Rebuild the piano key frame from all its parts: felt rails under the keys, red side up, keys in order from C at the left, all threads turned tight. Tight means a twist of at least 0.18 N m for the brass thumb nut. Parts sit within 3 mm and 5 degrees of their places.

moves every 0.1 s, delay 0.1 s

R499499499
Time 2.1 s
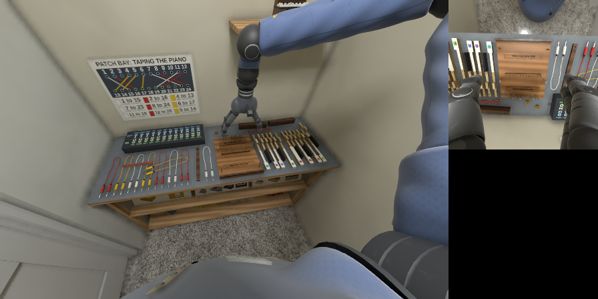C549 R523620391500600499401500486152t500408677i515590678m485590678e620498359

B501501506
B502502521
B504504538
B505506551
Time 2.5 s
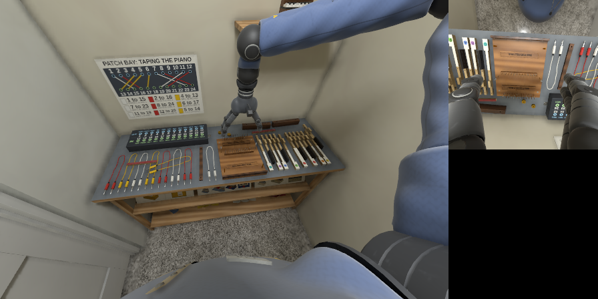C548 R522620392500600499401500486152t500408677i515590678m485590678e622498358

B506506554
B505505548
B504504535
hold
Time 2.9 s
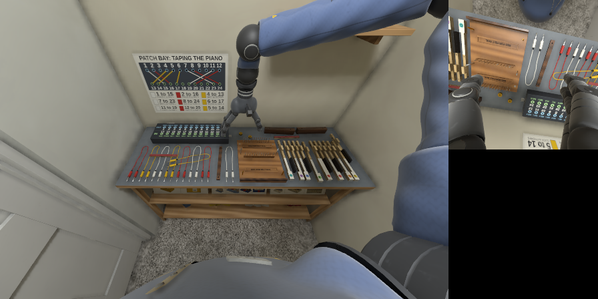C549 R523620391500600499401500486152t500408677i515590678m485590678e623498357

hold
hold
hold
hold
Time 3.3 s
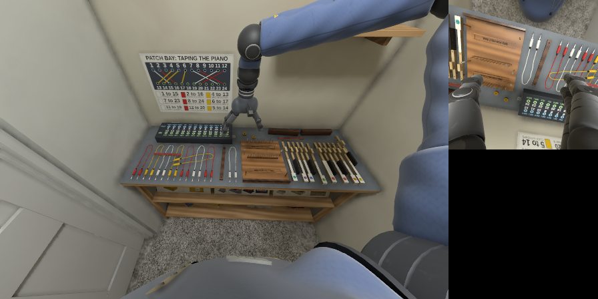C548 R523620391500600499401500486152t500408677i515590678m485590678e620498359

R498499500
Rt500495497i500506497m500506497
Rt500485491i500515492m500515492
Rt500478484i500523485m500523485
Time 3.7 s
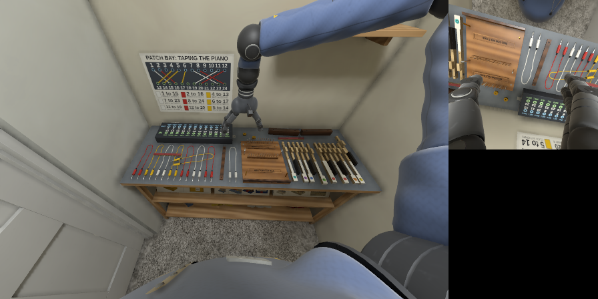C549 R523620391500600499401500486152t500406675i515593677m485593677e620498359

Rt500477483i500523485m500523485
Rt500486488i500516489m500516489
Ri500508494m500508494
hold
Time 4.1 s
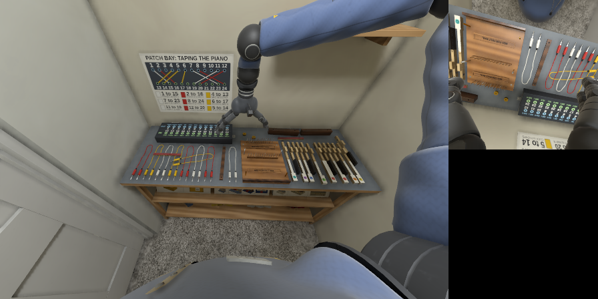C549 R523620392500600499401500486152t500382658i515617662m485617662e620498359

hold
R509504503t500506506i500494503m500494503
R520509509501501500500t500513511i500487508m500487508
R531515515501502500500i500488508m500488508
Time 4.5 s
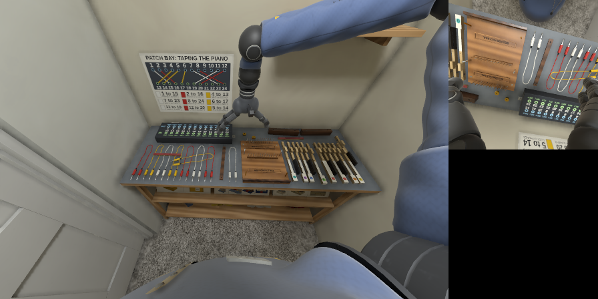C548 R526621393500600499401500486152t500384660i515615662m485615662e622499359

R538519519502503500500t500506504i500496502m500496502e527516491
R541521521502503500500t500502502i500496503m500496503e527516490
R542520522502503500500t500506503i500495503m500495503e526517490
R542521522502503500500t500513507i500489506m500489506e526519490
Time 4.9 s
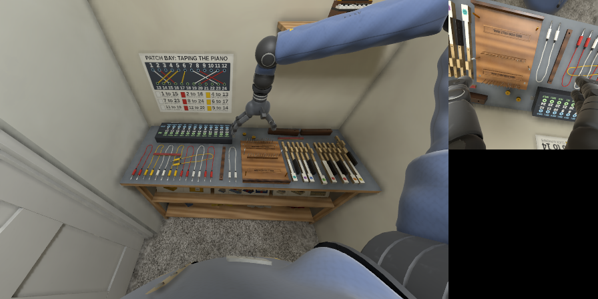C549 R542630402499600501401499490152t500393667i515607668m485607668e632505356

R542521522503503500500t500499500i500500501m500500501e524520490
R543521522503503499500t500495498i500503499m500503499e523519490
R543521522503503499500e521518490
R543520522503503500500e521520490
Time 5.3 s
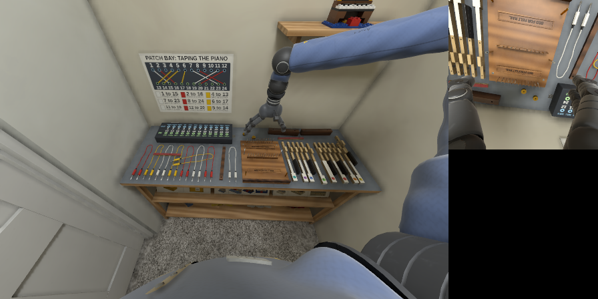C549 R560639412499600504400500494152t500395669i515604670m485604670e642512351

R542521521502503500500e524531490
R543521522502503500500e522532491
R543522522503503499500e517524492
R542520522503503499500e513517493
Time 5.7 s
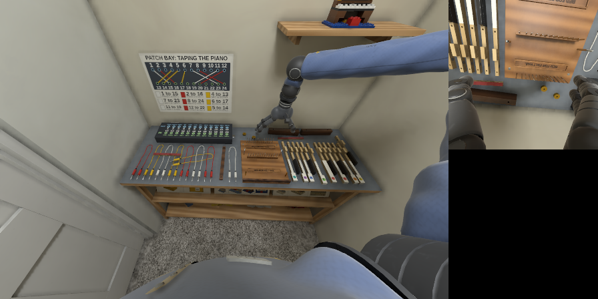C549 R578649422499600506400499498152t500394668i515605669m485605669e651522347

R542521522503502499500e514525493
R542521522503502500500e514529493
R543521521502503500500
R543520522503503499500
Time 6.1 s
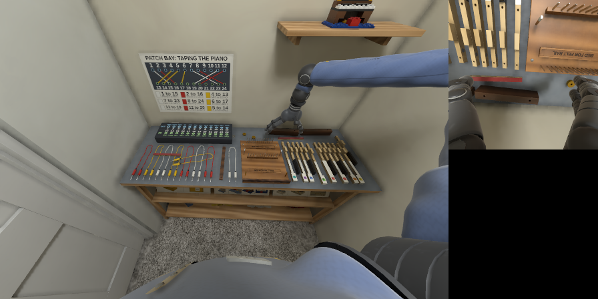C549 R596659432499600508400499502152t500394668i515605669m485605669e657531344

R542520522503503499500
R537520520503503499500
R531521516
R520520510502501500500e497512505
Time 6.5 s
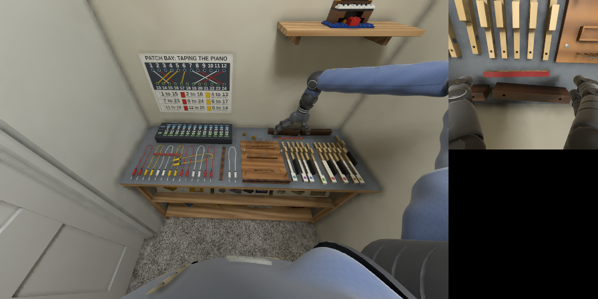C549 R614669442500599511400499506152t500394668i515605669m485605669e659538343

R508517504
R501508501
hold
hold
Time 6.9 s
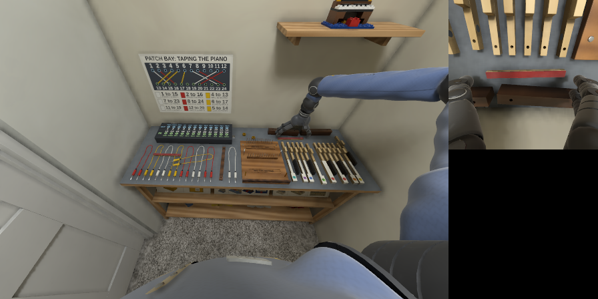C549 R618675444500599511400499507152t500394668i515605669m485605669e658542344

hold
hold
R499499499
R498498499
R497497499
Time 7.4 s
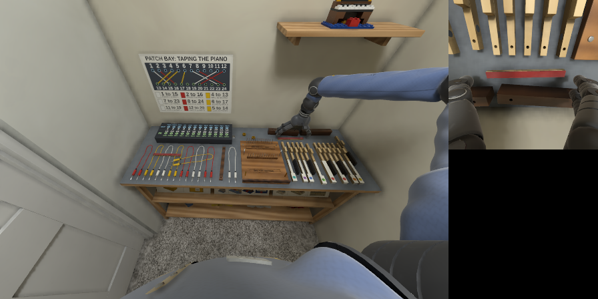C549 R618675444500599512400499507152t500394668i515605669m485605669e659542344

hold
hold
hold
R498501499
R497504499
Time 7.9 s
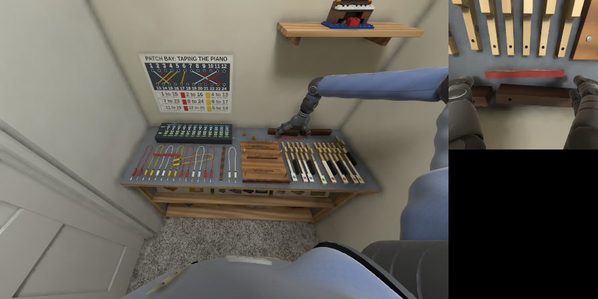C549 R617675444500599512400499507152t500394668i515605669m485605669e658542344

R498506500
R499507499
R500508499
R499508498
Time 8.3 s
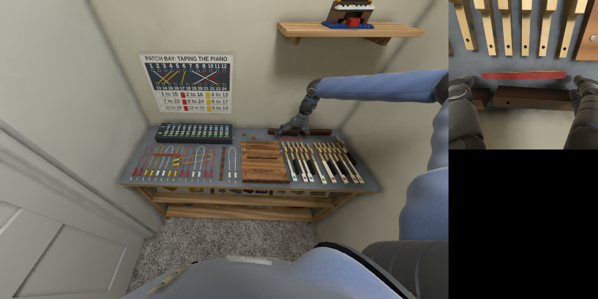C549 R617678444500599512400499507152t500394668i515605669m485605669e658543345

R499506498
R499505499
R499503499
R499501499
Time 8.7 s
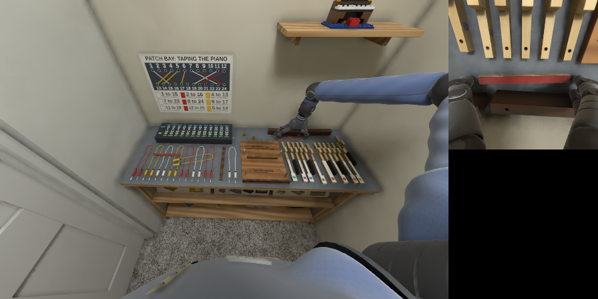C549 R617682444500599512400499507152t500394668i515605669m485605669e657546346

hold
Rt500507504i500494504m500494504
R499499499t500508505i500487508m500487508
Ri500492505m500492505
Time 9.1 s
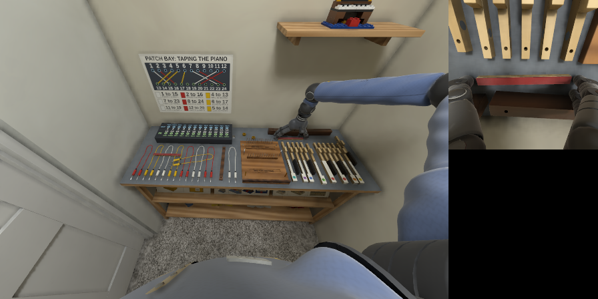C549 R617683444500599512400499507152t500397670i515603671m485603671e657546346

Rt500504503i500493504m500494504
R500500499500500499500t500501501i500493504m500496502
Rt500502501i500494502m500497501
Rt500504502i500494503m500497501
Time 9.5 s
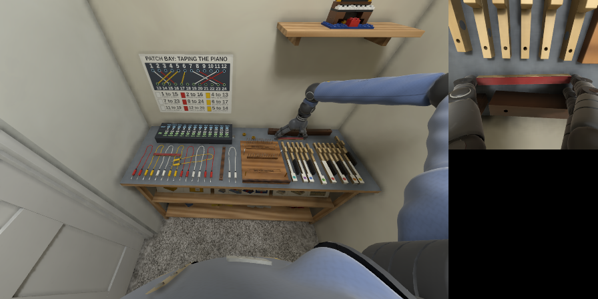C548 R616682445500599512400499506152t500399672i515600674m485595676e657546346

Rt500506503i500492504m500497502
Rm500497501
R500500498
Rt500506503i500491504m500497501
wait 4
R500499499
R500498499
R500495498
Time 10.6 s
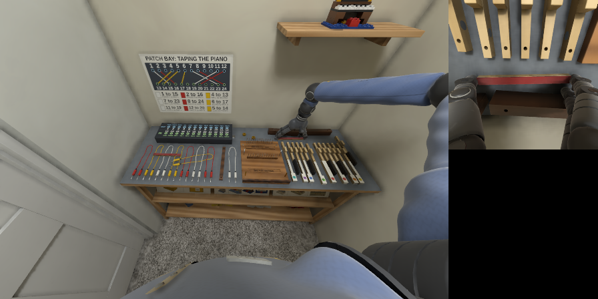C548 R617682445500599512400499506152t500401673i515599674m485591677e657546346

R499492498
R499488499i500490504m500497501
R499485499e498493501
R499484499
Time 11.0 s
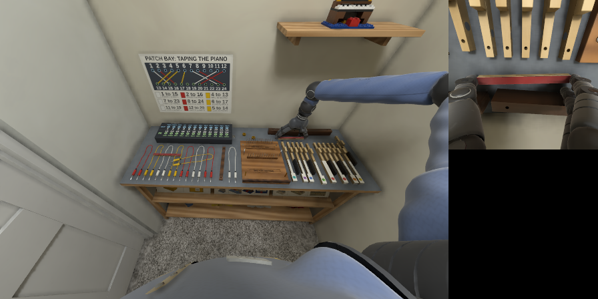C549 R617680444500599512400500506152t500401673i515598674m485590678e657544345

R499484499
R499486499
R499489499
hold
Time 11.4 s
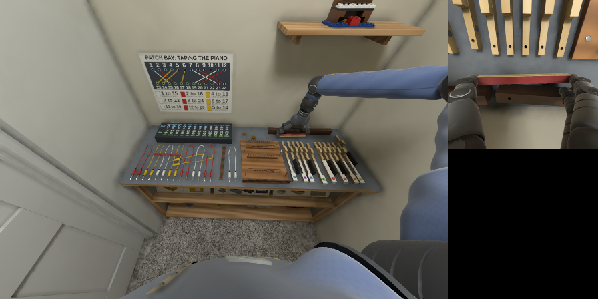C549 R617673444500599512400500507152t500401673i515597675m485588678e658540344

hold
hold
R498488498
R495478497
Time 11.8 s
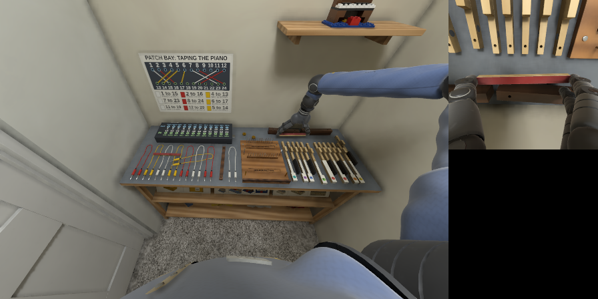C549 R617672444500599512400500506152t500401673i515597675m485588678e658540344

R487473494
R477475490
R465484486499501500500e493492506
R455493483e489496511
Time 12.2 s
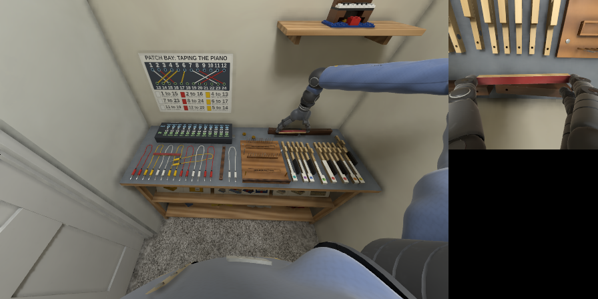C549 R612663442501599512400500506152t500401673i515597675m485588678e659536342

R451497481498501500500e486499514
R451498480498501500500e485499514
R451499480e485501514
R450498480499501501500e484502515
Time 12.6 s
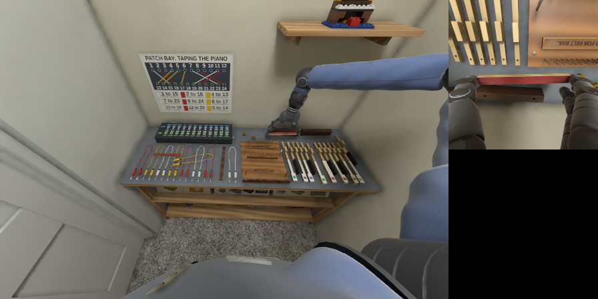C549 R590662433501599510400500508152t500401673i515597675m485588678e653534348

R451498480498502501500e481501517
R451499481e479501518
R454501481e481503516
R459504483499501500500e482503515
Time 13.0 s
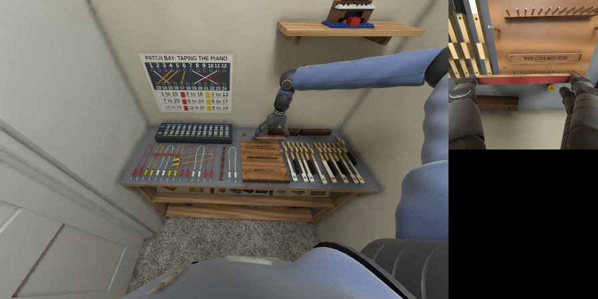C549 R572662426501600509401500510152t500401673i515597675m485588678e647533353

R473512488
R487520494
R497523498
R500520499
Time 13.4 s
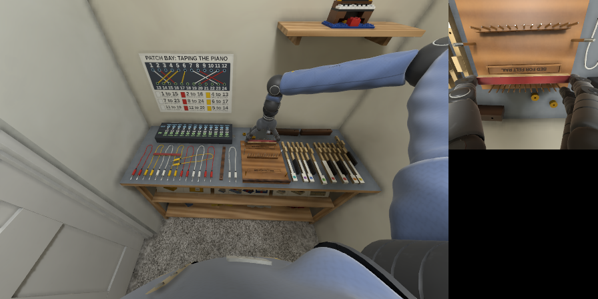C549 R560667421501600508401500511152t500401673i515597675m485588678e641536359

R500512501
R500504501
hold
R500498500500501500500
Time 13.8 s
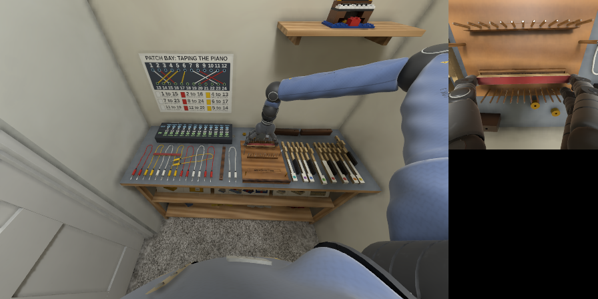C549 R560673421501600508401500510152t500401673i515597675m485589678e640540359

Ri500492504m500497502
hold
R502500500
R503502500501501500500
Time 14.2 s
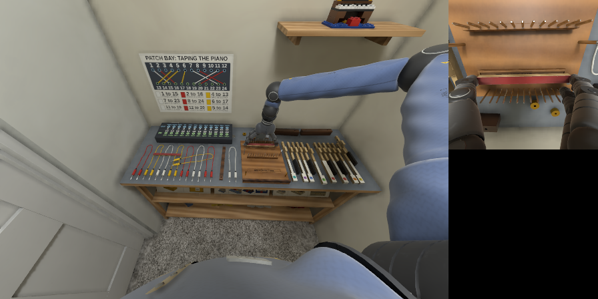C549 R560673421500600508400499510152t500401673i515598674m485589679e640540359

R503502500t500504501m500498500
R502501501t500503501i500492503m500499500
R500500501i500493503
hold
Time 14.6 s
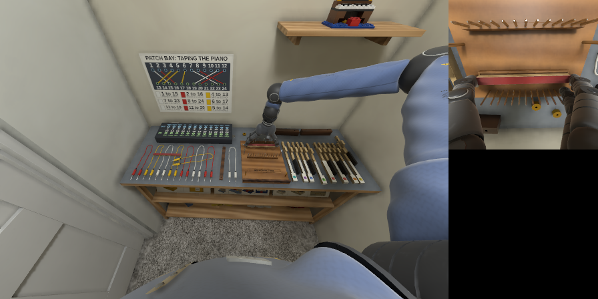C548 R561675421500600508400499510152t500400672i515597675m485589679e641541359

hold
R499500501500502500500t500505503
R499502501
hold
R499501501500502499500t500504502i500494503
Rm500501500
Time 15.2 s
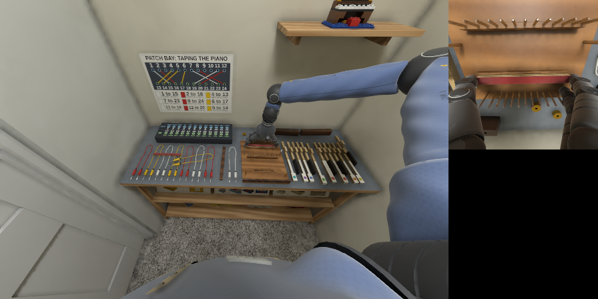C548 R560676421499600508401498510152t500400673i515598675m485588679e641542359

R500500501
R500500501i500494502
Rt500503501m500501499
Rm500501499
Rt500505502i500494503
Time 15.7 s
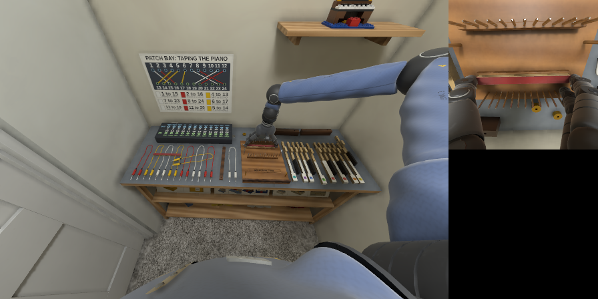C548 R560676421500600508401499510152t500400672i515598674m485589678e641542360

Rt500506503i500493503m500499500
Rt500507504i500493504m500499501
Rt500505503i500494503
Rt500501501i500498501m500500501
Rt500499499i500501499m500501500
Rt500498498i500502498m500503499
Rt500497497i500503497m500504497
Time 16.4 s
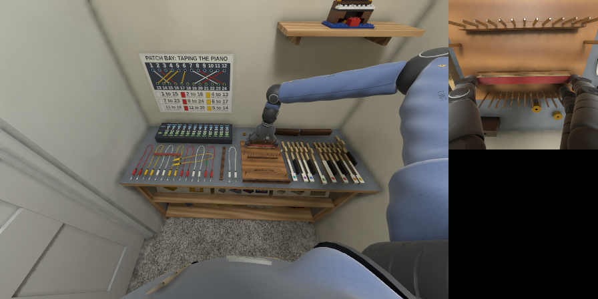C548 R560676421500600508401499510152t500399672i515599673m485589679e641542360

Rt500495497i500505497m500506497
Rt500494496i500507495m500516490
Rt500497498i500503498m500518489
Rt500500499m500517489
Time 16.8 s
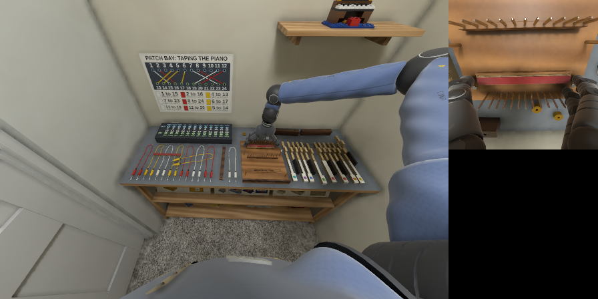C549 R560677421500600508401499510152t500394668i515604670m485597674e640542359

Rt500501501i500499501m500511493
Rm500501500
Rm500495503
Rt500501500i500499500
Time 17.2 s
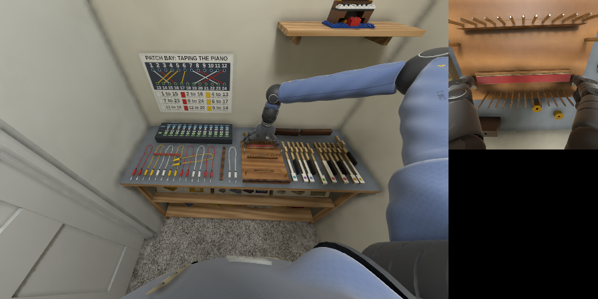C549 R560676421500600508401499512152t500394668i515604670m485609666e640542359

R499497499m500496503
R499495499
R499492499m500499501
R500490499e499495500
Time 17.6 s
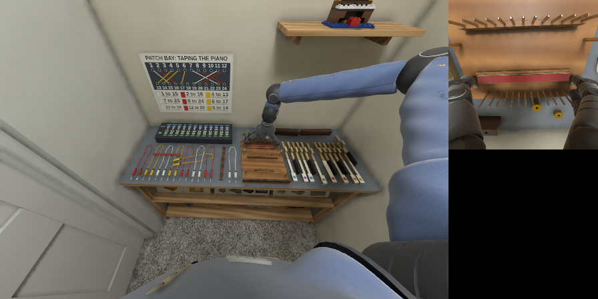C549 R560675421500600508401499512152t500395668i515603670m485604670e640541359

R500489499
R499489499
R499491499
R499493499
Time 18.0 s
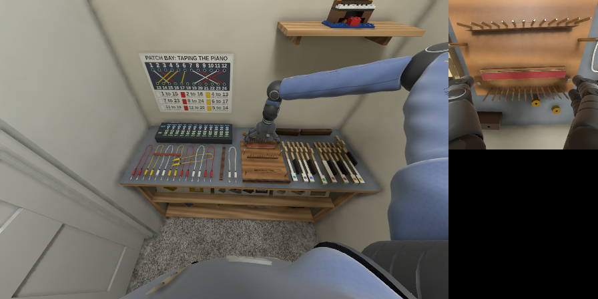C549 R560671421500600508401499512152t500395668i515603670m485604670e641539359

hold
hold
R499498499
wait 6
Rt500500501i500500501m500499501
Rt500504503i500496503m500496503
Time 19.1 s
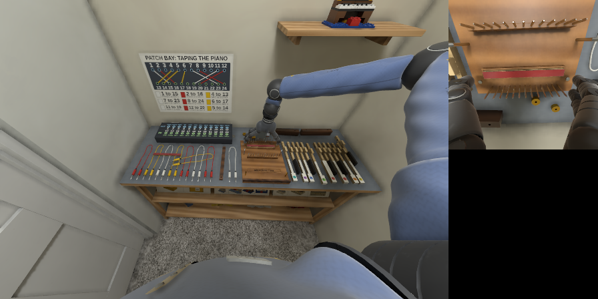C549 R560670421500600508401499512152t500395668i515603670m485604670e641538359

Rt500508505i500492505m500492505
Rt500511507i500489507m500489507
Rt500509506i500490506m500490506
R500498498m500492504
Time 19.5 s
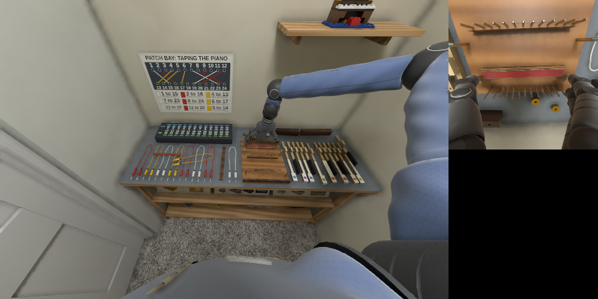C549 R560670421500600508401499512152t500404674i515596676m485598674e641538359

Rm500492503
Rm500492503
Rt500501500m500491504
R500496500t500509500i500492500m500494503
R499490500500500500500t500512500i500488500m500495503
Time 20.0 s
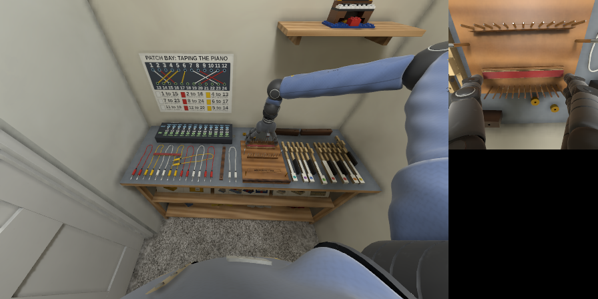C549 R560670421500600508401499511152t500408677i515590678m485595676e641538358

R495487499500499500500t500510499i500489499m500496502
R488487498500498500500t500508499i500490499
R479491498500495500500t500507499i500489499
R471495497500492499500t500506500i500488500m500499500e481498513
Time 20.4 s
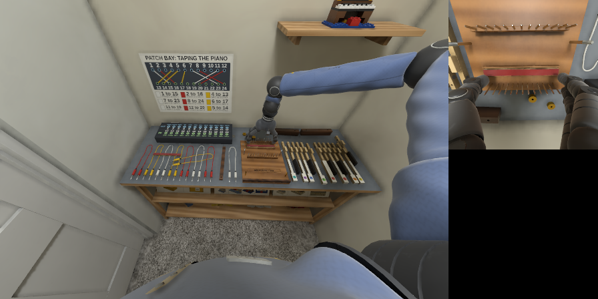C549 R558667421499600508400499509141t500421677i515576678m485591678e640536359

R466499496499490499500t500505500i500488500e476498516
R464500496499489500500t500505500i500487500e474498516
R464500496499489500500t500505500i500488500
R465500496500490500500t500505500i500488500
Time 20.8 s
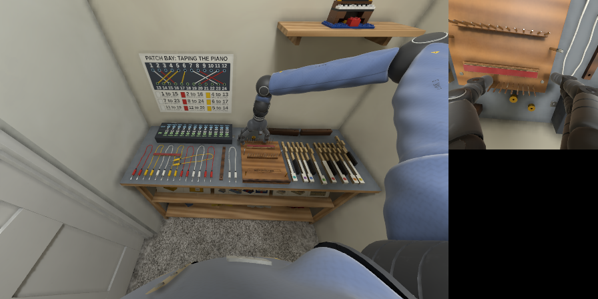C549 R545666420499600507400500495125t500428677i515561678m485590678e631535365

R464500496500490500500t500505500i500487498
R464500496500489500500t500505500i500488494
R464500496499489500500t500505500i500488488e474500513
R463500496499489500500t500505500i500487485e472500513
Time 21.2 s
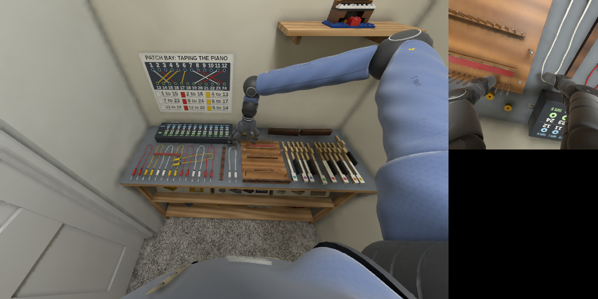C549 R530667418499600506402500479111t500434677i515545676m485590678e620535370

R463500496500489500500t500505500i500489488e473501512
R464501496500490500500t500506500i500490494e474503511
R464500496500490500500t500506500i500491498e471501511
R465500496500489500500t500506500i500489500
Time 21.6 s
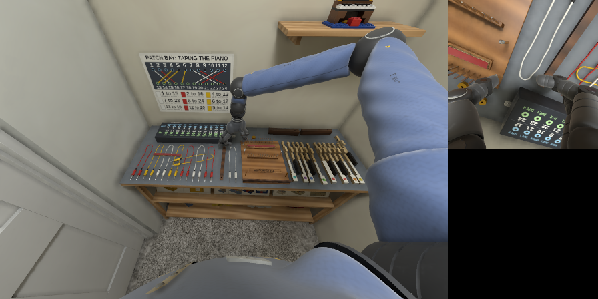C549 R515668417498600505407500464098t500440677i515531661m485590678e608534376

R464500496500489500500t500506500i500495500
R464500496499490500500t500506500i500495500
R464500497500490500500t500506500
R465500496500489500500t500510491e467502508
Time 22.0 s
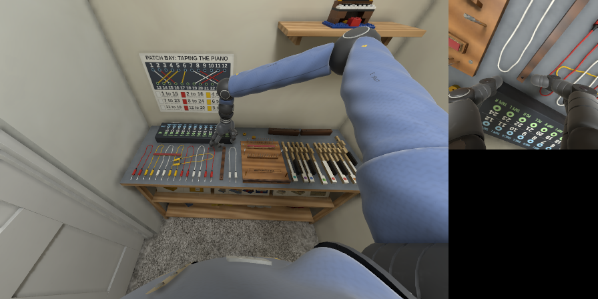C549 R500668415497600503413499450086t500448677i515522660m485590678e595535380

R464500496500489500500t500511487e466500507
R464500496500489500500t500512484i500499500e467500506
R464501496500489500500t500511489
R464500496500490500500
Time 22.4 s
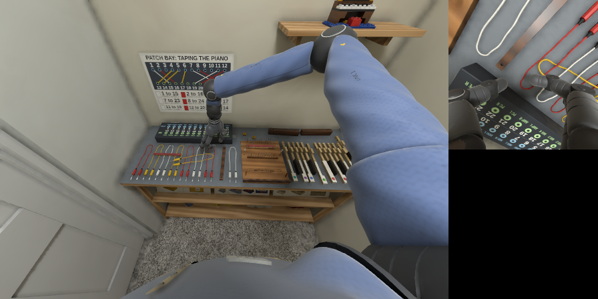C549 R486669414497600503423500437072t500461665i515520660m485590678e581534382

R464500496500490500500
R464500496500489499500
R464500496500489499500e464502502
R464501495500489500500t500501500e464501501
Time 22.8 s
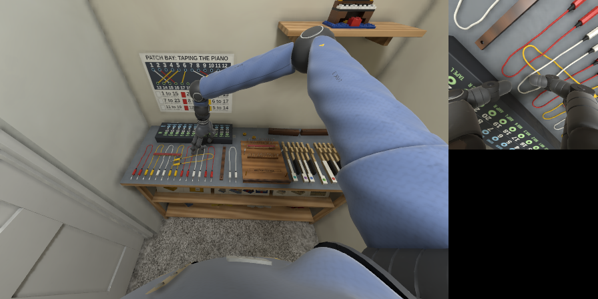C549 R471670413498600502433500425064t500468658i515520660m485590678e567535384

R465501496500490500500t500498505i500499499m500499500
R464500496500490500500t500492509i500498499m500497501
R464500496500489500500t500494504i500501500m500493500
R464500496500489500500t500504496i500501501m500489500
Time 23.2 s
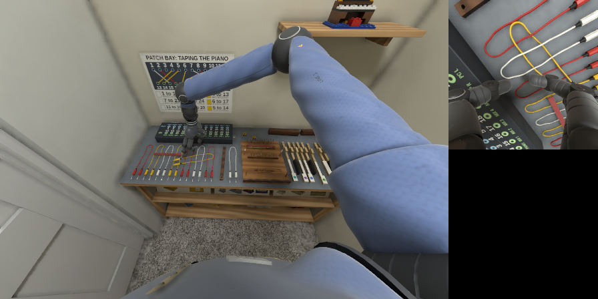C549 R456671411498600500446499416066t500466663i515519660m485589678e552535384

R464500496500490500500t500507493m500490499
R464500496501490500500m500490499e463502495
R464500496501489499500m500489500e460500493
R464500496501489499500m500488500e460502492
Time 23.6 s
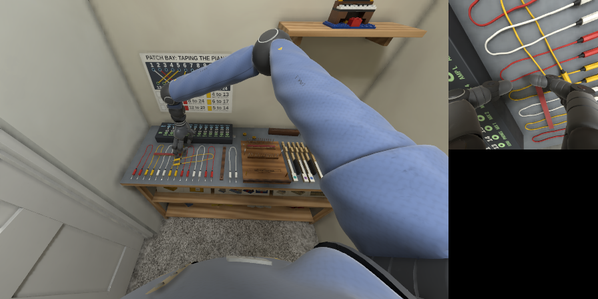C549 R441671409498600500460499408056t500469659i515520660m485576678e537536382

R465501496500490500500t500494506m500488500e463505492
R465500496500490500500t500488510m500489500
R465500496501489500500m500488500
R464500496501489500500m500488500
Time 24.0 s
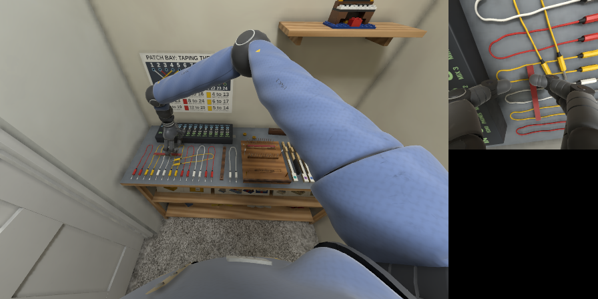C549 R427672408499600499475499403054t500464664i515520660m485562678e521536378

R465501496500490500500m500488500
R467501496500491499500m500488494
R473504497501492500500m500488489
R481507498501494500500m500487483e480518493
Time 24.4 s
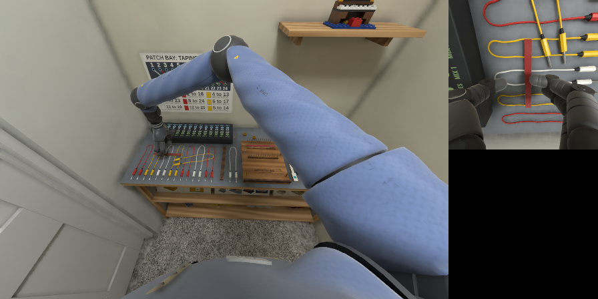C549 R412673407500600499490499401053t500458668i515520660m485547677e505539373

R491510499m500489488e491522498
R497510498m500490493e495517499
R499507498m500490498e498511500
Rm500489499
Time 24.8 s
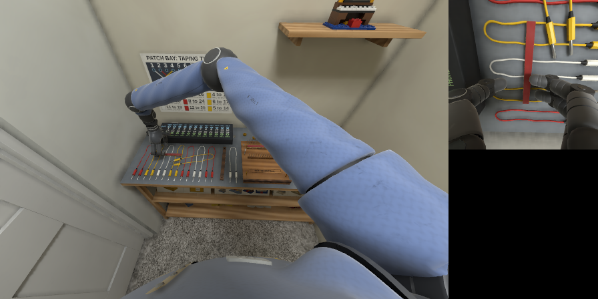C549 R407677406500600499495499400045t500458668i515520660m485532661e500545371

R500500499t500505495i500499499m500499499
R500498500500499500500t500508492i500498499m500501499
R500499499t500511492i500500499m500496500
Rt500513495m500495500
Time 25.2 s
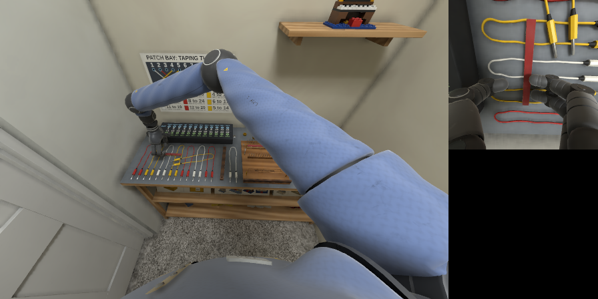C549 R407678406500600499496499400038t500462664i515519660m485525660e500546371

Ri500501500
Rm500497500
Rt500504499
Rt500504500
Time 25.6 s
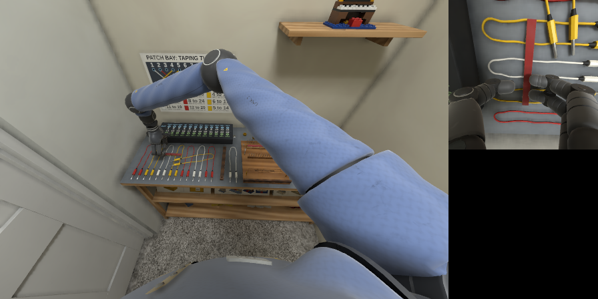C549 R407678406500600499496499400023t500475659i515519659m485521660e500546371

R501499498t500501499i500499500
R502500497t500501500i500500501
R503501495t500501499i500499500m500499499
R503502494501500500500t500502500i500500501m500501500
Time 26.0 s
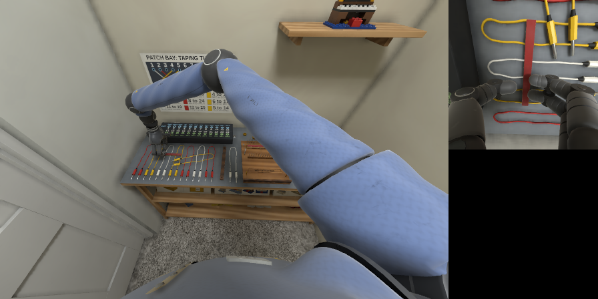C549 R407678406500600500496500400020t500477658i515519660m485519660e501546371

R502503495
R501506497t500501501m500501501
R501508499500499500500
R500506499
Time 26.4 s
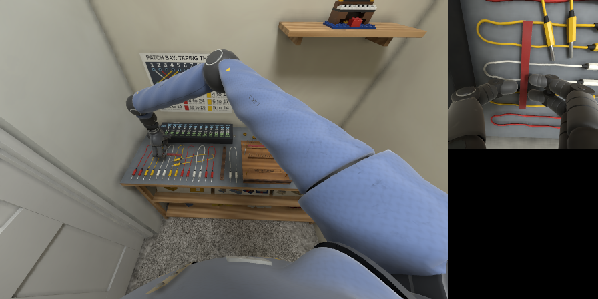C549 R408680404500600500496500400018t500479658i515519661m485520660e502547372

R500503499t500505500i500494500m500495500
R500502499
Rt500505500i500494500m500495500
Rt500504500i500494500m500495500
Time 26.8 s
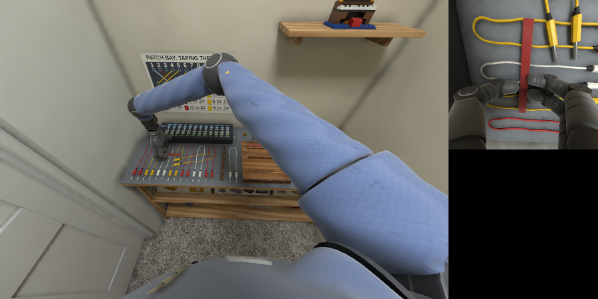C549 R408683404500600500497500400010t500483659i515515661m485516660e501548371

Rt500498500i500499499m500495500
Rt500500499i500498498m500499499
Rt500503497i500497497m500498498
Rt500506497i500496498m500498498
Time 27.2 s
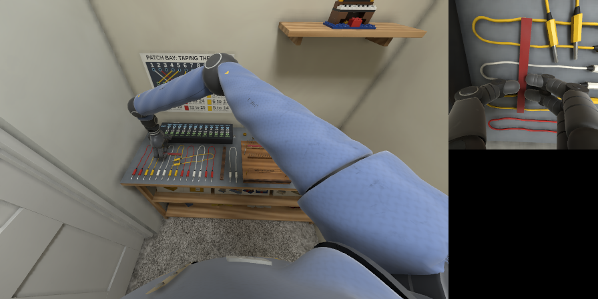C549 R408682404500600500497500400009t500482659i515513660m485513661e501548372

R500498499t500507496i500494497m500496498
R500497499
Rt500507496
R501497499
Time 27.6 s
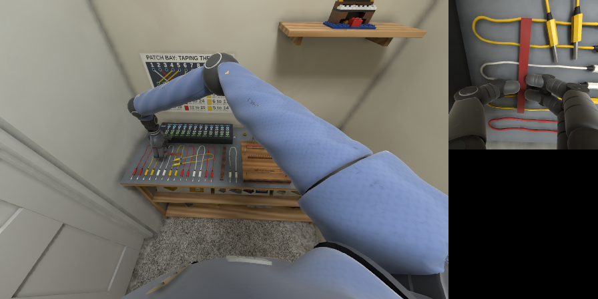C549 R408682404500600500497500400009t500482659i515513660m485514660e501548371

hold
R500497499
R500497499
R500495499
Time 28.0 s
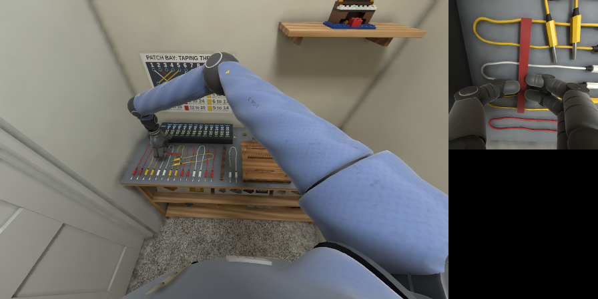C549 R408682404500600500497500400009t500482659i515513660m485514660e502548372

R500493499
R500490499
R500488499
R500485499
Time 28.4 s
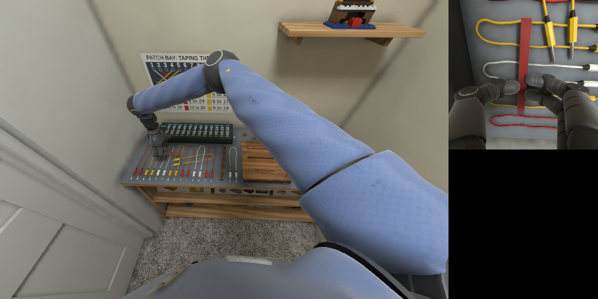C549 R408679404500600500497500400009t500482659i515513660m485514660e502545372

R500485499
R500486499
R500489499
hold
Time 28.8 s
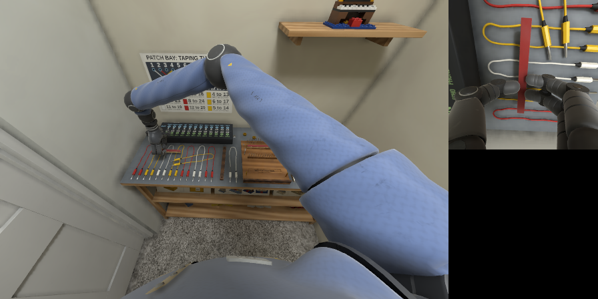C549 R408674404500600500497500400009t500482659i515513660m485514660e503543372

hold
hold
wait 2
R501498498
hold
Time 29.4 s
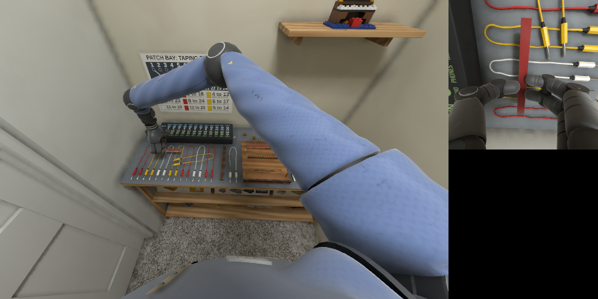C549 R408673404500600500497500400009t500482659i515513660m485514660e503542372

R501499499
hold
hold
R505491498
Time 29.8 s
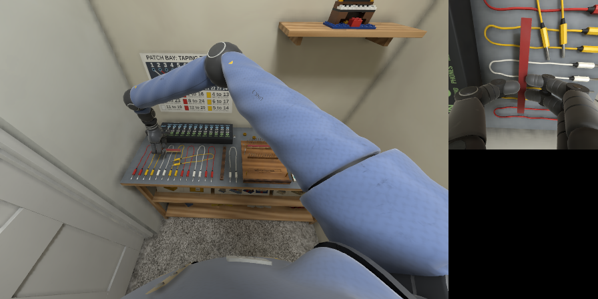C549 R408673404500600500497500400009t500482659i515513660m485514660e503542372

R512485496
R528486493e529486510
R542494489e542489514
R551497488e549491515
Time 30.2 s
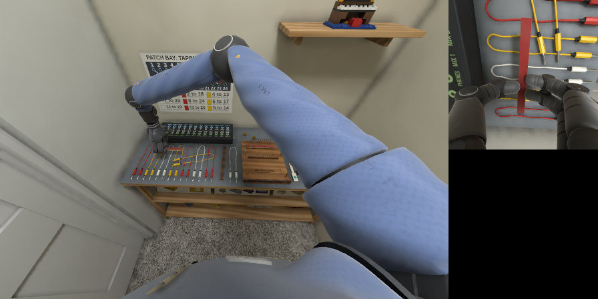C549 R414669403500600501497501400009t500483659i515513660m485514660e511537375

R553497488e550491513
R553497487499500500500
R552498487
R552498487
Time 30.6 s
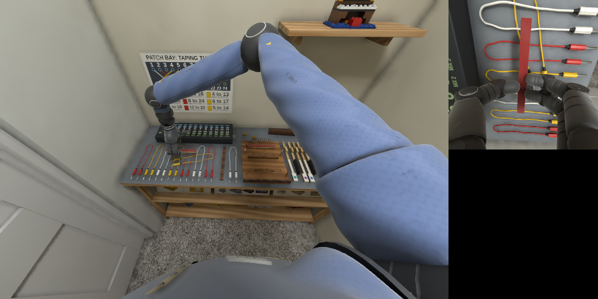C549 R436668398500600501497501400009t500483659i515513660m485514660e532532380

R553498487e548492504
R553497487
R552497487
R552497487
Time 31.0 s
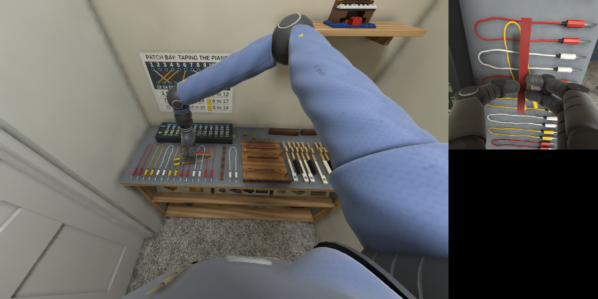C549 R458667394499600501497501400009t500483659i515513660m485514660e554528383

R552498488e548497498
R553498488e549494495
R552498487e549494493
R551498486e549498492
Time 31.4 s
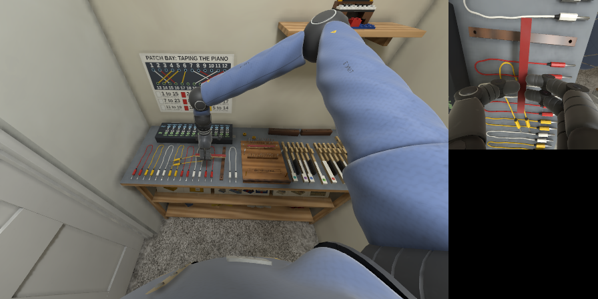C549 R481667389499600501497501400009t500483659i515513660m485514660e575526382

R552496488e549497490
R552498488e551496487
R552498487e550497485
R552497487e551498483
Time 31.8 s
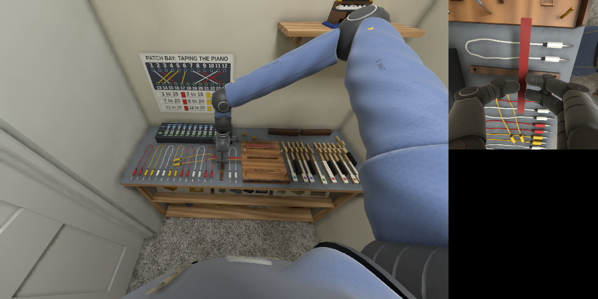C549 R503666384499600501497501400009t500483659i515513660m485514660e596524377

R552496488e552497480
R552498487e551500478
R551498487e551501476
R552497487500499500500e552500472
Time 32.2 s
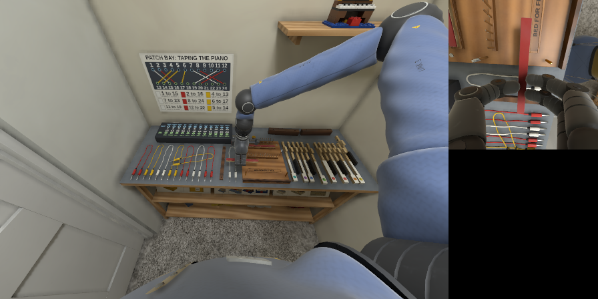C549 R525665380499600501497501400009t500483659i515513660m485514660e618522369

R551498487e550501470
R550499488e547503469
R545501489e544508470
R530511492e531520481
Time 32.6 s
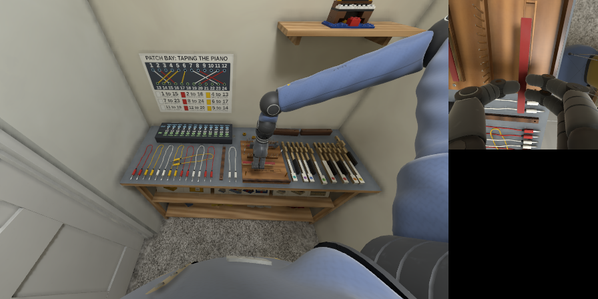C548 R547665375498600501498501400009t500483659i515513660m485514660e639523357

R513521496e516532494
R503524499e508537500
R500521499e506535500
R500511499e504522499
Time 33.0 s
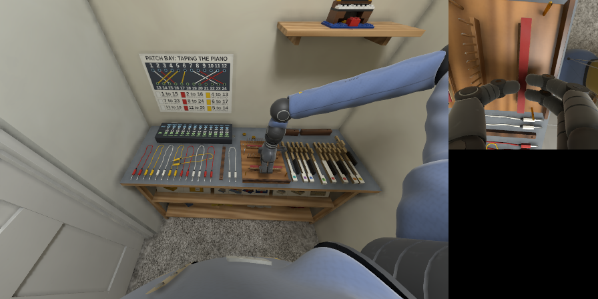C548 R555672373499600500498500400009t500483659i515513660m485514660e648534353

Re503510498
R499498499
hold
hold
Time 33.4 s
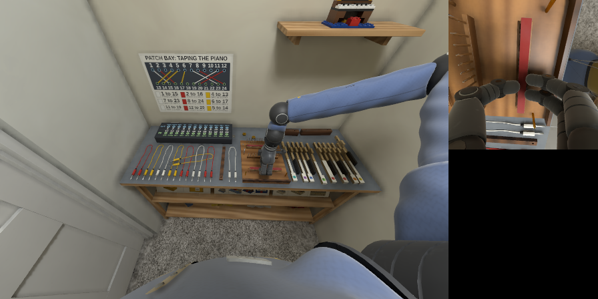C548 R556676373499600500498500400009t500483659i515513660m485514660e649539352

hold
hold
R498498500
hold
hold
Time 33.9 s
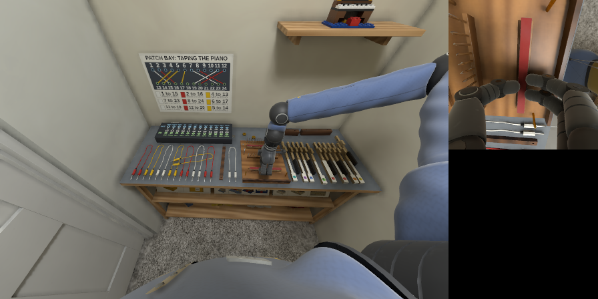C548 R555676374499600500498500400009t500483659i515513660m485514660e649539352

hold
R498501499499500499500
R497503499499500498500
R497503499
R499502499500500499500
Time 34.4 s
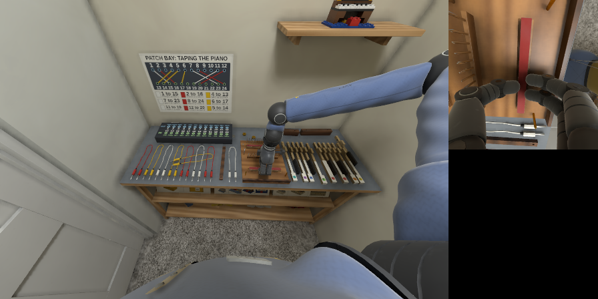C548 R555677374500600499498499400009t500483659i515513660m485514660e647539354

hold
hold
R499499499
hold
hold
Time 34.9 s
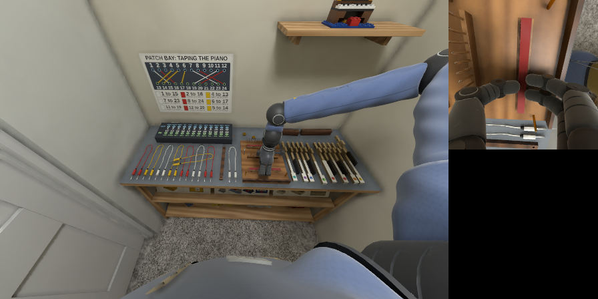C548 R555677374501600499498499400009t500483659i515513660m485514660e647539355

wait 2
R499499499499500500500
R499500499
hold
R499501499
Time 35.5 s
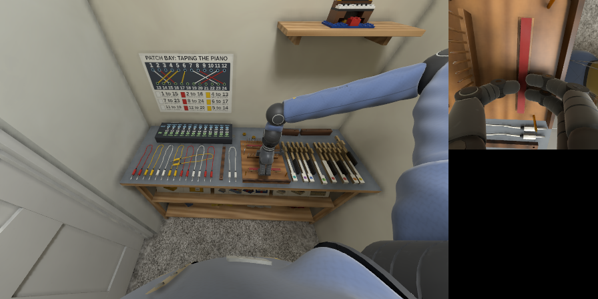C548 R555678374501600498498498400009t500483659i515513660m485514660e646540355

R499502499
hold
hold
hold
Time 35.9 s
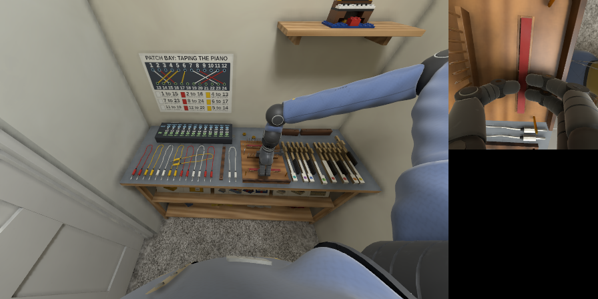C548 R555679374501600498498498400009t500483659i515514660m485514660e646540355

Rt500504498i500497499m500498499
Rt500500501i500499500m500499500
Rt500498500i500502500m500502500
Rt500497500i500503500m500503500
Rt500496500i500505500m500505500
Rt500498500
hold
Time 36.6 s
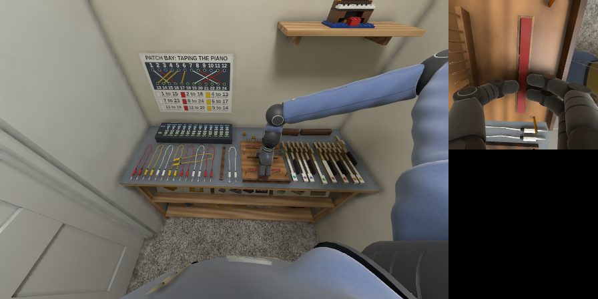C548 R555679374501600498498498400015t500479659i515517661m485517660e646540355

hold
Rt500501500
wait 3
R500487500500501500500
R501475502500503500500t500496500i500504500m500504500
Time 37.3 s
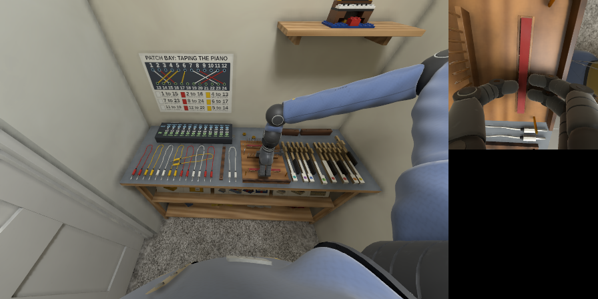C548 R555679374501600498498498400016t500480659i515519661m485519660e646540355

R505468509499511501500t500489501i500511500m500511500e510483489
R510469517498520501500
R516477527496530502500t500493500
R520487533495537502500t500497499
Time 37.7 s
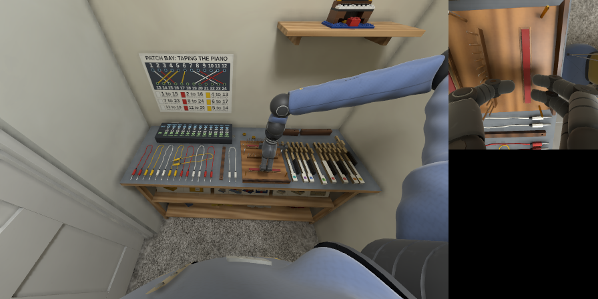C548 R557668378499600497482497402033t500472660i515527661m485527660e650534351

R523495536494540502500e515507488
R522497536495541503500e511508490
R522498535497541504500e514510487
R523498534498540504500
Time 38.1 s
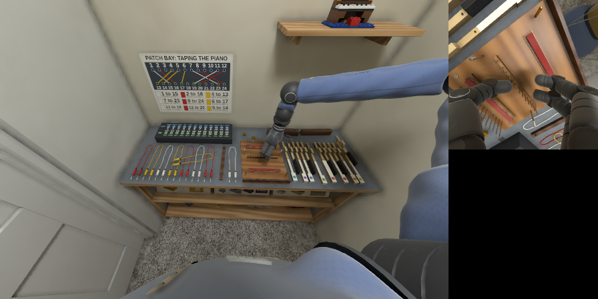C549 R566665393492599491432488427038t500469659i515529661m485529660e656536346

R524499534499540505500
R523499534500541506500
R522499534501541506500e517512482
R522498534502541505500
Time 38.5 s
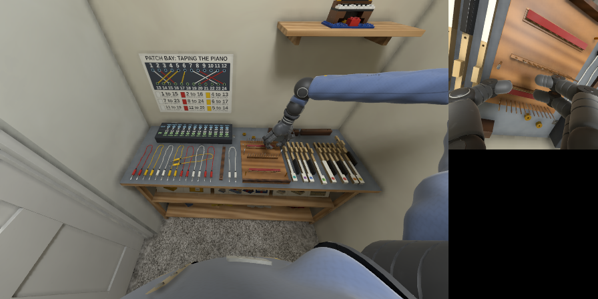C549 R575665408481598496404481479038t500469659i515529661m485530660e663542339

R521498534502540505500
R522499534503540506500
R522499534503540506500e511512487
R522498534504541505500e508510490
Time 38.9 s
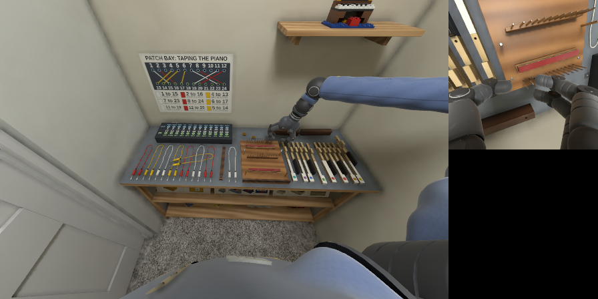C549 R585665424475596510411473536038t500469659i515529661m485530660e669547333

R520498534505541504500e505510494
R519498533506541503500e502511498
R519498533507541502500e497507504
R519499533507540501500
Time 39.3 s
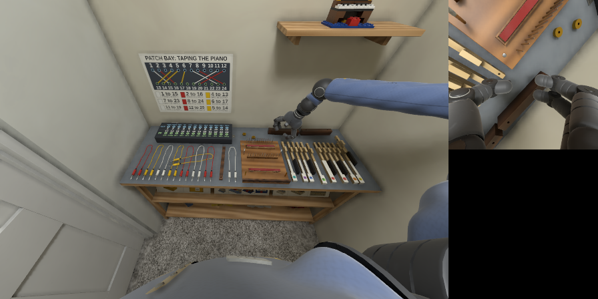C549 R594665439481594528449466579038t500469659i515529661m485530660e671550330

R518501532507538500500
R516502530506535500500
R509508519505523500500
R503512509503512499500
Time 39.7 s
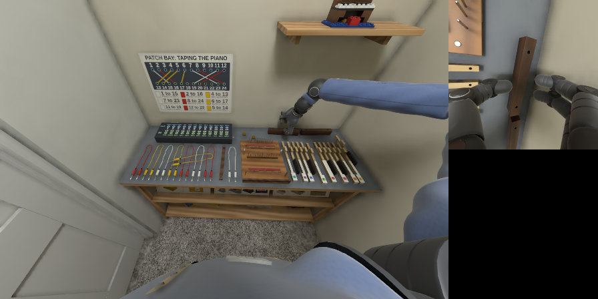C549 R603665454499591541499459591038t500469659i515529661m485530660e667552336

R500509501
hold
hold
hold
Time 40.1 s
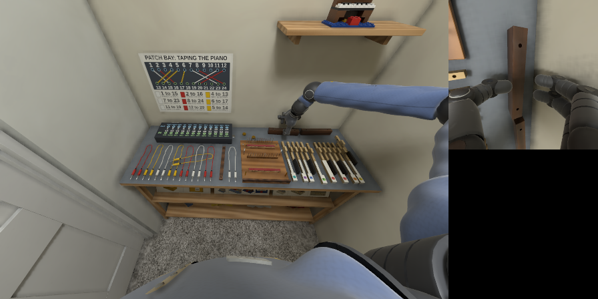C549 R604669456504590543508457590038t500469659i515529661m485530660e665555338

hold
hold
R498502498e499501502
R498506498501500500500e498501502
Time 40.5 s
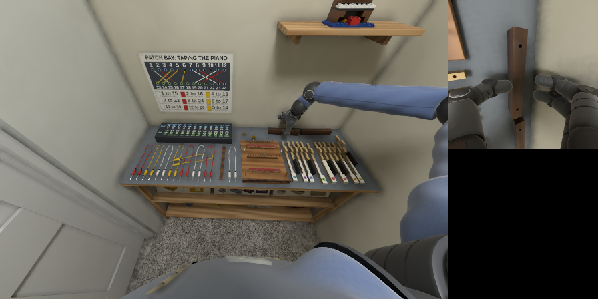C549 R604669456504590543508456590038t500469659i515529661m485530660e665555338

R498509498e498504502
R499511499
R499512499
R499512499
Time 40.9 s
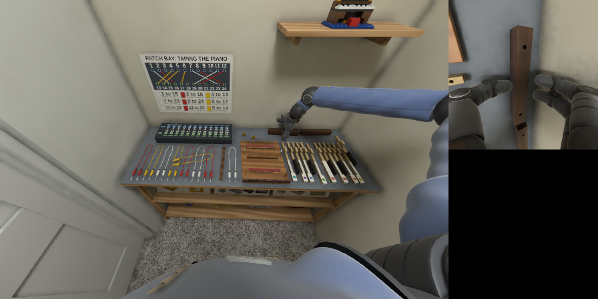C549 R604676456504590544508456589038t500469659i515529661m485530660e664557339

R499510499
R499508499
R499505498
R499502498
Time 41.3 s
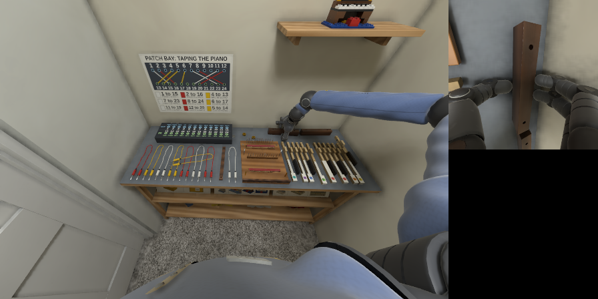C549 R604680456504590544508456589039t500469659i515530661m485530660e663559339

R499500499
hold
hold
R499500499t500507500i500494500m500494500
hold
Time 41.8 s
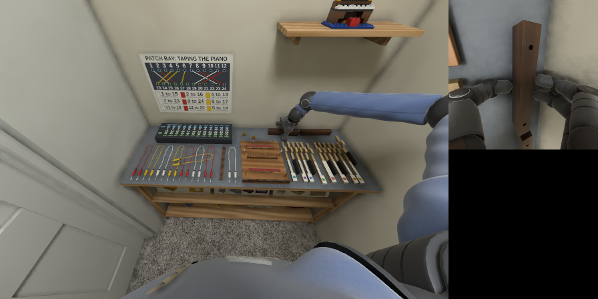C549 R604680456504590544508456590038t500469659i515530661m485530660e663559340

Rm500500499
Rt500499499i500499499m500499499
Rt500504497i500495497m500495498
Rt500510494i500490495m500489496
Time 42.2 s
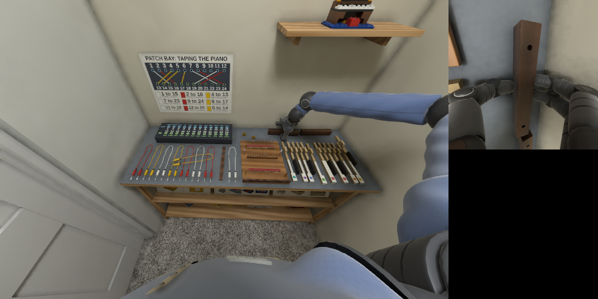C548 R604681456504590544508456590030t500474658i515525661m485527660e663559340

Rt500514493i500487494m500487495
Ri500490496
R500496499t500515493i500489497m500490497
R500494499
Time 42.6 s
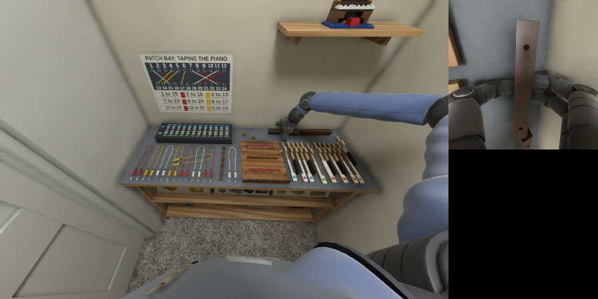C549 R604681456504590544508456589023t500475658i515521658m485521658e663559340

R499491499t500516492i500489497m500490497
R499488499t500517491i500488496m500489496
R499485499
R499482499
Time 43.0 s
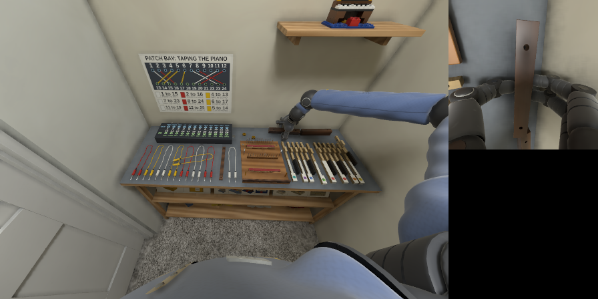C549 R604678456504590544508456589022t500476659i515521659m485521659e664558339

R498481499e500491501
R499481499e501491501
R499483499
R500486499
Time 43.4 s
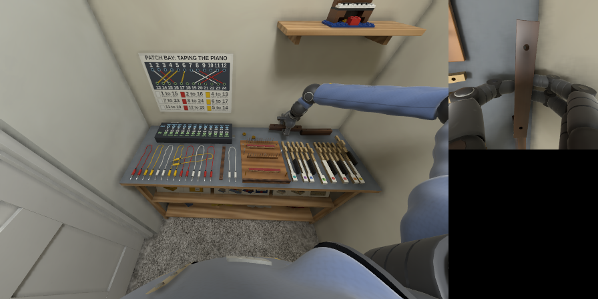C549 R604670456504590544508456589022t500476659i515521659m485521659e665554338

R499491499
hold
R499498499
hold
hold
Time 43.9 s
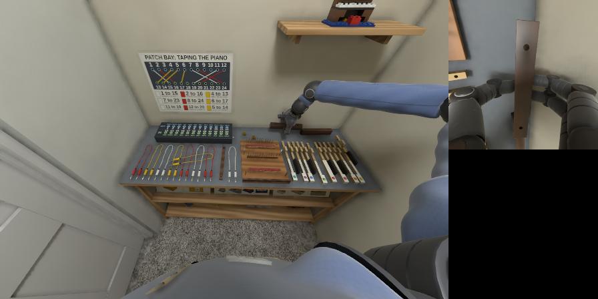C549 R604667456504590544508456589022t500476659i515521659m485521659e665553338

hold
R499497498
hold
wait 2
R496490495499498500500
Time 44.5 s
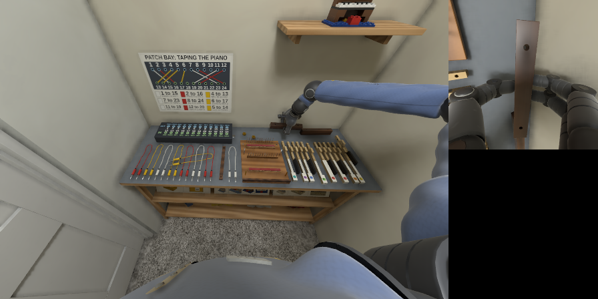C549 R604667456504590544508456589022t500476659i515521659m485521659e665553338

R490483490499494500500
R479483480497487500500t500517489i500489496m500489496
R470489469495481499500
R464493464494477499500e503496497
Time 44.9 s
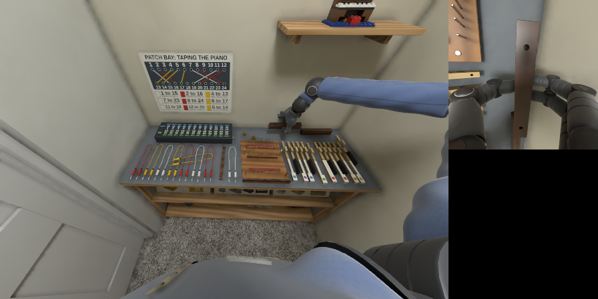C549 R596662448497591541492459591022t500476659i515521659m485521659e667551335

R462494463494476499500e501494499
R461494462494475499500e499493501
R460494461494475498500e498495502
R460493462494475497500e494495508
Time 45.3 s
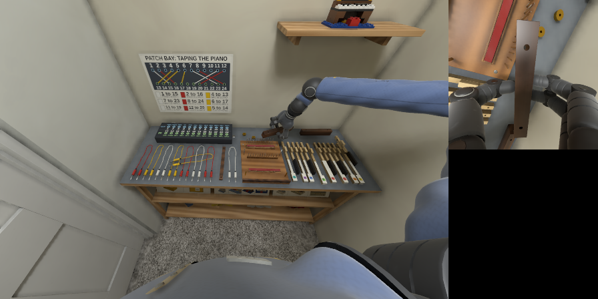C548 R582661434488594532463466586022t500476659i515521659m485521659e668548334

R460493462494475497500e492494510
R460493462495475497500e488493513
R460495461495475496500e486495515
R460493463495475496500e483493518
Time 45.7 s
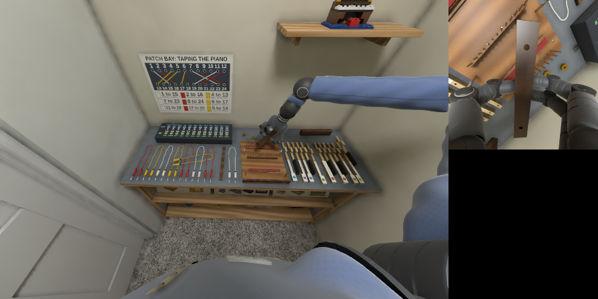C548 R566659418483596520433474569022t500476659i515521659m485521659e665546338

R460493463495475496500e479492521
R460493462495476495500e477492523
R459493461496475495500e474492524
R459493462497475495500e471489525
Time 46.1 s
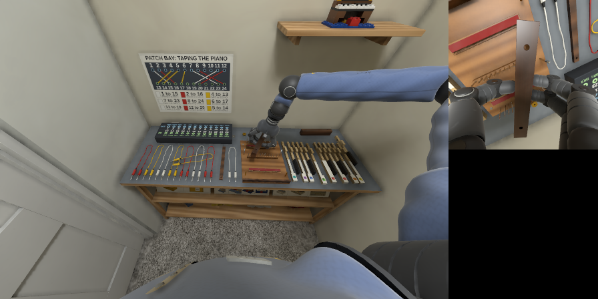C549 R550657402484598509411482542022t500476659i515521659m485521659e657543346

R460495461497476494500
R463496466498478495500
R468500471498481496500
R480506481499488497500i500489497
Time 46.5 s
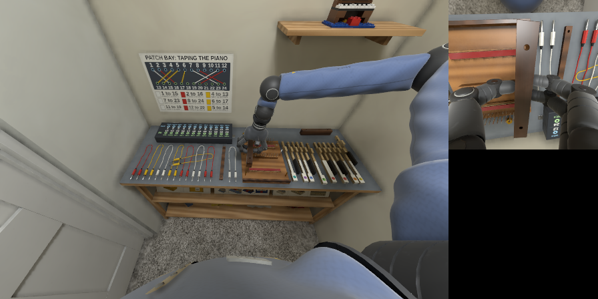C549 R535655386490599502401490510022t500476659i515521659m485521659e644538357

R491511490499494498500
R497508496
hold
hold
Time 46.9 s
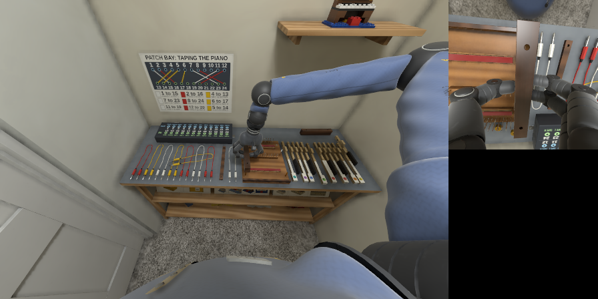C549 R531659383492600500400492502022t500476659i515521660m485521659e638539361

R499498499
R499499499
R500502499500500502500
R501504499499500502500
R501504499
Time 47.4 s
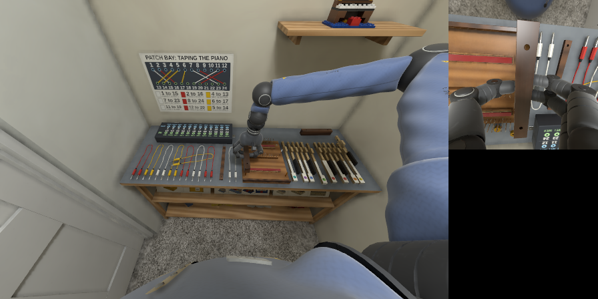C549 R532660383491600499400491502022t500476659i515521660m485521659e638540361

R499503499500500501500
R499502499e503501498
R499502499
R499501499
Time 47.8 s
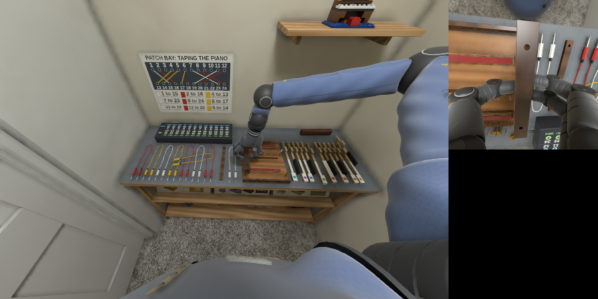C549 R531662383490599499401490502022t500476659i515521660m485521659e639542360

R500502499
R500502499
R499502499
R499501499
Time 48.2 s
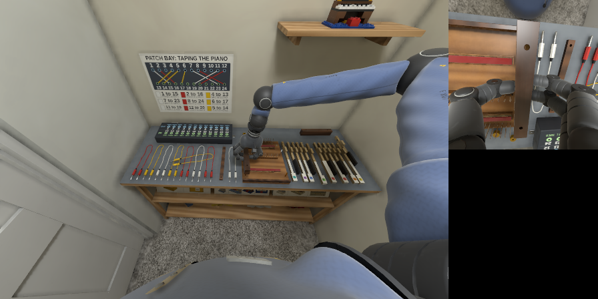C549 R532664383490599499401490502022t500476659i515521660m485521659e639542360

R499501499
hold
hold
Rt500517488m500489496
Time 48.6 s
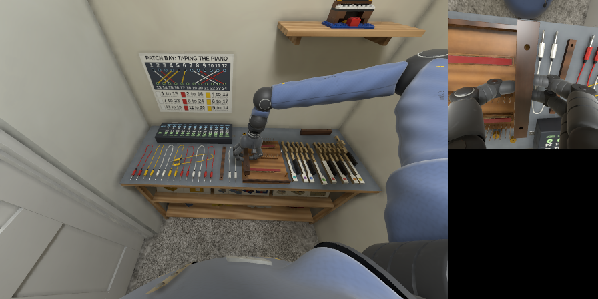C549 R531665383490599499401490502022t500476659i515521660m485521659e639543361

hold
hold
R499501499
R499503499
R499504498
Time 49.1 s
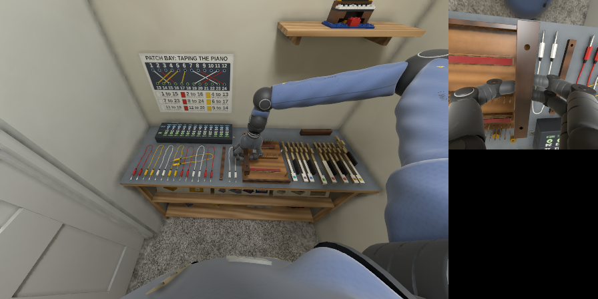C549 R531665383490599499401490502023t500477658i515521660m485521659e639543361

R499503499
R499503499
R499503499
R499503499
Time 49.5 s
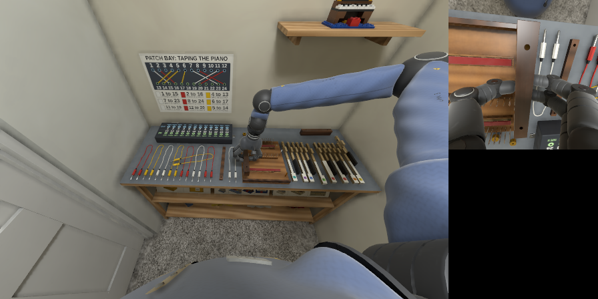C549 R531668383490599499401490502022t500477658i515521660m485521659e639545361

R499502499
hold
hold
hold
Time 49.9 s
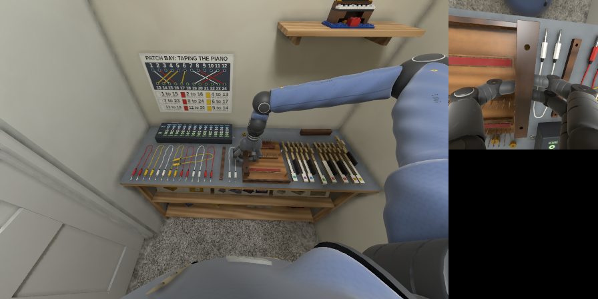C549 R531669383490599499401490502023t500477658i515521660m485522659e638546361

R499501499
R499505499501500500500
R499508499
R499510499
R499510499
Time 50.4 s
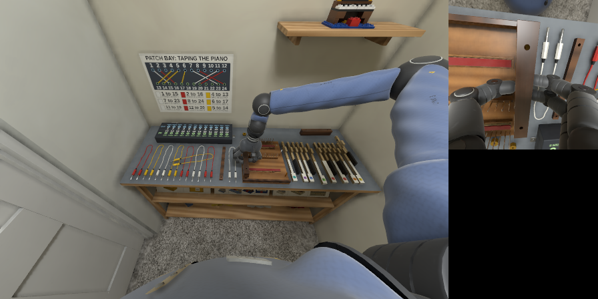C549 R531672383490599499401490502023t500477658i515521660m485522659e638547361

R499509498
R499507498e500504500
R499505499e500503500
R499502500e502504499
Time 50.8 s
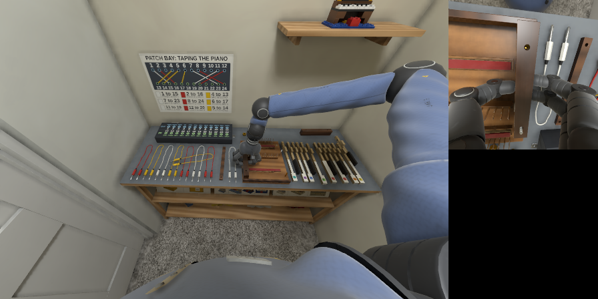C549 R531676382490599499401490502023t500477658i515521660m485522659e638550362

R499502499t500514492i500492498m500492497e502504499
R499501499t500505497i500497499m500497499e503502499
R499500499t500499500i500501500m500501500e502502499
R499499499t500498500i500502500m500502500e502501499
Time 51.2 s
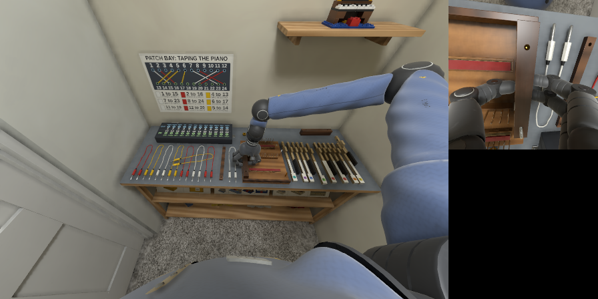C549 R531678383489599499401489502023t500476659i515522660m485522660e638551362

Rt500497500i500503500m500503500e502501499
Rt500496500i500504500m500504500
Rt500495500i500505500m500505500
Rt500497500m500503500
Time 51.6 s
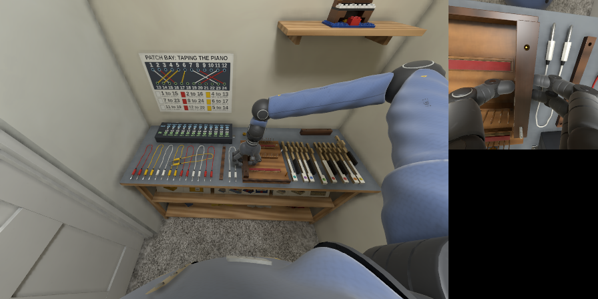C549 R531677383489599500401489502030t500473659i515525661m485525660e638550362

Rt500499500
Ri500500499
hold
R499497499
R499487499
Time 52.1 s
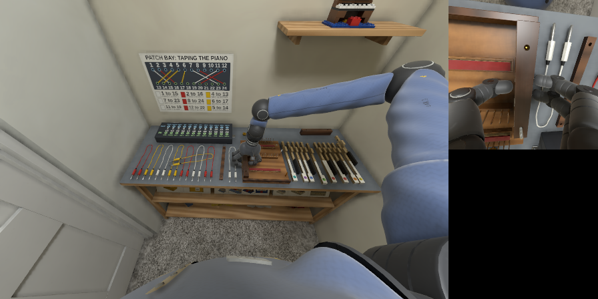C549 R531677383489599499401489502035t500470658i515528660m485528660e638550362

R501475499t500505500i500496500m500496500
R511470500t500512500i500489500m500489500
R524473501500500499500t500504499i500497499m500497499e520483484
R539484503500500498500t500500501i500498500m500498500
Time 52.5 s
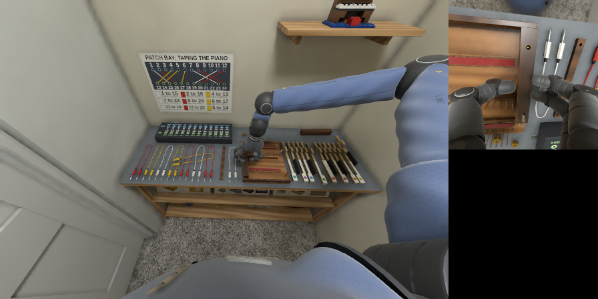C549 R535668383490599500401490502022t500477659i515522660m485522660e641546360

R549494505499500497500t500501500i500496500m500495500
R555501505499500496500t500502501i500496501m500496501
R555500506500500496500t500504499i500496500m500495500e530498472
R554499505500500496500t500501499i500499500m500499500e527495473
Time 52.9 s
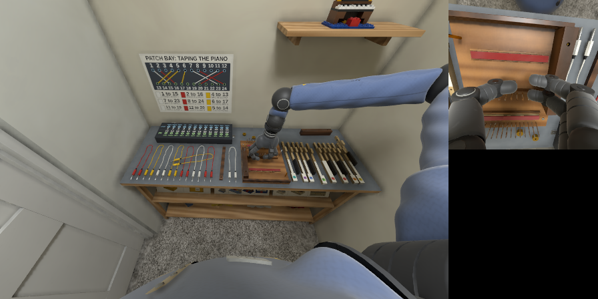C548 R556667386493600499400493502018t500478659i515519660m485518660e653544349

R554499505500500495500t500506497i500495498m500495498
R554500505500500495500t500502500i500498500m500499500
R555500506500500496500t500502499i500497499m500497499
R555499507500500496500t500505498i500495498m500495498e521501474
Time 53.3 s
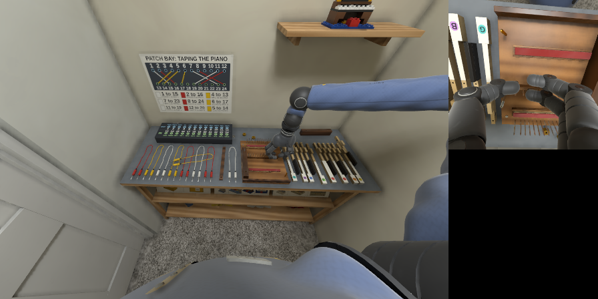C548 R579667389499600499400499502011t500482657i515516659m485515659e665543338

R555499508501500495500t500500501i500501501m500501501e517500477
R554499509501500495500e516501478
R553499510500500496500e514503480
R553500511500500496500e512502482
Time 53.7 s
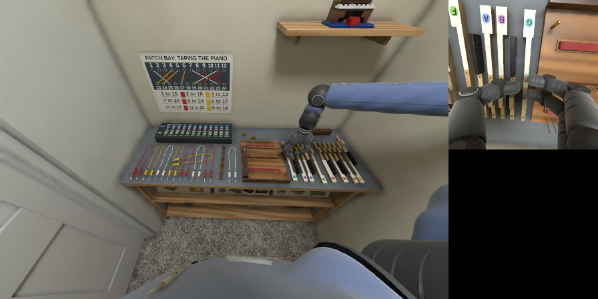C548 R606667394504600499400504502011t500483658i515516660m485516660e675543325

R553500513500500495500m500501500e511503484
R553499515501500495500e508502488
R553499515500500496500e506503491
R552499516500500496500e504502494
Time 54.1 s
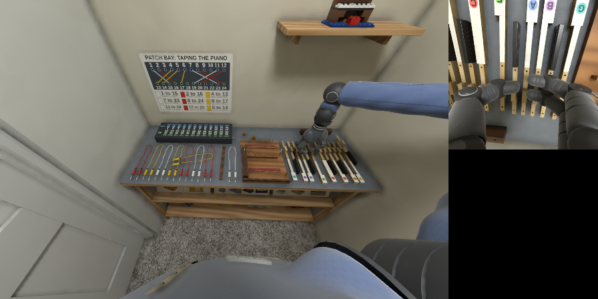C548 R626668400508600499400508501012t500482658i515516660m485516660e678544320

R552500517501501496500e503502495
R551499520501500495500e500502500
R550498520501500495500e498500503
R550498521501500496500
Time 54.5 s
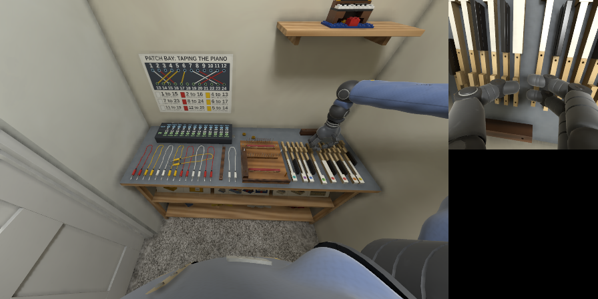C548 R648668408513599499401513502012t500482658i515516660m485517660e680544317

R550499521501500496500
R551499521501500495500
R550499520501500495500e492502514
R551499521501500495500e490499516
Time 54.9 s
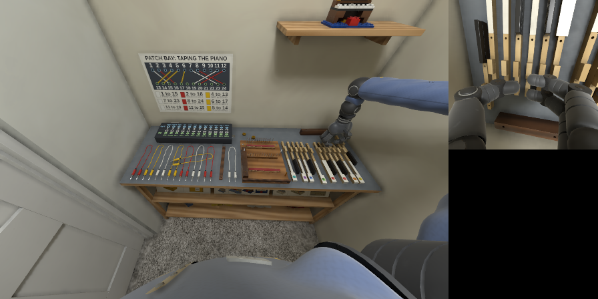C548 R670669417518598499402518502012t500482658i515516660m485517660e679544319

R550499521501500496500
R545500519501500496500
R539503515501500496500
R524509510
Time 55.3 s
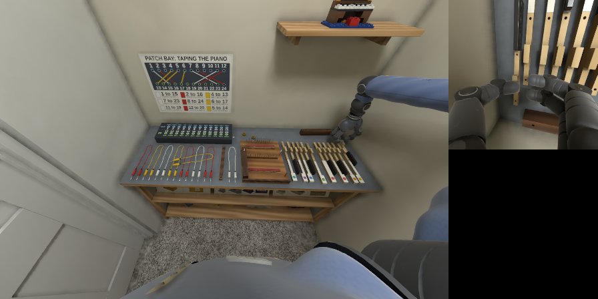C549 R693670426522598499403522502012t500482658i515516660m485517660e674545325

R510512505
R501508501
hold
R498498499
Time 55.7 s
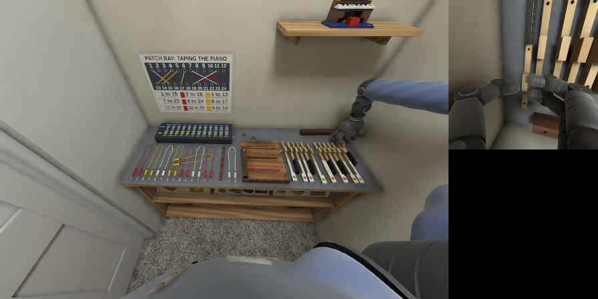C549 R696674428523597499403523502012t500482658i515516660m485517660e673547327

hold
R499499499
R498501500500500499500
R498504501
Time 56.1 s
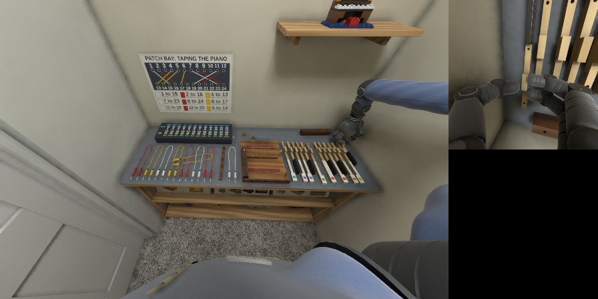C548 R696675428524597500403524502012t500482658i515516660m485517660e673547327

R498505501
R498506500
R499504499
R499502499
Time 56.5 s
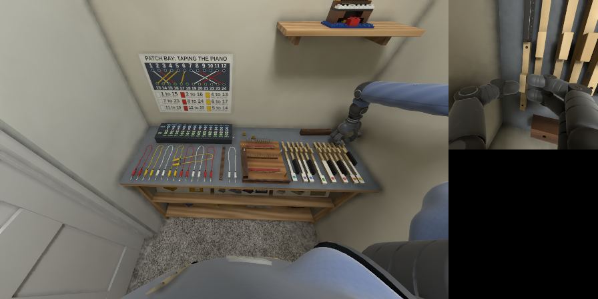C549 R695678429524597499403524502012t500482658i515516660m485517660e672549329

hold
hold
R499498498
hold
Rt500504500i500496500m500496500
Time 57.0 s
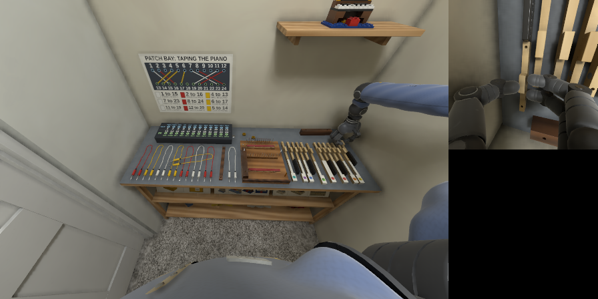C549 R695678429524597500403524502012t500482658i515516660m485517660e672549329

R499499499t500505500i500495500m500495500
Ri500495500m500495500
Rt500498501i500499500m500498500
Rt500502498i500498498m500498498
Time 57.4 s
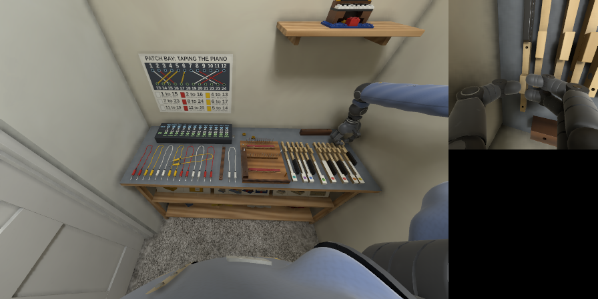C548 R696678429524597500403524502006t500485659i515513661m485513661e672549329

hold
R499498499t500504499i500498499m500498499
hold
R499497499t500503499
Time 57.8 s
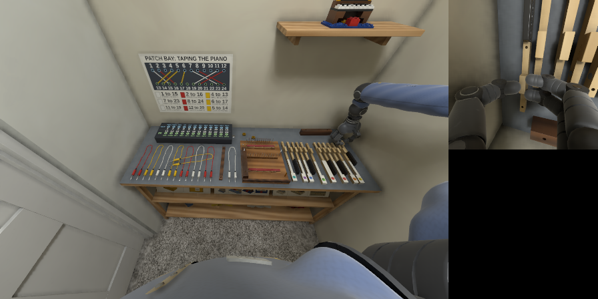C548 R695678429524597500403524502006t500484658i515513660m485513660e672549329

R499497498i500497499
hold
R499496499t500504498m500497499
R499496499
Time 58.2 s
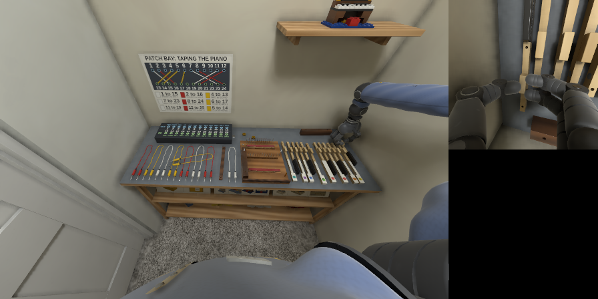C549 R695678428524597500403524502006t500485659i515513660m485513660e672549329

R499494499t500505497i500496498m500496498
R499492499
R499489499t500506497i500495498m500495498
R499486498
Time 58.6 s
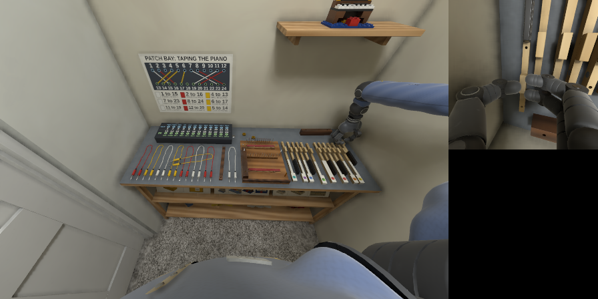C549 R695676429524597500403524502005t500485659i515513660m485513660e672549328

R499483498t500507496i500494497m500494497e497495504
R499482499t500508495e496493505
R499483499e497496504
R499485499t500509494i500493496m500493496
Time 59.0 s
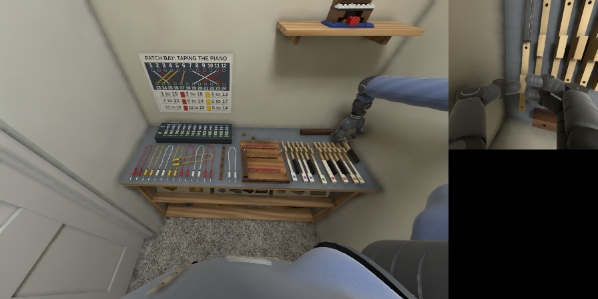C548 R695670429524597500403524502005t500485659i515512660m485512660e673545327

R499490499
hold
Rt500511494i500492496m500492496
hold
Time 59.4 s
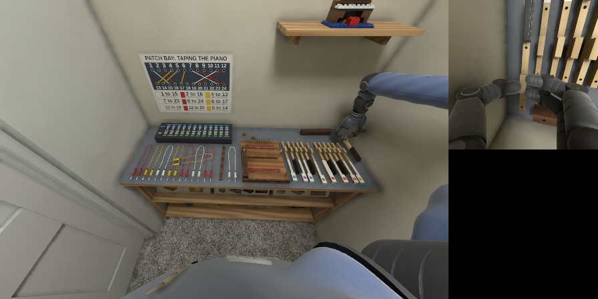C548 R695667429524597500403524502005t500485659i515512660m485512660e673544327

R498496498
R494490498
R488485498
R472486496
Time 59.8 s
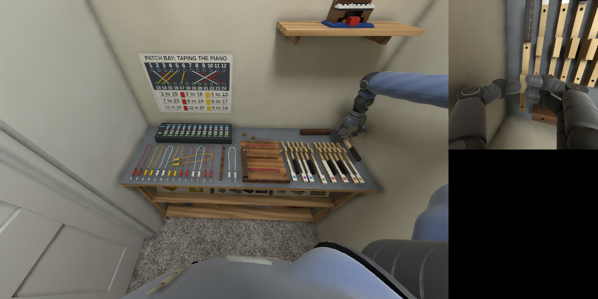C549 R694665428524597500403524502005t500485660i515513661m485513660e673543326

R457491495499500501500
R449494495e494497508
R446496494499500501500e493496509
R445495494e493497509
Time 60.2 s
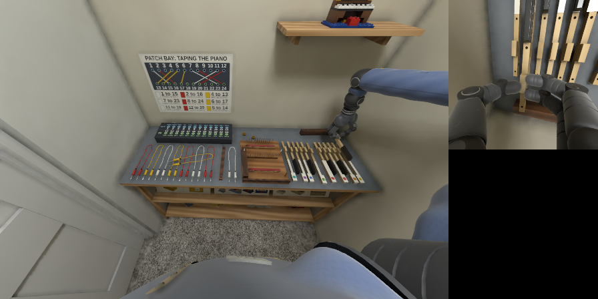C548 R676662427524597500403524502005t500485660i515513661m485513660e673542326

R446495494499500502500e492499511
R446495494e491498512
R446495495499500502500t500511492e490499513
R445495495e489499514
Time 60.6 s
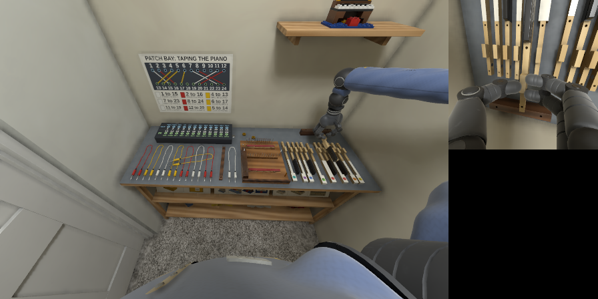C548 R651661424522598500403522502005t500485660i515513661m485513660e670539330

R445495494499500502500e488499515
R444495494e486497517
R446495494e485498518
R445495495499500502500e481492521
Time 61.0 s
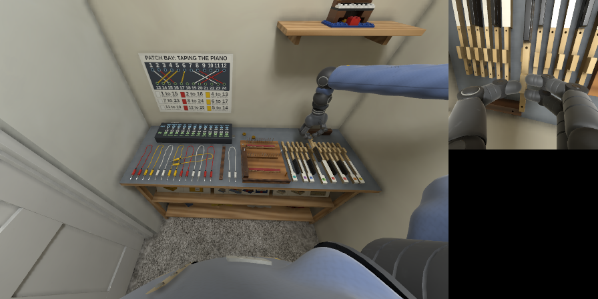C549 R631659422521598499402521501005t500485659i515513661m485513661e667538334

R446496494e478486522
R446495495e478488521
R445494494500500502500e478494521
R445495494e474486522
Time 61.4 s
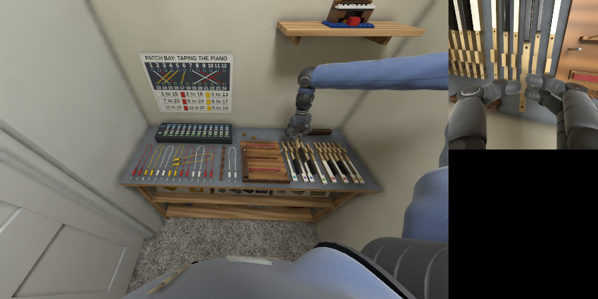C549 R608658419520598499402520501005t500485659i515513661m485513661e658533343

R447495494e470485524
R446494495499500502500e471492523
R446495494e474499521
R446495494e475501520
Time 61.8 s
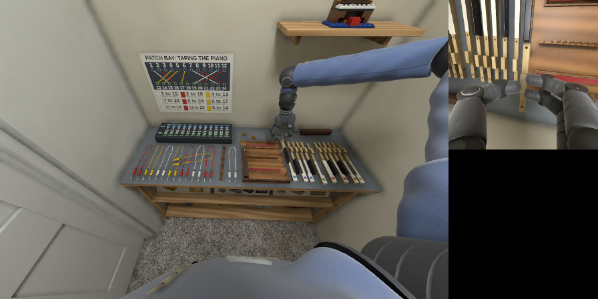C549 R583656417518598498402518501005t500485659i515513661m485513661e643527355

R446495494500500502500e471500521
R446495494e467490520
R447495494e463484520
R451497495500499501500e466491518
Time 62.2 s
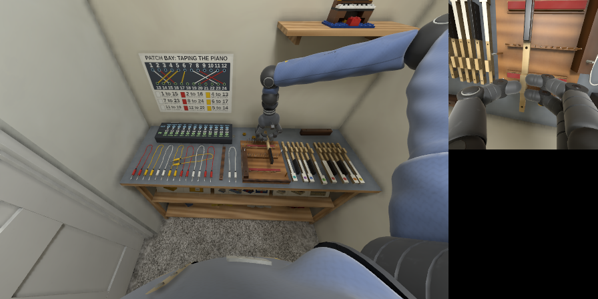C549 R563655414516599498401516501005t500485659i515513661m485513661e633525361

R459501495e474501515
R475509496e486509510
R489512498500500501500e493510506
R497508499
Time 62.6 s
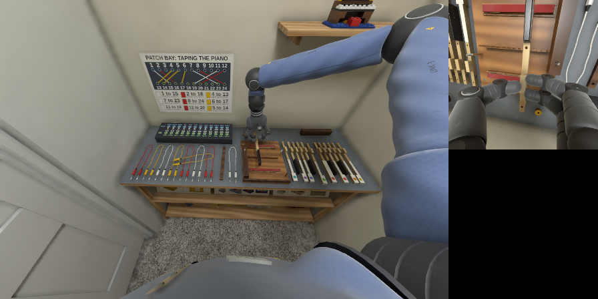C549 R549658413516599498401516501005t500485659i515513661m485513661e621523368

hold
R499498499500500501500
hold
hold
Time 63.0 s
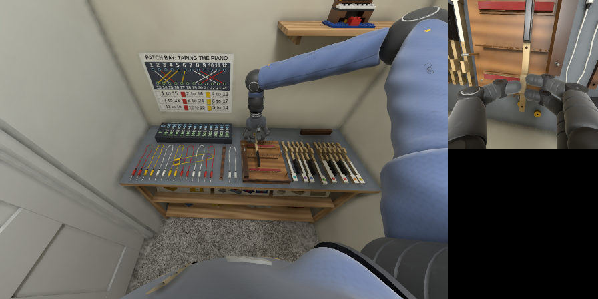C549 R549659413515599498401515501005t500485659i515513661m485513661e621524368

R500499500499501500500
R500500501498501500500
R499501501
R499502500499500500500
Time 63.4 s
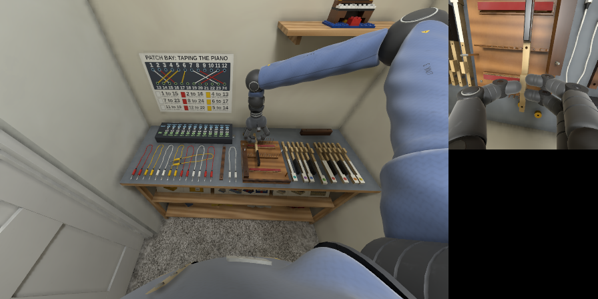C549 R549660413514599496401514501005t500485659i515513661m485513661e620525368

R499502499
R499502499
R499502499
R499503499
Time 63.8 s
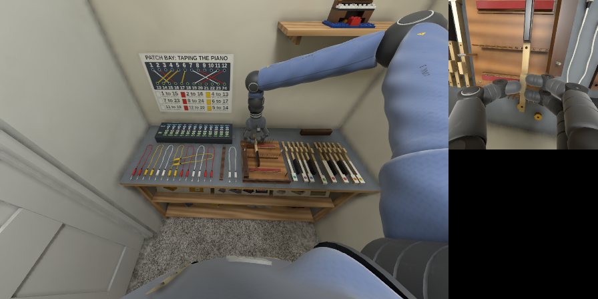C549 R549661414514599496401514501005t500485659i515513661m485513661e620526369

R499503499
R499503499
hold
hold
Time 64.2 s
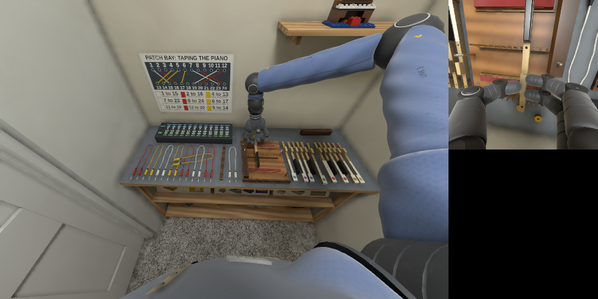C549 R549663414514599496401514501005t500485659i515513661m485513661e620527369

Rt500512491i500492496m500493497
hold
hold
R500501499
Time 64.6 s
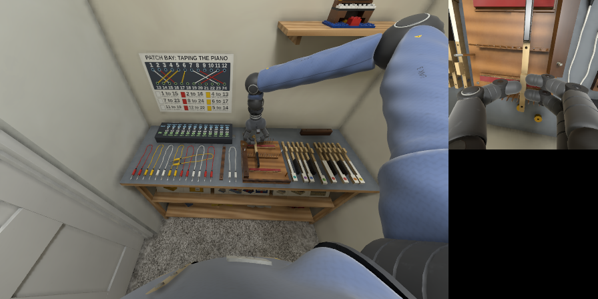C549 R549663414514599496401514501005t500486659i515513661m485513661e620527369

R500505499
R500507498
R499507498
R499505499
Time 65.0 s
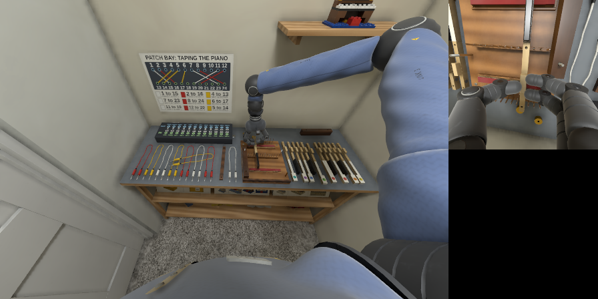C549 R549666413514599496401514501005t500486659i515513661m485513661e620529370

R500503499
hold
R499500498t500509494i500494497m500494497
R499500498t500503498i500498499m500498499
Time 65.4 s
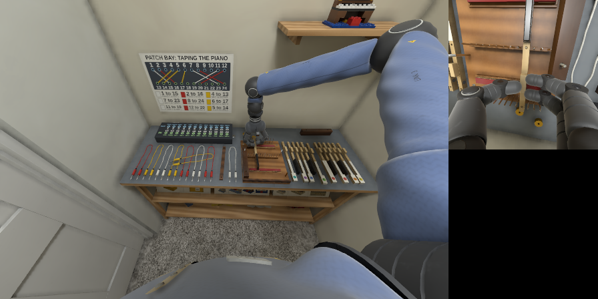C549 R549668413514599496401514501005t500486659i515513661m485513661e619530370

Rt500499500i500501500m500501500
Rt500498500i500502500m500502500
Rt500496500i500504500m500504500
Rm500504500
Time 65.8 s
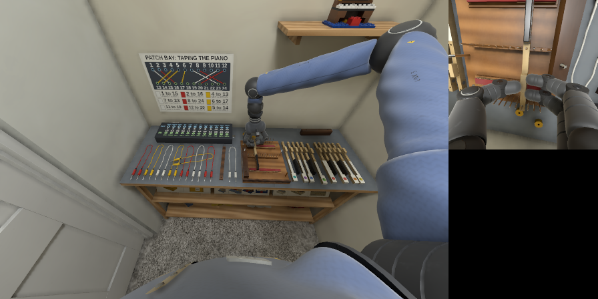C549 R549668413514599496401514501007t500484659i515514661m485514661e619530370

hold
Ri500501499m500501499
Ri500500499
hold
R499499499
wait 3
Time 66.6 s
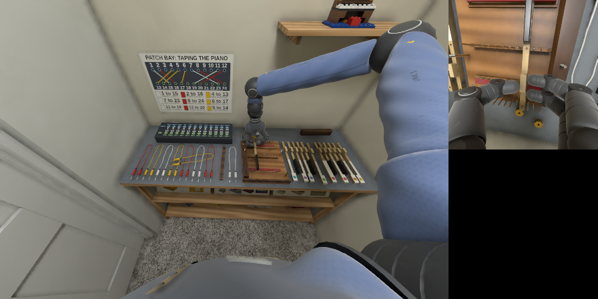C549 R549668413514599496401514501013t500481659i515517660m485517660e619530370

R503489499t500501499
R508481499e508488494
R524483498500500501500
R540492497500500502500
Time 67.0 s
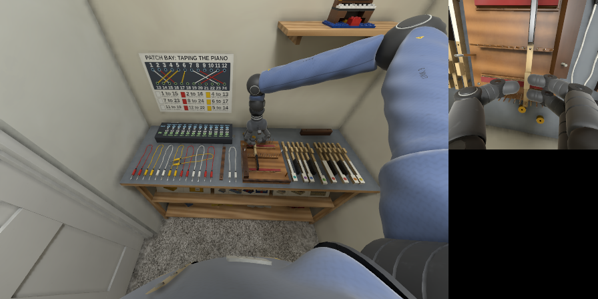C549 R551664413514599496401514501012t500482658i515517660m485517660e621528369

R552498497
R555500497501500502500e541504474
R555502497e541503472
R555502497501500502500e539505471
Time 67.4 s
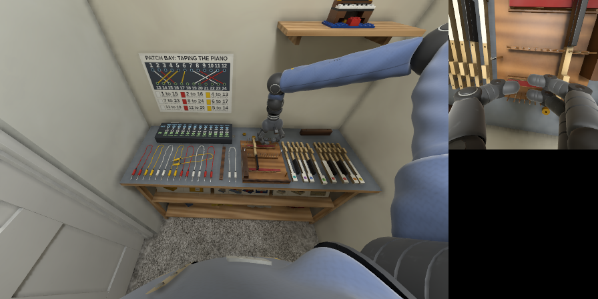C549 R573664413511599496401511501012t500482658i515517660m485517660e638528359

R554501497e538506470
R555501497501500501500e535506470
R556501497501500501500
R556501497501500502500
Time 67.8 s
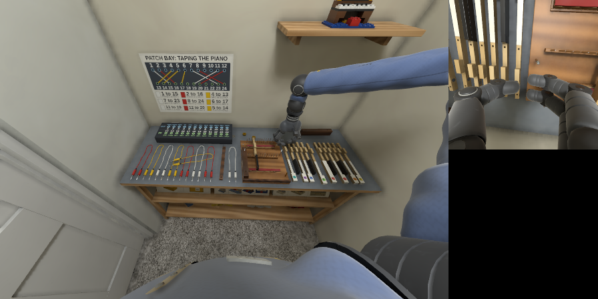C549 R597665413508600497400508501012t500482658i515517660m485517660e654529346

R555501497e533521468
R555501497500500501500
R556502496500500501500
R555501497501500502500
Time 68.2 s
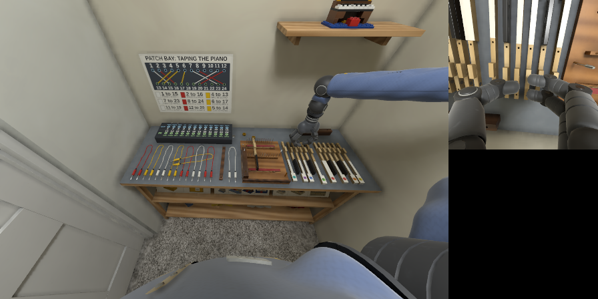C548 R621666412505600497400505501012t500482658i515517660m485517660e668536332

R555501497e519508474
R555501497501501501500e515506478
R555501497501500501500e515513478
R554501497501500501500e516517476
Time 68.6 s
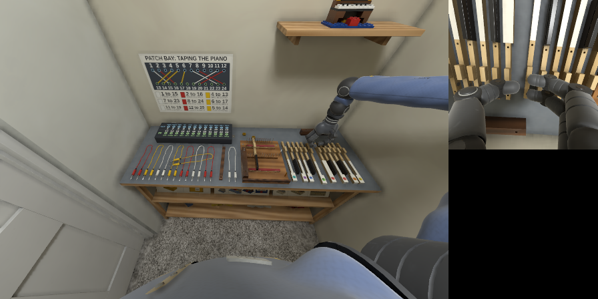C548 R644667412502600498400502502012t500482658i515517660m485517660e677539320

R550503496501500501500e511514483
R543506497501500501500e506508490
R526509498
R511512499
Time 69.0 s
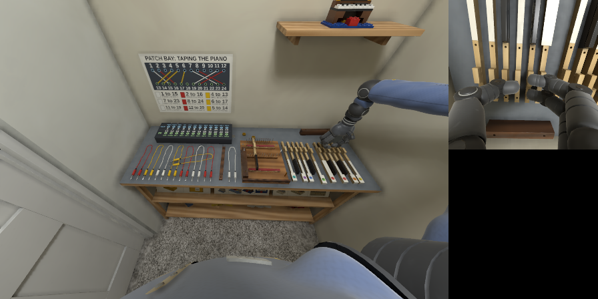C548 R664670411499600499400499501012t500482658i515517660m485517660e682544312

R502508499
hold
hold
R499498499
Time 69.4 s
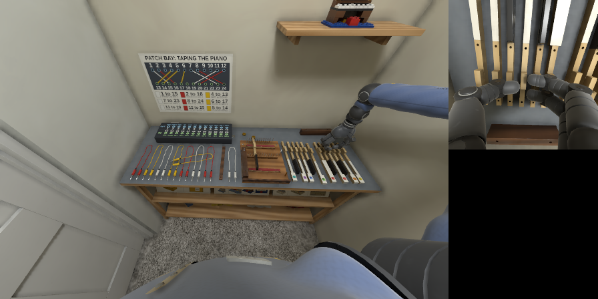C548 R666673411500600499400500501012t500482658i515517660m485517660e683545312

hold
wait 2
R499498500
hold
hold
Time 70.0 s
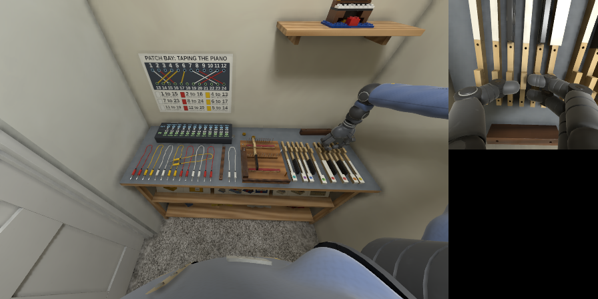C548 R666673412500600500400500501012t500482658i515517660m485517660e682545312

hold
R498501499
R498504499500501500500
R498506499
R499506498
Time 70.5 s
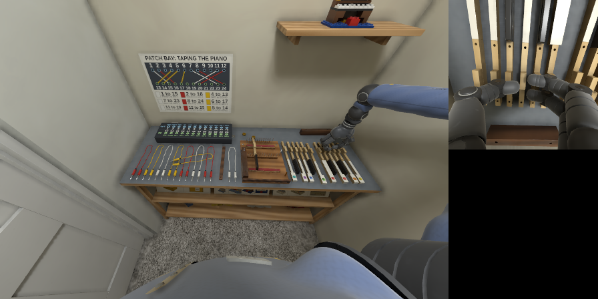C548 R666675412500600500400500502012t500482658i515517660m485517660e682545313

R499505498e499509503
R499503498t500504500i500496500m500496500e501511500
Ri500495500m500495500
R500501499t500504501
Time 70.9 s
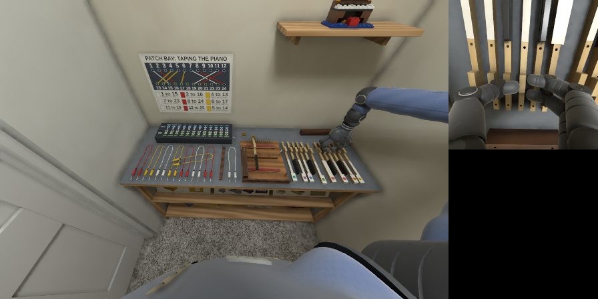C548 R666677412500600500400500502010t500483658i515515660m485516659e682548313

Rt500501500i500500501m500496501
Rt500501499m500499500
Rt500504496i500497498m500497498
R499500499t500508495i500494497m500495497
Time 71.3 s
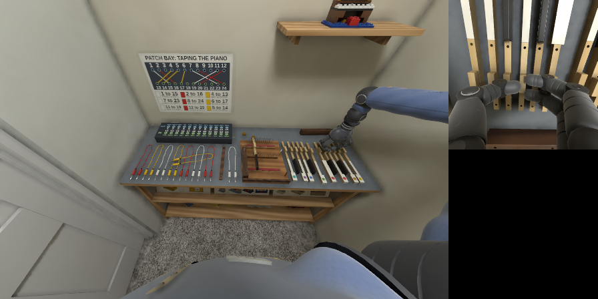C548 R666677412500600500400500502005t500484659i515512660m485512660e683548313

R499499499t500509494m500494497
Rt500510494i500493497m500493497
R499498498
hold
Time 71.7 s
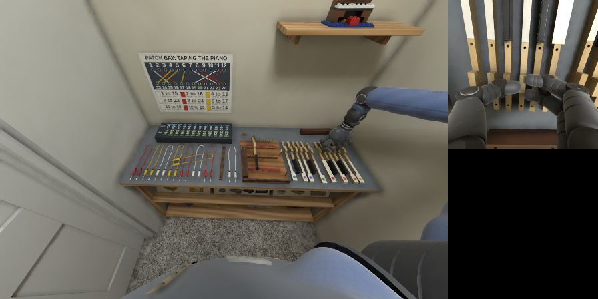C548 R666677412500600500400500502005t500484659i515512659m485512659e682548313

R499497499
R499496499
R499495499
R499492499
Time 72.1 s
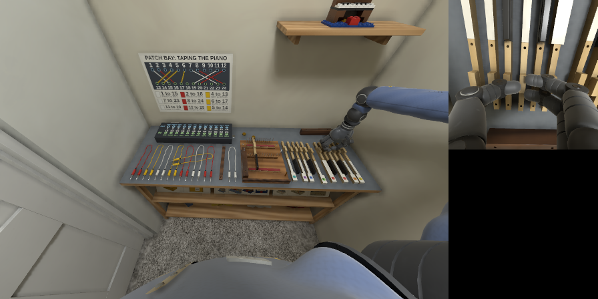C548 R666676412500600500400500502005t500485659i515512660m485512659e682548312

R499489499
R499486499
R499483498
R499482499
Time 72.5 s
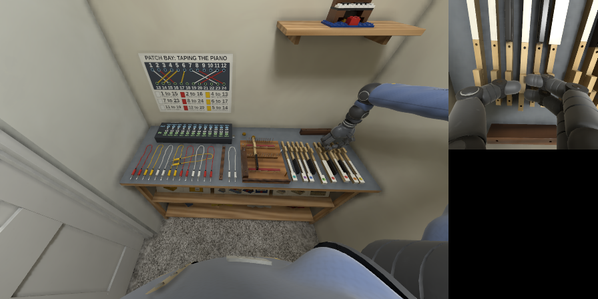C548 R666672412500600500400500502005t500485659i515512660m485512659e683547311

R499483499
R499486499
R499491499
hold
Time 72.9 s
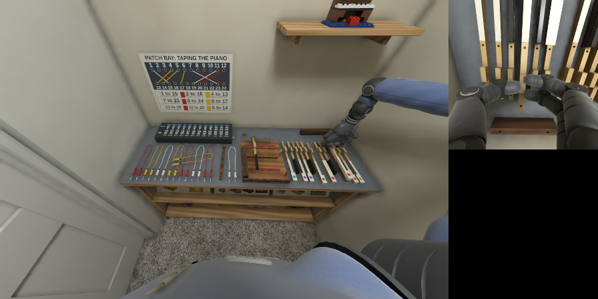C548 R666666412500600500400500502005t500485659i515512660m485512659e684546310

hold
hold
hold
R499497498
hold
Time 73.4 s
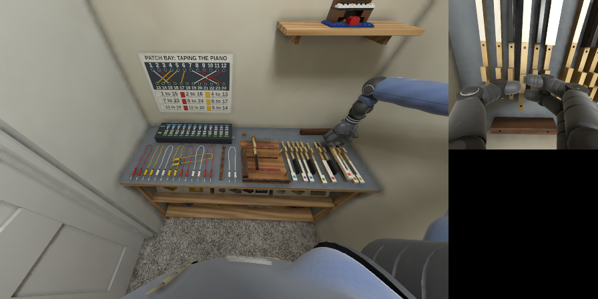C548 R666666411500600500400500502005t500485659i515512660m485512659e684546310

hold
hold
R494491499
R486484499
R470484500e497494506
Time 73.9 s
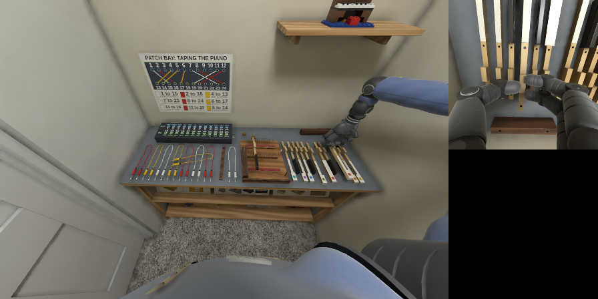C548 R665665411500600500400500502005t500485659i515512660m485512659e684545309

R456489500e493494513
R448492502500500500500e490495518
R445494501e490497518
R445494501e488497521
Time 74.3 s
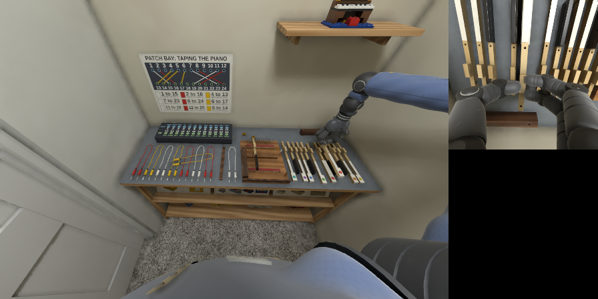C548 R649661412500600500400500502005t500485659i515512660m485512660e682543313

R444494500e487496522
R445493501e485496524
R444494501e485496523
R444494501e483497525
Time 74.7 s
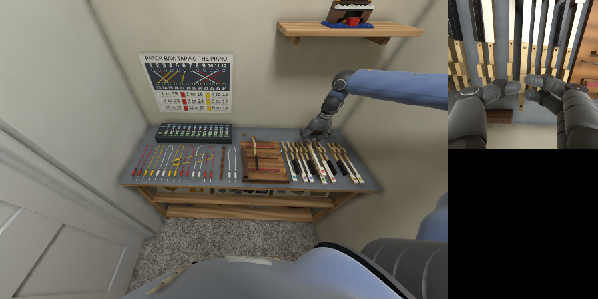C548 R626660412500600500400500502005t500485659i515512660m485512660e676541322

R444494501500500501500e482496525
R445494501
R445496500
R445495501
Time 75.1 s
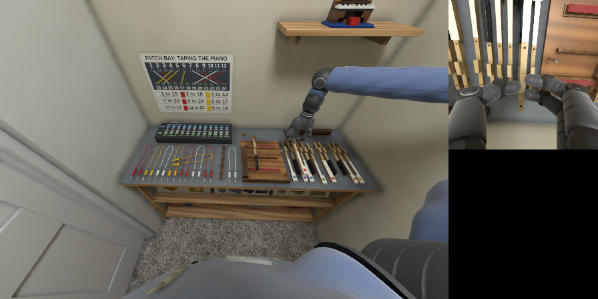C548 R602658412500600500400500503005t500485659i515512660m485512660e668539333

R445495501e475497528
R445495501e473494528
R444495500e472498528
R444496500e470500528
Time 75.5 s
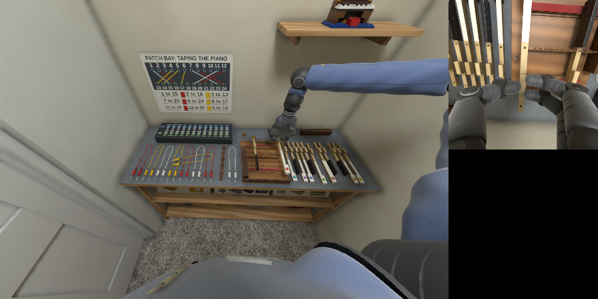C549 R576656413500600500400500502005t500485659i515512660m485512660e654537348

R444496501e468499528
R445495502e465490527
R445495501501499501500e461484526
R450497500e464490523
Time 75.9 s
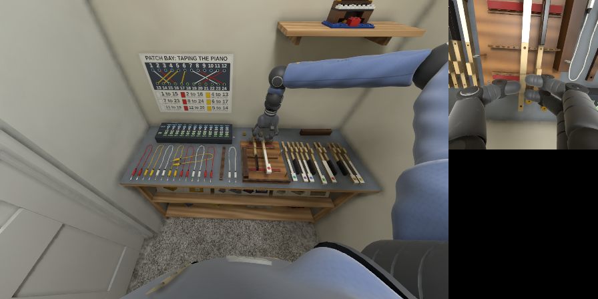C549 R556656413500600500400500502005t500485659i515512660m485512660e642535357

R458501500e471500519
R474507500e480505513
R488513499e491510507
R497509499
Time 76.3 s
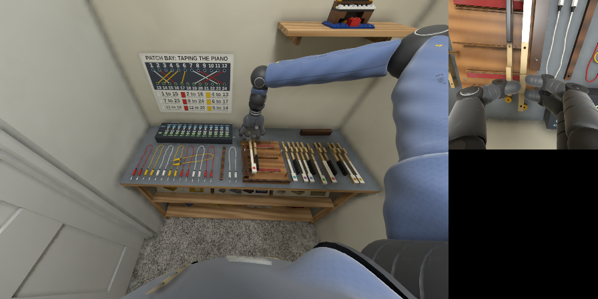C549 R540657414500600501400500502005t500485659i515512660m485512660e629532365

R499502499
hold
hold
R499498498499500500500
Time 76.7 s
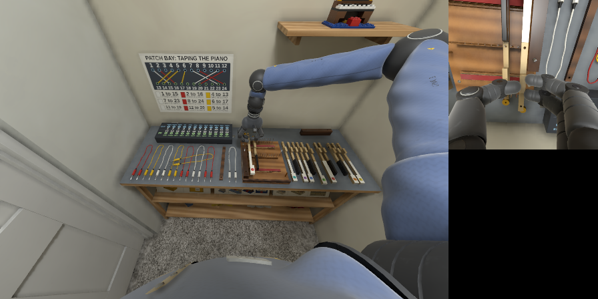C549 R538660414499600501400499502005t500485659i515512660m485512660e628534366

R499500499498500499500
R499501499
R499502499
R499502499
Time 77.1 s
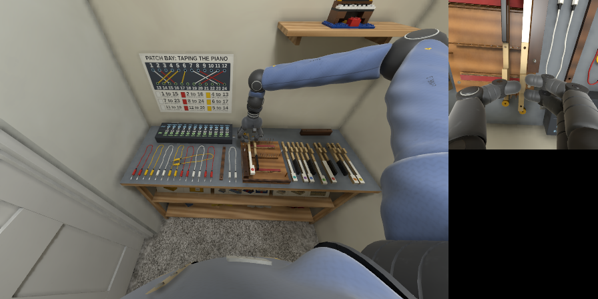C549 R538660413500600499400500502005t500485659i515512660m485512660e627534367

R499502499
R499502499
R499503499
R499504499
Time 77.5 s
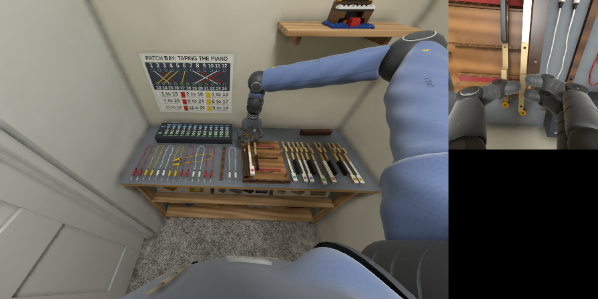C549 R538662413500600499400500502005t500485659i515512660m485512660e627535367

R499503499
hold
hold
hold
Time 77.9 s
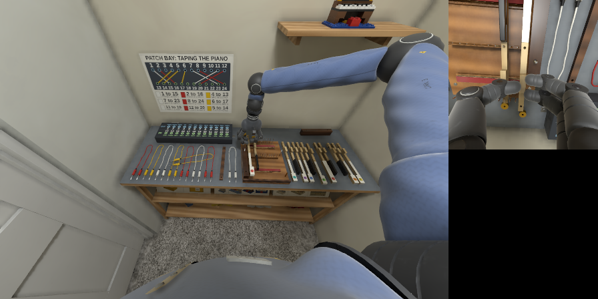C549 R538663413500600499400500502005t500485659i515512660m485512660e627536367

R499501499
R499505499499501499500
R499507499
R499506499499500500500
R499504498
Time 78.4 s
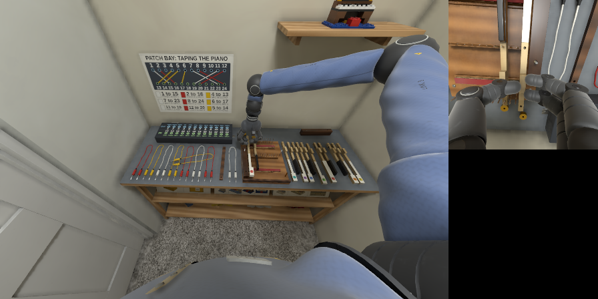C549 R538666414501600498400501502005t500485659i515512660m485512660e626537368

R500503498
R499502499
R499501499t500507496i500494497m500495498
R499500499t500502499i500498499m500498499
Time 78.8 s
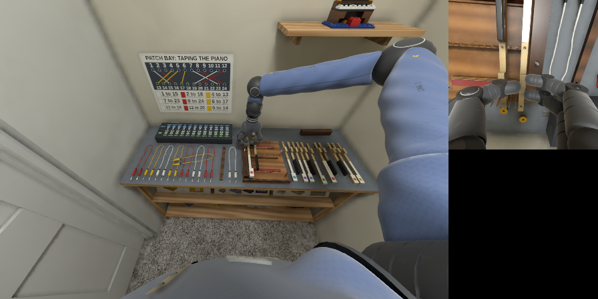C549 R538668413500600498400500502005t500485659i515512660m485512660e626539368

Rt500499500i500501500m500501500
Rt500498500i500503500m500502500
Rt500497500i500504500m500504500
hold
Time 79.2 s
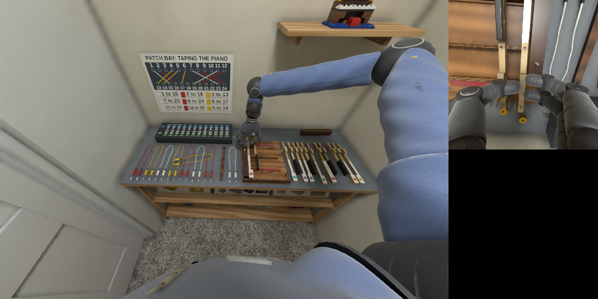C549 R538668413500600498400500502007t500484659i515513660m485513660e626539368

hold
hold
hold
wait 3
R502489499
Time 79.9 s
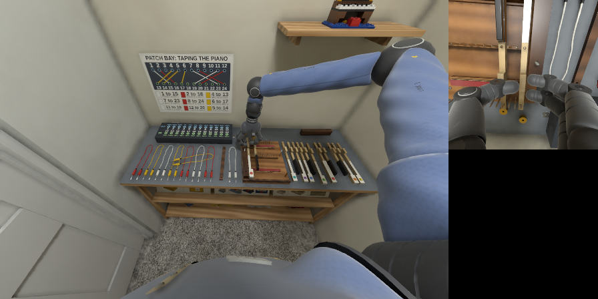C549 R538668413500600498400500502012t500481659i515516660m485516660e626539368

R507481498e506490495
R523484498e519491488
R539493497e529497482
R551499497e536501477
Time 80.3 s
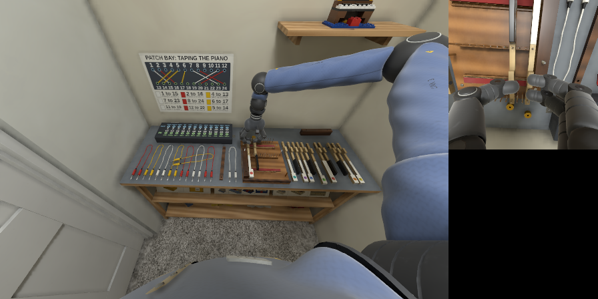C549 R545663413500600498400500502012t500481659i515516660m485516660e630536365

R554501497501500500500e536503475
R554501498e537504473
R554501497e533505474
R554502496e532504473
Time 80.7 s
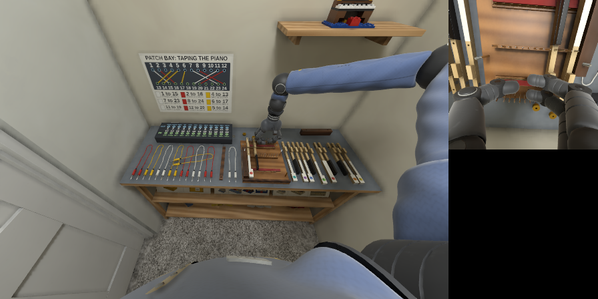C549 R568664413499600499400500502012t500481659i515516660m485516660e645535355

R554502497
R554502497
R555502497
R554502497e524504474
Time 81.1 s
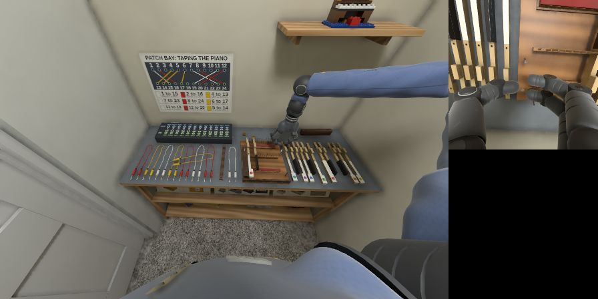C549 R594665412499600499400499502012t500481659i515516660m485516660e663538339

R553501497501500499500e522501474
R554501497
R553502497
R550504497
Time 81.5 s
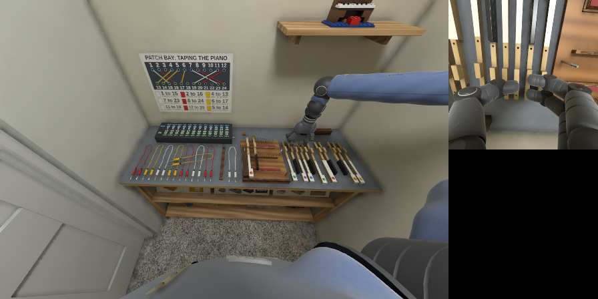C548 R614666412499600499400499502012t500481659i515516660m485516660e670538331

R541506497e512506484
R526510498e505506494
R511513499e500505501
R502509499
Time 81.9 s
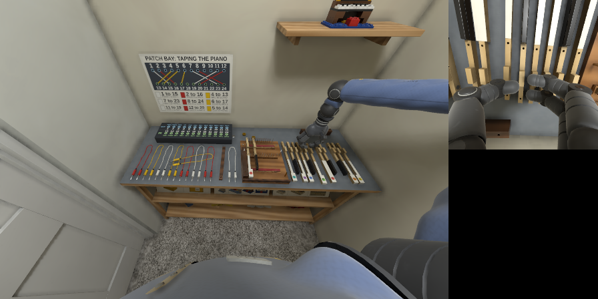C548 R629671412499600499400499502012t500481659i515516660m485516660e675542323

hold
hold
hold
R499502500
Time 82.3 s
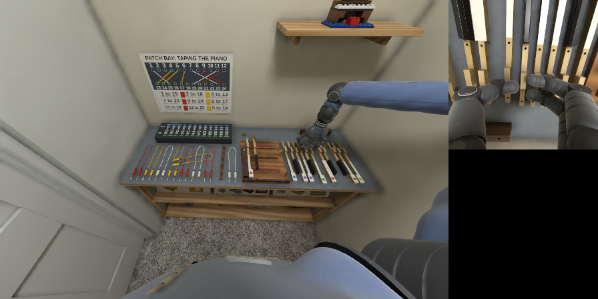C548 R630673412500600499400500502012t500481659i515516660m485516660e675542324

R498506500
R498508500
R499507500501500500500
R499505499
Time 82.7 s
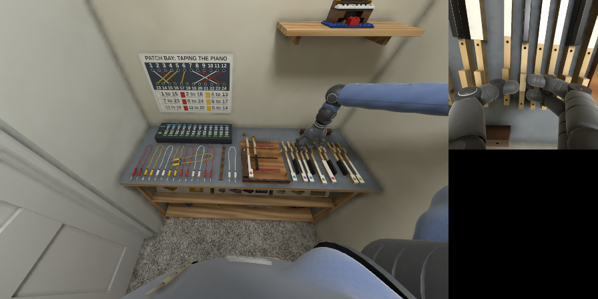C548 R629676412500600499400500502012t500481659i515516660m485516660e675543325

R499503499t500506499i500496500m500496500
R499501499t500507499i500495500
R499501499t500506500m500496501
Rt500499500i500501501m500499501
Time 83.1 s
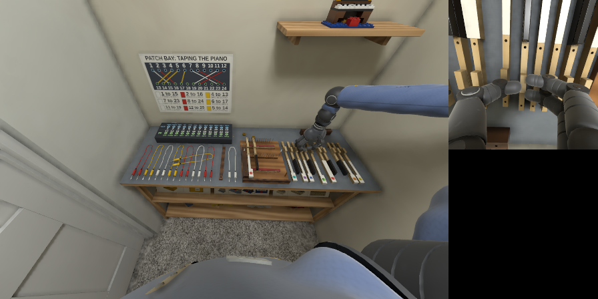C548 R629677412500600500400500502006t500485659i515513660m485513660e675544325

Rt500503498i500498499m500498499
Rt500507495i500496497m500496497
R500500498t500510494i500494497m500494497
R500499498
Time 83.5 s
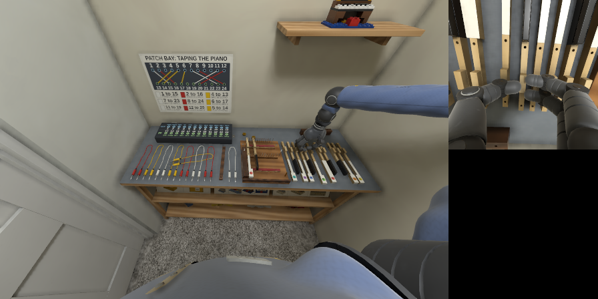C548 R629677412500600500400500502005t500485659i515513659m485513659e675544325

Ri500493497m500493497
R499498499t500510493
hold
R500497499
hold
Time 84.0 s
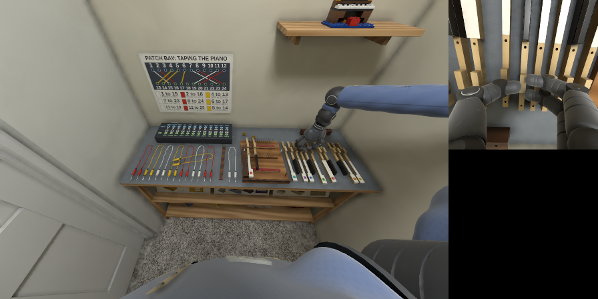C548 R629677412500600500400500502005t500485659i515513659m485513660e675544325

R499495498
R499492498
R499489499
R499486500
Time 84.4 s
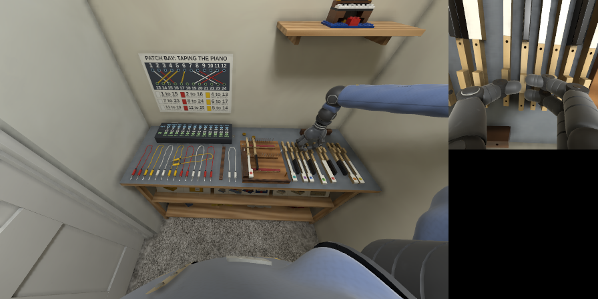C548 R629676412500600500400500502005t500485659i515513659m485513660e675543324

R498483500
R499482499
R499484498
R499486498e498494502
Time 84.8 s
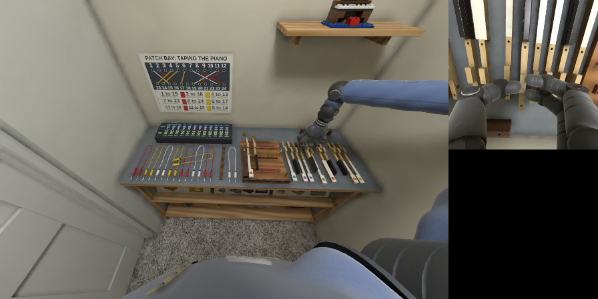C548 R629670412500600501400500502005t500485659i515513659m485513660e676542323

R499491499e499495501
hold
hold
R500497499
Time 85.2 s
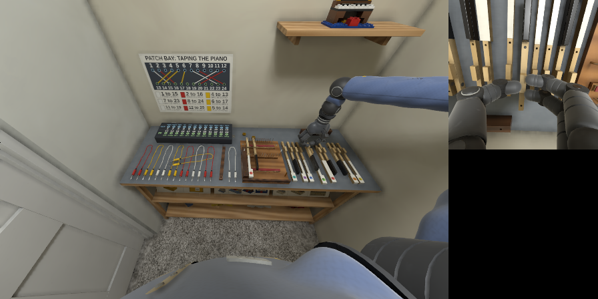C548 R629667412500600500400500502005t500485659i515513659m485513660e676540322

R499496499
R497487499
R491479499
R478478500
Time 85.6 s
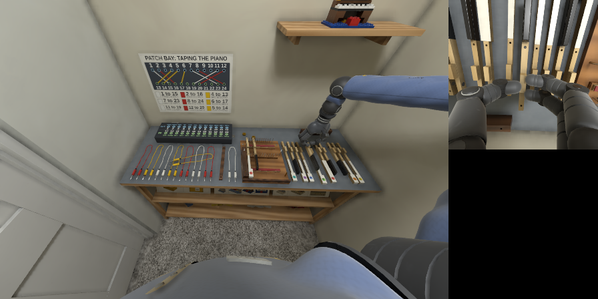C549 R629665412500600500400500502005t500485659i515513659m485513660e676539322

R463482500
R451487501e483491523
R445491501
R444493501
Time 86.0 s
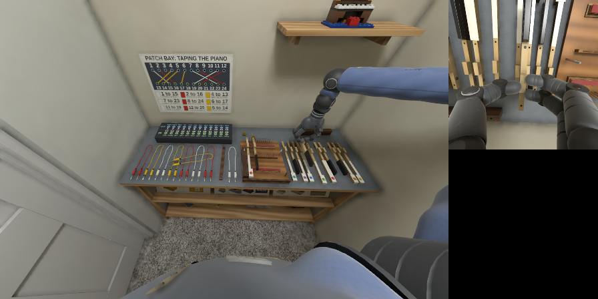C548 R615658413500600501400500502005t500485659i515513659m485513660e672536327

R444493501e477496528
R444493500e475493528
R443492500
R443492501
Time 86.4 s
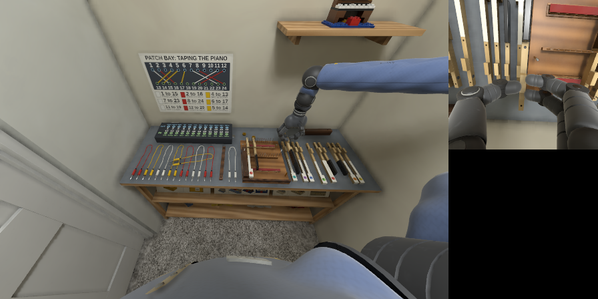C549 R592655413501600500400501502005t500485659i515513659m485513660e662533339

R444493501e471496528
R444493501e470495527
R444493500501500501500e469497526
R444494500e467499526
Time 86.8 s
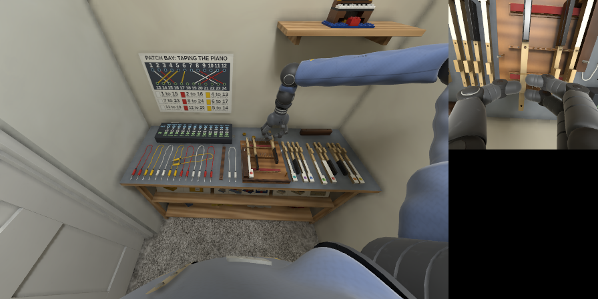C549 R569653413500600500400500502005t500485659i515513659m485513660e649530351

R446495500e464498526
R454502500e468504523
R467511500e477510517
R482517500
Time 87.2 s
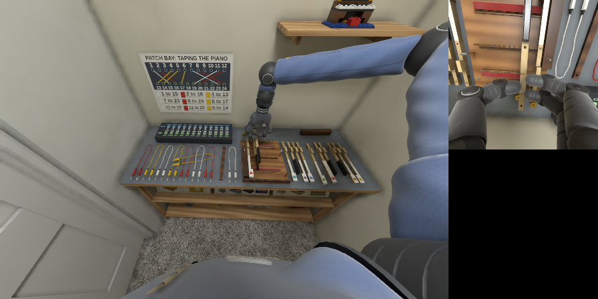C549 R545653413500600501400500502005t500485659i515513659m485513660e632530363

R493516500
R498509499
hold
hold
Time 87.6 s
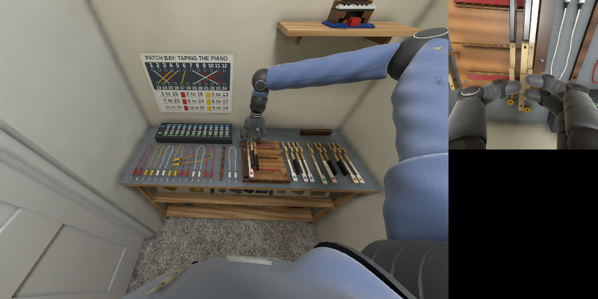C549 R542659414500600501400500502005t500485659i515513659m485513660e631533364

hold
R499500499
R499501499500499499500
R499502499
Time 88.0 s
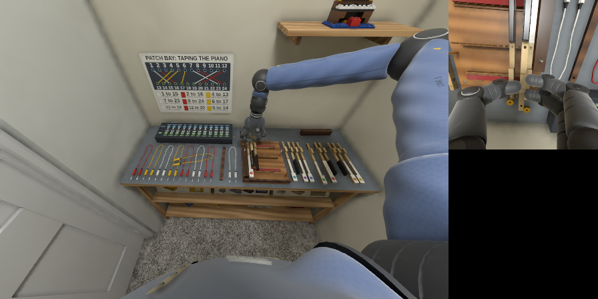C549 R542660414500600501400500502005t500485659i515513659m485513660e631533365

R498501499t500511493i500494498
R499502499
R499502499
R499503499
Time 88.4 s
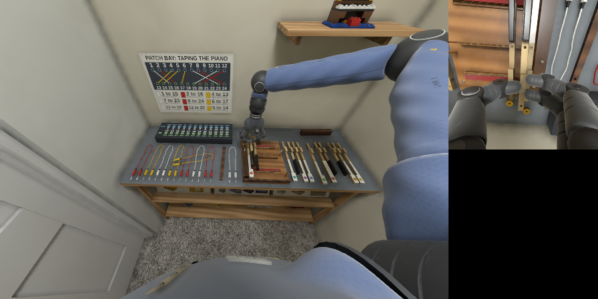C549 R542661414500600501400500501005t500486659i515513660m485513660e630534365

R499503499
R499504499
R499504499t500510493i500492496
R500501499500499500500
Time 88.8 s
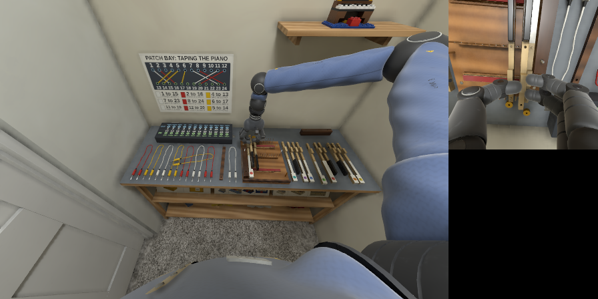C549 R542663414500600501400500501005t500486659i515514661m485513661e629535366

hold
hold
hold
R500501499502500502500
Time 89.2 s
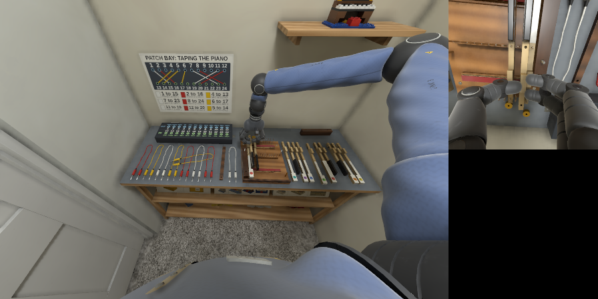C549 R542664414500600501400500501005t500486659i515513661m485513660e630536366

R500503498503500503500
R500505498
R500506499500499501500
R499506499
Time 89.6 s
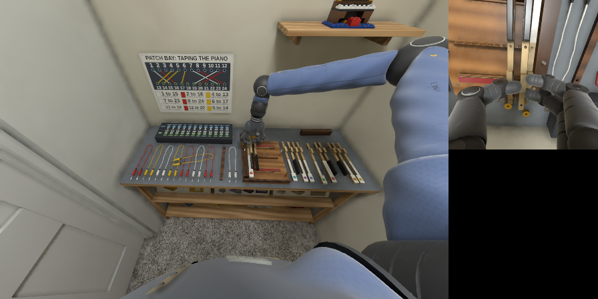C549 R542665414497600503400497501005t500486659i515513661m485513660e632537364

R499504499500500500500
hold
R499501499t500507495i500494497m500494497
Rt500502498i500498499m500498499
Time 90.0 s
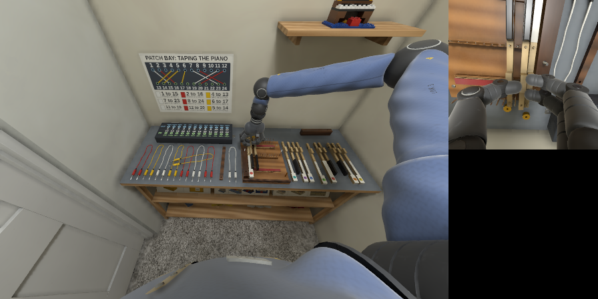C549 R542668414497600503400497500005t500486659i515513661m485513660e632539364

Rt500499500i500501500m500501500
Rt500498500i500503500m500502500
R499499499500501500500t500496500i500504500m500504500
Ri500503500m500503500
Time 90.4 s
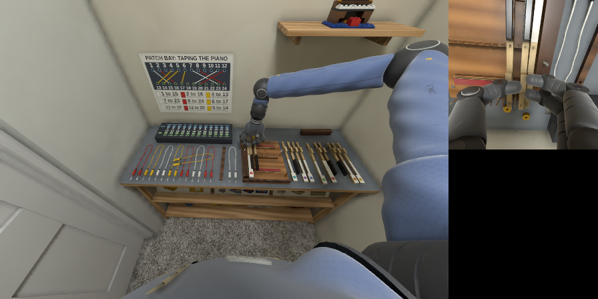C549 R542668414497600503400497500006t500485659i515514661m485514660e632539364

hold
hold
hold
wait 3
R502489498e504494497
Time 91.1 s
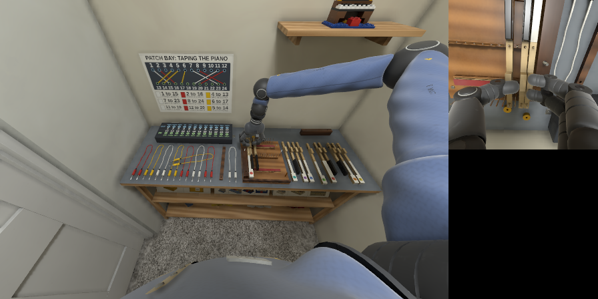C549 R542668414497600503400497501013t500482659i515517661m485517660e632539364

R508481498e507489494
R523482498e518491487
R539491498e529499480
R550498497e533502476
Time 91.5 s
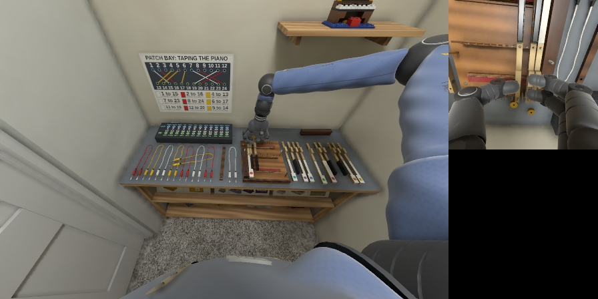C549 R549663413497600503400497501013t500482659i515517661m485517660e637536361

R554500497e535503473
R554500498500500499500e533503473
R554501497e531504473
R554501497499500499500e528504474
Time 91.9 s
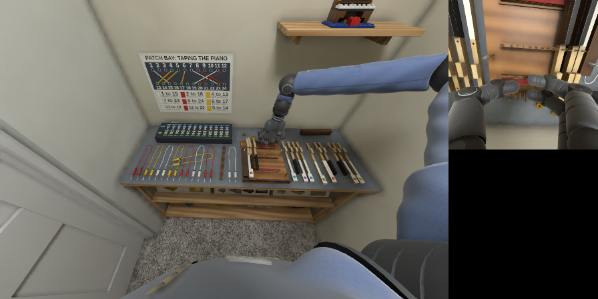C549 R574663413497600503400497501013t500482659i515517661m485517660e654536347

R554500498e528506473
R555501498e526505473
R555501497500500499500
R554500497
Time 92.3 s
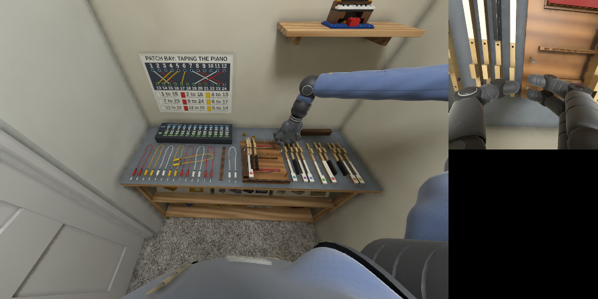C549 R595665413497600502400497501013t500482659i515517661m485517660e663538338

R554500497500500498500
R554501497e516504479
R554501497e514503480
R554500497e514503479
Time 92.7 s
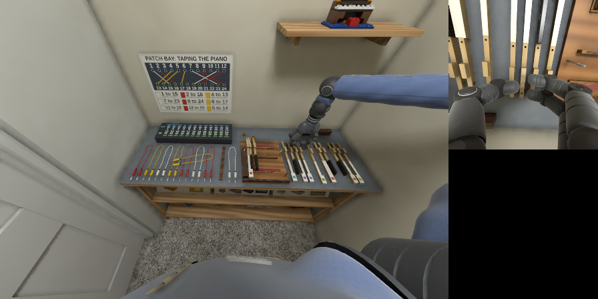C548 R618666413498600501400498501013t500482659i515517661m485517660e673540327

R554500497500500499500
R554499498
R554501497499500499500
R555501497
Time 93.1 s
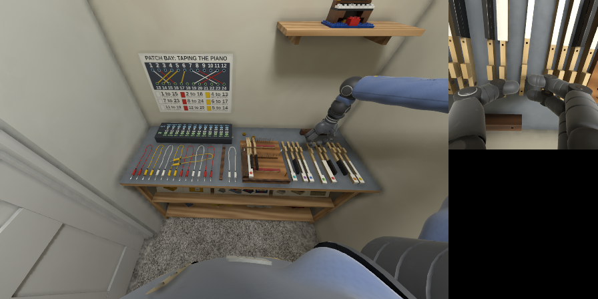C548 R642666412498600501400498501013t500482659i515517661m485517660e679541317

R554500498e506504490
R555500497500501498500e505501491
R552500497e503502494
R548503497e502506497
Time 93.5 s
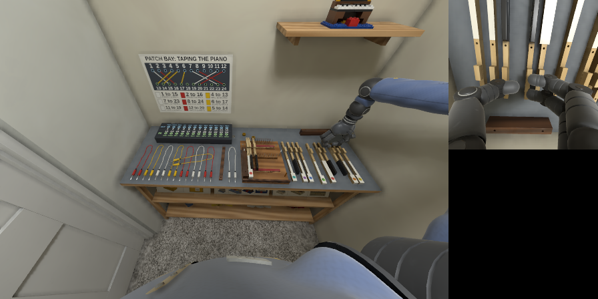C548 R665667412499600500400499501013t500482659i515517661m485517660e683543311

R541505498e500506501
R527510498e499507503
R511512499e498512505
R502508499e498510505
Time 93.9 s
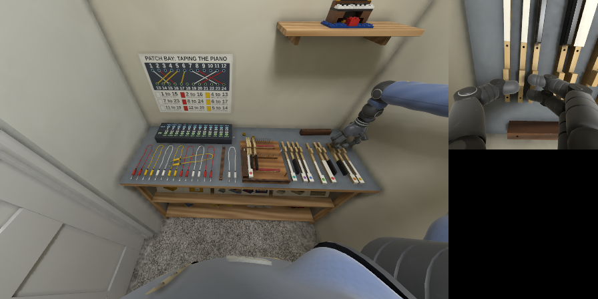C548 R680671412499600500400499501013t500482659i515517661m485517660e684544309

R499502499500500499500
hold
hold
R499501498
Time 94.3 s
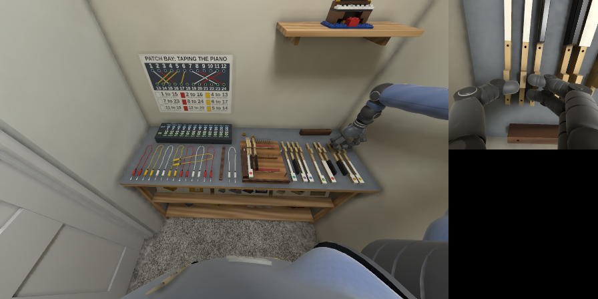C548 R680673412500600500400500501013t500482659i515517661m485517660e684547310

R499505497500501500500
R499507497
R498506498
R498504499
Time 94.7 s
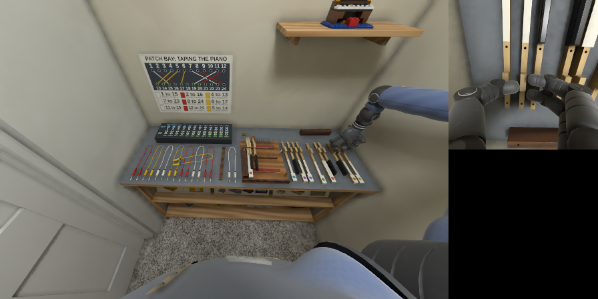C548 R680676411500600500400500502013t500482659i515517661m485517660e684548310

R499503499t500505500i500495500m500496500
Rt500506500i500494500m500495500
R499501499t500506500i500495500m500495500
Rt500501500i500499500m500495500
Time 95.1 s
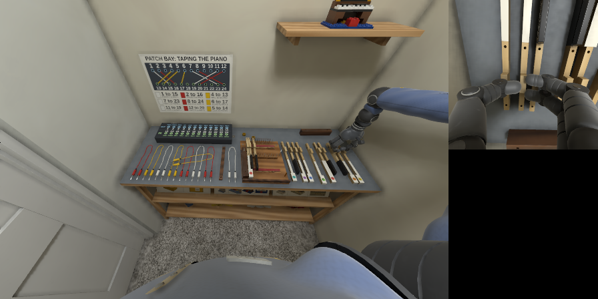C548 R680677411500600500400500502005t500485659i515513660m485513660e684548310

Rt500502498i500499499m500499499
R500500499t500506495i500496498m500497498
Rt500510493i500494497m500495497
R499498499m500494497
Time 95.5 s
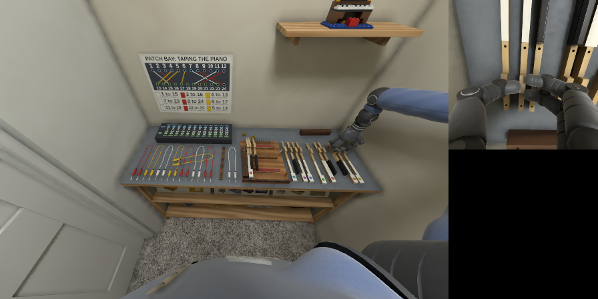C548 R680678411500600500400500502005t500484659i515512659m485512659e684549311

Rt500511493i500493497m500493497
hold
R499497499
hold
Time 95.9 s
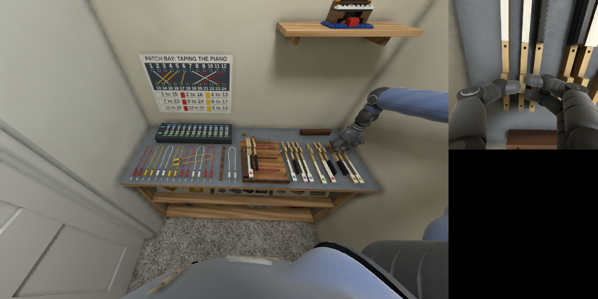C548 R680678411500600500400500502005t500485659i515512660m485512660e683548310

R499496499
R499494498
R499492498
R499489499
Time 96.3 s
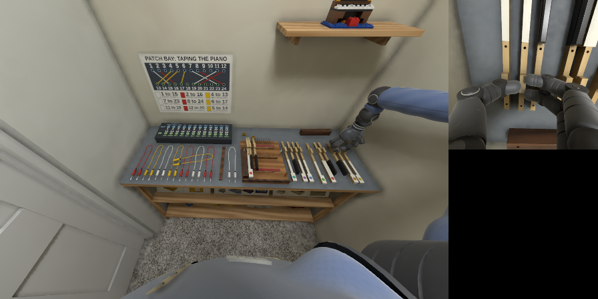C548 R680676411500600500400500502005t500485659i515512660m485512660e684548310

R499486499
R499483499
R499482499
R499483499
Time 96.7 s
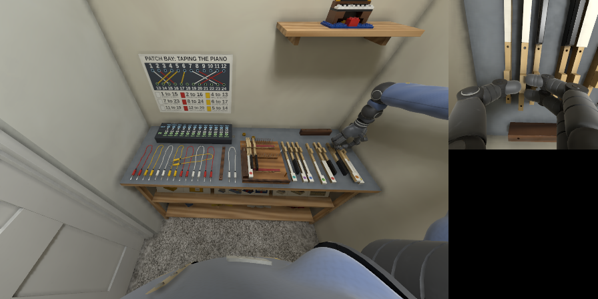C548 R680671411500600500400500502005t500485659i515512660m485512660e684547308

R499486498
R499491499
hold
hold
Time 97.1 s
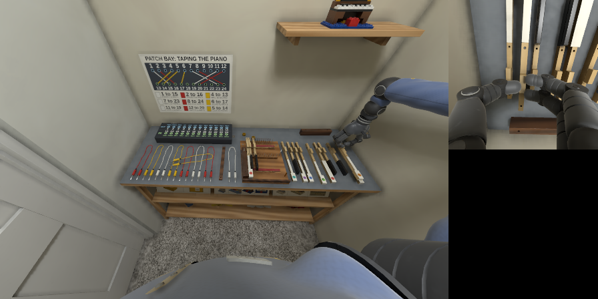C548 R680667411500600500400500502005t500485659i515512660m485512660e685546307

R499498498
R498496498
R494490499
R488485499
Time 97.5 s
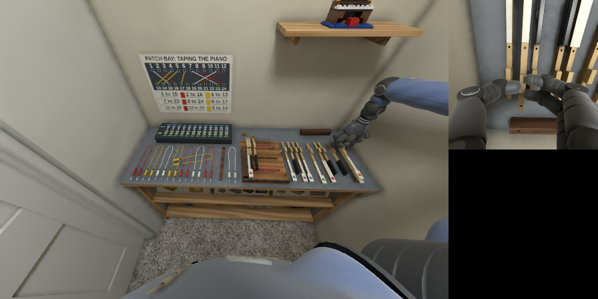C548 R680666411500600500400500502005t500485659i515512660m485512660e685546307

R472486500
R457490500e495494509
R448493501
R446493501
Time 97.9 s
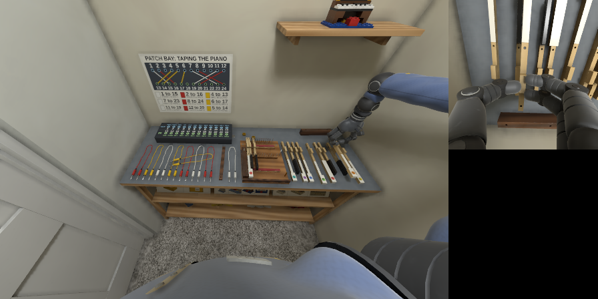C548 R667661411500600500400500502005t500485659i515512660m485512660e684544308

R446494500
R446495500e491497517
R446494501e490495518
R446494501e489495519
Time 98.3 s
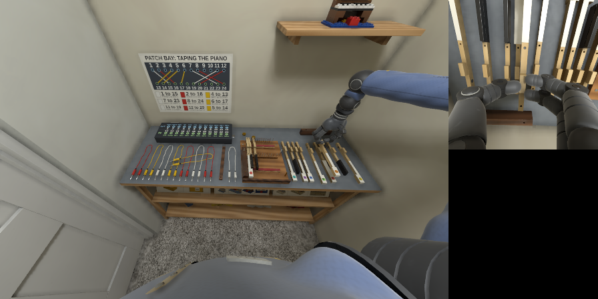C548 R644660412501600500400501502005t500485659i515512660m485512660e681542314

R446494500500500501500e487496521
R445494501e487496521
R445495501e485496523
R445496501e483496525
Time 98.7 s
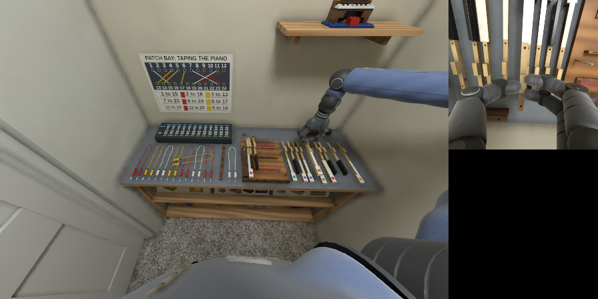C548 R622658412500600501400500502005t500485659i515512660m485512660e676540322

R446495501e481496526
R446495500e480496526
R446496500500499501500e479498526
R446495501e477498527
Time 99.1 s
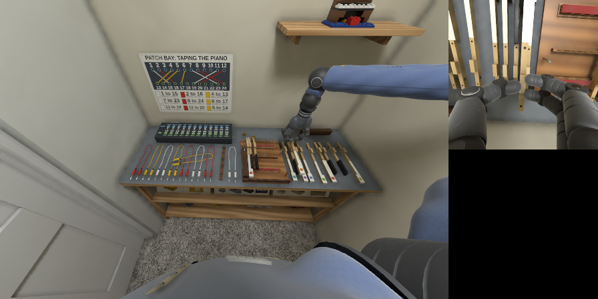C549 R599657412500600500400500502005t500485659i515512660m485512660e668537333

R446495501500500501500e476499527
R446496500e473499528
R446496500e471498528
R446495501e469498528
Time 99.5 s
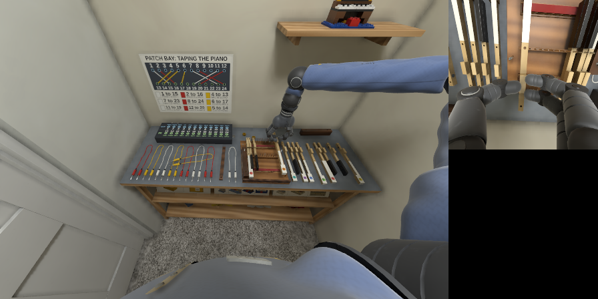C549 R576656413500600500400500502005t500485659i515512660m485512660e657536345

R446495501e470499526
R446496500e468500526
R452499500e471503523
R460502500e475504519
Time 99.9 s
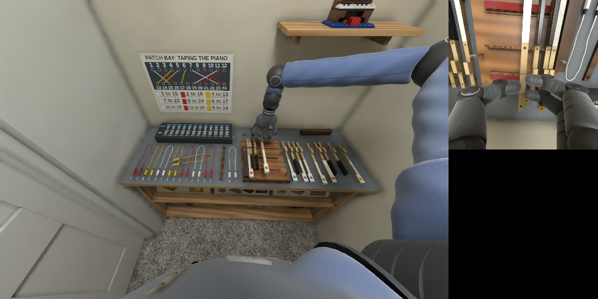C549 R552655413500600500400500502005t500485659i515512660m485512660e640535359

R475508499e484505512
R488511499
R497508499
hold
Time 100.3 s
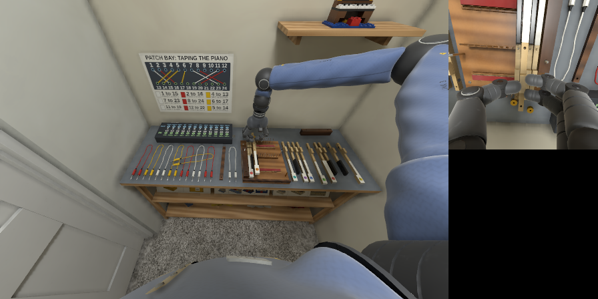C549 R545659413500600500400500502005t500485659i515512660m485512660e634536363

hold
hold
R499499500
hold
R499500500
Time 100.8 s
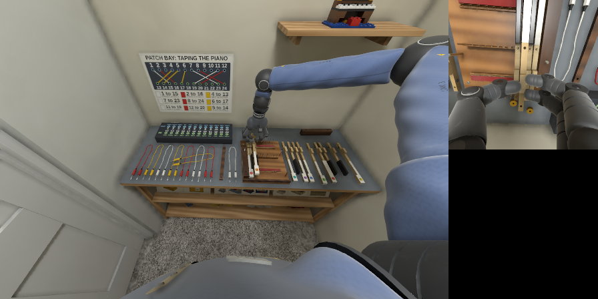C549 R545659413499600500400499502005t500485659i515512660m485512660e634536363

R499501499
R499502499
R500502499
R499503499
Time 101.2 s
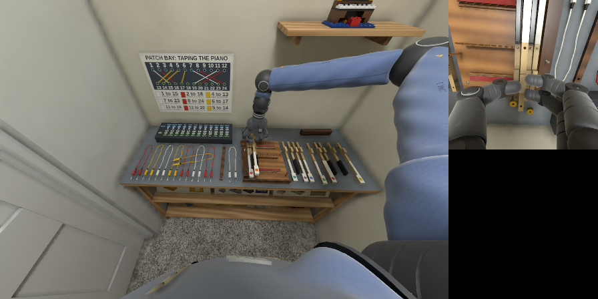C549 R545661413499600500400499502005t500485659i515512660m485512660e634537363

R499503498
R499503498
R500503499
hold
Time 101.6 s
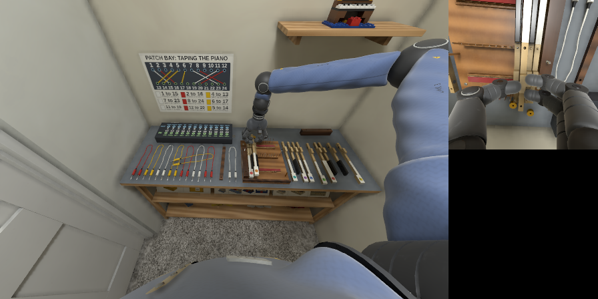C549 R545662413499600500400499502005t500485659i515512660m485512660e634538363

R499499499
hold
hold
R499502499499500501500
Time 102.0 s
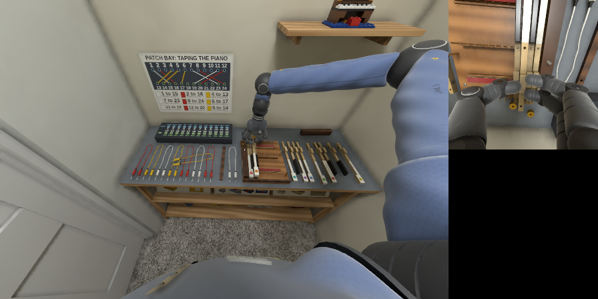C549 R545663413499600500400499502005t500485659i515512660m485512660e634539363

R499505499498500501500
R499507499
R499505500
R499503499
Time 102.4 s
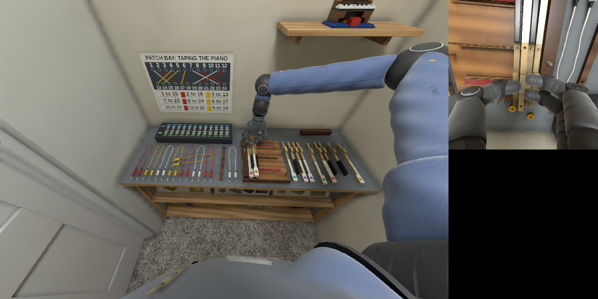C549 R545666413498600498400498502005t500485659i515512660m485512660e634540364

R499502499t500509494i500495498m500495498
R499501499t500503498i500498499m500498499
R499501499t500499500i500501500m500501500
Rt500497500i500502500m500502500
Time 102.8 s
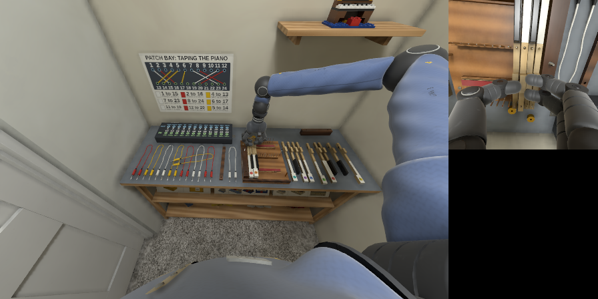C549 R545667413498600498400498502005t500485659i515513660m485513660e633541364

Rt500496500i500504500m500504500
hold
hold
hold
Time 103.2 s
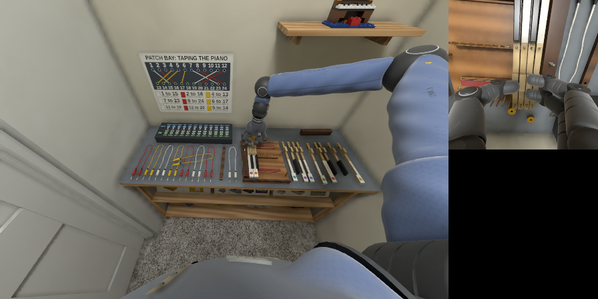C549 R545668413498600499400498502012t500482659i515516660m485516660e633542364

Rt500501500
R500497499
R503489499
R508481498
R524484498e518491487
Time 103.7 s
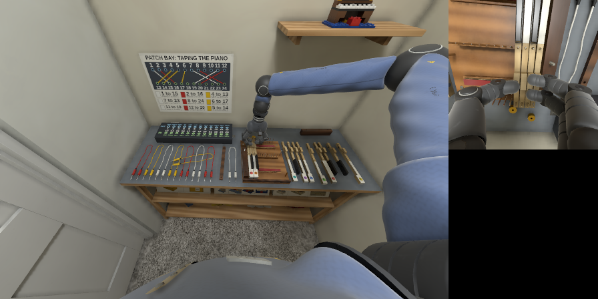C549 R546665413498600499400498502012t500482659i515517660m485517660e634541363

R541492498
R553498497
R557500497
R556501497e533502472
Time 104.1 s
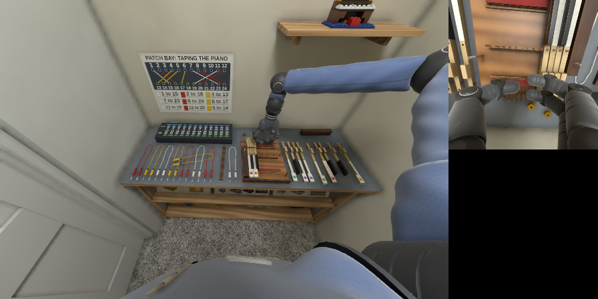C549 R564663413498600499400498502012t500482659i515517660m485517660e646539355

R556501497501500499500e529501473
R556501497e530502471
R556501497e527505472
R556501497500500499500e526506472
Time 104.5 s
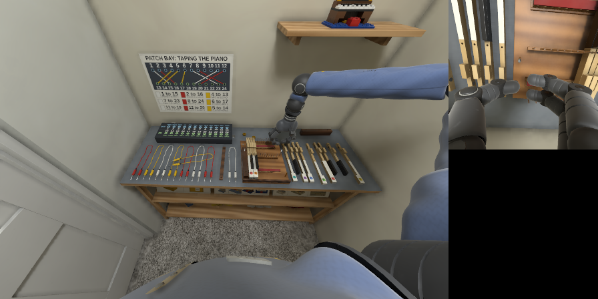C549 R588664413498600499400498502012t500482659i515517660m485517660e660540343

R557501497e523504473
R556501497
R556501497
R556500498
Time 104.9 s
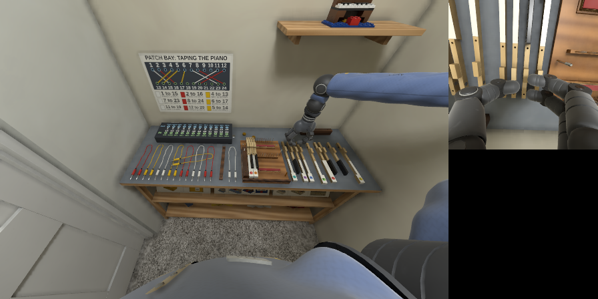C549 R612665412498600499400498501012t500482659i515517660m485517660e670540331

R556501497e517504476
R556501497501500499500e513503480
R556500498e512504481
R556501497e511505482
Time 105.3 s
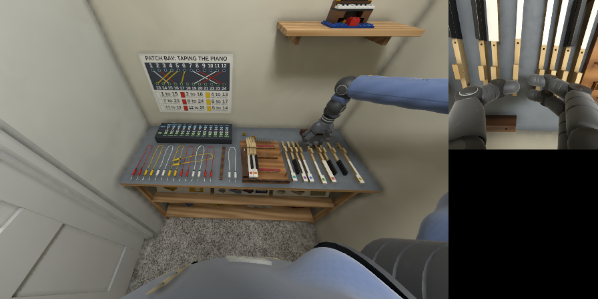C548 R640666412498600500400498501012t500482659i515517660m485517660e679543318

R557501497
R556501497
R556501497
R556500497
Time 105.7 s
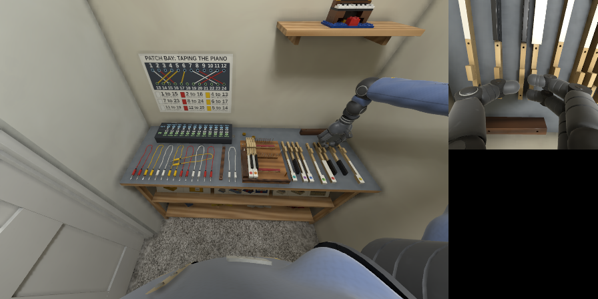C548 R661667412498600500400498501012t500482659i515517660m485517660e683545312

R555500497e502501496
R551502497501500498500
R544505498
R528510497
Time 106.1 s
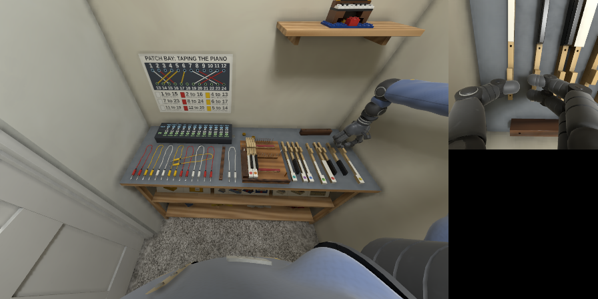C548 R684669412499600500400499501012t500482659i515517660m485517660e685546308

R512513498
R502509499
hold
hold
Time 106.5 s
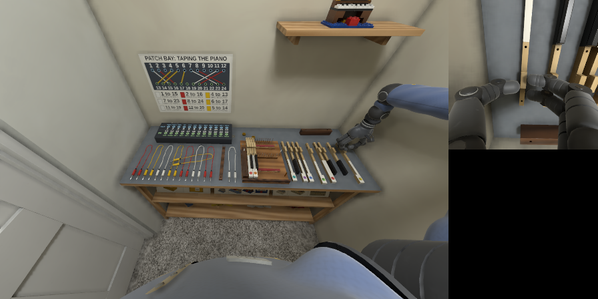C548 R689674411500600500400500501012t500482659i515517660m485517660e684548308

hold
R498501498
R498504498499501500500
R498506498
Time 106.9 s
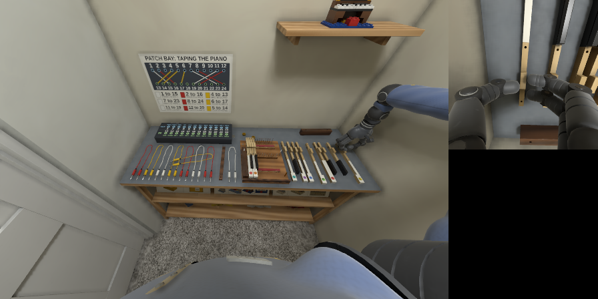C548 R689674411500600500400500502012t500482659i515517660m485517660e684548308

R498506499
R499504499
R499501499t500505500i500495500m500496500
R499500499m500495500
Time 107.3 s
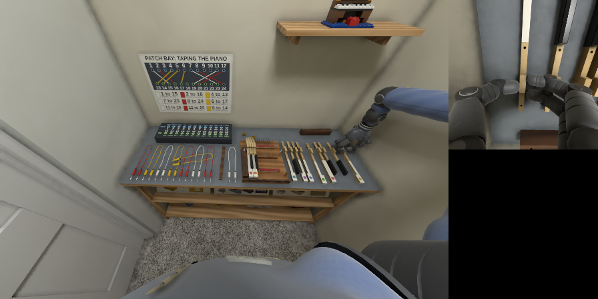C548 R689677411500600499400500502012t500482659i515517660m485517660e684549310

R499500499t500505500i500494500m500495500
Rt500499500i500498500m500495500
Rt500502498i500498499m500498499
Rt500503497i500497498m500498498
R500499498i500498498
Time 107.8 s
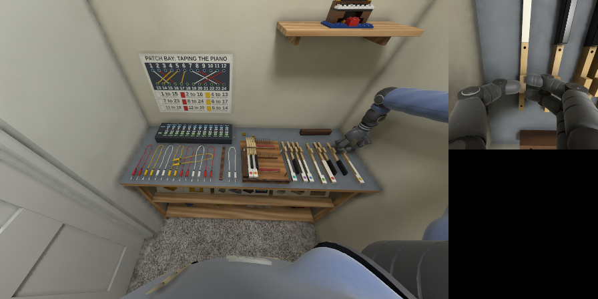C548 R689678411500600500400500502005t500485659i515512661m485513660e684549310

R499498498
R499497499t500504498
R499496499
Rt500505497i500496498m500496498
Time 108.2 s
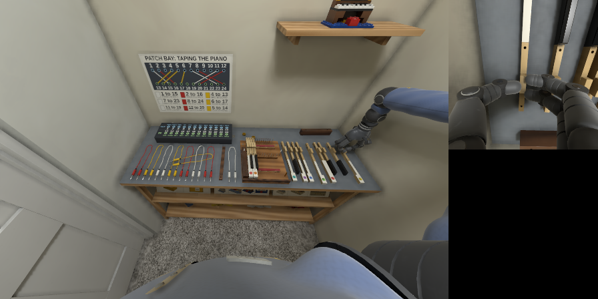C548 R689677411500600500400500502005t500485659i515513660m485513660e684549310

hold
R499496499t500506497i500495498
R499494499
R499492499t500507496i500494497m500495497
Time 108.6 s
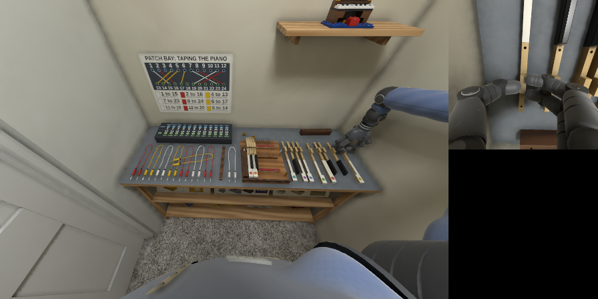C548 R689677411500600500400500502005t500485659i515513660m485513660e684549310

R499489499
R499486499t500508495i500493496m500494497
R499483499
R499482499e499494502
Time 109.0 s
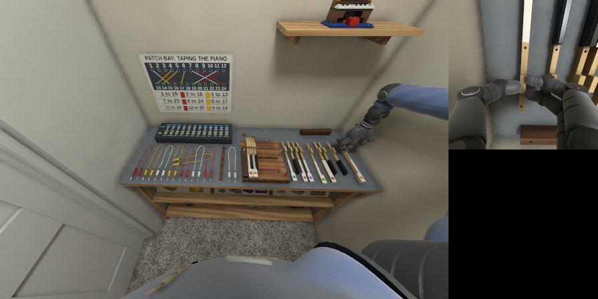C548 R689673411500600500400500502005t500485659i515513661m485513660e684548309

R499483498t500510494i500492495m500493496
R499485498
R499491498
hold
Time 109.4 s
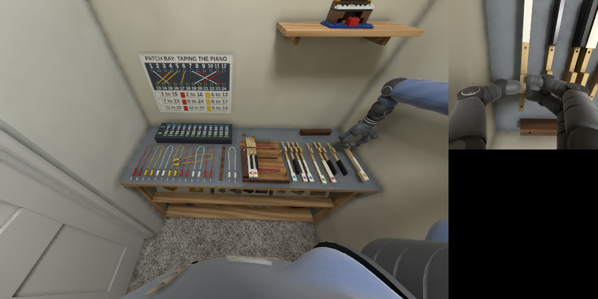C548 R689667411500600500400500502005t500485659i515513660m485513660e685546307

hold
hold
R494491499
R487484499
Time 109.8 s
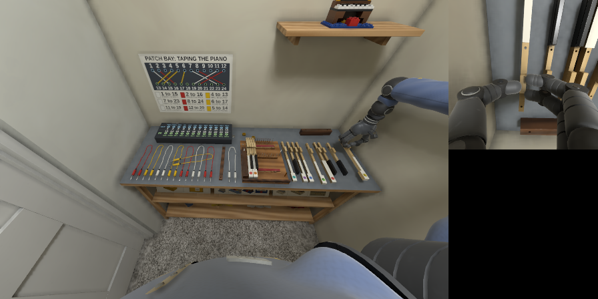C548 R688666411500600500400500502005t500485659i515513660m485513660e685546307

R471485500
R457491500
R447495501e495496510
R446495501e492495515
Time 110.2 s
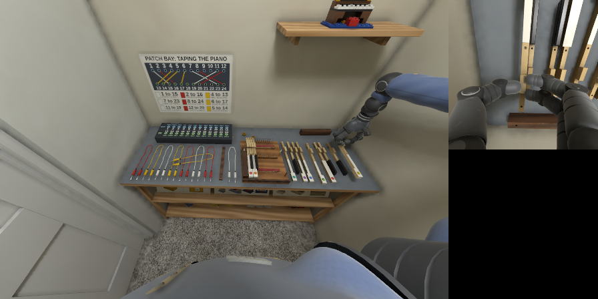C548 R672662411500600500400500502005t500485659i515513660m485513660e685544308

R445494501e492495515
R445495500500500500500
R446495500
R446496500499500500500
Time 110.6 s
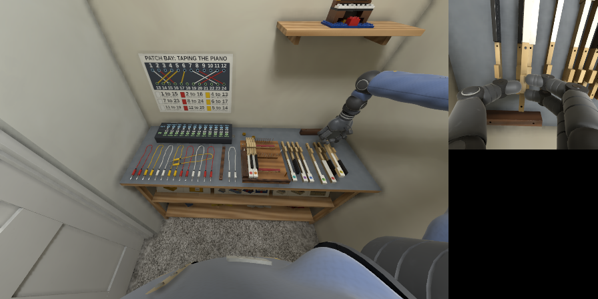C548 R650660412501600500400501502005t500485659i515513660m485513660e682542313

R445494501e486496524
R444495501e485493524
R445495501
R446495500500499500500
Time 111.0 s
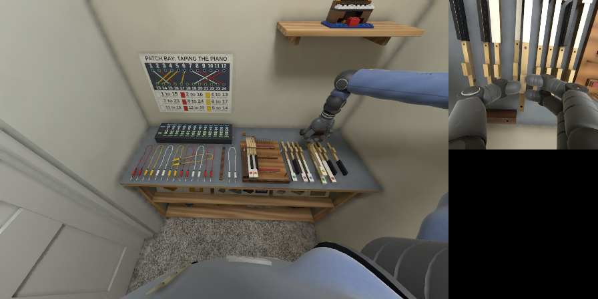C548 R629659412502600499400502502005t500485659i515513660m485513660e677540320

R446494501
R445495501e480496527
R446495501e478495528
R445494501e477496528
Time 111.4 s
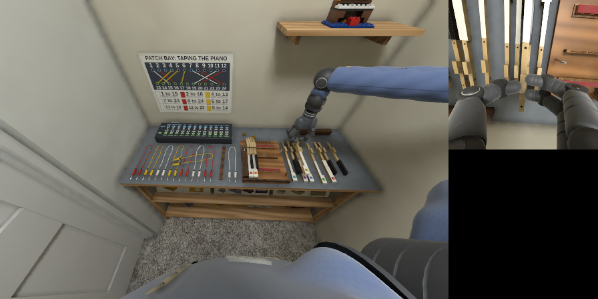C548 R607658412502600500400502502005t500485659i515513660m485513660e670538331

R445495500500500500500e474496529
R445495500e474497528
R446495501e471498529
R446494501e469497529
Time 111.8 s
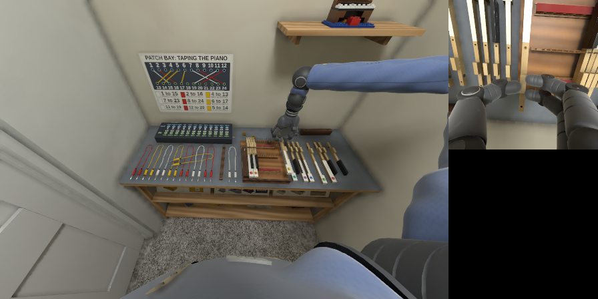C549 R584656413503600500400503502005t500485659i515513660m485513660e659536343

R445495500e464491530
R446495500500500500500e463484528
R451497500e464489526
R459501500e471499521
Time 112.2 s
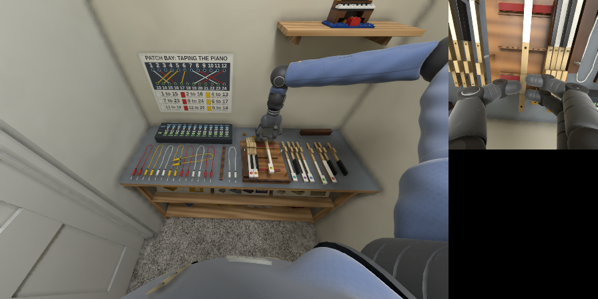C549 R561655413503600500400503502005t500485659i515513660m485513660e644531355

R475508500
R489512500
R497508499
hold
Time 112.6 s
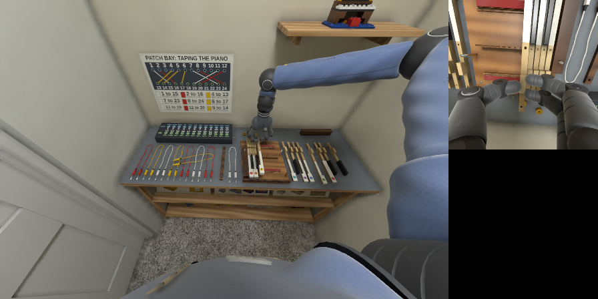C549 R553659413503600499400503502005t500485659i515513660m485513660e636531361

hold
R499498499
hold
R500500499499500499500
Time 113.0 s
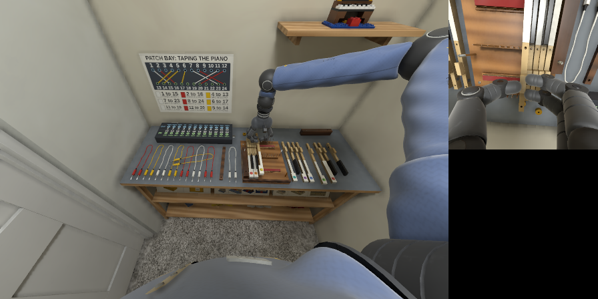C549 R552660413503600500400503502005t500485659i515513660m485513660e635532361

R500500499
R499501499
R499501499500500499500
R499502499
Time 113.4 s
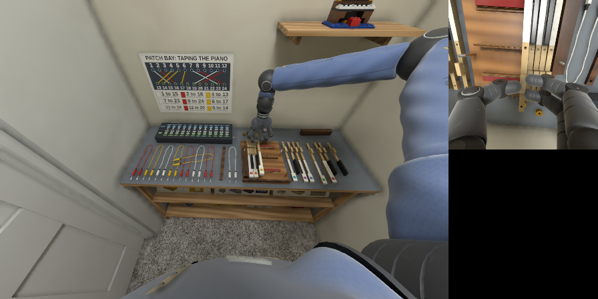C549 R553661413504600499400504502005t500485659i515513660m485513660e635532362

R499502499
R499503499
R499503499
R499504498
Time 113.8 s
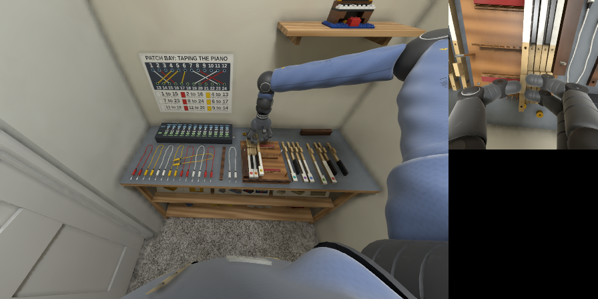C549 R553662413504600499400504502005t500485659i515513660m485513660e634533363

R499503498500499500500
R499501499
hold
hold
hold
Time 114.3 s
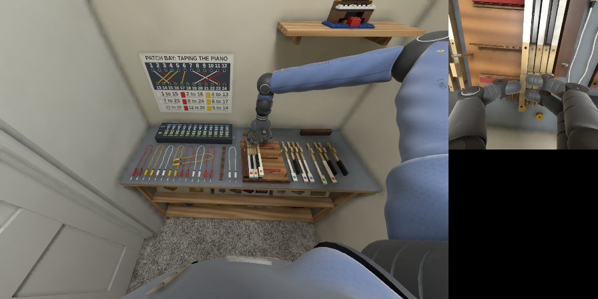C549 R552664413504600499400504501005t500485659i515513660m485513660e633534363

R499501499499500500500t500511493i500491496m500493497
R499505499
R499507499499500499500
R500505499
R499503499
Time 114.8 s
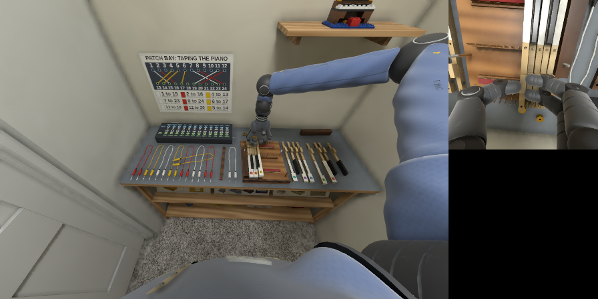C549 R552666413505600497400505501005t500485659i515513661m485513660e632535364

R500502498500501500500t500508495i500493497m500495498
R500502498t500503498i500498499m500498499
R499501499t500499500i500501500m500501500
R499500499t500498500i500503500m500503500
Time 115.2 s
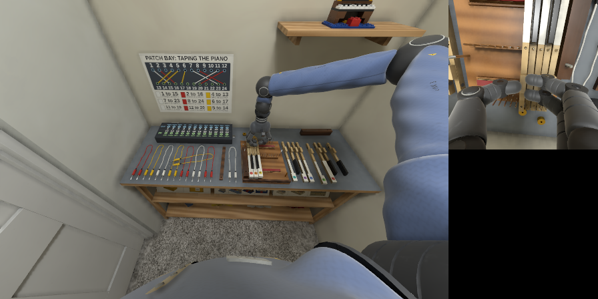C549 R553668413505600497400505502005t500485660i515513661m485513660e632537364

Rt500496500i500504500m500504500
Ri500504500
hold
Rt500500499i500501499
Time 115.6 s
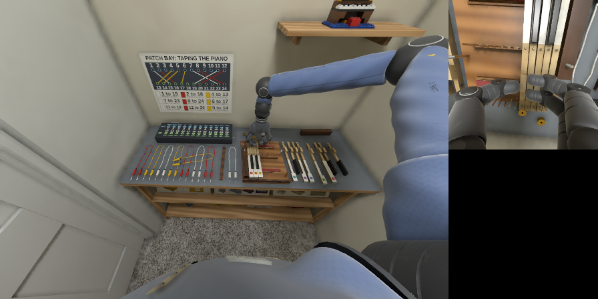C549 R553668413505600497400505502012t500482660i515516661m485516660e632537364

hold
R499497499
R501490499e502494498
R506482498
R520484497
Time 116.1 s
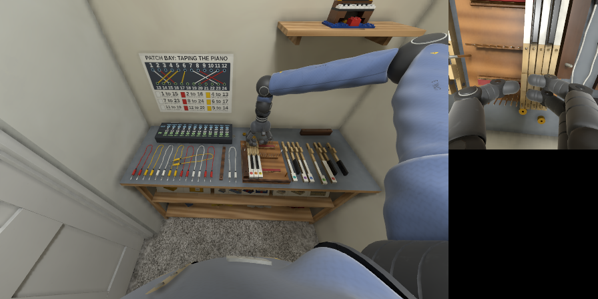C549 R554665413505600497400505502013t500482659i515517660m485517660e633534363

R535491497501500501500
R547499496e535501475
R551501496
R551501496500501500500
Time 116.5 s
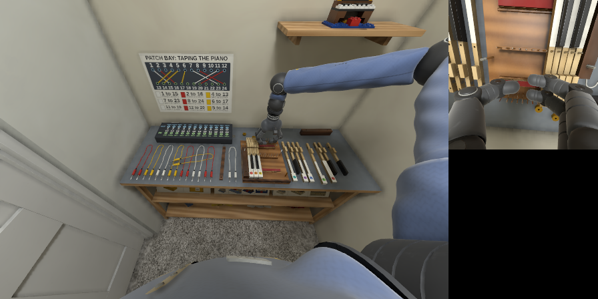C549 R569663412504600498400504502013t500482659i515517660m485517660e643533356

R550502496500501501500
R552502496e532506471
R552502496501500500500e527504473
R551502496501501500500e527506472
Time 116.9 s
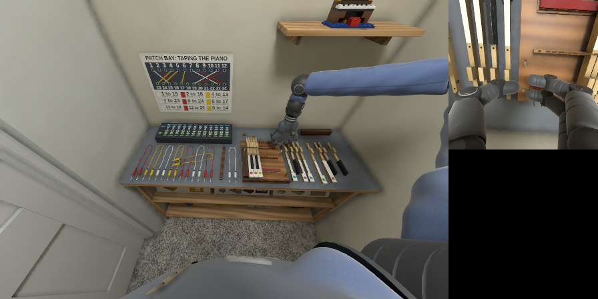C549 R594665412502600498400502503013t500482659i515517660m485517660e661536341

R551502496e526508472
R551501496e524505472
R552502496501500500500e522505472
R551502495
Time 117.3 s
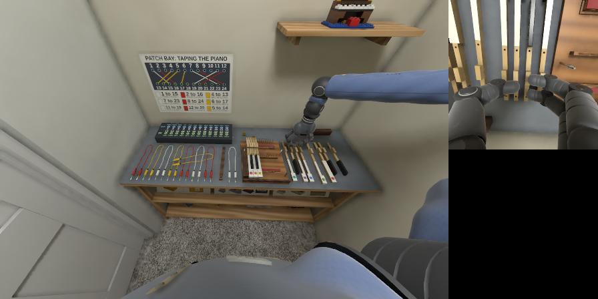C548 R613666411501600499400501503013t500482659i515517660m485517660e669537332

R551501496501501500500
R545504496
R538507496500501500500e510507486
R522510498500500500500e504506495
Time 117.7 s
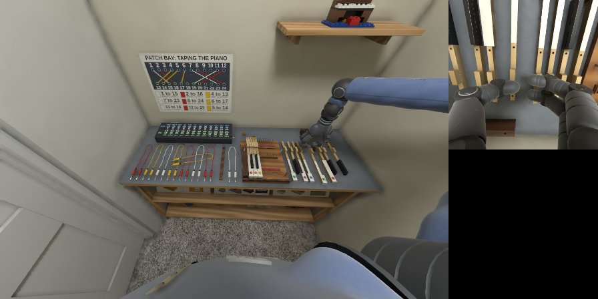C548 R633668410500600499400500504013t500482659i515517660m485517660e677540321

R510512499e500505501
R502509498e499503502
R499502499
hold
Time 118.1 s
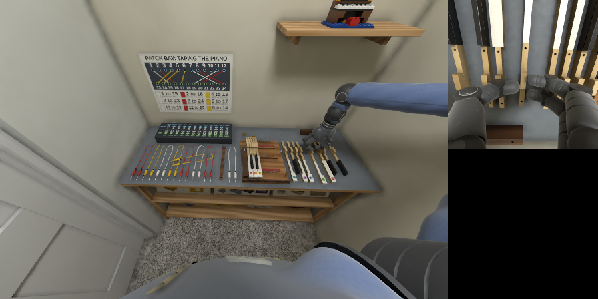C549 R638673410500600499400500504013t500482659i515517660m485517660e678542319

hold
R499502499
R499505499501501500500e501510500
R499507499e501513500
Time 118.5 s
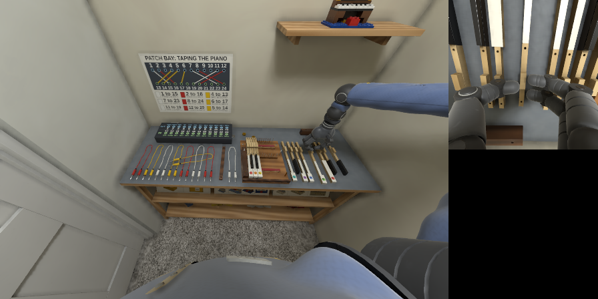C548 R638674410500600500400500505013t500482659i515517660m485517660e678543319

R500507499e501511500
R500505499e499506502
R499503499t500504500i500496500m500496500e500505501
Rt500505500i500495500m500495500e499504502
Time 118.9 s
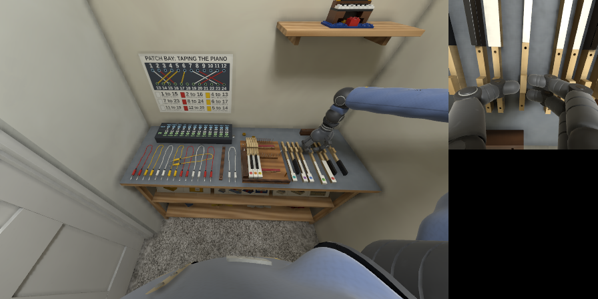C548 R638677410500600500400500505012t500482659i515517660m485517660e678546319

R499499499t500505500m500495500
Rt500504500i500495500m500495500
Rt500501499i500499500m500499499
Rt500504496i500497497m500496497
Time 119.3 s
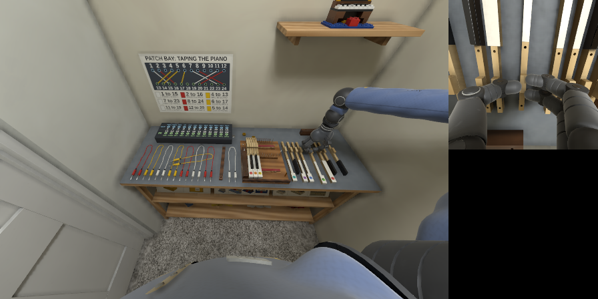C548 R638677410500600500400500505005t500485660i515513661m485513661e679546319

Rt500508494i500494496m500493496
R499498498t500509494i500493496m500492496
R499497498t500510494i500492496
R499496499
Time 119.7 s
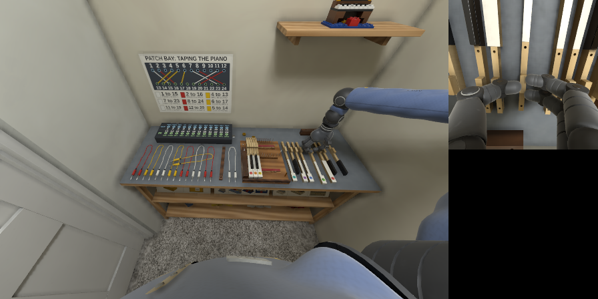C548 R638678410500600500400500505005t500485659i515513660m485513660e679546319

hold
R499497499
R499497499
R499495499
R499492499
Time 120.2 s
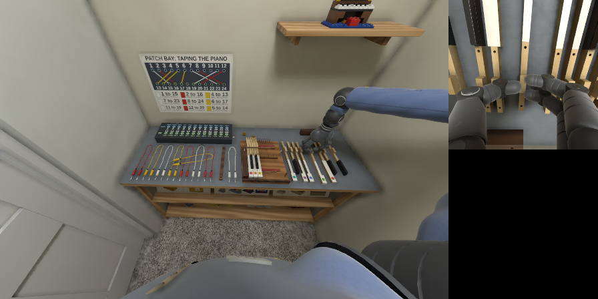C548 R638677410500600500400500505005t500485659i515513660m485513660e679546319

R500489499
R500486499
R499483499
R498482499
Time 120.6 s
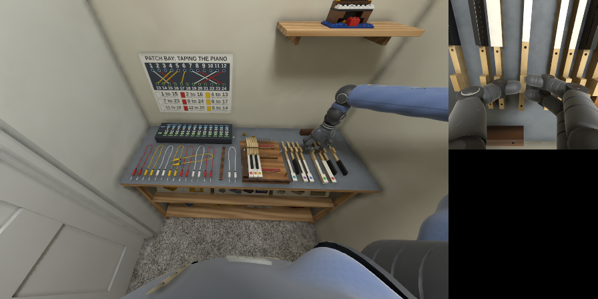C548 R638673410500600500400500505005t500485659i515513660m485513660e680545317

R499483499
R499485499
R499491499
hold
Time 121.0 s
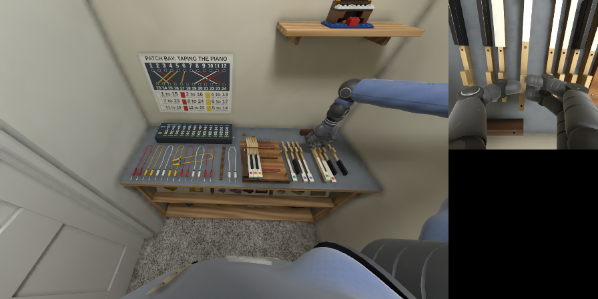C548 R638667410500600501400500505005t500485659i515513660m485513660e680544316

hold
R494490499
R486482500e495493507
R470482501e490491515
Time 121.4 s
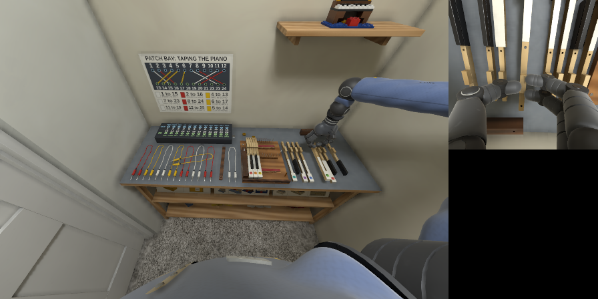C548 R637666410500600500400500505005t500485659i515513660m485513660e680544316

R455486503500499499500e485492523
R446489503e483494526
R444490504500499500500e481496528
R445492503e480496528
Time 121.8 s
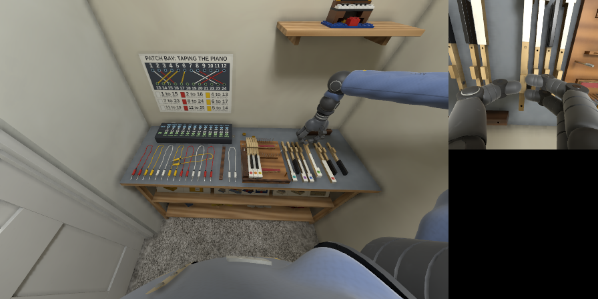C548 R621660411501600501400501504005t500485659i515513660m485513660e675539324

R445493502500499500500e477494529
R444494502e475495530
R443493502e474496530
R444494502e474496529
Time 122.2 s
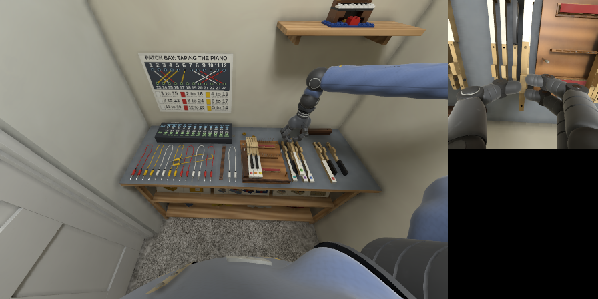C549 R595657412502600501400502503005t500485659i515513660m485513660e662536339

R444495501500499501500e470496530
R444494502
R444494502
R450497501
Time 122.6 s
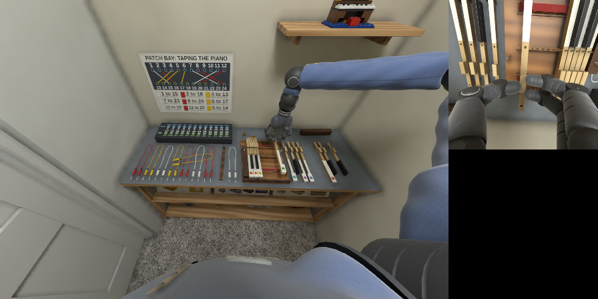C549 R574656413501600501400501502005t500485659i515513660m485513660e653534348

R457500501500499500500
R472507500e480504516
R486512499e491506508
R496509499
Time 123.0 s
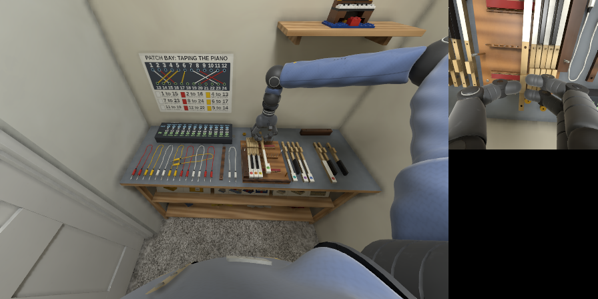C549 R557657413502600501400502502005t500485659i515513660m485513660e641534358

R500502499
hold
hold
hold
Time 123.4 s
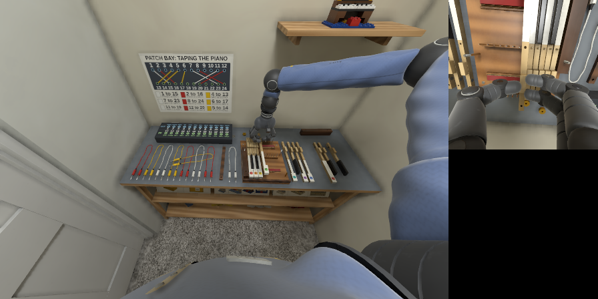C549 R556659413501600501400501502005t500485659i515513660m485513660e640536359

R499500499499500500500
R499501499
R499501499
R499502499
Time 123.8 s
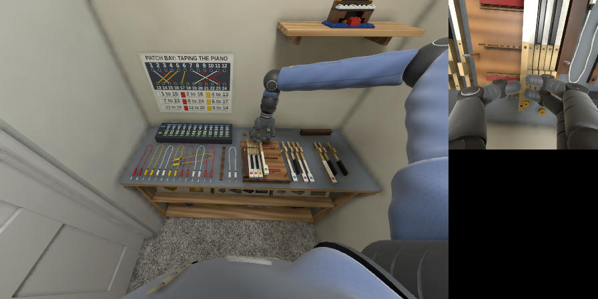C549 R556660413501600500400501502005t500485659i515513660m485513660e640536359

R499502499
R499503498
R499503498
R499503499
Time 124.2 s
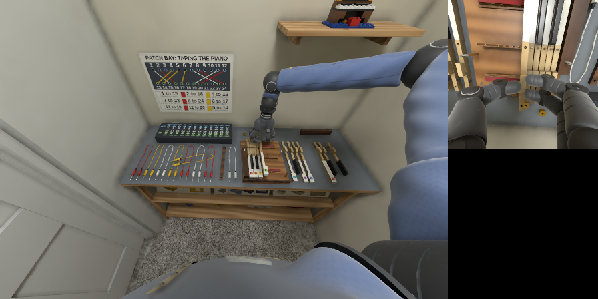C549 R556662413501600500400501502005t500485659i515513660m485513660e640537359

R499503499
hold
hold
hold
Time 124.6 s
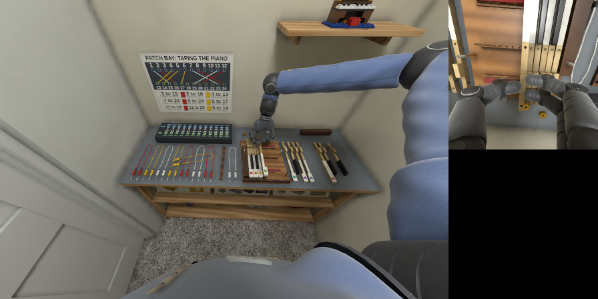C549 R556663413501600500400501502005t500485659i515513660m485513660e640538359

hold
R499501499500500499500
R499504499
R499506499
R499506499
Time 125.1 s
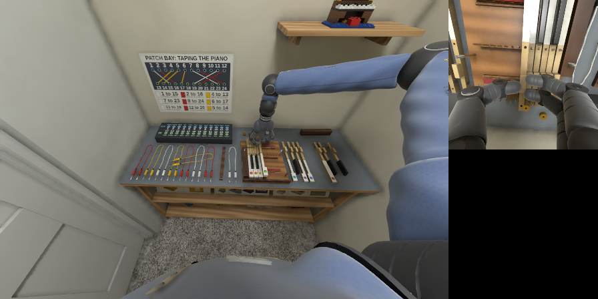C549 R556665413502600500400502502005t500485659i515513660m485513660e639538360

R499505499
R499503499
R499501499
R499501499t500508495i500494497m500494498
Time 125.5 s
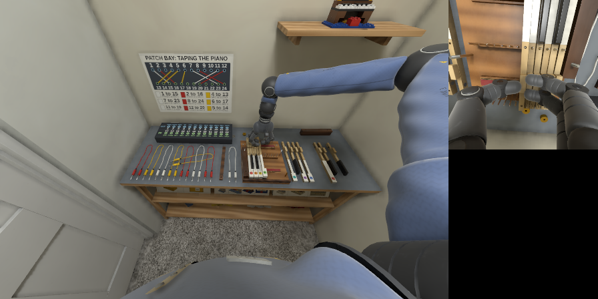C549 R556667413502600500400502502005t500485659i515513660m485513660e639540360

Rt500503498i500498499m500498499
Rt500499500i500501500m500501500
Rt500498500i500502500m500502500
Rt500496500i500504500m500504500
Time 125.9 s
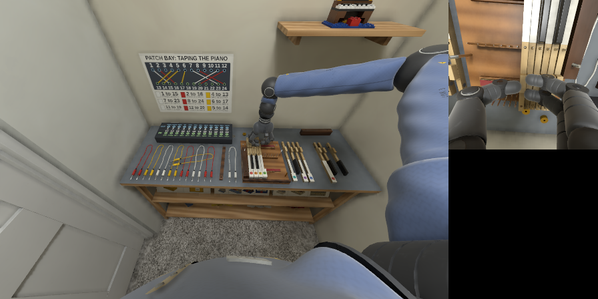C549 R556668413502600500400502502006t500485659i515513660m485513660e638540361

Ri500503500
Rt500498500
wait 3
Rt500501500
hold
hold
R502490499
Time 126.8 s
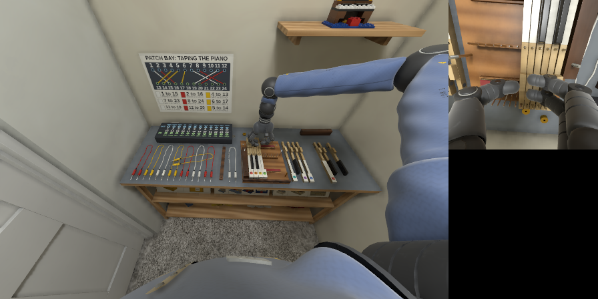C549 R556668413502600500400502502012t500482659i515516660m485517660e639540361

R507483498e507491494
R520485498e517491487
R534493497
R545499497500500501500
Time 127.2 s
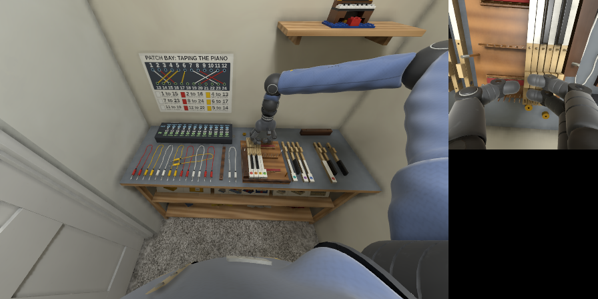C549 R560663413502600500400502502012t500482659i515516660m485517660e642537358

R550503497
R552505497e529505474
R551505497500500500500e526503475
R550503498
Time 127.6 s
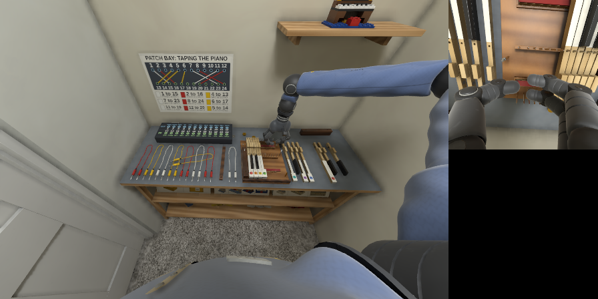C549 R580665413501600500400501502012t500482659i515516660m485517660e655539347

R550504497
R546507497500500500500
R538509498e516505482
R523511499
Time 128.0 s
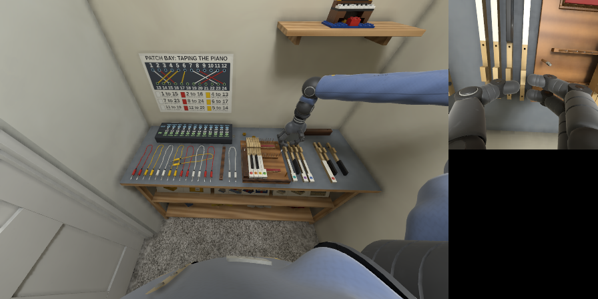C548 R601668413500600500400500502012t500482659i515516660m485517660e666541336

R509512499
R502508498
R500502499
hold
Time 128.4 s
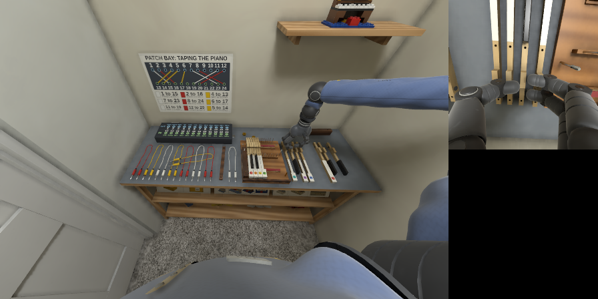C549 R608673412500600499400500502012t500482659i515516660m485517660e668543334

hold
R498502499
R498506499501501500500
R498508499
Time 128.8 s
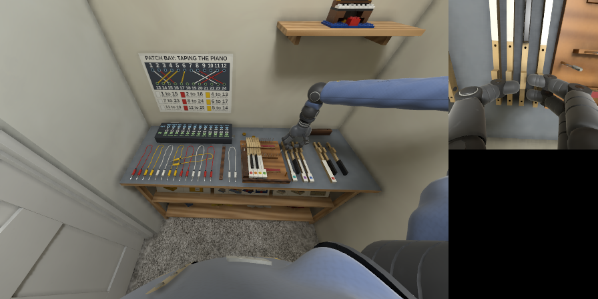C548 R607674413500600500400500502012t500482659i515516660m485517660e668544334

R499507498
R500505499500500500500
R500502499t500504500i500496500m500495500
R499501499t500505500i500495500
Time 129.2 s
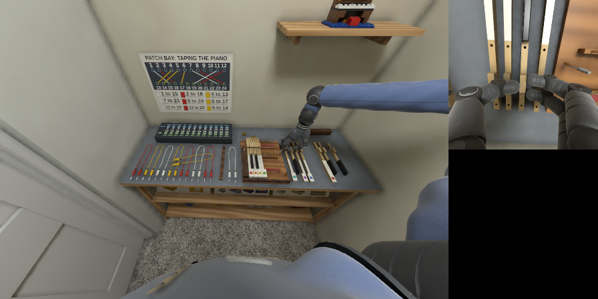C549 R607677413500600500400500502011t500483659i515516660m485517660e668545334

Ri500495500m500495500
Rt500499500i500498500m500499500
Rt500502498i500497498m500497498
Rt500506496i500495497m500494497
Rt500509495i500493496m500492496
R499499499
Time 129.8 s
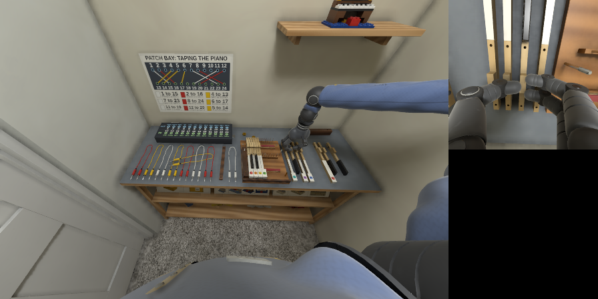C548 R607677413500600500400500502005t500485658i515513660m485513660e668545335

R499498499t500510495i500492496
hold
R499497499t500510494
hold
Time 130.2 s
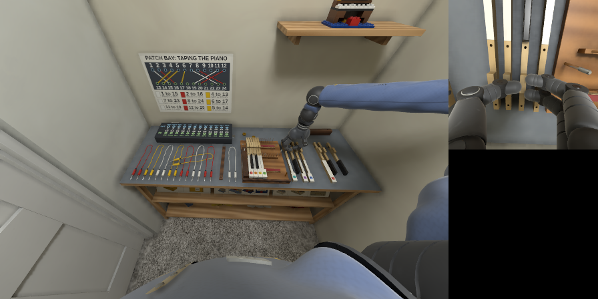C548 R607677413500600500400500502005t500485659i515513660m485513661e668545334

R499496499
R499495499
R499493499
R499489498
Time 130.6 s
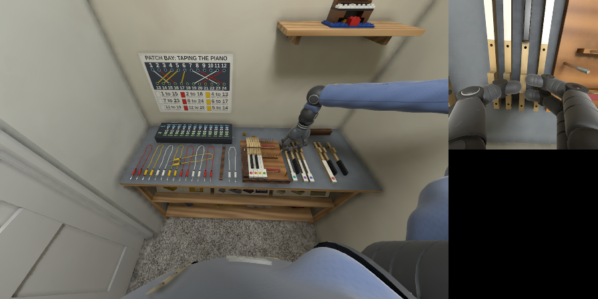C549 R607676413500600500400500502005t500485659i515513660m485513661e668545334

R500486498
R500483499
R499483500
R499484499e499492500
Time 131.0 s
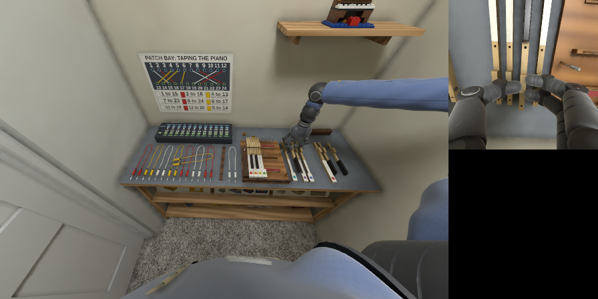C548 R607672412500600500400500502005t500485659i515513660m485513661e669543333

R499486499e500495500
R499490499e500498500
hold
hold
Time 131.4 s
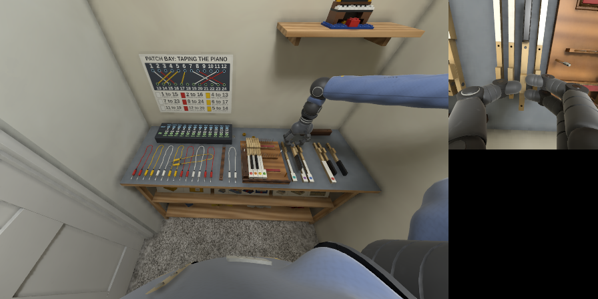C548 R607667413500600500400500503005t500485659i515513660m485513661e669541332

hold
R497488499
R492478499
R480475500
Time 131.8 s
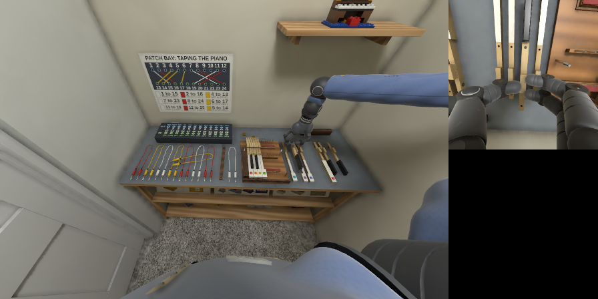C549 R607665412500600500400500502005t500485659i515513660m485513661e669540332

R467479500
R455484501e481491522
R449487501500500499500e474491528
R446488501e472493529
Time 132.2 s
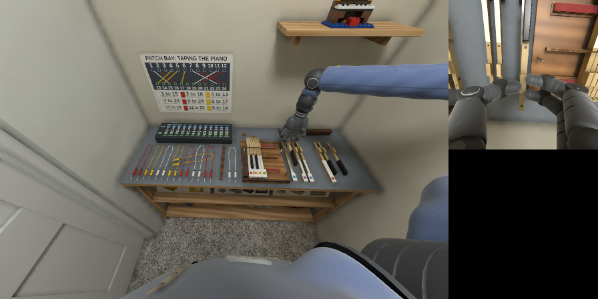C548 R595657413500600501400500502005t500485659i515513660m485513661e664537337

R447489500e474495526
R447489500e471496527
R450492500500500500500e470495526
R458500500
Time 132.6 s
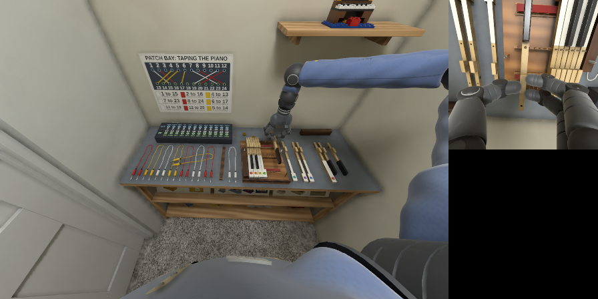C549 R573653413501600501400501503005t500485659i515513660m485513661e652533349

R470510500501499500500
R484516500
R493516499
R498509499
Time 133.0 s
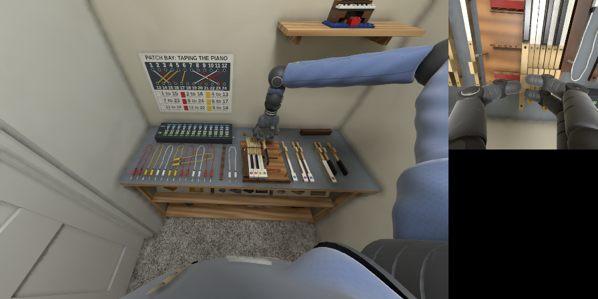C549 R560656413502600501400502502005t500485659i515513660m485513661e644534356

hold
hold
hold
R500499499500501499500
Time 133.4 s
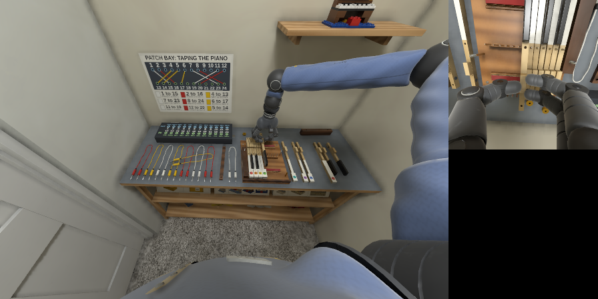C549 R559659413501600502400501502005t500485659i515513660m485513661e643536357

R500501499499501498500
R499501498
R499501498
R499502499
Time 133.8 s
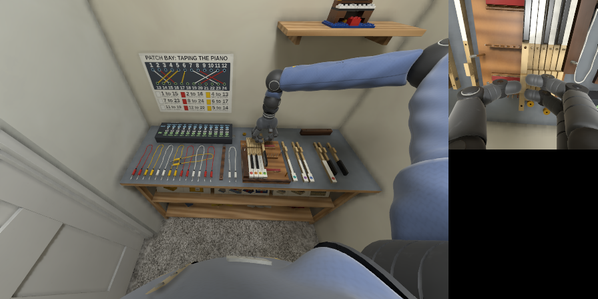C549 R559660413503600501400503503005t500485659i515513660m485513661e642536358

R499502499
R499503499
R499503499
R499503499500499500500
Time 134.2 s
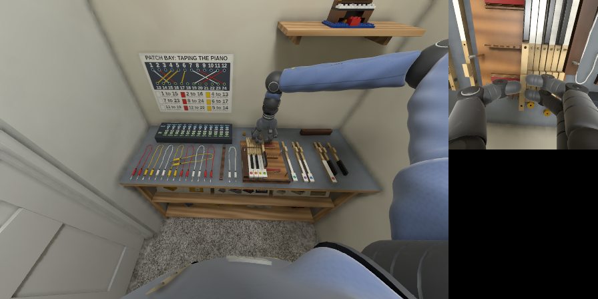C549 R559661413503600501400503503005t500485659i515513660m485513661e642537358

R498503498
hold
hold
hold
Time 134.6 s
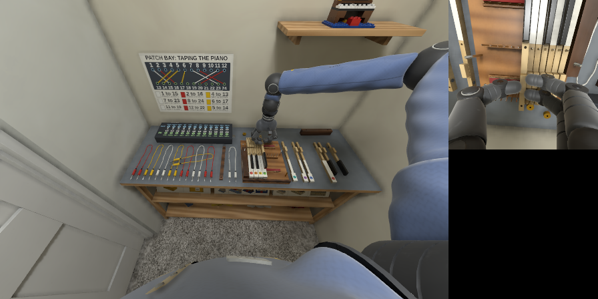C549 R559663413503600501400503502005t500485659i515513660m485513661e641538358

R500501499
R500505500499500500500
R499506500
R499506499
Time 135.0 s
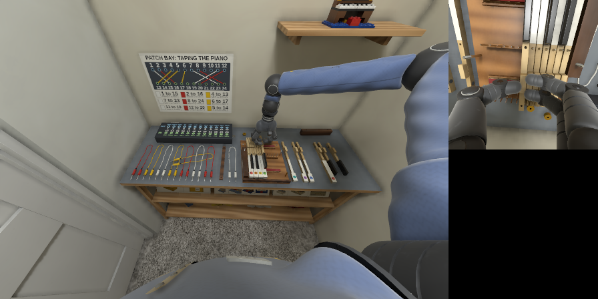C549 R559665413503600500400503502005t500485659i515513660m485513661e641538359

R499504499
R500502499t500508495i500494497m500494497
R499501499t500503498i500498499m500498499e499501501
R499501499500501500500t500499500i500501500m500501500e499501501
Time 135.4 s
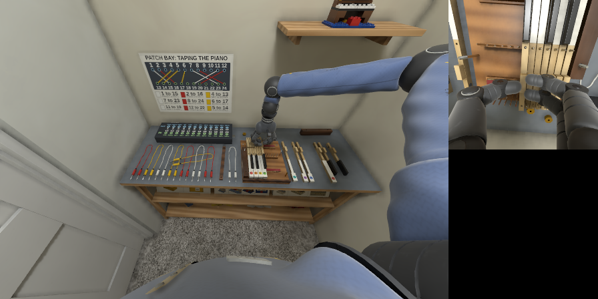C549 R559667413503600500400503502005t500485659i515513660m485513661e641540359

Rt500498500i500502500m500502500e499502501
Rt500496500i500504500m500504500
hold
Rt500498500
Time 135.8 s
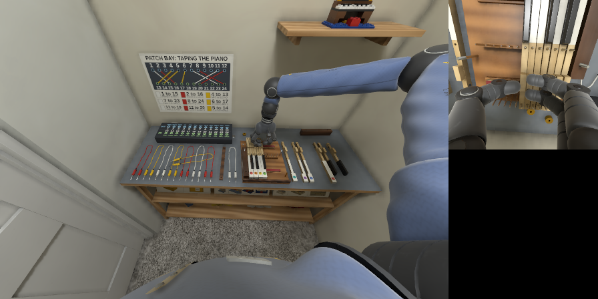C549 R559668413503600500400503503010t500483659i515515660m485515661e640540359

hold
hold
R502490498
R506482498
R519485498
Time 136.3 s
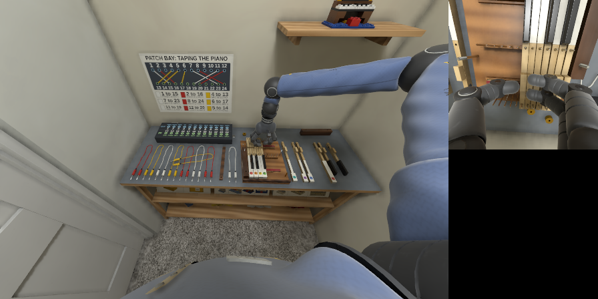C549 R560667413503600500400503503013t500482659i515517661m485517661e641539359

R533494498500499501500e522498482
R544502498
R548504498
R549505498500500501500
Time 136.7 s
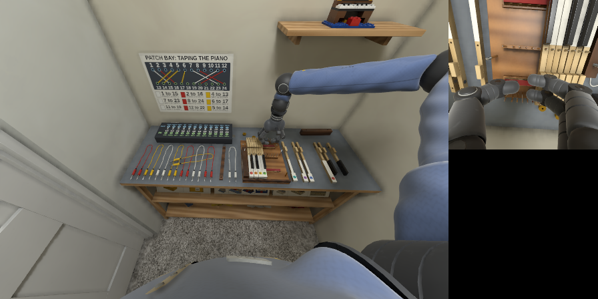C549 R572664413502600500400502502013t500482659i515517661m485517661e650537351

R549506498e526506475
R544508497e522505478
R535509498501499500500e518507482
R521512498e509509491
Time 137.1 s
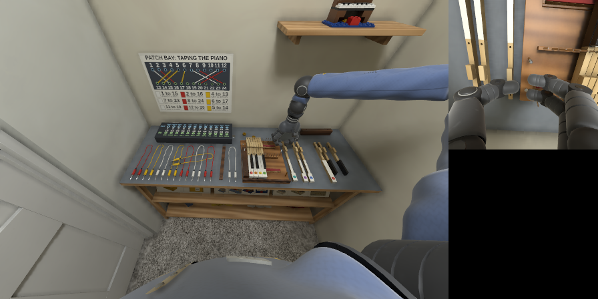C549 R592667413500600499400500502013t500482659i515517661m485517661e661540341

R510513499e501508499
R502509499
hold
R499498498500500500500
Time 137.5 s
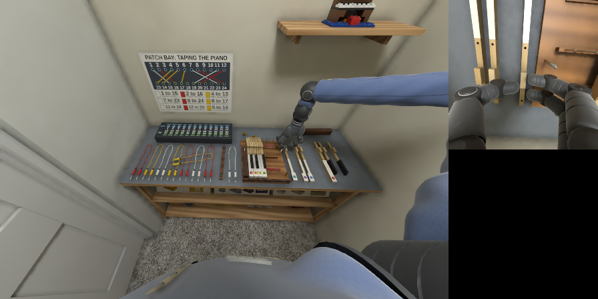C549 R599672413500600500400500501013t500482659i515517661m485517661e664542338

hold
R499499499
R498503499
R498506499
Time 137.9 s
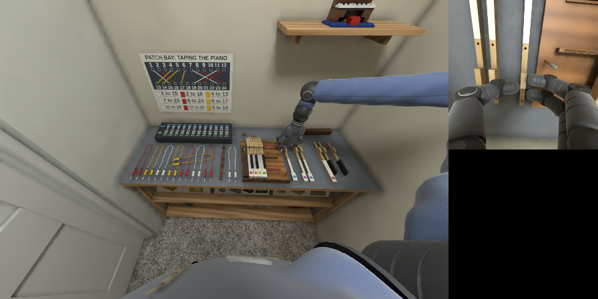C548 R599672413500600500400500501013t500482659i515517661m485517661e664542338

R499507499
R499507499
R499505499
R500503499t500505500i500495500m500495500
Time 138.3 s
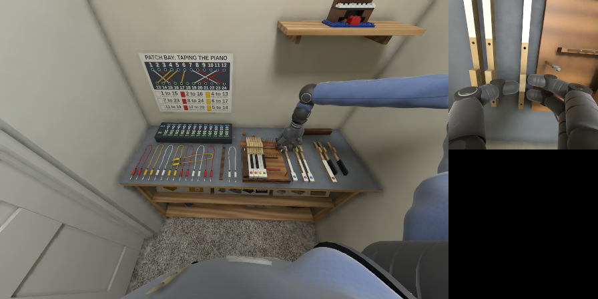C549 R598676413500600500400500501013t500482659i515517661m485517661e663544339

R500501499t500506500i500494500m500494500
Rm500494499
R499499499t500500499m500498499
R499500499t500503497i500497498m500497498
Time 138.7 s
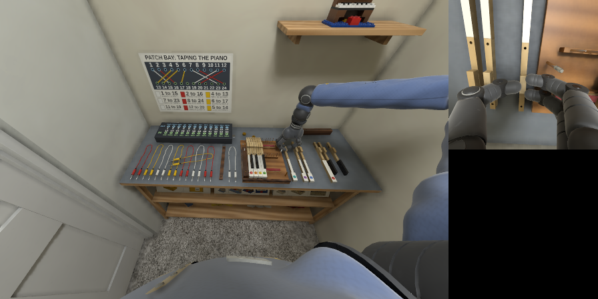C548 R598677413500600500400500501006t500485660i515513661m485513661e663544339

hold
R499499499m500498499
R500498499i500498499
hold
R499497499t500504498
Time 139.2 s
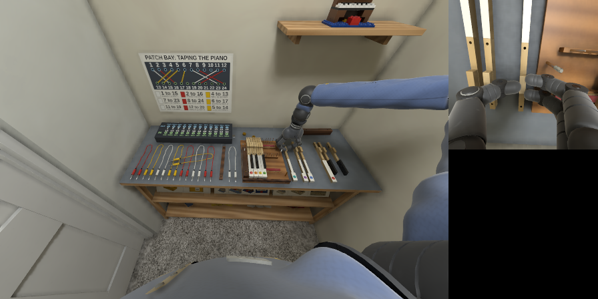C549 R599677413500600500400500501005t500485659i515512660m485512660e663544339

Rt500505497i500497498m500497498
R499496499
hold
R499495499t500506497i500495498m500496498
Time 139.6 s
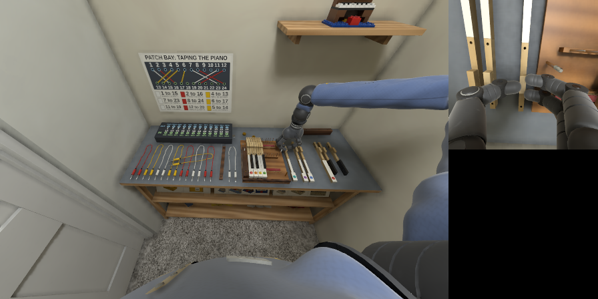C549 R598676413500600500400500501005t500485659i515512660m485512660e663544339

R499493499
R499489499t500507496i500495497m500495498
R499486499
R499483499t500508495i500494496m500494497
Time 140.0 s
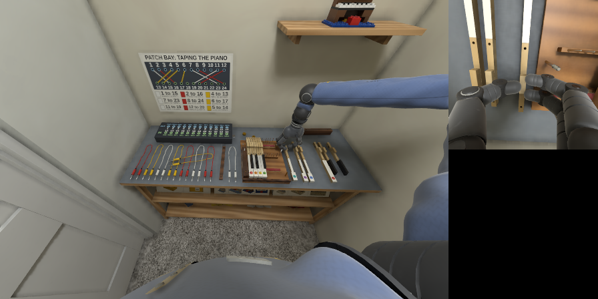C549 R598674413500600500400500501005t500485659i515512660m485512660e664543339

R499482499
R499483499t500509494i500493496m500493497e499493500
R499486499
R499490499t500510494i500492496m500492497
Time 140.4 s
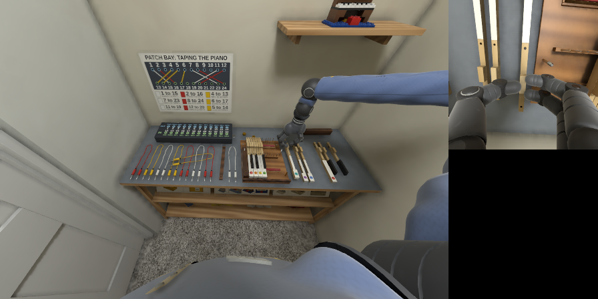C548 R598668413500600500400500501005t500485659i515512660m485512660e665541337

hold
hold
hold
R498487499
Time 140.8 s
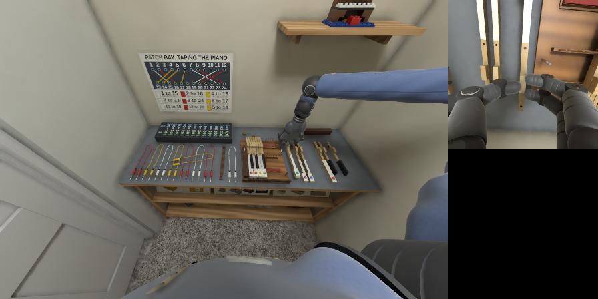C549 R598666413500600500400500501005t500485659i515512661m485512661e665539337

R496476499
R489470499
R479473499
R464482500e483491518
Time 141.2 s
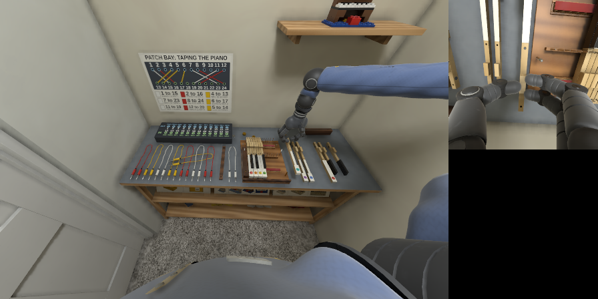C548 R595657413500600500400500501005t500485659i515512661m485512661e665537336

R452491501e477493525
R447496500e473497528
R448499499500501500500e472499527
R453501499e472500525
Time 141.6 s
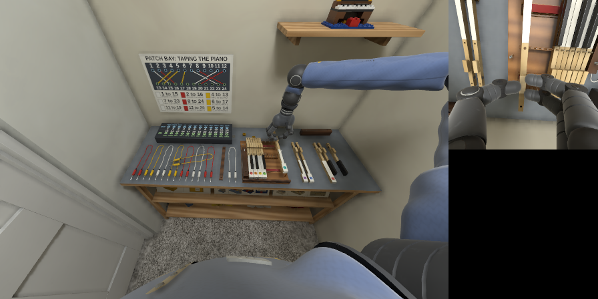C549 R574655413501600500400501501005t500485659i515512661m485512661e653534348

R461503499
R475508499
R489512499
R497509499
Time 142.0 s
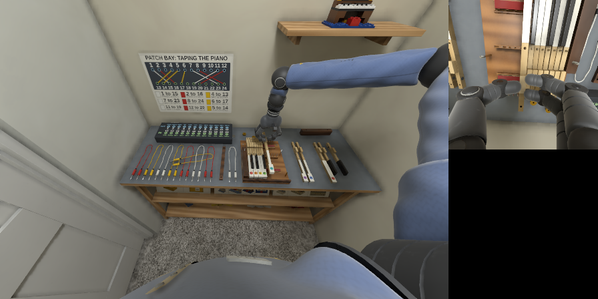C549 R563658413501600500400501502005t500485659i515512661m485512661e646534354

hold
hold
hold
R499498499499500500500
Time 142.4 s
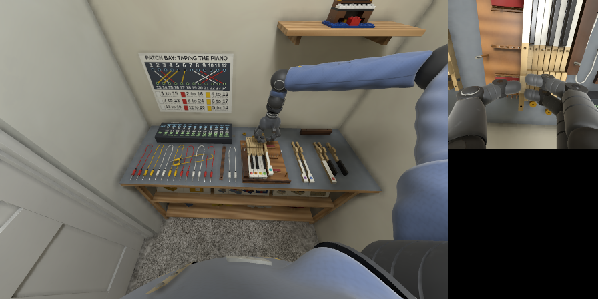C549 R562659413500600500400500502005t500485659i515512661m485512661e645536355

hold
R499500499499500500500
R499501499
R499502499
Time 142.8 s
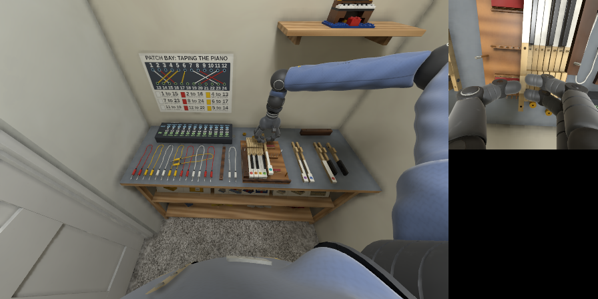C549 R562660413500600499400500502005t500485659i515512661m485512661e645536355

R499502499
R499502499
R499503499
R499503498
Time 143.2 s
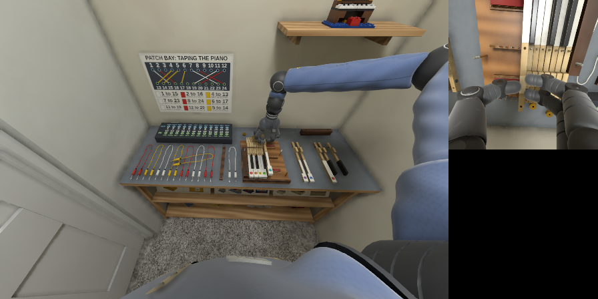C549 R562661413500600499400500502005t500485659i515512661m485512661e645537356

R499503498500499499500
hold
hold
hold
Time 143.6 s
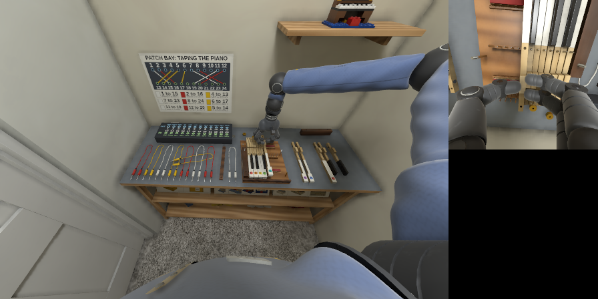C549 R562663413501600499400501501005t500485659i515512661m485512661e644538356

R499501499t500511493
R499504499
R500506499
R500506499
R499505499
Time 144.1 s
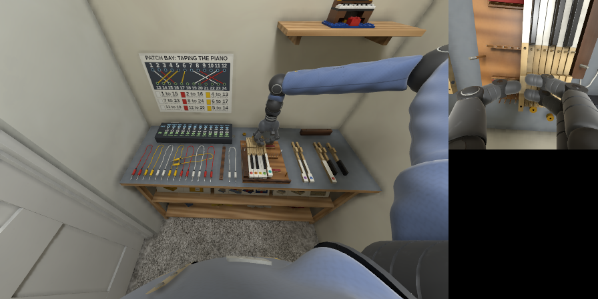C549 R562665413501600498400501501005t500485659i515512661m485512661e644539357

R499503499
R499501499500501500500
R499500499t500508495i500494497m500494498
R499500499t500503498i500498499m500498499
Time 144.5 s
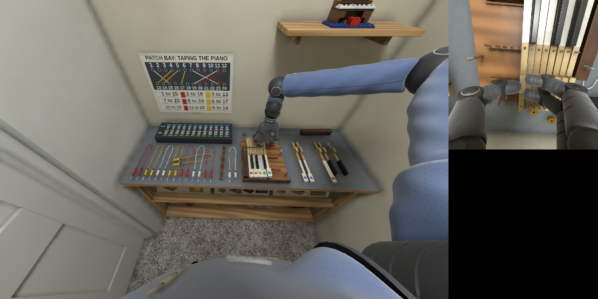C549 R562667413501600498400501502005t500485659i515512661m485512661e644540357

Rt500499500i500501500m500501500
Rt500497500i500502500m500502500
Rt500496500i500504500m500504500
Ri500504500m500504500
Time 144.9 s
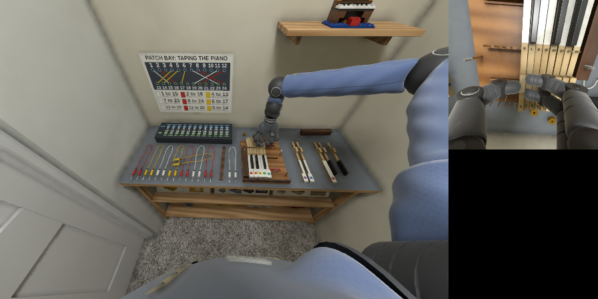C549 R562668413501600498400501502006t500484659i515513661m485513661e644540357

hold
Rt500500499i500501499m500501499
hold
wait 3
R502490500500501501500e503495497
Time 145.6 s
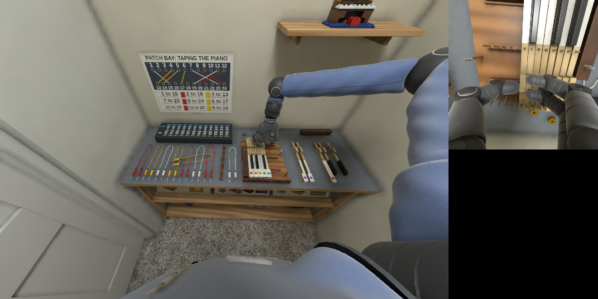C549 R562668413501600498400501502012t500481658i515516660m485516660e644540357

R506482501501503501500t500496500i500505500m500505500
R519482507501508503500t500487501i500513500m500513500
R533490512501514505500t500487502i500513500m500514500
R545496517501519507500i500510500m500510500
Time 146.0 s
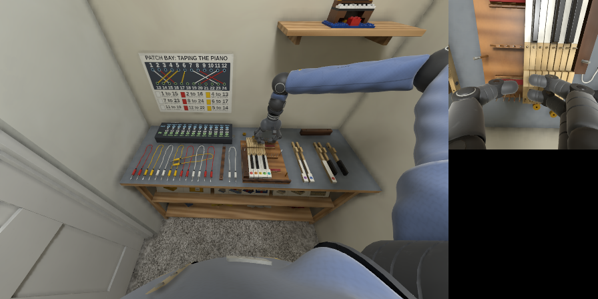C549 R566663414499600499400499507021t500477659i515521660m485521660e648538354

R548499518502521507500t500496500e533510470
R549500519503521507500e529509471
R547499519504521507500t500500499e529511470
R548500518505522506500e527513470
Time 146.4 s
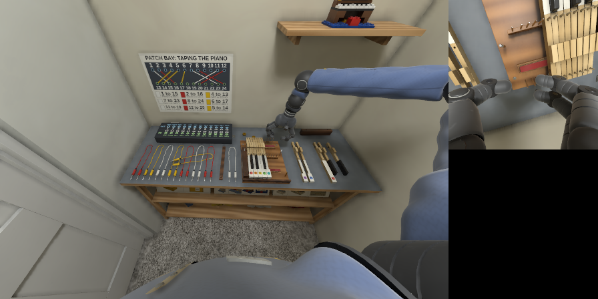C549 R585662423488599503407488536040t500468659i515531660m485531660e661541341

R549499518505522506500e524511471
R549501518506521505500e521512473
R548499519506521505500e520512474
R548499518507522505500e519510474
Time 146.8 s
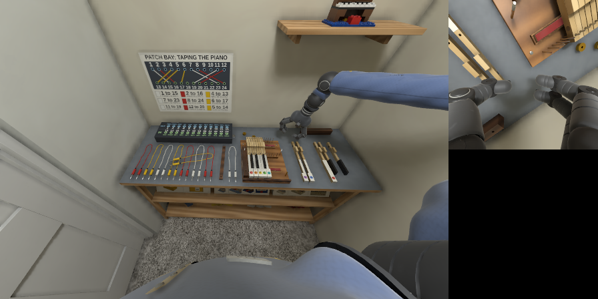C549 R605662432482597514424478561040t500468659i515531660m485531660e672545329

R548500517507522505500
R547500518507521504500
R547501518507521504500
R547500518508522503500
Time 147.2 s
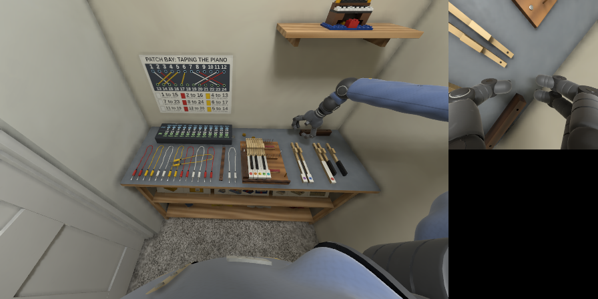C548 R626665441482594527449467579040t500468659i515531660m485531660e678551319

R546499518509522502500
R547499518509522501500e507505488
R545500518508521501500
R540502516508519500500
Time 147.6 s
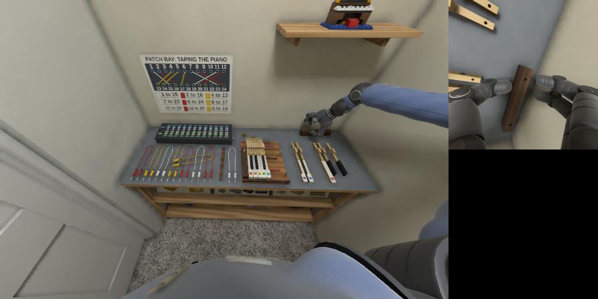C548 R646665450489590542478457587040t500468659i515531660m485531660e682554312

R533505514507516500500
R520510508505510500500
R507512503
R500508500501501499500
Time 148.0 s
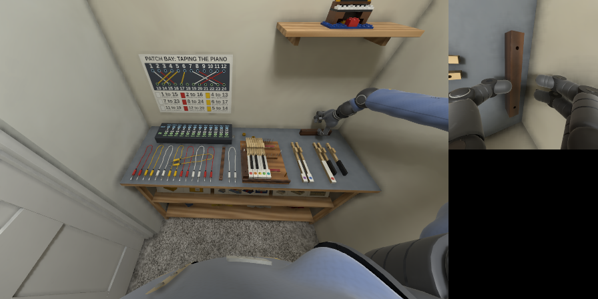C548 R661668456498586551498449586040t500468659i515531660m485531660e683556311

hold
hold
hold
R499502498
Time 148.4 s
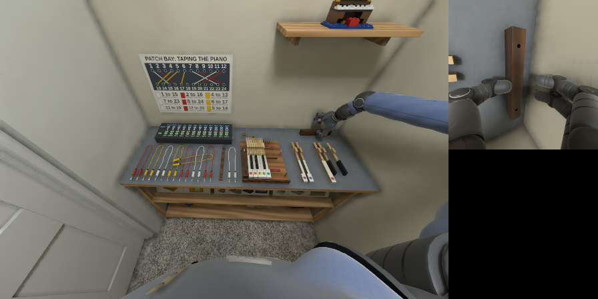C548 R662670457499586551499449586040t500468659i515531660m485531660e683557311

R498505497
R498508497
R498509498
R499509499
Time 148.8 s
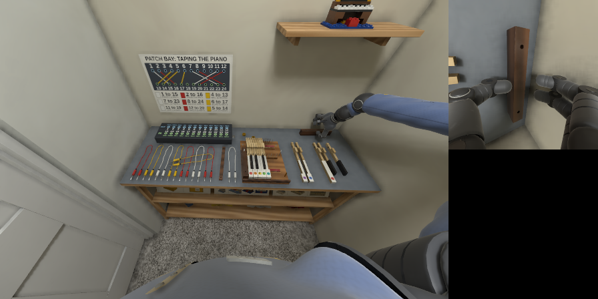C548 R661673456499586551499449586040t500468659i515531660m485531660e683558312

R499509499e496503508
R499508498e496501508
R499506499e497504505
R499503499501501500500e498504503
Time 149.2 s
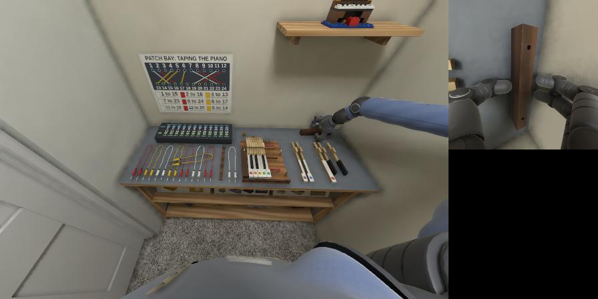C548 R661677456499586551499449586040t500468659i515531660m485531660e682558313

R499502499
R499499499
hold
hold
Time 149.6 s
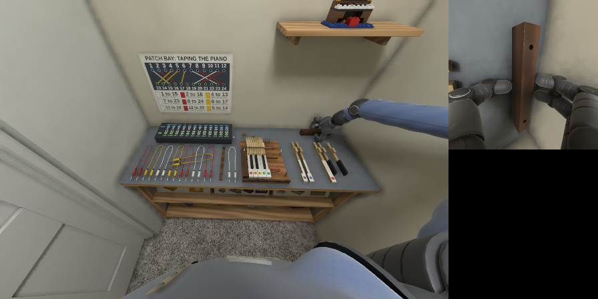C548 R661679456500586552499448586040t500468659i515531660m485531660e682558313

Rt500504500i500496500m500496500
R499499499t500505500i500495500m500495500
Rt500505500i500495500m500495500
Ri500501500m500501500
Rt500502500i500501500m500501500
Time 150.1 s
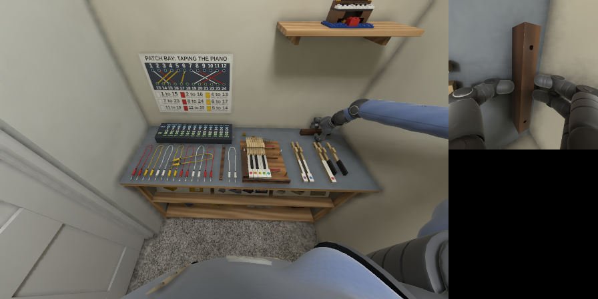C548 R661679456500586552499448586032t500473659i515528660m485528660e682559313

Rt500502500
Rt500503500
Rt500503500
Rt500503500
hold
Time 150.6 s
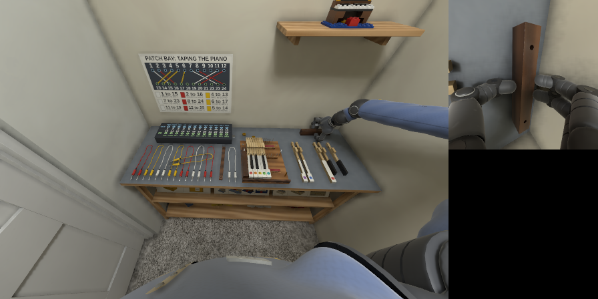C548 R661679456500586552499448586030t500477659i515529660m485529660e682559313

Rt500497500
Rt500500498i500497499m500497499
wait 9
R499497499
R499495499
R499492499
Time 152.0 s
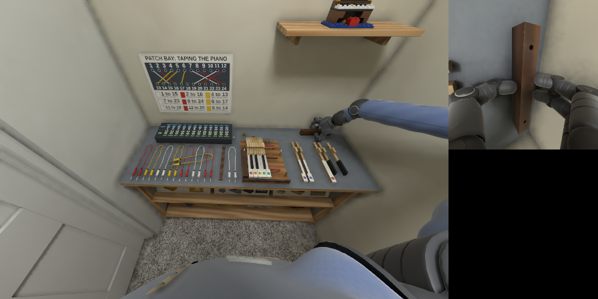C548 R661679456500586552499448586028t500477657i515528660m485528660e682559313

R499488499
R499484499t500501500i500498500m500498500
R500482499t500500502i500498501m500498501
R500482499t500498502i500496501m500496501
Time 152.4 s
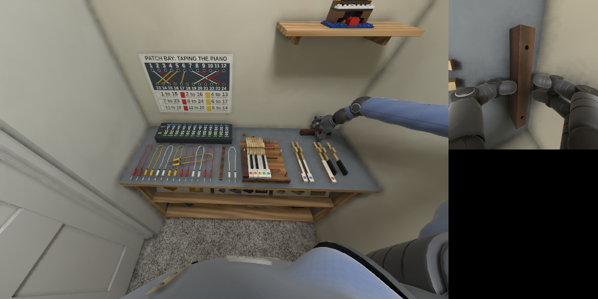C548 R661674456499585552499448585026t500477657i515525659m485526659e683557311

R499482499t500497501i500496501m500496501
R498483500t500497500i500495500m500495500
R499486499i500495500m500495500
Ri500495500m500495500
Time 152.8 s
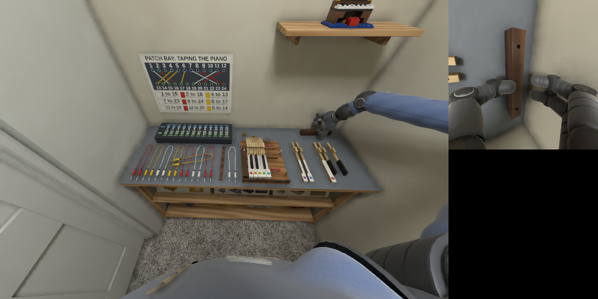C548 R661668456500585552499448585024t500475659i515522660m485522660e684556310

R499497499i500495500m500495500
Ri500495500m500495500
R499498499i500495500m500495500
Ri500495500m500495500
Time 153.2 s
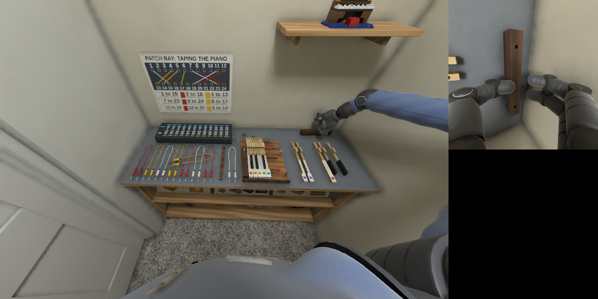C548 R661667456500586552499448586019t500474659i515516660m485516660e684556310

Ri500495500m500495500
R499497499i500495500m500495500
Rt500505499i500498499m500498499
Rt500512496i500494496m500494496
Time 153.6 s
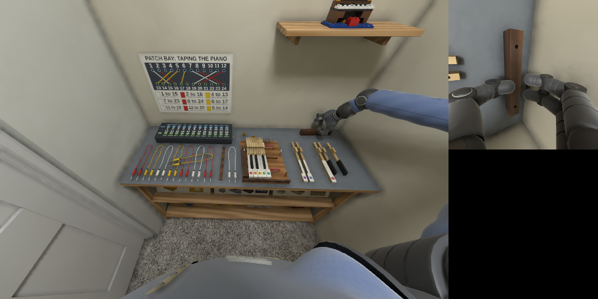C548 R661667456500586552499448586014t500474659i515510660m485510660e684556310

Rt500508500i500498500m500498500
Rt500506501
Rt500504502m500500502
Rt500505501
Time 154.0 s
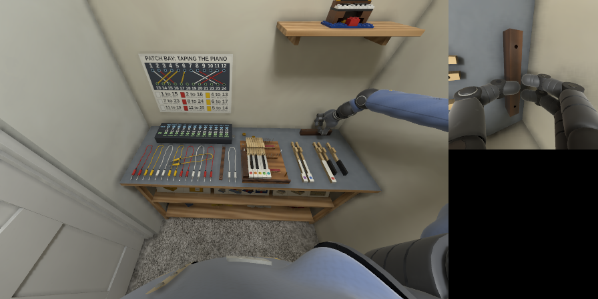C548 R661667456500586552499448586001t500483658i515507660m485507659e684556310

Rt500505500
R500497498t500505500
Rt500503498i500497498m500497498
Rt500508495i500492496m500493496
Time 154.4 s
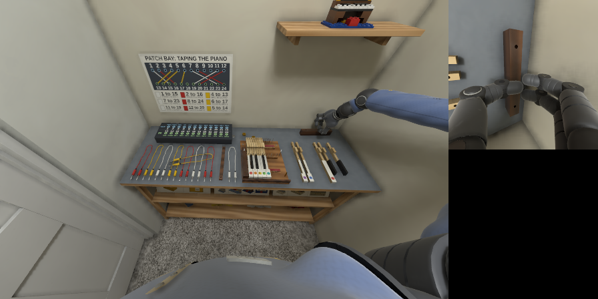C548 R661667456500586552499448586000t500489658i515507660m485506660e684556310

Rt500513491i500488493m500489493
hold
R499499499t500507495i500494496m500494496
Rt500495499i500507500m500507500
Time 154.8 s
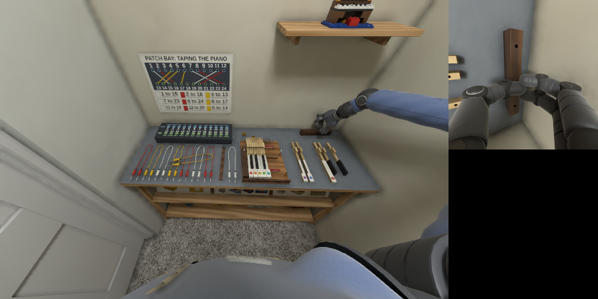C548 R662666456500586552499448586000t500494656i515503658m485503658e684555310

R499500499t500482502i500516501m500516501
R499500499t500475503i500523502m500523502
R499500499t500479503i500520502m500520502
R499500499i500515502m500515502
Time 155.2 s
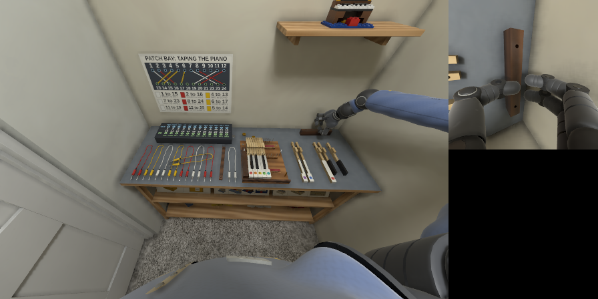C548 R662667456500586552499448586023t500474658i515520659m485520659e684556310

R499500499t500497501i500508501
R499500499
Rm500501500
R499499499
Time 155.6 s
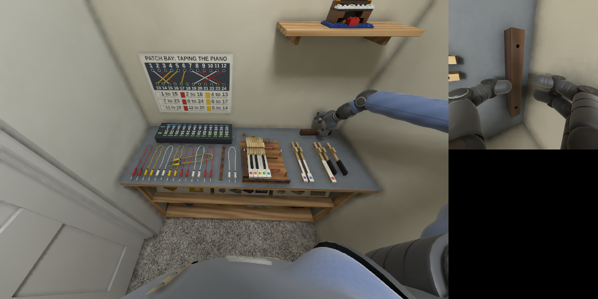C548 R662668456500586552499448586040t500468659i515530660m485530660e684556310

R499500499
R499500499
R499500499
hold
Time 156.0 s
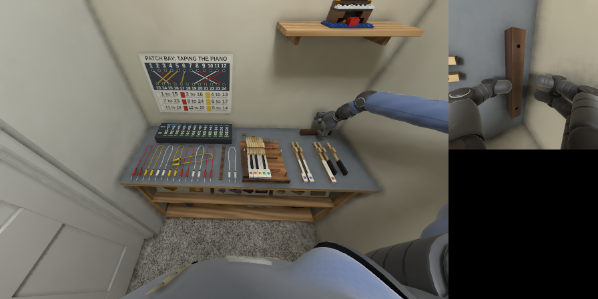C548 R662669456500586552499448586040t500468659i515531660m485530660e684556310

R499500499
hold
hold
hold
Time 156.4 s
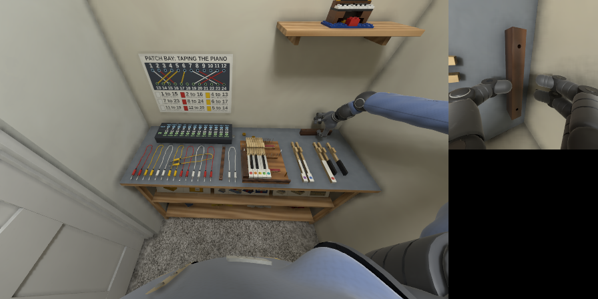C548 R662670456500586552499448586040t500468659i515531660m485530660e683557311

R499502498499499500500
R498505498
R498508499
R499509499
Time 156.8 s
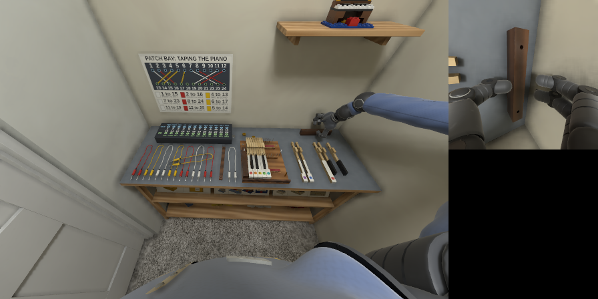C548 R661672456499586551499449586040t500468659i515531660m485530660e683557311

R500510498
R500509498
R499507499
R499506499
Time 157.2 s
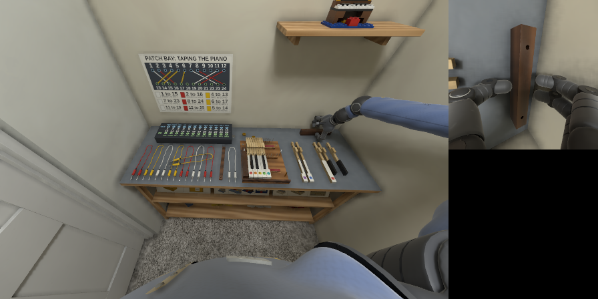C548 R661677456499586551499449586040t500468659i515531660m485530660e682559312

R499504499
R499502499
R499500499
hold
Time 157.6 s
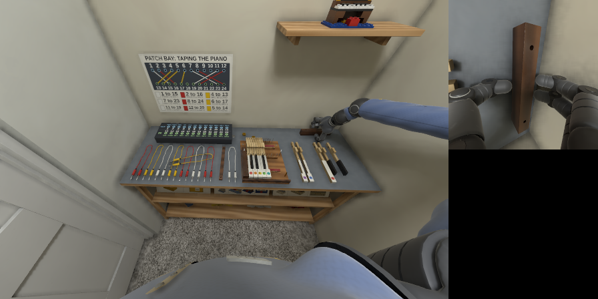C548 R661679456499586551499449586040t500468659i515531660m485530660e682560313

Rt500500499
Rt500499499
Rt500505500i500496500m500496500
Rt500505500i500495500m500495500
Ri500495500m500495500
Rt500503500i500500499m500501500
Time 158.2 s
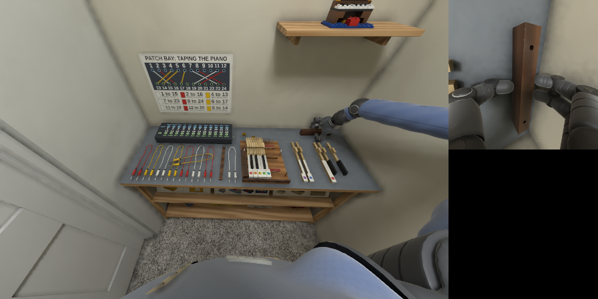C548 R661679456499586551499449586033t500472659i515528660m485528660e682560313

R499499498i500501500m500501500
Rt500502500
Rt500503500
Rt500503500
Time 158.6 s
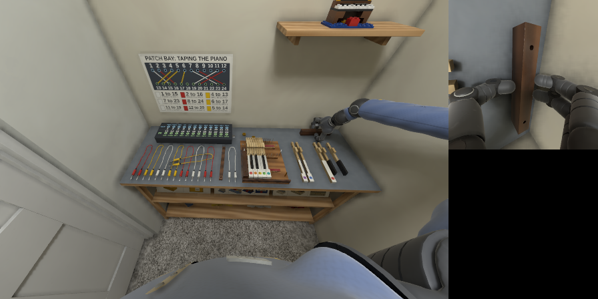C548 R661679456499586551499449586031t500475659i515529660m485528660e682560313

Rt500503500
Rt500499500
Rt500500499i500497499m500497499
hold
hold
hold
hold
Rt500501499
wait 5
R500497499
R500495499
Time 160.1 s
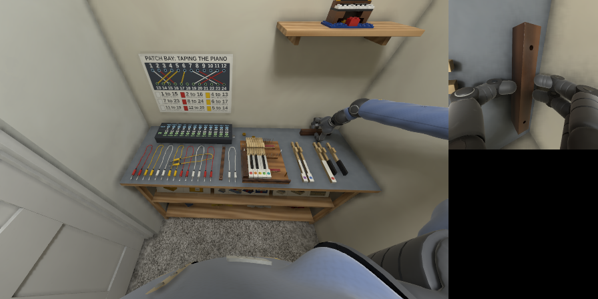C548 R661679456499586551499449586029t500477658i515528660m485528660e682560313

R499491499
R499488499i500498499m500498499
R499485499t500501500
R499482499e500493500
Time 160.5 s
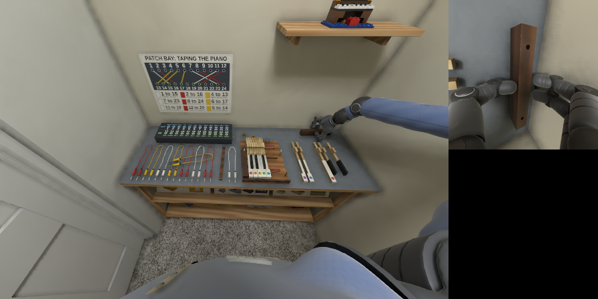C548 R661676456499586551499449586026t500477657i515526659m485526659e682559312

R499481499t500501500i500499500m500498500
R499481500t500500501i500498501m500498501
R499484499t500502501i500497501m500496501
R499486499i500496501m500496501
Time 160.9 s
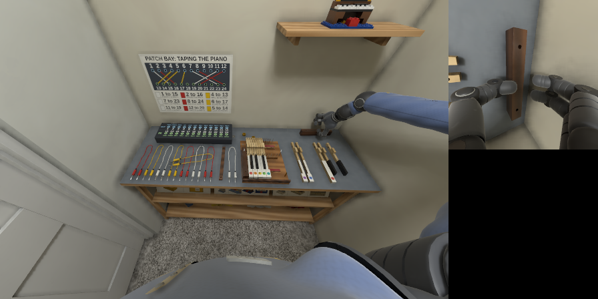C548 R661669456499586551499449586024t500478658i515524659m485524659e683556311

Rt500503500i500496500m500496500
R499496499t500503500i500495500m500495500
Ri500495500m500495500
Rt500503500i500495500m500495500
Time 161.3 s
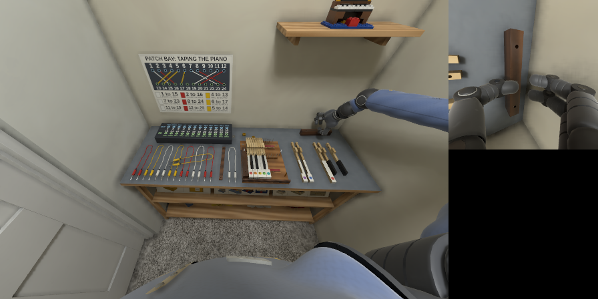C548 R661667456499586551499449586016t500481658i515519660m485519660e684556310

Rt500503500i500495500m500495500
Rt500503500i500495500m500495500
Rt500503500i500495500m500495500
Rt500504500i500495500m500495500
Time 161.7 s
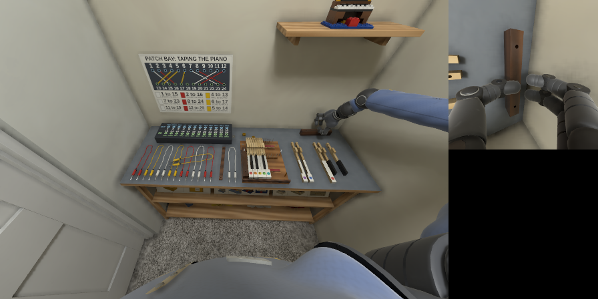C548 R661667456499586551499449586006t500484659i515513660m485513660e684556310

Rt500504500i500495500m500495500
R499497500t500504500i500495500m500496500
Rt500504500i500497500
Rt500502499i500498499m500498499
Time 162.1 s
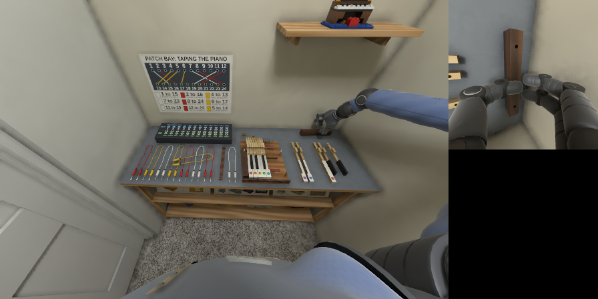C548 R661667456499586551499449586000t500489659i515508660m485507660e684556310

Rt500507495i500494496m500493496
Rt500511493i500491495m500490495
R499499499t500504496i500497497m500497497
R499500499t500490502i500512501m500512501
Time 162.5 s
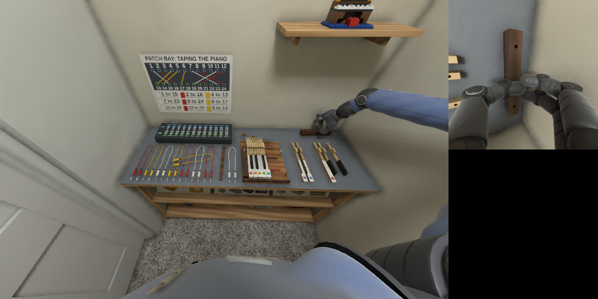C548 R661667456499586551499449586000t500493656i515504658m485503658e684556310

R499500499t500482502i500523502m500523502
R499500498t500477503i500520502m500520502
R499500498t500483502i500517502m500517502
R499500499
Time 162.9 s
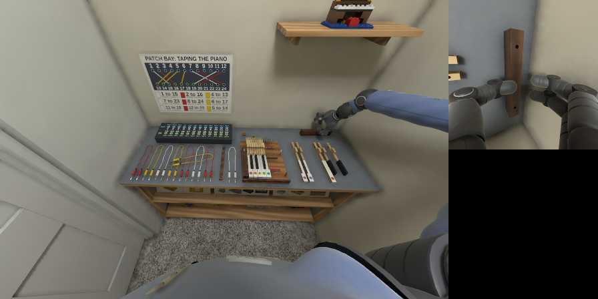C548 R661668456499586551499449586027t500474659i515524659m485523660e683556310

Rm500506500
R499500499t500499500i500502500
hold
R499500499
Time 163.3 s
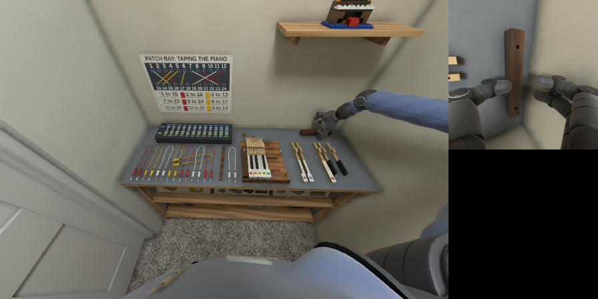C548 R661669456499586551499449586040t500468659i515530660m485531660e683556311

R499500499
R499500499
R499500499
hold
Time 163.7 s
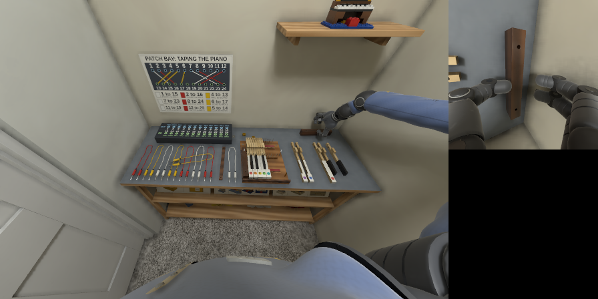C548 R661670456499586551499449586040t500468659i515530660m485531660e683557311

R499499499
R499499499
hold
hold
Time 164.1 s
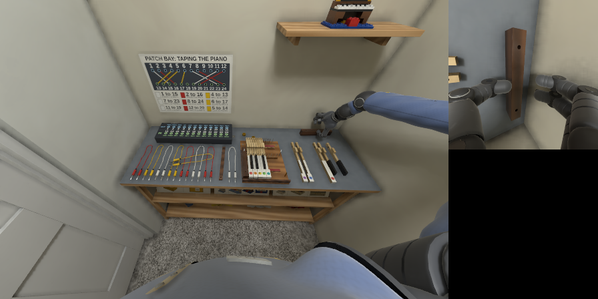C548 R661670456499586551499449586040t500468659i515530660m485531660e683557311

R500502498501501500500
R500505497
R500508497
R499509498
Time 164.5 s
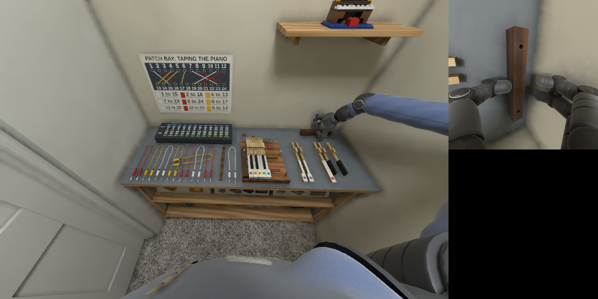C548 R661672456499586552499448586040t500468659i515530660m485531660e683557311

R499509499
R499509499
R499508499
R499506499
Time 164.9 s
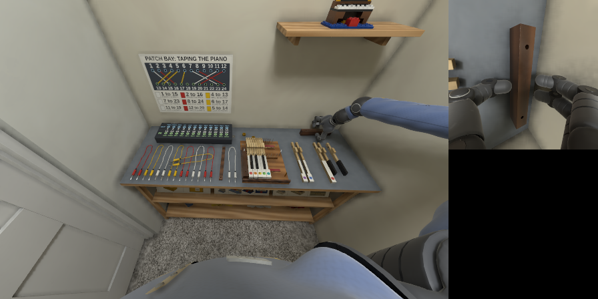C548 R661677456499586551499449586040t500468659i515530660m485531660e683559312

R499503499
R499502499
hold
hold
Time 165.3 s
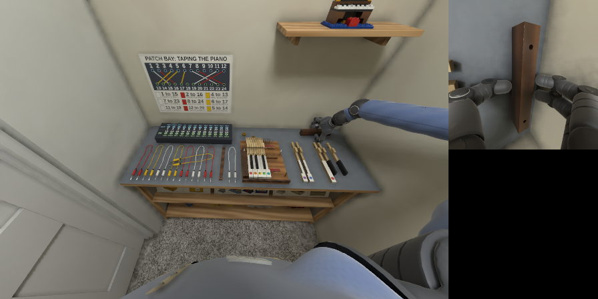C548 R661679456499586552499448586040t500468659i515530660m485531660e682560312

hold
Rt500507500i500495500m500495500
hold
R499499499i500495500m500495500
Ri500500499m500501500
Rt500501500i500501500m500501500
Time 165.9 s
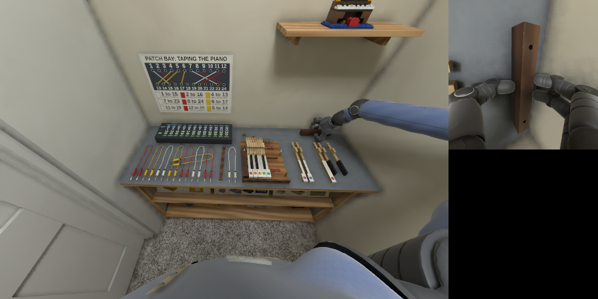C548 R661679456499586552499448586030t500474659i515527660m485527660e682560313

Rt500502500
Rt500503500
hold
Rt500500498i500497499m500498499
Rt500501498m500497499
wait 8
R499497498
R499496498
R500493499
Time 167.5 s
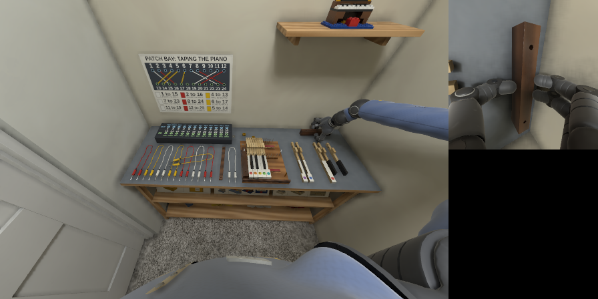C548 R661679456499586552499448586029t500477658i515528660m485528660e682560312

R500490499
R499486499i500498500m500499500
R499483499m500499500
R499481500t500501500m500498500e499494503
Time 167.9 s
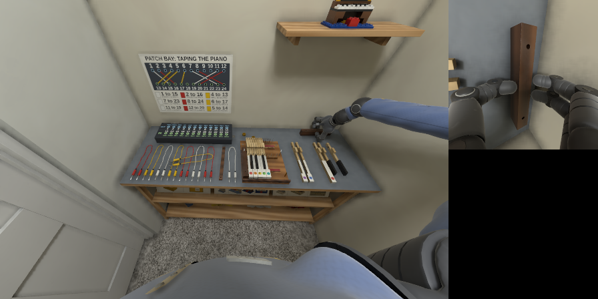C548 R661676455499586552499448586026t500477658i515525659m485526659e683559311

R499481500t500502501i500496501m500496501
R498482500i500496501m500496501
R499486498t500502501i500495501m500496501
R499489499t500502500i500495500m500495500
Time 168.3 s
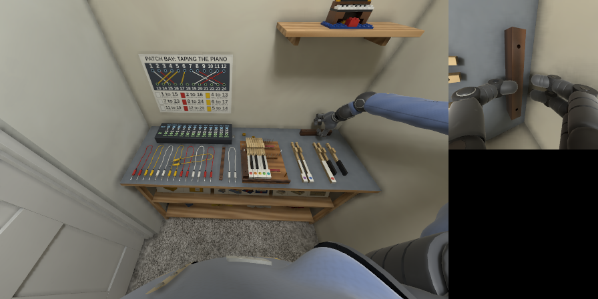C548 R661669456499586552499448586021t500479658i515522660m485523660e684557310

Rt500503500i500494500m500495500
Ri500494500m500495500
Rt500503500i500495500m500495500
Rt500503500i500494500m500495500
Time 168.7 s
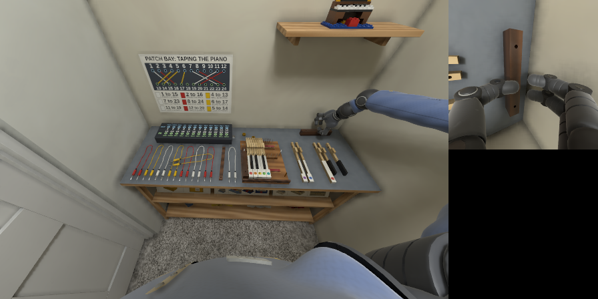C548 R661667456499586552499448586012t500482659i515516661m485517660e684556310

Rt500503500i500494500m500495500
Rt500504500i500494500m500495500
Rt500504500m500495500
Rt500504500m500495500
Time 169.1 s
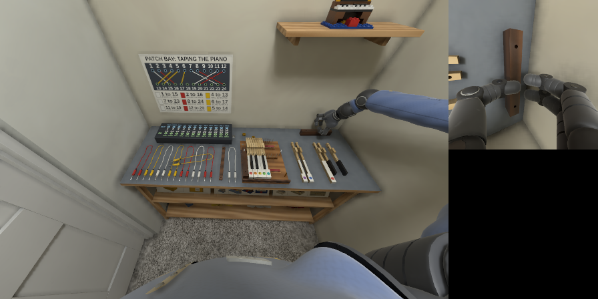C548 R661667456499586552499448586003t500485659i515509661m485512660e684556310

Rt500504500
Rt500501499i500498499m500499499
Rt500506496i500494497m500494497
Rt500507495i500494496m500494496
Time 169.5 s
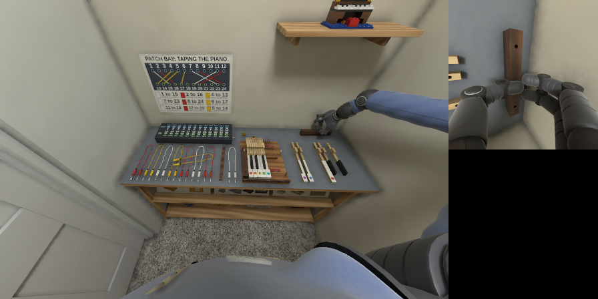C548 R661667456499586552499448586000t500490658i515506660m485507660e684556310

Rt500498499i500504499m500504499
R499499499t500484503i500516501m500516501
R499500499t500480503i500521502m500521502
R499501499t500480503i500519502m500519502
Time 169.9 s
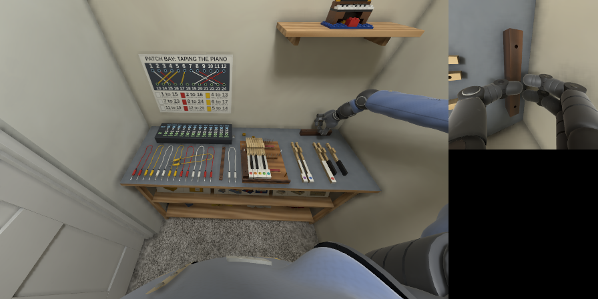C548 R661667456499586552499448586007t500483658i515513659m485513659e684556310

Ri500514501m500514501
R499500498i500508500
R499500498
R499500499t500499500m500501500
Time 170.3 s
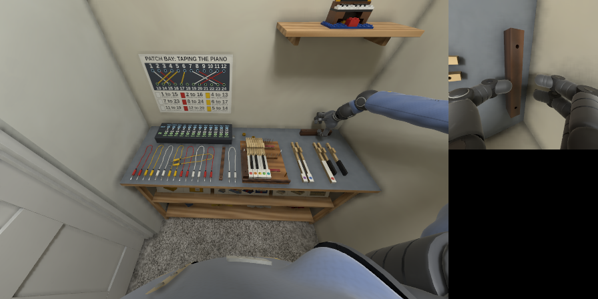C548 R661668456499586552499448586040t500468660i515530660m485530660e684557310

R499500499t500500499
R499500499
R499500499
R499500499
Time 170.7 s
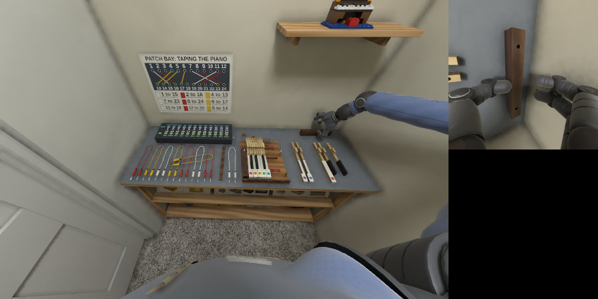C548 R661669456499586552499448586041t500468659i515531660m485531660e684557310

R499500499
hold
R499499499
R499499499
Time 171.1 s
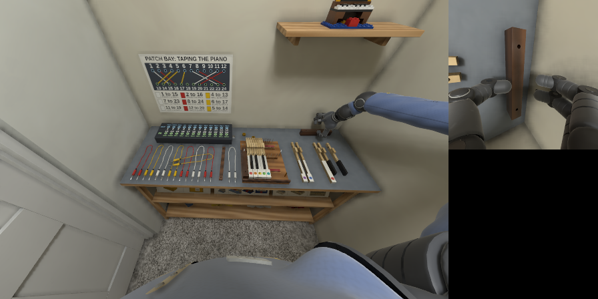C548 R661670456499586552499448586041t500468659i515531660m485531660e684557310

hold
hold
R499498499495499500500t500501500i500499500m500499500
R499497499491499500500
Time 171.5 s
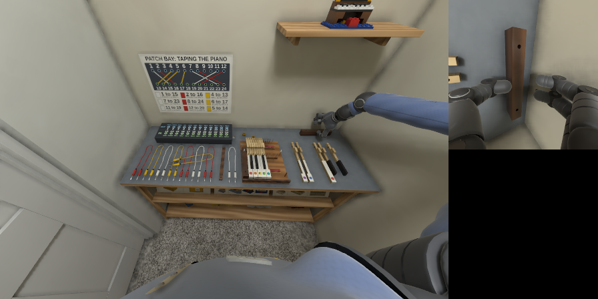C548 R661670456499587549499451587040t500468659i515531660m485531660e683557312

R498497500493500500500
hold
hold
hold
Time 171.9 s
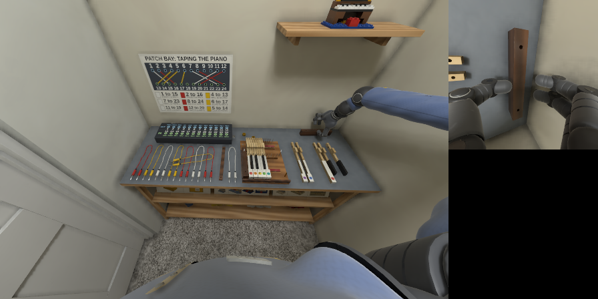C549 R661670455499590544499456590039t500468659i515530660m485530660e681556315

hold
R499501500500500499500
R499505500
R499509499
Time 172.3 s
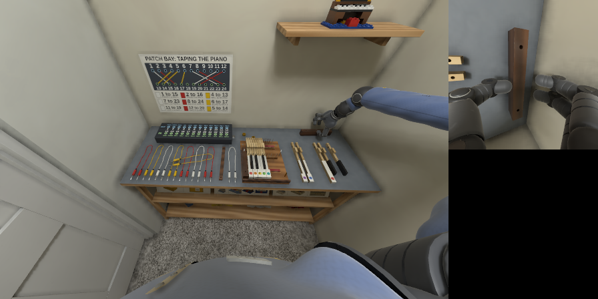C548 R661671456499590544499456590039t500468659i515530660m485530660e681556316

R499511499
R500512498
R500511499
R499509499
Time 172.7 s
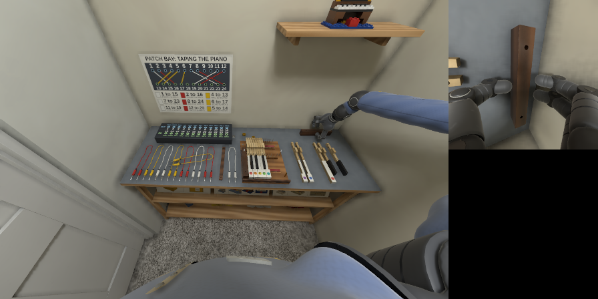C548 R661677455500590544499456590039t500468659i515530660m485530660e680558317

R499507499
R499505498
R499502499
hold
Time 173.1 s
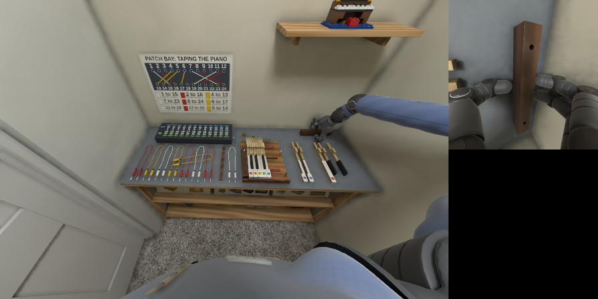C548 R661680456500590544499456590039t500468659i515530660m485530660e679560317

R499499499
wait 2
R499499499t500505500i500495500
hold
Ri500500499
Rt500503500i500502500
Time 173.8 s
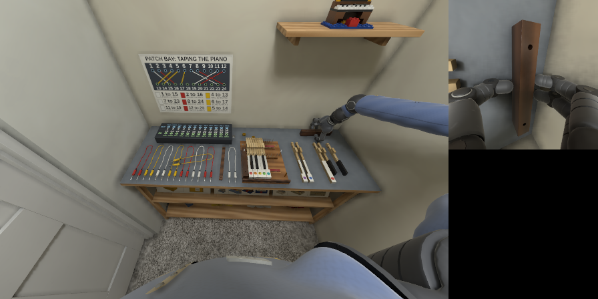C548 R661681456500590544499456590034t500473659i515528660m485530660e679560318

Rt500501499i500496499m500497499
R499498499t500506496i500490497m500492497
Rt500512493i500485495m500487495
Rt500513493i500488495m500488495
R499496499t500513494i500489496m500490497
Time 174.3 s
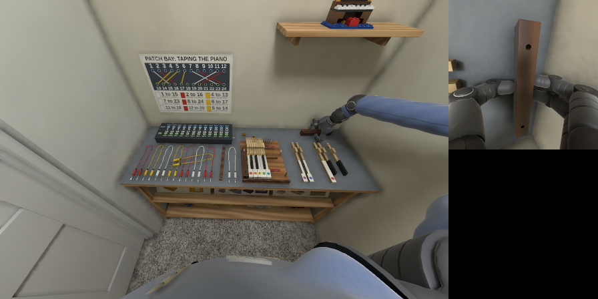C548 R661681456500590544499456590025t500476657i515522659m485524658e679560318

R499494499t500514494i500490497
R499491499t500515493i500490497e498496504
R499488499t500516492i500489497m500490497
R499484499i500488496
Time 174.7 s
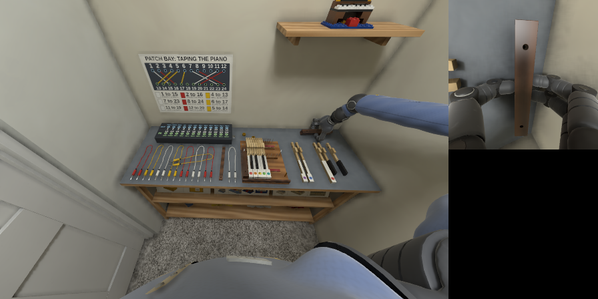C549 R661680455500590544499456590023t500477658i515521659m485522658e679559317

R500482498
R500480499
R499480499
R499483499
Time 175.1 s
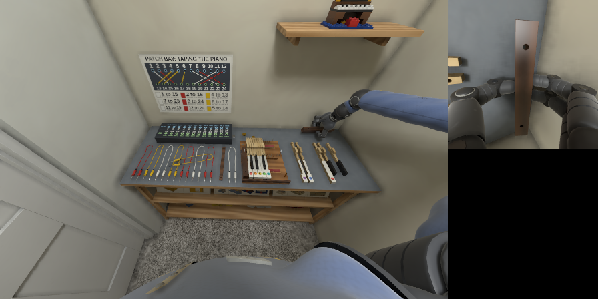C548 R661673456500590544499456590022t500477659i515521659m485522659e680557316

R499486499
hold
R499496499
hold
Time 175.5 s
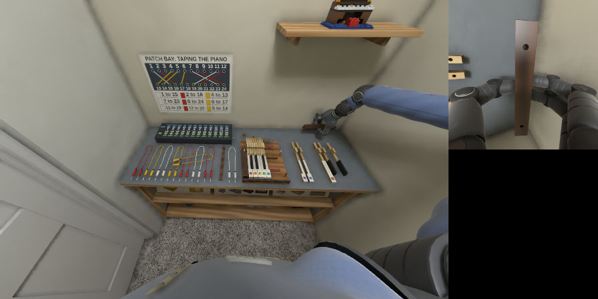C548 R661669456500590544499456590022t500477659i515521659m485522659e681556315

hold
R495490495499498500500
R490483490498495499500
R479483480497488499500
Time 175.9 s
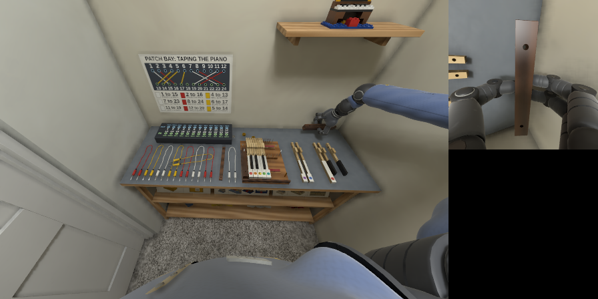C549 R660667454499590543497457590022t500477659i515521659m485522659e681556314

R468489469495482499500t500516491i500488496m500489495
R462492464494479499500e504494491
R460493463494477499500e503494494
R459494462494477498500e503495495
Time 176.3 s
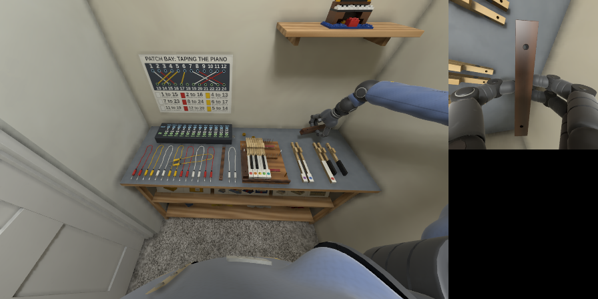C548 R645662440489593535468464588022t500477659i515521660m485522659e684552309

R460494462494477497500
R460493462494477497500
R459493462494477497500
R458493462494477497500
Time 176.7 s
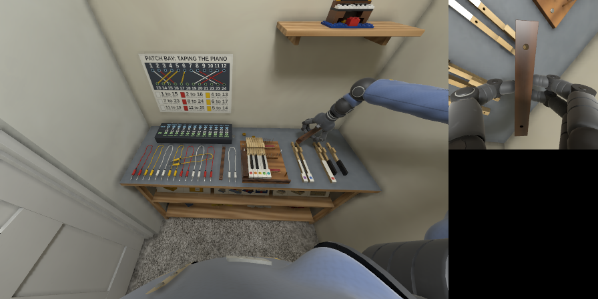C548 R629660423485596524440472575022t500477659i515521660m485522659e685550307

R458493462494477496500e497494508
R458493462495477496500e494494510
R458494462495476496500e495494511
R459494462495476495500
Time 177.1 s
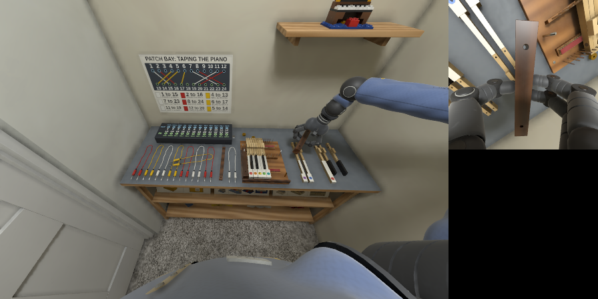C548 R614658409484598514419479555022t500477659i515521660m485522659e685548308

R459493462496477495500
R457494461497477495500
R459494462498478494500e491494517
R462496465498479495500e489493519
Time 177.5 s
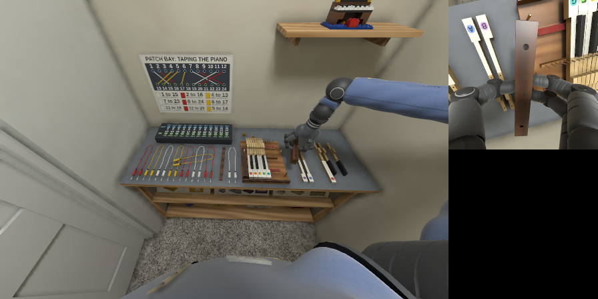C548 R597657393489599506404488526022t500477659i515521660m485522659e682548314

R467500470498482496500
R478507480498488497500
R490512490
R497509497499499500500
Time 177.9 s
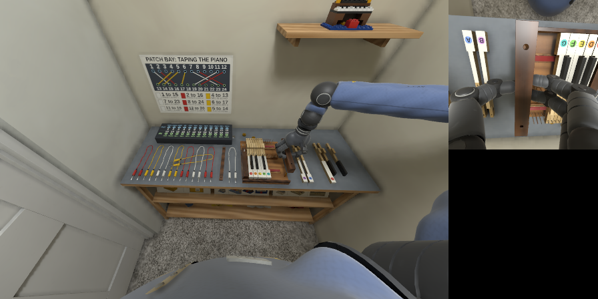C548 R587659383494600502400494504022t500477659i515521660m485522659e678546321

hold
hold
hold
hold
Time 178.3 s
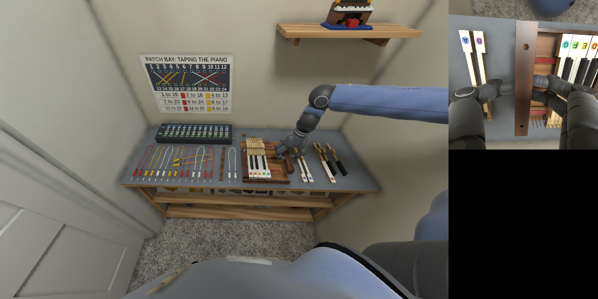C548 R586661382494600502400494504022t500477659i515521660m485522659e677547322

R499498499499499500500
R500499498498499500500
R500500498498500500500
R499501498
R499501499
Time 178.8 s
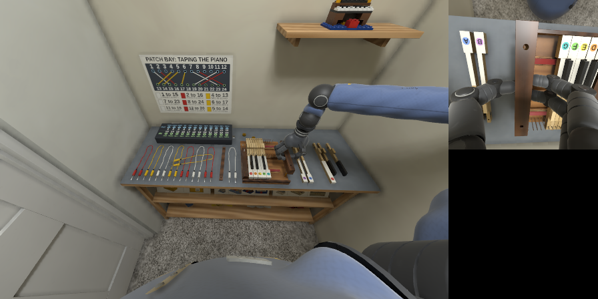C548 R586661382494600499400494503022t500477659i515521660m485522659e676547323

R499501499
hold
R499499499
hold
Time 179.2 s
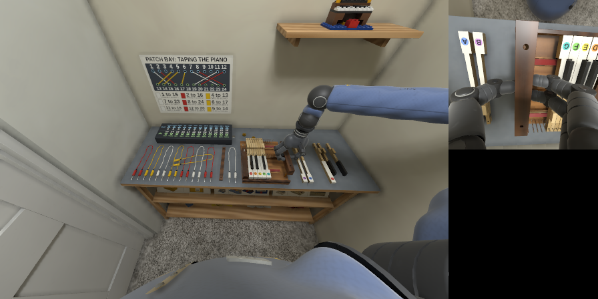C548 R586663382494600499400494504022t500477659i515521660m485522659e676548323

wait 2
R500500499
R500501499501500500500
R500502499
R499502499
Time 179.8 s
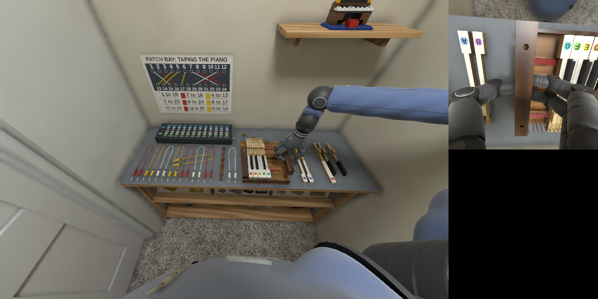C548 R587664382494600500400494504022t500477659i515521660m485522659e677548323

R499502499
R499501499
R499501499
R499501499
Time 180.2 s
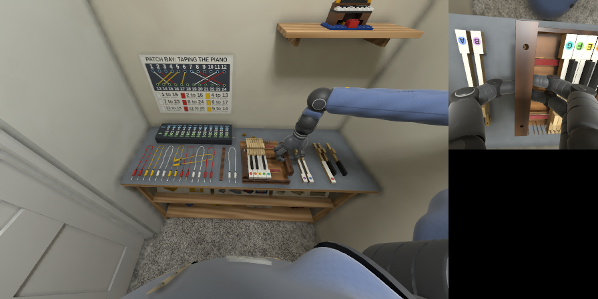C548 R587665382494600500400494504022t500477659i515521660m485522659e676549323

hold
hold
hold
R500500498
R500503498
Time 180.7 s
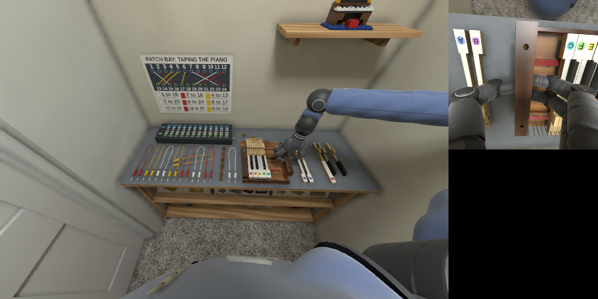C548 R587666382494600500400494504022t500477659i515521660m485522659e676549323

R499504499
R499503499
R499503499
R499502499
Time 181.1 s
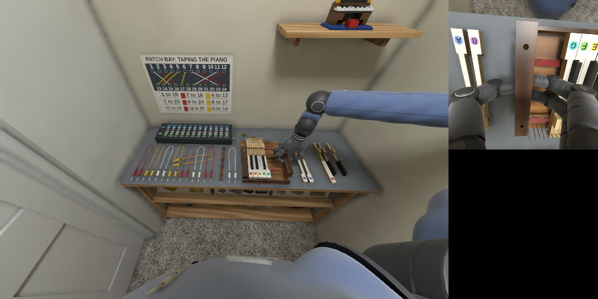C548 R587668382494600500400494504022t500477659i515521660m485522659e676550323

R499502499i500489496m500488494
R499502499
R499501499
hold
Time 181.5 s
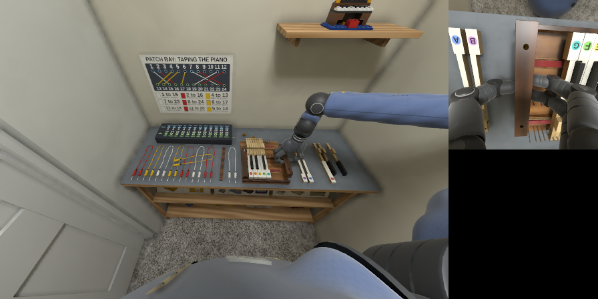C548 R587670382494600500400494504022t500477659i515521660m485522658e676551324

hold
R499501498
R499504498
R499508499e499502501
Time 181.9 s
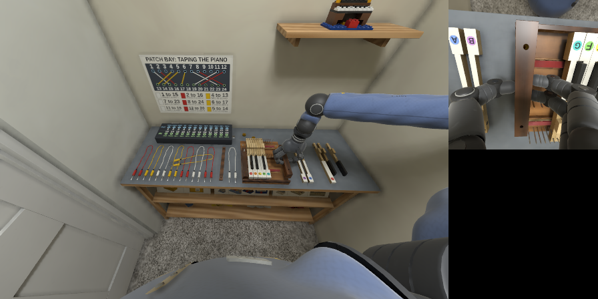C548 R587671382494600500400494504022t500477659i515521660m485522658e676551324

R499510499e500502501
R500510499e499504501
R500508499
R499507498500499500500
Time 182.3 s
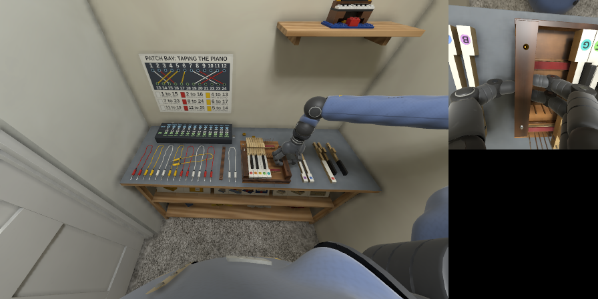C548 R587675382494600500400494504022t500477659i515521660m485522658e675551325

R499505499
R499502499
R499501499t500512493i500491498m500491496
R499500499t500504498i500497499m500497499
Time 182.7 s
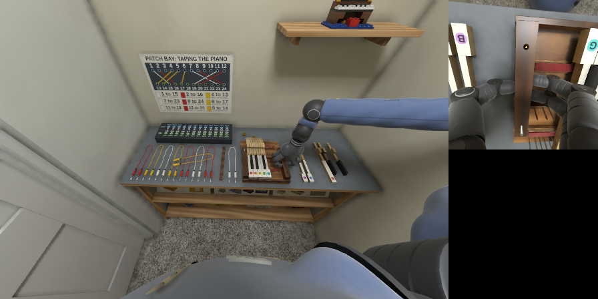C548 R587677382494600499400494503022t500477659i515521660m485522658e675552325

R499500499t500499500i500501500m500501500
Rt500498500i500502500m500502500
Rt500497500i500503500m500503500
Rt500496500i500504500m500504500
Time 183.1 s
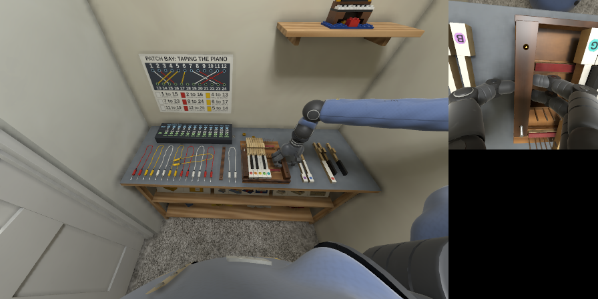C548 R587678382493600500400493503026t500475659i515523660m485524659e675552325

Rt500495500i500505500m500505501
Rt500497500i500503500m500502501
Ri500502500m500501501
hold
hold
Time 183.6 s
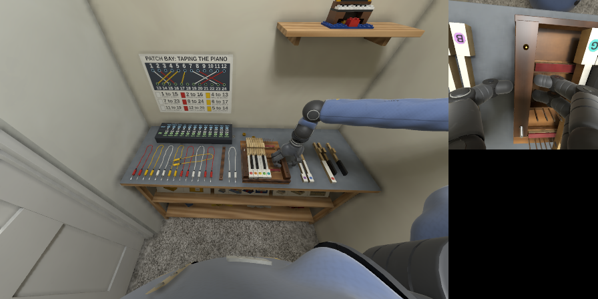C548 R587678382493600500400493503035t500470659i515528660m485528660e675552325

R499486499
R501473500t500506500i500496500m500496501
R511469504t500512500i500488500m500489501
R524474509t500505498i500497499m500497499
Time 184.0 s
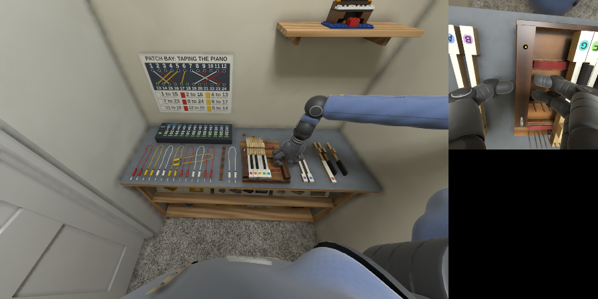C548 R587671382493600500400493503031t500473659i515526660m485526660e676551324

R538485514499500499500t500500499i500498499m500497499e512494482
R547495518500500498500t500501500i500496500m500496500e510496483
R551501520t500501501i500496501e509500484
R552501520500500498500t500503500i500496500e508502486
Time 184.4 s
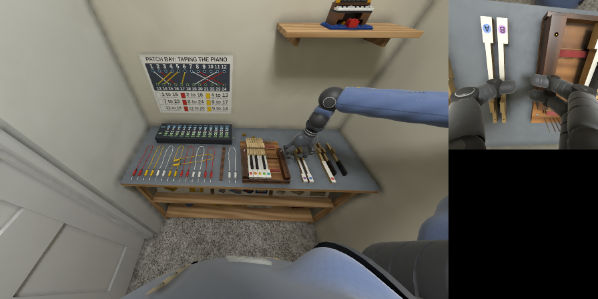C548 R604667389494600500400494503020t500477659i515520660m485520660e680548317

R553499520500500497500t500501499m500499499
R552500520t500506497i500495497m500495497
R552500520501499497500t500502500i500498500m500499500
R552500520t500502499i500498499m500497499
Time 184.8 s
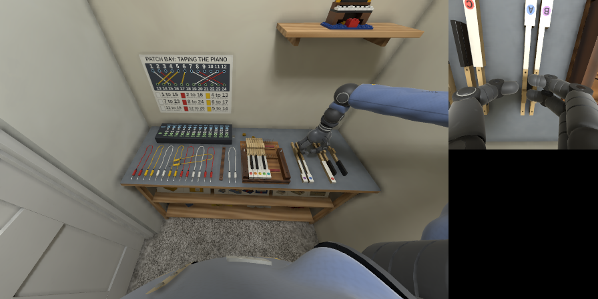C548 R627668399496600499400496502012t500481657i515516659m485516659e683549312

R552500520501500497500t500505498i500495498m500495498
R551500520t500500501i500501501m500501501e498497503
R548502519500500497500
R541503516m500504502
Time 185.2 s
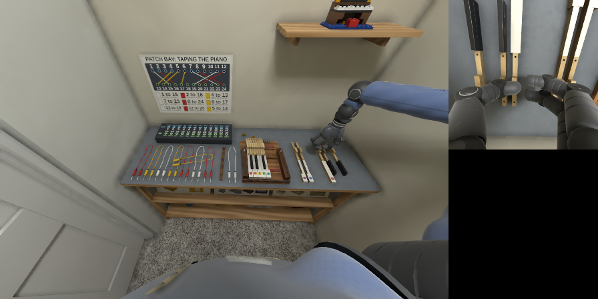C548 R649669408498600499400498502008t500484657i515514659m485514659e684549310

R526509510t500499501
R511513504
R502509501
hold
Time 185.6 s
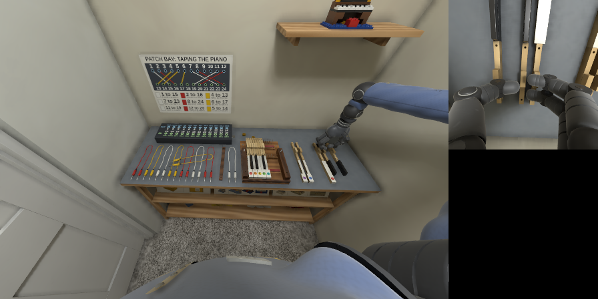C548 R659673412500600499400500502012t500482659i515516660m485516660e682550313

hold
hold
R498502498501500500500
R498506498
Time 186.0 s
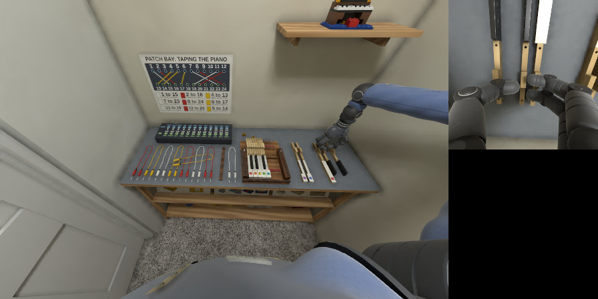C548 R659674412500600500400500502012t500482659i515516660m485516660e682550313

R498508498
R499507499
R499505499
R499503499t500505500i500496500m500496500
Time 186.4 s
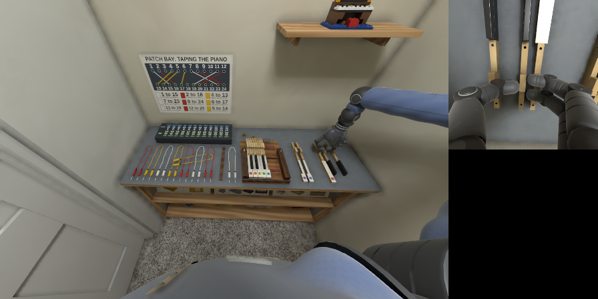C548 R658678412500600500400500502012t500482659i515516660m485516660e682552313

R499502499t500506500i500495500m500495500
hold
Rt500499500i500501501m500499501
Rt500503497i500498499m500498499
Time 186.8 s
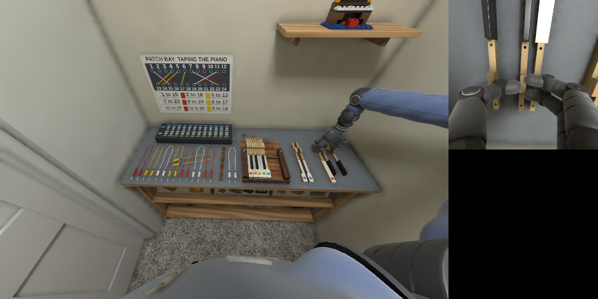C548 R658678412500600500400500502005t500485660i515513660m485513660e682552313

Rt500507495i500496497m500496497
Rt500510494i500494497m500494497
R499499499m500494497
Ri500493497m500493497
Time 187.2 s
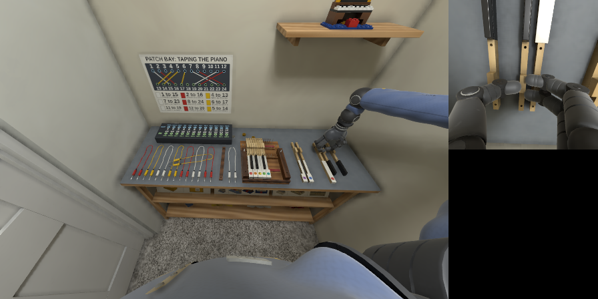C548 R658678412500600500400500502005t500485659i515513659m485513659e682552313

R499498499
hold
R500497499
hold
R499495499
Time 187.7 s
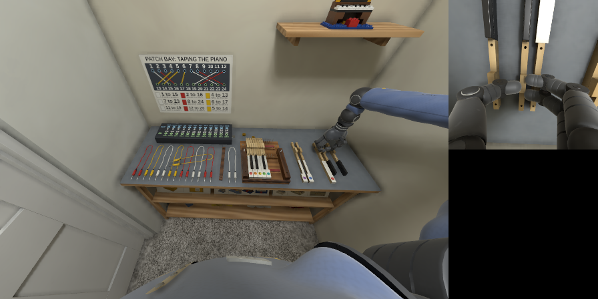C548 R658678412500600500400500502005t500485659i515513659m485513660e682552313

R498492498
R499488498
R499486499
R499484499
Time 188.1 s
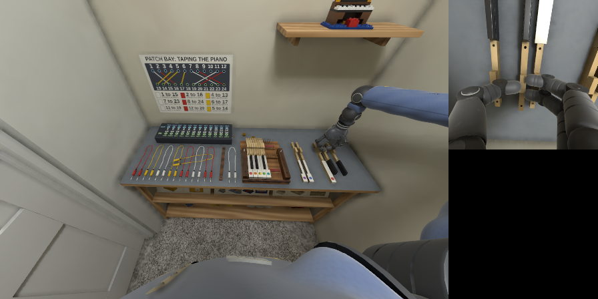C548 R658675412500600500400500502005t500485659i515513659m485513660e683551312

R499482499
R499483499
R499486499e499494502
R499491499
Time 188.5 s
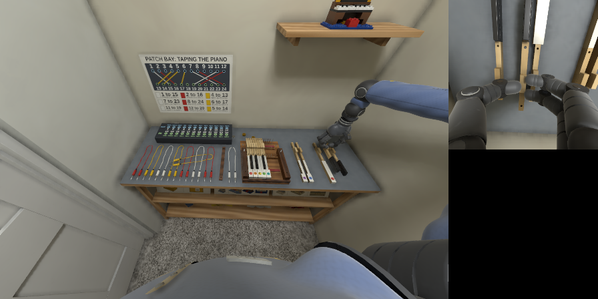C548 R658669412500600500400500502005t500485659i515513659m485513660e683550311

hold
hold
R499498499
R498496499
R494490499
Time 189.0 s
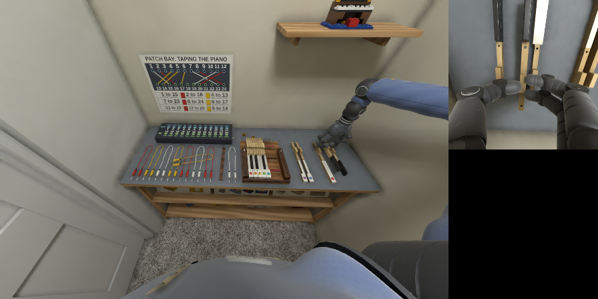C548 R658668412500600500400500502005t500485659i515513659m485513660e683548311

R486484499
R470485500500500499500
R455490501
R447494501
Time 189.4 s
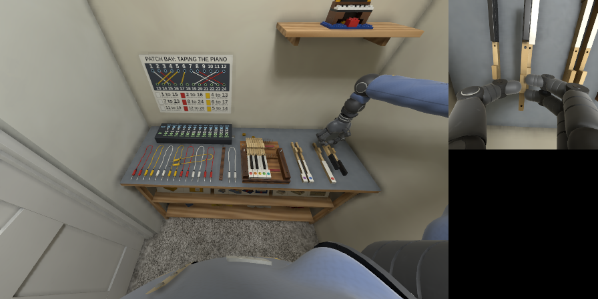C548 R650663412501600501400501502005t500485659i515513659m485513660e682547314

R445494500500500500500e489496519
R444493500e486495523
R445493500e485496524
R444494501500500500500e482495527
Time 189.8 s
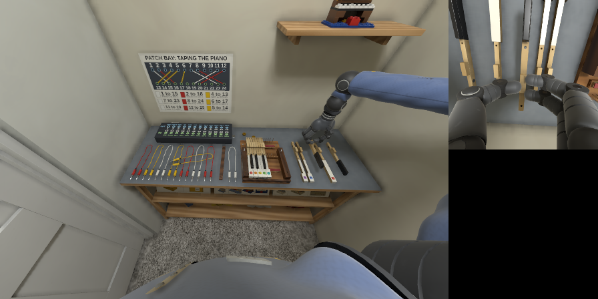C549 R627661412501600501400501502005t500485659i515513659m485513660e676545322

R444495501e480490528
R444492501e479487528
R445493500e477490528
R445494500e477496528
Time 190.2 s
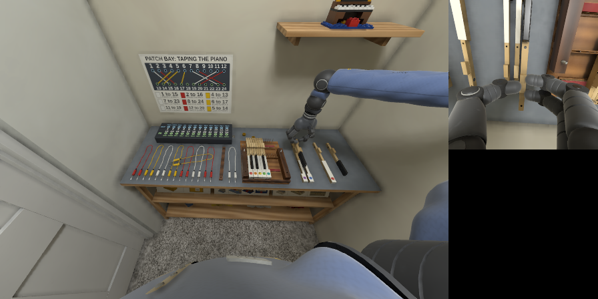C548 R604659412502600501400502502005t500485659i515513659m485513660e667540334

R445494500500500500500e476498528
R444493501e471488530
R445494500e466483531
R450495500e469487527
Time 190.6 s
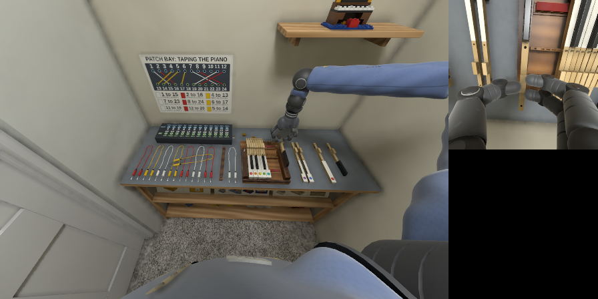C548 R583658413502600501400502502005t500485659i515513659m485513660e658538344

R457499500e475497522
R474507499e485505514
R489512499t500510493i500494497
R497509499
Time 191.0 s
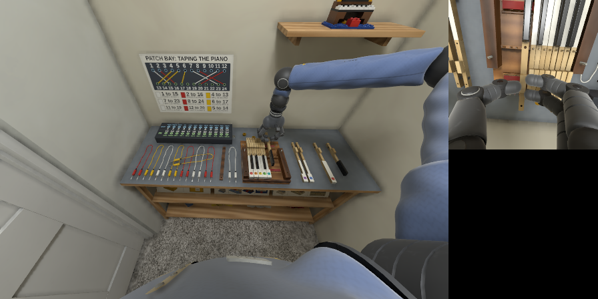C549 R567658413503600501400502502005t500485659i515513659m485513660e648534353

R499502499501500500500
hold
hold
R499498500499500501500
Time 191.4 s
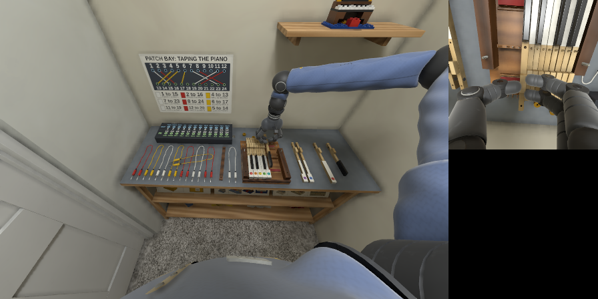C549 R566661413502600502400502502005t500485659i515513660m485513660e646535354

R499498501498500502500
R500499500
R500500499499500500500
R499501499
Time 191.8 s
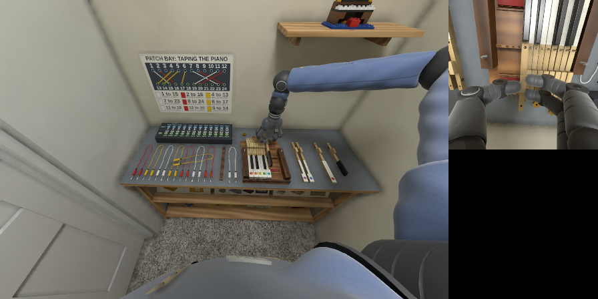C549 R566661413501600500400501502005t500485659i515513660m485513660e647536354

R498502499
R499503499
R499503499
R499503499500499500500
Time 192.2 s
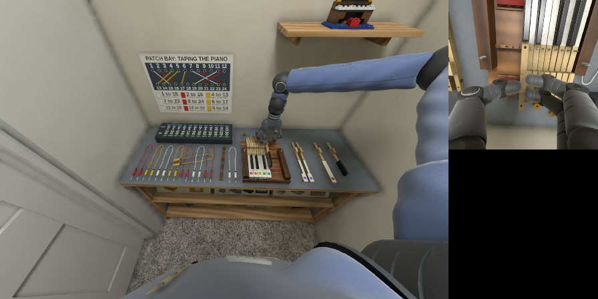C549 R566662413501600499400501502005t500485659i515513660m485513660e646536354

R499503499
hold
hold
hold
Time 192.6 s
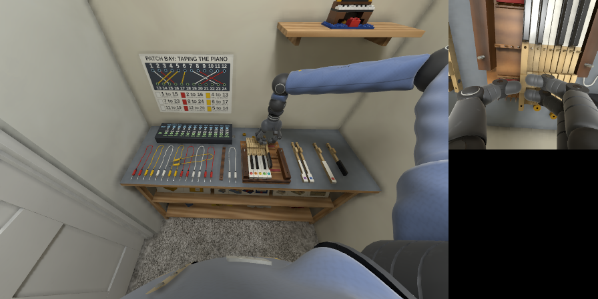C549 R566664413501600499400501501005t500485659i515513660m485513660e646537355

R499501498
R499504499
R500506499
R499507499
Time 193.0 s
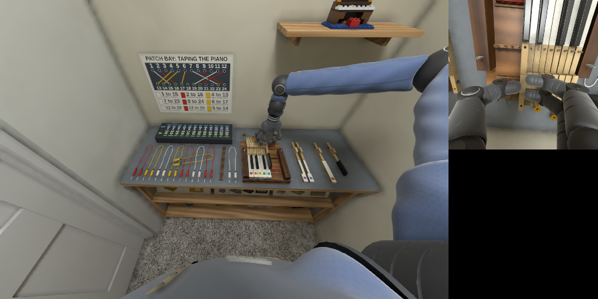C549 R566665413501600499400501501005t500485659i515513660m485513660e646538355

R499505499
R499503499
R499501499
R499500498500501500500t500508495i500495498m500495498
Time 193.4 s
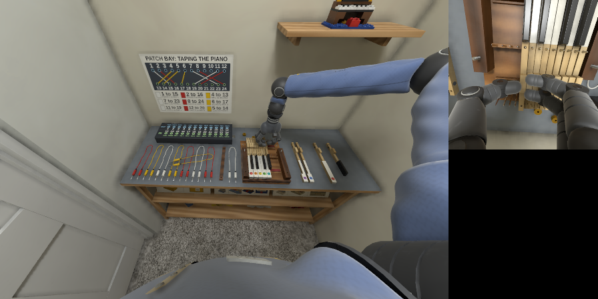C549 R566668413501600499400501501005t500485659i515513660m485513660e646540355

R499499499t500503498i500498499m500498499
R499499499t500499500i500501500m500501500
Rt500497500i500502500m500502500
Rt500496500i500503500m500503500
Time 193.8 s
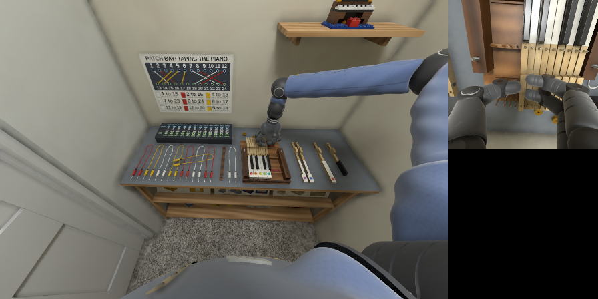C549 R566669413501600499400501502006t500485659i515513660m485513660e646540355

hold
Rt500499500m500502500
Ri500501500
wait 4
R502489499
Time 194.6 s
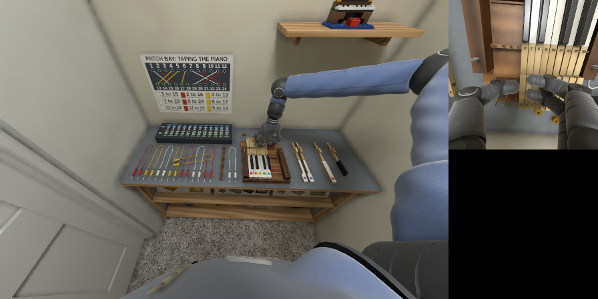C549 R566669413501600499400501502012t500482659i515516660m485516660e646540355

R508482499e509491492
R523485498e517492485
R539494497500500500500e524499479
R550500497e528504475
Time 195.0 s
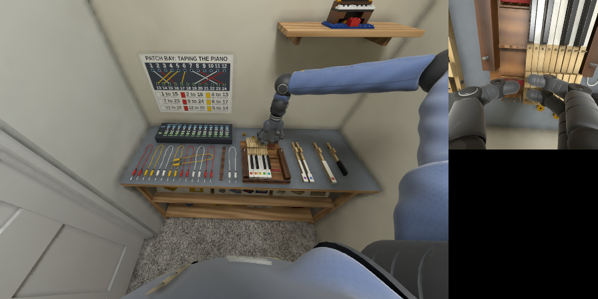C549 R570664413501600499400501502012t500482659i515516660m485516660e650537352

R554504497e529506473
R554505497e527507473
R554504497e527508472
R553503497501500500500e524508473
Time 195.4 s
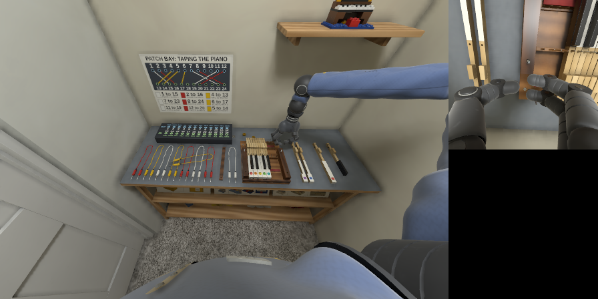C549 R592665413500600499400500502012t500482659i515516660m485516660e661538340

R554504497e523506473
R549507497e518507477
R542508498e513506483
R525511498
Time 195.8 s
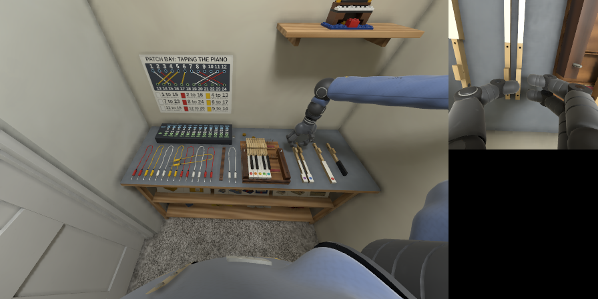C548 R615668412499600500400499502012t500482659i515516660m485516660e671541329

R511513499
R502510499
R500502499
hold
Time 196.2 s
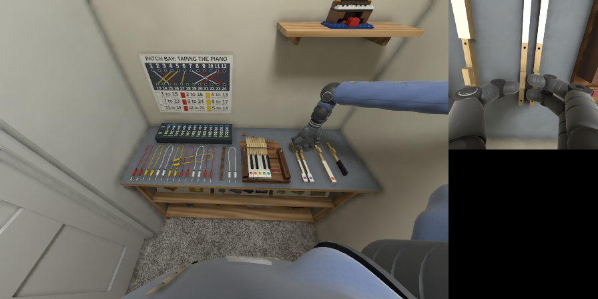C548 R622674412500600500400500502012t500482659i515516660m485516660e673543327

hold
R499501499
R498505499
R498507499
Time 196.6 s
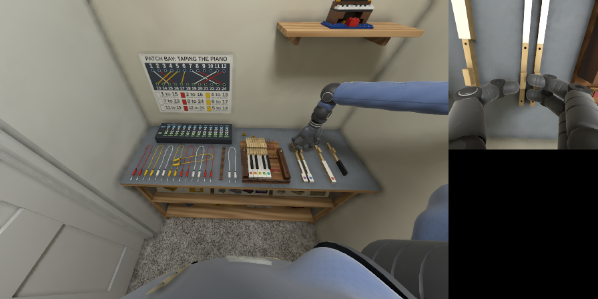C548 R622674412500600500400500502012t500482659i515516660m485516660e673543327

R499507499
R499504499
R499502499t500505500i500496500m500496500
R499501499t500506500i500495500m500495500
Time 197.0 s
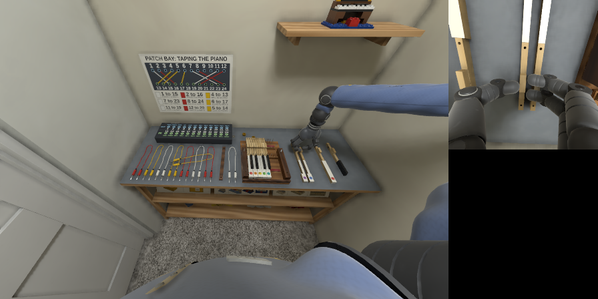C549 R622677412500600500400500502012t500482659i515516660m485516660e673545328

Ri500495500m500495500
Rt500501499i500499500m500499500
Rt500503497i500498499m500498499
Rt500507495i500495497m500495497
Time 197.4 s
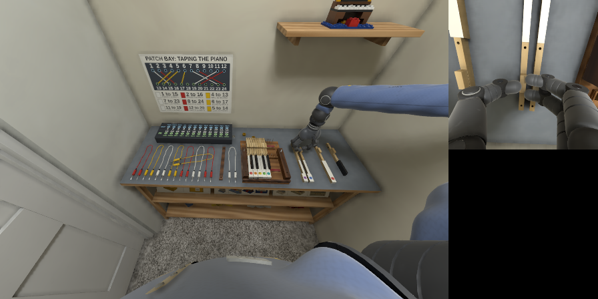C548 R622678412500600500400500502005t500485660i515513660m485513660e673545328

Rt500510493i500493496m500493496
R499499499
R499498499t500511494
hold
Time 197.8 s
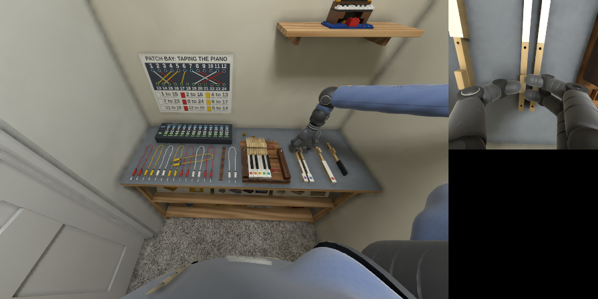C548 R622678412500600500400500502005t500485659i515513660m485513660e673545328

R499497499
hold
R499497498
R499495498
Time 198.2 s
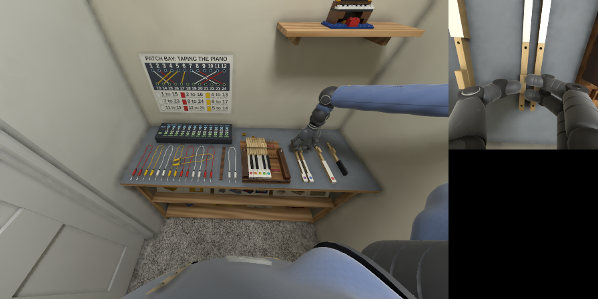C548 R622677412500600500400500502005t500485660i515513660m485513660e673545328

R499492499
R499489499
R500486499
R500483499
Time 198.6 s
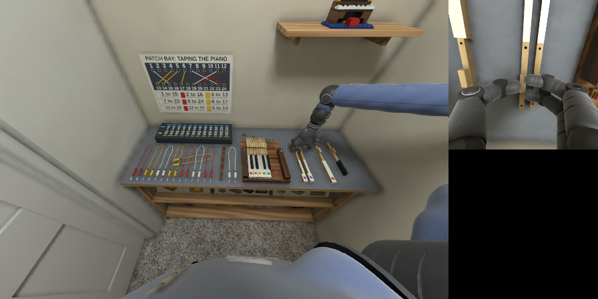C548 R622675412500600500400500502005t500485660i515513660m485513660e673544327

R499482499
R499483499e499492500
R499486499e498494502
R499491499
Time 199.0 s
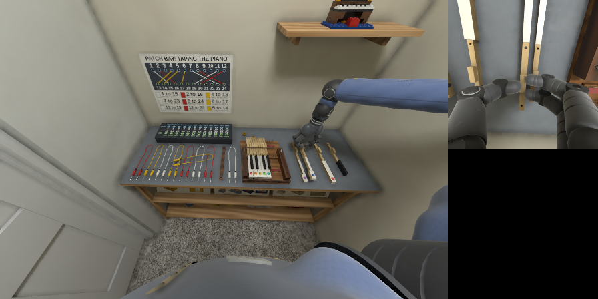C548 R622669412500600500400500502005t500485660i515513660m485513660e674542325

R499496499
hold
hold
R495489499500500499500
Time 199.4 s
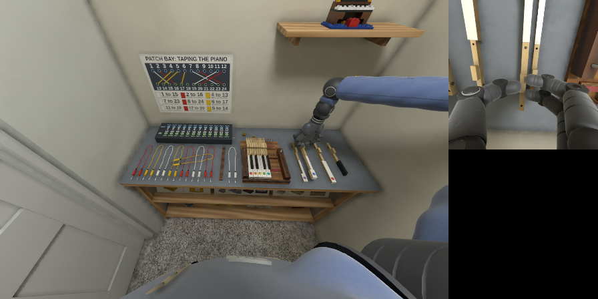C548 R622667412500600500400500502005t500485660i515513660m485513660e674541325

R488481499
R474478499500500497500
R461481500500500496500
R451486501e477489528
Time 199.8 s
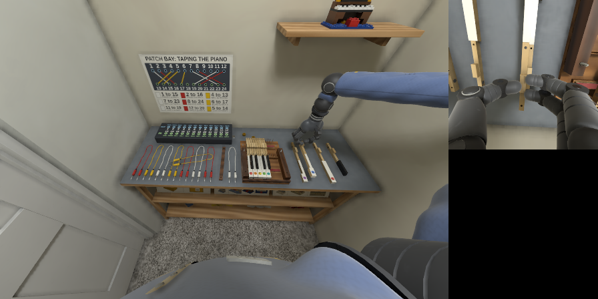C548 R617662412502600500400502502005t500485660i515513660m485513660e672539327

R448491501500500498500
R447492500
R447493500500500499500t500511492i500493497m500493497
R448494500500500499500e470494530
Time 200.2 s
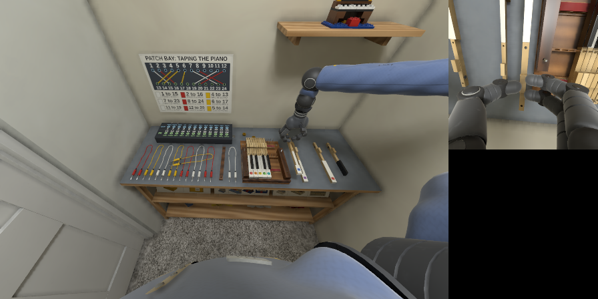C549 R596657413505600501400505502005t500485660i515513660m485513660e663535339

R449494500500499499500
R453496500500499499500
R461500500
R476507500
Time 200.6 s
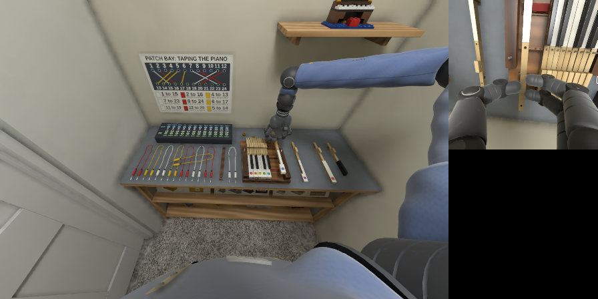C549 R575656413508600501400508501005t500486659i515513660m485513660e650532351

R489511499
R498508498
R499501499
hold
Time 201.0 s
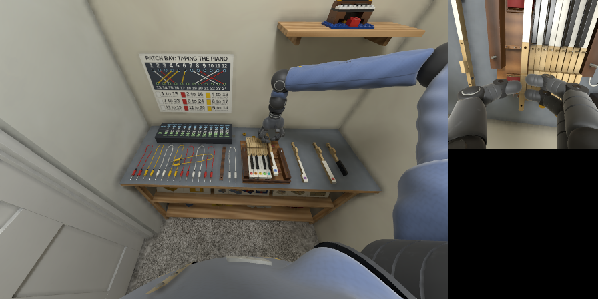C549 R569660413508600501400508501005t500486659i515513660m485513660e645535355

hold
R500498500500501504500
R501498500500501508500e518505486
R502498499501500507500
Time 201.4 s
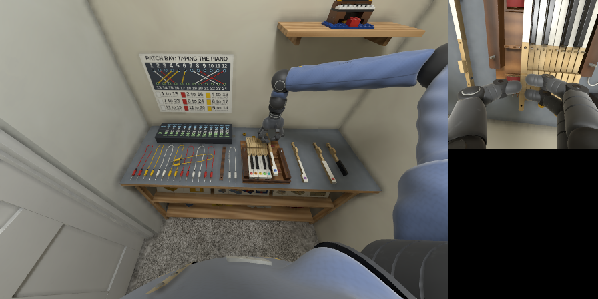C549 R569660413506600501400506502005t500486659i515513660m485513660e647535354

hold
hold
hold
hold
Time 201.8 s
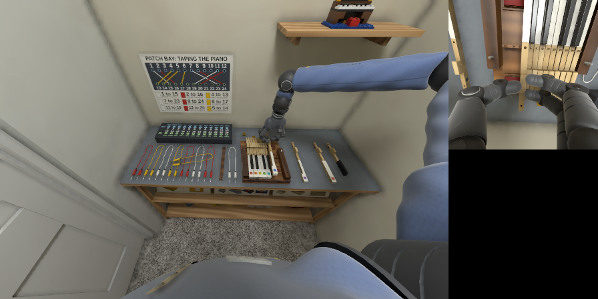C549 R569659413499600502400499502005t500486659i515513660m485513660e650536351

R500499499
R501499498
R500499498
hold
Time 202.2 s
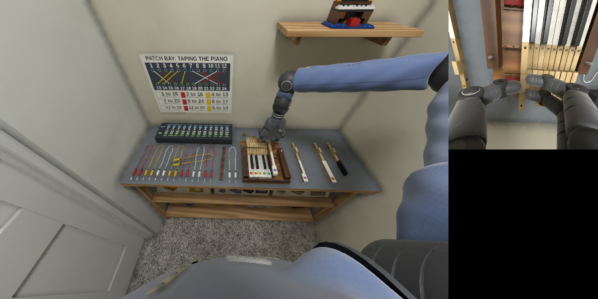C549 R569660413499600502400499502005t500486659i515513660m485513660e651536350

hold
R499499499499500500500
R499500499
R499501499
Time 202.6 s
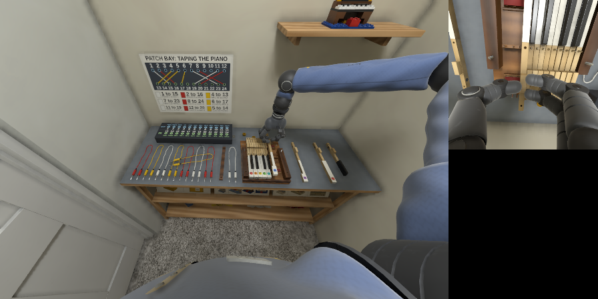C549 R569660413499600501400499502005t500486659i515513660m485513660e651536351

R500502499
R500502499
R499502499
R498503499
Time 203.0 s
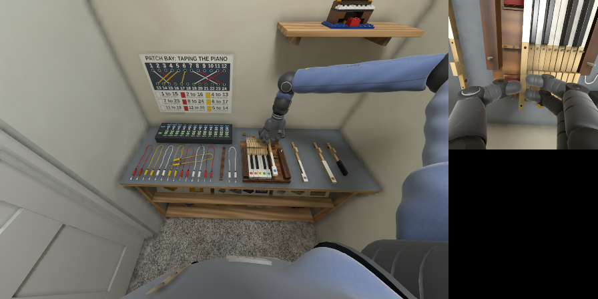C549 R569661413499600501400499502005t500486659i515513660m485513660e650537351

R499503499
R499503499
R499502499
hold
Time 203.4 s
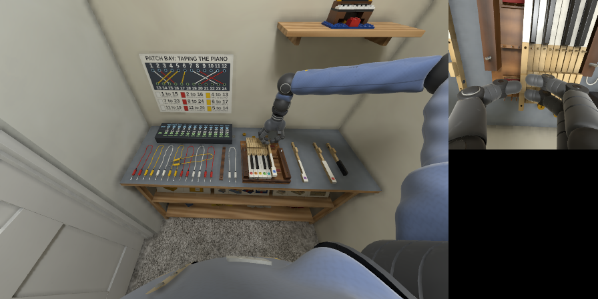C549 R569664413499600501400499502005t500486659i515513660m485513660e650538351

R499499499500499500500
hold
hold
R500502499
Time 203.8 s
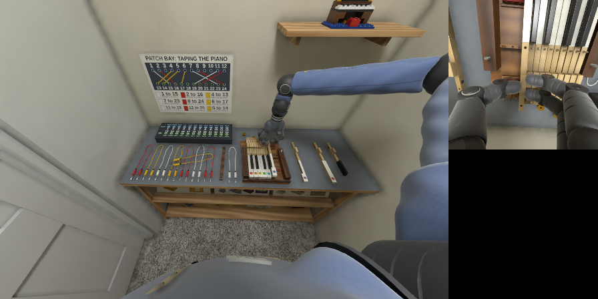C549 R569664413499600501400499501005t500486659i515513660m485513660e650538352

R500506499499500499500
R500507499
R499506499
R499503498
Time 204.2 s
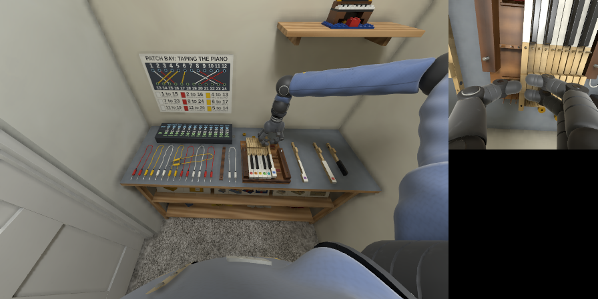C549 R569666413500600499400500501005t500486659i515513660m485513660e649539352

R499502498500500500500t500508495i500494497m500494497
R500501499t500503498i500498499m500498499
Rt500499500i500501500m500501500
R499499499t500498500i500502500m500502500
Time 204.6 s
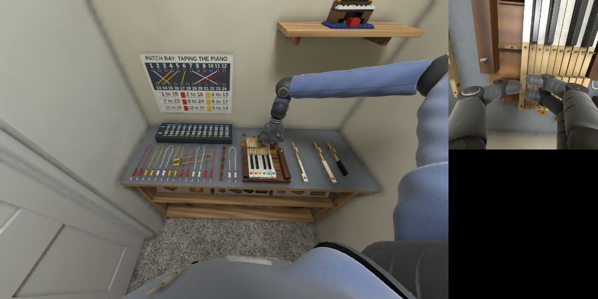C549 R569668413500600499400500501005t500486660i515513660m485513660e649540353

Rt500496500i500504500m500504500
Rt500496500i500503500m500503500
hold
Rt500499499
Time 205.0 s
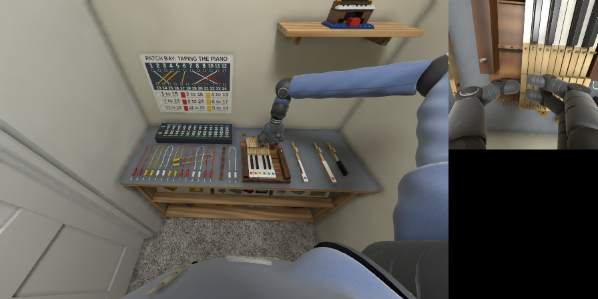C549 R569668413500600499400500501011t500482659i515516660m485516660e649540353

Rt500500499
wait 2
R502489499
R508481499e507491493
R523483498e516492485
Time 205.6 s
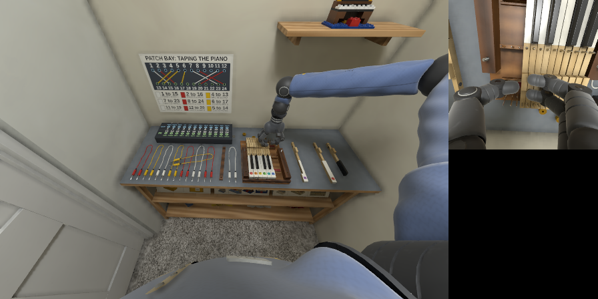C549 R570666413500600499400500501013t500481658i515517660m485516660e649540352

R539492497e524499478
R550499497e529504473
R554501497e527505473
R555502497500501499500e527505472
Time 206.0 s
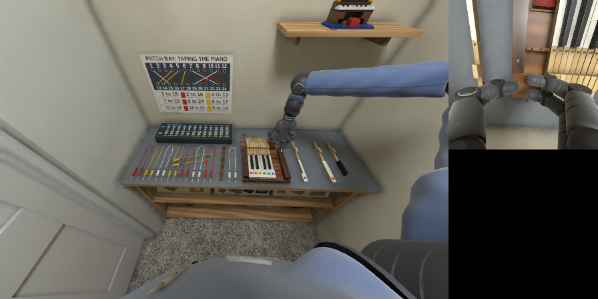C548 R588664413499600499400499501013t500481658i515517660m485516660e658538344

R554501497e524505473
R554501497e522506474
R554501497e520507475
R554501496e519505475
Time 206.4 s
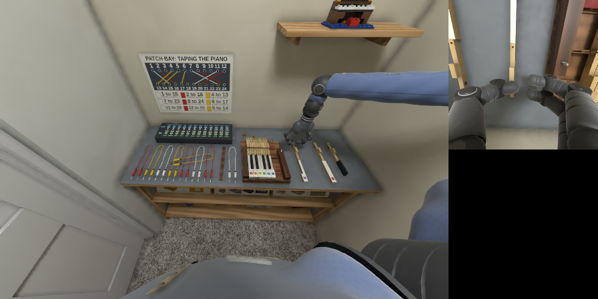C549 R611665412499600499400499502013t500481658i515517660m485516660e669540332

R555502496e517504476
R555502497e515505478
R554501497e514506479
R554501497e512505481
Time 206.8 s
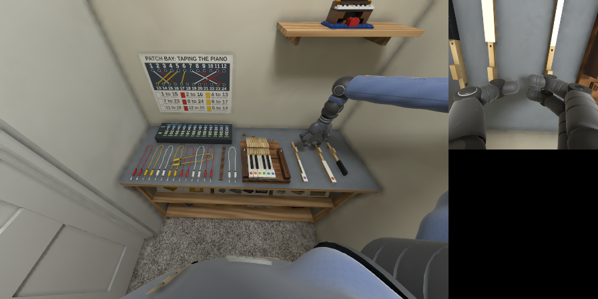C548 R637667412499600499400499502013t500481658i515517660m485516660e679542319

R554501497e509505485
R554501497e509506485
R554501497501500499500e507506488
R550504497e505505491
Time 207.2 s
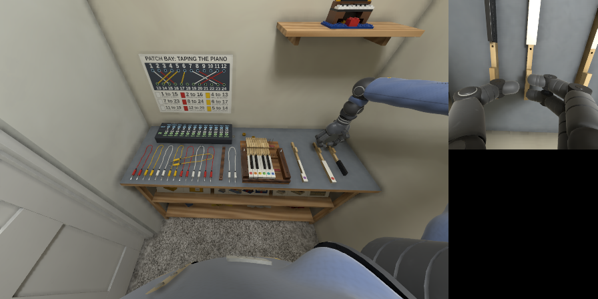C548 R658668411499600499400499502013t500481658i515517660m485516660e682544313

R542506497e503505495
R527510498
R511512499
R502508499
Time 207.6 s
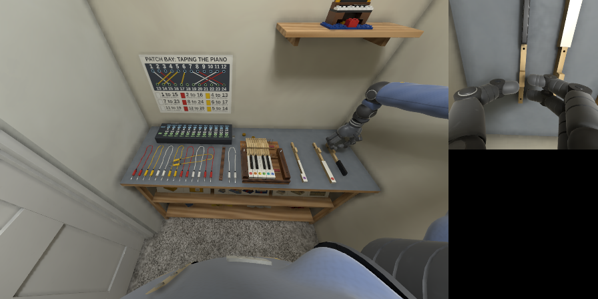C548 R673672411499600500400499502013t500481658i515517660m485516660e684546309

R499501499
R498498499
hold
hold
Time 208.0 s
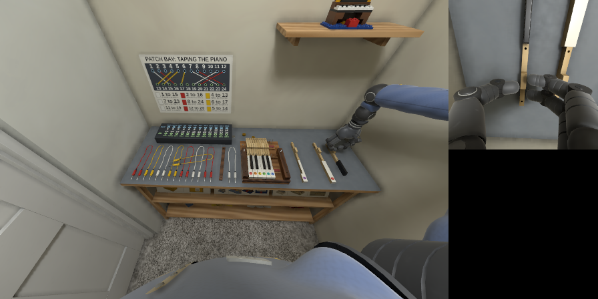C548 R674674411500600500400500502013t500481658i515517660m485516660e684546310

hold
hold
R498497500
hold
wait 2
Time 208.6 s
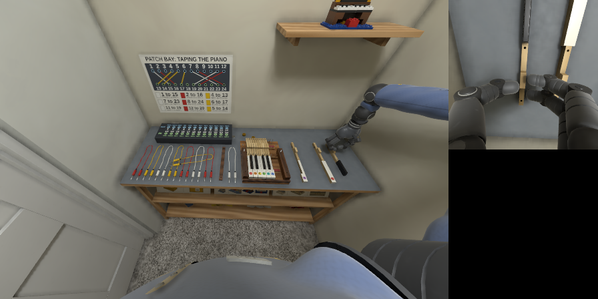C548 R673674411500600500400500502013t500481658i515517660m485516660e684546310

R499502499
R499506499
R499507499
R499506499
R499505498
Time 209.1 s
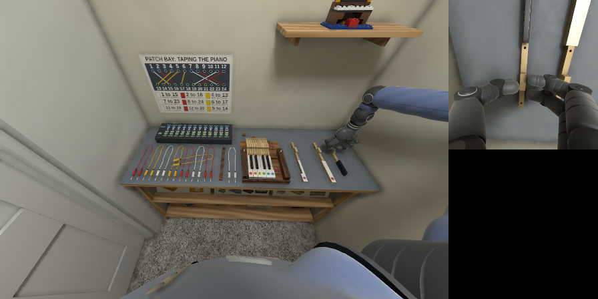C548 R673676411500600500400500502013t500481658i515517660m485516660e683547311

R500503498t500504500i500495500m500496500
R500501499t500505500m500495500
R499500499t500505500i500495500m500495500
Rt500504500i500499500m500495500
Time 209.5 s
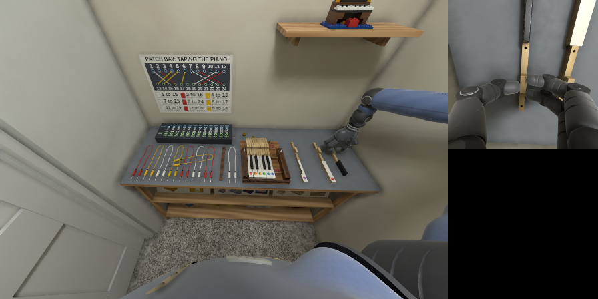C548 R673679411500600500400500502006t500485659i515513661m485513660e683548311

Rt500501499i500498499m500498499
Rt500504497i500495497m500496497
R499499499t500508494i500492496m500493495
R499498499
R499497499t500510494i500492496m500492496
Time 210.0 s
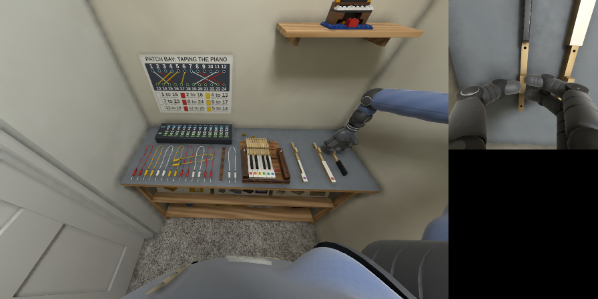C548 R673679411500600500400500502005t500485659i515512660m485512660e683548311

hold
R499496499
hold
R499496498
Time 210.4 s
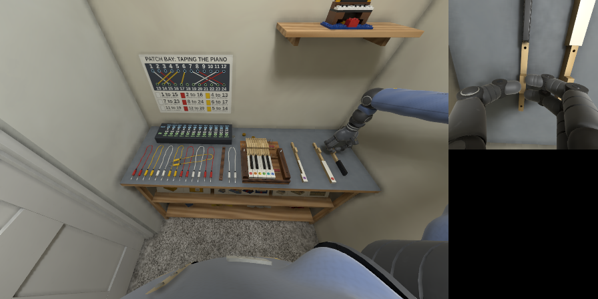C548 R673678411500600500400500502005t500485659i515512660m485512660e683548311

R499495498
R499492499
R499489499
R499486499499500500500
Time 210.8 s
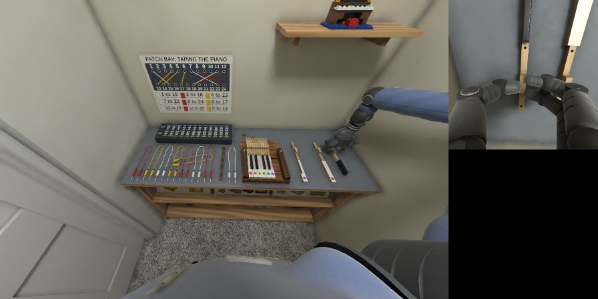C548 R673677411500600500400500502005t500485659i515512660m485512660e683548310

R499484499
R499482499
R499483499
R499485499
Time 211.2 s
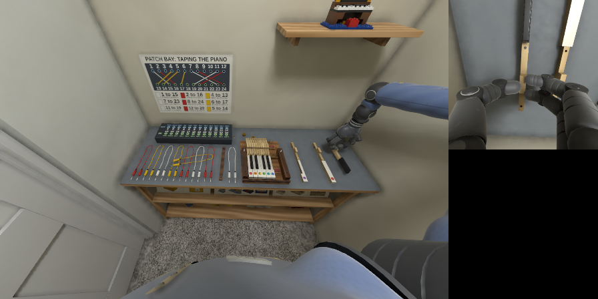C548 R673670411500600500400500502005t500485659i515512660m485512660e684546309

R499491499
hold
hold
hold
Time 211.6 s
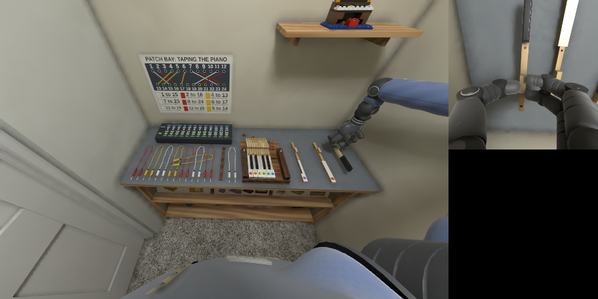C548 R673667411500600500400500502005t500485659i515512660m485512660e684546309

R495490499
R487484499
R472485500500500499500
R457491500
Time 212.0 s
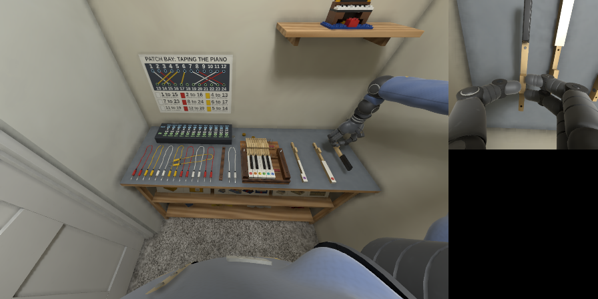C548 R671665411500600500400500502005t500485659i515512660m485512660e684545308

R448493501
R446494501e490495518
R446494501500500500500e489493519
R445493501e487495522
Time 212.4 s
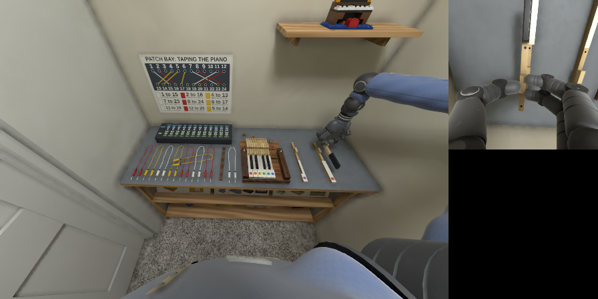C548 R648662412501600500400501502005t500485659i515512660m485512660e681542315

R446494500e486497523
R446495500e485495523
R447495500500500500500e484497524
R446493501e482497526
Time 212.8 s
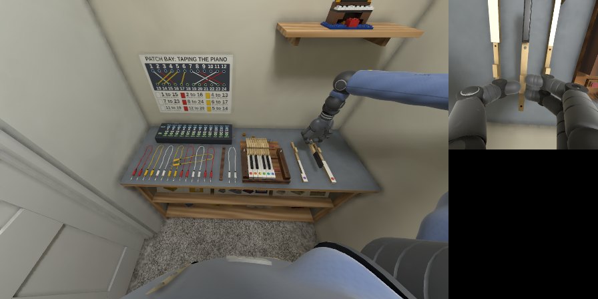C548 R629660412502600500400502502005t500485659i515512660m485512660e676540322

R446493501e480495527
R447494500
R447494500500500500500
R446494501
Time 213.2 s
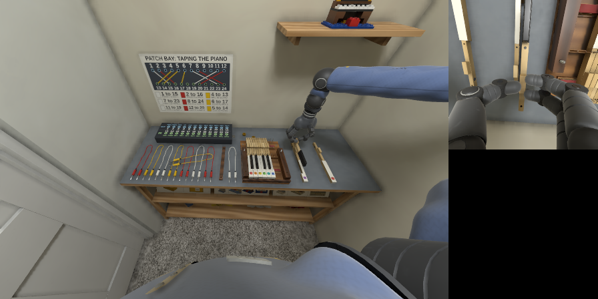C549 R604657412503600500400503502005t500485659i515512660m485512660e666537335

R445494501e474496529
R447495501e473495528
R452497500
R460501500499499500500
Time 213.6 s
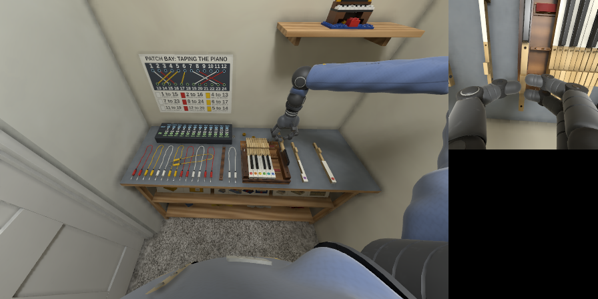C549 R581656413503600500400503502005t500485659i515512660m485512660e655536347

R475506500
R489511499500500500500
R497509498
hold
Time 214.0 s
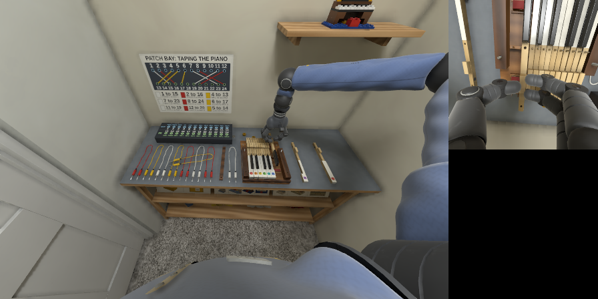C549 R573659413504600499400504502005t500485659i515512660m485512660e650537351

Rt500511492i500493497
hold
hold
R498498499
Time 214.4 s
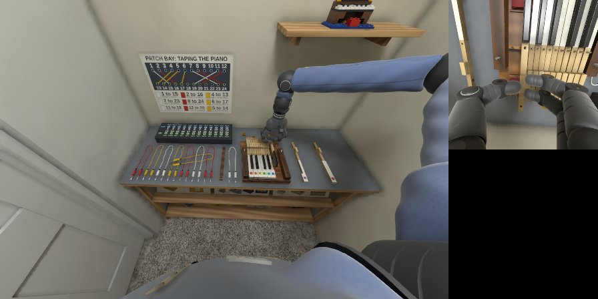C549 R573660413503600499400503502005t500485659i515512660m485512660e650537351

hold
R499499499
R499500499
R499502499
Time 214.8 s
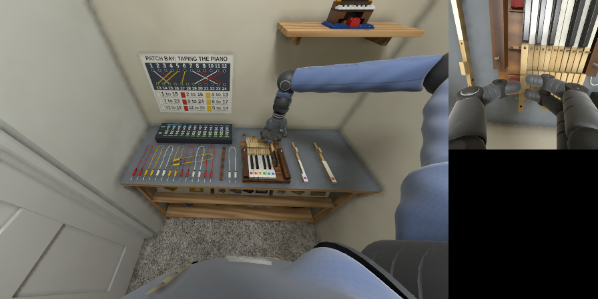C549 R572660413503600499400503502005t500485659i515513661m485512660e650538351

R499503499
R499503499
R499503499
R499503498
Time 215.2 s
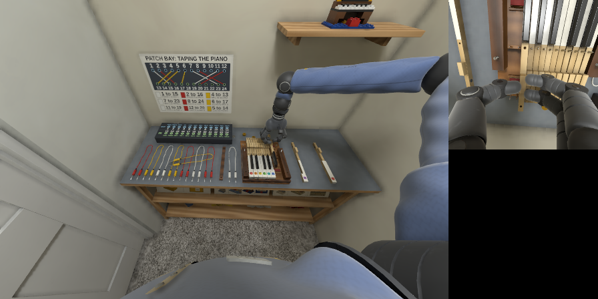C549 R572662413503600499400503502005t500485659i515513661m485512660e650538352

R499503498
hold
R499499499500499499500
hold
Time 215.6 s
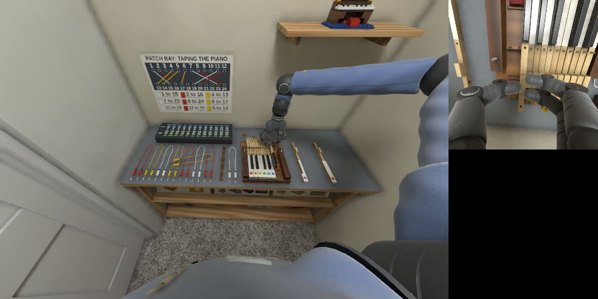C549 R572664413503600499400503502005t500485659i515513661m485512660e650539352

hold
R500501499500500502500
R500504499500500504500
R501506499e504505497
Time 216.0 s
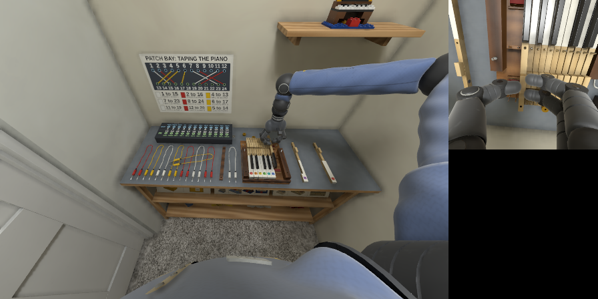C549 R572664413503600499400503501005t500485659i515513661m485512660e650540352

R500506499e499503501
R498505499
R498503499
R499501499500500501500
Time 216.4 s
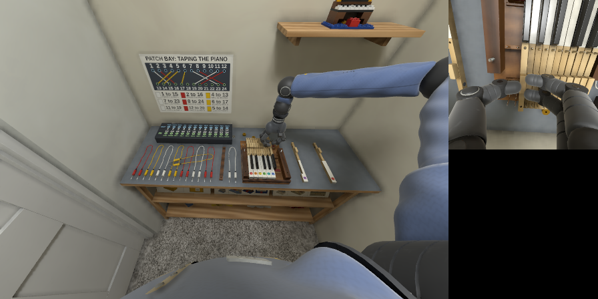C549 R572668413500600499400500501005t500485659i515513661m485512660e650541351

R500501499t500508495i500494497m500494497
Rt500503498i500498499m500498499
Rt500499500i500501500m500501500
Rt500498500i500502500m500502500
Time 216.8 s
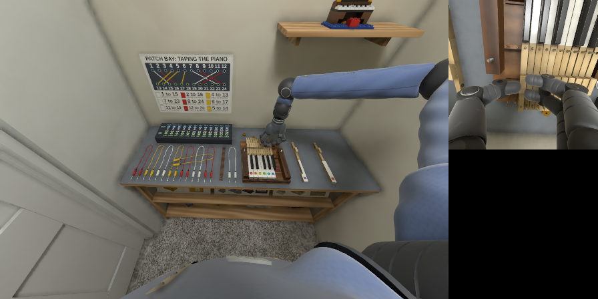C549 R572669413499600499400499501005t500485659i515513661m485512660e651542351

Rt500496500i500504500m500504500
Rt500497500i500504500
hold
hold
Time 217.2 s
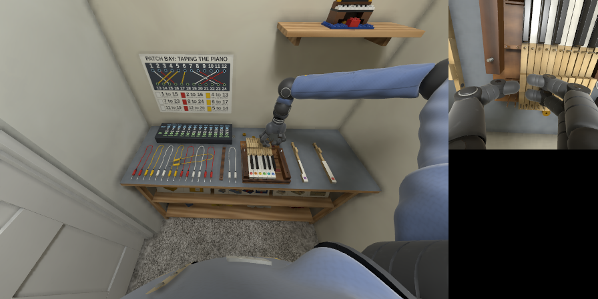C549 R572669413499600499400500501011t500482659i515516661m485516660e651542351

hold
Ri500500499
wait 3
R501490499t500501500
R507482498
R521485498
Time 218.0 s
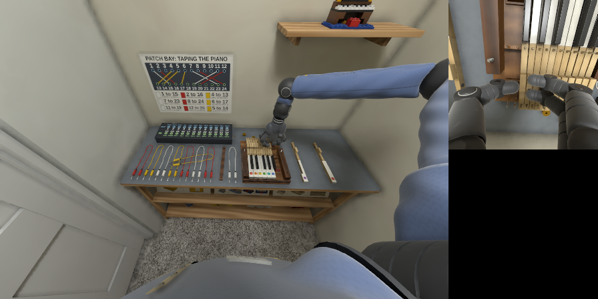C549 R573668413500600499400500501013t500482658i515517660m485516661e651541351

R537494498e521499480
R548502497e523502477
R551504497e526506474
R552505497501501499500e524505474
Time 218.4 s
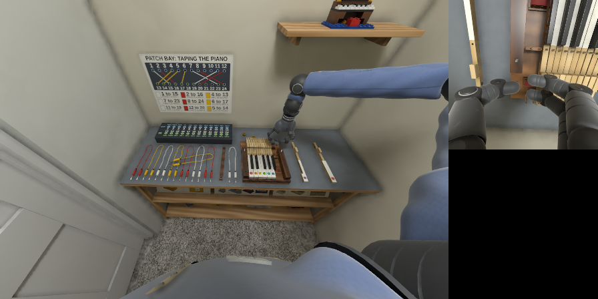C549 R586664413499600499400499501012t500482658i515517660m485516661e660540343

R551506497
R546507497
R539508498
R525512498
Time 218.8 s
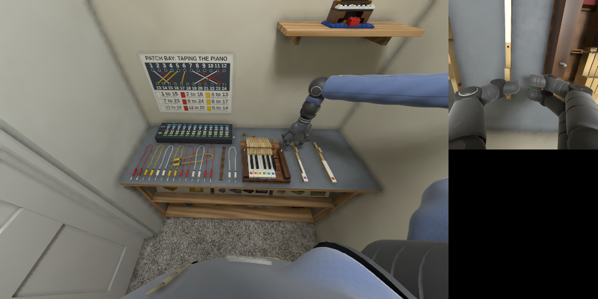C548 R608667412499600500400499502012t500482658i515517660m485516661e669542332

R511514499
R502509499
hold
hold
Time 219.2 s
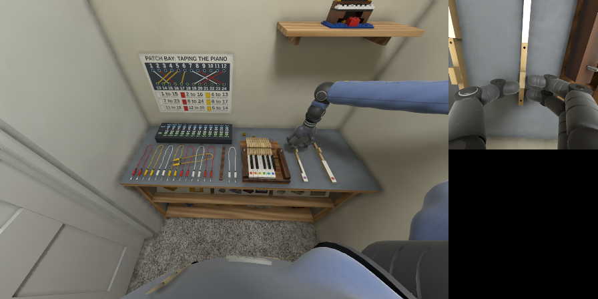C549 R615673412500600499400500502012t500482658i515517660m485516661e671545330

hold
R500502499
R500506499501500500500
R499508499
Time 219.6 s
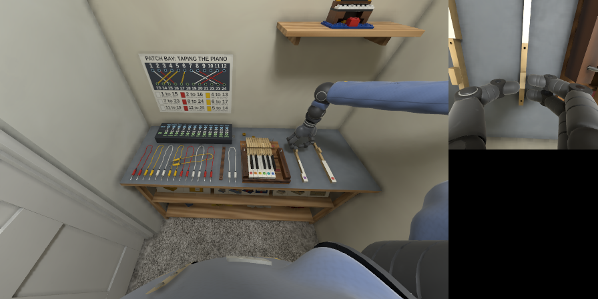C548 R615673412500600500400500502012t500482658i515517660m485516661e671545330

R499506499e498502503
R499505499
R499503499t500504500i500496500m500495499
R499502499i500495500
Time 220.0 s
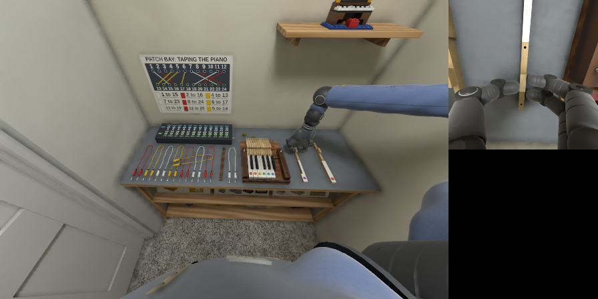C548 R615678412500600500400500502012t500482658i515517660m485516661e671547330

Rt500504500m500495499
R499499499t500504500i500495500m500495500
Rt500501499i500499499m500499499
Rt500504497i500497498m500496498
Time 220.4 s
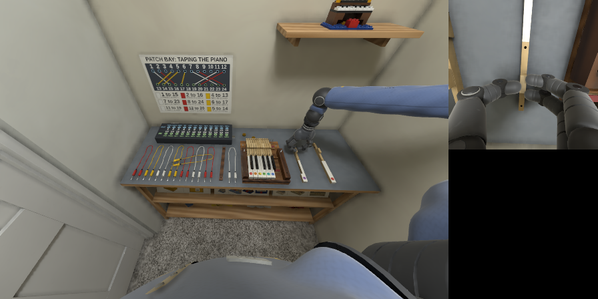C548 R615679413500600501400500502005t500485659i515513661m485513661e671547331

R500499499t500508494i500494496m500494496
R499497499t500509494i500493496m500493496
Rt500510494i500492496m500492496
R499497499
hold
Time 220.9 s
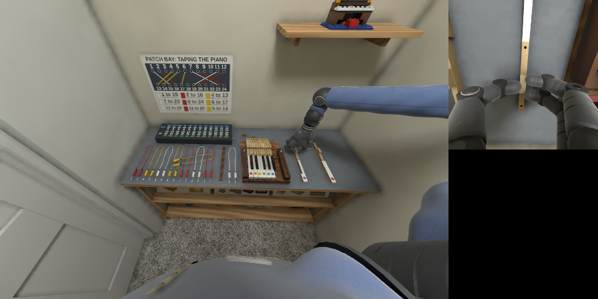C549 R615679412500600500400500502005t500485659i515513660m485513660e671547330

R499496499
R499496499
R499495498
R500493498
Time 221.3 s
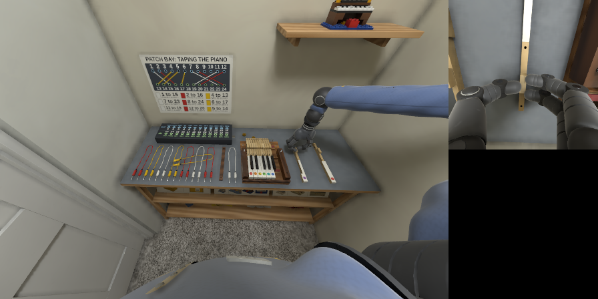C548 R615678413500600501400500502005t500485659i515513660m485513660e671547330

R500489499
R499486499
R499484499
R499483499
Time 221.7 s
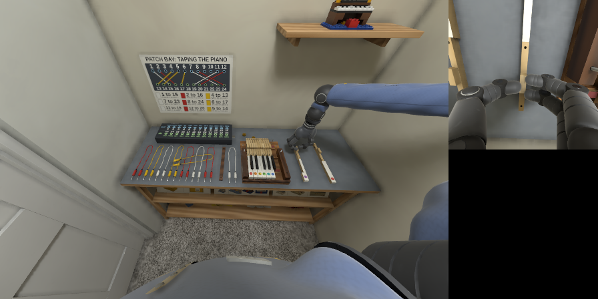C548 R615675412500600501400500502005t500485659i515513660m485513660e672546329

R499483499
R499485499
R499491499
hold
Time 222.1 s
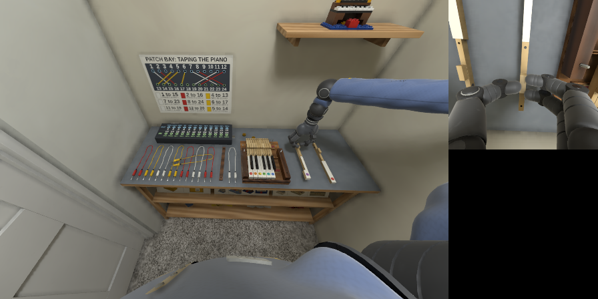C548 R615668412500600501400500502005t500485659i515513660m485513660e673544328

R499498499
hold
R498496499
R497487499e498493501
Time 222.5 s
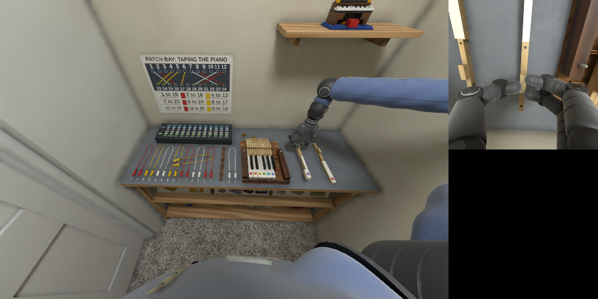C549 R615668412500600501400500502005t500485659i515513660m485513660e673544328

R493478499
R480476499500500499500
R465480500499500498500
R454487501
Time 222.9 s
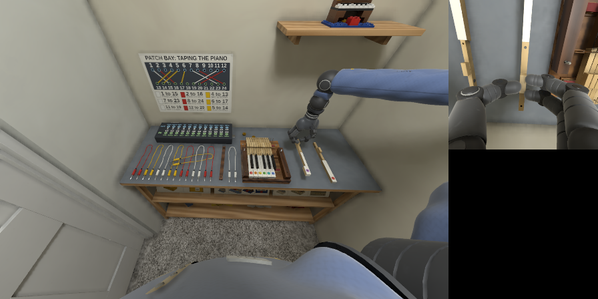C548 R609659412500600501400500502005t500485659i515513660m485513660e671539328

R450492502e477495528
R449493501e475494528
R450493500e476495526
R455496499500500500500e477500524
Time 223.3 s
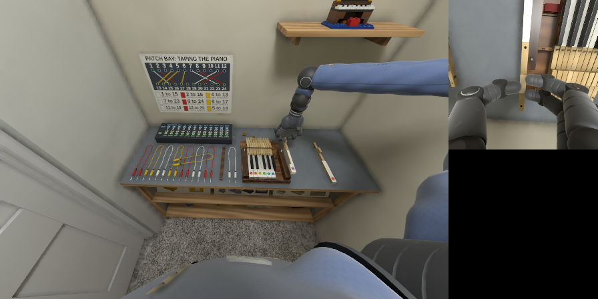C549 R589656413502600500400502502005t500485659i515513660m485513660e662536340

R463500499e480500520
R476507500e486503514
R489510500e494508507
R497507499
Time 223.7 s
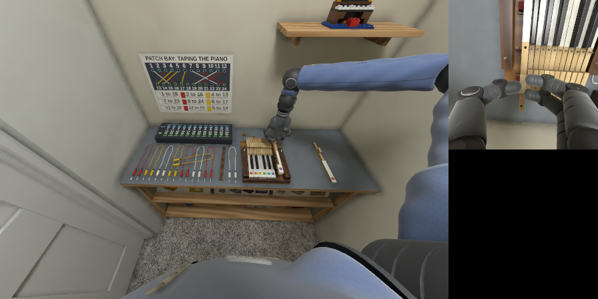C549 R576658413502600500400502502005t500485659i515513660m485513660e654536348

hold
hold
hold
hold
R500499500
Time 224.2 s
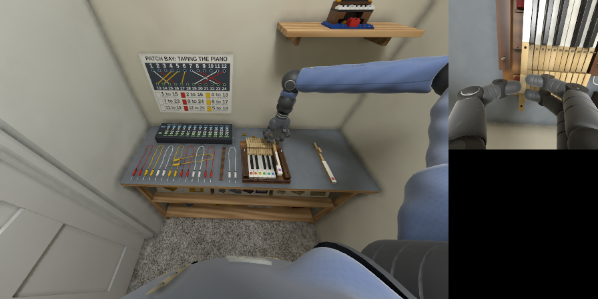C549 R576660413502600500400502502005t500485659i515513660m485513660e653537349

R500501500500500499500
R499501499
R499501499
R499501499
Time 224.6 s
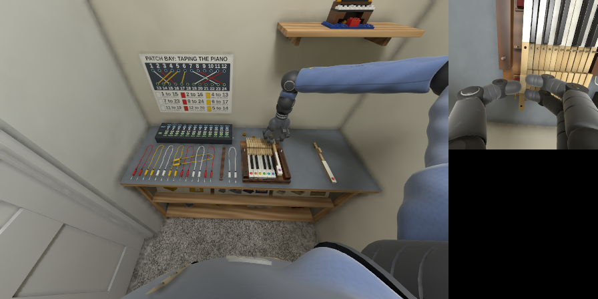C549 R576661413503600500400503502005t500485659i515513660m485513660e653538349

R499502499
R499503499
R499503499
R499503498500499500500
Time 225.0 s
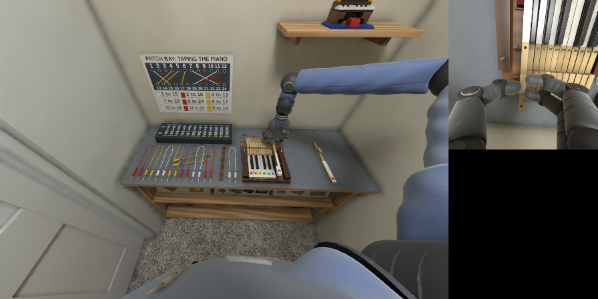C549 R576662413503600500400503502005t500485659i515513660m485513660e652538349

R499503498
hold
hold
hold
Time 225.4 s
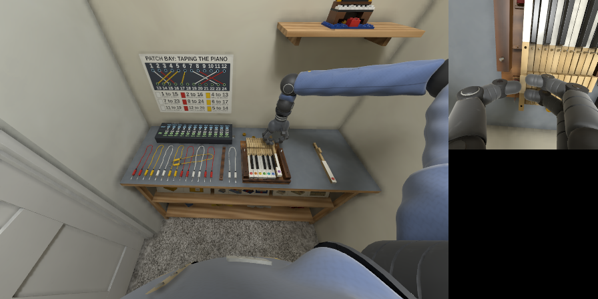C549 R576664413503600500400503501005t500485659i515513660m485512660e652539350

R499501499500500499500
R499504499500499498500
R499507499
R499506499500500499500
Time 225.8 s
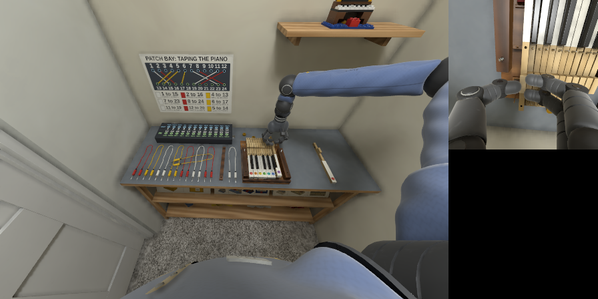C549 R576666413504600500400504500005t500485659i515513660m485512660e651540351

R499504499
R500502499t500508495i500494497m500494497
R500502499500501500500t500503498i500498499m500498499
R499501499t500499500i500501500m500501500
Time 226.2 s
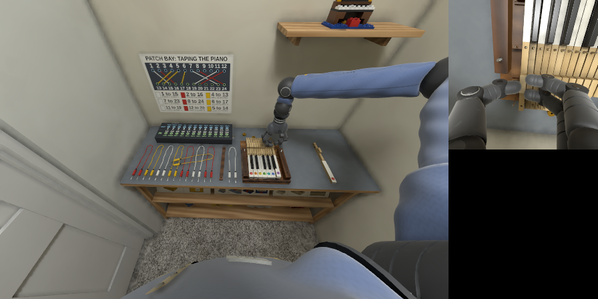C549 R576668413504600500400504501005t500485659i515513660m485512660e651541351

R499500499t500498500i500502500m500502500
Rt500496500i500504500m500504500
hold
Rt500498500
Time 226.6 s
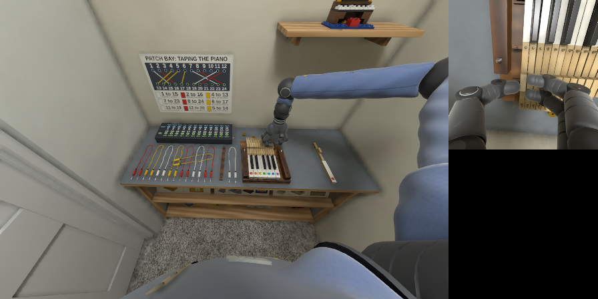C549 R576669413504600499400504502010t500482659i515515660m485515660e651541351

hold
R499499499t500501500
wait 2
R501489498
R507481498e507491493
R521483498e515494486
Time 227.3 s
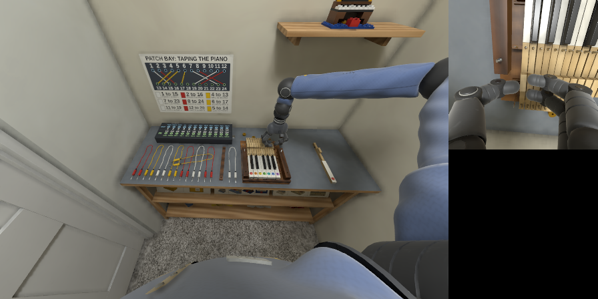C549 R576668413504600499400504502012t500482659i515517660m485516660e651541351

R536492498e520499481
R548500497500500501500e525503475
R551501498
R552501497
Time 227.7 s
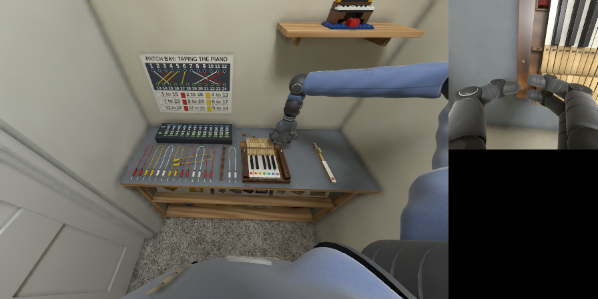C549 R593664413503600500400503501012t500482659i515517660m485517660e663539340

R551502497500500500500
R552503497500500500500e522507474
R552503497e521504473
R552502497501500501500e518504475
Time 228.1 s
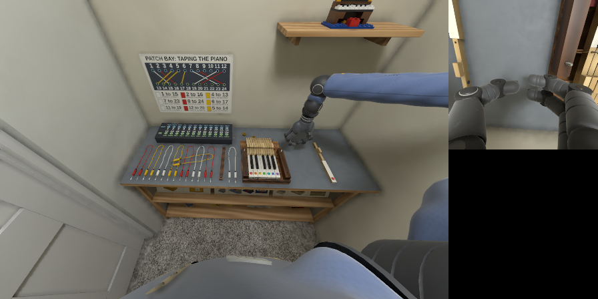C549 R612666412502600499400502501012t500482659i515517660m485517660e670542331

R552502497e516507477
R553501498e515505478
R551504497500500500500e511506483
R546504497
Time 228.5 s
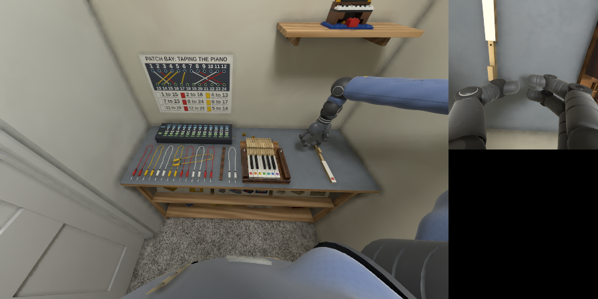C548 R635667412501600500400501501012t500482659i515517660m485517660e678543320

R539506498
R523510498
R510512499
R502508499
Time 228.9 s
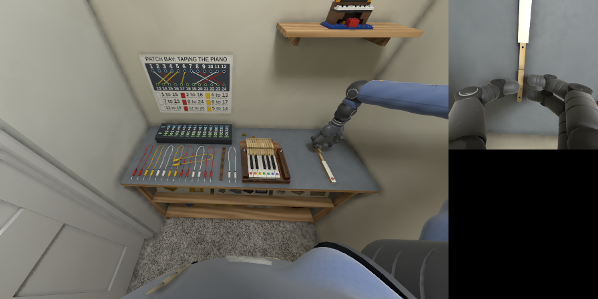C548 R651672412500600500400500501012t500482659i515517660m485517660e681546315

hold
hold
hold
hold
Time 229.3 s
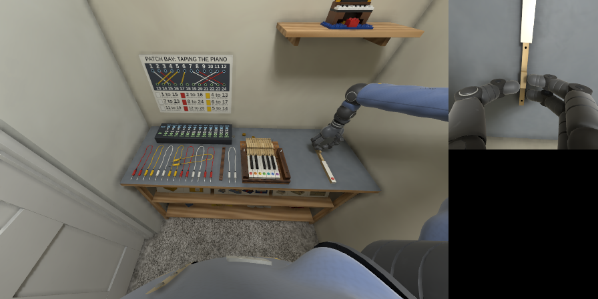C548 R652674412500600500400500501012t500482659i515517660m485517660e681547315

R498502499500501501500
R498506499
R499508499
R499507499
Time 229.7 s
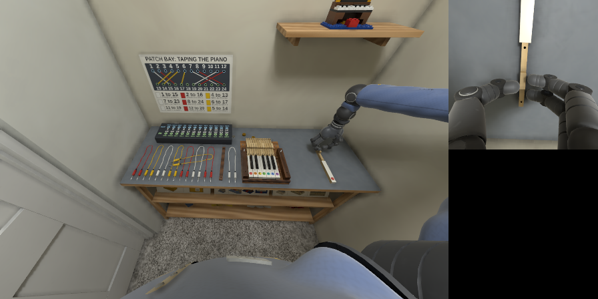C548 R651676412499600500400500502012t500482659i515517660m485517660e680547316

R499505498
R499503499t500504500i500496500m500496500
R499501499t500505500i500495500m500495500
Rt500505500i500495500m500495500
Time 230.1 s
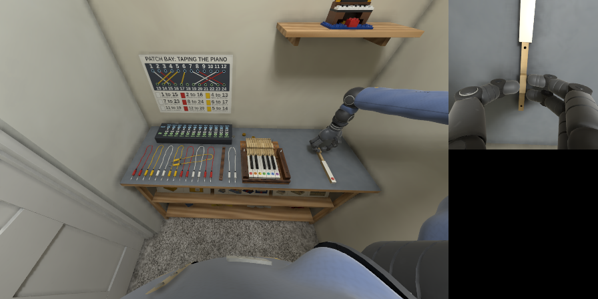C548 R651678412500600500400500502011t500483659i515516660m485516660e680548316

Rt500499500i500498500m500499500
Rt500503497i500498498m500498498
hold
Ri500498499m500497499
R499497499
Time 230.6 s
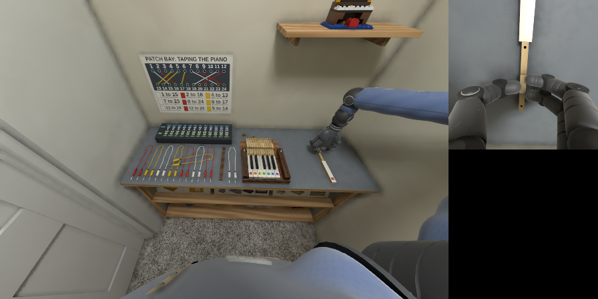C548 R651679412500600500400500502006t500485658i515513660m485513660e680548316

hold
R499497499t500504498i500497499
R499497499
R499496499
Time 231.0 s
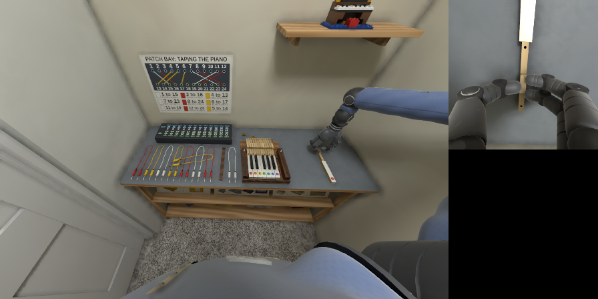C548 R651678412500600500400500502005t500485659i515513660m485513660e680548316

R499496499t500505497i500496498m500496498
R499495499
R499493499
R499489499t500507496i500495497m500495497
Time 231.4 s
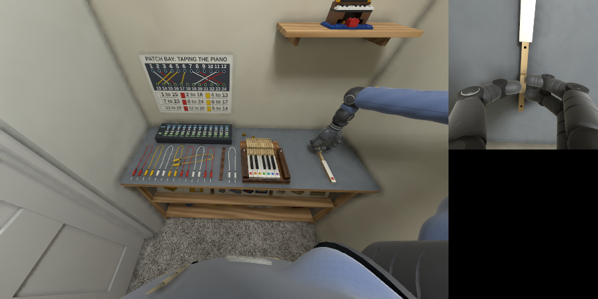C548 R651677412500600500400500502005t500485659i515513660m485513660e680548316

R499486498
R499483498e499494501
R500482498t500508496i500493497m500493497
R499483500
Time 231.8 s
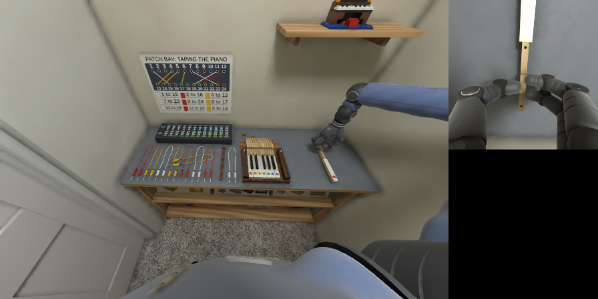C548 R651672412499600500400499502005t500485659i515513660m485513660e681546315

R499486499t500509495i500493496m500493496
R499490499
Rt500511494i500492496m500492496
hold
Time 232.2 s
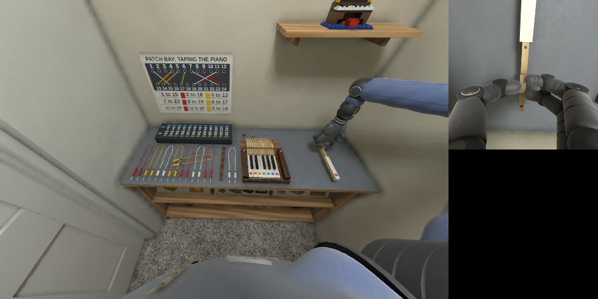C548 R651667412499600500400499502005t500485659i515513660m485513660e682545313

hold
R494490500
R486483500
R469484500500500499500
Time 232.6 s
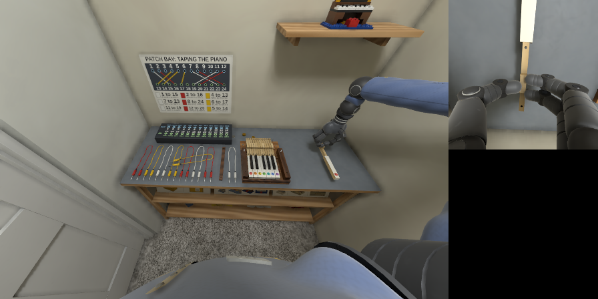C548 R650665412499600500400499502005t500486660i515513661m485513660e681545313

R454489500e489493518
R445491501499500498500
R443491502
R444492501499500499500
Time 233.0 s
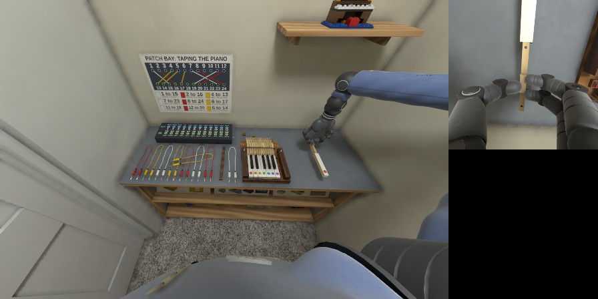C548 R631660412502600500400502502005t500486660i515513661m485513660e678541320

R445492500500500499500e481495527
R444491501500500499500e478492529
R444491501e475494531
R443492501499500499500e474496531
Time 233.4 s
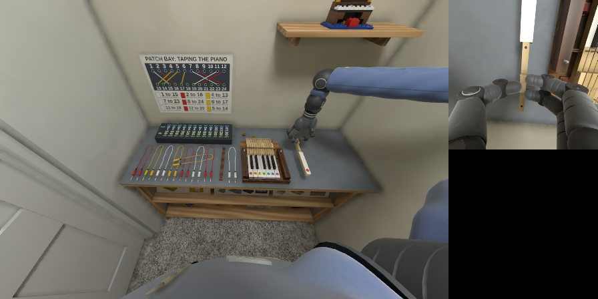C548 R607658413504600500400504502005t500486660i515513661m485513660e669538331

R445492501e471492531
R448495500500499499500e469485530
R456497501e471485526
R472504500e480495518
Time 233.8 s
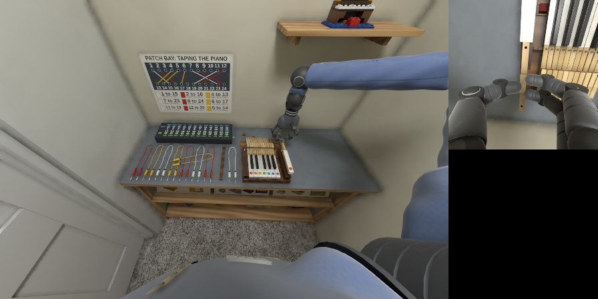C549 R586656413506600500400506502005t500486660i515513661m485513660e657533344

R487511499499500500500
R497509498
hold
hold
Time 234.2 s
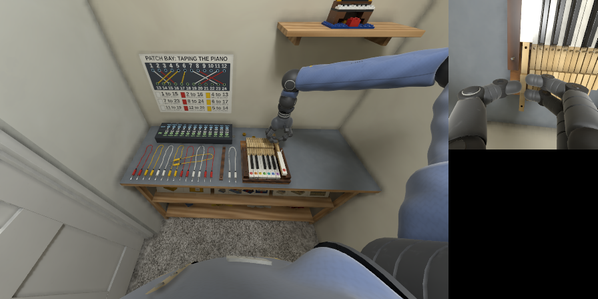C549 R580660413506600499400506502005t500486660i515513661m485513660e651532349

hold
hold
R499499499
R500500499499500499500
R500500499
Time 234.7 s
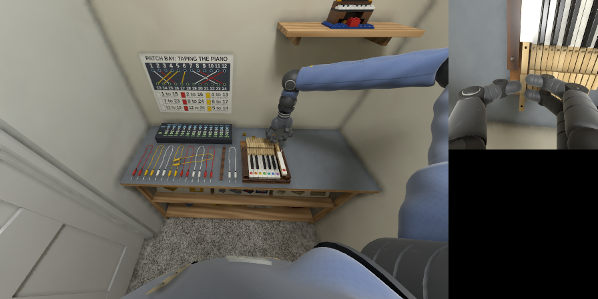C549 R580660413506600499400506502005t500486660i515513661m485513660e651532349

R499501499
R499502499
R499502499
R499502499
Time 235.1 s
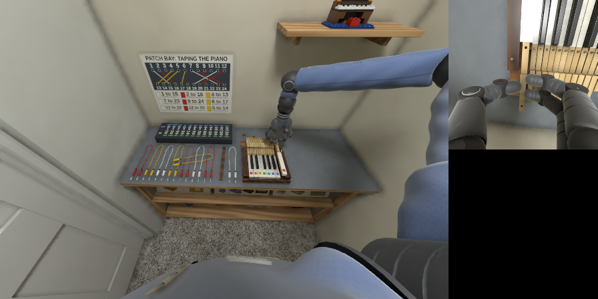C549 R580661413507600498400507501005t500486660i515513661m485513660e650533350

R499503498t500511492
R499503498
R499503499
hold
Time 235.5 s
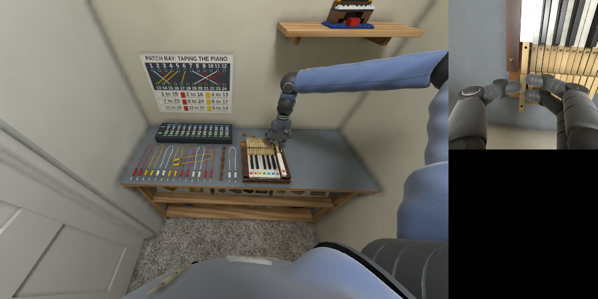C549 R580663413507600498400507502005t500486660i515513661m485513660e650534351

hold
hold
R499501499
R499505499
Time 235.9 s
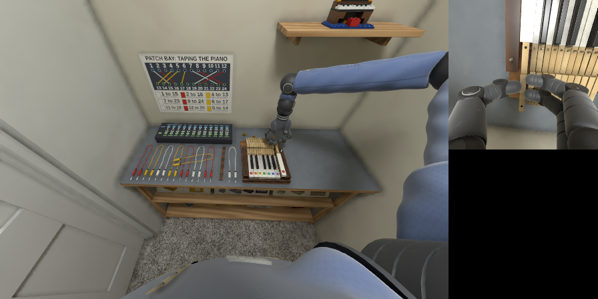C549 R580664413507600498400507502005t500486660i515513661m485513660e650534351

R499507499
R499505499
R499504499
R499502499
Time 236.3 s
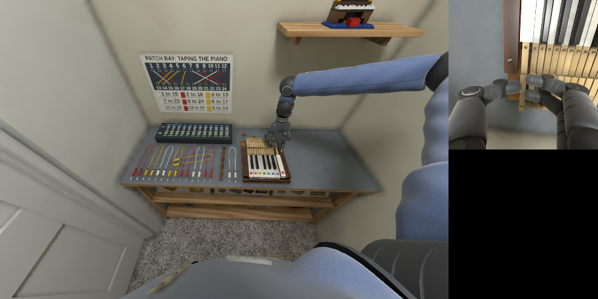C549 R580667413507600498400507502005t500486660i515513661m485513660e650536351

R499501499
R499501499t500508494i500494496m500494497
Rt500503498i500498499m500498499
Rt500499500i500501500m500501500
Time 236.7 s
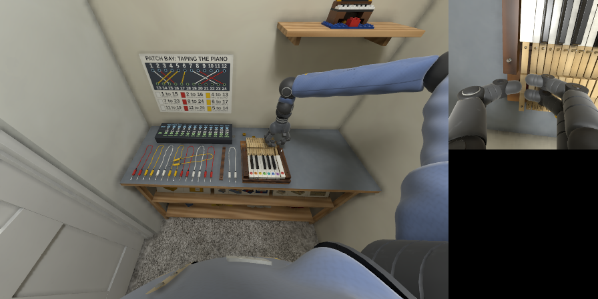C549 R580668413507600498400507501005t500486660i515513660m485513660e650537352

Rt500498500i500502500m500502500
Rt500496500i500504500m500504500
Rt500496500
hold
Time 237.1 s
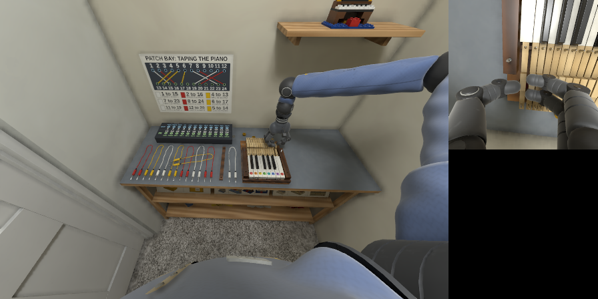C549 R580668413507600498400507501010t500483660i515515660m485515660e649537352

Rt500499499
Rt500500499
R499499499
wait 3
R497489498
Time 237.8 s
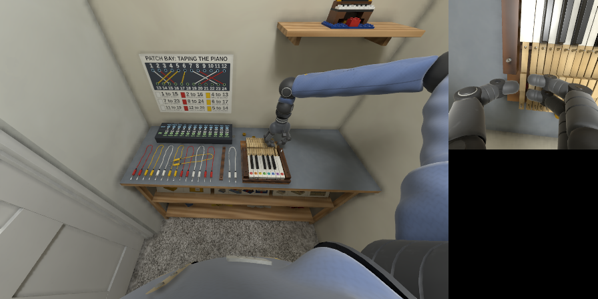C549 R580668413507600498400507501013t500481659i515517661m485517661e649537352

R493481496t500496500i500504499m500504499
R479483492500501501500e494492504
R465491488e488496510
R455496485500501501500i500502500m500502500e480500516
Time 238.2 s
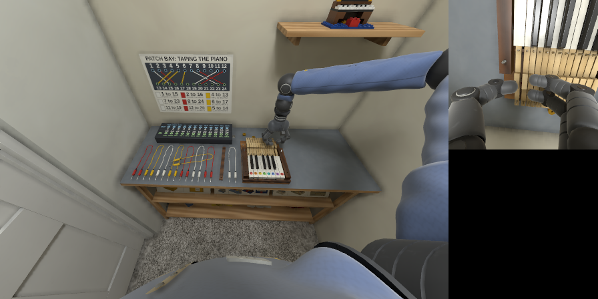C548 R574663411506600498400506502019t500478659i515520660m485520660e649535352

R451499483e479502517
R449499483501500501500e477504518
R449500483501500502500e475503518
R450500482500501502500
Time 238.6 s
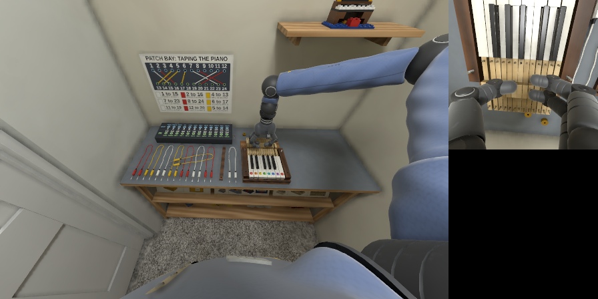C549 R554663404505600499400505503021t500477659i515521660m485521660e639534359

R450500482500501502500
R450500482
R450500482500500502500e468505518
R449500482500501502500e469503517
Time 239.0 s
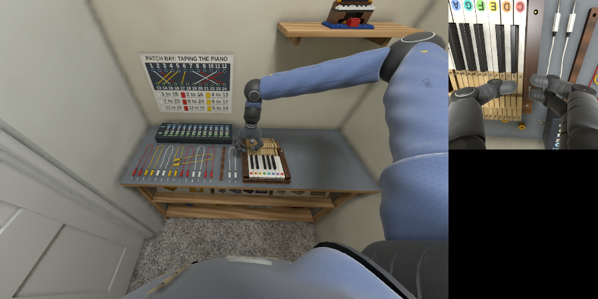C549 R533664397503600499400503504021t500477659i515521660m485521660e627535367

R450500482501501502500e468504516
R450500483e466505516
R452501483e464507516
R457507485500501501500e467511514
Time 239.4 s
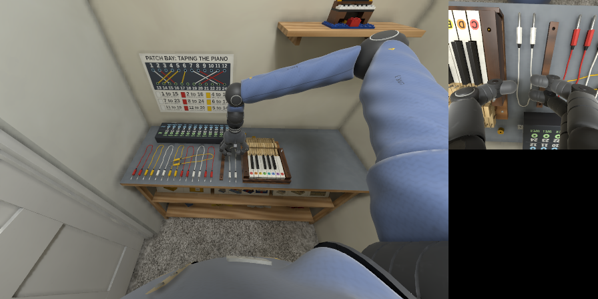C549 R513664390502600500400502505021t500477659i515521660m485521660e612536374

R465515488500501502500e475515510
R477521491
R486523494
R493522497
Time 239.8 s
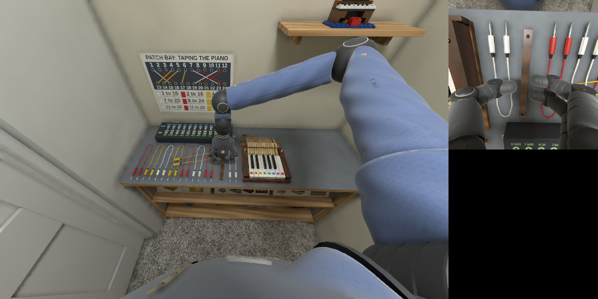C549 R500671385500600500400500506021t500477659i515521660m485521660e599541379

R496519498
R498510498
hold
R500499499501500500500
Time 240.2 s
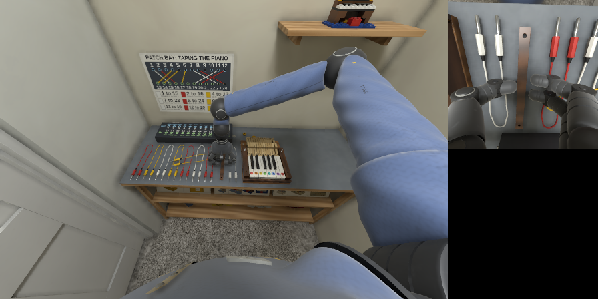C549 R499678384500600500400500506021t500477659i515521660m485521660e597547380

R500499499
hold
hold
R500501499
R500503499
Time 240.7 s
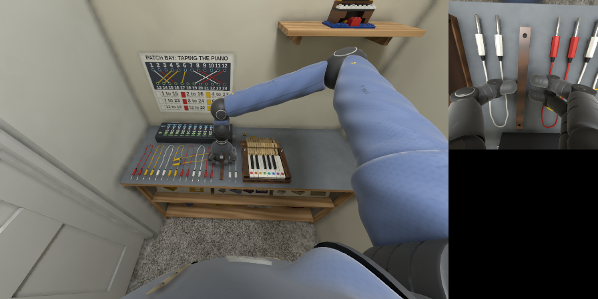C549 R499678384500600500400500506021t500477659i515521660m485521660e597547380

R501504499
R501504499
R500506499
R499507499
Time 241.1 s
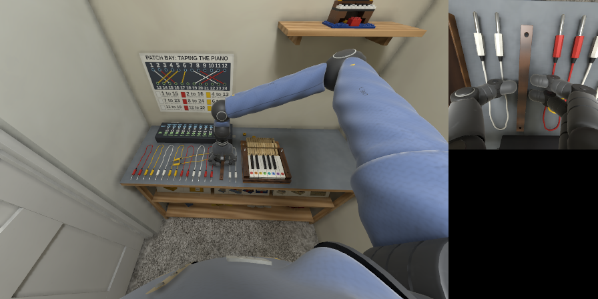C549 R499680385500600500400500506021t500477659i515521660m485521660e597548380

R499507499
R499504499t500505500i500496500m500496500e501502501
R499502499t500506500i500495500m500495500
R499501499
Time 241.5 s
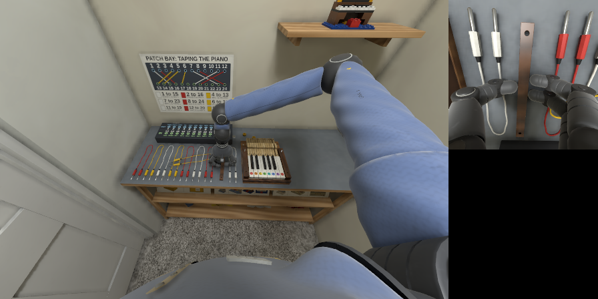C549 R499685385500600500400500506015t500481659i515518660m485518660e596552380

Rt500504500i500495500m500495500
Rt500500499i500499500m500499500
Rt500502498i500498499m500498499
R500500499
hold
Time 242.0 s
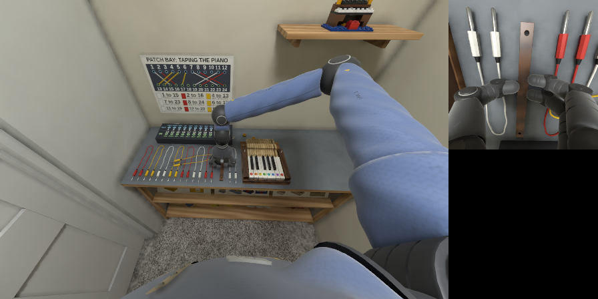C549 R499686385500600500400500506013t500481658i515517660m485517660e596552381

R500499499
R500498499
hold
R499497499
hold
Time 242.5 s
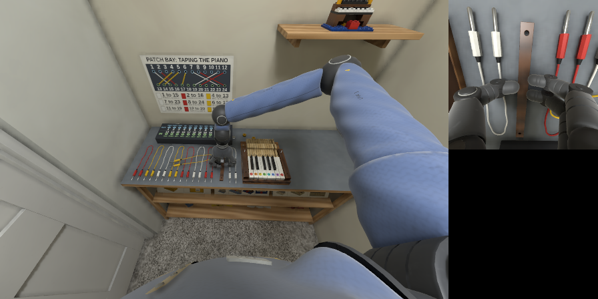C549 R500685385500600500400500506013t500482658i515517660m485517660e596552380

R499497499t500504498i500497499m500497499
R499497499i500496499m500496499
R499495499t500505497m500496498
R499493499t500506497i500495498m500495498
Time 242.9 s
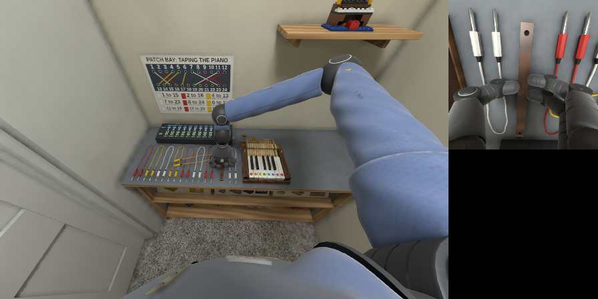C549 R499685385500600500400500506013t500482659i515517660m485517660e597552380

R499490499
R499487499t500507496m500494497
R499484499
R500483499t500508496i500494497m500493497
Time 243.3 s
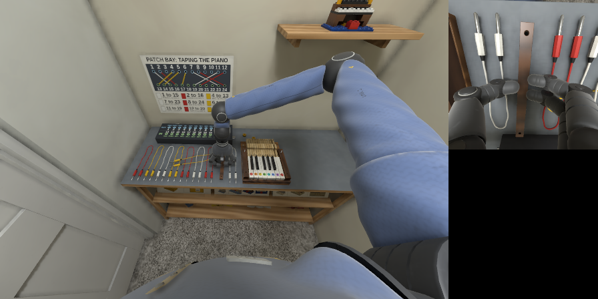C549 R499680385500600500400500506013t500482659i515517660m485517660e597549380

R500484499
R499486499t500509496i500493497e501491499
R499491499e501495499
Rt500510494i500492496m500491496e502498499
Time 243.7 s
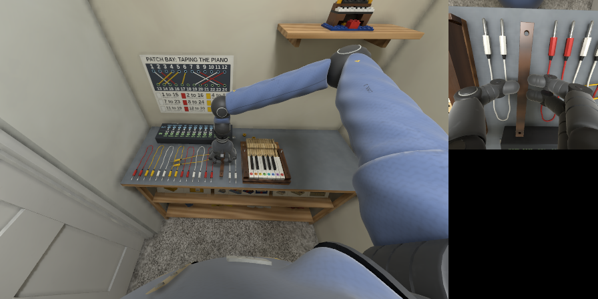C549 R499674385500600500400500506012t500482659i515517660m485517660e598545380

hold
Rt500511493i500491496m500490495
R499497500500501500500
R501490501500505500500
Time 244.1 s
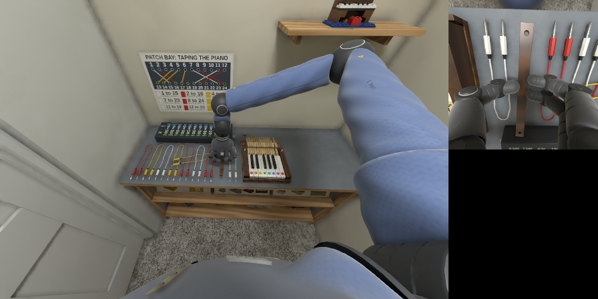C549 R500672385500600500400500506012t500482659i515517660m485517660e598542380

R504483504500511500500
R509483508500520500500
R512487511500527499500
R514490512500531499500e513500496
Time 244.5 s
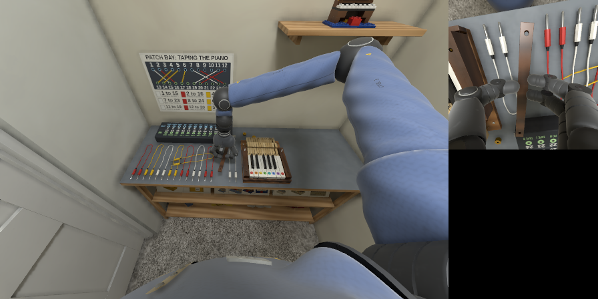C549 R503666388500600500405500533012t500482659i515517660m485517660e603541378

R514491512500531500500e512496495
R517490513500531500500e514483493
R523490512500531500500e519484491
R534488511500529500500e530493487
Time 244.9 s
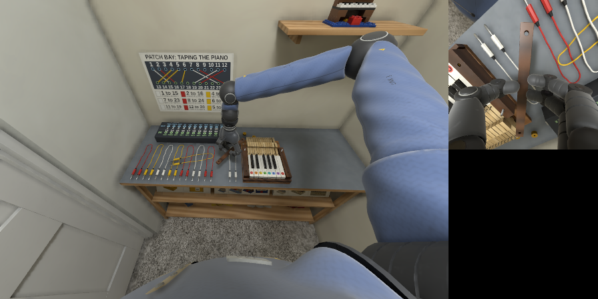C549 R509662393500600500426500567012t500482659i515517660m485517660e607536376

R545491510500527499500e541499483
R550492509500526499500e544501480
R551492509500526499500e542502479
R551492508500526500500e543503476
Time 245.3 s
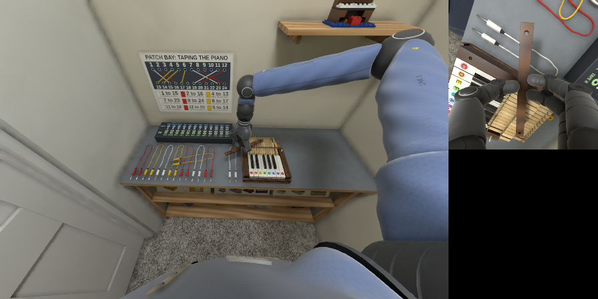C549 R528659398500600500459500591012t500482659i515517660m485517660e622534370

R550492508500525500500e541502475
R547494508500523499500
R540498507500519499500
R524506504500512499500
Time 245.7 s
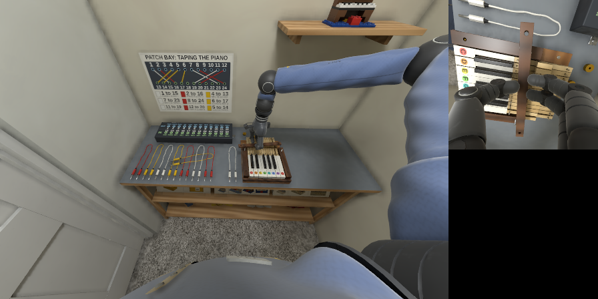C549 R549657403500600499493501600012t500482659i515517660m485517660e639535360

R511511502500506499500
R502508500
hold
hold
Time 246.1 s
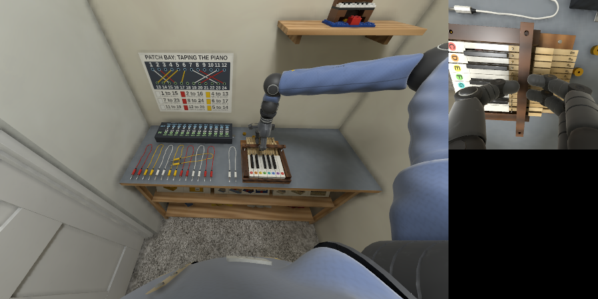C549 R554661403501600499502501600012t500482659i515517660m485517660e643538357

hold
hold
R499499499
hold
R499500499
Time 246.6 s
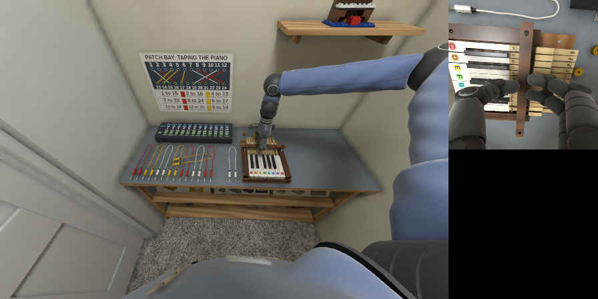C549 R554661404501600499501501600012t500482659i515517660m485517660e643538357

hold
hold
hold
R499499498
R499501497500501500500
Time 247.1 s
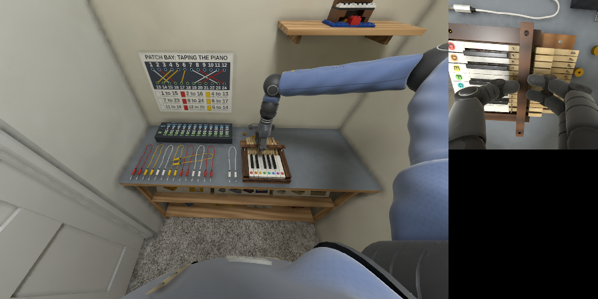C549 R554661403501600499501501600012t500482659i515517660m485517660e643538357

R499502498
R499502499
R499501499
R499501499
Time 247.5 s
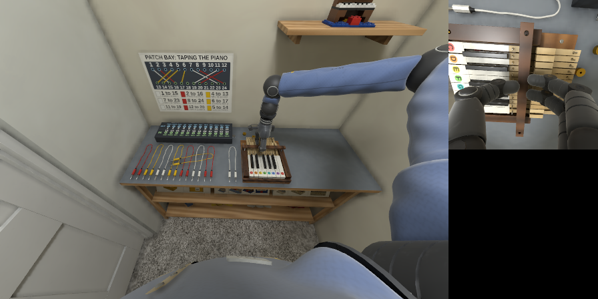C549 R554662403501600499502501600012t500482659i515517660m485517660e643539357

hold
R499500499
hold
hold
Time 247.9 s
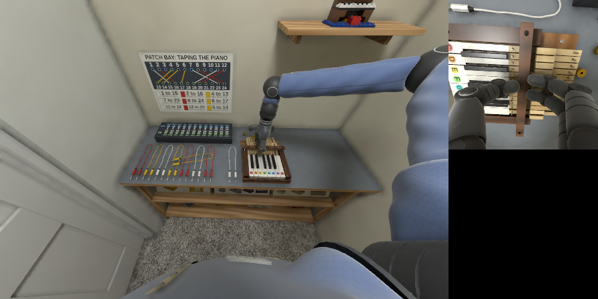C549 R554663403501600499502501600012t500482659i515517660m485517660e643539357

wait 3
R500498498
hold
hold
R499498499
hold
hold
R499500500499500500500
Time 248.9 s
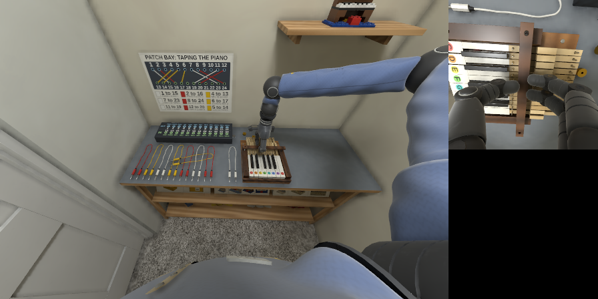C549 R554663403501600499502501600012t500482659i515517660m485517660e643540357

R499501500
R499502500e497500502
R499502499
R499501499
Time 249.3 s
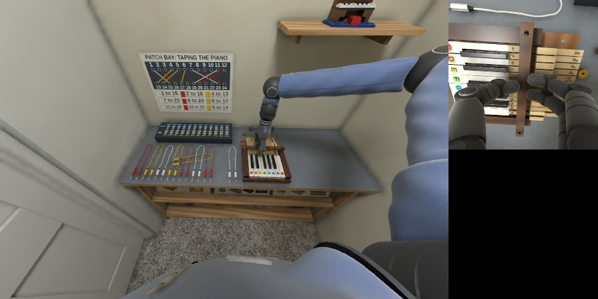C549 R554664403501600498502502600012t500482659i515517660m485517660e642540358

R499501499
R499501499
R499501499
hold
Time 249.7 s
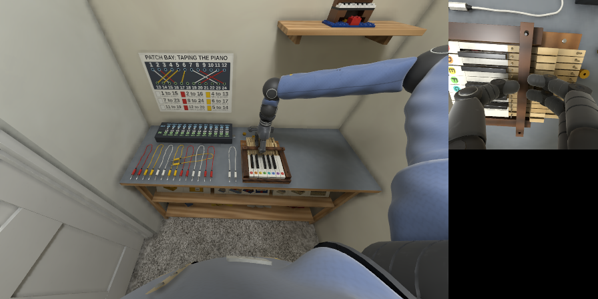C549 R554665403501600498502502600012t500482659i515517660m485517660e642540358

hold
hold
R499501499
R500504499
R500504499
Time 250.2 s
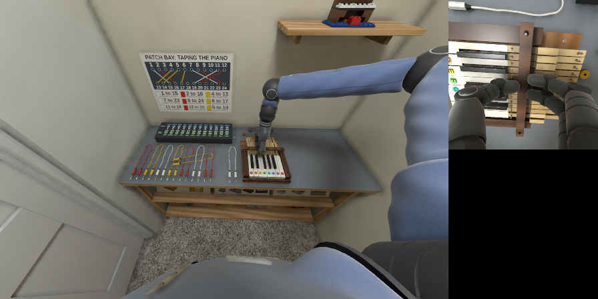C549 R554666403501600498502502600012t500482659i515517660m485517660e642540358

R499502499t500509494i500493497m500493496
R499501499t500503498i500498499m500497499
R499501499t500499500i500501500m500501500
Rt500498500i500502500m500502500
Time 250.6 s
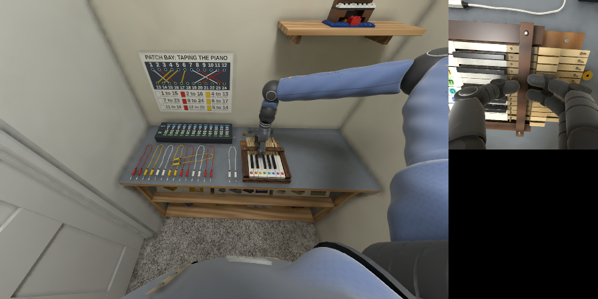C549 R554668403500600498502502600012t500482659i515517660m485517660e642541358

Rt500496500i500504500m500504500
hold
Rm500503500
Ri500502500
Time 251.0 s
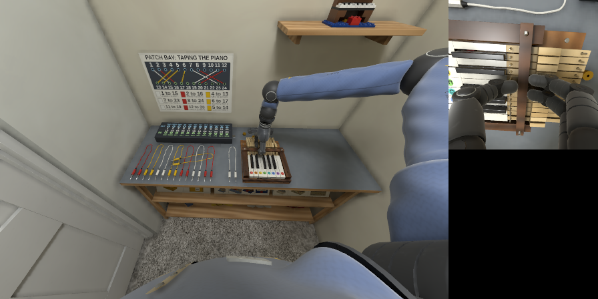C549 R554668403501600498502502600018t500478659i515519660m485519660e642542358

Ri500502501m500502501
R499497499i500502501
R499489500500497500500i500502501m500502501
R498482502500491500500t500498500i500503500m500503500
R496483507500479500500i500502500e494488503
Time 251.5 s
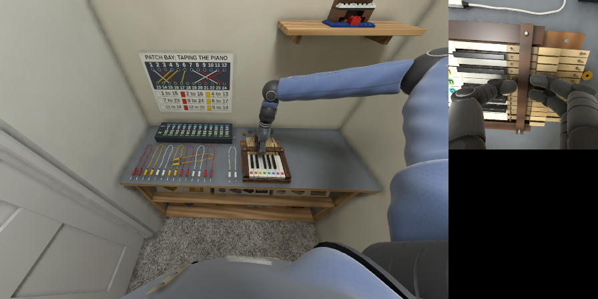C549 R554667403501600498501502600021t500477659i515521661m485521661e642541358

R494490512500468500500m500501499e488489507
R493496516500461500500e486493509
R494500515500460499500e486496509
R494500516500460500500e485494509
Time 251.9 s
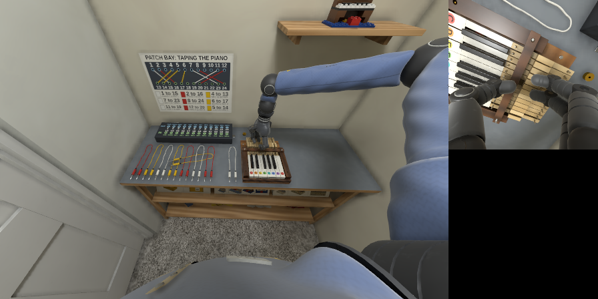C549 R552663408501600498460502591025t500476659i515523660m485523660e638536360

R494500515501460500500e486494508
R493499515501460500500e488494507
R493501515501460500500e486496508
R494501515500460500500e485495508
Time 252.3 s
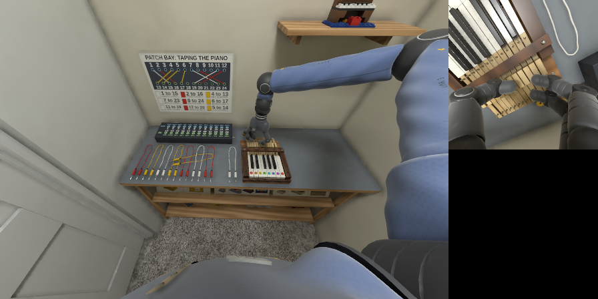C549 R550663415502600499415502553025t500476659i515523660m485523660e632533364

R494500516500460500500e486493507
R494500515500460500500e486494507
R493500516501460500500e485494507
R493500515501460500500e485494507
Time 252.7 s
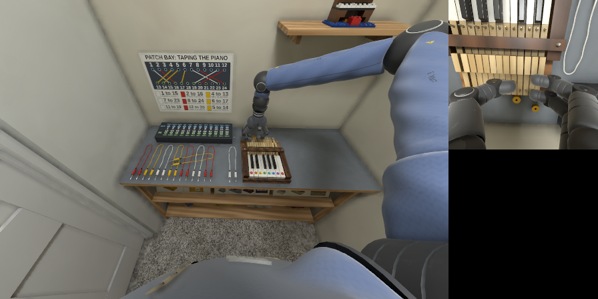C549 R547664422501600500400501497025t500476659i515523660m485523660e626529367

R494500515500460500500e484494507
R494500515500460500500e490504506
R494500516500460500500e492511506
R494501515500460500500e487503507
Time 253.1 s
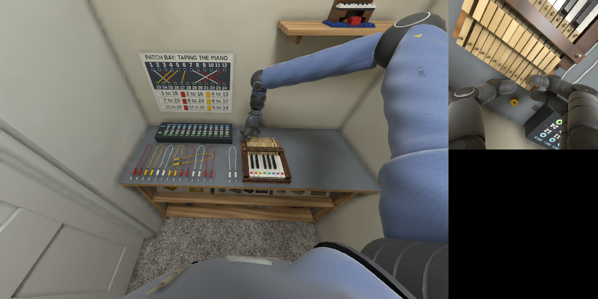C549 R545665429501600500419501441025t500476659i515523660m485523660e620527369

R493501515500460500500e487504507
R493499516501459500500e490508506
R494501515501460500500e487508507
R493500516500460500500e487509507
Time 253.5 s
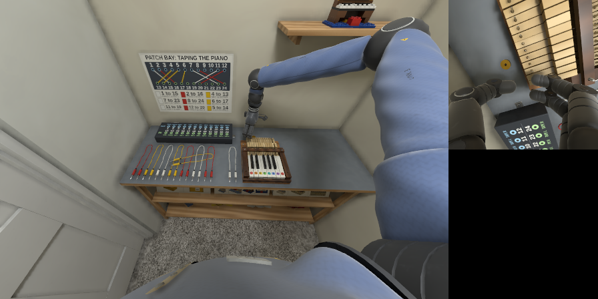C549 R542666437500600500474500404025t500476659i515523661m485523660e614529372

R493500515500460500500e486507507
R494500515500460500500e482500507
R493500515501460500500e479494507
R493500515501460500500e483504507
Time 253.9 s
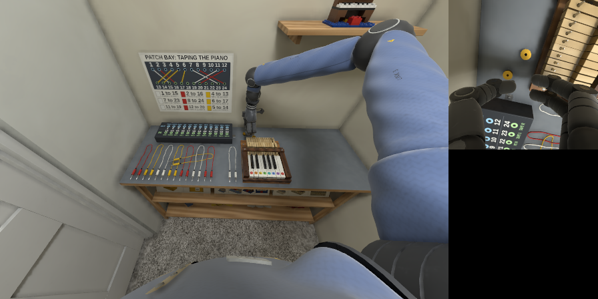C549 R540667443500600499525499403025t500476659i515523661m485523660e608530374

R493502515501460500500e486511507
R496510514500463499500e486521508
R495516512500468500500e488528508
R496520507501480500500e493529506
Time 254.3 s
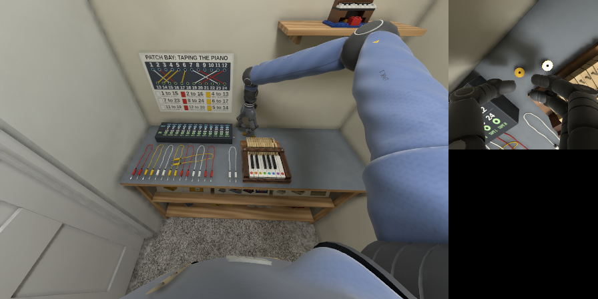C549 R537670451500600499578499437025t500476659i515523661m485523660e601535378

R498517503501490500500e496524504
R499509500e498514502
R499502498
hold
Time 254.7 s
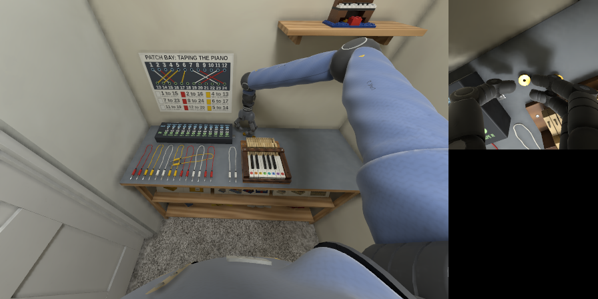C549 R536677452500600499586500449025t500476659i515523661m485523660e601541378

hold
R500502499
R501506499501500499500
R501508499
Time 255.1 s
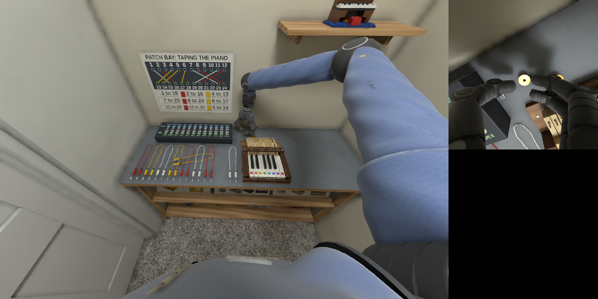C549 R537677452500600499586500448025t500476659i515523661m485523660e601541378

R500507498
R500506498
R499504499t500505499i500495499m500496500
R499501499t500506499m500495500
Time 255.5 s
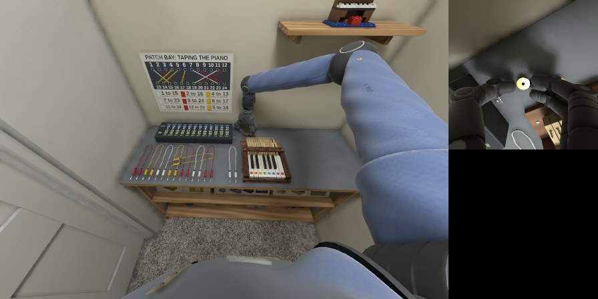C549 R537681452501600500586500448025t500476659i515523661m485523660e601543379

R499500499i500495500
Rt500503500i500495500m500495500
Rt500502500i500495500m500495500
Rt500500499i500499499m500499499
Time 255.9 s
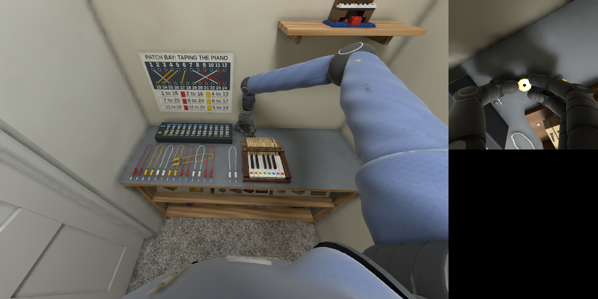C549 R537682452501600500586500448015t500481658i515518660m485518660e600544379

Rt500503497i500497497m500497497
Rt500507495i500495496m500494496
Ri500494497
R499497499t500509496i500493497m500493497
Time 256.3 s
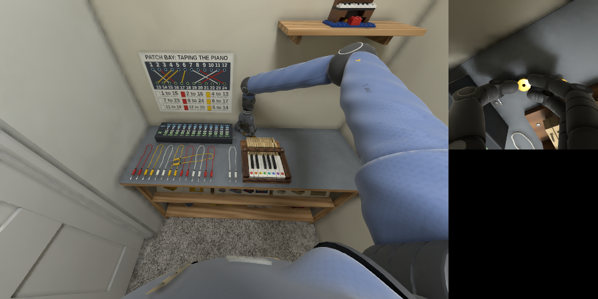C549 R537682452501600500586500448015t500480658i515517660m485518659e600544379

R499495499
R499493499
R499490499
R499488499
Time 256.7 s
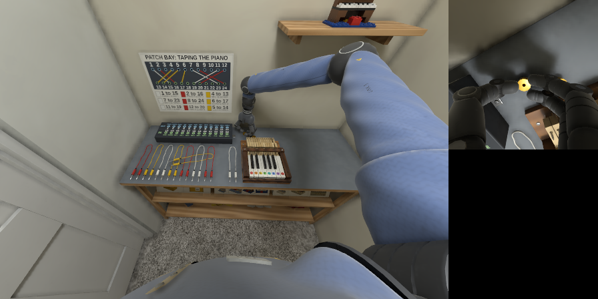C549 R537681452501600500586500448014t500481659i515517660m485518660e601543379

R500486498
R500485498
R499485499
R499486499
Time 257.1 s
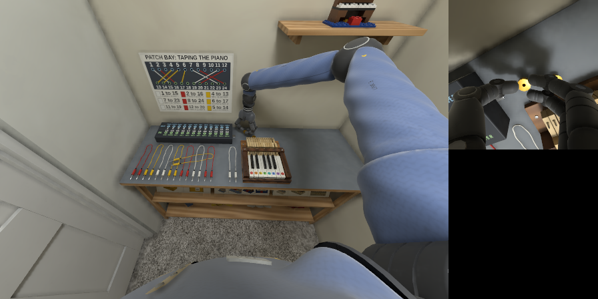C549 R537676452500600500586500448014t500481659i515517660m485518660e602540378

R499489499
R499493499
hold
hold
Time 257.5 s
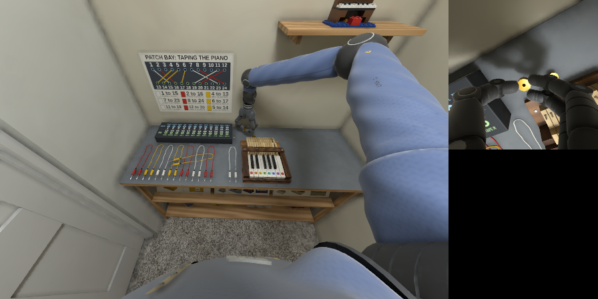C549 R537672452500600500586500448014t500481659i515517660m485518660e602538378

R499491494500496500500
R498483489500491500500
R497482480500482500500
R497487472500475500500
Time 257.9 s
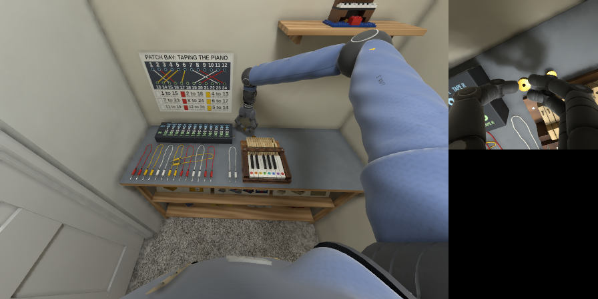C549 R537669450500600500589500454014t500481659i515517660m485518660e604535376

R497490468499471500500e509483494
R496490468499470500500e511490494
R495491467499470500500e515499494
R496491467500471500500e514499494
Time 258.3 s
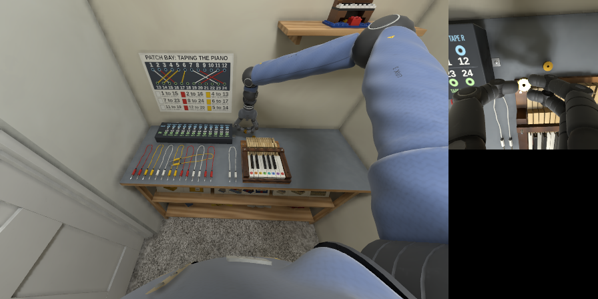C549 R536665438500600501600500493014t500481659i515517660m485518660e609528374

R496490468500471500500e509490494
R496491468499471500500
R496491468499471499500
R495491467499470499500
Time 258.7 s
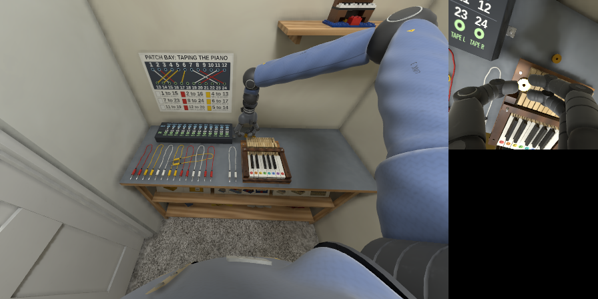C549 R534661425500600501594500535014t500481659i515517660m485518660e615524371

R495490467499470500500
R496491469499471500500
R496493470499472500500
R496497473499475500500
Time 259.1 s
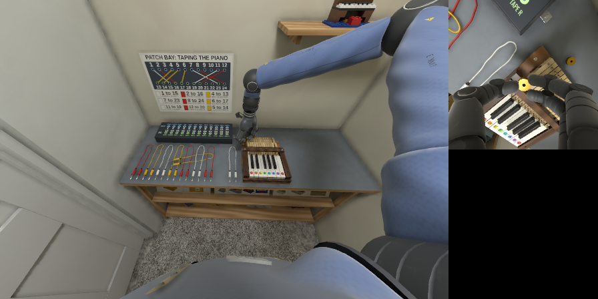C549 R533658411500600501569499572014t500481659i515517660m485518660e618518368

R498505481499483500500
R499511490500492500500e498504502
R499509496e499504502
hold
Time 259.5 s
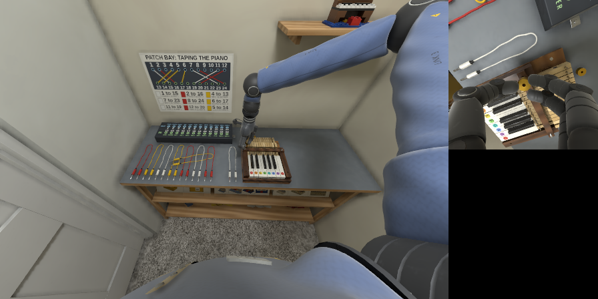C549 R533660404500600500548500588014t500481659i515517660m485518660e618517368

hold
hold
R500499498499500500500
R500500497
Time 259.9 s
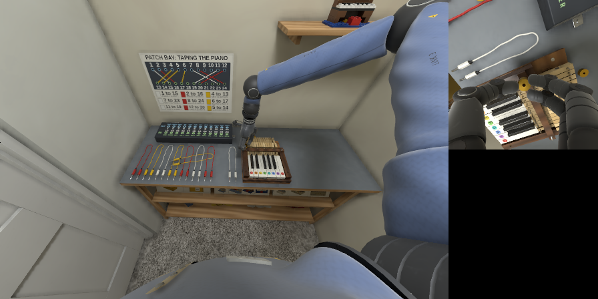C549 R532661403500600500548500588014t500481659i515517660m485518660e618517368

R499501498t500509494i500493497m500493498
R499502498
R499502499
hold
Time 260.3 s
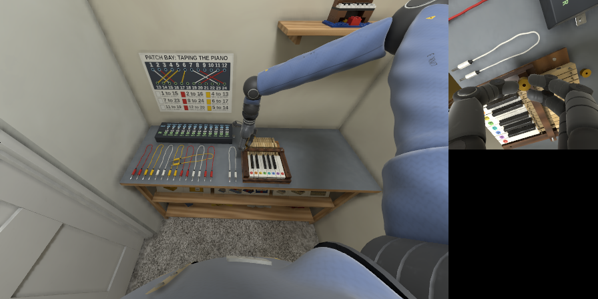C549 R532662403500600499548501588014t500481658i515518660m485518661e618518368

R499500499
hold
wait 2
R500499499
R500500499
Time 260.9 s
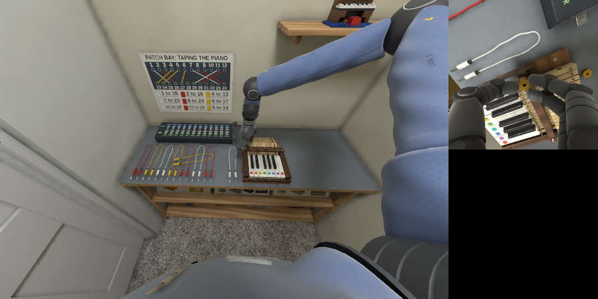C549 R532663403500600500548501588014t500481658i515518660m485518661e618518368

hold
R499501499
R499502499
R499502499t500508495m500492495
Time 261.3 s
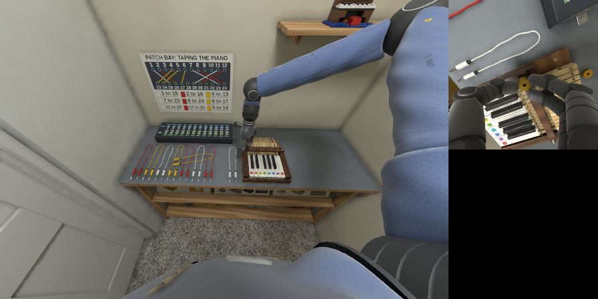C549 R533664403500600499548501588014t500481658i515518660m485518661e618519368

R499501499
R500501499
hold
R500500498
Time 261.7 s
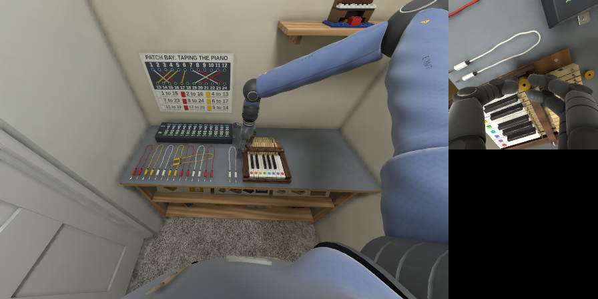C549 R533665403500600500548500588014t500481658i515517660m485518660e617519369

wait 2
R500500498501512500500
R500500498501526500500
R500500499500539500500
R500500499500545500500e504513501
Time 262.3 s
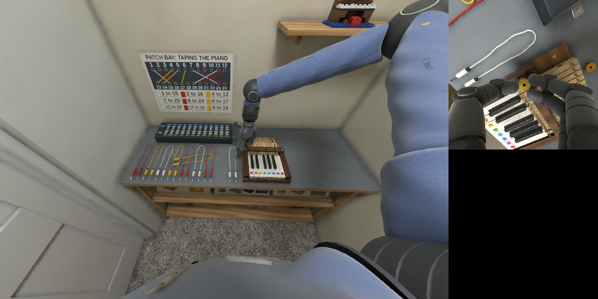C549 R532665403500600500563500578014t500481658i515517660m485518660e619521369

R500500499500549500500
R500500499500549500500
R500500498500550500500
R500500498500550500500e505513500
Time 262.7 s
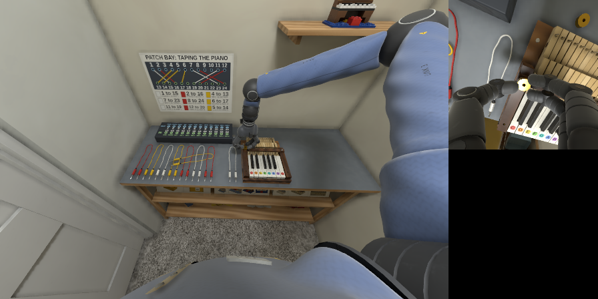C549 R532665403500600500598500521014t500481658i515517660m485518660e621526369

R501500498500550500500
R500500498500549500500
R500500498500549500500e507513499
R500500498500549500500
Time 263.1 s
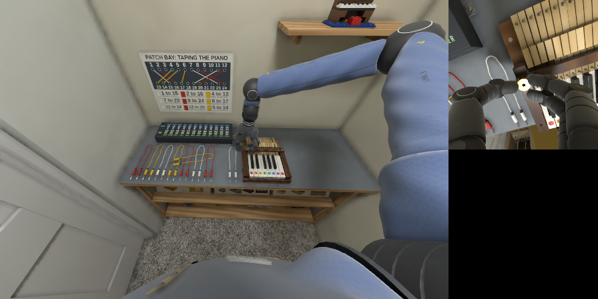C549 R532665403500600500587500451014t500480658i515517660m485517660e623531368

R500500498500550500500
R500500498500550500500e506514499
R501500498500550500500
R500500498500550500500
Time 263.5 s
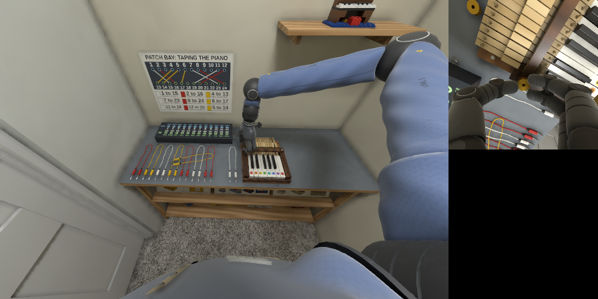C549 R532665404500600500533500406014t500480658i515517660m485517660e625536368

R500500498500550500500e502513500
R500500498500549500500
R500500498500549500500e504511499
R500500498500549500500
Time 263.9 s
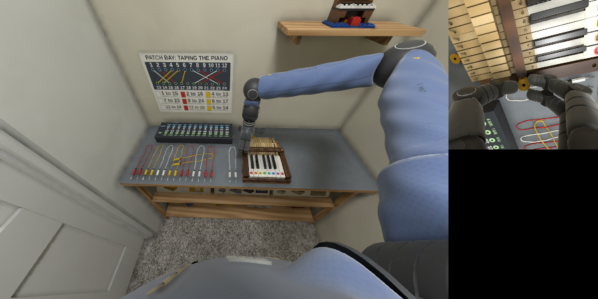C549 R533665404500600500462500407014t500480658i515517660m485517660e627540368

R500500498500550500500e504511499
R500500498500549500500
R500500498500549500500
R500500498500550500500e503511499
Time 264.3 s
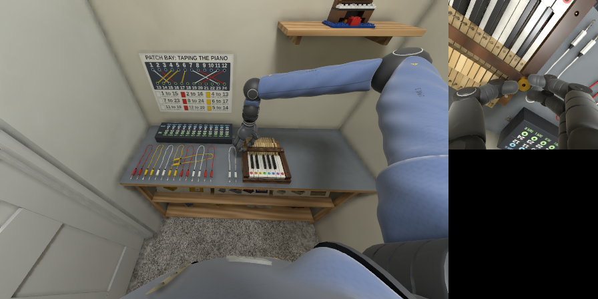C549 R533665403500600500411500455014t500480658i515517660m485517660e628544367

R500500498500550500500
R500500498500549500500
R500500498500549501500
R500500498500549500500e503508499
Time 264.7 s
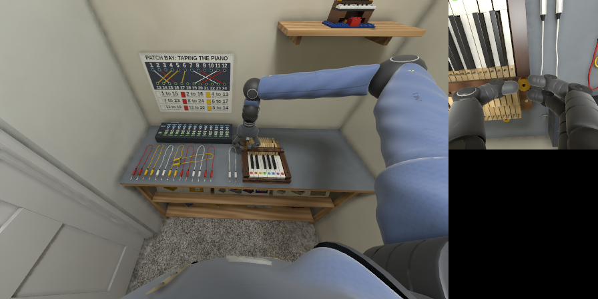C549 R533665403500600500406500534014t500480658i515517660m485518660e630550367

R500500498500550500500
R499500498500549500500
R499500498500549500500
R500500498500544500500
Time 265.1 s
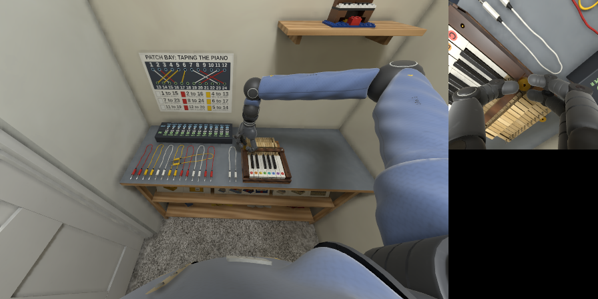C549 R533665403500600500445500583014t500481658i515517660m485518660e630552367

R500500498500538500500
R500500498500525500500
R500500498500511500500
hold
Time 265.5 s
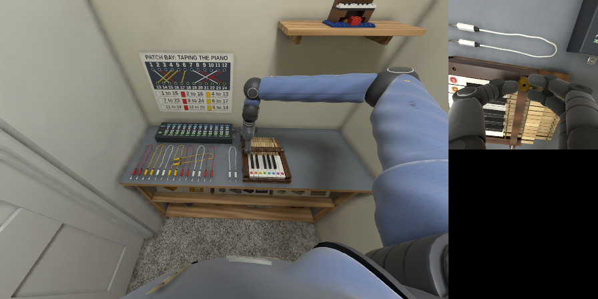C549 R533665403500600500495500600014t500481658i515517660m485518660e631556366

hold
R500500499t500506497i500495497m500495498e499499501
R500501499500496500500t500502499i500498499m500498499e499493502
R500501499500486500500t500499500i500501500m500501500
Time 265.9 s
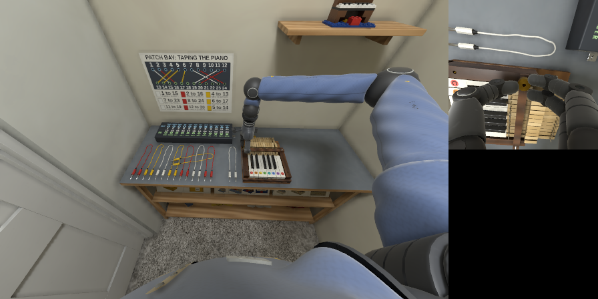C549 R532665403500600500497500600014t500481658i515517660m485518660e630554367

R500502500500474500500t500498500i500503500m500503500
R500501500500462499500t500496500i500504500m500504500
R499499500500455499500e498494502
R498498499500452500500i500503500
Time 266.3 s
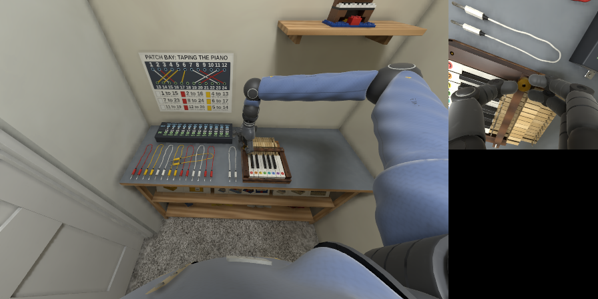C549 R533665403500600500463500593019t500478658i515519660m485520660e630553367

R499498499500451500500e501492500
R499498498500451500500i500501500
R499498499500452500500t500500501e497490501
R499499499500451500500
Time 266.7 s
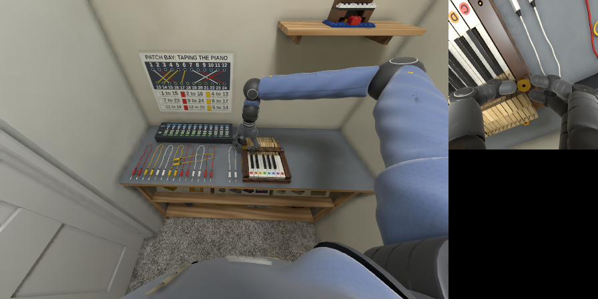C549 R533666403500600500411500546023t500477658i515522660m485522660e629549367

R499499499500451500500
R500499499500451500500
R500498499500451499500e498491501
R499498499500451499500
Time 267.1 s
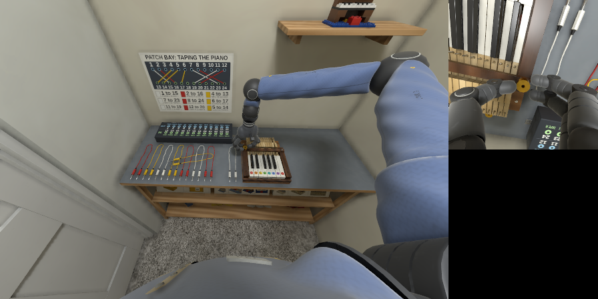C549 R533666403500600500403500476023t500477659i515522660m485522660e628546367

R498498499500452500500e497491501
R499499499500452500500
R499498499500452500500
R499499498500451500500e499491500
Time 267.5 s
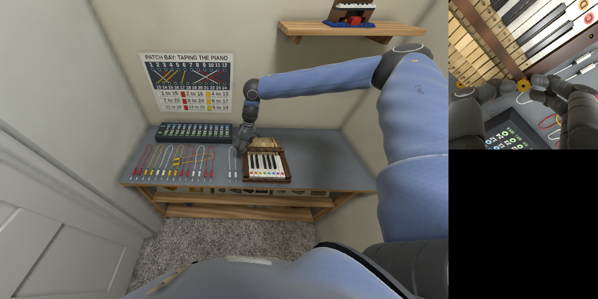C549 R533666403500600500443500418023t500477659i515522660m485522660e627541368

R499498499500451500500
R499498499500451500500
R499499499500451500500e496492501
R500499499501451500500
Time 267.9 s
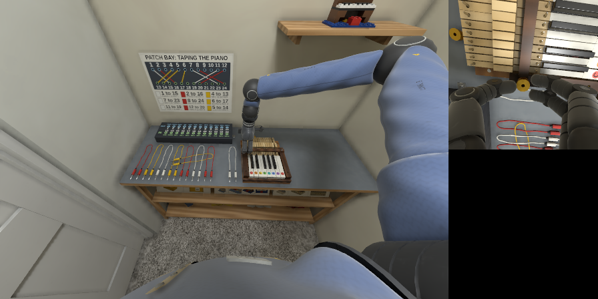C549 R532666403500600500512500401023t500477659i515522660m485522660e625537368

R499498499501452500500
R500499498500452499500e495489501
R499498499500451500500
R499498499500451500500
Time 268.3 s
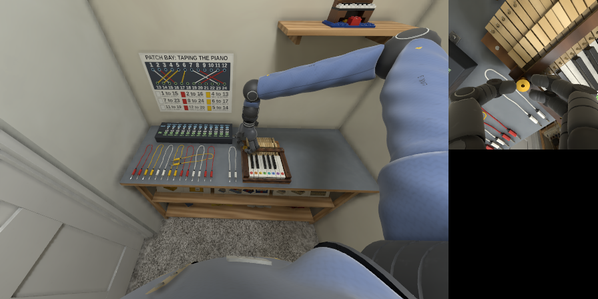C549 R533666403500600500580500440023t500476659i515522660m485522660e623531368

R500499499500452500500e494491501
R499498499500451500500
R499498499500451500500
R499498499500452500500
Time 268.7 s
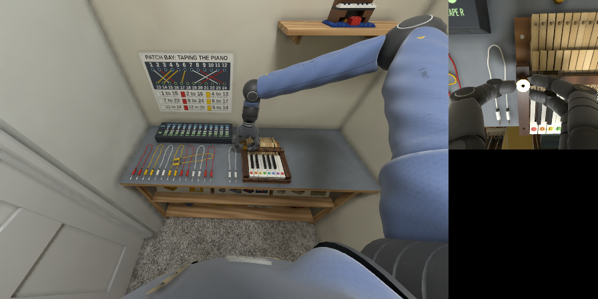C549 R533666403500600500600500499023t500476659i515522660m485522660e621527369

R500498499500451499500e493488501
R499498499500451500500t500501500i500499500
R499499499500456500500t500505500i500495500m500496500
R500499499500463500500e495490500
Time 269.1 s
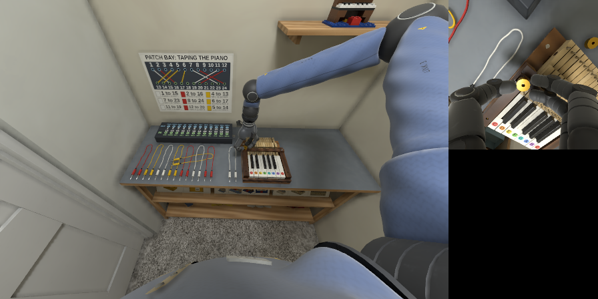C549 R533666403500600500570500571022t500477659i515522660m485522660e618521369

R500499499500476500500t500499500i500495500m500496500
Rt500498500i500495500m500496501
R499499499500508500500i500495500m500496501
R499499499500522500500i500501500m500495500
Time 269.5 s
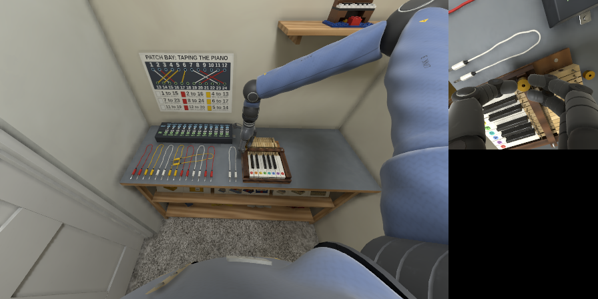C549 R533666404500600500549500587017t500477659i515516660m485517660e617519369

R499499498500534500500t500501500i500499500m500499500
R499499498500543500500t500506498i500496498m500496498
R499499499501548500500t500511495i500492496m500494496e507514500
R499499499501550500500t500513493i500489494m500490494
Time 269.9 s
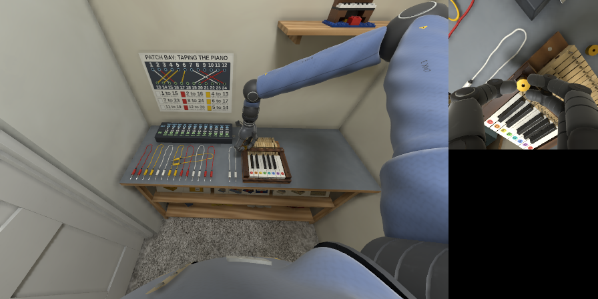C549 R533666403500600500581500558015t500478659i515516661m485515661e619523369

R499499499500550500500
R499499499500550500500i500488494m500489494e506514500
R499499499500550500500
R499499499500550500500
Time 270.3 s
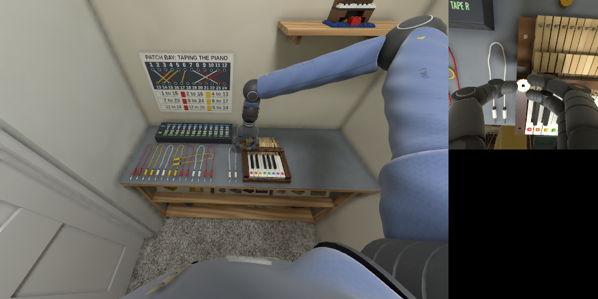C549 R533666403500600500599500489014t500479658i515516661m485515661e621528369

R500499499500550500500e507514499
R500499499500549500500
R499499499500550500500e506512499
R500499499500550500500
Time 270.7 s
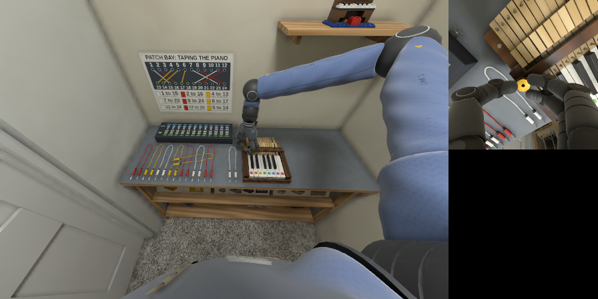C549 R533666403500600500566500425014t500479658i515516661m485515661e624534369

R500499499501549500500
R500499499501549500500e505513499
R500499499500549500500
R500499499500550500500e504509499
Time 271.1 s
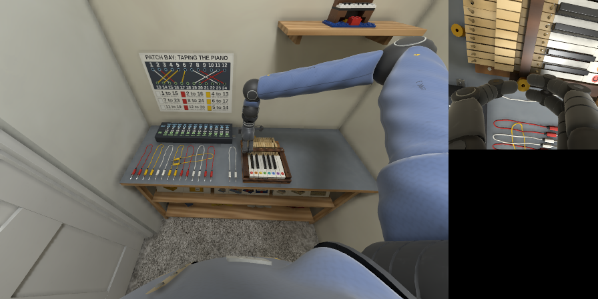C549 R533666403500600500499500400014t500479658i515516661m485515661e626538368

R500499498500550501500
R500499498500550500500
R500499498500549500500e504511499
R500499498500549500500
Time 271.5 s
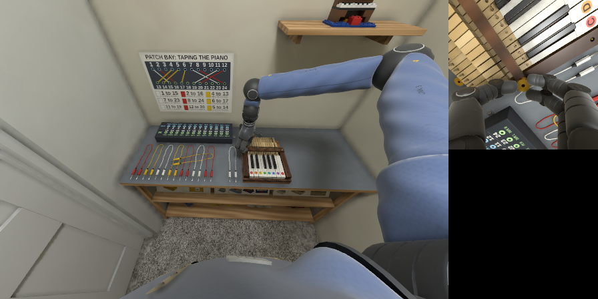C549 R533665403500600500432500426014t500479658i515516661m485516661e627542368

R500499498500549500500
R500499498500550500500e502511499
R500499498501550500500
R500499498501549500500
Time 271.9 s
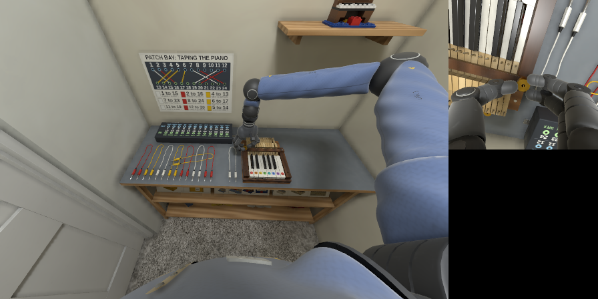C549 R533666403500600500400500491014t500479658i515516661m485516661e628547367

R500499498500550500500
R500499498500550500500
R500499498500549500500
R500499498500549500500e501504500
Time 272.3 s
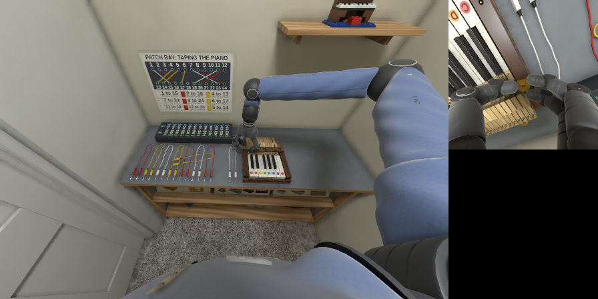C549 R533666403500600500420500560014t500479658i515516661m485516661e629551367

R500499498500550500500
R499500498500548500500e500501501
R499500498500540500500
R500499498500530500500
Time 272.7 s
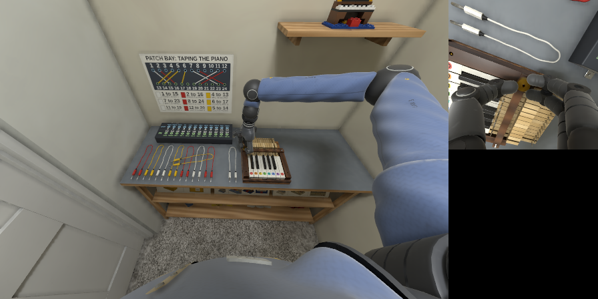C549 R533666403500600500479500598014t500479658i515516661m485516661e630553367

R500499499500516500500
hold
hold
Rt500510495m500490494e500497500
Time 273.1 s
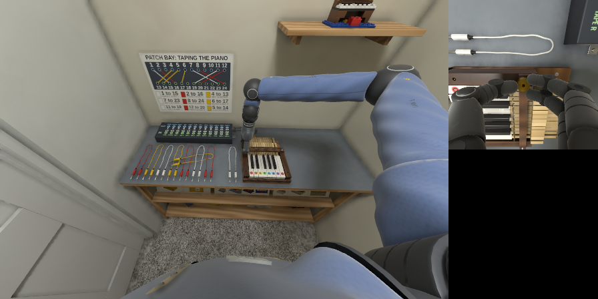C549 R533666403500600500507500600014t500479658i515516661m485516661e630554367

R499499498500496500500t500505498i500495497m500495497e500493501
R500499498500485500500t500499500i500501500m500501500e500493500
R500499499500473499500t500498500i500502500m500502500
R499499499500461499500t500496500i500503500m500503500
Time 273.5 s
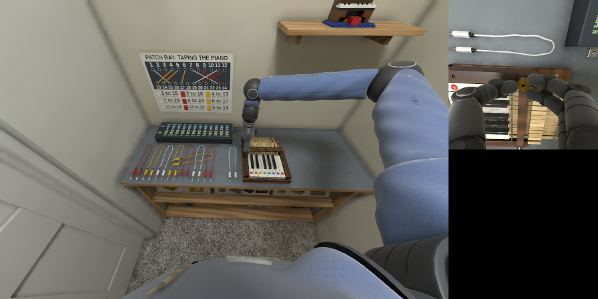C549 R533665403500600500499500600014t500479658i515516661m485516661e630551367

R499499499500453500500t500496500i500504500m500505500e498493501
R499499499500450500500i500504500
R499498499500450500500t500499500m500503500e497490501
R499500498500451500500t500501500i500502499m500503499
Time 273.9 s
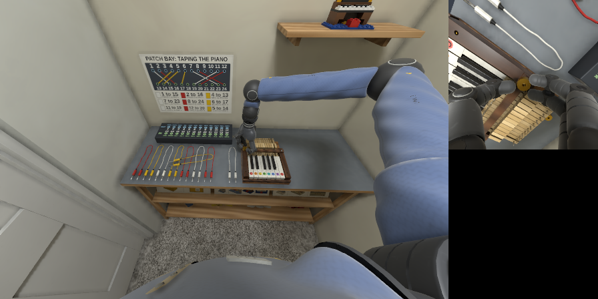C549 R533668403500600500439500579023t500475658i515520661m485520661e629550367

R499497499500450500500m500502499
R499498499500451500500e499492500
R499499499500451500500
R499498499500451499500t500501500
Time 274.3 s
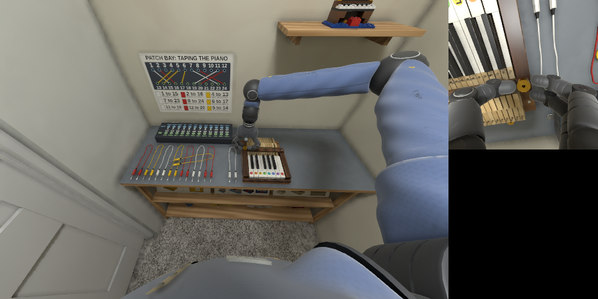C549 R532666403500600500402500518024t500476658i515522660m485522660e628545368

R499497499500450499500e498489501
R499499499500450500500
R499499498500450500500m500499500
R499499499500450500500e497492501
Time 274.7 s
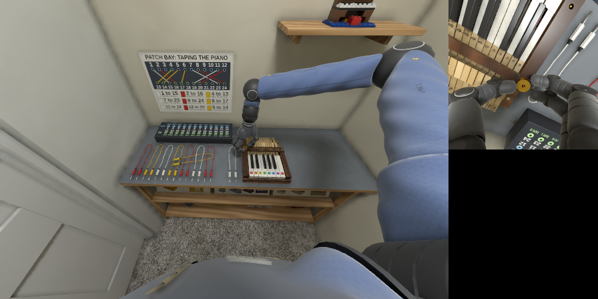C549 R533666403500600500414500448023t500477658i515522660m485523660e626540368

R499498499500450500500
R499498499500451500500e496490501
R500499498501451499500
R499498499501451500500e497489500
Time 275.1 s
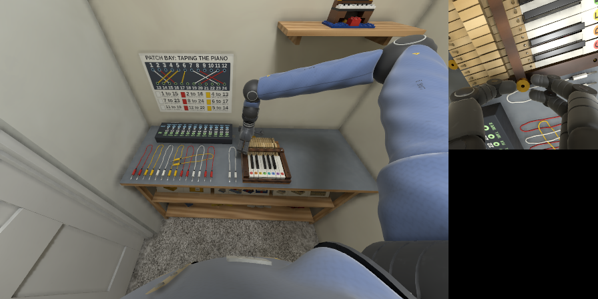C549 R533667403500600499471499404023t500477658i515522660m485522660e625536368

R499499499500451500500
R499498499500450500500
R499498499500450499500e495489501
R499499499500450499500
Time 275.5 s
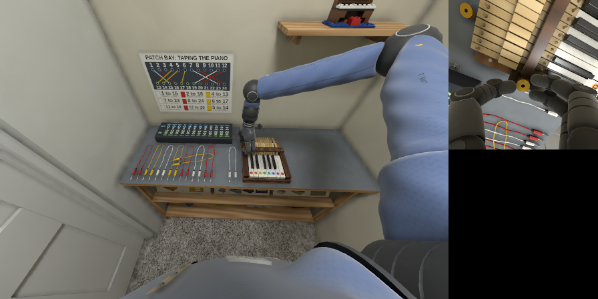C549 R533666403500600500551500414023t500476658i515522660m485522660e622530369

R499498499500450500500
R500498499500451500500e495488500
R500498499500451500500
R499498499500451500500
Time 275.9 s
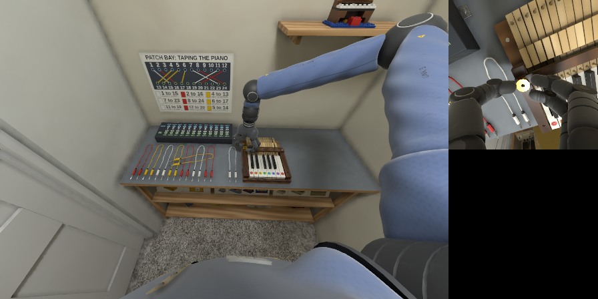C549 R533666403500600500592500462023t500477658i515522660m485522660e620526369

R499499499500450500500
R499498499500451500500e491488501
R499498499500450500500
R499498499500450500500i500499500m500499500
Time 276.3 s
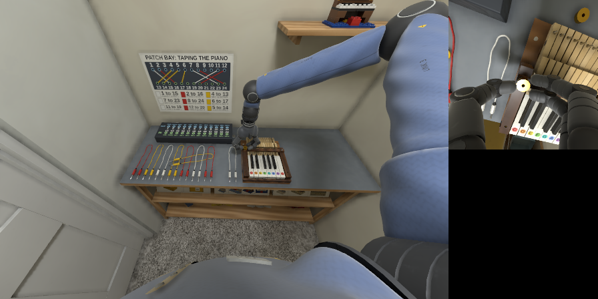C549 R533666403500600500594500533023t500477658i515522660m485522660e617520369

R499499499500455500500t500505500i500495500m500495500e498501501
R500499499500463500500e505508500
R500499499500476500500i500495500m500495500
Rt500498500i500495500m500495500
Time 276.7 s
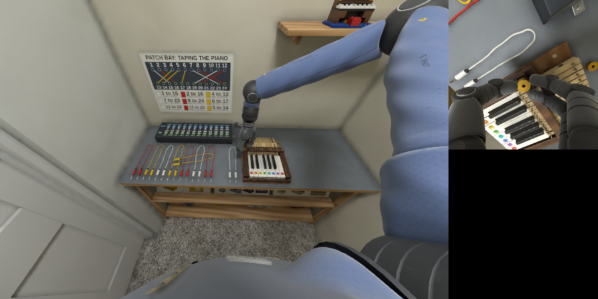C549 R533666403500600500555500584017t500479658i515519660m485518660e616519369

R500499499501507499500i500495500m500499500
R500499499500522500500t500500499i500500499
R499499498500534500500t500506498i500498498m500497498
R500499498500544500500t500510496i500494496m500493496
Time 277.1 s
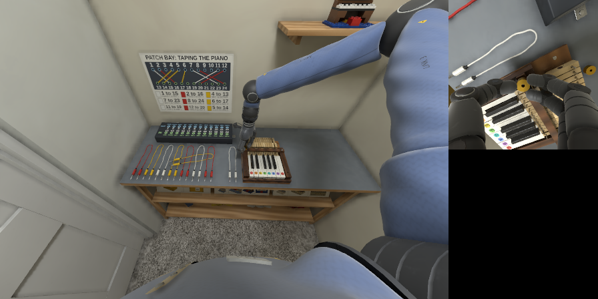C549 R533666404500600500559500581016t500478658i515515660m485516660e617520369

R500499498500549500500t500512494i500491495m500490495
R500499498500550500500i500490495e506514500
R500499498501550500500t500512494i500489495m500489494
R499499498501550500500
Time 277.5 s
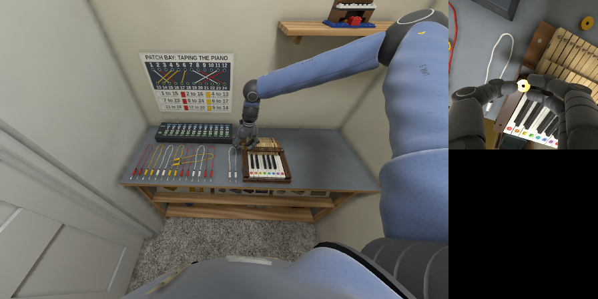C549 R533666403500600500597500526014t500479658i515516660m485517660e620525369

R500499498500550500500e506515500
R500499498500551500500
R499500498500550500500
R499500498500550500500e507514499
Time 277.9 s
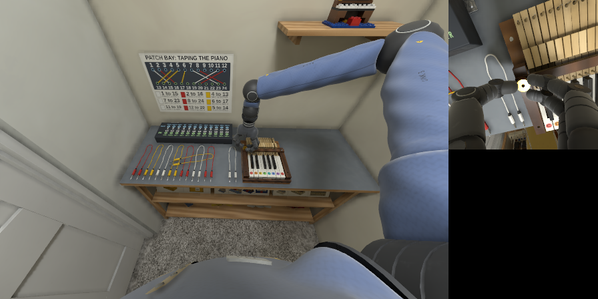C549 R533666403500600500589500454014t500479658i515516660m485516661e623531369

R499500498500550500500
R499500498500548500500e502508500
R499500498500546500500e501503500
R499500498500547500500
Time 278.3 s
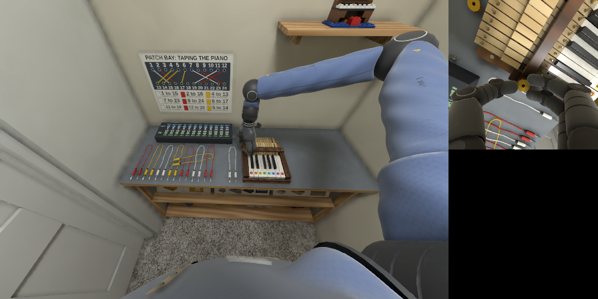C549 R533666403500600500537500407014t500479658i515516660m485516661e624535368

R499500498500549500500e505510499
R499500498500550501500
R499500498501550500500
R499500499500550500500e505511499
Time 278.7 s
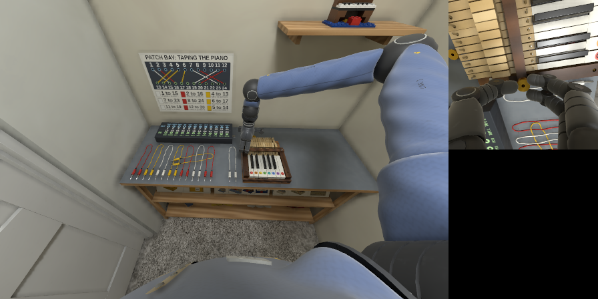C549 R533666403500600500468500405014t500479658i515516660m485516661e625537368

R499500499500550500500
R499500499500550500500
R499500499500550500500e504513499
R499500499501550500500
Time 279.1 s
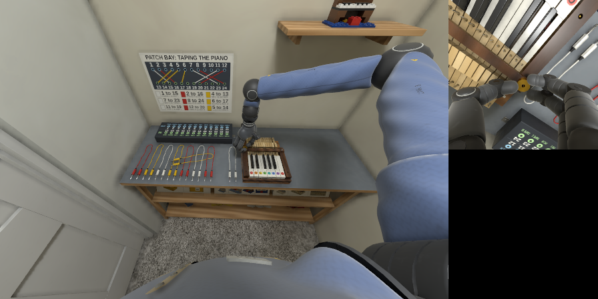C549 R533666403500600500413500451014t500480658i515516660m485517661e627542368

R499500499501550500500e503511499
R500500499500551500500
R500500499500551500500
R500500499500550500500e503510499
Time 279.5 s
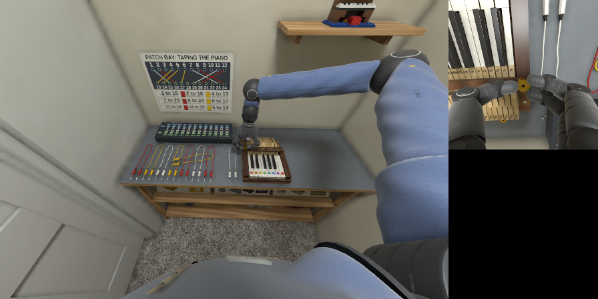C549 R533666403500600500403500523014t500480658i515516660m485517661e628546368

R500500499501549500500
R500500499501549500500
R500500499500550500500e504510499
R500500499500549500500
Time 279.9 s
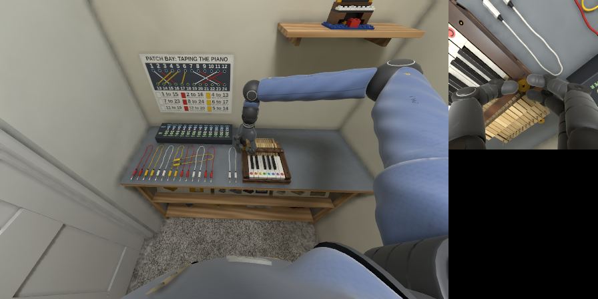C549 R533667403500600500442500582014t500480658i515516660m485517661e629551367

R500500499500543500500
R500500499500534500500
R500500499500519500500
R500500499501507500500
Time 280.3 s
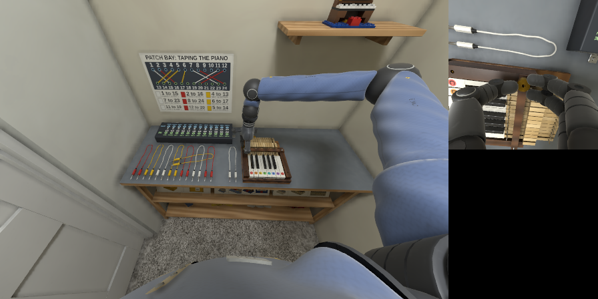C549 R532666403500600500501500600014t500480658i515516660m485517661e630554367

hold
Re493471504
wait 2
R500500499500499500500t500509496i500492496m500491496
R500500499500496500500t500503499i500497499m500497499
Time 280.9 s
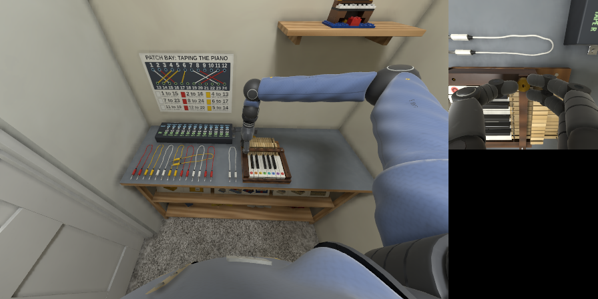C549 R532666404500600500507500600014t500480658i515516660m485517661e630554367

R500500499500485499500t500499500i500501500m500501500
R500500499500473499500t500498500i500502500m500502500e492465504
R500500499500462500500t500496500i500504500m500504500
R500497499500452500500t500496500i500504500m500504500e496475501
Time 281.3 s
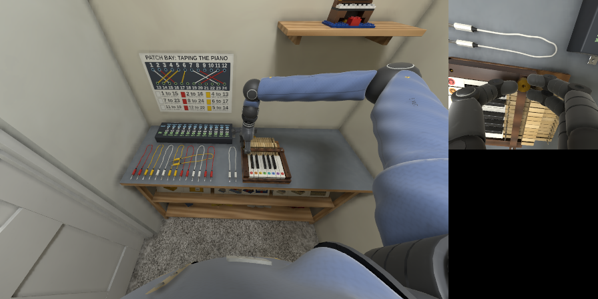C549 R532666403500600500481500598017t500478658i515517661m485518661e627545368

R500498498500450500500t500497500
R499498499500450500500t500500501i500503500m500503500e496489501
R499499499500450499500t500501500
R499498499500450499500m500501499
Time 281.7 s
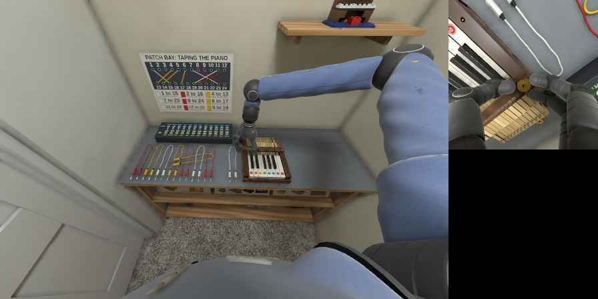C549 R533666403500600500426500567024t500475658i515521661m485521661e627541368

R499498499500450500500t500501500e496493501
R499498499500451500500
R499498499500451500500e495489501
R499499499500451500500
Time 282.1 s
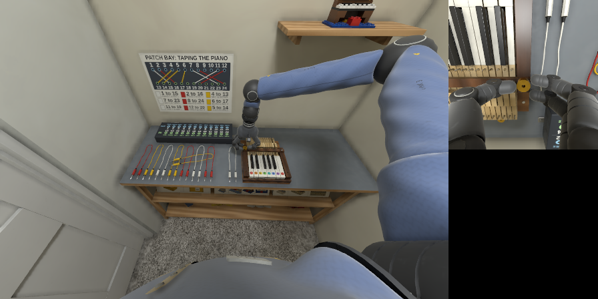C549 R533667403500600500400500500024t500476659i515522661m485522660e625537368

R499498500500451499500
R499499499500450499500e496490501
R499498499500450500500
R499498499500451500500
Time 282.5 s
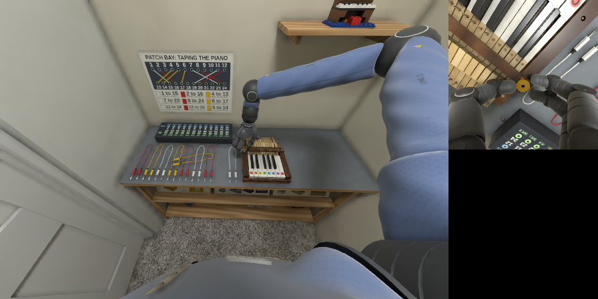C549 R533666403500600500426500433023t500476659i515522661m485522660e623532369

R500498499500451500500e494490501
R500498499500451500500
R499498499500451500500e493488501
R499499499500451500500
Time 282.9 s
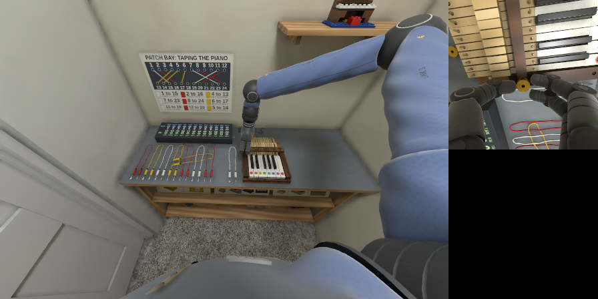C549 R533666403500600500489500401023t500476659i515522661m485522660e621527369

R499498499501450500500
R500499498501450499500e492489501
R499498499500450500500
R499498499500451500500e490488501
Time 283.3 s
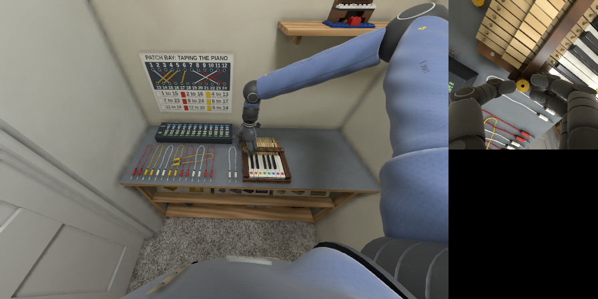C549 R533666403500600500566500425023t500476659i515522661m485522660e617520369

R499499499500451500500
R499498499500451500500
R499499499500450500500e490489501
R500498499500450500500
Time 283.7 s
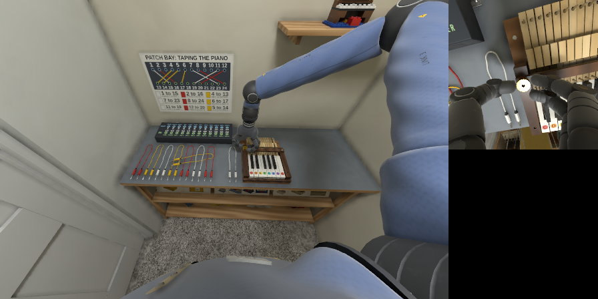C549 R533666403500600500598500479023t500476659i515522661m485522660e614516369

R499498499500450500500
R499499498500450500500e488489501
R499498499501451500500t500501500i500498499m500499500
R499498499501456500500t500505500i500494499m500495500e497498500
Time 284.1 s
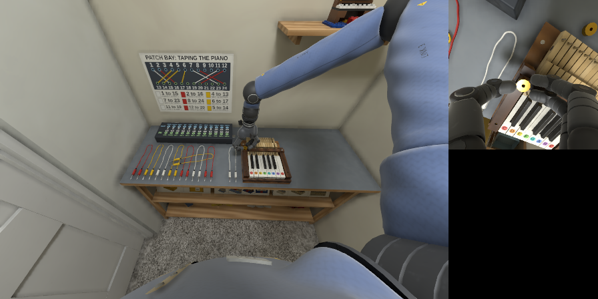C549 R533667403500600500586500550023t500476659i515522661m485522660e609510369

R500499499500462499500e512517501
R500499499500476500500t500501500i500495500m500495500e519526501
R500499499500491500500t500498499i500495500m500495500e515523501
R500499499500507500500i500495500m500495500e515523500
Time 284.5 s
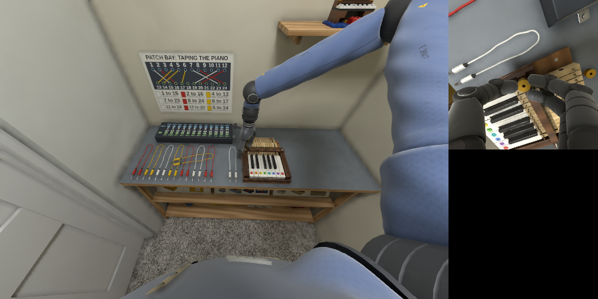C549 R533666403500600500548500587016t500479659i515517660m485518660e612513369

R499499498500521500500t500500499i500499500m500501500
R499500498500534500500t500507497i500496497m500496497
R499500497500544500500t500513494i500492495m500491495
R499499498500550500500t500516492i500488493m500487493
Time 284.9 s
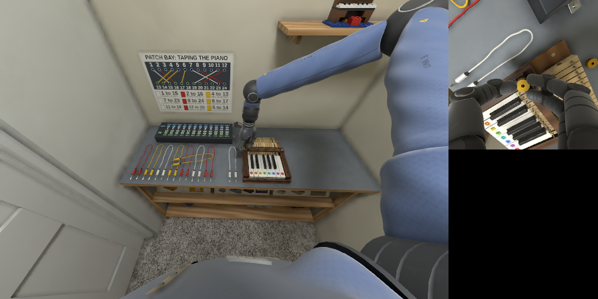C549 R533666403500600500569500572015t500478658i515515660m485517660e617520369

R500499498500551500500i500487493
R500500498500551500500t500516492i500486492m500485492e507514500
R500500498500550500500
R500500498500551500500
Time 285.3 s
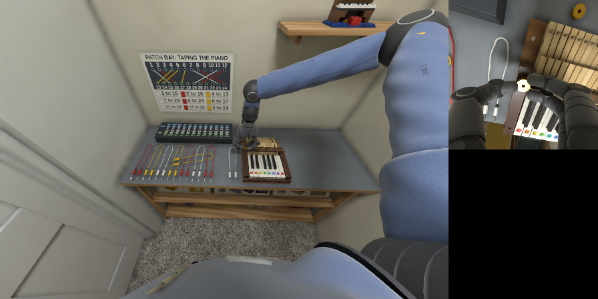C549 R533666403500600500600500508014t500479658i515515660m485517660e620526369

R500500498500551500500e505514500
R499500498500551500500
R499500498500551500500
R499500498500551500500
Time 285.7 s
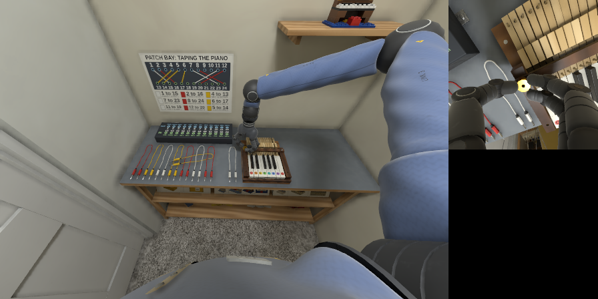C549 R533666404500600500580500440014t500480658i515515660m485517660e622531369

R499500498500549500500e503511500
R499500498500547500500e502506500
R499500498500547500500e501504500
R499500498500550500500
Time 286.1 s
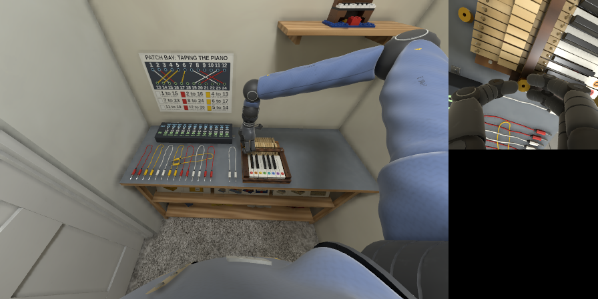C549 R533666404500600500521500402014t500480658i515515660m485517660e624535368

R499500498500550500500e505511499
R499500498500551500500
R499500498500551500500
R499500499500550500500e505512499
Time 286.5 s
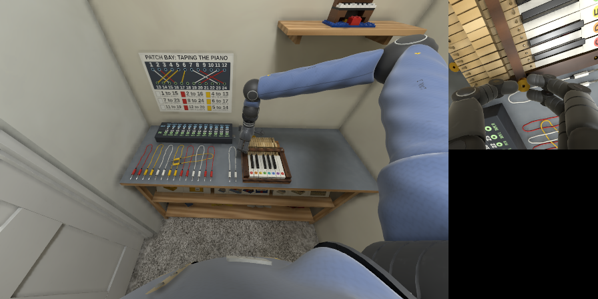C549 R533666403500600500451500413014t500480658i515515660m485517661e626538368

R499500499500551500500
R499500499500551500500e502511500
R499500499500551500500
R499500499500550500500
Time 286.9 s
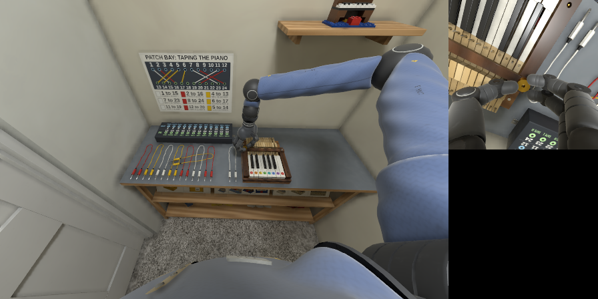C549 R533667403500600500403500477014t500480658i515516660m485517661e627544368

R499500499500550500500e503511499
R499500499501550500500
R499500499501550500500
R500500499500550500500e504510499
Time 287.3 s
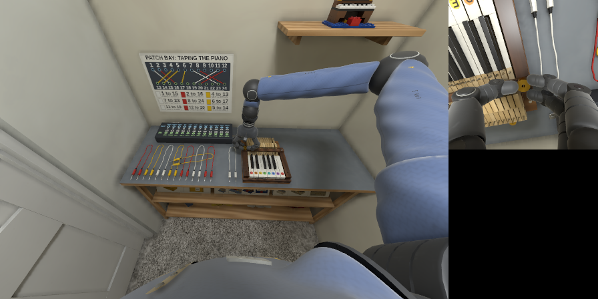C549 R533666403500600500408500539014t500480658i515515660m485517661e628546368

R500500499500550501500
R500500499500550500500
R500500499500549500500e502507499
R500500499500542500500
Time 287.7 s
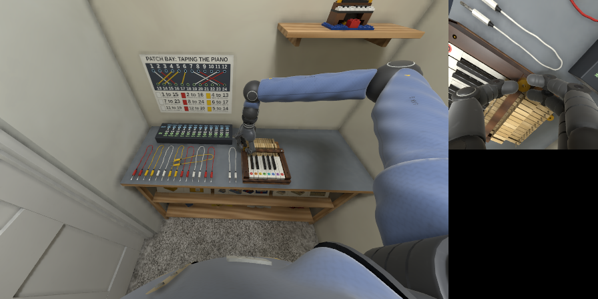C549 R533668403500600500458500591014t500480658i515516661m485517661e629552367

R500500499500534500500
R500500499500520500500e498488501
hold
hold
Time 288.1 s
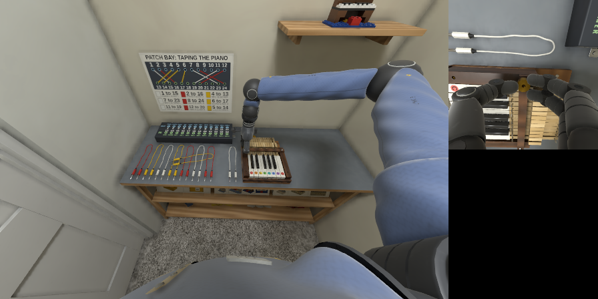C549 R532667403500600500506500600014t500480658i515515661m485517661e628548368

hold
R501500499500499500500t500512494i500489495m500488494
R501500499500496500500t500504498i500496498m500496498
R500500499500486500500t500499500i500501500m500501500e497485501
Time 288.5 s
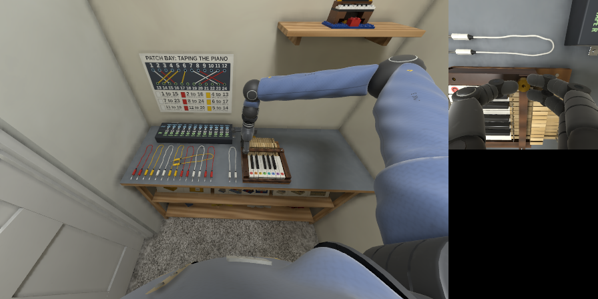C549 R532667403500600500506500600014t500480658i515516661m485517661e628548368

R500500499500474499500t500498500i500502500m500502500e495479502
R500500499500462499500t500496500i500504500m500504500
R500499499500454500500t500496500i500505500m500505500e498491500
R499498499500451500500t500496500
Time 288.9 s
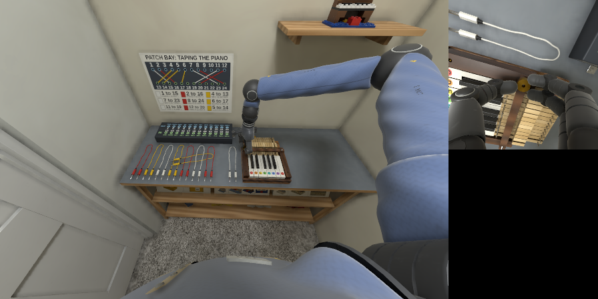C549 R533666403500600500463500593020t500477658i515518661m485520661e626540368

R499498498500450500500t500499500i500504500e496490501
R499498499500450500500t500501501i500502500
R499498499500450500500e496490501
R499499499500452500500e497497501
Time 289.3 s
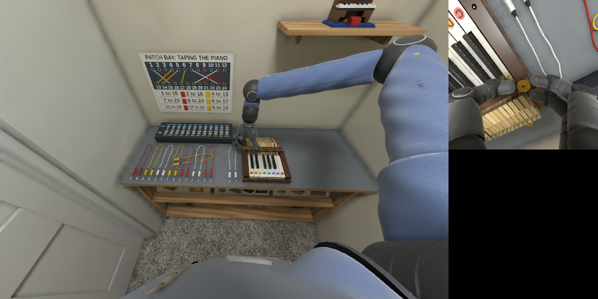C549 R533667403500600500414500552025t500475658i515522661m485522661e625537368

R500498499500454499500t500501500
R500499499500454500500
R499498499500452500500
R499499498500451500500e495492501
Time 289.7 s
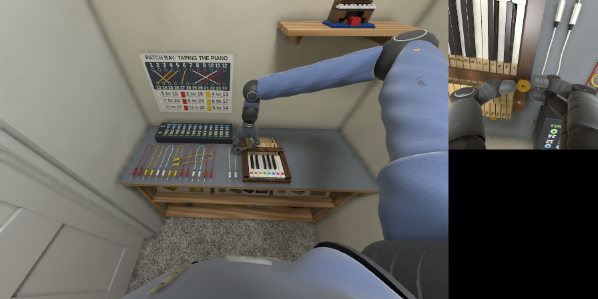C549 R533667403500600500401500485024t500476659i515522661m485523661e624535368

R499498499501451500500
R499498500501451500500e494490501
R499499499500450499500
R499498499500451499500
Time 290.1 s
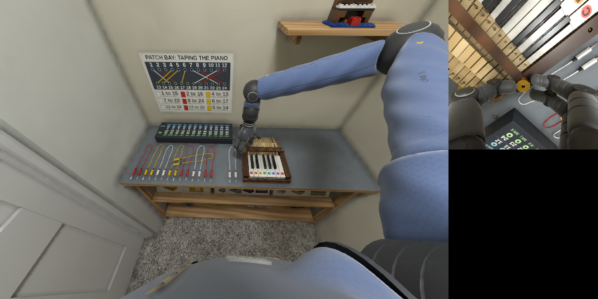C549 R533667403500600500437500423024t500476659i515522661m485523661e622530369

R499498499500451500500e495489500
R499498499500450500500
R499498499500450500500e492488501
R499499498500450500500
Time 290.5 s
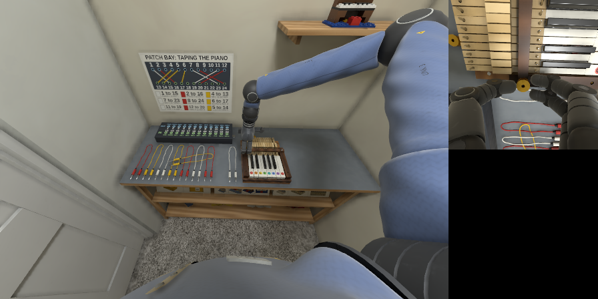C549 R533666403500600500504500400024t500476659i515522661m485523661e619524369

R500498499500451500500
R500499499500451500500e491489501
R499499499500451500500
R498498499501450500500
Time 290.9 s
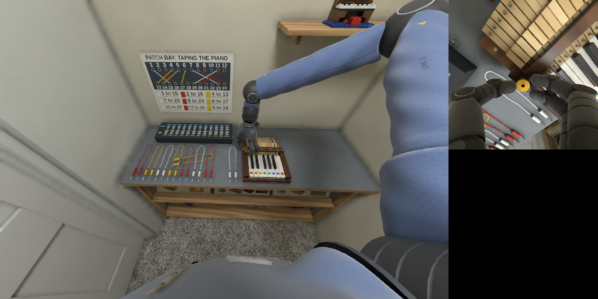C549 R533667403500600500570500429024t500476659i515522661m485523661e616519369

R499498499500451500500e492487500
R500498499500450499500
R499498499500451500500
R499499498500450500500e491489500
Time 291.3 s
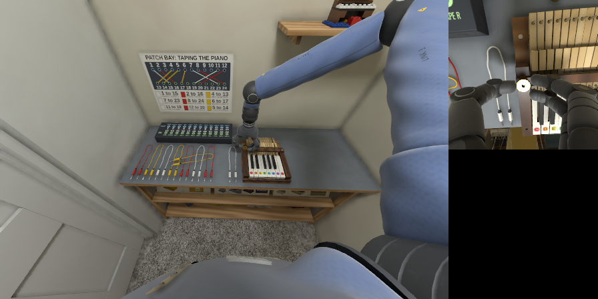C549 R533667403500600500600500494024t500476659i515522661m485523661e611513369

R500498499500450500500
R499498499500451500500e487485500
R499499499500454500500e494495501
R499498499500461500500e510514501
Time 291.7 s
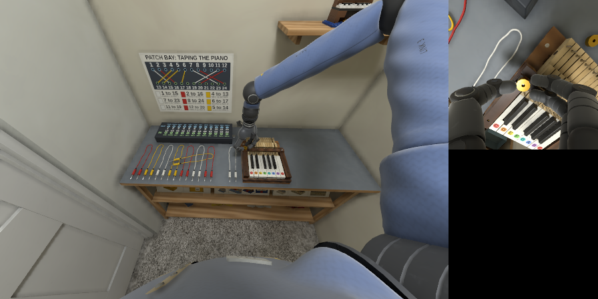C549 R533667403500600500578500563024t500476659i515522661m485523661e606506369

R500499499500473500500e518524501
R501499499501487500500
hold
R498498499500500499500
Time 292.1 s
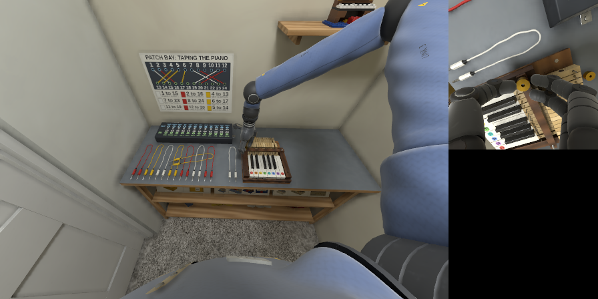C549 R533667403500600500546500589024t500476659i515522661m485523661e611511369

Rt500505500i500494500m500494500
R499499499500500500500
hold
Rt500498499i500494499m500494499
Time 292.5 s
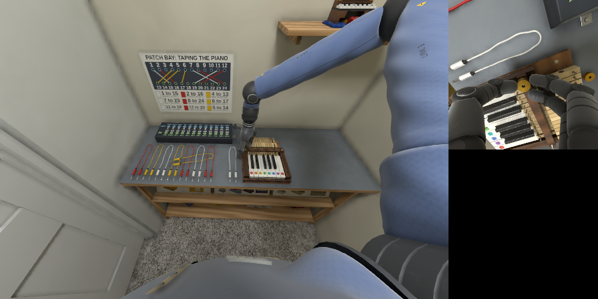C549 R533667403500600500546500589017t500479659i515518661m485519661e610511369

Ri500498499m500499499
Rt500505497i500496497m500495497
Rt500512494i500492495m500492495
Rt500515493i500490495m500490495
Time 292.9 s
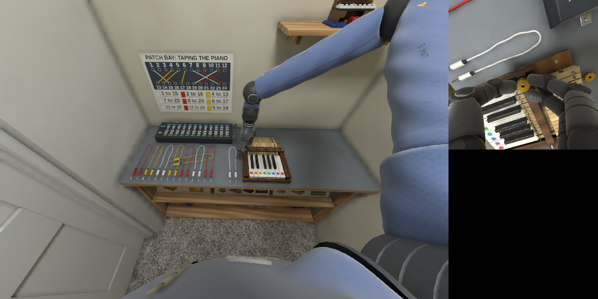C549 R533667403500600500546500589015t500478658i515516660m485516660e610511369

R499498498500506500500i500489494m500489494e508515501
R499498498500517500500i500488494m500488494e523534500
R500499499500530500500t500514492i500487493m500487493e528540499
R500499499500542500500t500515491i500486492m500485492
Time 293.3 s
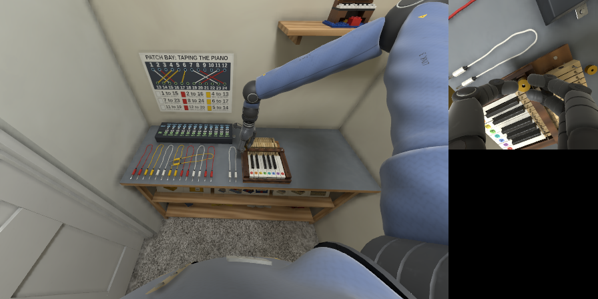C549 R533666403500600500560500580014t500480658i515516661m485517661e615517369

R500499499500549500500
R500499499500550500500
R500499498500550500500
R500499498501550500500e508514499
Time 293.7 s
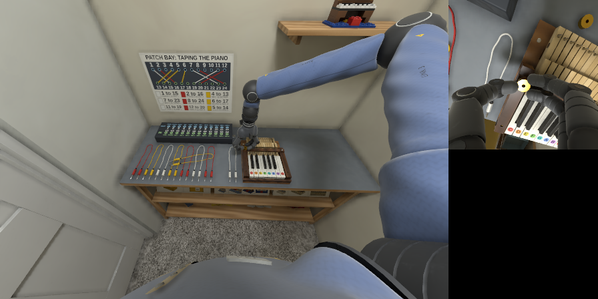C549 R533666403500600500597500523014t500480658i515516661m485517661e620527369

R500499498501549500500
R500499498500549500500
R500499498500549501500e505513499
R500499498500549500500
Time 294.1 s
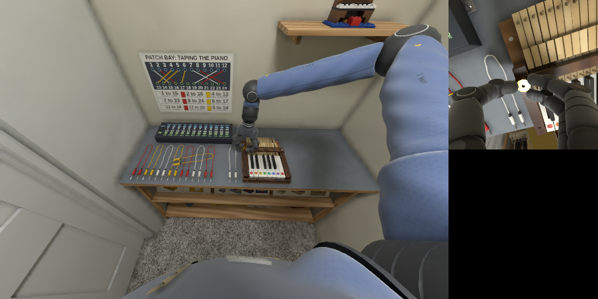C549 R533667403500600500588500453014t500480658i515516661m485517661e623532369

R500499498500548500500
R499499498500548500500e502506500
R500499498500546500500
R499499498501546500500e504507499
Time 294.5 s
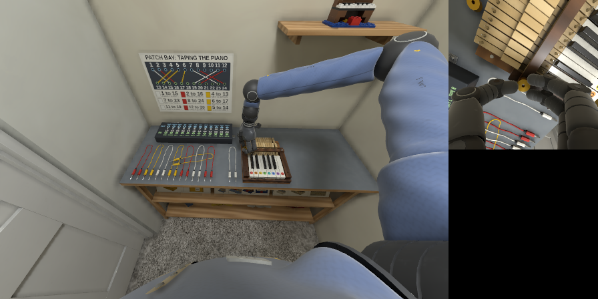C549 R532667403500600500537500407014t500480658i515516661m485517661e624535368

R500499498501547500500
R499499498500548500500e505510499
R499499498500549500500
R499499498500549500500
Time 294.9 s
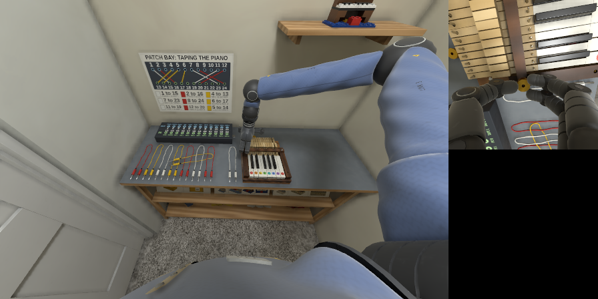C549 R533666403500600500469500405014t500480658i515516661m485517661e626538368

R499499498500549500500e504512499
R499499498500549500500
R499499498500548500500
R499499499500548500500e504510499
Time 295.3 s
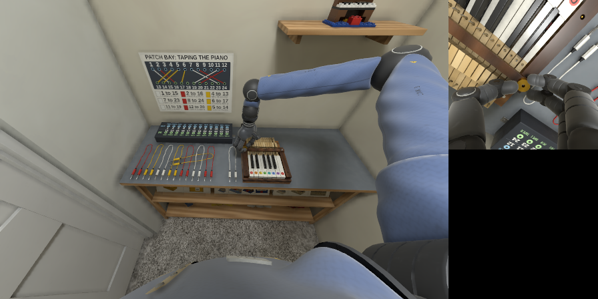C549 R533666403500600500414500449014t500480658i515516661m485517661e627542368

R499499499501548500500
R499499499501547500500e503505499
R499499499500540500500e498493501
R499499499500530500500
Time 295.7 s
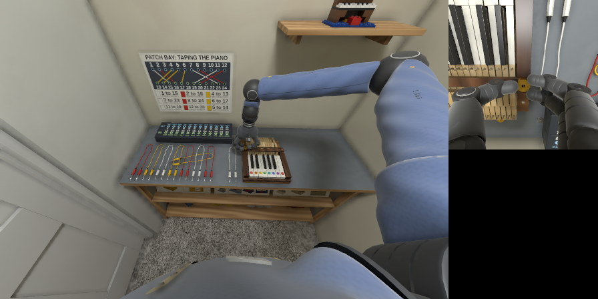C549 R532666403500600500401500515014t500480658i515516661m485517661e628546368

R499499499500516500500e500498500
hold
hold
hold
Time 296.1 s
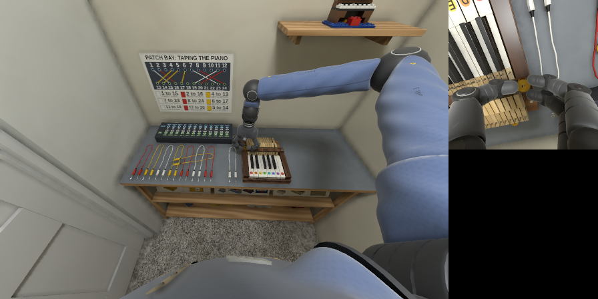C549 R533667403500600500406500534014t500480658i515516661m485517661e627543368

R499499499500507500500
R499499499500515500500t500515492m500485491
R499499499500521500500
R499499499500525500500e500497500
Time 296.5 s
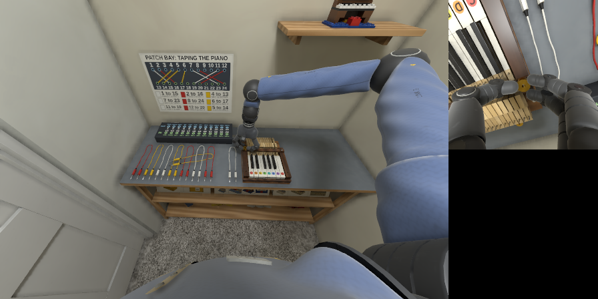C549 R532667403500600500411500547014t500480658i515516661m485517661e627544368

R499499499501523500500e496488501
R499499499501518500500
R499499499500511500500
hold
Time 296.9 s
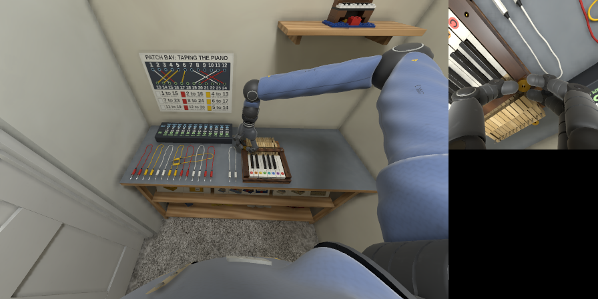C548 R533666403500600500429500570014t500480658i515515661m485518661e627542368

R500500500
hold
Rt500511495i500490494m500488493
Rt500504498i500496498m500496498
Rt500499500i500501500m500501500
Rt500498500i500502500m500502500
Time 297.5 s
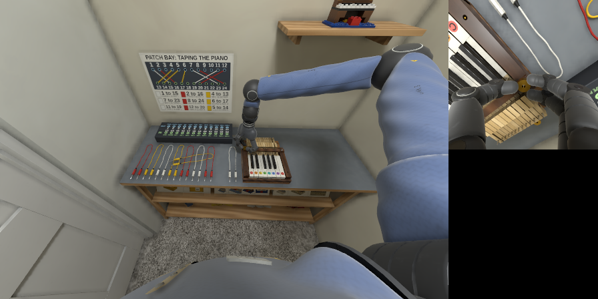C548 R533666403500600500430500571014t500480658i515515661m485518661e627542368

Rt500496500i500504500m500504500
Rt500495500i500505500m500505500
hold
Rt500500501i500503500m500503500
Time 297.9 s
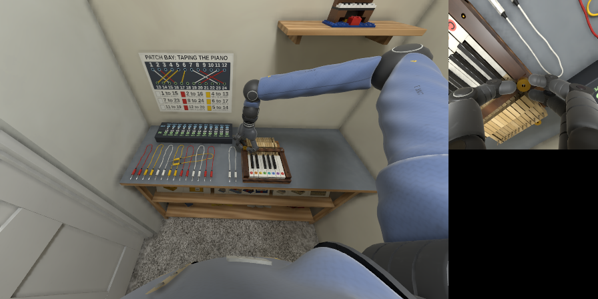C549 R533667403500600500430500571023t500475658i515519661m485522661e627542368

Ri500503500m500501500
Ri500502499m500500499
R499497499t500501500i500501499m500499499
R499495499
R499492499e499496500
R499490499e501493499
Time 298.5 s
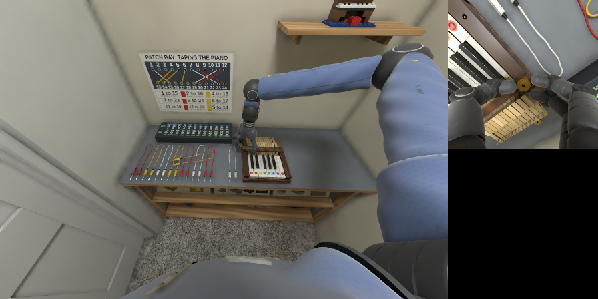C549 R533666403500600500430500571024t500476659i515522660m485523660e627541368

R499489499
R499492498
R499496499
hold
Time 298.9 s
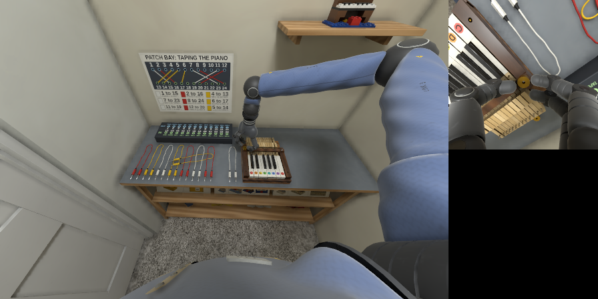C549 R533663403500600500430500571024t500476659i515522660m485523660e627539367

hold
R500490501500495500500
R501483503500488500500
R503486507500476500500
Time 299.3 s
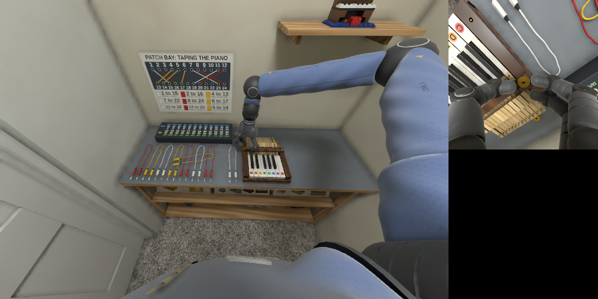C549 R533662403500600500428500569024t500476659i515522660m485523660e627538367

R505495510500466499500e499492500
R506500513500461499500e497493501
R506502513500460500500e496494501
R506503512500460500500e499496500
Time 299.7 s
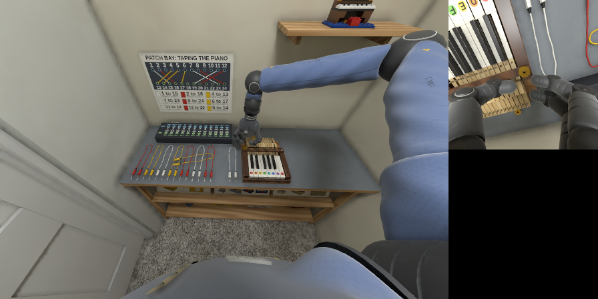C549 R535659408500600500405500531024t500476659i515522660m485523660e627534367

R506501512501461500500e498494500
R506501513501461500500
R506502512500461499500
R506502512500460499500e495494502
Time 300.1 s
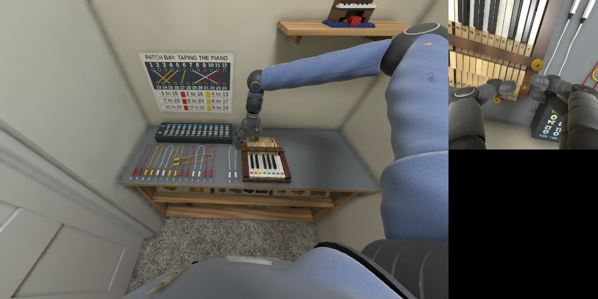C549 R538660414500600500404500474024t500476659i515522660m485523660e626531367

R506501512501460500500e496494501
R506501513501460500500e496494501
R507502512500460500500e494494502
R506502512500460500500e491492503
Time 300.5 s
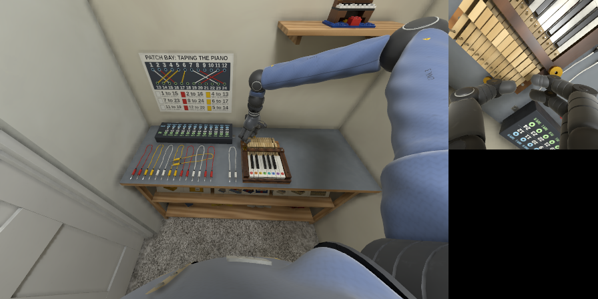C549 R541662420500600500435500424024t500476659i515522660m485522660e623528368

R505501513501461500500
R506501512501460500500e498506502
R507502512500460499500e501511502
R507503512500460499500e496505503
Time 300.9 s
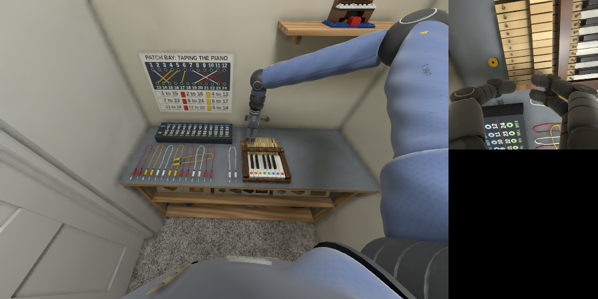C549 R543663425500600500487500401024t500476659i515522660m485522660e621526368

R505501513501461500500e496505503
R505501512501460500500e499508502
R507501512501460500500
R506502512500460500500e495503503
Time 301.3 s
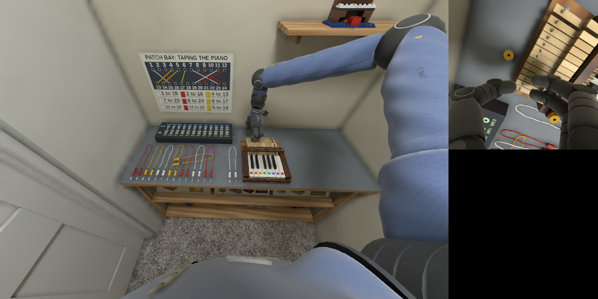C549 R546665431500600500545500411024t500476659i515522660m485523660e620528369

R506502512500460499500e498510503
R506502512501460499500
R507502512501461500500e498510503
R505502512500461500500e497509503
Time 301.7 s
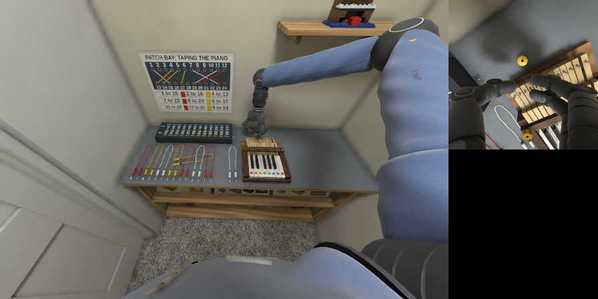C549 R549666437500600500587500451024t500476659i515522660m485523660e619529370

R506505512500461500500e494507504
R505510512501463500500e494513505
R505516510501469499500e495517505
R503520505500480499500
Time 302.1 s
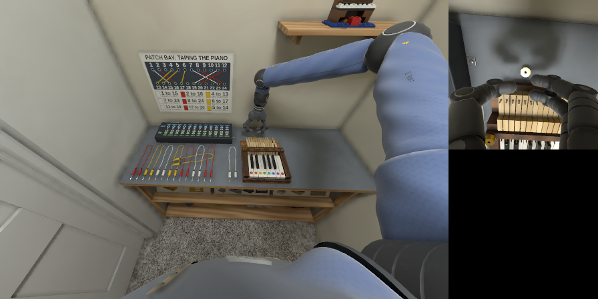C549 R551669443500600500600500505024t500476659i515522660m485522660e618532371

R501517502500490500500
R500510500
hold
hold
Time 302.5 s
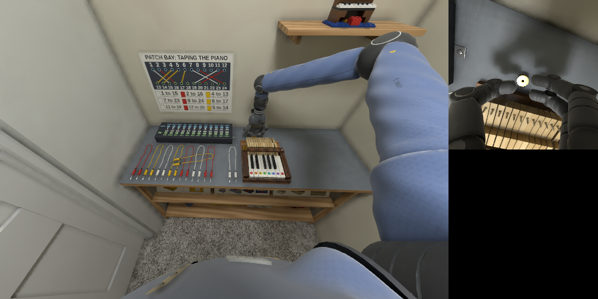C549 R553677444500600499597500525024t500476659i515522660m485522660e616536372

hold
R498502498
R498506497501500500500
R499508498
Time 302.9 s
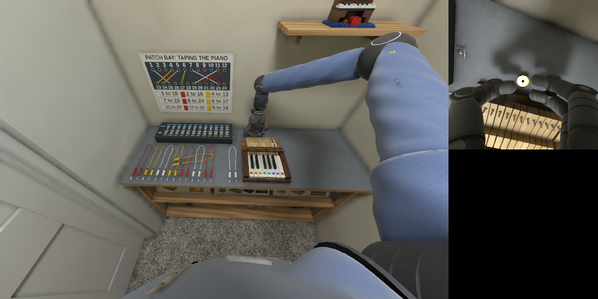C549 R552677444500600500597500524024t500476659i515522660m485522660e616537373

R499507499
R499505499
R499503498t500504500i500496500m500495500
R499502498t500505500i500495500
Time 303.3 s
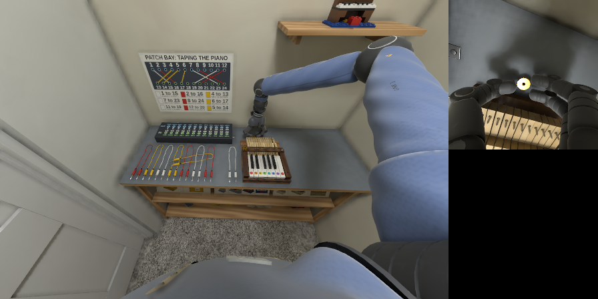C549 R552681444500600500597500524024t500476659i515522660m485522660e616539373

Rm500495500
Rt500503500i500495500m500495500
Rt500503500i500495500m500495500
R499499499t500500499i500499499m500498499
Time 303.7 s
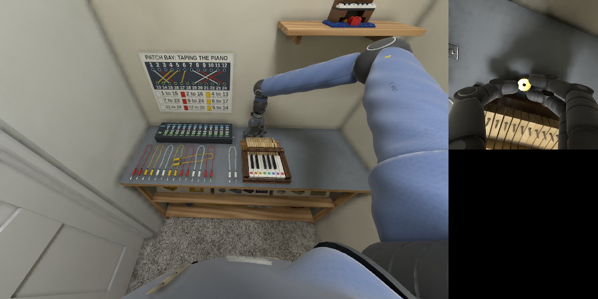C549 R552682444500600500597500524015t500481659i515518660m485518661e616539373

Rt500504497i500497498m500496497
Rt500507495i500494496m500494496
Rt500508495m500493496
R499497499t500509495i500492496m500492496
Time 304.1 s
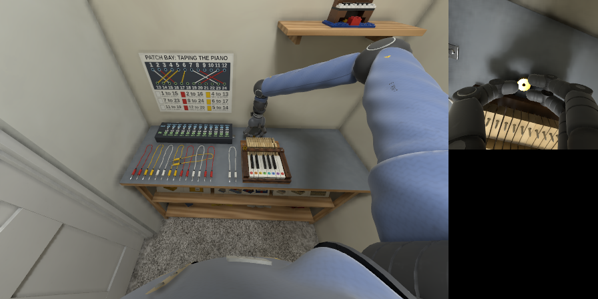C549 R552682444500600500597500524014t500480659i515517660m485517660e616540373

R499496499
R500493499
R500490499
R499487499
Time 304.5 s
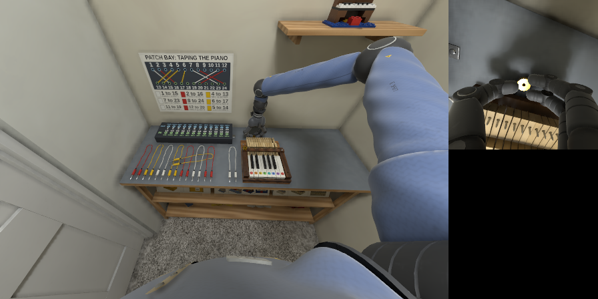C549 R552681444500600500597500524014t500480659i515517660m485517660e616539373

R499486499
R499485499
R500484499
R500486499
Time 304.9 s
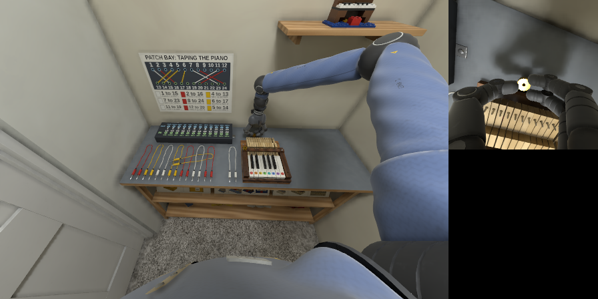C549 R552676444500600501597500524014t500480659i515517660m485517660e617536372

R500490499
R499494499
hold
hold
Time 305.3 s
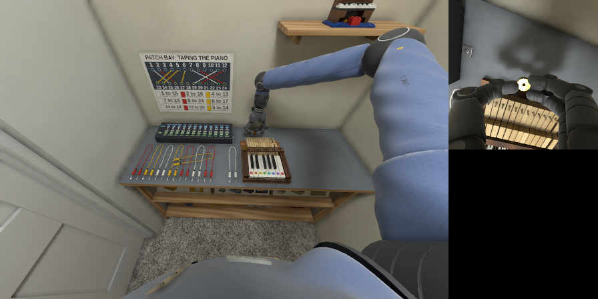C549 R552672444500600500597500524014t500480659i515517660m485517660e617534371

hold
R500488497
R503479494500499500500
R510475486500496500500
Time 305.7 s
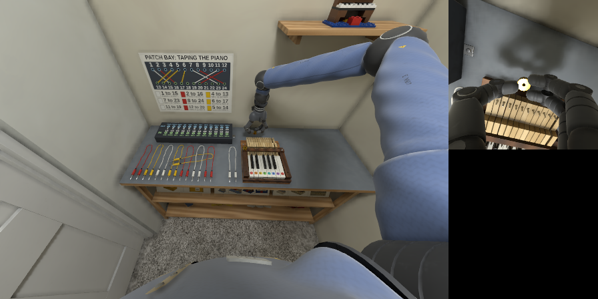C549 R552669443500600501597500525014t500480659i515517660m485517660e618533371

R517479476500493499500
R524482469500490500500e529485481
R529487464499489500500
R531488461499488500500
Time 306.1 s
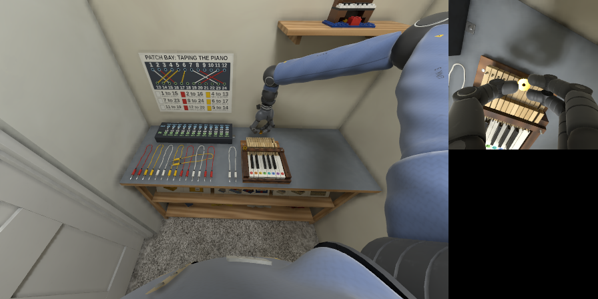C549 R561661433500600501593500536014t500480659i515517660m485517660e628526364

R530489460499488500500e542506472
R530488461499487500500e543510470
R531489461499487499500e538505470
R530489462499488499500e536499468
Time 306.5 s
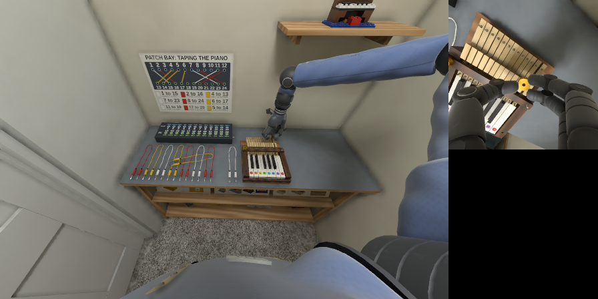C549 R575657417500600501585500552014t500480659i515517660m485517660e646525352

R529492463499489499500e532500469
R522500470499491500500e523504477
R515510479499493500500
R508515489
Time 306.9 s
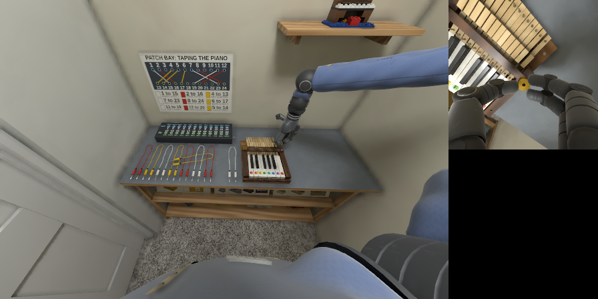C548 R586656404500600501576500564014t500480659i515517660m485517660e660525340

R503516496
R500509498
hold
hold
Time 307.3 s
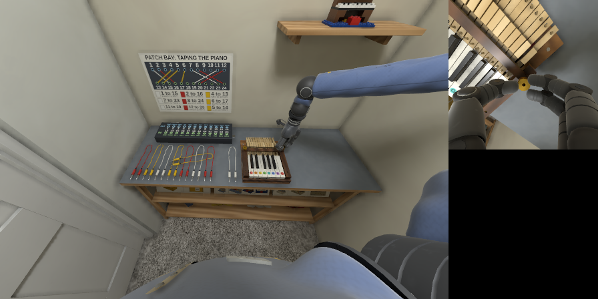C549 R587662402500600500575500566014t500480659i515517660m485517660e662528338

R499498499
hold
hold
hold
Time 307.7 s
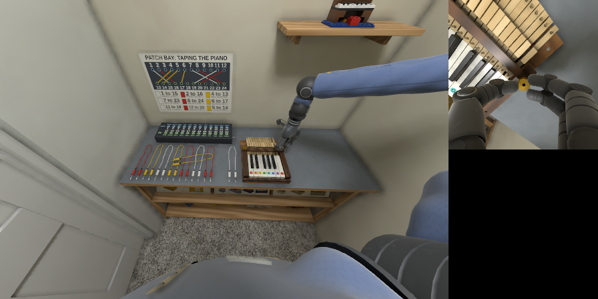C548 R587662402500600500575500566014t500480659i515517660m485517660e662528338

R499498500
hold
hold
hold
R499500498500499500500
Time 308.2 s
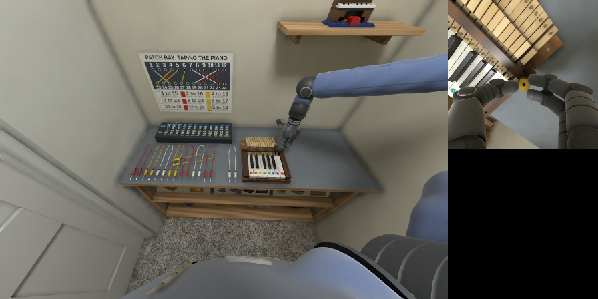C548 R587662403500600500575500566014t500480659i515517660m485517660e661528339

R499501498
R499501498
R499501499
R499501499
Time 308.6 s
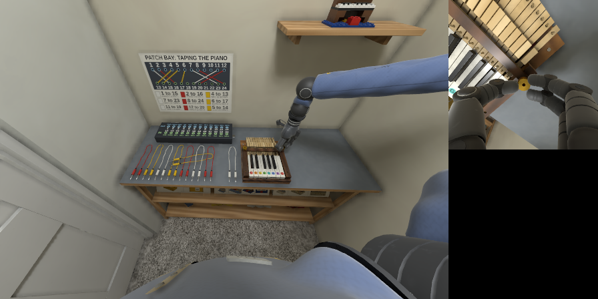C548 R587663402500600500575500566014t500480659i515517660m485517660e661529339

R499501499
R499502499
R500502499e502509500
R500501499e502512500
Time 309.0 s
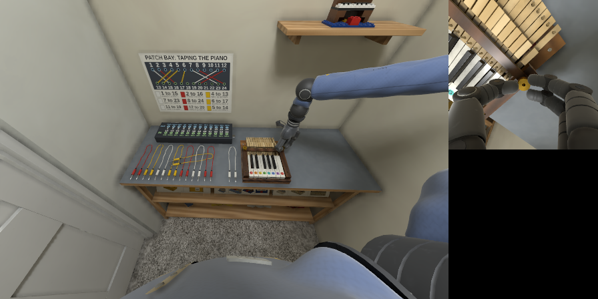C548 R587664402500600500575500566014t500480659i515517660m485517660e661529339

R499501499e502512500
R499500499e503509499
hold
hold
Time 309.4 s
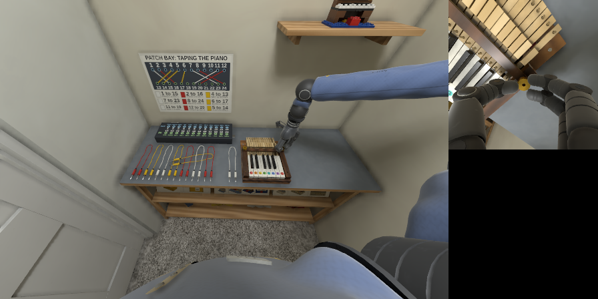C548 R587665402500600500575500566014t500480659i515517660m485517660e662533339

hold
R499500499500513500500
R499500499500527500500
R499500499500538500500
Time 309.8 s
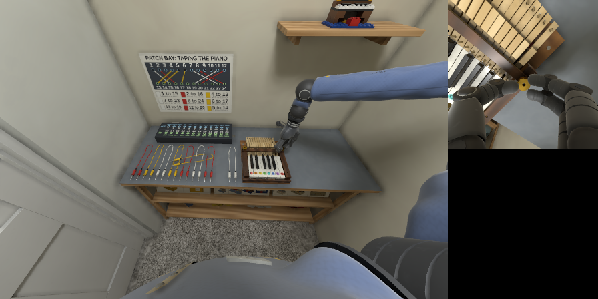C548 R587665403500600500583500556014t500480659i515517660m485517660e663534339

R499500499500545500500e501507500
R499500499500549500500
R499500499500550500500
R500500499500550500500e502508499
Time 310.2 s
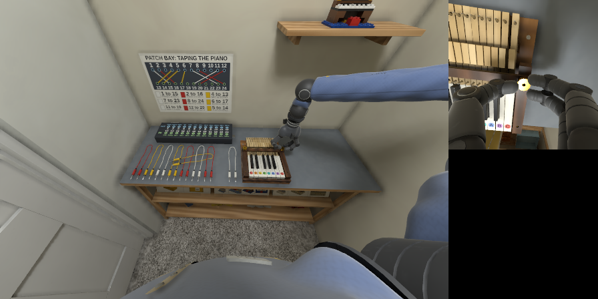C548 R587665403500600500600500495014t500480659i515517660m485517660e663536339

R500500498501550500500
R499500498501550500500
R499500498500550500500e502507499
R499500498500550500500
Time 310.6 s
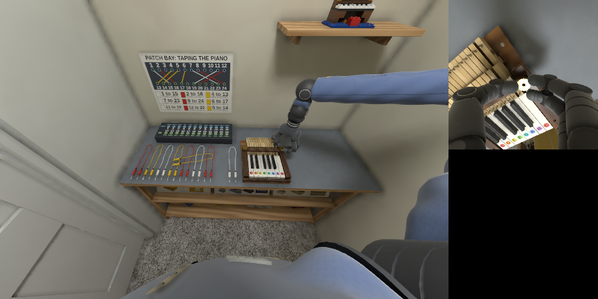C548 R587665403500600501571501430014t500480659i515517660m485517660e665540338

R499500498500549500500
R499500498500550500500e502507499
R499500498500550500500
R499500498500550500500
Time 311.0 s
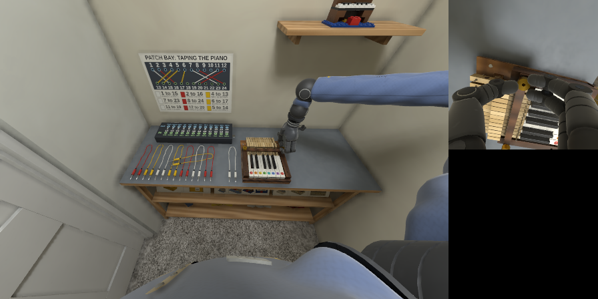C548 R587665403500600501506501400014t500480659i515517660m485516660e665541337

R499500498500550501500e500506500
R499500498500550501500
R499500498500550500500
R499500498500550500500e500507500
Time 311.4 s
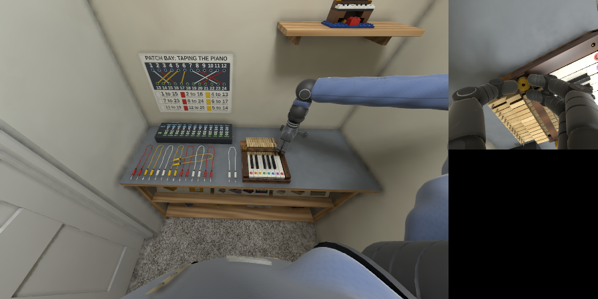C548 R587665403500600501439500421014t500480659i515517660m485516660e666544337

R499500498500550500500
R499500498500550501500
R499500498500550501500e501507499
R499500498500550501500
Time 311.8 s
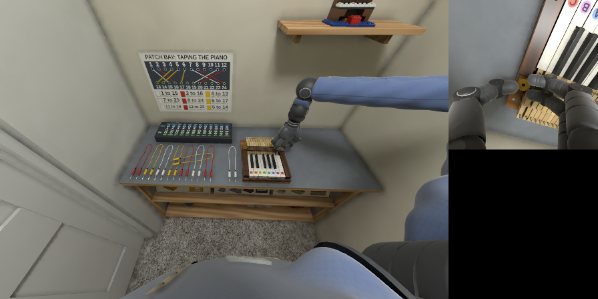C548 R588664403500600501402500482014t500480659i515517660m485516660e666545336

R499500498500550500500
R499500498500550500500e500507500
R499500498500550501500
R499500498500550501500e502505498
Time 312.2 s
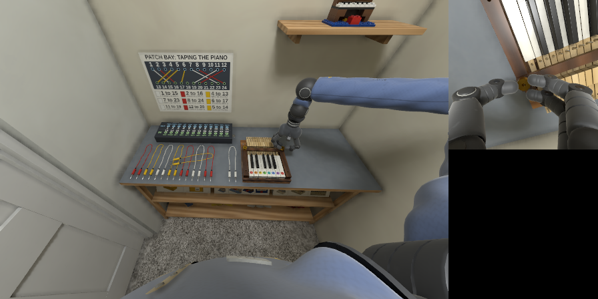C548 R588664403501600500415500552014t500480659i515517660m485516660e666547336

R499500498500549500500
R499500498500550500500
R499500499500549500500e501504500
R499500499500550501500
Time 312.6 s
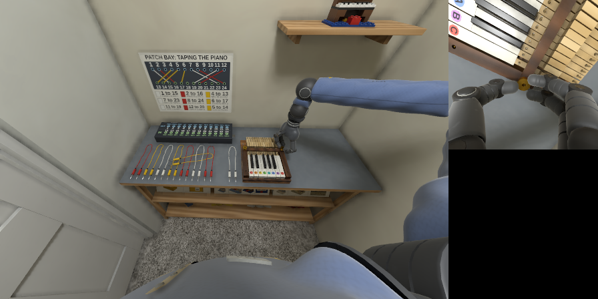C548 R588665402500600500471500596014t500480659i515517660m485517660e667550336

R499500499501545500500e500496500
R499500498501537500500e500492500
R499500499500524500500
R499500499500511500500
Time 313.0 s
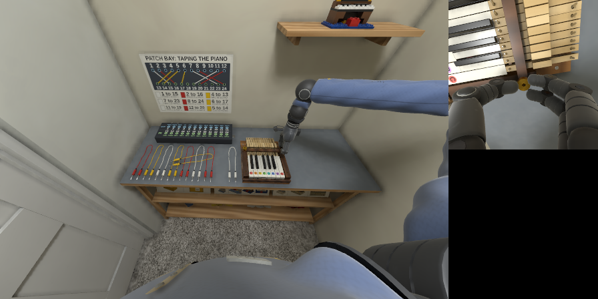C548 R587665403500600500533500594014t500480658i515517660m485517660e666548337

hold
hold
R499500499500498500500t500507497i500495498m500495498
R499501499500495500500t500502499i500498499m500498499
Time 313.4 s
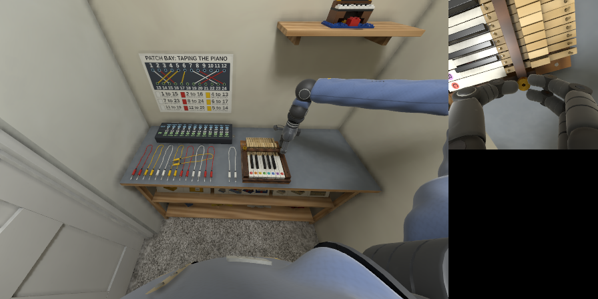C548 R587665403500600500535500593014t500480658i515517660m485517660e666548337

R499501499500485500500t500499500i500501500m500501500
R499502499500474500500t500497500i500503500m500503500
R499501499500462500500t500496500i500504500m500504500e500498500
R499499500500454500500i500504500m500504500
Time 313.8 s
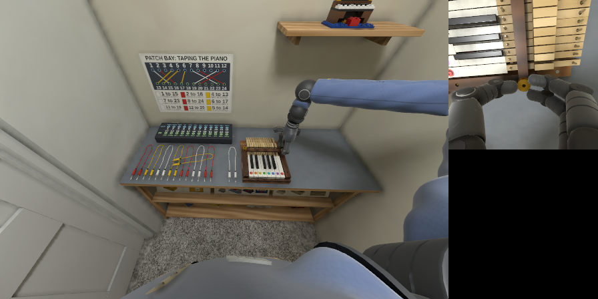C548 R587666402500600500500500600019t500478658i515519660m485519660e666548337

R499498499500451500500t500498500e500495500
R499498499500451499500m500502500
R499497499500451499500
R499498499500451500500t500501500e500496500
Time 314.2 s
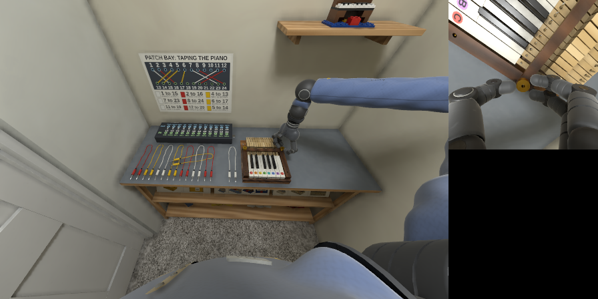C548 R587666403500600500441500581023t500476658i515521660m485521660e666546337

R500499499500450500500
R499498499500450500500
R499499499500451499500e498495502
R499498499500451499500
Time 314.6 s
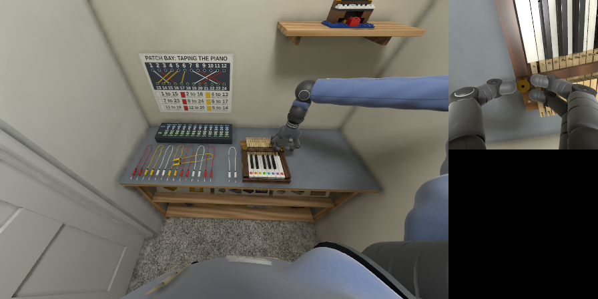C548 R587666402500600500402500520023t500477658i515522660m485522660e665545337

R499498499500451500500
R499498499500451500500e498495501
R500498499500451500500
R499498499500451499500
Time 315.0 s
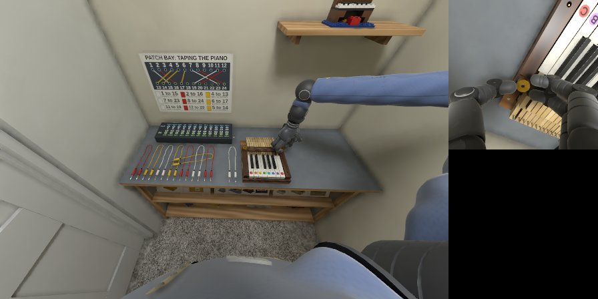C548 R587665403500600500418500443023t500477658i515522660m485522660e664540338

R499498499500451499500e498494502
R499499499500451500500
R499499499500450500500
R499499499500451500500e499496501
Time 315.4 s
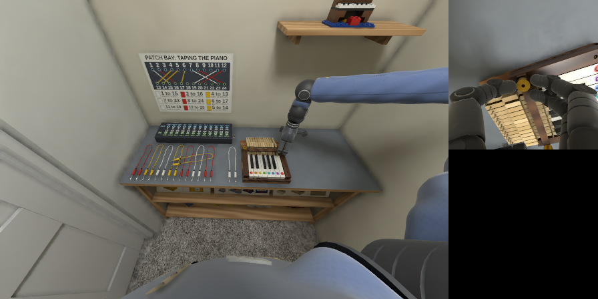C548 R587666403500600500468500405023t500477658i515522660m485522660e664539338

R499498499500451500500
R499498499500451499500e499493501
R499499498500451499500
R499498499500451500500e498494501
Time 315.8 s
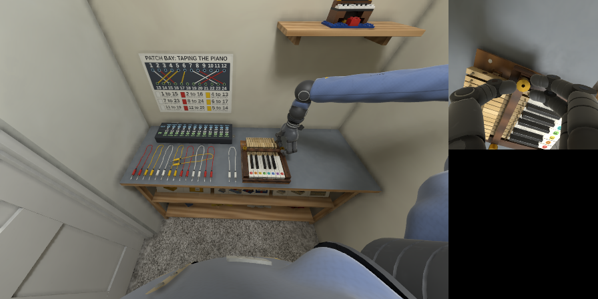C548 R587666402500600500539500408023t500477658i515522660m485522660e663537339

R499498499500450500500
R500498499500450500500
R499498499500451500500e498494501
R499498499500451500500
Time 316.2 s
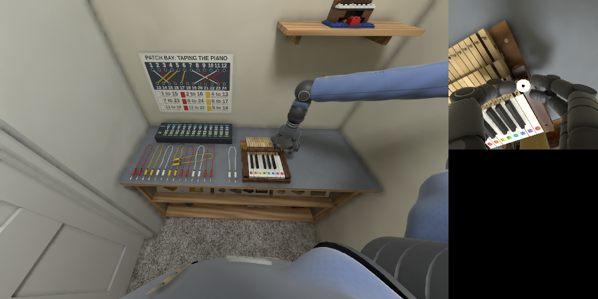C548 R587666403500600500591500458023t500477658i515522660m485522660e662534339

R498498499500451500500
R499499498500451499500e497493502
R500498499501450500500t500501500i500499500m500499500
R499498499500455500500t500505500i500495500m500495500e502503499
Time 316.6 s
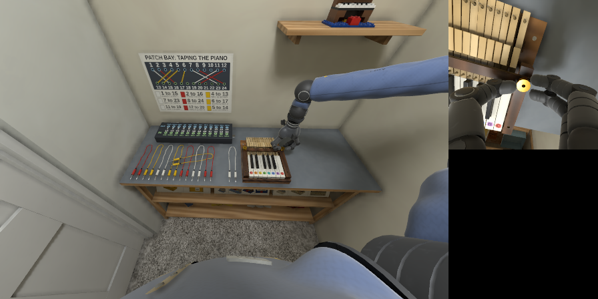C549 R587666403500600500592500538022t500477658i515521660m485522660e661529340

R499498498500463500500
R499499499500477500500i500495500m500495500e501506500
R500499499t500498500i500495500m500495500
R500499499500507500500i500495500m500499500
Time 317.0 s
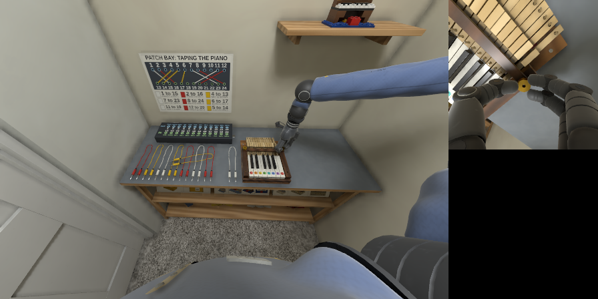C548 R587666403500600500573500569015t500480659i515516660m485518660e661530340

R500499499500521500500t500502499i500499499m500498499
R499500498500534500500t500507497i500497498m500495497
R499499498500544500500t500512494i500494496m500492495
R500499498500549500500t500512494i500493496m500490495e503509499
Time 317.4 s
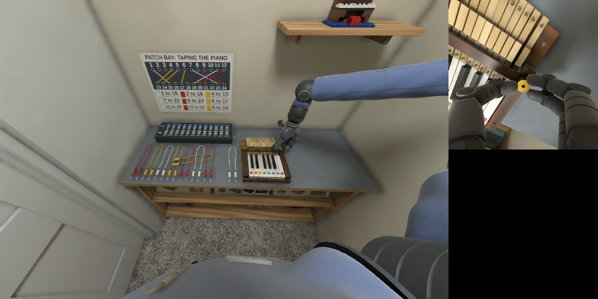C549 R587666403500600500595500531014t500480658i515515660m485517660e662533339

R500499498500551500500t500512494i500491495m500489494
R499499498500551500500
R499499497500550500500e502509499
R499499497500550500500
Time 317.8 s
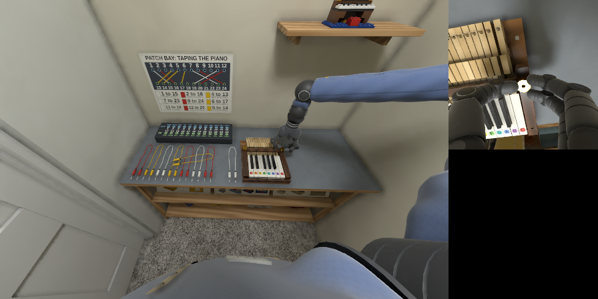C549 R587666403500600500595500467014t500480658i515515660m485518660e663536339

R499499497500551500500e503507498
R499499497501550500500
R499499497500550500500
R498499498500550500500e501507500
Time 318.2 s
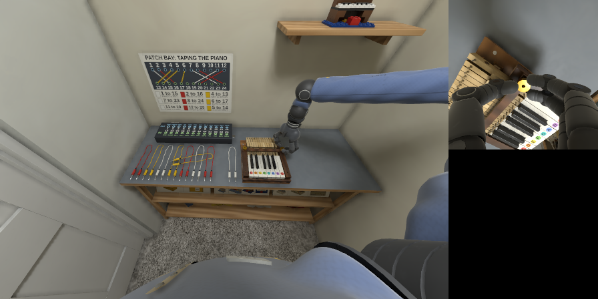C549 R587666403500600501549500413014t500480658i515515660m485517660e664539338

R498499498500549500500e498503502
R498499498500546500500e498499502
R498499498500547500500
R498499498500549500500
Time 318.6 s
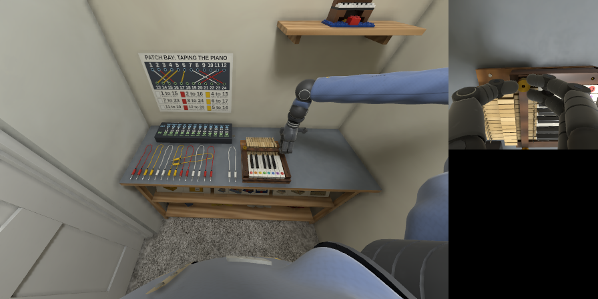C549 R588666403500600500472500404014t500480658i515515660m485517660e664540338

R498499498500550500500e502506499
R498499499500551500500
R498499499500550500500
R498499499501550500500e503507498
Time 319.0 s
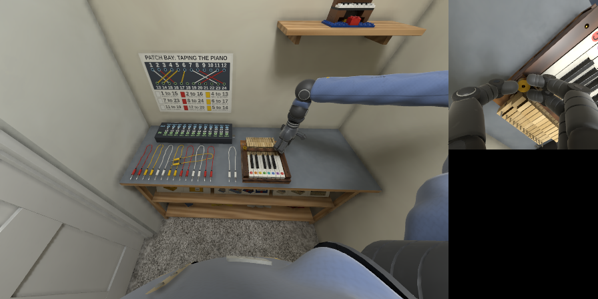C548 R588666402500600500420500440014t500480658i515515660m485517660e664541338

R498499499501550500500
R498499500500550500500e501506500
R498499500500550501500
R498499500500550501500e501507499
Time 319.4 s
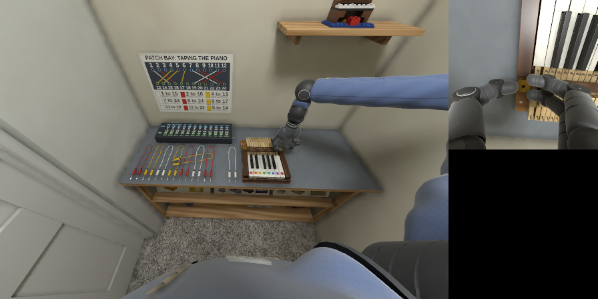C548 R587666402501600500400501508014t500480658i515515660m485517660e665544338

R499499500501550500500
R499499500501550500500e501506499
R499499500500550500500
R499499500500550501500e501505499
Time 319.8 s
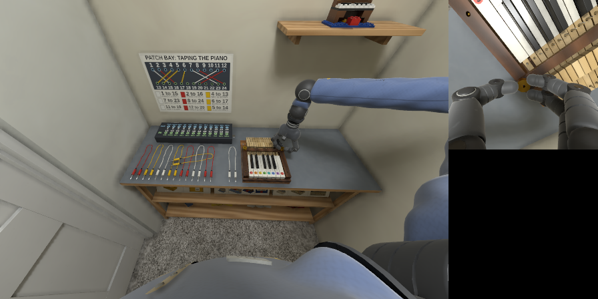C548 R587666402500600500432500573014t500480658i515515660m485517661e666546337

R499499500500550500500
R500499500501550500500
R500499500501549500500e502506498
R500499499501543500500
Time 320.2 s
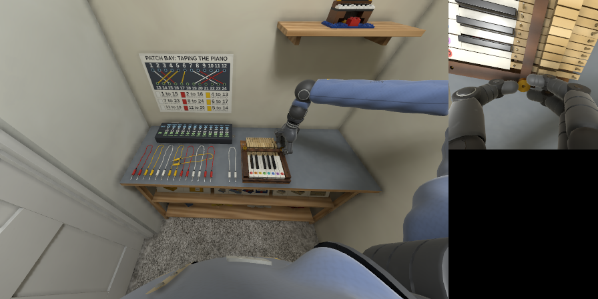C548 R587666402500600500498500600014t500480658i515515660m485517661e666549337

R500499499500533500500
R500499499500520500500
hold
hold
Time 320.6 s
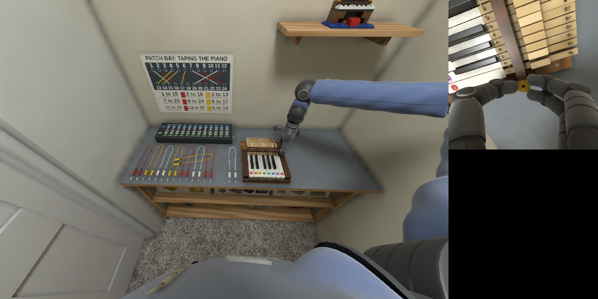C548 R587667403500600500538500593014t500480658i515515660m485517661e666550337

hold
R500499499500499500500t500506498i500495498m500494497
R500499499500496500500t500499500i500499500m500499500
R500499499500485500500t500498500i500502500m500502500
R500499499500473500500t500497500i500503500m500503500e500496500
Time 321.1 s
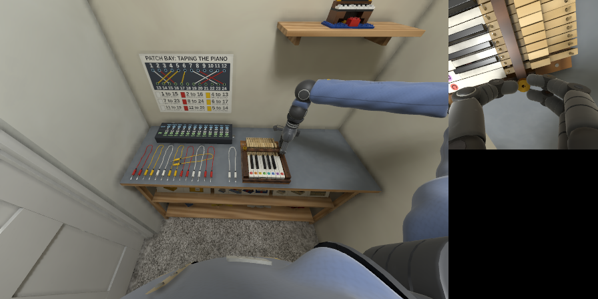C548 R587667403500600500529500596015t500479658i515515660m485517661e666550337

R500499499500462500500t500496500i500505500m500505500
R499499499500454500500
R499499499500451500500i500504500e500498500
R499498499500450499500t500501500
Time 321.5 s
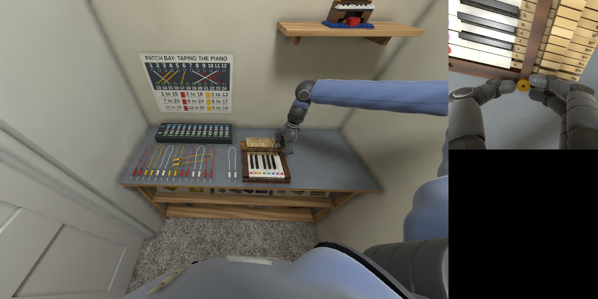C548 R587667402500600500476500597023t500475658i515520660m485522661e666549337

R499497499500450499500i500502500e498495502
R499498499500451500500
R499498499500450500500e500494500
R500499498500451500500
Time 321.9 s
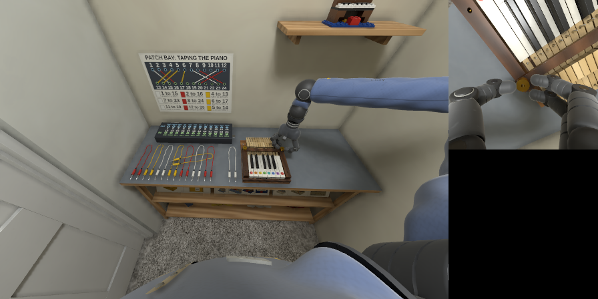C548 R587666403500600500417500556023t500476658i515522660m485522661e666546337

R499498499500451500500
R499499499500451499500e498497502
R499498499500450499500
R499498499500450500500
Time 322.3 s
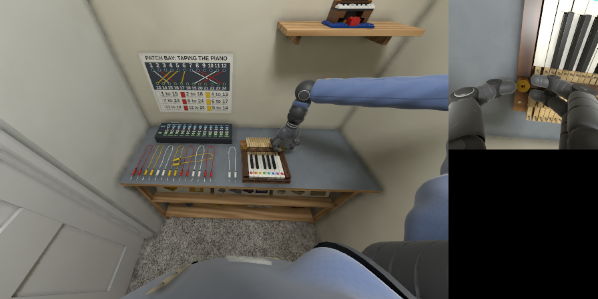C548 R587666403500600500403500477023t500476658i515522660m485522661e665544338

R500498499500451500500e498495501
R500498499500451500500
R498498499500450499500
R499499499500451499500e497495503
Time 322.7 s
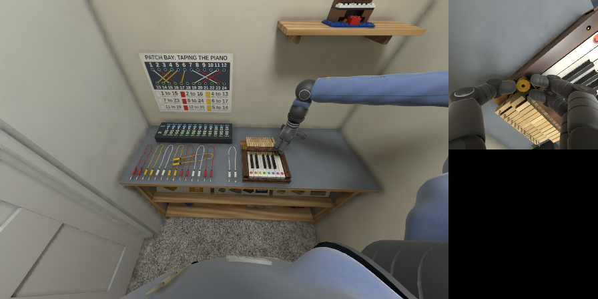C548 R587666402500600500435500424023t500476658i515522660m485522661e665541338

R499498499500451500500
R499498499500451500500
R499499498500451500500e498494501
R499498499500451500500
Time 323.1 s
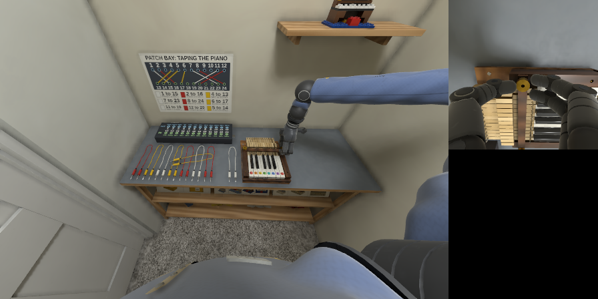C548 R587666402500600500502500400023t500476658i515522660m485522661e664540338

R499498499500450500500
R499499499500450500500
R500499499500451500500e497494502
R500498499501451500500
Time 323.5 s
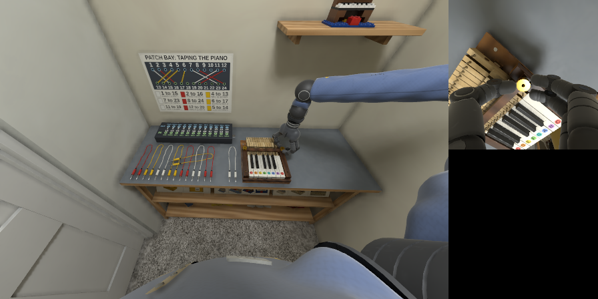C548 R587666402500600500569500428023t500476658i515522660m485522661e663537339

R499497499501451500500
R499498498500450499500e498495502
R499498499500450499500
R498498500500450500500e497492502
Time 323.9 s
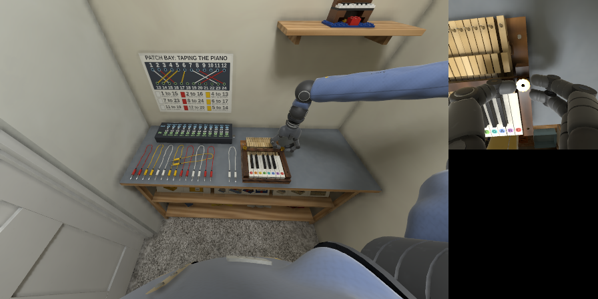C548 R587666402500600500600500492023t500476658i515522660m485522661e662534339

R499499499500451500500t500501500i500499500m500498499
R499498498500455499500t500505500i500495500m500494499e501504500
R499498499500463500500
R500499499500476500500t500504500i500495500m500495500
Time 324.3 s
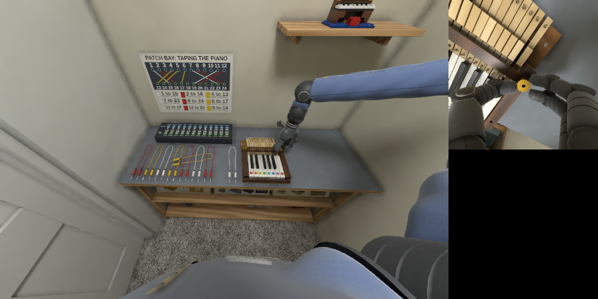C548 R587666402500600500582500557018t500479658i515520660m485519660e661532340

R500499499500491500500t500498500i500495500m500495500
R500499499500508500500i500495500m500501500
R500500499500522500500i500495500
R499500498500534500500t500503499i500499499m500497499
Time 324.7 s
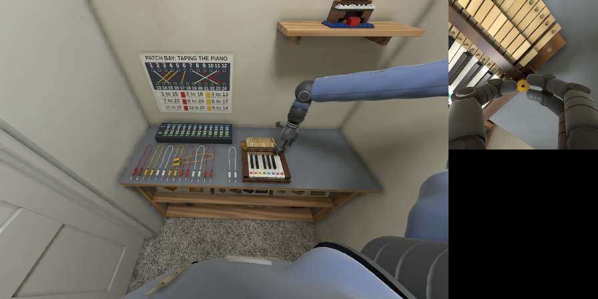C548 R587666403500600500579500562015t500478658i515514660m485517660e662533339

R499499497500544500500t500504499i500499499m500496499
R500499497500549500500t500505499
R500500497500550500500i500498499m500494498e502509499
R499500497500551500500t500504498i500497498
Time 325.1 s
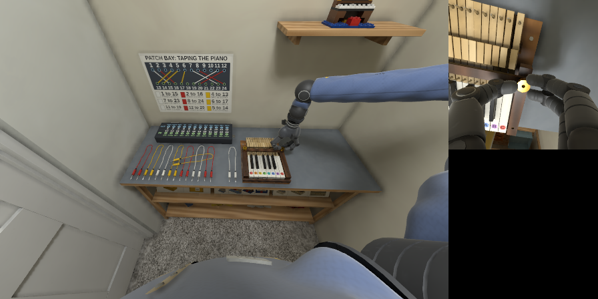C549 R587666403500600500600500504014t500479658i515514660m485518661e663536339

R499500497500551500500t500505498m500494497
R499500497500550500500i500496498m500493497e501508500
R499500497500550500500
R498500497501550500500
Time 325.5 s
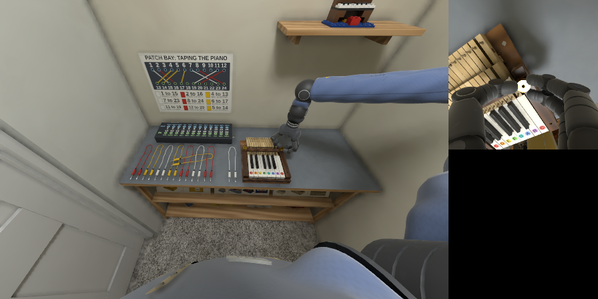C549 R587666403500600500577500436014t500479658i515514660m485518661e663539338

R498500497501549500500e503507498
R498500497500547500500e498499502
R498500498500548500500
R497500498500550500500e502505499
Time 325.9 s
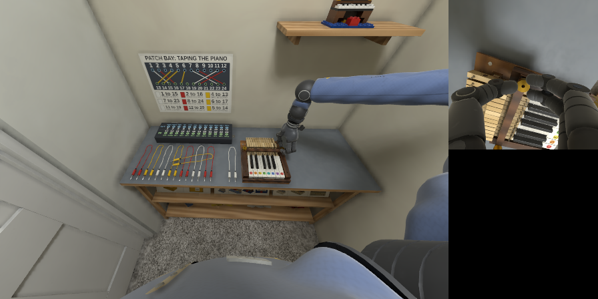C548 R587666403500600500517500401014t500479658i515514660m485517661e664540338

R498500498500550500500
R498500499500550500500
R498500499500551500500e501507500
R498500499501550500500
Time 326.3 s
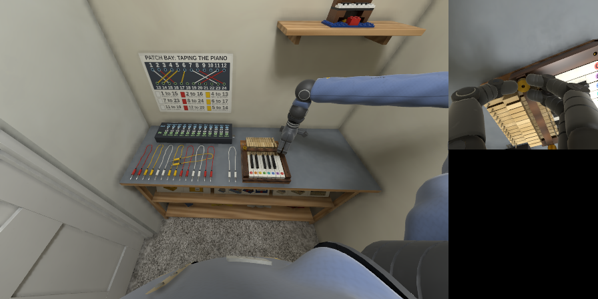C548 R588666402500600500439500420014t500479658i515514660m485517661e665543338

R498500500501550500500
R498500500500551501500e500506500
R498500500500551501500
R498500500500551500500
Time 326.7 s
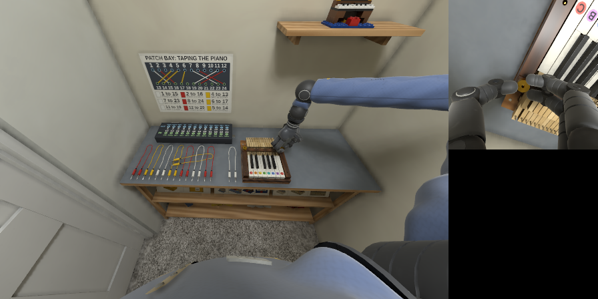C548 R587666402500600500402500481014t500479658i515514660m485517661e665545337

R499500500500551500500e500508500
R499500500500551500500
R499500500501551500500e501505499
R499500500501550500500
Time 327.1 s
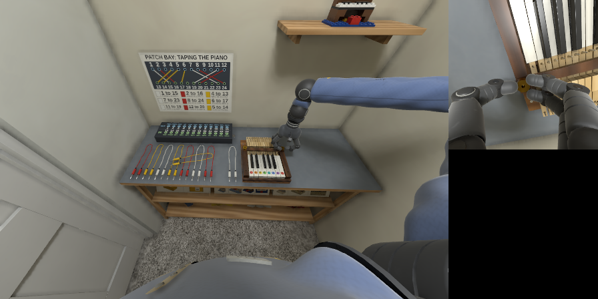C548 R587665402500600500410500544014t500479658i515514660m485517661e666546337

R500500500500550501500
R500500500500551501500t500506498m500493496e502507498
R500500500500551500500
R500500500500551500500
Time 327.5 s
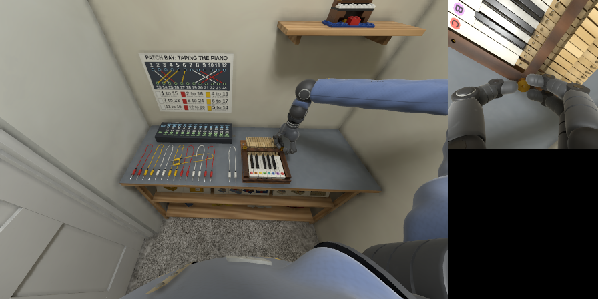C548 R587666403500600500462500593014t500479658i515514660m485517661e666549337

R500500499501550500500e501506498
R501500499501543500500
R501500499500534500500
R501500499500520500500
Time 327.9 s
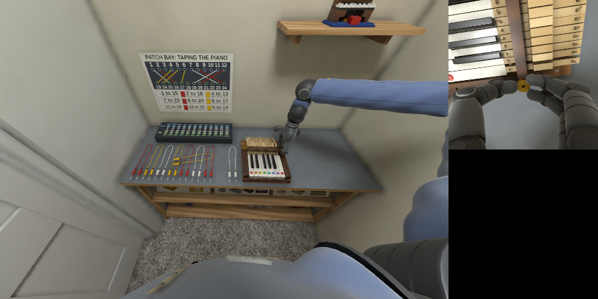C548 R587666403500600500527500596014t500479658i515514660m485518661e667550336

hold
hold
R501500498500500500500t500504499i500497498m500494497
R501500498500497500500t500501499i500499499m500498499
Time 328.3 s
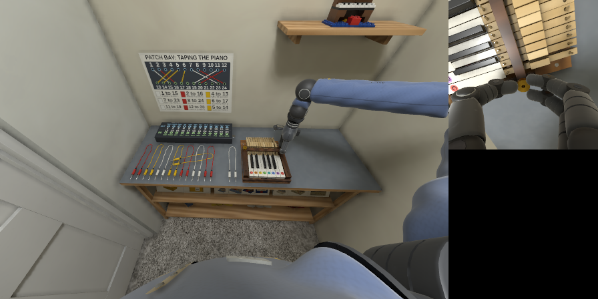C548 R587666403500600500537500593014t500479658i515514660m485517661e667551336

R501500498500486500500t500499500i500501500m500501500
R500500498500474499500t500498500i500502500m500502500e500497501
R500500498500463499500t500496500i500503500m500504500
R499499499500455499500t500496500i500503500m500505500
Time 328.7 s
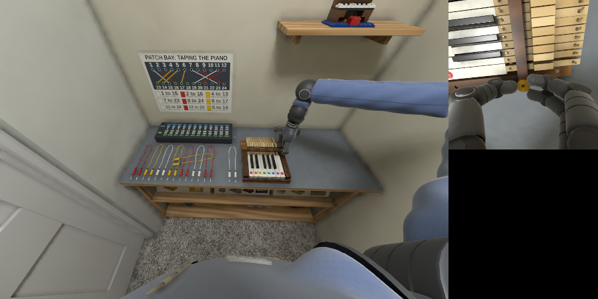C548 R587666402500600500511500599017t500478658i515516660m485518661e666550336

R499498499500451500500i500503500e500495500
R499498499500451500500t500501500m500502500
R499498499500451500500i500504500
R499499499500450499500e498497502
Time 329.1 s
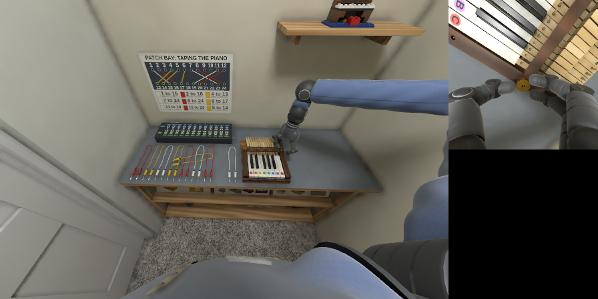C548 R587666402500600500444500583023t500475658i515519660m485523661e666548336

R500498499500450499500
R499498499500451500500t500500501
R499498499500451500500e500497500
R499498499500451500500
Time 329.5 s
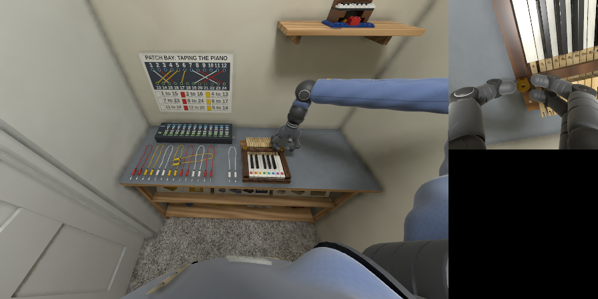C549 R587666402500600500403500524024t500476658i515522660m485523661e666547337

R499498499500451499500e498494502
R499499499500451499500
R499498499500451500500
R500498499500451500500e498495501
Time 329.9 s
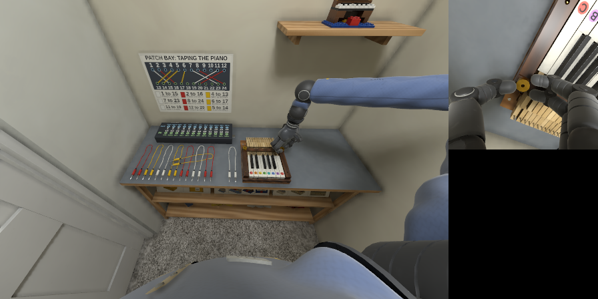C548 R587666403500600500412500453024t500476659i515522660m485523661e665544337

R500499499500450499500
R499498499500450499500
R499498499500450500500e500496500
R499498499500450500500
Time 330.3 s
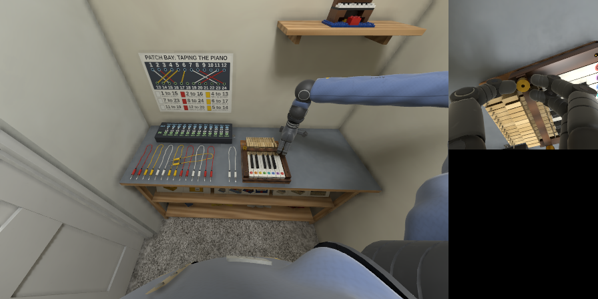C549 R587666402500600500466500406024t500476659i515522660m485523661e665542338

R499498499500451500500e497493502
R499499499500451499500
R499498499500451500500
R499498499500450500500
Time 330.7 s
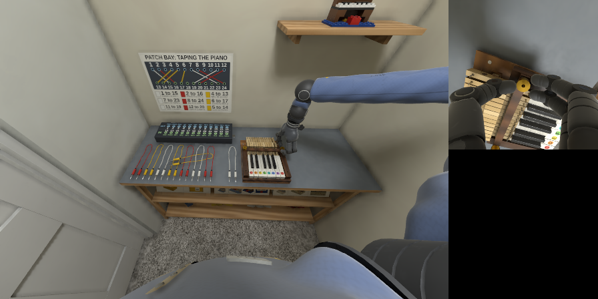C549 R587666403500600500537500407024t500476659i515522660m485523661e664538338

R499498499500450500500e499495501
R499499499500451499500
R499498499500451500500e497492502
R499499498500451500500
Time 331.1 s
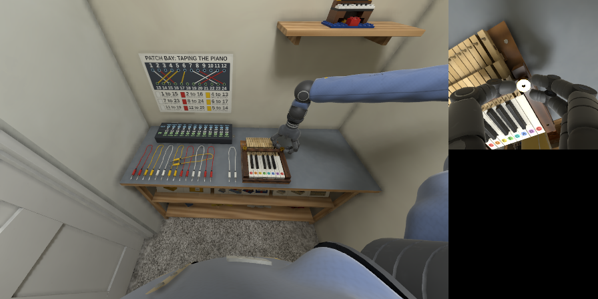C548 R587667403501600500590499456024t500476659i515522660m485523661e663537339

R499497499501451500500
R500499498500451500500e498495501
R500498499500451500500t500501500i500499500m500498500
R499498500500455500500t500505500i500494500m500494500
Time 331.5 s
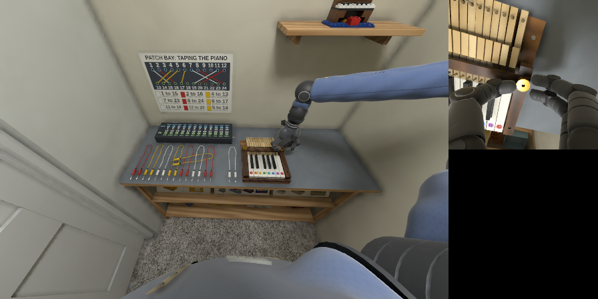C548 R587666402500600500596500527024t500476659i515522660m485522661e662533339

R499498499500462499500
R499499498500476499500t500499500i500494500m500494500
Rt500498499i500494499m500494499
R500499499500507500500i500494499m500499499e499500501
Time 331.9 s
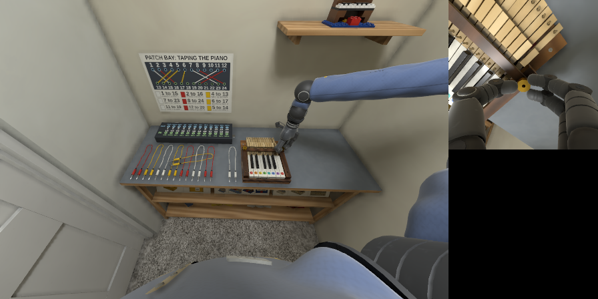C548 R587666403501600500574499567016t500478659i515517661m485517661e661531340

R499499499500522500500t500504498i500497498m500496498
R499499498500535500500t500511495i500494496m500493495
R499499497500544501500t500516492i500490494m500487493
R499499498501549501500t500515492i500488493m500486492e503508498
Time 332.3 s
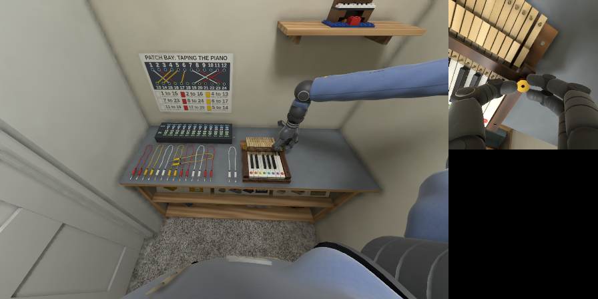C549 R587666403500600500596500529015t500479658i515515660m485517661e662533339

R499499498501551500500t500516492i500486493m500484492
R499499498500550500500
R499499498500550500500i500486492
R499499498500550500500e501508500
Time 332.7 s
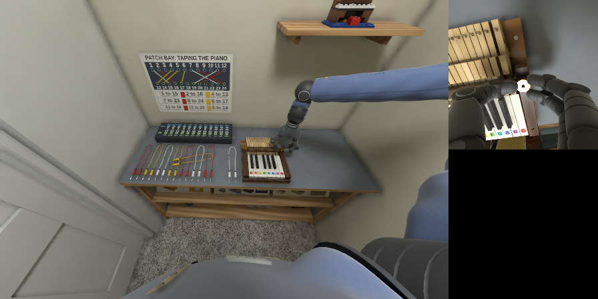C549 R587666403500600500594500466014t500479658i515515661m485517661e663535339

R498499498500551500500
R498499498501550500500
R498499498501551500500e503507498
R498499498500551501500
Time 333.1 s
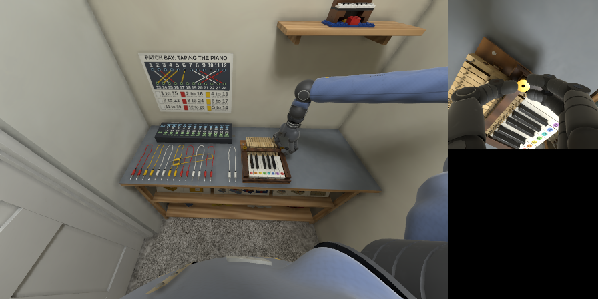C549 R587666403501600500547500412014t500479658i515515661m485517661e663538338

R498499498500551501500
R498499499500551500500e501508500
R498499499500550500500
R498499499501550500500
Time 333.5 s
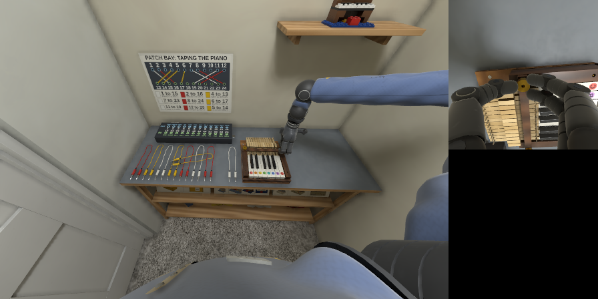C548 R587666403500600500475500403014t500479658i515515661m485517661e664541338

R498499499501550500500e500507500
R498499499500550500500
R498499500500551500500
R499499500500551500500e502507499
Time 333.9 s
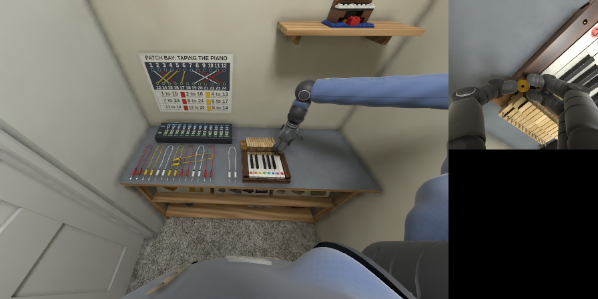C548 R587666402500600500417500444014t500479658i515515661m485517661e665543338

R499499499501551500500
R499499500501550500500e501504499
R499499500500550500500
R499499500500551500500
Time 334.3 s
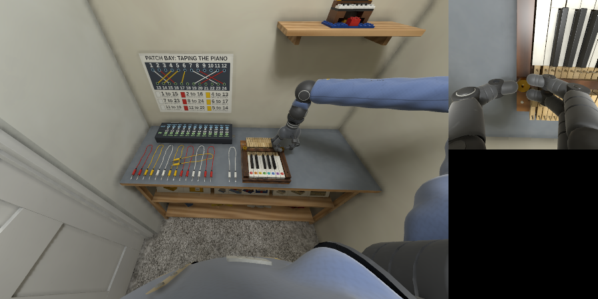C548 R587666402500600500401500514014t500479658i515515661m485517661e666545337

R499499500500551501500e502507498
R500499499501550501500
R500499499500550500500
R500499499500550500500
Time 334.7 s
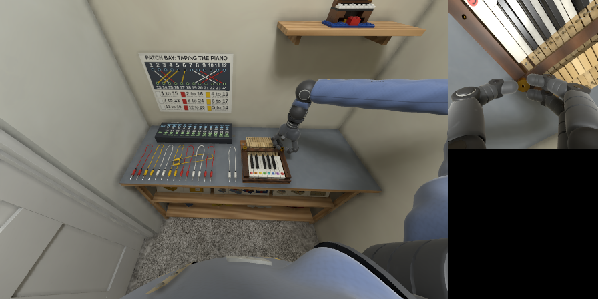C548 R587666403500600500443500582014t500479658i515515661m485517661e666549337

R499499499500550500500e500504500
R500499499500550500500
R500499499500548500500
R500499499500541500500e501505499
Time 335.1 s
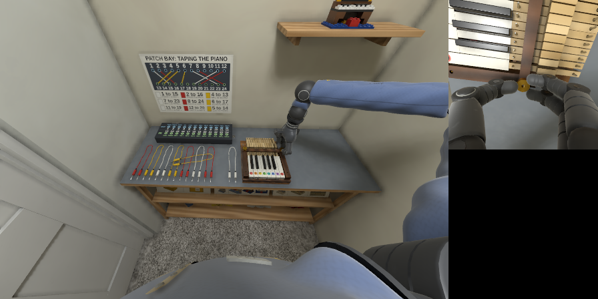C548 R587667403500600500503500600014t500479658i515515661m485517661e666550336

R500499499500531500500
R500499498500517500500
hold
hold
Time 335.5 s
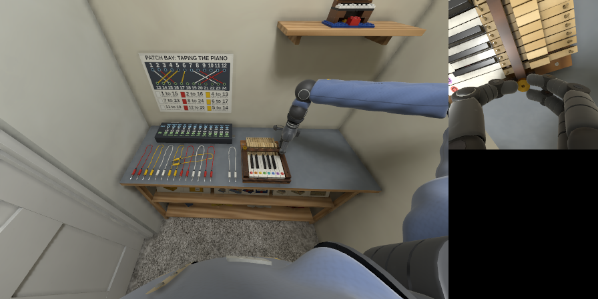C549 R587666403500600500540500592014t500479658i515515661m485517661e666551336

R500499498500498500500t500514493i500487492m500485492
R500499498500496500500t500506497i500494497m500493497
R500499498500486500500t500499500i500501500m500501500
R500499498500473500500t500498500i500502500m500502500
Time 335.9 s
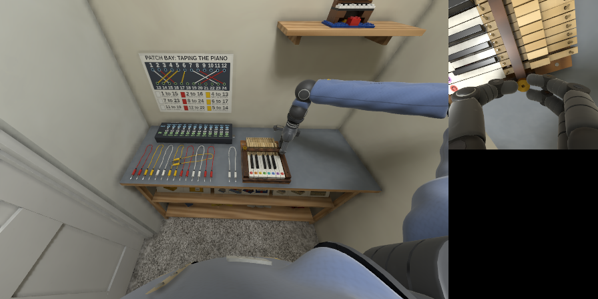C548 R587666403500600500532500595015t500479658i515515661m485517661e667551336

R500499498500461500500t500496500i500503500m500504500e500496500
R499500499500454500500t500495500i500504500m500505500
R499499499500450500500i500504500m500504500
R499499499500450499500t500499500i500505499m500503499e498496502
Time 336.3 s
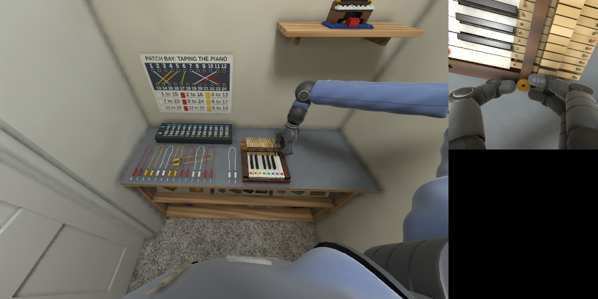C548 R587668403500600500478500598023t500475658i515519661m485521661e666550336

R499498499500450499500t500502500i500503499
R498497499500450500500
R499498499500451500500e500497500
R500499499500450500500m500499500
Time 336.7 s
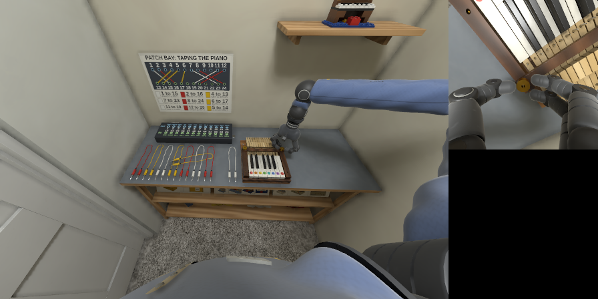C549 R587667402500600500418500558024t500476658i515523660m485523660e666548337

R499498499500450500500e500494500
R499498499500450500500i500499500
R499498499500450499500
R499498499500451499500e497495503
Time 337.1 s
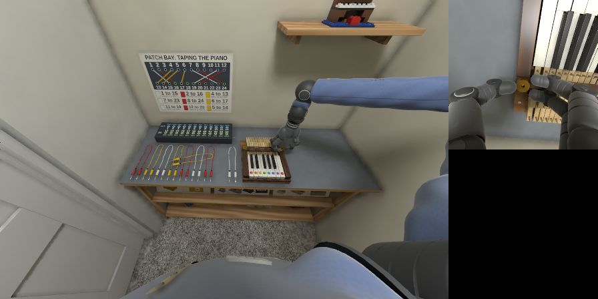C548 R587666402500600500401500487023t500476658i515522660m485522660e666545337

R499498499500451500500
R499498499500450500500
R500499498500451500500e498496501
R500499499500451499500
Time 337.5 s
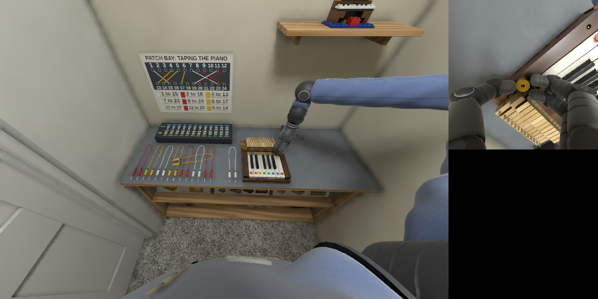C548 R587667402500600500435500424023t500476658i515522660m485522660e665544337

R499498500501450500500
R499498499500450500500e500495500
R499498499500451499500
R498498499500451499500
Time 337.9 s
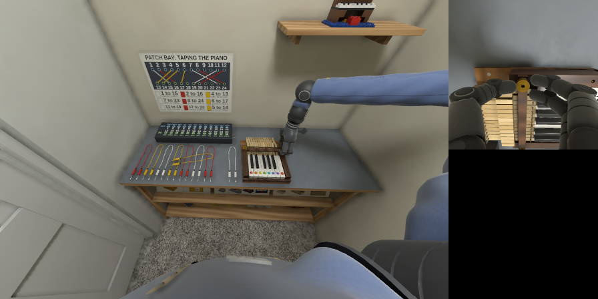C548 R587667403500600500502500400023t500476658i515522660m485522660e664541338

R499499498500450500500e498494501
R499498499500450500500
R499498499500451500500
R499499499500451500500
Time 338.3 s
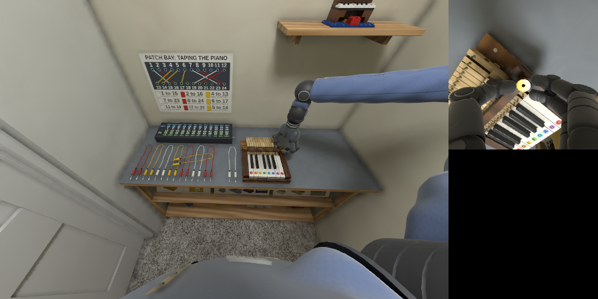C548 R587666403500600500568500427023t500476658i515522660m485522660e663537339

R500499499500451500500e497494502
R500498499500450500500
R499497499500450500500
R499498498500450499500e499495501
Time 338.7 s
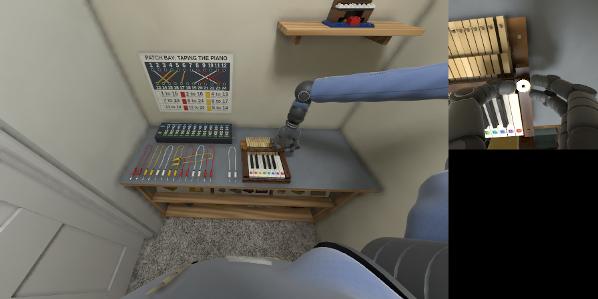C549 R587667403500600500600500491023t500476658i515522660m485522660e662535339

R499498499501450499500
R499498499500455500500e498493501
R499499499500463500500
R499498499500476500500
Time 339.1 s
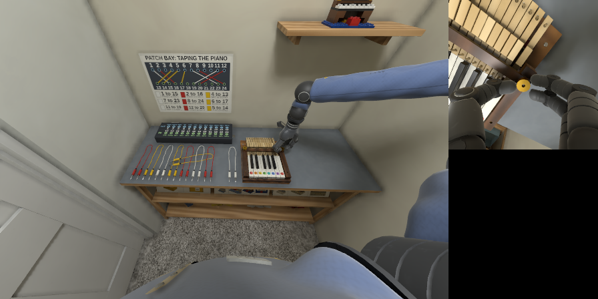C548 R587667403500600500582500557023t500476658i515522660m485522660e661532340

R499498499500490500500
R499498499500498500500
Ri500499500m500499500
Rt500505501i500495500m500495500
Rt500505500
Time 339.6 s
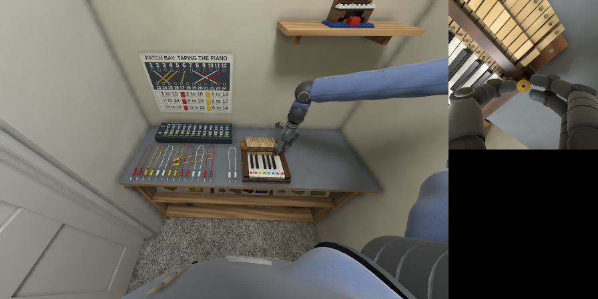C548 R587667402500600500573500569023t500476658i515521660m485521660e661531340

Ri500495500m500495500
Rt500498500i500495500m500495500
Rt500499499i500500499m500499499
Rt500506496i500495497m500495497
Rt500513493i500491495m500491495
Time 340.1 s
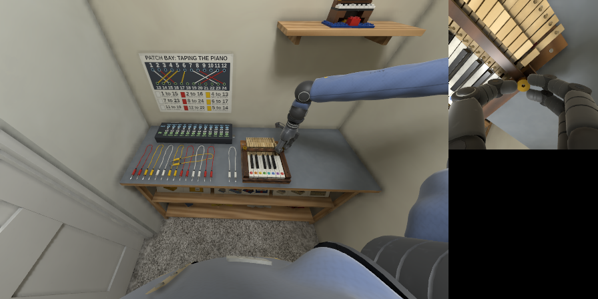C548 R587667403500600500573500568016t500478659i515516661m485516661e661531340

Rt500516491i500488493m500488493
R499498499500507500500t500515492
R499498499500520500500t500516492i500486493m500487493
R499498499500532500500e501505500
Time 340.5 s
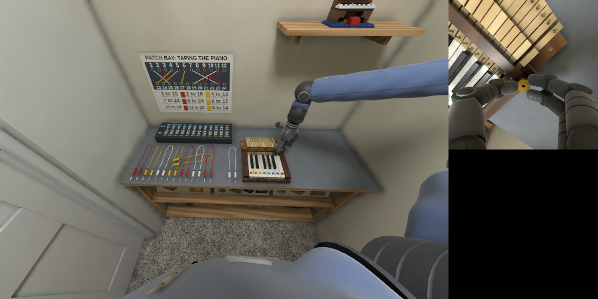C548 R587667402500600500578500563014t500480658i515517660m485516660e661532340

R499499499500542500500m500486493
R499499499500547500500
R500499499500548500500e502508499
R500499499500548500500
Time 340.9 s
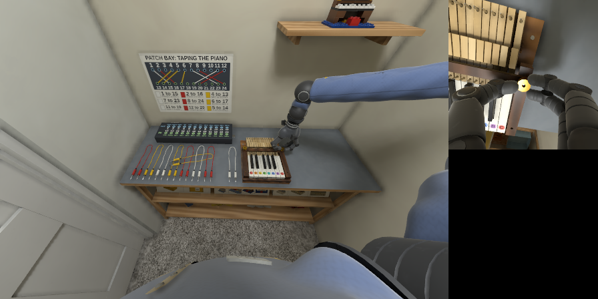C548 R587667403500600500600500506014t500480658i515517660m485517661e662534339

R499499499501548500500
R500499499501548500500e502509499
R500499499500548500500
R499499499500548500500
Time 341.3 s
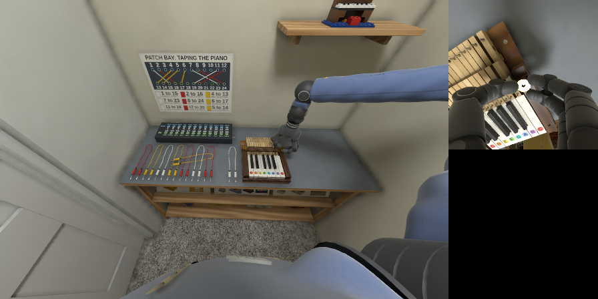C548 R587666403500600500574500432014t500480659i515517661m485516661e663537339

R499499498500548500500e502508499
R499499498501548501500
R499499498501548500500e504506497
R499499498500548500500
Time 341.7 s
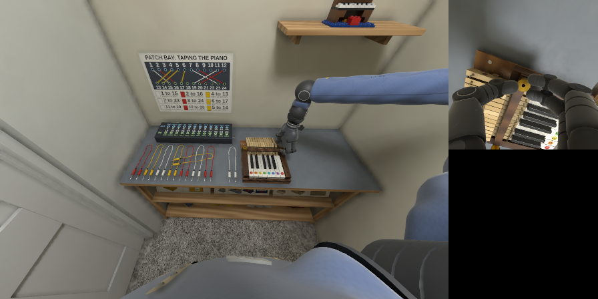C549 R587666403500600500520500402014t500480659i515516661m485516661e664540338

R499499498500548500500
R499499498500547500500e502506499
R499499498500548500500
R499499498500548500500
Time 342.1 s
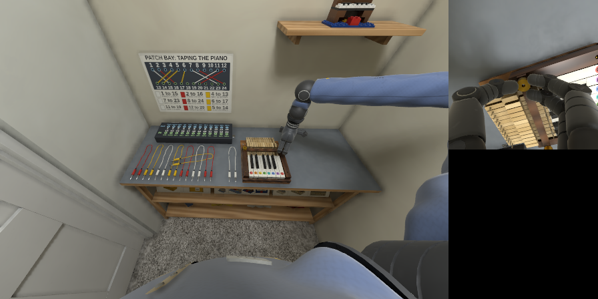C549 R587667403500600500452500412014t500480659i515516661m485516661e664542338

R499499498501548500500e501507499
R499499498501548500500
R499499498500548501500
R499499498500549501500e501505499
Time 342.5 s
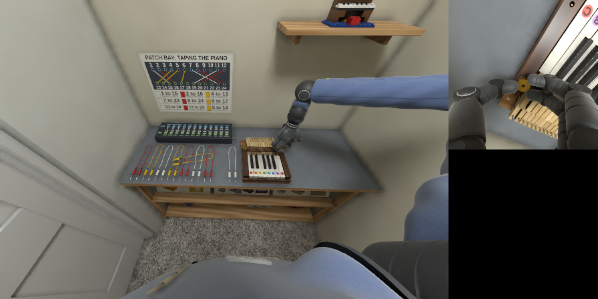C549 R587666403500600500406501465014t500480659i515516661m485516661e665544337

R499499498500548500500
R498499499500548500500
R498499499500544500500
R499499499500538500500e500504500
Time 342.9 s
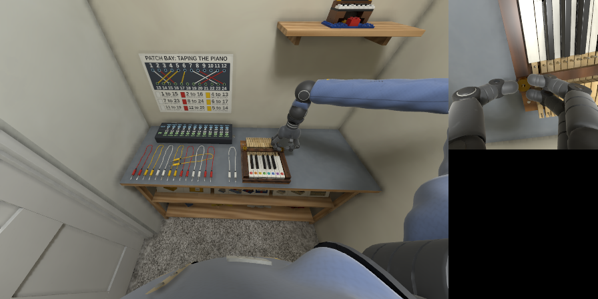C548 R587667403500600500406500534014t500480659i515516661m485516661e666547337

R499499499501526500500
R499499499501513500500
hold
Rt500515492m500485491
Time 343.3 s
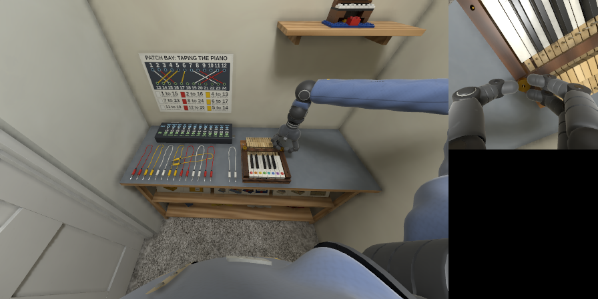C548 R587667403500600500420500561014t500480658i515516661m485517661e666547337

R499500500500500500500
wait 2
R499500500500507500500
R499500500500514500500
R499500500500521500500
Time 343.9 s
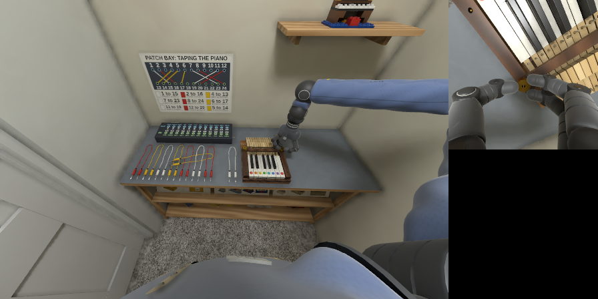C548 R587667403500600500424500565014t500480658i515515661m485517661e666548337

R499500500501525500500
R500500500501523500500
R500500501500518500500m500483490e501500500
R500499501500511500500
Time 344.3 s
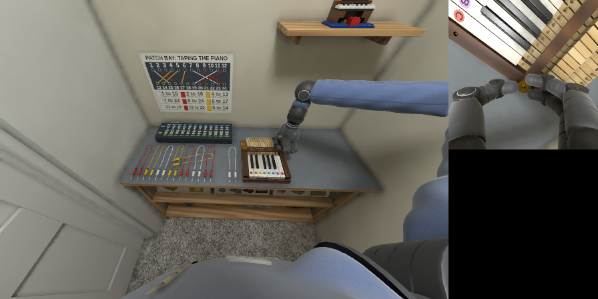C548 R587667402501600500450500587013t500481658i515513660m485519662e666549337

hold
hold
Rt500511496i500493495m500485492
Rt500504499i500498499m500495498
Rt500499500i500501500m500501500
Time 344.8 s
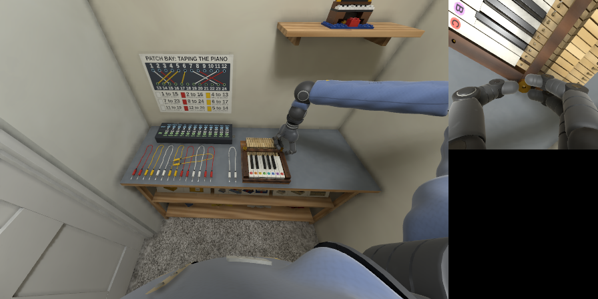C548 R587667402501600500453500588013t500481658i515512660m485519662e666549337

Rt500498500i500503500m500502500
Rt500496500i500504500m500504500
R501499501t500495500i500505500m500505500
Ri500505500m500503500
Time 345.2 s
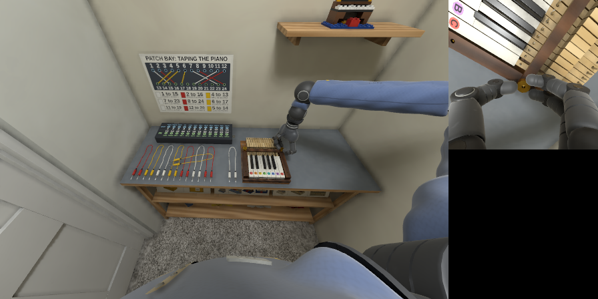C548 R587667402501600500454500589018t500478658i515514660m485522662e666549337

Rt500499500
Rt500501500i500504501
Ri500504501
Ri500506501
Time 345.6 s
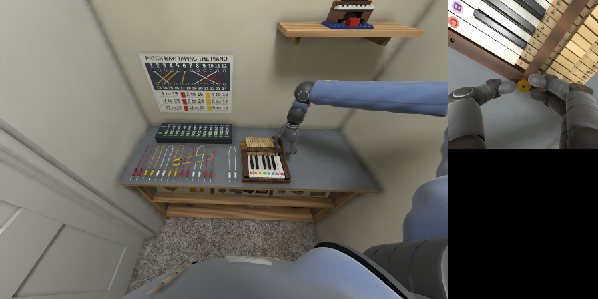C548 R587668402501600500454500589023t500476658i515518660m485524662e666549337

Rt500501501i500504500m500499499
Rt500500501i500502500
R499495499
R499492499m500499499e501491499
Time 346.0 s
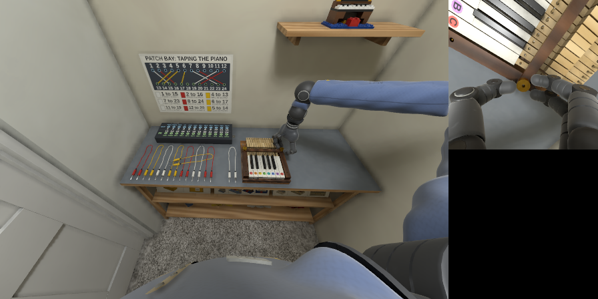C548 R587667402501600500454500589024t500477658i515522660m485523661e666549337

R499489499e499488500
R499489499e501490499
R499492498e501494499
hold
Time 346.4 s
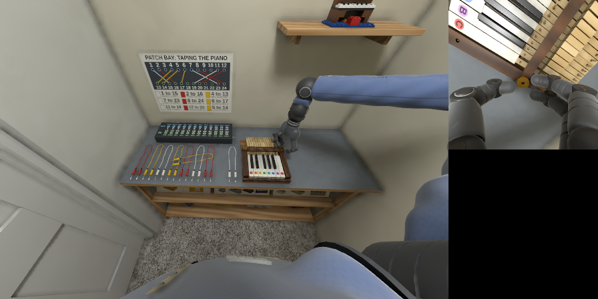C548 R587663403500600500454500589024t500476658i515522660m485523660e666544337

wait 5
R500498498
hold
hold
hold
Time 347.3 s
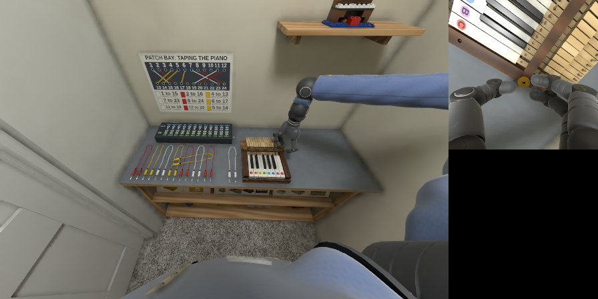C548 R587663402501600500454500589024t500476658i515522660m485523660e666543336

R499488499
R499478498e500486498
R498468494e503477494
R498464489e504473491
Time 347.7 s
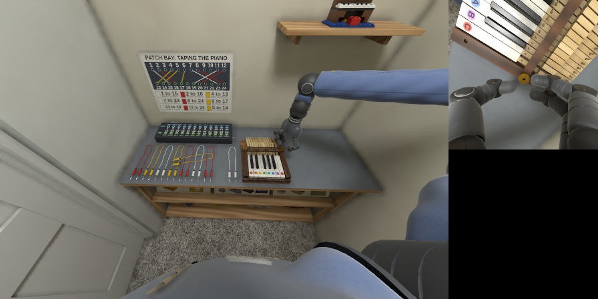C549 R587657402501600500454500589024t500476658i515522660m485523660e666541336

R498461482e507478487
R498462476e511484483
R498465474e508479484
R498470477499500500500e506474485
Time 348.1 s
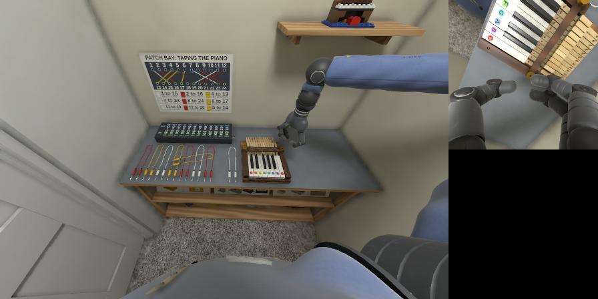C548 R587640393500600501454499589024t500476658i515522660m485522660e670528329

R498476482e503480489
R498482486
R499490493
hold
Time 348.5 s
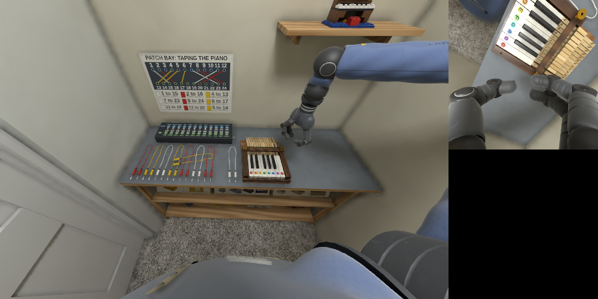C548 R587633388500600501454499589024t500476658i515522660m485522660e671523325

hold
hold
hold
hold
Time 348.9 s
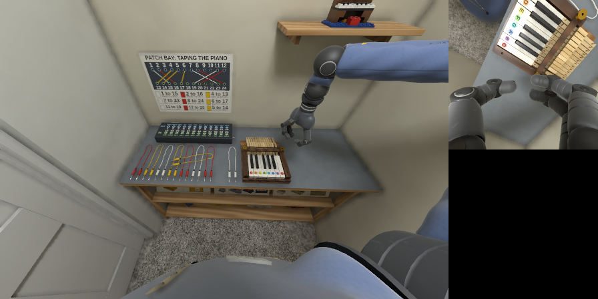C548 R587633388500600500454500589024t500476658i515522660m485522660e671522325

hold
hold
hold
hold
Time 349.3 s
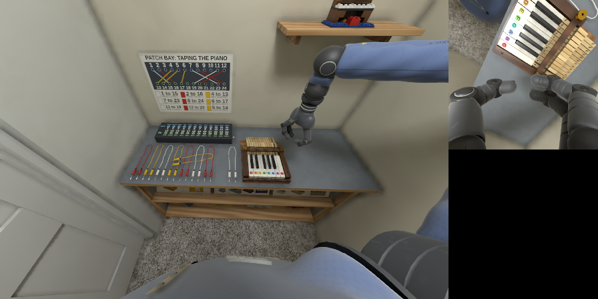C548 R587633388500600500454500589024t500476658i515522660m485522660e671522325

hold
hold
hold
hold
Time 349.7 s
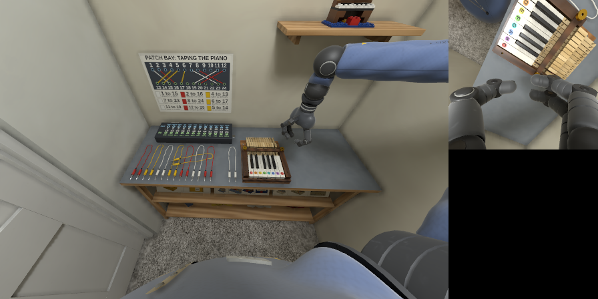C548 R587633388500600500454500589024t500476658i515522660m485522660e671522325

done
